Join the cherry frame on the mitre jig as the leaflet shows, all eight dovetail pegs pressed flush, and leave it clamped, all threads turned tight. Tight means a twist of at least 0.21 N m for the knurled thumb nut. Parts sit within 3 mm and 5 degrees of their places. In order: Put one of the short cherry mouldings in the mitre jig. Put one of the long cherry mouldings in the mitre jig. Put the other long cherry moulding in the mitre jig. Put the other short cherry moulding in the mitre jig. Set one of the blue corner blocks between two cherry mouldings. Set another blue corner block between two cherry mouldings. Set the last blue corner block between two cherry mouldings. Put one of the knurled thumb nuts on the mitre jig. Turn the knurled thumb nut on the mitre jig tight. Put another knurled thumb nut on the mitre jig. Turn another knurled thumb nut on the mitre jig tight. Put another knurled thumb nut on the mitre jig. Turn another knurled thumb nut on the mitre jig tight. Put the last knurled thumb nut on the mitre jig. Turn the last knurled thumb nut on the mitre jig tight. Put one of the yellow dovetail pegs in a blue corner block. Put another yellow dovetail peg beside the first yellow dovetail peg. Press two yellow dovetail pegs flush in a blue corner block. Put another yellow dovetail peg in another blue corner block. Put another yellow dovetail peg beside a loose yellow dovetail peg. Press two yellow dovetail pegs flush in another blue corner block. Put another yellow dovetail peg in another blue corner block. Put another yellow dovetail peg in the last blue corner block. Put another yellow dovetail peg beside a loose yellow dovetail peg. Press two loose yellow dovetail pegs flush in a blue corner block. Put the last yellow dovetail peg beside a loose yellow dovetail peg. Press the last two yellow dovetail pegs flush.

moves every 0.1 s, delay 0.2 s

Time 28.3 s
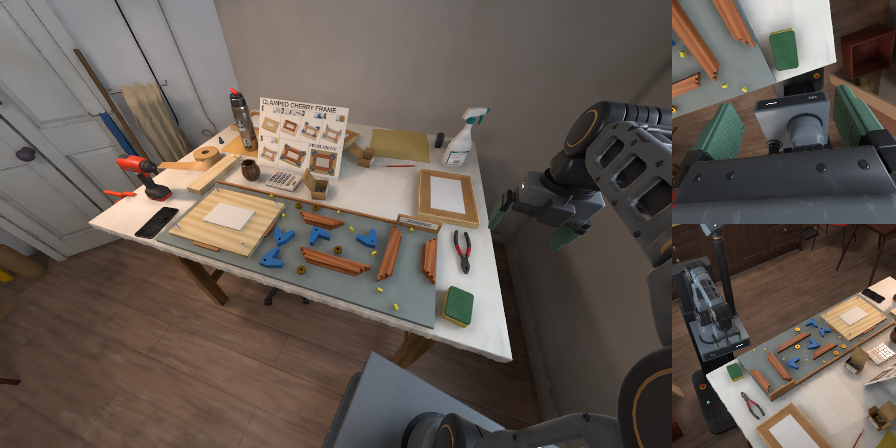C548 R592584318500600500588499452094e556536241

hold
B500500502
B500500506
B500500512
B500500519
B500500526
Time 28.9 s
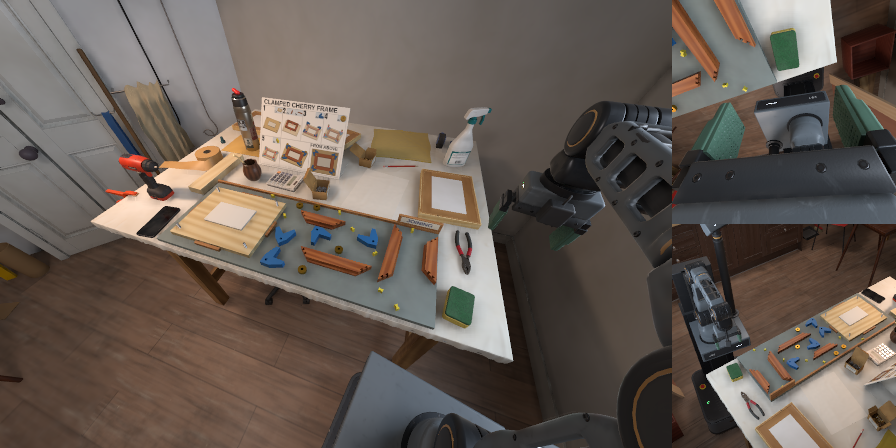C548 R592584318500600500588499452094e556536241

B500500532
R499500500 B500500537
B500500542
B500500548
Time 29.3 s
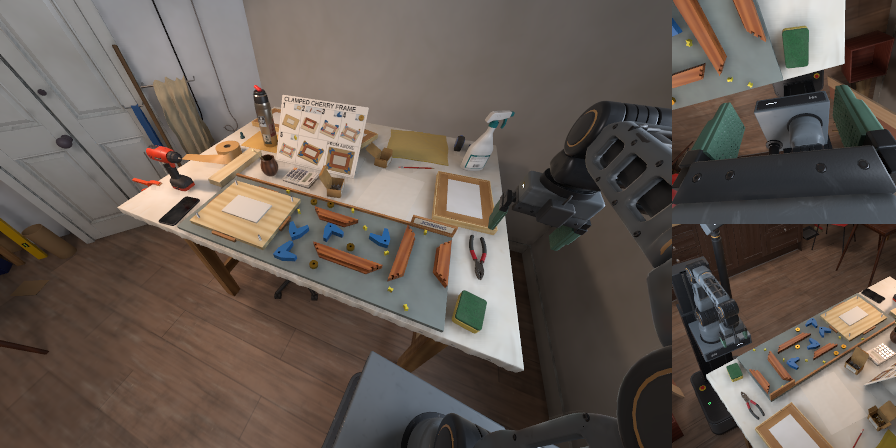C548 R592584318500600500588499452094e556536240

B500500553
B500500557
B500500562
B500500566
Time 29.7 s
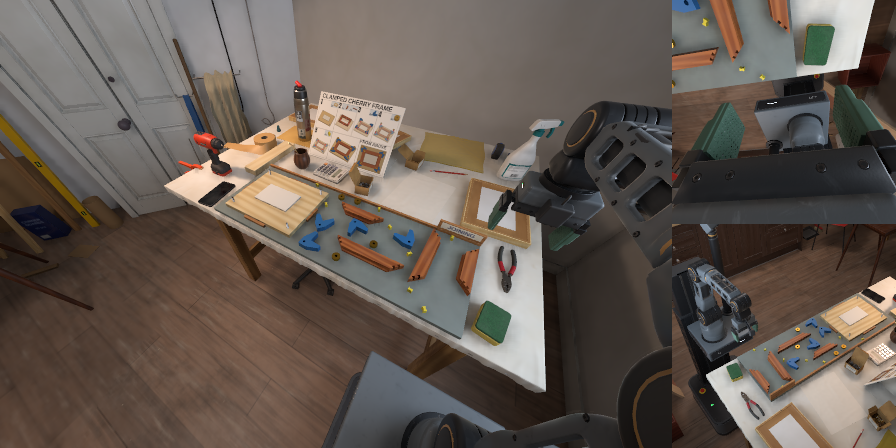C548 R592584318500600500588499452094e557536240

B500500570
B500500574
R500500501 B500500577
B500500580
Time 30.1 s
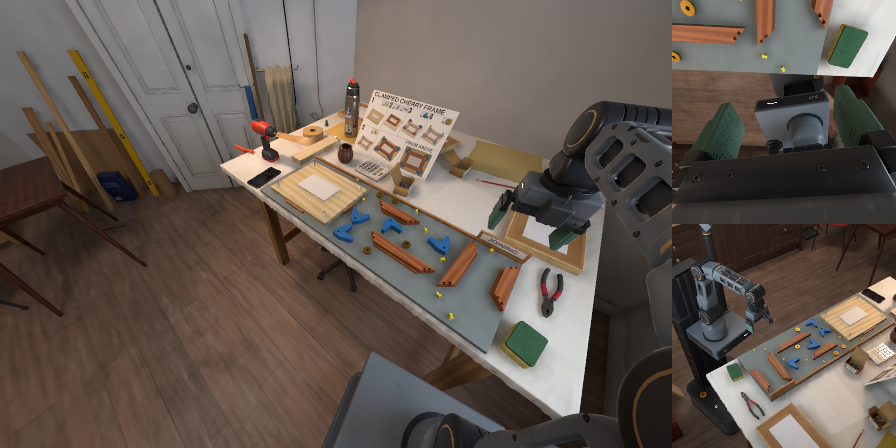C548 R592584318500600500588499452094e556536240

R499500500 B500500582
B500500584
B500500585
B500500586
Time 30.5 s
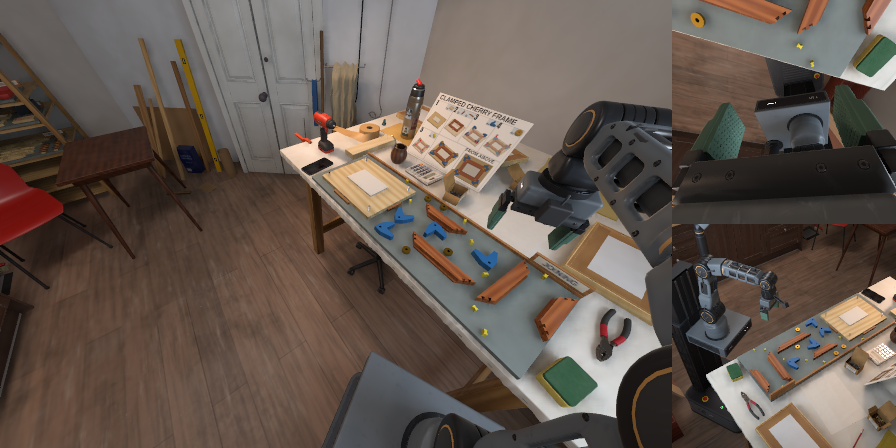C548 R592584318500600500588499452094e556536241

B500500588
B500500588
B499500587
B499500586
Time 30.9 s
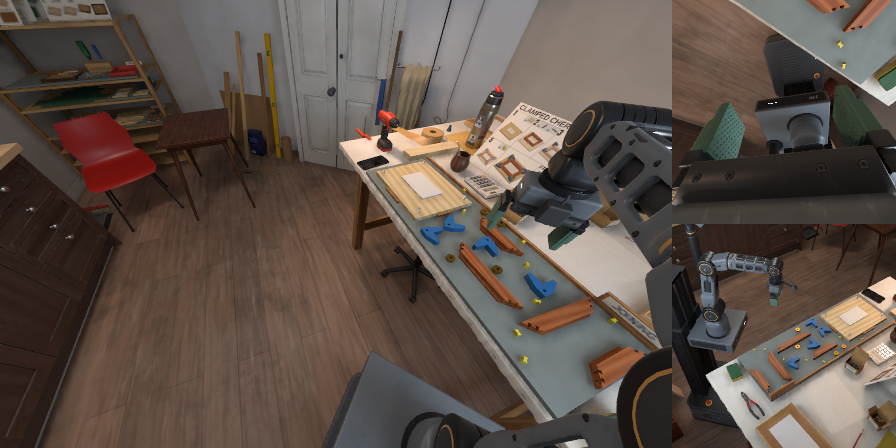C548 R592584318500600500588499452094e556536240

B500500585
B501500583
B500500581
B500500578
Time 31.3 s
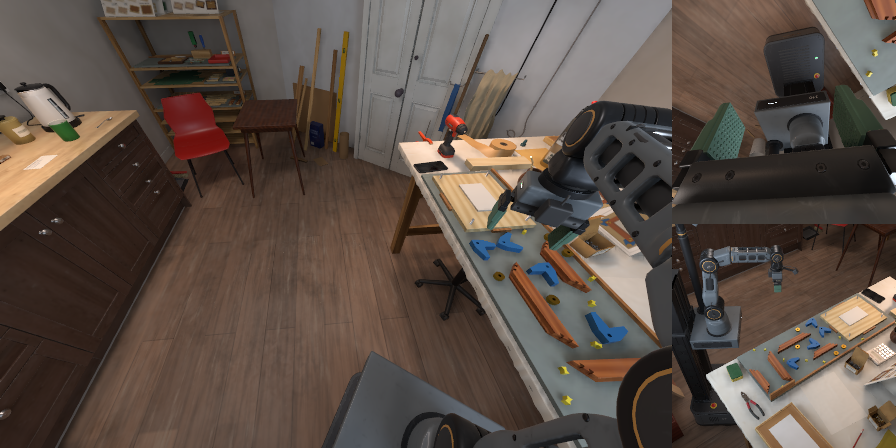C548 R592584318500600500588499452094e556536240

B500500575
B500500572
R501500500 B500500568
B500500563
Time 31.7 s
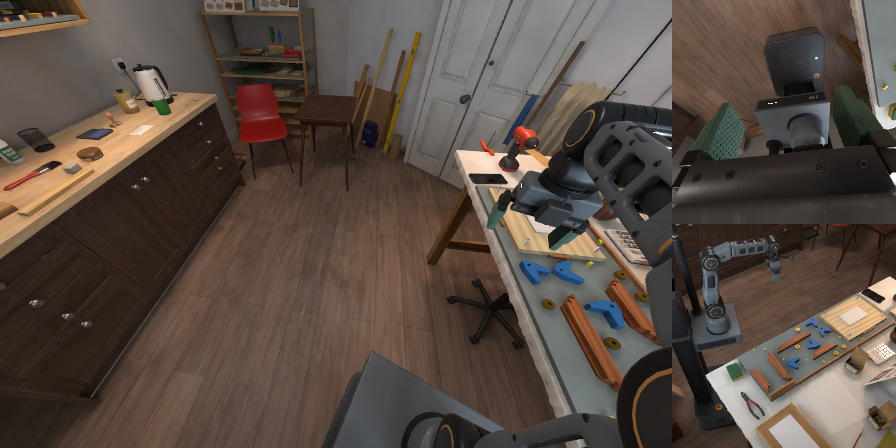C548 R592584318500600500588499452094e556536240

B500500559
B500500555
B500500549
B500500544
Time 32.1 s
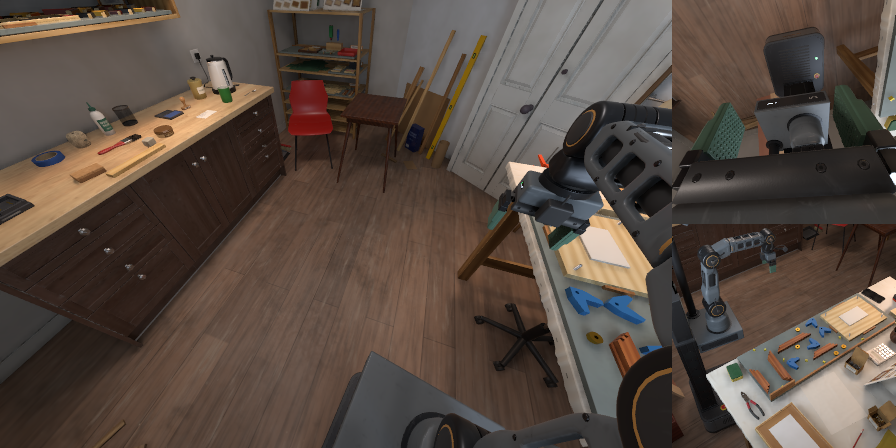C548 R592584318500600500588499452094e557536240

B500500538
B500500533
B500500526
R501500500 B500500520
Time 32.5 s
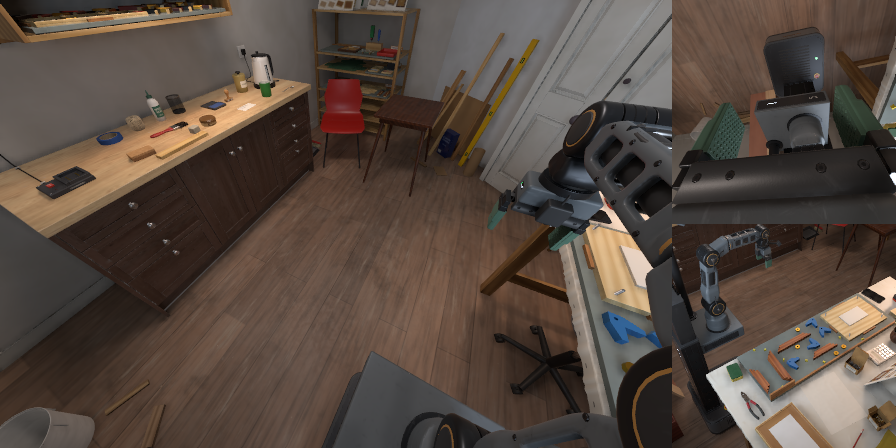C548 R592584318500600500588499452094e556536241

B500500514
R501500499 B500500508
B501500503
B506500500
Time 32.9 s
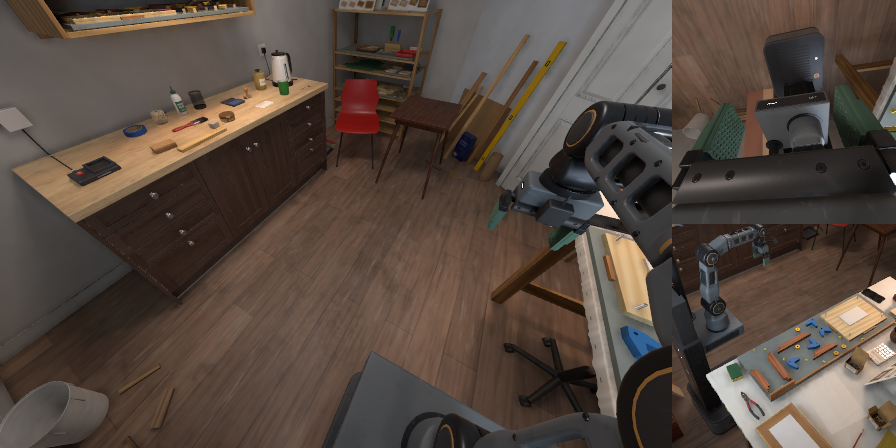C548 R592584318500600500588499452094e556536241

B514500499
B523500498
B531500498
B539500497
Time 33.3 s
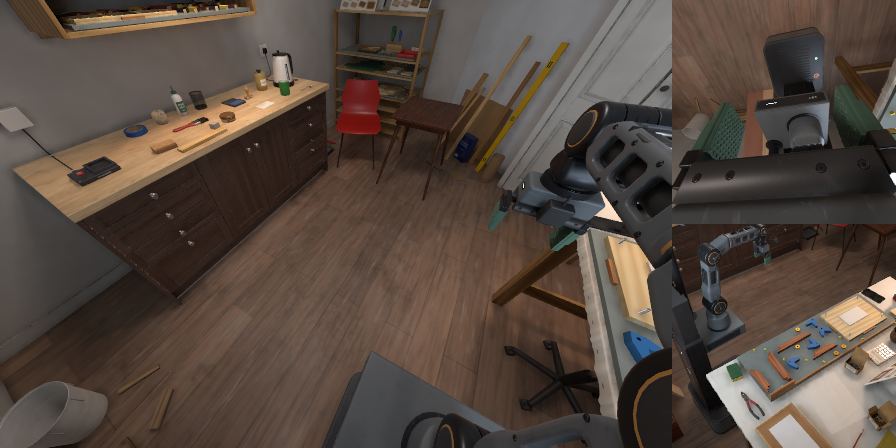C548 R592584318500600500588499452094e556536241

B546500497
B552500497
B558500497
B563500496
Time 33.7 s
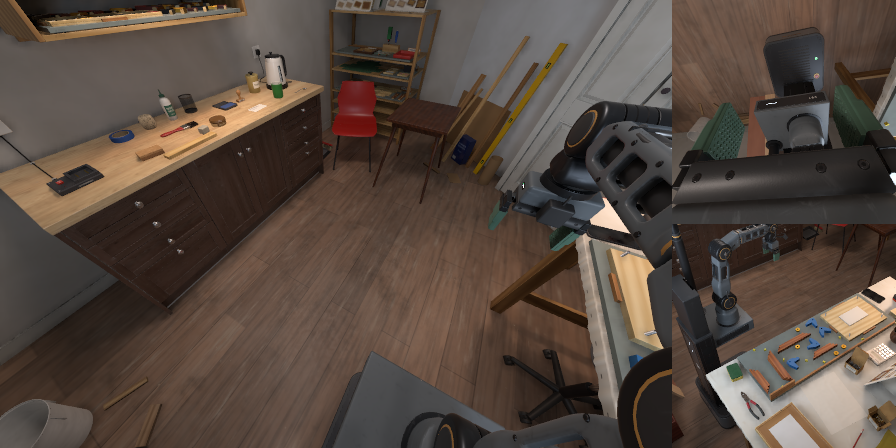C548 R592584318500600500588499452094e556536241

B567500496
B569500496
B571500496
B571500496
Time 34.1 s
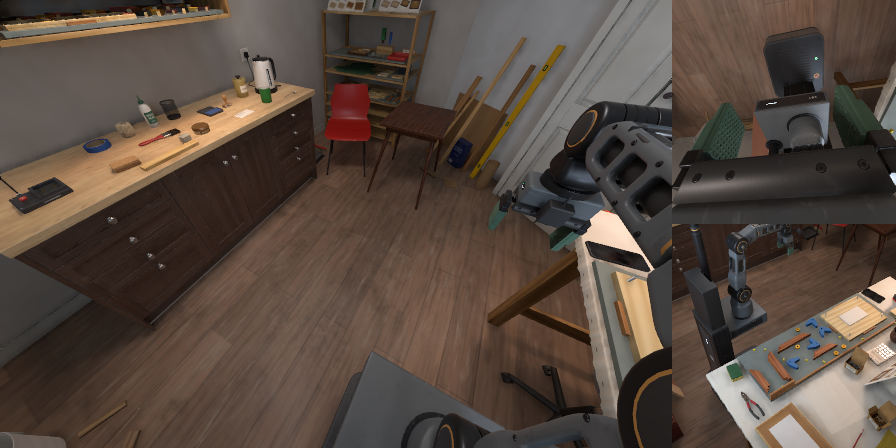C548 R592584318500600500588499452094e556536240

B571500496
B569500496
B567500496
B563500497
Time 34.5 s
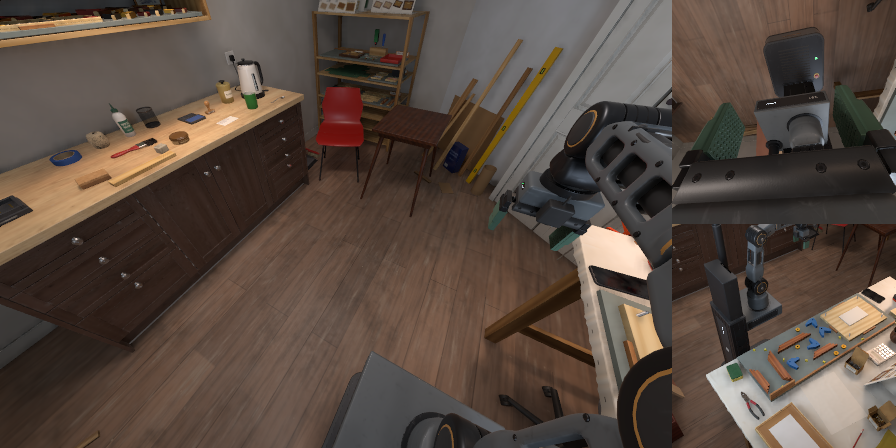C548 R592584318500600500588499452094e554536237

B559500497
B553500497
B546500497
B539500498
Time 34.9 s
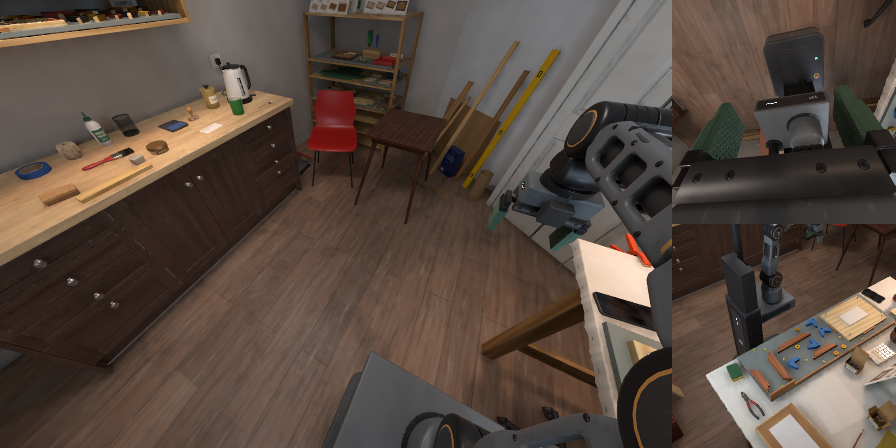C548 R592584318500600499588499452094e556536240

B532500499
B524500499
B515500499
hold
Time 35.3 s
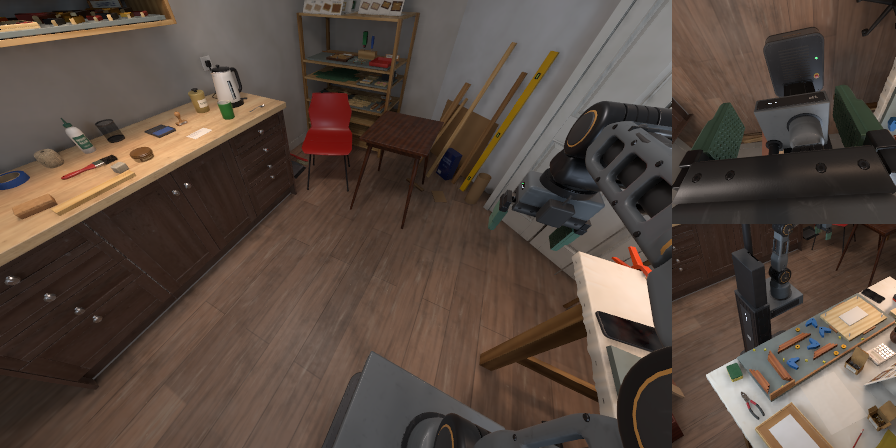C548 R592584318500600499588499452094e556536240

B501500498
B500500492
B500500484
B500500476
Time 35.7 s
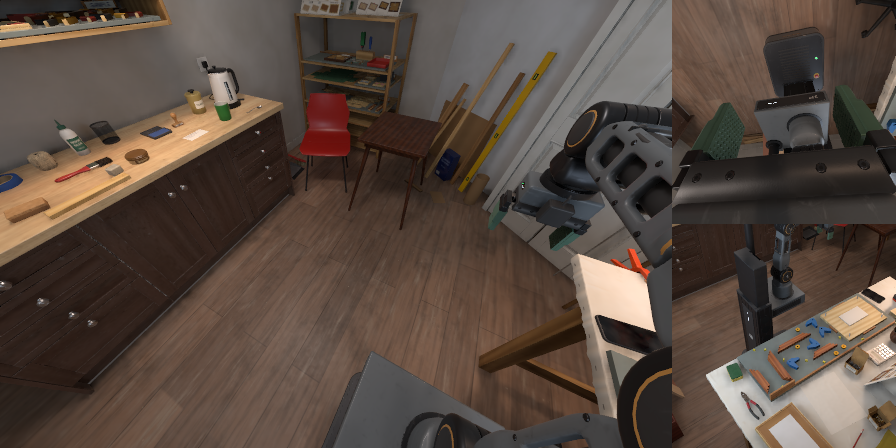C548 R592584318500600500588499452094e556536241

B500500470
R501500500 B500500463
B500500457
B501500450
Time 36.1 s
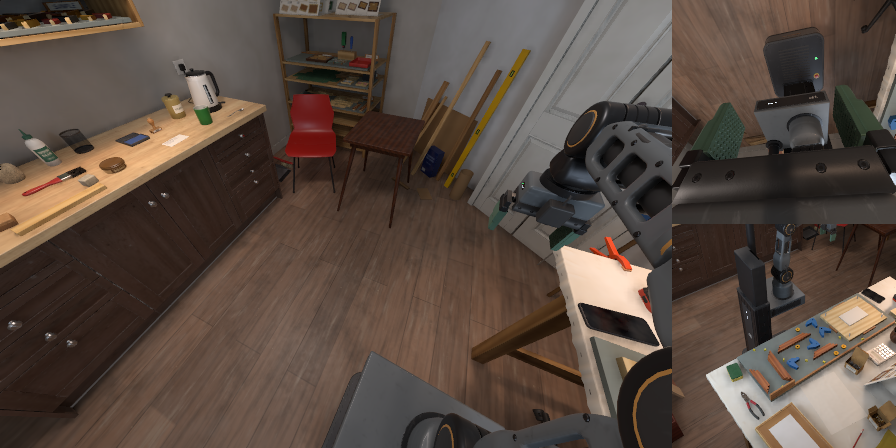C548 R592584318500600500588499452094e556536240

B501500445
B501500439
B501500435
B501500430
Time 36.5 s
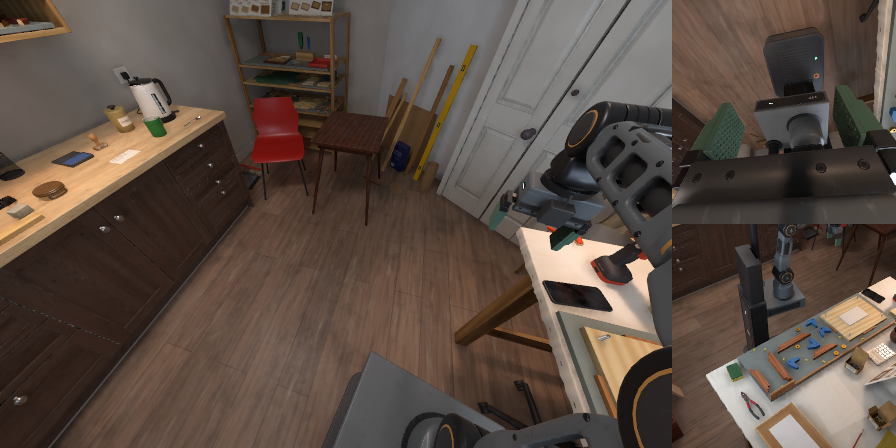C548 R592584318500600500588499452094e556536240

R501500500 B501500426
B501500422
B501500420
B501500417
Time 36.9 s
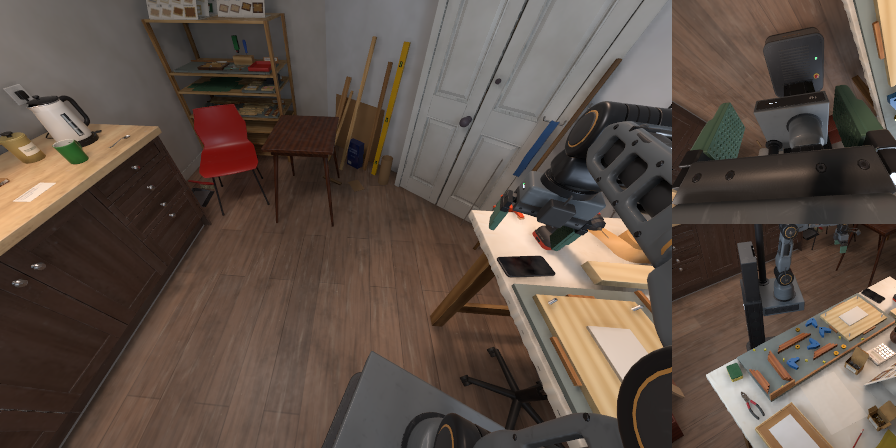C548 R593584318500600500588499452094e556536241

B501500415
B501500414
B501500414
B501500414
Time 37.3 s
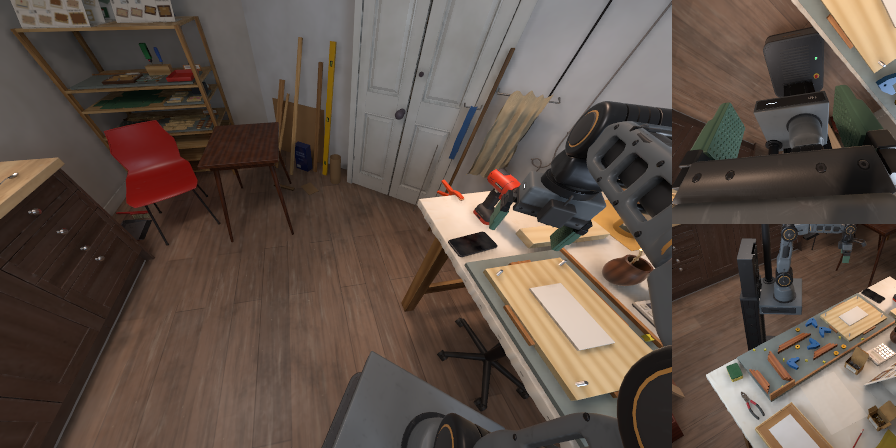C548 R593584318500600500588499452094e556536241

B501500414
B501500415
B501500418
B502500420
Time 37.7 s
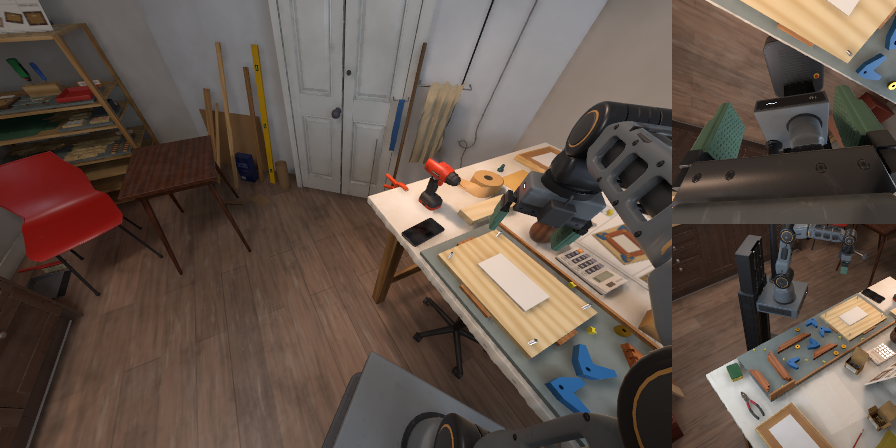C548 R593584318500600500588500452094e556536241

B502500423
B501500426
B500500431
B501500436
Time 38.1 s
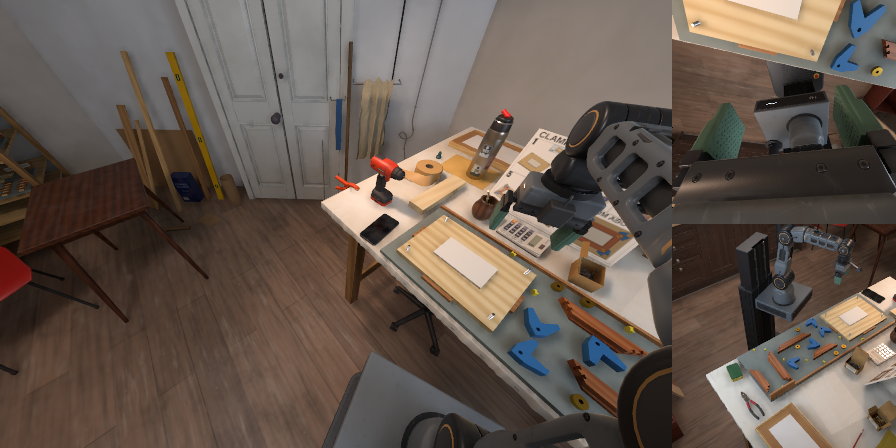C548 R593584318500600500588500452094e556536240

B501500441
B501500446
B501500452
B501500459
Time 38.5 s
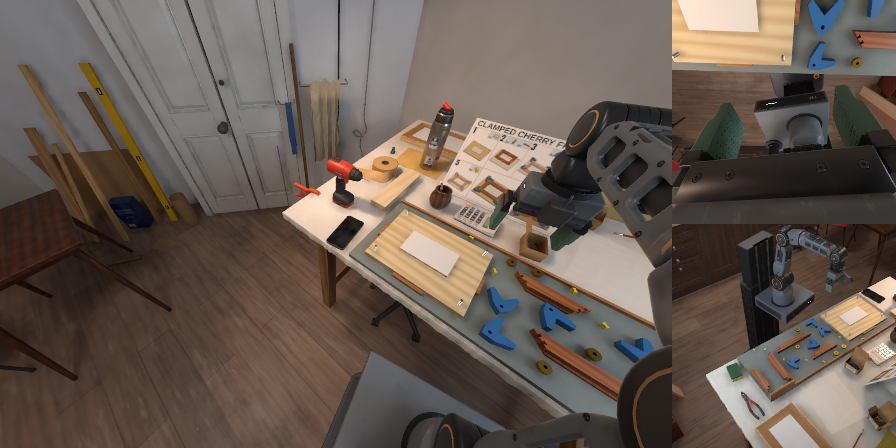C548 R593584318500600500588500452094e556536241

B500500465
R499500500 B500500472
B500500479
B500500486
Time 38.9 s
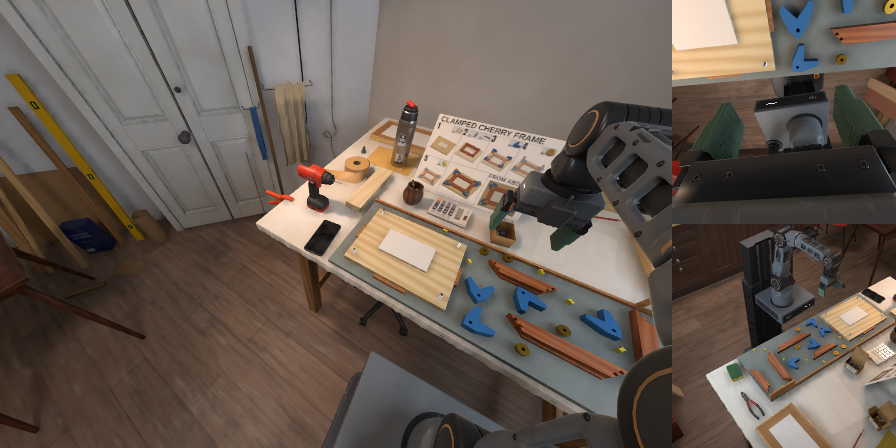C548 R592584318500600500588500452094e556536241

R499500500 B500500492
hold
hold
R501501500500499500460
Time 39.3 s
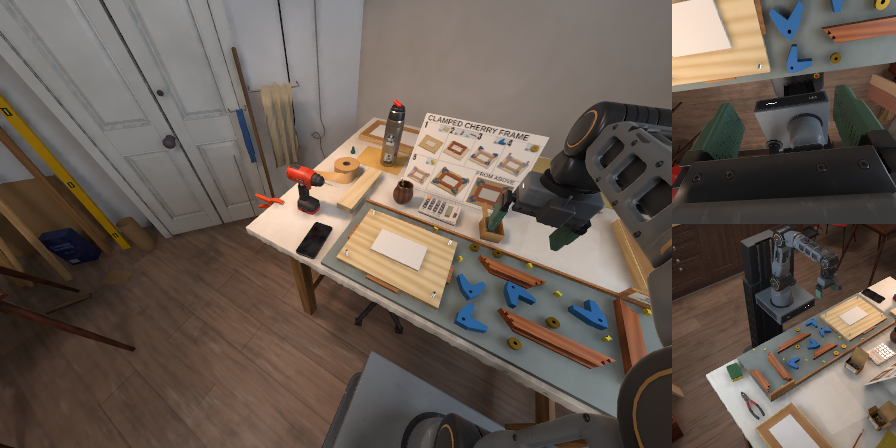C548 R592584318500600500588499452094e556536240

R506508502500494500460
R513517504501488500460
R521527507501481500460
R528534508500474500500
R534542511500468499500
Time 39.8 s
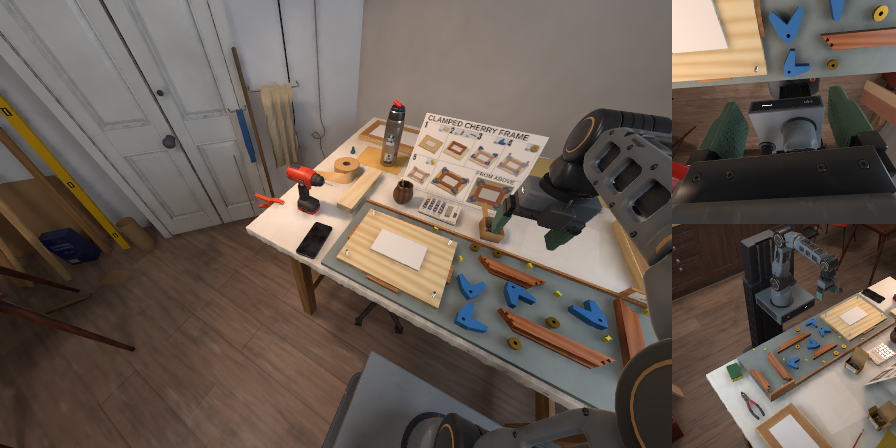C548 R596589319500600500593500464075e558536243

R538548512500464499500
R540551512500462499500
R541550512500462499500
R540549511500463499500
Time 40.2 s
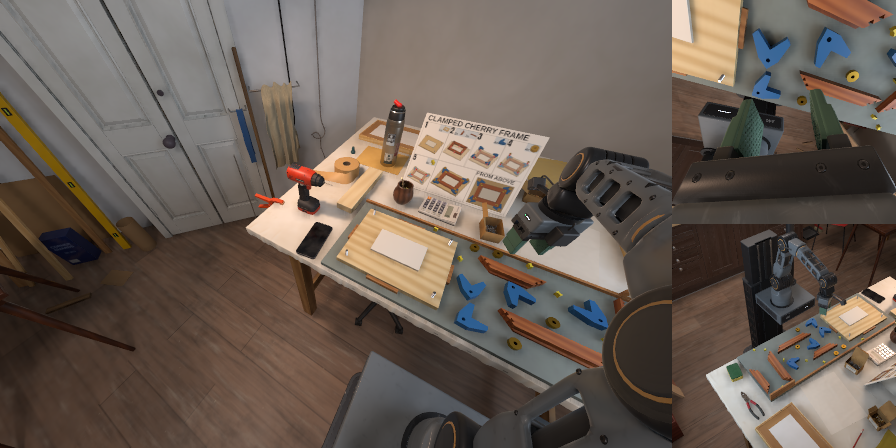C548 R611608323500600500599500512048e567540255

R538548511500465500500
R534543510501468500500
R529537509501472499500
R524529507501477499500
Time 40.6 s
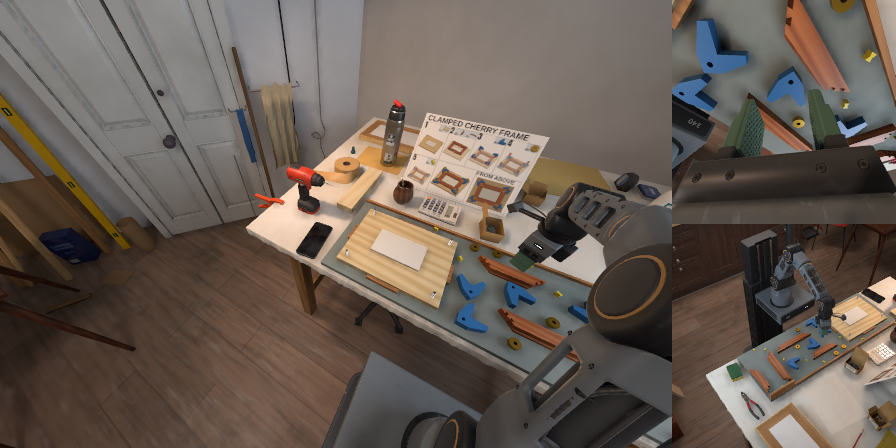C548 R627629328499600499579501561048e580549267

R519523506500482499500
R513516504500488499500
R508510502500492499500
R504505501
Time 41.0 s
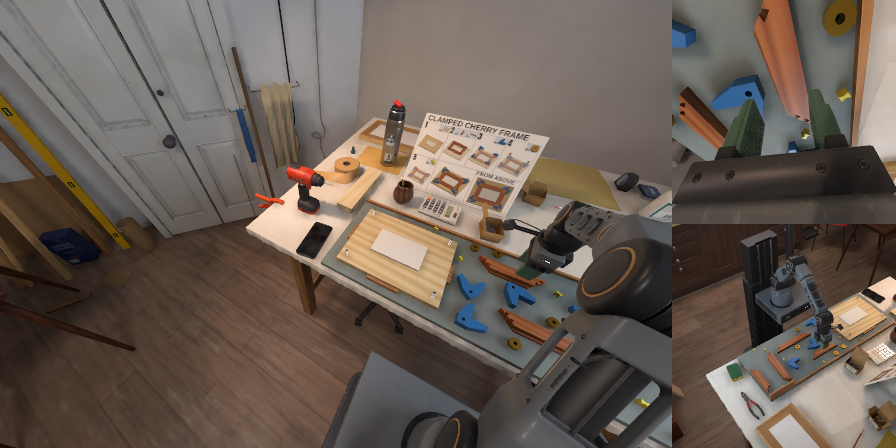C548 R636641331500600500556500583048e587555272

R502502501
hold
hold
R500510499
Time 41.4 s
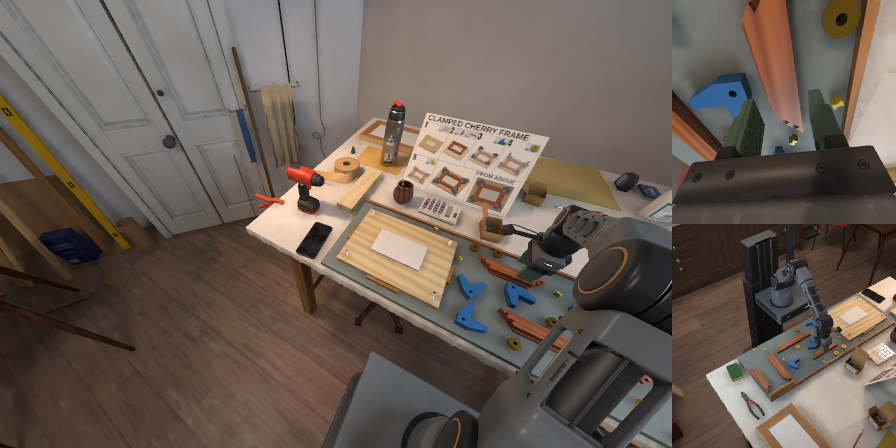C548 R638643331501600500551500586048e588556273

R500519499
R500520500
R500514500500500500460
R500508500500500500460
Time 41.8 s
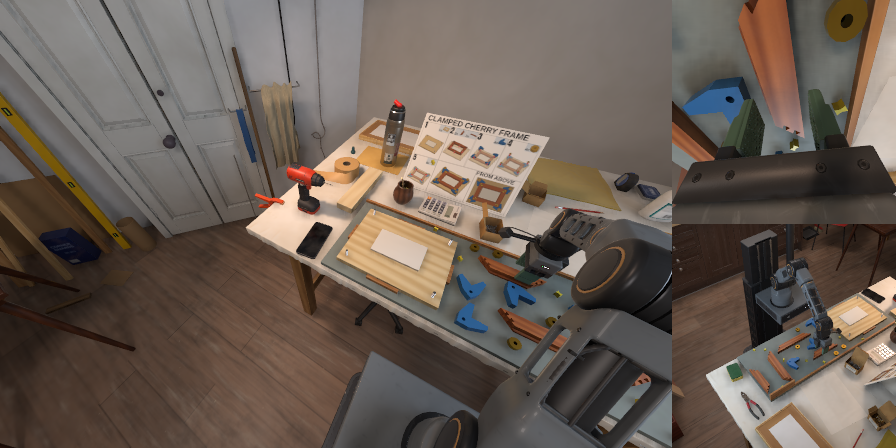C548 R638648331501600500552500586048e589558275

R500504500500500500460
R500501500
hold
R500500500500500500460
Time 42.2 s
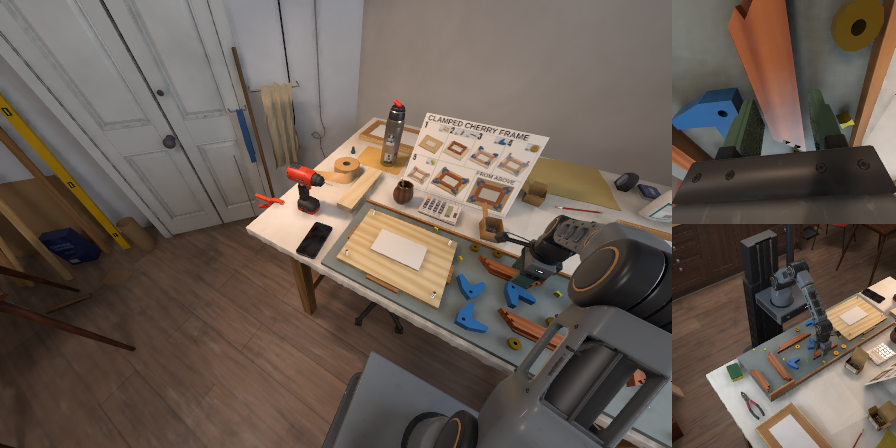C548 R638651331501600500552500586046e589559275

R500500500
hold
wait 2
R497488500500502500500
R492476501500506500500
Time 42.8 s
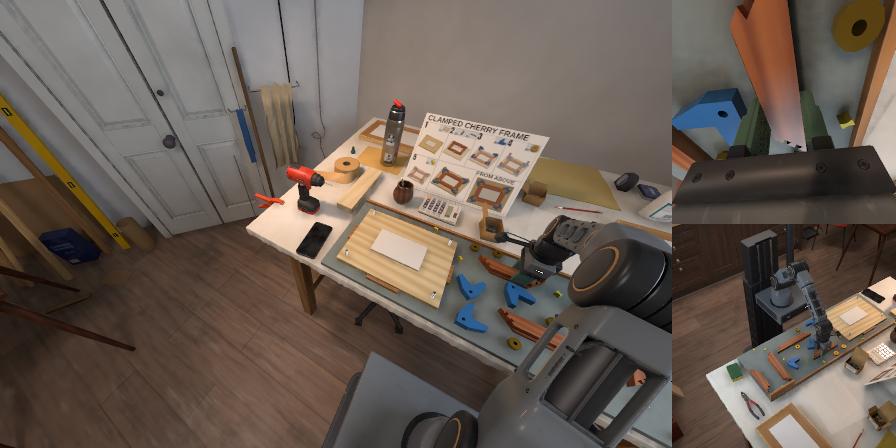C548 R638651331501600500552500586033e589559275

R477471502500515500500
R462474503500525501500
R451481505500532501500
R447489505500536501500
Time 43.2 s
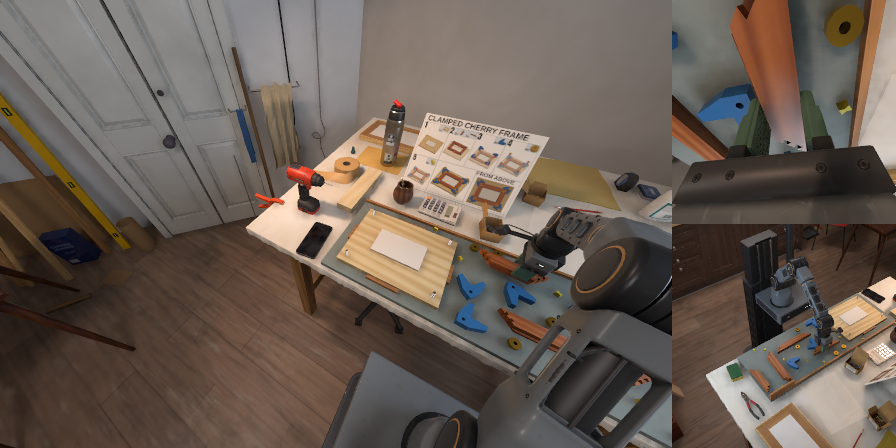C548 R631642332501600500565500576033e582552271

R445496505500538501500
R445499505500538500500
R445500505500538500500
R445500505500537501500
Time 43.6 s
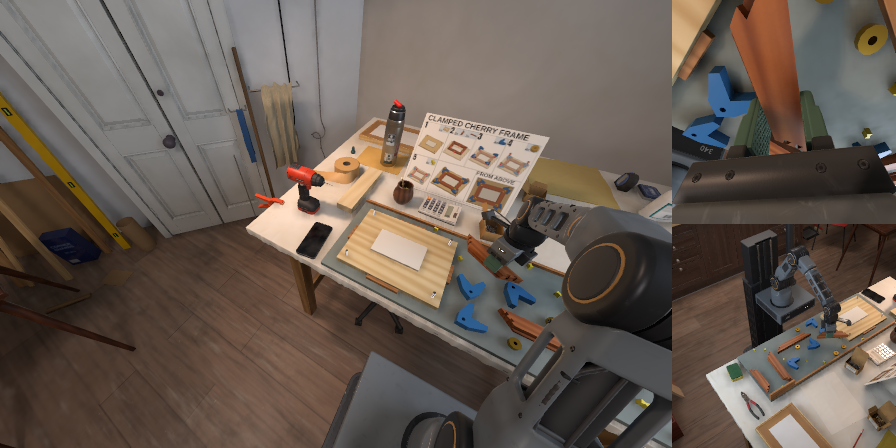C548 R606638334501600500597499526033e571546268

R447500505500536501500
R450500505500534501500
R457501504500529501500
R467502504500523501500
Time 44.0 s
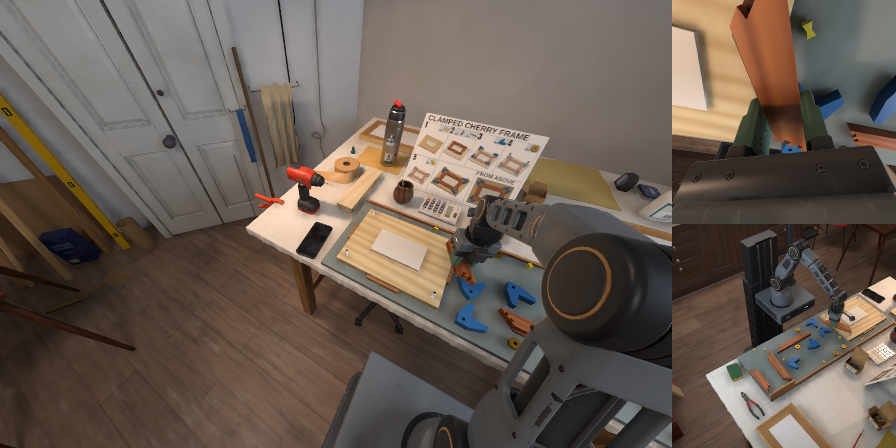C548 R586638336501600500598499478033e562543266

R478505503500516501500
R487508501500509500500
R495506500
hold
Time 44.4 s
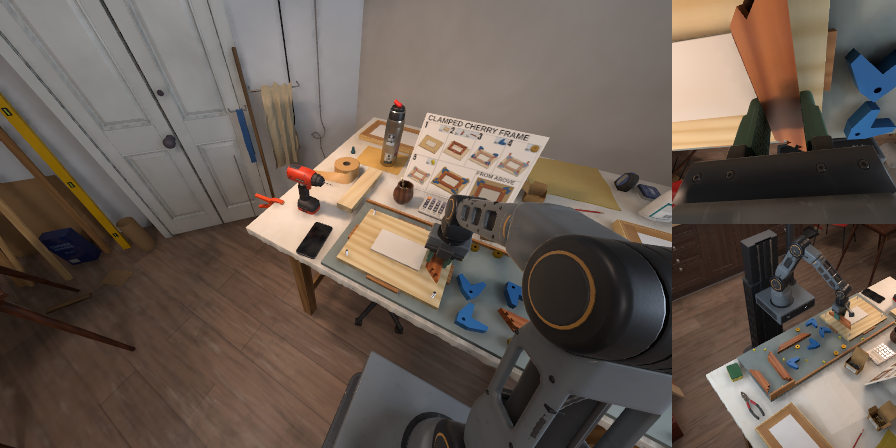C548 R573639337500600500587500450033e559543267

hold
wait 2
R500501500
R500504499
R500508499
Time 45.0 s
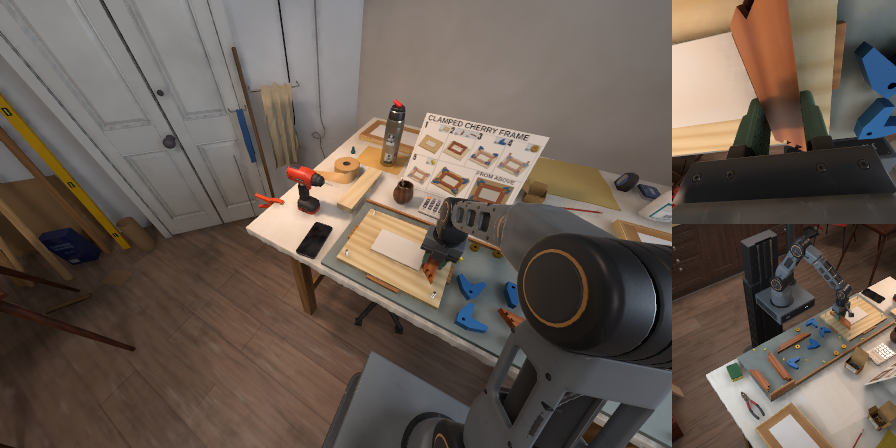C548 R572640337501600500586499449033e559543267

R500510499
R500510499500501500500
R500508500
R499505501
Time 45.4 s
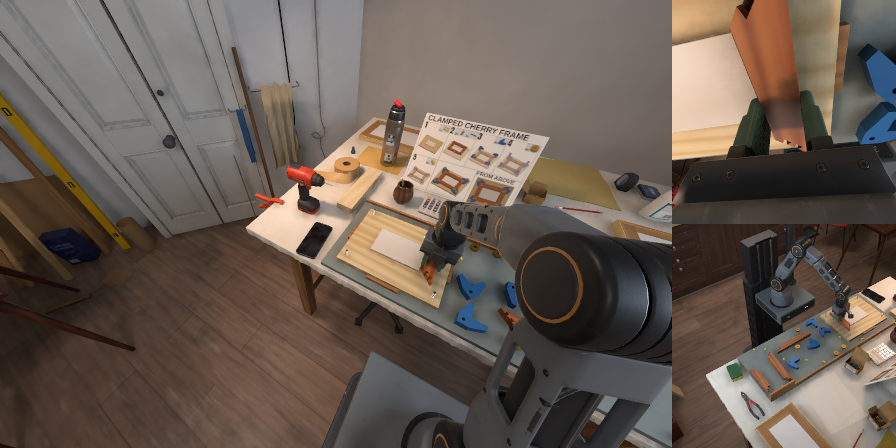C548 R572644336501600500586499449033e560544268

R498503501
R499502501
R500503500
hold
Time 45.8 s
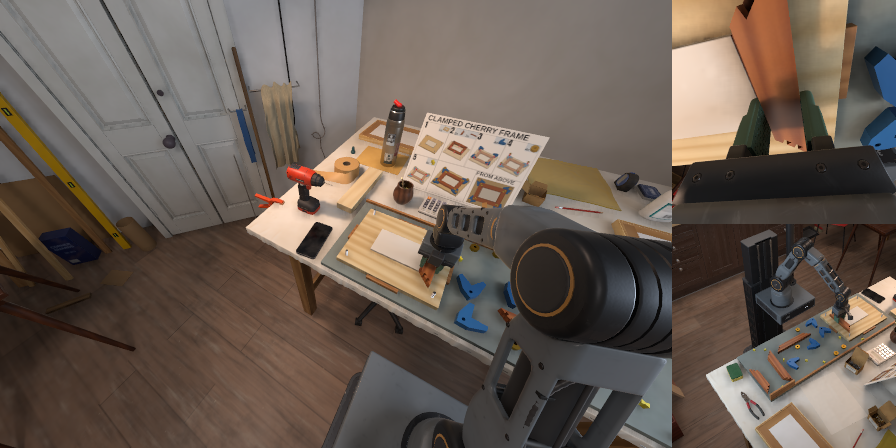C548 R572646337501600500586499448033e560545270

hold
R500501500500500500513
hold
hold
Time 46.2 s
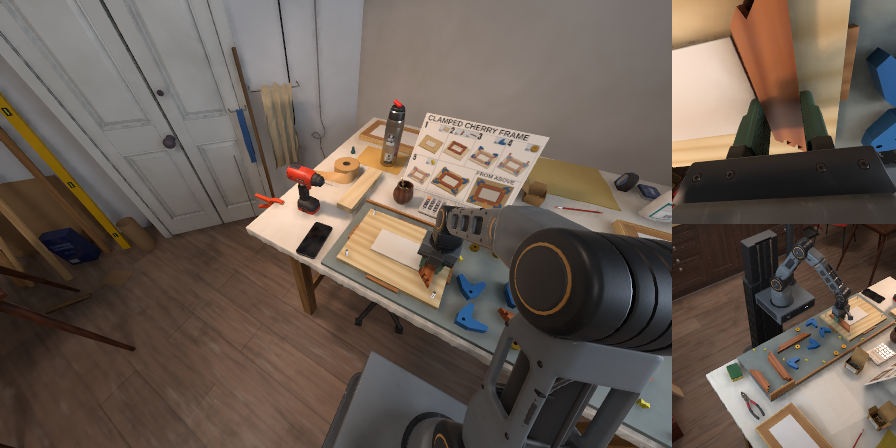C548 R572647337500600499586499448033e560545270

hold
R500498500
R502488498501502500500
R506478495501505500508
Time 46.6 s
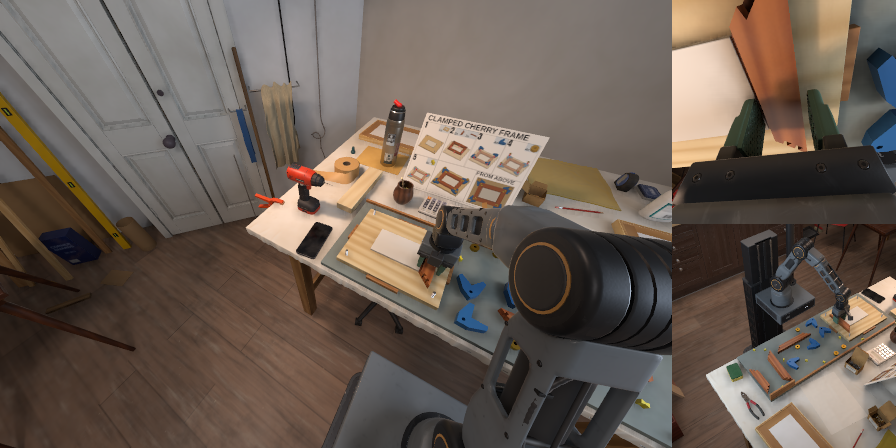C548 R572646336500600499586499448046e560545270

R518473485500514500500
R531474476500525500500
R542481467500534500500
R548490460499540500500
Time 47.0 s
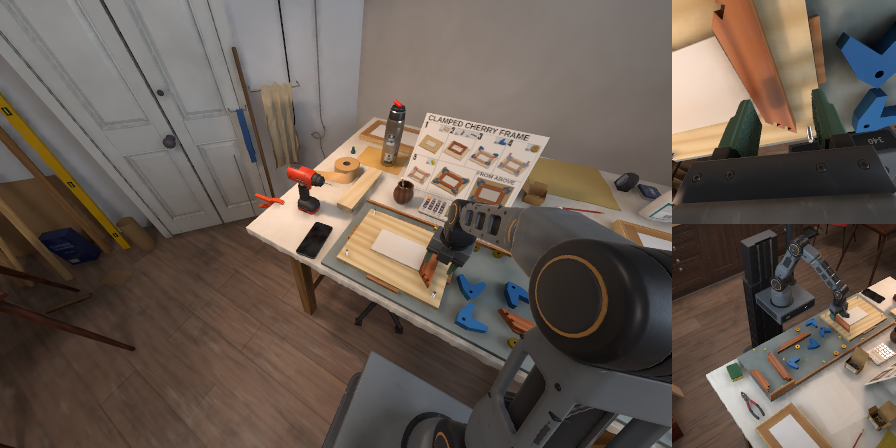C548 R579636331501600500573500432054e560541261

R552496457499543500500
R554499457500544500500
R553500458500544500500
R550502459499542500500
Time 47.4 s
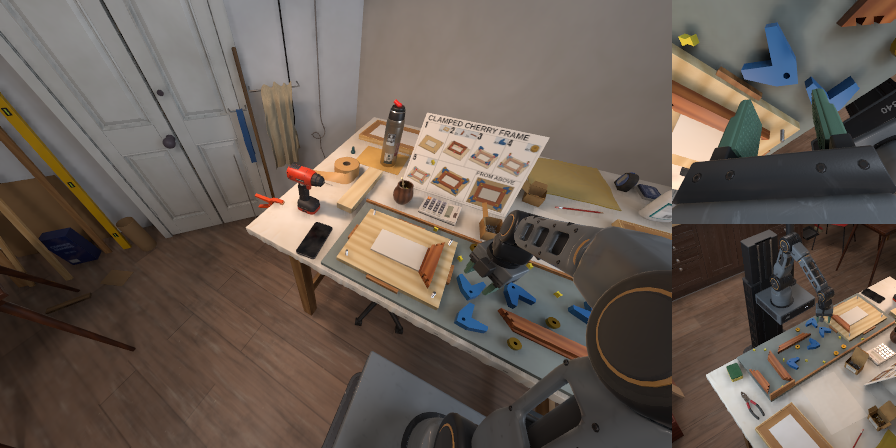C548 R601633314500600500520500402054e564538251

R545505463499538499500
R539508468499532499500
R530514476499524500500
R521519484500517500500
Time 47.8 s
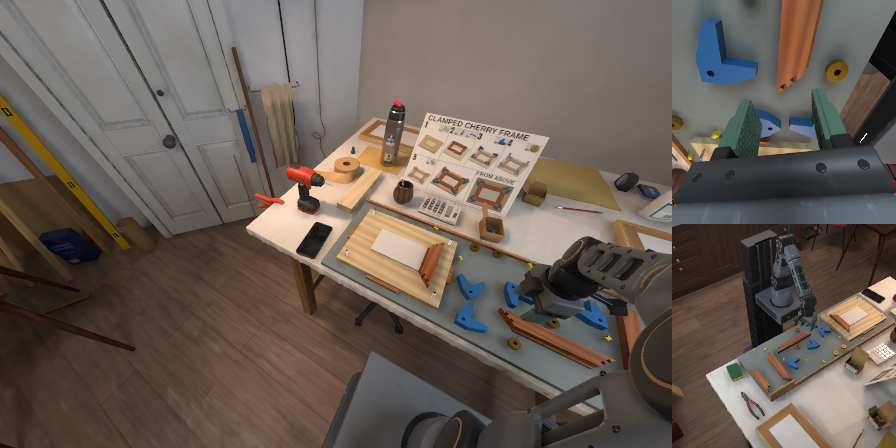C548 R620635298500600500465500407054e569539248

R512519492500510499500
R504514496
R500508499
R500503500
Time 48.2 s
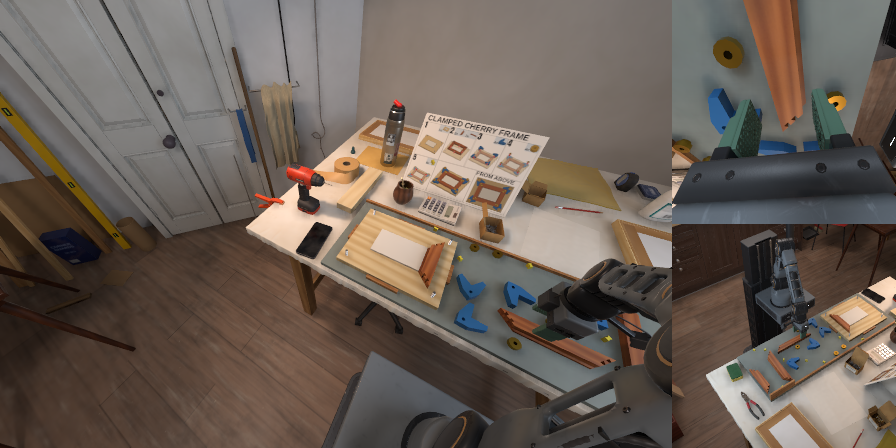C548 R626642293500600500449500414054e574540250

hold
hold
R500510500
R499519500
R499520500
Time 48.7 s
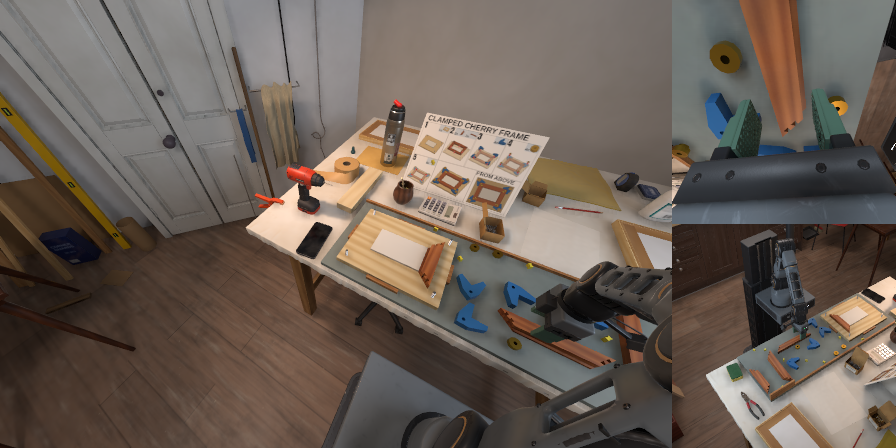C548 R626643293500600500450500414054e575541251

R499515500500500500460
R499508500500500500460
R500503500500500500460
hold
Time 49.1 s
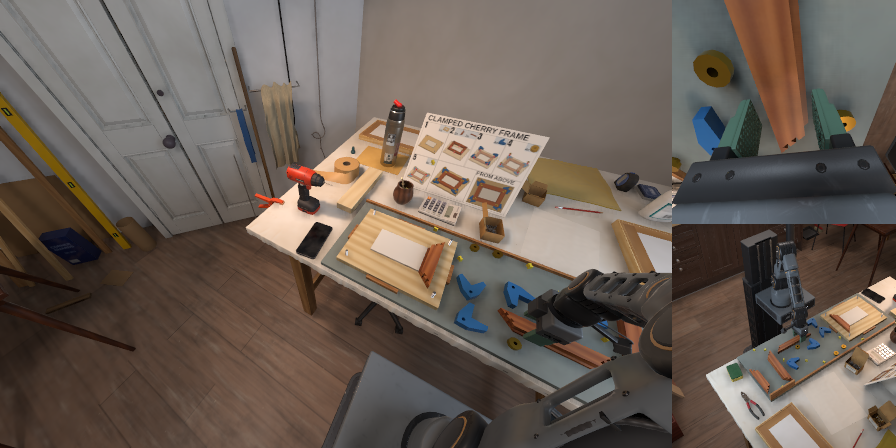C548 R626651293500600500450500414054e578543254

R500500500500500500460
R500500500500500500460
R500500500500500500466
hold
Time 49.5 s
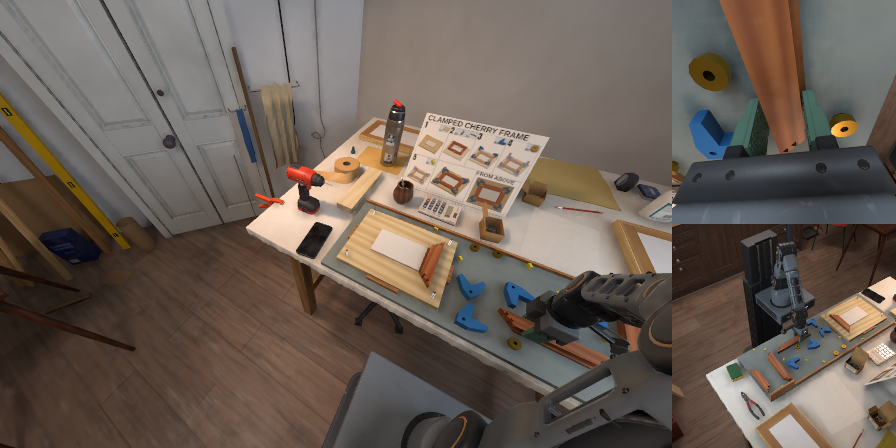C548 R625651293500600500450500414034e578543254

hold
R498488503
R493477508
R482472520
R471474533
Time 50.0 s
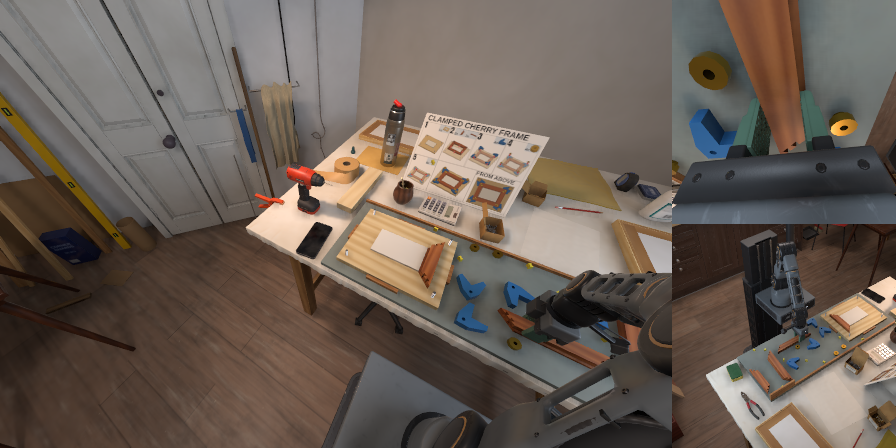C548 R625648294500600500449500414034e575541252

R462481544
R457489549
R456495551
R455499552
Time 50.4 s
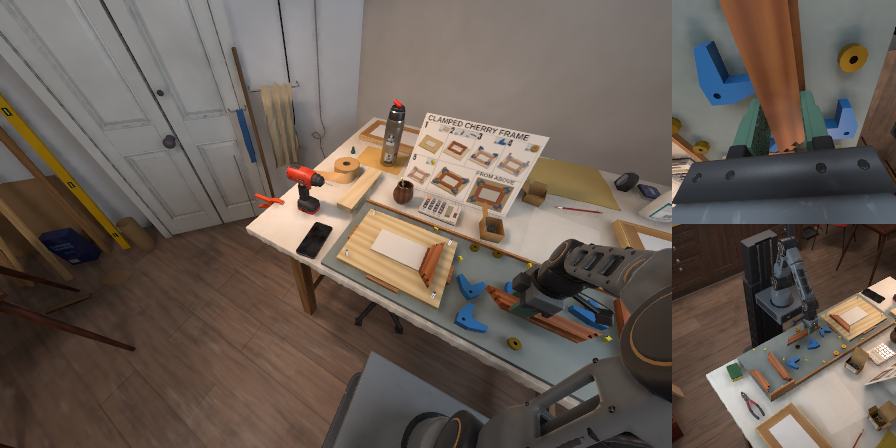C548 R609638312501600499449500414034e568540255

R453501553
R453501553
R454500553
R454500553
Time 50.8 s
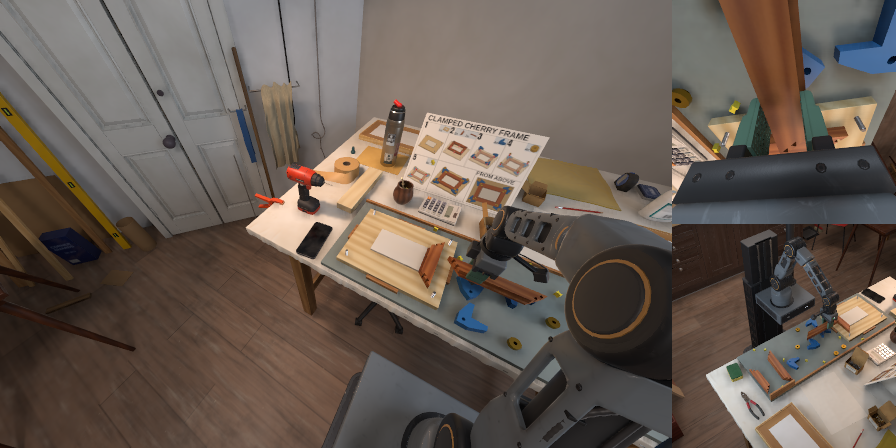C548 R592638331501600499449500414034e565544266

R453500553
R454501552
R456501550
R460501547
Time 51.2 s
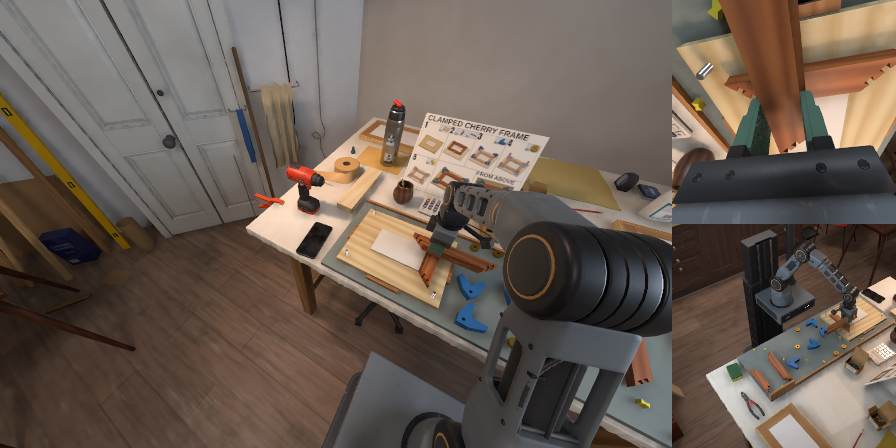C548 R572638353501600499449500414034e559551280

R466501539
R473502531
R483505521
R491508512
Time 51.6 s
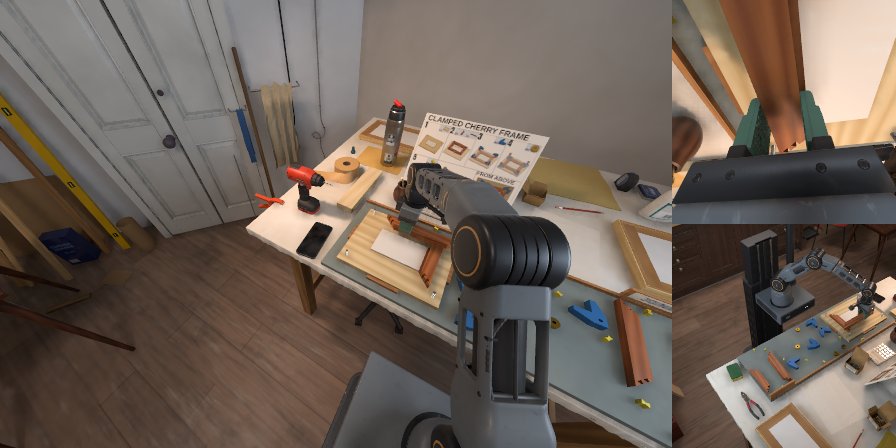C548 R556638371501600500449500414034e554562292

R496506505
hold
hold
hold
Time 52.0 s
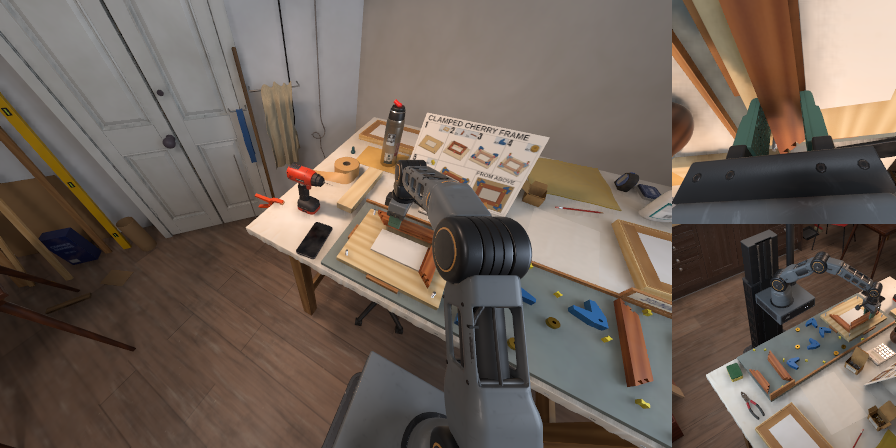C548 R552640376500600500449500414034e552566295

R500503500
R500505500
R500508500
R501510500
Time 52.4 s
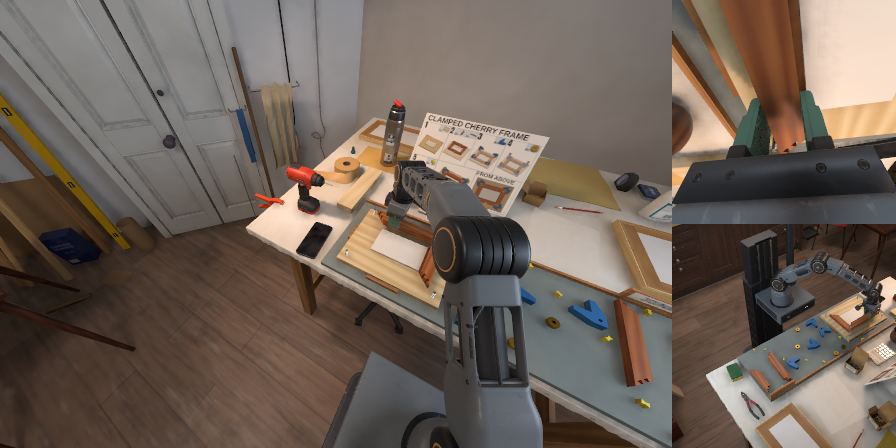C548 R552642376500600500449500414034e552566295

R500510499
R500508499
R499505499
R500503499
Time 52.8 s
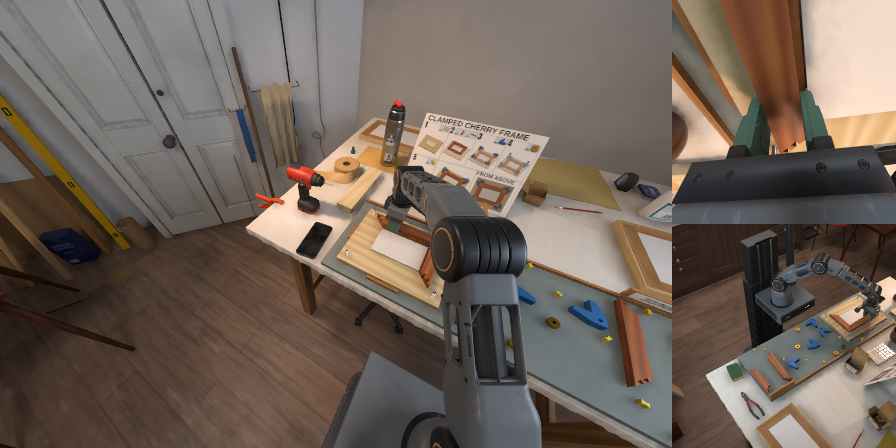C548 R552646376500600500449500414034e552567296

R500502499
R500502499
R500502500
hold
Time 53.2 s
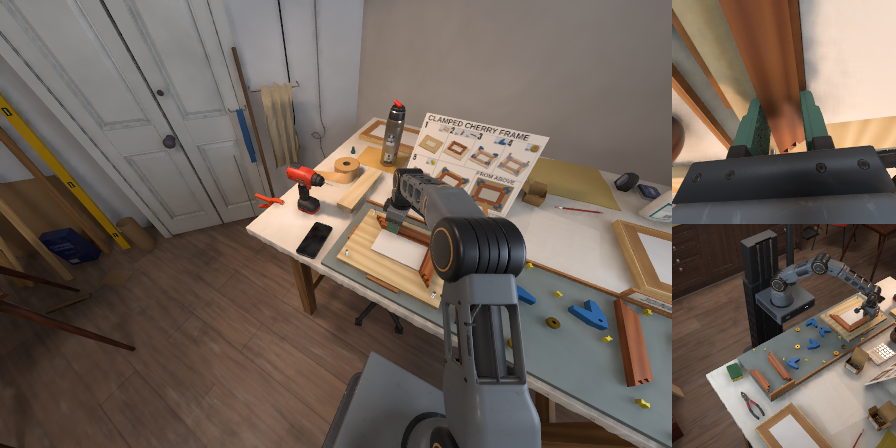C548 R552647376501600500449500414034e552567296

hold
R500501500500500500513
hold
hold
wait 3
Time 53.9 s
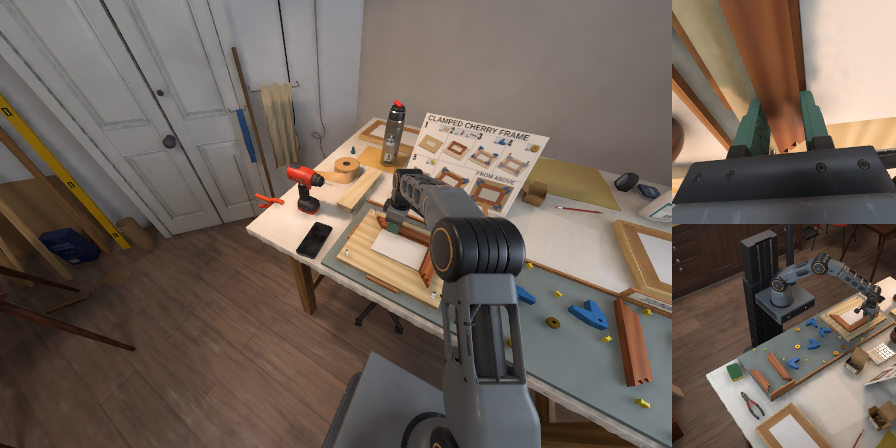C548 R552647376500600500449500414042e552567296

R502494498
R505485496500499500500
R515480488500495500500
R529482477500490500500
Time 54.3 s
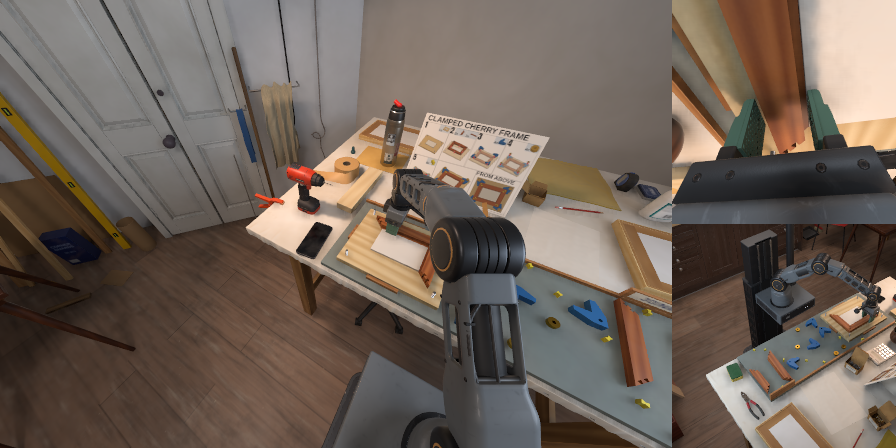C548 R552646375501600500450500414047e553566295

R541488468500486500508
R548494463500484500500
R550498460499482500500
R552500459499482500500
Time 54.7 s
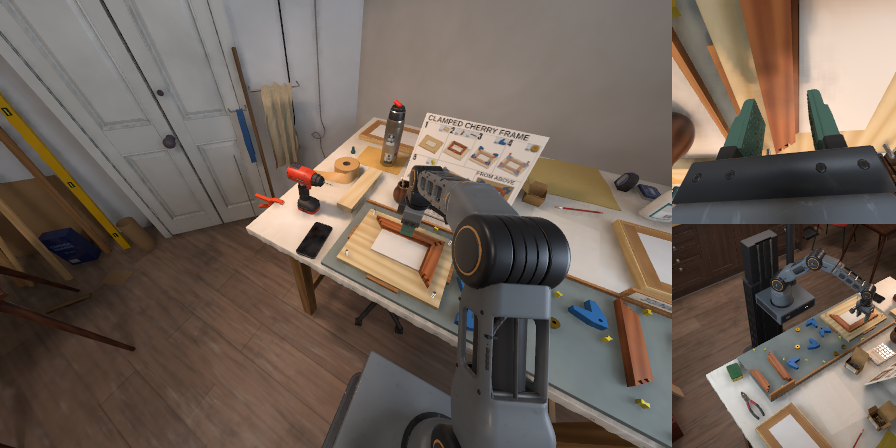C548 R566639365500600500464500407047e559555285

R552500459500482499500
R552500459500482499500
R552500459499482500500
R552500459499482500500
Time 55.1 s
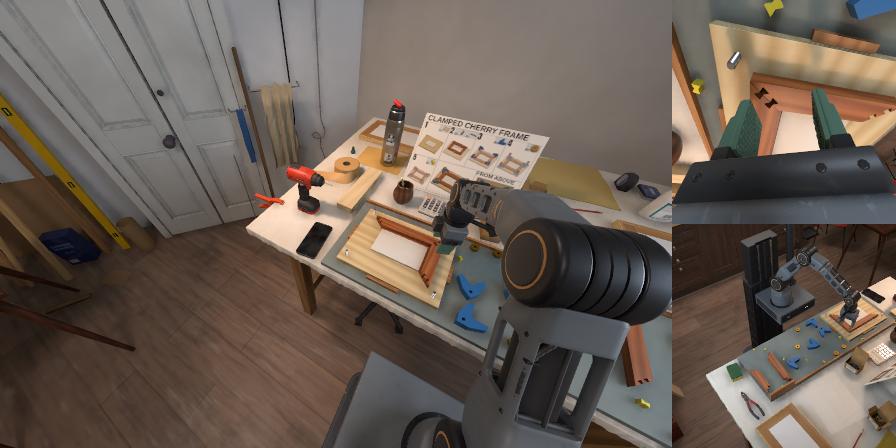C548 R588639347501600500490500400055e567548274

R552500459500482500500
R552500459500482499500
R552500459499482499500
R552500459499482499500
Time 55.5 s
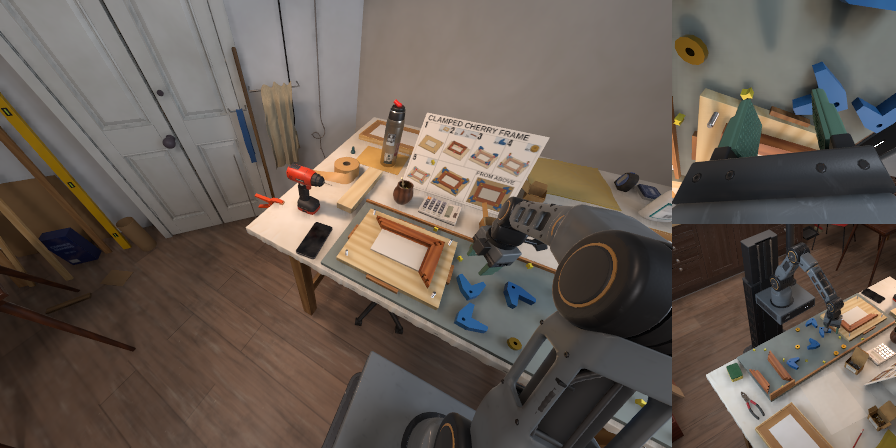C548 R610639330500600501517501401055e574546265

R553500459500482500500
R553500459500482500500
R553500459499482499500
R553500459499482499500
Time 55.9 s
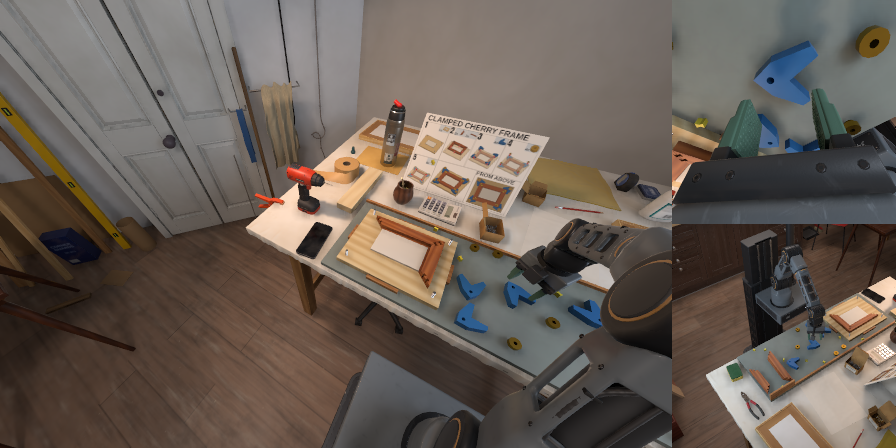C548 R635639310500600501546501411055e581546260

R553500459499482499500
R553500459500482499500
R550500461500483500500
R546500464499484500500
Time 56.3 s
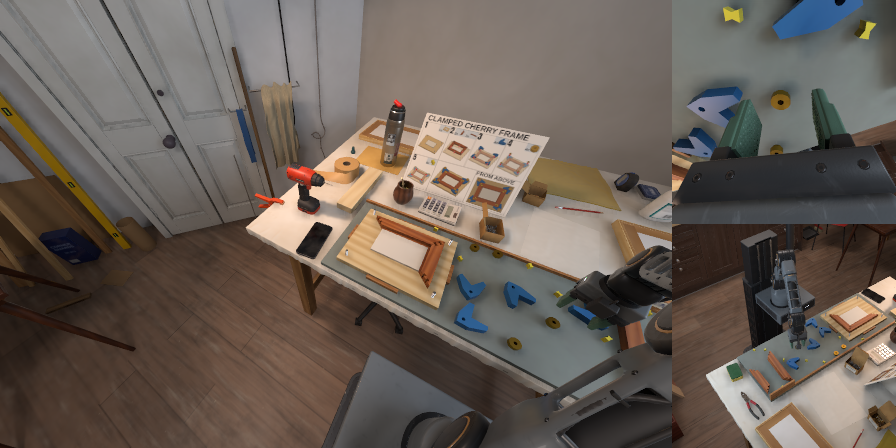C548 R654639295500600500565500424055e592549255

R540502470499486499500
R532505475500489499500
R523508483500493499500
R513510491500496500500
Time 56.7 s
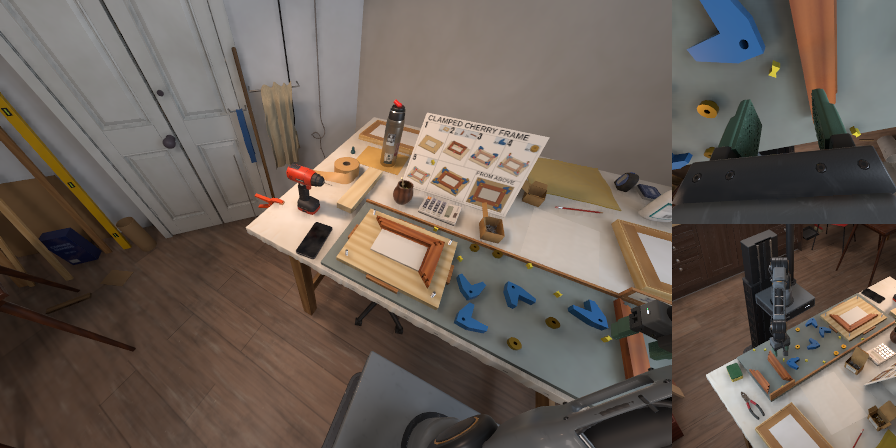C548 R673639281500600500581500441055e602555251

R505509496
hold
hold
hold
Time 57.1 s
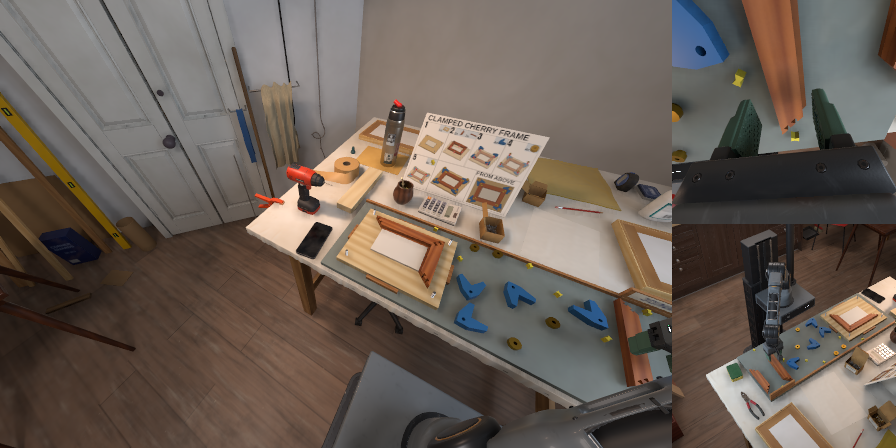C548 R678643277499600500584501445055e605558251

hold
R501510501
R501519501
R500521501
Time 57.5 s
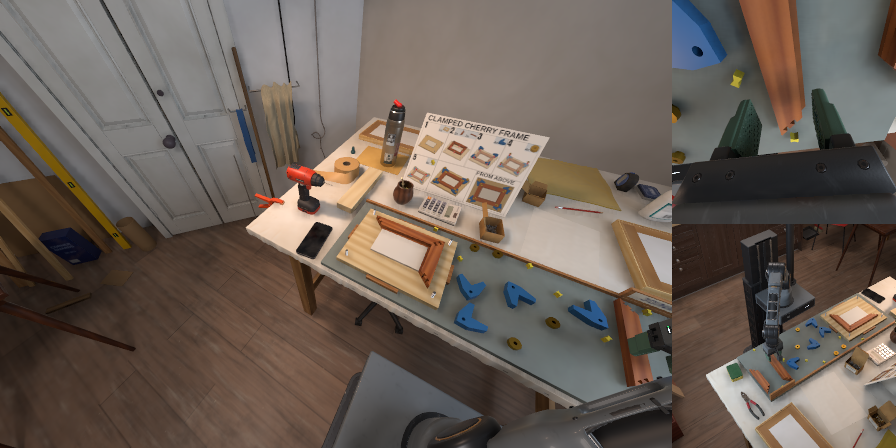C548 R678644277500600500584500445055e605558251

R500515500
R500507500
hold
hold
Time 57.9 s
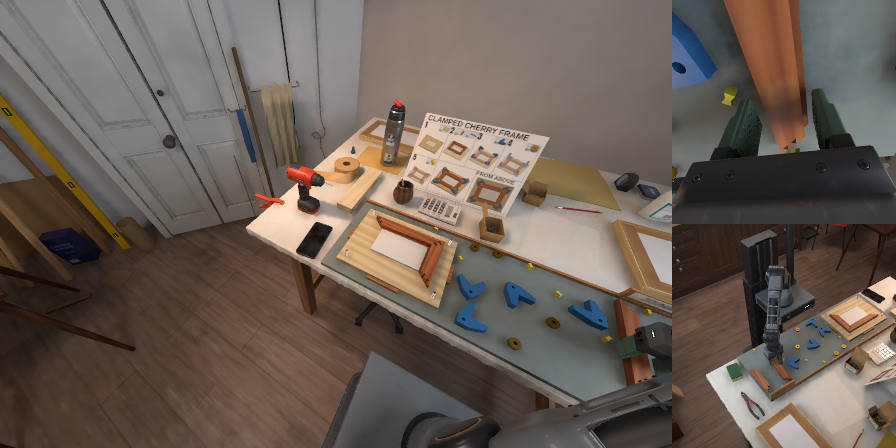C548 R678651277500600500584500445055e607561252

R499500500500501499460
R500501500500501499460
R500501500500500500460
hold
R500500500500500500460
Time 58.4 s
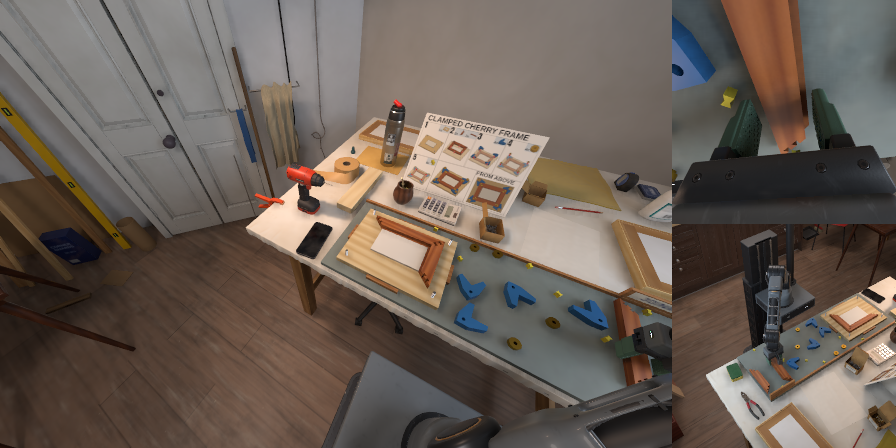C548 R678651277501600500583500444055e607560252

R500500500500500500460
R500500500500500500466
hold
hold
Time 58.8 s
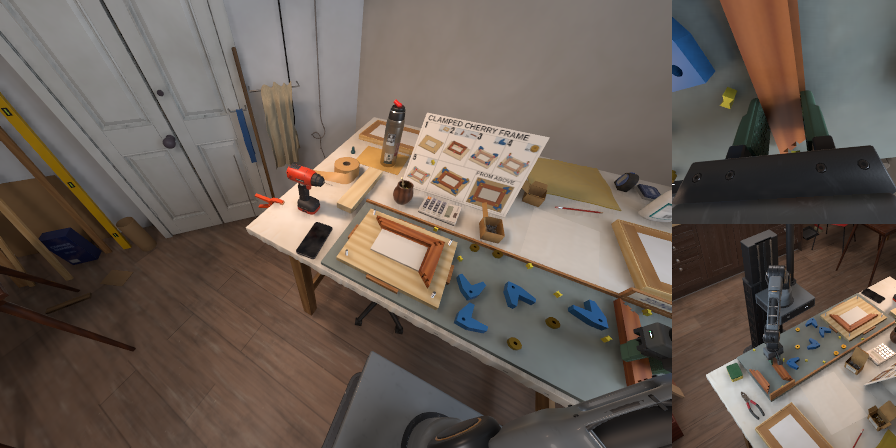C548 R678651277500600500583500445034e607561252

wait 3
R497488501500499500500
R491477504500497500500
R477471511500491500500
R461474518499485500500
R449481523500481500500
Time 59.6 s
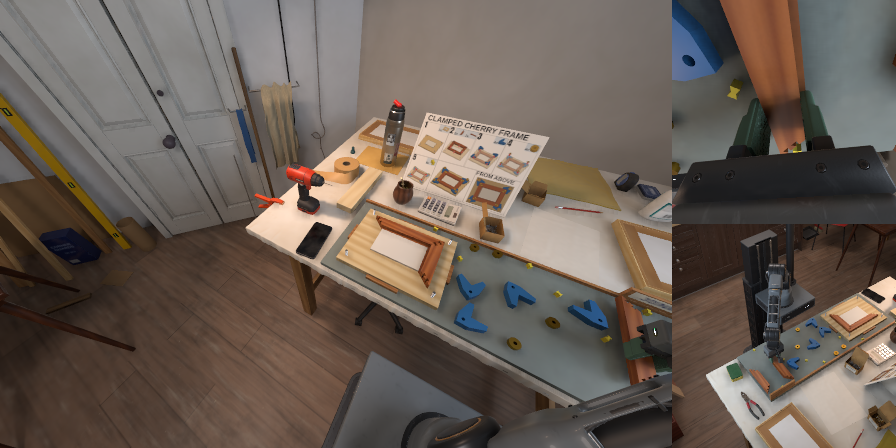C548 R675645278500600500585500448034e602556252

R442489526500479500500
R439495527500478501500
R437498528500477501500
R437500529500476501500
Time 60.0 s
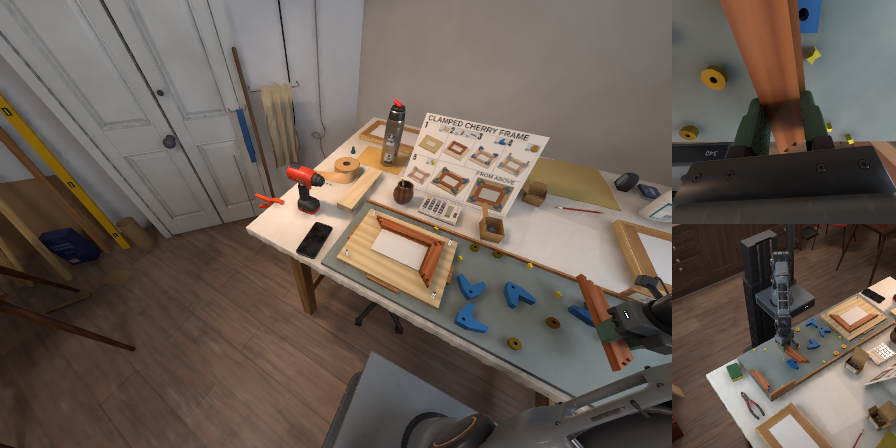C548 R653638288501600500597499474034e586545252

R437500529500476501500
R437500529500476501500
R437500529500476500500
R437500529501477500500
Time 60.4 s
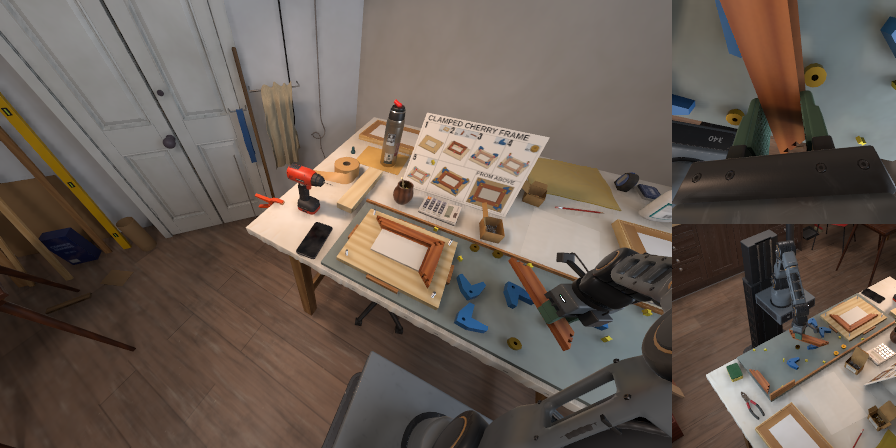C548 R626638300501600499600499509034e572540252

R436500528501477501500
R436501528500476501500
R437501529500476501500
R437500529500476501500
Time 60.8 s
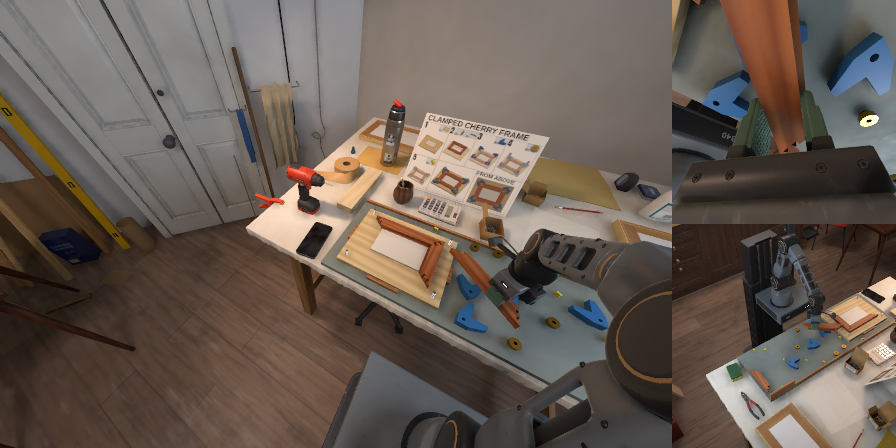C548 R599638312501600500591499542034e563539252

R437500528500477501500
R441500527501478501500
R447500525501480501500
R456500521500484501500
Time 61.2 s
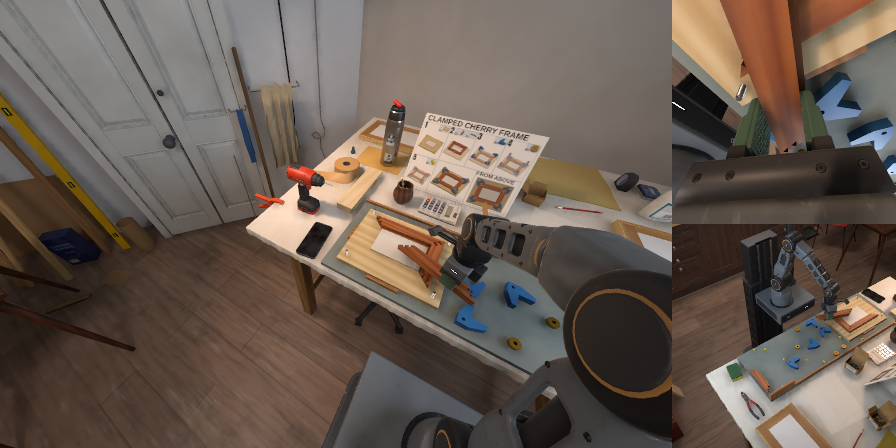C548 R572638323501600499571500571034e557539256

R465502516500487501500
R477506511500491501500
R487508506501495500500
R495506503
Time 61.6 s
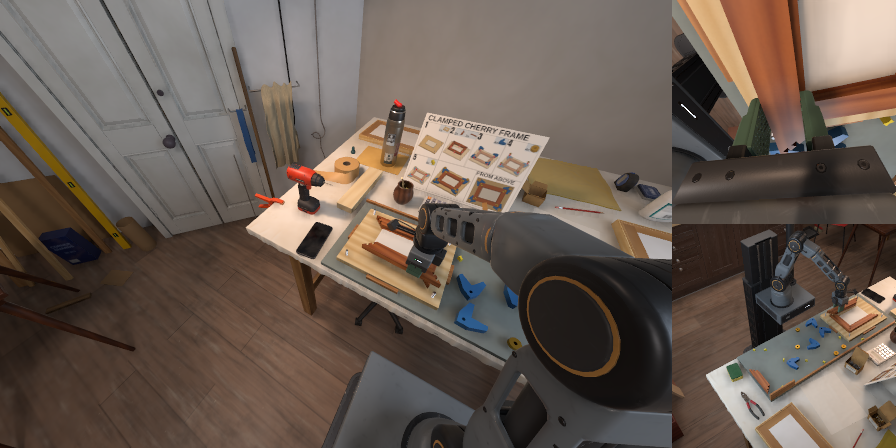C548 R555639331501600499553500585034e553541262

R498502501
hold
hold
R500501500
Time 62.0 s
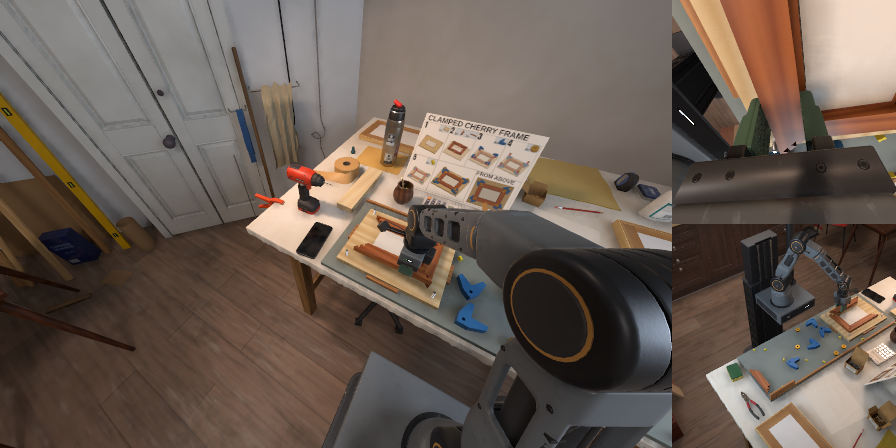C548 R552641332501600500551499586034e553541263

R500503500500500501500
R500507500
R500510500
R500510500
R500508500
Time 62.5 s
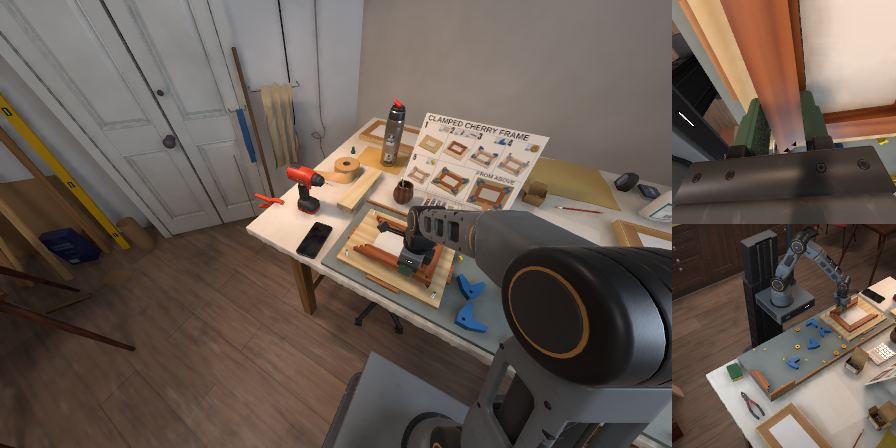C548 R552643332500600500551500586034e553542264

R501505500
R501502501
R501502502
R500503501
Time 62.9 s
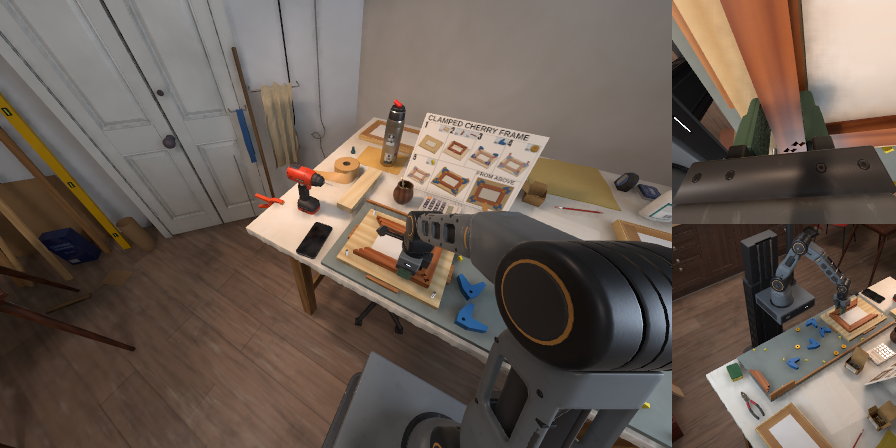C548 R553646332500600500551500586034e553543266

hold
hold
hold
R501500500
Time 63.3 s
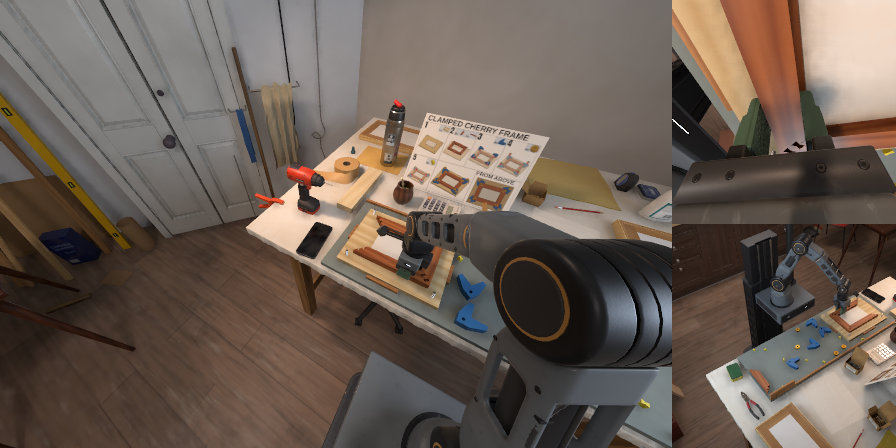C548 R553646333500600500551500586034e553543266

R501500499
R501501499
hold
hold
hold
R501502500499500499513
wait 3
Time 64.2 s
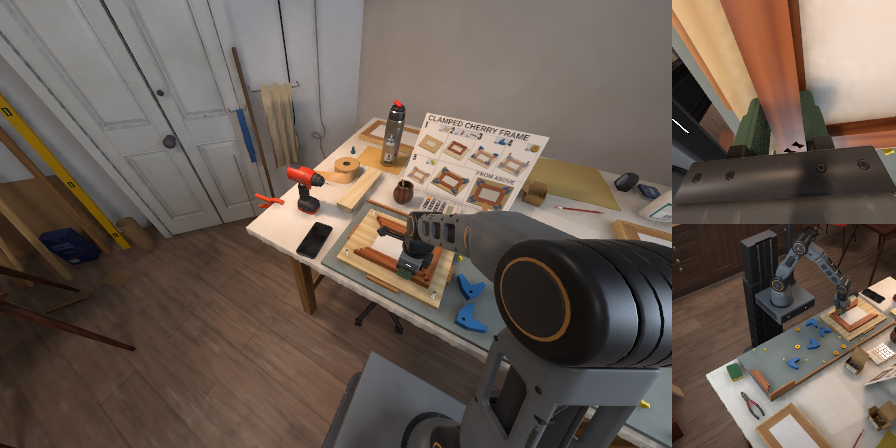C548 R553647333500600500551500586034e553543267

hold
hold
R502494498500501500500
R507485496500502500500
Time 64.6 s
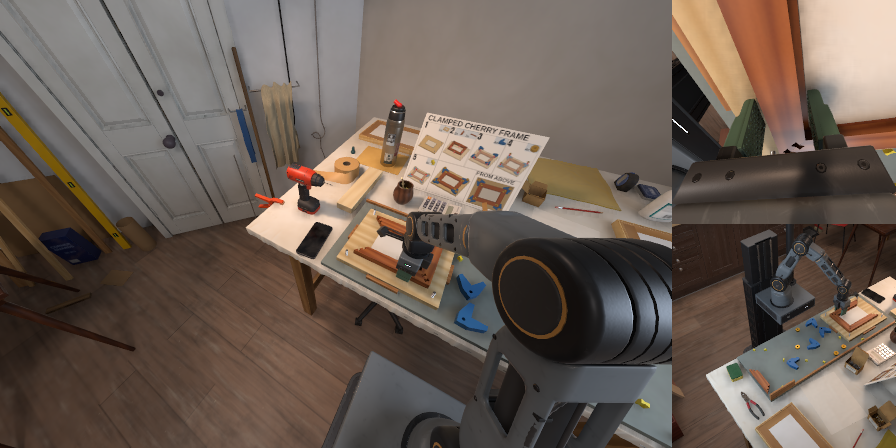C548 R553647333501600499551500586047e553543267

R519480491501505500500
R536482485500510500500
R550488479500515500508
R558494475500517500500
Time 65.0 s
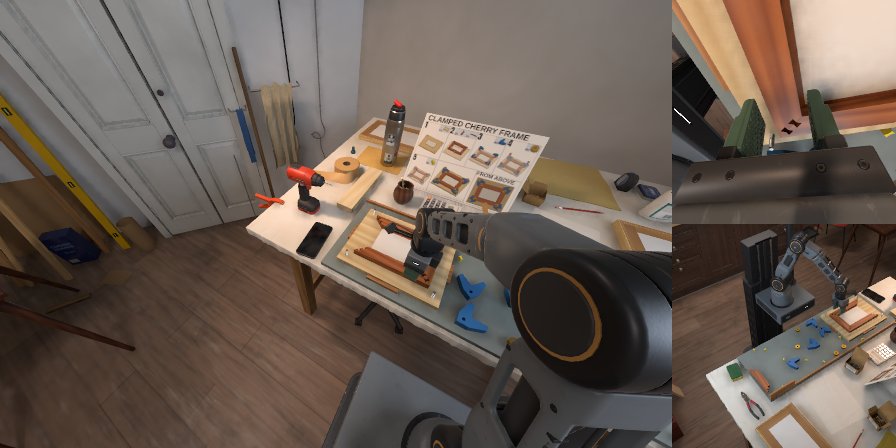C548 R562640329501600500558500582047e555540260

R561498473500518500500
R563499472500518500500
R563499472499518499500
R563499472499519499500
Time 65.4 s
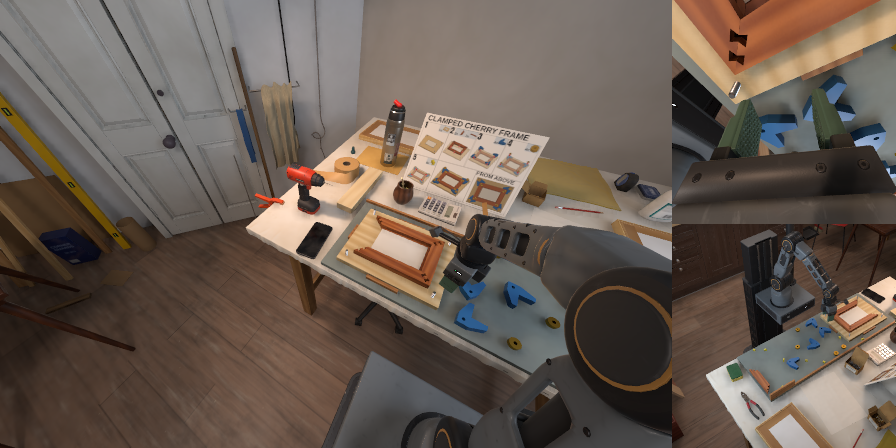C548 R587638318500600500577500564055e561539253

R564500472500519499500
R564500472500518499500
R563499473499518499500
R563500473499518500500
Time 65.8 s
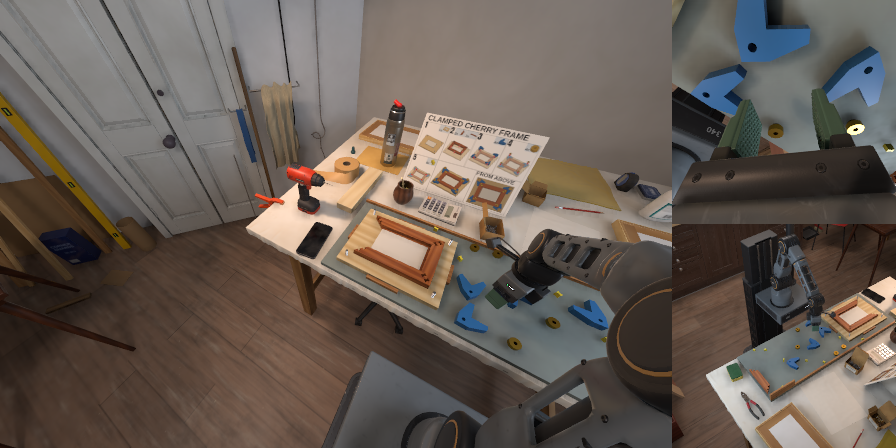C548 R614638306500600500591500541055e569540252

R564500472500518500500
R564499472500518499500
R563499472499519499500
R563500473499519499500
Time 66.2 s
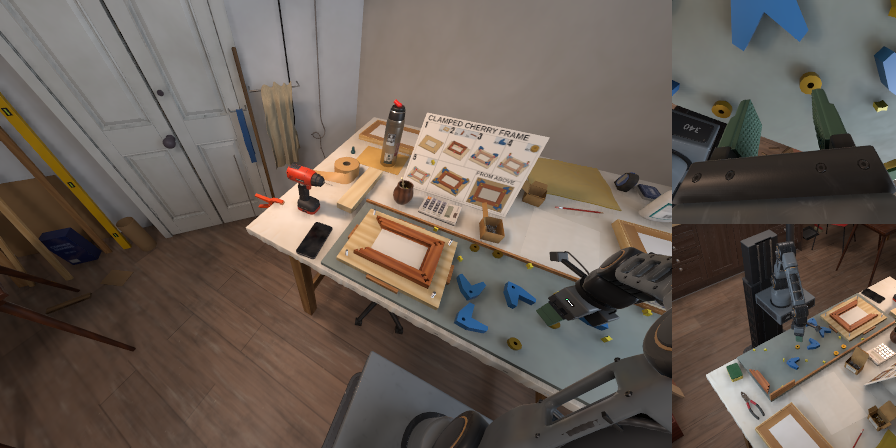C548 R641637295500600500599500515055e581544253

R564500473500518499500
R564499472500518499500
R563499472500518499500
R563500473500519499500
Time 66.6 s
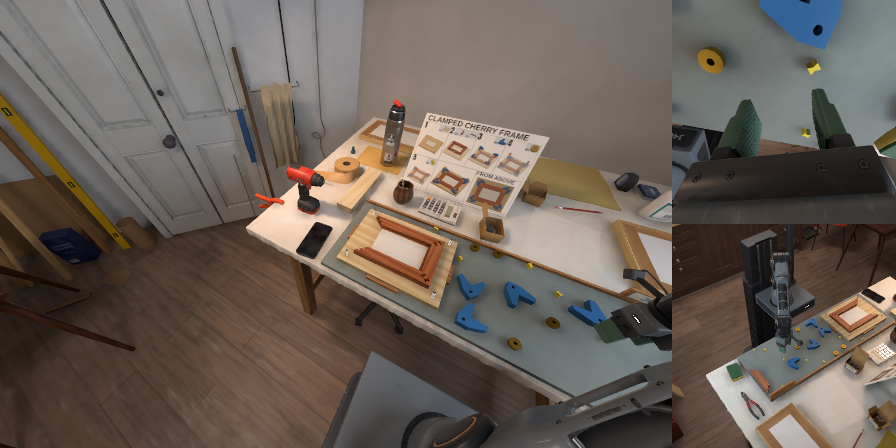C548 R668637283500600500599500488055e597552252

R561500474500518500500
R556500476500516500500
R548501479500514499500
R540501483499512499500
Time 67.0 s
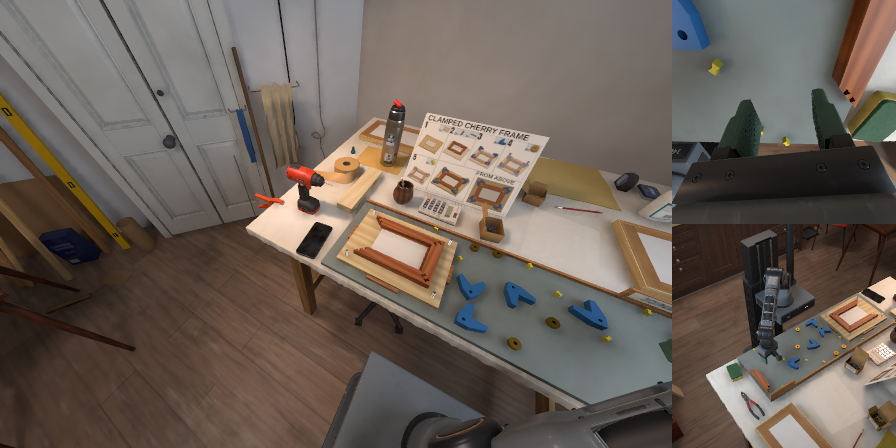C548 R693637272499600500593501463055e614567250

R530500488499509499500
R520501492500506499500
R511501496
R505501499500501500500
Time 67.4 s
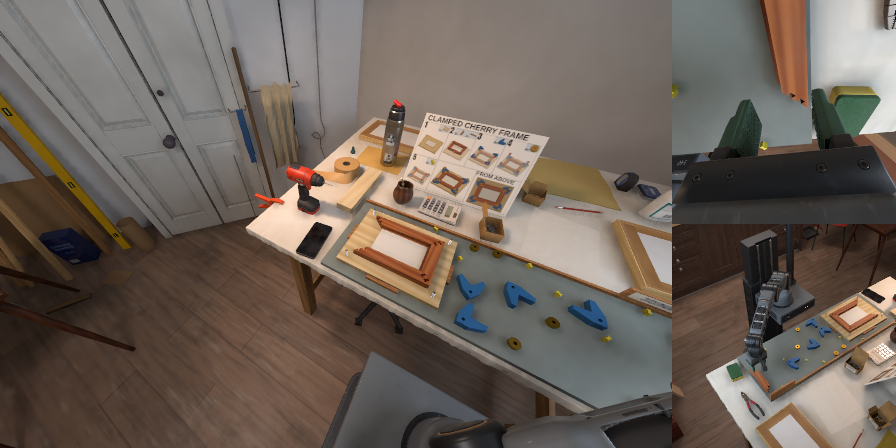C548 R706637266500600500587500450055e623584248

R501500500
hold
hold
R500500501 B503500499
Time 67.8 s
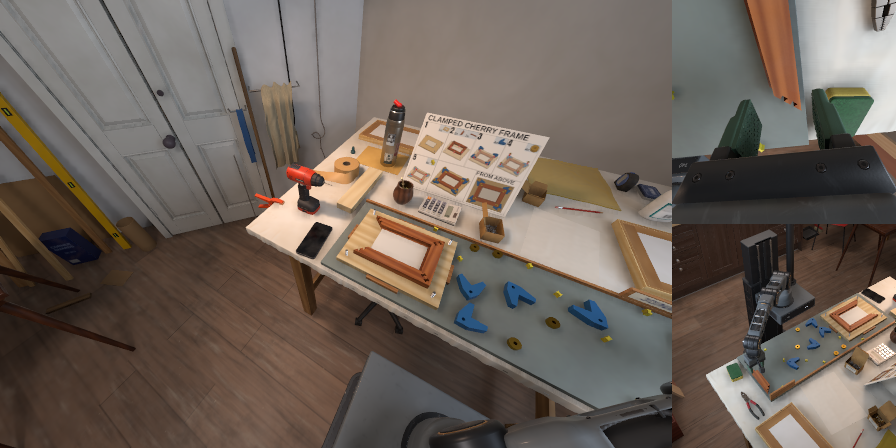C548 R708637266500600500586500449055e625586248

B510500499
B516500500
B513500500
hold
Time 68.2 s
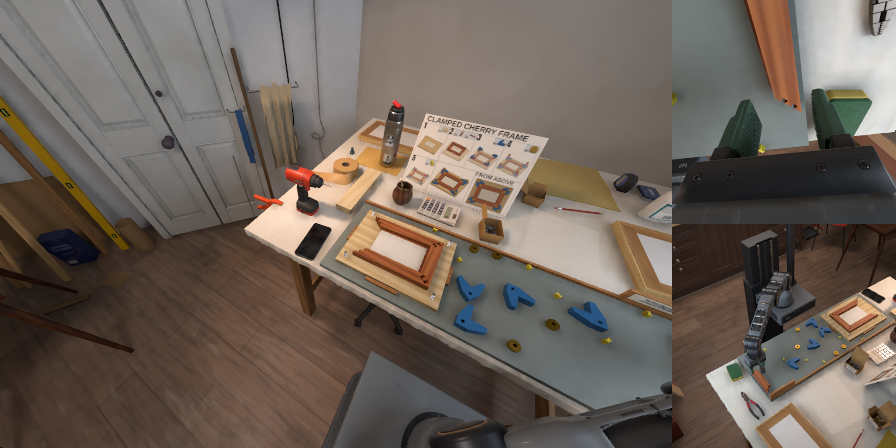C548 R708637266500600500586500449055e625586248

hold
hold
hold
R499511498
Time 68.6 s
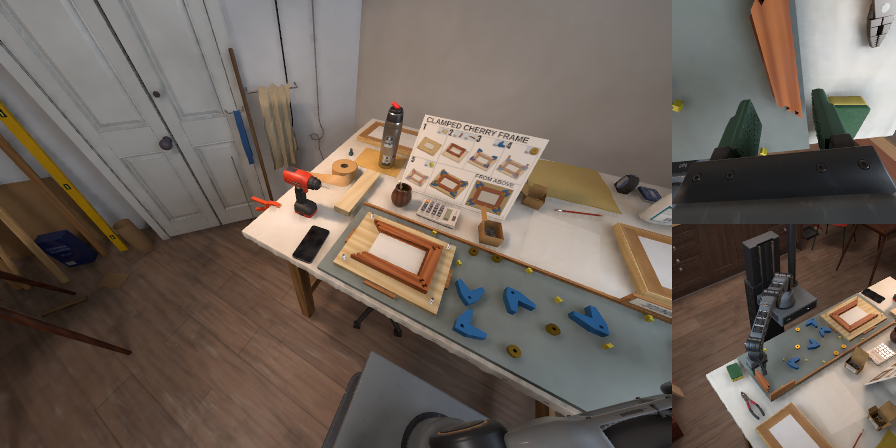C548 R708637266500600499586500449055e625586248

R498521496
R499528496
R499528496
R499522497
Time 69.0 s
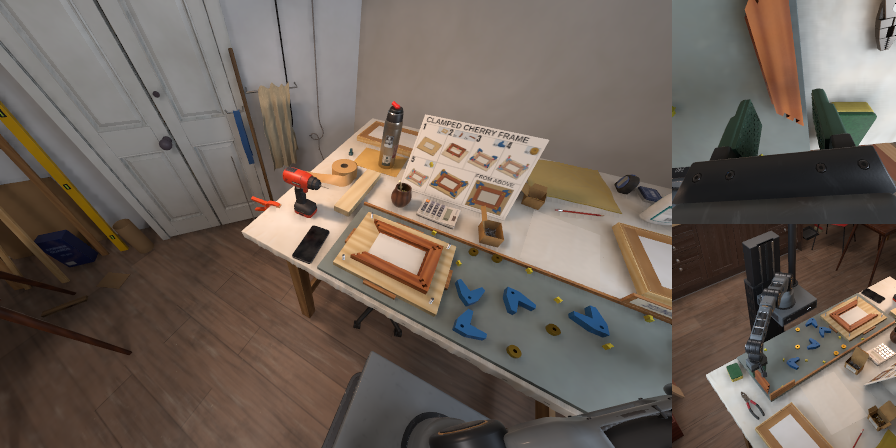C548 R707644265500600500586500450055e624585248

R499514498
R499507499
hold
hold
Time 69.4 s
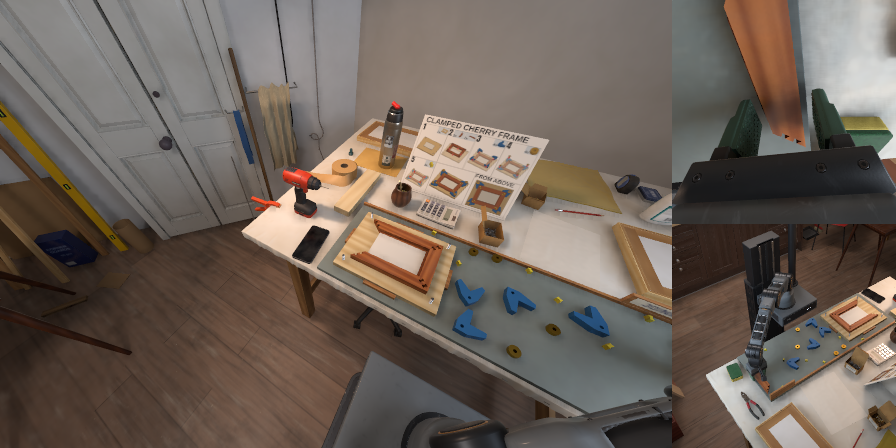C548 R707651264500600500586500450055e625586247

R500500500500500500460
R500500500500500500460
R500501500500500500460
R500500500500500500460
R500500500500500500460
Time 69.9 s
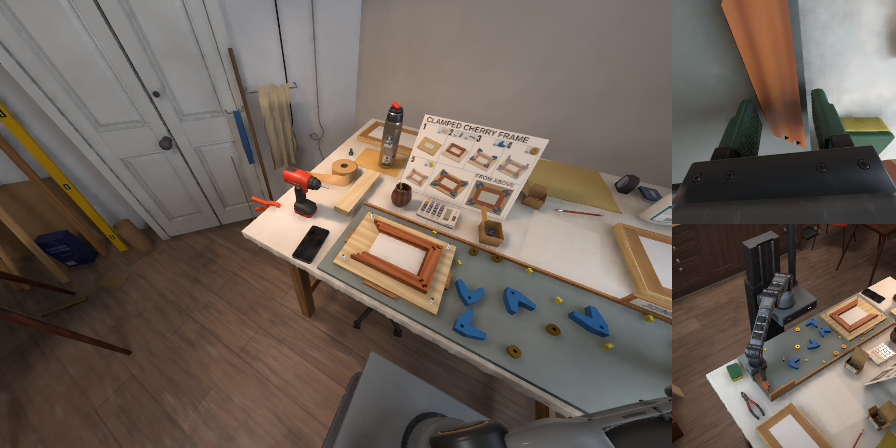C548 R707651264500600500586500450045e625586247

hold
hold
hold
R498488502500499500500
R493477505500497500500
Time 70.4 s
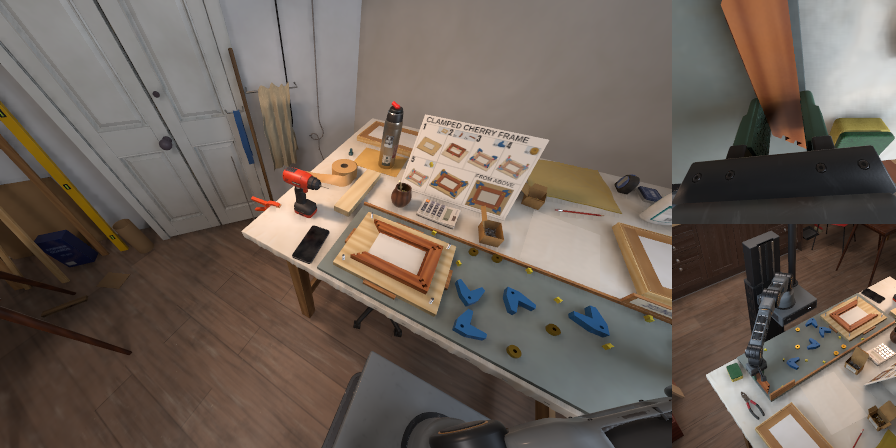C548 R707652264500600500586500450033e625586247

R479472513500490500500
R465474521500483500500
R454480528500477500500
R448488532500473501500
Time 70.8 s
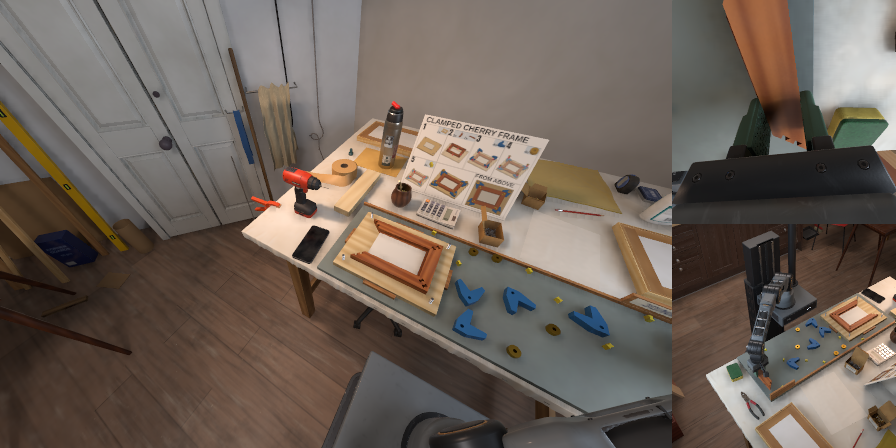C548 R701643268500600500591499459033e617573249

R444495534500471501500
R443499535500470500500
R442500536500470500500
R442500536500470501500
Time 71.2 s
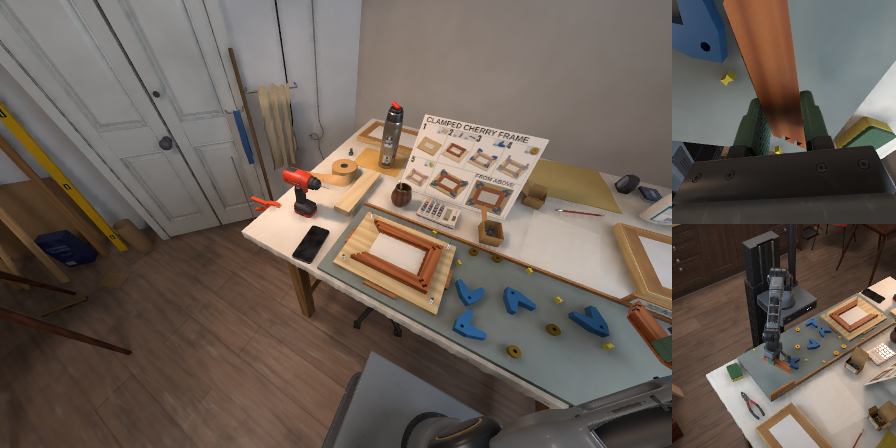C548 R675638283501600500600499504033e602556253

R442500536500470501500
R442500535500470501500
R442500536500471501500
R443500536500471501500
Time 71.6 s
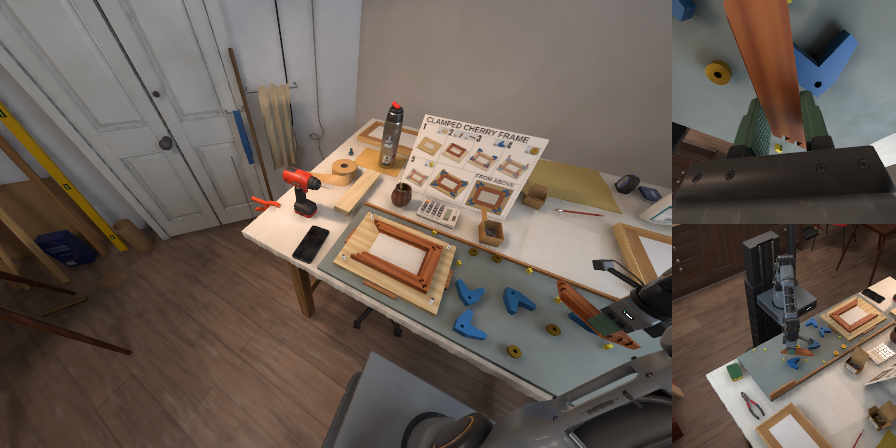C548 R653638296501600499591500542033e588548256

R443500536500470500500
R442500536501470500500
R442500536500470501500
R442500536500470501500
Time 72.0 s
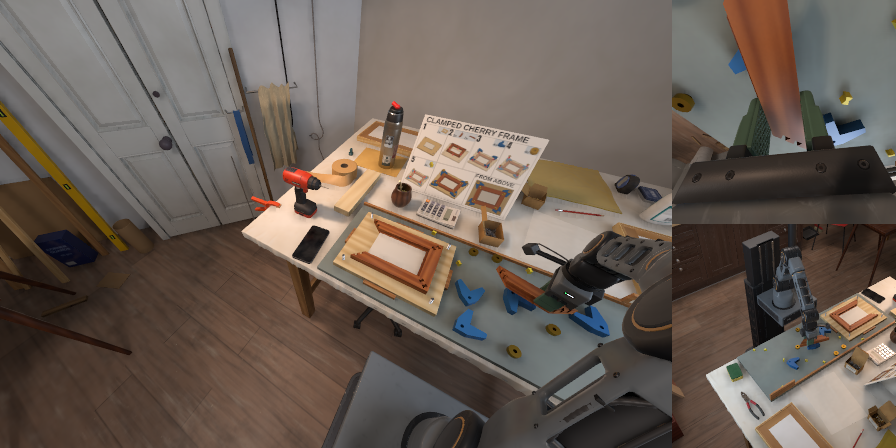C548 R628638311501600499565500576033e576544259

R442500537500470501500
R442500537500470501500
R443500537500470501500
R442500537501470501500
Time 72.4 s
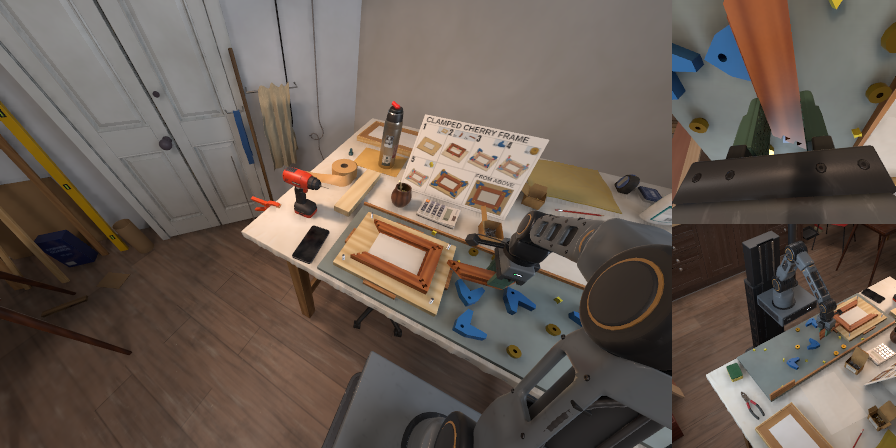C548 R600638328501600499520501598033e568543263

R442500537501471501500
R442500536500470500500
R442500536500470500500
R441500537500470501500
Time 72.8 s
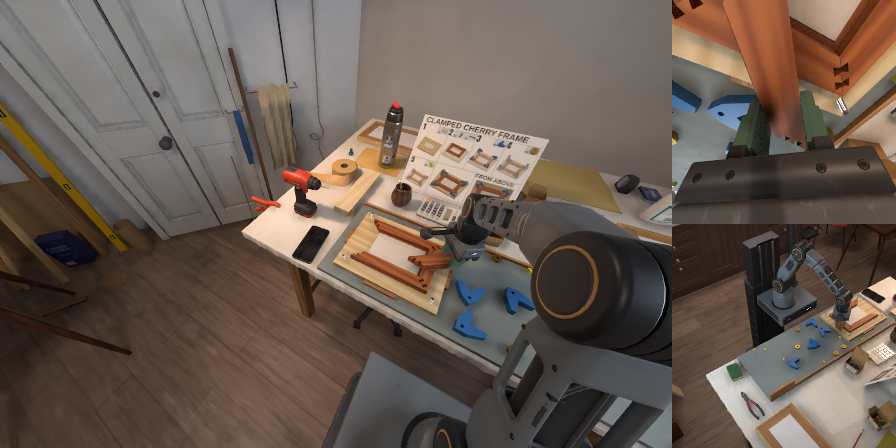C548 R579638341501600500482501598033e561546271

R442500537500471501500
R443500536500471501500
R447500533501473501500
R453501530501476501500
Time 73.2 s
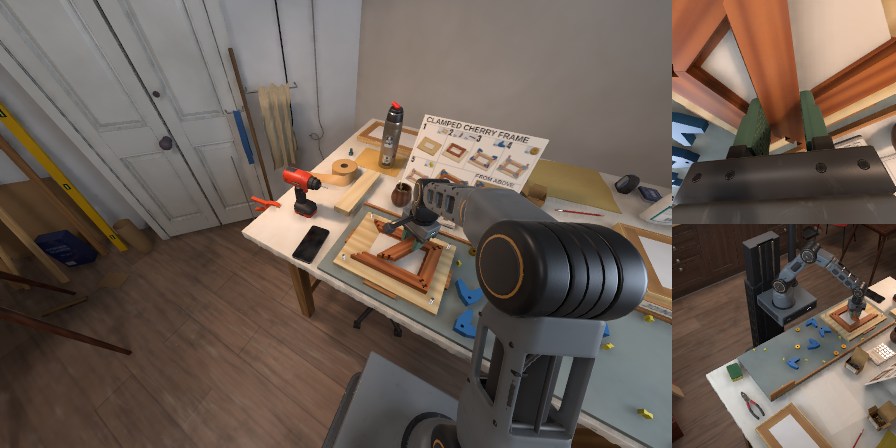C548 R554638356501600499441501581033e552552281

R462501525500481500500
R470502520500485500500
R480505513500490501500
R489508507500494501500
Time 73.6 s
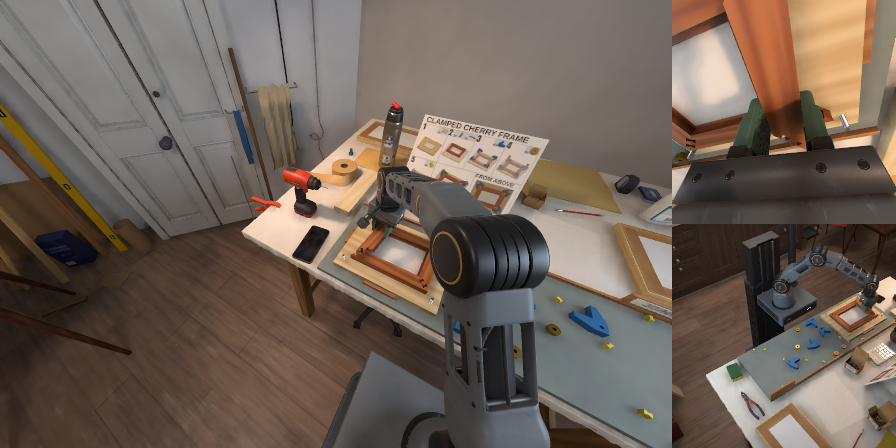C548 R535639367501600499418501558033e545560289

R496506503
R499502501501499500500
hold
hold
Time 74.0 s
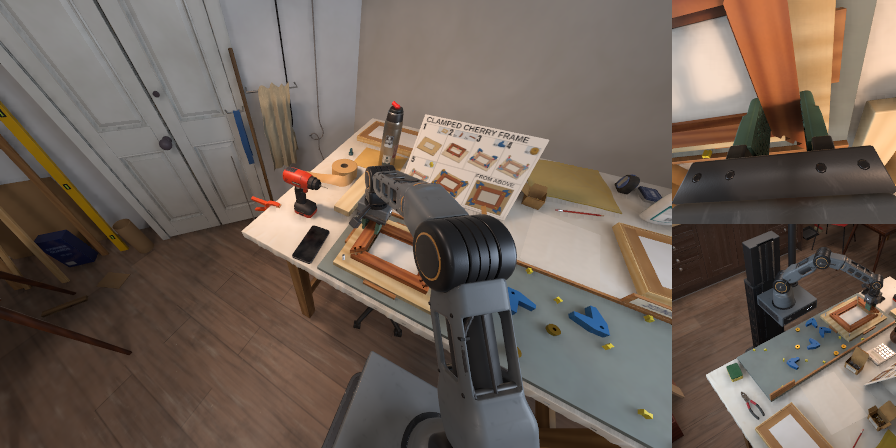C548 R531641370500600500414501551033e544562291

R500501500499501501500
R501503499498501501500
R501506499
R501509499
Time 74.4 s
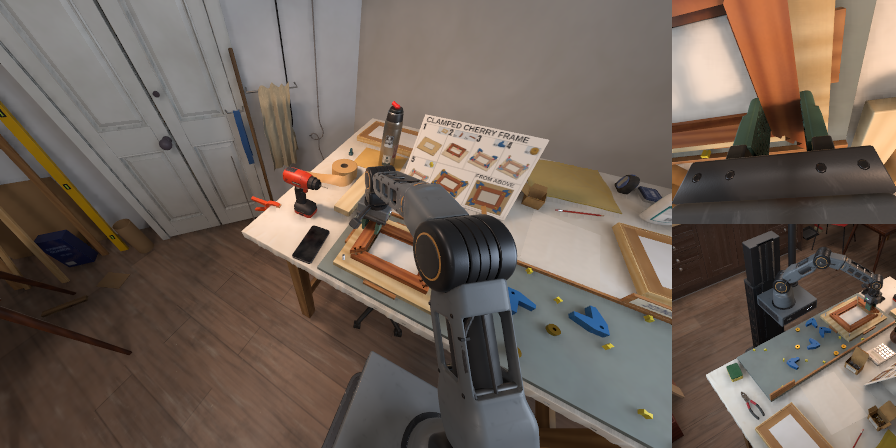C548 R531641370500600499414500551033e544562291

R500510500
R500509500
R501505499
R502503499
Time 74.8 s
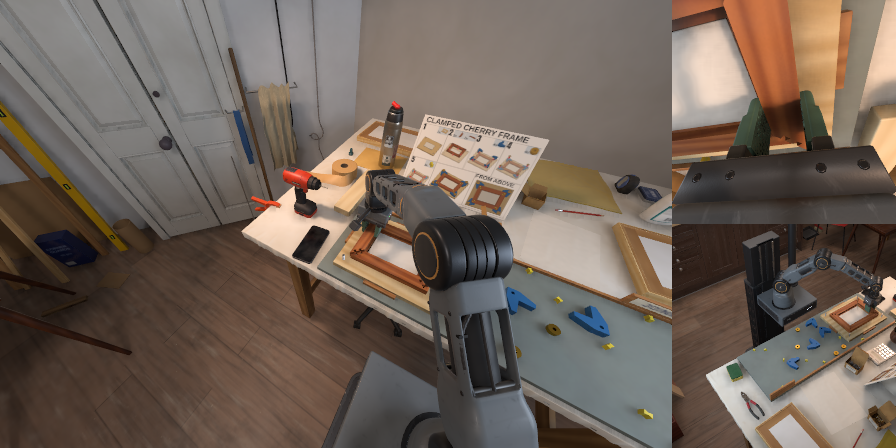C548 R531645370500600498414501551033e544564292

R502502499
R501503500
R500503500
hold
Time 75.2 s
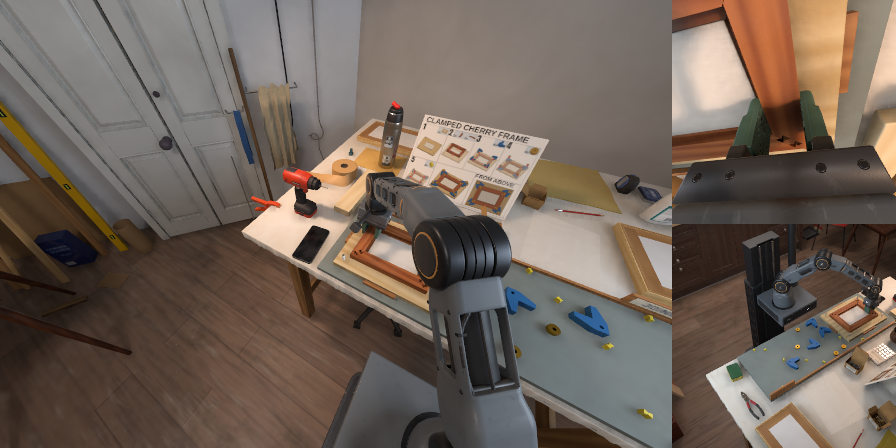C548 R531647369499600498414500552033e544564293

hold
R500501500
hold
R501501500
R502501501
hold
R501502501
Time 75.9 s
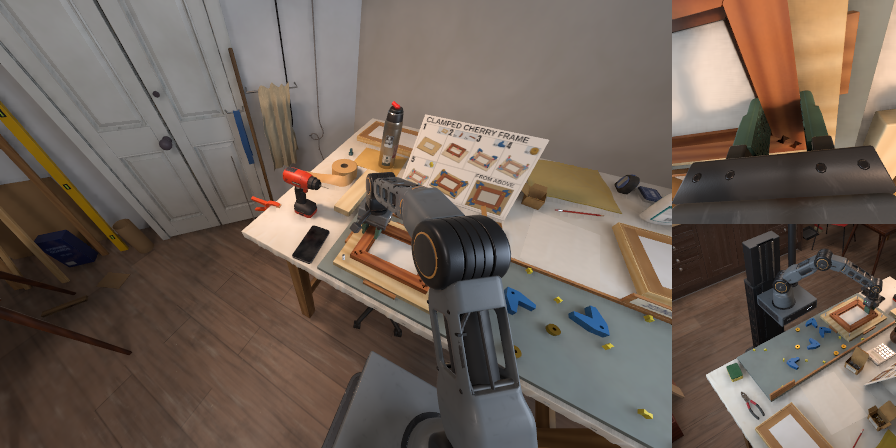C548 R531647369499600498414500551033e544564293

hold
hold
R500502500501500499513
hold
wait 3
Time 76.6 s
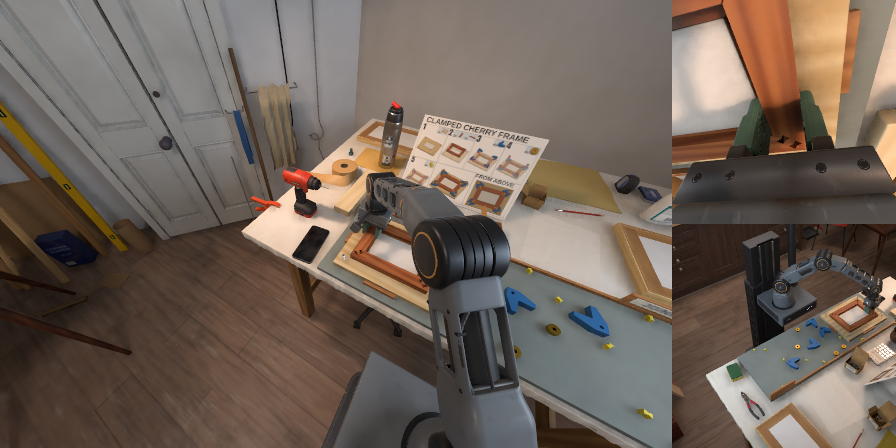C548 R532647369499600498414501551035e544564293

hold
R501493499
R503481498500501500500
R513473492500507500540
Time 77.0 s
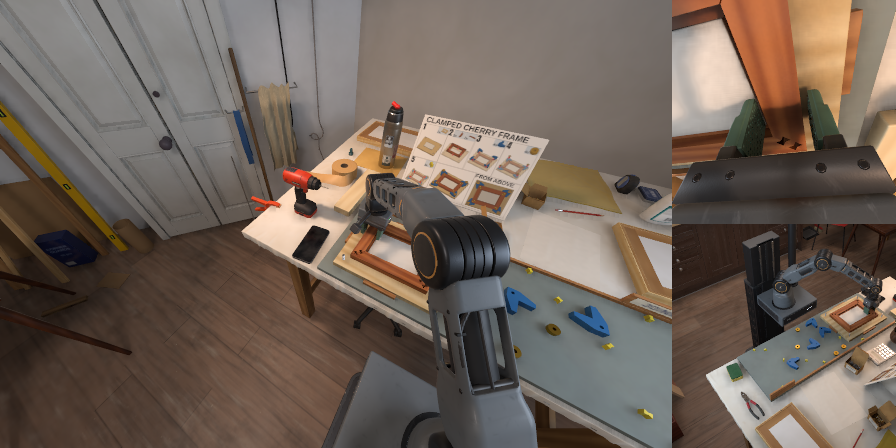C548 R532647369500600498414501551046e544564292

R530474482500515500540
R545481473500523500540
R554490466500528500540
R558497464500530500533
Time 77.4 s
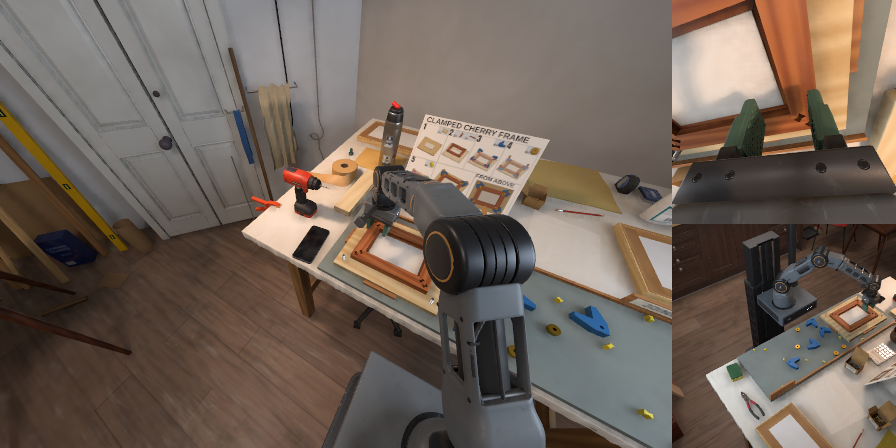C548 R540637364500600499423501564052e549555284

R559499462500531500500
R560500462500531499500
R560500462500531499500
R560500463499531499500
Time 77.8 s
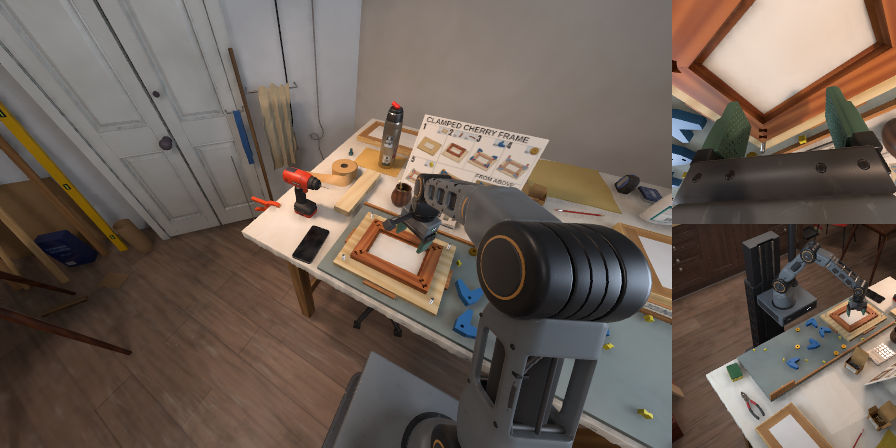C548 R565635349499600500458500591088e558546272

R560500462499531500500
R560501462499531500500
R560501462500531499500
R557501465500530499500
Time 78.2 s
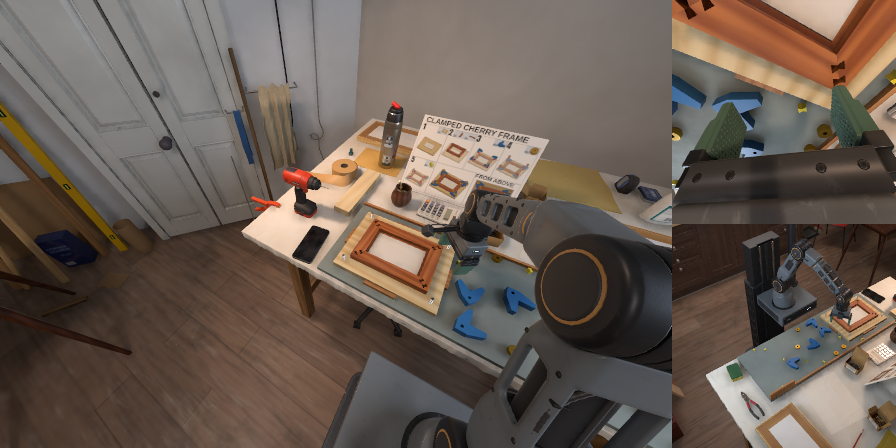C548 R590635333499600500503500600090e566543263

R552502467499527499500
R544507473499522499500
R534514480499517499500
R521517487499511499500
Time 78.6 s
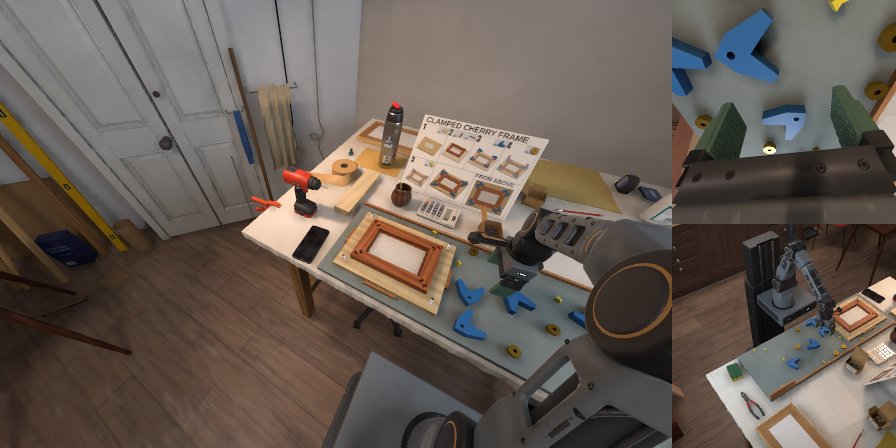C548 R614636318499600500543500590090e572542259

R510517494500505499500
R503512499
R500506500
hold
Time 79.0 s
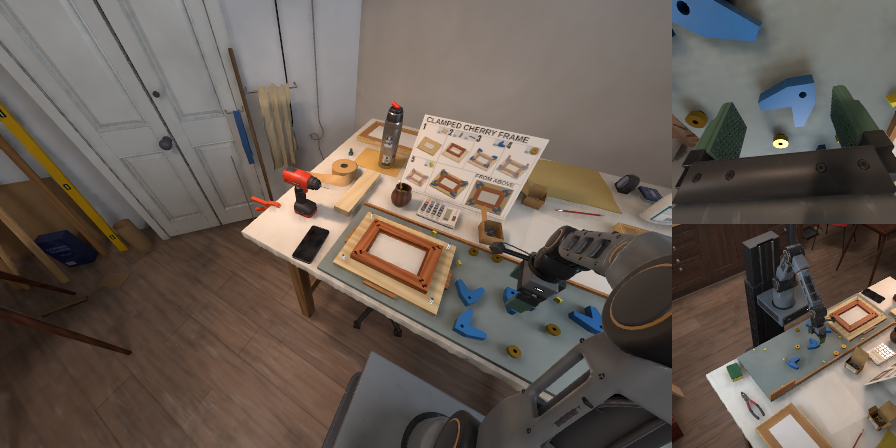C548 R621643313500600500555500583090e576544260

R500500500
hold
R500506500
R500516499
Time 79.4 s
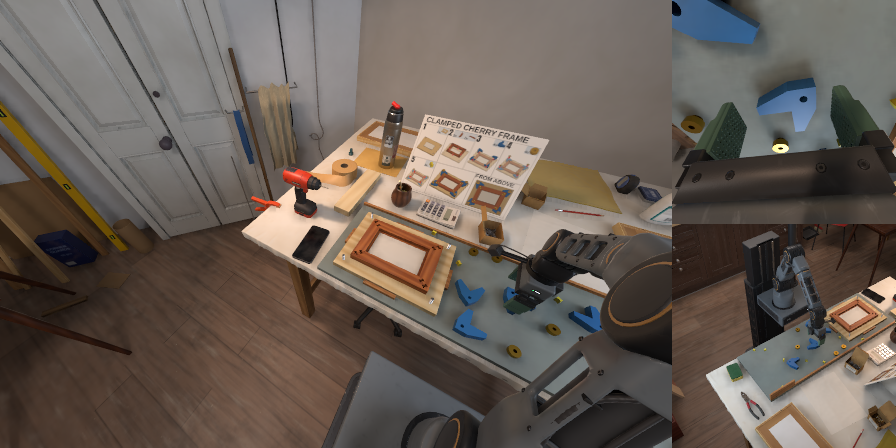C548 R621643314500600500555500583090e576544260

R500521499
R501518500
R500511500
hold
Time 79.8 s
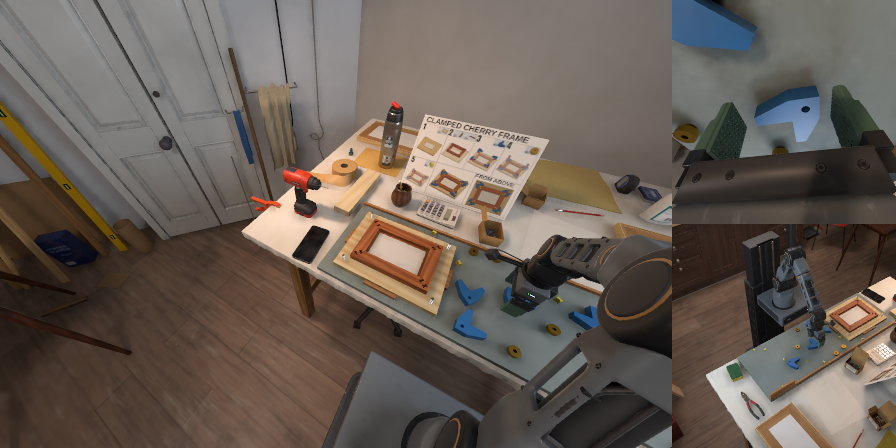C548 R621650313500600500555500583090e579546263

R500501500
R500500500500501500460
R500501500500501500460
R500501500500500500460
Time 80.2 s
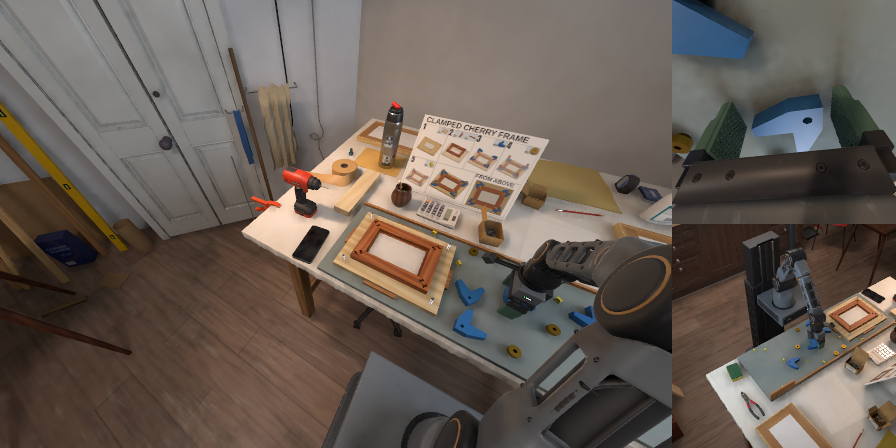C548 R621652313500600500555500583090e579547264

hold
R500500500500500500460
R500500500500500500460
R500500500500500500490
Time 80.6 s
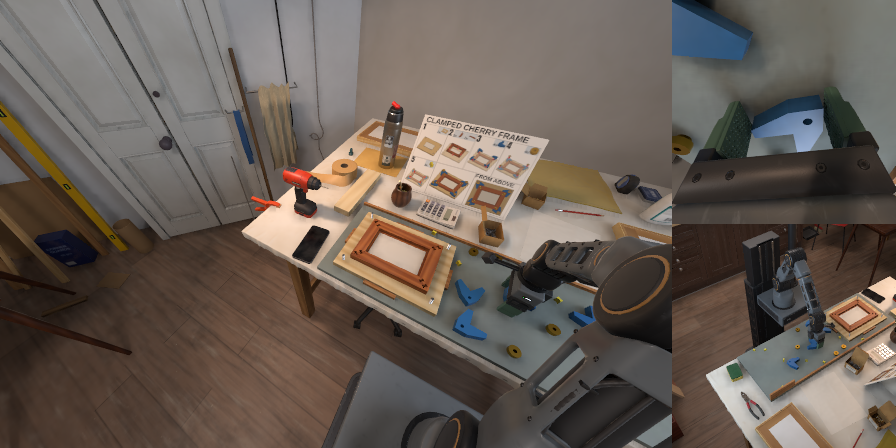C548 R621652313500600500556500583070e579547264

R500500500500500500490
R500500500500500500490
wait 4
R499488502500502500500
R496477506500506500500
R487472518500516500500
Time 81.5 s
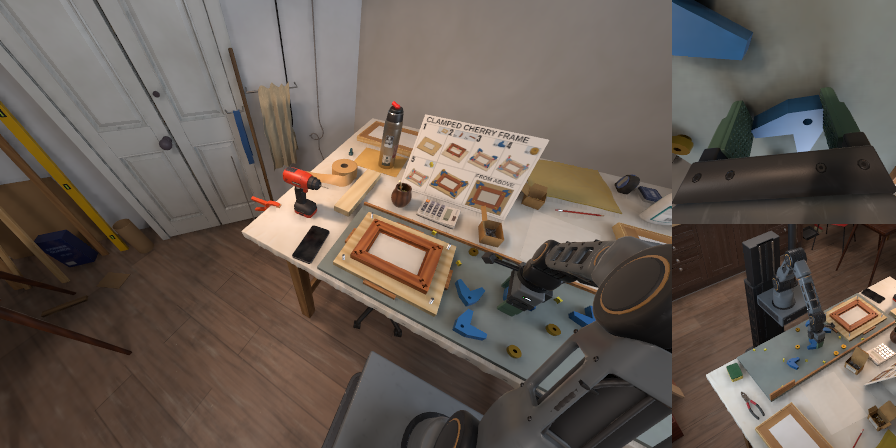C548 R621651313500600500557500582069e578546263

R479474530500528500500
R471481542499539500500
R465489550500546501500
R463497553500549501500
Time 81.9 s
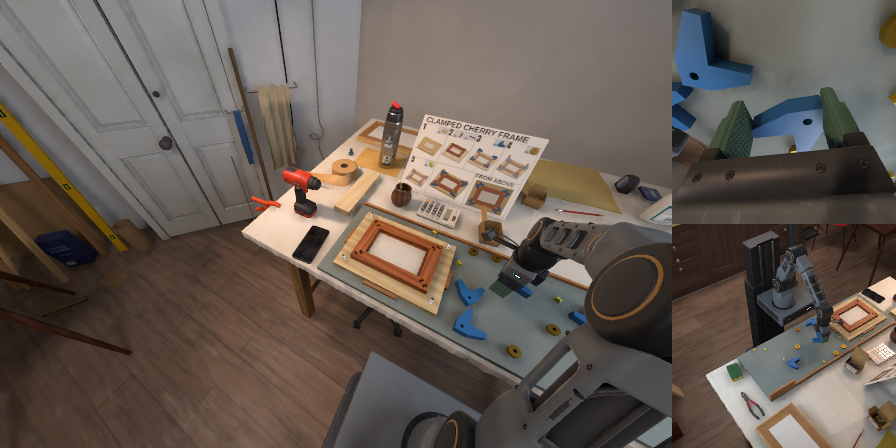C548 R613640325501600499584500555069e573545265

R464500551500548500500
R468500546501544500500
R472500540501538500500
R478500532501531500500
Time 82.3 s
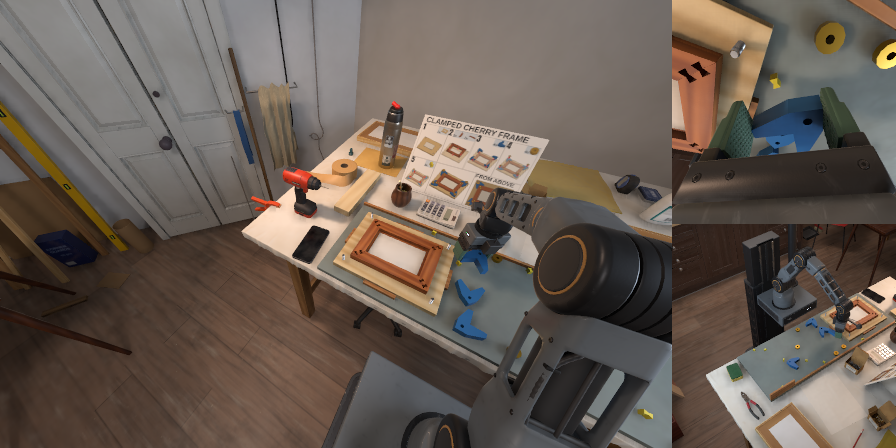C548 R598639347501600499599499489069e570551276

R483501525500524500500
R488503518501516501500
R493505511501510501500
R497503505500505500500
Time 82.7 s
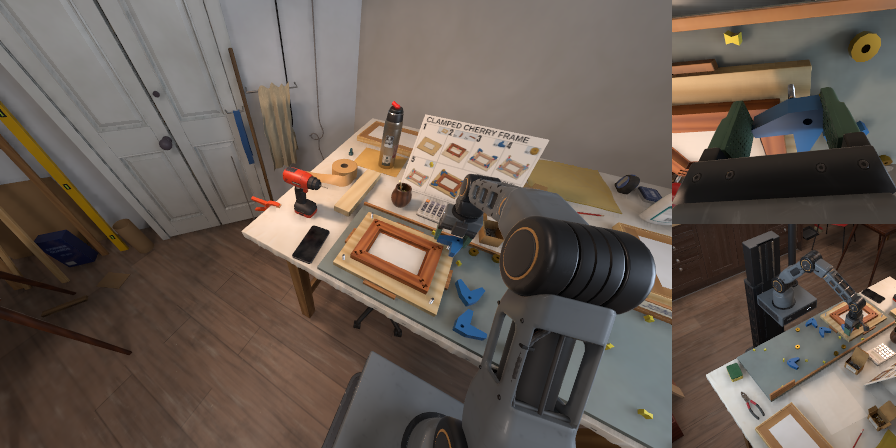C548 R590640358500600499589499454069e568556283

hold
hold
hold
R500501499
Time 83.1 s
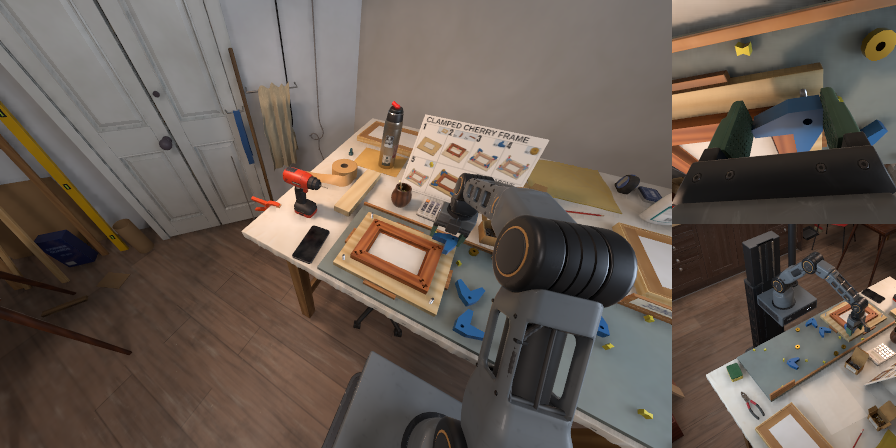C548 R589640359500600499586499450069e567557284

R500502499
R500503500
R500504500
R501504500
R502503500
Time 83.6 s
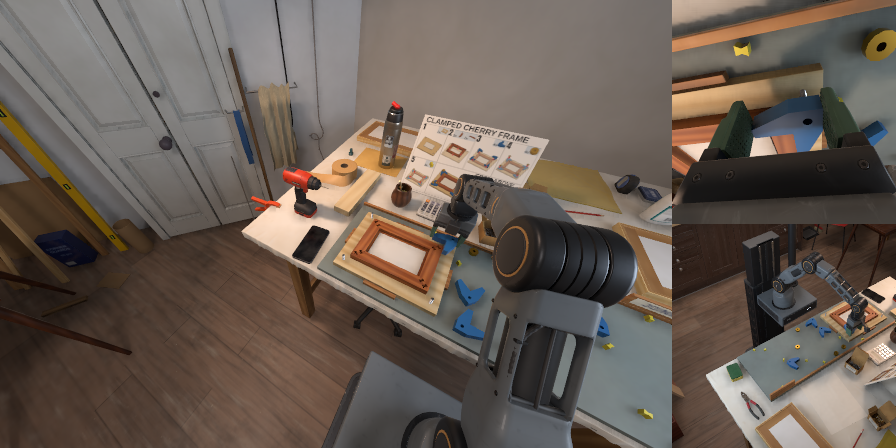C548 R589642359500600500586499450069e568557285

R502503500
R501504500
R500508500
R500510500
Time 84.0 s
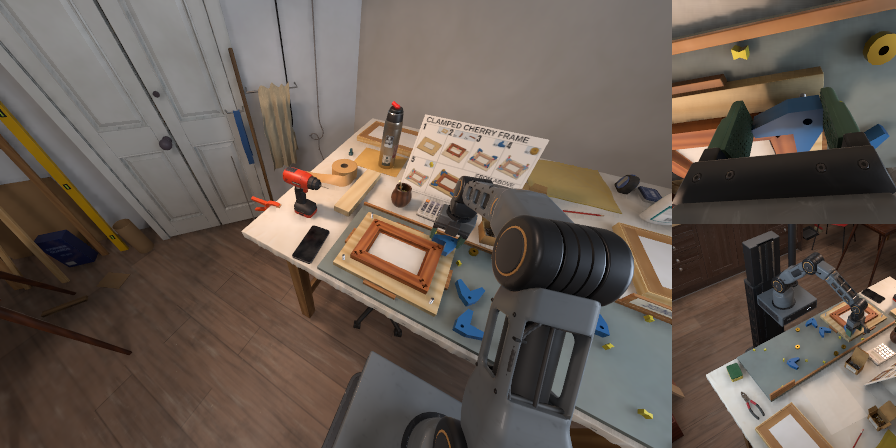C548 R589643359500600499586500450069e568557285

R500510500
R500507500
R499505500
R498503500
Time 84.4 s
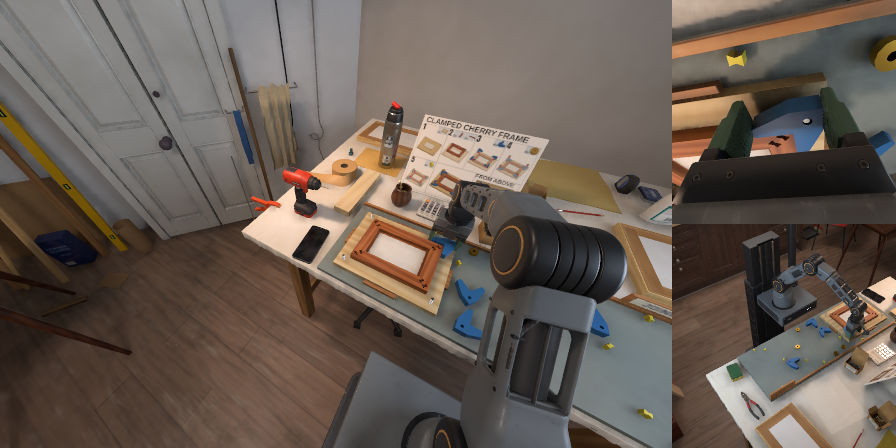C548 R589647359500600499586499450069e568559286

R498502499
hold
hold
hold
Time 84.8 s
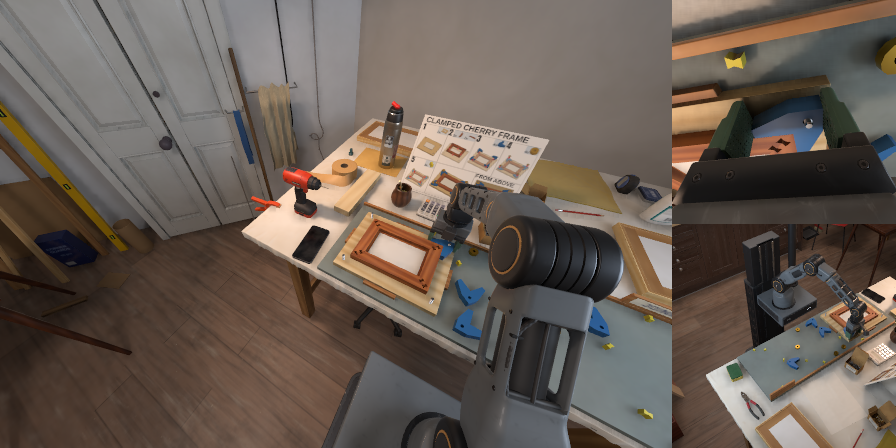C548 R588648359501600500586499450069e568559287

R500501500500500500514
hold
hold
hold
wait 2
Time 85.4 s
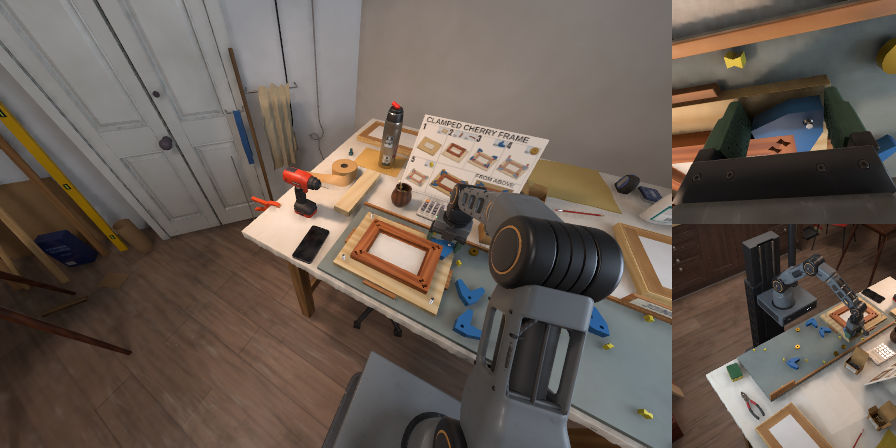C548 R588648359501600500586499450083e568559287

R500494500
R500483499
R499477487500500500507
R498479468500501500500
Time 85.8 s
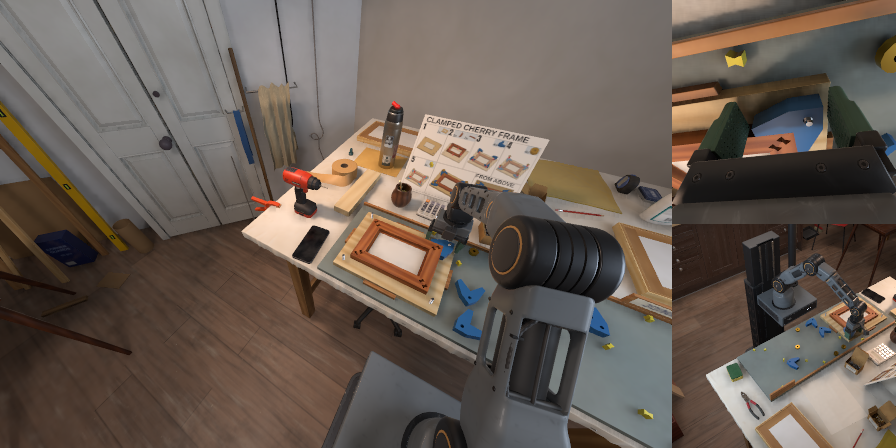C548 R588644359501600500586499450083e568558285

R497486451
R497494442500502500500
R497499438
R497500436500502501500
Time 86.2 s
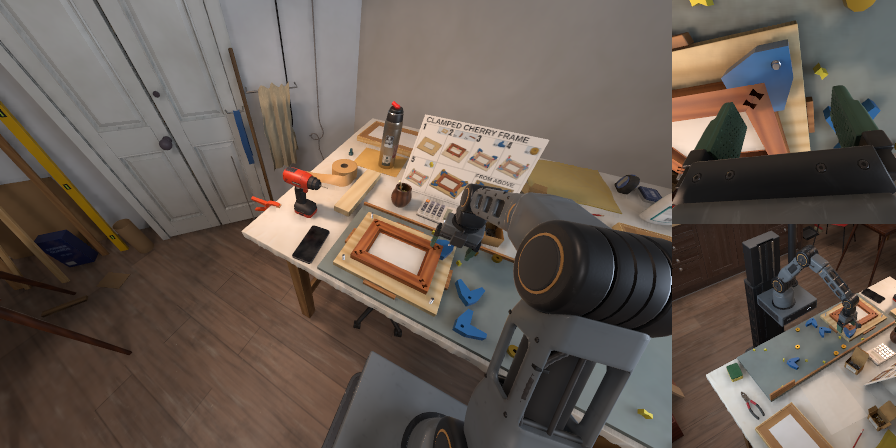C548 R587639341501600500586499448090e565546270

R497500436
R497500436499502500500
R497500439
R497500444499502500500
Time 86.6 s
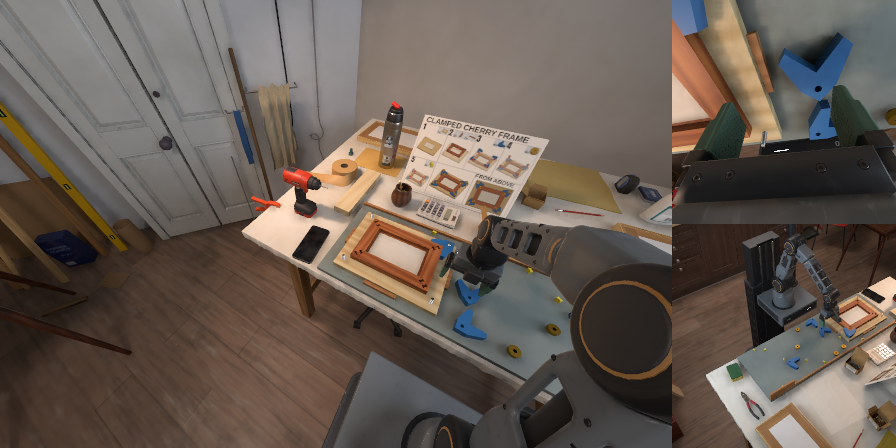C548 R586639310500600500584500446090e560538250

R497503453
R498506463499501500500
R499509476
R499511488
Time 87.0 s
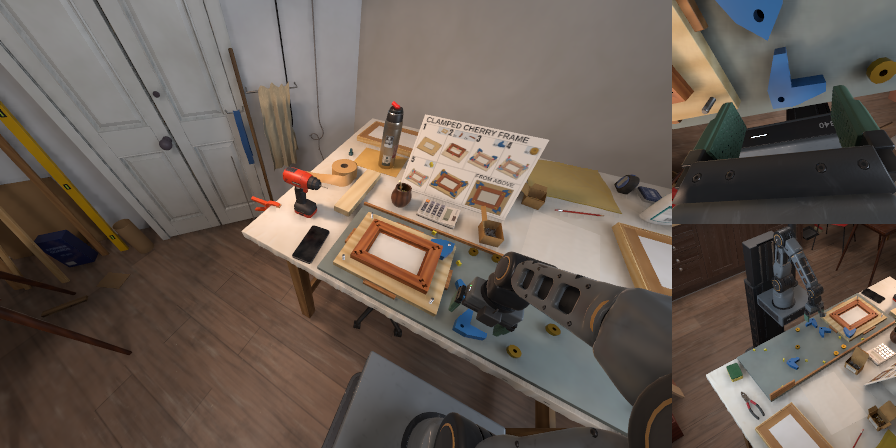C548 R585640292500600500583500445090e554536235

R500509497
hold
R500501500
hold
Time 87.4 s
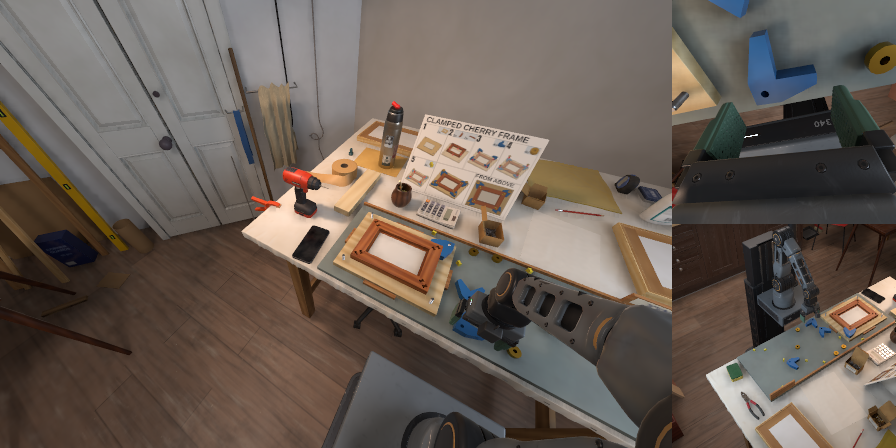C548 R585643290500600500583500445090e554536235

hold
R501511500
R501521500
R501522500
R501515500501500500460
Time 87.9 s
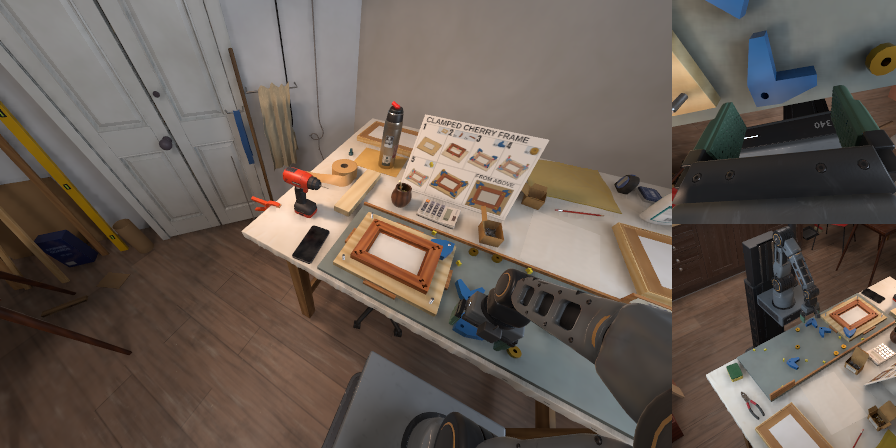C548 R585646290500600499583500445090e556536239

R500508500501500500460
R500503500500500500460
R500501500
R500500500500500500460
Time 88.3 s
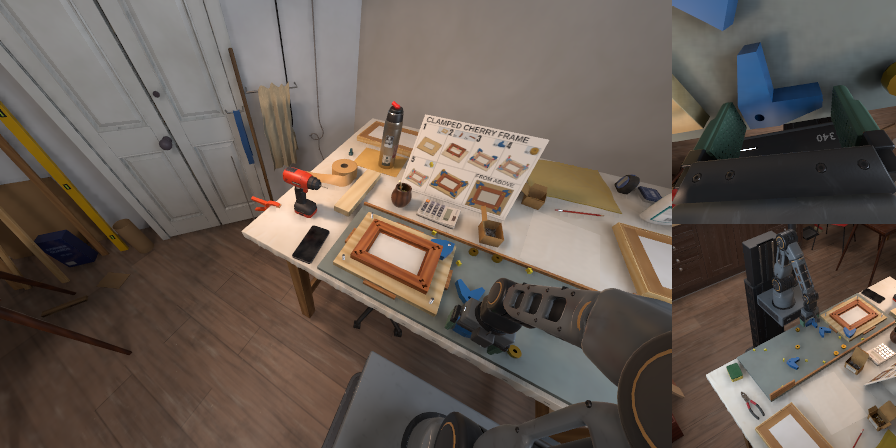C548 R585652290500600500583500445090e558536243

R500500500500500500460
R500500500500500500460
R500500500500500500490
R500500500500500500490
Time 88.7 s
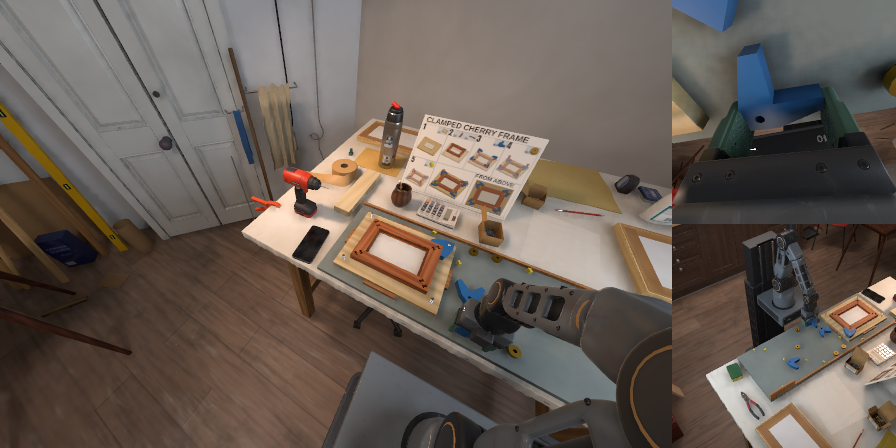C548 R585652290500600500583500445070e559536243

R500500500500500500490
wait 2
R499489501500498500500
R498478503500494500500
R494473509500482500500
R490475516500469500500
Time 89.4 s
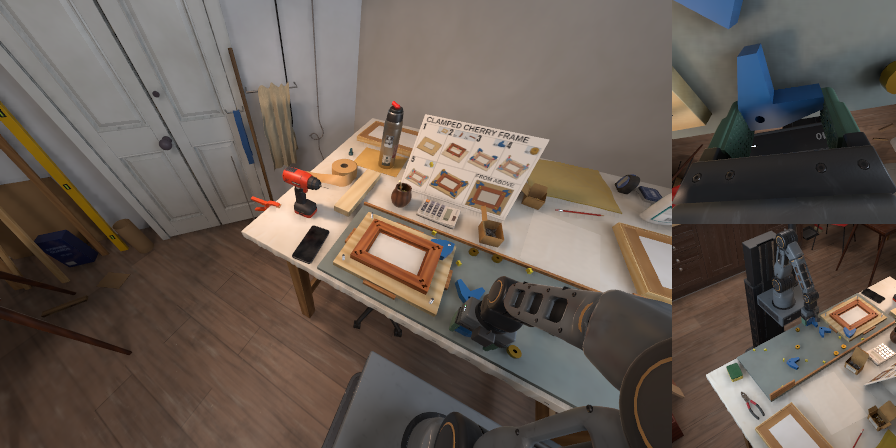C548 R585647291500600500585500448069e556536239

R486481521500459500500
R484488523500454500500
R484495524500452500500
R485499525500452500500
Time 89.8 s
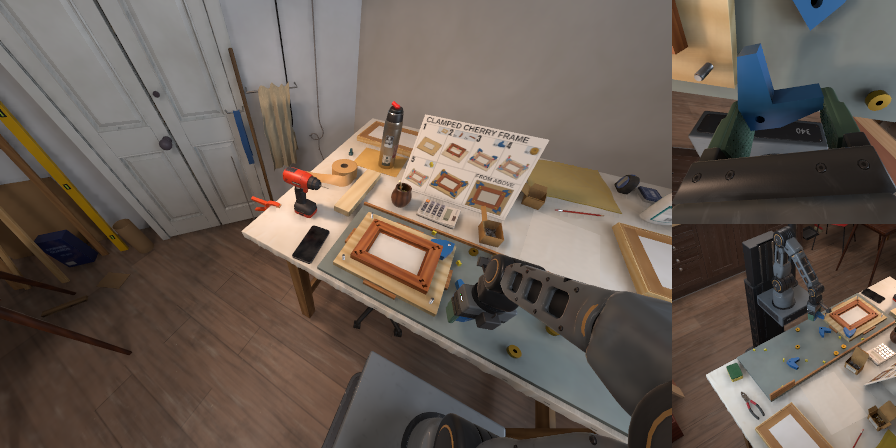C548 R578639300501600500599499511069e555536237

R485500523500454500500
R486500521500457500500
R488500518501464501500
R490500514501471501500
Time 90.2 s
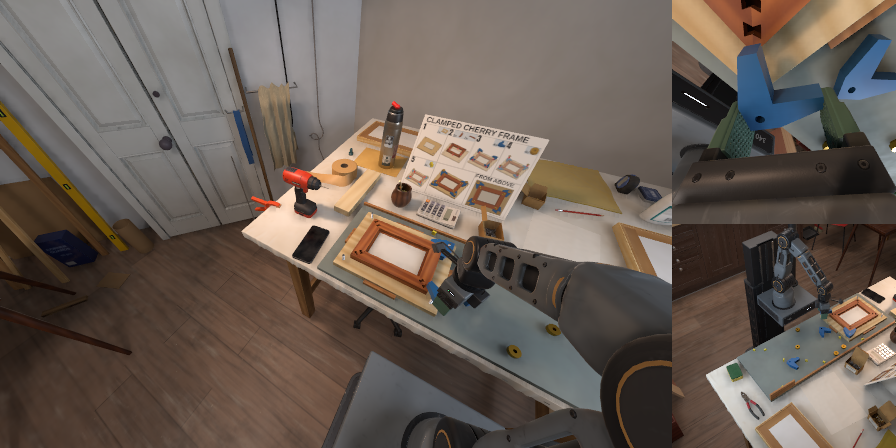C548 R572639310501600499572500570069e556536244

R493502509500480500500
R496504506500488500500
hold
hold
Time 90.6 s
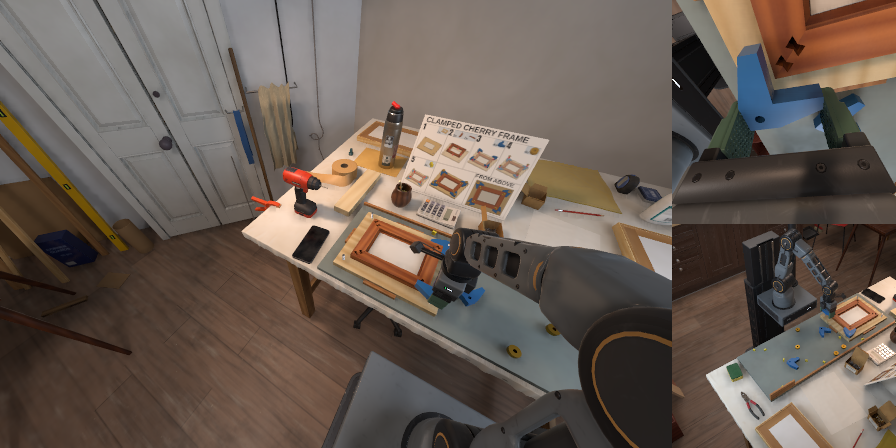C548 R570640313500600500552500586069e556537248

R500500500500500500500
R500500500
hold
R500501500
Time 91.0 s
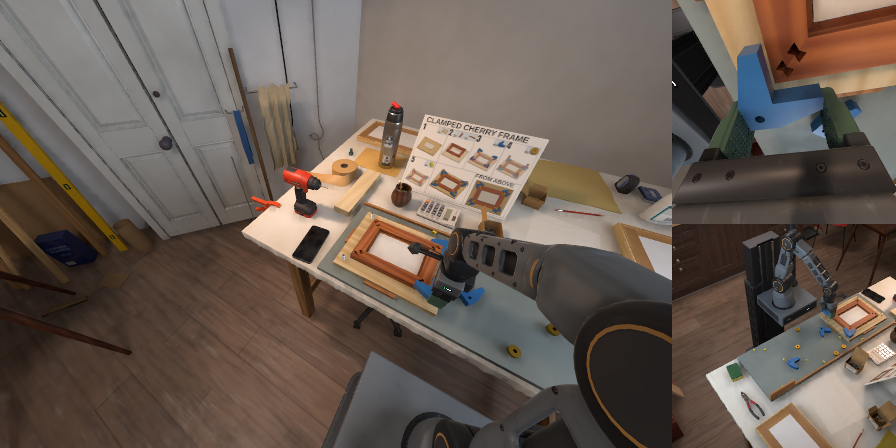C548 R569640313500600500551500586069e556537248

R500503500
R500504500
R500504500
R500503499
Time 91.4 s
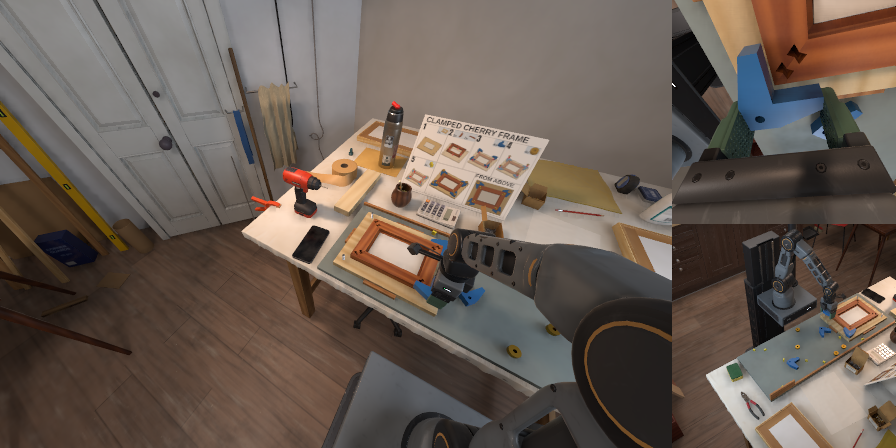C548 R569641313500600500551500586069e556537249

R500502498
R501502498
R501504499
R500508500
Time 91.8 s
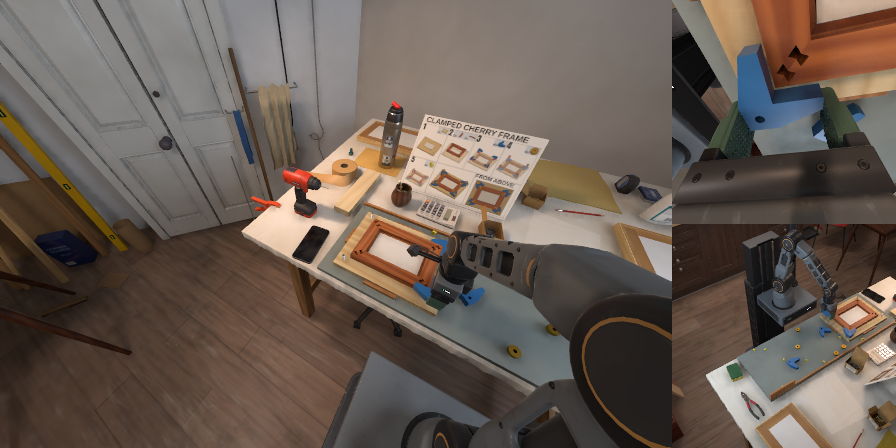C548 R569642313500600500551500586069e556537250

R500511500
R500510500
R500507500
R500505501
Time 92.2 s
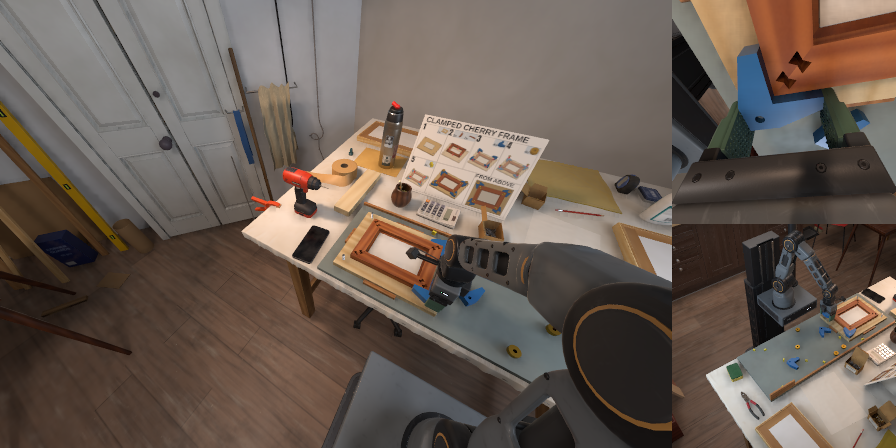C548 R569646313500600500551500586069e557538252

R500504502
hold
hold
R500502501501500500514
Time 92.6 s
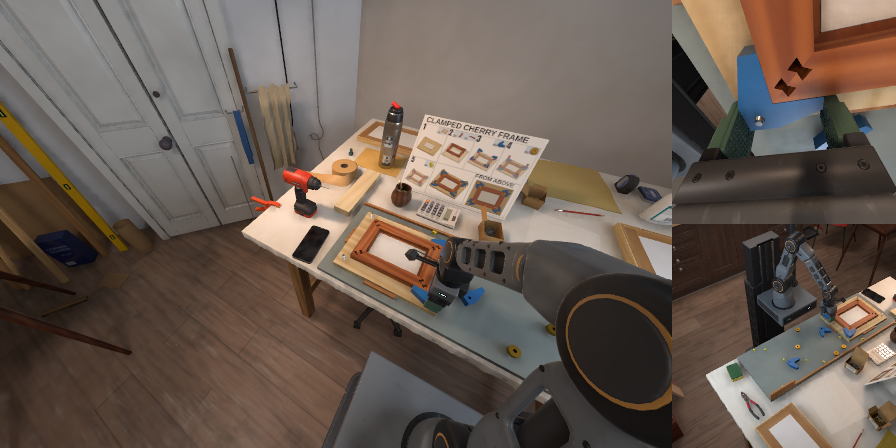C548 R569648314500600500551500586069e557538254

hold
hold
hold
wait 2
R501497500
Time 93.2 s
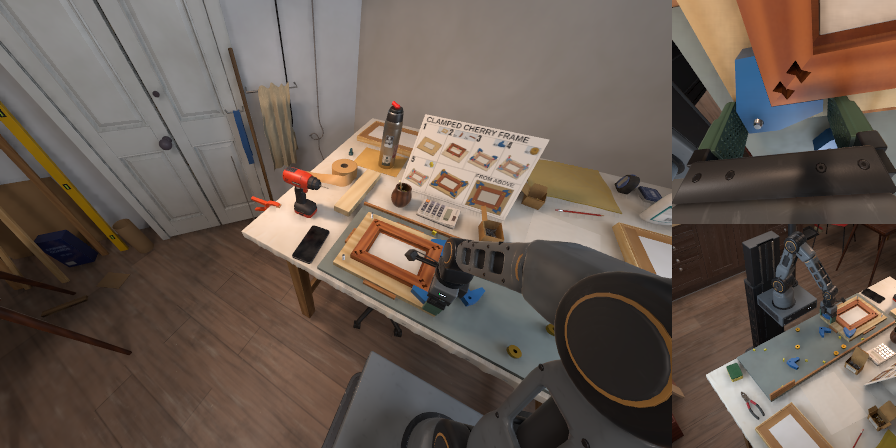C548 R569648314500600500551500586083e557539254

R503487500500502500500
R508478500500506500507
R525478499500517500500
R541484499499528500500
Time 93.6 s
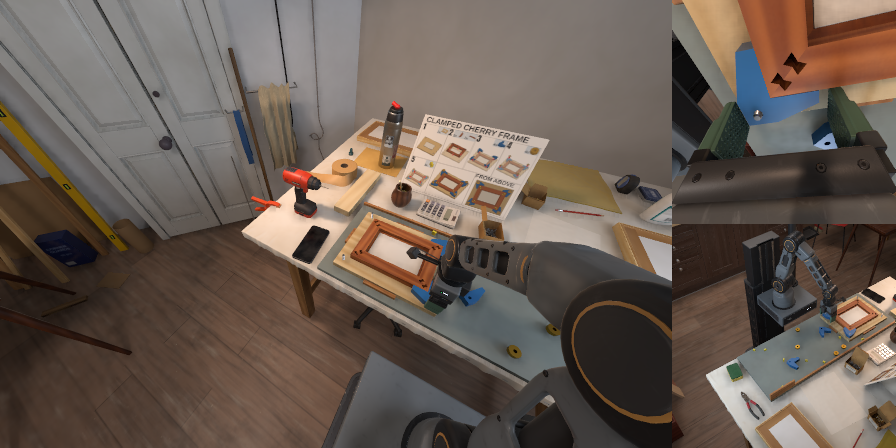C548 R571643314500600500554500584083e557538251

R549492500499533500500
R549498500500534500500
R542503499500529499500
R532507499500522499500
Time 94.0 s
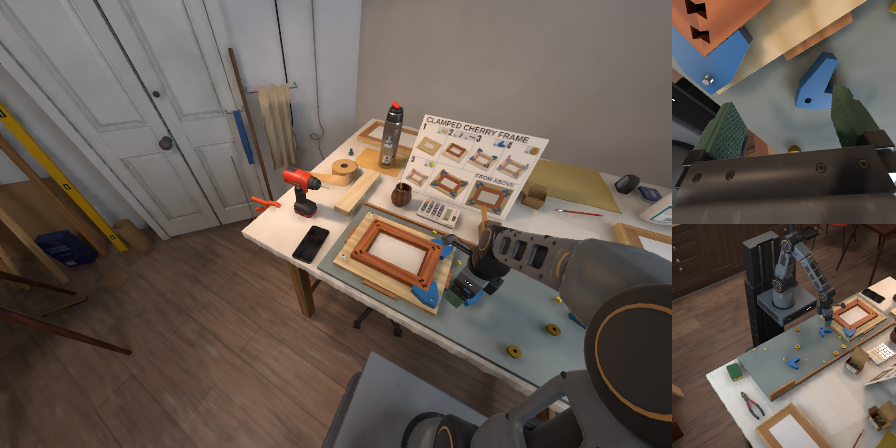C548 R590639314500600500585500552090e561538251

R519510500500513500500
R509512500500506500500
hold
R500503500
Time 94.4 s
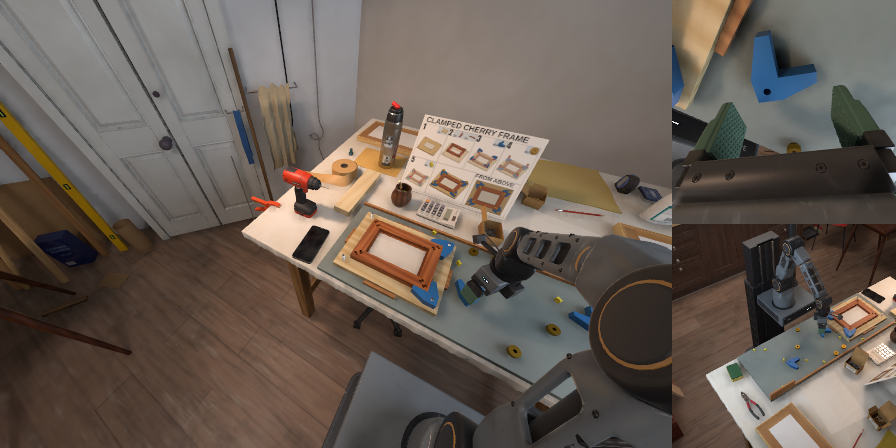C548 R599643314500600500595500532090e566540255

hold
hold
R500511500
R500521500
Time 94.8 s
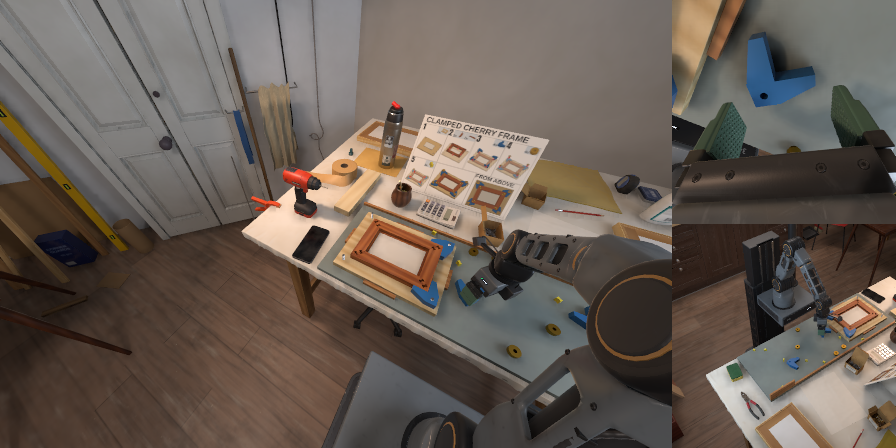C548 R599643314500600500595500532090e566540256

R500521500
R500515500500500500460
R499508499500500500460
R500504500500500500460
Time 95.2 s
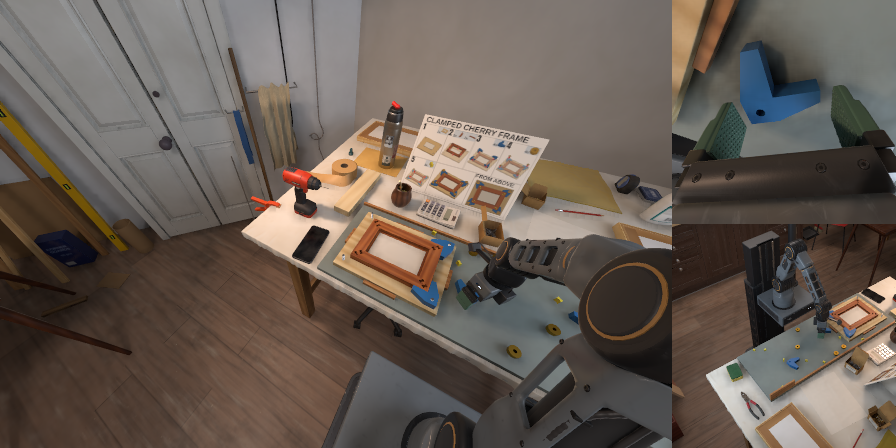C548 R599651314500600500595500532090e569542260

R500501500
R500500500500500500460
R500499500500500500460
R500499500500500500490
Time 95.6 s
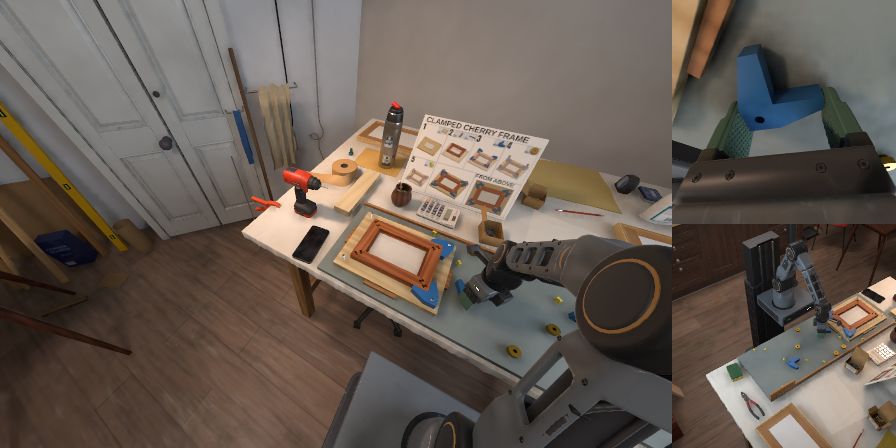C548 R599652313500600500595500532070e569542261

R500500500500500500490
R500500500500500500490
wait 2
R497488501500501500500
R491477502500502500500
R475473507500506500500
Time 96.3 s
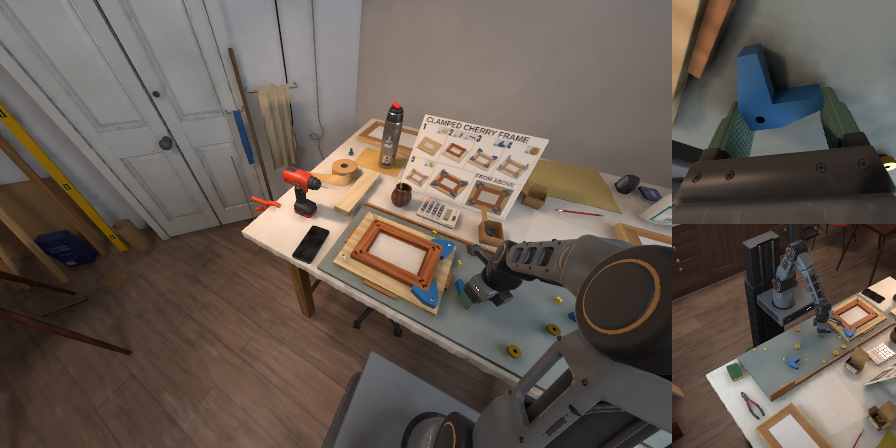C548 R599652313500600500595500532069e568542260

R460475513500511500500
R447482517500515500500
R440489518500517501500
R437496519500518501500
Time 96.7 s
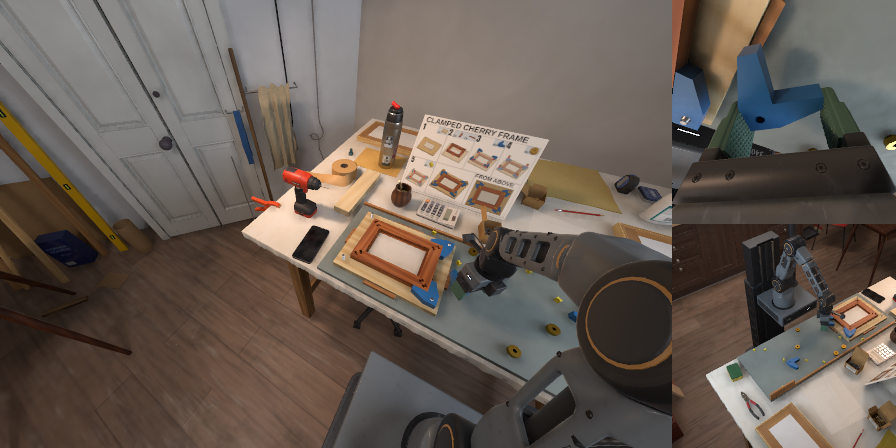C548 R586641317501600500598499520069e560539254

R435499520500518501500
R434500521500518501500
R434500521500518501500
R434501520500518501500
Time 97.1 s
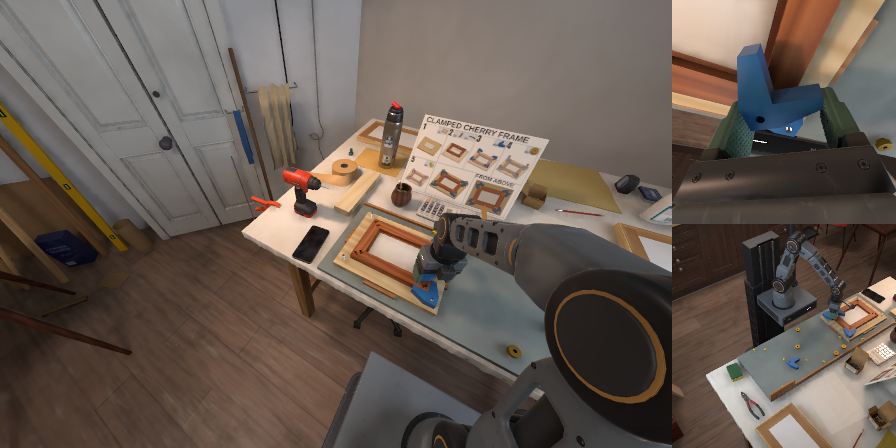C548 R559639325501600500600499494069e554539257

R435501520501518501500
R439500519501517501500
R445500517500515501500
R454501514500513501500
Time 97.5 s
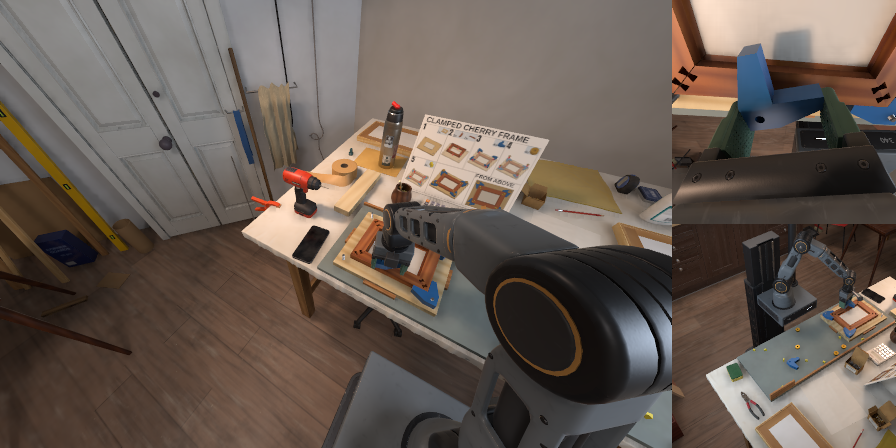C548 R532639334501600500595499468069e545543265

R463501512500511500500
R475503508500507500500
R485505505500504501500
R493504502
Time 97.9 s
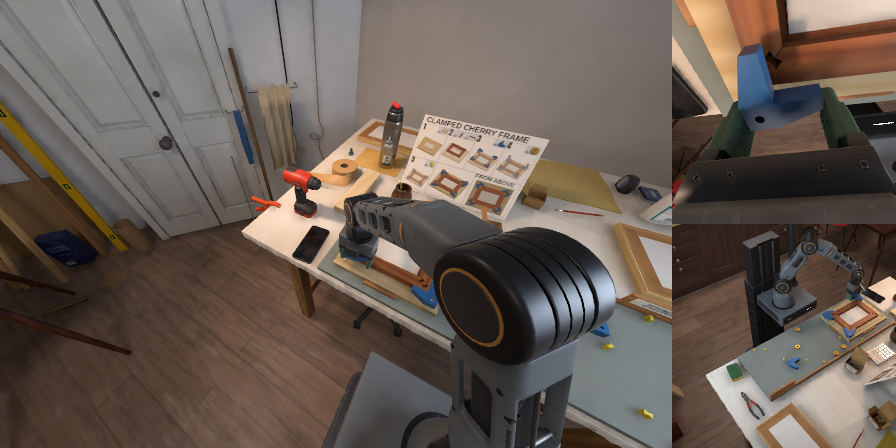C548 R513640340501600500587499451069e539547271

hold
hold
hold
R501500501
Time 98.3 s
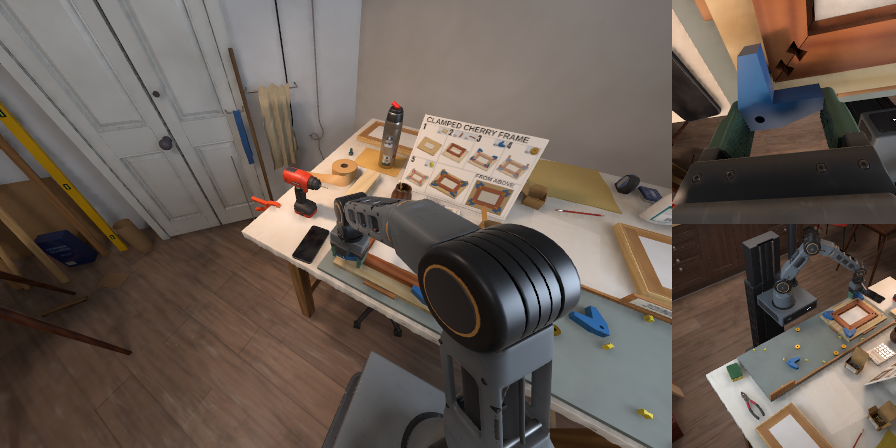C548 R511641340500600500586500450069e538548272

R501502501
R501503500
R500504500
R499503500
R498502500
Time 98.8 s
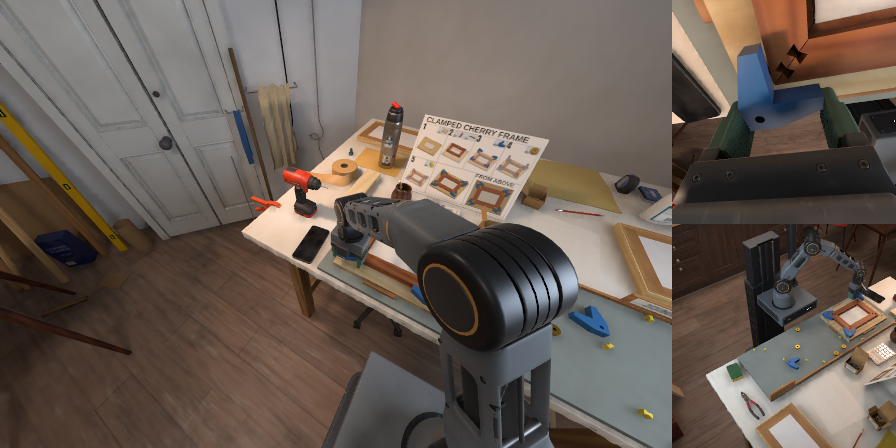C548 R511642340500600500586500450069e538548272

R499503499
R499505499
R499508500500500500500
R499510500
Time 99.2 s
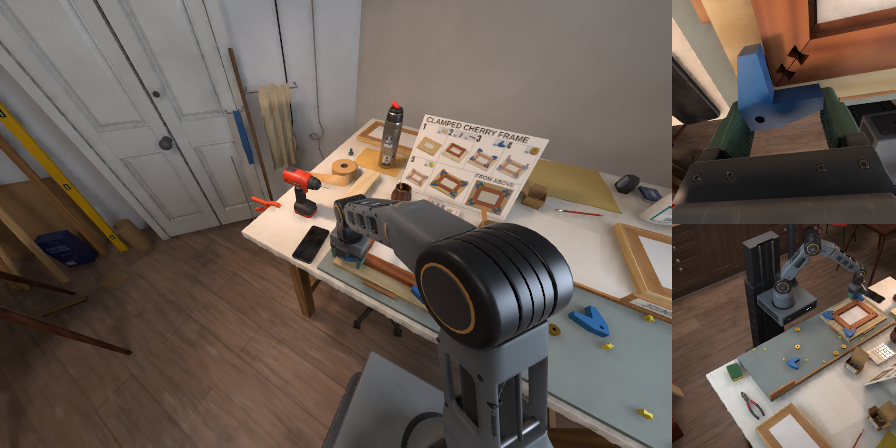C548 R511643340500600500586500449069e537548273

R500510500
R500508500
R501505500
R502503500
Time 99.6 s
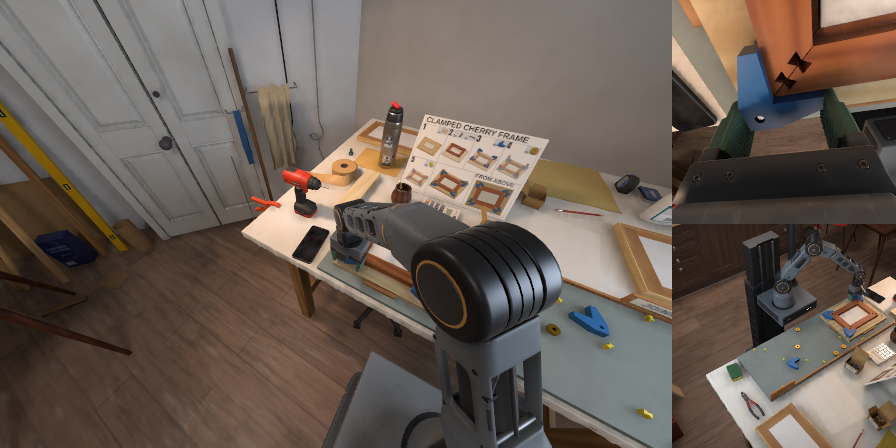C548 R511647340500600500586500449069e537550275

hold
R501501500
hold
hold
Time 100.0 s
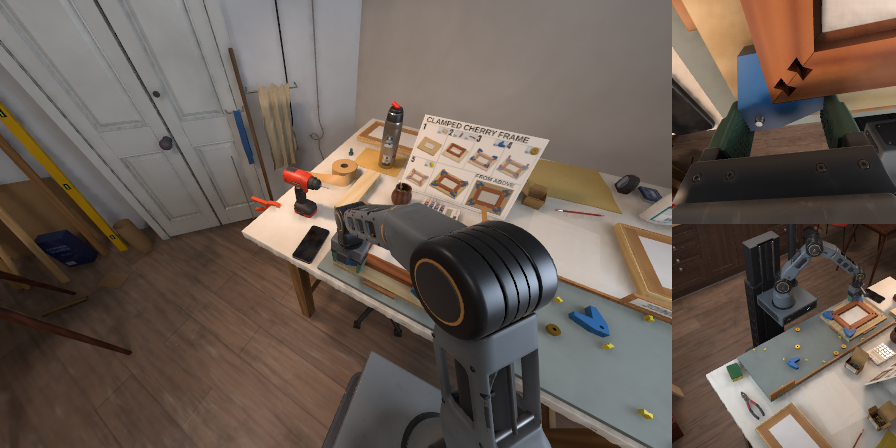C548 R511648340501600500586500450069e537550275

R500501500500500500514
hold
hold
hold
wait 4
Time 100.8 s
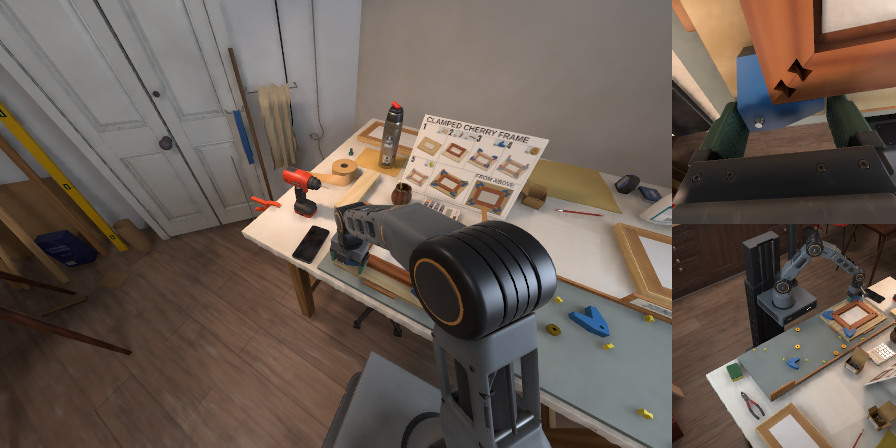C548 R511648340501600500586500450083e537550275

R501493500500501500500
R503482499500502500500
R514475496500508500507
R531476491500518500500
R547483486500527500500
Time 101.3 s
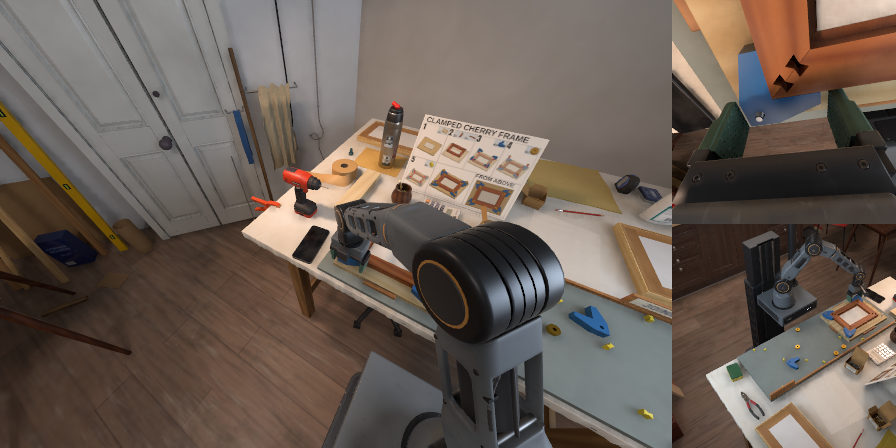C548 R512643340501600500585500447083e539547272

R558491482500533500500
R564497481500537500500
R566500481500538500500
R566501480499538500500
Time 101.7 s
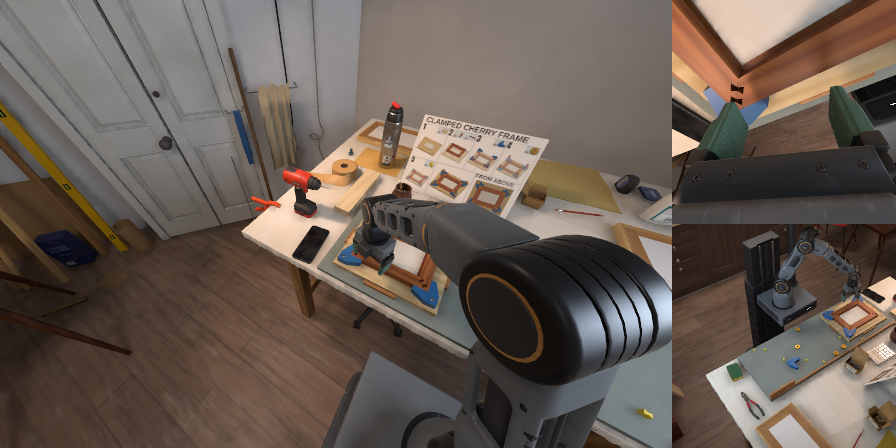C548 R533637334500600500556500417090e548541262

R566500480499539499500
R566500480500539499500
R566500480500538499500
R566500480500538499500
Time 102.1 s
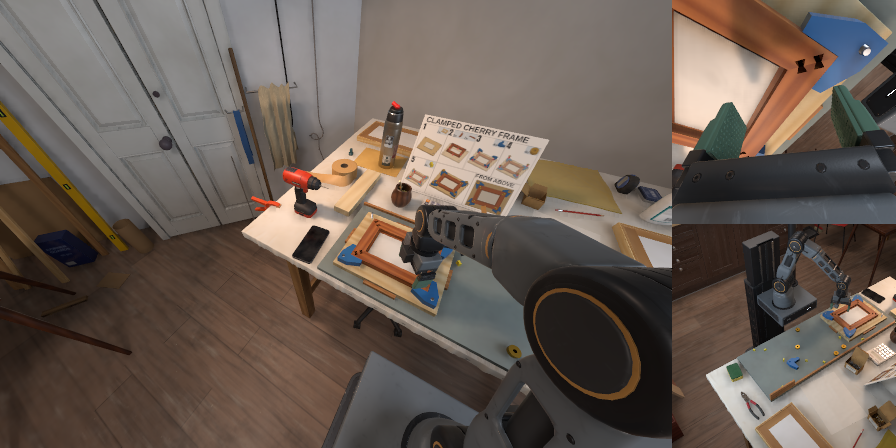C548 R561637326500600500502500400090e556539255

R566501481499539499500
R566501481499539500500
R566500480500538500500
R566500480500538499500
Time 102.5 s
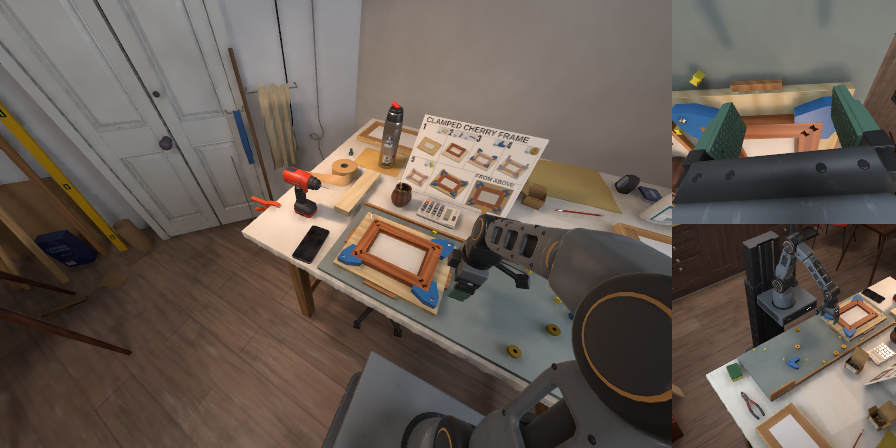C548 R589637318500600500447500415090e563539253

R566500480499538499500
R567501481499538499500
R567501481500538499500
R566500480500538499500
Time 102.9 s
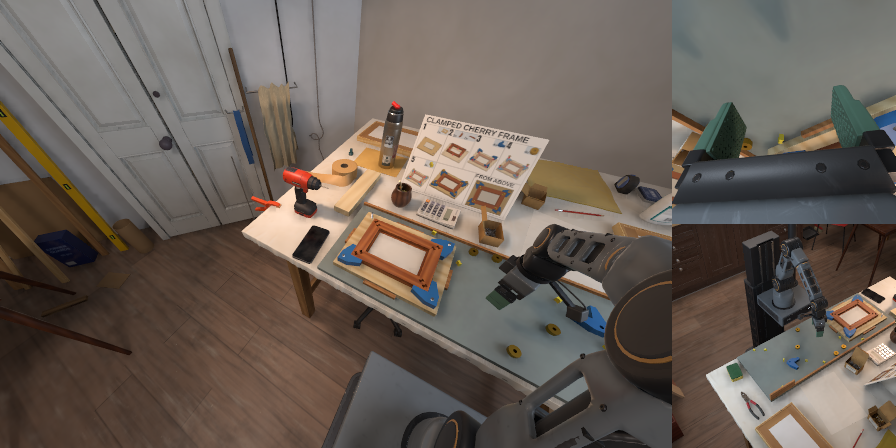C548 R617637309499600500410499457090e573541255

R565500480500538499500
R561501482499536499500
R555502484499532499500
R546505487500526499500
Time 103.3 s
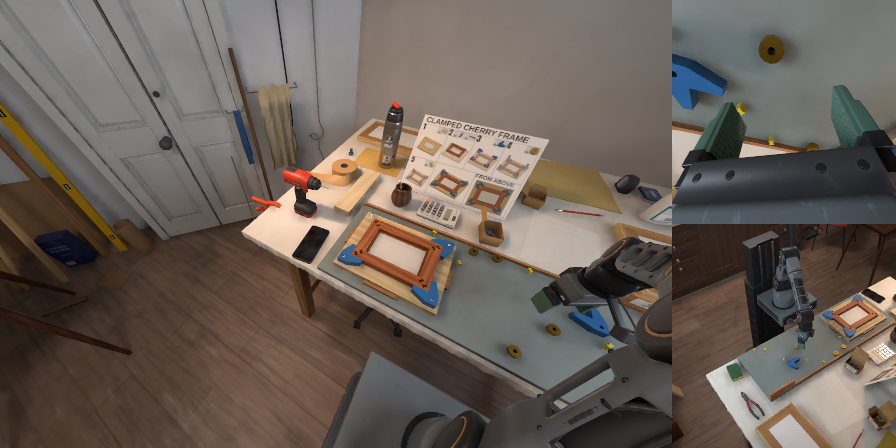C548 R645637301500600500401500512090e586547257

R535510490500520500500
R523513494500513500500
R511515498500506499500
R504511499
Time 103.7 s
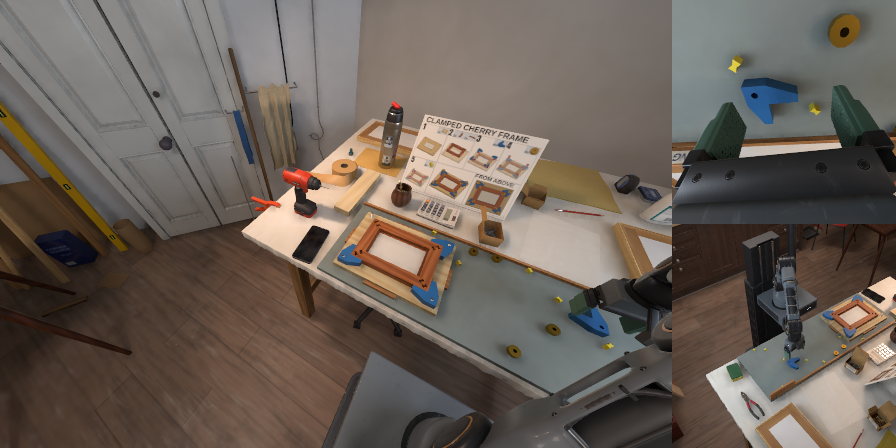C548 R663641296499600500412499547090e597554258

hold
R500501500
hold
hold
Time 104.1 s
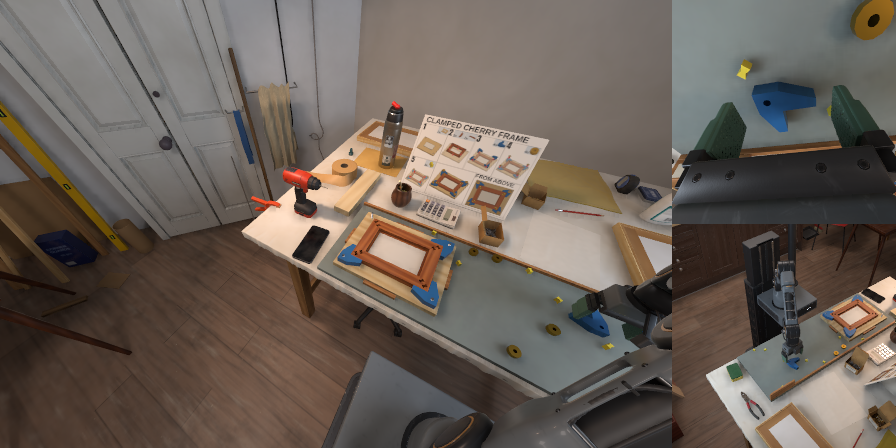C548 R664643295500600500412500548090e598555258

R500511500
R500521500
R501522500
R500515500
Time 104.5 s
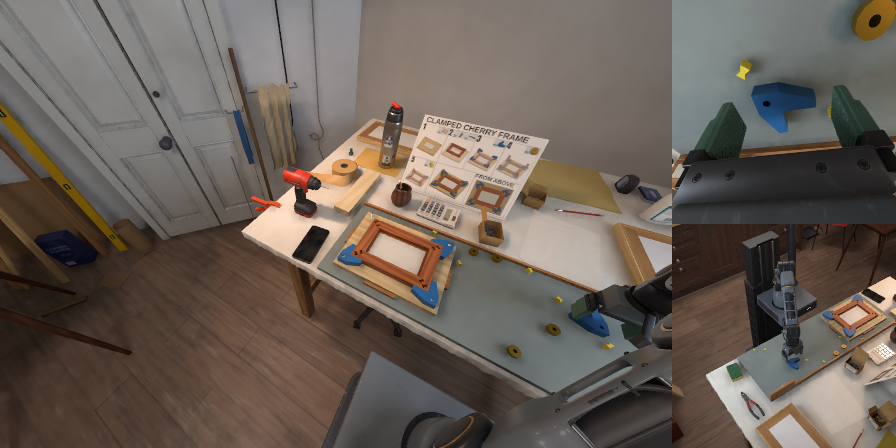C548 R664646295500600500412500548090e599556259

R500508500
hold
hold
R500499500500500500460
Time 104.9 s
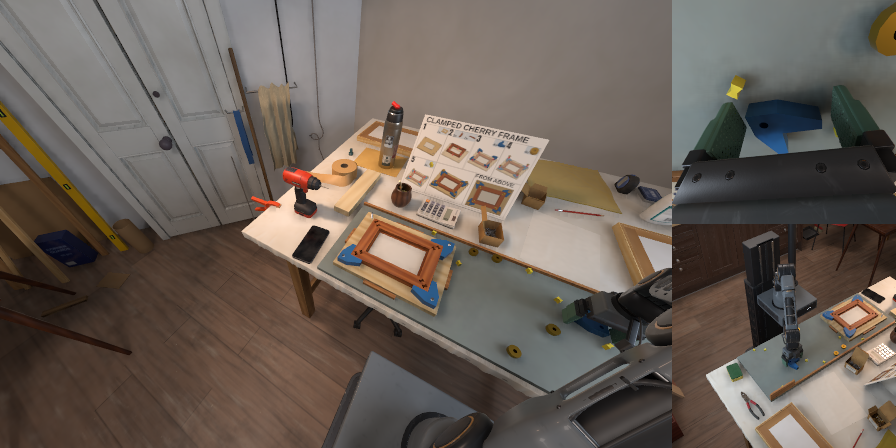C548 R664652295500600500412500548090e601558260

R500500500500500500460
R500501500500500500460
hold
R500500500500500500460
R500500500500500500460
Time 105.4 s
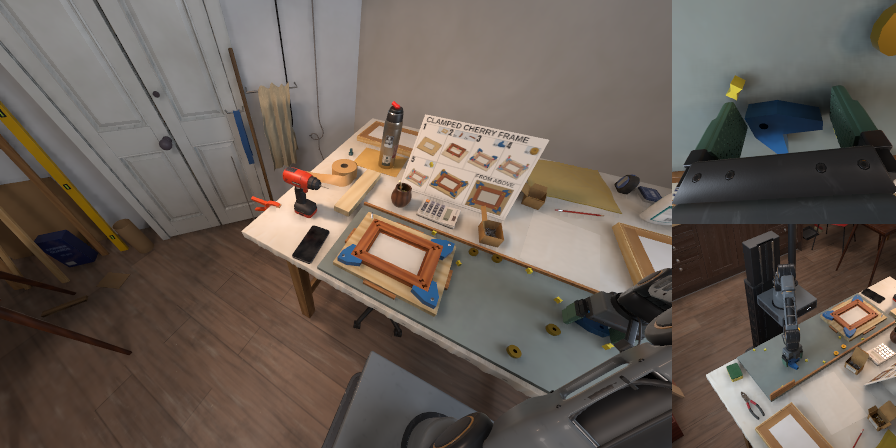C548 R664652295500600500412500548079e601558260

R500500500500500500460
R500500500500500500490
R500500500500500500490
R500500500500500500490
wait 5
R498489502500499500500
R494477505500496500500
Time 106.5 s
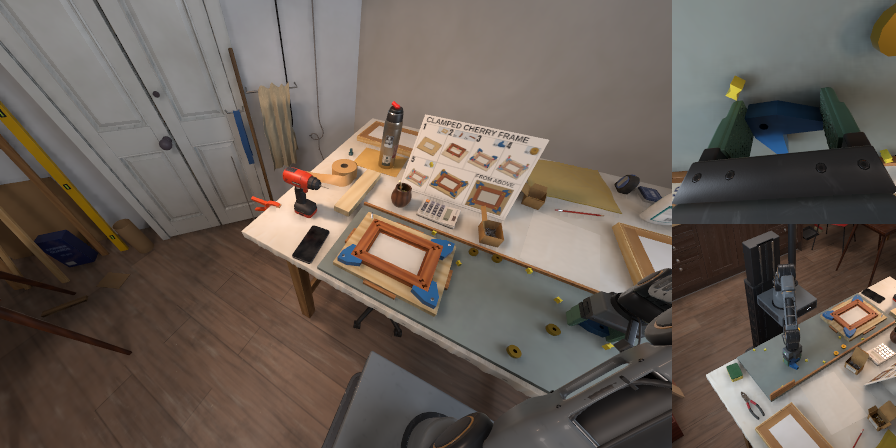C548 R664652295500600500412500548070e601558260

R482472513500488500500
R470475521500479500500
R460481531500471500500
R453488536500466500500
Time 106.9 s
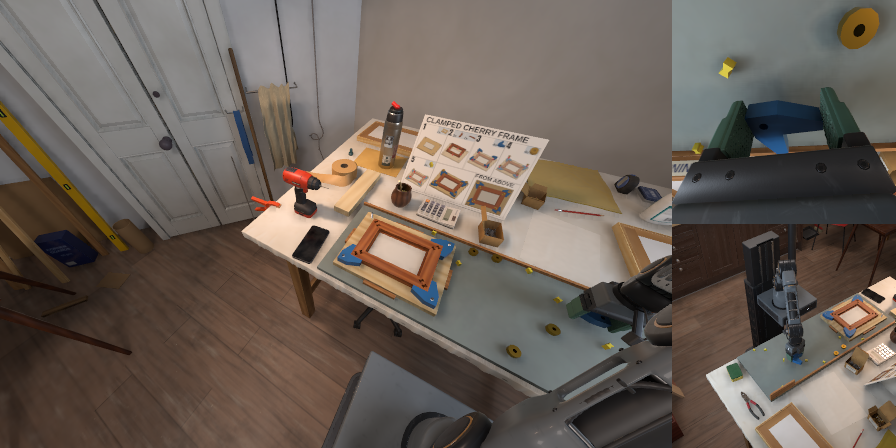C548 R657642301500600500405500532070e594552259

R449495539500464500500
R448499539500463501500
R447500540500462501500
R447500540500462500500
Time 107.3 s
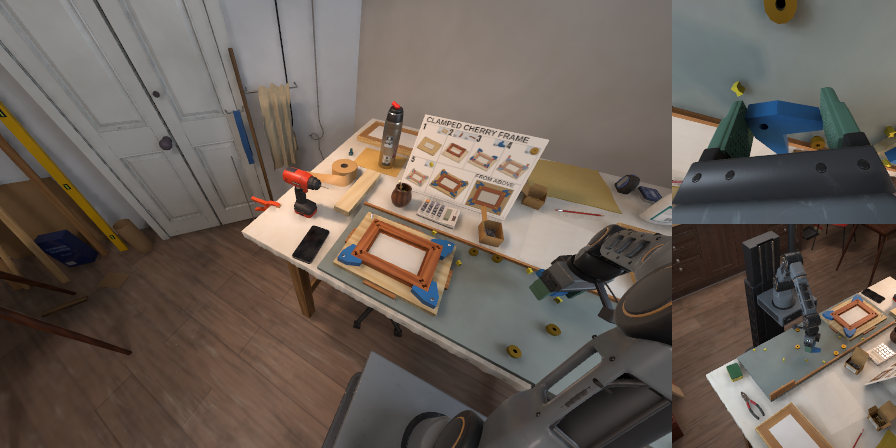C548 R633639319501600500404500473070e583548263

R447500540500462500500
R447500540500462501500
R447500540500462501500
R447500540500462501500
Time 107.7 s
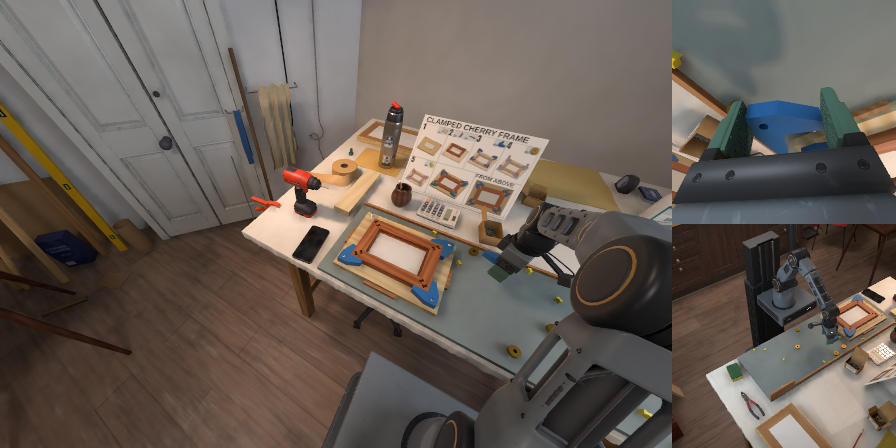C548 R613639334501600499428500430070e575548269

R447501540500462500500
R448501540501462500500
R447500540500462501500
R447500541500462501500
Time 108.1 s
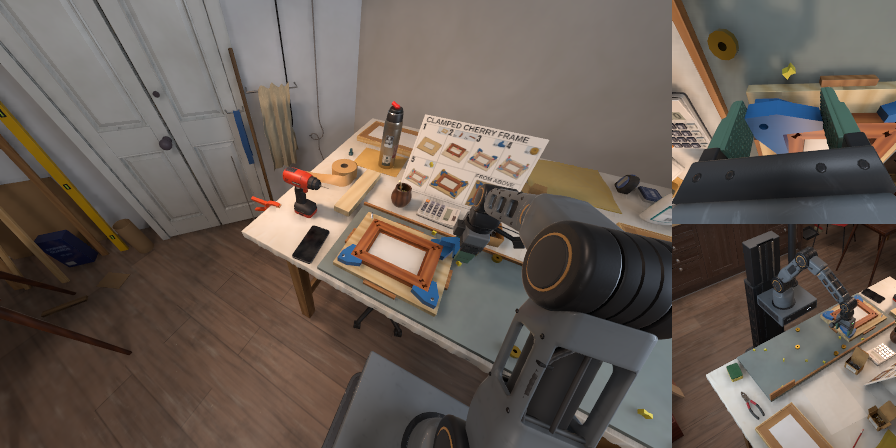C548 R587639352501600500484500401070e567551278

R447501541500462500500
R448501540501462500500
R449500539501463501500
R450500538500464501500
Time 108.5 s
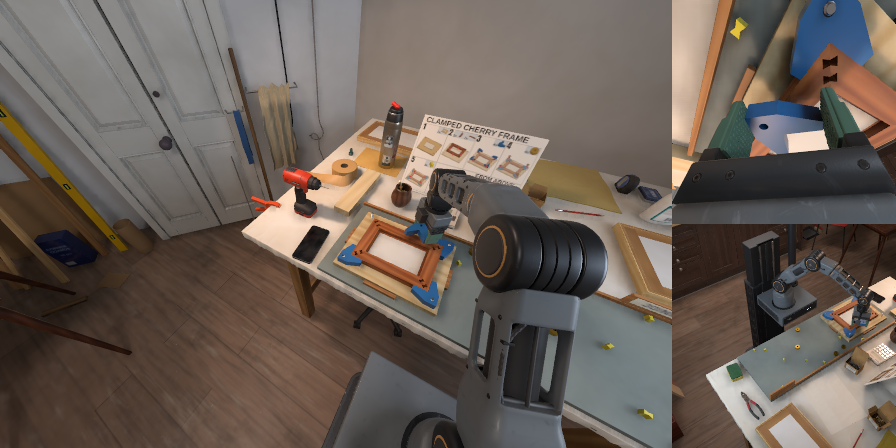C548 R567639367501600500533499406070e559559288

R455501535500468500500
R461501530500472500500
R468500524501477501500
R475501519501482501500
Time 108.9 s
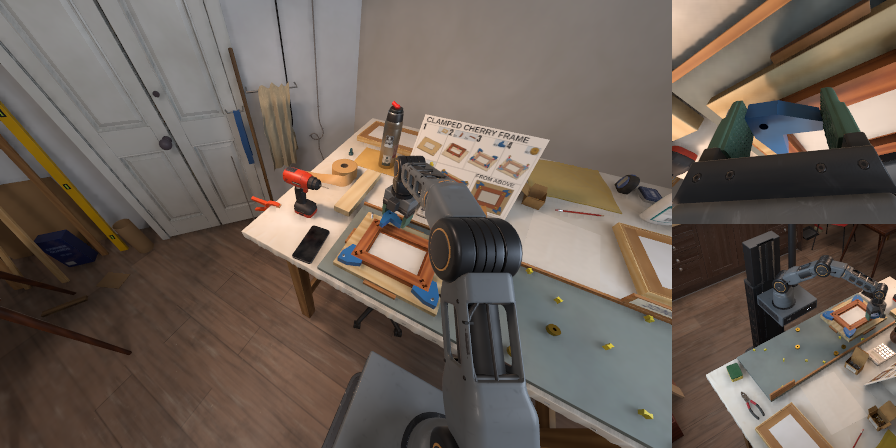C548 R548639382501600499573499432070e551572299

R483503513500487500500
R490504508500492500500
R496503504
hold
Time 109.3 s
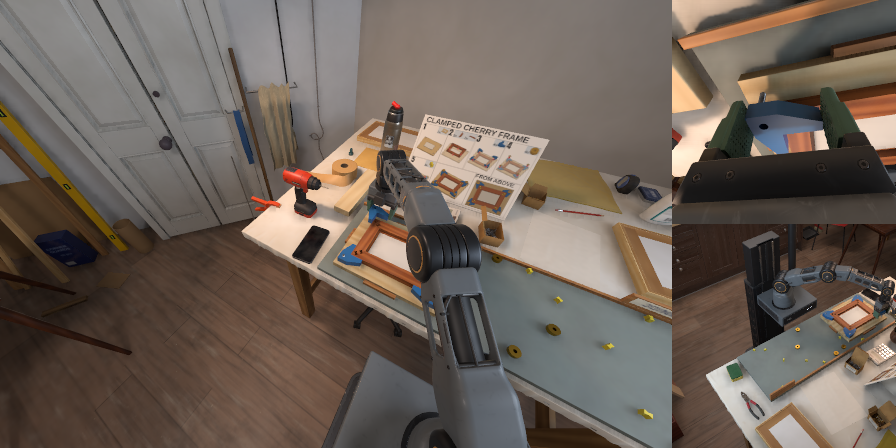C548 R540640388501600500586499449070e547581304

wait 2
R500501500
R500502500
R500503500
R500504500
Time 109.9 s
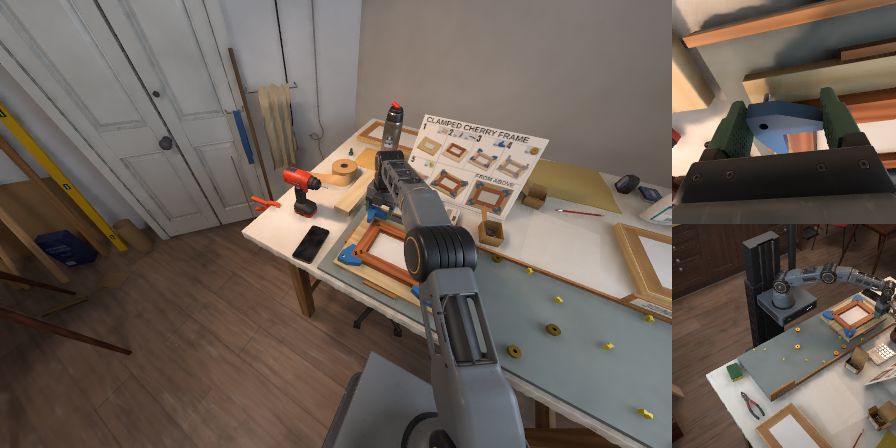C548 R539641388501600500586500449070e547582304

R500503501
R499502502
R500502501
R500505500
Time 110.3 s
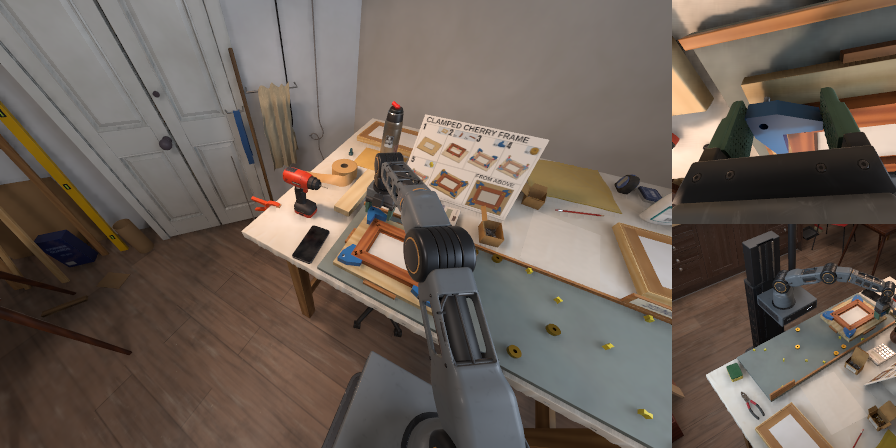C548 R539642389501600500586500449070e547583305

R500508500
R500510500
R500510500
R500508500
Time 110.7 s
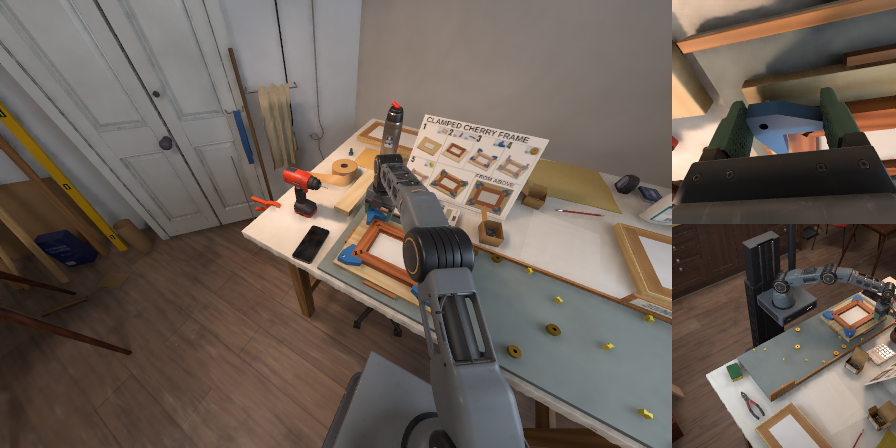C548 R539645389501600500586500449070e547584305

R501505499
R501503498
hold
R500501499
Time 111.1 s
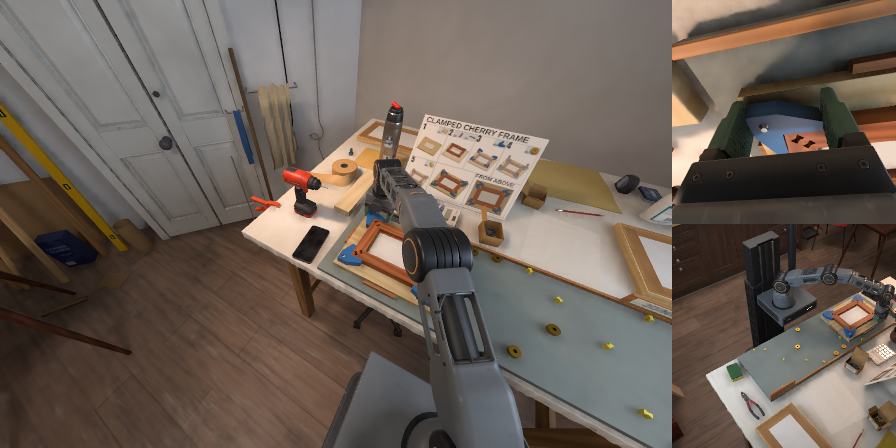C548 R539648389500600500586500449070e547583305

hold
hold
R500501499500500500514
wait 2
R500500500
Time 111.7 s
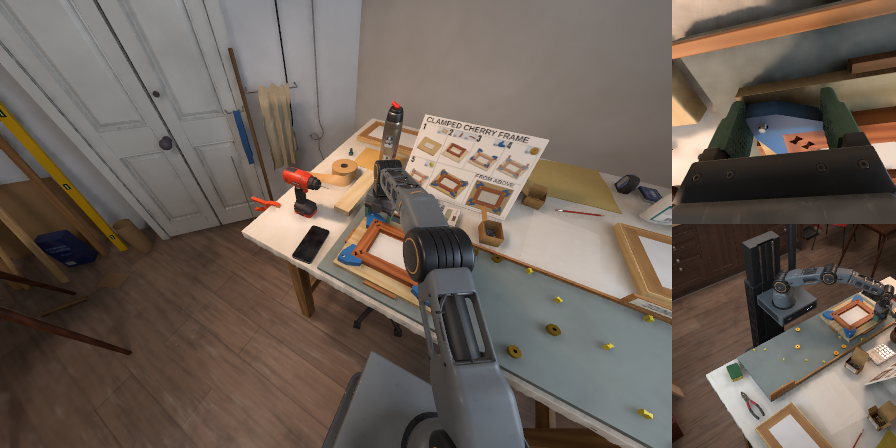C548 R539648388500600500586500449078e547583305

hold
hold
R501493500500499500500
R501482498
R507473489500493500461
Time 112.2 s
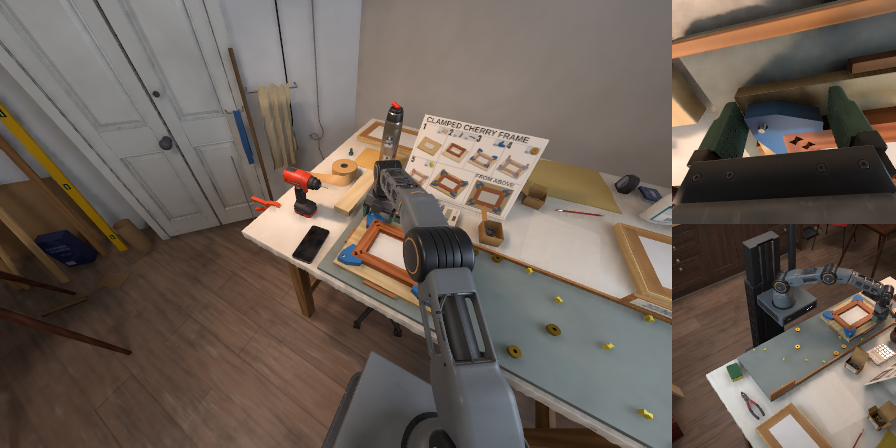C548 R539648388500600500586500449084e547583305

R516472475500483500500
R526478461500473500500
R532488450500466500500
R535495444500463499500
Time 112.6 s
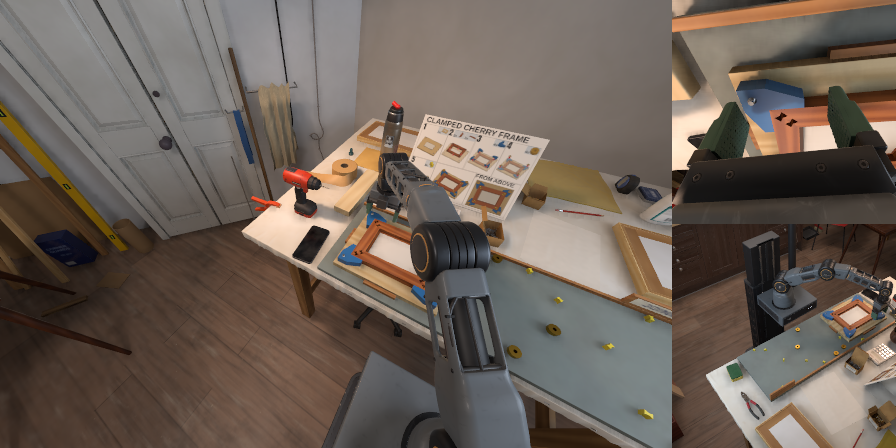C548 R544638381500600500594500465079e550567296

R536498443500461499500
R536499442499461500500
R536500442499461500500
R537500442499461499500
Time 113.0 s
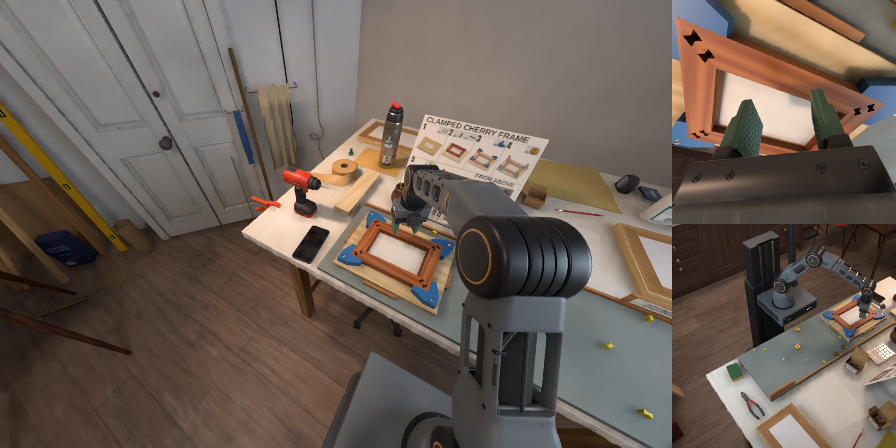C548 R559635358500600501598499520045e556549277

R537500442499460499500
R537501443499460499500
R537501443499461500500
R537500443499461500500
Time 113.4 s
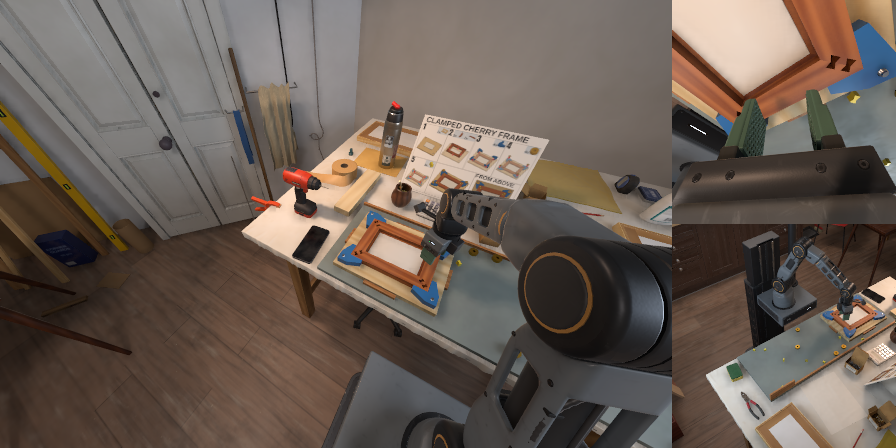C548 R575635333500600501571499571045e559540259

R537499442499461499500
R537500443499461499500
R536500444499461499500
R534501448500464499500
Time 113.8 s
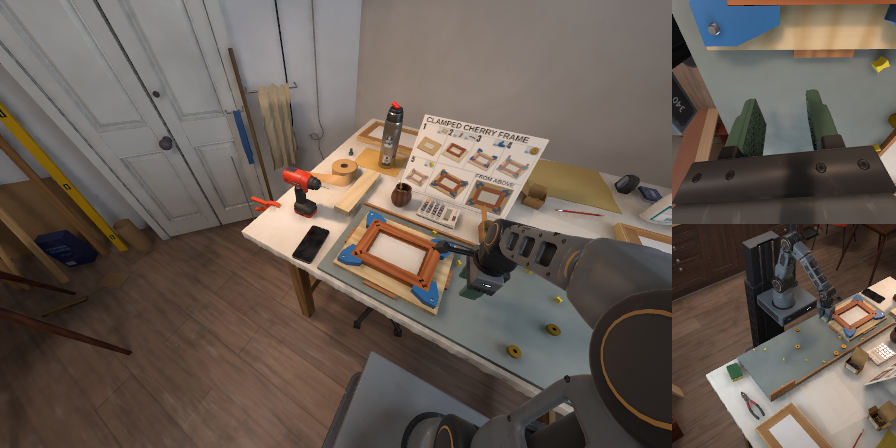C548 R590635308500600500521500598045e559537244

R530502453500468500500
R525507462499474500500
R520513472499480499500
R513517482499487499500
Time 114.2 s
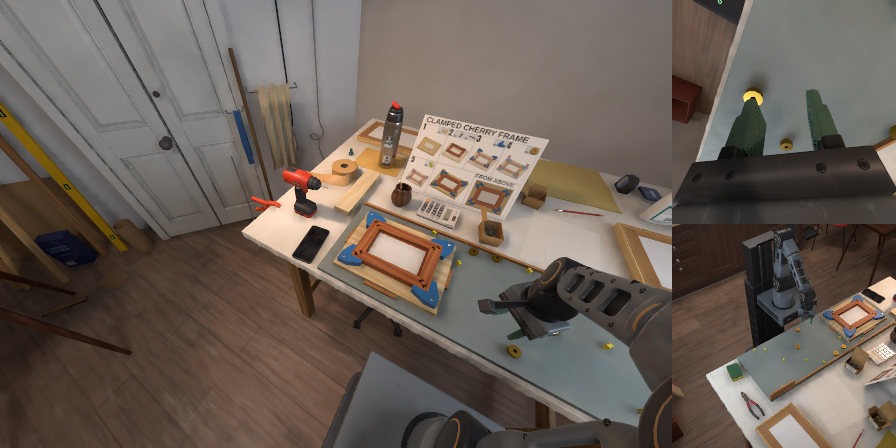C548 R604636287499600501471499596045e557536237

R506516492
R502511498
R500505500
R500501500
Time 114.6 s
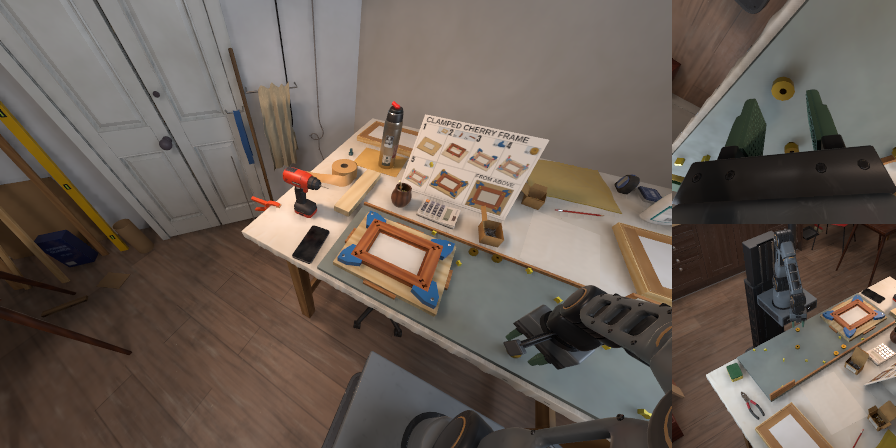C548 R608643281500600500456500590045e560536239

hold
hold
hold
R500511500500499500500
R501521500
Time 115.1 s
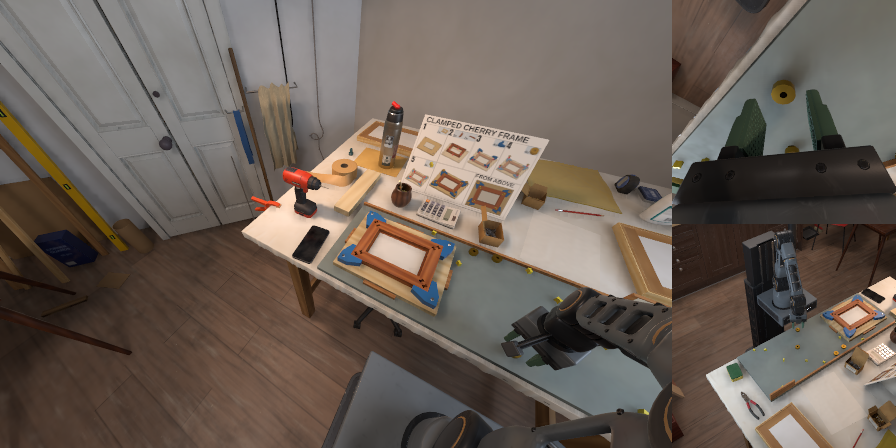C548 R608643281500600500456500590045e560536239

R501522500
R500515500
R499508500
hold
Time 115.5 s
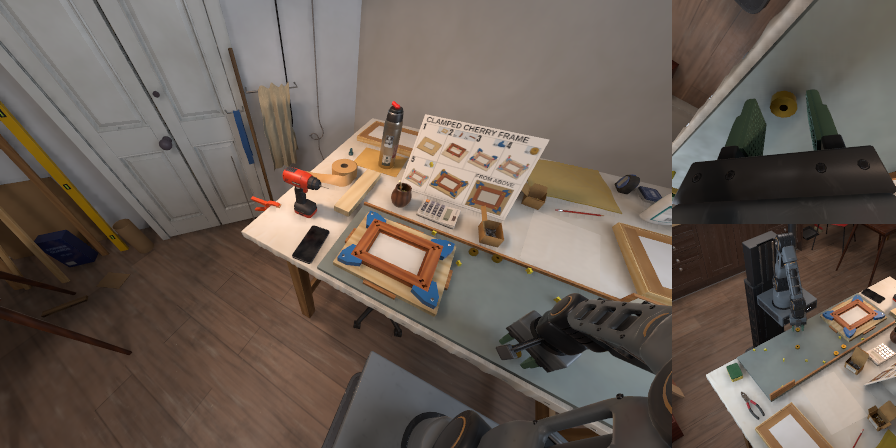C548 R608651280500600500455500589045e566537244

hold
R500500499500500500460
R500500500500500500460
R501501500500500500460
hold
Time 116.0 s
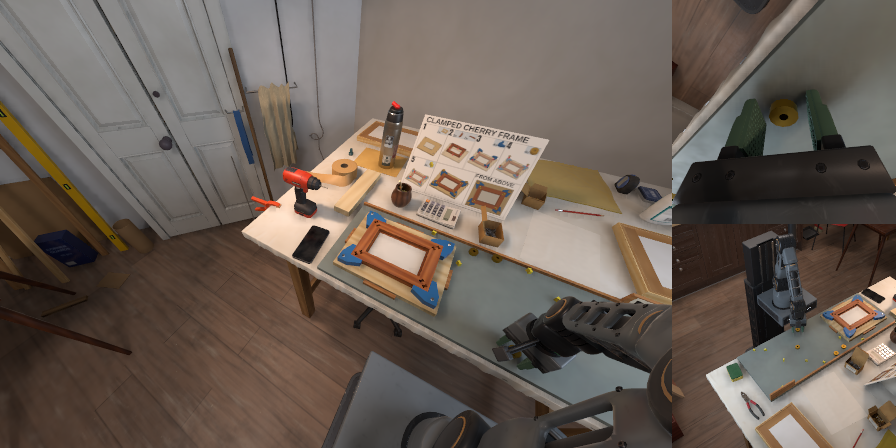C548 R608652280500600500455500590045e566537244

R500500500
R500500500500500500464
R500500500
hold
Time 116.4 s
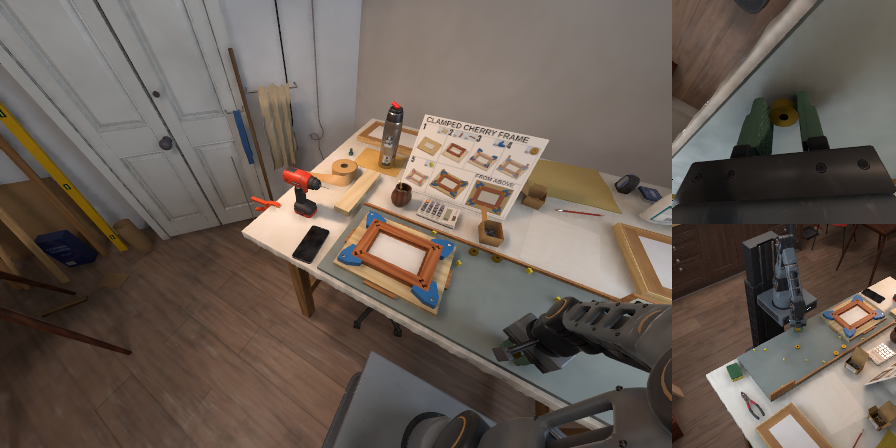C548 R608652280500600500455500589027e566538244

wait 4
R497487502500499500500
R491475506500496500500
R477471515500490500500
R463474526500483500500
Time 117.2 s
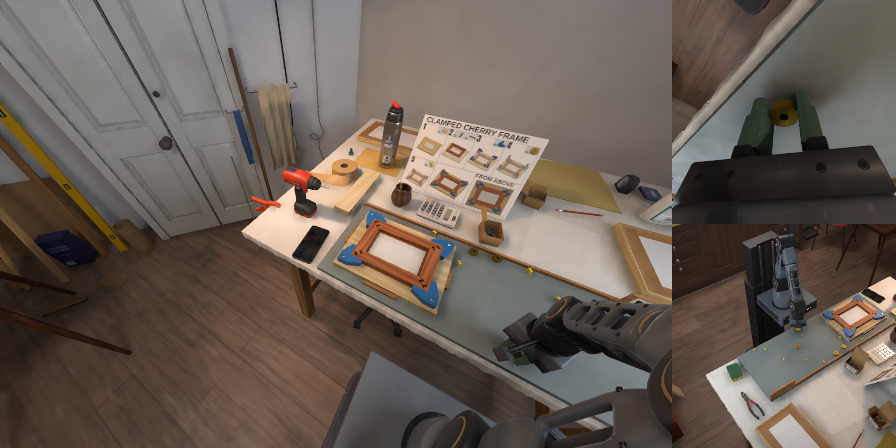C548 R607649281500600500454500589027e562537241

R452483535500478500500
R446491538500476501500
R446497538500476501500
R450499535500477501500
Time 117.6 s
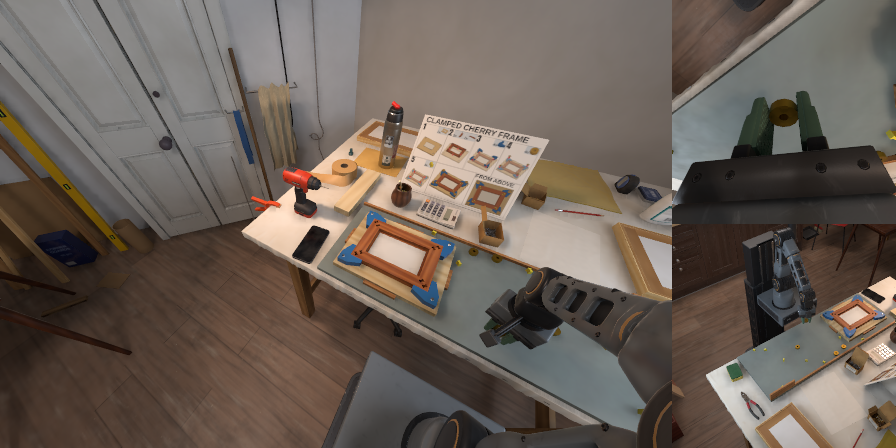C548 R591639293501600500433501574027e555536237

R457501529500481501500
R466501524501485501500
R477503516501490501500
R486505510500494501500
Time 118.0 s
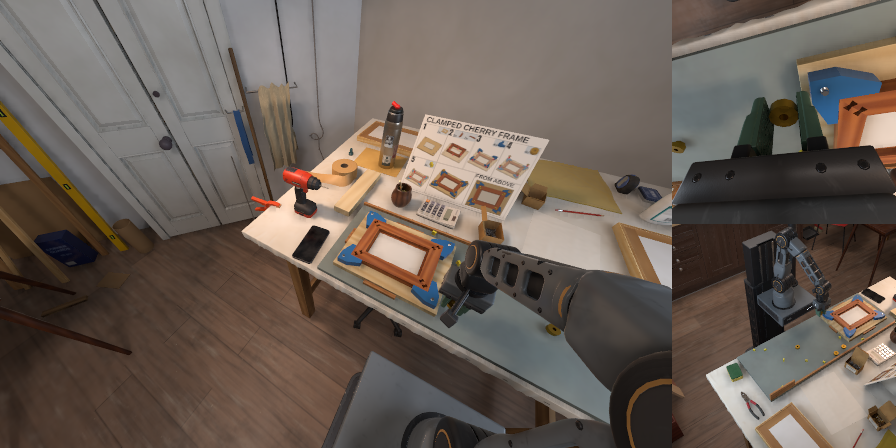C548 R571639306501600499414502550027e555536242

R494504505500497501500
hold
R500500500
hold
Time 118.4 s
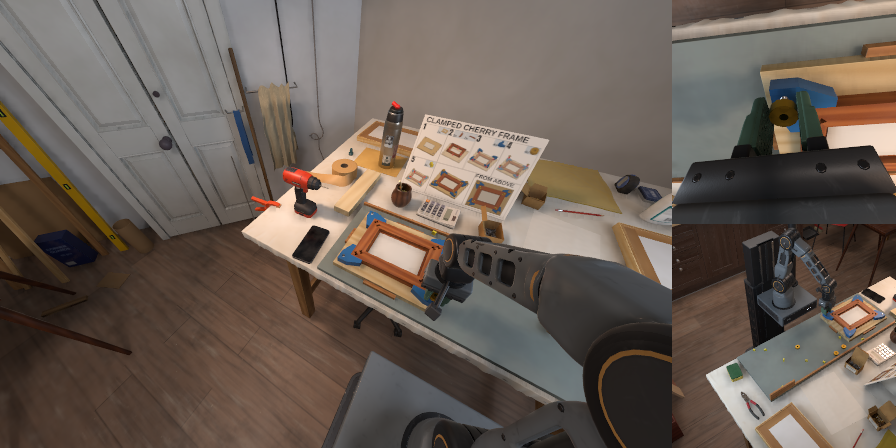C548 R566640310500600500410500543027e555536245

hold
R500501500
R501502500
R501503500
R500503500500504500500
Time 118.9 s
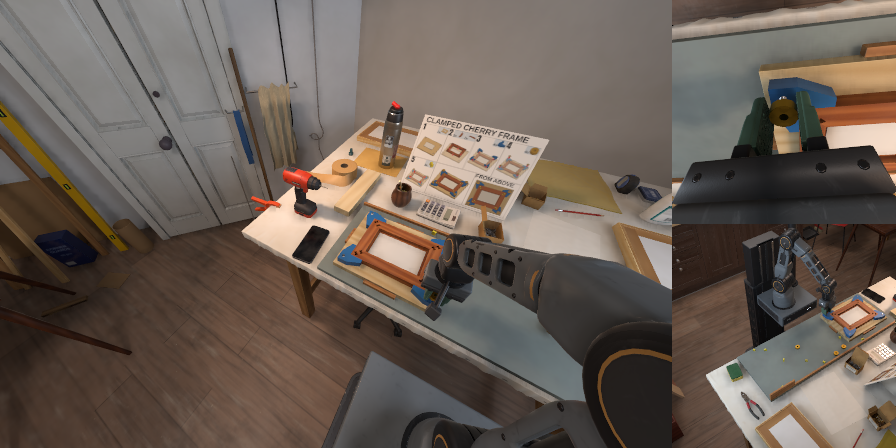C548 R566641310500600500410500543027e555537246

R500501500500524500500
R500500499500546500500
R500501499500557500500
R500501499500559500500
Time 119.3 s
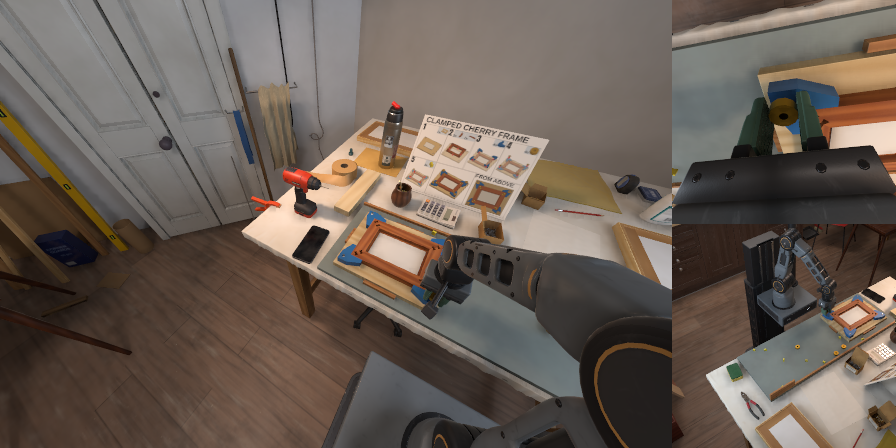C548 R566642310500600500423500563027e555537246

R500501499500559500500
R500501499500559500500
R500501499500559500500
R499501499500559500500
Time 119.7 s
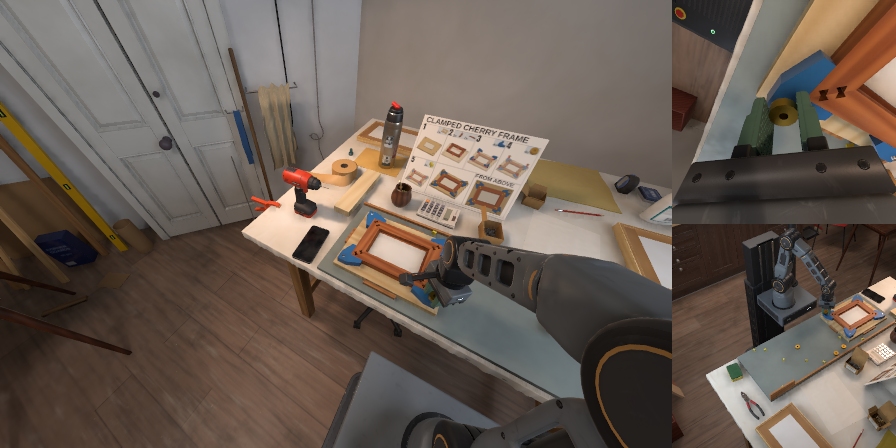C548 R566642310500600500510500600027e555537246

R499501499500559500500
R499501499500559500500
R499501499500559500500
R499501500500559500500
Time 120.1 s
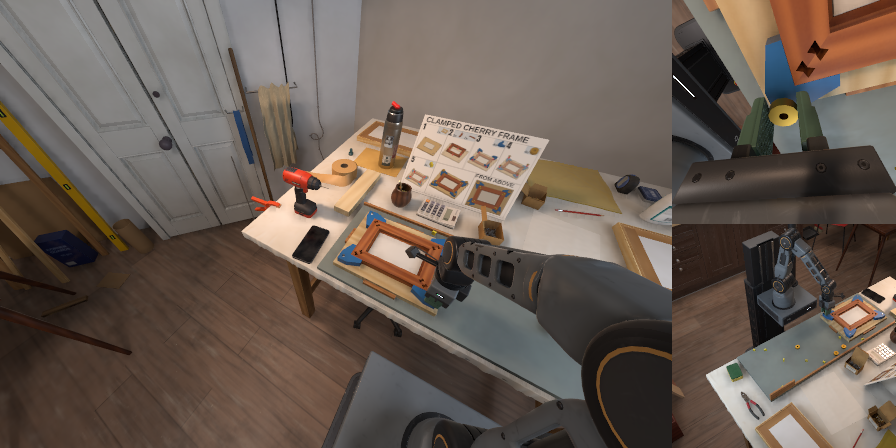C548 R566642309501600500576500565027e555537245

R499501500500559500500
R499501500500559500500
R499501500500559500500
R499501500501559500500
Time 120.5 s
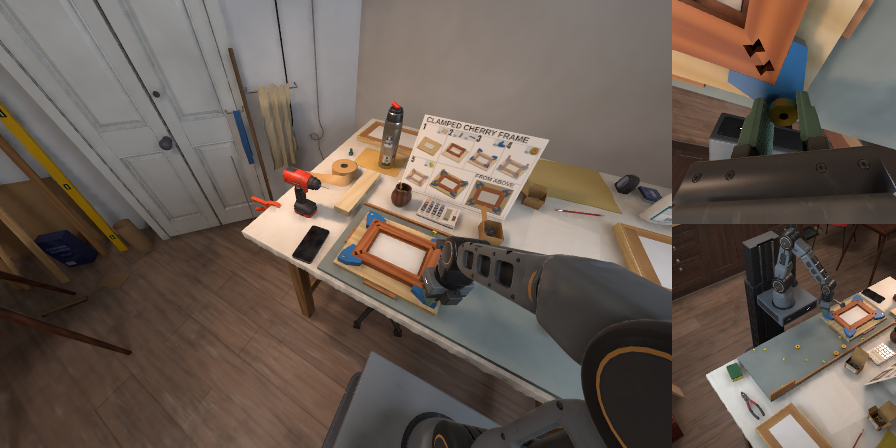C548 R566642309501600500596499472027e555537246

R499501500501559500500
R499501501500559500500
R499501501500559501500
R500501501500559501500
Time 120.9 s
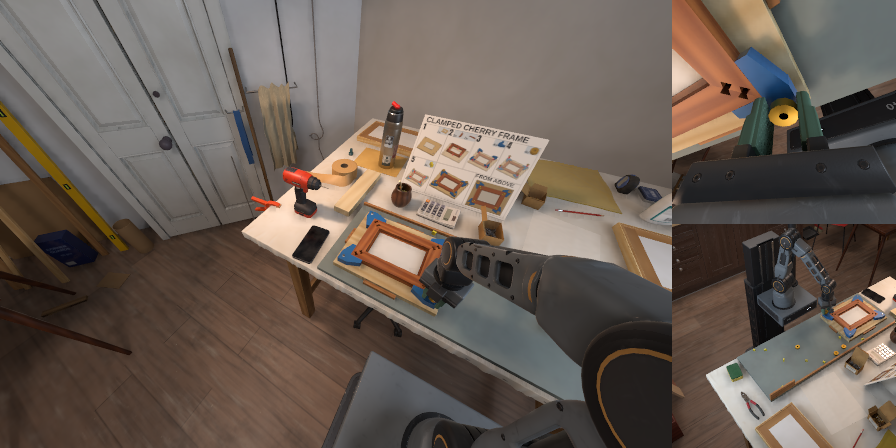C548 R565642309501600500550500413027e555537246

R500501501500559500500
R500501501500559500500
R500501501500559500500
R500501501501559500500
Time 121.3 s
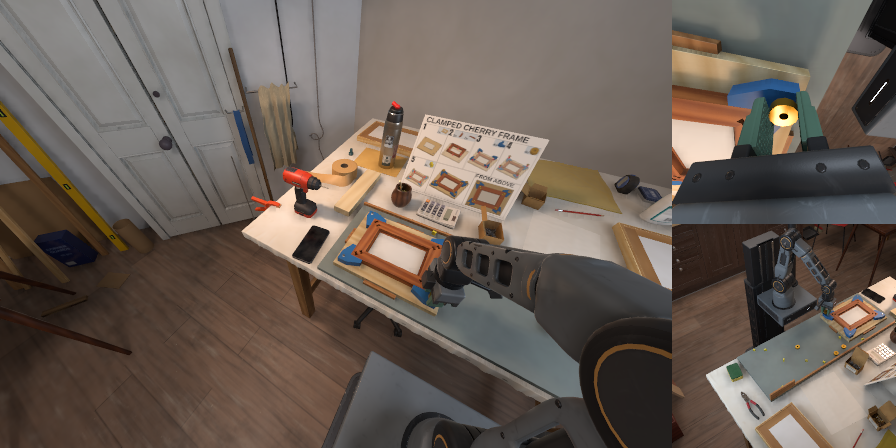C548 R565642310501600500465500406027e555537246

R500501500501559500500
R501501500500555500510
R500501500500535500508
hold
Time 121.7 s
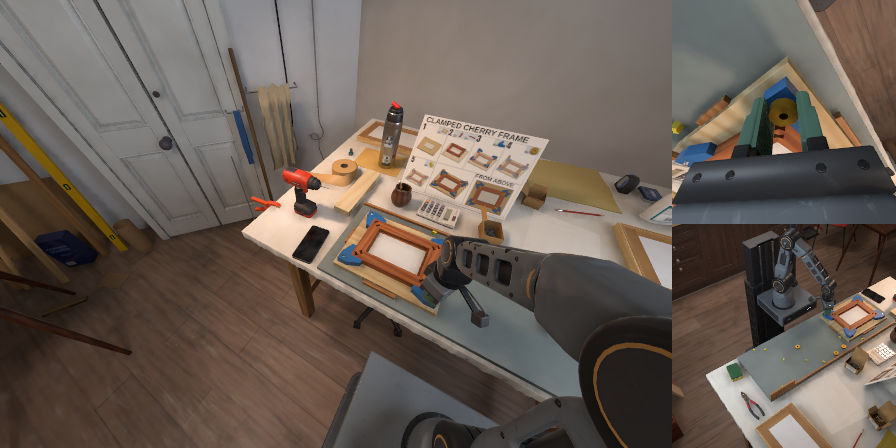C548 R565642310500600500406500466027e555537246

R500501500500502500500
hold
hold
hold
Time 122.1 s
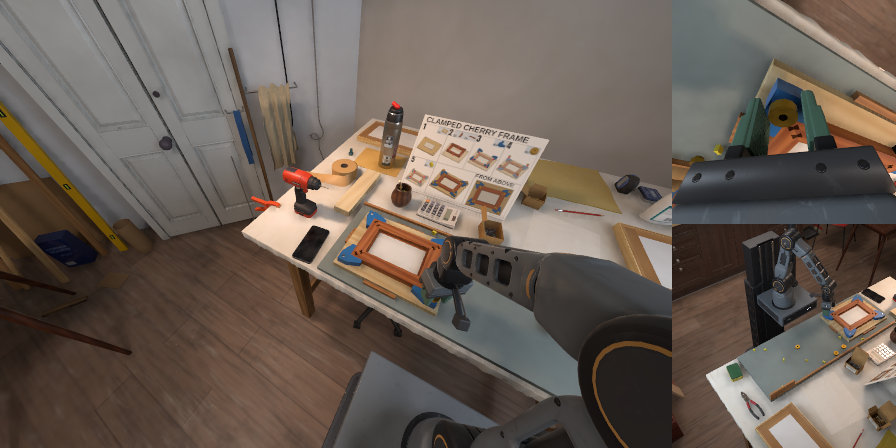C548 R566642310500600500401500487035e555537246

hold
hold
R500500499500476500500
R500500499500453500500
R500500499500444500500
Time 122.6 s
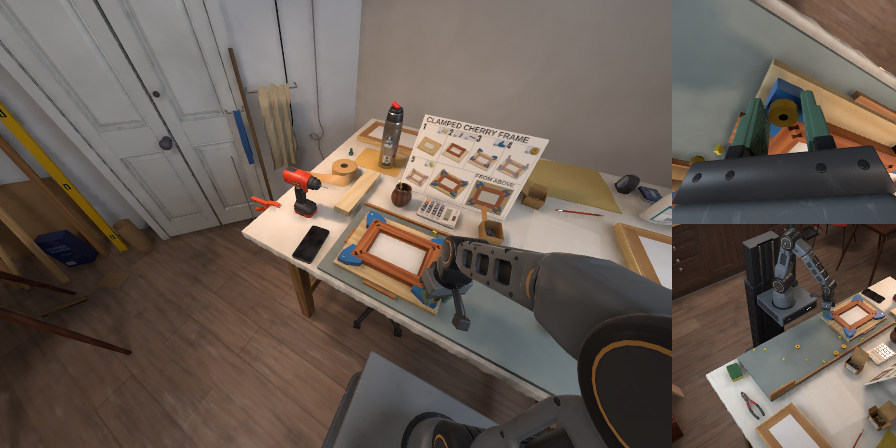C548 R566642310501600500407500464035e555537246

R500500499500443500500
R500500500500443500500
R500500500500443500500
R500500500500443500500
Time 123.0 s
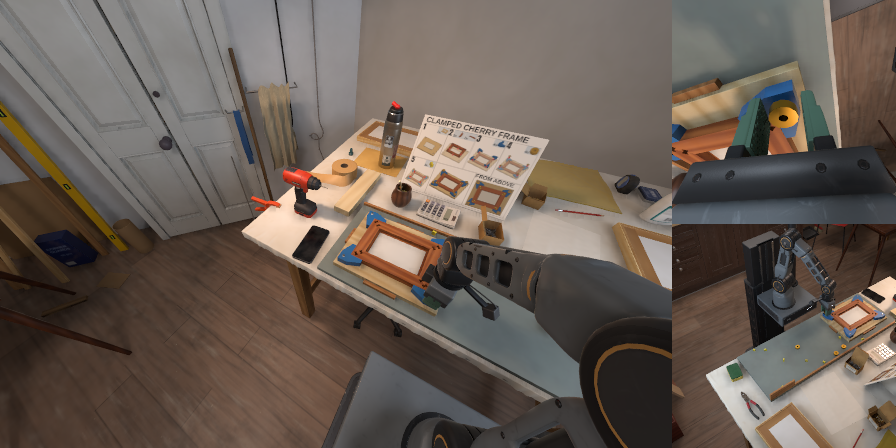C548 R566642310501600500455500410035e555537246

R500500500500443500500
R500500500500443500500
R500500500500443500500
R501500500500444500500
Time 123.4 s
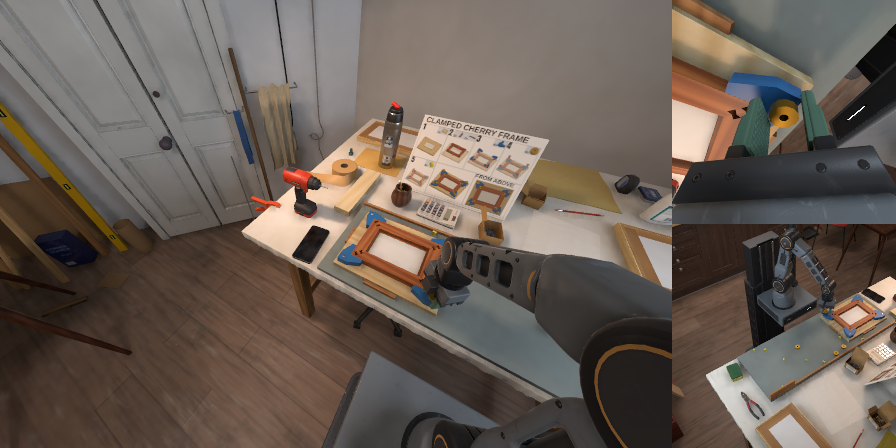C548 R566642310500600500538500407035e555537246

R501500500500444500500
R500500500500443499500
R500500500500443499500
R500500500499443500500
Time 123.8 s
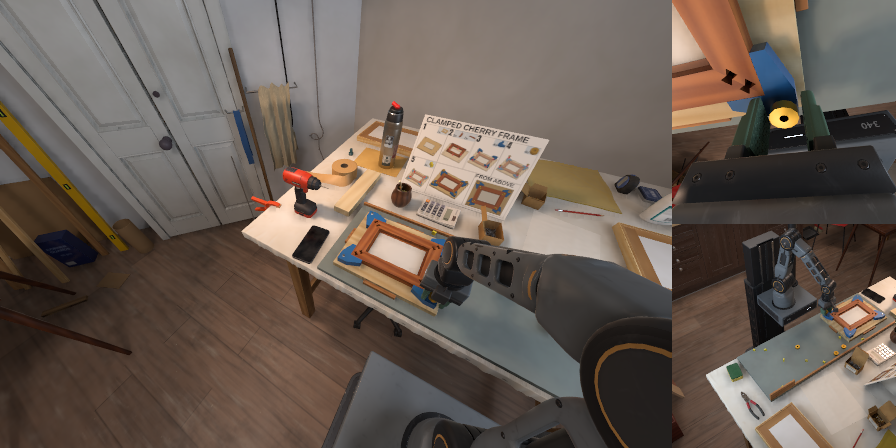C548 R566642310500600500594500466035e555537246

R500500500499443500500
R500500500500443500500
R500500500500443500500
R500500500500443500500
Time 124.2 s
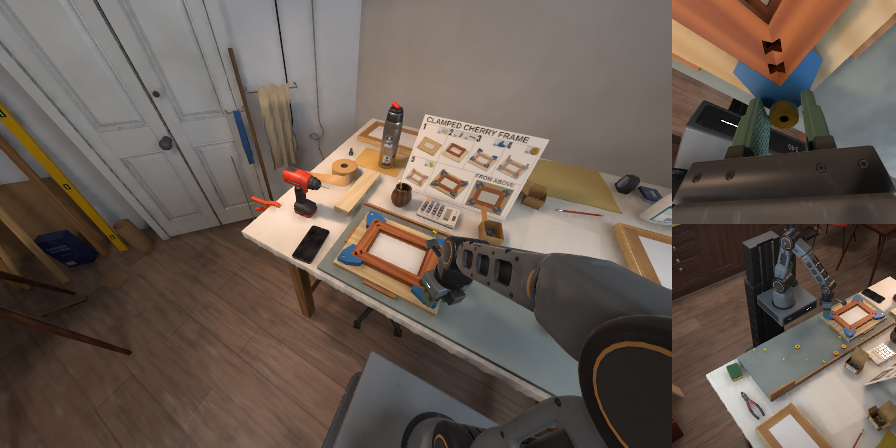C548 R566642310500600500588500548035e555537246

R500500500500443500500
R500499500500443500500
R500500500500443500500
R500500500500444500500
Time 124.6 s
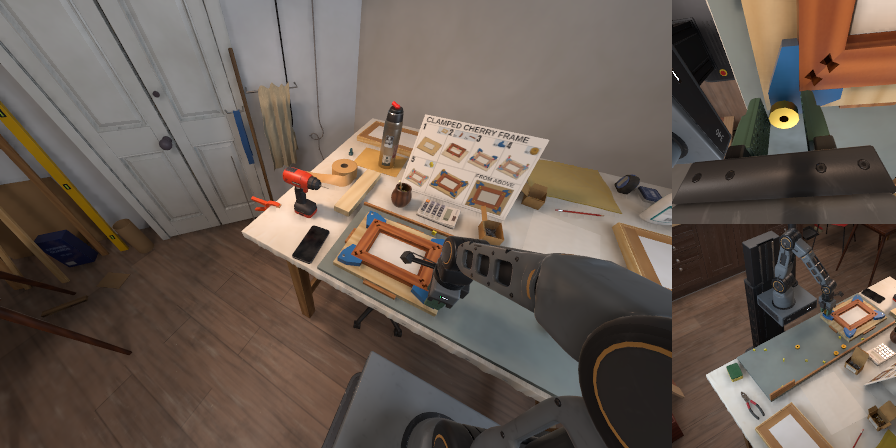C548 R566642310500600500522500598035e555537246

R500500500500444500500
R500500500500443500500
R500500500500447500465
R500500500500467500500
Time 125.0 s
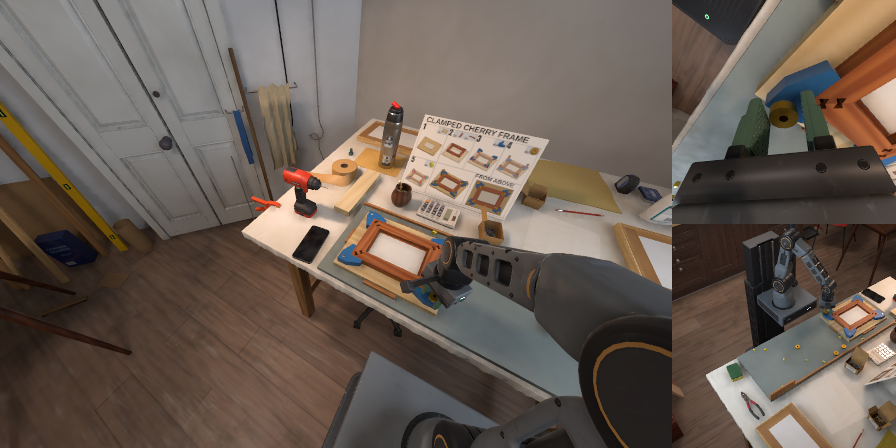C548 R566642310500600500442501581035e555537246

R500500500500487500500
hold
hold
R500500500
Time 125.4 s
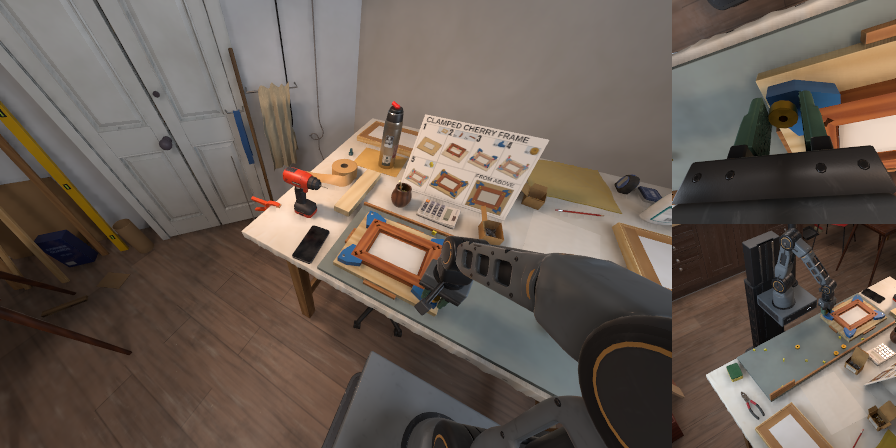C548 R566642310501600499420501560028e555537246

R500500500501505500500
R500500500501524500500
R500500500500545500500
R500500500500555500500
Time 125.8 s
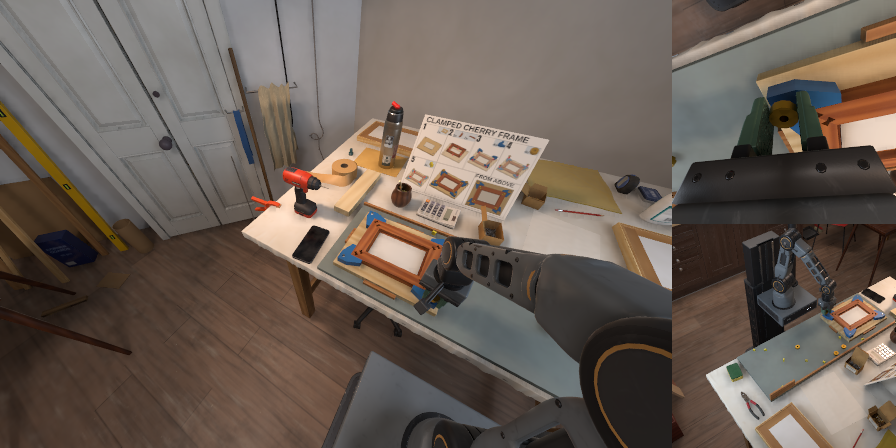C548 R566642310501600500437500577027e555537246

R500500500500556500500
R500500500500556501500
R500500500500557500500
R500500500500557500500
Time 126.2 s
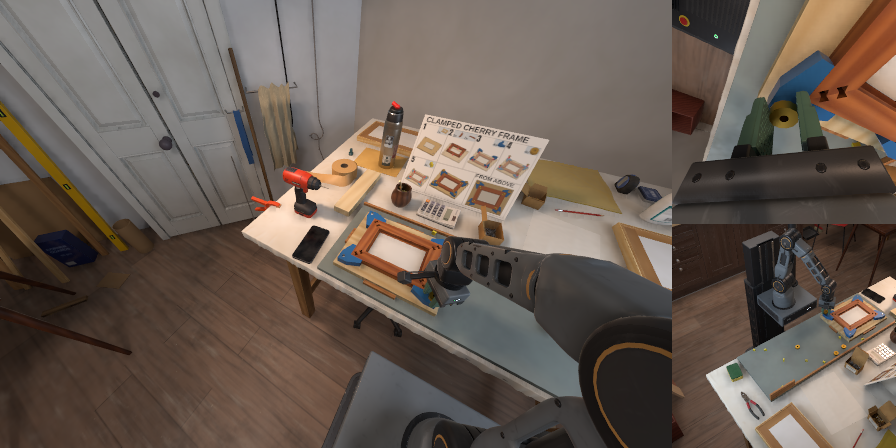C548 R566642310501600500504500600027e555537246

R500500500501557500500
R500500500501557500500
R500500500500557500500
R500500500500557500500
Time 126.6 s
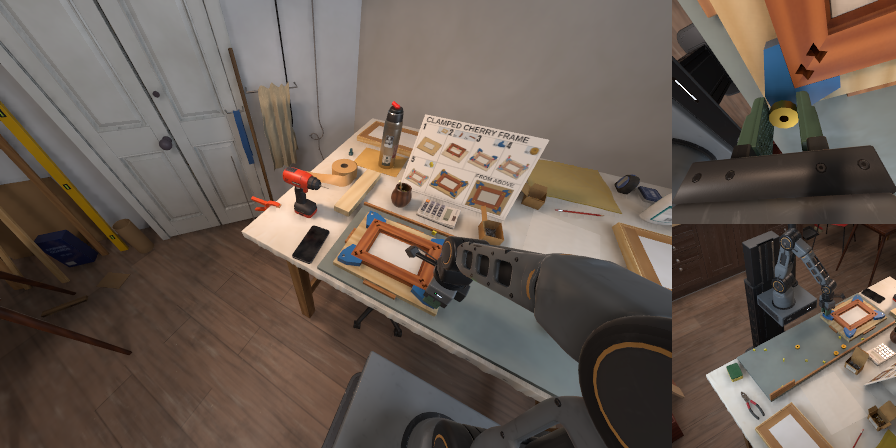C548 R566642310501600500578500563027e555537246

R500500500500557500500
R500500500500557500500
R500500500500557500500
R500500500500557500500
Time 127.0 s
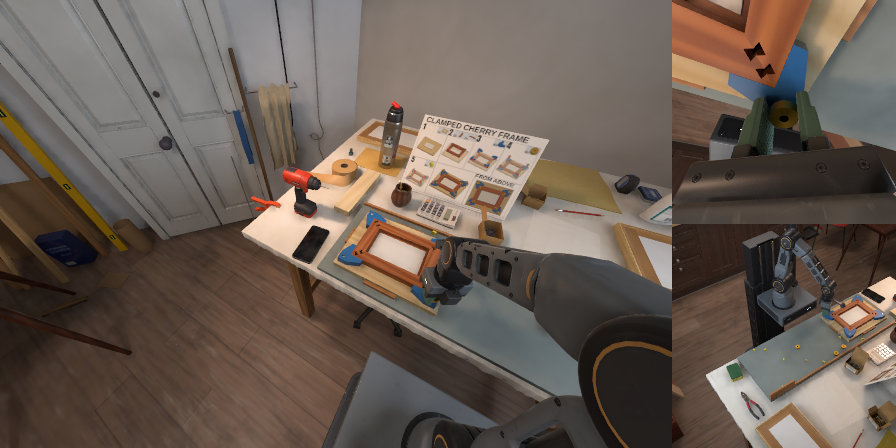C548 R566642310501600500599499483027e555537246

R500500500501557500500
R500500500501557500500
R500500500500557500500
R500500500500557500500
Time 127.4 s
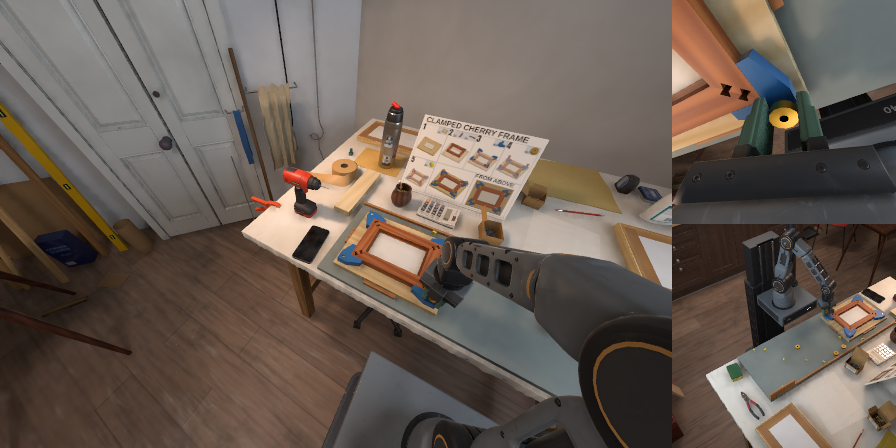C548 R566642310501600500553500415027e555537246

R500500500500557500500
R500500500500557500500
R500500500501557500500
R500500500501557500500
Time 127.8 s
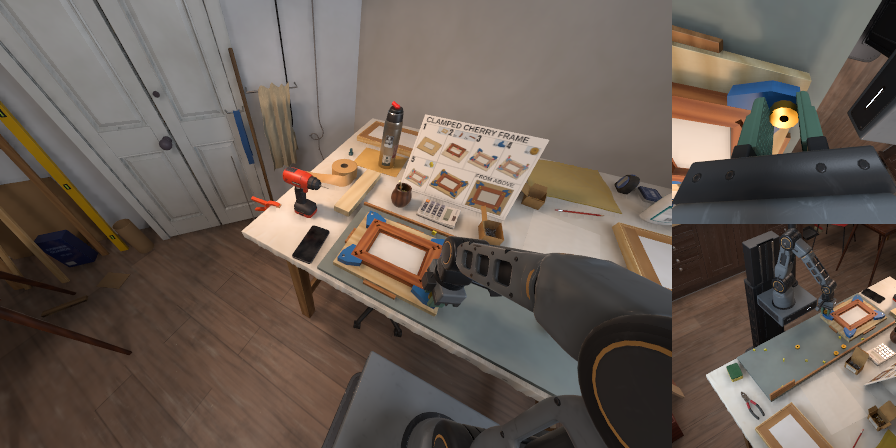C548 R566642310501600499471500404027e555537246

R500500500500557500500
R500500500500557500500
R500500500501553500510
R500500500500533500508
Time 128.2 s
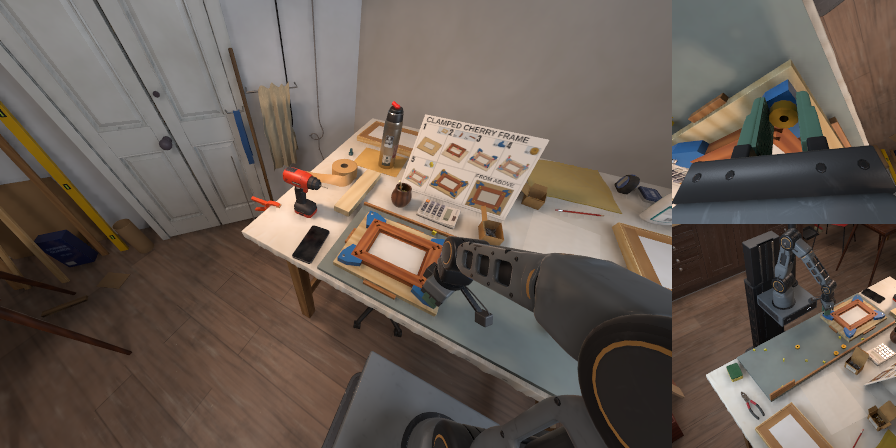C548 R566642310500600500409500458027e555537246

R500500500500512500500
R500500500500502500500
hold
hold
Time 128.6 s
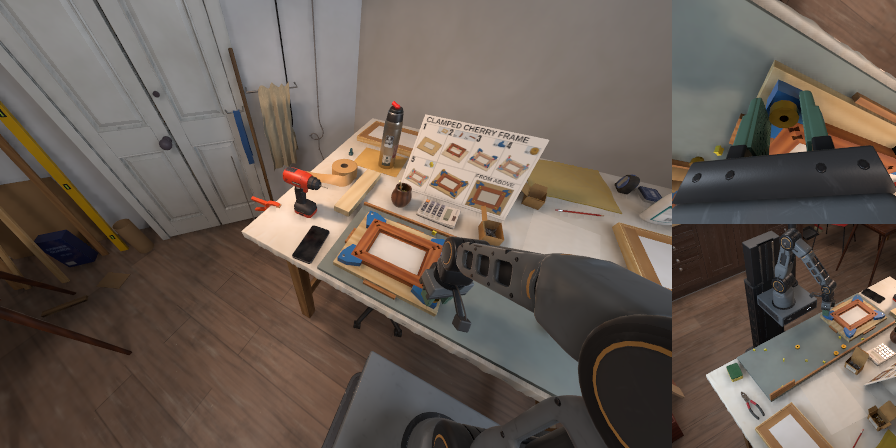C548 R566642310500600500401500486035e555537246

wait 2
R500500500500477500500
R500500500500453500500
R500500500500444500500
R500500500500443500500
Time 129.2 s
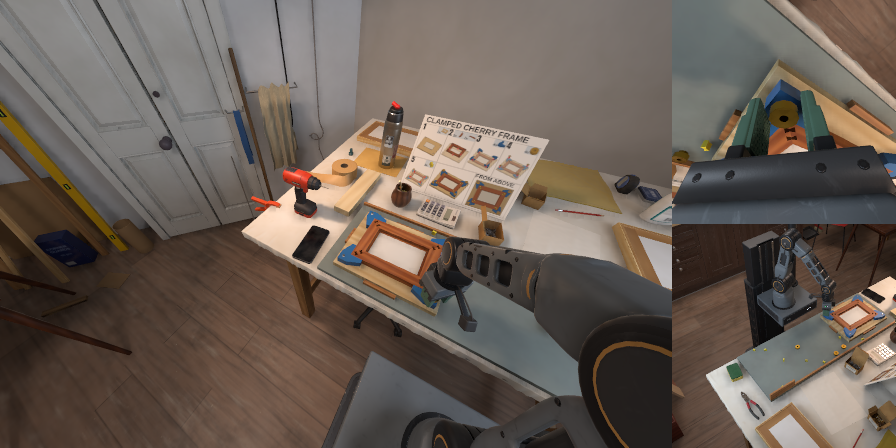C548 R566642310500600500411500454035e555537246

R500500500500443500500
R500500500500443500500
R500500500500443500500
R500500500500443500500
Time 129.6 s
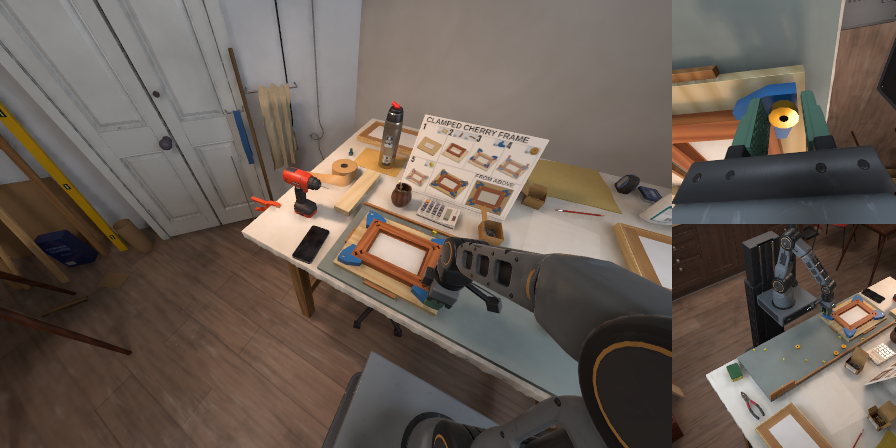C548 R566642310500600500475500403035e555537246

R500500500500443500500
R500500500500443500500
R500500500500443500500
R500500500500444500500
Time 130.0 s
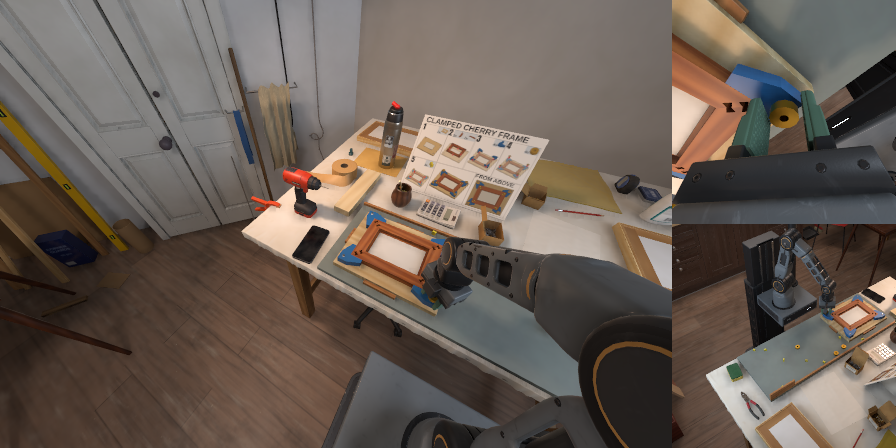C548 R566642310500600500556500417035e555537246

R500500500500444500500
R500500500500443499500
R501500500500443499500
R500500500500443500500
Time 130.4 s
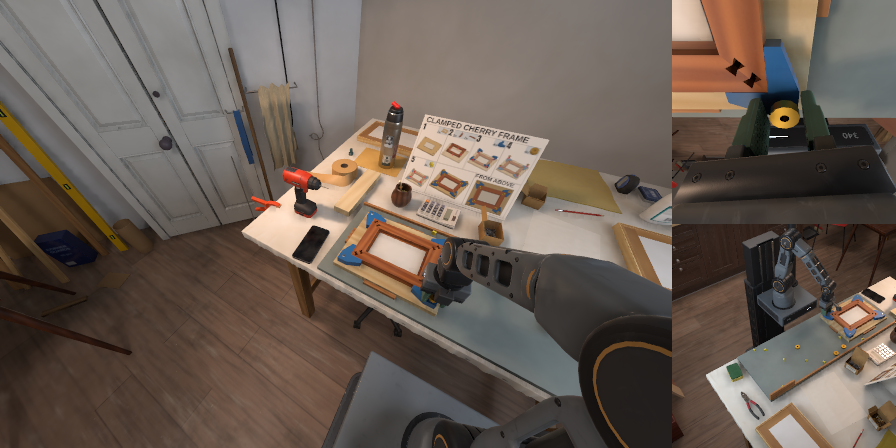C548 R566643310500600500599500487035e555537246

R500500500499443500500
R500500500500443500500
R500499500500443500500
R500499500500443500500
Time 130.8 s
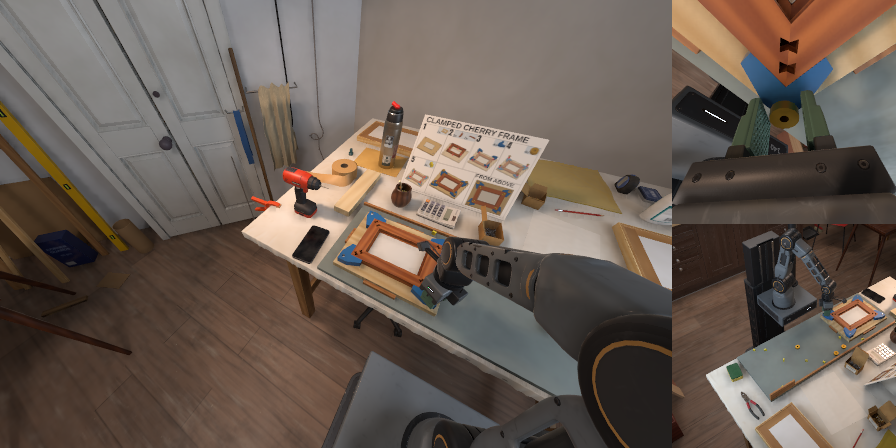C548 R566643310500600500568500573035e555537246

R500500500500443500500
R500500500500443500500
R500500500500444500500
R500500500500444500500
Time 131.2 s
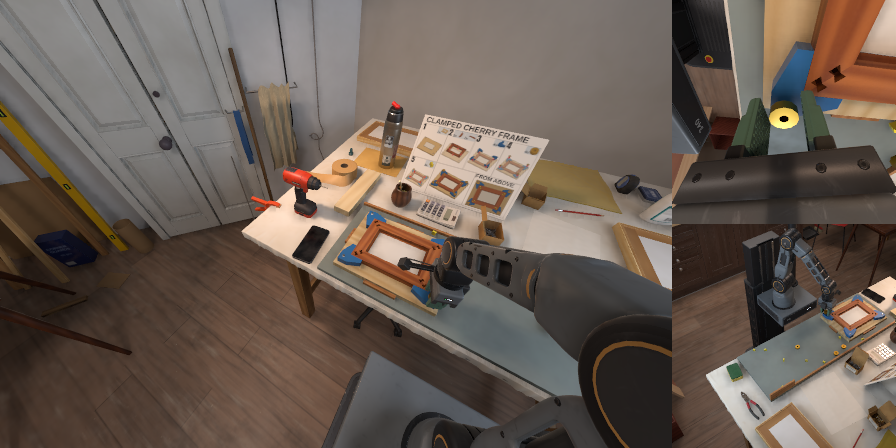C548 R566642310500600500490500600035e555537246

R500500500500443500500
R501500500500447500465
R500500500501467500500
R500500500501488500500
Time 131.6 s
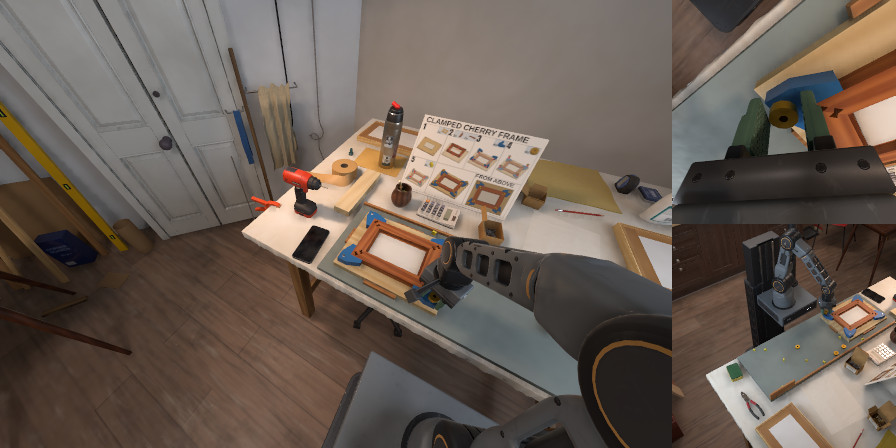C548 R566642310500600499427501569035e555537246

R500500500500498500500
R500500500
hold
R500500500500504500500
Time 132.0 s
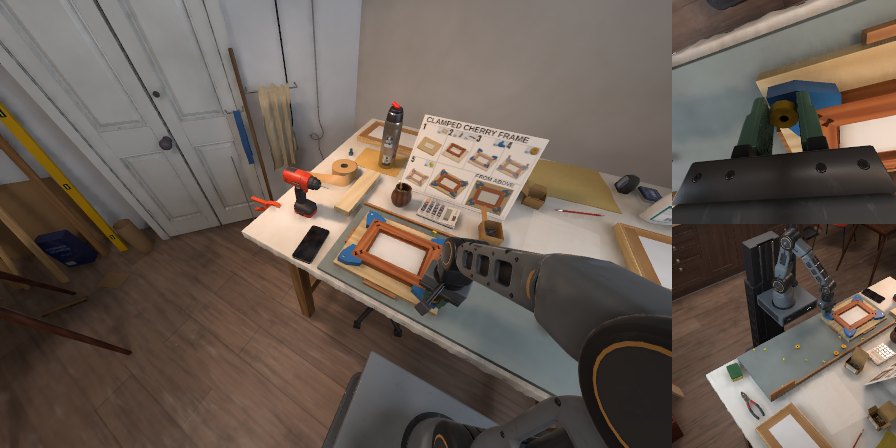C548 R566642310500600500420500560027e555537246

R500500500500524500500
R500500500500545500500
R500500500500555500500
R500500500500556500500
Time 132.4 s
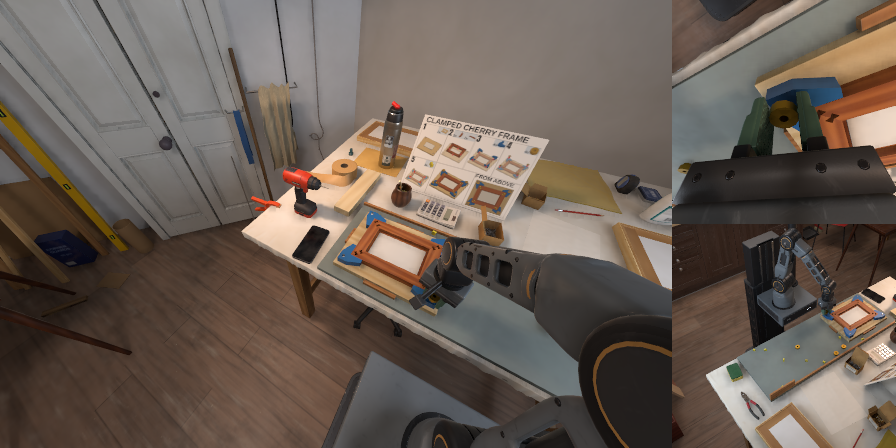C548 R566642310500600500445500584027e555537246

R500500500500557500500
R500500500500557500500
R500500500500557500500
R500500500500557500500
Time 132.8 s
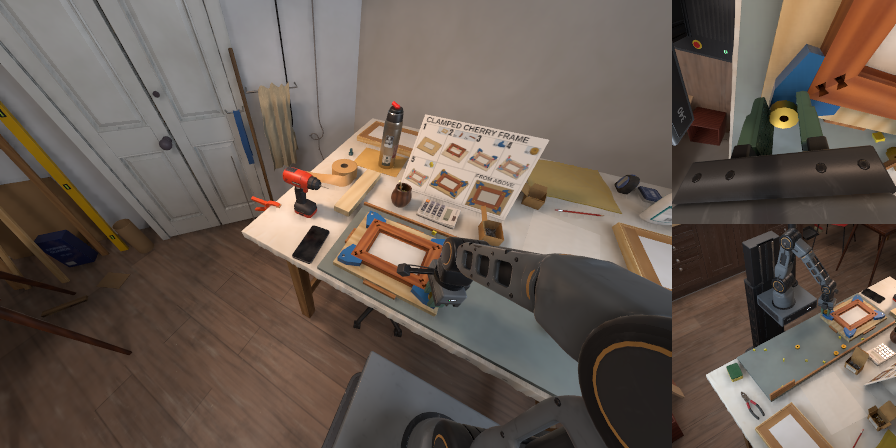C548 R566642310501600500526500597027e555537246

R500500500500557500500
R500500500500557500500
R500500500500557500500
R500500500500557500500
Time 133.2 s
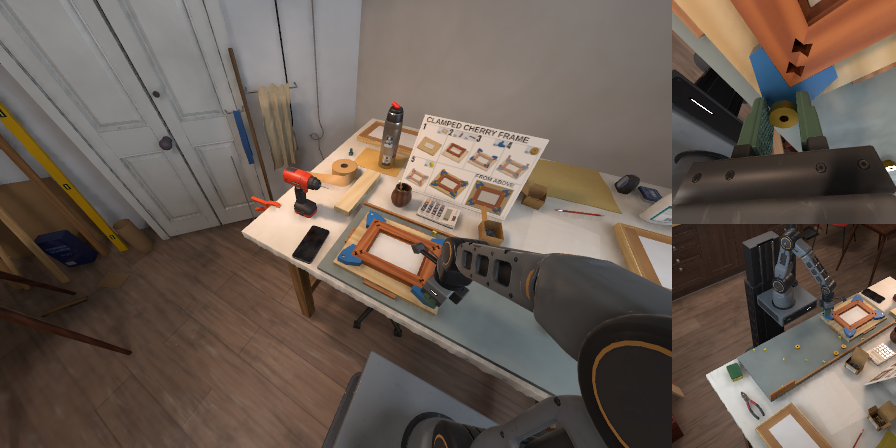C548 R566643310501600500594499535027e555537246

R500500500500557500500
R500500500501557500500
R500500500501557500500
R500500500500557500500
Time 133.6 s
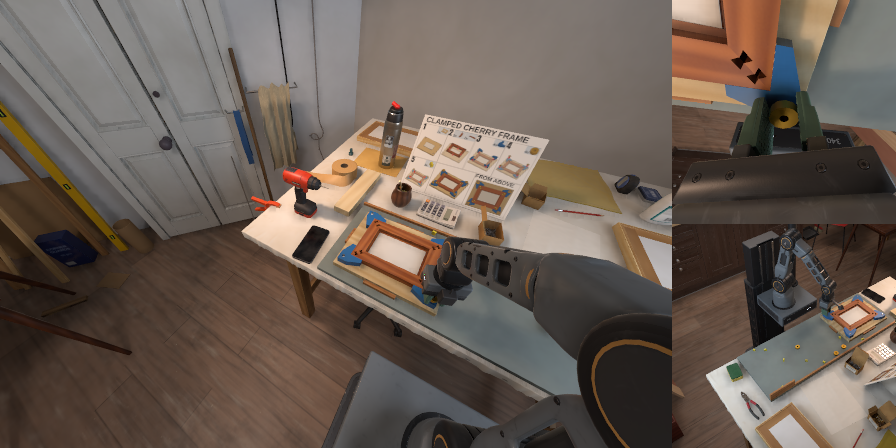C548 R566643310501600500593499463027e555537246

R500500500500557500500
R500500500500556500500
R500500500500556500500
R500500500501557500500
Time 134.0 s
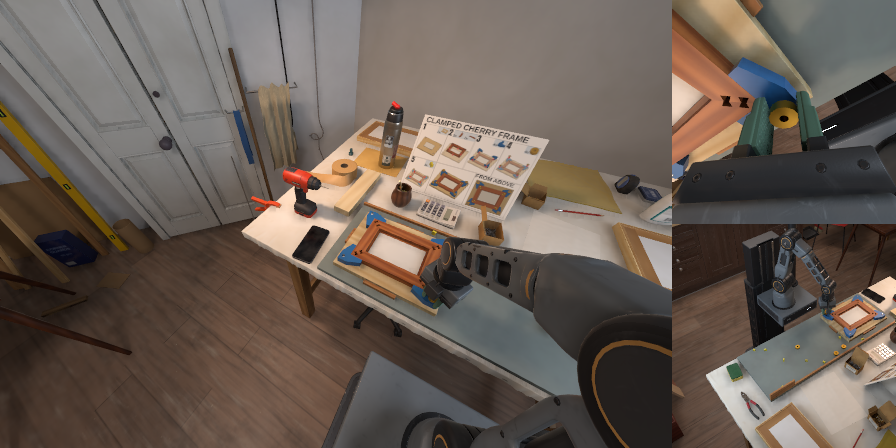C548 R566643310501600500534499406027e555537246

R500500500501557500500
R500500500501557500500
R500500500501557500500
R500500500501557500500
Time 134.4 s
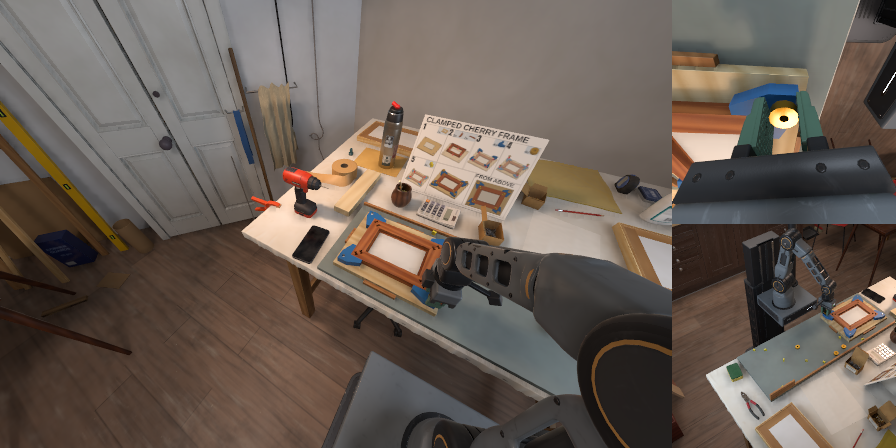C548 R566643310501600500443500418027e555537246

R500500500500557500500
R500500500500553500510
R500500500500533500508
R500500500500512500500
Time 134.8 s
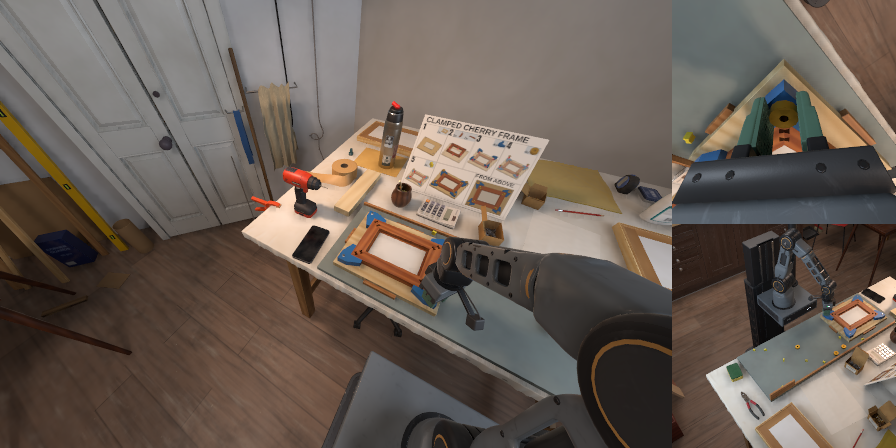C548 R566643310501600500403500476027e555537247

hold
R500500500500500500500
hold
hold
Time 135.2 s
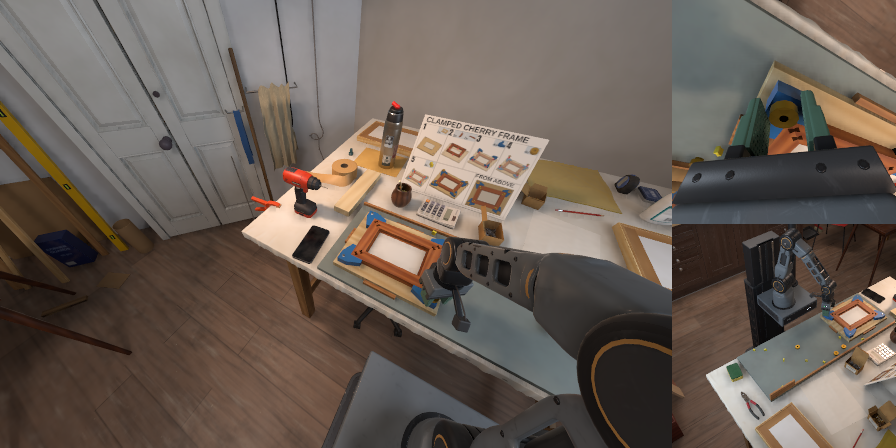C548 R566643310500600500401500486035e555537247

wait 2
R500500500500477500500
R500500500500453500500
R500500500500444500500
R500500500500443500500
R500500500500443500500
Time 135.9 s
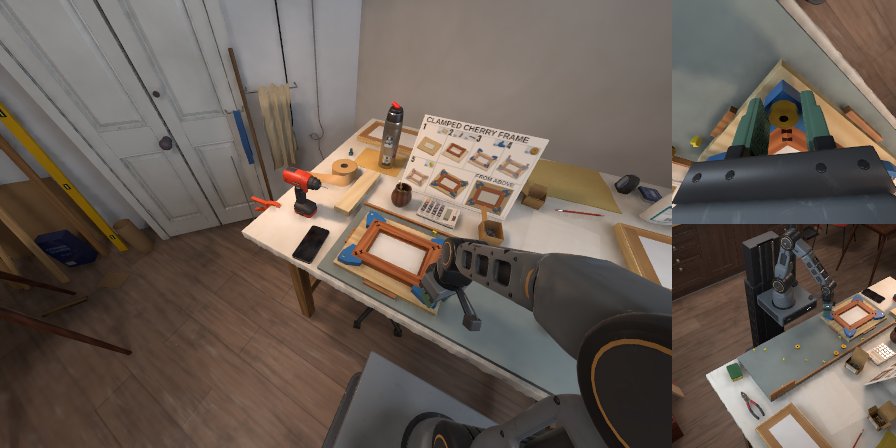C548 R566643310501600500416500445035e555537247

R500500500500443500500
R500500500500443500500
R500500500500443500500
R500500500500443500500
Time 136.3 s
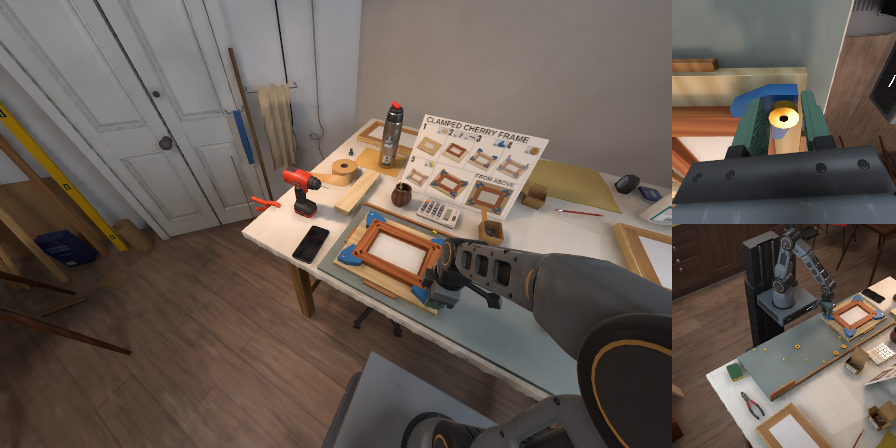C548 R566643310501600500496500400035e555537246

R500500500500443500500
R500500500500443500500
R501500500500444500500
R501500500499444500500
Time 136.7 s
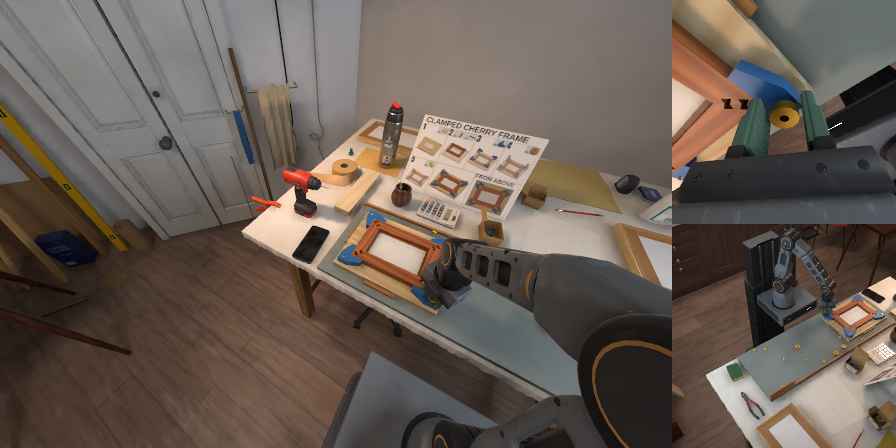C548 R566643310500600500565500424035e555537246

R500500500499443499500
R500500500500443500500
R500500500500443500500
R500500500500443500500
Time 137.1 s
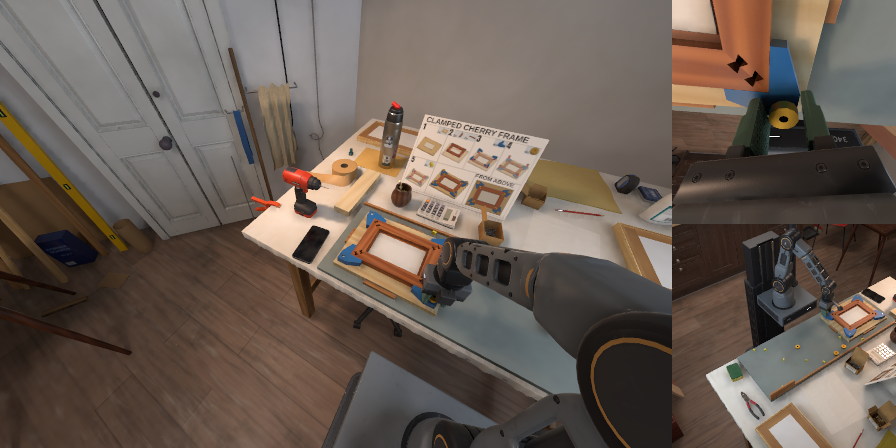C548 R566643310501600500600499497035e555537247

R500500500500443500500
R500500500500443500500
R500500500500443500500
R500500500500443500500
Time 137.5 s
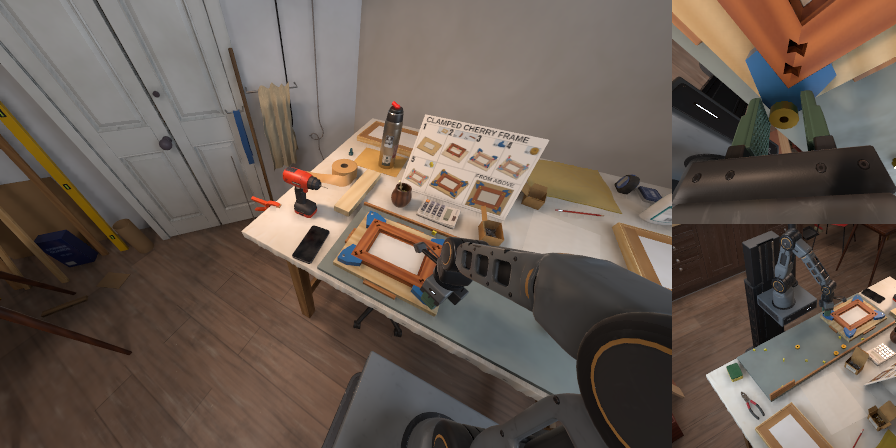C548 R566643310500600500560500580035e555537247

R500499500500444500500
R500499500500444500500
R500500500500443500500
R500500500500443500500
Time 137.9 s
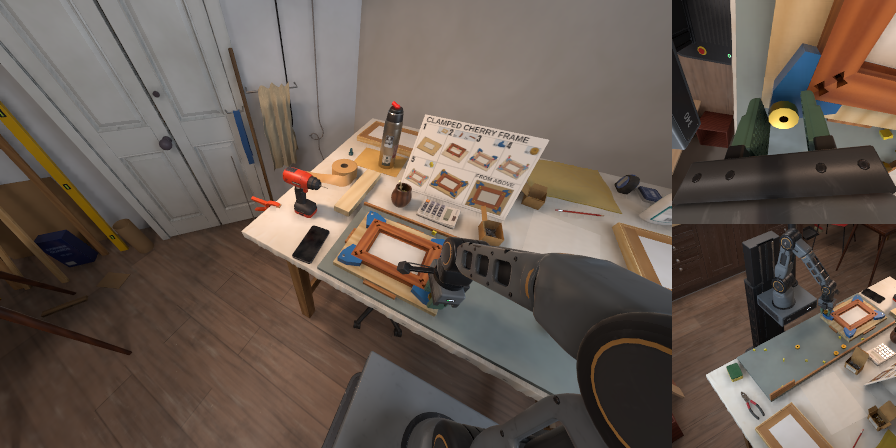C548 R566643310500600500491500600035e555537247

R500500500500447500465
R500500500500467500500
R500500500500488500500
hold
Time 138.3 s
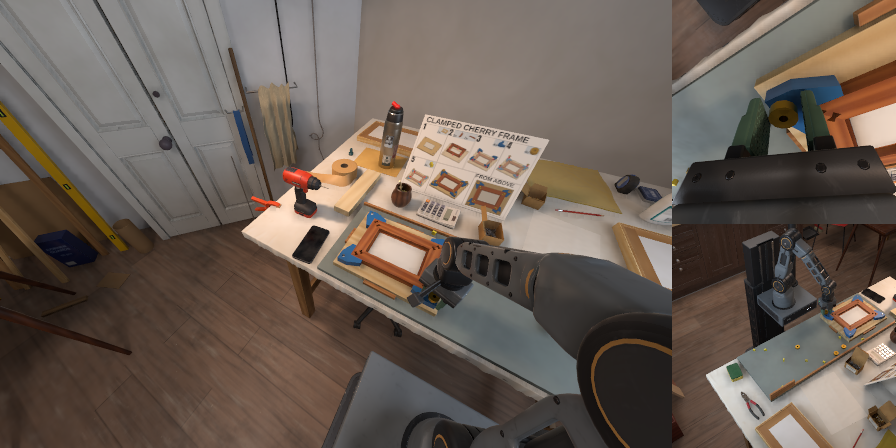C548 R566643310500600500423501564035e555537247

hold
R500500500
R500500500501504500500
R500500500501523500500
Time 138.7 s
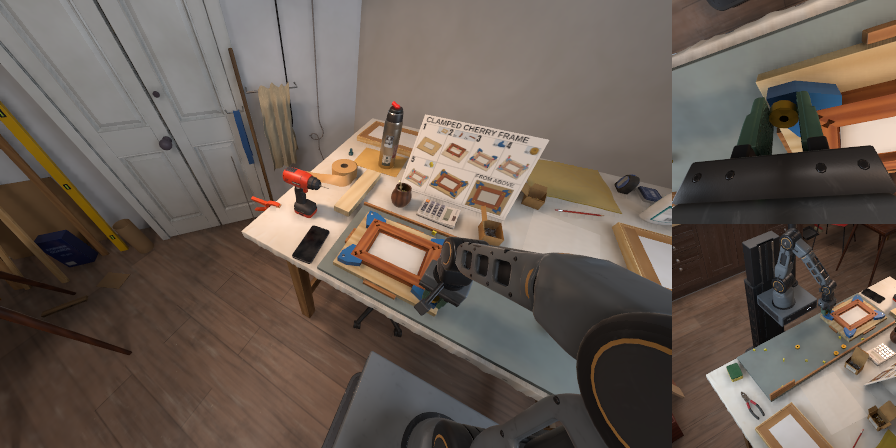C548 R566643310500600499420501561027e555537247

R500500500500544500500
R500500500500555500500
R500500500500557500500
R500500500500557500500
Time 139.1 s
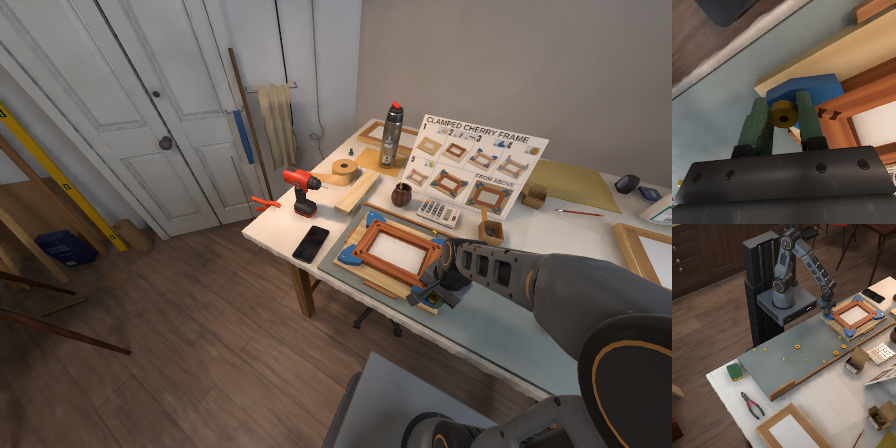C548 R566643310501600500454500589027e555537246

R500500500500557500500
R500500500500557500500
R500500500500557500500
R500500500501557500500
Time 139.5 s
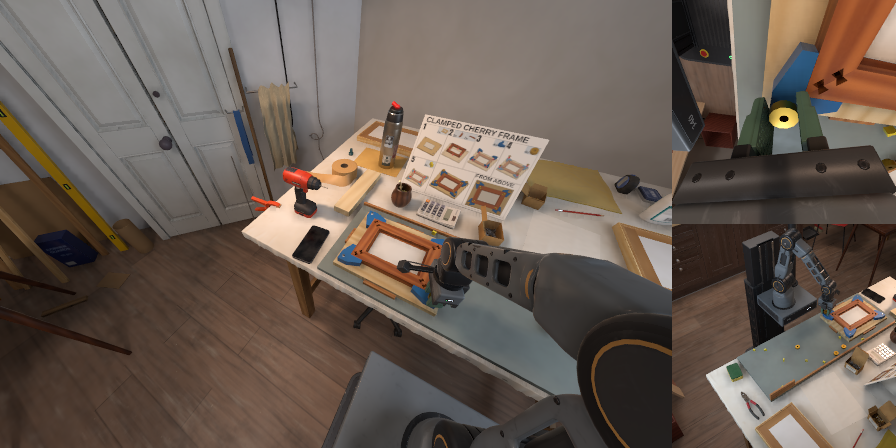C548 R566643310501600500536500593027e555537247

R500500500501557500500
R500500500500557500500
R500500500500557500500
R500500500500556500500
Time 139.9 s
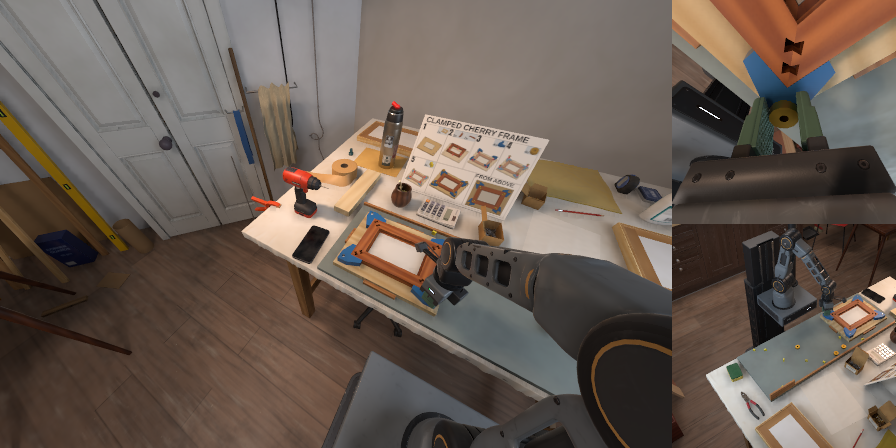C548 R566643310501600500594499535027e555537247

R500500500501557500500
R500500500501557500500
R500500500500557500500
R500500500500557501500
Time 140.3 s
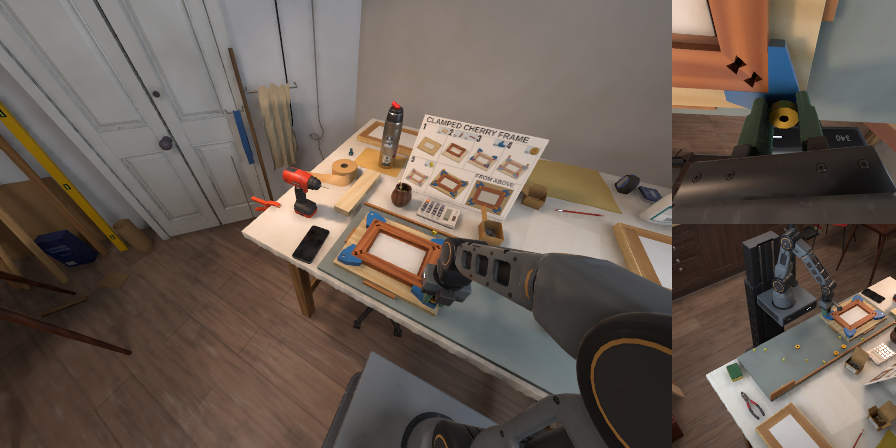C548 R566643310501600500588499453027e555537246

R500500500500557500500
R500500500500557500500
R500500500501557500500
R500500500501557500500
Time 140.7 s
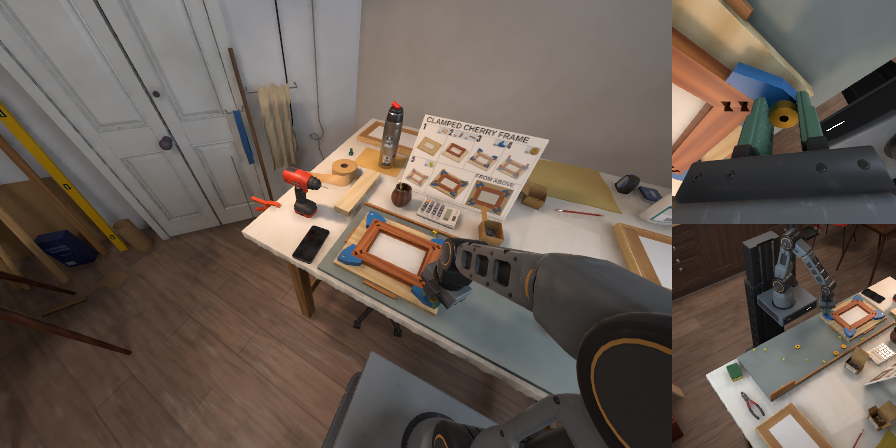C548 R566643310501600500524499403027e555537247

R500500500500557500500
R500500500500557500500
R500500500501557500500
R500500500501556500500
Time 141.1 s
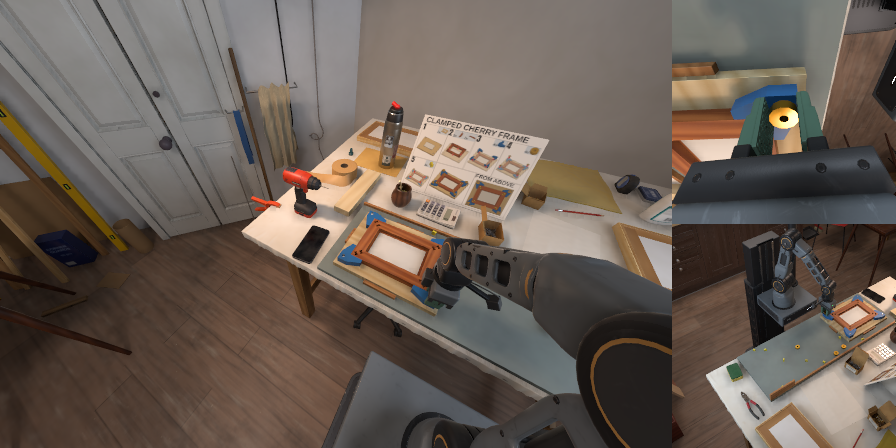C548 R566643310501600500443500418027e555537247

R500500500500553500510
R500500500500534500508
hold
hold
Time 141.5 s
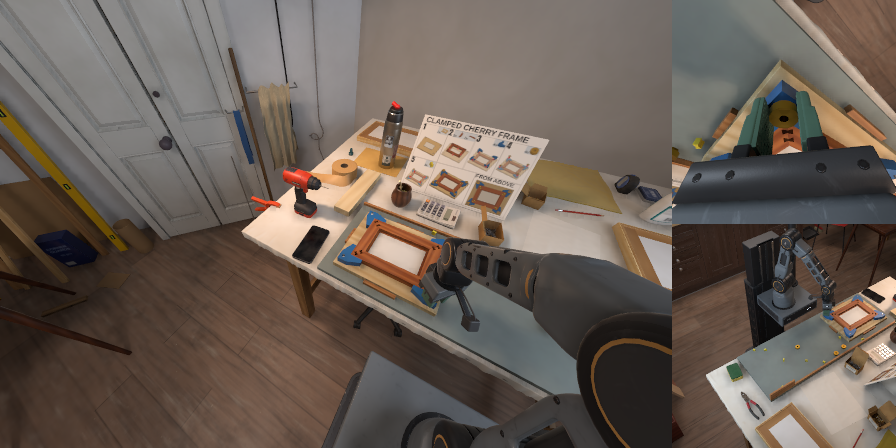C548 R566643310500600500402500482027e555537247

R500500500500500500500
hold
hold
hold
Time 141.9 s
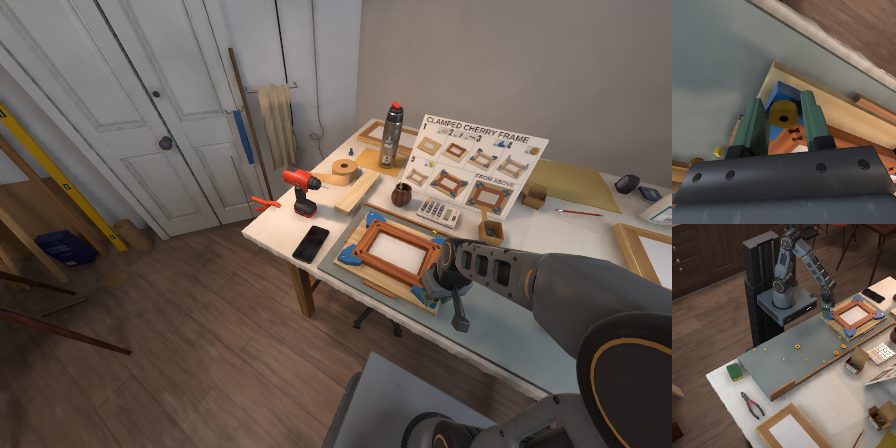C548 R566643310500600500401500487035e555537247

hold
R500500500500476500500
R500500500500452500500
R500500500500443500500
R500500500500443500500
R500500500500442500500
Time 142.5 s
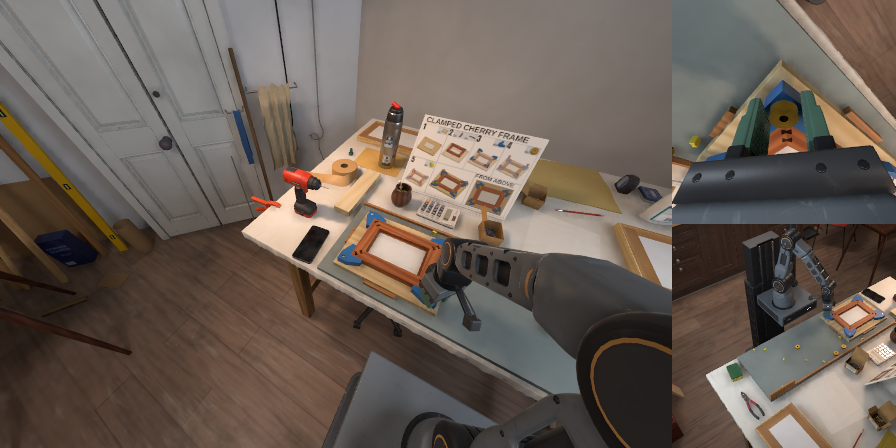C548 R566643310500600500417500445035e555537247

R500500500500442500500
R500500500500443500500
R500500500500443500500
R500500500500442500500
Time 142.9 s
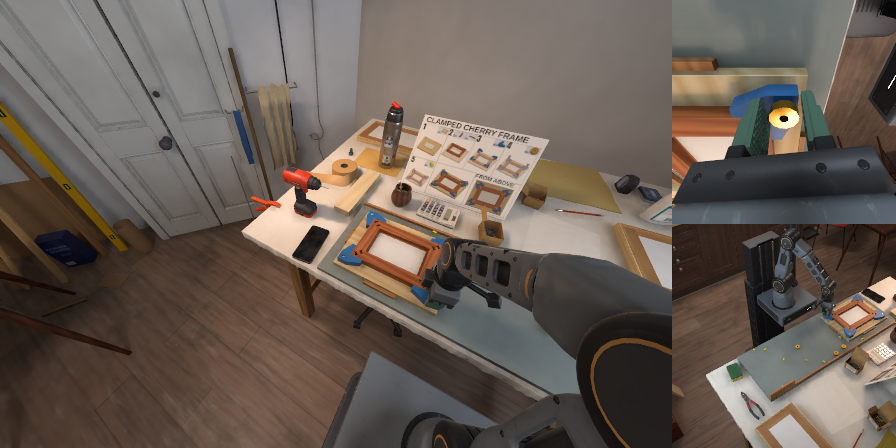C548 R566643310500600500487500401035e555537247

R501500500500442500500
R501500500500442500500
R500500500500443500500
R500500500500443499500
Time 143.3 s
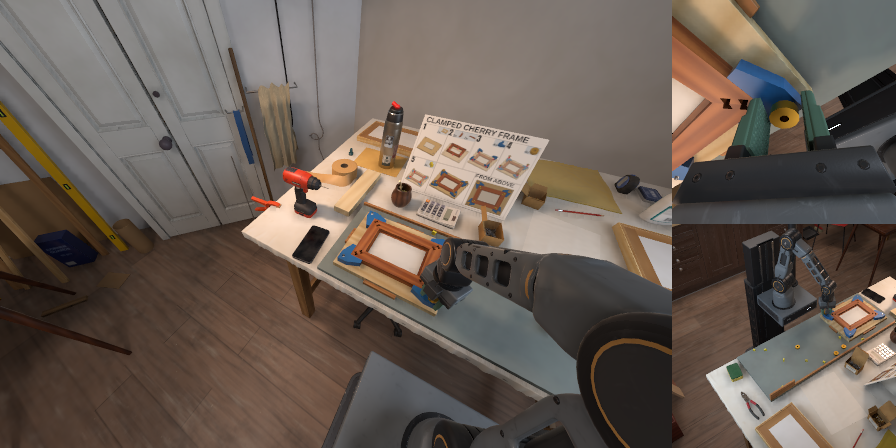C548 R566643310500600500566500425035e555537247

R500500500500442499500
R500500500500442500500
R500500500499442500500
R500500500499443500500
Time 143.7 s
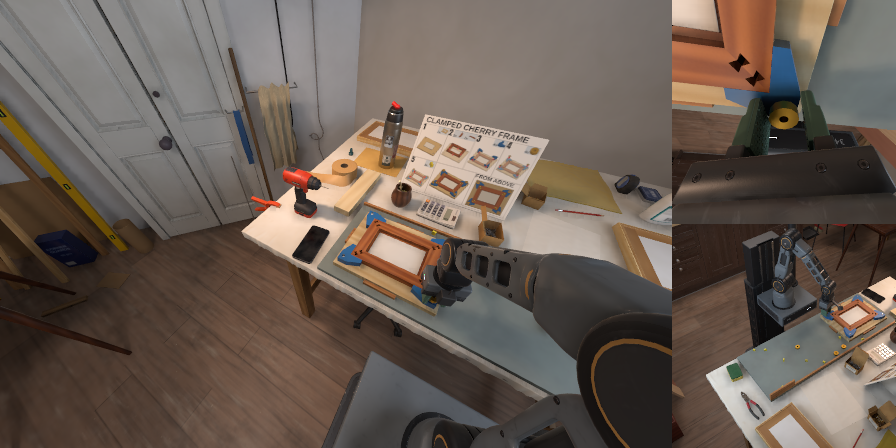C548 R566643310501600500600499501035e555537247

R500500500500443500500
R500500500500442500500
R500500499500442500500
R500500500500443500500
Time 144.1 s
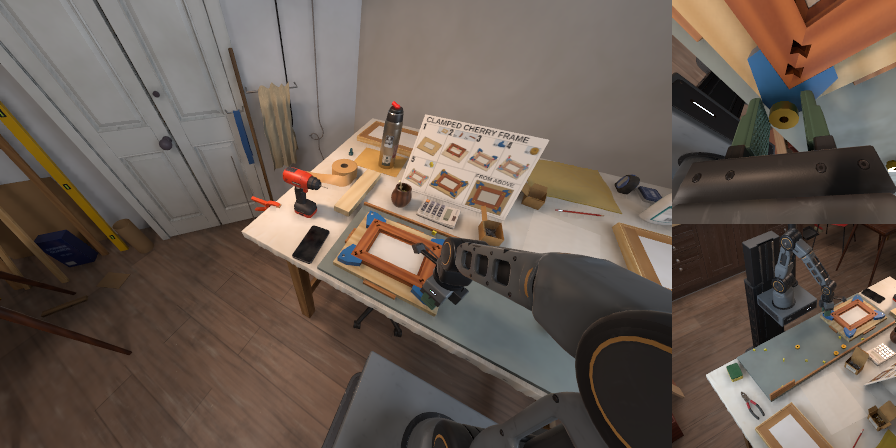C548 R566643310500600500565500576035e555537247

R500500500500447500465
R500500500500466500500
R500500500500487500500
hold
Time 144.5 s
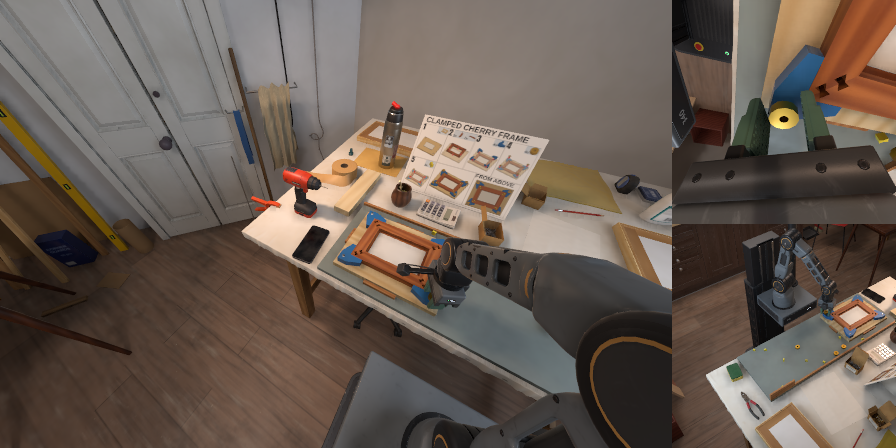C548 R566643310500600500491500600035e555537247

hold
hold
R500500500500504500500
R500500500500523500500
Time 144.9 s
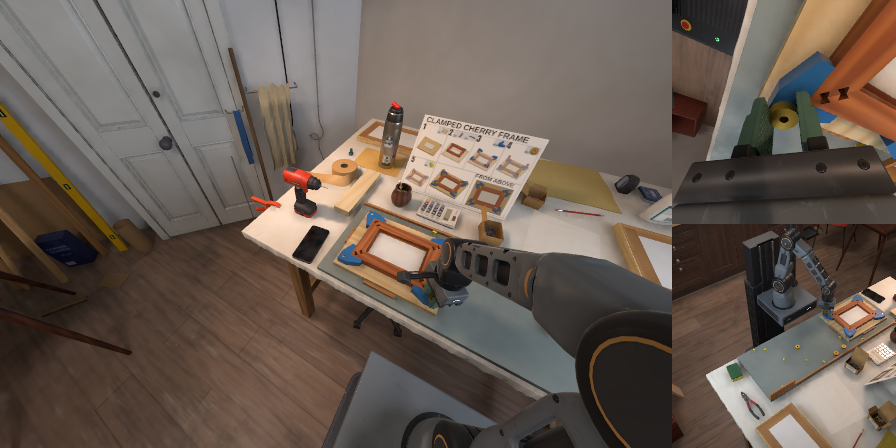C548 R566643310500600500486500599027e555537247

R500500500500543500500
R500500500500552500500
R500500500500554500500
R500500500500554500500
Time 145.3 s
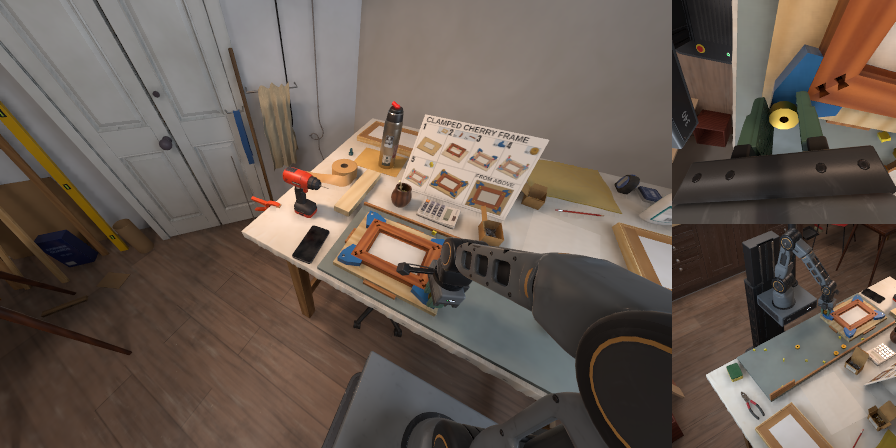C548 R566643310500600500528500596027e555537247

R500500500500554500500
R500500500500554500500
R500500500500554500500
R500500500500554500500
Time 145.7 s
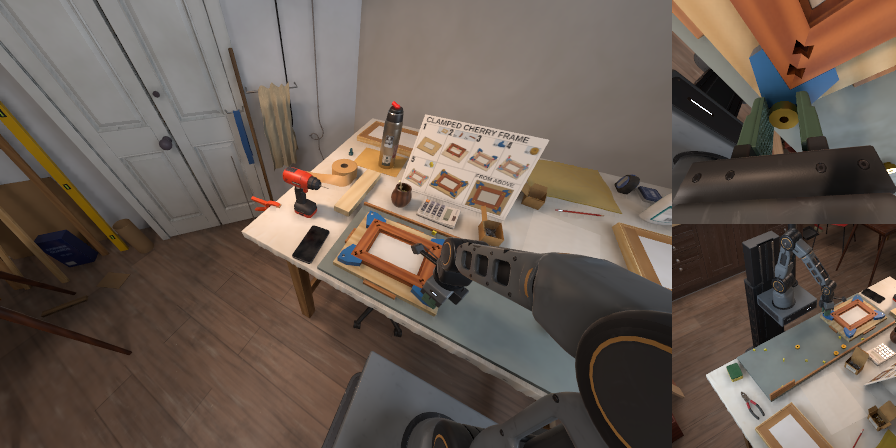C548 R566643310500600500589500546027e555537247

R500500500500554500500
R500500500500554500500
R500500500500554500500
R500500500500555500500
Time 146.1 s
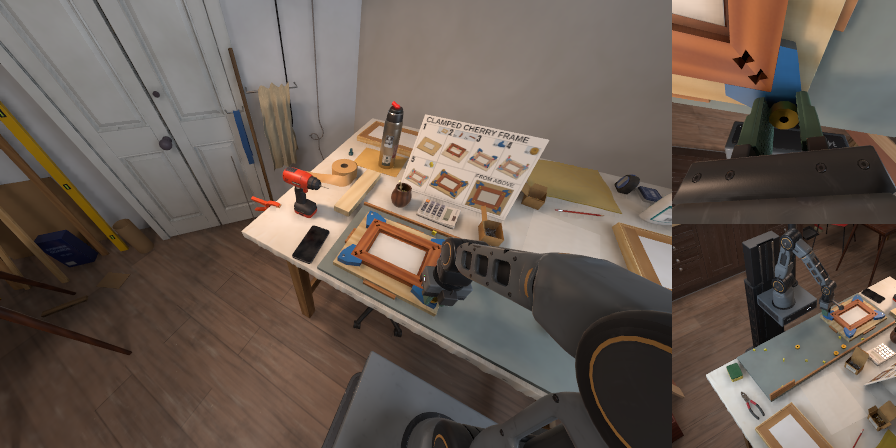C548 R566643310500600500595500468027e555537247

R500500500500555500500
R500500500500554500500
R500500500500550500500
R500500500500532500500
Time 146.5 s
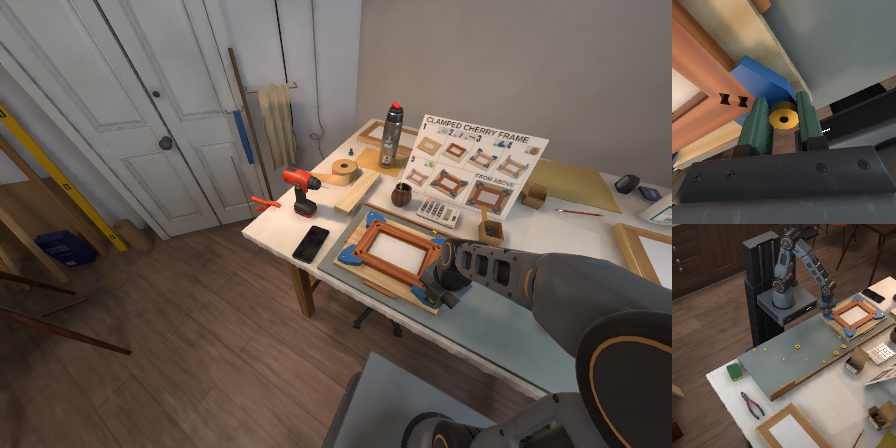C548 R566643310500600500543500409027e555537247

R500500500500512500500
hold
hold
R500500500500522500500
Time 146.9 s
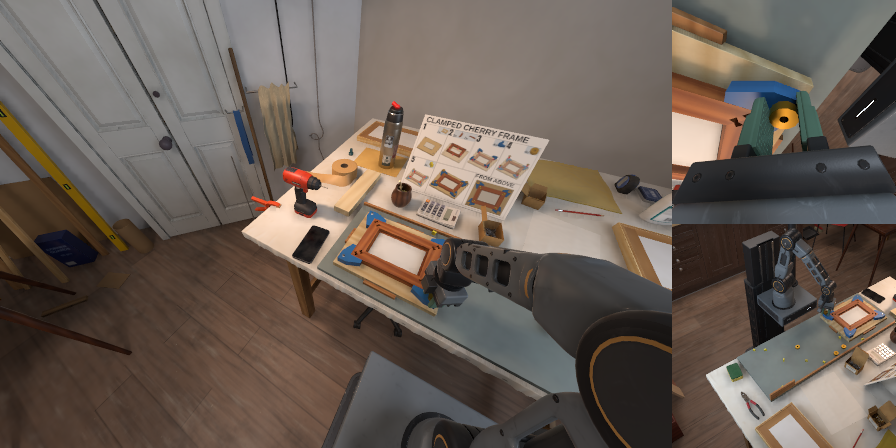C548 R566643310500600500506500400027e555537247

R500500500500540500500
R500500500500530500500
R500500500500511500500
hold
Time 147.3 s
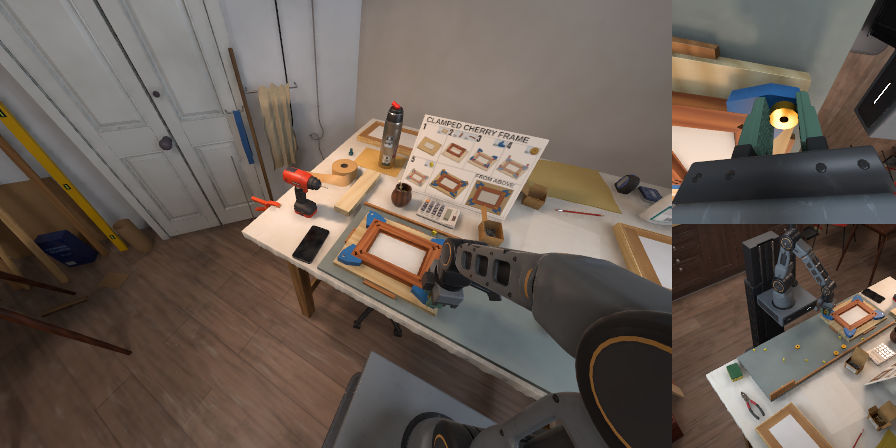C548 R566643310500600500471500404026e555537247

hold
R500500500500522500500
R500500500500541500500
R500500500500532500500
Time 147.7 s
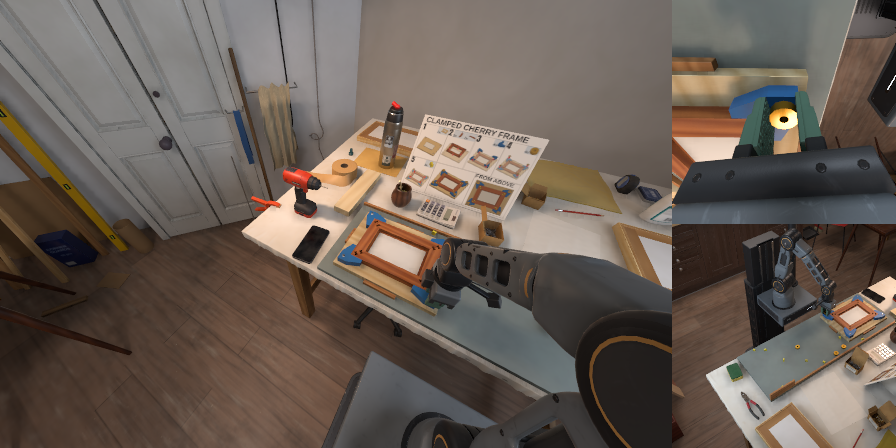C548 R566643310500600500465500406026e555537247

hold
R500500500500503500500
hold
hold
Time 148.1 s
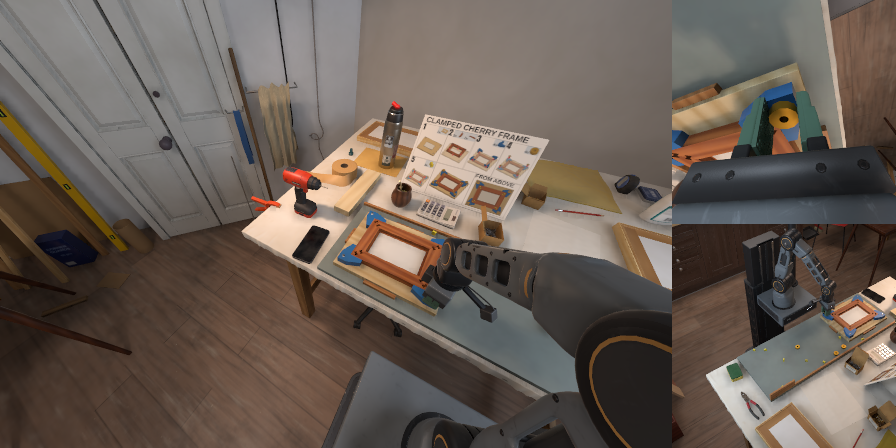C548 R566643310500600500434500425027e555537247

R500500500500501500510
R500500500500501500508
hold
hold
R501498500500500500500
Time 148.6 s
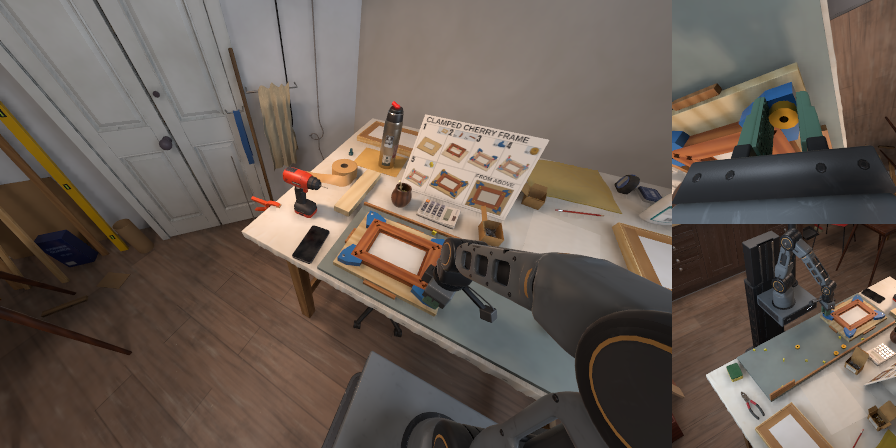C548 R566643310500600500433500425034e555537247

R503487499500498500500
R507477498500493500509
R521476495500480500500
R537481492500467500500
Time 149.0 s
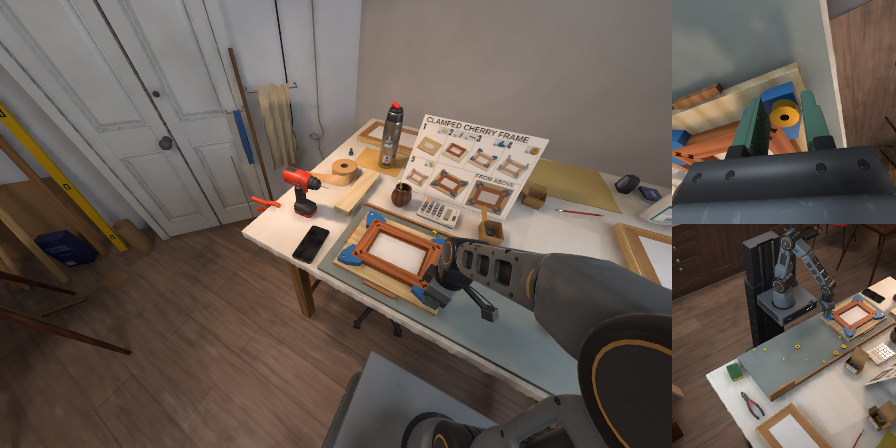C548 R567638309500600500437500423035e555536243

R549490489500457500500
R555496488500451500500
R557500487500448499500
R557501487500447499500
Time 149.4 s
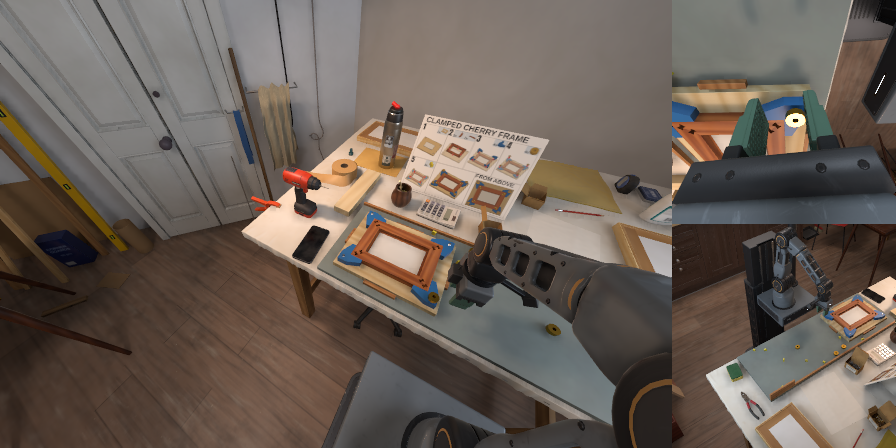C548 R583633306500600500481500402044e557536241

R558500487500447499500
R560500487500446499500
R560501486500446499500
R559501486499447499500
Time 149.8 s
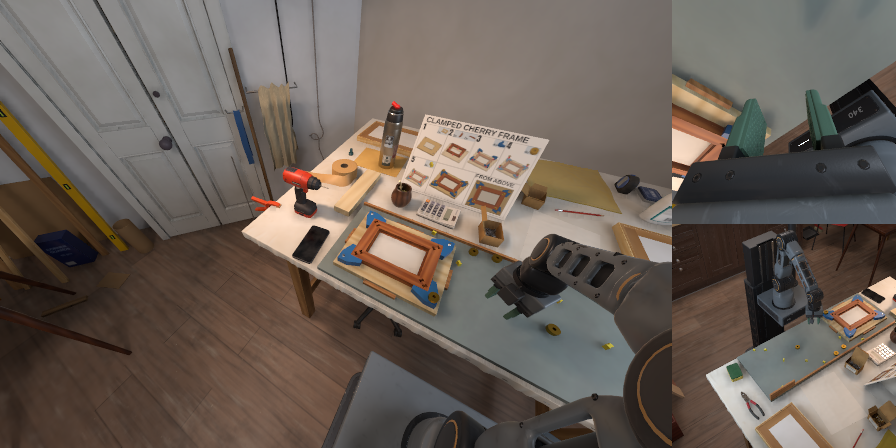C548 R608633301499600500556501417044e564537245

R555503488499451498500
R548507489500456499500
R536515491500467499500
R525522494500477499500
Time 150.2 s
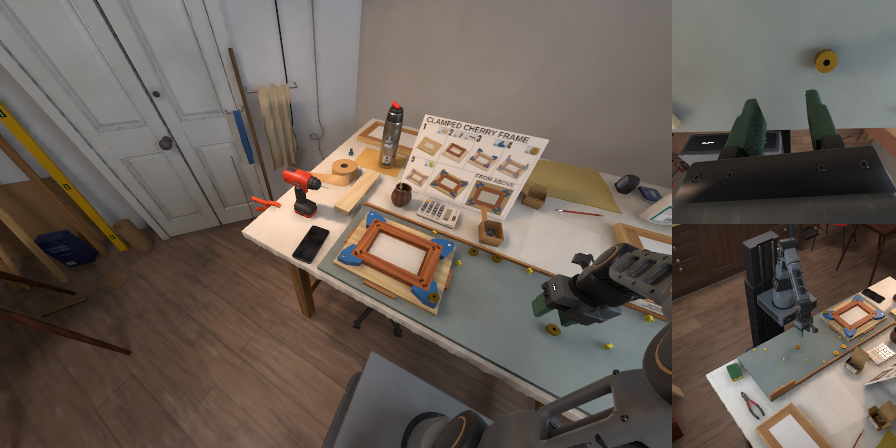C548 R631634295500600500597500478044e575541250

R514522498500487499500
R506518500
R501511500
hold
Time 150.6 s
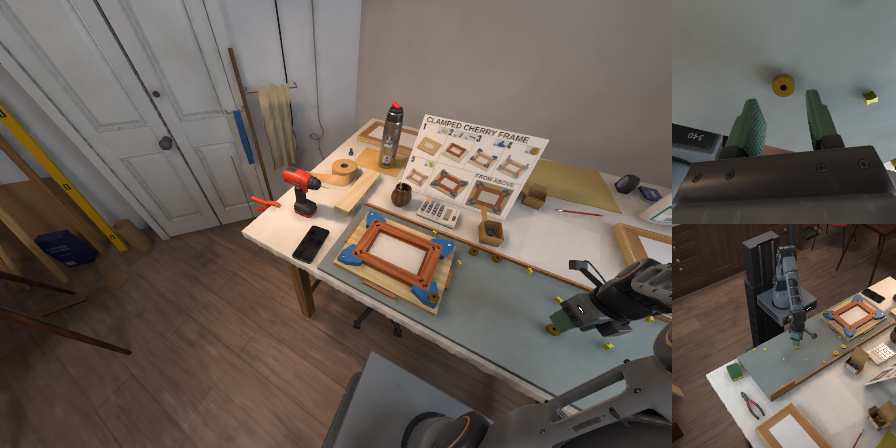C548 R641643293500600500600500507044e583544253

hold
hold
R499503501500488500500
R498507501500477500500
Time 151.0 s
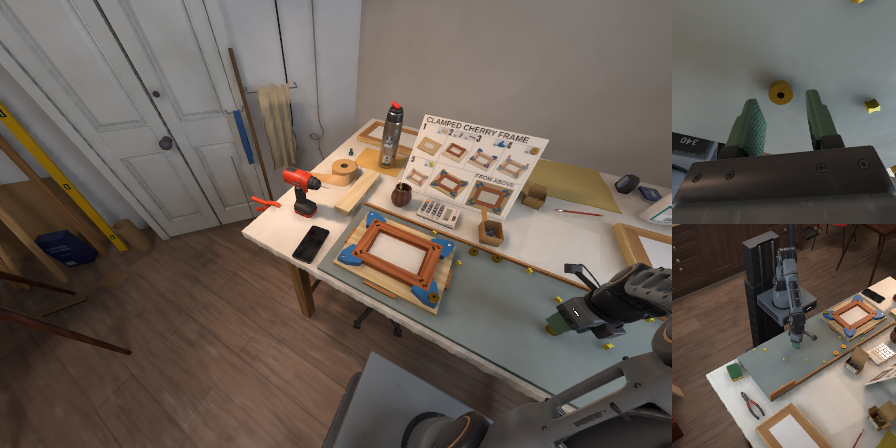C548 R641644293500600500600500507044e583545254

R498512500500474500500
R498516500500476500500
R499516500500484500500
R499513500500493500460
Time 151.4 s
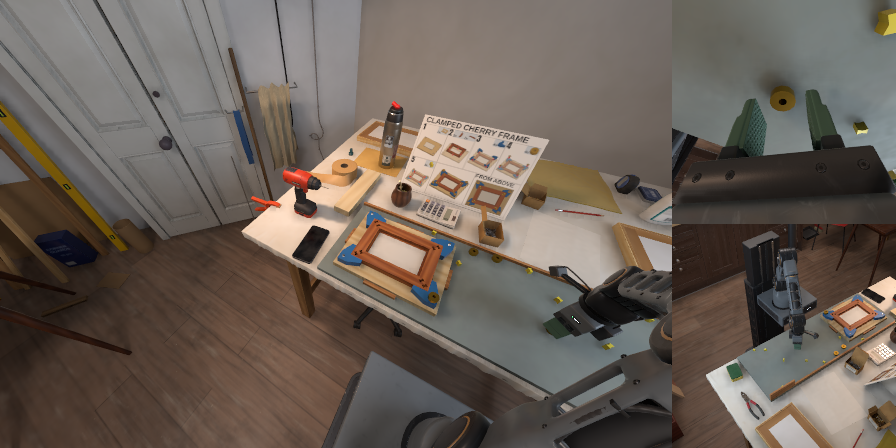C548 R640648293500600500591500541044e585546255

R500507500500498500460
R500503500500499500460
R501501500500500500460
R500500500
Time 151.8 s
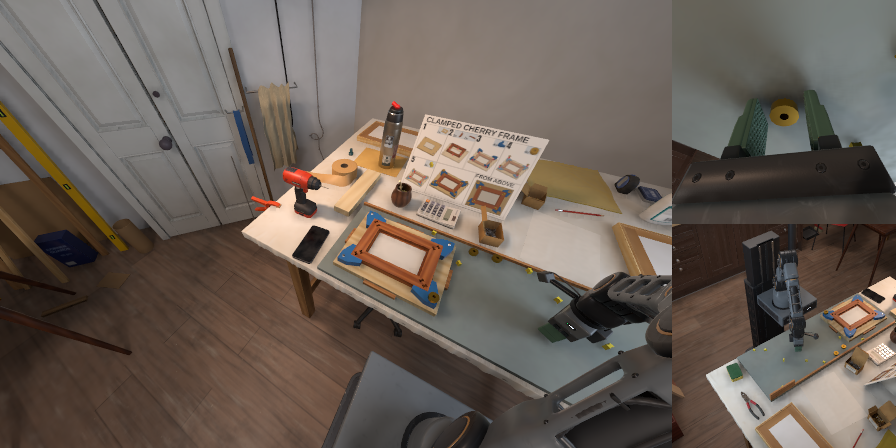C548 R640652293500600500588500547032e586547256

hold
hold
hold
R499489502500498500500
R496478505500495500500
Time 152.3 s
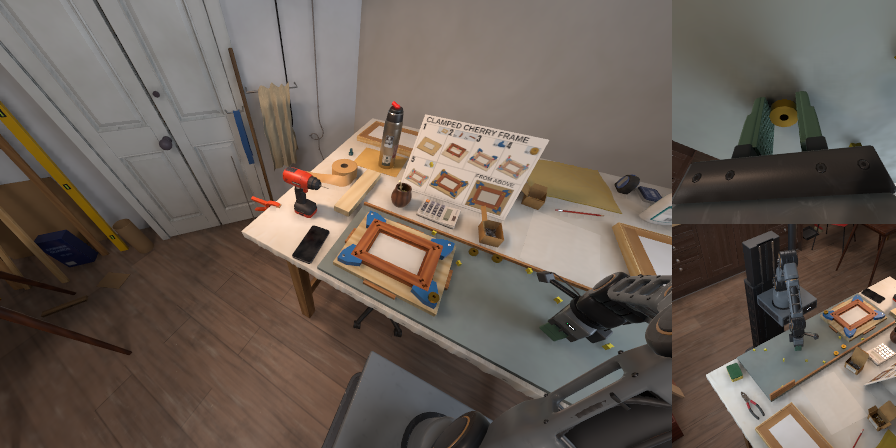C548 R640652293500600500588500547026e587547256

R489473514500487499500
R481475525500476500500
R472481537500465500500
R466488545500458500500
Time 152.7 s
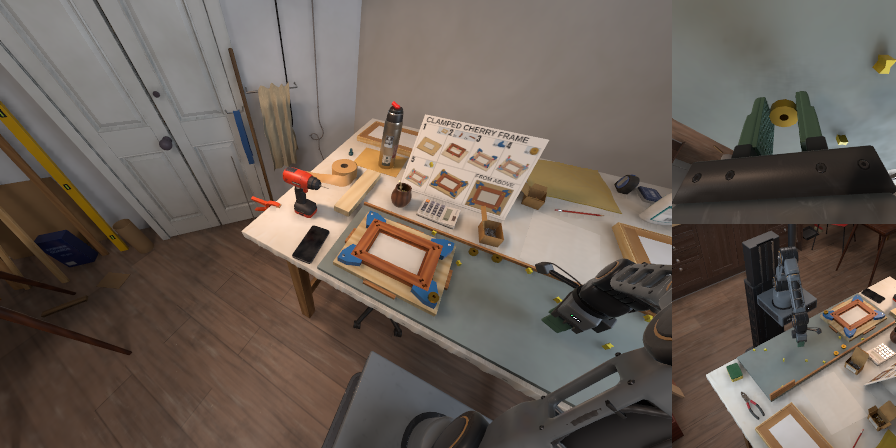C548 R635642299501600500577500564026e580544255

R463494549500454500500
R462498551500452500500
R462500552500451500500
R461501551500452501500
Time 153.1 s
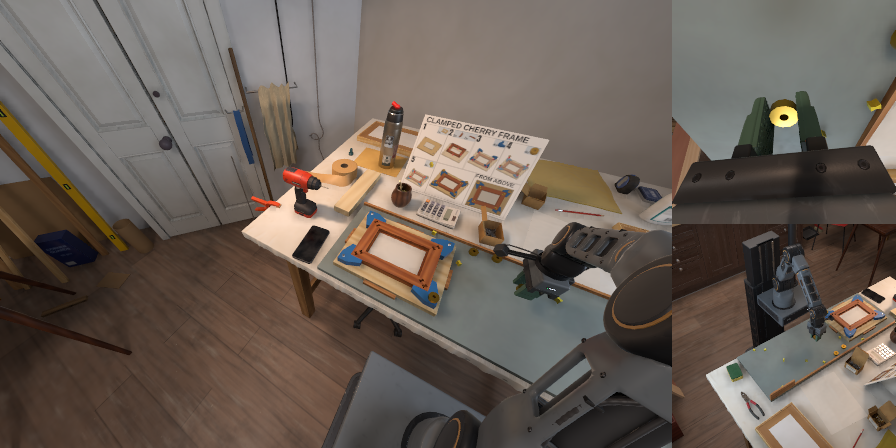C548 R620639320501600500521500598026e575545262

R463501549500454501500
R466500546501457500500
R470500540501461500500
R474500535500467501500
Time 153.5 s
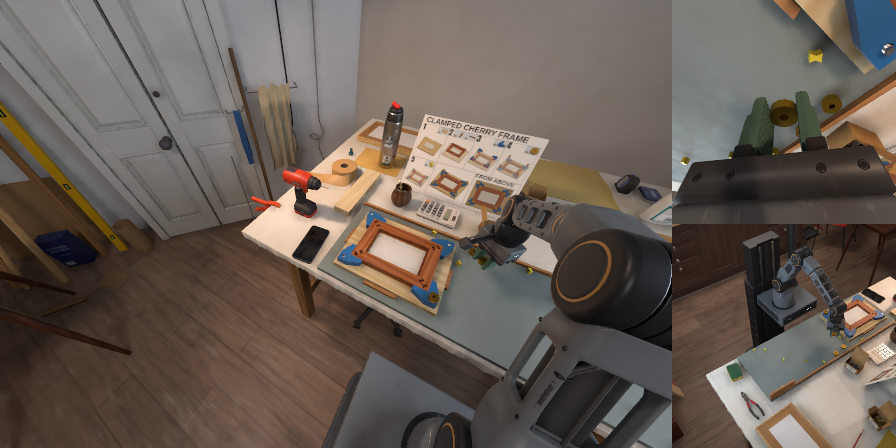C548 R604639340501600499454501589026e572549272

R479501528500473501500
R484501522501479500500
R489503515501486500500
R493504509500492500500
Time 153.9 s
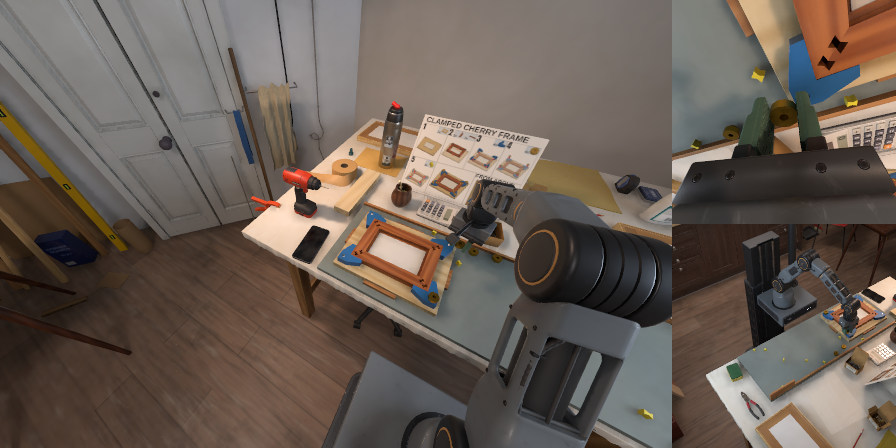C548 R594639353501600500422501563026e569553280

R497504504500496500500
hold
hold
hold
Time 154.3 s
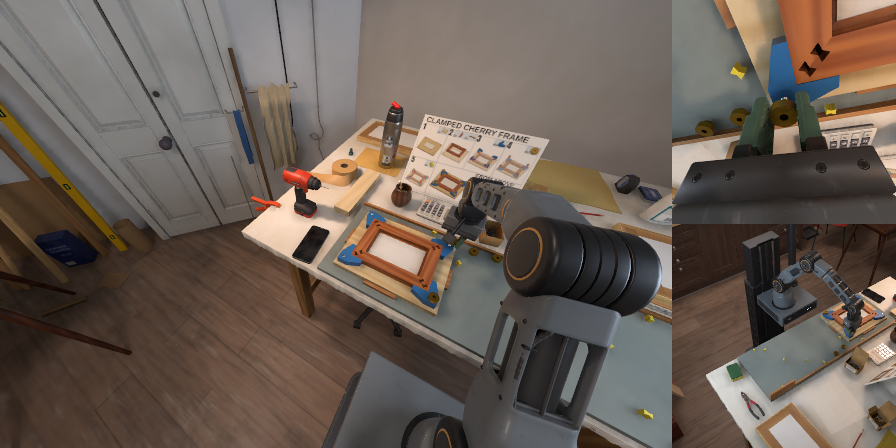C548 R592641355501600500417501556026e569555282

R500501500
R500502501
R500502501
R500502500500504500500
R500502499500524500500
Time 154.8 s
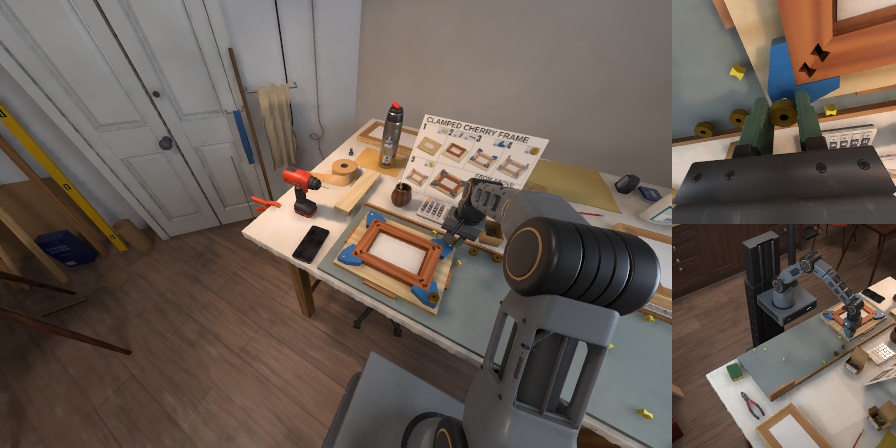C548 R592641355501600500417501556026e569555282

R500501499500546500500
R500500500500557500500
R500500500500559501500
R500500500500559501500
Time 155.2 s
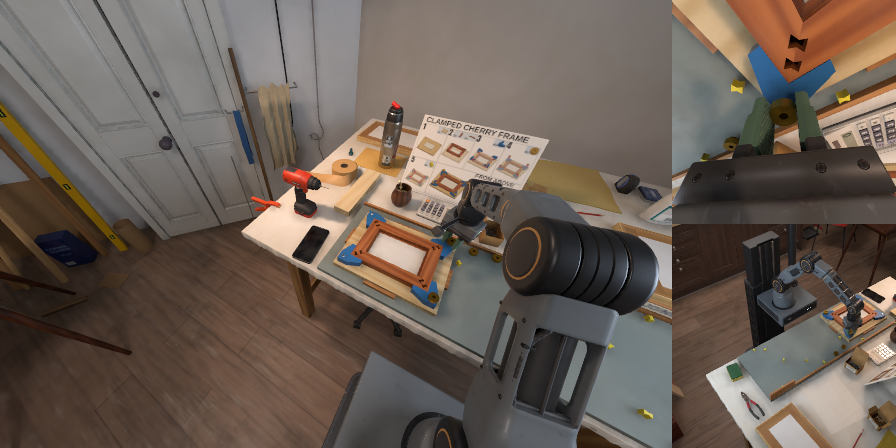C548 R593642355501600500460500592026e569555282

R499500500500559500500
R499500500500559500500
R500500501500559500500
R500500501501559500500
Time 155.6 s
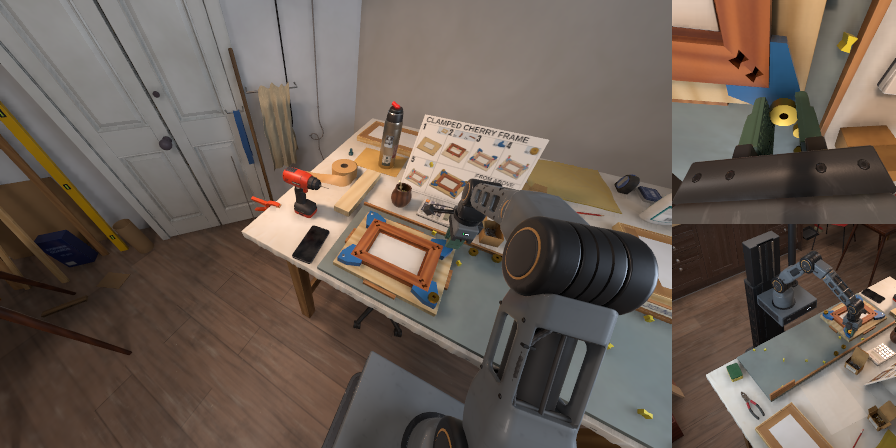C548 R592642355501600500545500589026e569555282

R500500501501559500500
R500500501501559500500
R500500501501559500500
R500500501501559500500
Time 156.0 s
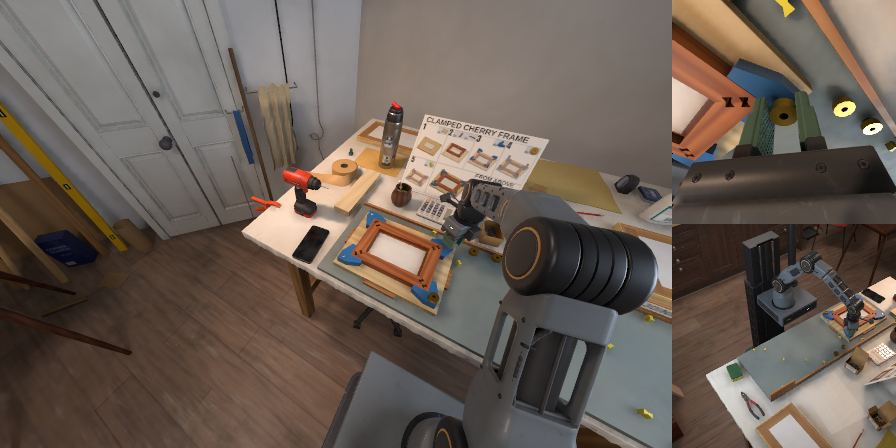C548 R592642355501600500597499522026e569555282

R500500501501559500500
R501500501501559500500
R501500501500559500500
R501500501500559500500
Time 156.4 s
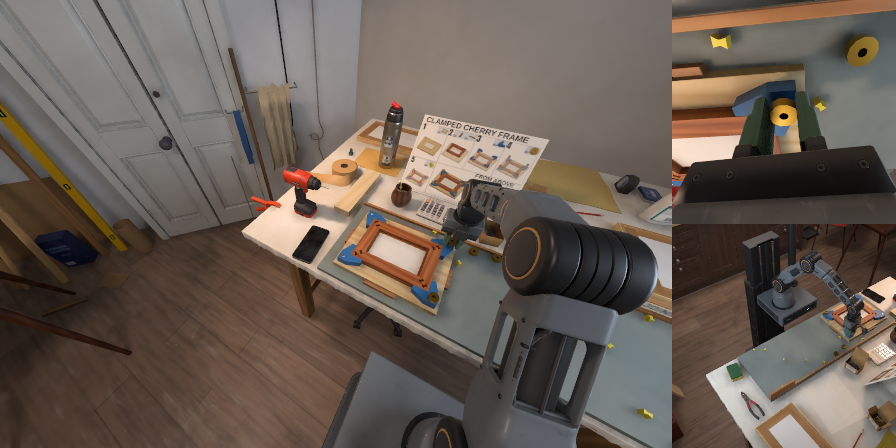C548 R592642355501600500580499440026e569555282

R501500501501559500500
R501500501501559500500
R501500501500559500500
R501500500500559500500
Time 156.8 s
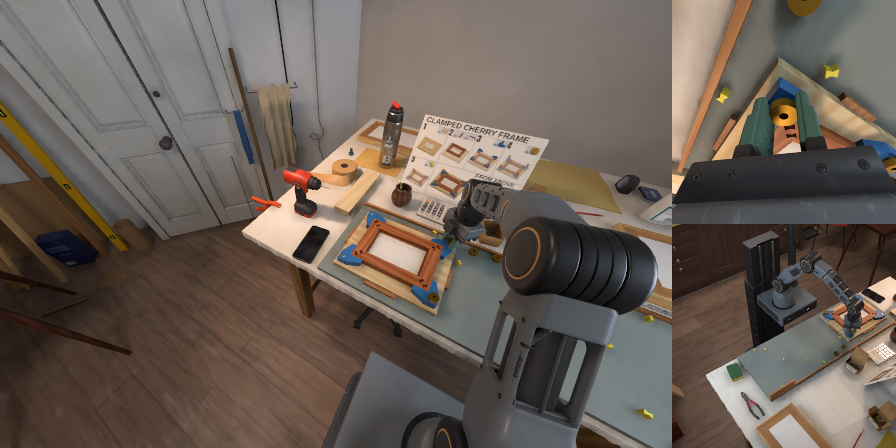C548 R592642355500600500505500400026e569555282

R501500500501560500500
R501500500500560500500
R501500500500559500500
R501500500500559500500
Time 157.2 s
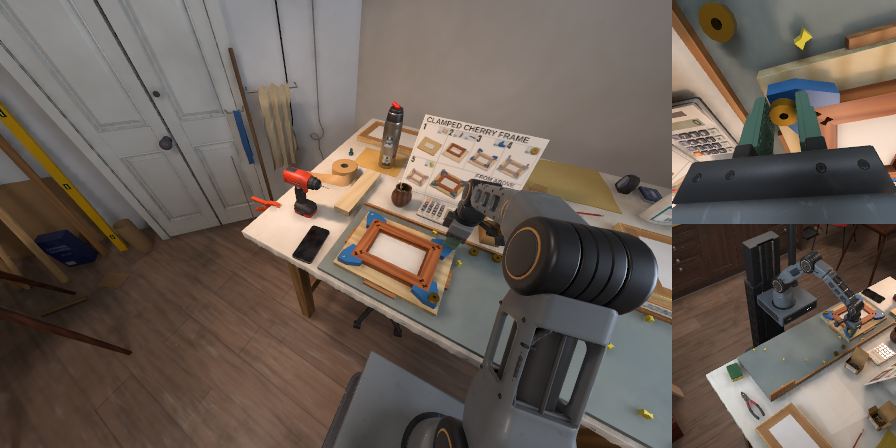C548 R592642355500600500426500433026e569555282

R501500500500555500510
R501500499500535499500
R500500499500513500500
R500500500
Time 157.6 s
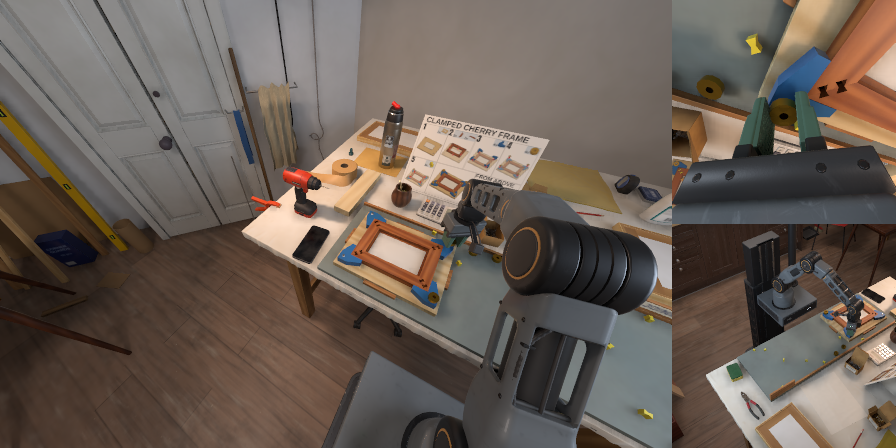C548 R593642355501600500400501500031e569555282

hold
hold
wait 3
R500500500500476500500
R500500500500453500500
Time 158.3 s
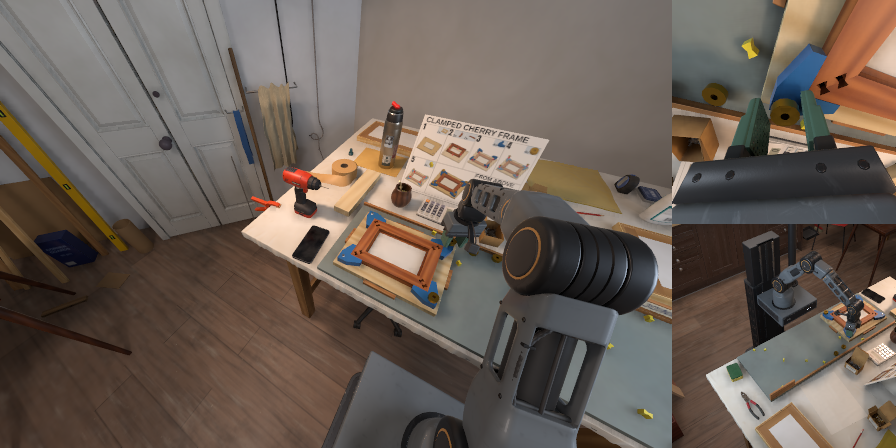C548 R593642355500600500400500502036e569555282

R500500500500444499500
R500500500500443499500
R499500500500443500500
R500500500500443500500
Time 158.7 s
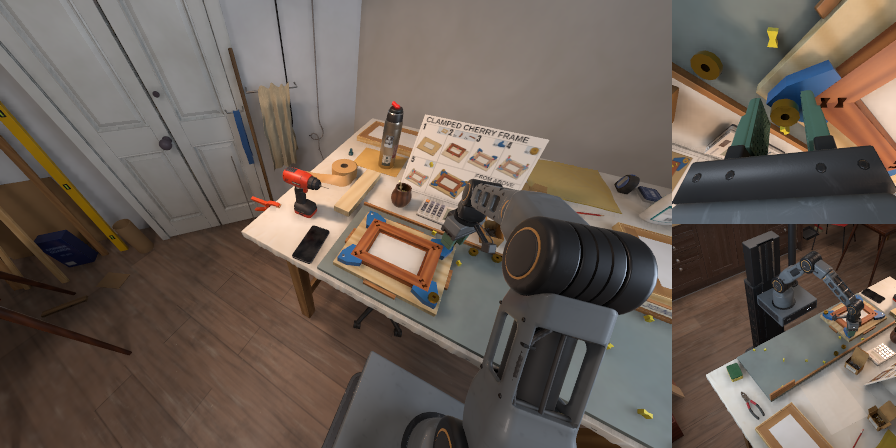C548 R593642355501600500420501441036e569555282

R500500500500443500500
R500500500500443500500
R500500500499444500500
R500500500499444500500
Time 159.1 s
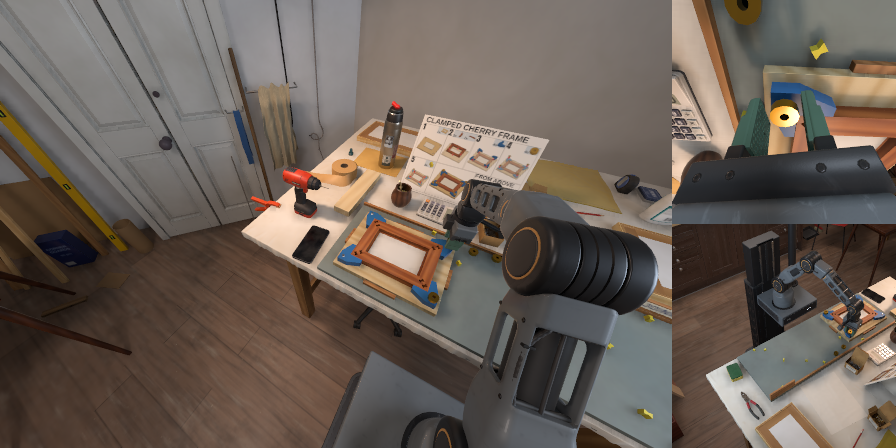C548 R592642355501600500492500400036e569555282

R500500500500443500500
R500500500500443500500
R500500500500443500500
R500500500500443500500
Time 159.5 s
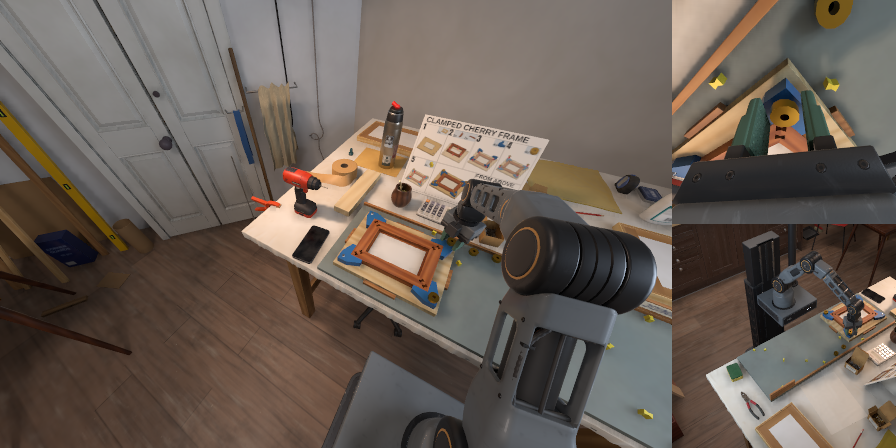C548 R592642355501600500569500427036e569555282

R500500500500443500500
R500499500500443500500
R500500500500443500500
R500500500500444500500
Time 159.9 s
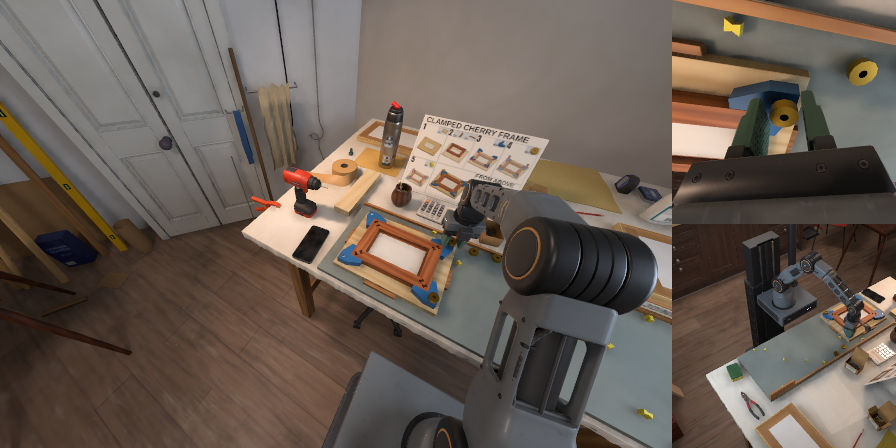C548 R592642355500600500600500504036e569555282

R500500500500443499500
R500500500500443499500
R500500500500443500500
R501500500500443500500
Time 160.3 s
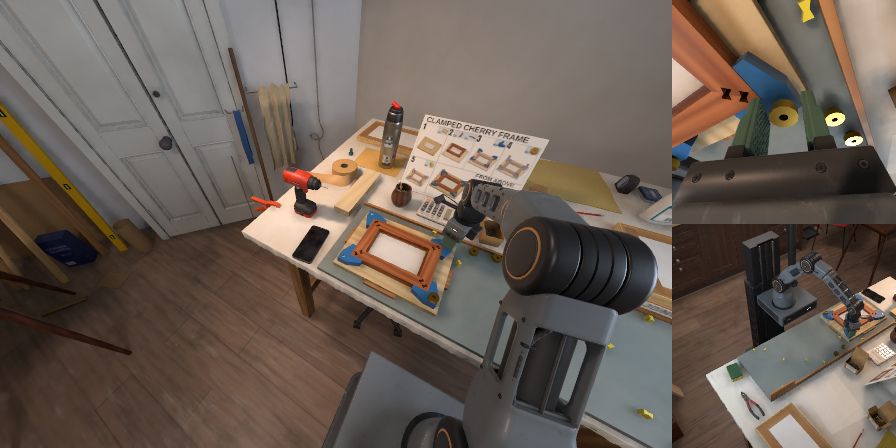C548 R592642356501600500564500577036e569555282

R501500500500443500500
R500500499500444500500
R500500500500444500500
R500500500500447500465
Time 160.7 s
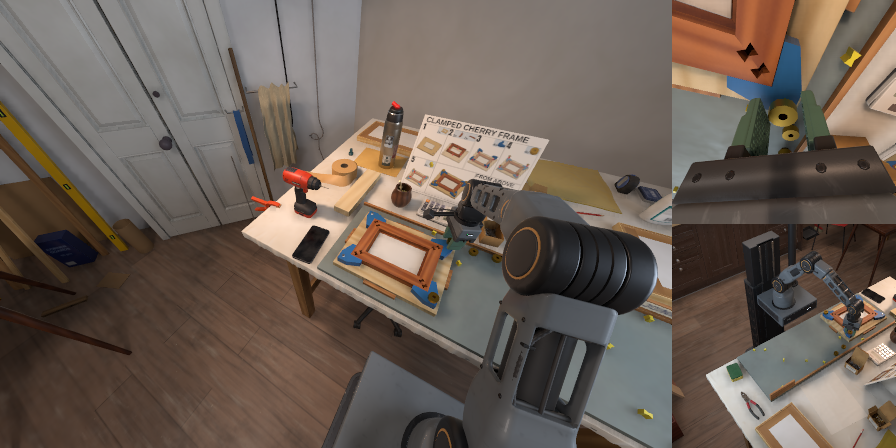C548 R593642356500600500484500599036e569555282

R500500500500466500500
hold
R500499500500498500500
hold
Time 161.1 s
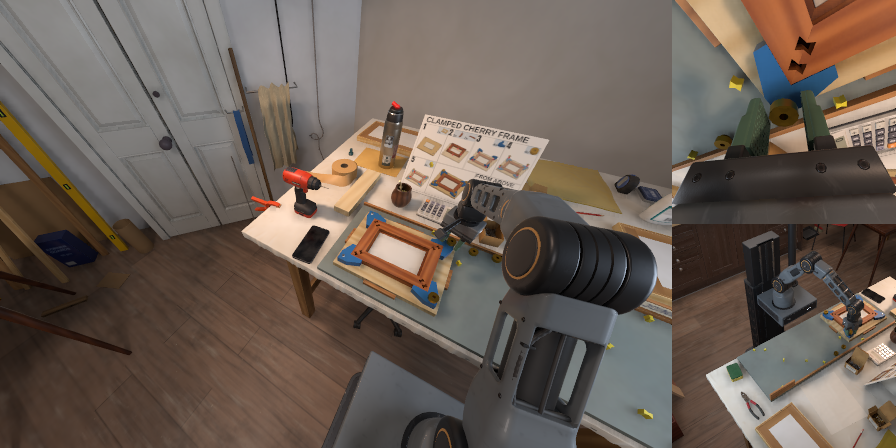C548 R593642355500600500431500572036e569555282

R500500500
R500500500500504500500
R500500500500524500500
R500500500500545500500
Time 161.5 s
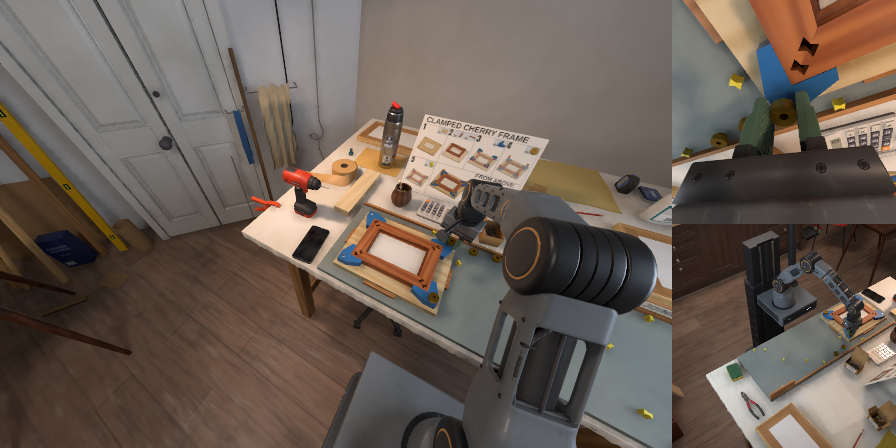C548 R593642355500600500431500572026e569555282

R500500500500555500500
R500500500500557500500
R500500500500557500500
R500500500500556500500
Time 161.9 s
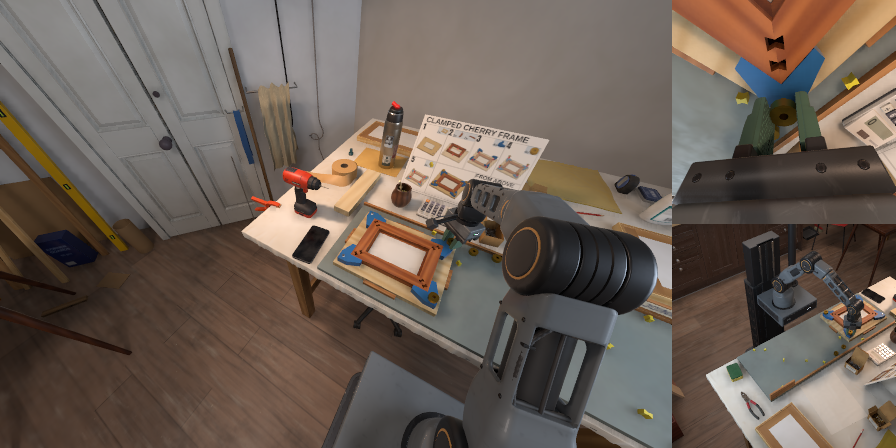C548 R593642355500600500489500599026e569555282

R500500500500556500500
R500500500500557500500
R500500501500557500500
R500500501500557500500
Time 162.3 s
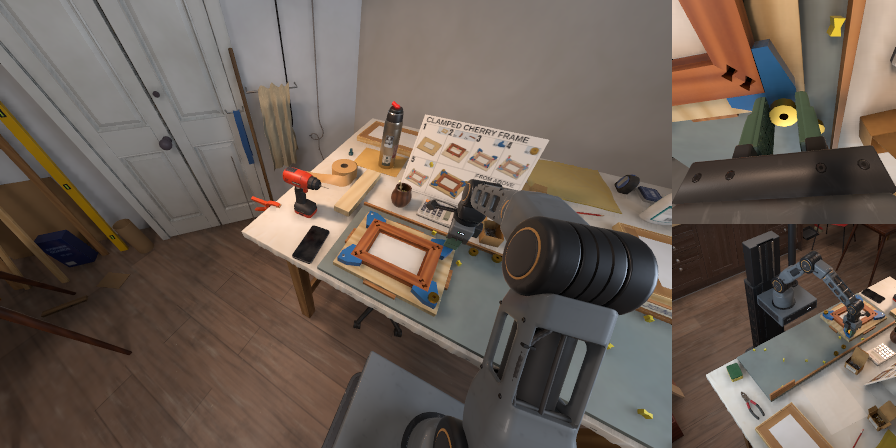C548 R593642355500600500566500575026e569555282

R500500501500557500500
R500500501500557500500
R500500501500557500500
R500500501500557500500
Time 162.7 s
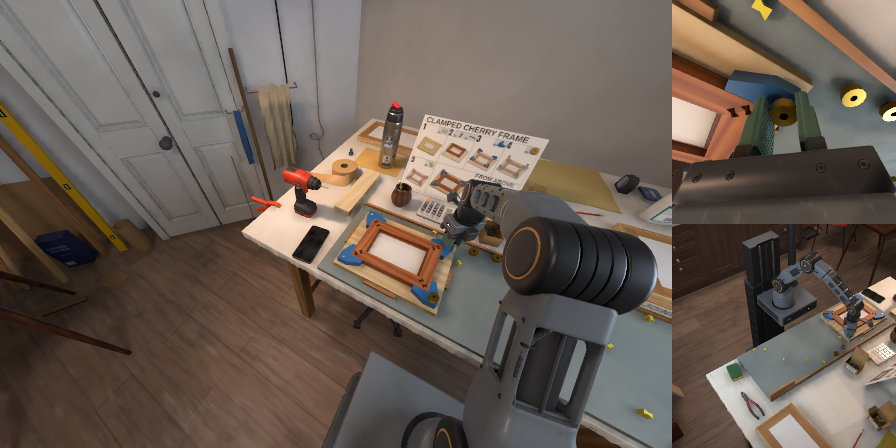C548 R592642355501600500599499489026e569555282

R500500501500557500500
R501500501501557500500
R501500501501557500500
R501500501500557500500
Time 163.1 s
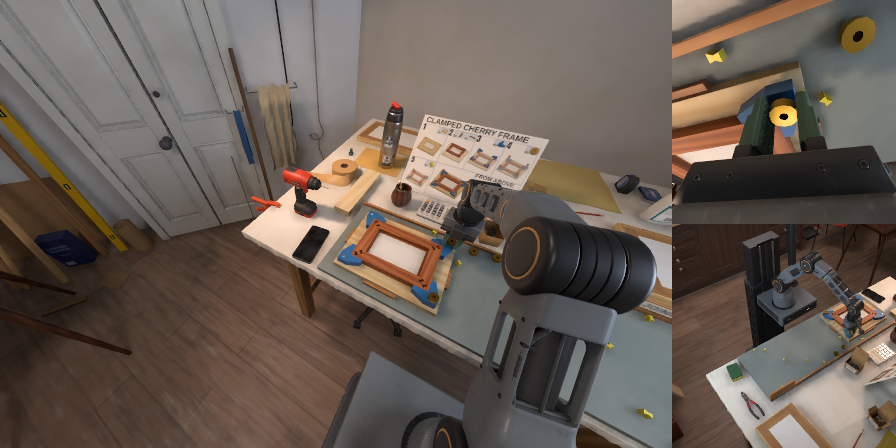C548 R592642355501600500566499425026e569555282

R501500500500557500500
R501500500501557500500
R501500500500557500500
R501500500500557500500
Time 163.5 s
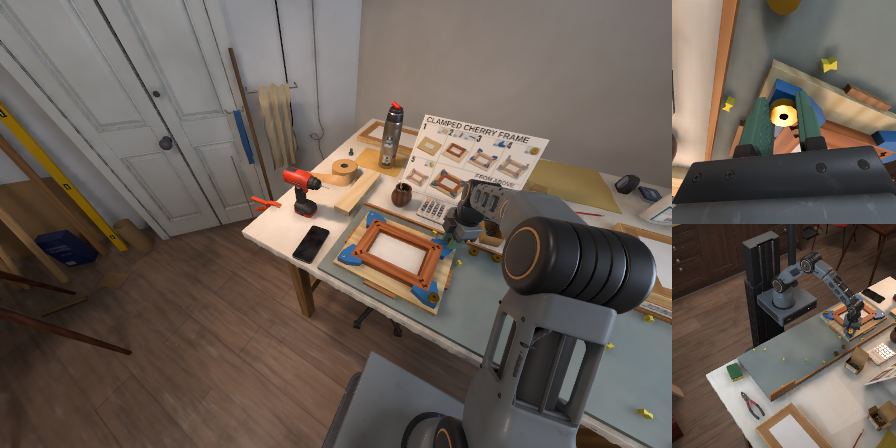C548 R592642355500600500477500403026e569555282

R501500500501557500500
R501500500500557500500
R501500500500557500500
R500500500500553500510
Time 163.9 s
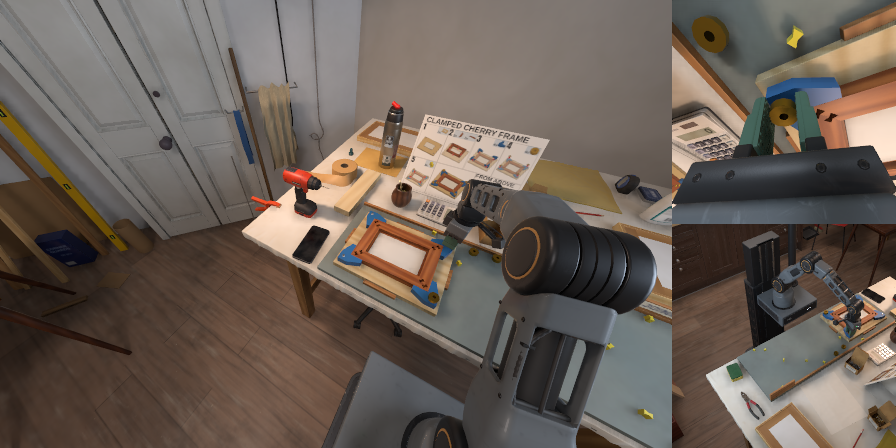C548 R592642355500600500417500444026e569555282

R500500500500533500500
R500500500500512500500
hold
hold
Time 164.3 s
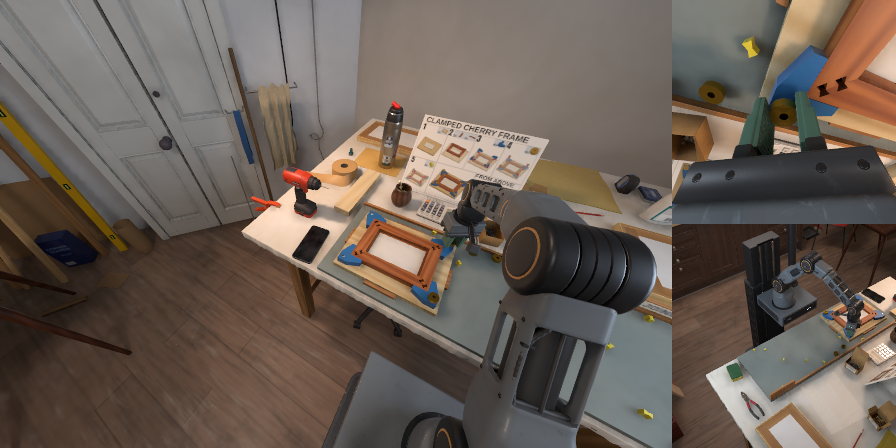C548 R592642355500600500400500501026e569555282

hold
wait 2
R500500500500477500500
R500500500500453500500
R500500500500444499500
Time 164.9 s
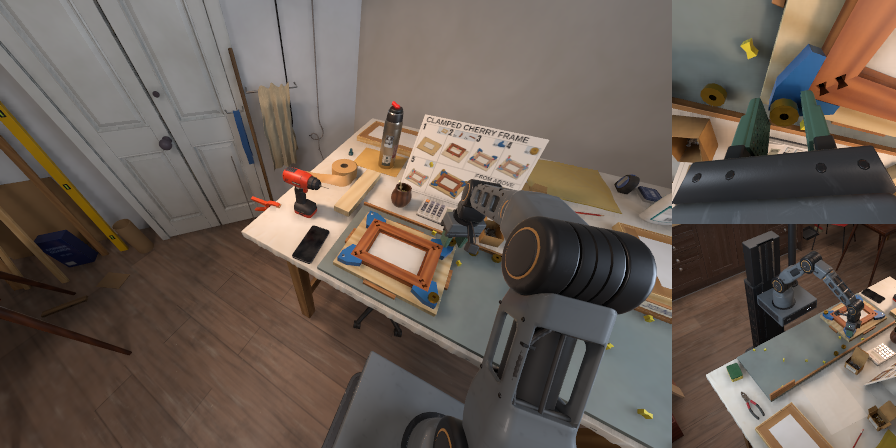C548 R592642355500600500400500498036e569555283

R500500500500443500500
R500500500500443500500
R501500500500443500500
R500500500500443500500
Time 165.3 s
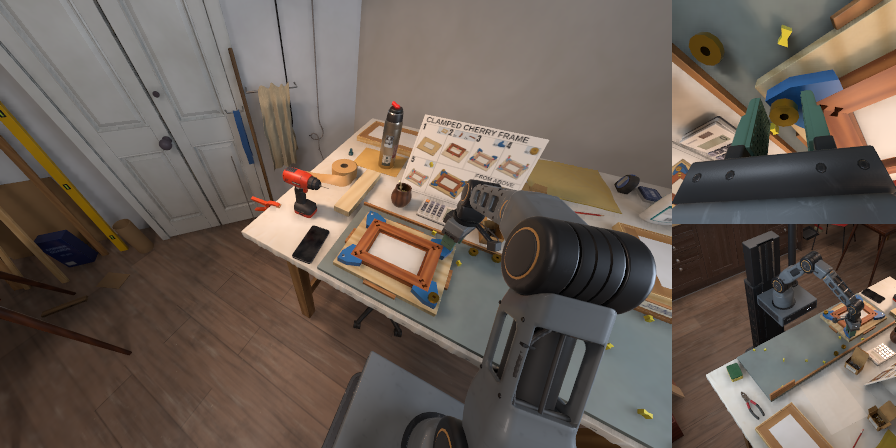C548 R592642356500600500434500425036e569555283

R500500500500443500500
R500500500500443500500
R500500499500443500500
R500500499500443500500
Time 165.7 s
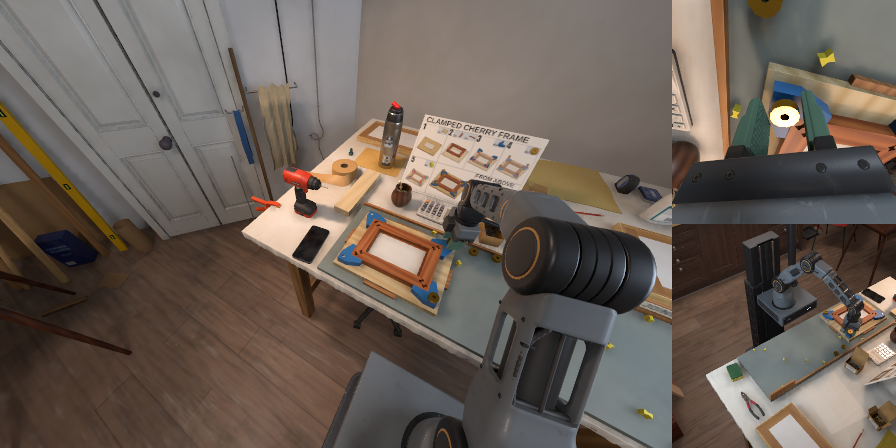C548 R592642356500600500523500403036e569555282

R500500500500443500500
R500500500500444500500
R500500500500444499500
R500500500500443499500
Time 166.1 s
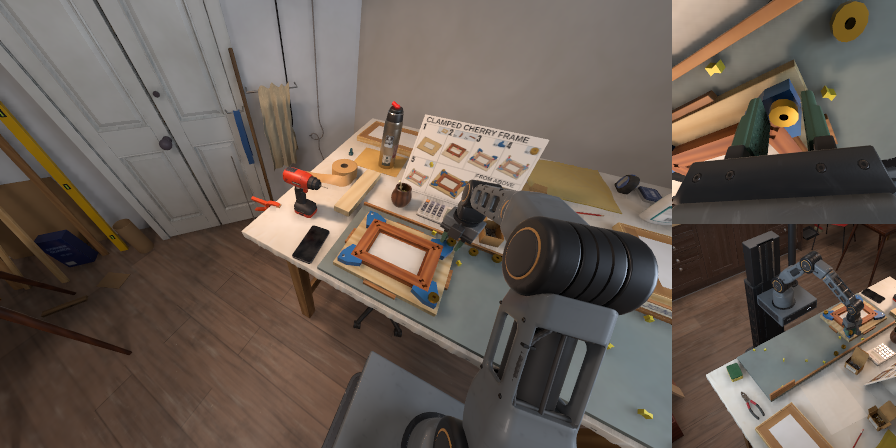C548 R592642355500600500583500444036e569555282

R500500500500443500500
R500500500499443500500
R500500500500443500500
R500500500500443500500
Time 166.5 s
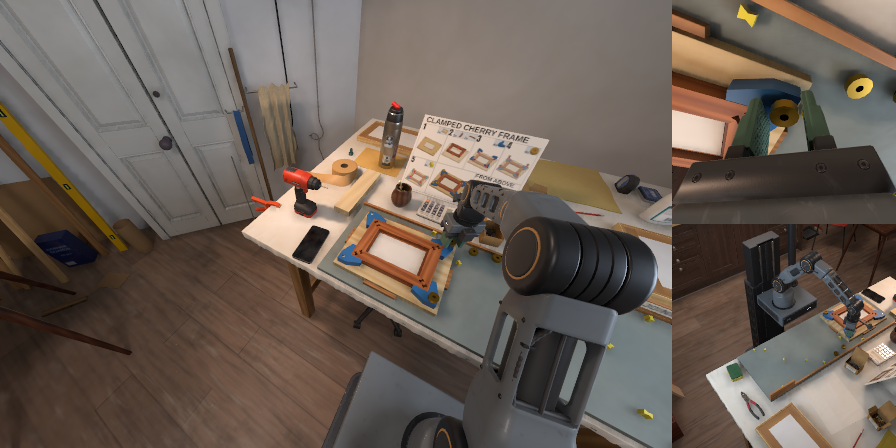C548 R592642355500600500597500524036e569555282

R501499500500443500500
R500500500500443500500
R500500500500443500500
R500500500500443499500
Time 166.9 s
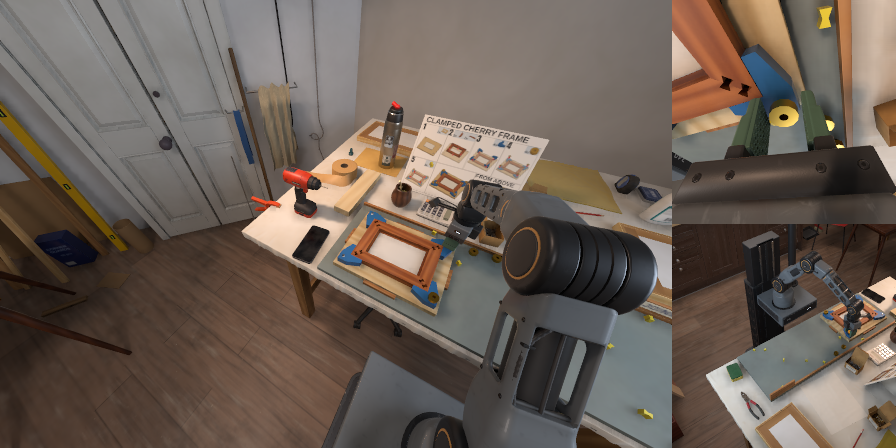C548 R593642355500600500546500589036e569555282

R500500500500444499500
R500500500500444500500
R500500500500447500465
R500500500500466500500
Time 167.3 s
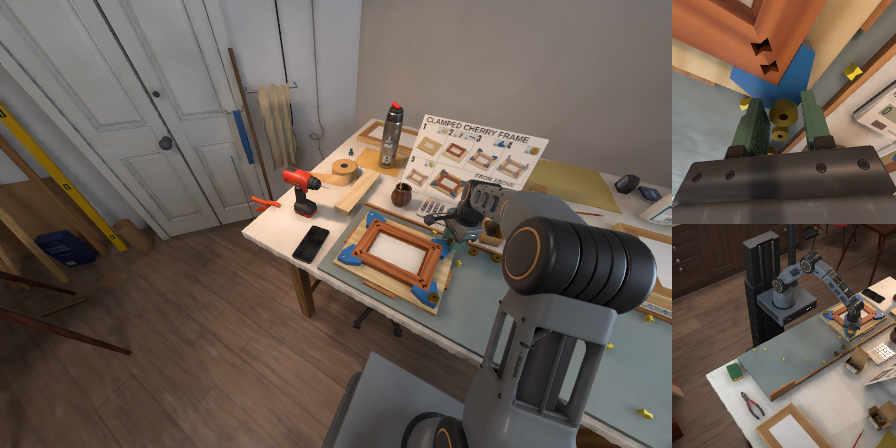C548 R592642355501600500465500594036e569555282

hold
hold
R500500500500500500500
hold
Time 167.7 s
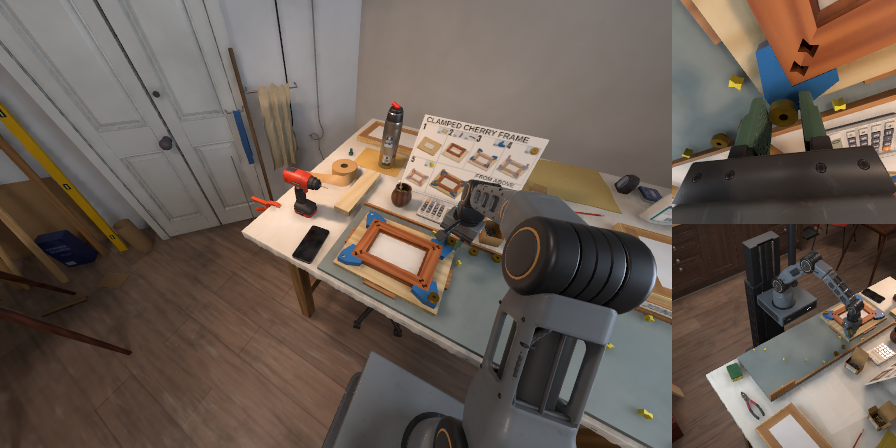C548 R592642355501600500430501572026e569555282

R500500500500504500500
R500500500500524500500
R500500500500545500500
R500500500500555500500
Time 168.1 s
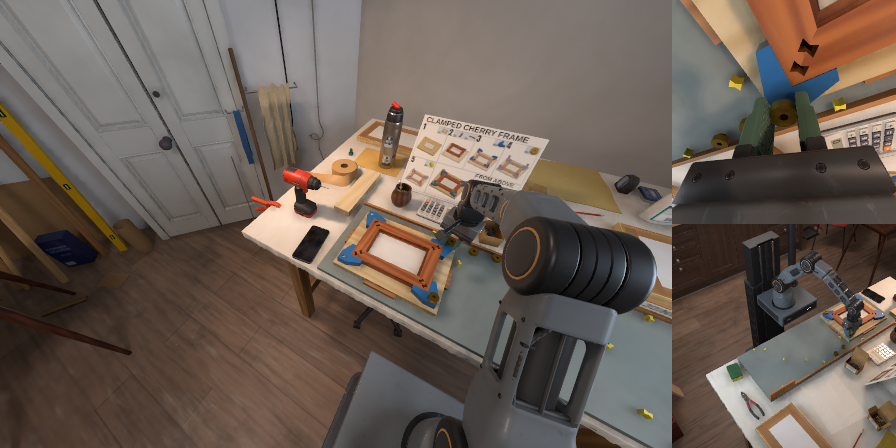C548 R592642355501600500435501576026e569555282

R500500500500556500500
R500500500500556500500
R500500500500557500500
R500500500500557500500
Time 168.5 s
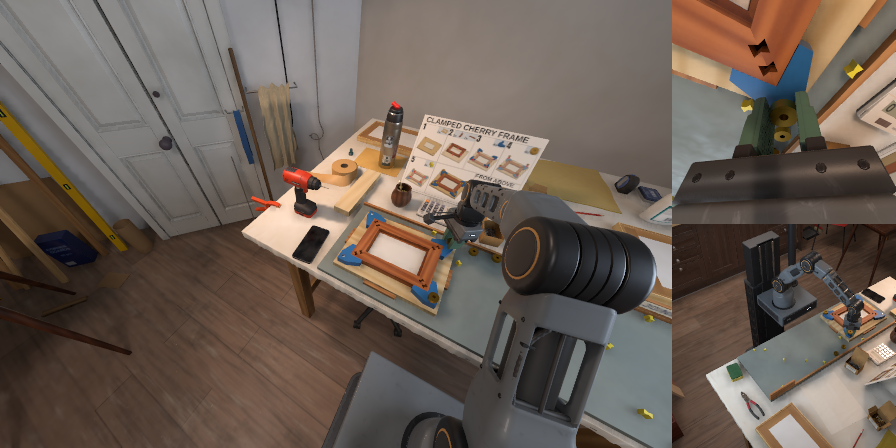C548 R592642355501600500509500600026e569555283

R500500500501557500500
R500500500501557500500
R500500500500557500500
R500500500500557500500
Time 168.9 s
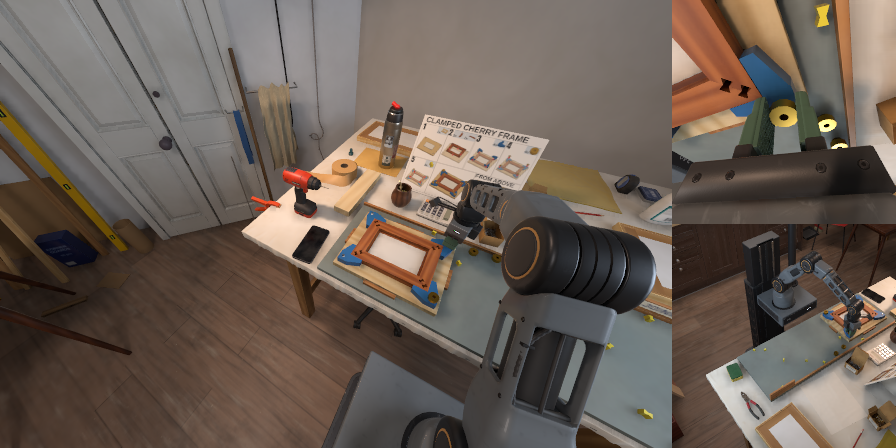C548 R592643355501600500581500559026e569555282

R500500500500557500500
R500500500500557500500
R500500500501557500500
R500500500501557500500
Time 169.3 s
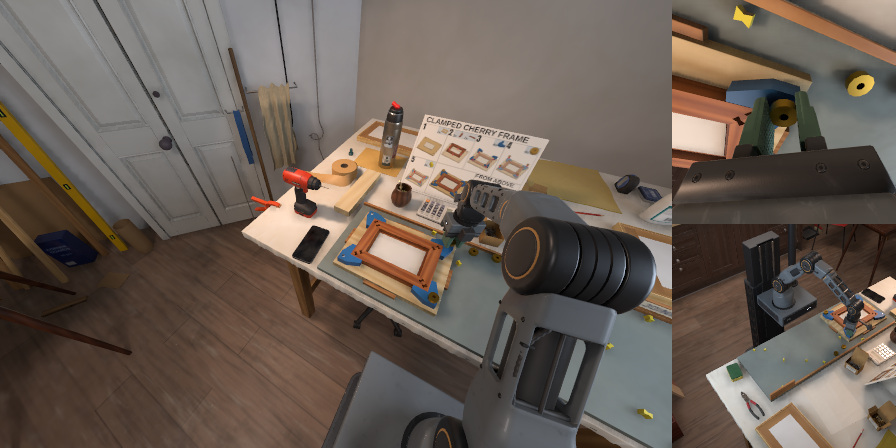C548 R592643355500600499598499478026e569555283

R500500500500557500500
R500500500500557500500
R500500500500557500500
R500500500500557500500
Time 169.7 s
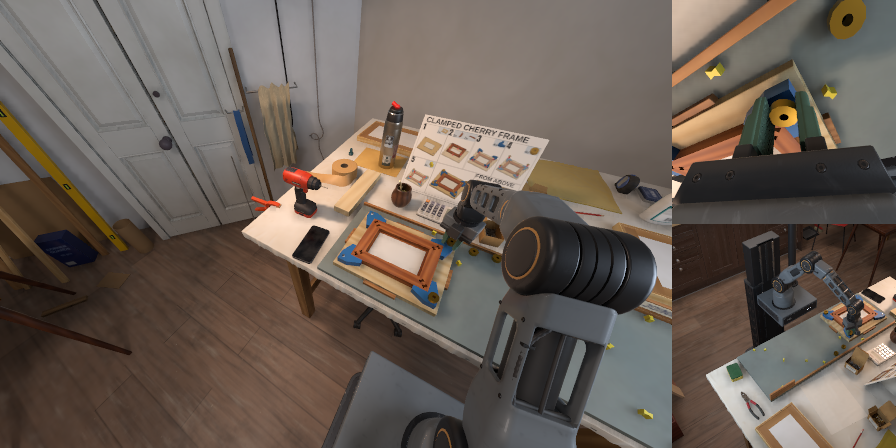C548 R592643355501600500539499408026e569555283

R500500500501556500500
R500500500501556500500
R500500500500557500500
R500500500500557500500
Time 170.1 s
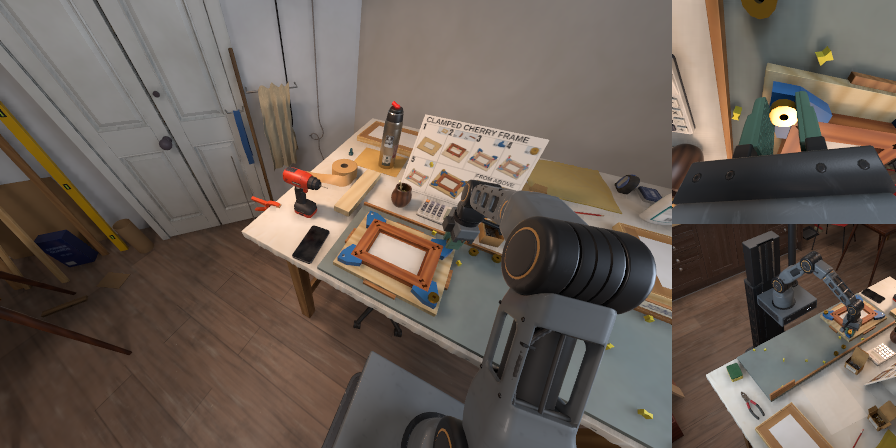C548 R592643355500600500458500409026e569555282

R500500500500557500500
R500500500500557500500
R500500500500553500510
R500500500500534500500
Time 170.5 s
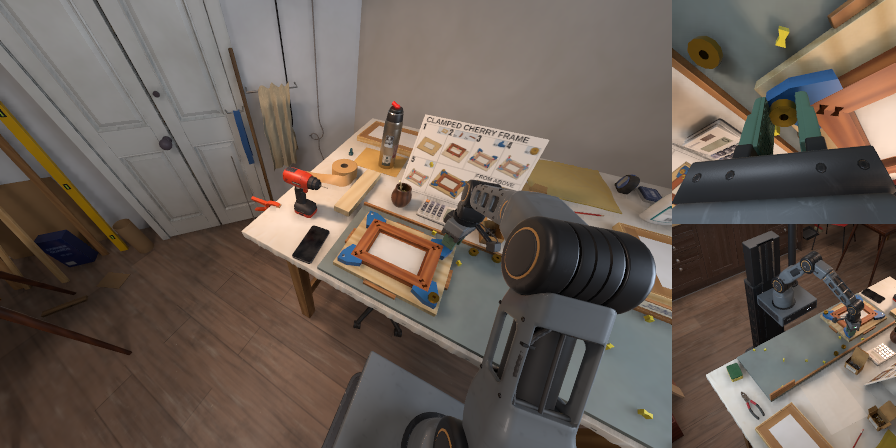C548 R592643355500600499408500462026e569555283

hold
hold
hold
hold
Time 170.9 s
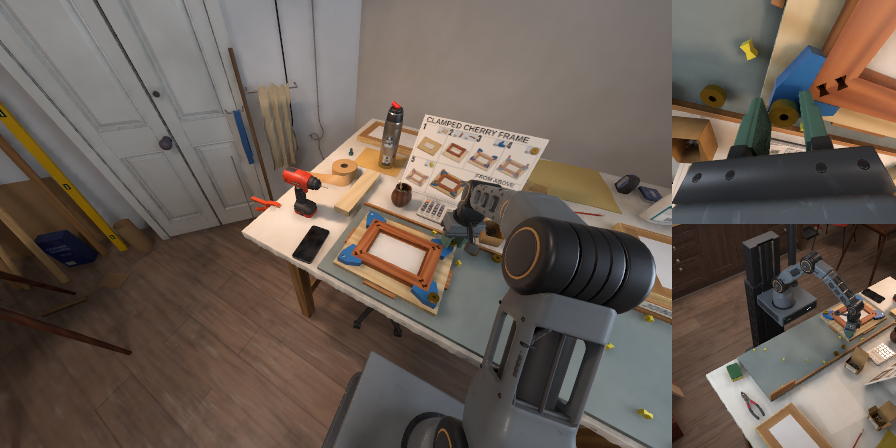C548 R592643355500600500400500502036e569555283

hold
R500500500500477500500
R500500500500453500500
R500500500500444500500
R500500500500444500500
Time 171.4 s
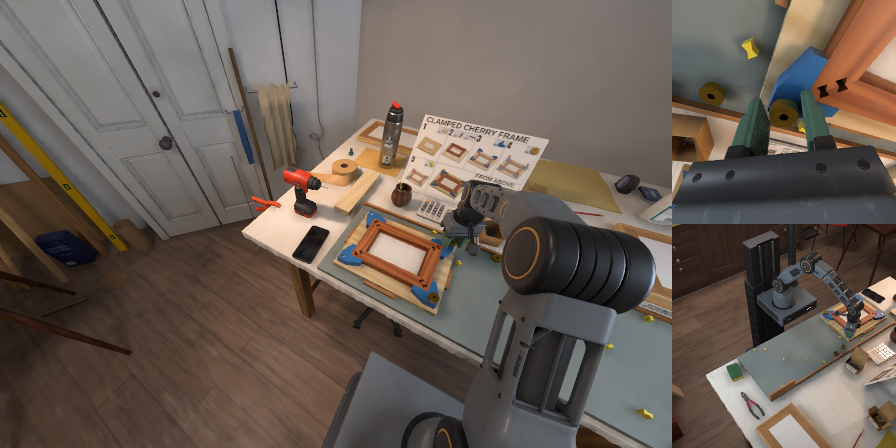C548 R592643355500600500402500479036e569555283

R501500500500443500500
R501500500500443500500
R500500500500443500500
R500500500500443500500
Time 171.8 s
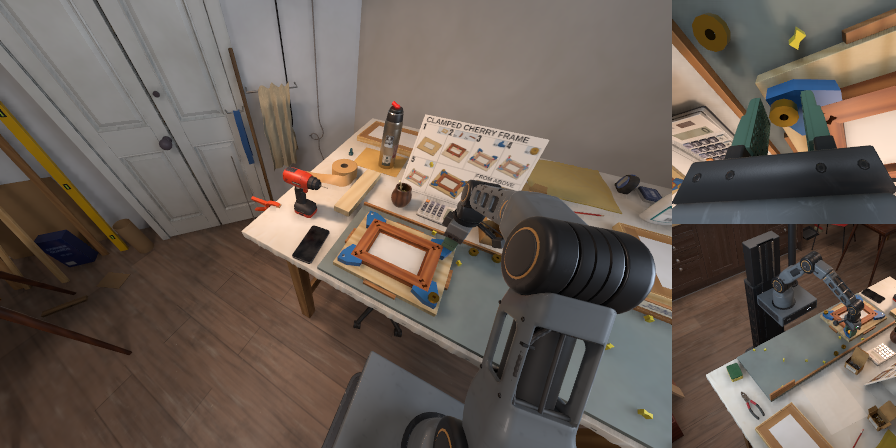C548 R593643355501600500451500413036e569555283

R500500500500443500500
R500500500500444500500
R500500500500444500500
R500500500500443500500
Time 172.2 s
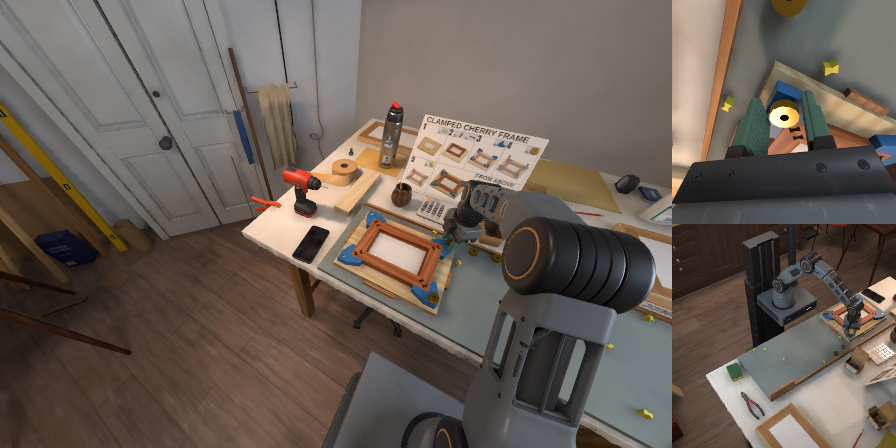C548 R593643355501600500542500409036e569555283

R500500500500443500500
R500500500500443500500
R500500500500443500500
R500500500500443500500
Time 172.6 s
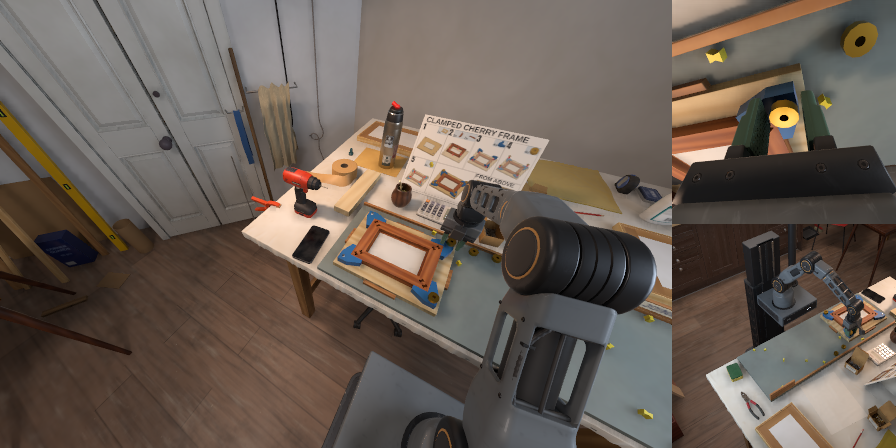C548 R592643355500600500592500462036e569555283

R500500500500443499500
R500500500500443499500
R500500500500443500500
R500500500499443500500
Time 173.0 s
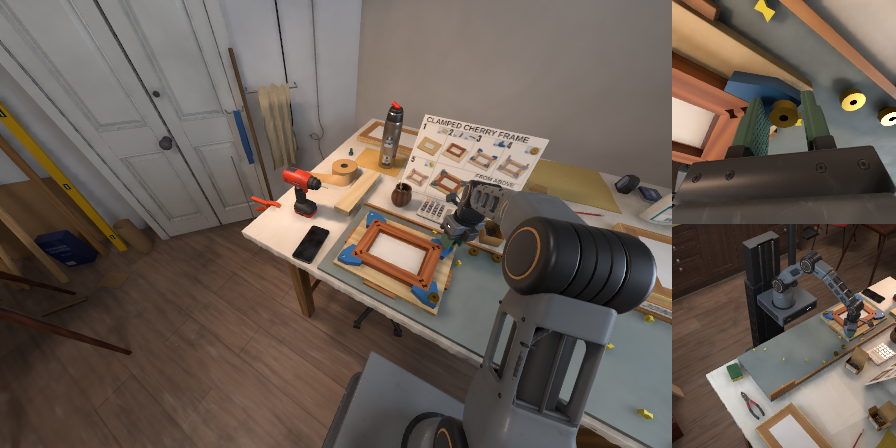C548 R592643355501600500590499544036e569555283

R500500500500443500500
R500499500500443500500
R501499499500444500500
R500500500500443500500
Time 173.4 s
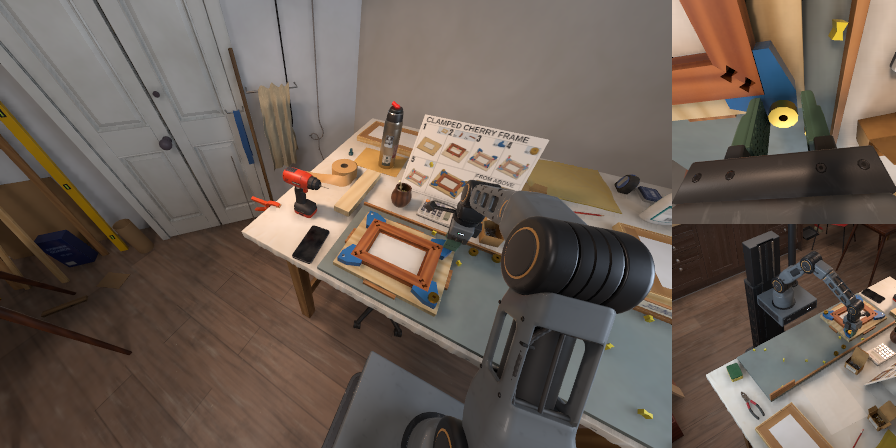C548 R592643355500600500527500596036e569555283

R500500500500443500500
R500500500500447500465
R500500500500467500500
R500500500500488500500
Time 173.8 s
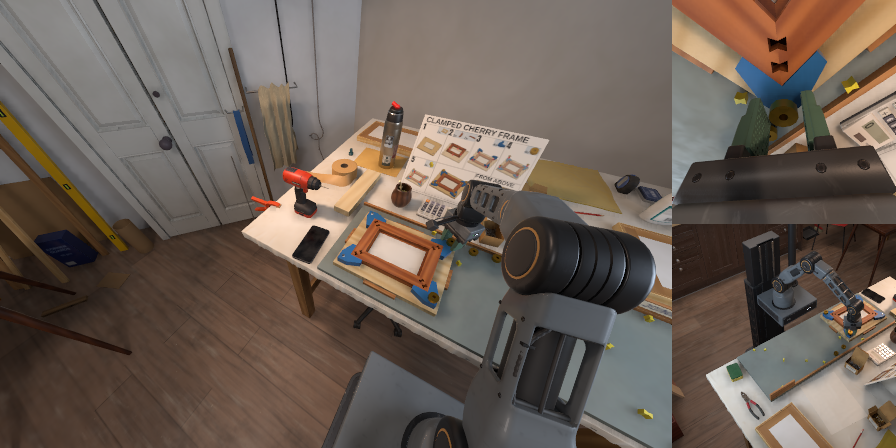C548 R593643355500600500446500584036e569555283

hold
hold
hold
R500500500500504500500
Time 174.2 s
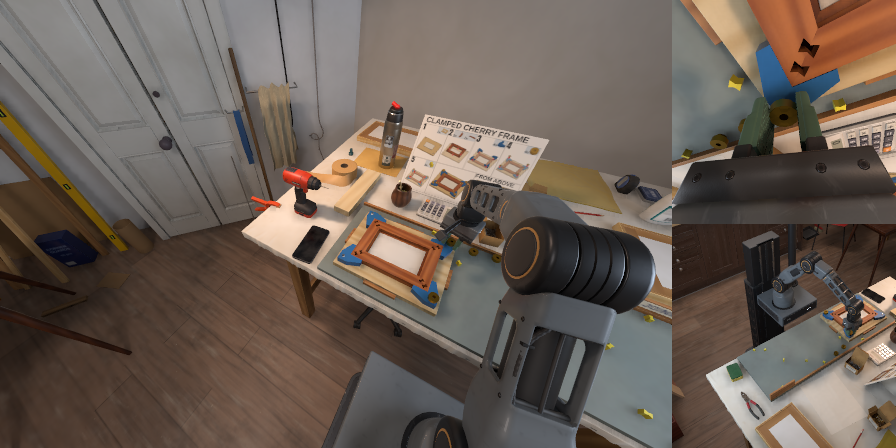C548 R593643355500600500430500572026e569555283

R500500500500523500500
R500500500500545500500
R500500500500555500500
R500500500500556500500
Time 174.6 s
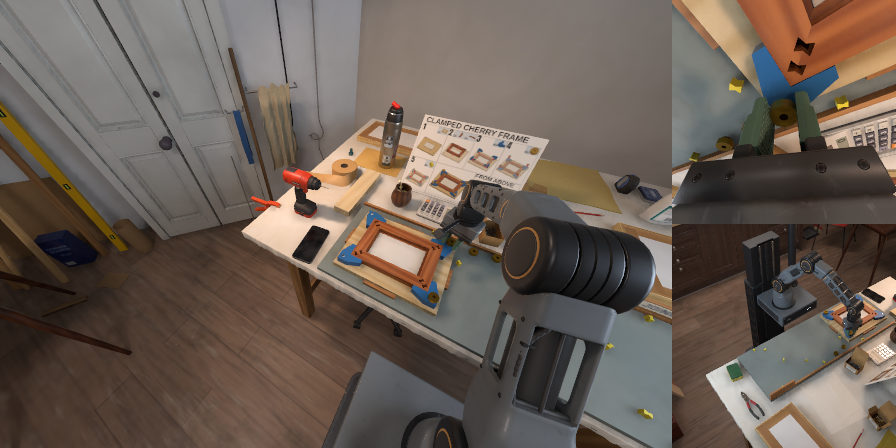C548 R593643355500600500449500586026e569555283

R500500500500557500500
R500500500500557500500
R500500500500557500500
R500500500500557500500
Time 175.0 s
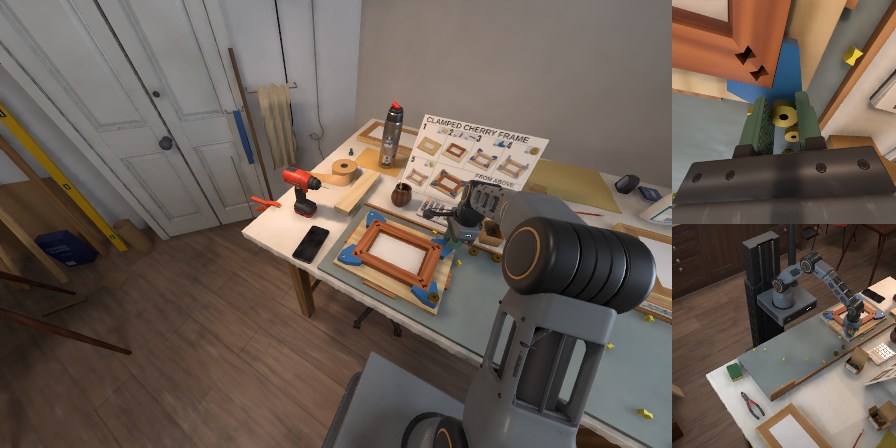C548 R593643355500600500530500595026e569555283

R500500500500557500500
R500500501500557500500
R500500501500557500500
R500500501500557500500
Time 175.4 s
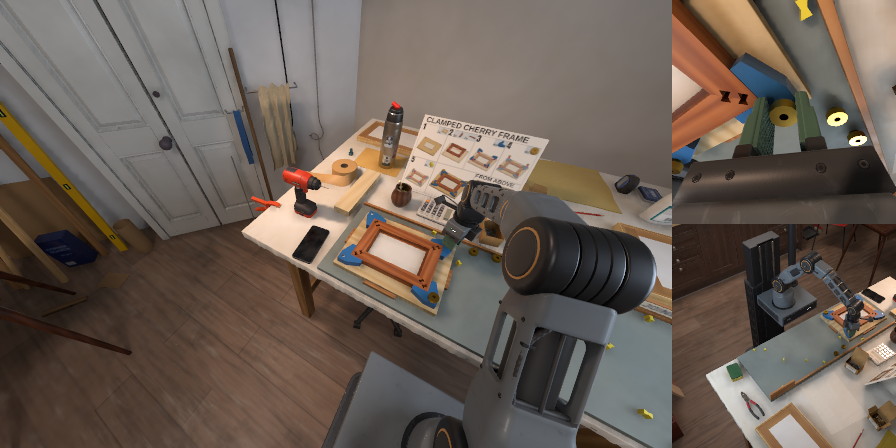C548 R593643355500600500591500540026e569555283

R500500501500557500500
R500500501500557500500
R500500501500557500500
R501500501500557500500
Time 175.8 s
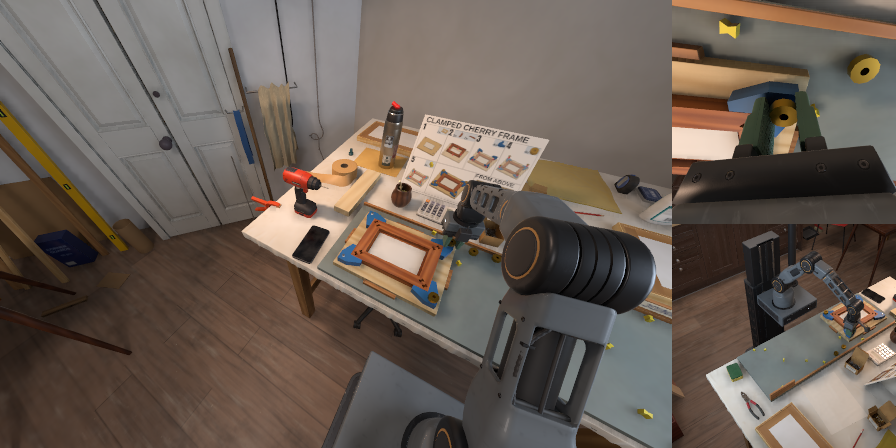C548 R592643355500600500591500458026e569555283

R501500501500557500500
R501500500500557500500
R501500500500557500500
R501500500500557500500
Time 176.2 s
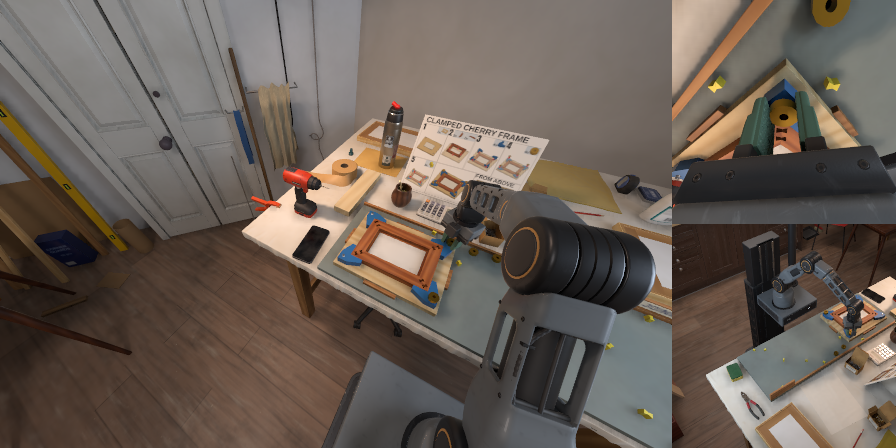C548 R592643355500600500529500404026e569555283

R501500500500557500500
R501500500500557500500
R501500500500557500500
R501500500500557500500
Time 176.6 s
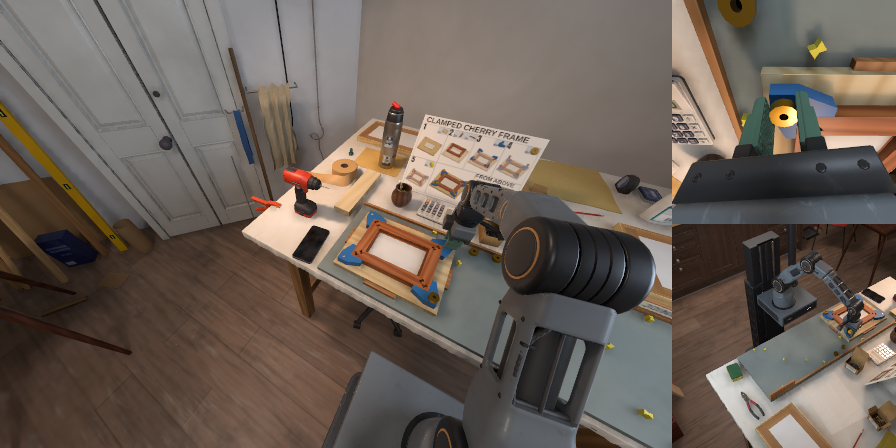C548 R592643355500600500448500415026e569555283

R500500500500557500500
R500500500500553500510
R500500500500533500500
R500500500500512500500
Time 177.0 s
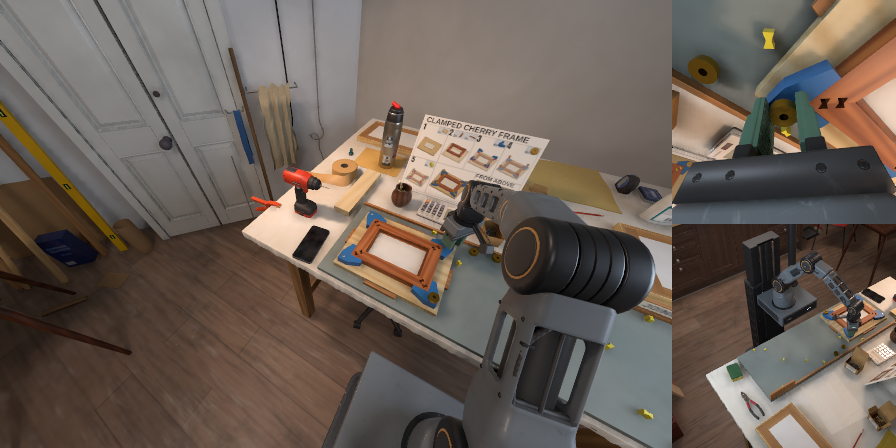C548 R592643355500600500402500482026e569555283

hold
hold
hold
hold
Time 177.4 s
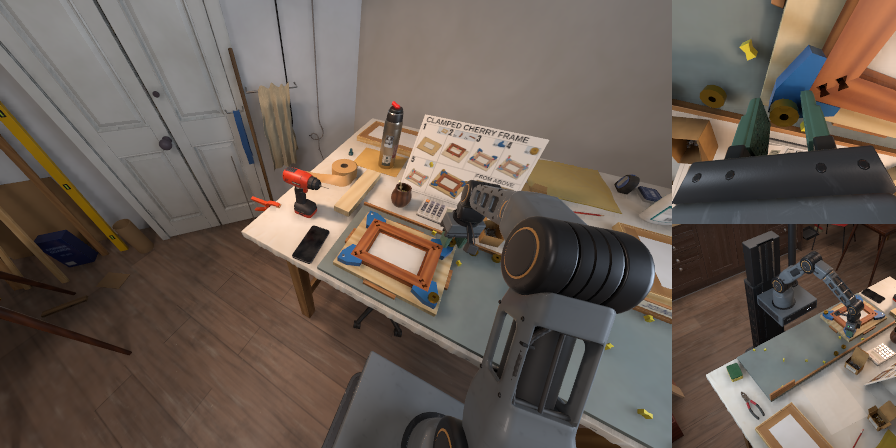C548 R592643355500600500400500502036e569555283

hold
R500500500500477500500
R500500500500453500500
R500500500500443500500
R500500500500442500500
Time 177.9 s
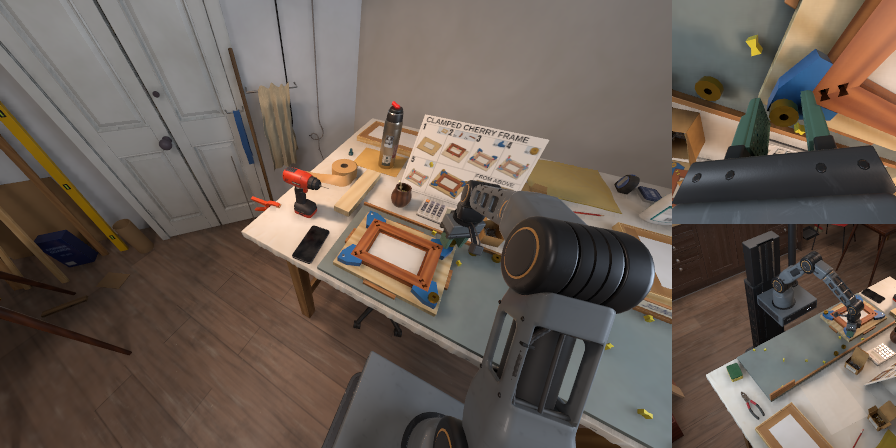C548 R592643355500600500409500459036e569555283

R500500500500442500500
R501500500500442500500
R501500500500442500500
R500500500500443500500
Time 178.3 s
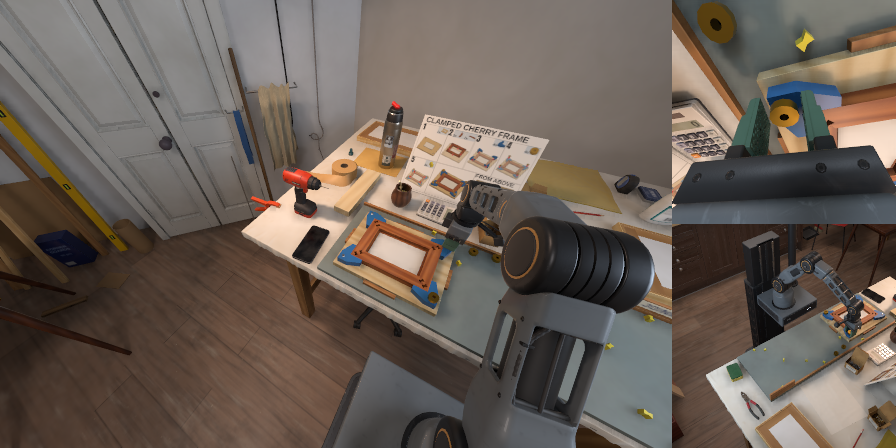C548 R593643355501600500472500404036e569555283

R500500500500443500500
R500500500500442500500
R500500500500442500500
R500500500500442500500
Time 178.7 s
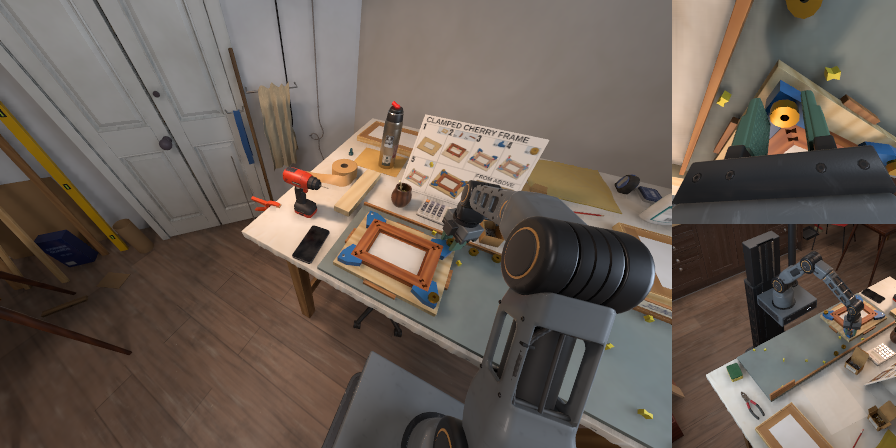C548 R593643356500600500545500411036e569555283

R500500500500443500500
R500500499500443500500
R500500499500442499500
R500500500500442499500
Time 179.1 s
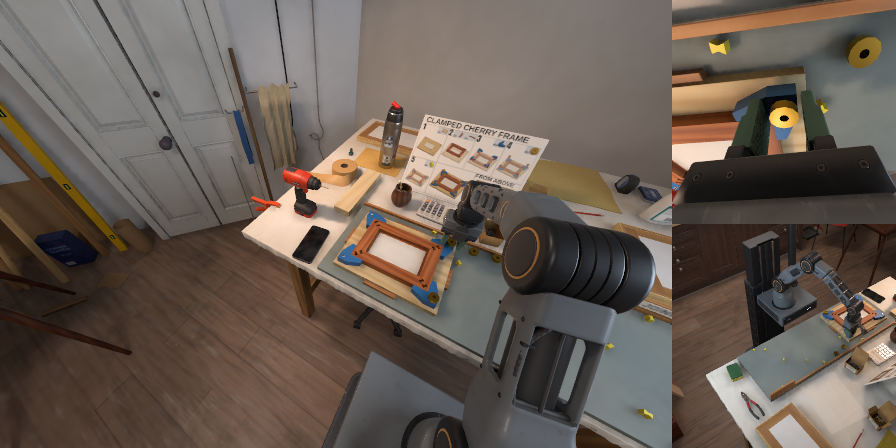C548 R592643355500600500597500475036e569555283

R500500500500443500500
R500500500499443500500
R500500500500442500500
R500500500500442500500
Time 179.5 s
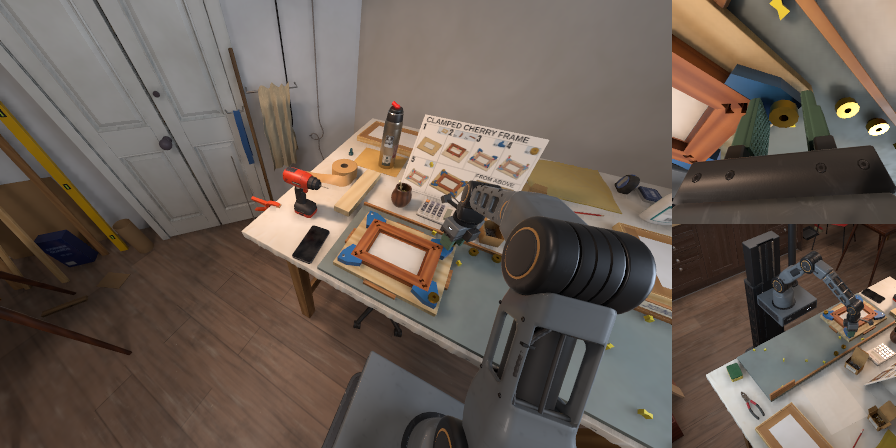C548 R593643355500600500582500557036e569555283

R500500500500443500500
R500500500500446500465
R500500500500466500500
R500500500500488500500
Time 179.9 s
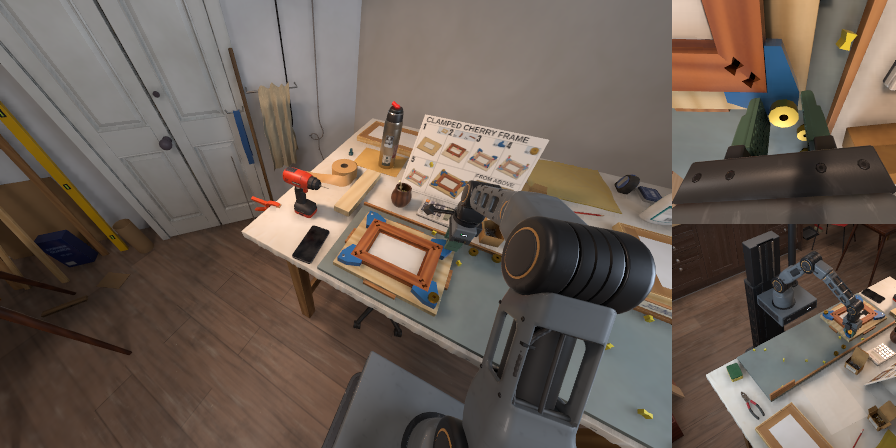C548 R592643355500600500513500599036e569555283

hold
hold
hold
hold
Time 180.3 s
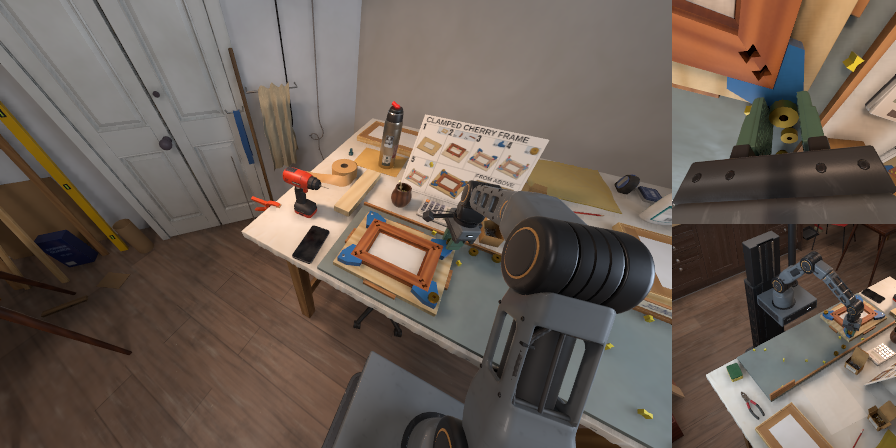C548 R592643355500600500502500600026e569556283

hold
R500499500500504500500
R500499500500522500500
R500500500500542500500
R500500500500552500500
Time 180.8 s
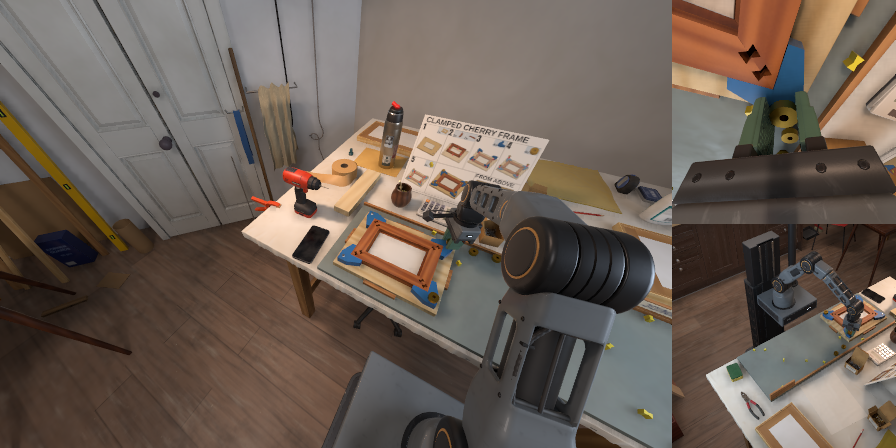C548 R592643355500600500508500600026e569555283

R500500500500554500500
R500500500500554500500
R500500500500554500500
R500500500500554500500
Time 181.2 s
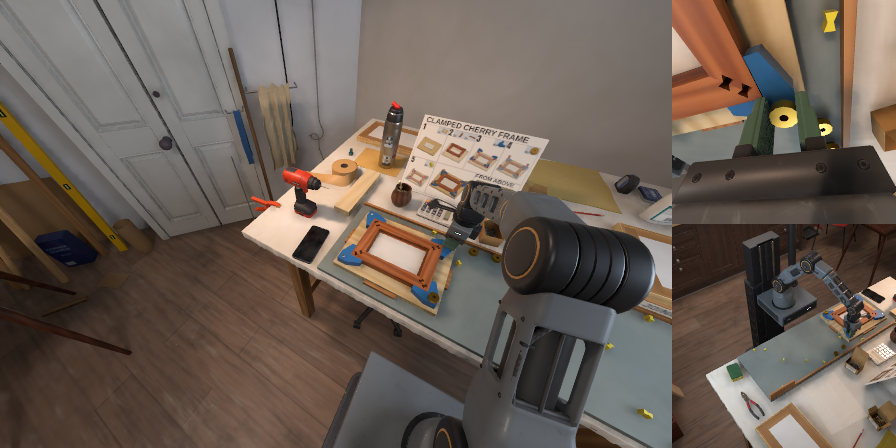C548 R592643355500600500575500567026e569555283

R500500500500554500500
R500500500500554500500
R500500500500554500500
R500500500500554500500
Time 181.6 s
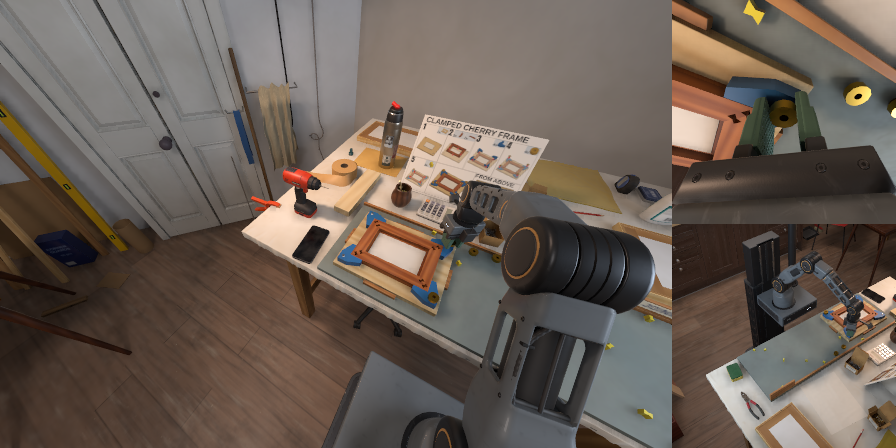C548 R592643355500600500599500483026e569555283

R500500500500554500500
R500500500500555500500
R500500500500555500500
R500500500500554500500
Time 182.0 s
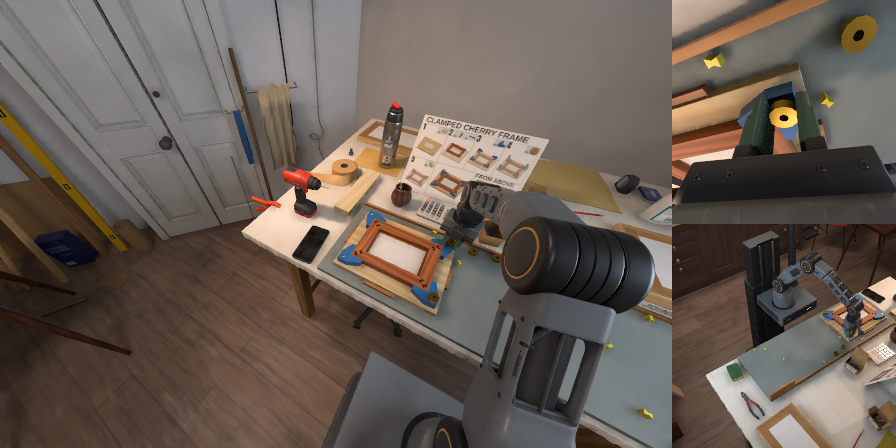C548 R592643355501600500564499423026e569555283

R500500500500550500500
R500500500500532500500
hold
hold
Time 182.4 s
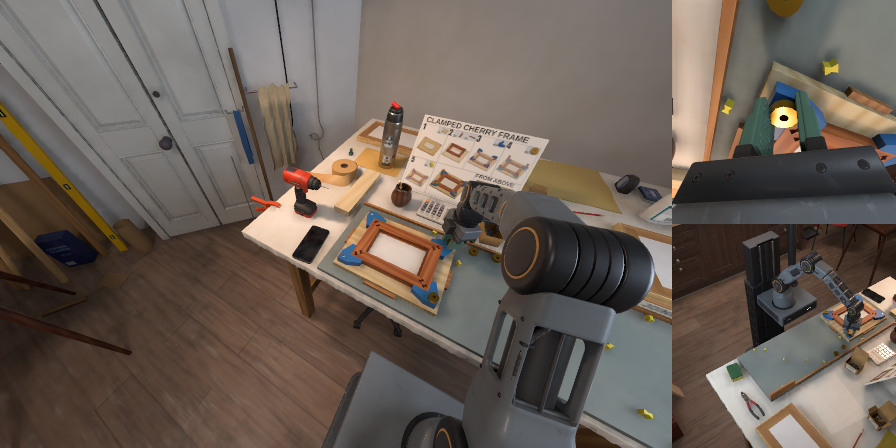C548 R592643355501600500492500400026e569556283

hold
R500500500500522500500
R500500500500541500500
R500500500500531500500
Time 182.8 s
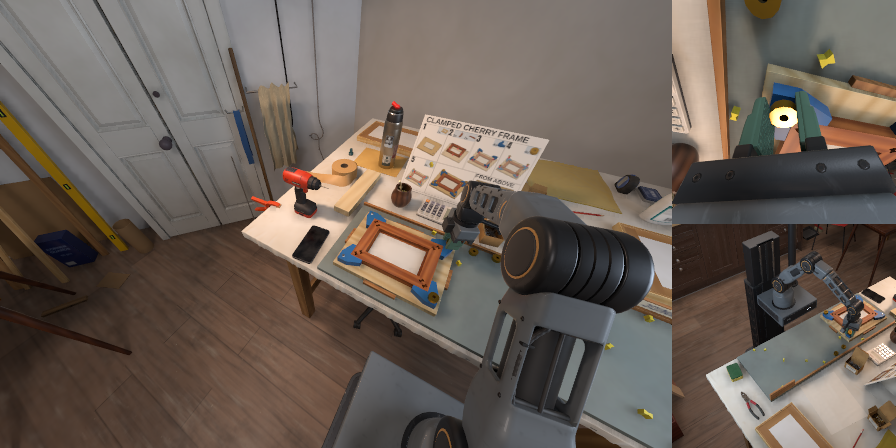C548 R592643355501600500488500401026e569556283

R500500500500512500500
hold
hold
R500500500500502500510
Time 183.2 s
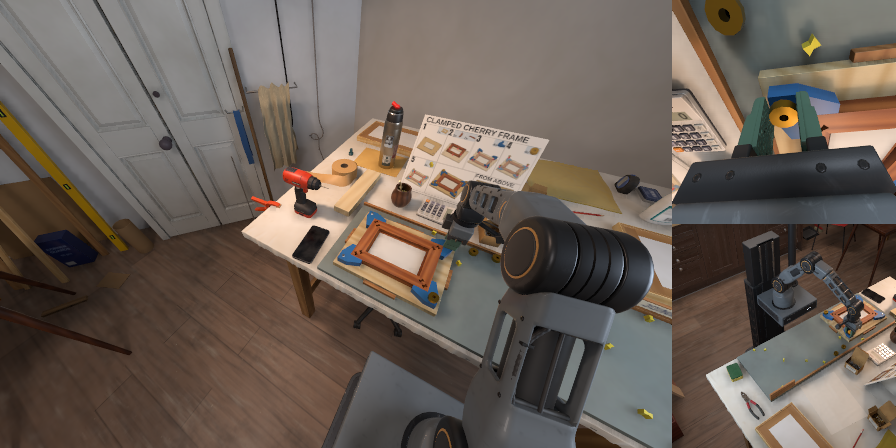C548 R592643355501600499454500411026e569556283

R500500500500501500509
hold
hold
hold
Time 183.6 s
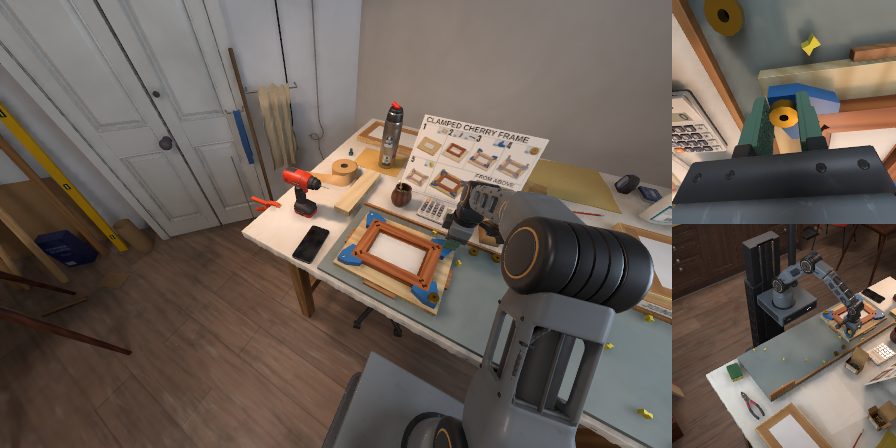C548 R592643355500600499454500411030e569556283

hold
R501498500
R502490500500497500500
R505482500500491500500
R511481499500477500500
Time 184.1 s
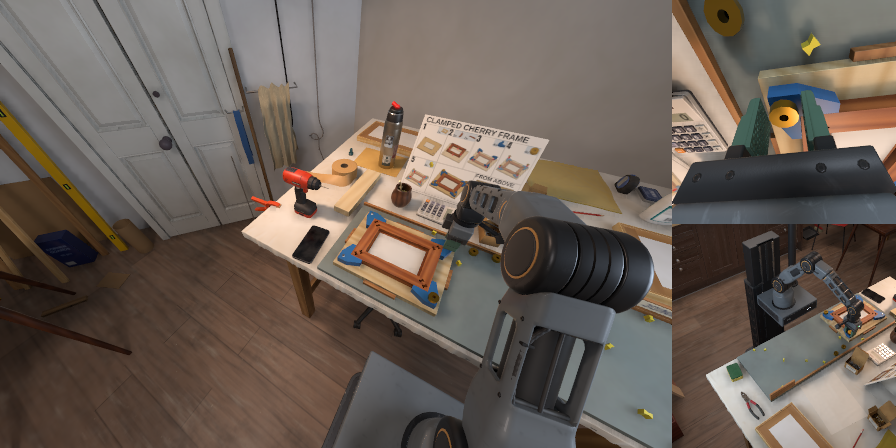C548 R593643355500600499454500411035e569555282

R517485498500464500509
R521491498500456500500
R522496498500452500500
R523499498500451500500
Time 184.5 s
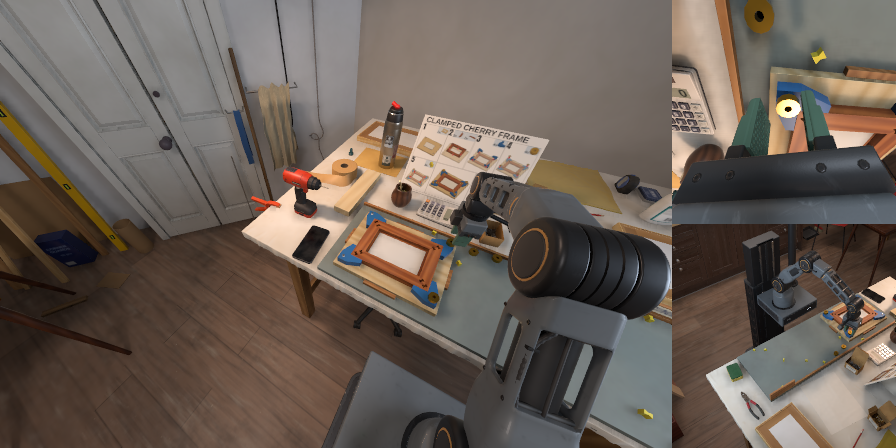C548 R598636355501600500492500400036e571554281

R523500498500451500500
R522504498500453500500
R519509499500457500500
R515514499500466499500
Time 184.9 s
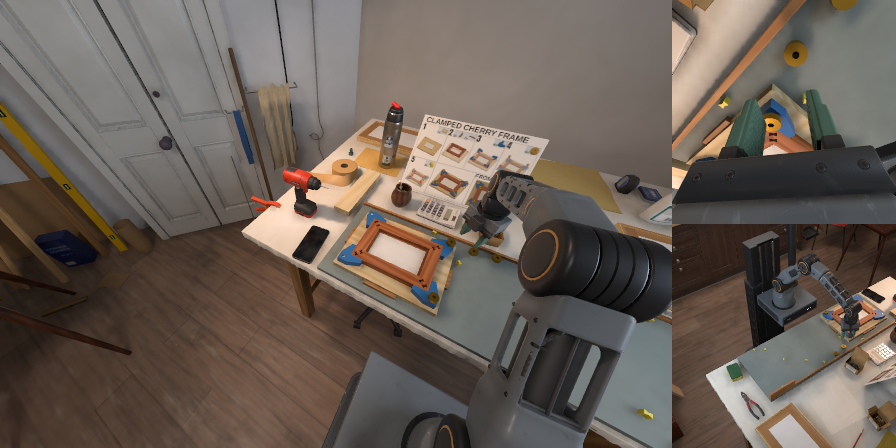C548 R608635354500600500560500420044e575557282

R511517499500476499500
R506515499500487500500
R502512500500495500500
R500507500
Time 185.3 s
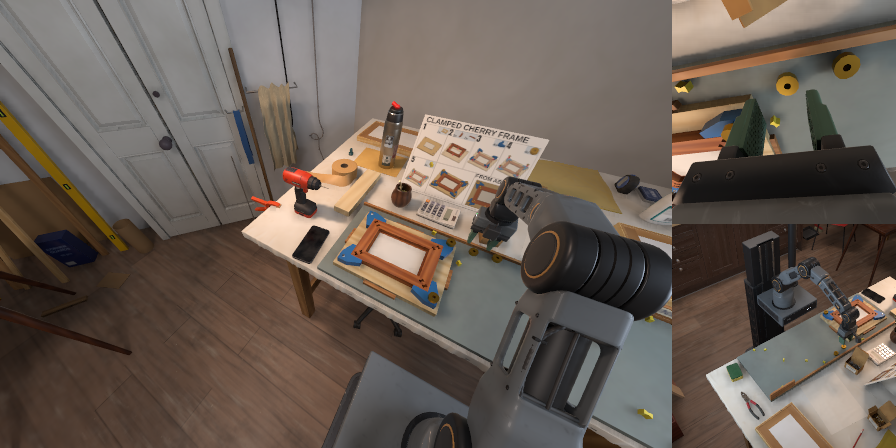C548 R614641354501600500589499454044e578560283

hold
R500500500500500500500
hold
R500501500500501500500
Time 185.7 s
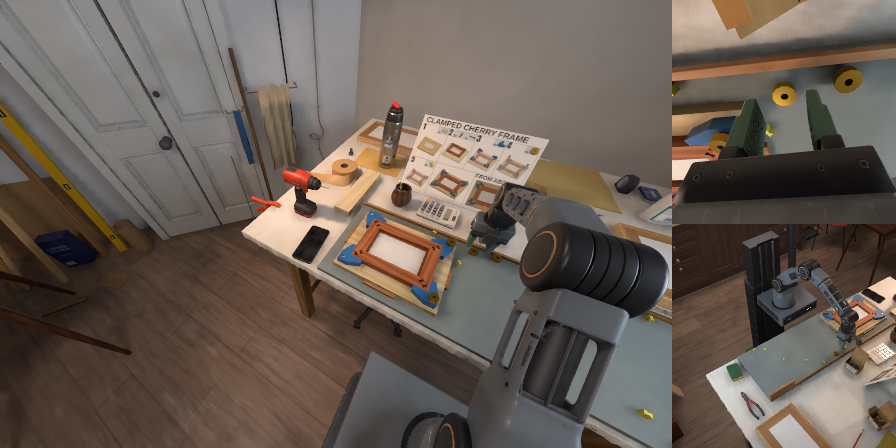C548 R614644354501600500590499456044e579560284

R500510499500507500500
R500519499500513500500
R500520499500513500500
R500515499500510500500
R500508499
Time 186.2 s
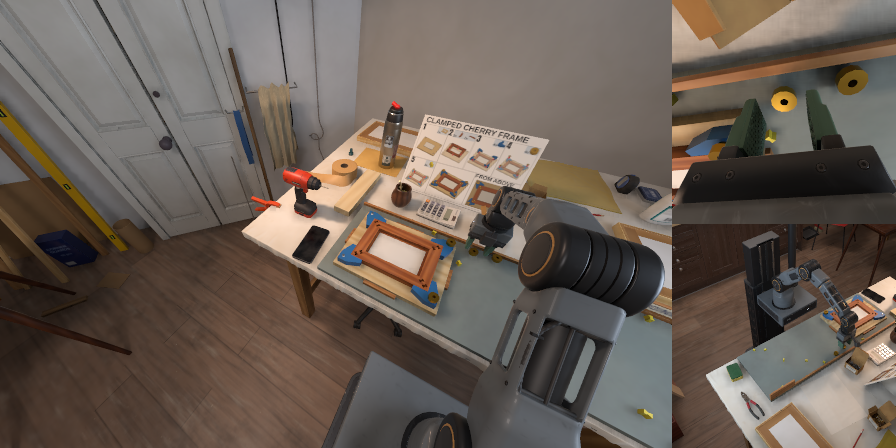C548 R614649353501600500584499445044e579562285

hold
hold
R500500500500500500460
R500500500500500500460
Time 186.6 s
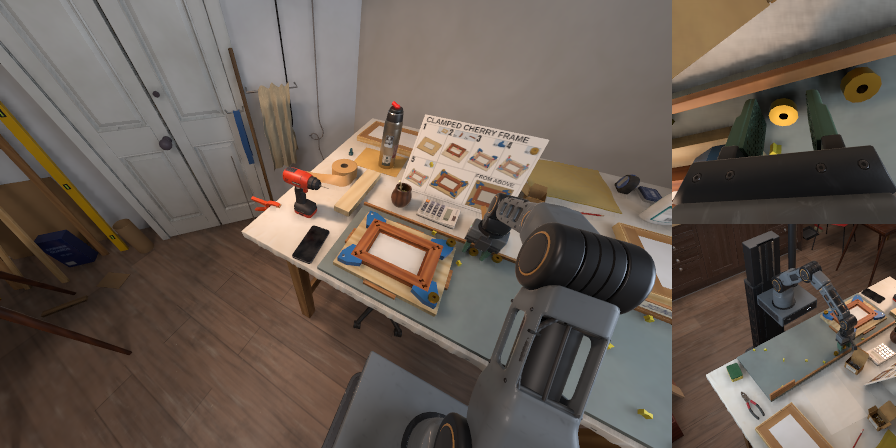C548 R614652353501600500580499440044e580563286

R500501500500500500460
hold
R500500500500500500463
hold
hold
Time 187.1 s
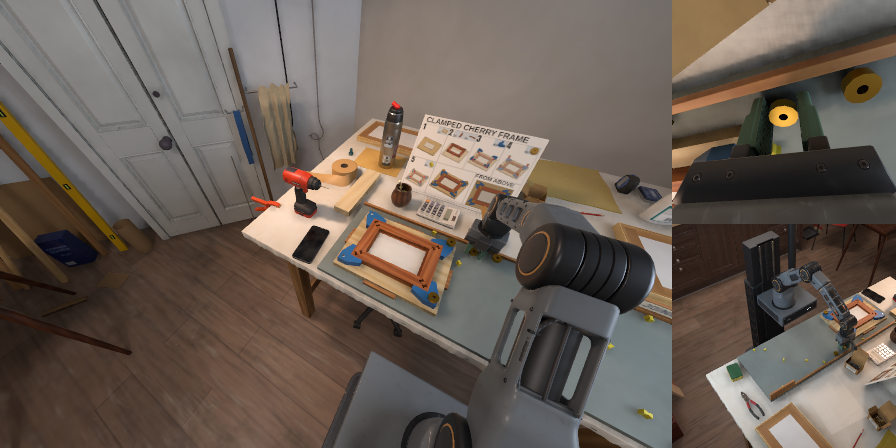C548 R614652353501600500580499440027e580563286

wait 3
R498488500500499500500
R495475500500495500500
R484466499500484500500
R473466498500472500500
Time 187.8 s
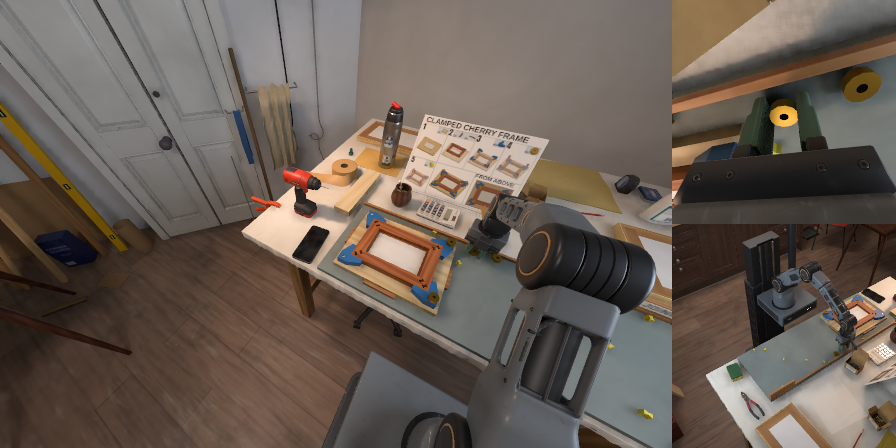C548 R613649353501600500581499441026e578560284

R462472497500460500500
R454480496499452500500
R450488496499449500500
R450494496500448500500
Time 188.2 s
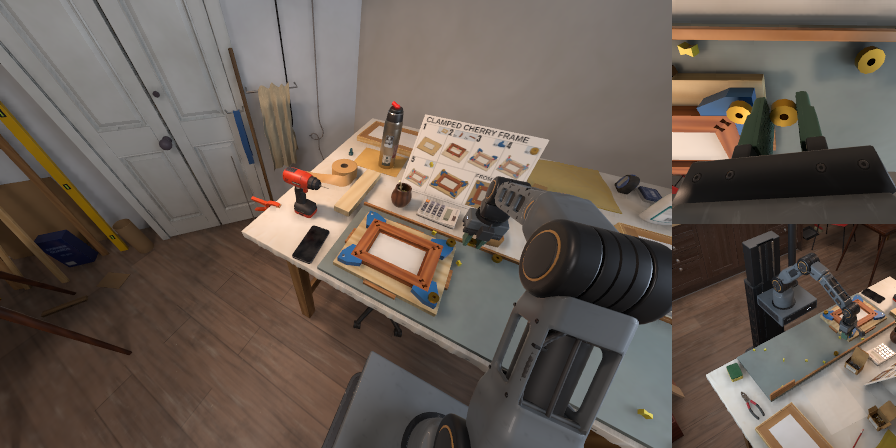C548 R598635352501600500600499494026e570552278

R450498496500448501500
R450500496499448501500
R451500497499447500500
R451500496500447500500
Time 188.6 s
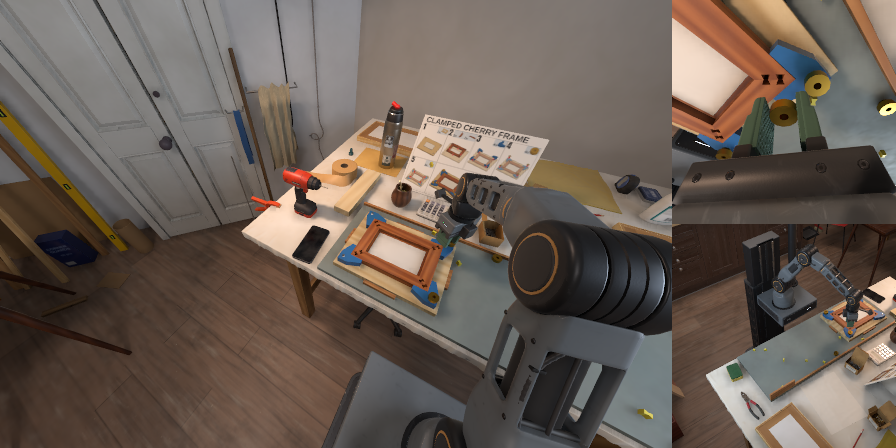C548 R579634350501600500581500558026e561548274

R450500496500448500500
R450500496500448500500
R451500497500448501500
R451499497500448501500
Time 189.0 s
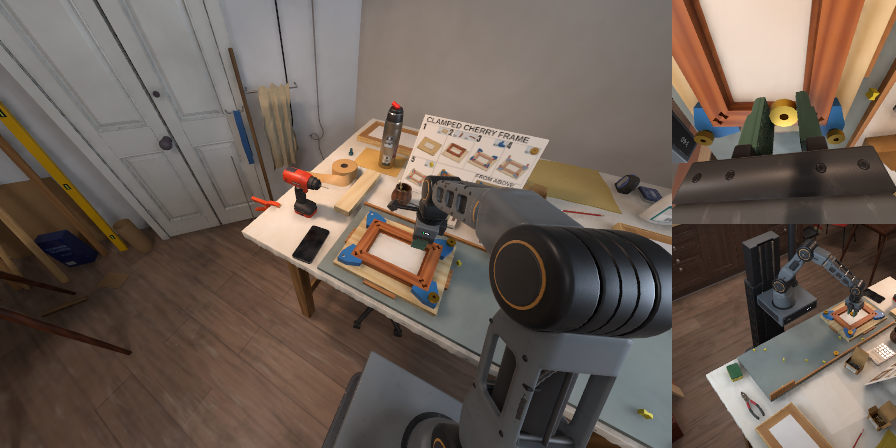C548 R557634349501600500516500599026e553546272

R450499496500448500500
R450500496500448500500
R451500496500448500500
R452500497499449501500
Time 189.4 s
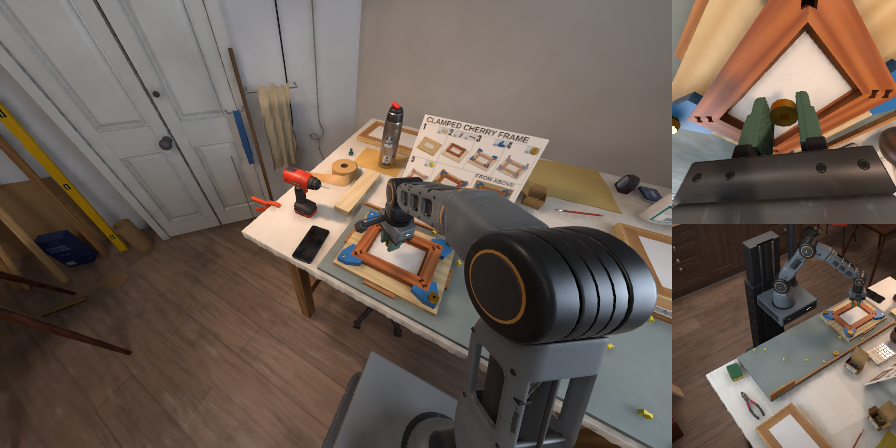C548 R536634347501600500442500582026e546546271

R455501497499453501500
R461503497500458500500
R469508497500466500500
R477512498500475501500
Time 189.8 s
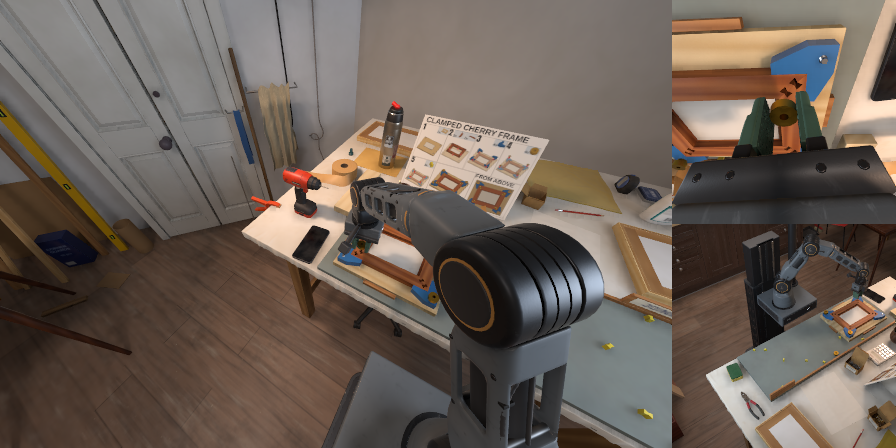C548 R516634345501600500402501522026e539548273

R487514499500486501500
R494512500500494500500
R499507500
R500502500
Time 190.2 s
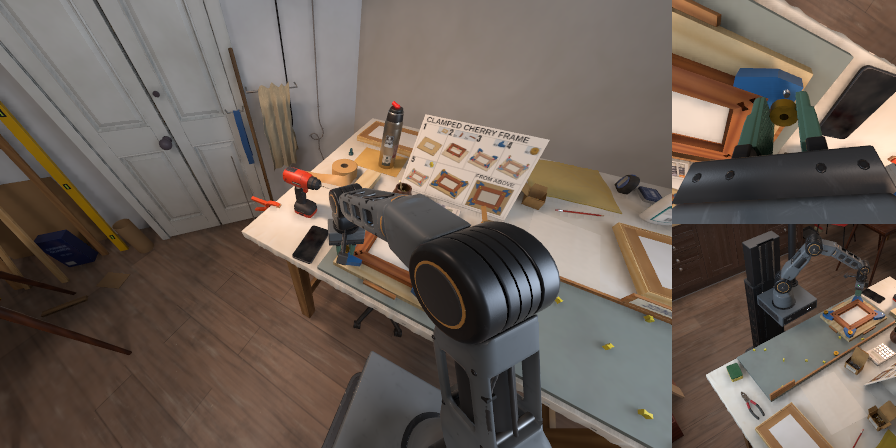C548 R507639344501600500400501490026e536550275

hold
hold
R500501500
R500502500
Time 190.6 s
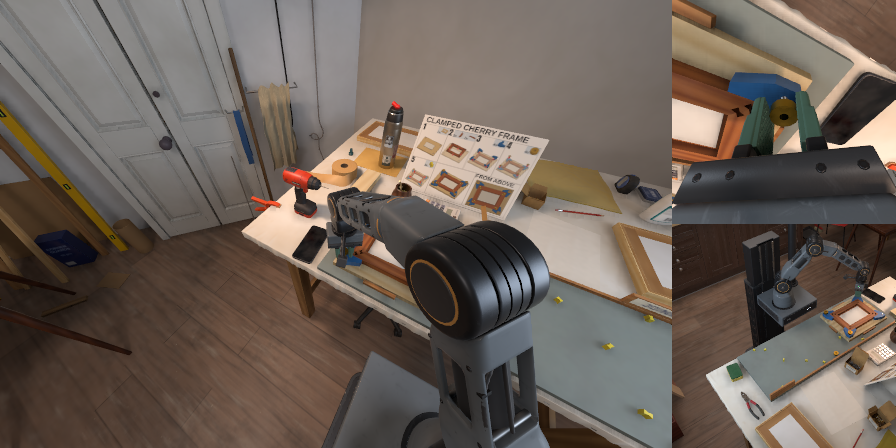C548 R507641344501600500401501490026e536550275

R500502500
R500502500500504500500
R500502500501524500500
R500501500501546500500
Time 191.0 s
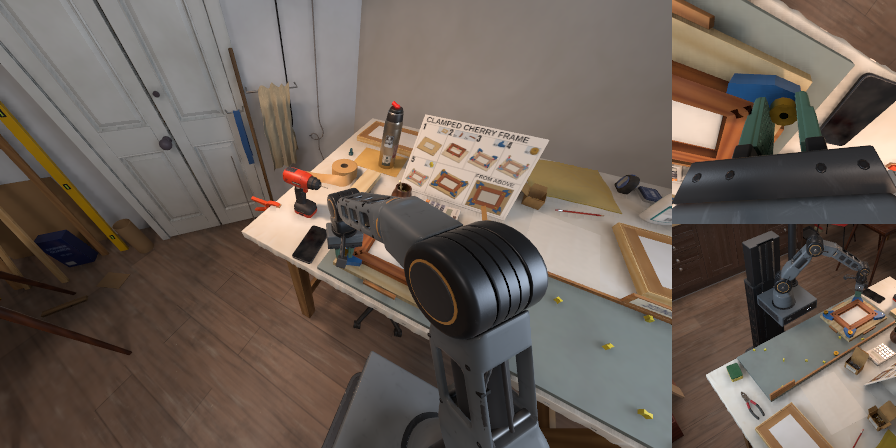C548 R507642344501600500400501492026e535550276

R500501500500557500500
R500501500500559500500
R500501500501559500500
R500501500501559500500
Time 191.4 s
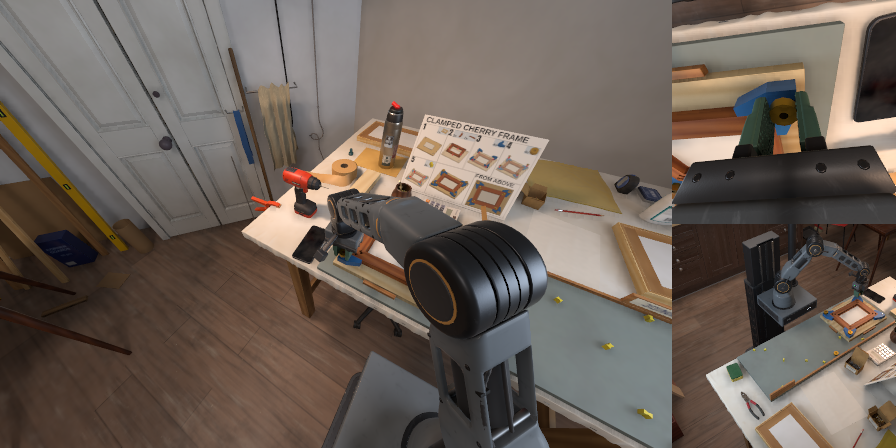C548 R507642344501600500430501571026e535550276

R499501500500559500500
R499501500500559500500
R499501501501559500500
R499501501501559500500
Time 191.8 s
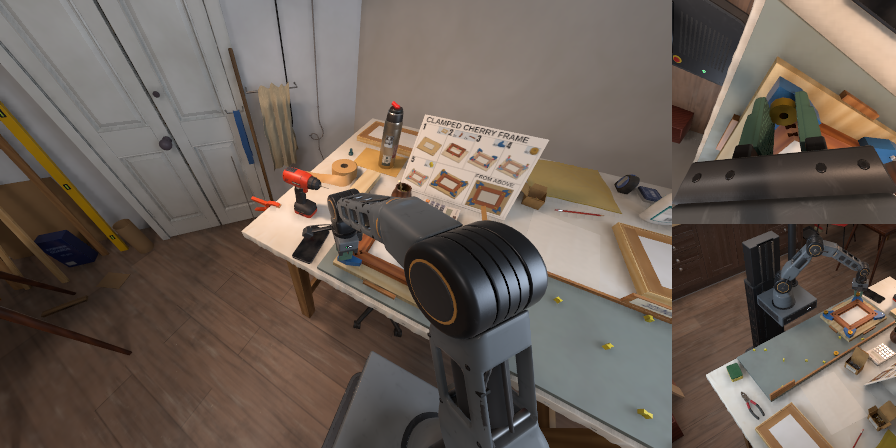C548 R507642344501600500499500600026e535550276

R499501501501559500500
R499501501501559500500
R500501502501559500500
R500501502501559500500
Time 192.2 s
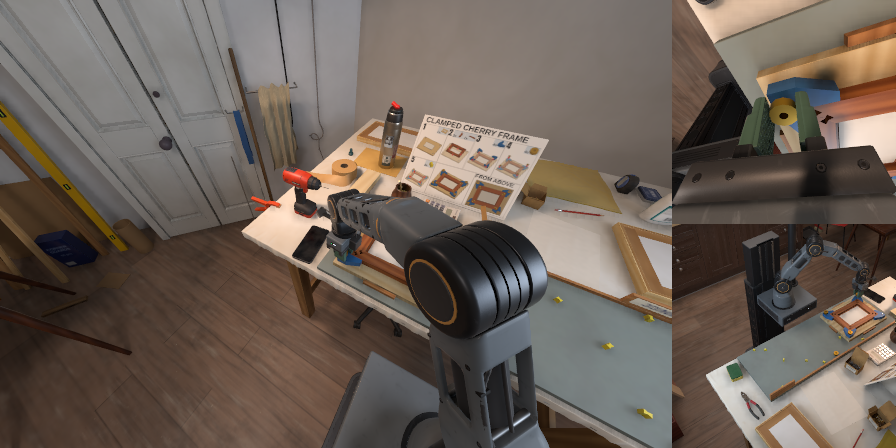C548 R507642344501600500576500565026e535550276

R500501502501559500500
R500501502501559500500
R500501502501559500500
R500501502501559500500
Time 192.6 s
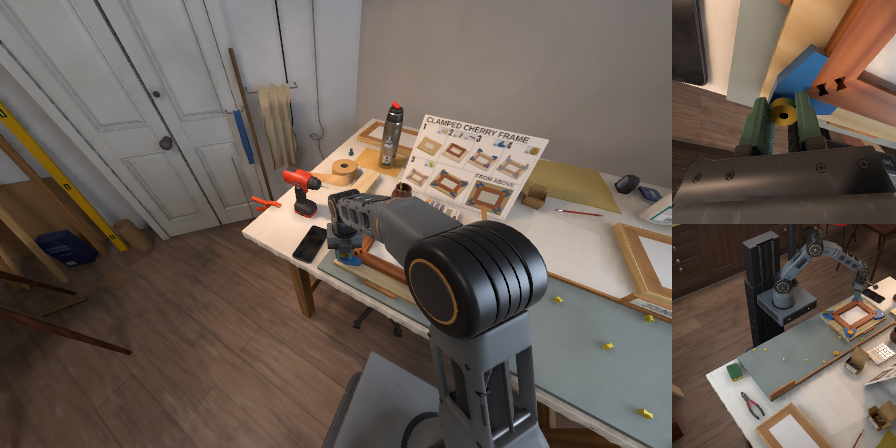C548 R507642344500600500599500483026e535550276

R501501502501559500500
R501501501501559499500
R501501501500559499500
R501501501500559500500
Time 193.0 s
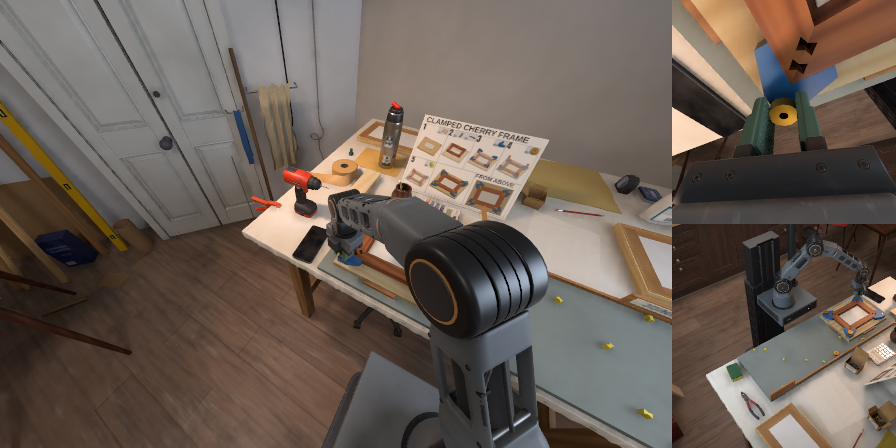C548 R507642344500600500550500413026e536550276

R501501501500559500500
R501501501500559500500
R501501500500559500500
R501501500500555500510
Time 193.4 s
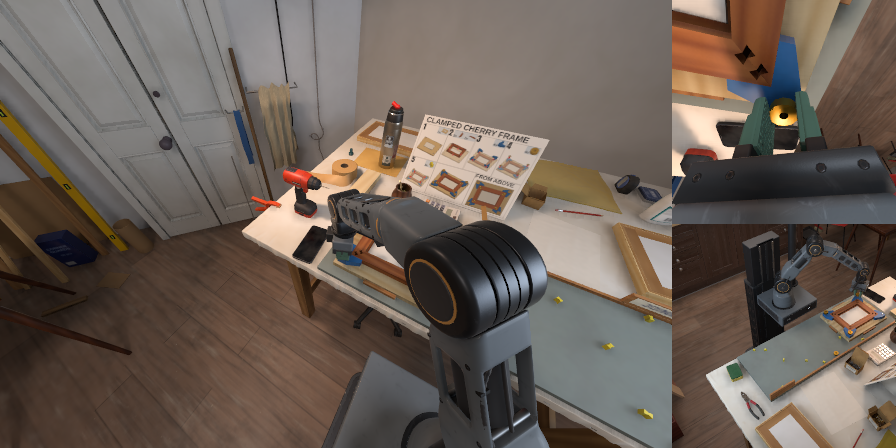C548 R507642344500600500465500406026e535550276

R501501500500535500500
R501501500500513500500
hold
hold
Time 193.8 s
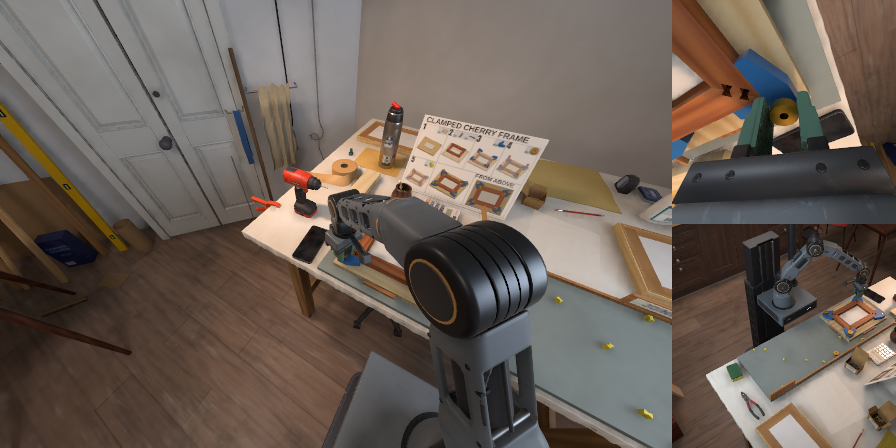C548 R507642344500600500423500437036e535550276

hold
hold
R500500500500477500500
R500500500500453500500
R500500500500444500500
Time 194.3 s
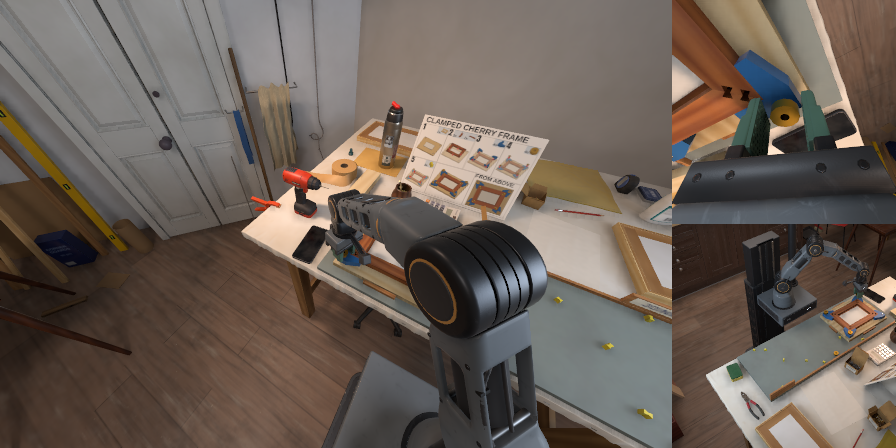C548 R507642344500600500431500427036e535550276

R500500500500443500500
R500500500500443500500
R500500500500443500500
R500500500500443500500
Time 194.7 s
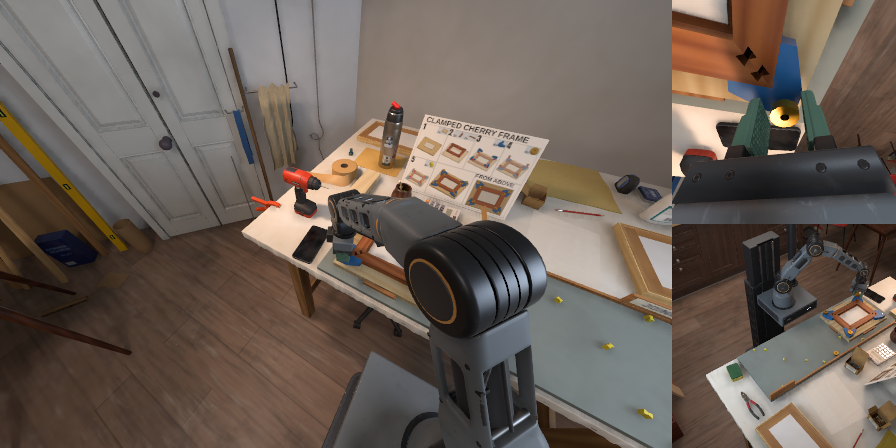C548 R507642344501600500509500400036e535550276

R500500500500443500500
R500500500500443500500
R501500500500443500500
R501500500500444500500
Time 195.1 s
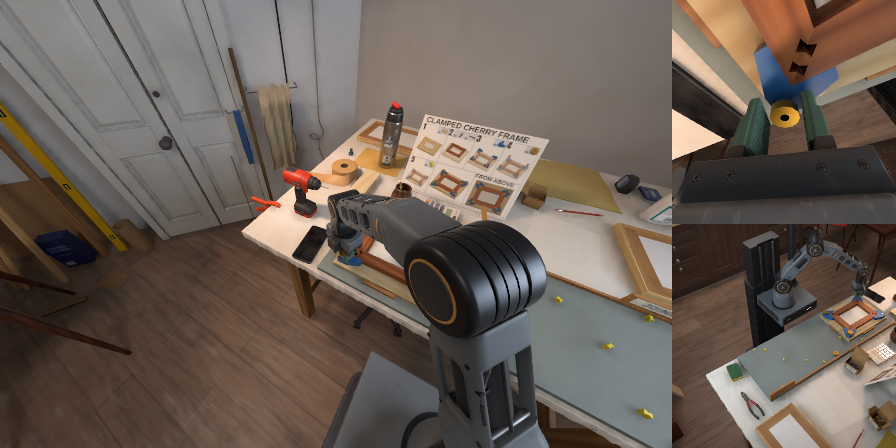C548 R507642344500600500580500441036e535550276

R500499500500444500500
R500499500500443500500
R500500500500443500500
R500500500500443499500
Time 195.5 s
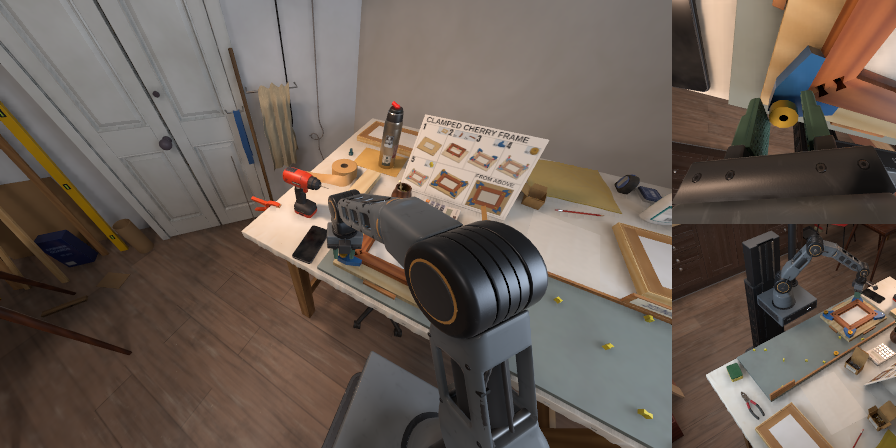C548 R507642344500600500598500520036e535550276

R500500500500443499500
R500500500500443500500
R500500500500443500500
R500500500500443500500
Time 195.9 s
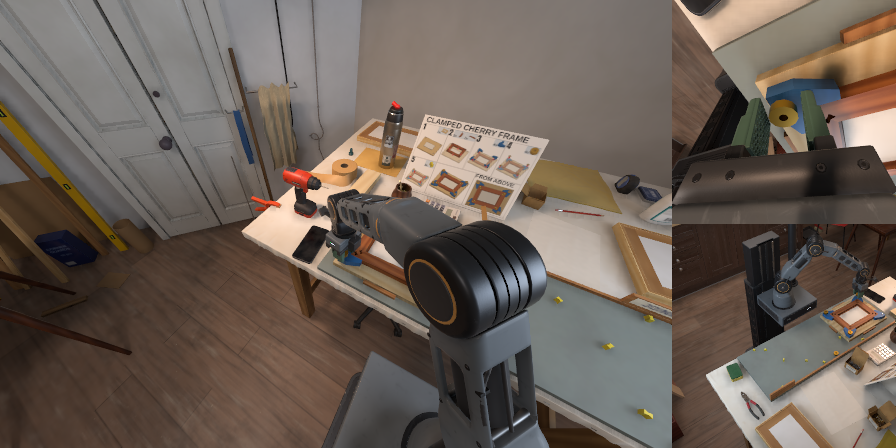C548 R507642344501600500549499587036e535550276

R500500500500443500500
R501500500500444500500
R501500500500444500500
R500500500500443500500
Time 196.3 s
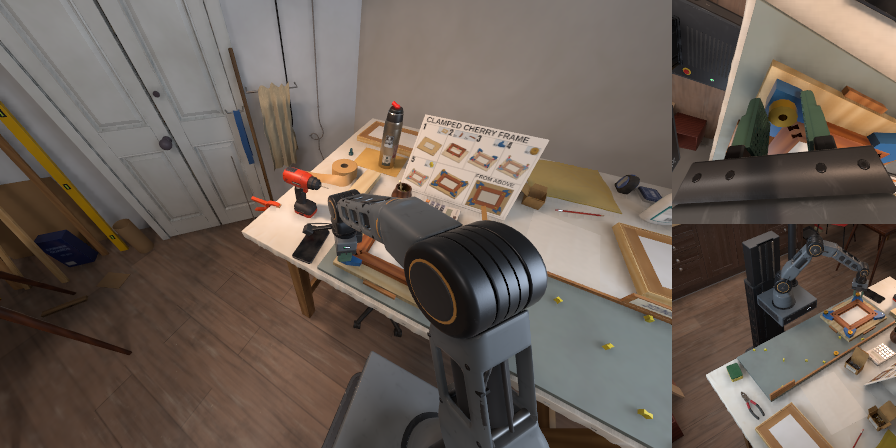C548 R507642344500600500468500595036e535550276

R500500500500443500500
R500500500500443500500
R500500500500447500465
R500500500500466500500
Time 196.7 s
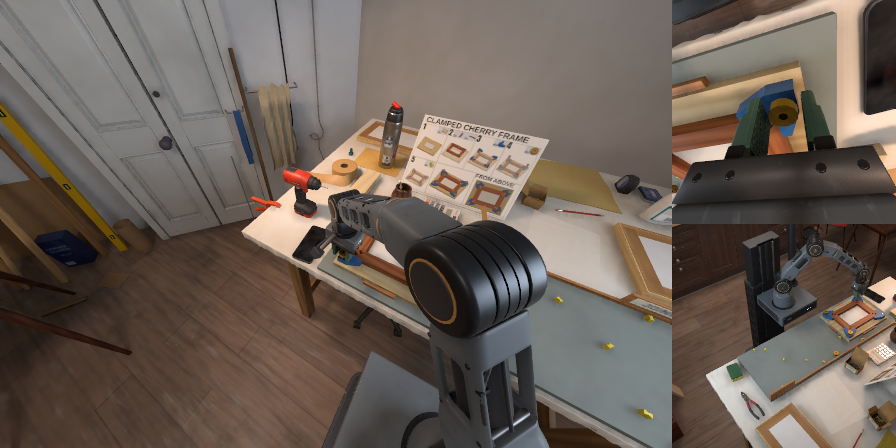C548 R507642344500600500408500539036e535550276

hold
hold
hold
hold
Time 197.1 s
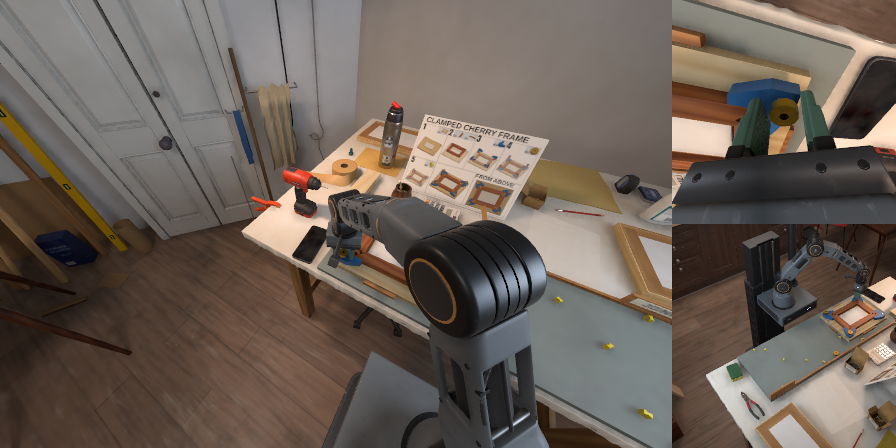C548 R507642344500600500400500510026e535551276

R500500499500504500500
R500500499500523500500
R500500499500544500500
R500500500500555500500
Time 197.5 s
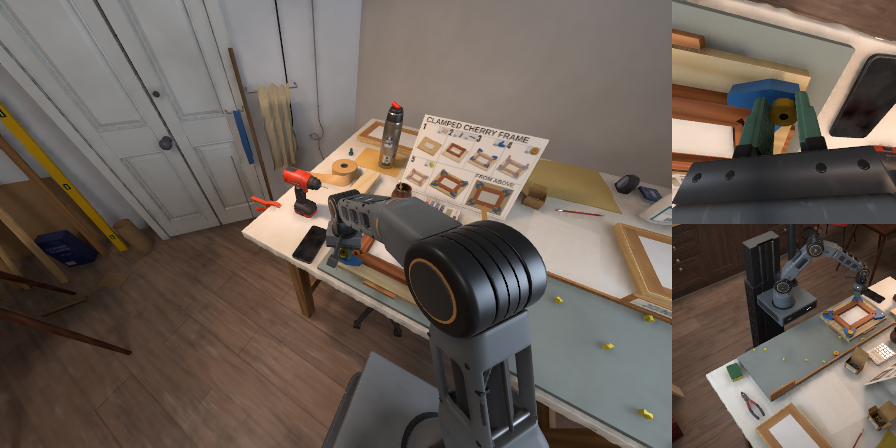C548 R507642344500600500403500524026e535550276

R500500500500557500500
R500500500500557500500
R500500500500557500500
R499500500500557500500
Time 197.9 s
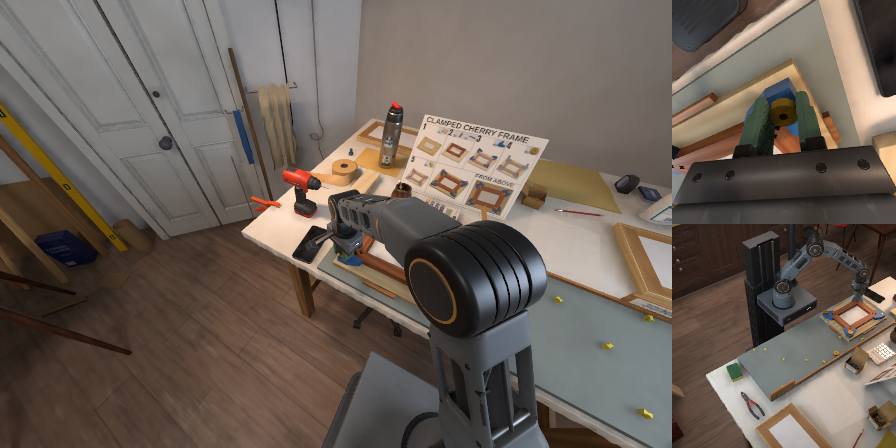C548 R507642344500600500452500588026e535550276

R499500500500557500500
R499500501500557500500
R499500501500557500500
R499500501500557500500
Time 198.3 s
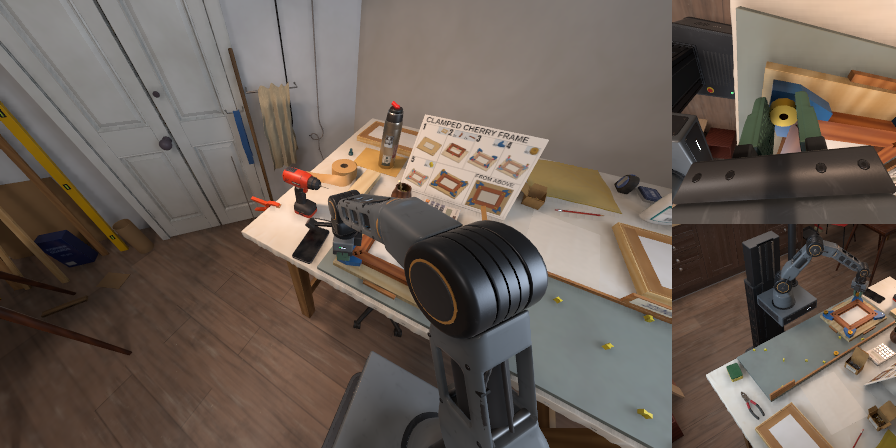C548 R507642344501600500534500594026e535550276

R499500501500557500500
R499500502500557500500
R500500502500557500500
R500500502500557500500
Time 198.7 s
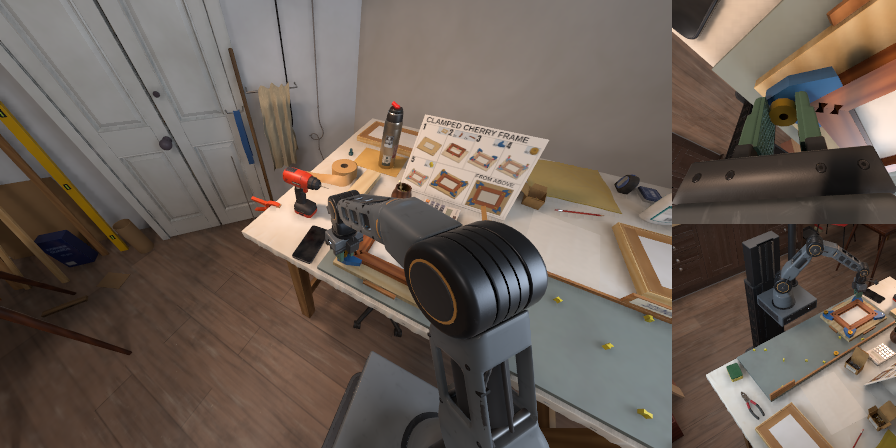C548 R507642344501600500593499537026e535550276

R500500501501557500500
R500500501501557500500
R501500501500557500500
R501500501500556500500
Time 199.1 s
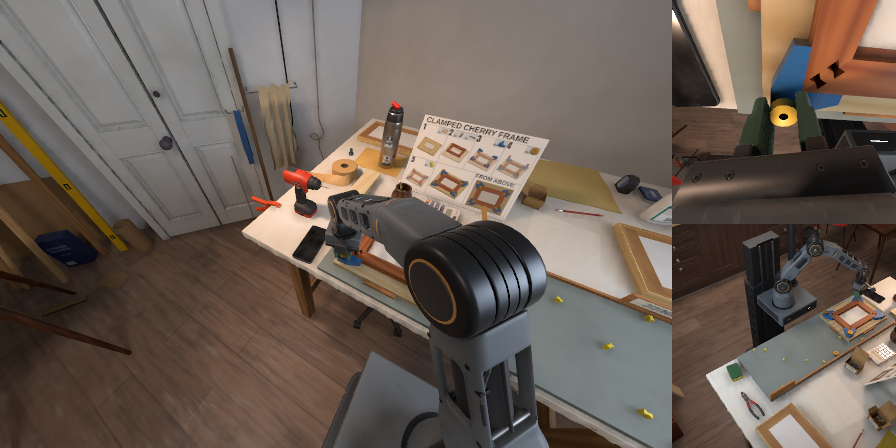C548 R507642344501600500589499455026e535550276

R501500501500557500500
R501500501500557500500
R501500500500557500500
R501500500500557500500
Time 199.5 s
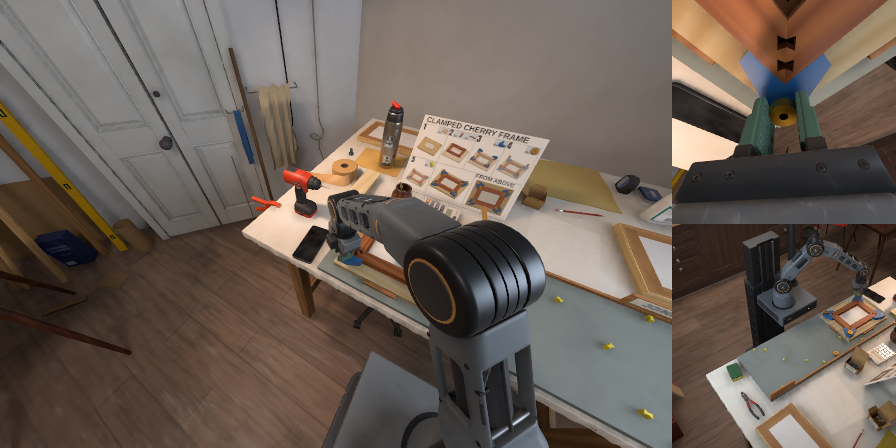C548 R507642344500600500515500401026e535551276

R502500500500557500500
R502500500500557500500
R502500500500553500510
R502500499500534500500
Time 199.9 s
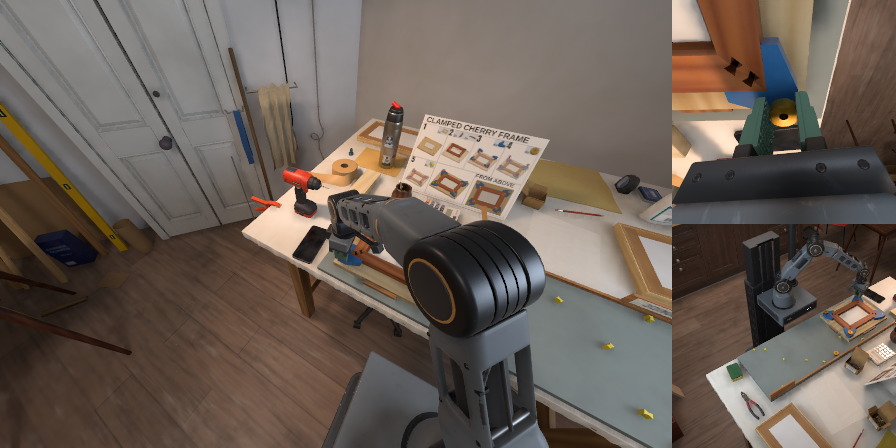C548 R507642344500600500445500417026e535551276

hold
R501500499
hold
hold
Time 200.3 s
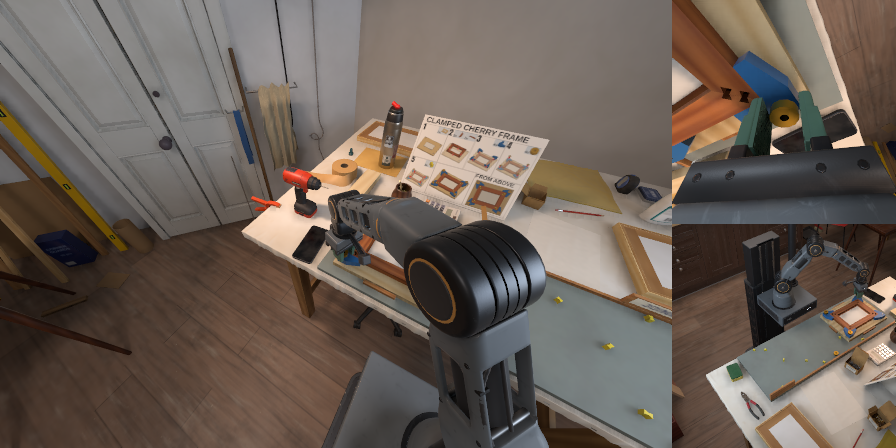C548 R507642344500600500422500437036e535551276

hold
hold
R500500500500477500500
R500500500500453500500
R501500500500444500500
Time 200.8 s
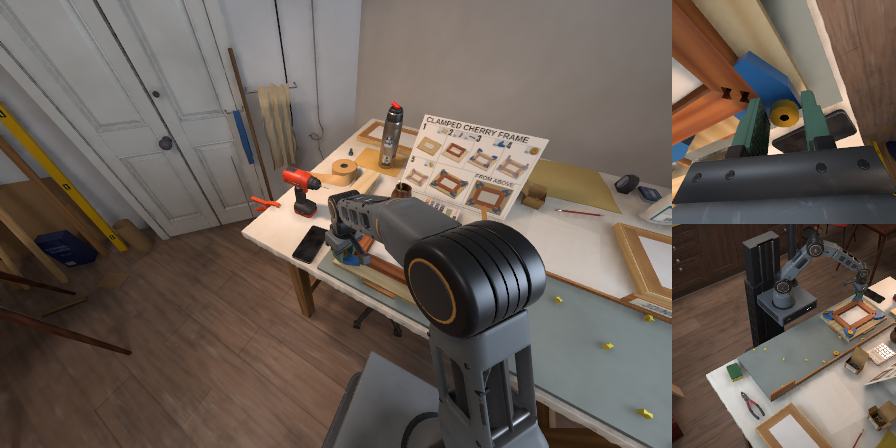C548 R507642344500600500425500434036e535551276

R501500500500443500500
R500500500500443500500
R500500500500443500500
R500500500500443500500
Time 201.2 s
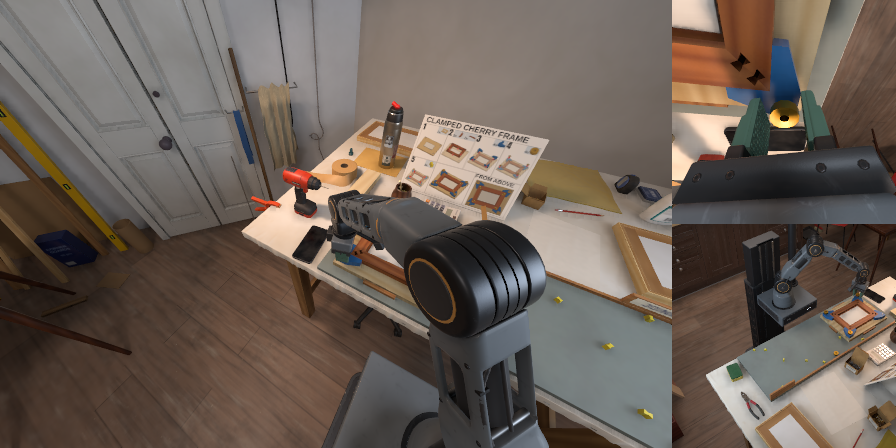C548 R507643344500600500498500400036e535551276

R500500500500443500500
R500499500500443500500
R500499500500444500500
R500500500500444500500
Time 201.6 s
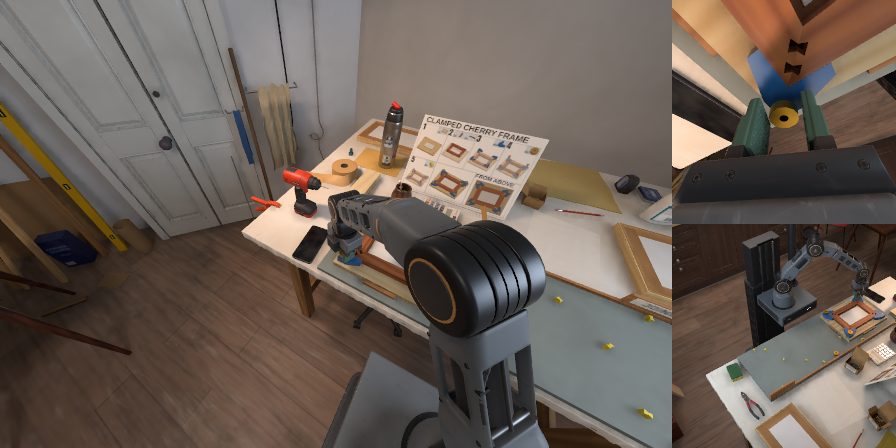C548 R507643344500600500574500432036e535551276

R500500500500443500500
R500500500500443500500
R500500500500443500500
R500500500500443500500
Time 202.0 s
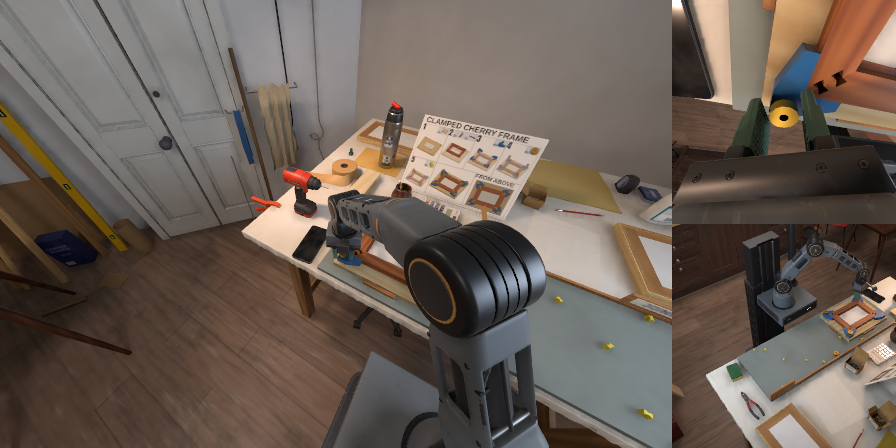C548 R507642344500600500599500510036e535551276

R500500500500443499500
R501500500500443499500
R500500500500443500500
R500500500500443500500
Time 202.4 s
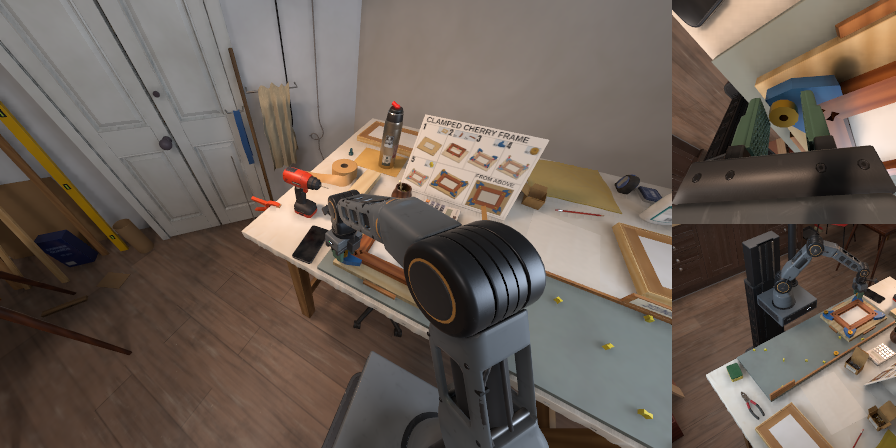C548 R507642344501600500558499581036e535551276

R500500500500444500500
R500500499500444500500
R501500500500443500500
R501500500500443500500
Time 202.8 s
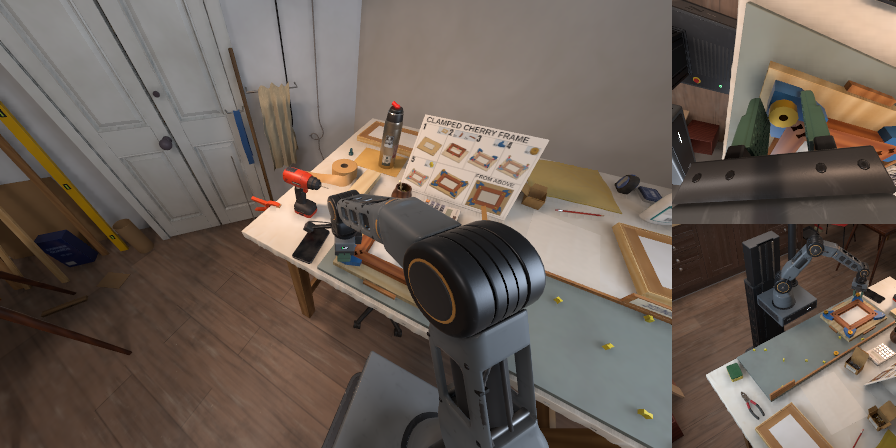C548 R507642344501600500478500598036e535551276

R500500500500443500500
R500500500500443500500
R500499500500447500465
R500500500500467500500
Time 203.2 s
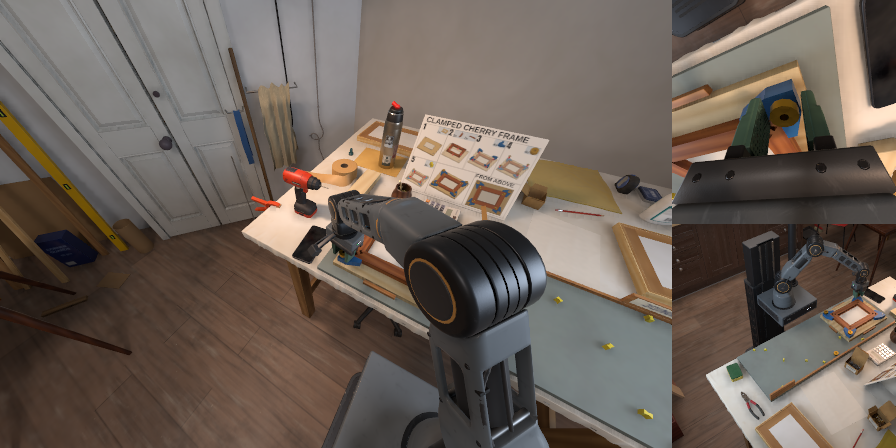C548 R507643344500600500412500548036e535551276

R500500500500488500500
hold
hold
hold
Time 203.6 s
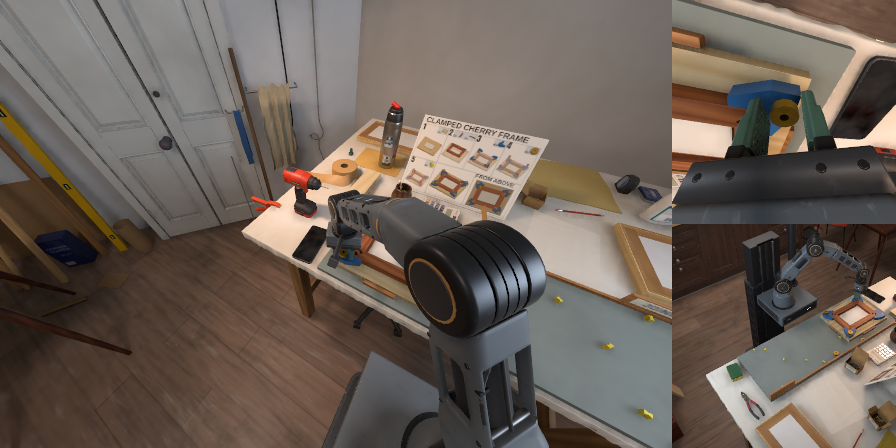C548 R507643344500600500400500510030e535551276

R500500500500504500500
R500500500500523500500
R500500500500544500500
R500500500500555500500
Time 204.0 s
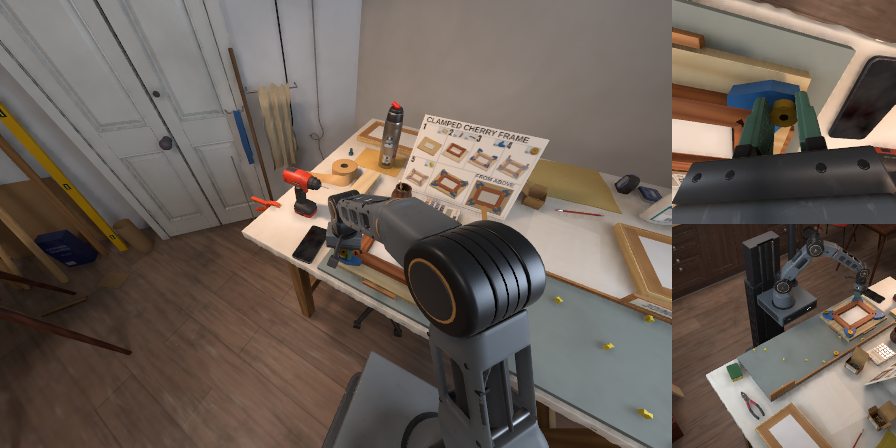C548 R507643344501600500401500516026e535551276

R500500500500557500500
R500500500500557500500
R500500500500557500500
R500500500500557500500
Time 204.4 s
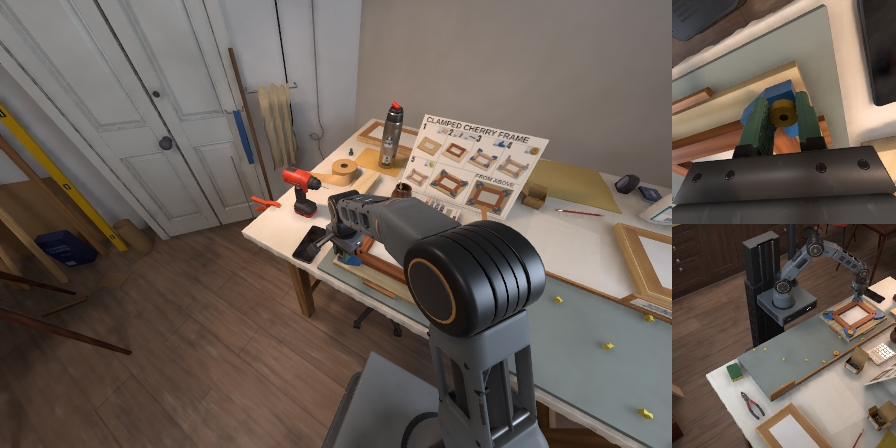C548 R507643344501600500443500582026e535551276

R500500500500557500500
R500500500500557500500
R500500500500557500500
R500500500500557500500
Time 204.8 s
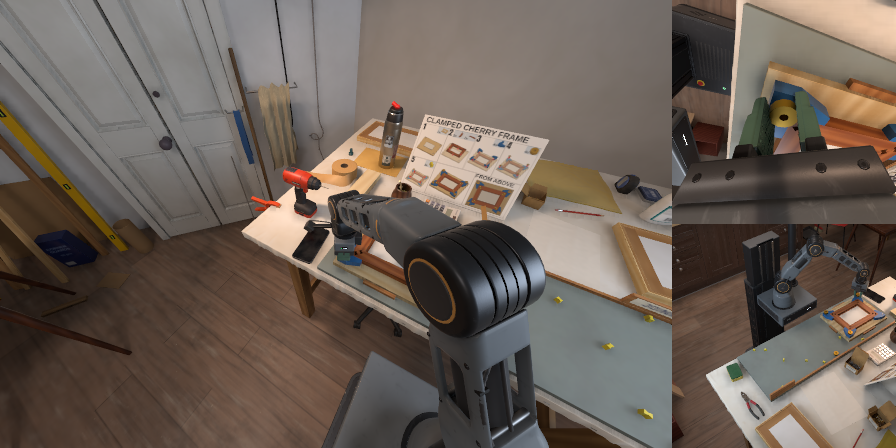C548 R507643344501600500524500597026e535551276

R500500500500557500500
R500500500500557500500
R500500500500557500500
R500500500500557500500
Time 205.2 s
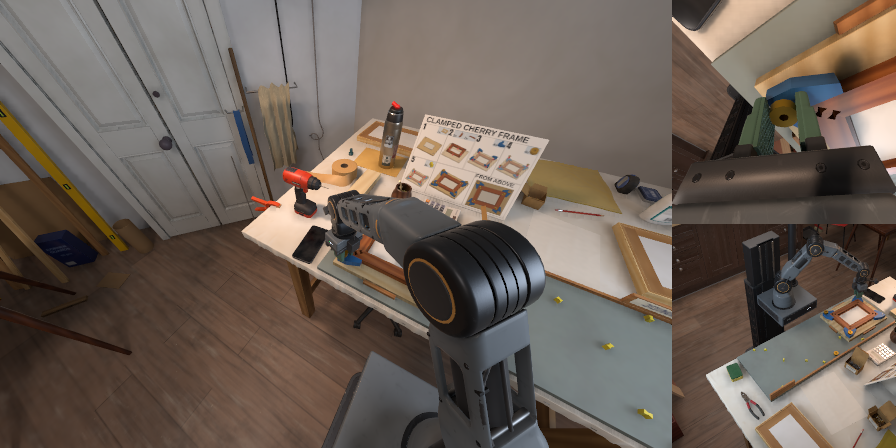C548 R507643344501600500588500547026e535551276

R500500500500556500500
R500500500500557500500
R501500500500557500500
R501500500500557500500
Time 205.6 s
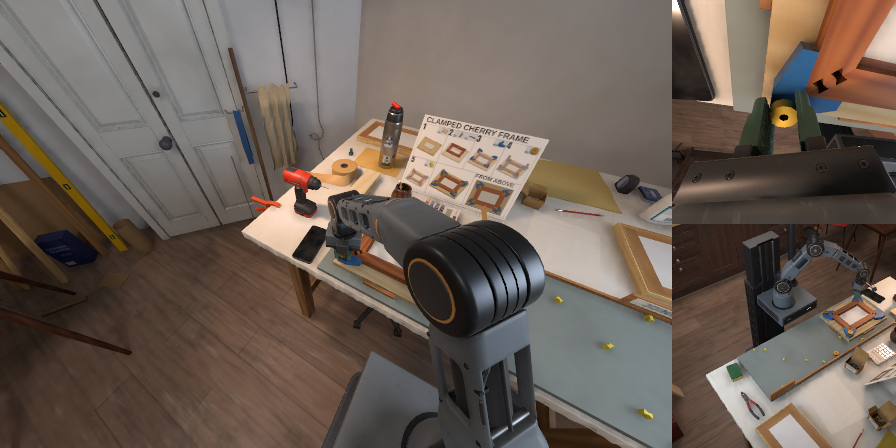C548 R507643344500600500594499465026e535551276

R501500500500557500500
R501500500500557500500
R501500500500557500500
R501500500500557500500
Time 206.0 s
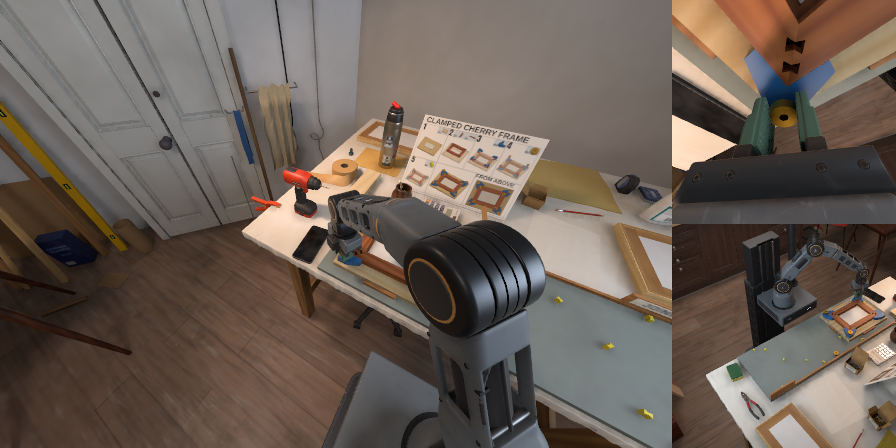C548 R507643344500600500536500407026e535551276

R501500500500557500500
R501500500500557500500
R501500500500553500510
R501500500500533500500
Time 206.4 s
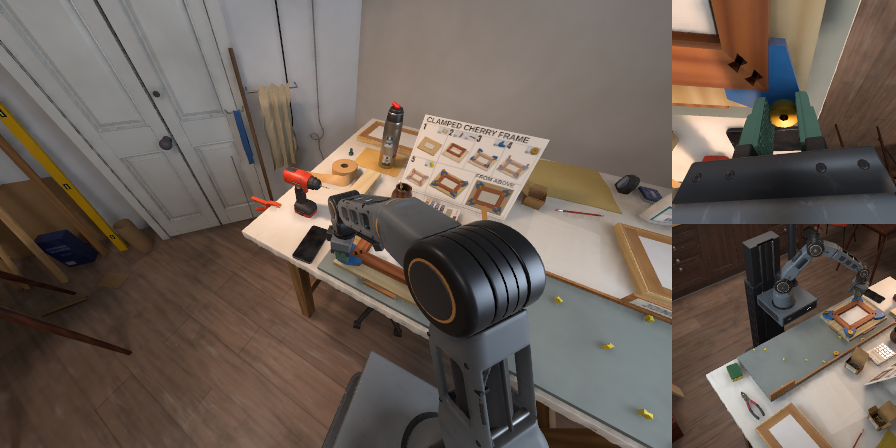C548 R507643344500600500454500411026e535551276

R501500500500512500500
hold
R501500500500500500500
hold
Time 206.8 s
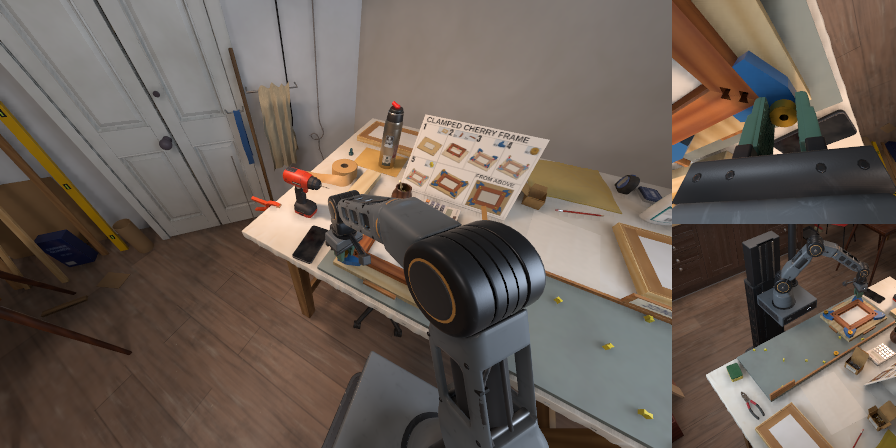C548 R507643344500600500422500437031e535551276

hold
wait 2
R499500500500477500500
R500500500500453500500
R500500500500443500500
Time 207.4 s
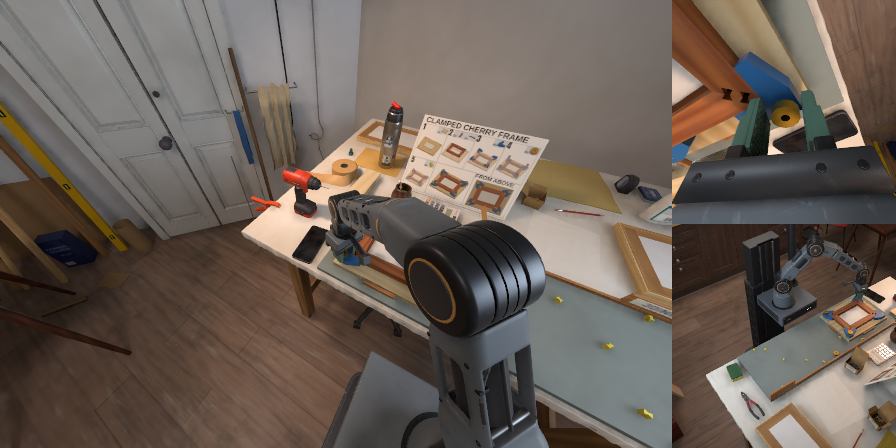C548 R507643344500600500425500434036e535551276

R500500500500443500500
R500500500500443500500
R500500500500443500500
R500500500500443500500
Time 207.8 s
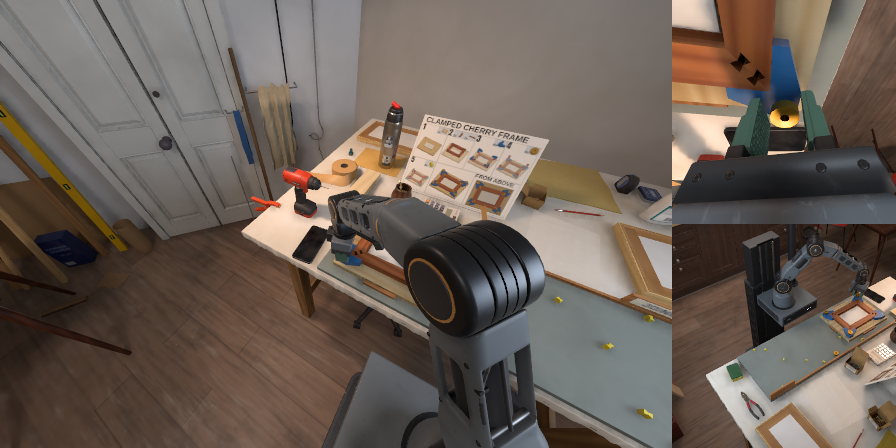C548 R507643344500600500498500400036e535551276

R500500500500444500500
R500500500500444500500
R501500500500443500500
R501500499500443500500
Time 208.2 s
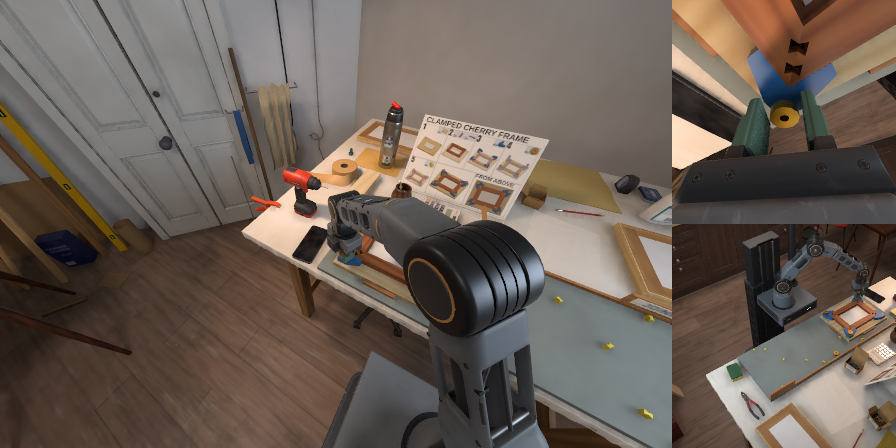C548 R507643344500600500573500432036e535551276

R500499499500443500500
R500499500500443499500
R500500500500443499500
R500500500500443500500
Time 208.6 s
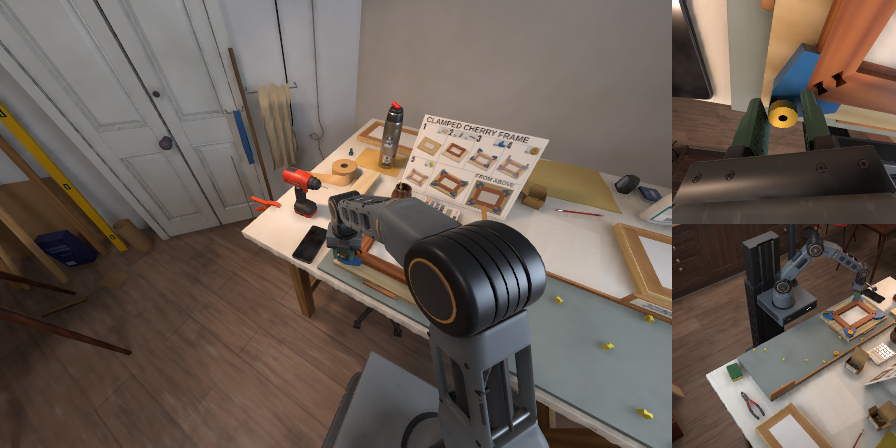C548 R507643344500600500600500510036e535551276

R500500500500443500500
R500500500500443500500
R500500500500443500500
R500500500500443500500
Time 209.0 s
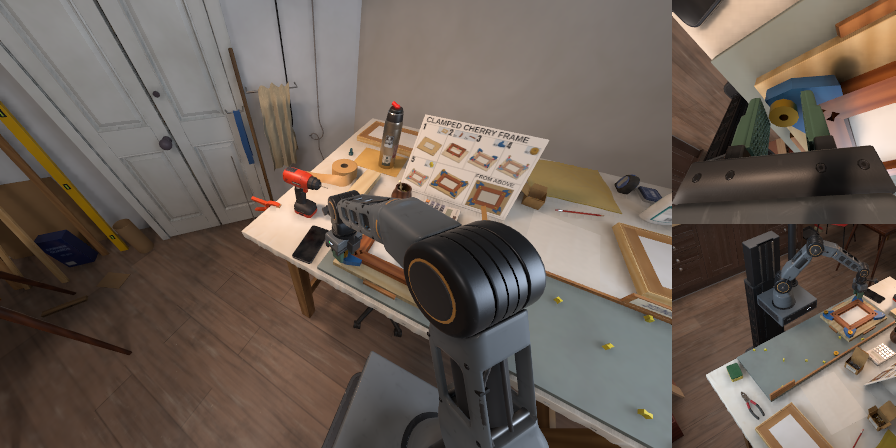C548 R507643344501600500558499581036e535551276

R500500500500444500500
R500500500500443500500
R500500500500443500500
R501500500500443499500
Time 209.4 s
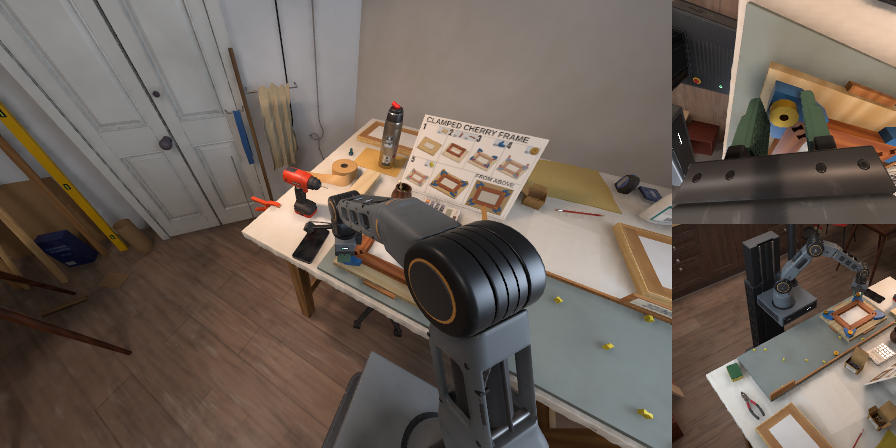C548 R507643344500600500478500598036e535551276

R501500500500443499500
R500500500500443500500
R500500500500447500465
R500500500500467500500
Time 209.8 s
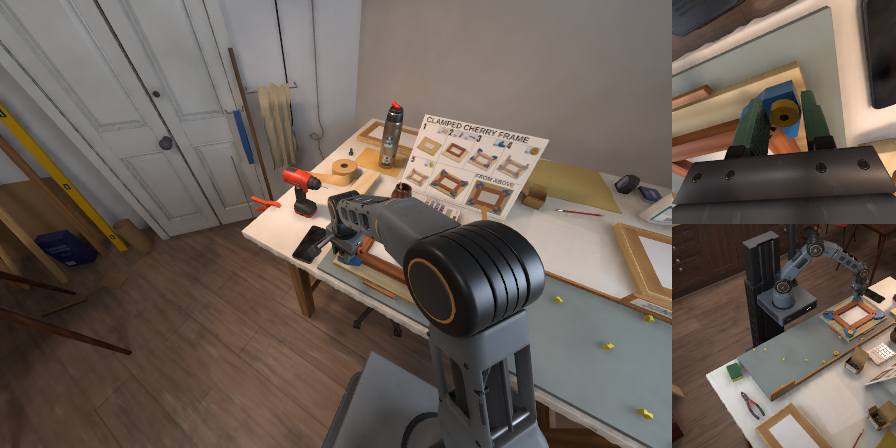C548 R507643344501600500412501548036e535551276

R500499500500488500500
hold
R500500500
hold
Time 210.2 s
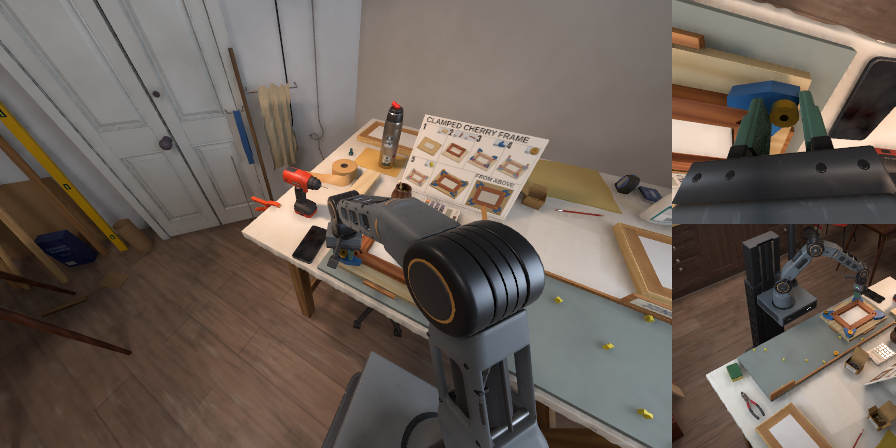C548 R507643344501600500400501510026e535551276

R500500500500504500500
R500500500500524500500
R500500500500545500500
R500500500500555500500
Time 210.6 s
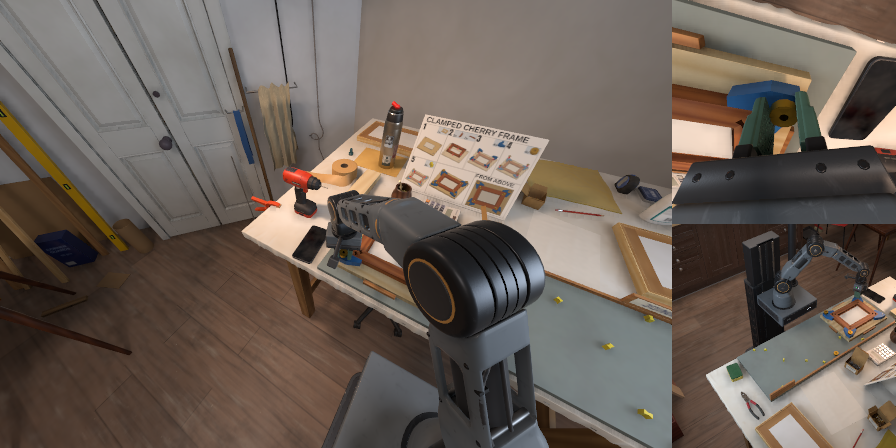C548 R507643344501600500401501516026e535551276

R500500500500556500500
R500500500500557500500
R500500500500557500500
R500500500500557500500
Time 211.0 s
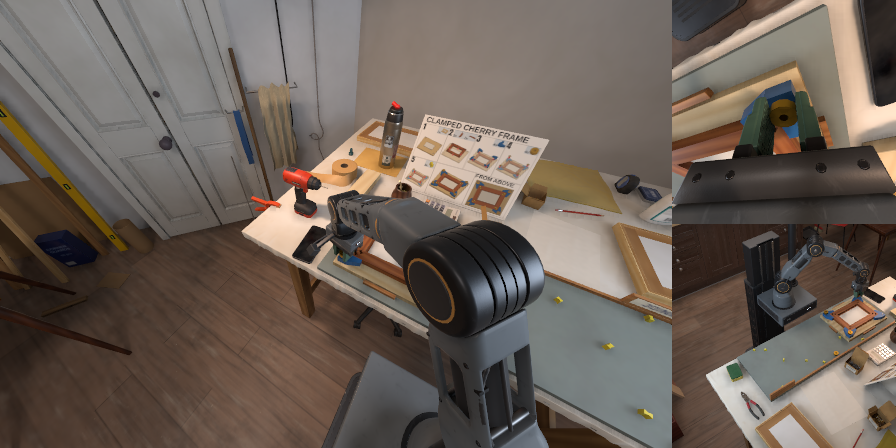C548 R507643344501600500452501588026e535551276

R500500500501557500500
R500500500501557500500
R500500500501557500500
R500500500501557500500
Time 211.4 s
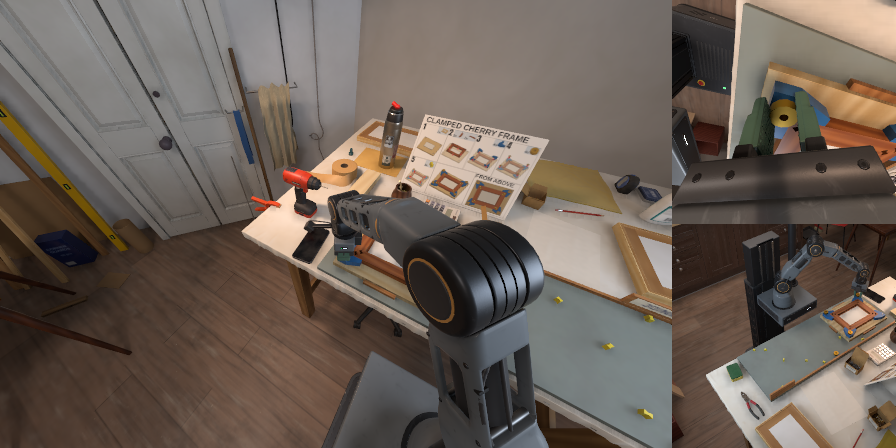C548 R507643344501600500524500597026e535551276

R500500500501557500500
R500500500501557500500
R500500500500557500500
R500500500500557500500
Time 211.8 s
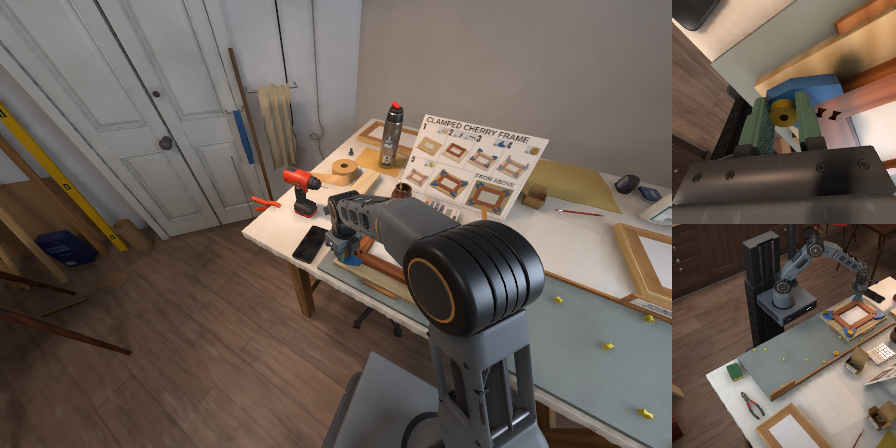C548 R507643344501600500589500546026e535551276

R500500500500557500500
R500500500500557500500
R500500500500557500500
R500500500500556500500
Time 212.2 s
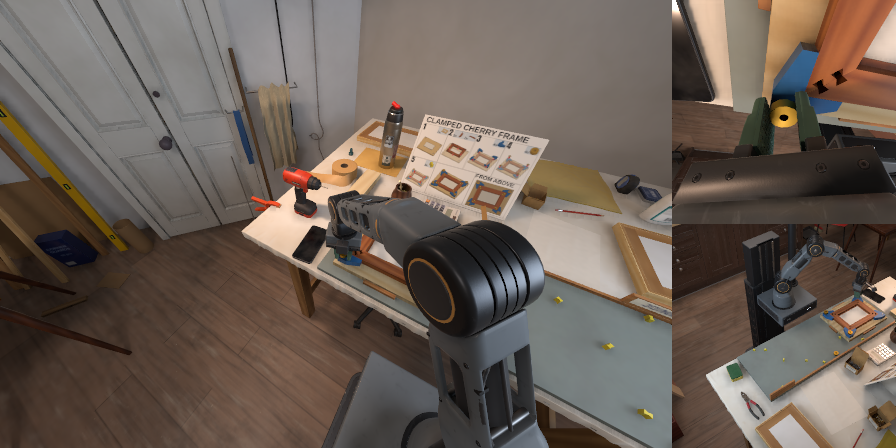C548 R507643344500600500593499464026e535551276

R501500500500557500500
R501500500500557500500
R501500500500557500500
R501500500500557500500
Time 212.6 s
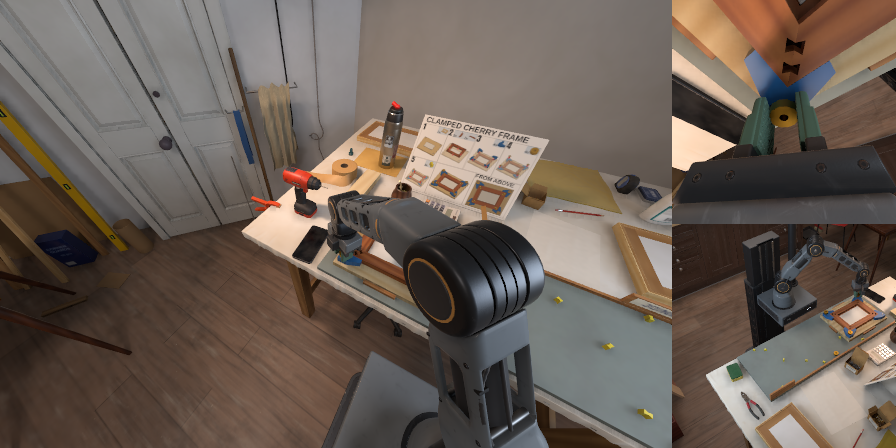C548 R507643344500600500535500406026e535551276

R500500500500557500500
R500500500500557500500
R500500500500553500510
R501500500500533500500
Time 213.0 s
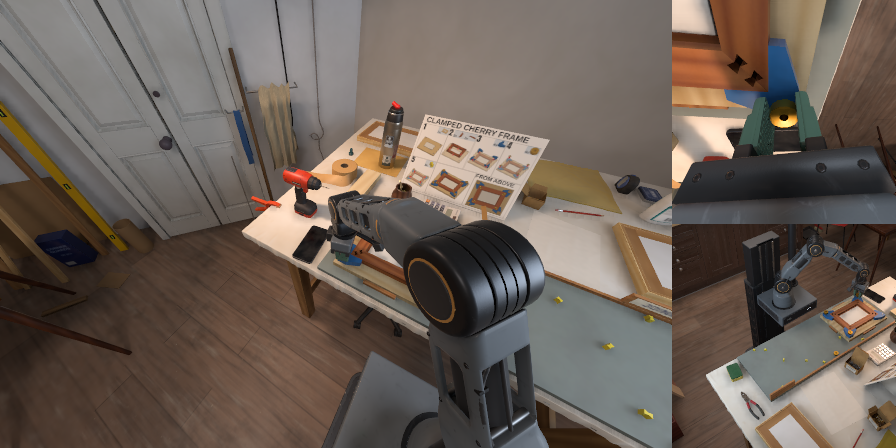C548 R507643344500600500454500411026e535551276

R501500500500512500500
hold
R500500500500500500500
hold
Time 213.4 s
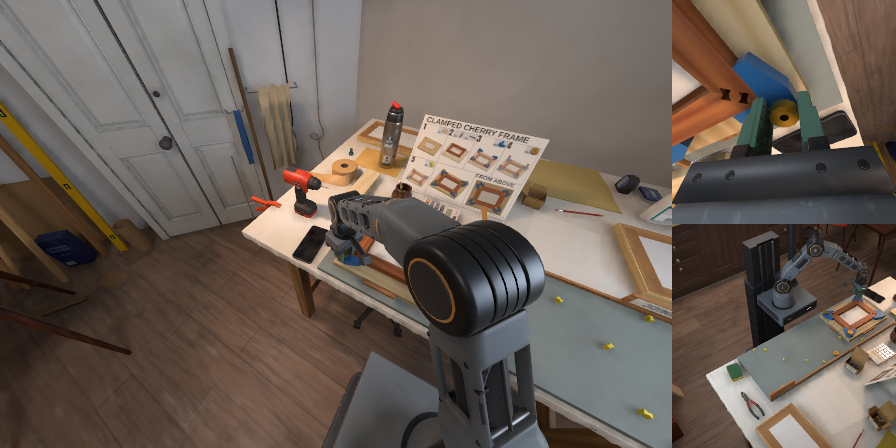C548 R507643344500600500422500437036e535551276

hold
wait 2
R500500500500476500500
R500500500500453500500
R500500500500443500500
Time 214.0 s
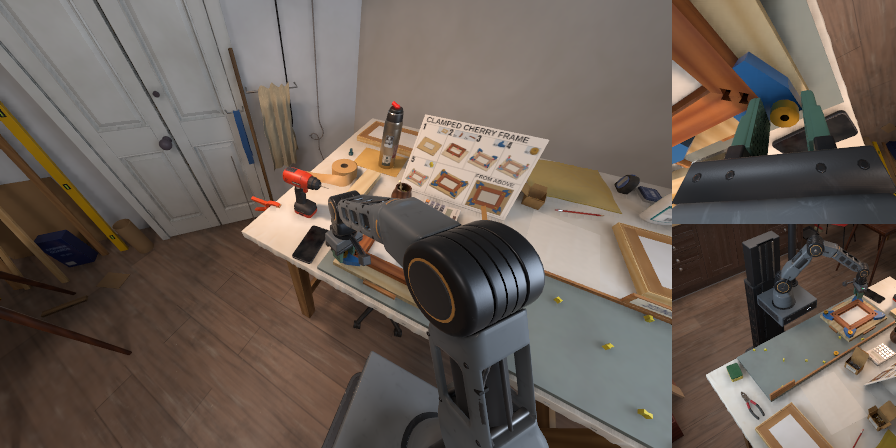C548 R507643344500600500432500427036e535551276

R500500500500442500500
R500500500500442500500
R500500500500443500500
R500500500500443500500
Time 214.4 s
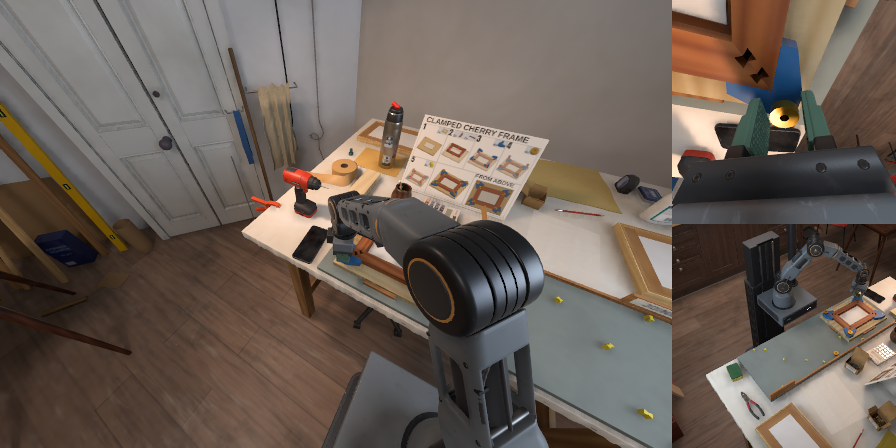C548 R507643344500600500510500400036e535551276

R500500500500442500500
R500500500500442500500
R500500500500443500500
R501500500500443500500
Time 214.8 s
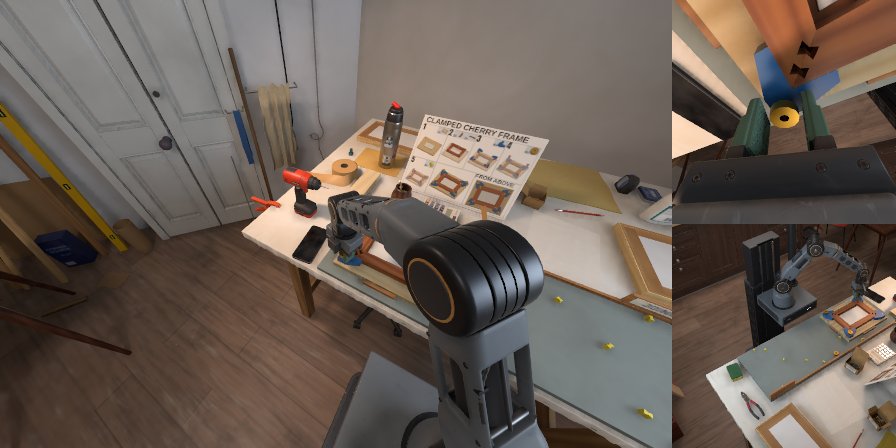C548 R507643344500600500582500442036e535551276

R501500500500442500500
R500500500500442500500
R500500500500443499500
R500500500500443499500
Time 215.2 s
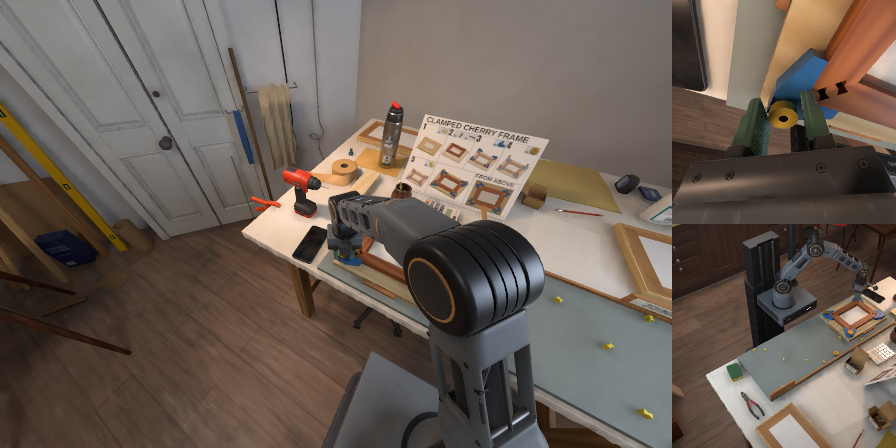C548 R507643344500600500597500524036e535551276

R500499499500442500500
R500499499500442500500
R500500500500443500500
R500500500500443500500
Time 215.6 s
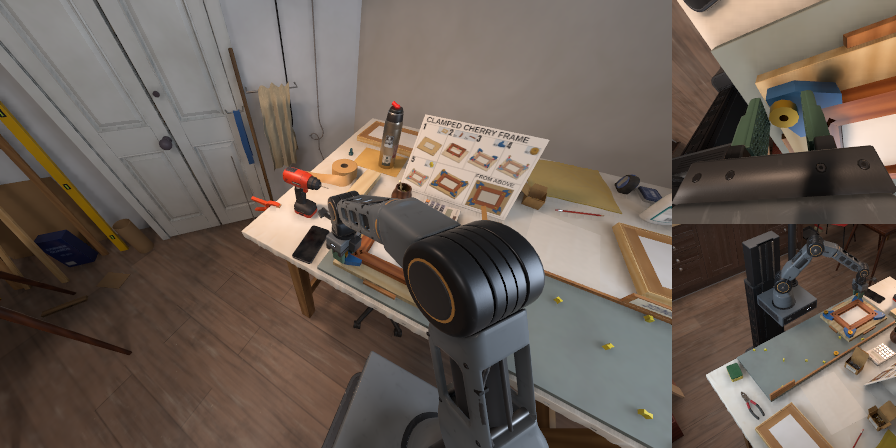C548 R507643344501600500536499593036e535551276

R500500500500442500500
R500500500500442500500
R500500500500446500465
R501500500500466500500
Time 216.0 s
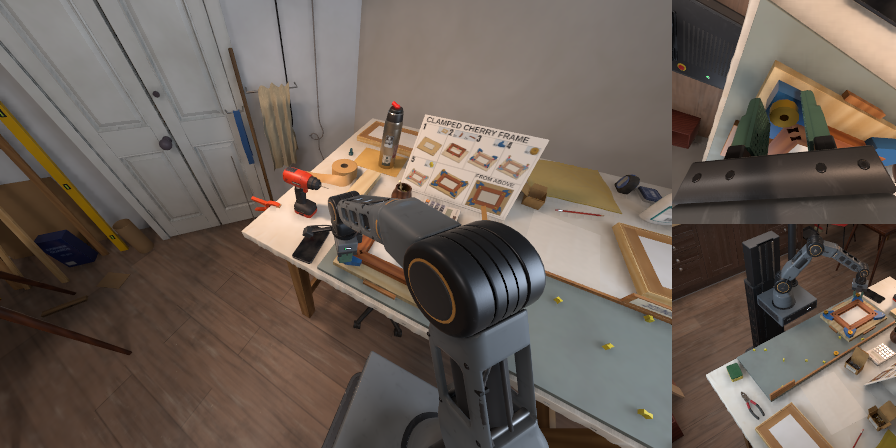C548 R507643344500600500463500593036e535551276

hold
R500500500
hold
hold
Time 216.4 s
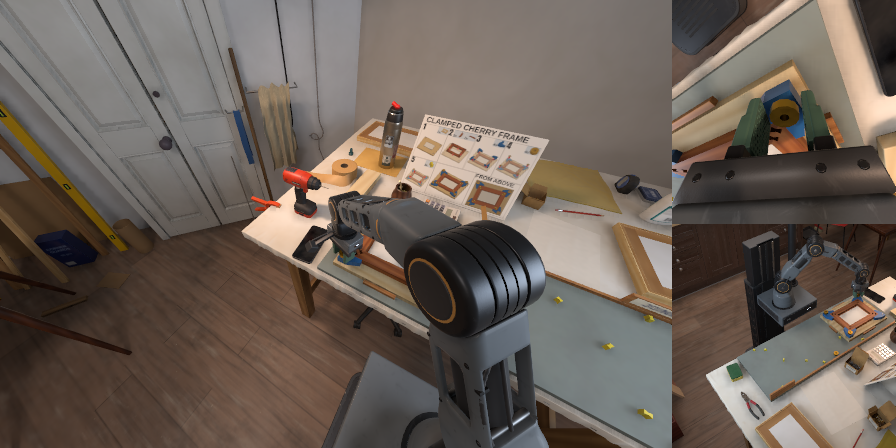C548 R507643344500600500437500578028e535551276

hold
hold
R500500500500503500500
R500500500500522500500
R500500500500543500500
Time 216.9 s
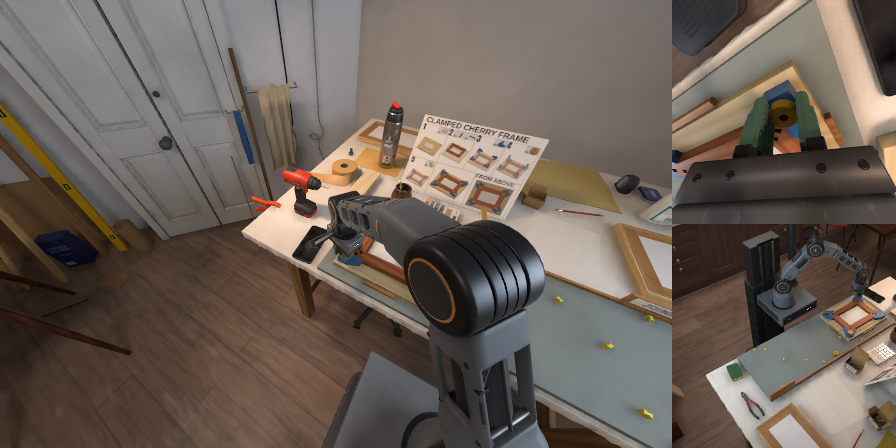C548 R507643344500600500438500579026e535551276

R500500500500552500500
R500500500500554500500
R500500500500554500500
R500500500500554500500
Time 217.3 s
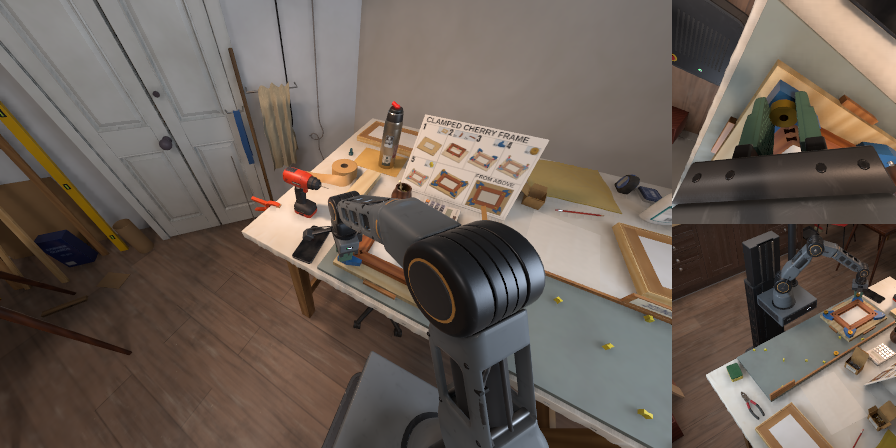C548 R507643344500600500494500600026e535551276

R500500500500554500500
R500500500500554500500
R500500500500554500500
R500500500500555500500
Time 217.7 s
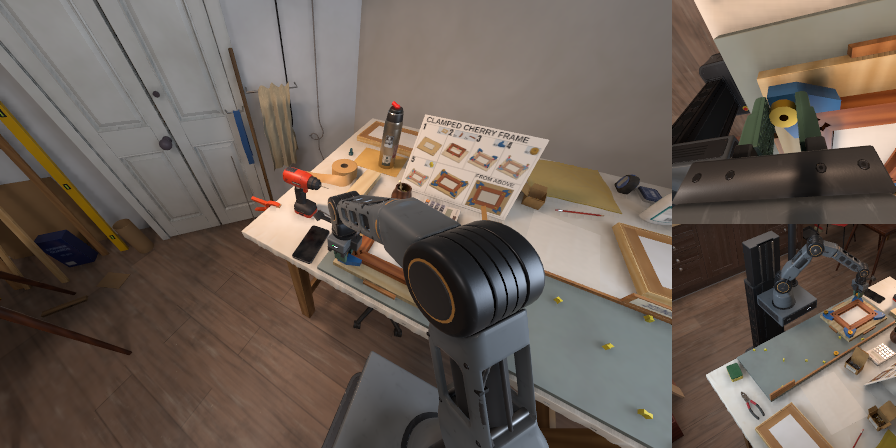C548 R507643344501600500567499574026e535551276

R500500500500555500500
R500500501500554500500
R500500501500554500500
R500500501500554500500
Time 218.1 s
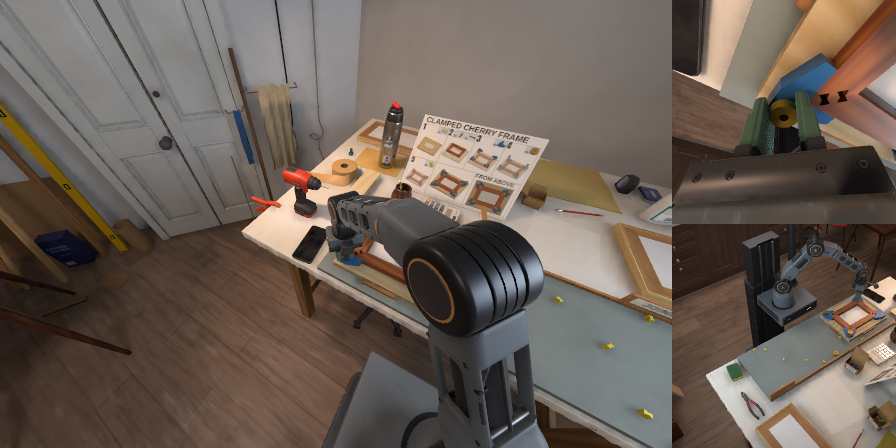C548 R507643344501600500600499502026e535551276

R500500500501554500500
R501500500501551500500
R501500500500532500500
R501500500500512500500
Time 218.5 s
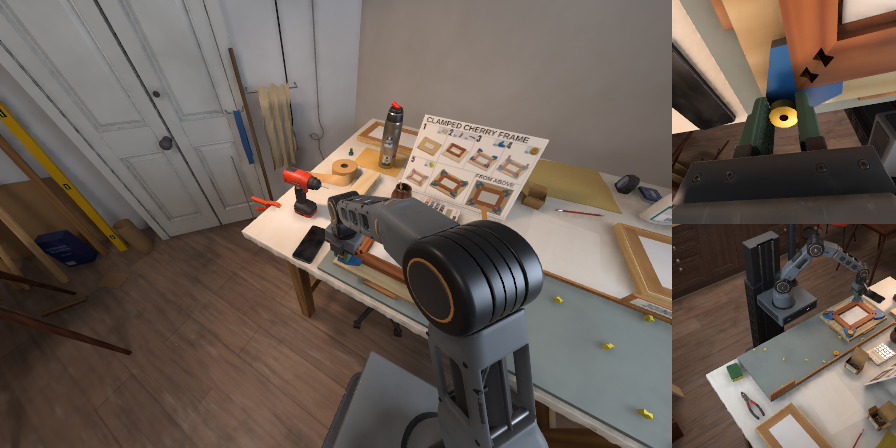C548 R507643344501600500572499430026e535551276

hold
hold
R501500500500523500500
R501500500500541500500
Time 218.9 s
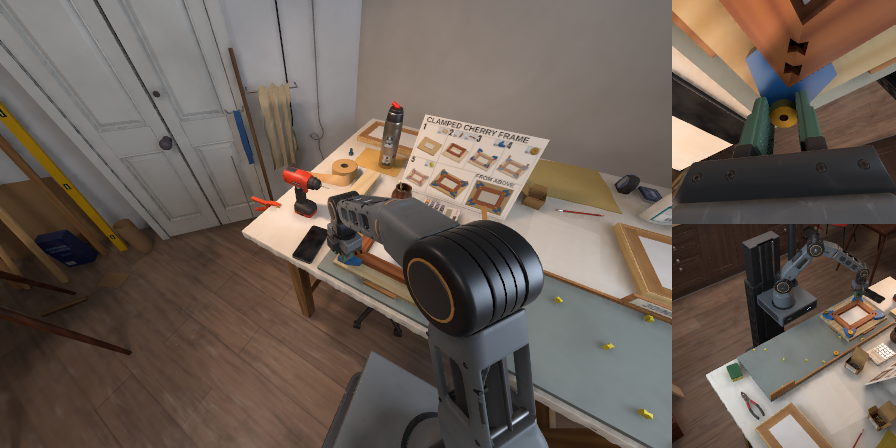C548 R507643344501600500557500418026e535551276

R501500500500531500500
R500500500500513500500
hold
hold
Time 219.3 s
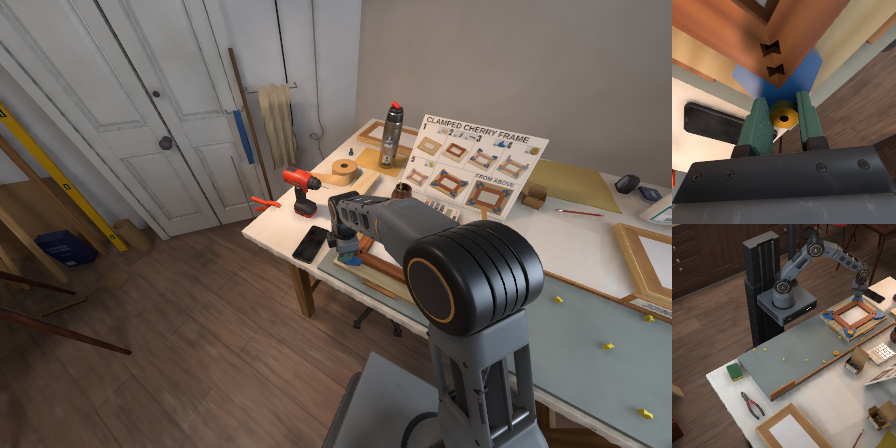C548 R507643344501600500522500403027e535551276

R500500500500500500510
R500500500500500500508
hold
hold
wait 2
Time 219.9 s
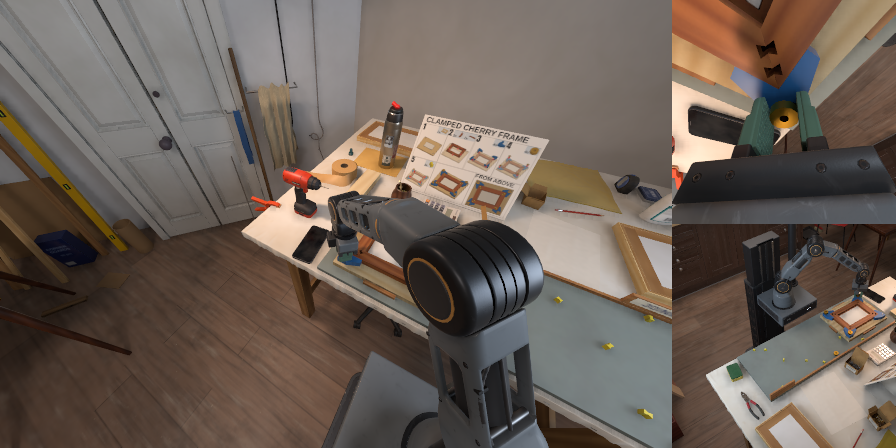C548 R507643344501600500521500402035e535551276

R501498500
R505490500500499500500
R512481500500497500500
R530479500500492500500
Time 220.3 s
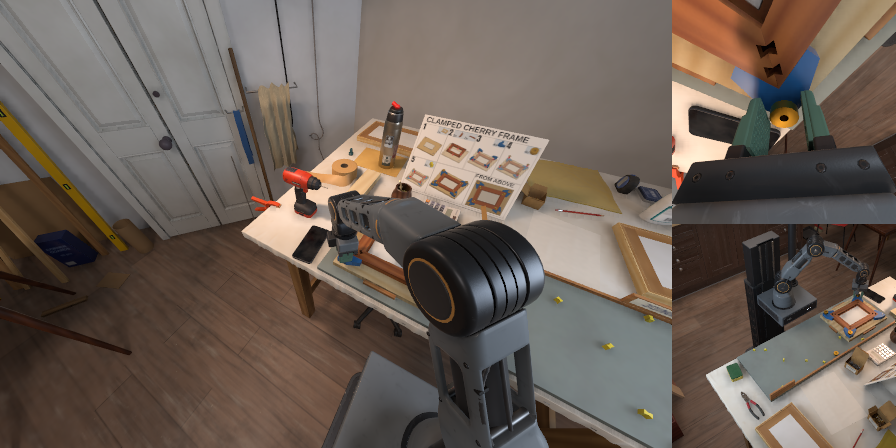C548 R508642344501600500522500402035e536550275

R548483501500488500509
R561490501500485500500
R567496501500483500500
R569500501500482500500
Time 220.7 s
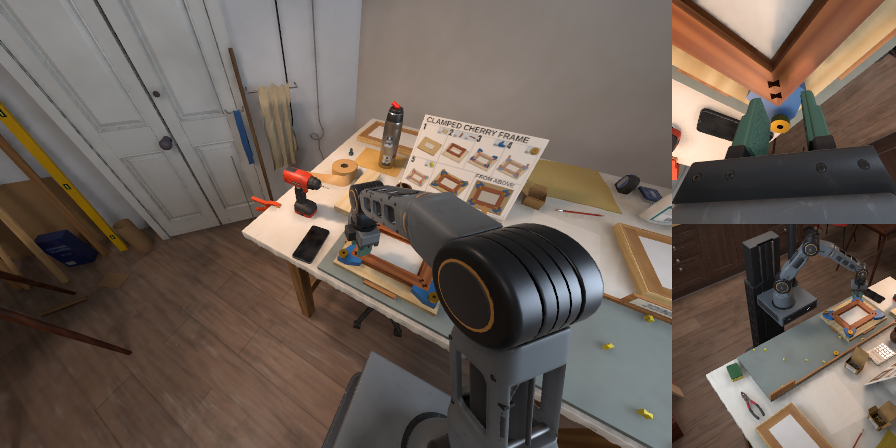C548 R526635345500600500537500407036e544546271

R570500502500481499500
R570500502500481499500
R570500501500482499500
R570500501500482499500
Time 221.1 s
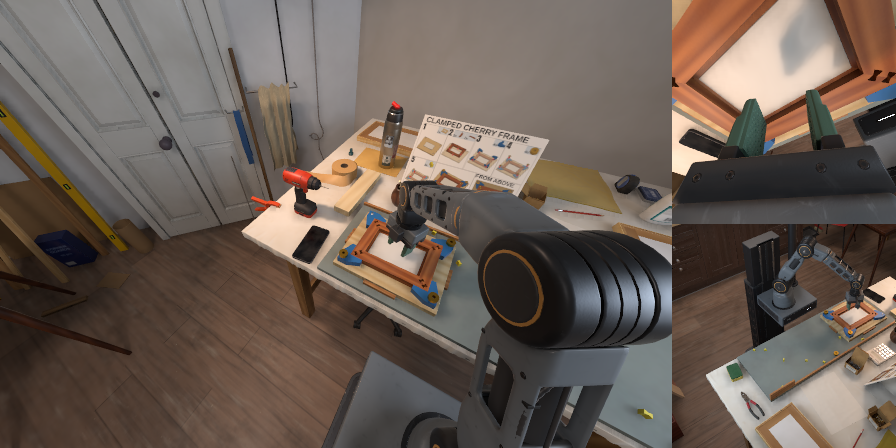C548 R556634346500600500561500421044e554545270

R570500502500482499500
R570500502500482500500
R570501502500482500500
R571501501500482499500
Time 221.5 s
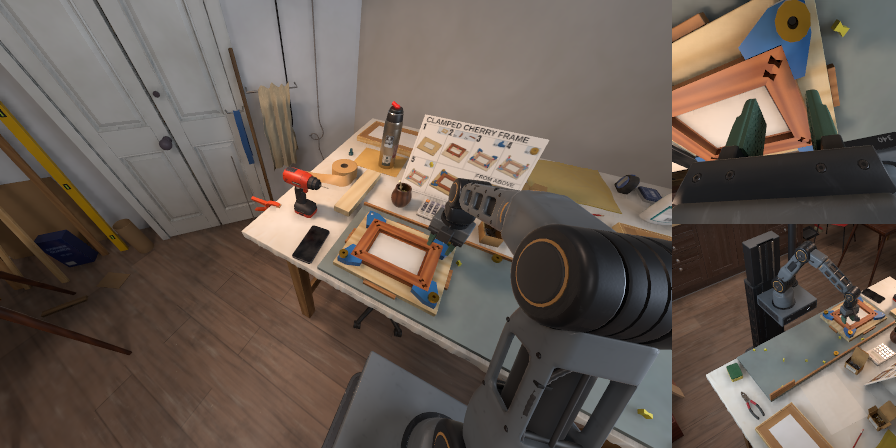C548 R586634346500600500580500440044e564547273

R570501501500482499500
R565503501500483499500
R558506502500485499500
R546512502500488499500
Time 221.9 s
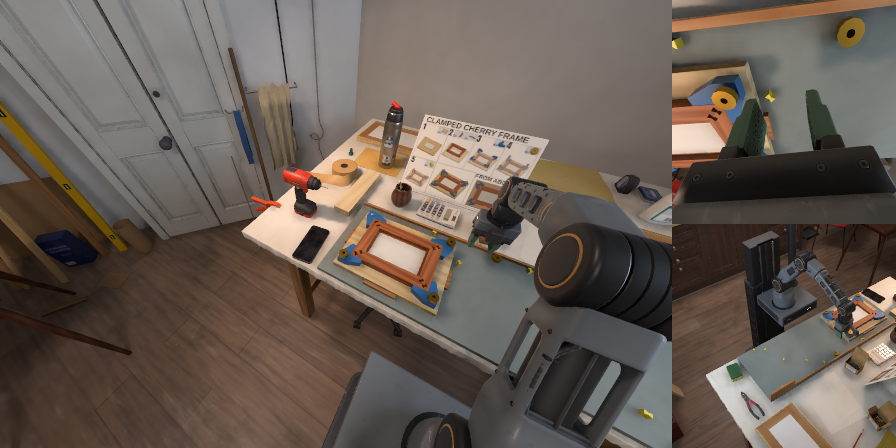C548 R614635347500600500593500462044e577554277

R533517501500491499500
R518517501
R508514501
R502508500500499500500
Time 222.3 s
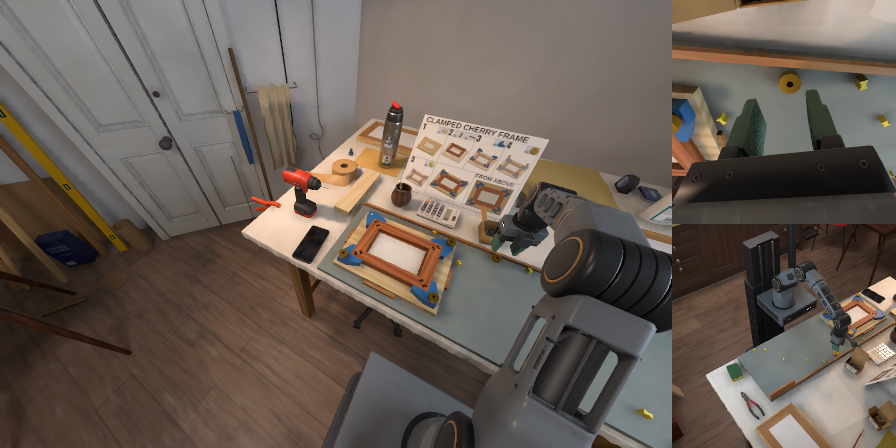C548 R629641347500600500597500475044e585561281

hold
hold
hold
R500510501500494500500
R499520501500488500500
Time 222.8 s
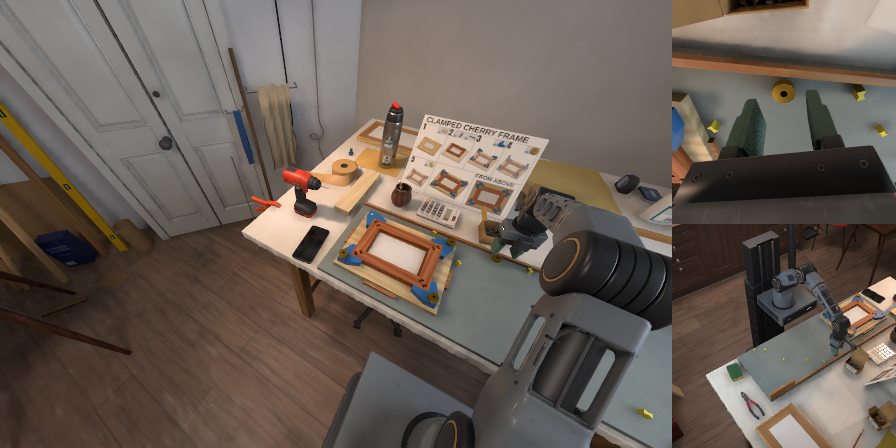C548 R630643347500600500597500476044e586562282

R499521501500488500500
R499514501500491499500
R500507500
R500503500
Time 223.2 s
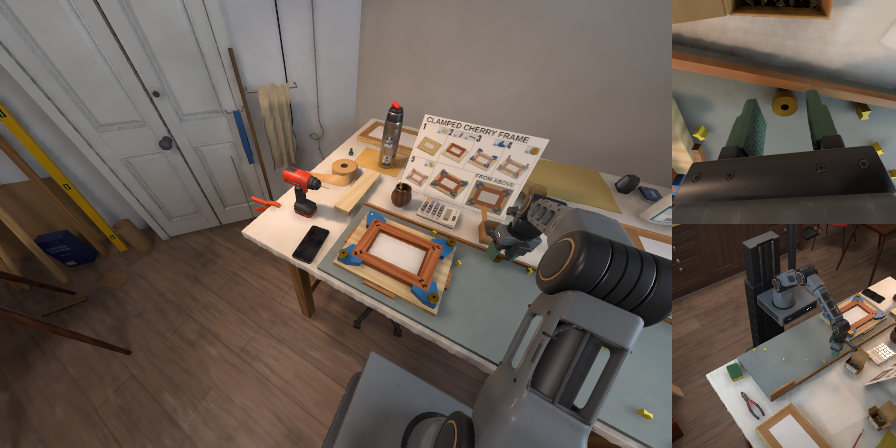C548 R630650348500600500599500490044e587564283

hold
R500500499500500501460
R500500500500500501460
R500501500500500500460
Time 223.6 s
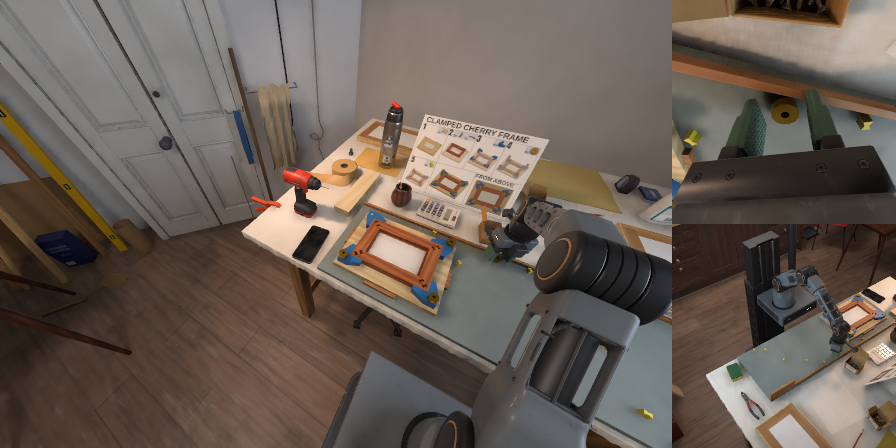C548 R630651348501600499600499492044e587565284

R500501500500500500462
hold
R500501500500500500500
hold
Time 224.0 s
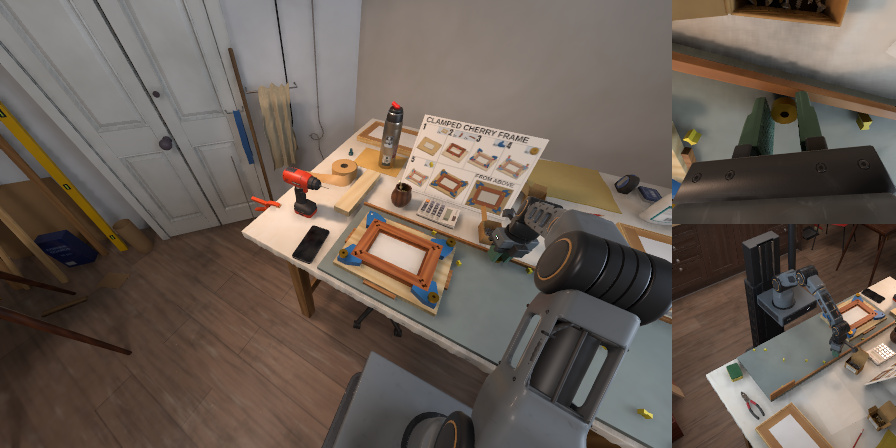C548 R630651348500600500600500492026e587565284

hold
R497489501500498500500
R492476504500495500500
R478469510500487500500
R464470516500478500500
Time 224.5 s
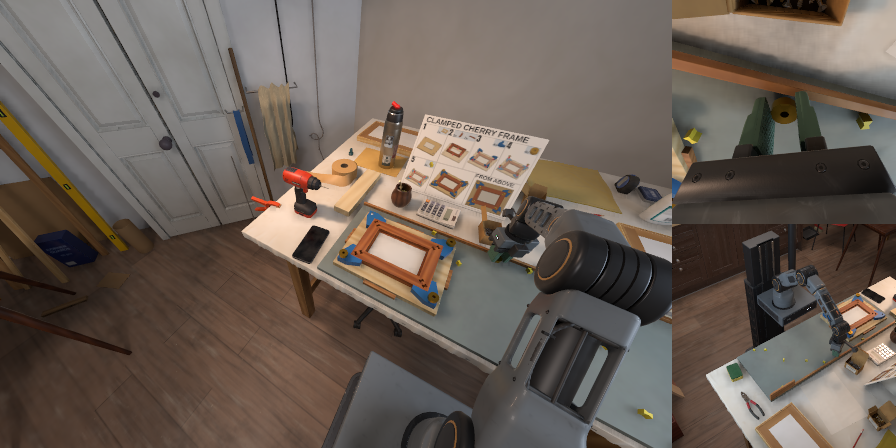C548 R629648348500600500600500495026e585563283

R451478522500470500500
R443486525500465500500
R439494527500463500500
R437498528500462500500
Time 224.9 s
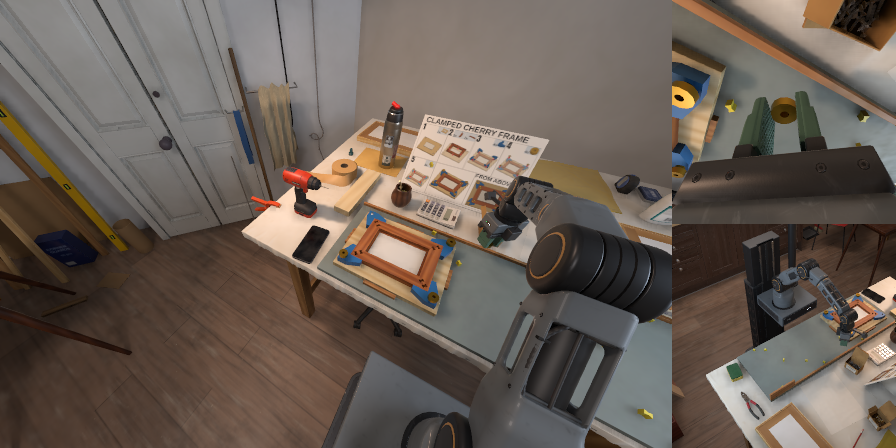C548 R612637356501600500595499530026e576559284

R437500528500461500500
R437500528500461501500
R437500528500461501500
R437500529500461500500
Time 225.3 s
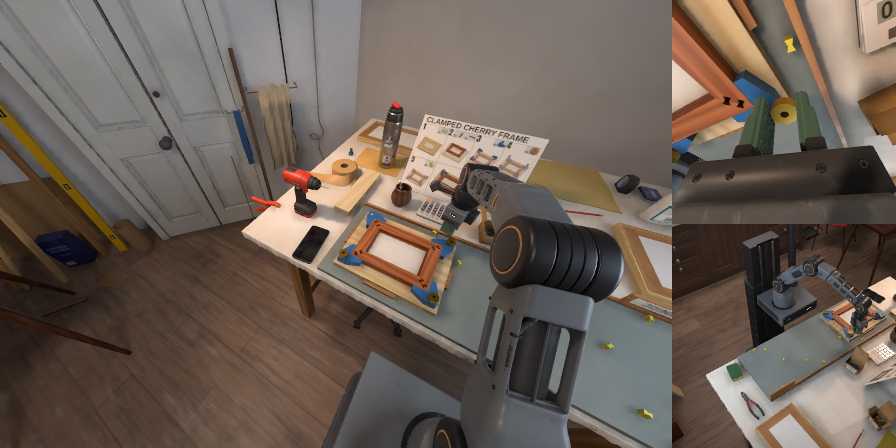C548 R582636369501600500558500582026e565561289

R437500528500462500500
R438500527500463500500
R444500525500466501500
R451500522500469501500
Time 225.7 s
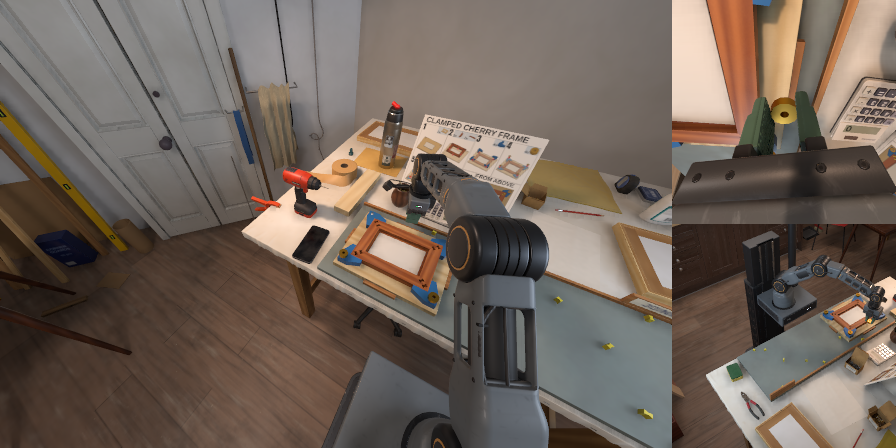C548 R558636379501600499511500599026e553569297

R460502518501475500500
R469503514501481500500
R480506509500487500500
R490509505500493501500
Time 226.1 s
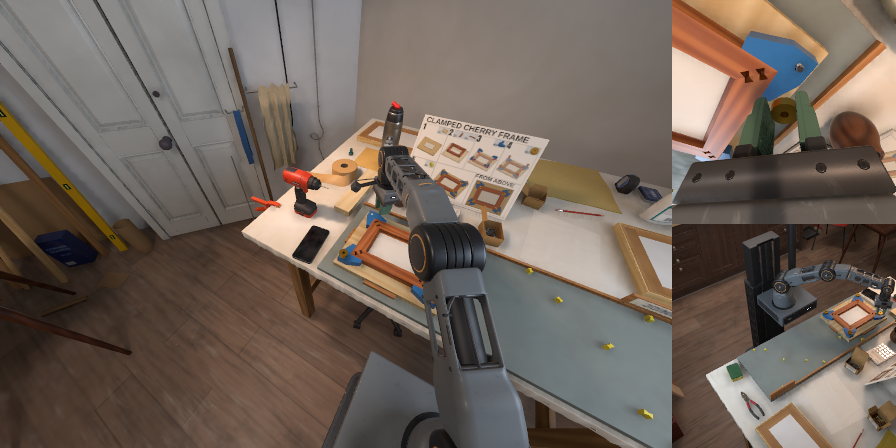C548 R538637388501600500469500595026e545582304

R496507502
hold
R500500500500500500500
hold
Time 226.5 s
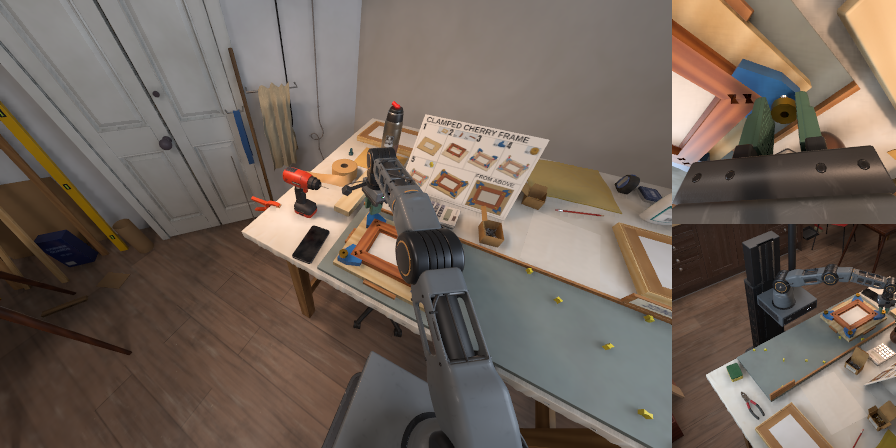C548 R533639390500600500460500592025e544586306

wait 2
R500501499
R500502499
R500502500500504500500
R500502501500524500500
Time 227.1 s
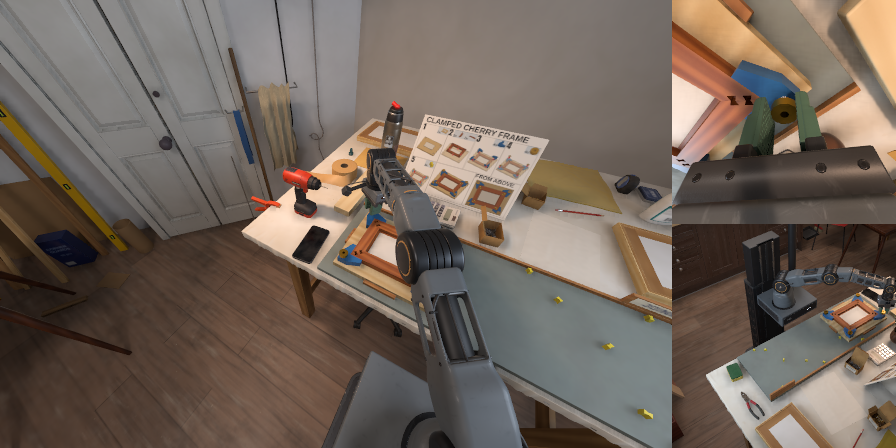C548 R533640390500600500461500592025e544586306

R500501501500545500500
R501500501500555500500
R501500501500558500500
R501500501500558500500
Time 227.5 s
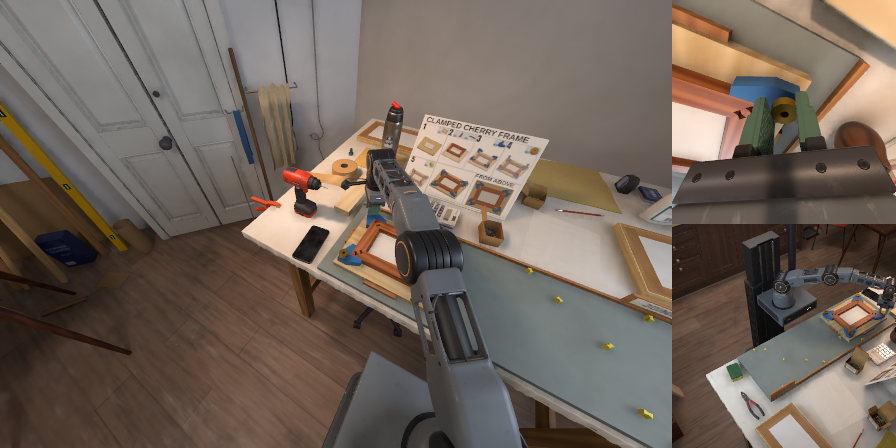C548 R533640390500600500514500599025e544587306

R502500501500558500500
R502500501500558500500
R502500501500558500500
R502500500500558500500
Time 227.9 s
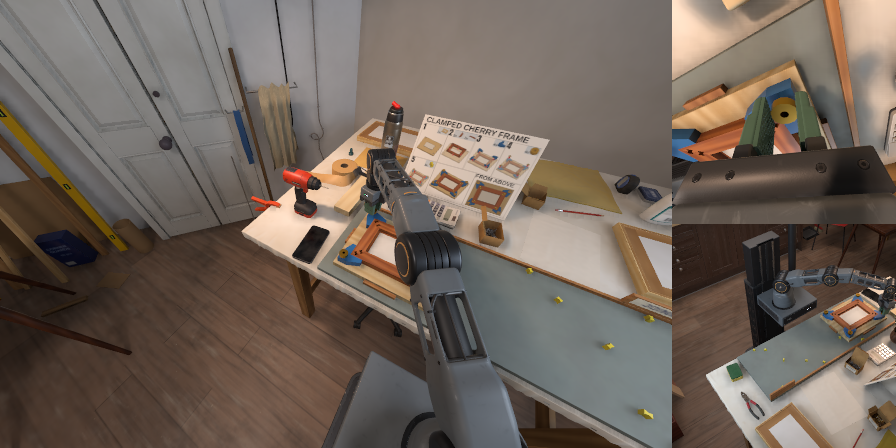C548 R534640391500600500585500553025e544588307

R502500500500558500500
R502500500500557500500
R502500499500558500500
R502500499500558500500
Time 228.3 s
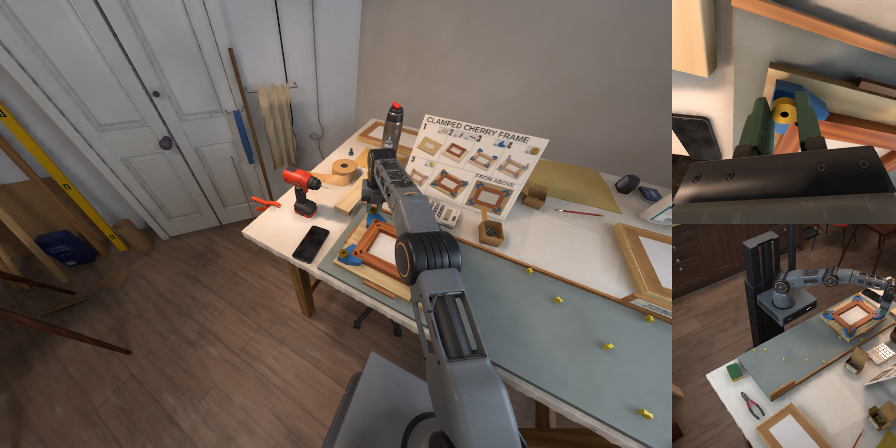C548 R534640391501600500596499471025e544589307

R502500499500558500500
R501500499500558500500
R501500498500558500500
R501500498500558500500
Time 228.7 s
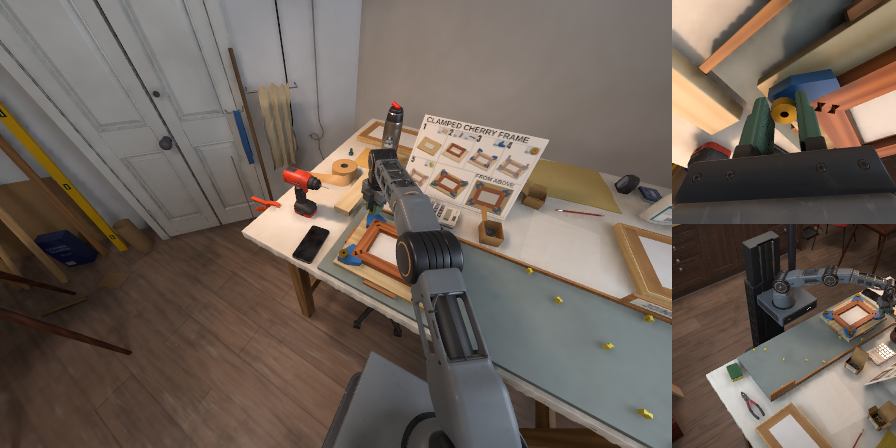C548 R535641391501600500540500408025e545587306

R500500498500558500500
R500500499500558500500
R500500499500557500500
R499500499500558500500
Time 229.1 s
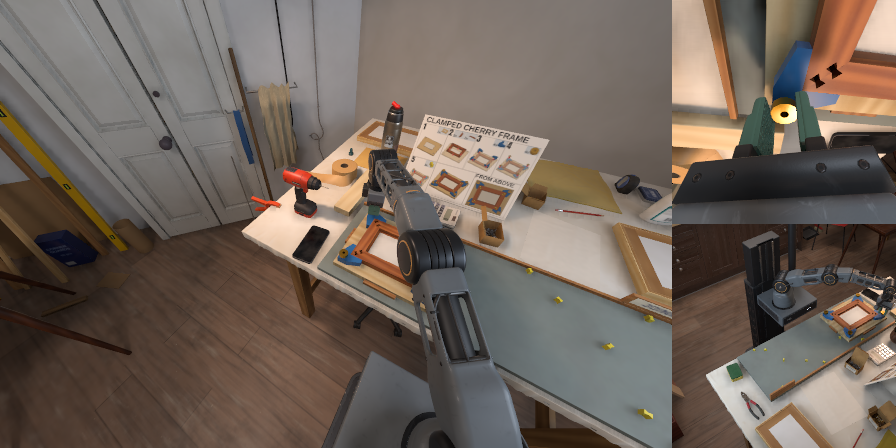C548 R535641390501600500457500410025e545586306

R499501499500554500510
R500501500500534500500
R500501500500513500500
hold
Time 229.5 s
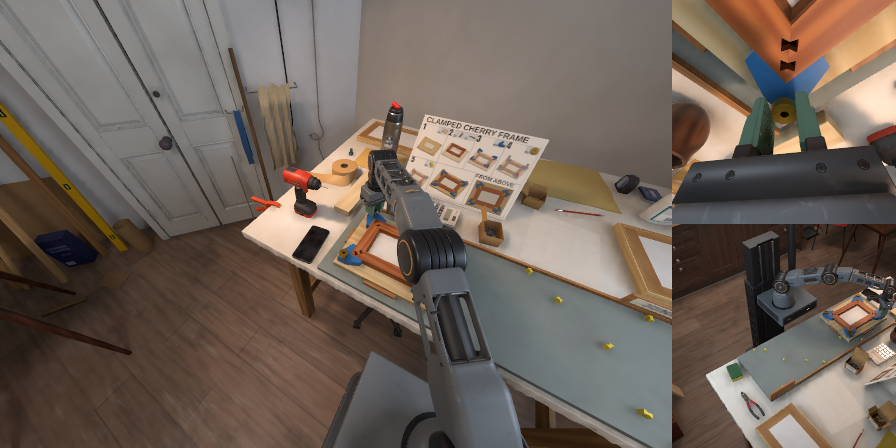C548 R534641390500600500408500460025e544585306

hold
hold
hold
hold
hold
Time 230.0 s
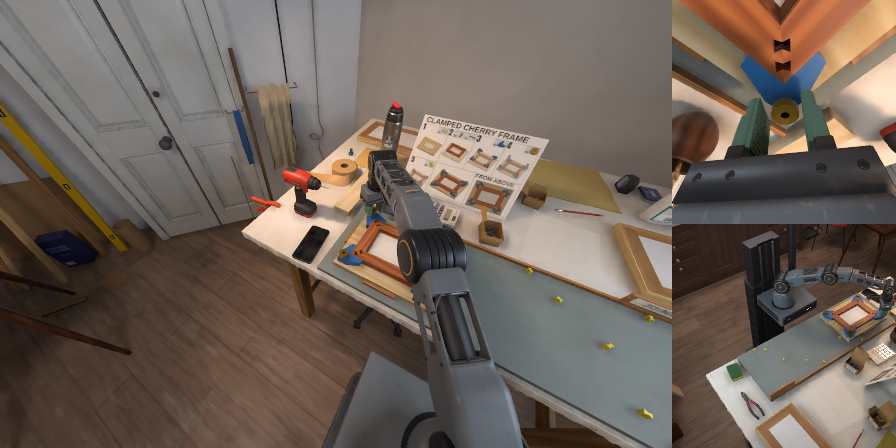C548 R534641389500600500407500462035e544585305

R500499501
R499499502500496500500
R499500502500476500500
R500501501500455500500
R500501500500445500500
R500500500500442500500
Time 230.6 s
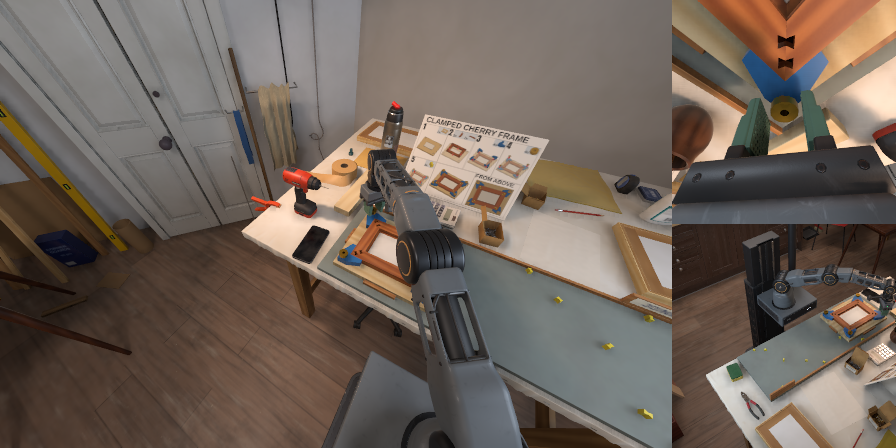C548 R534641390501600500426500433035e544587306

R500500500500442500500
R500500500500442500500
R500501500500442500500
R500501500500443500500
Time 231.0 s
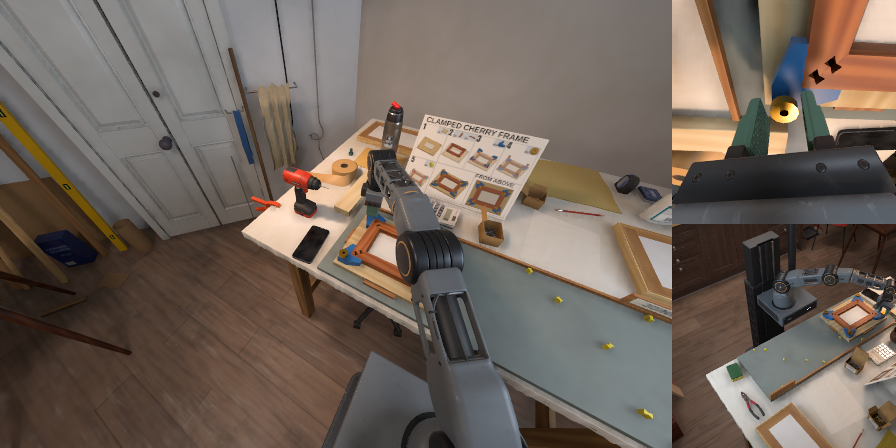C548 R534641390501600500491500400035e544587306

R500501500500443500500
R500500500500442500500
R500500500500442500500
R501500500500443500500
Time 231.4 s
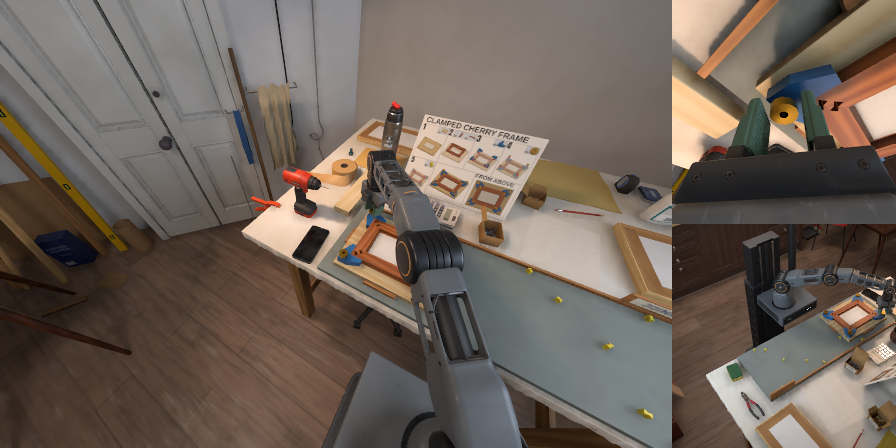C548 R534641390501600500569500428035e544587306

R501500500500443500500
R500500500500442500500
R500501500500442500500
R500501500500443500500
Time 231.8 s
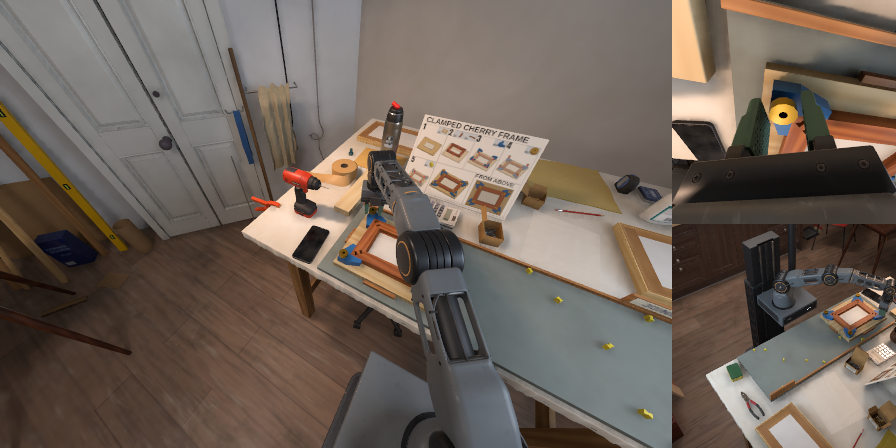C548 R534641390500600500600500505035e544587306

R500501500500443500500
R500500500500442499500
R500500500500442499500
R500500500500443500500
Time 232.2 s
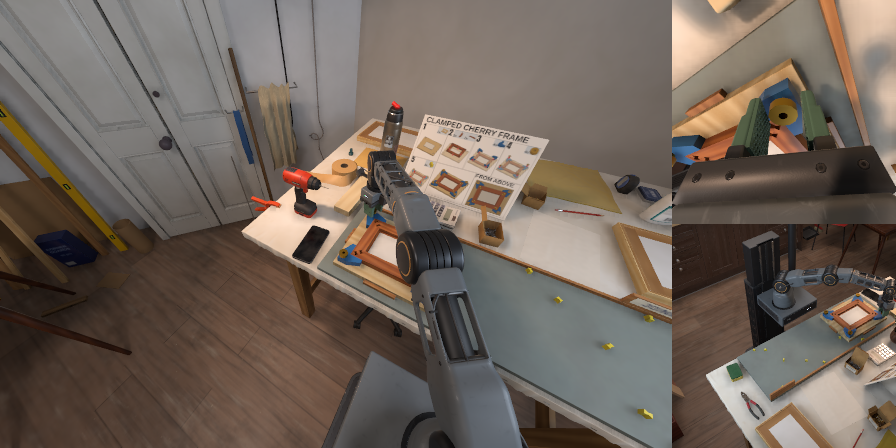C548 R534642390500600500561500579035e544587306

R500501500500443500500
R500501500500446500465
R500500499500466500500
R500500499500488500500
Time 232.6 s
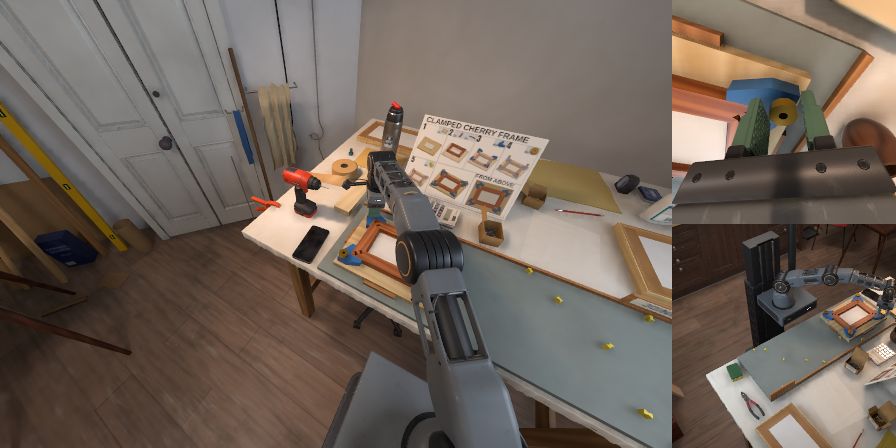C548 R534642390501600500481500598035e544587306

R500499500500498500500
hold
hold
R500500500500504500500
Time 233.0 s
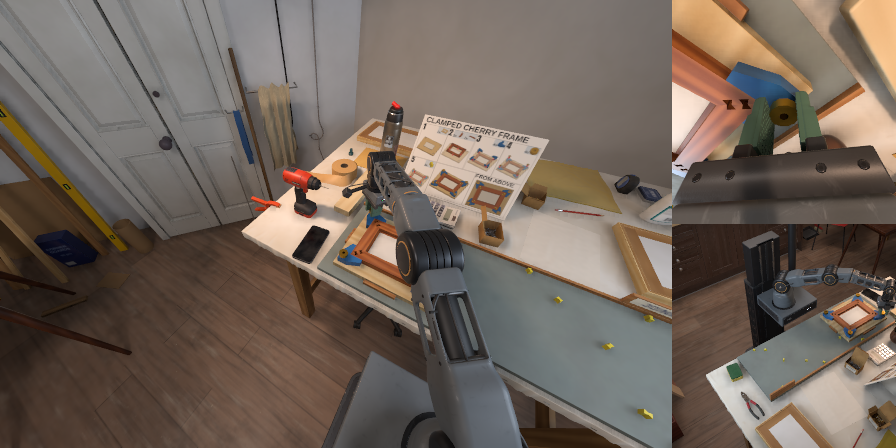C548 R534642390501600500462500592026e544587306

R500500500500524500500
R500500500500546500500
R500500500500556500500
R500500500500557500500
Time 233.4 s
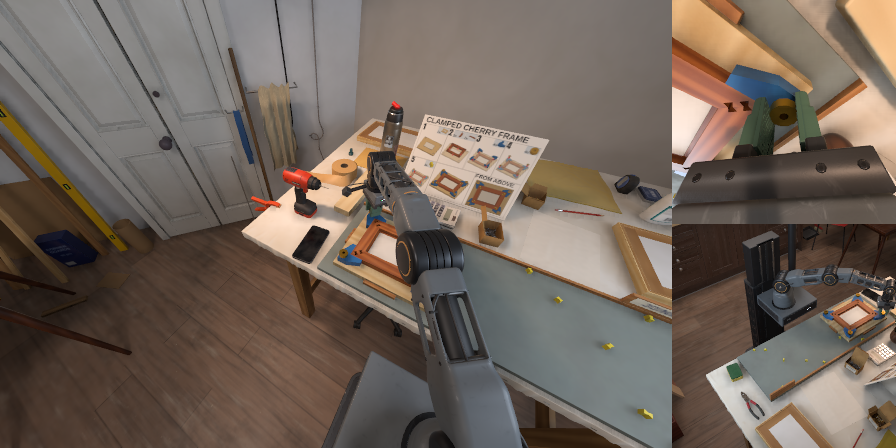C548 R534642390501600500485500599026e544587306

R500500500500557500500
R500500500500557500500
R500500500500558500500
R500500500500558500500
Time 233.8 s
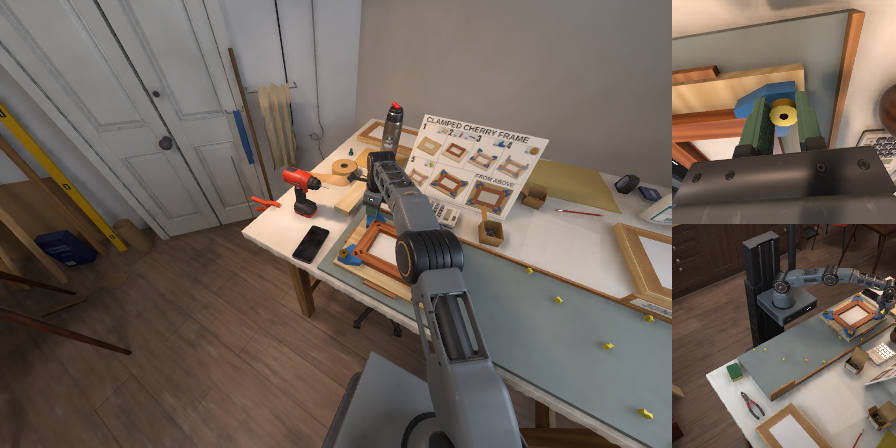C548 R534642390501600500564500577026e544587306

R500500500501558500500
R501500500501558500500
R501500500500557500500
R501500500500557500500
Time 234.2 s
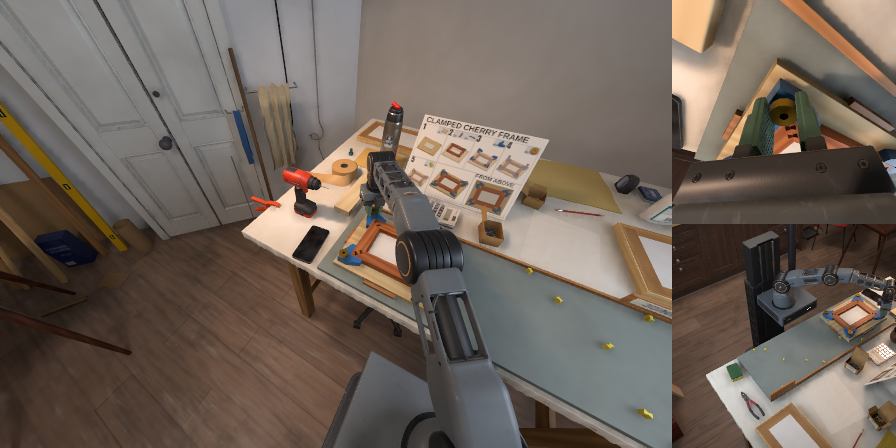C548 R534642390501600500600499502026e544586306

R501500500500558500500
R500500500500558500500
R500500500500558500500
R501500500500558500500
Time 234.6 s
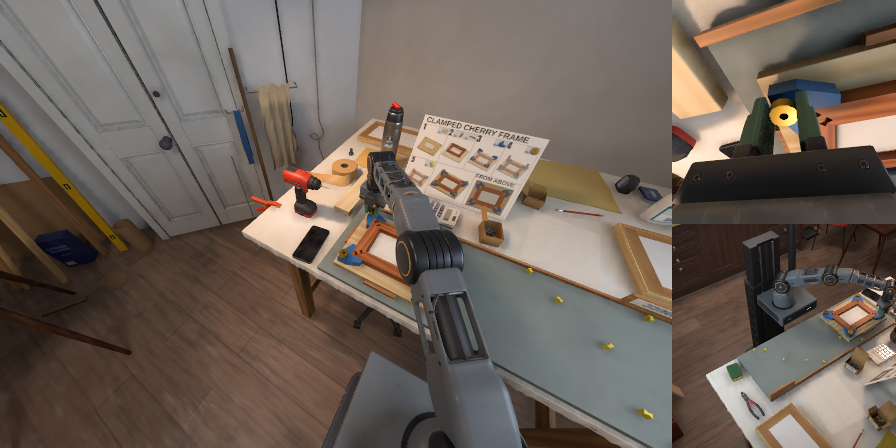C548 R534642390501600500567499426026e544587306

R501500500501558500500
R501500500501557500500
R501500500500557500500
R501500500500558500500
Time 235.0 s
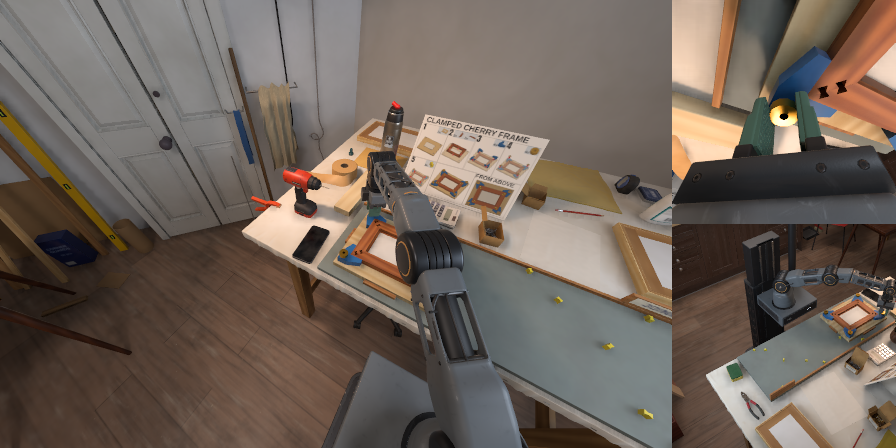C548 R534642390501600500487500401026e544587306

R501500500500558500500
R501500500500554500510
R501500500500534500500
hold
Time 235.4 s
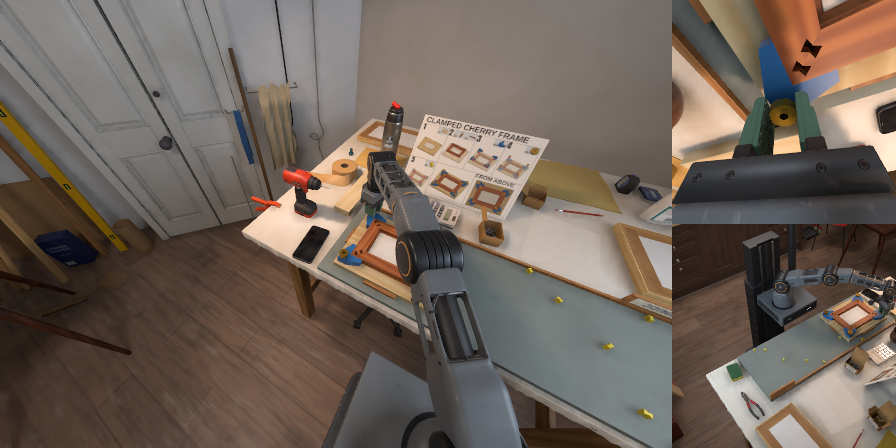C548 R534642390500600500417500444026e544587306

R501500500500502500500
hold
hold
hold
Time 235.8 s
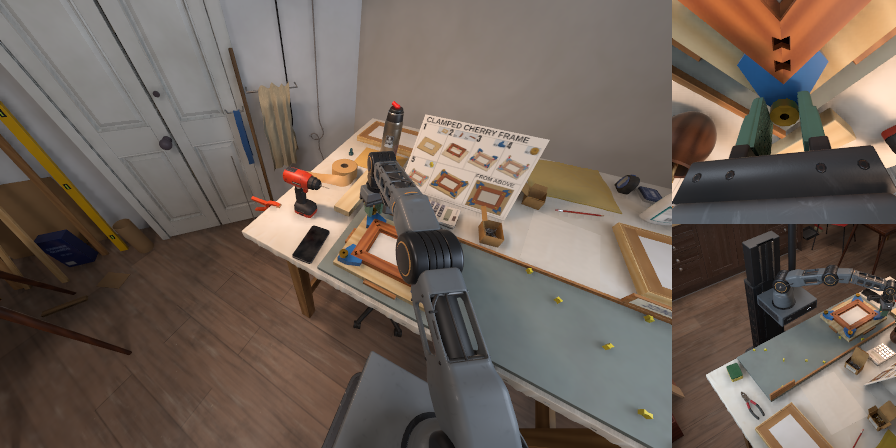C548 R534642390500600500407500462036e544587306

hold
hold
R500500500500476500500
R500500500500452500500
R500500500500443500500
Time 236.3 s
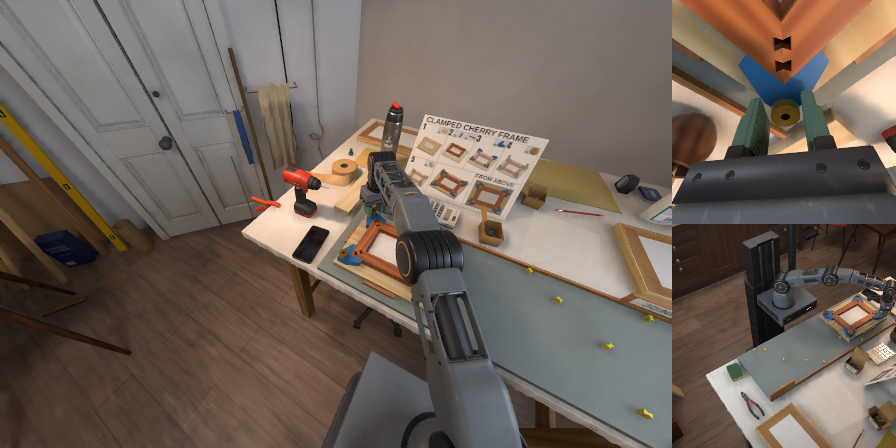C548 R534642390500600500413500450036e544587306

R500500500500443500500
R500500500500442500500
R500500500500442500500
R500500500500442500500
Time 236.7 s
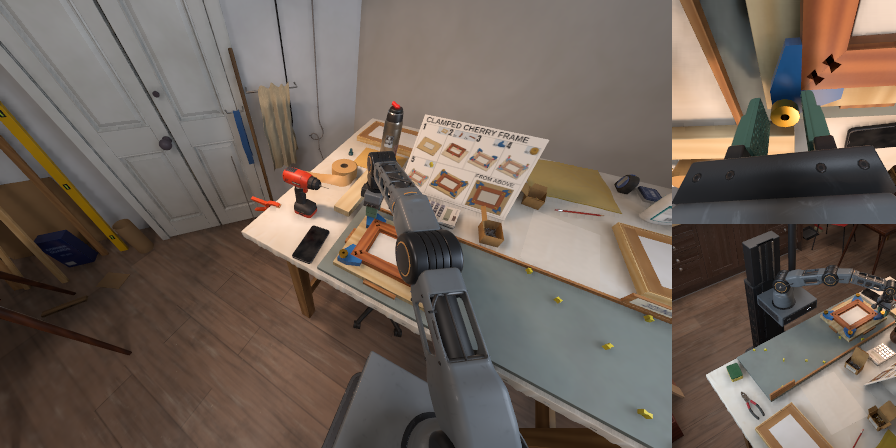C548 R534642390501600500481500402036e544587306

R500500500500443500500
R500500499500443500500
R500499499500442500500
R500499500500442500500
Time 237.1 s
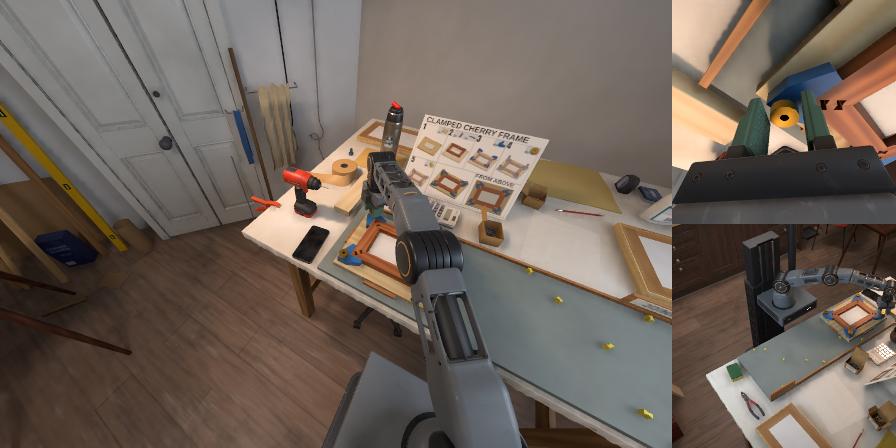C548 R534643390501600500561500421036e544587306

R500500500500442500500
R500501500500442500500
R500500500500443500500
R500500500500443500500
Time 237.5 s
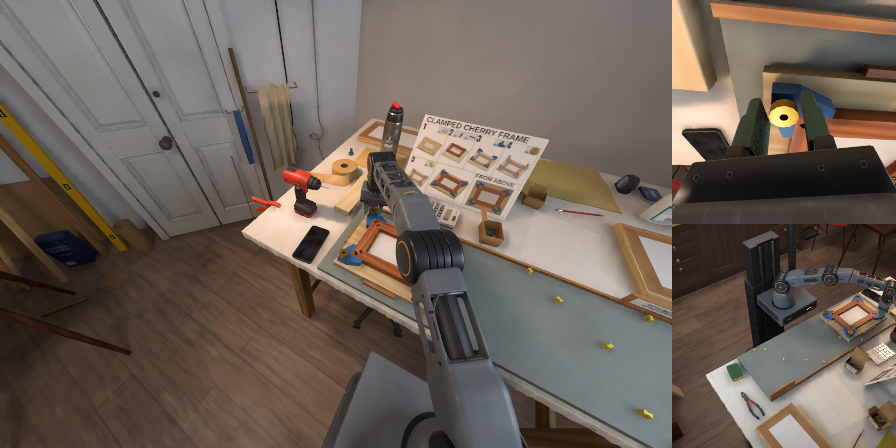C548 R534642390500600500600500495036e544586306

R500500500500442499500
R501499500500442499500
R500499500500442500500
R500500500499443500500
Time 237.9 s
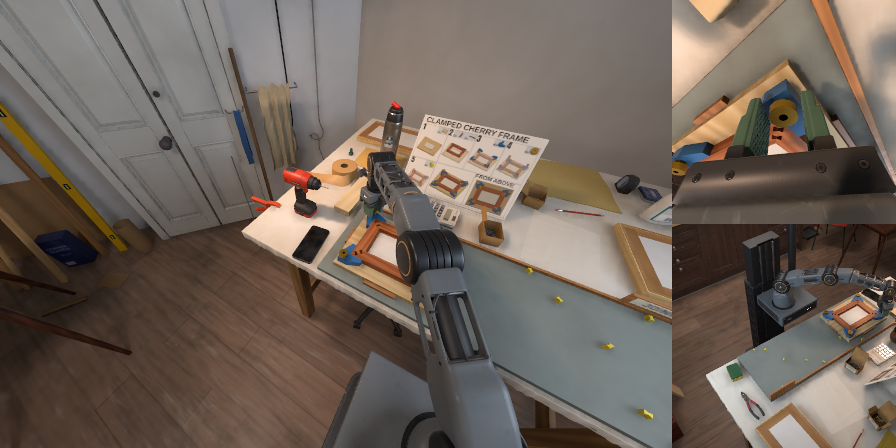C548 R534642390501600500569499572036e544587306

R500500499500443500500
R500500500500442500500
R500500500500446500465
R500501500500466500500
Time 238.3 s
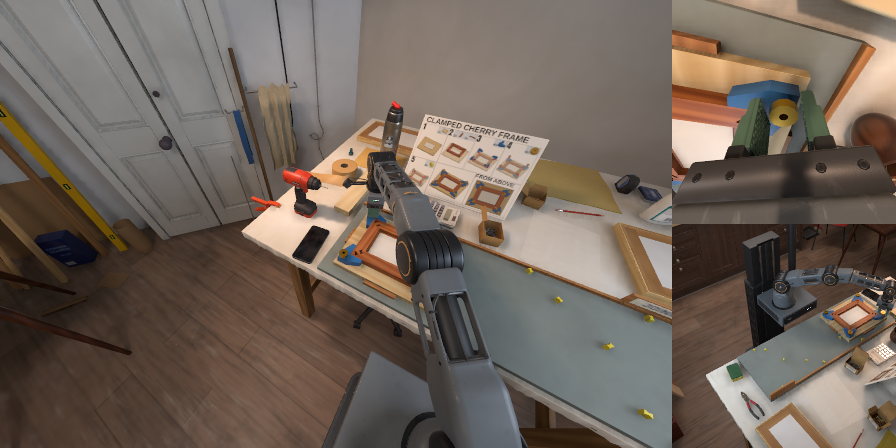C548 R534642390500600500491500600036e544587306

hold
hold
R500499500500500500500
hold
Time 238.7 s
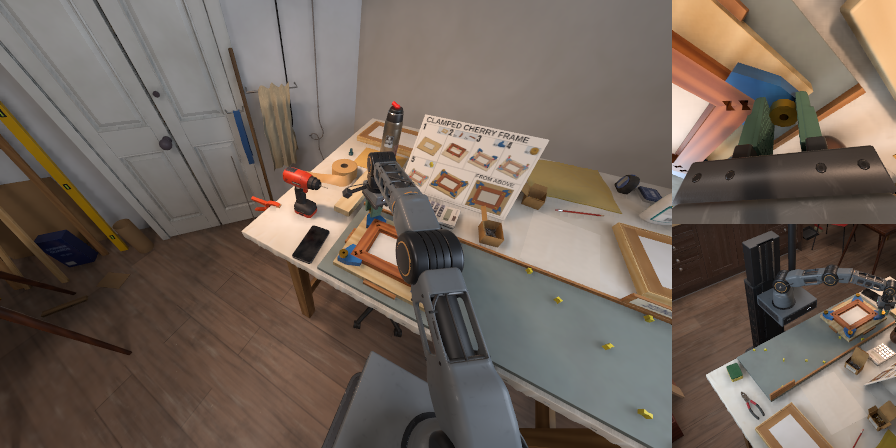C548 R534643390500600500462500592026e544587306

R500499500500504500500
R500499500500524500500
R500499500500545500500
R500499500500555500500
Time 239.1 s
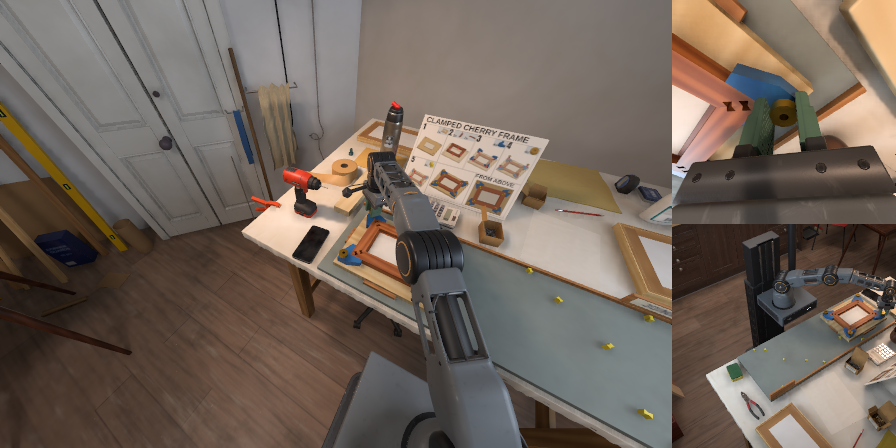C548 R534643390500600500475500597026e544587306

R500500500500558500500
R500500500500558500500
R500500500500557500500
R500500500500558500500
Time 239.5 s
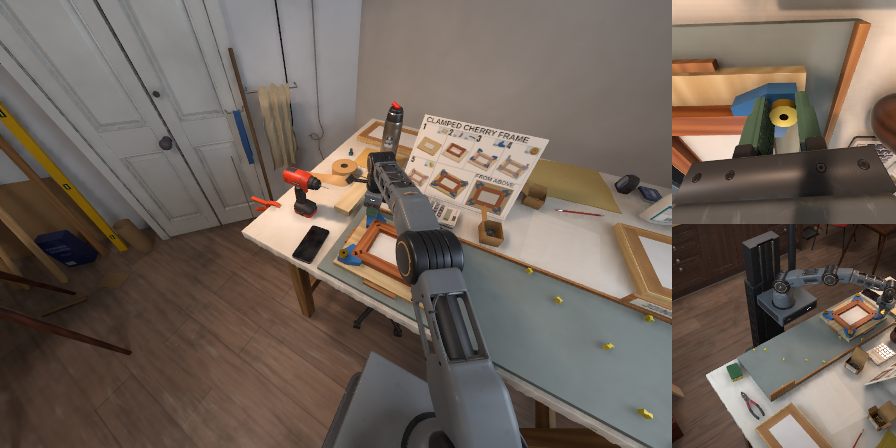C548 R534643390501600500556500583026e544587306

R501500500500558500500
R501500500500558500500
R501500500500557500500
R500500500500557500500
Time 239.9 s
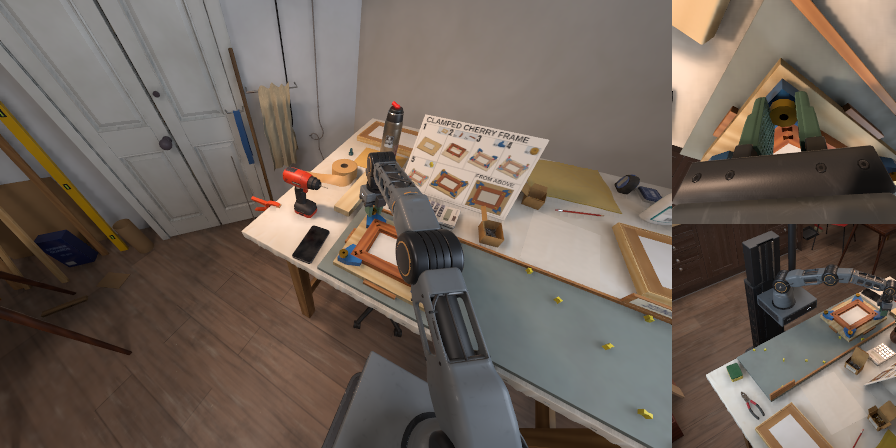C548 R534643390501600500600499502026e544587306

R500500500500558500500
R500500500500558500500
R500500500500558500500
R501500500500557500500
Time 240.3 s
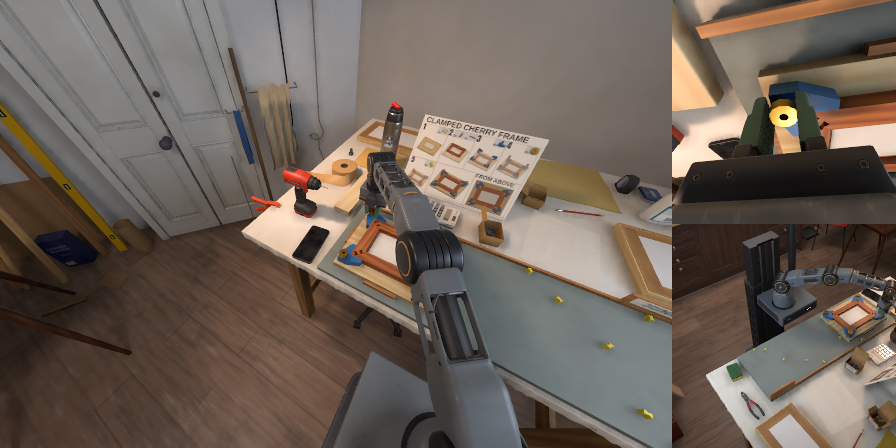C548 R534643390501600500574499433026e544587306

R501500500500557500500
R501500500500558500500
R501500500500558500500
R501500500500558500500
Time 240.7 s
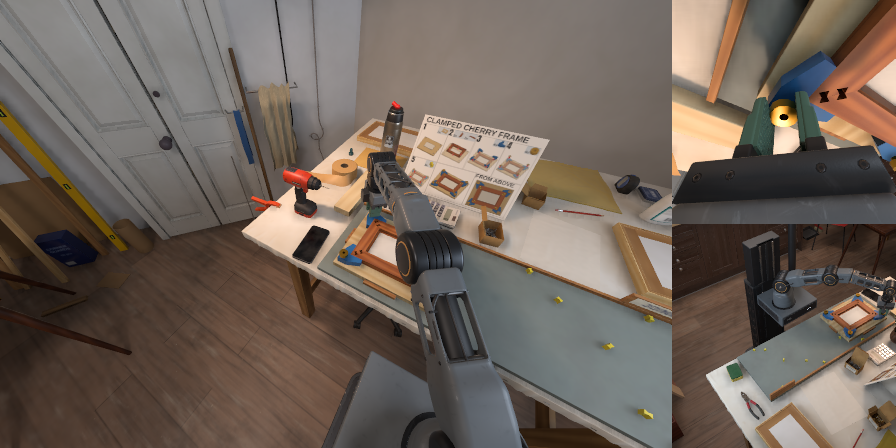C548 R534643390501600500498500400026e544587306

R501500500500558500500
R501500500500558500500
R501500500500554500510
R501500500500534500500
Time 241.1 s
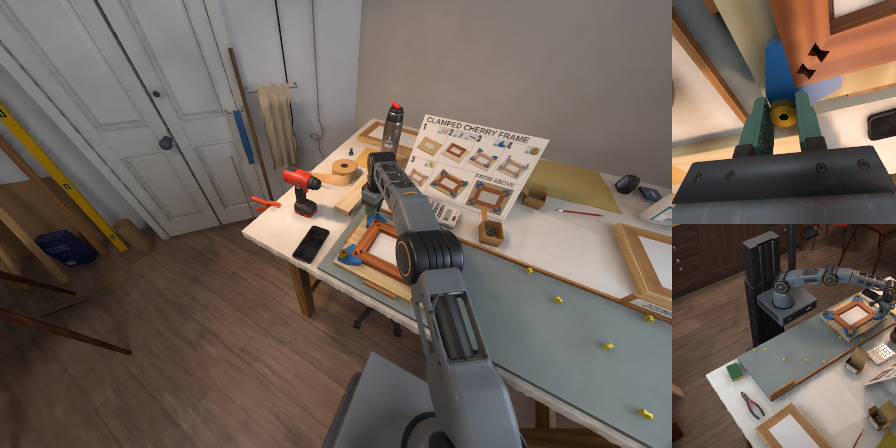C548 R534643390500600500423500436026e544587306

hold
R500500500500502500500
hold
hold
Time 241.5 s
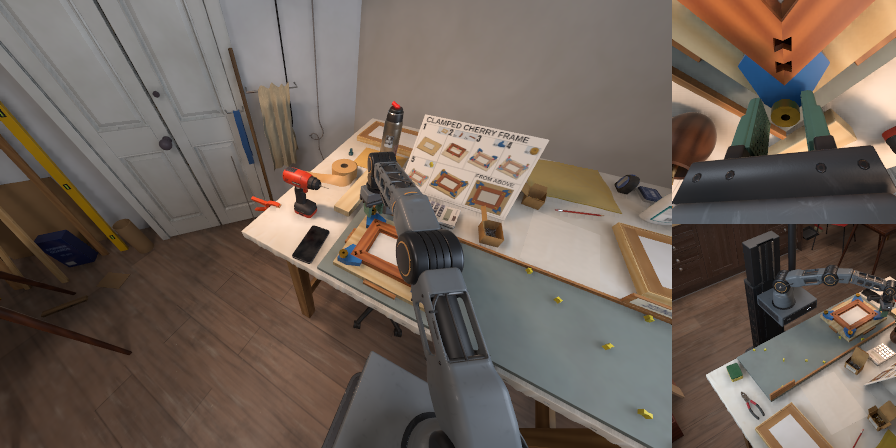C548 R534643390500600500407500462036e544587306

hold
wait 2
R500499500500476500500
R500499500500452500500
R500500500500443500500
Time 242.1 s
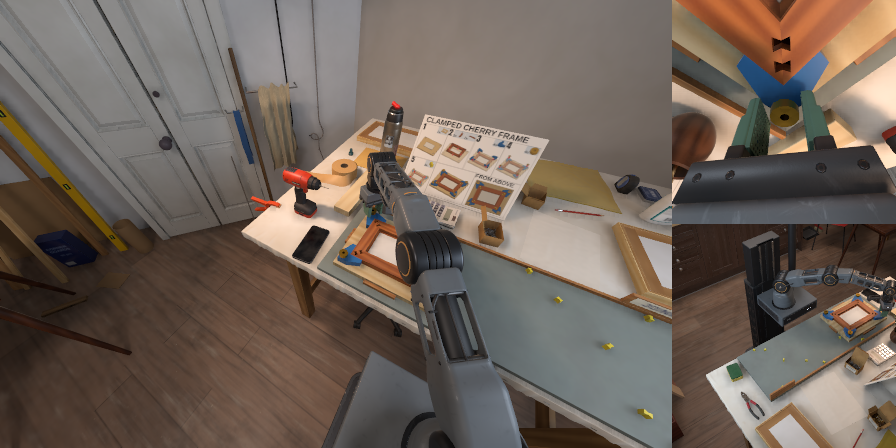C548 R534643390500600500413500450036e544587306

R500500500500443500500
R500500500500442500500
R500500500500442500500
R500500500500442500500
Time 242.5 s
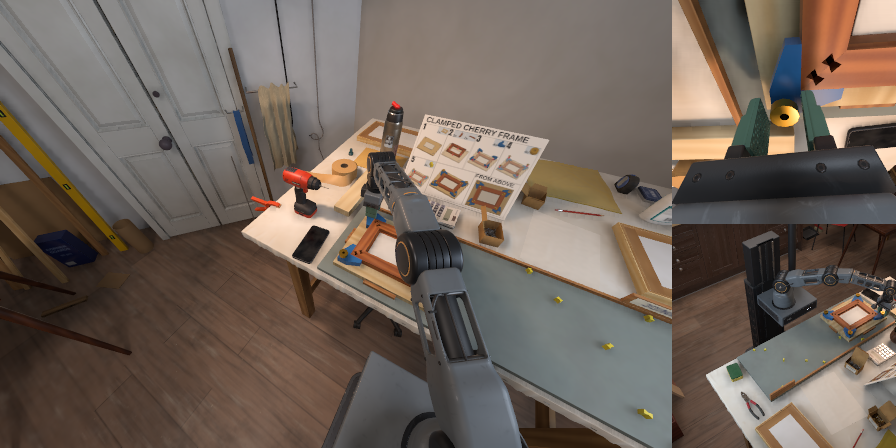C548 R534643390501600500481500402036e544587306

R501500500500443500500
R501500500500443500500
R500500500500442500500
R500500499500442500500
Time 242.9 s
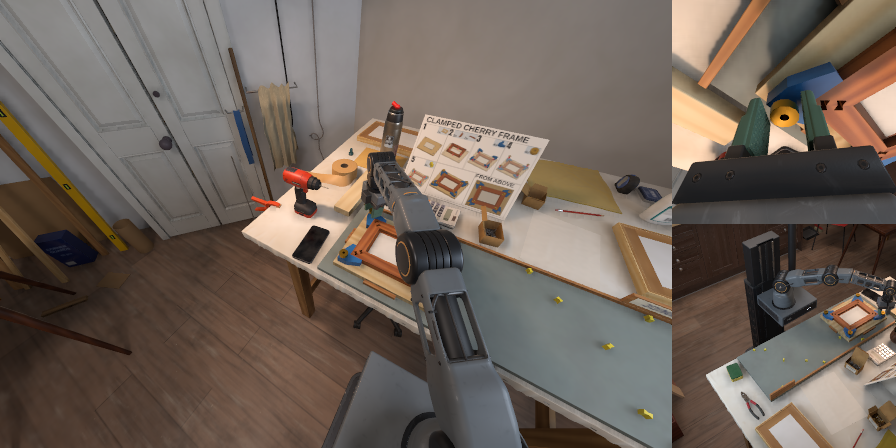C548 R534643390501600500561500421036e544587306

R500500499500443500500
R500499500500443500500
R500500500500442500500
R500500500500442500500
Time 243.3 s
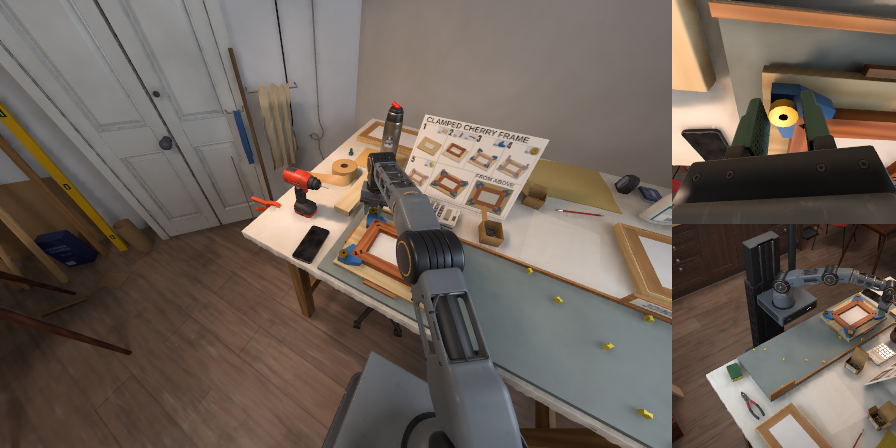C548 R534643390500600500600500494036e544587306

R500500500500442500500
R500500500500442499500
R500500500500443499500
R500499500500443500500
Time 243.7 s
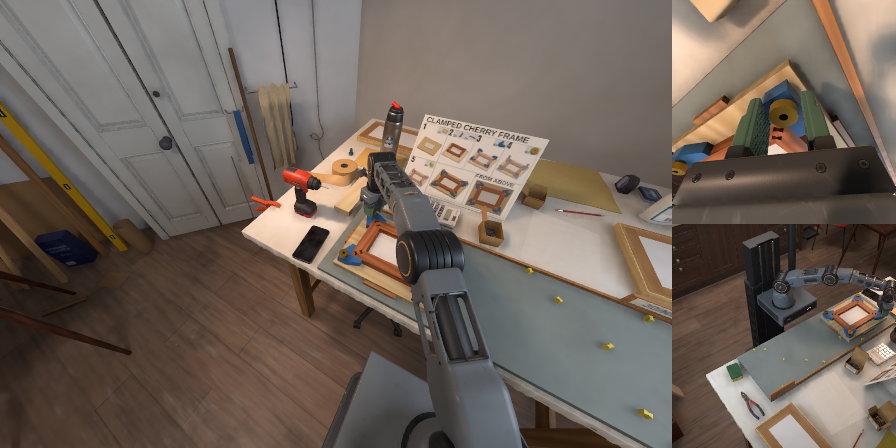C548 R534643390501600500569499572036e544587306

R501500500500442500500
R501500500500442500500
R500500500500446500465
R500500500500466500500
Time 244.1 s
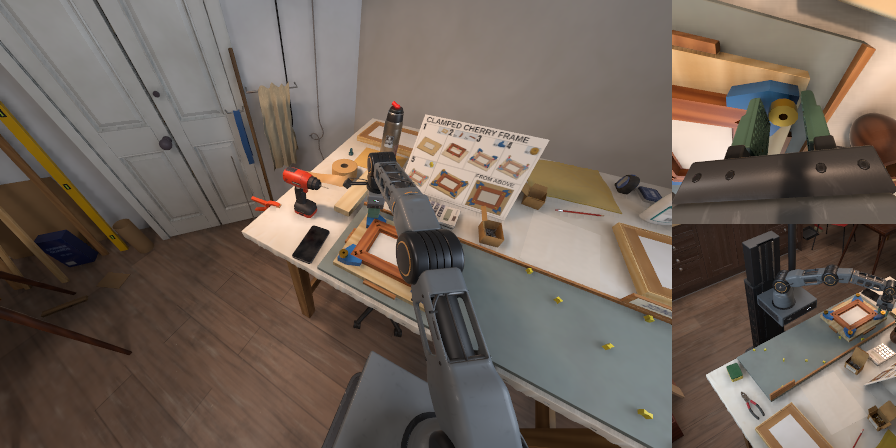C548 R534643390500600500491500600036e544587306

hold
hold
hold
hold
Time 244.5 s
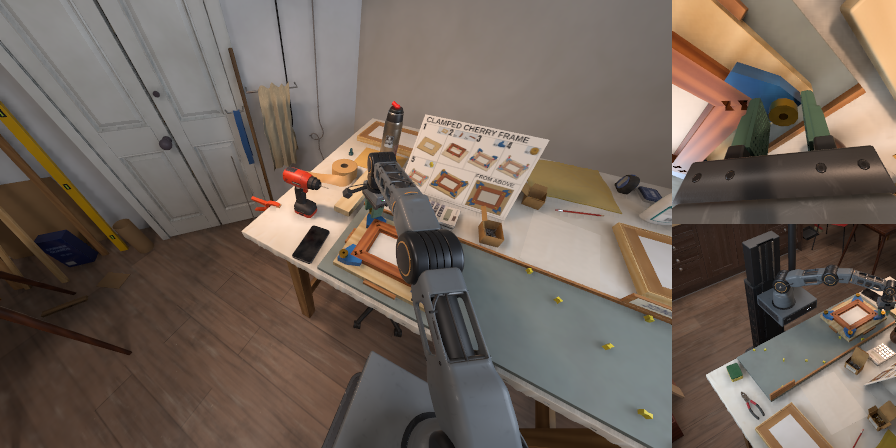C548 R534643390500600500462500592030e544587306

hold
hold
R500500500500504500500
R500500500500523500500
R500500500500545500500
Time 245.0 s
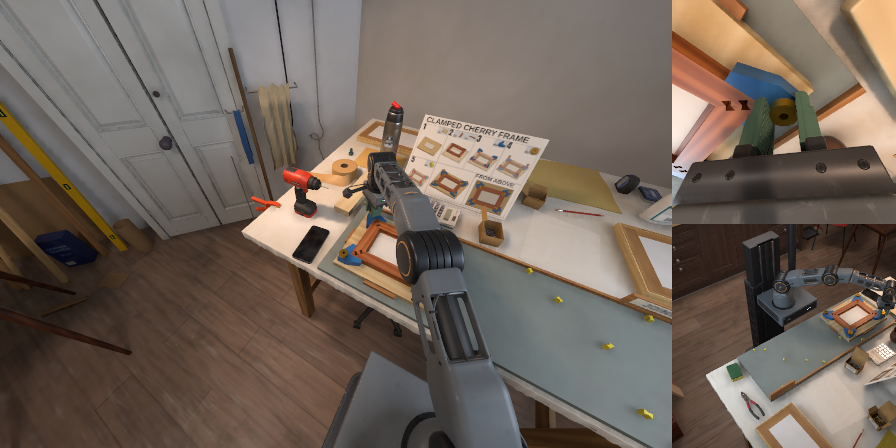C548 R534643390500600500462500593026e544587306

R500500500500556500500
R500500500500557500500
R500500500500557500500
R500500500500558500500
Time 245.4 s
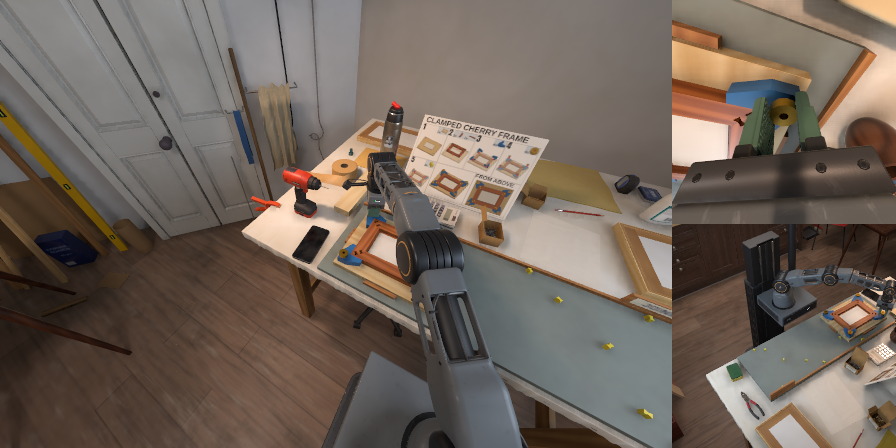C548 R534643390501600500527500596026e544587306

R500500501500558500500
R500500501500558500500
R500500501500558500500
R500500501500557500500
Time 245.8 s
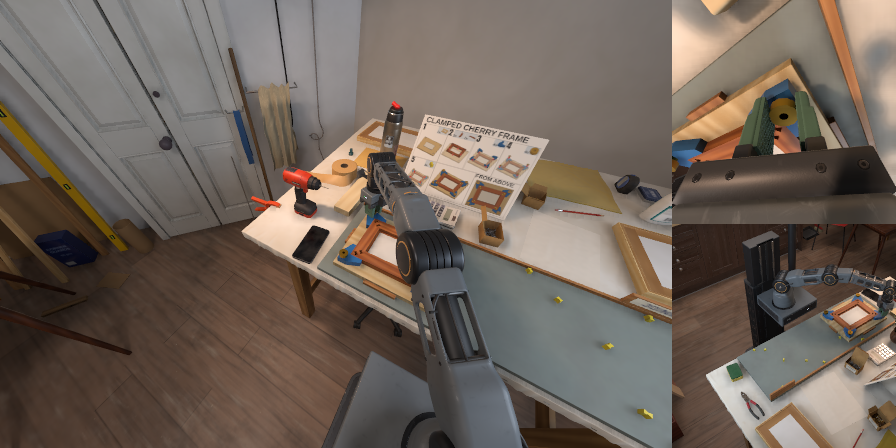C548 R534643390501600500590499543026e544587306

R500500501500557500500
R501500501500558500500
R501500501501558500500
R501500501501558500500
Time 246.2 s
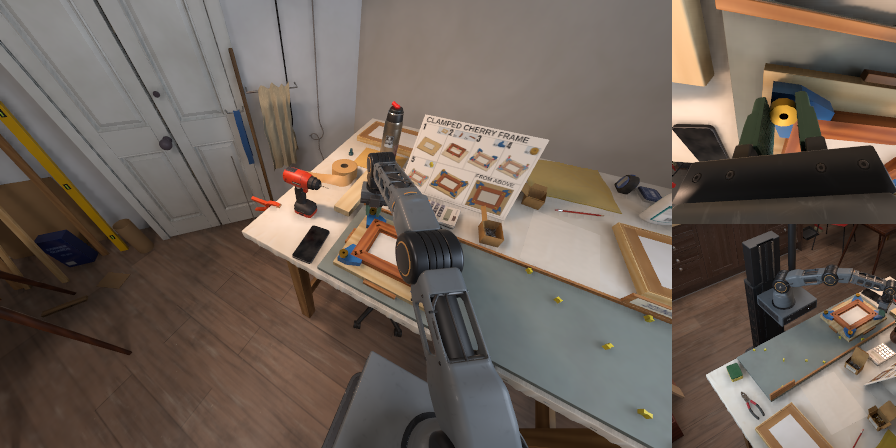C548 R534643390501600500592499460026e544587306

R501500501500558500500
R501500501500557500500
R501500500500557500500
R501500500500558500500
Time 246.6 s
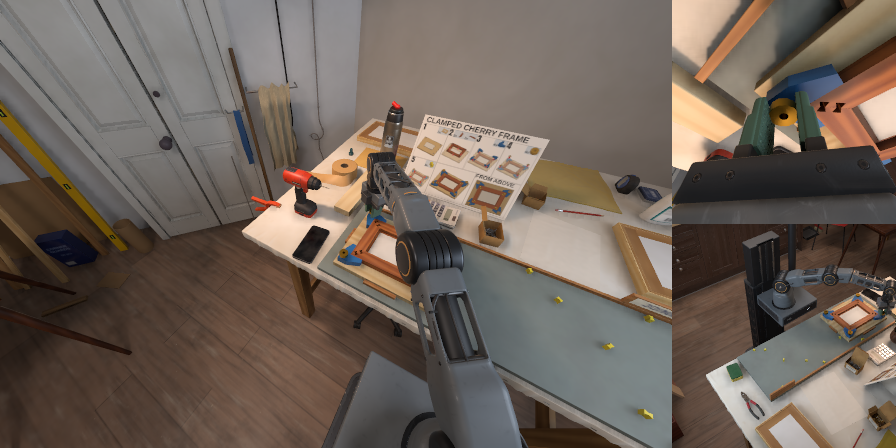C548 R534643390501600500530500405026e544587306

R501500500500558500500
R501500500500558500500
R501500500500558500500
R501500500500554500510
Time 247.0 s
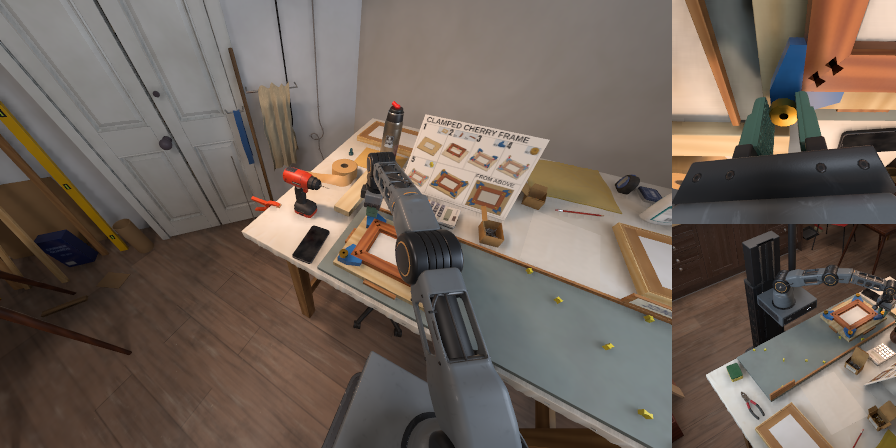C548 R534643390501600500448500415026e544587306

R501500499500534500500
hold
R501500499500502500500
hold
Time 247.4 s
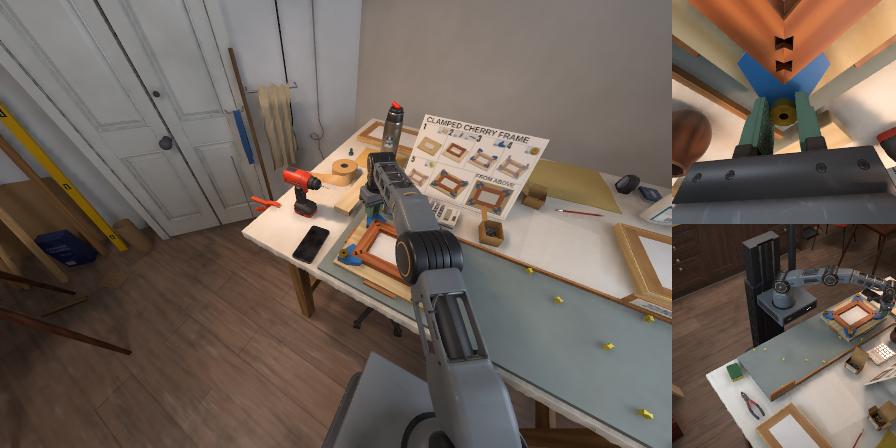C548 R534643390500600500408500462033e544587306

hold
hold
hold
R500500500500475500500
R500500500500451500500
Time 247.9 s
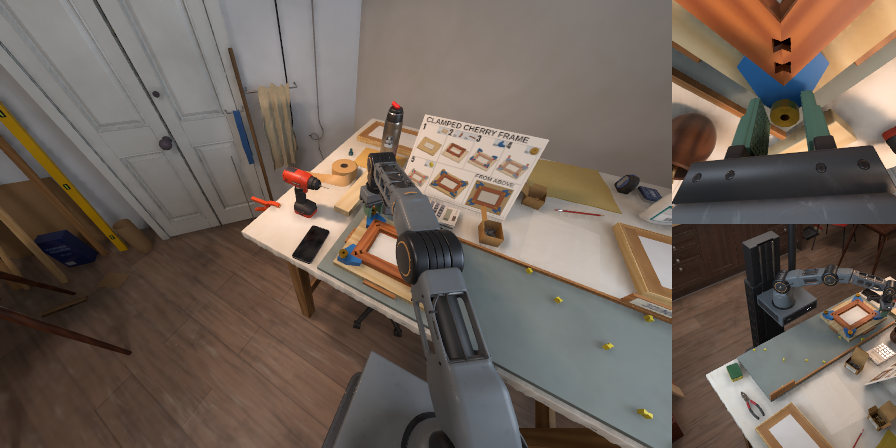C548 R534643390500600500409500458036e544587306

R500500500500442500500
R500500500500442500500
R500500500500441500500
R500500500500441500500
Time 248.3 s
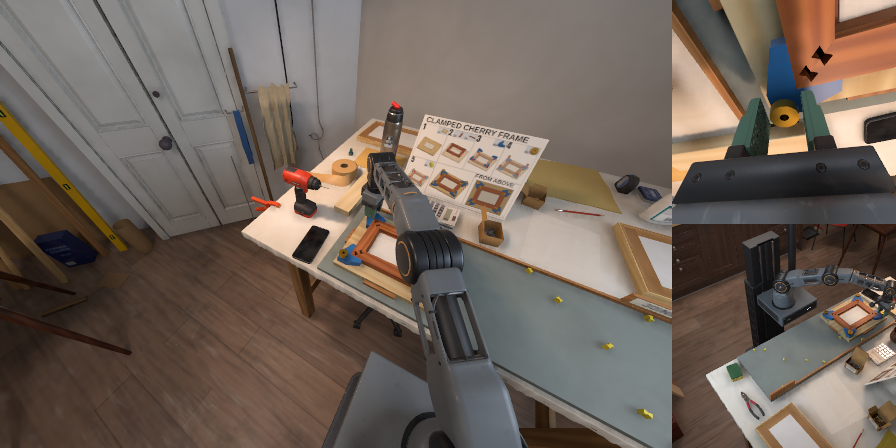C548 R534643390501600500461500408036e544587306

R500500500500441500500
R500500500500441500500
R500500500500442500500
R500500500500442500500
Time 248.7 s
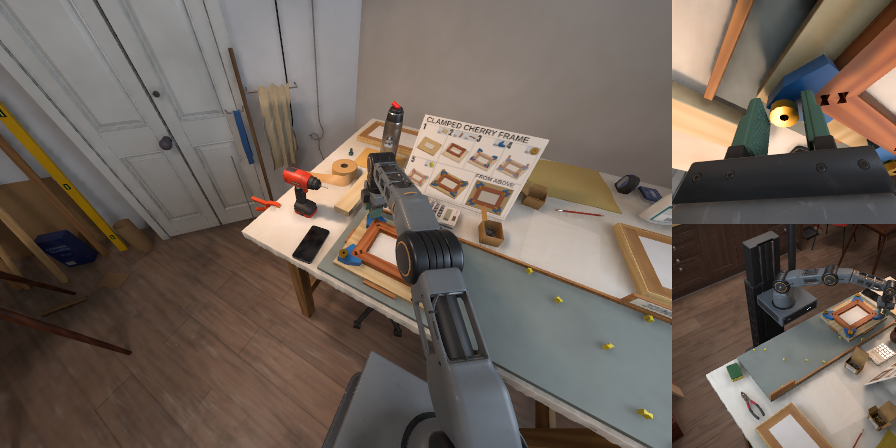C548 R534643390501600500546500411036e544587306

R500500500500441500500
R501500500500441500500
R501500500500442500500
R500499500500442500500
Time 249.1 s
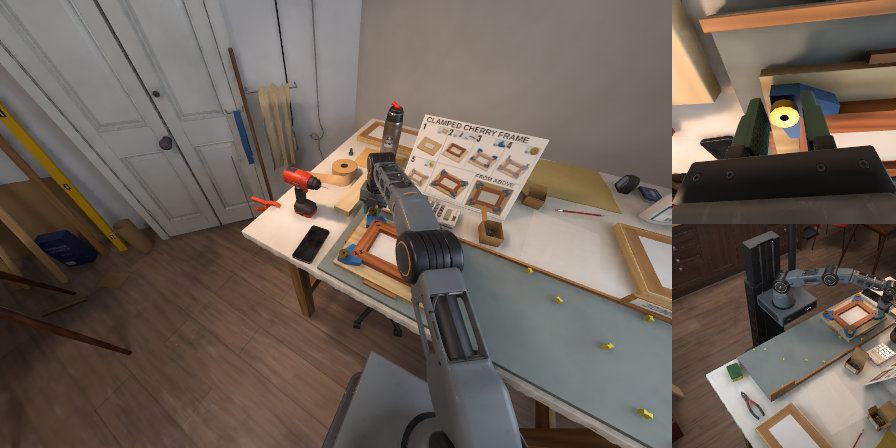C548 R534643390500600500598500478036e544587306

R500499499500441499500
R500500499500441499500
R500500500500441500500
R500500501500445500465
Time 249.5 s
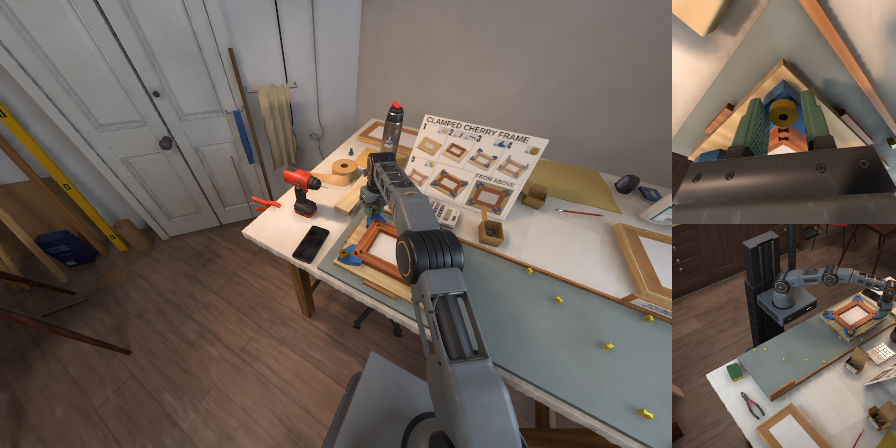C548 R534643390501600500579499561036e544586306

R500500500500466500500
R500500499500488500500
hold
hold
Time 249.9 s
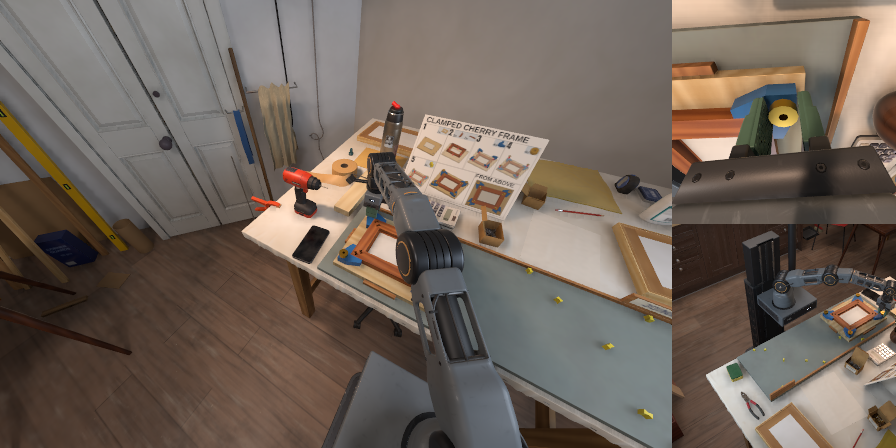C548 R534643390501600500538500592026e544586306

hold
R500500500500504500500
R500500500500524500500
R500500500500546500500
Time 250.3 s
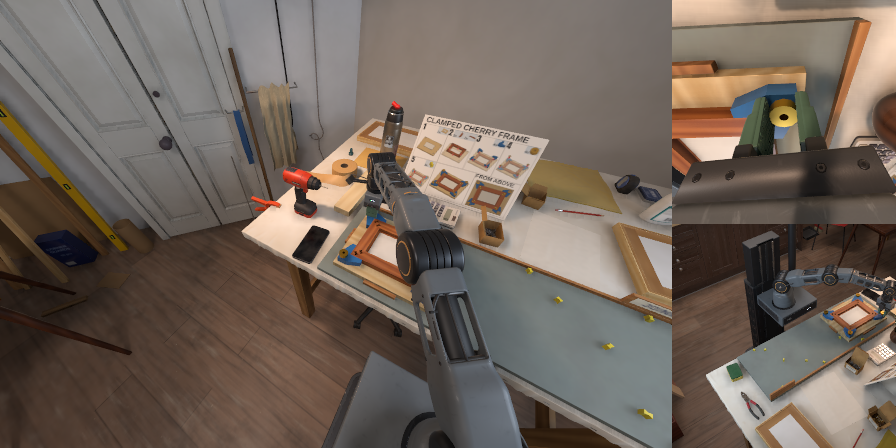C548 R534643390501600500540500592026e544586306

R500500500500557500500
R500500500500559500500
R500500500500558500500
R500500500500558500500
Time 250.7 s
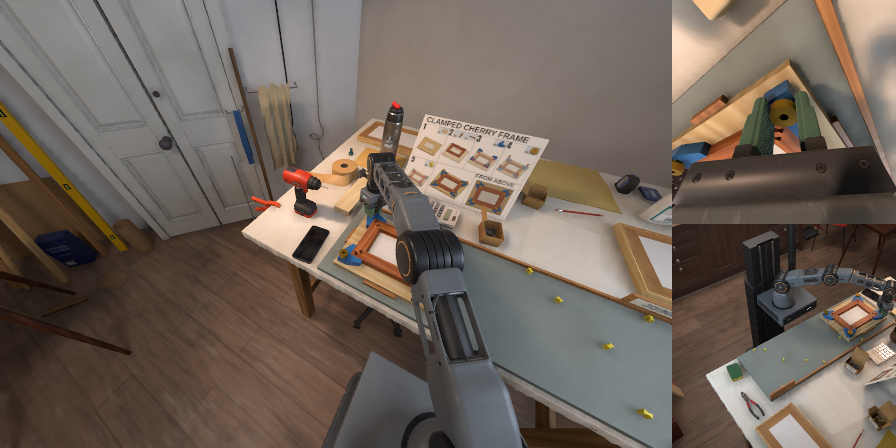C548 R534643390501600500592499538026e544587306

R500500500500559500500
R501500500500559500500
R501500500500559500500
R501500500500559500500
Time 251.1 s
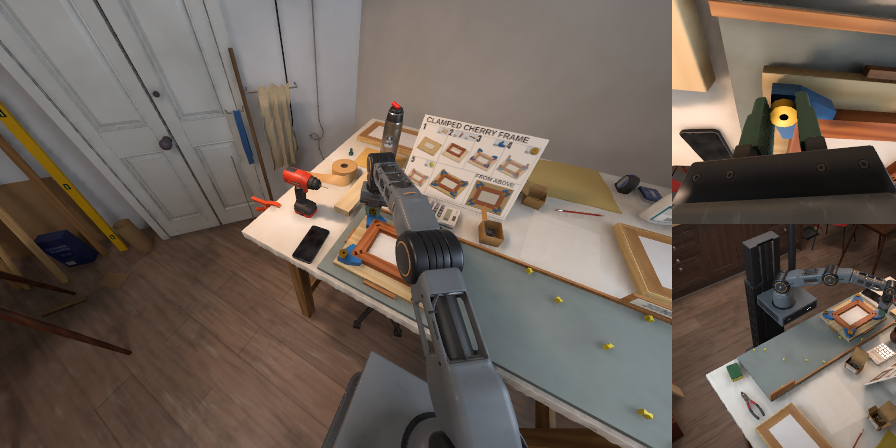C548 R534643390501600500589499454026e544587306

R501500500501559500500
R501500500501558500500
R501500500500558500500
R501500500500559500500
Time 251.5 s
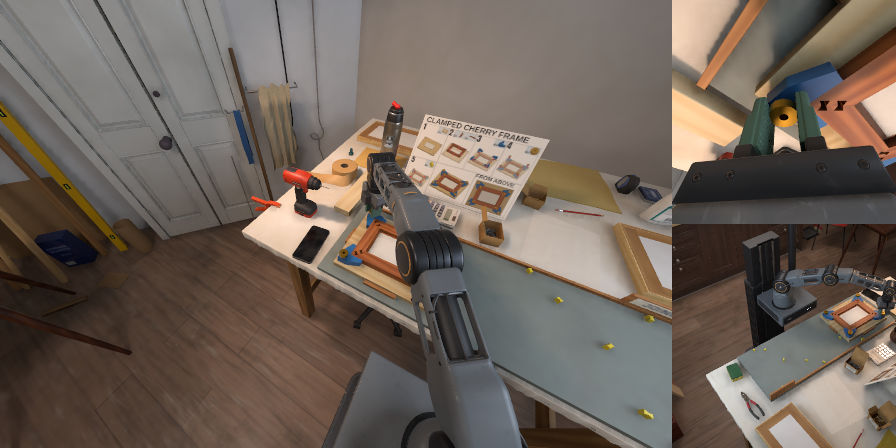C548 R534643390501600500512500401026e544587306

R501500500500559500500
R501500500501559500500
R501500500501559500500
R501500500500555500510
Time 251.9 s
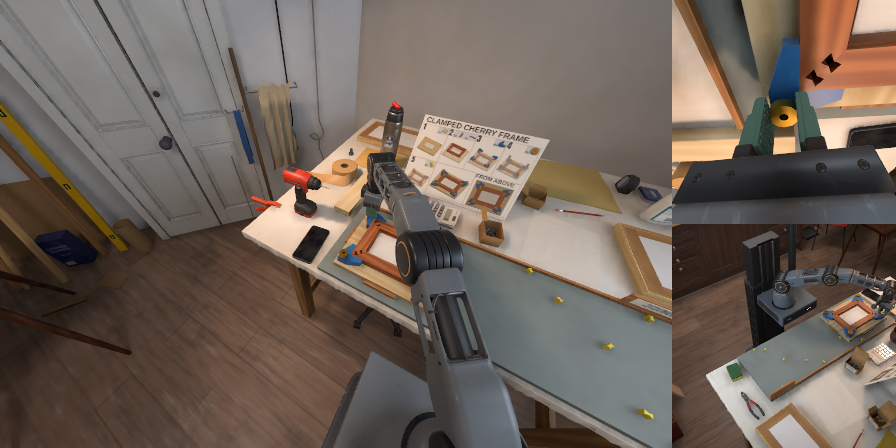C548 R534643390501600500440500420026e544587306

R501500500500534500500
R501500500500513500500
hold
hold
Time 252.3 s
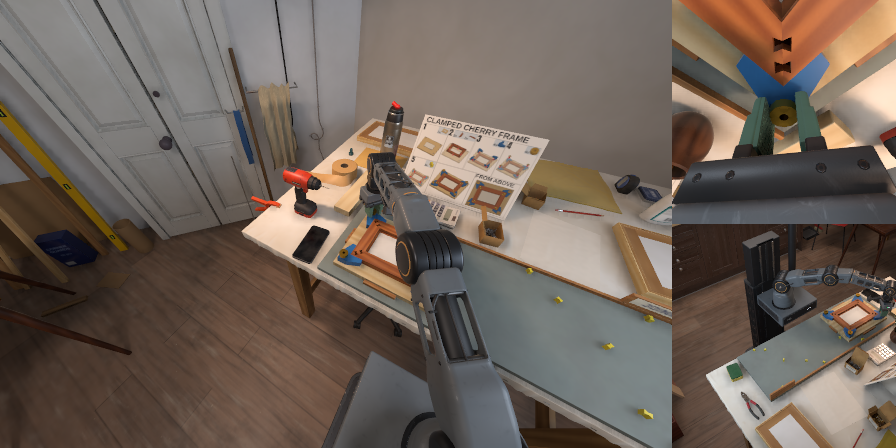C548 R534643390501600500408500462028e544587306

hold
hold
hold
R500500500500475500500
R500500500500451500500
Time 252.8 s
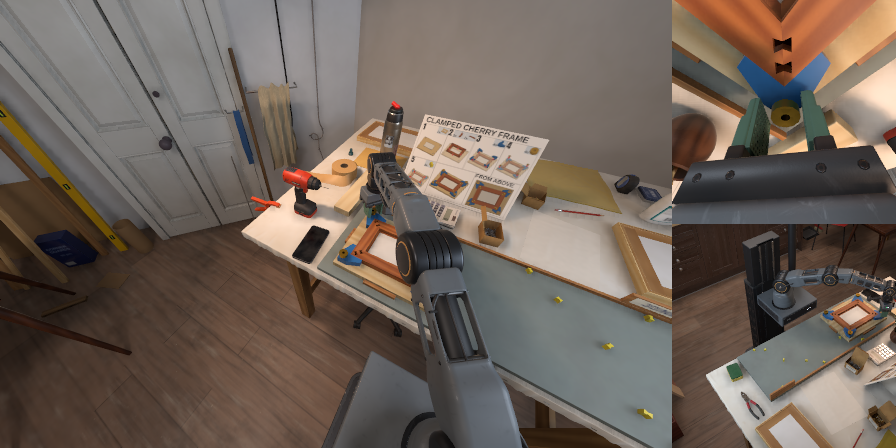C548 R534643390501600500408500462036e544587306

R500500500500442500500
R500500500500442500500
R500500500500441500500
R500500500500441500500
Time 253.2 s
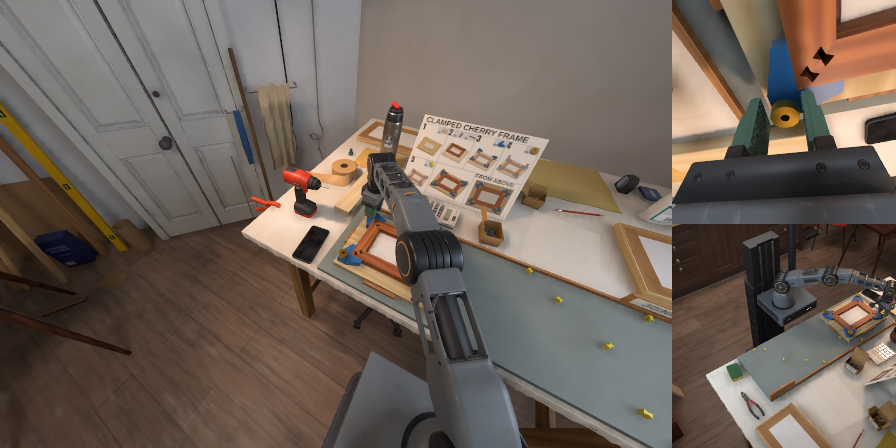C548 R534643390501600500472500404036e544587306

R500500499500441500500
R500499499500441500500
R500499500500442500500
R500500501500442500500
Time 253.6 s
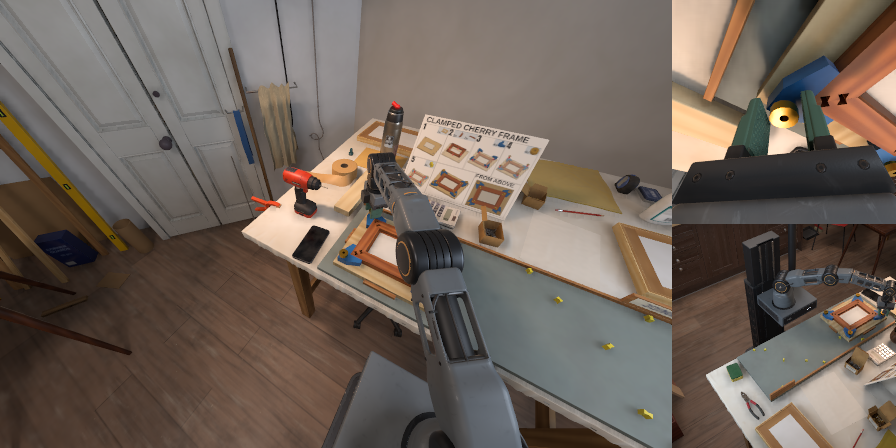C548 R534643390501600500546500411036e544587306

R500500500500441500500
R500500499500441500500
R500500500500442500500
R500500500500442500500
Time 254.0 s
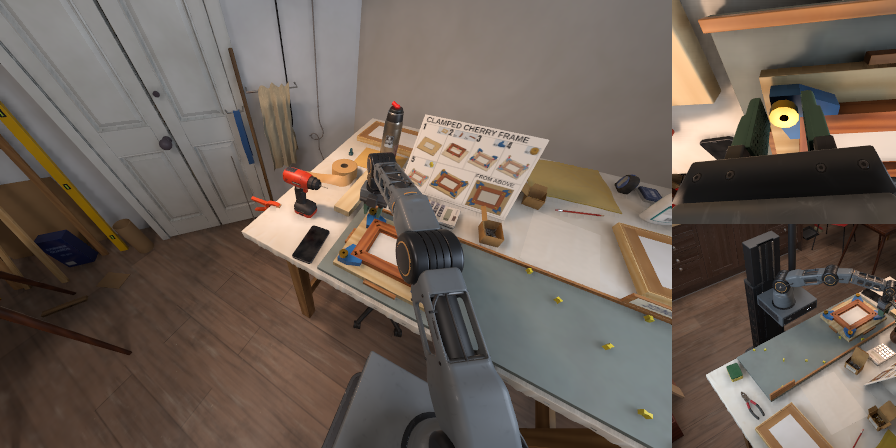C548 R534643390500600500599500489036e544586306

R500500500500441499500
R500499500500441499500
R500500500500441500500
R500500500500445500465
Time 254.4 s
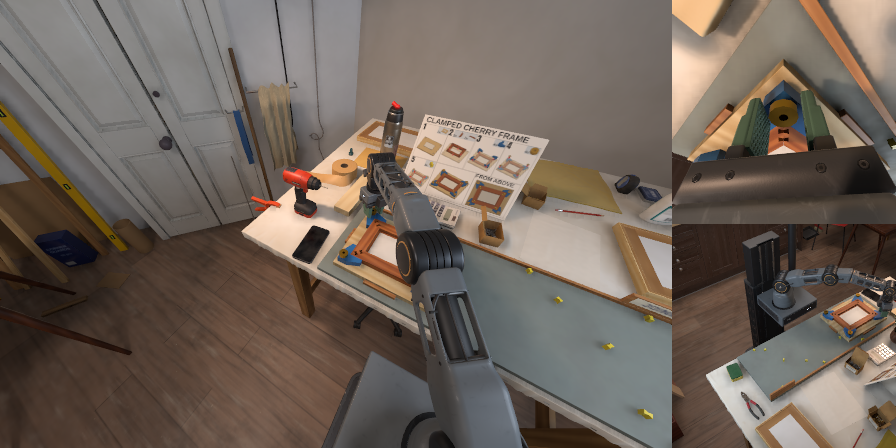C548 R534643390501600500579499561036e544587306

R501500500500466500500
R500500500500488500500
hold
hold
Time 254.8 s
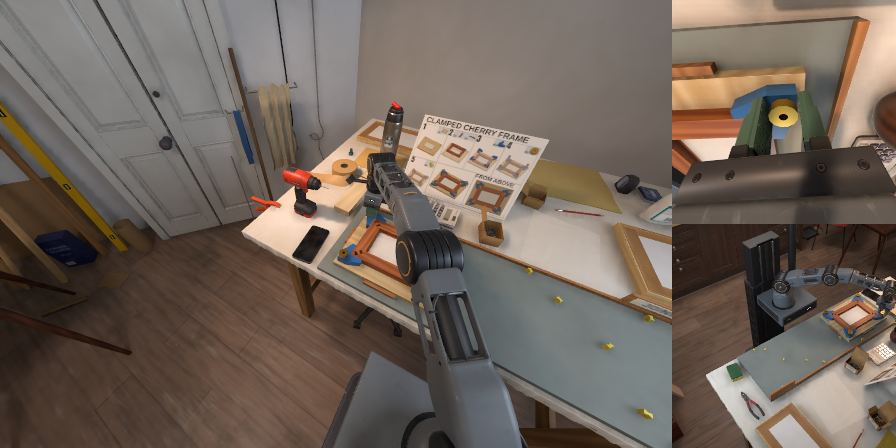C548 R534643390501600500538500592026e544587306

hold
R500500500500504500500
R500500500500524500500
R500500500500546500500
R500500500500557500500
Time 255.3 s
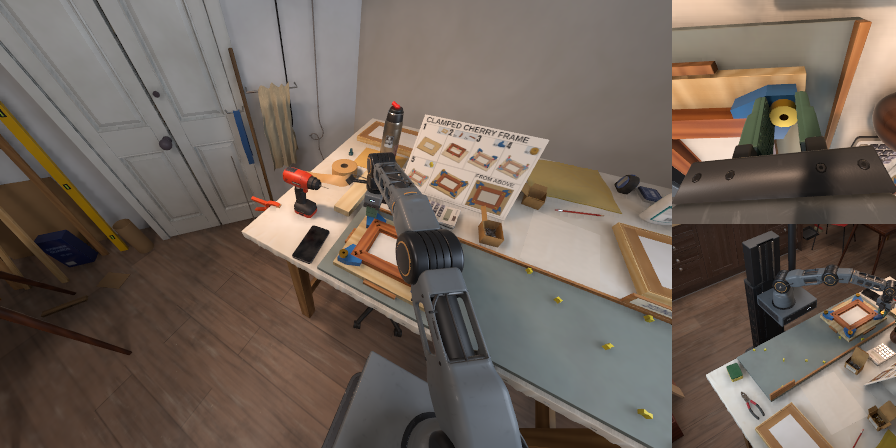C548 R534643390501600500551500586026e544587306

R500500500500559500500
R500500500500559500500
R501500500500558500500
R501500500500559500500
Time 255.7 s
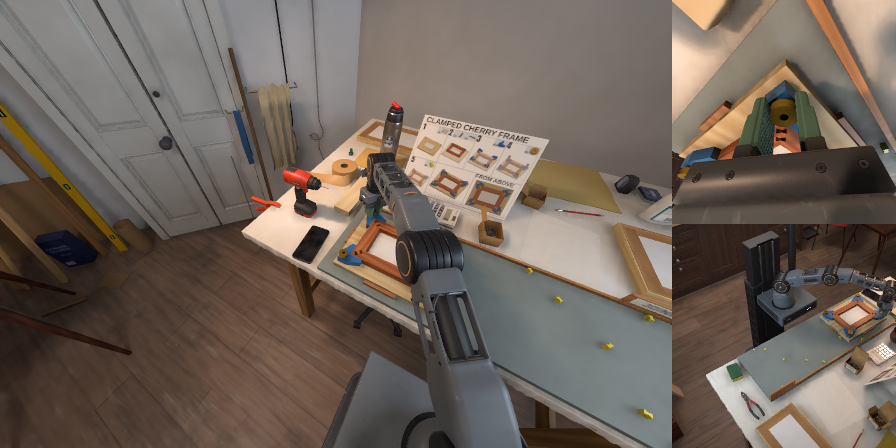C548 R534643390501600500598499517026e544587306

R501500500500559500500
R500500500500559500500
R500500500500559500500
R500500500500559500500
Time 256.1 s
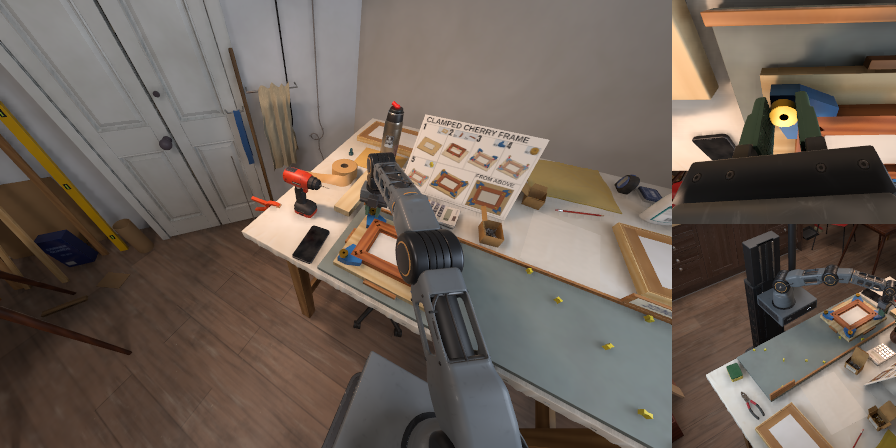C548 R534643390501600500583499445026e544587306

R501500500500554500500
R501500500500534500500
R501500500500513500500
hold
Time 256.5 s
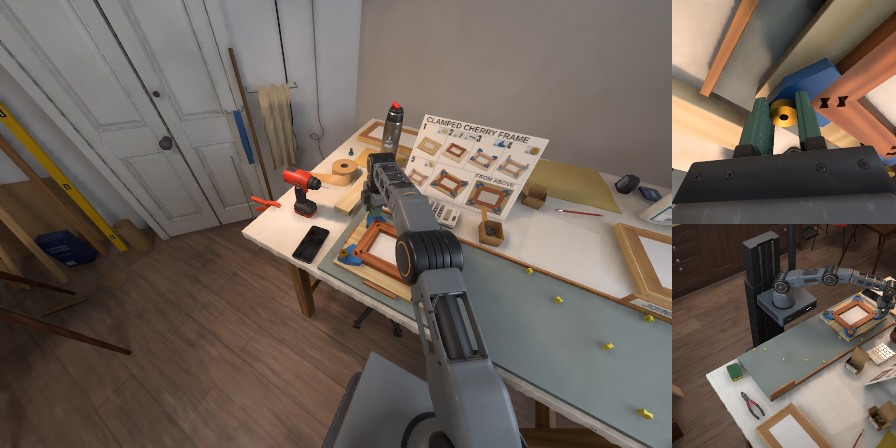C548 R534643390501600500518500402026e544587306

hold
R501500500500515500500
R501500500500526500500
R500500500500520500500
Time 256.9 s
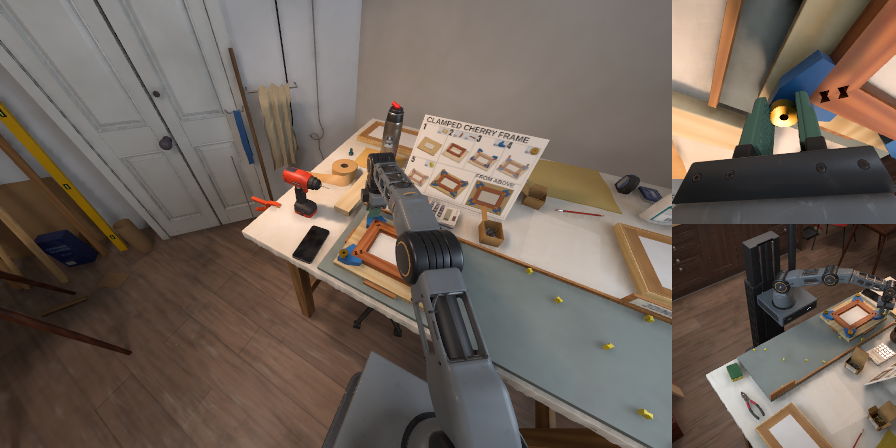C548 R534643390501600500512500401026e544587306

R500500500
hold
hold
R500500500500501500510
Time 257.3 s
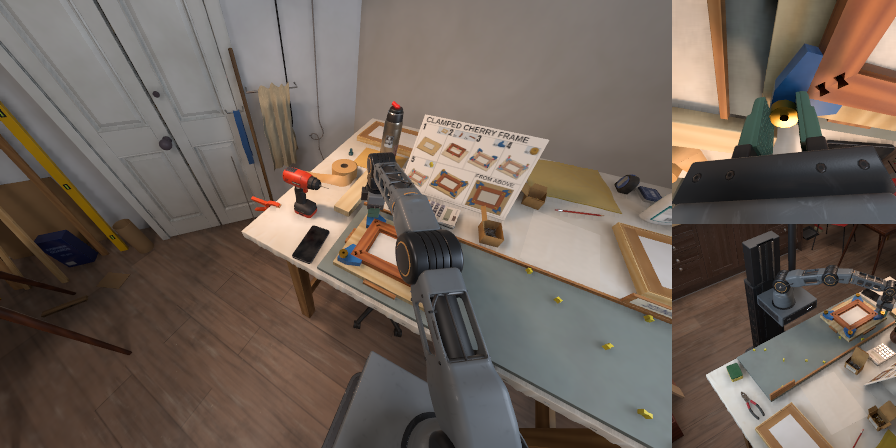C548 R534643390501600500489500401026e544587306

R500500500501501500509
hold
R500500500500501500500
hold
hold
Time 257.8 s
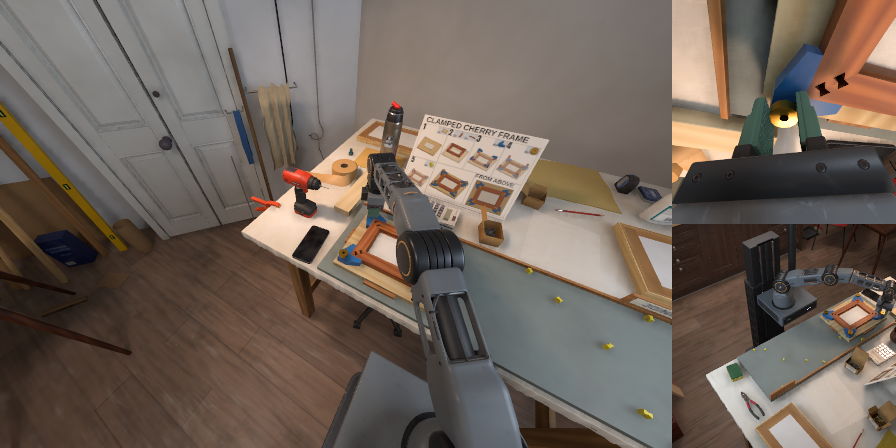C548 R534643390501600500489500401034e544587306

R501494499
R503483498
R512477492500498500485
R527478481500496500500
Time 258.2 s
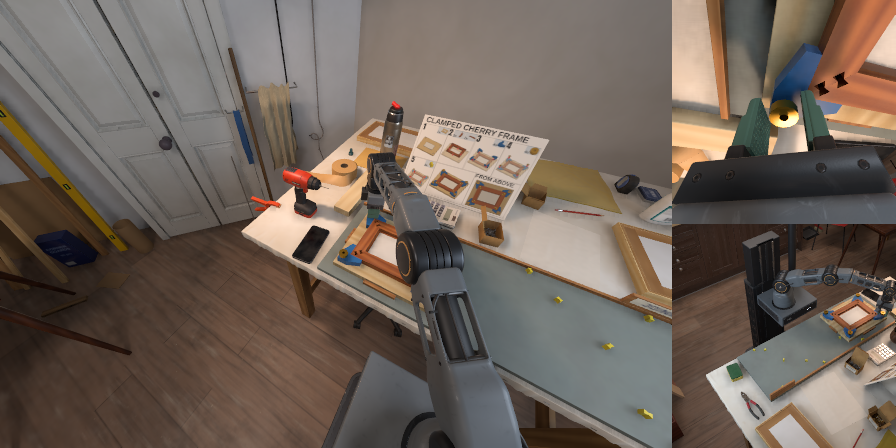C548 R534642390501600500488500401035e545585305

R541484471500495500500
R549491466500495500500
R552497464500494500500
R553499463499493500500
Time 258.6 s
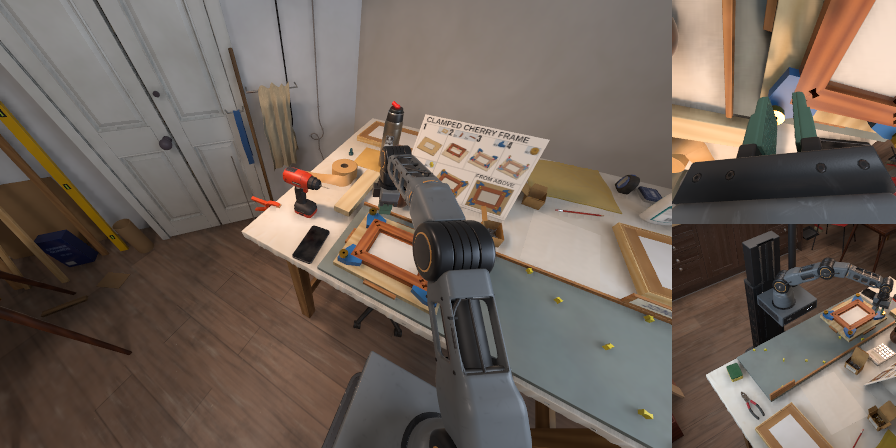C548 R547634381500600500494500400020e552567296

R553499462499493500500
R553500463500494499500
R553501463500494499500
R553501463499494500500
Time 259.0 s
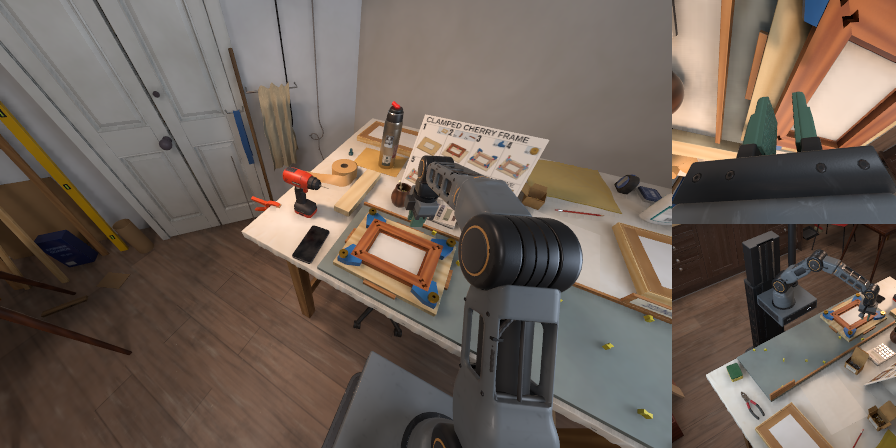C548 R570633365500600500504500400020e561555284

R550503466499494500500
R546506469499494500500
R536513475500496499500
R525520483500497499500
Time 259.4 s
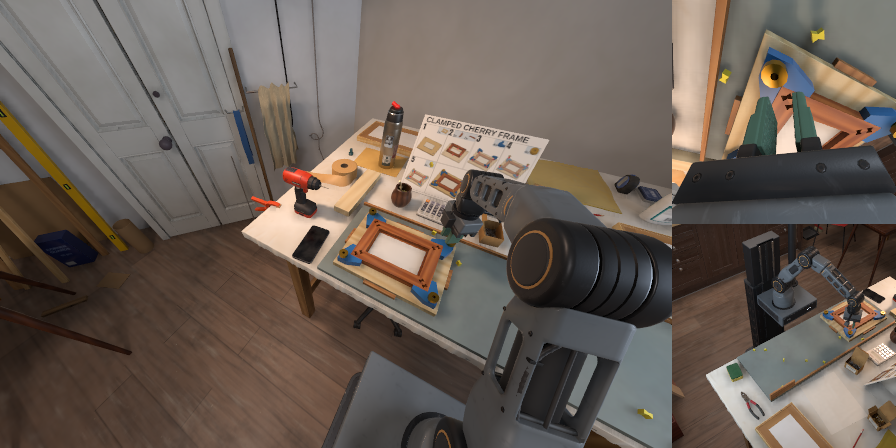C548 R594634349500600500514500401020e568550275

R514521491
R506517496
R501510499
R499505500
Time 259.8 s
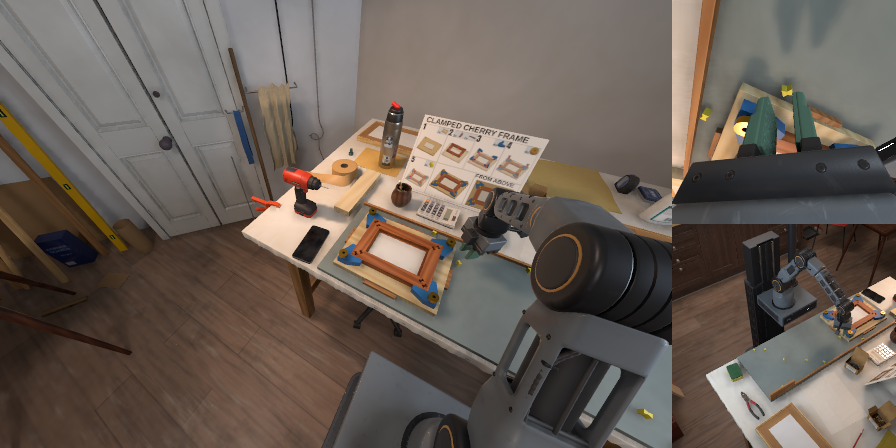C548 R602642343500600500517500401020e572551275

hold
hold
hold
R501510500
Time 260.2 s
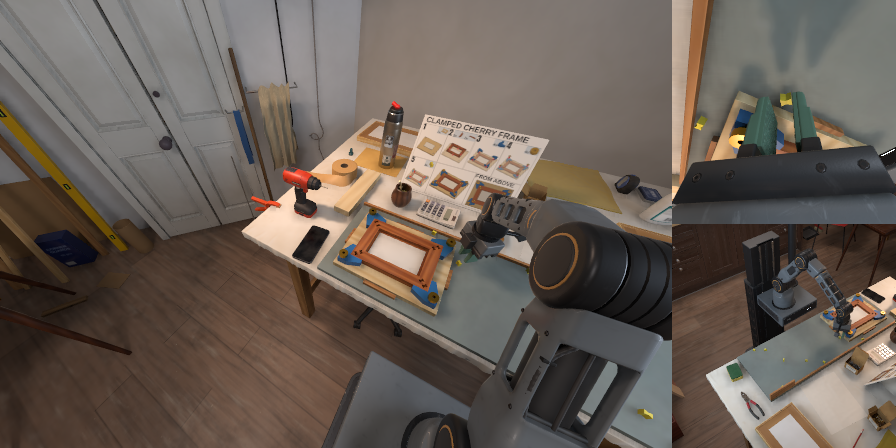C548 R601644343501600500517500401020e572551276

R501519500
R500520500
R500515500500501500480
R500508500
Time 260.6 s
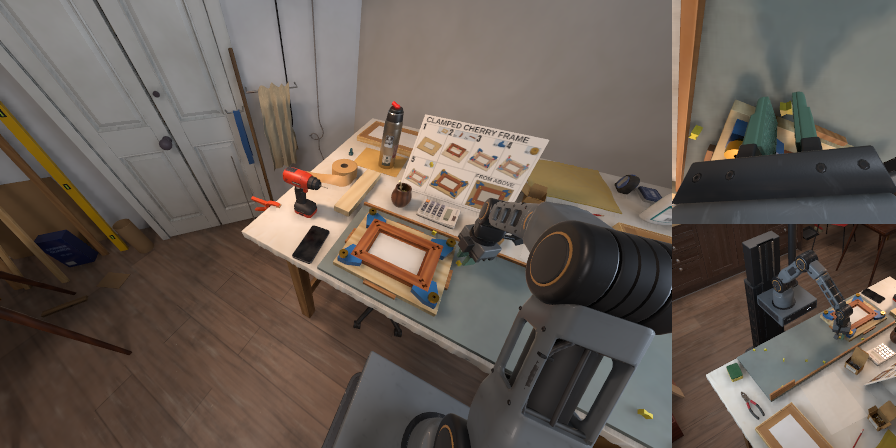C548 R602650343501600500517500401020e573553278

R501503500
hold
R500500500
hold
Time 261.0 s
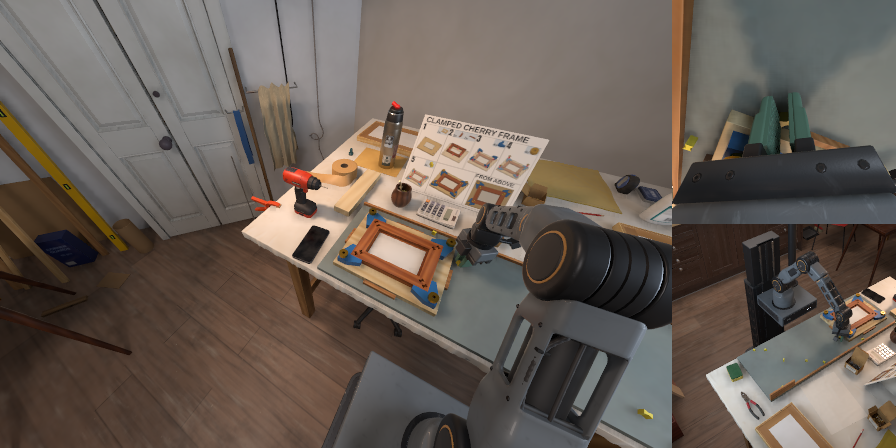C548 R602652343501600500516500401012e573554279

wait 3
R499490500
R497479501
R490468505500498500500
R482465509500497500500
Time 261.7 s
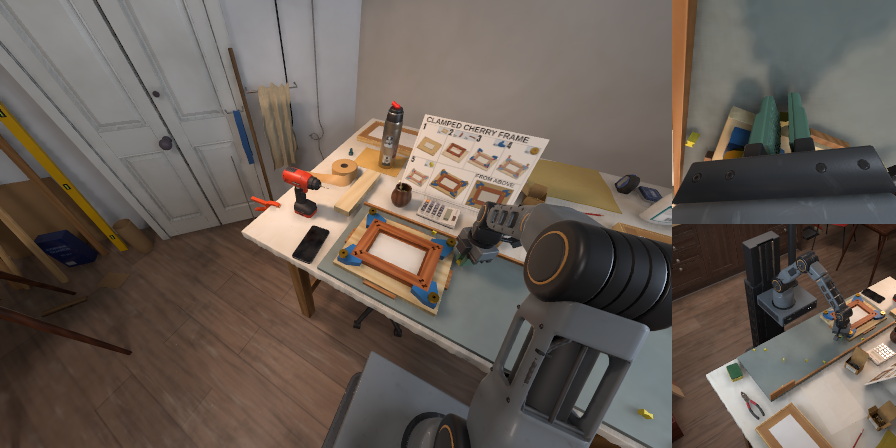C548 R601648344501600500516500401012e572552277

R472475514500496500500
R465489517500495500500
R467500516499496501500
R474506513500497501500
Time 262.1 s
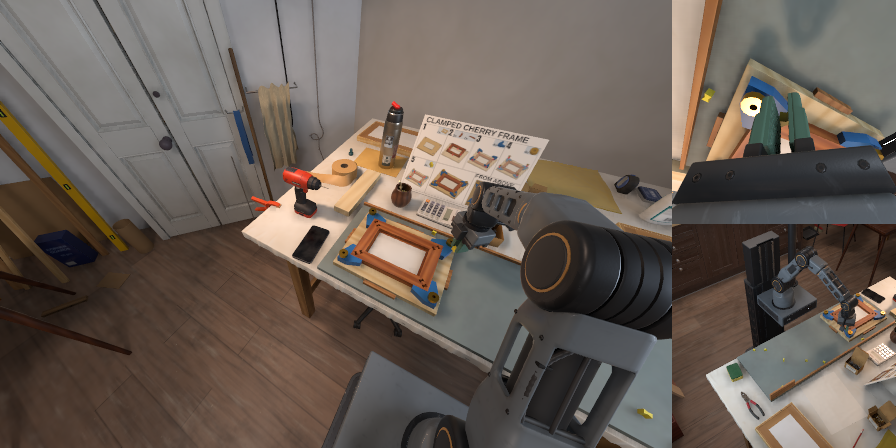C548 R590637349501600500522500402012e567550276

R485509507500498500500
R493510503500498500500
R497506501
hold
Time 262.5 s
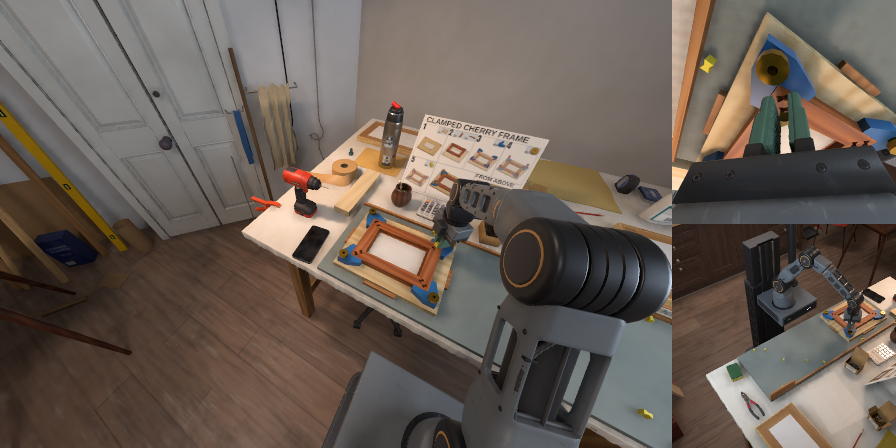C548 R583640353501600499525499403012e564552279

R500500500
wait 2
R500501500
R499502500
R499503499
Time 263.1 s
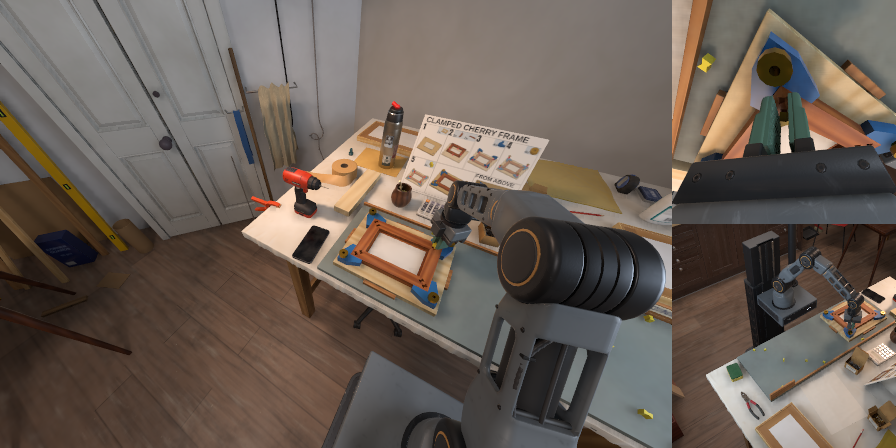C548 R582641353501600500526499403012e564552280

R499504499
R500504500
R500504501
R500503500
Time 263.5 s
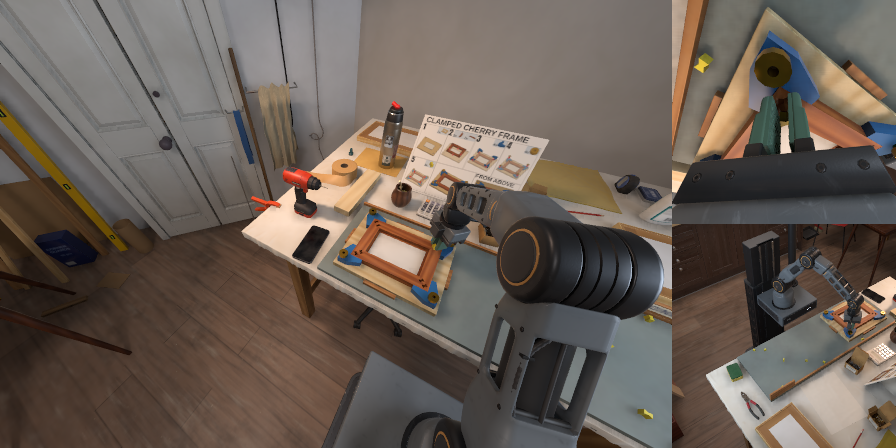C548 R582643353501600500526499403012e564552280

hold
R500500500
hold
R500500500500500500510
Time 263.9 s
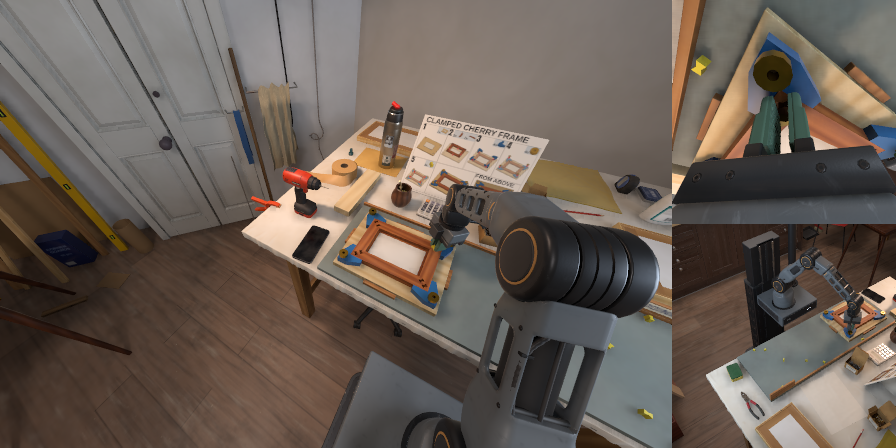C548 R582643353501600500526499403012e564552280

R500501500500500500508
R500503500
hold
R501499500
R504488498500498500500
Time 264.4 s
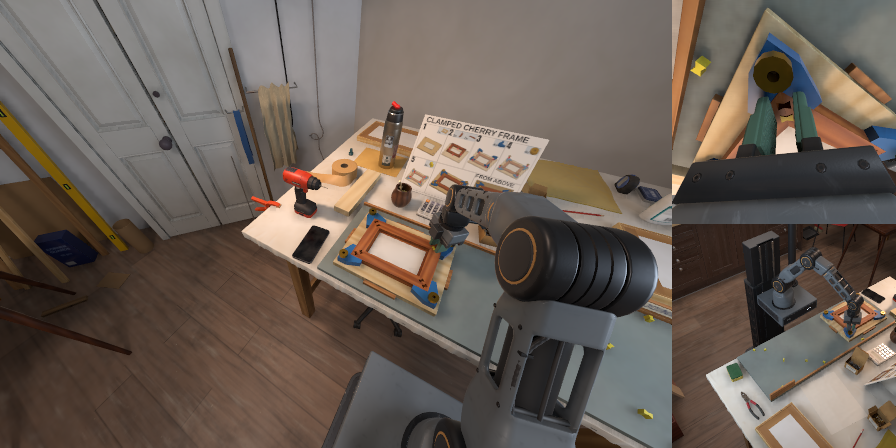C548 R582644353501600500526499403020e564553280

R509479495500495500504
R522477489501486500500
R535480482500476500500
R548487475500468500500
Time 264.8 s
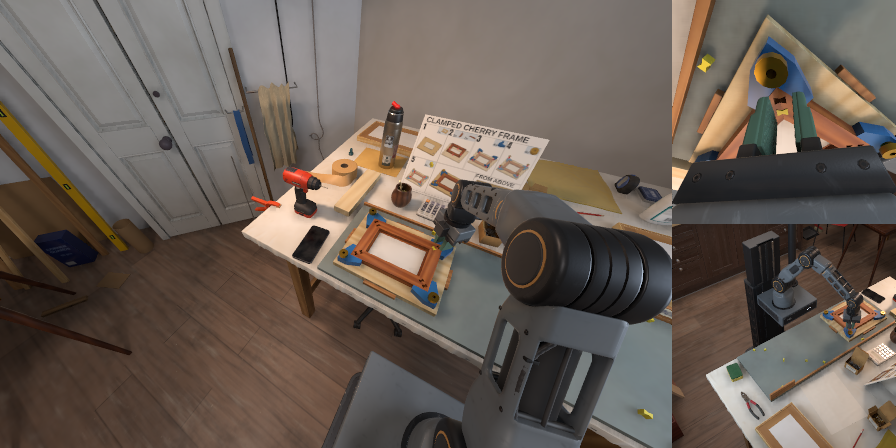C548 R587637350501600500535500406020e566550277

R556494472500464500500
R559498470500461500500
R560500469499460499500
R560500469499460499500
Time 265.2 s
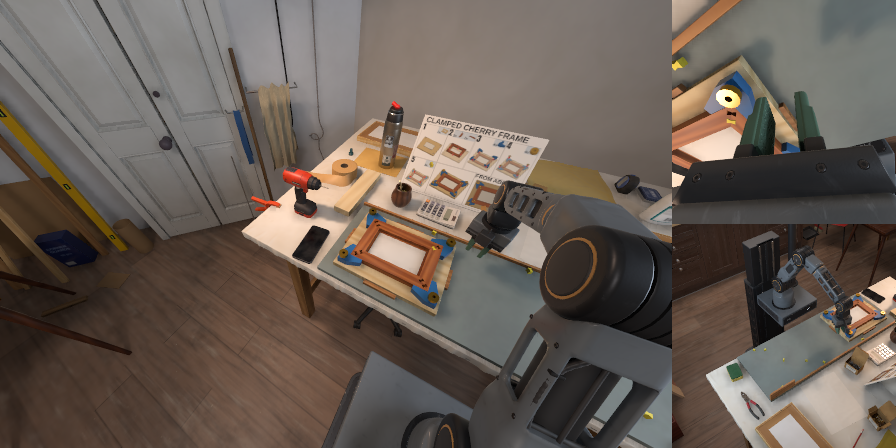C548 R609634339500600500577500436024e573548270

R560501470500461499500
R559501471500461499500
R556502472499463499500
R550505475499467500500
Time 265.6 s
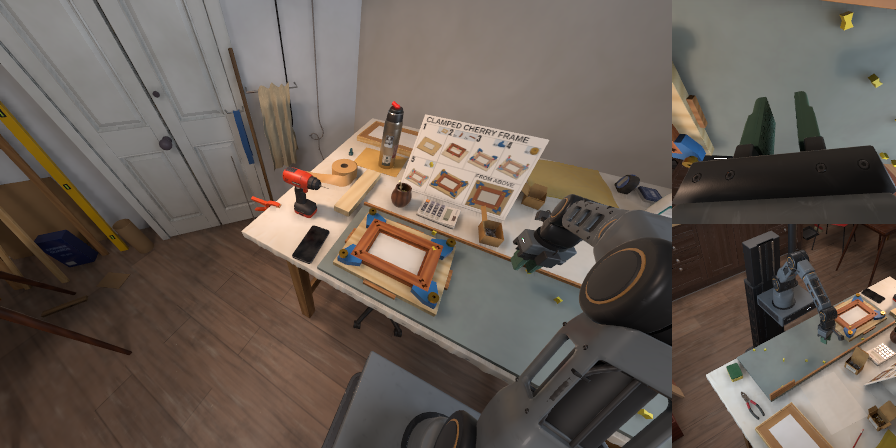C548 R635634326500600500599500489024e583550267

R542510479500472500500
R532516484500479499500
R522520489500485499500
R511519495500492499500
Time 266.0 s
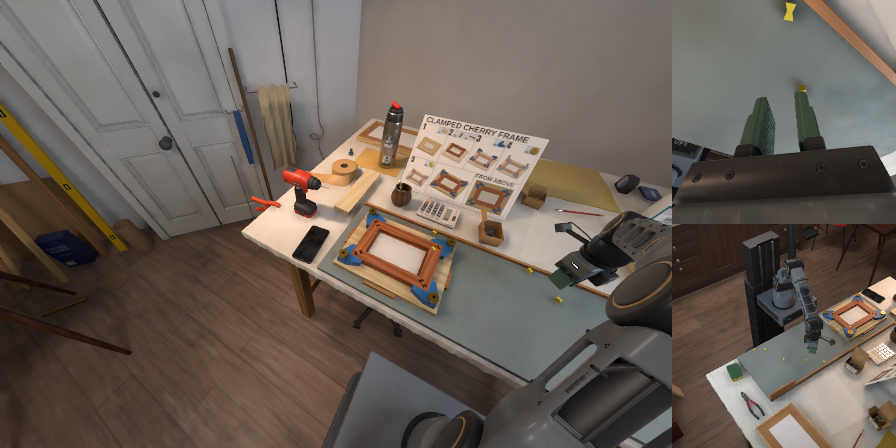C548 R653638317500600500595500530024e593555266

R504514498
R501507499
R500502500500500500500
hold
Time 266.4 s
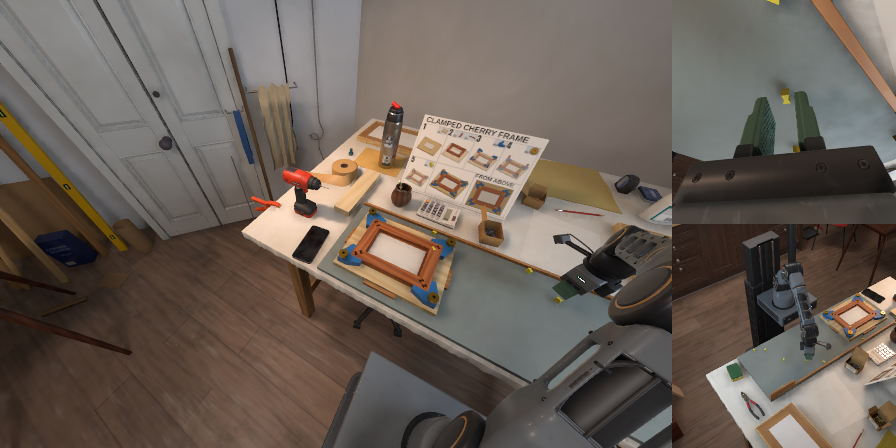C548 R656644315500600500593500537024e596558267

hold
hold
R501510500
R501520500
R500521500
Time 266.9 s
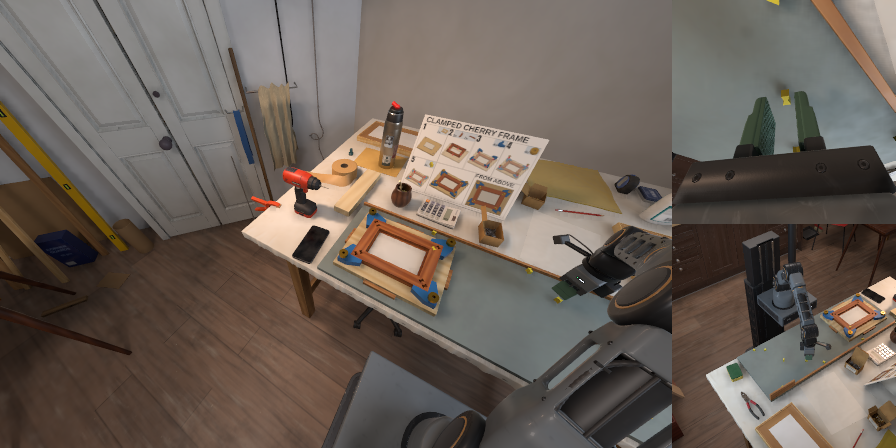C548 R656645316500600500593500537024e596558267

R500515500
R500507500
hold
hold
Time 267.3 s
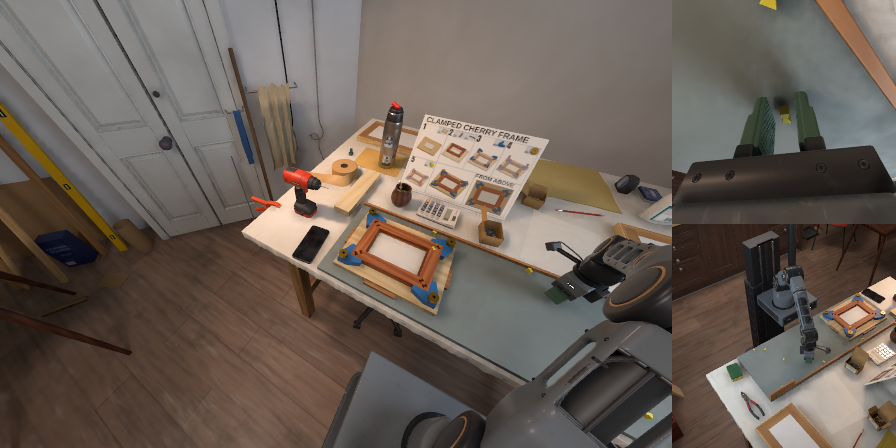C548 R656652316500600500593500537024e598561269

R500500500500500500476
hold
R500501500
hold
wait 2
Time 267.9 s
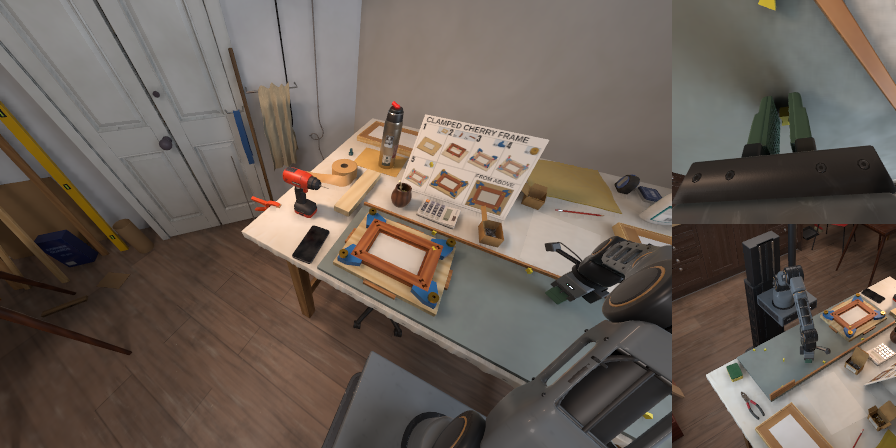C548 R656652316500600500593500537009e598561269

hold
hold
R498489501
R494477504
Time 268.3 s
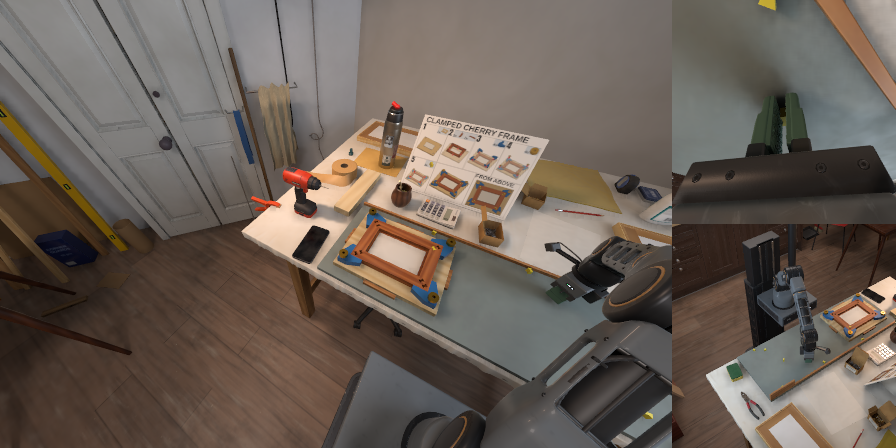C548 R656652315500600500593500537009e598561269

R481469510
R468469517500501500500
R457476524500502500500
R450484528499503500500
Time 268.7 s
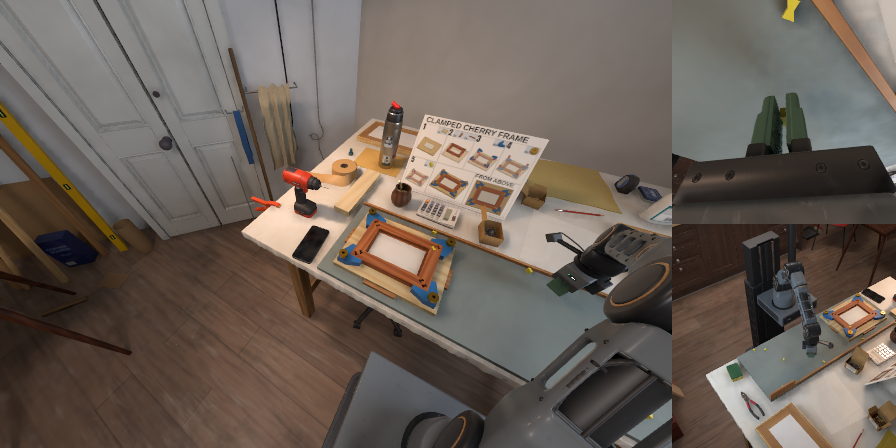C548 R648641320501600500593499537009e591555267

R446491530499503501500
R444494531500503501500
R444497531501503501500
R443500532501503500500
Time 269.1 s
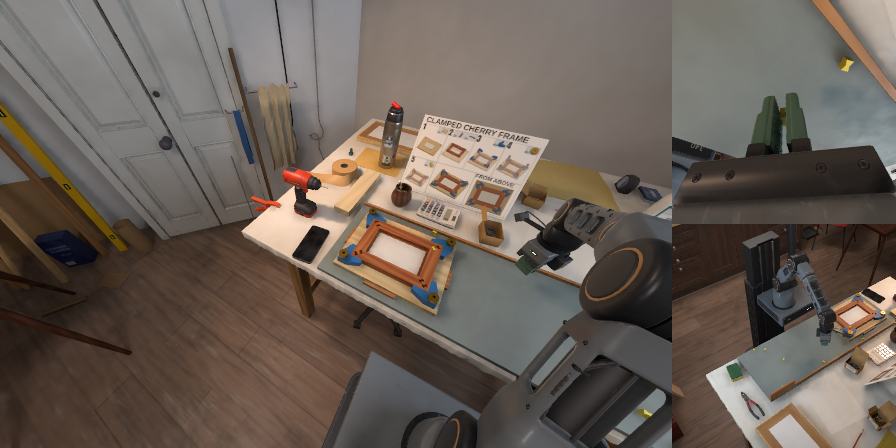C548 R626635332501600499595499533009e580550270

R442501532500503500500
R443501532500503501500
R447501530500502501500
R452502526500502501500
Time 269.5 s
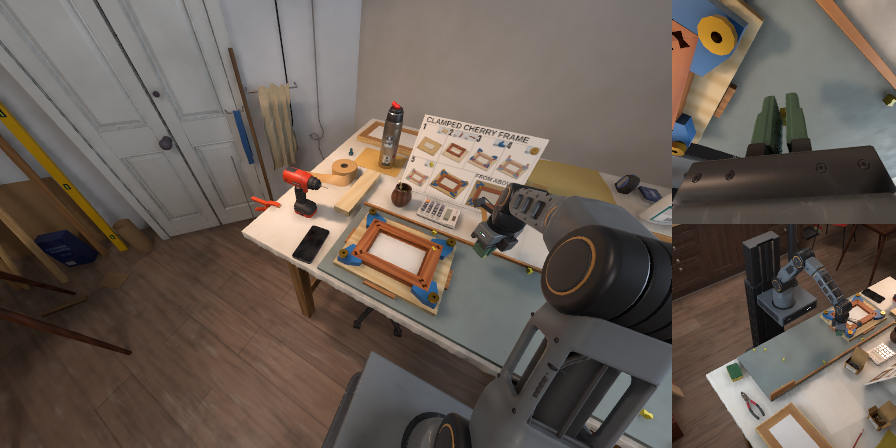C548 R601635346501600500596499528009e571550274

R461506522500502500500
R471511516500502500500
R484513510
R493512504
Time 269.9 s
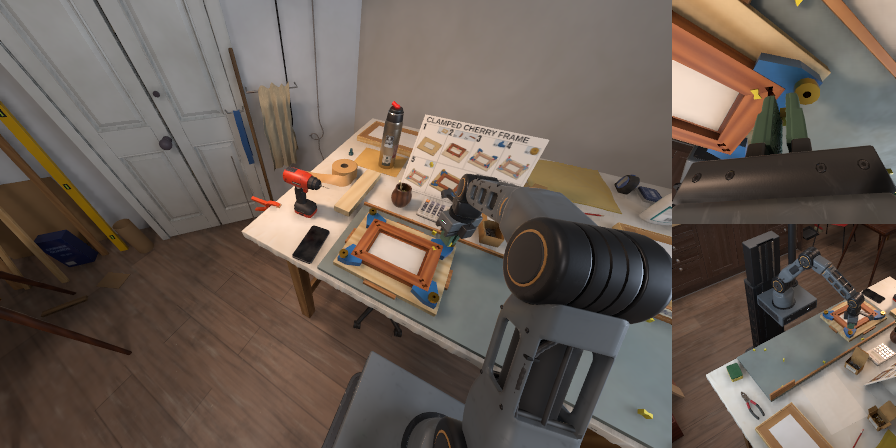C548 R584638355501600499597499525009e565552280

R498507501
hold
hold
R501502499
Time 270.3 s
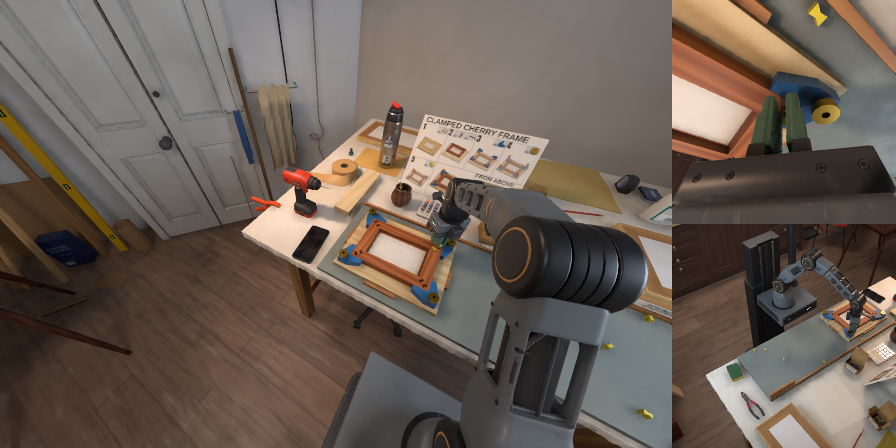C548 R582641356501600499597499525009e564553282

R501503499
R500503499
R500503500
R500504500
R500504500
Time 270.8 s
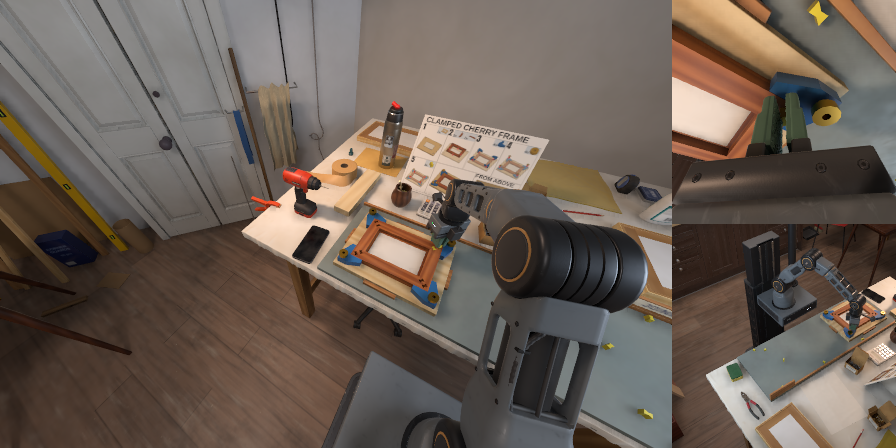C548 R582642355501600499597499525009e564554282

hold
R500502500
hold
hold
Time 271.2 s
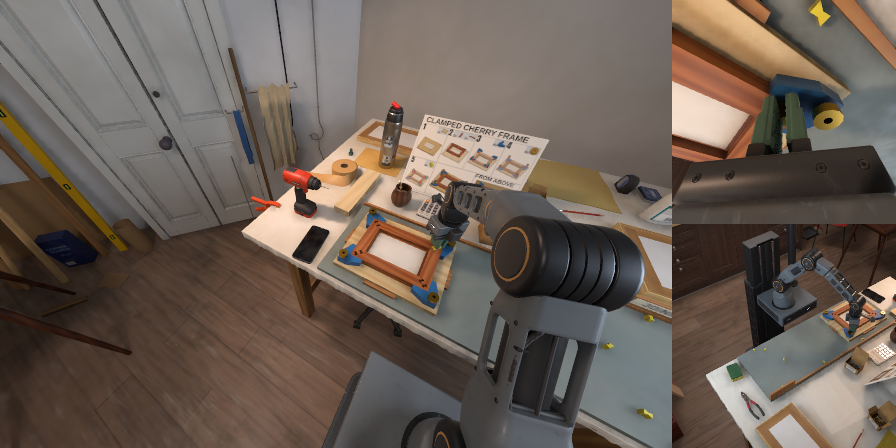C548 R582644355501600499597499525009e564554282

R500501500501500500510
R500503500501500500508
hold
R500501501
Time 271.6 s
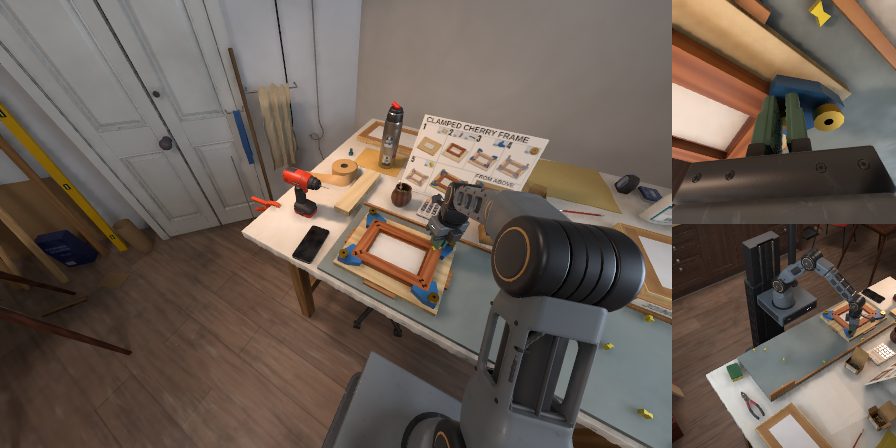C548 R582644356501600500597499525011e565554282

R499498500
R499494499500500500484
R497494494
R496498490
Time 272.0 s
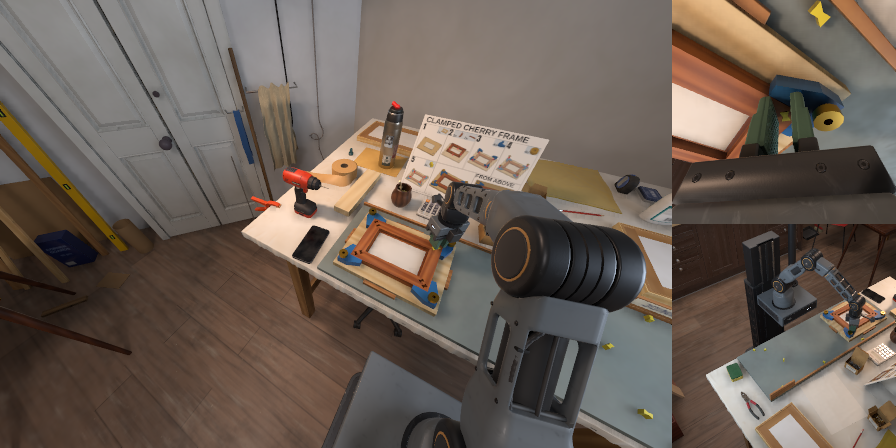C548 R582643355501600500597499525008e564553281

R496502492
R499505497
R500507500
R500509500
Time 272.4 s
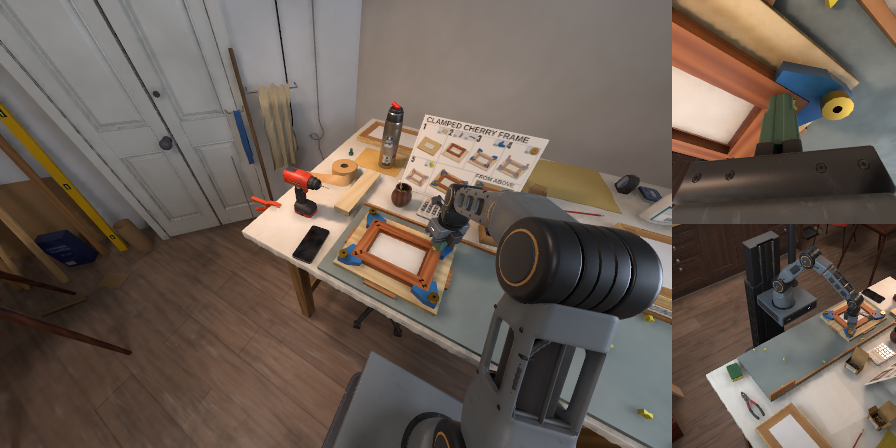C548 R581644352501600500597499525000e564552280

R500510500
R500514500
R500516500
R500518500
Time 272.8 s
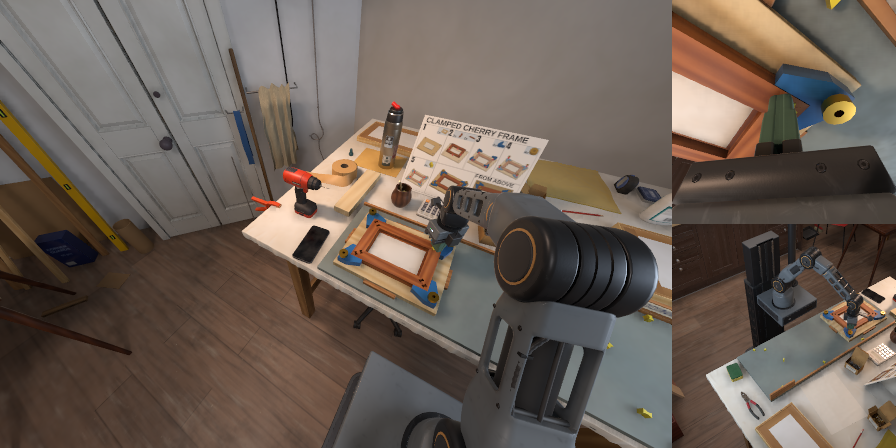C548 R581644353501600501597499525000e564552281

R500518500
hold
hold
R500506500
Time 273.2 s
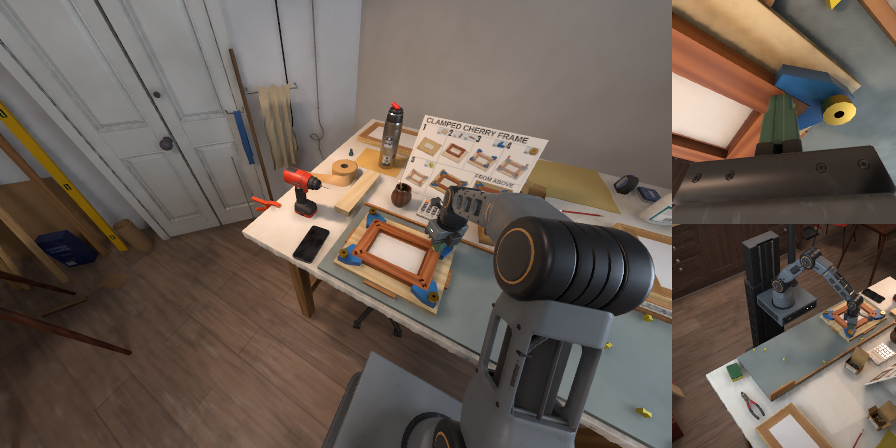C548 R581644353501600500597499525000e564553282

R502494498500500501527
R513481489
R527472479500499500500
R540480469
R547492464500499500500
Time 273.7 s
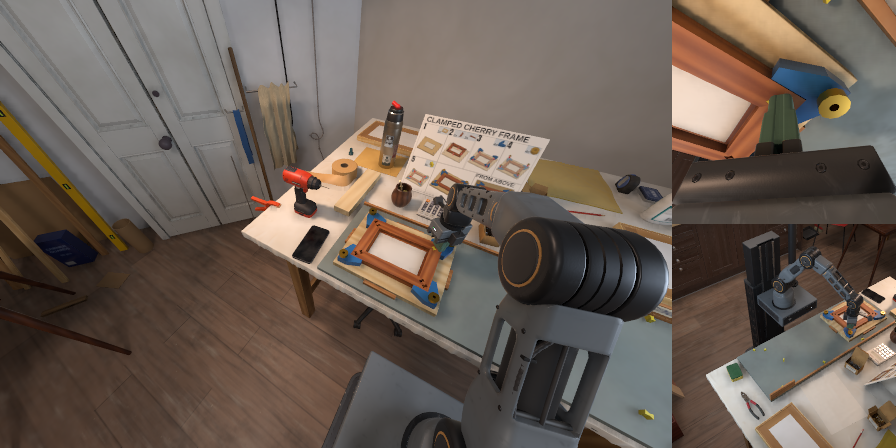C548 R585639349500600500597500525000e565549275

R551498461500499500500
R552499460
R552500460500498499500
R552500459
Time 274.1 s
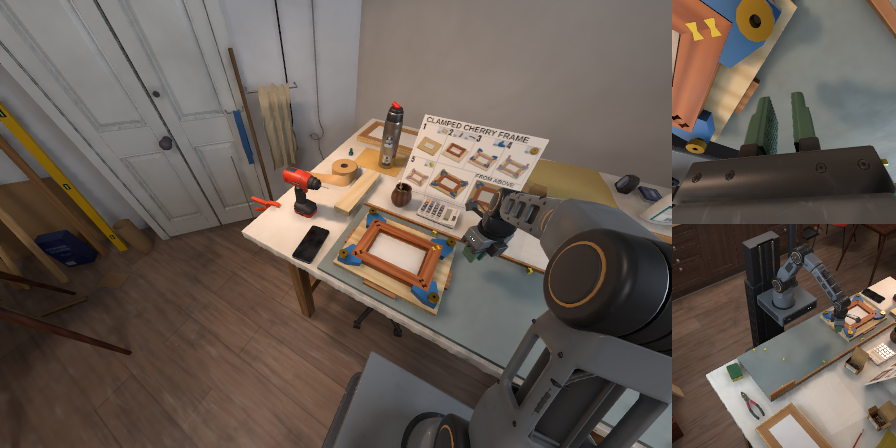C548 R605636334500600500596500527027e571545266

R552500459
R552500460499499500500
R552500460499498500500
R553500460
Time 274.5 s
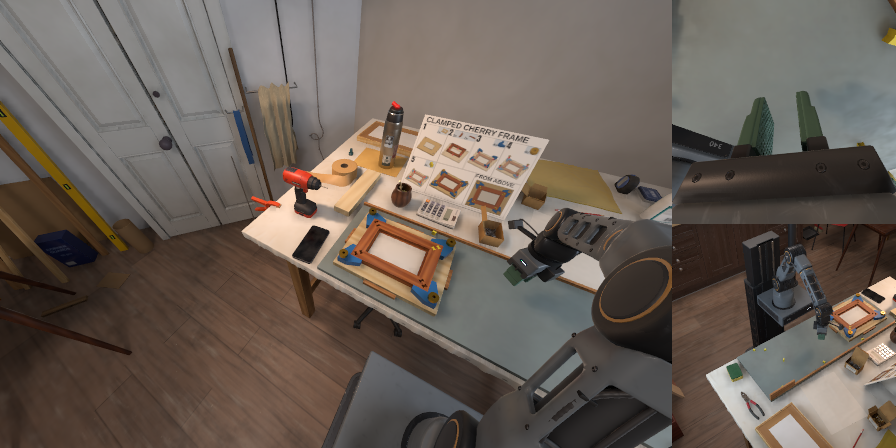C548 R627635317500600500596500529027e578545260

R553500460500498499500
R552500461
R548501463
R543504467499499499500
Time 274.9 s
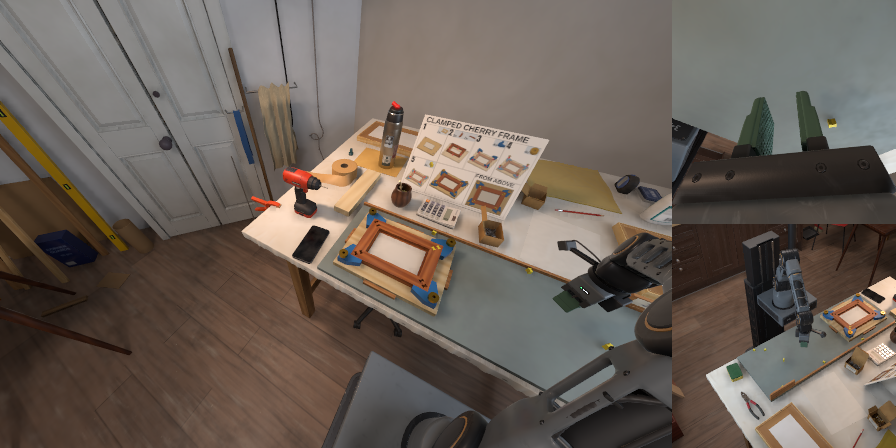C548 R649635300500600500595500531027e588548256

R532511475
R521518484500499500500
R511518493
R504514498
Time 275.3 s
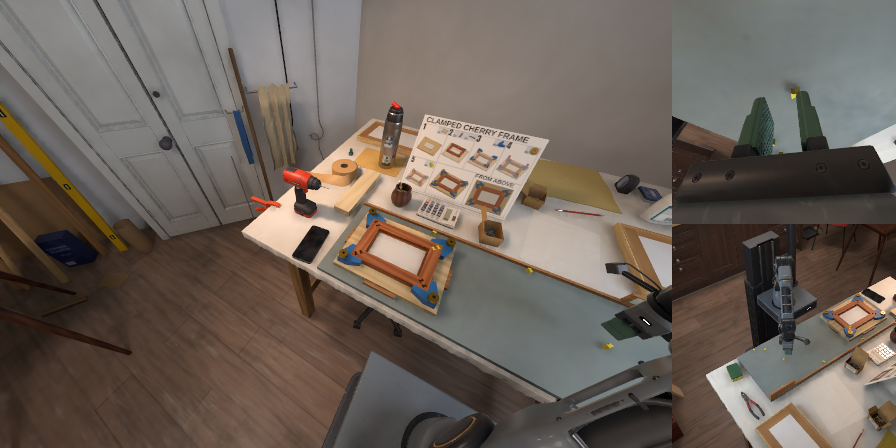C548 R665639288500600500595500532027e597553254

R500507500
hold
hold
R501511501
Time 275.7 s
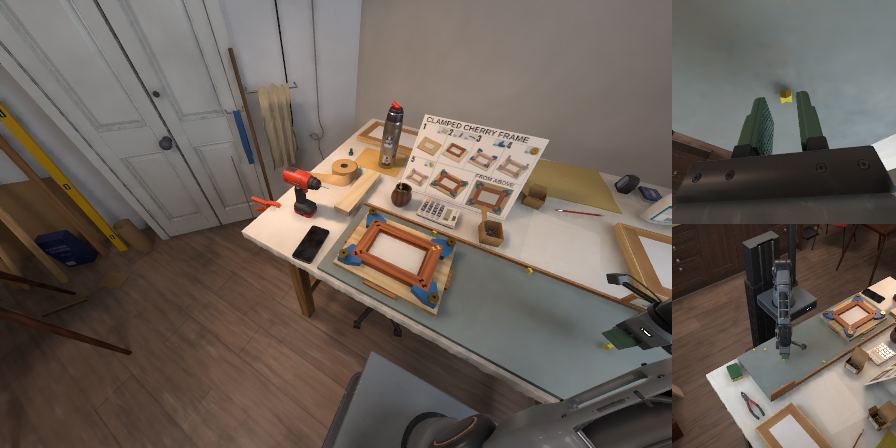C548 R667643286500600500594500533027e599554254

R501520501
R501521500500501500500
R500515500500501500473
R500508500
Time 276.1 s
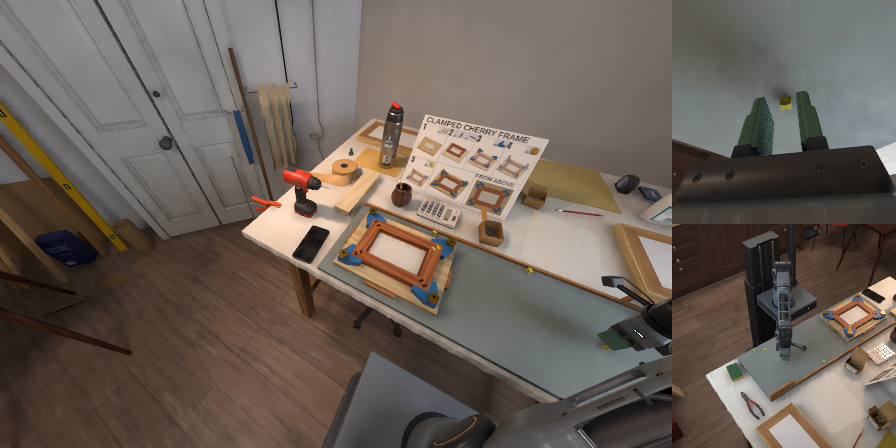C548 R667649286500600500594500533027e601556255

R500503500
R500501500
hold
hold
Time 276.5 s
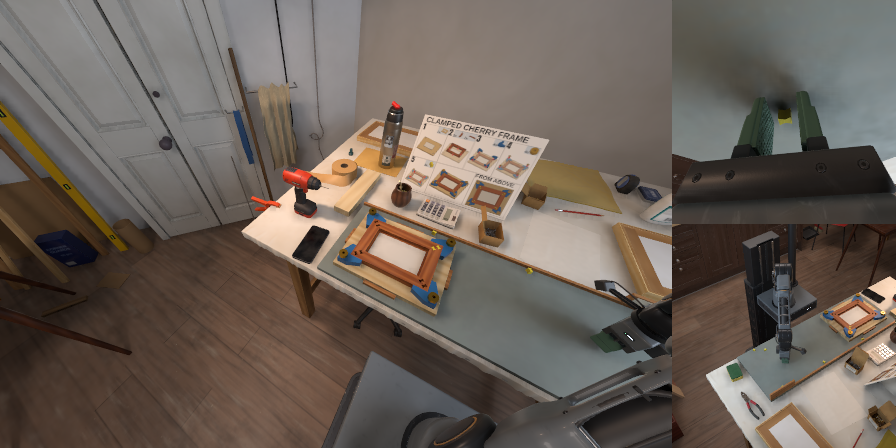C548 R667652286500600500595500532021e602557256

hold
hold
hold
R497488501
R490477503
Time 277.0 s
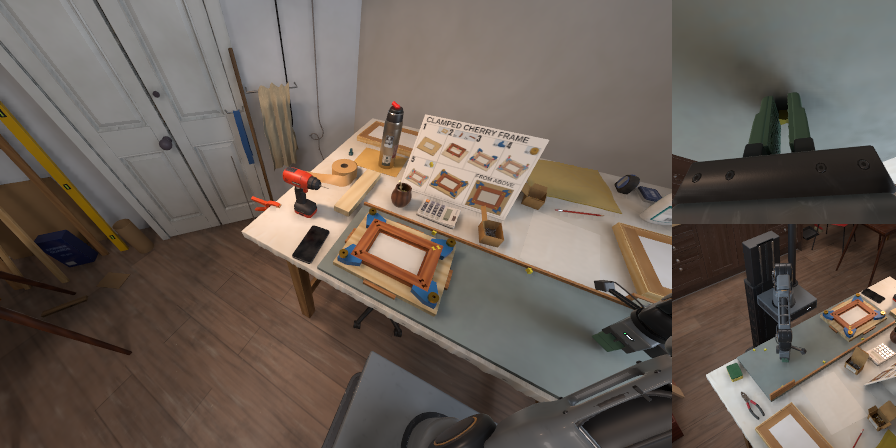C548 R667652286500600500595500532012e602557256

R474472509
R458475515500501500500
R446482519
R439489521500501500500
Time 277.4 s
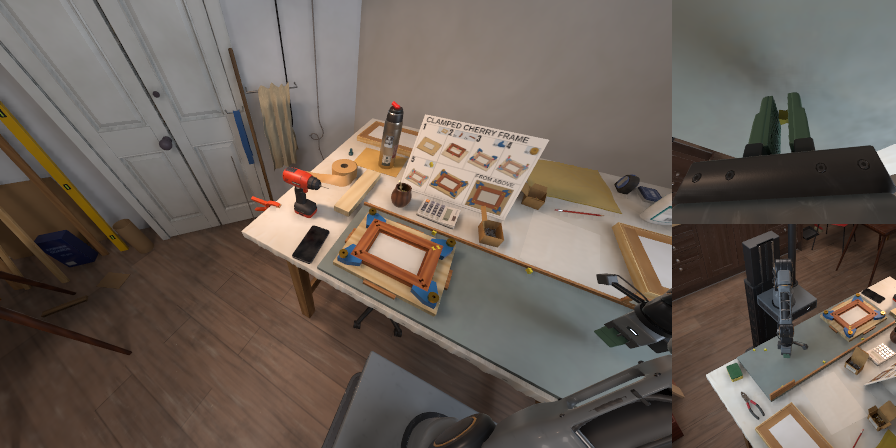C548 R660643289500600500595500532012e592549254

R435495523499502501500
R434499524
R434501523500501501500
R434501523501501501500
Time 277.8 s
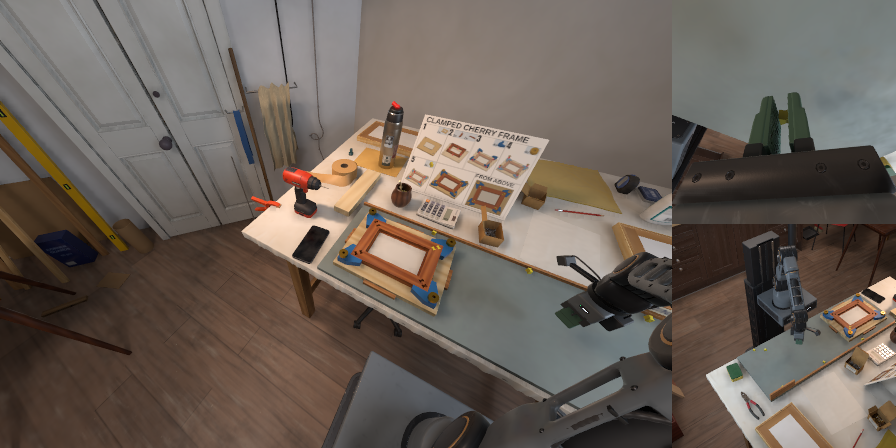C548 R634639298501600499596499530012e576542253

R433500523
R433500524500502501500
R434500524
R435501523500501501500
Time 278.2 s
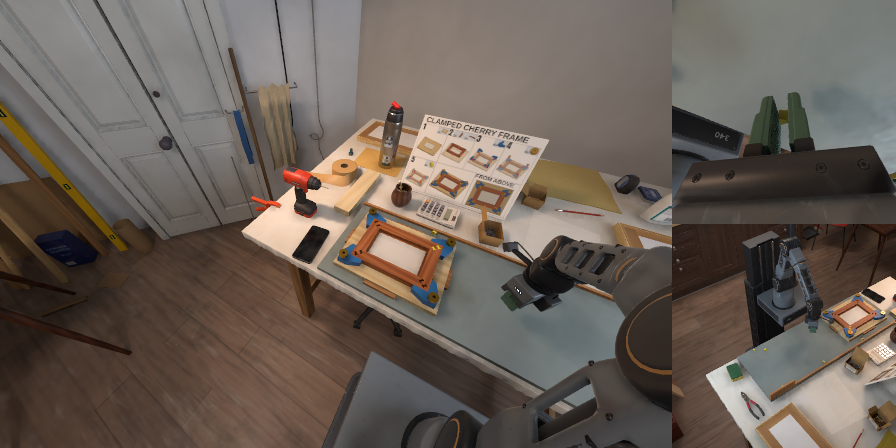C548 R605639308501600500596499528012e564538251

R437500522500501501500
R441500521
R451501518501501501500
R461502514
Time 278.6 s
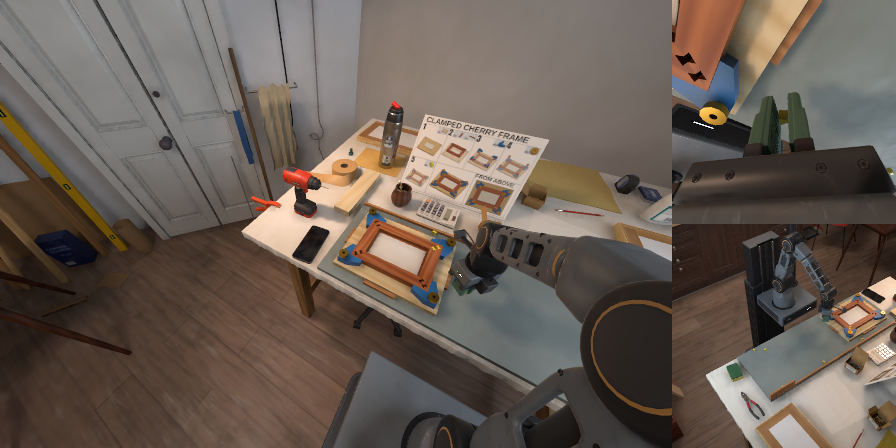C548 R575639318501600499596499526012e558538252

R474505509500501501500
R485508506
R493506503
R498502501
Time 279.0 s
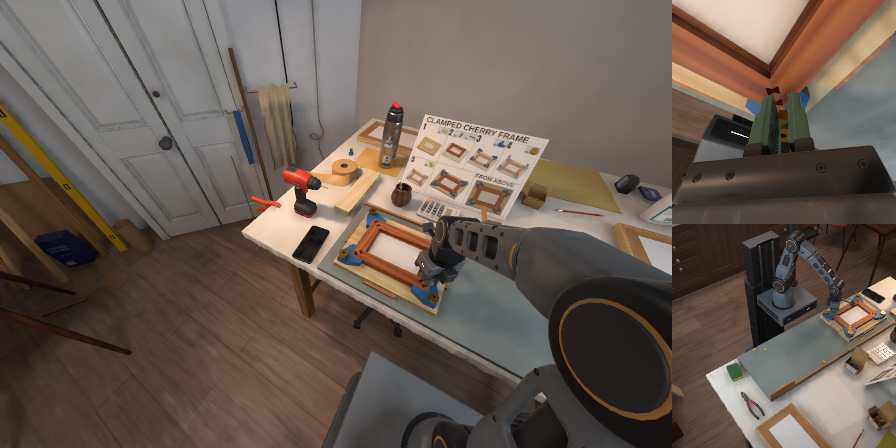C548 R563640322501600500597499525012e555539255

hold
hold
R501501499
R501502498
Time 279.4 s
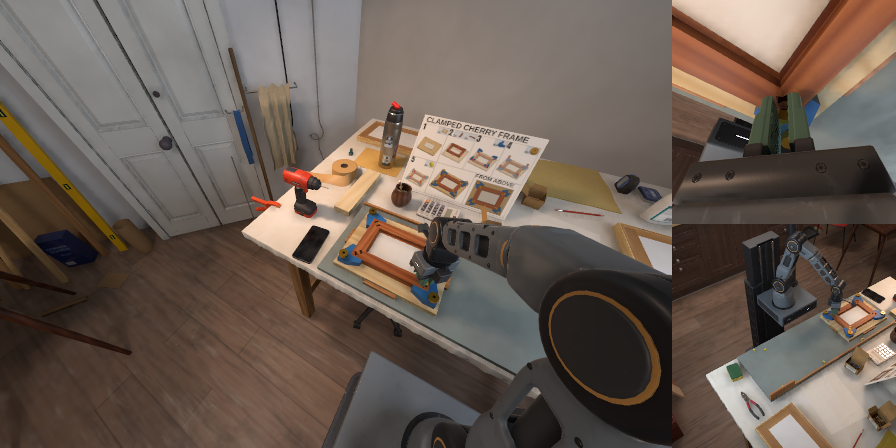C548 R562641322500600500597500525012e555539256

R500503499
R500503500
R500504500
R501504500
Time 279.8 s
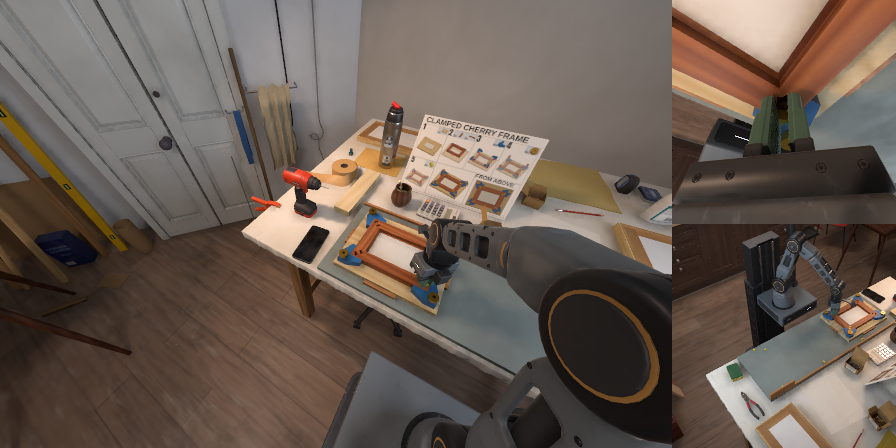C548 R562642322500600500597500525012e555539256

R500505500
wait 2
R501503500
R501502500
hold
R501502499
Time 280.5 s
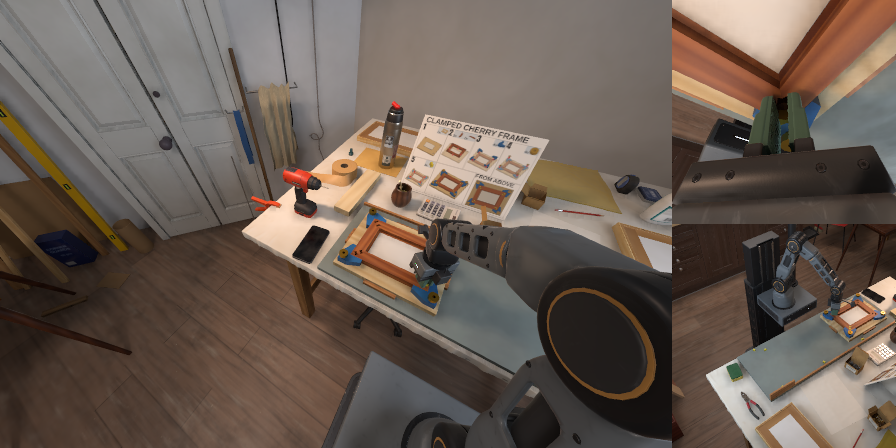C548 R562642322500600500597500525012e555539256

R501503499
R500504499
hold
hold
R500503499
R500502499
hold
hold
R500503499
R500504499
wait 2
R500502499
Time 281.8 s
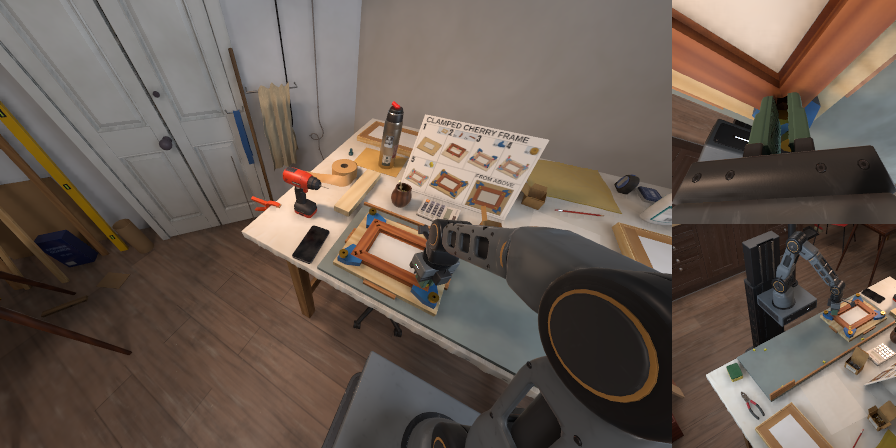C548 R562642322500600500597500525012e555539256

R500500500
hold
R500500501
R500502501
R500504500
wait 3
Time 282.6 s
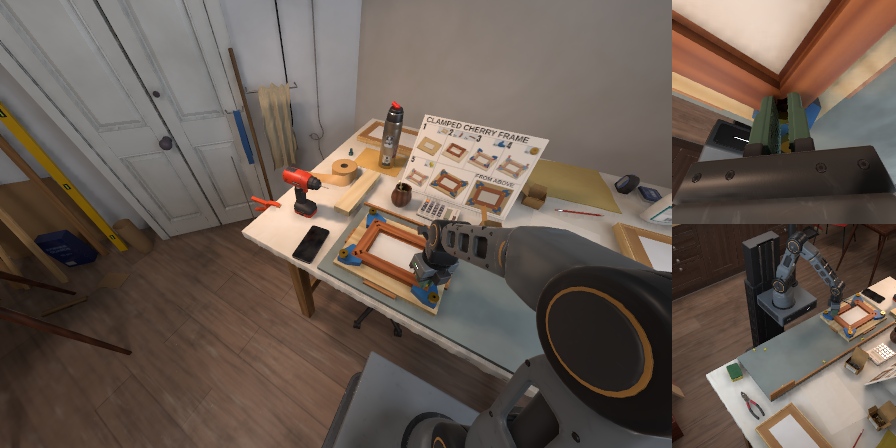C548 R562643322500600500597500525012e555539257

R500502500500499500510
R500503500500499500508
R500502500500500500500
R501499500
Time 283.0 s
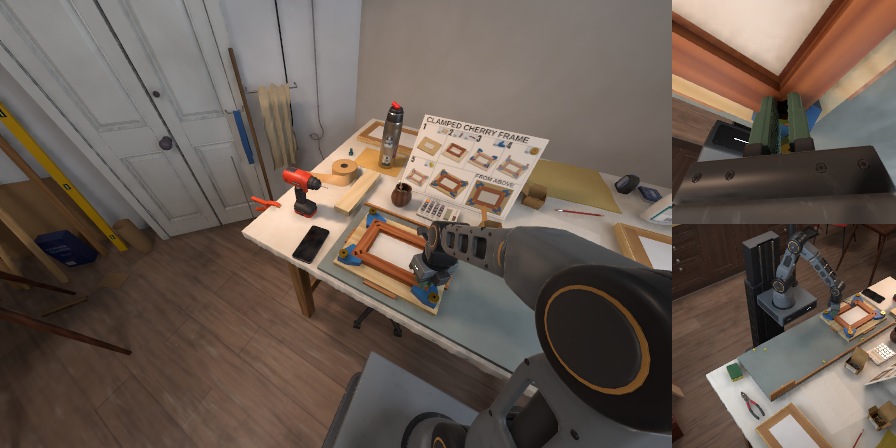C548 R562644322500600500597500526012e555539257

R504491498
R510482493500498500500
R523480483500496500500
R537484474500494500507
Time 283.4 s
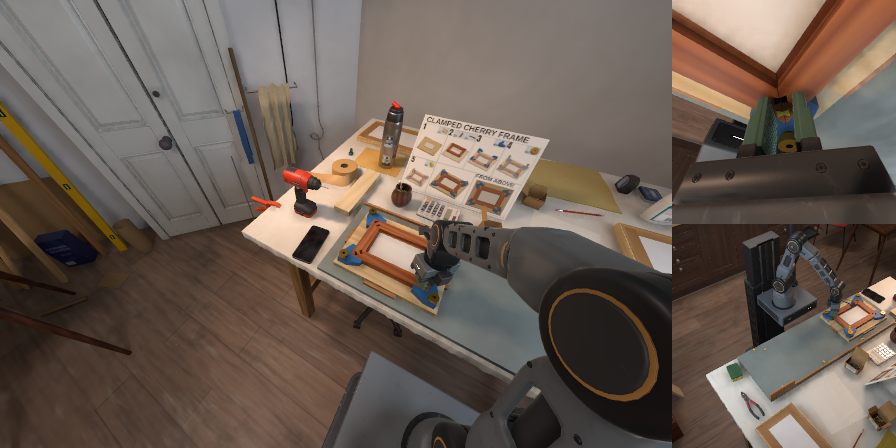C548 R564640321500600500596500527020e556538254

R548490467500492500500
R553496463500490499500
R554499461500490499500
R555500461499490499500
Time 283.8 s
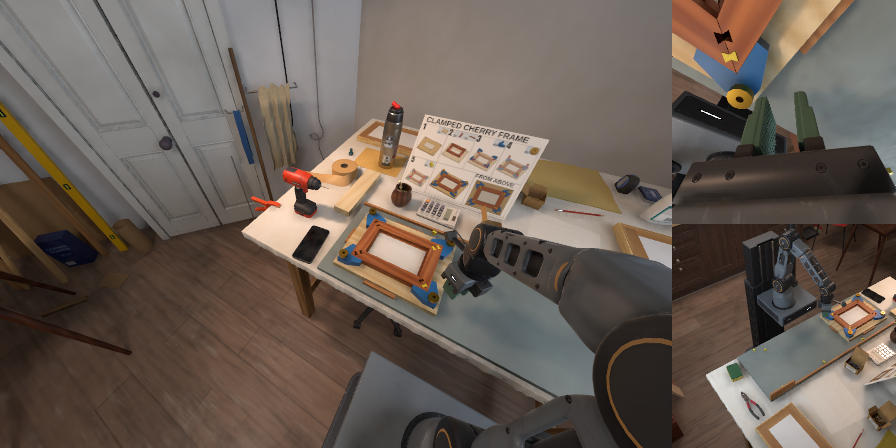C548 R583635308500600500593500537027e557536243

R555500461499490499500
R556500461499490499500
R556500461499490499500
R556500461499491499500
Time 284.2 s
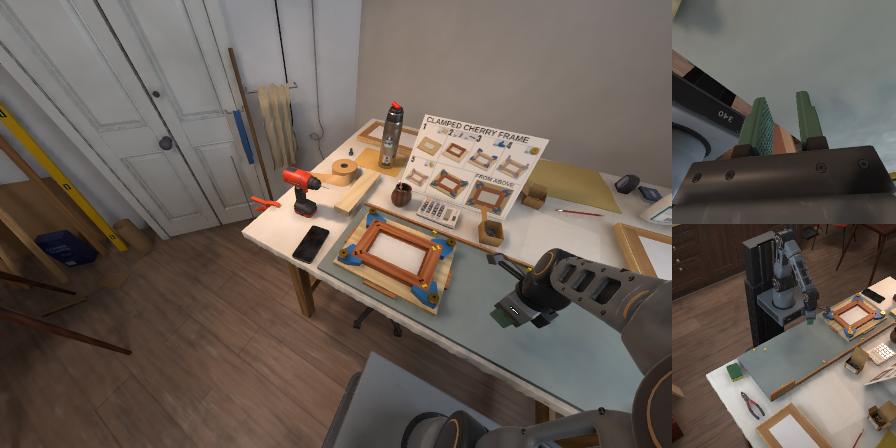C548 R607635291500600500586500550027e560536240

R556501461500491499500
R556501461500490499500
R556500461499490499500
R555500461499490499500
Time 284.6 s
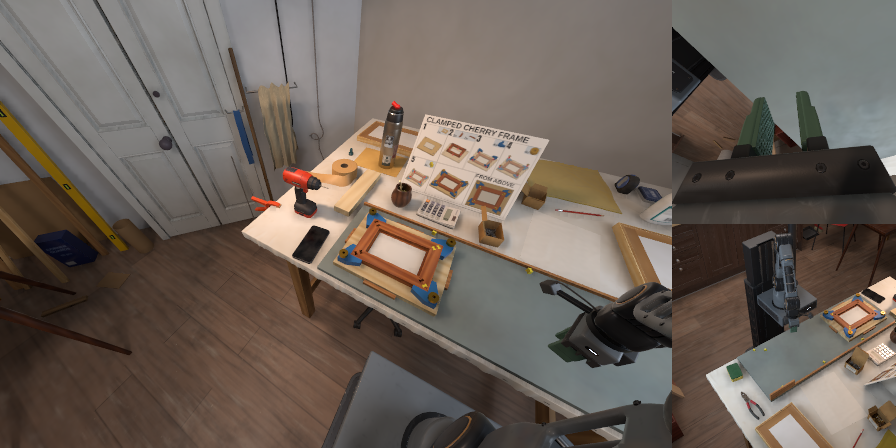C548 R630635275500600501578500562027e568537241

R551503463499491499500
R546506467499492500500
R536511475499494500500
R527516482500495499500
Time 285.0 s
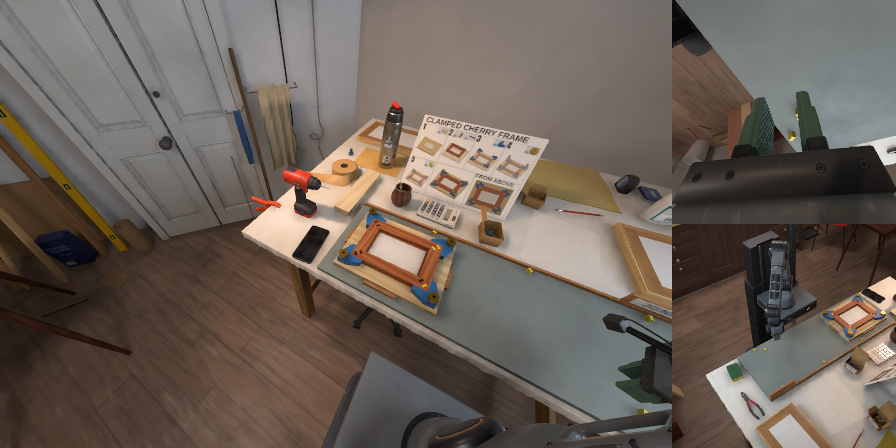C548 R652636260499600500570500572027e582542241

R515516490
R507514496
R502508499
hold
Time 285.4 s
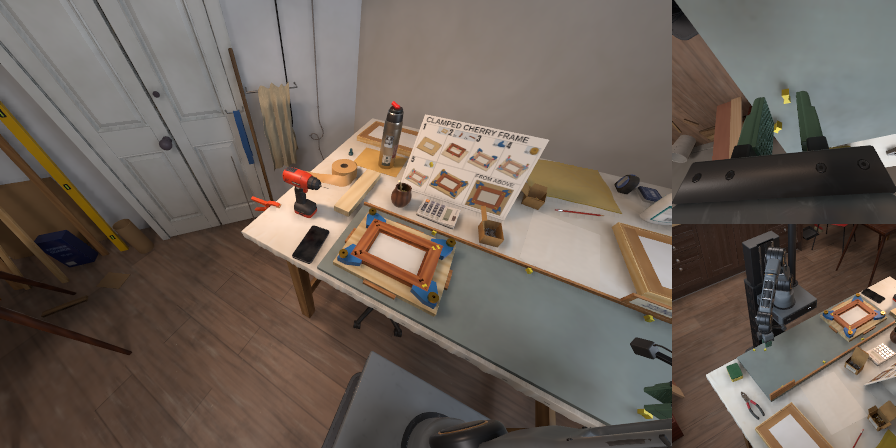C548 R659643255500600500566500575027e590545240

hold
hold
R500510500500499500500
R501520499
R501521499
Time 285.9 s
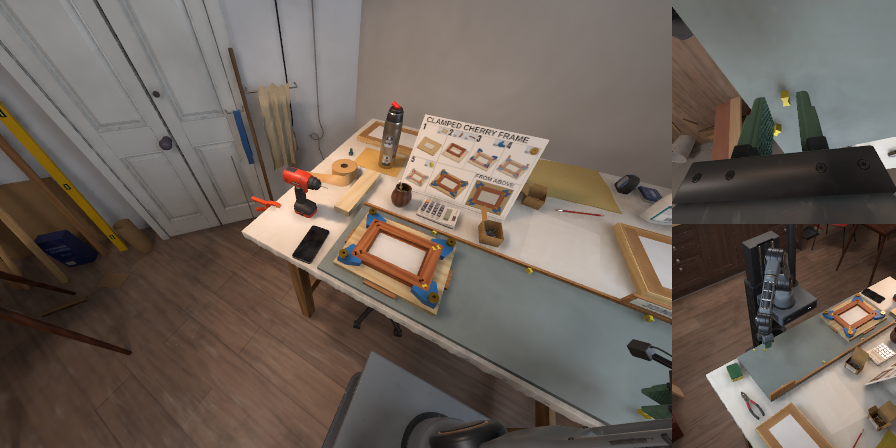C548 R659644255500600500566500575027e591546241

R501515499
R500508500
hold
hold
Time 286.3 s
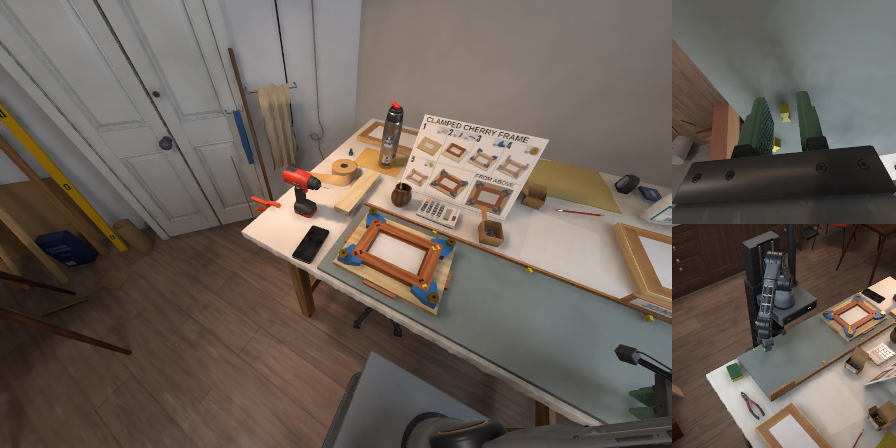C548 R660652254500600500566500575027e595548241

R500500500500499500473
hold
hold
hold
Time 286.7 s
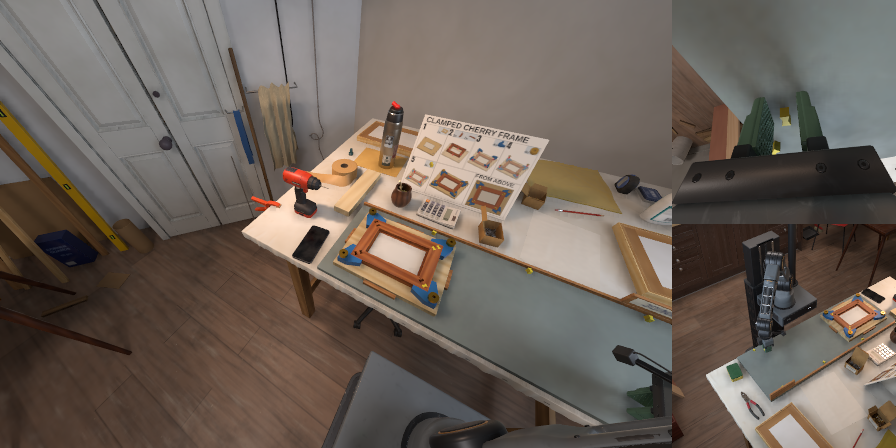C548 R660652254500600500565500576027e595548241

hold
hold
hold
hold
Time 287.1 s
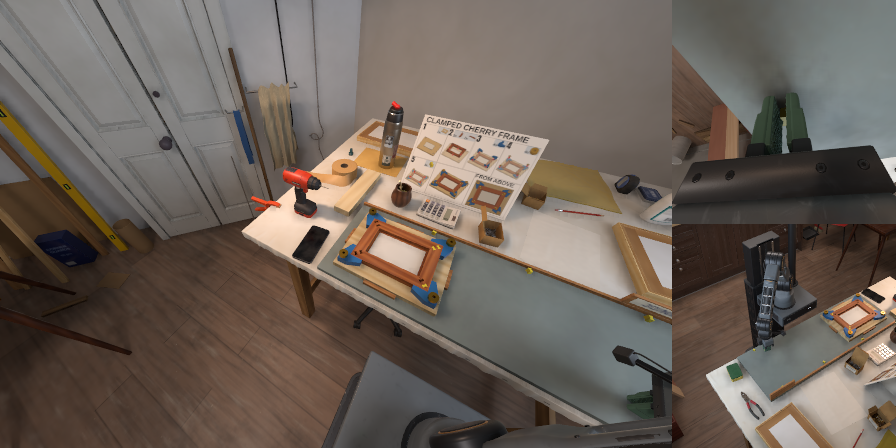C548 R660652254500600500565500576009e595548241

R497488502
R492476505500498500500
R479470514500494500500
R466472524500491500500
R455478532499488500500
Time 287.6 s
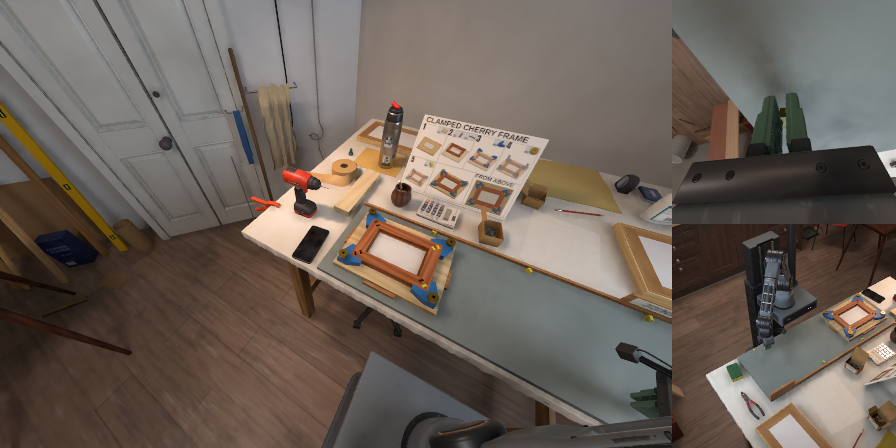C548 R657645256500600500563500577009e588544241

R449486536500486501500
R445494538500485501500
R444498539500484501500
R443500539500484501500
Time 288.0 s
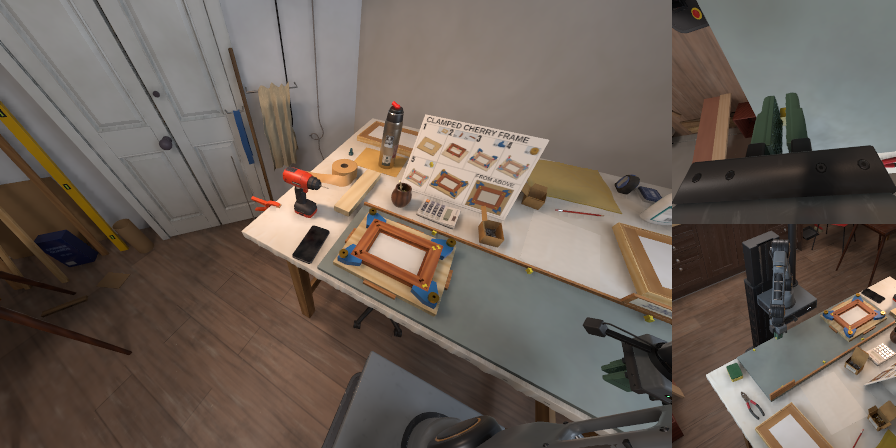C548 R638637270501600499548500588009e571538242

R443500540501484501500
R442500540501484501500
R442500540500484501500
R442501540500484501500
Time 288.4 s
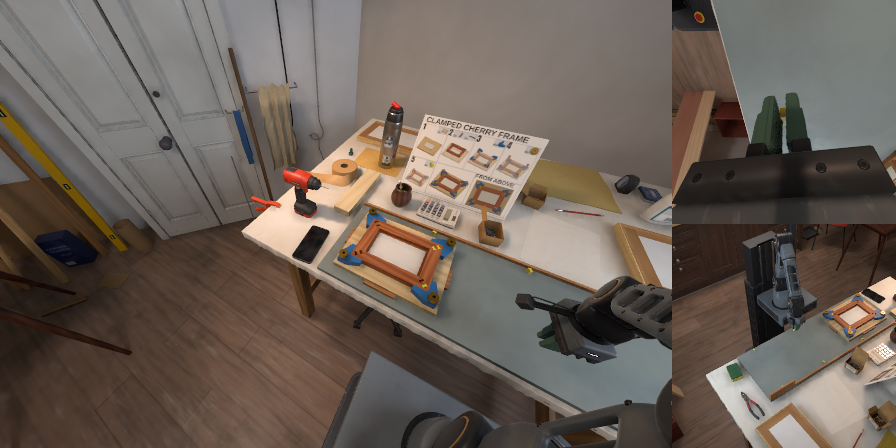C548 R613636286501600499526500597009e561536241

R443501540501484501500
R443501540501484501500
R443500540500485501500
R446500538500486501500
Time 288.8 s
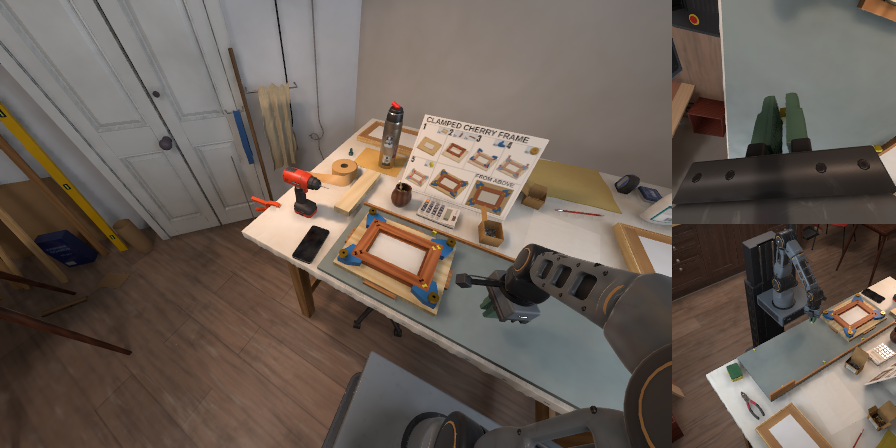C548 R589637303501600499503500600009e557536243

R450501534501486501500
R459504528501488501500
R468506522500491501500
R480509515500495501500
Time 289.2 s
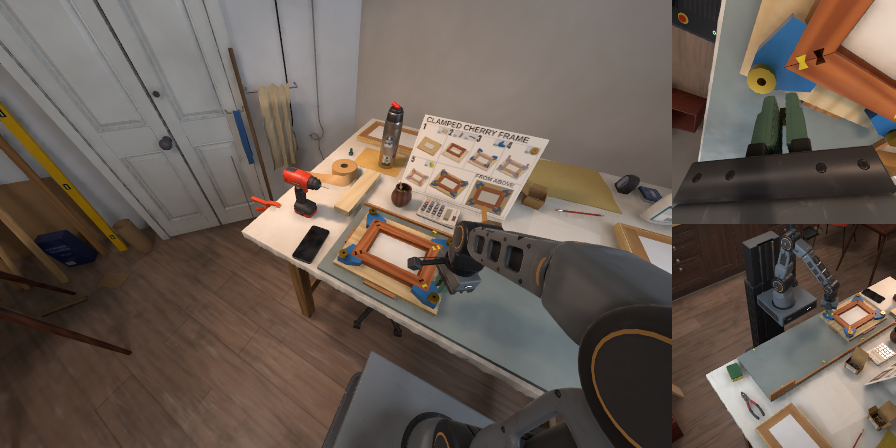C548 R565637319501600500480501598009e555538251

R490511508
R496508503501499500500
hold
hold
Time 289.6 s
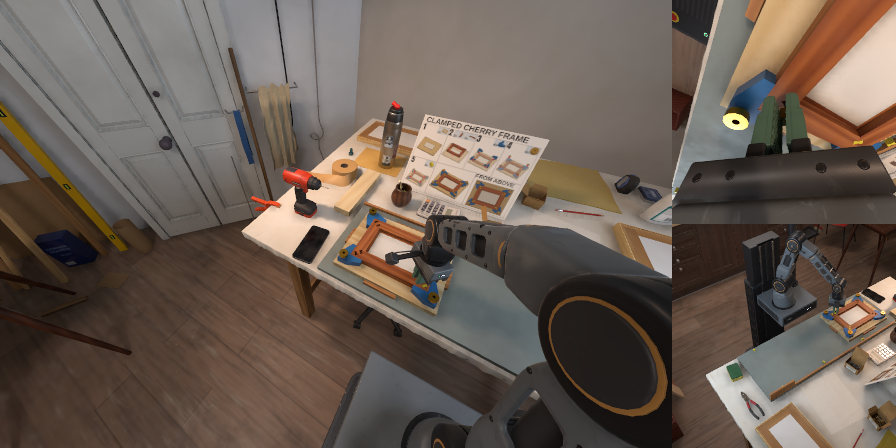C548 R559641323501600500476501597009e554539256

hold
R501501500
R502502500
R502503500
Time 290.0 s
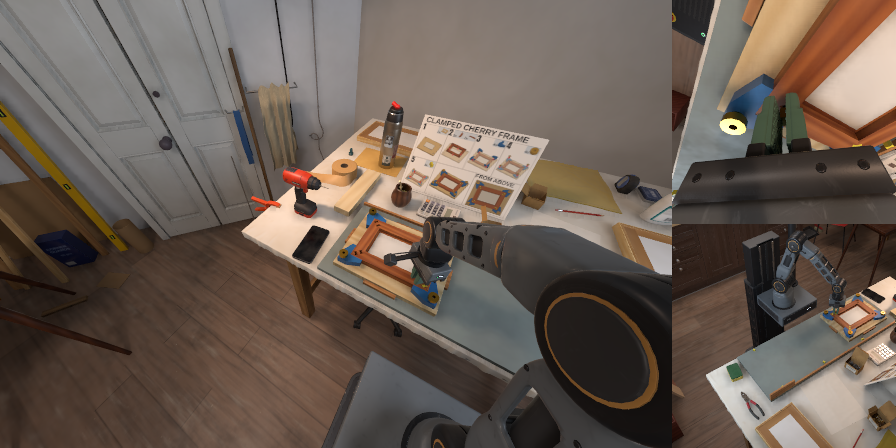C548 R559641323501600500475500597009e554539256

R501503500
R500504500
R500504500
hold
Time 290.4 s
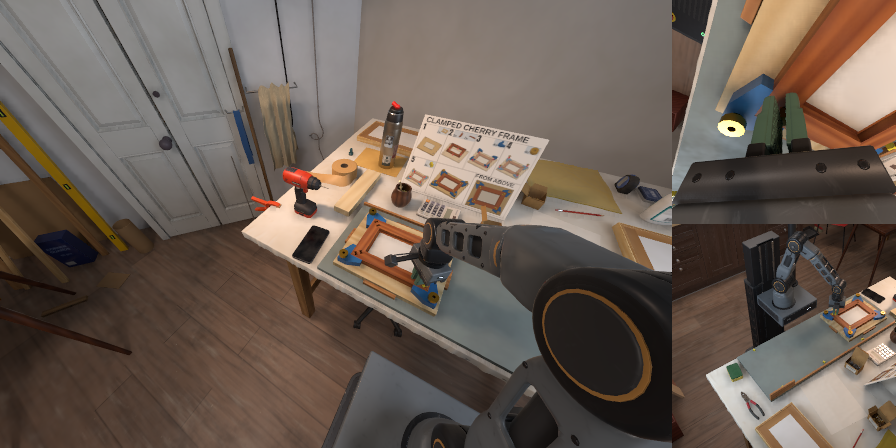C548 R560642323501600500475500597009e555539257

R500504500
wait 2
R500503500
R500501500
hold
R499502499
R499503499
R499504500
hold
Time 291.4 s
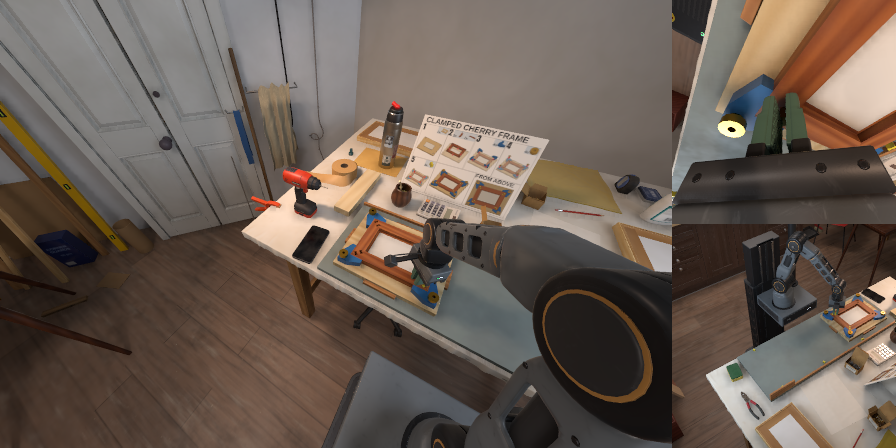C548 R559643323501600500475500597009e554539257

hold
hold
R500501500500500500510
R500503500500500500508
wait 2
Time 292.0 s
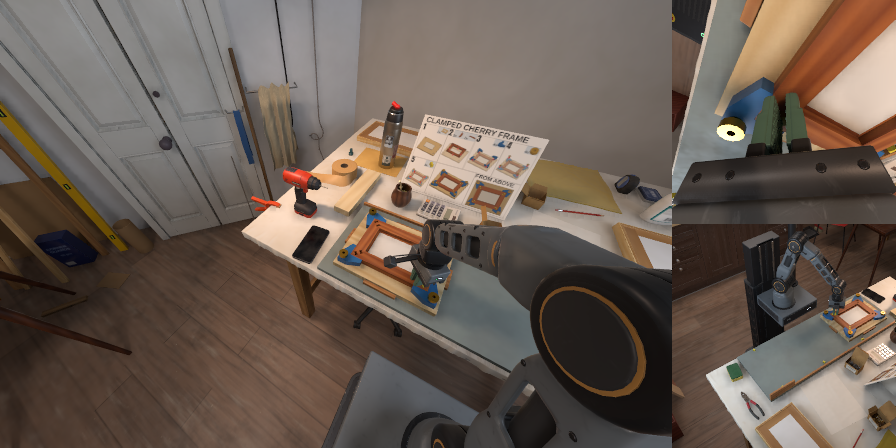C548 R559643323501600500475500597009e555539257

R501497499
R502494499499500500482
R506495498
R511498497
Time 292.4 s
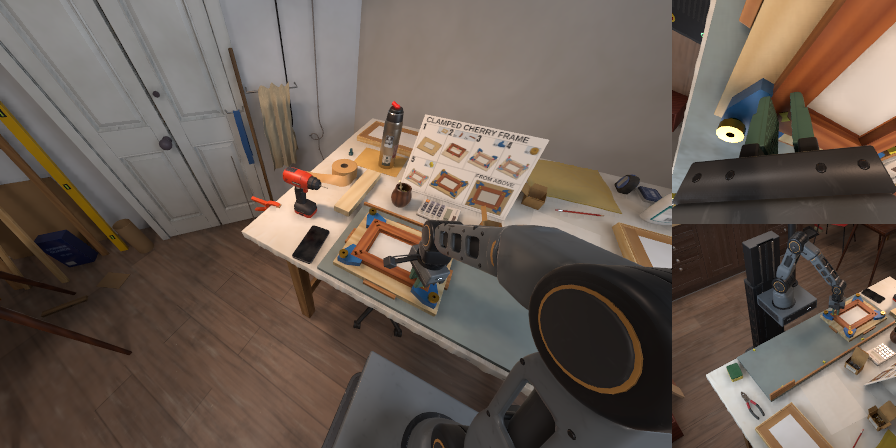C548 R559643323501600500475500597013e555539257

R509502497
R503505499
R500508500
R500509500
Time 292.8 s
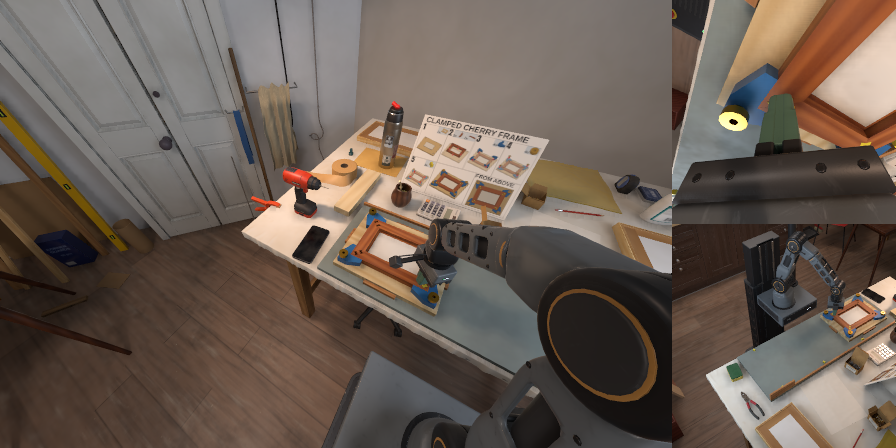C548 R563643322501600499475501597000e555539257

R500510499
R500514499
R500516499
R500518499
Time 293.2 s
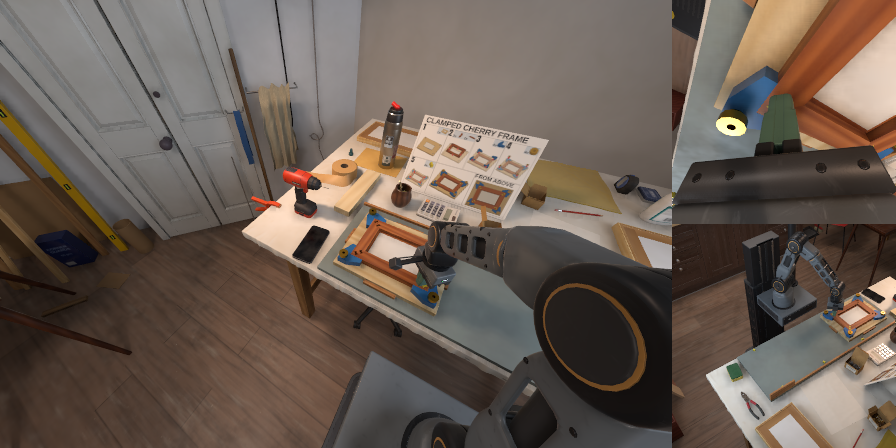C548 R563644322501600500475500597000e556539258

hold
hold
R501505499
R504492496500501500527
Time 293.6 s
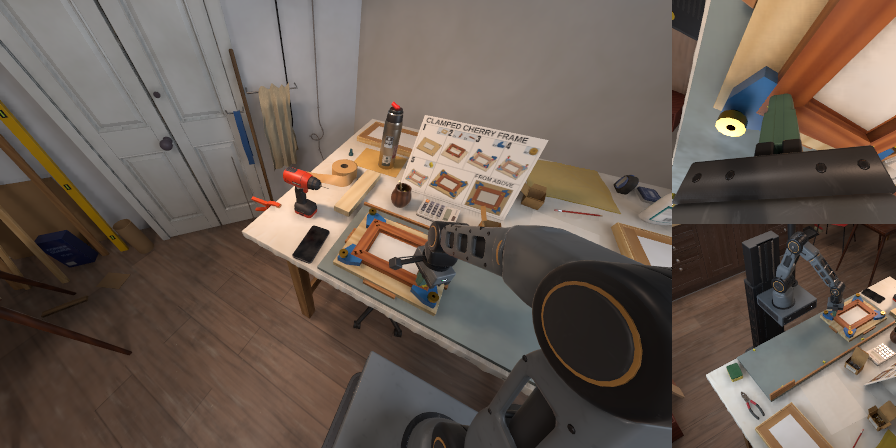C548 R563644323500600500475500597000e556540259

R516477487500504500500
R530466476501508500500
R541474467500511500500
R549485461500513499500
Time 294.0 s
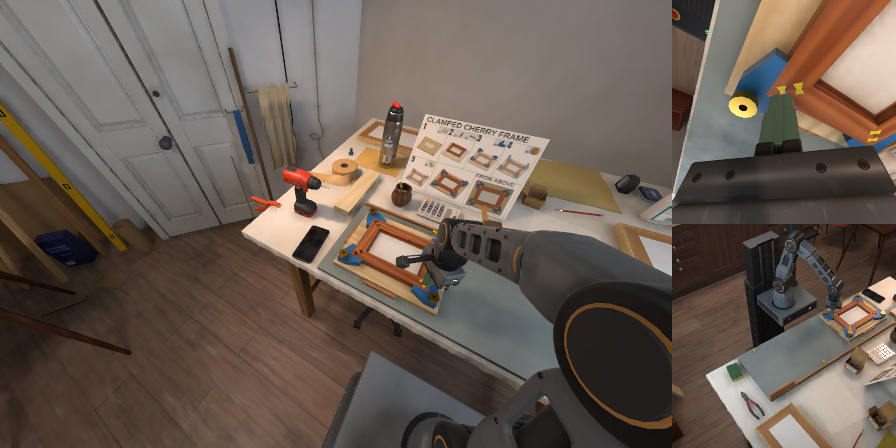C548 R569636317500600500481500598001e556537248

R553493457500514499500
R554497456500515500500
R555499456499515500500
R556500456499515499500
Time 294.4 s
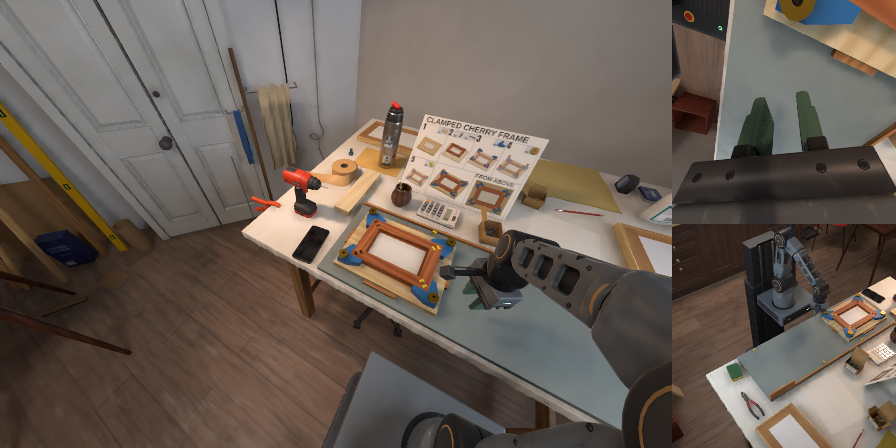C548 R591632300500600501501499600027e555536237

R556500455499515499500
R555500455499515499500
R556500456499515499500
R556500456499515499500
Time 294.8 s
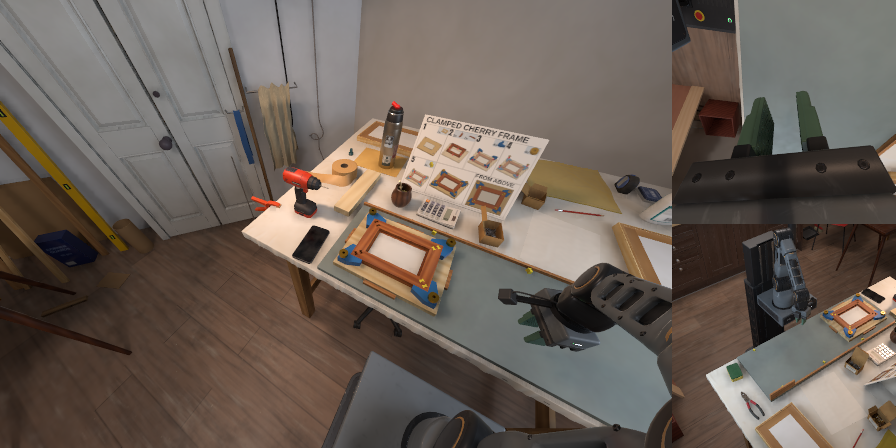C548 R615632281500600500524500597027e558536237

R556500455499515500500
R556500455499515500500
R556500456499515499500
R555501456499514499500
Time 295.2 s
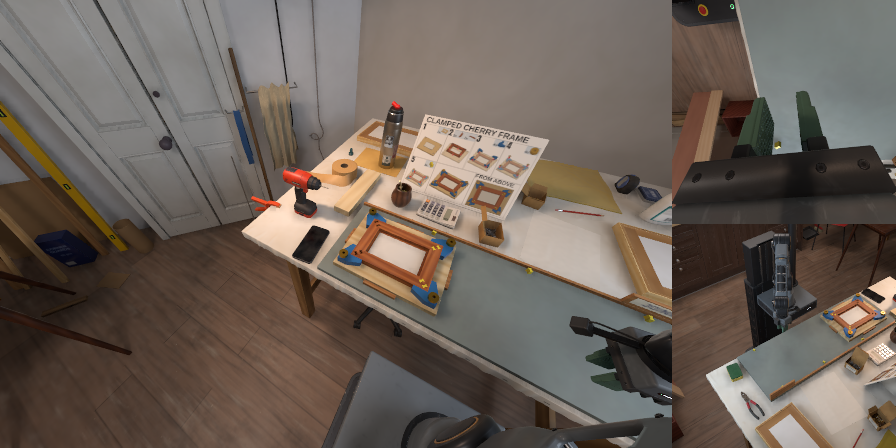C548 R641632260499600500547500588027e570538239

R551505459499513499500
R546510463500512499500
R535518473500510499500
R523523482499506499500
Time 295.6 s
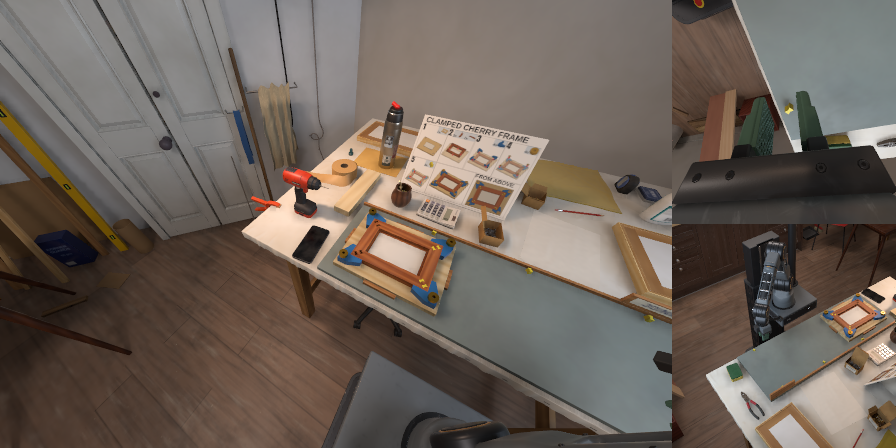C548 R662635244500600500563500578027e586543237

R511522491499503499500
R504517497
R501509500
hold
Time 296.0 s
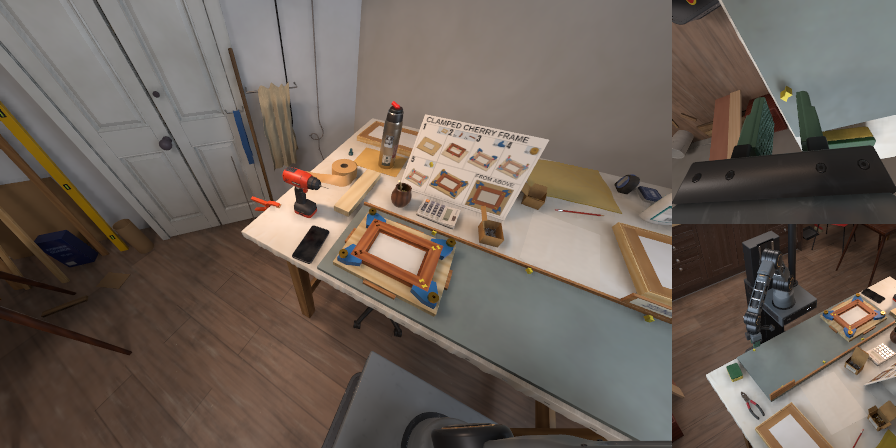C548 R666643240500600500566500575027e594547236

hold
hold
R501501501500511500500
R502503501500524500500
R503505501500536500500
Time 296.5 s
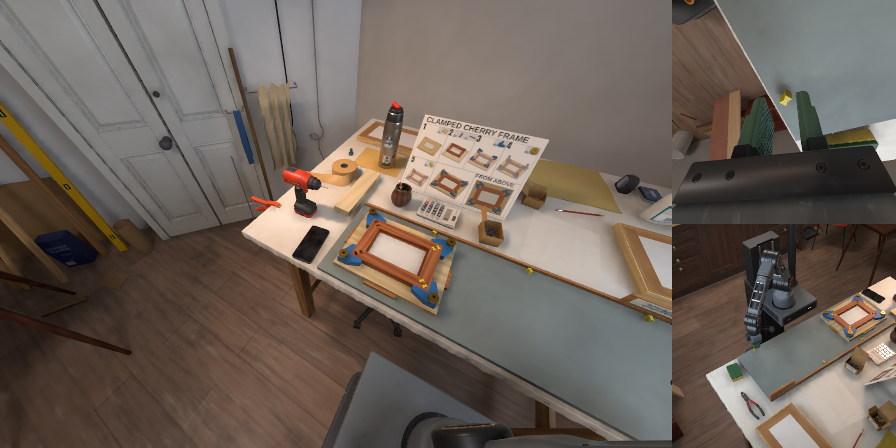C548 R666643240500600500567500574027e594548236

R504507501500542500500
R504510502500539500500
R503513501500531500500
R501514501500519500500
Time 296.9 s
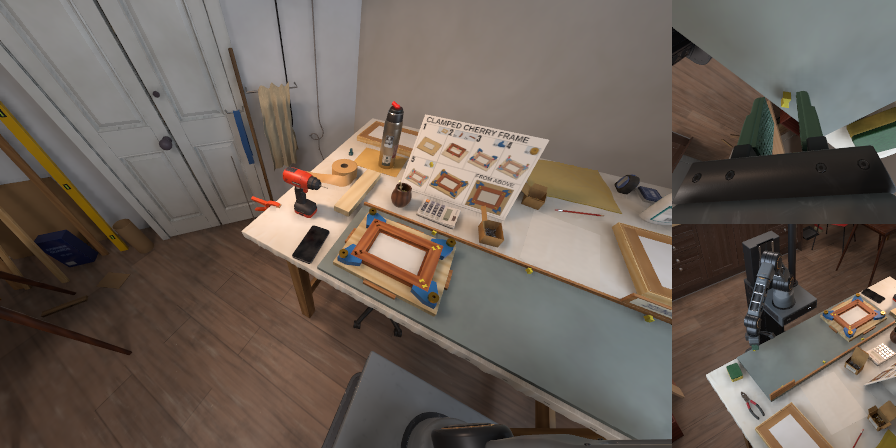C548 R668647241500600499597500523027e597549236

R500513500500509500473
R500508500
hold
R500501500
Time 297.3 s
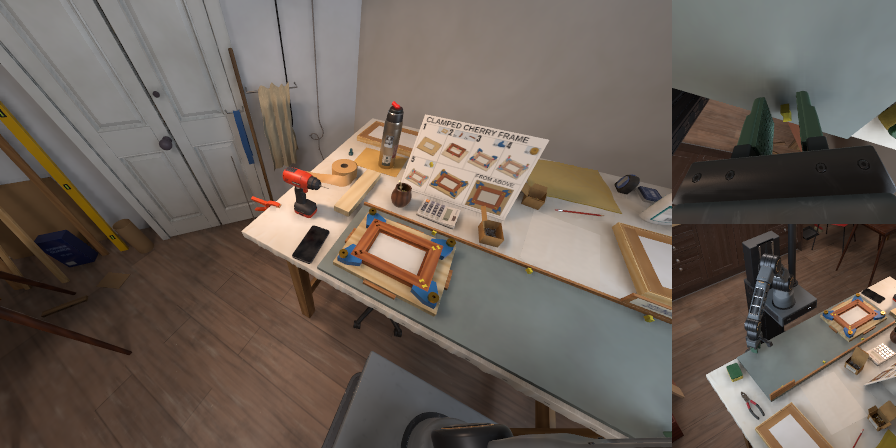C548 R668651241500600499600500505027e600551236

hold
hold
hold
hold
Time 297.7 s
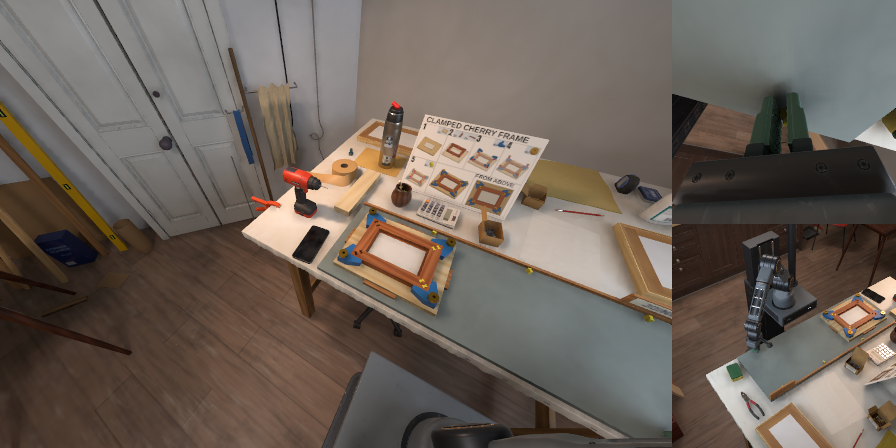C548 R668652241500600499600500505009e600551236

hold
R498487502
R493474505
R480468515500499500500
R467469525
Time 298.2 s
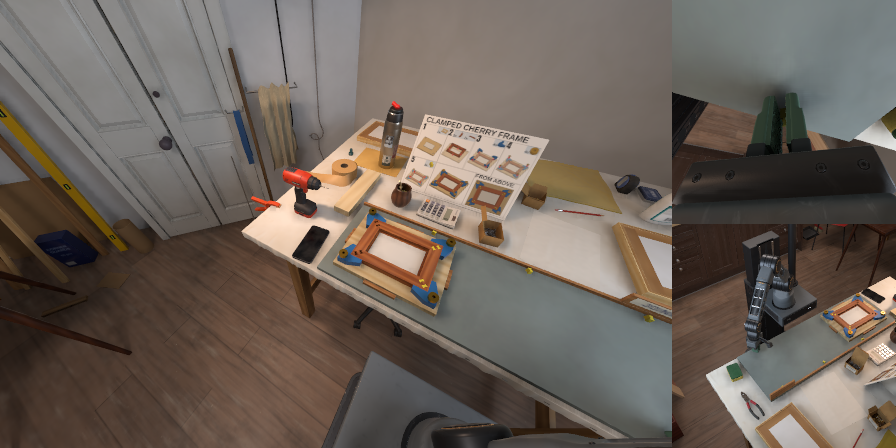C548 R667648242500600499600500505009e596549237

R456476534500498501500
R449484538501498501500
R446492540501498501500
R444496542500498501500
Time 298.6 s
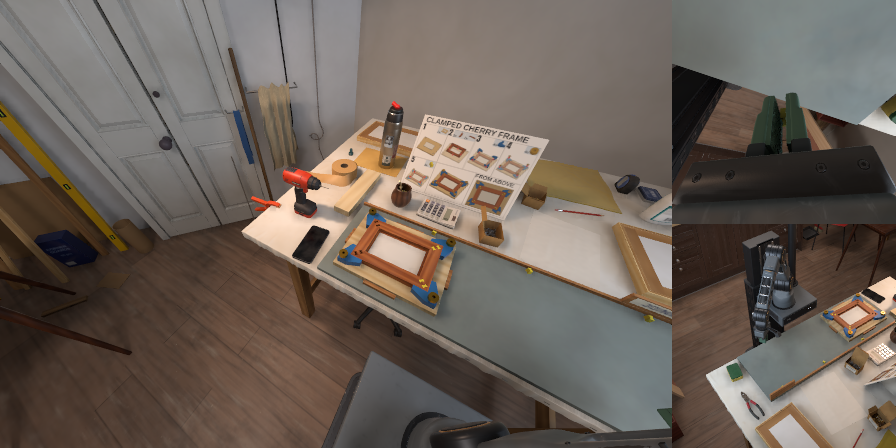C548 R650636255501600499600499508009e579540239

R443499543500497501500
R443501543
R443501543501498501500
R443500543501498501500
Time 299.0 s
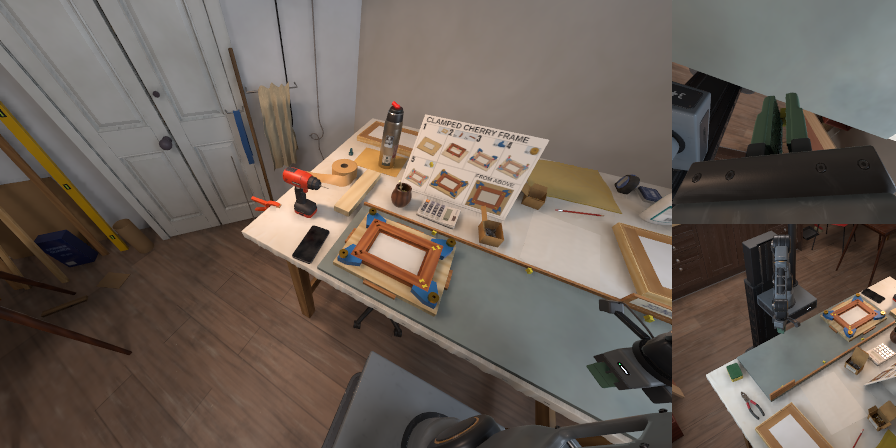C548 R629635271501600499599499511009e564537239

R443500543501497500500
R443501543
R443501543500498501500
R443501543500498502500
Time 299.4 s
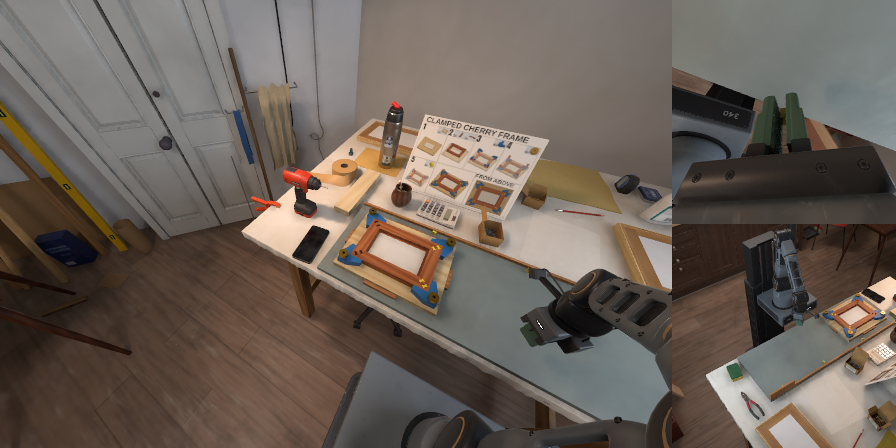C548 R604635289502600499599498514009e557536237

R443501543501497501500
R443500543501497501500
R443500543
R443500544500498501500
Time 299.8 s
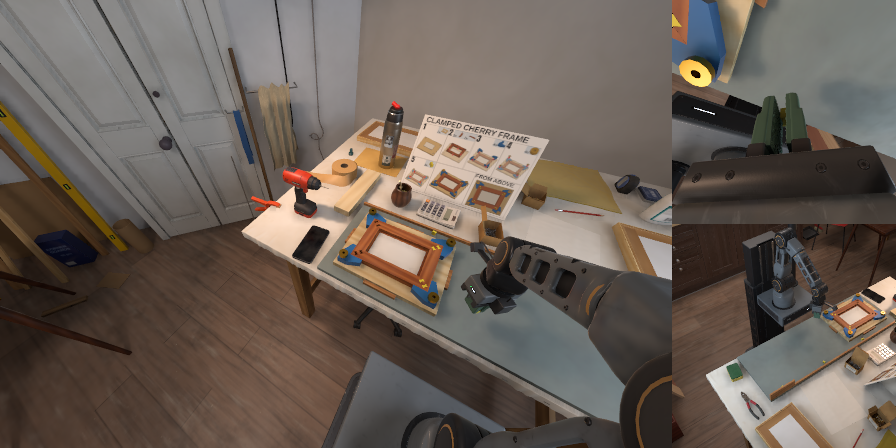C548 R580635307502600499598498517009e556536243

R443501544500497501500
R443501544
R443501543501498501500
R443501543501498501500
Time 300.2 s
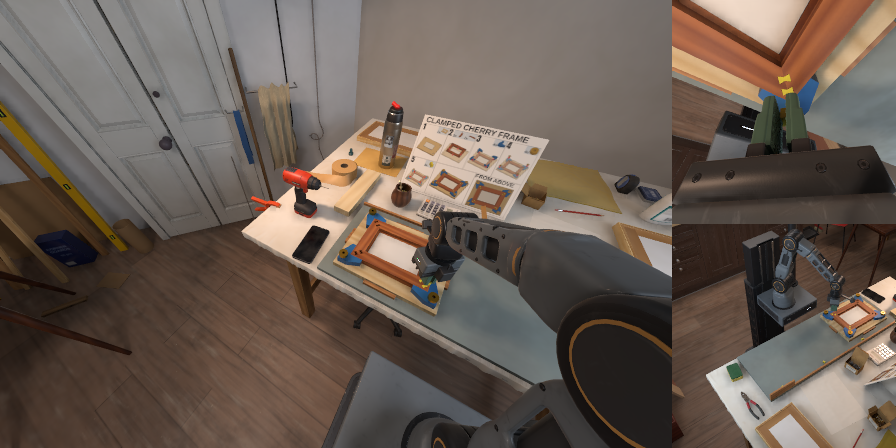C548 R553635327501600499598499521009e553539256

R445501541501498501500
R449502538500498501500
R458507531500498500500
R468511525
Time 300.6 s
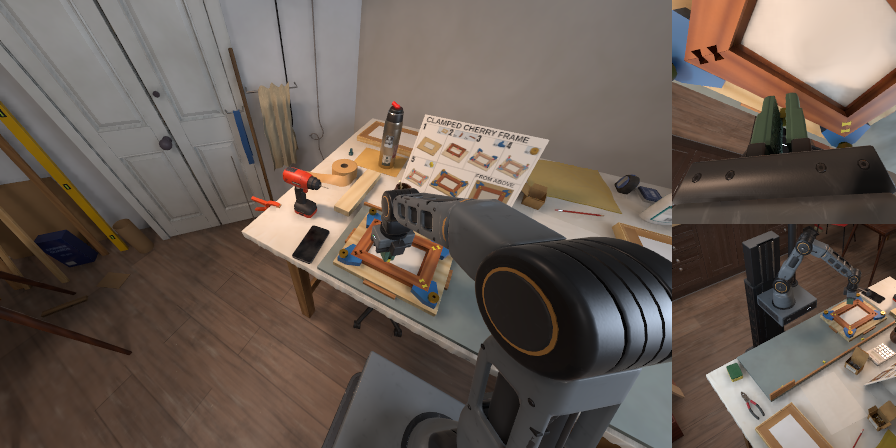C548 R532635342501600500597499523009e545546271

R481514515501499501500
R491513507
R498508503
hold
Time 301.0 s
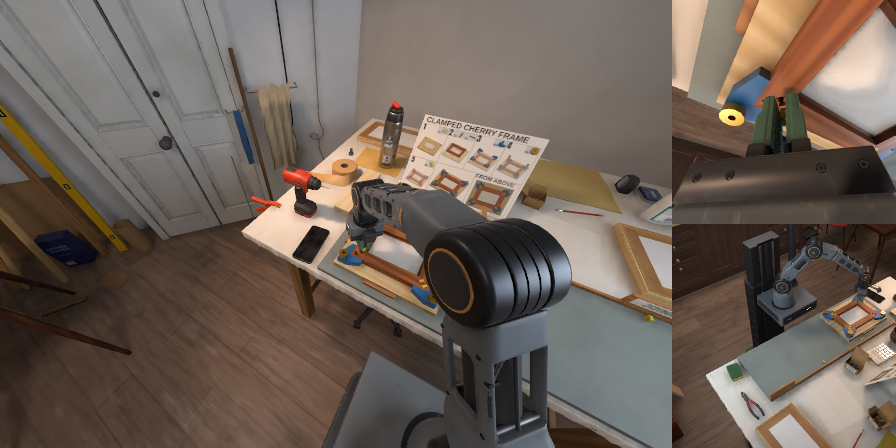C548 R521640351501600500597499525009e541551278

R500501501
hold
hold
R500501498
R500502497
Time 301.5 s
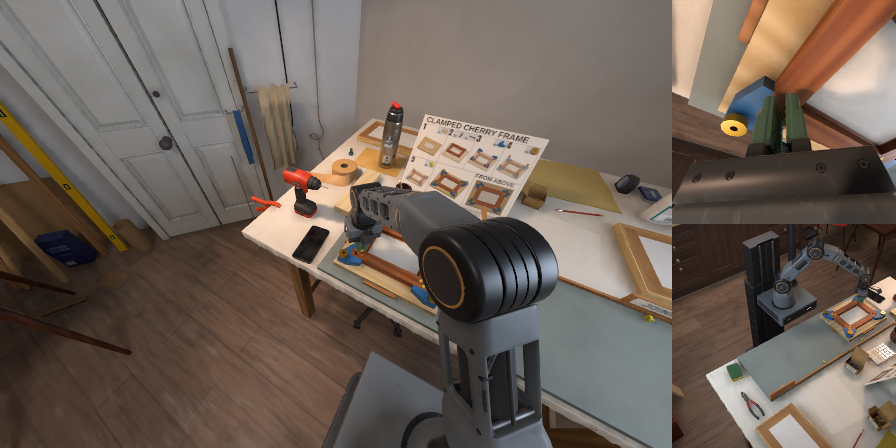C548 R520641351500600500597500525009e540551279

R500503498
R500503500
R500504500
R500504500
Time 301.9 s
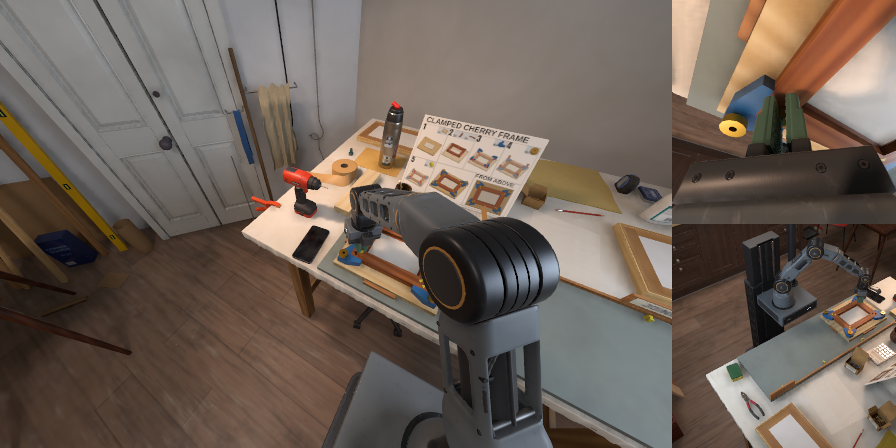C548 R520643351500600500597500525009e540551279

hold
hold
R500503499
R501502499
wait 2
R501503499
R501504499
R501505499
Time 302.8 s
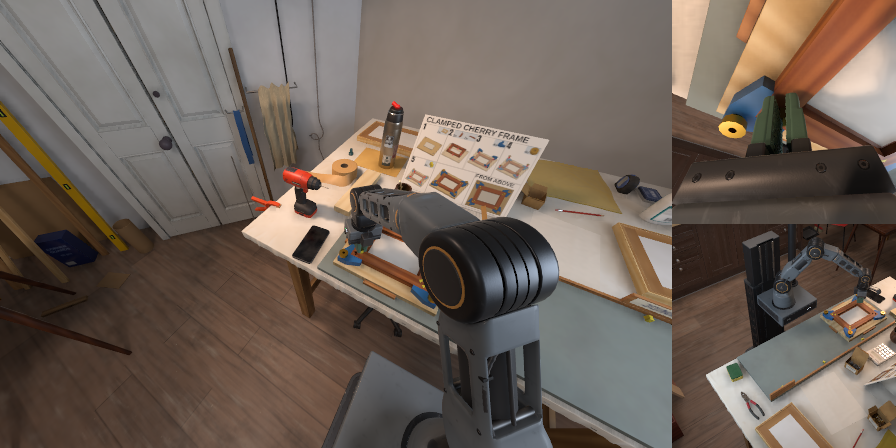C548 R520643351500600500597500525009e540551279

hold
hold
hold
R500501500500500500510
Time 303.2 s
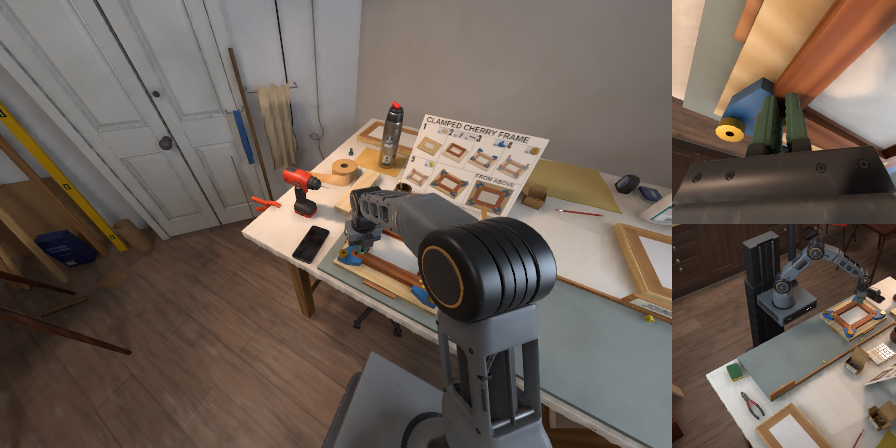C548 R520644350500600500597500525009e540552279

R500502500500500500508
hold
R501499500
R504491499500501500500
R511482498500502500500
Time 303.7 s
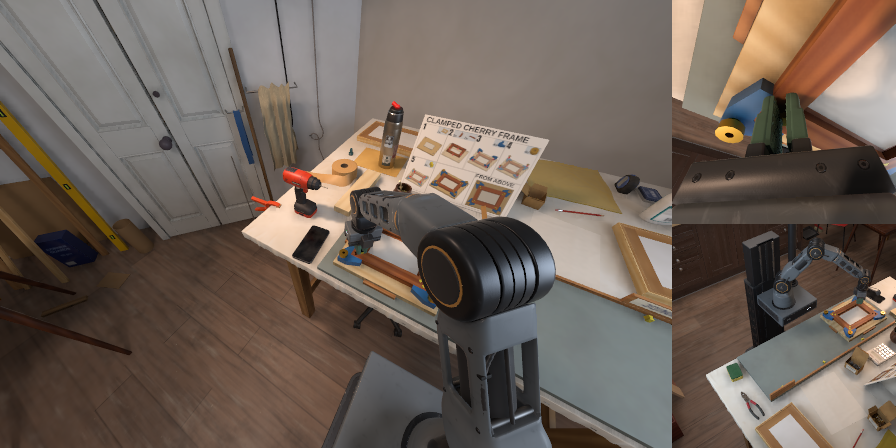C548 R520644350500600500597500525017e540552279

R527480496500504500500
R544483494500506500510
R556490492500508500500
R562496491500508500500
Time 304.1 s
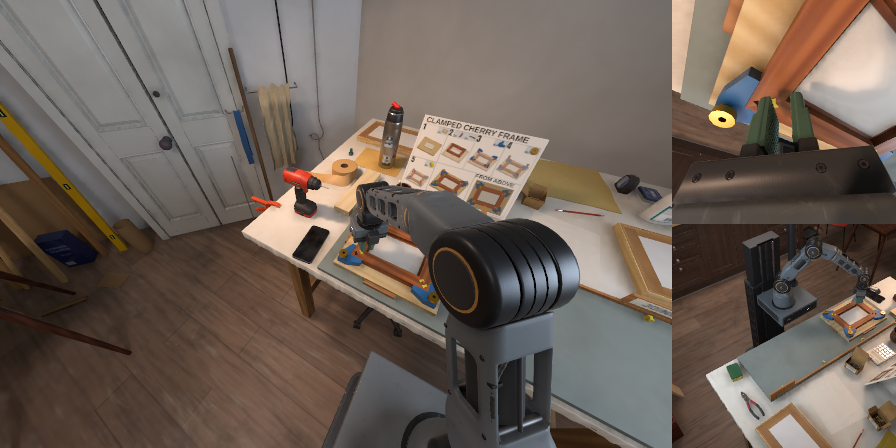C548 R529638349500600500598500521017e545548274

R565499491500509499500
R566499491500509499500
R565500491500509500500
R565500491500509500500
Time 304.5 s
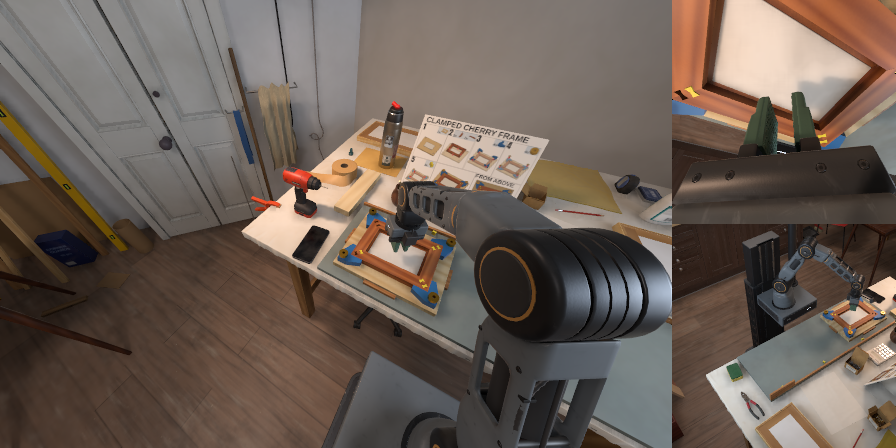C548 R555636346500600500600500508027e555545270

R566500491499509499500
R566500491499509499500
R566500492500509499500
R566500491500509499500
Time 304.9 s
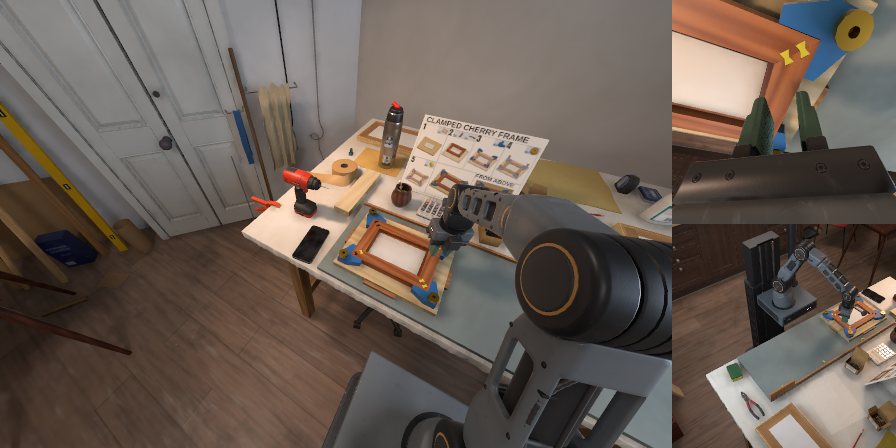C548 R583635342500600500600500495027e564546270

R566500491500509499500
R566501491500509500500
R566501492500509500500
R565501492500509499500
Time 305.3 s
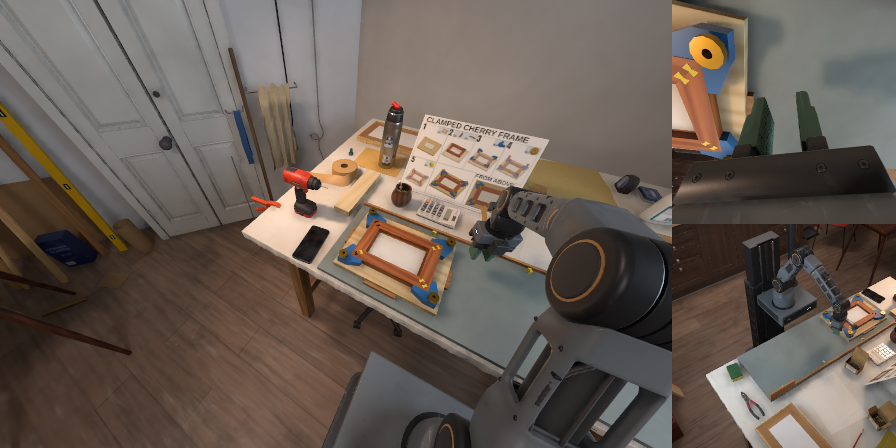C548 R611635338500600500598500481027e576549271

R560503492500508499500
R553506493500507499500
R542511495500506499500
R530516496500505499500
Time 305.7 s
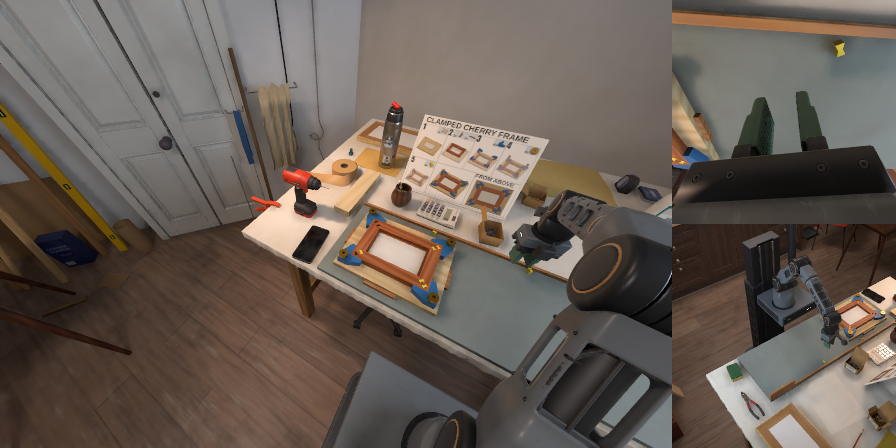C548 R638636335500600500595500469027e588557274

R517516498
R507513500
R502507501500500500500
R500503500
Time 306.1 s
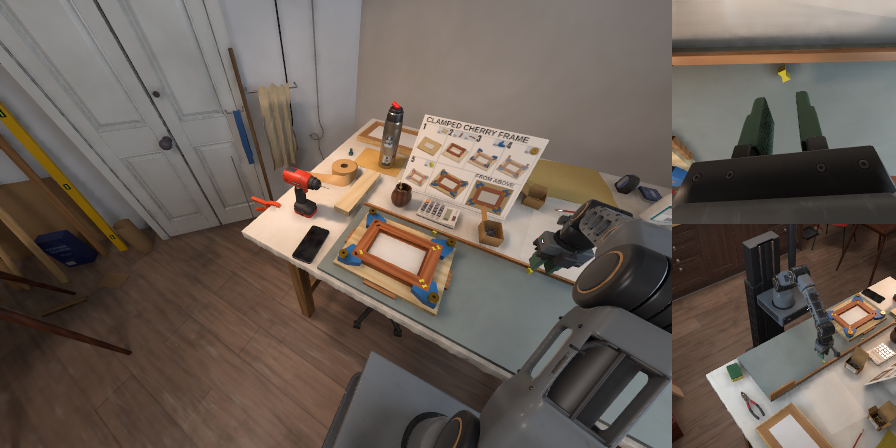C548 R649643333500600500593499464027e594562276

hold
hold
R500510500
R500520500500501500500
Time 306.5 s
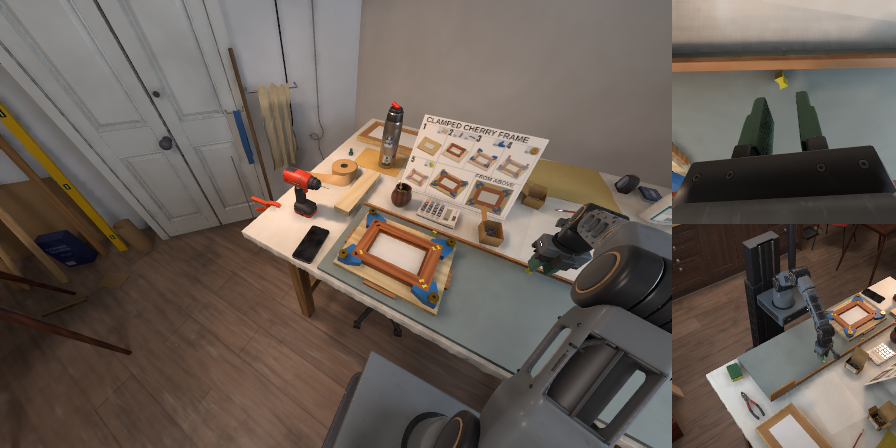C548 R649644333500600500593500464027e594563276

R500521500
R500515500500501500500
R499508500
hold
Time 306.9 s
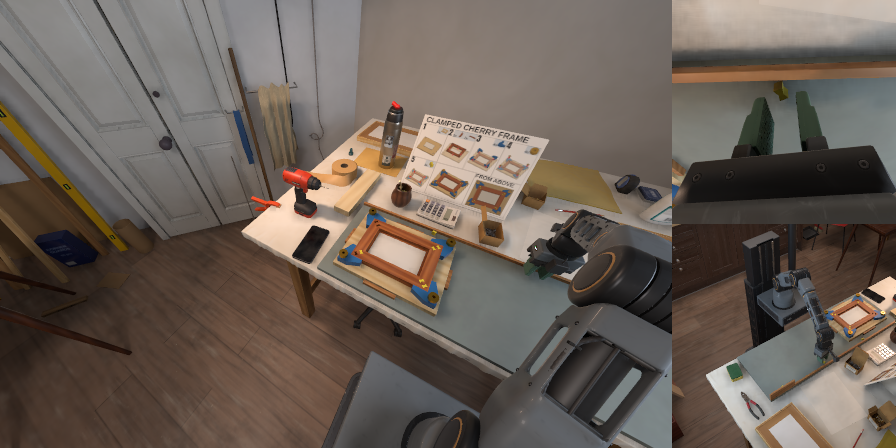C548 R649651333500600499593500463027e595565277

hold
R500499500500500500473
R500500500
hold
hold
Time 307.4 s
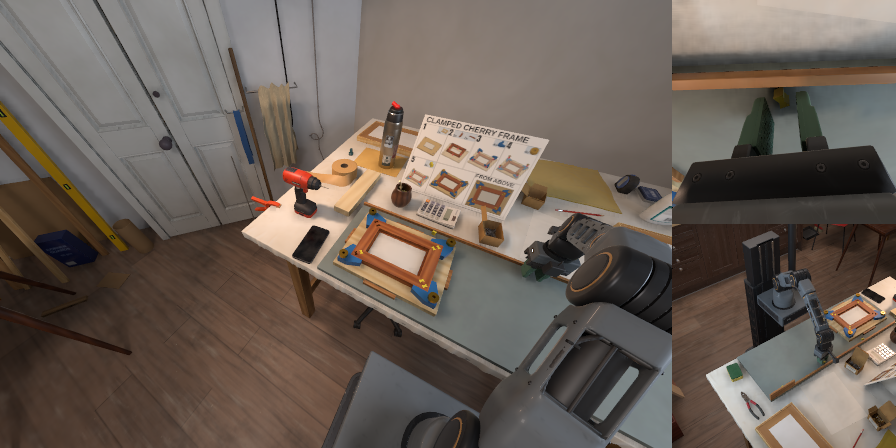C548 R649652333500600499593500463027e595566278

hold
hold
hold
hold
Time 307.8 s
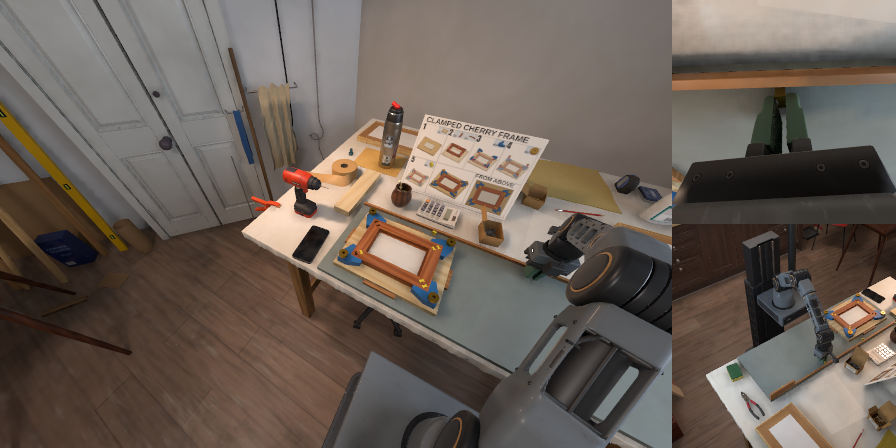C548 R649652333500600499593500463009e596566278

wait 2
R498488501500499500500
R494476503500496500500
R480468508500488500500
R465468514500480500500
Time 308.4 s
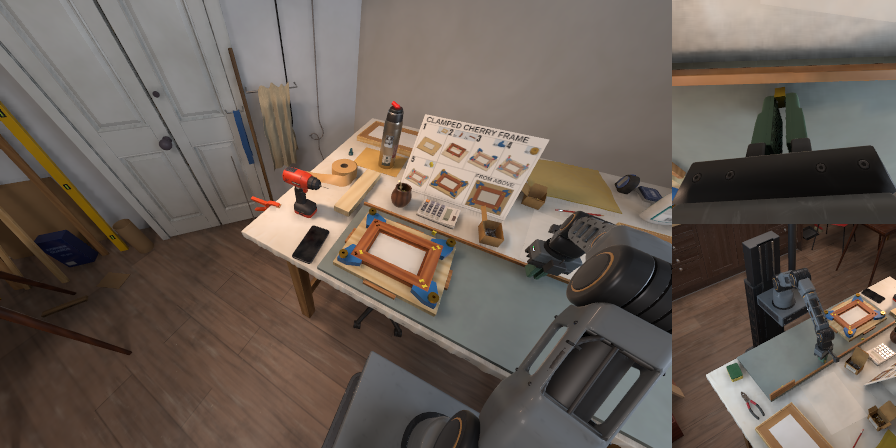C548 R648647334500600500594500465009e594563277

R452475520500473500500
R444483523500467500500
R440492525500464500500
R437496526500464500500
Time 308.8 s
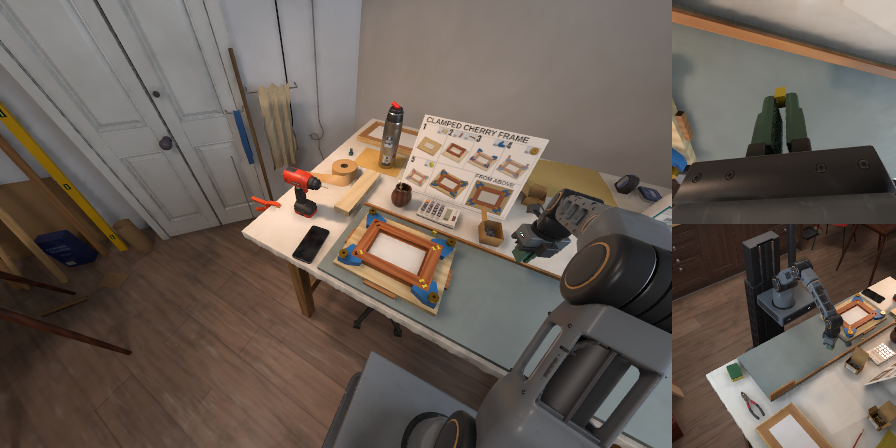C548 R629636341501600500600499503009e583556276

R436499526500463501500
R436500526499462501500
R437500527500463500500
R437501527500463500500
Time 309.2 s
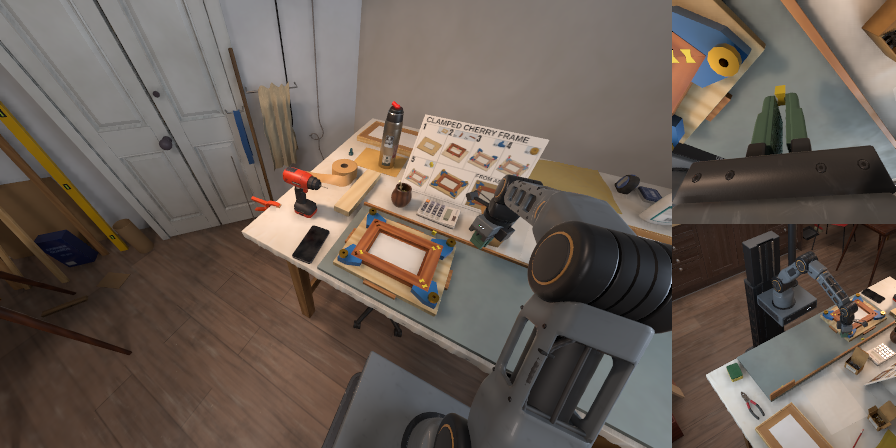C548 R601635352501600499583500555009e572553279

R436501526500463501500
R436501526500463501500
R437500527500463500500
R438500526500464500500
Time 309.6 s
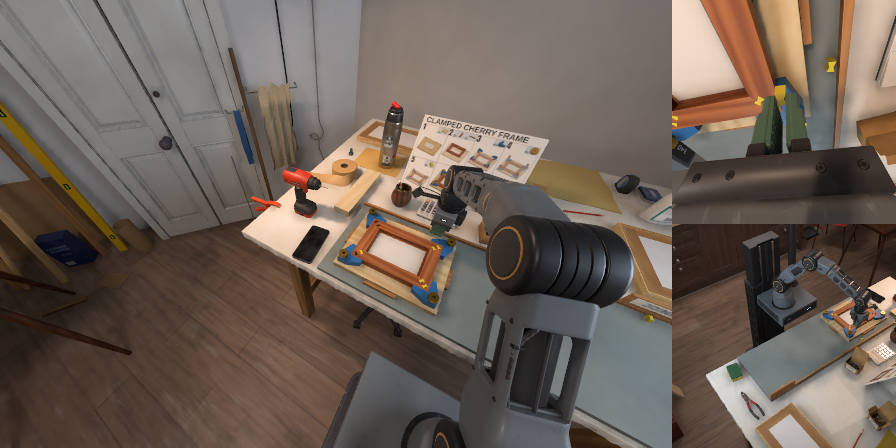C548 R574635364501600500541500591009e561556285

R444501523500467501500
R451502520500471501500
R461506516501477501500
R470510513501482500500
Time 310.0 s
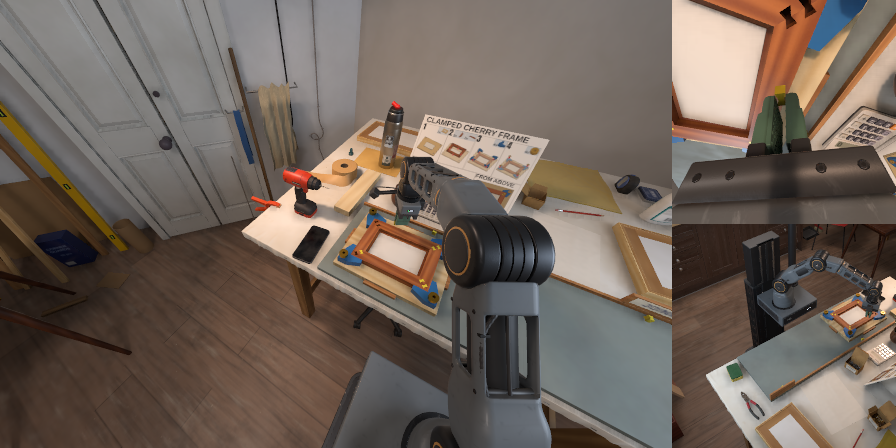C548 R547636374501600499489501599009e551562292

R483512508500489500500
R493513503
R499508501500499501500
R500502500
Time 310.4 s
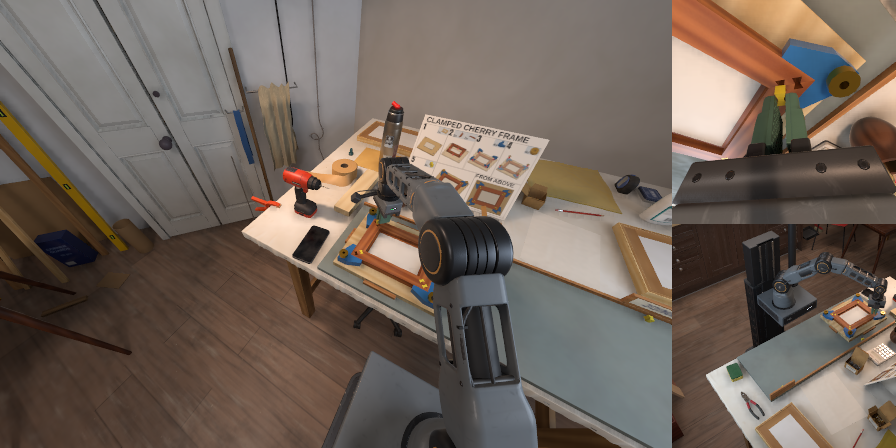C548 R541641377501600499475501597009e548567296

hold
hold
R501501500
R501502499
R501503499
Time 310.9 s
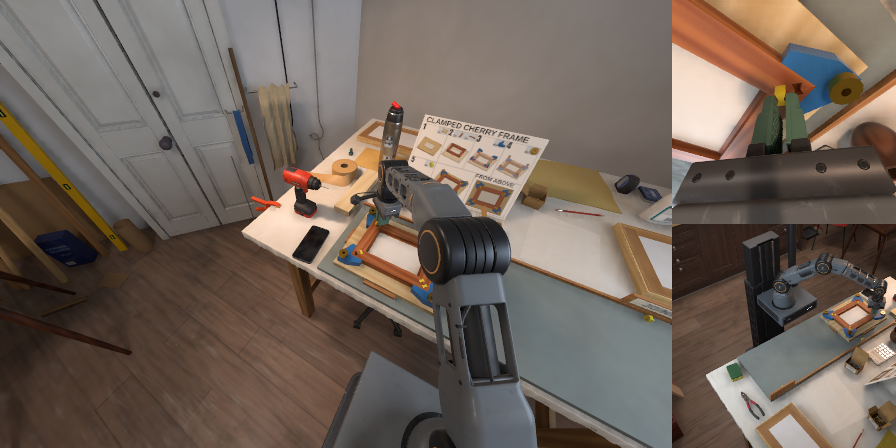C548 R541641377500600500475500597009e548567296

R501503500
R500504500
R500506500
R500506500500500499500
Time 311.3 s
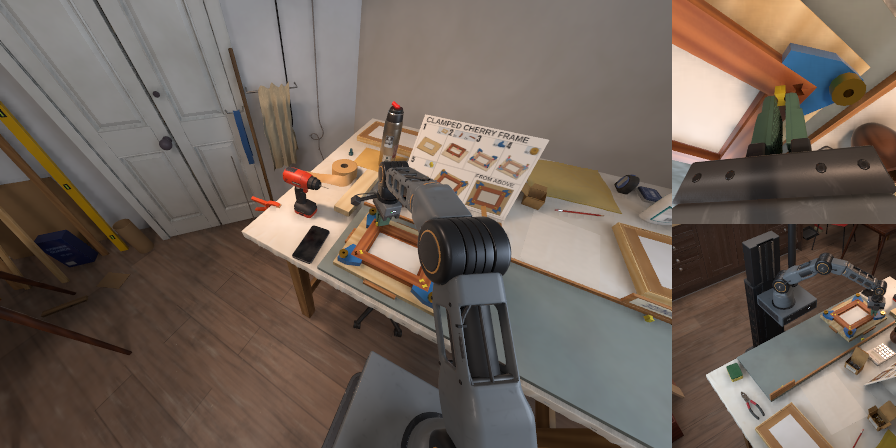C548 R541642377500600500475500597009e548567296

hold
hold
R500504500
R500503500
hold
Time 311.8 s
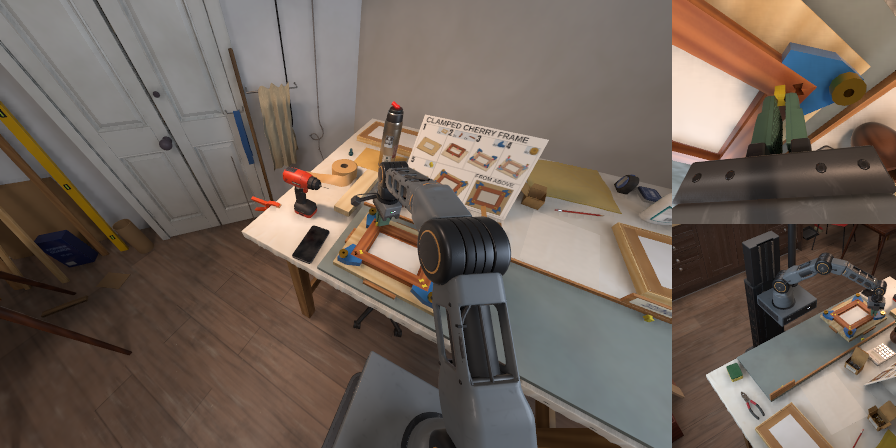C548 R541642377501600500475500597008e548567296

R500503499
R500504499
R500505499
R500506499
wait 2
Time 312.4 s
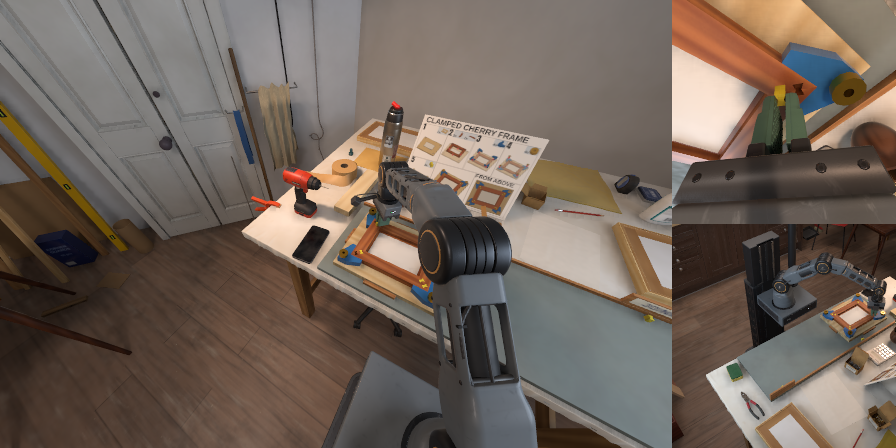C548 R541642377501600501475500597009e548567296

R500504499
R500503499
hold
hold
R500504499
R500505499
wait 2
R500503500
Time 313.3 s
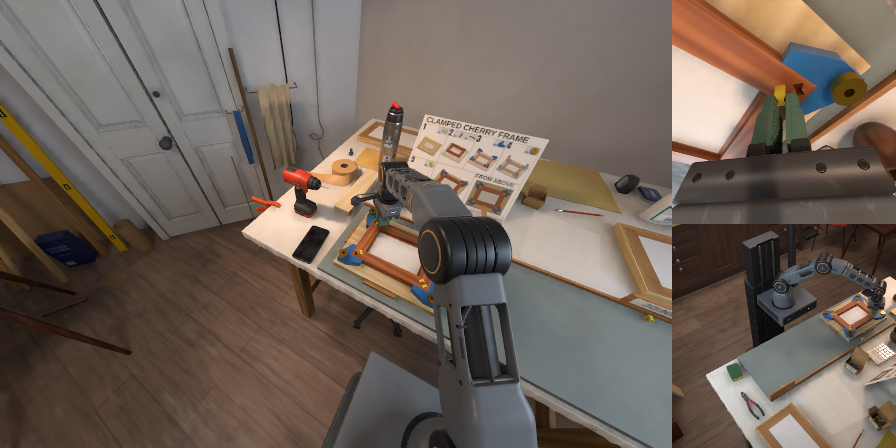C548 R541642377501600501475500597009e548567296

R499501500
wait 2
R500503500
R500505500
hold
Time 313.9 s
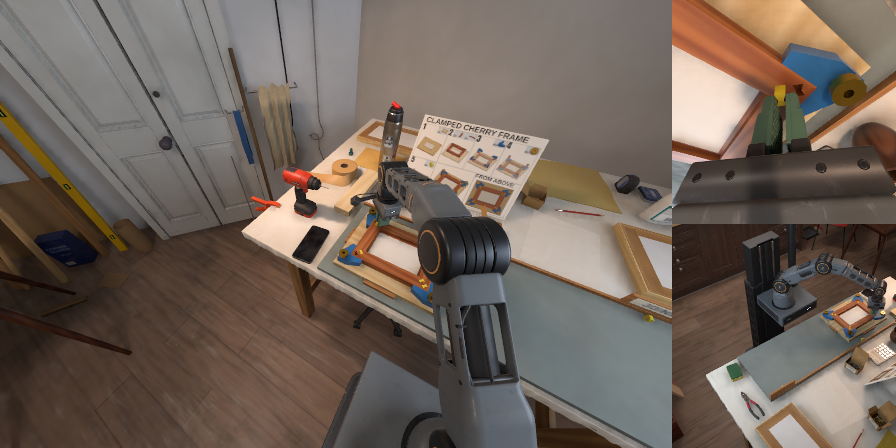C548 R541642377501600500475500597009e547567296

hold
R500503500
R501501500
hold
hold
R501503500
R501505500
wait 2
R501503500
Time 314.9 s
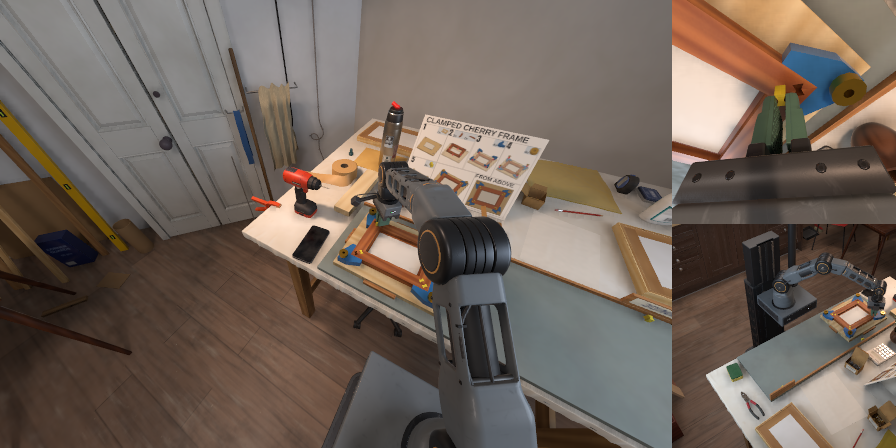C548 R541642377501600500475500597009e548567296

R501501500
hold
hold
R500503499
R500505499
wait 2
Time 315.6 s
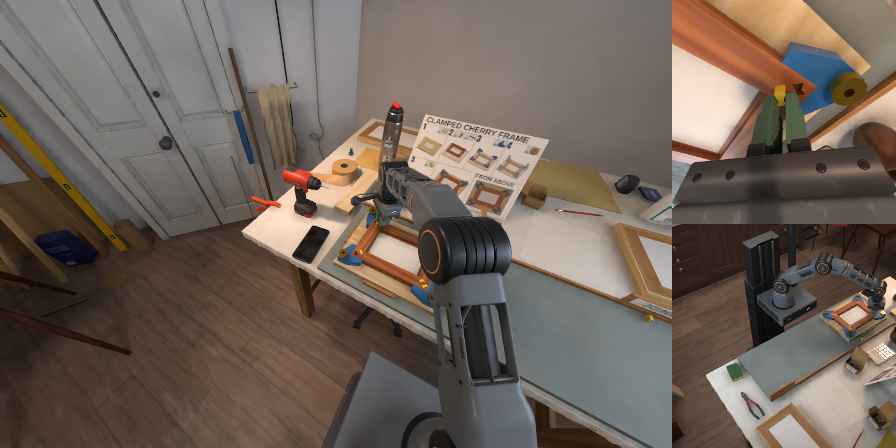C548 R541642377501600500475500597009e548567296

R501496498
R501486494
R501477482
R502478469
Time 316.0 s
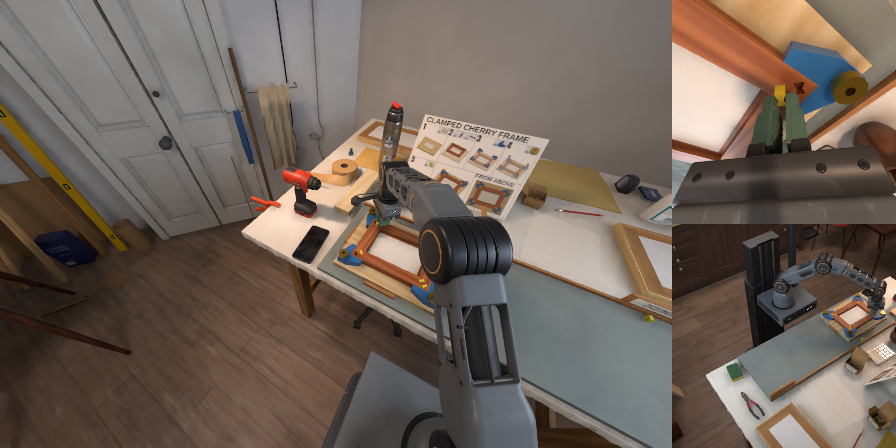C548 R541640376501600500475500597009e548565294

R502492462
R503508462
R502520472
R501523485
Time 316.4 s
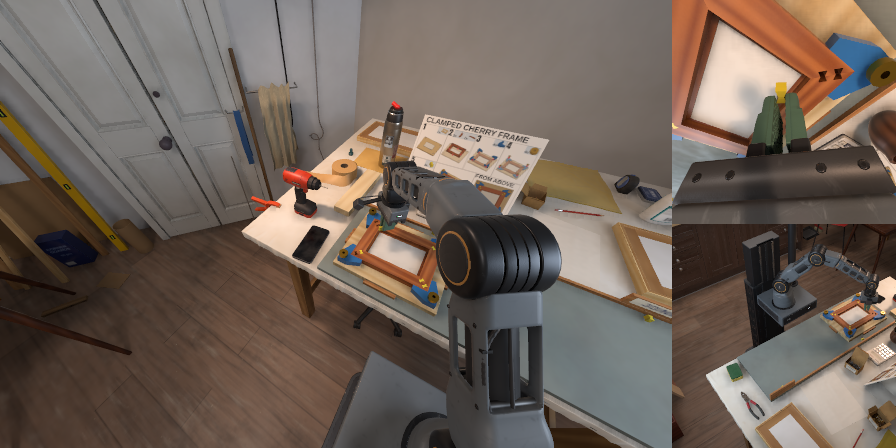C548 R542636361501600500475500597008e549554283

R500520495
R500514498
R500508499
R500504500
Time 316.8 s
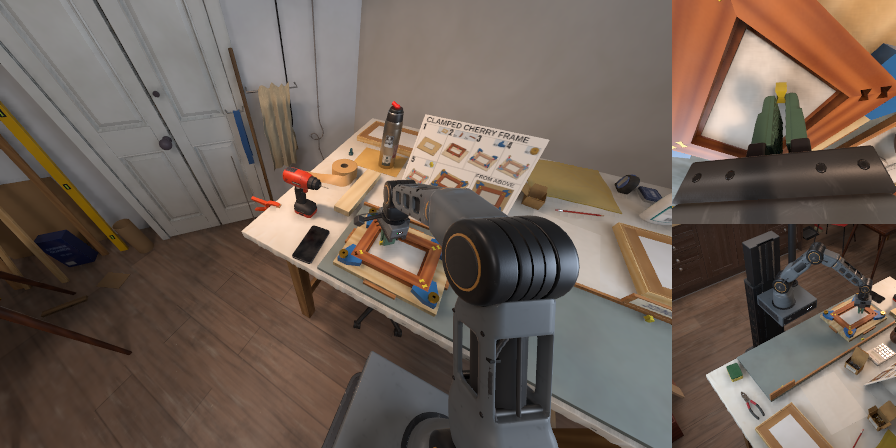C548 R542644357501600500475501597008e549553283

hold
hold
R500502501500500500513
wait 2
R501502500
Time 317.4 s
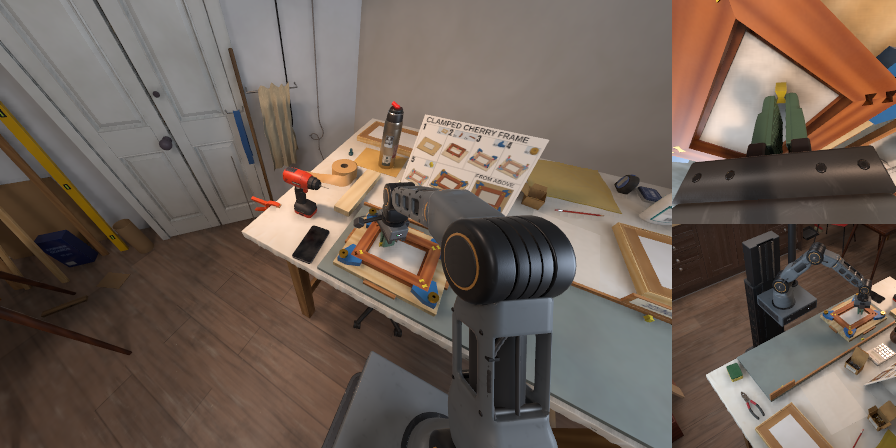C548 R542645357501600500475500597008e549554283

hold
hold
R496494500
R490485498
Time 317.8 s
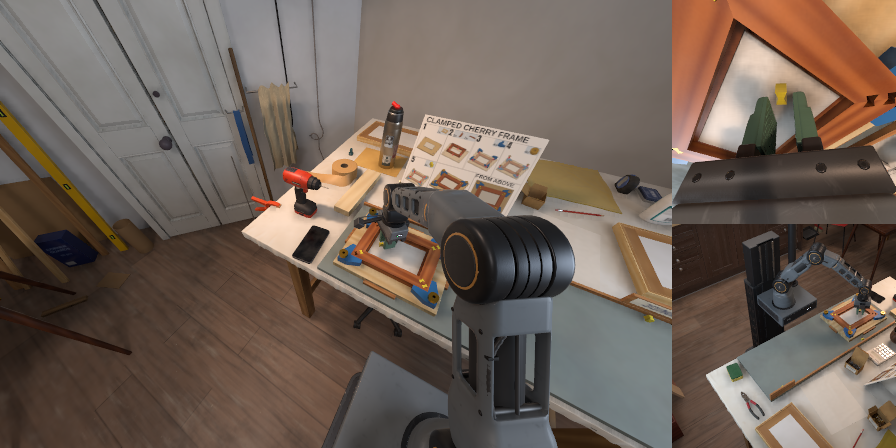C548 R543646357501600500475500597021e549554283

R487480497
R489482497
R494489498
R497495499
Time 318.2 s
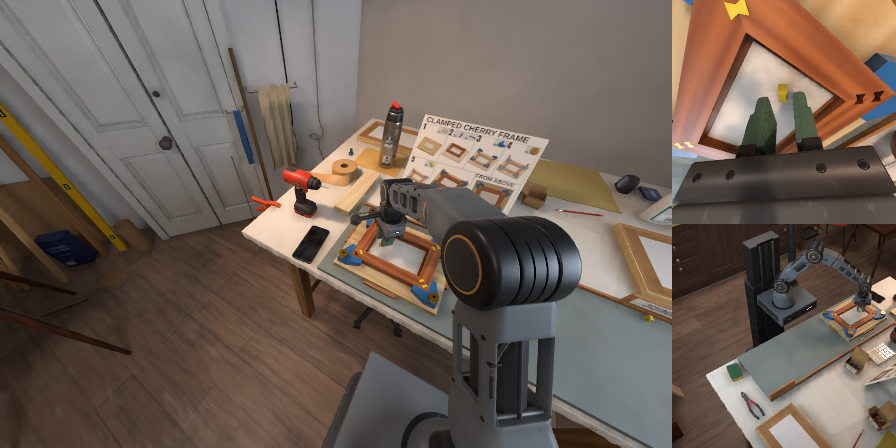C548 R538639356501600500475500597021e547551280

hold
R500500500
hold
R501500500500507500500
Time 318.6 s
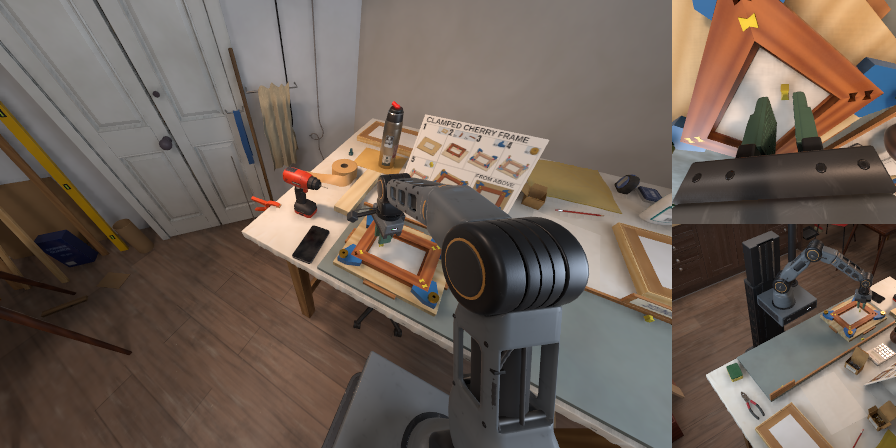C548 R537637356501600500475500597021e547551279

R501501500500518500500
R501502500500531500500
R501502500500543500500
R501502500500550500500
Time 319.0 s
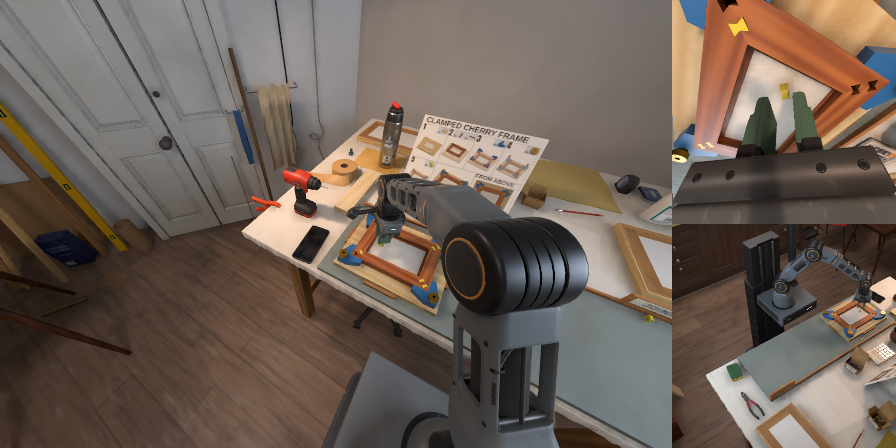C548 R538638356501600500508500600021e547551280

R502503500500553500500
R502503501500553500500
R502502501501553500500
R502502500501553500500
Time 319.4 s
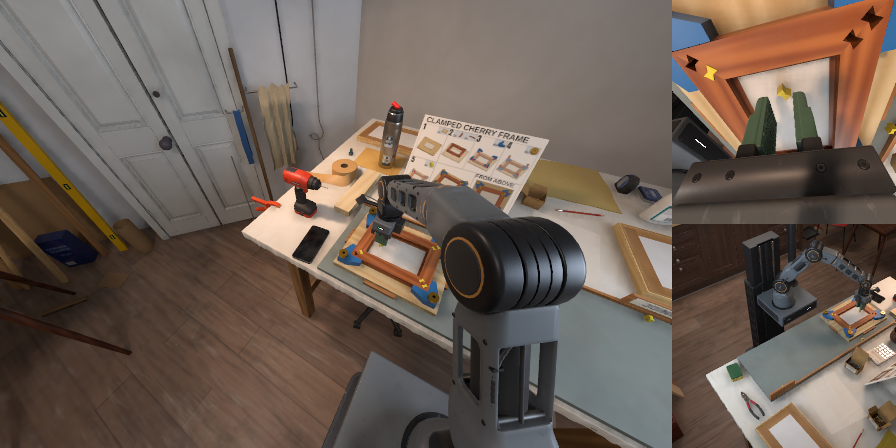C548 R538639356501600500569500572021e547552280

R502502500500553500500
R502502501500553500500
R501503501500553500500
R501503500500553500500
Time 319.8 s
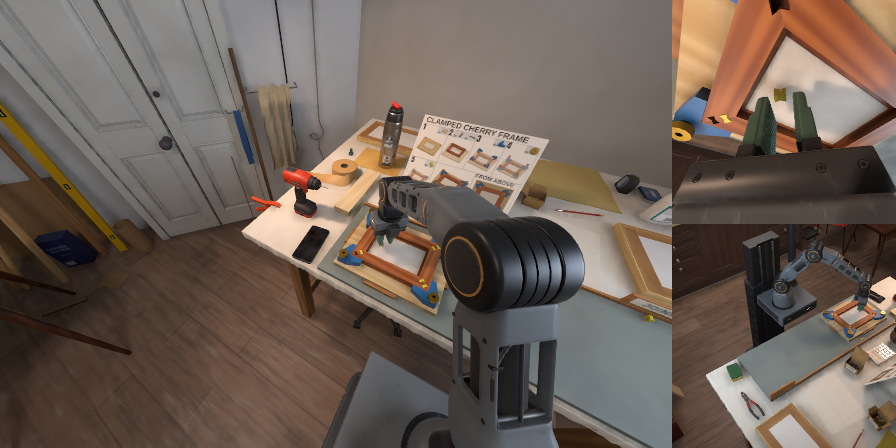C548 R539640356501600500600499502021e547552281

R502502500501553500500
R502502500501553500500
R502502500500552501500
R502504501500548501500
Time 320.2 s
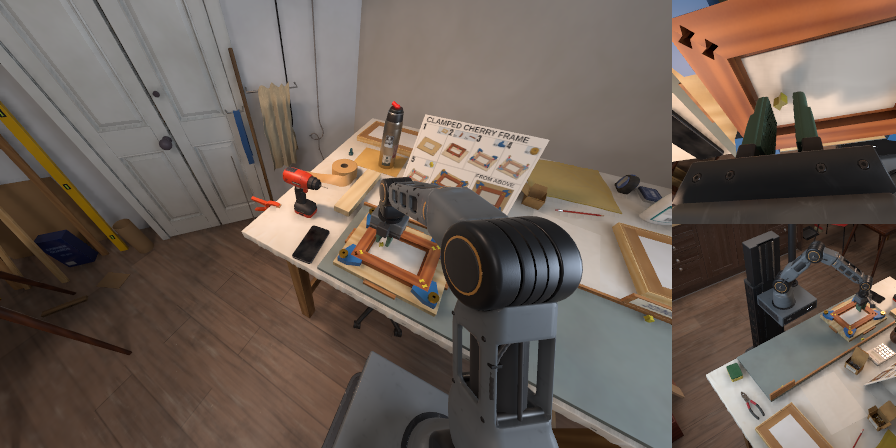C548 R540641356501600500572499430021e548552281

R501505501500542500500
R500507500500531500500
R500509500500518500500
R501509500500508500479
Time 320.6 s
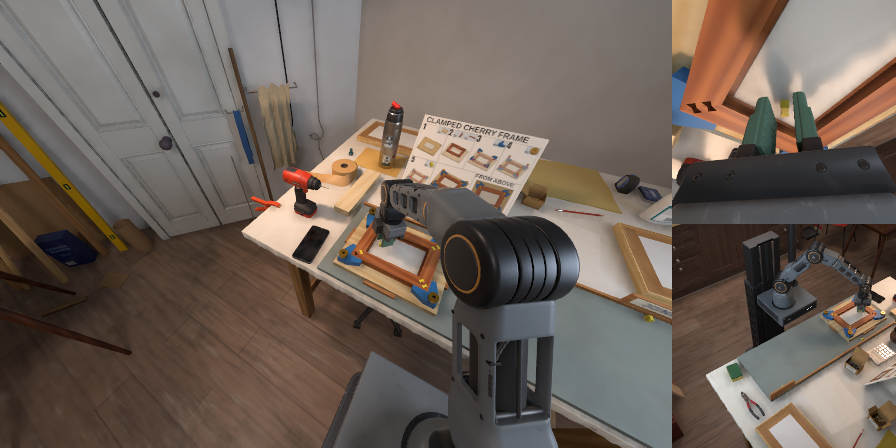C548 R540643357501600500518500402021e548553282

R501505500
R500502499
R500501499500500500500
R500500500
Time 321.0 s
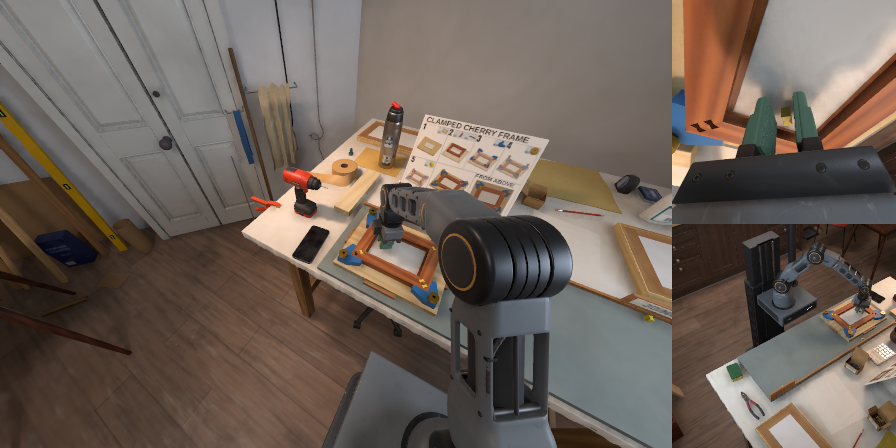C548 R540646357501600500511500401021e548554283

hold
hold
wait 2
R500490504
R500482511500498500500
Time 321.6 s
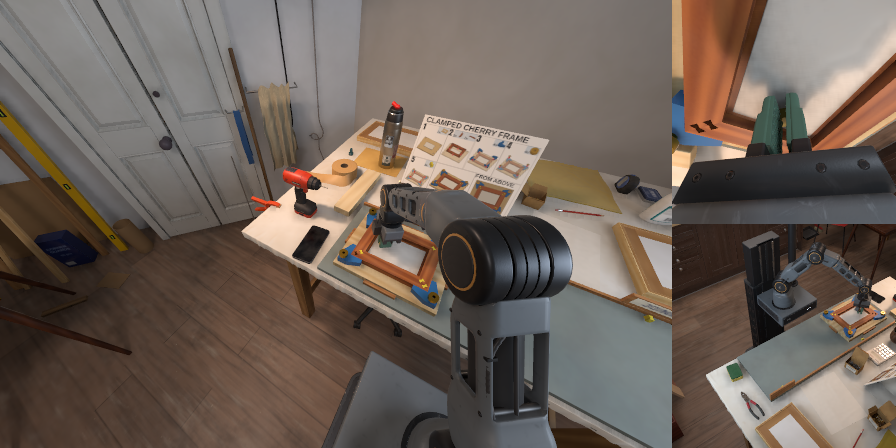C548 R540646357501600500511500401009e548554283

R500483524500495500500
R500490536500492500500
R500496539500492500500
R501500532501494500500
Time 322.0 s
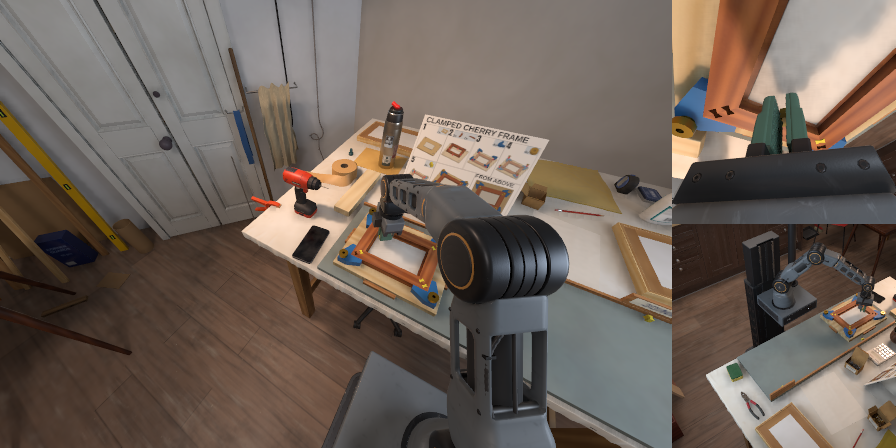C548 R540640364501600499516499401009e548558288

R501505522501496500500
R500507513
R500505505500499500500
hold
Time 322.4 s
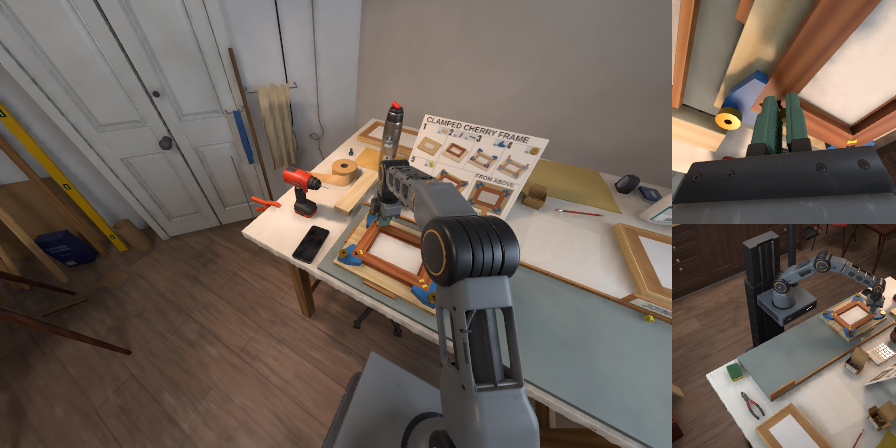C548 R540641376501600500524499403009e547567295

hold
R500500500
hold
R499501500
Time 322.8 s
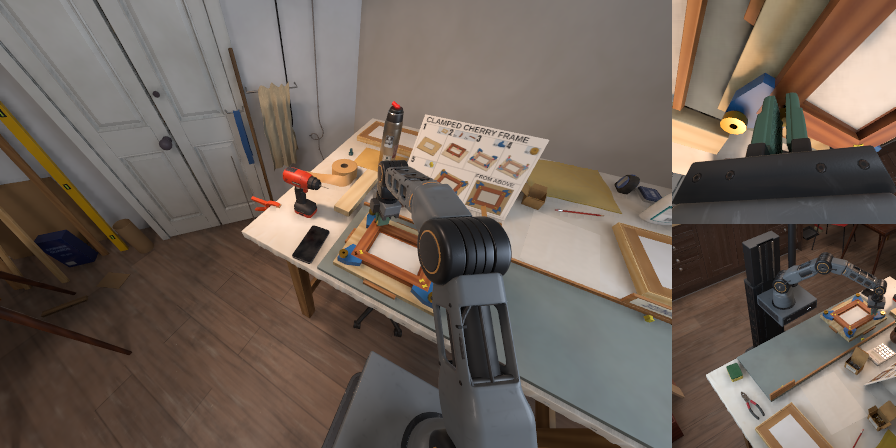C548 R540641377501600500525500403009e547567296

R499502500
R499503500
R500504500
R500504500
R500504500
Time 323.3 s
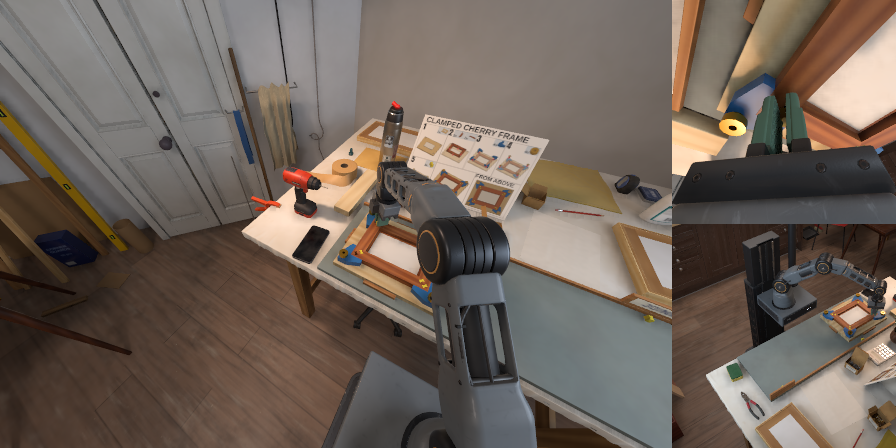C548 R540643377501600500525500403009e547568296

hold
R500503500
hold
hold
R500502499
R499501499
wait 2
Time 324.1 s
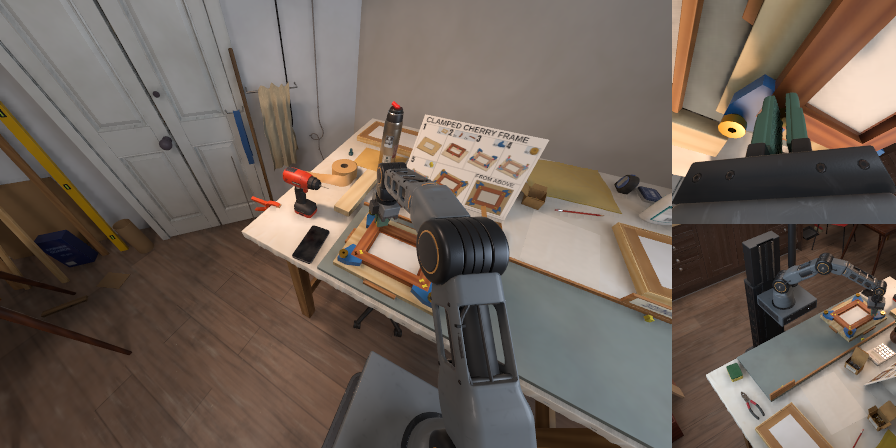C548 R540643377501600500525500403009e547568296

R500501500
R500502500
hold
hold
hold
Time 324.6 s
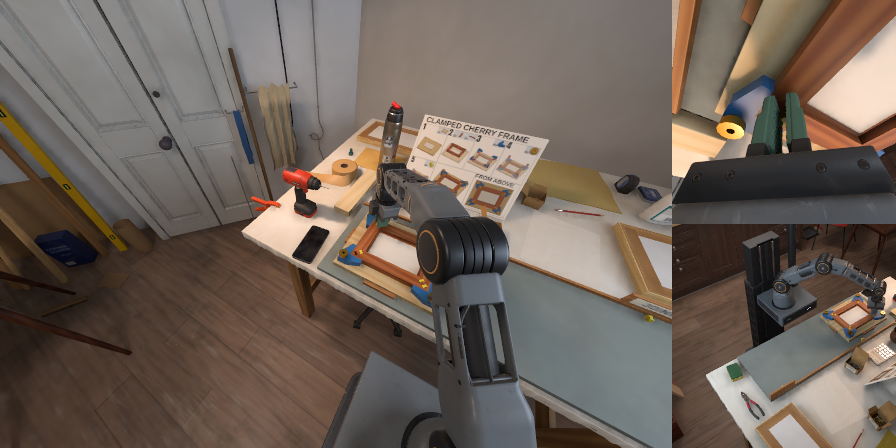C548 R540644377501600500525499403009e547568296

R499501500500499500510
R499503500500499500508
R499503500500500500500
R500500499
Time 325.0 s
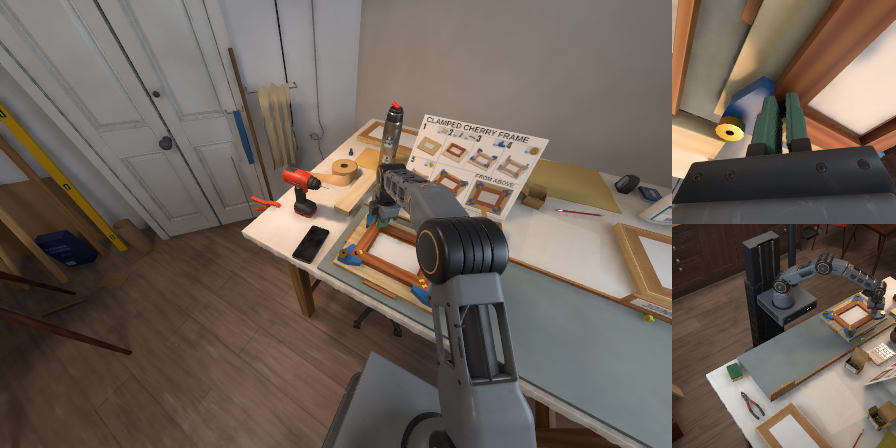C548 R540644377501600500525500403009e547568296

R504490497
R511481493500499500500
R526479484500497500500
R541483475500496500507
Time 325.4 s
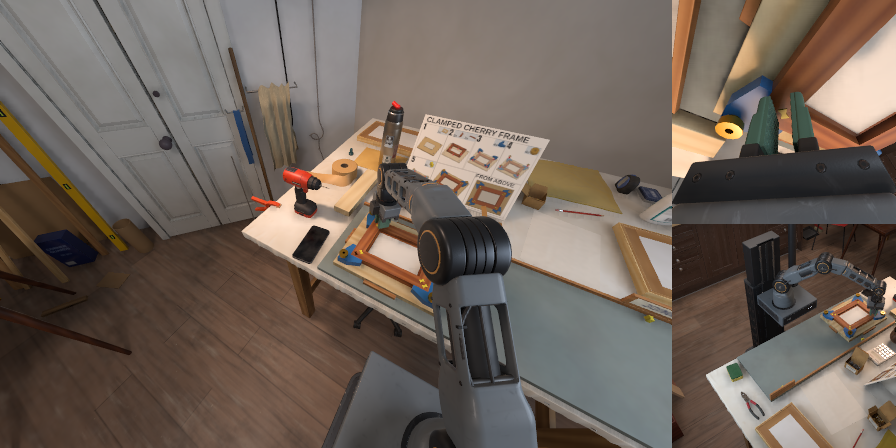C548 R542640375501600500526500403017e548565294

R551490469500495500500
R556496466500494500500
R558499465500493500500
R558499464499493500500
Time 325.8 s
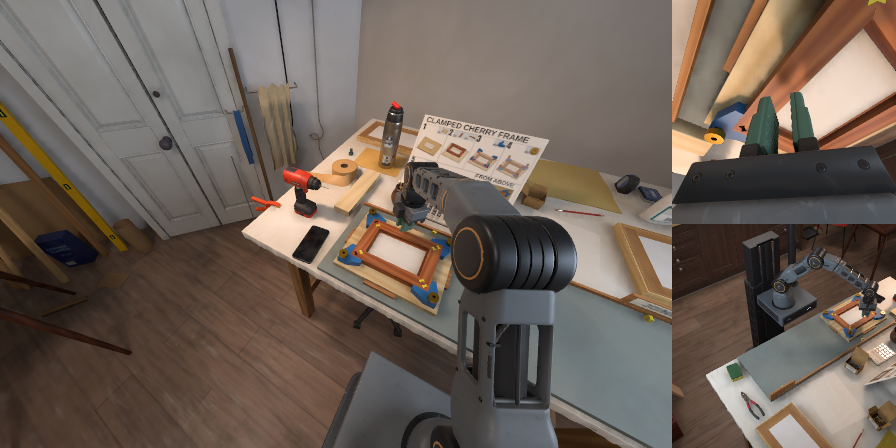C548 R562636363501600500533500406020e556554284

R558500464499494500500
R558500465500494499500
R559500465500493499500
R559500464499493500500
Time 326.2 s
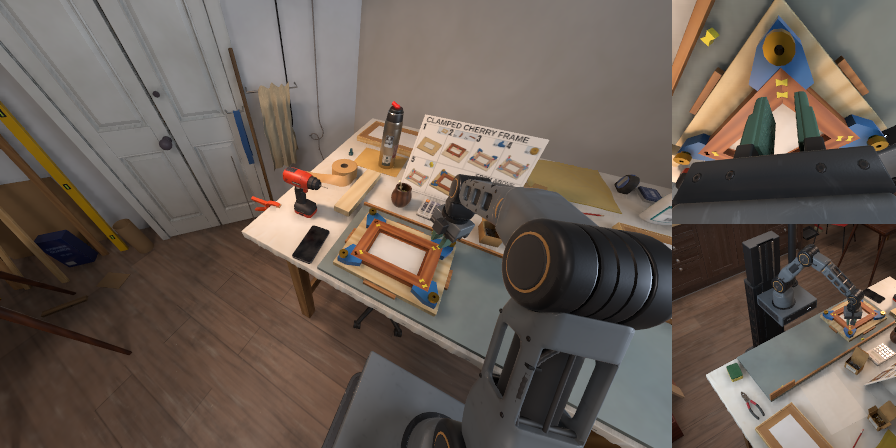C548 R587636348500600500542500409024e565548274

R559500464499494500500
R559499464500494499500
R559500464500494499500
R559500465499494499500
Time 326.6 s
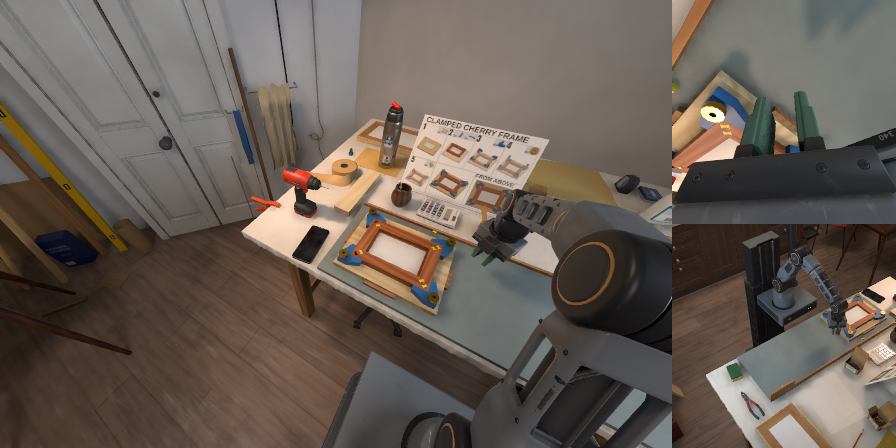C548 R612635333500600500551500414024e573546267

R559500465499493500500
R559500464500493500500
R560500464500494499500
R559500464499494499500
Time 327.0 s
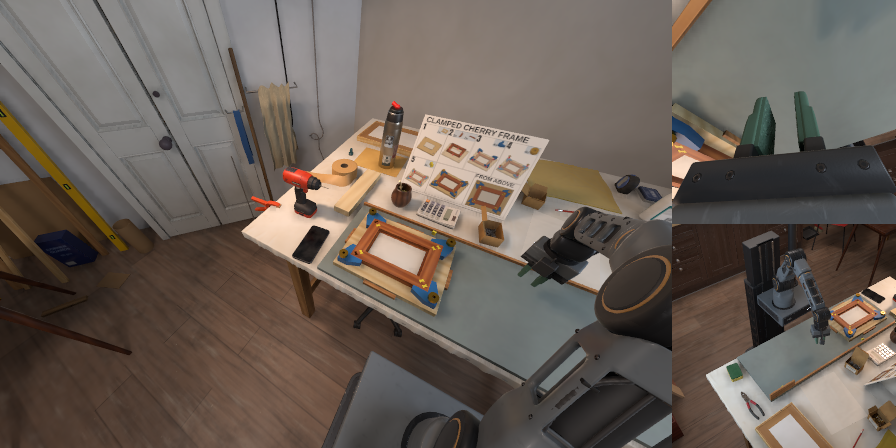C548 R637635318500600500559500419024e583548263

R559500465499493499500
R559500465500493500500
R560501464500494500500
R559501465500494499500
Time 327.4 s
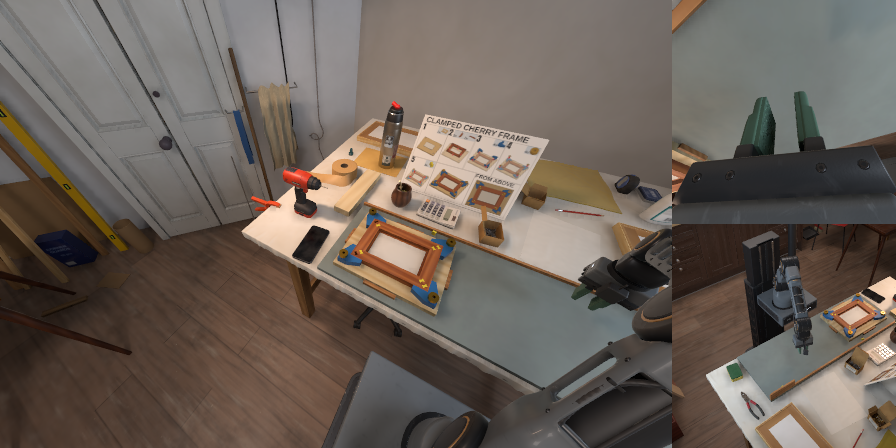C548 R662635303500600500566500425024e595554260

R556500467499494499500
R551500469499494499500
R543501474500495500500
R534501479500497500500
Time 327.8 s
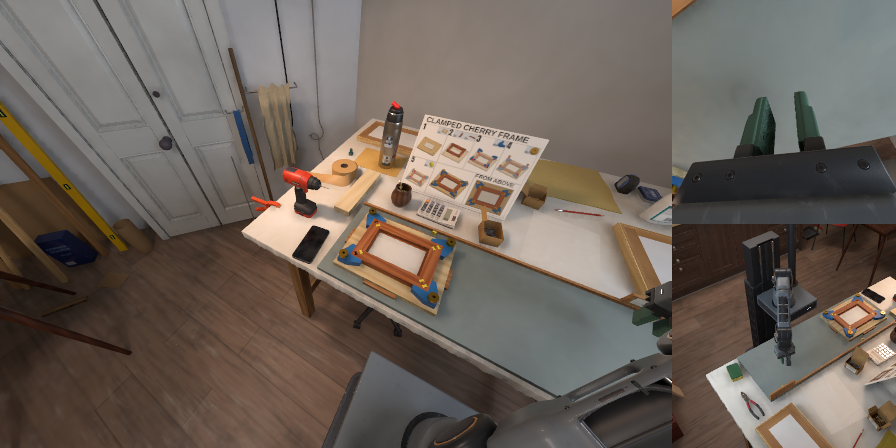C548 R686635288500600499573500431024e609565256

R523503486500498499500
R514505492
R507504497
hold
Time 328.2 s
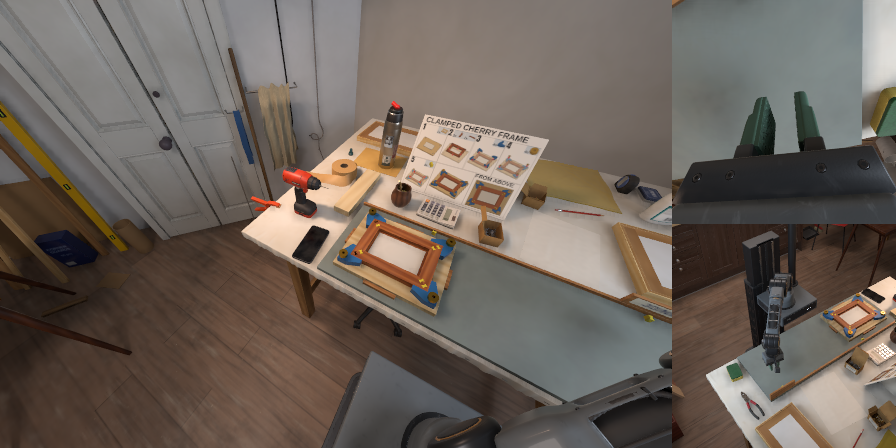C548 R696636282500600500575500434024e617574255

hold
hold
R500500500 B504500500
B517500500
B533500500
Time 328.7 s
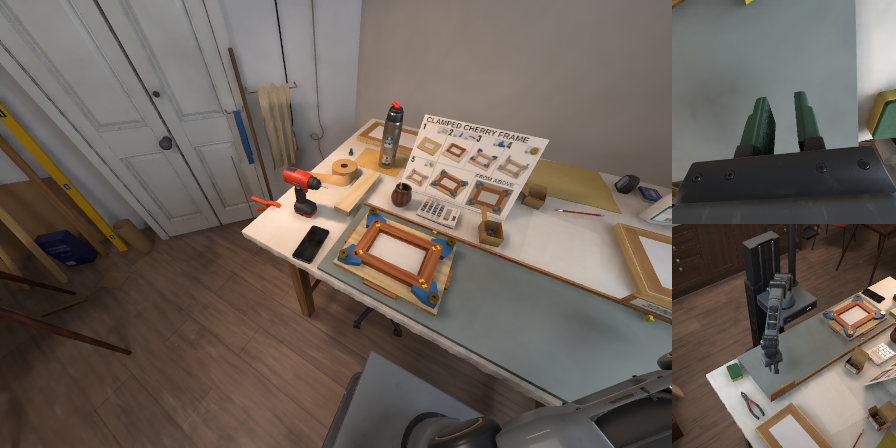C548 R697637282500600500575500434024e617575255

B542500500
B542500500
B532500500
B516500500
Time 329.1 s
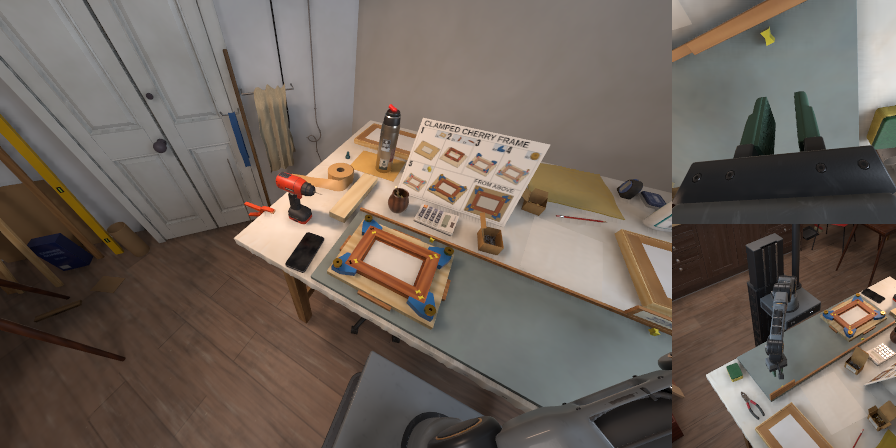C548 R697637281500600500575499434024e618575256

hold
hold
hold
hold
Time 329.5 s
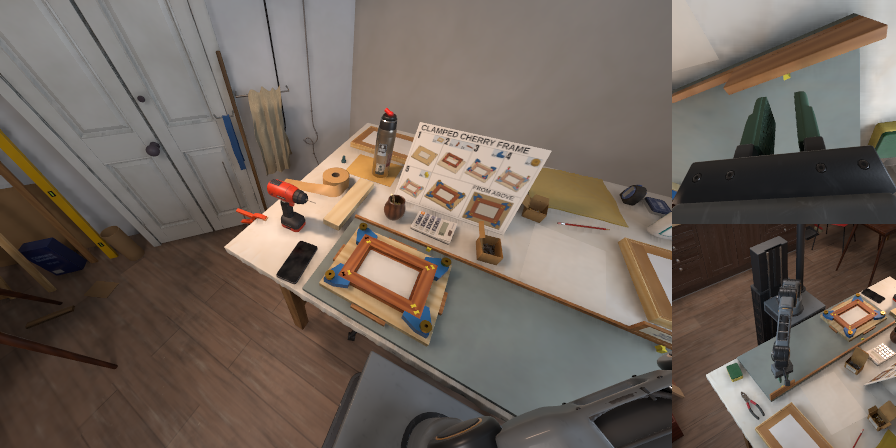C548 R697637282501600500575499434024e617575255

hold
R501511500500495500500
R502522500500489500500
R502529499500487501500
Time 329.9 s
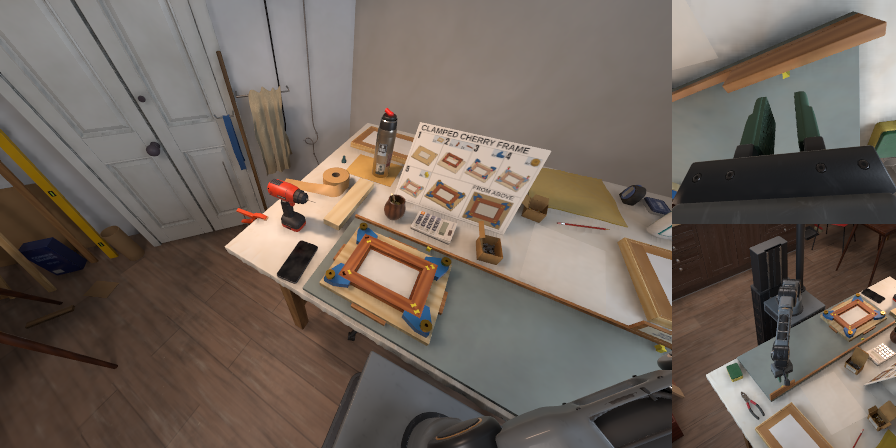C548 R697637282501600500576499434024e618575255

R502528499500486500500
R502523500500489500500
R501515500500493500500
R500507500
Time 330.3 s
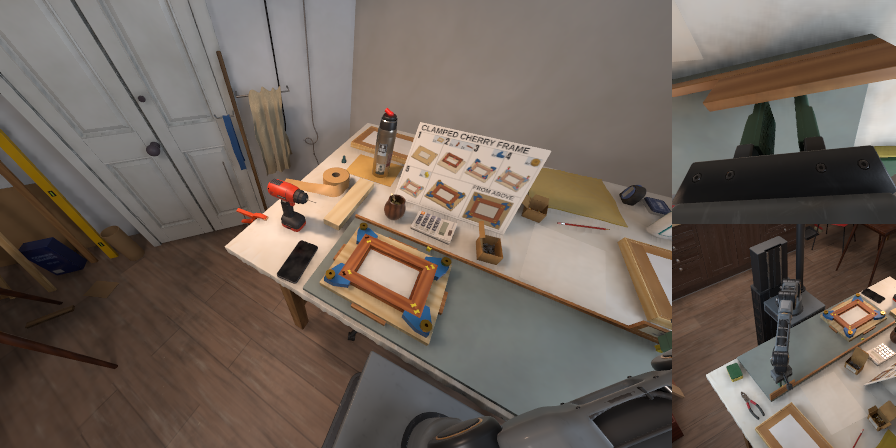C548 R698649281500600500587500450024e620580255

R500502500500499499500
hold
R500499500500500500476
R500500500
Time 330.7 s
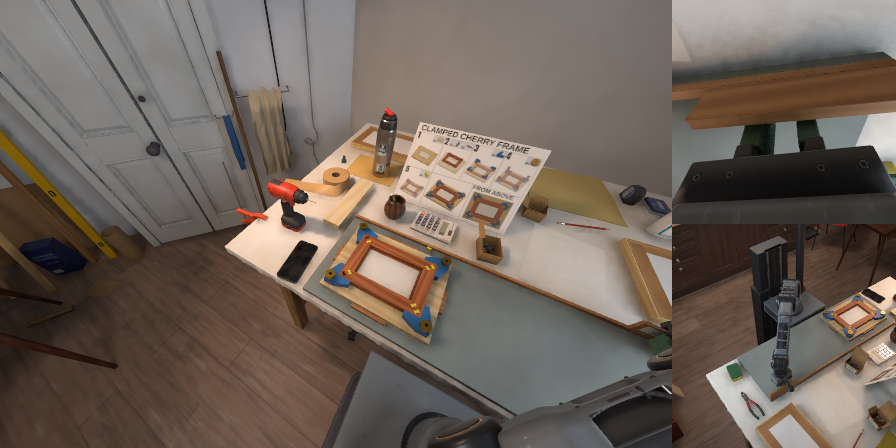C548 R698652281500600500589499454024e620580255

hold
hold
hold
hold
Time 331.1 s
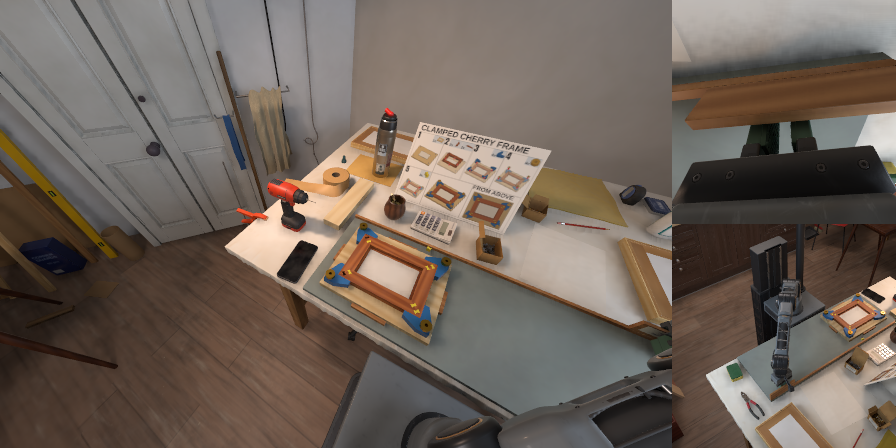C548 R698652281500600500589500454009e620580255

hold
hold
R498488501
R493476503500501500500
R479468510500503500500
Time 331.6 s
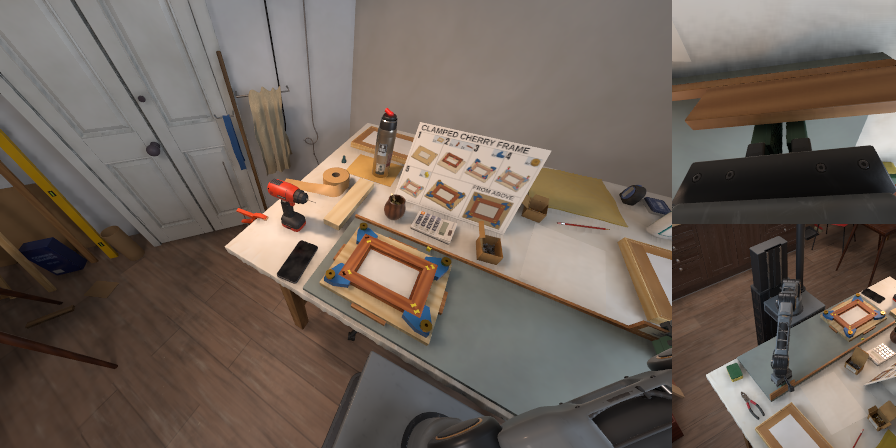C548 R697649282500600500589500454009e619579255

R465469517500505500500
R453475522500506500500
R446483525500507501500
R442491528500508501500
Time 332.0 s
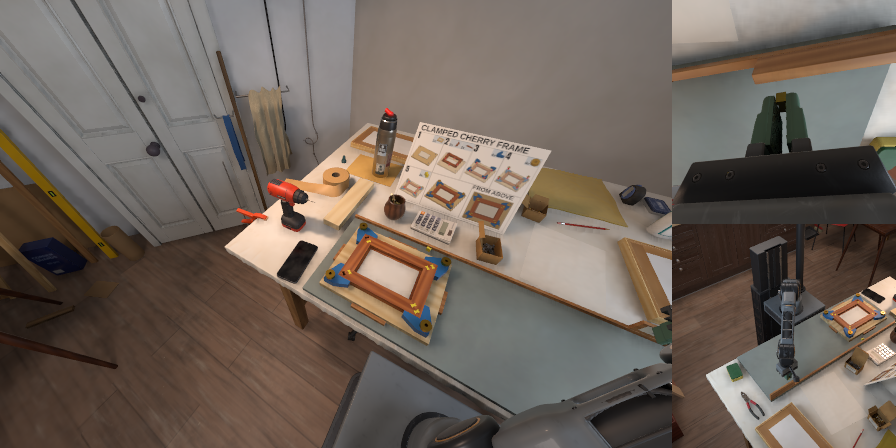C548 R684638288501600500586499449010e609564256

R440495529500509501500
R438498529500509501500
R438499529500508501500
R438500529500508501500
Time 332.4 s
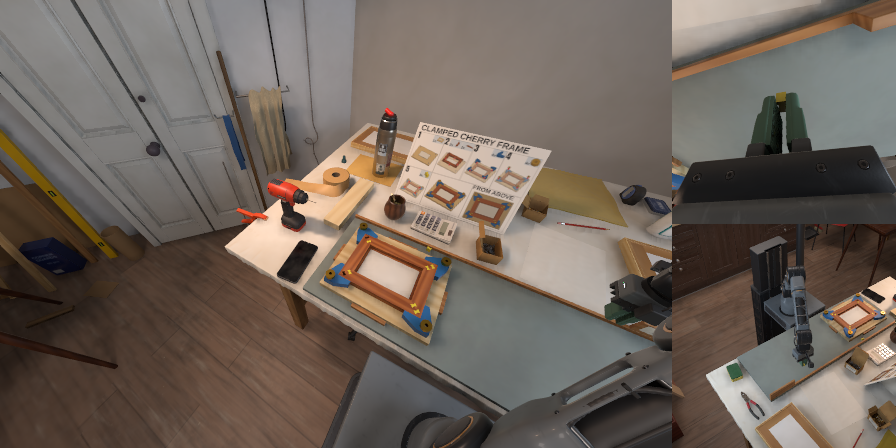C548 R659635299501600500579499438009e593551258

R438500530500509501500
R438501530500509501500
R437501530500509500500
R438500529500509500500
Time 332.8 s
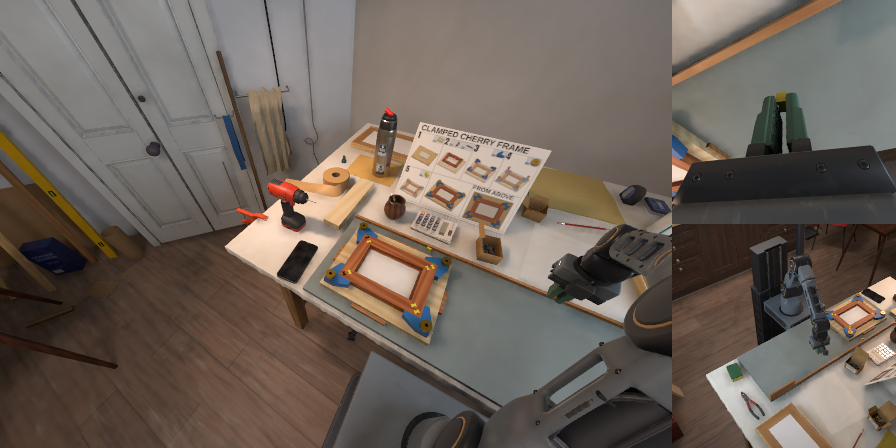C548 R632635312501600499570499429009e579545259

R438500529500509501500
R438501530501508501500
R438500530501508501500
R438500530500509501500
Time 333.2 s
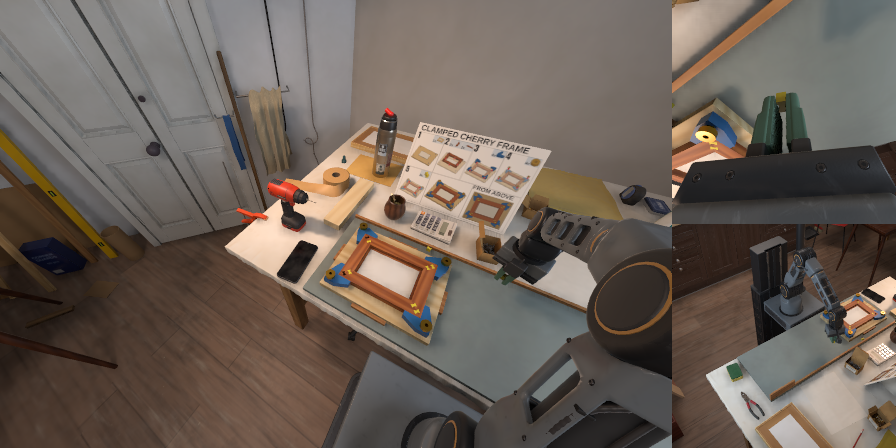C548 R606635324501600500561499420009e569542260

R438500530500509501500
R438501530500509501500
R437501530500509500500
R438500530501508500500
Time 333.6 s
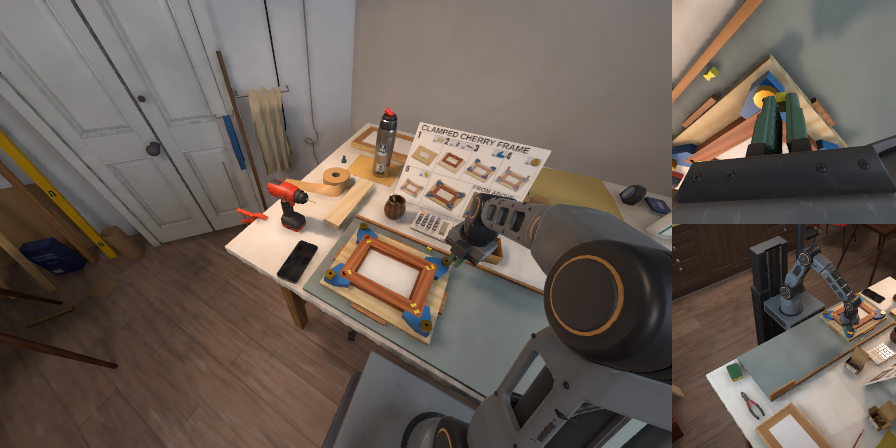C548 R579635336501600499550499413009e561543265

R438500530501508501500
R438500530500509501500
R438501530500509501500
R441502528500508501500
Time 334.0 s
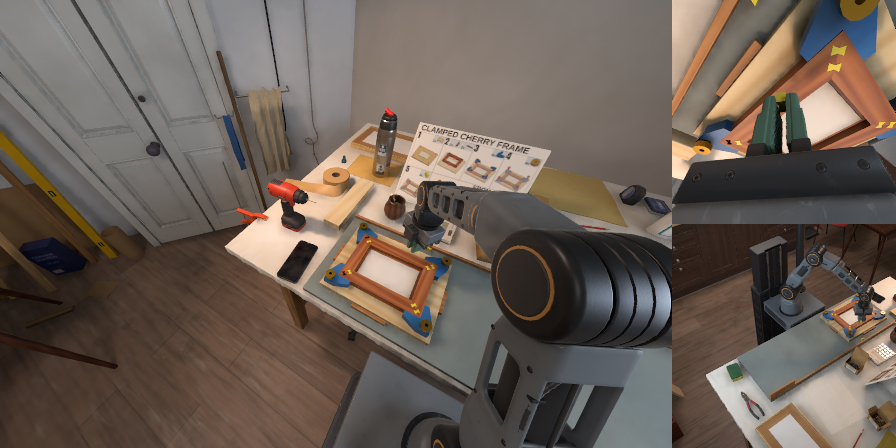C548 R553635349501600500538499408009e553546273

R447503526501507500500
R457506521501506500500
R467511516500505501500
R480513510500503501500
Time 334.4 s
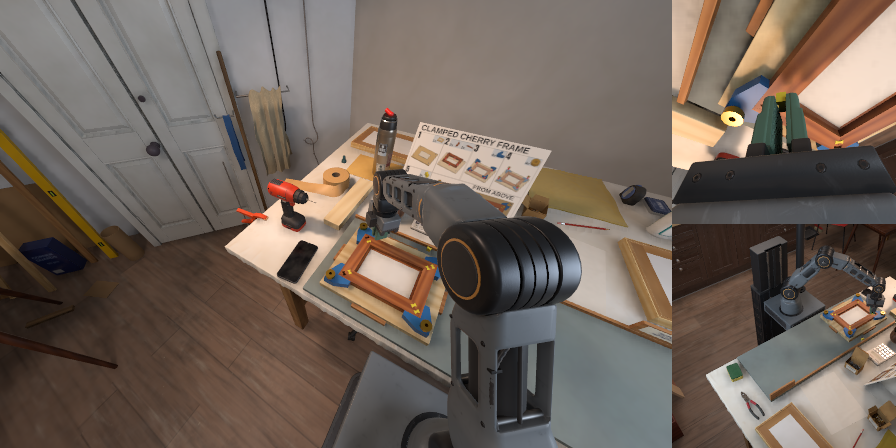C548 R531636359501600500528499404009e544553282

R491513505
R497508502
hold
hold
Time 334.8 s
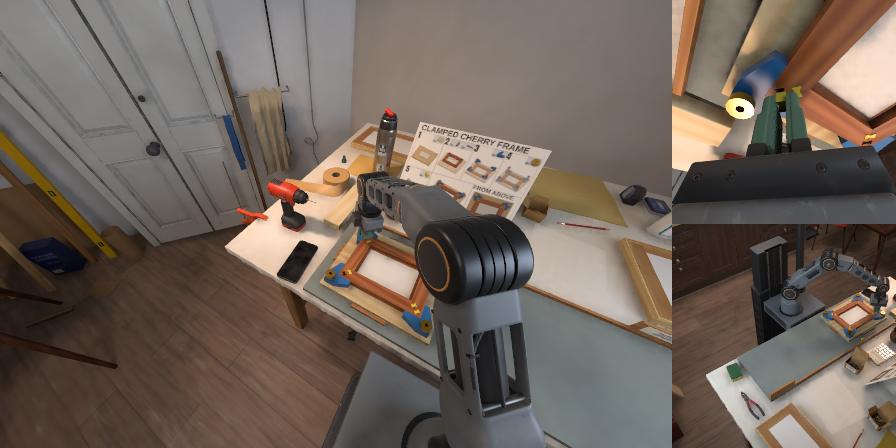C548 R525641362501600500526500403009e542557285

hold
R501501500
R501503501
R500503501
R500503501
R500504500
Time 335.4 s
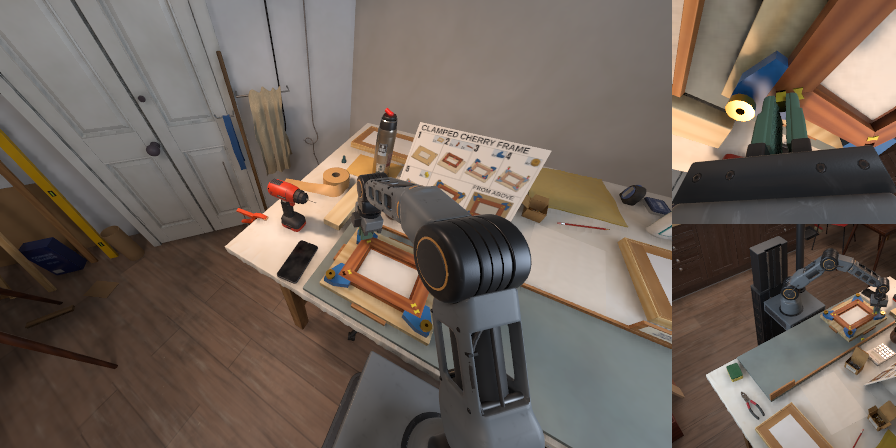C548 R525642362501600500526500403009e541557286

R500504500
R500505500
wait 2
R501503499
R501502499
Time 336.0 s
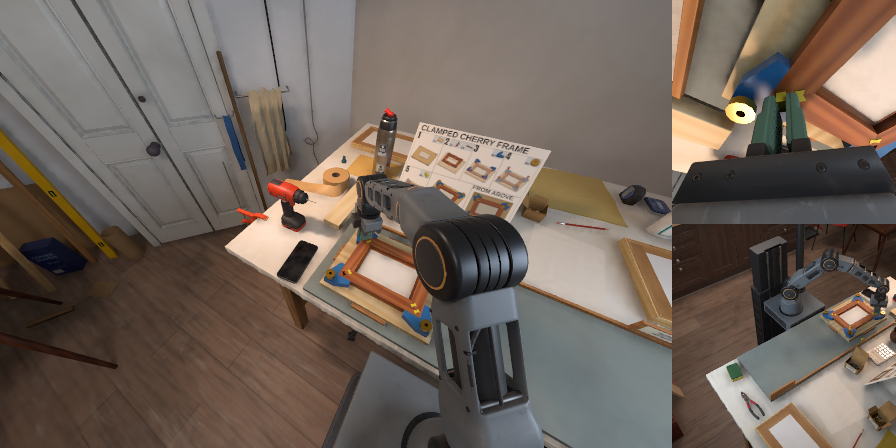C548 R525642362501600500526500403009e541557286

hold
R502502499
R501503500
R501503500
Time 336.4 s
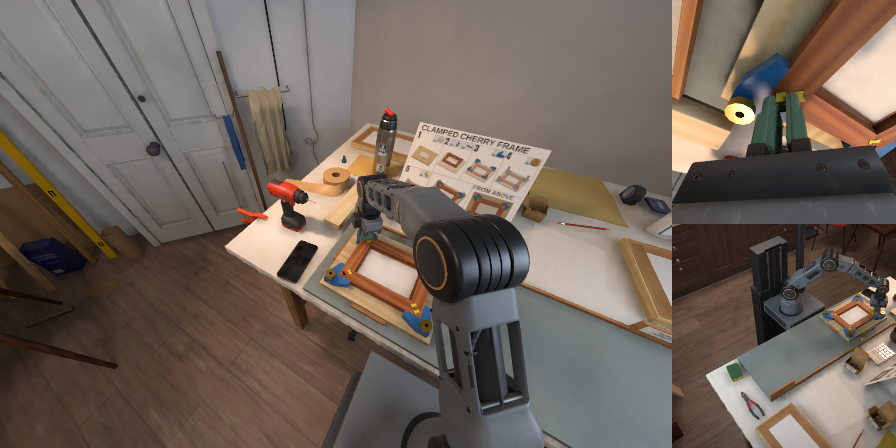C548 R525643362500600500526500403009e542557286

hold
R502502500
hold
hold
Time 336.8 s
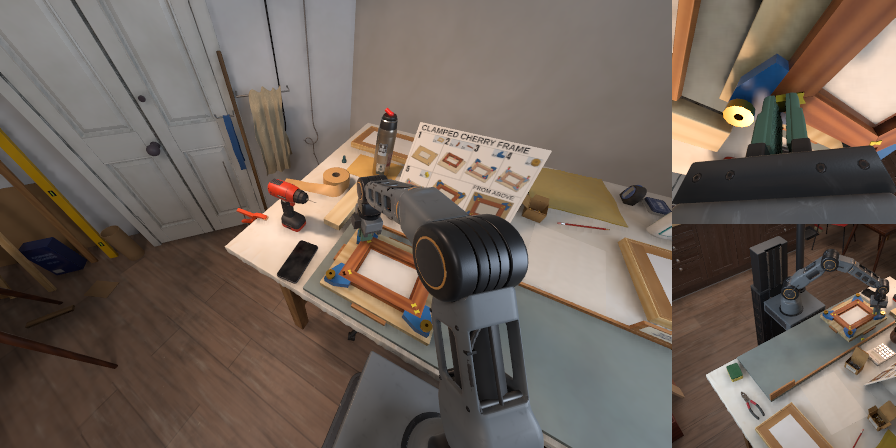C548 R525643362500600500526500403009e542558286

R502502500500501499510
R502503500500501499508
R502503500500500500500
R501500500
R500497499
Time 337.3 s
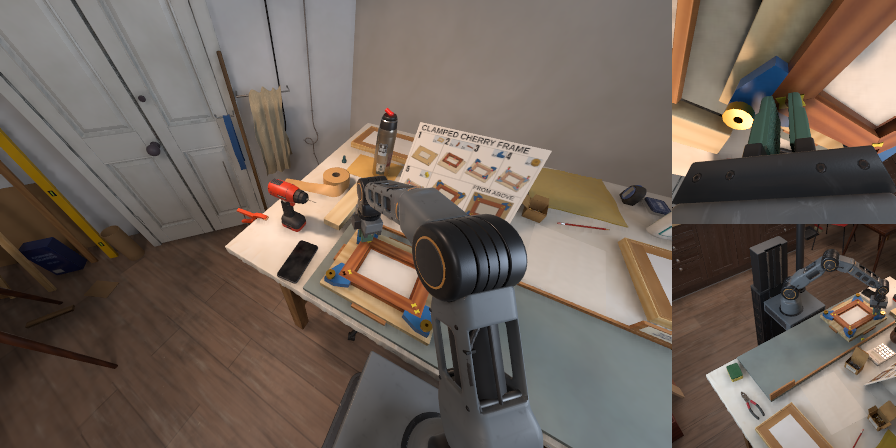C548 R525644362501600500525500403017e541558286

R501494499500500500483
R504494497
R507498495
R506503496
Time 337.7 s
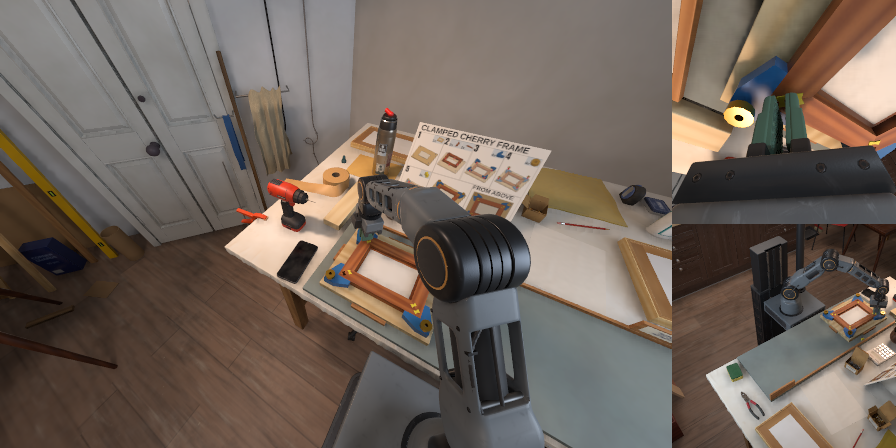C548 R526642361500600500525500403000e542557285

R502505499
R500507500
R500508500
R500510500
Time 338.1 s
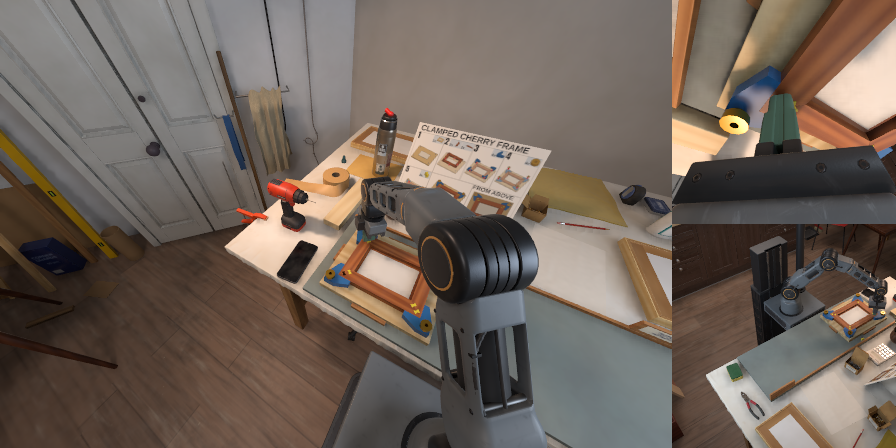C548 R528644360500600500525500403000e543556285

R500513500
R500516500
R500518500
hold
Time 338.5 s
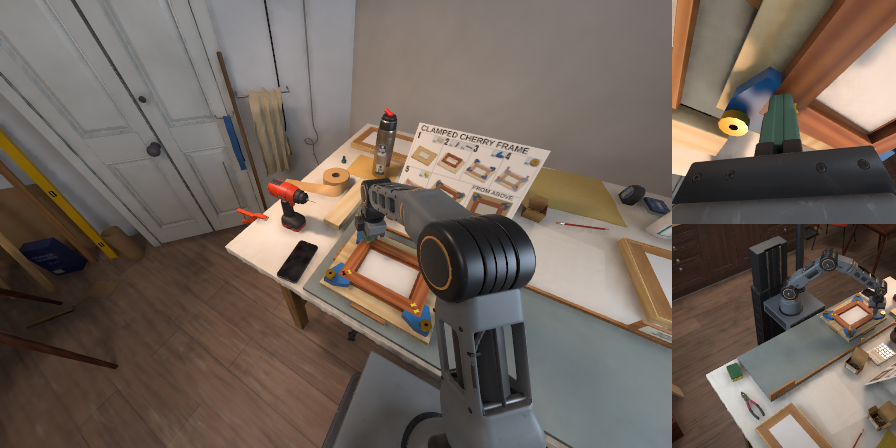C548 R527645361500600501525501403000e542557286

hold
R500506500
R503495499499499499520
R517484497500492500500
R533477495501484500500
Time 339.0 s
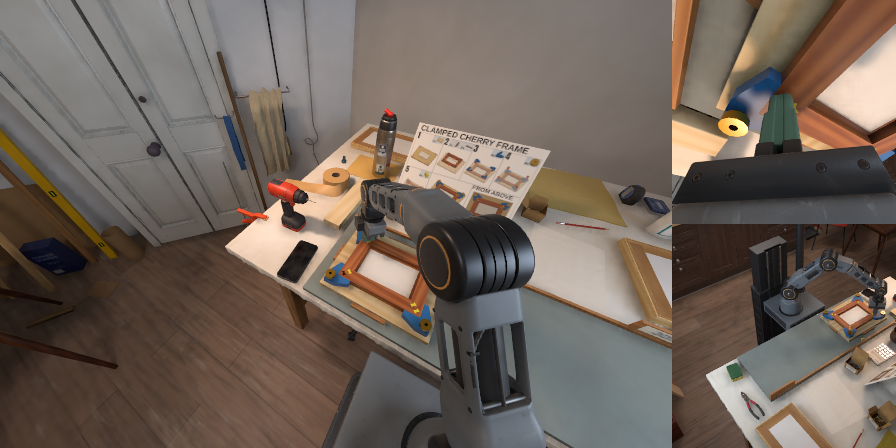C548 R528644360501600500525500403000e543556285

R549484494500477500500
R558494493500472500500
R562498492500471500500
R561499491500471500500
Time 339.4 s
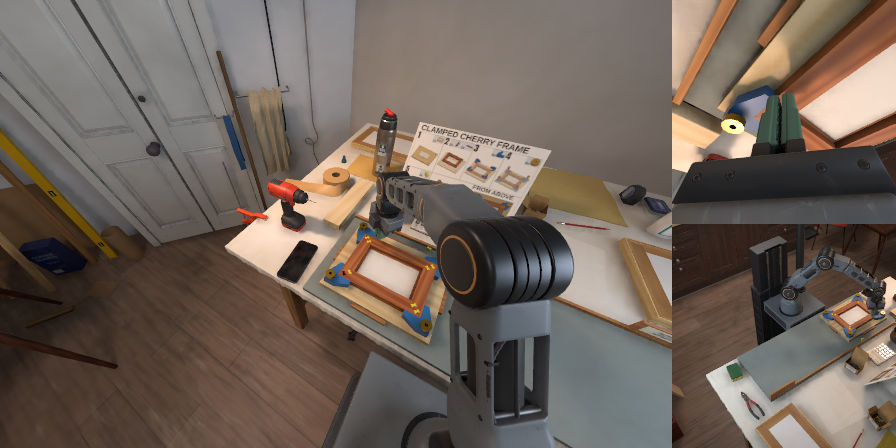C548 R544637358501600500550500413011e551552280

R554500492499474499500
R547502494500477499500
R535507496500483499500
R525513497500488500500
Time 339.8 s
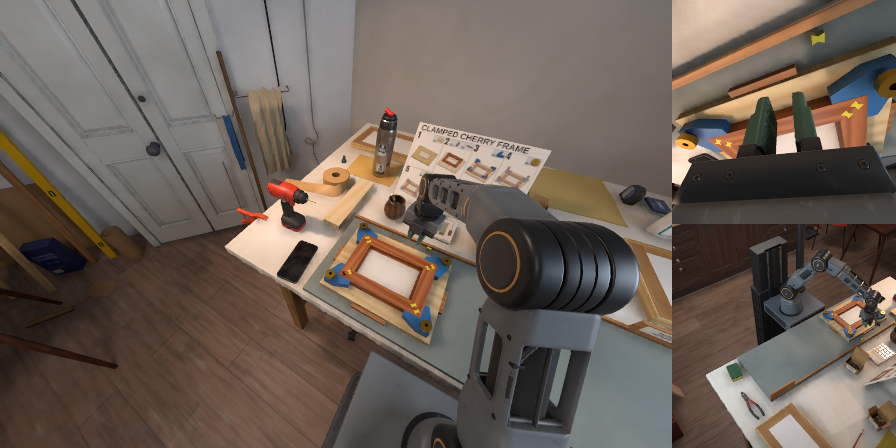C548 R568637355500600500580500440020e559550279

R513515499
R504512499500498499500
R500507499
R499503500500500500500
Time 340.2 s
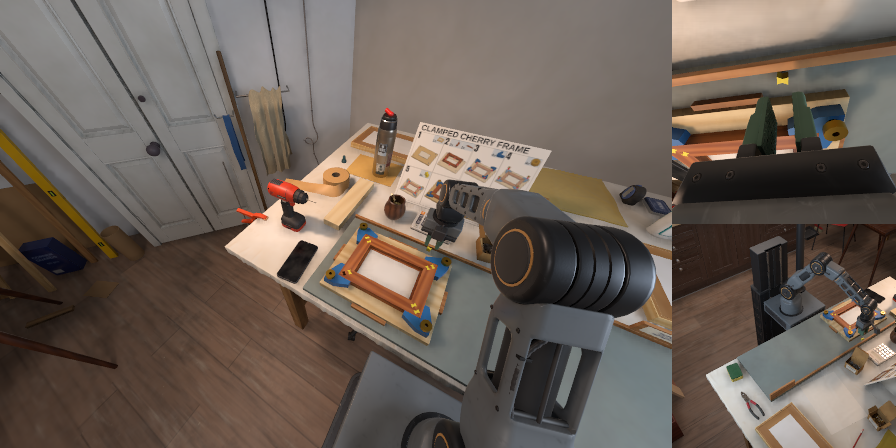C548 R577642354500600500588500452020e562552280

hold
hold
R500506500
R500512500
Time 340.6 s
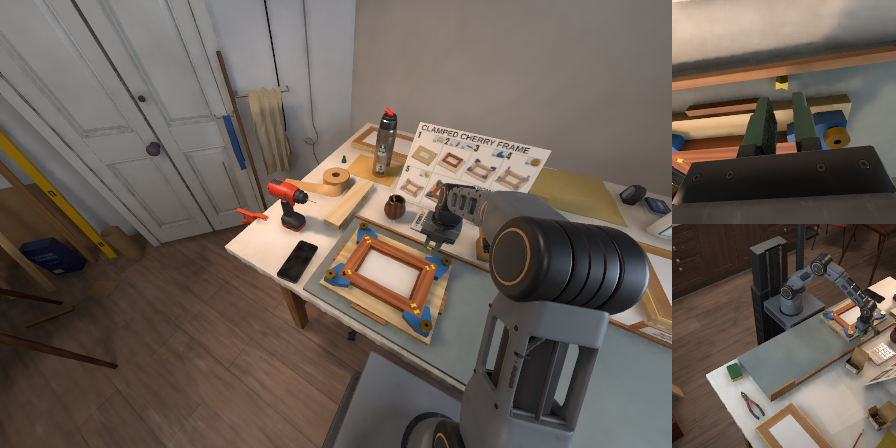C548 R577643354501600500588500453020e562552281

R500513500
R500509500500501500500
R499507500
R500507500
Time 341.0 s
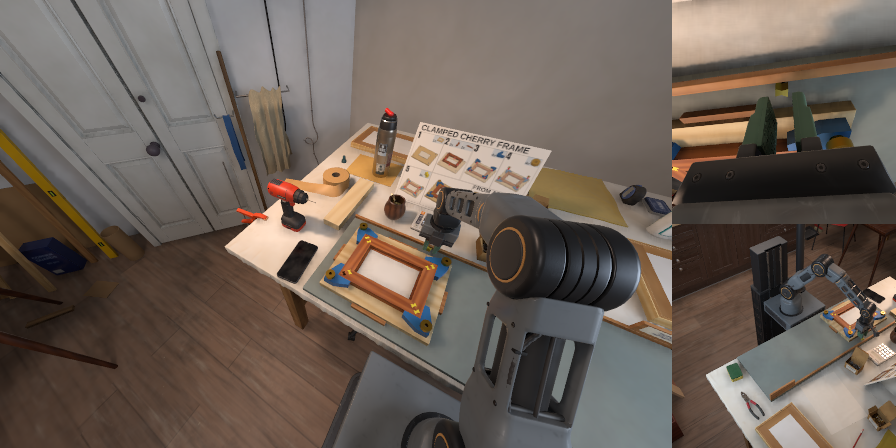C548 R577648354500600500588500453020e563554282

R500508500
R500508500
R500505500
R500502500
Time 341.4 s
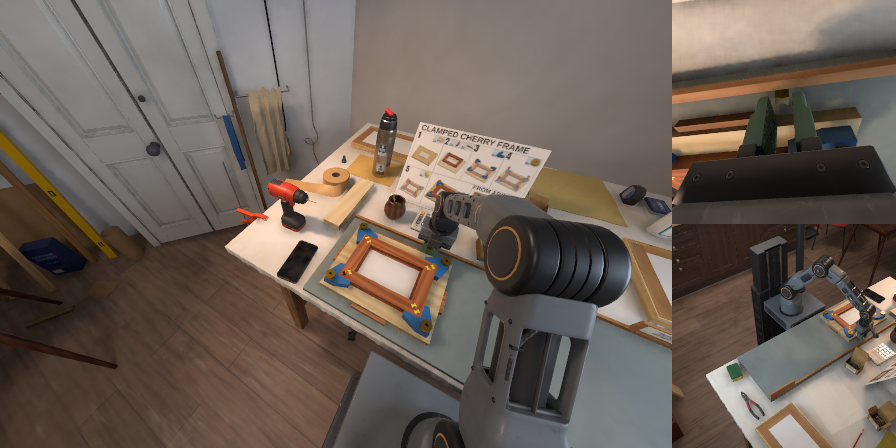C548 R577651354500600500588500452020e563555284

hold
hold
R500500500500500500480
hold
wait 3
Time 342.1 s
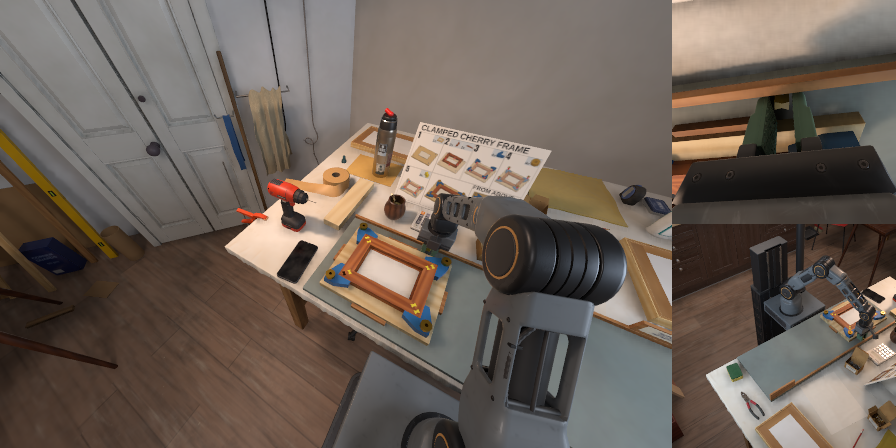C548 R577652354500600500588500452020e563555284

hold
hold
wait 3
R499488500500499500500
R496475499500496500500
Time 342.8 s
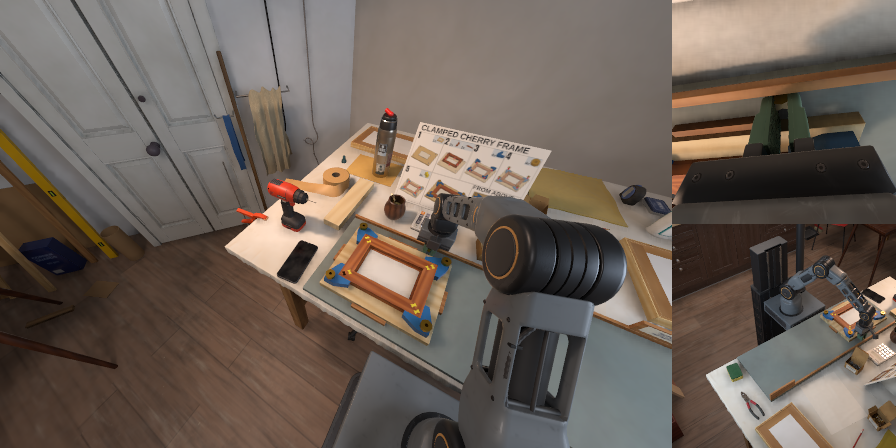C548 R577652354500600500588500452012e563555284

R484470494500484500500
R470473489500471500500
R458482485500459500500
R451491482499452500500
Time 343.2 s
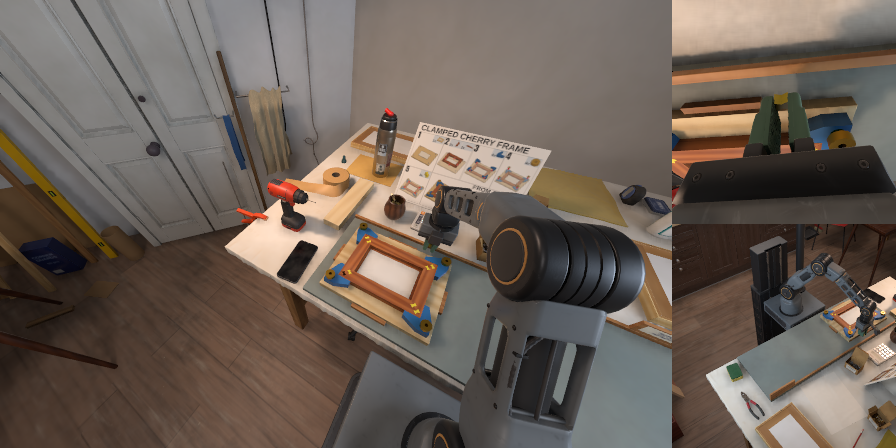C548 R570641352501600500596500473012e559550277

R448497481499449500500
R447500482500448500500
R447500481500447500500
R447500481499448500500
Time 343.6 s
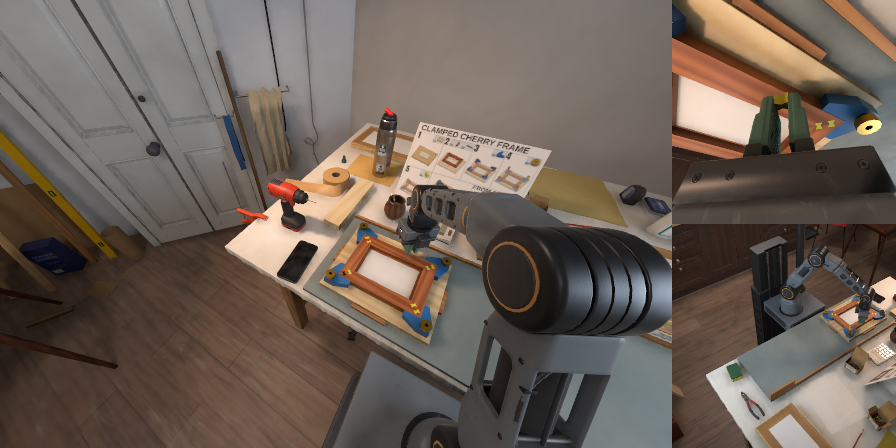C548 R551638345501600500593499537012e551545270

R448500482499449500500
R450501482500450501500
R454501484500454501500
R459501486499460500500
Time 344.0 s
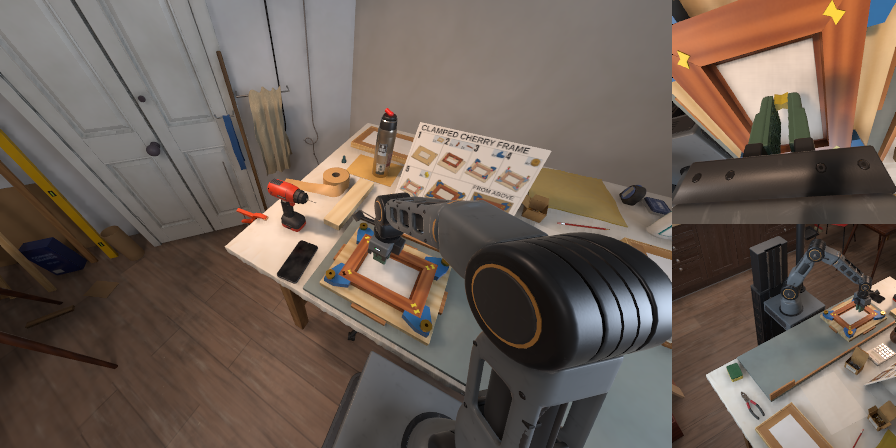C548 R529638337501600500541499591012e544543266

R467501489499467500500
R475501491500475501500
R484504494500484501500
R491507497500492500500
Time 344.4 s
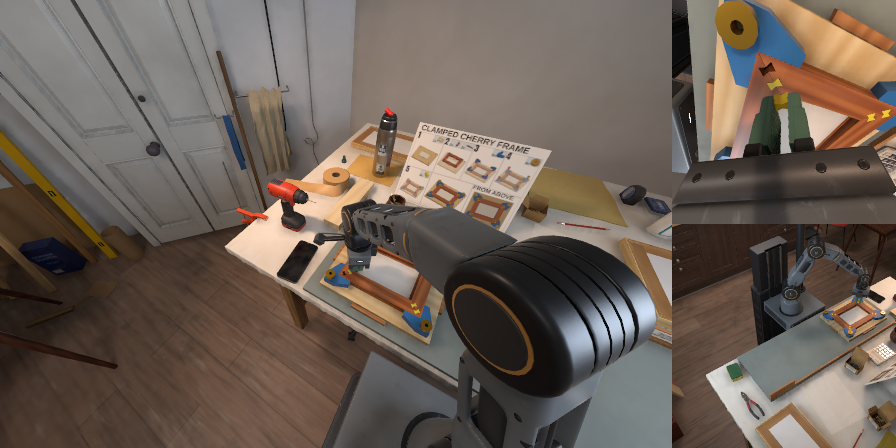C548 R513639331501600500486500599012e540543264

R496506499500497500500
hold
R501500500
hold
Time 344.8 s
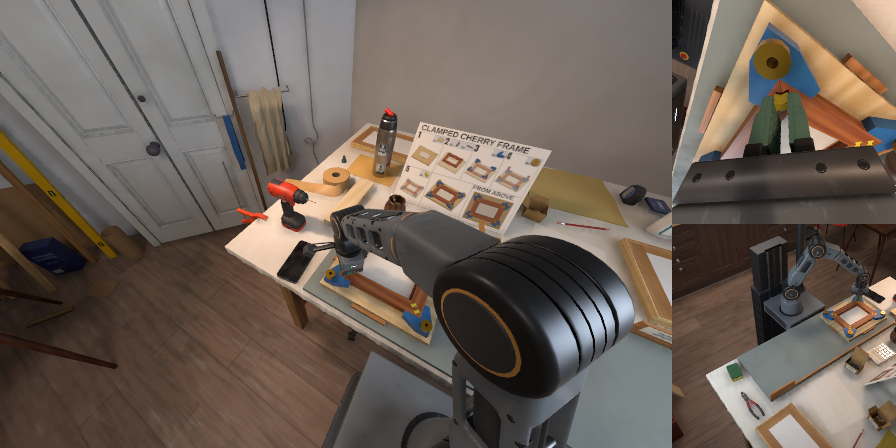C548 R509641329501600500475500597012e538544265

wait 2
R501501501
R501502501
R501503501
R500503500
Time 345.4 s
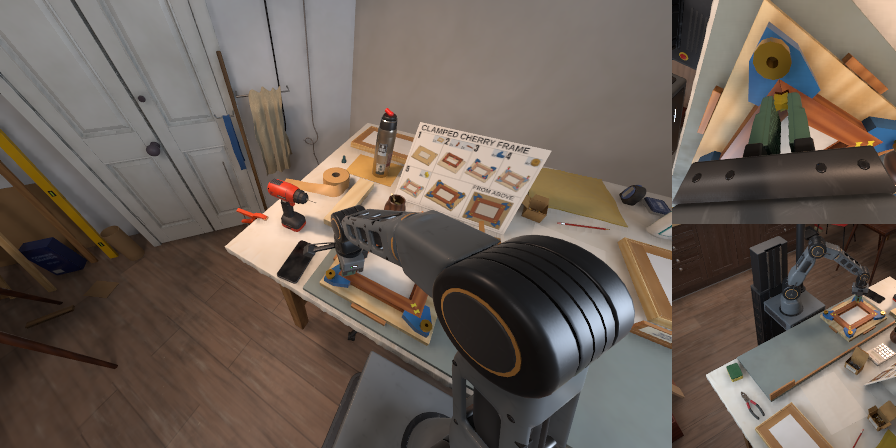C548 R510641330501600500475500597012e538544265

R500504500
R500504500
R500503500
hold
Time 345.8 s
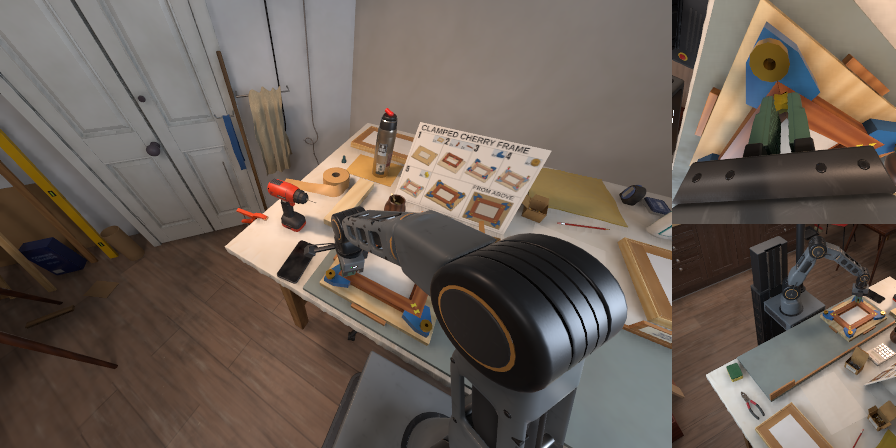C548 R510643330501600500475500597012e538544266

hold
hold
R500501500500500500510
R500502500500500500508
R500502500
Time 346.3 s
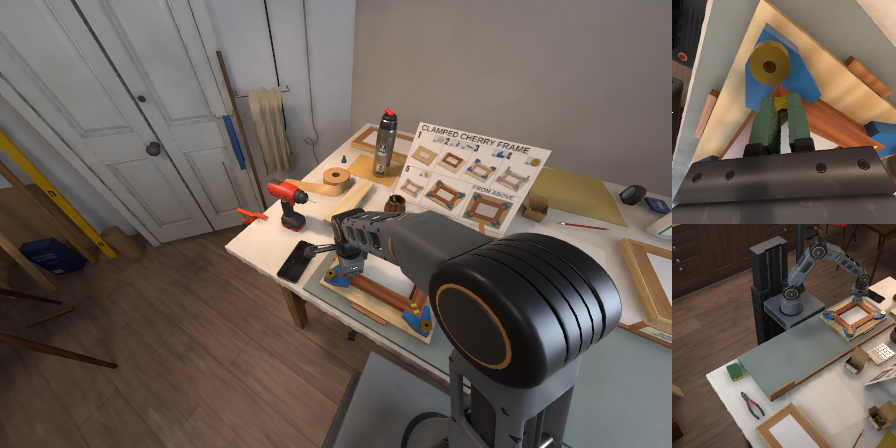C548 R510643330501600500475500597012e538544266

hold
R501497500
R500493500500500500480
hold
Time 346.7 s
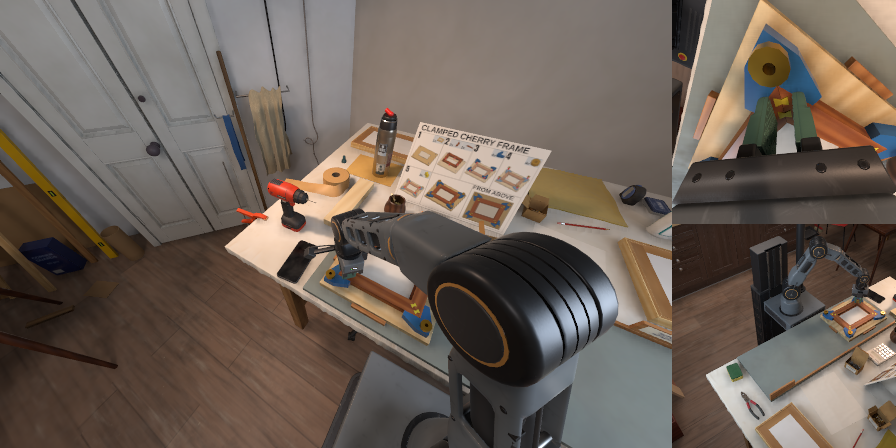C548 R510644330501600500475500597020e538544266

R499498499
R499502500
R500505500
R500508500
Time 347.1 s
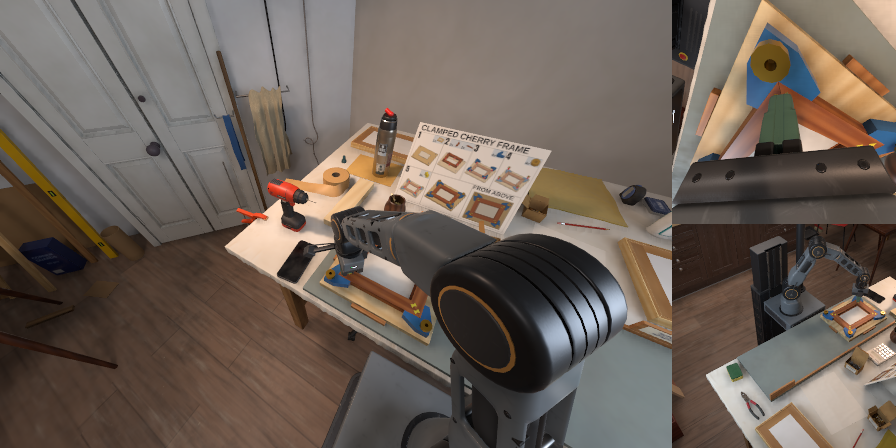C548 R509642330501600500475500597000e538544266

R500509500
R500510500
R500514500
R500516500
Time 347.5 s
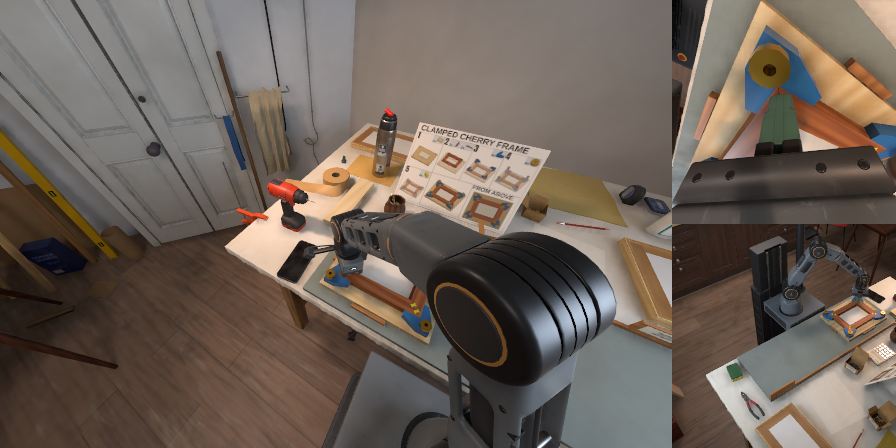C548 R509644330501600501475499597000e537545267

R500518500
hold
R500518500
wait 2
R500506500
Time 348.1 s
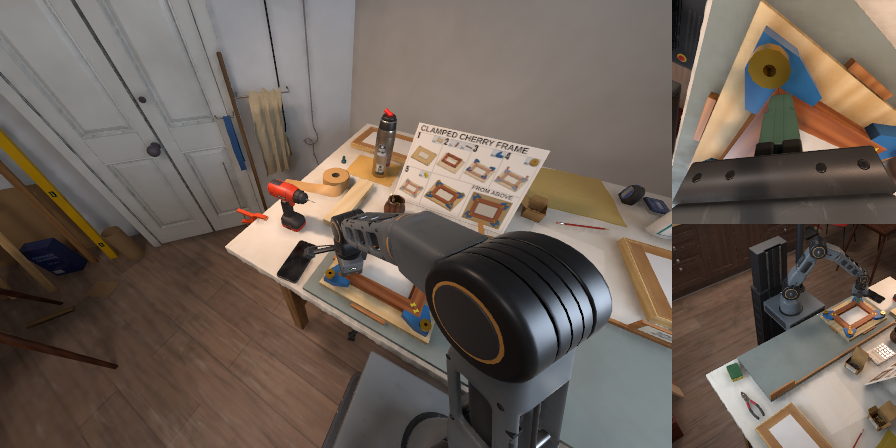C548 R509644330500600501475500597000e537545268

R500493500499500500540
R500471500500500500540
R500450499501500500540
R500445499501500500540
R500448500500500500540
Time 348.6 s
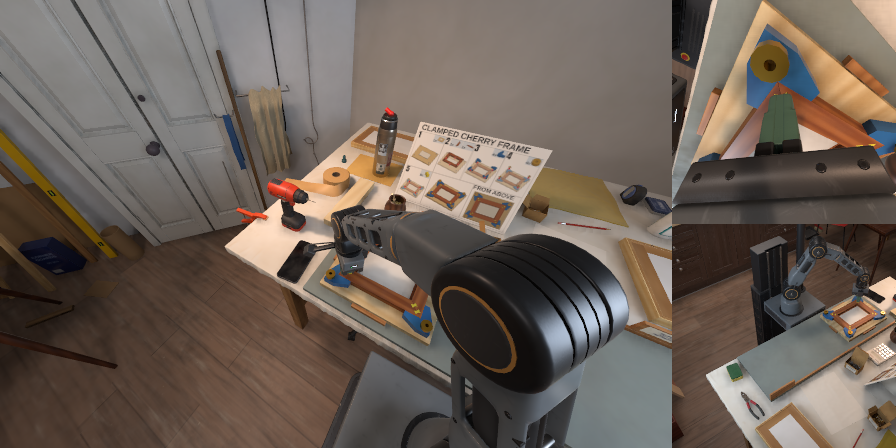C548 R509636330500600500475500597000e540542261

R500456500499500500540
R500465500499500500540
R500476500500500500536
R500485500
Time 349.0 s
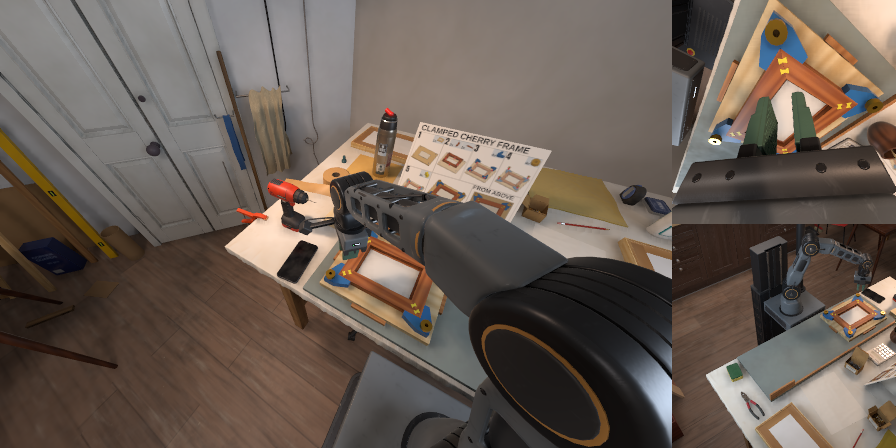C548 R509614330500600500475500597033e543539255

R500492500
hold
hold
hold
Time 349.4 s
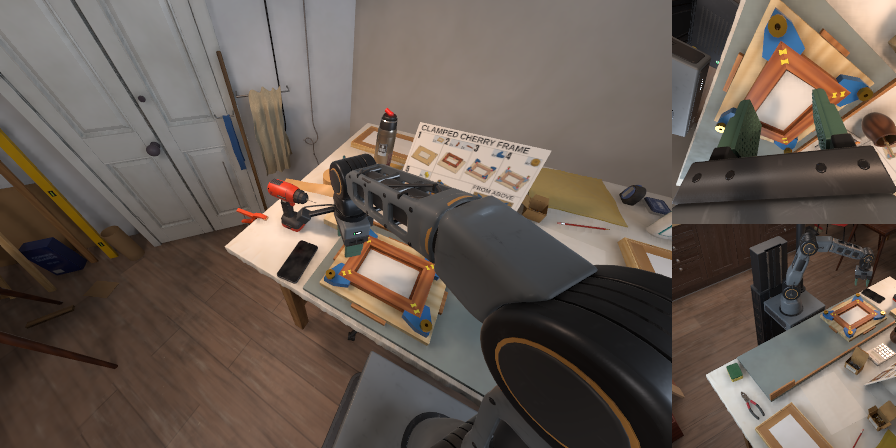C548 R509610330500600500475500597060e543539254

hold
hold
hold
hold
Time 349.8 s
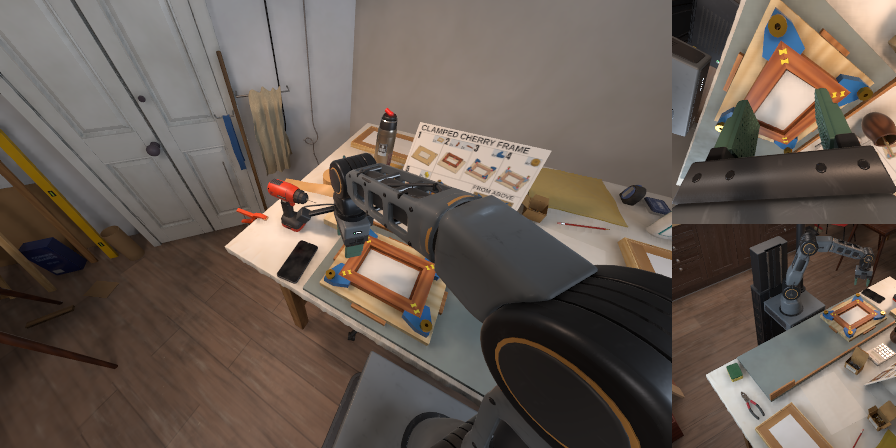C548 R509610330500600500475500597060e543539254

hold
hold
hold
hold
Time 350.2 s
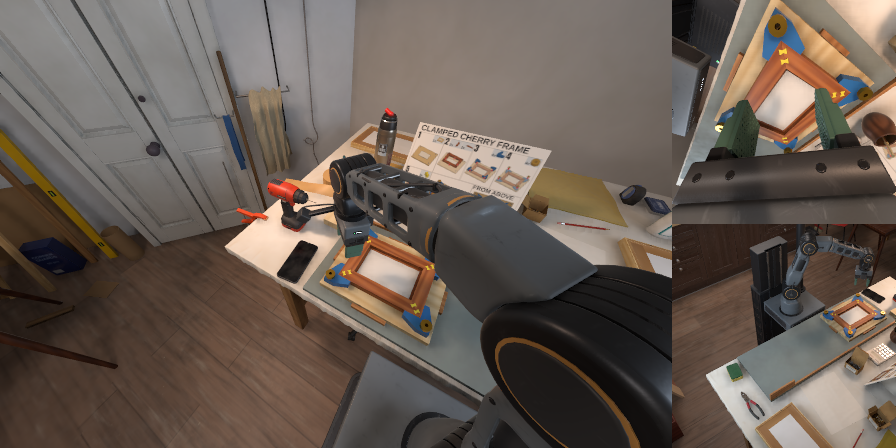C548 R509610330500600500475500597060e543539254

done
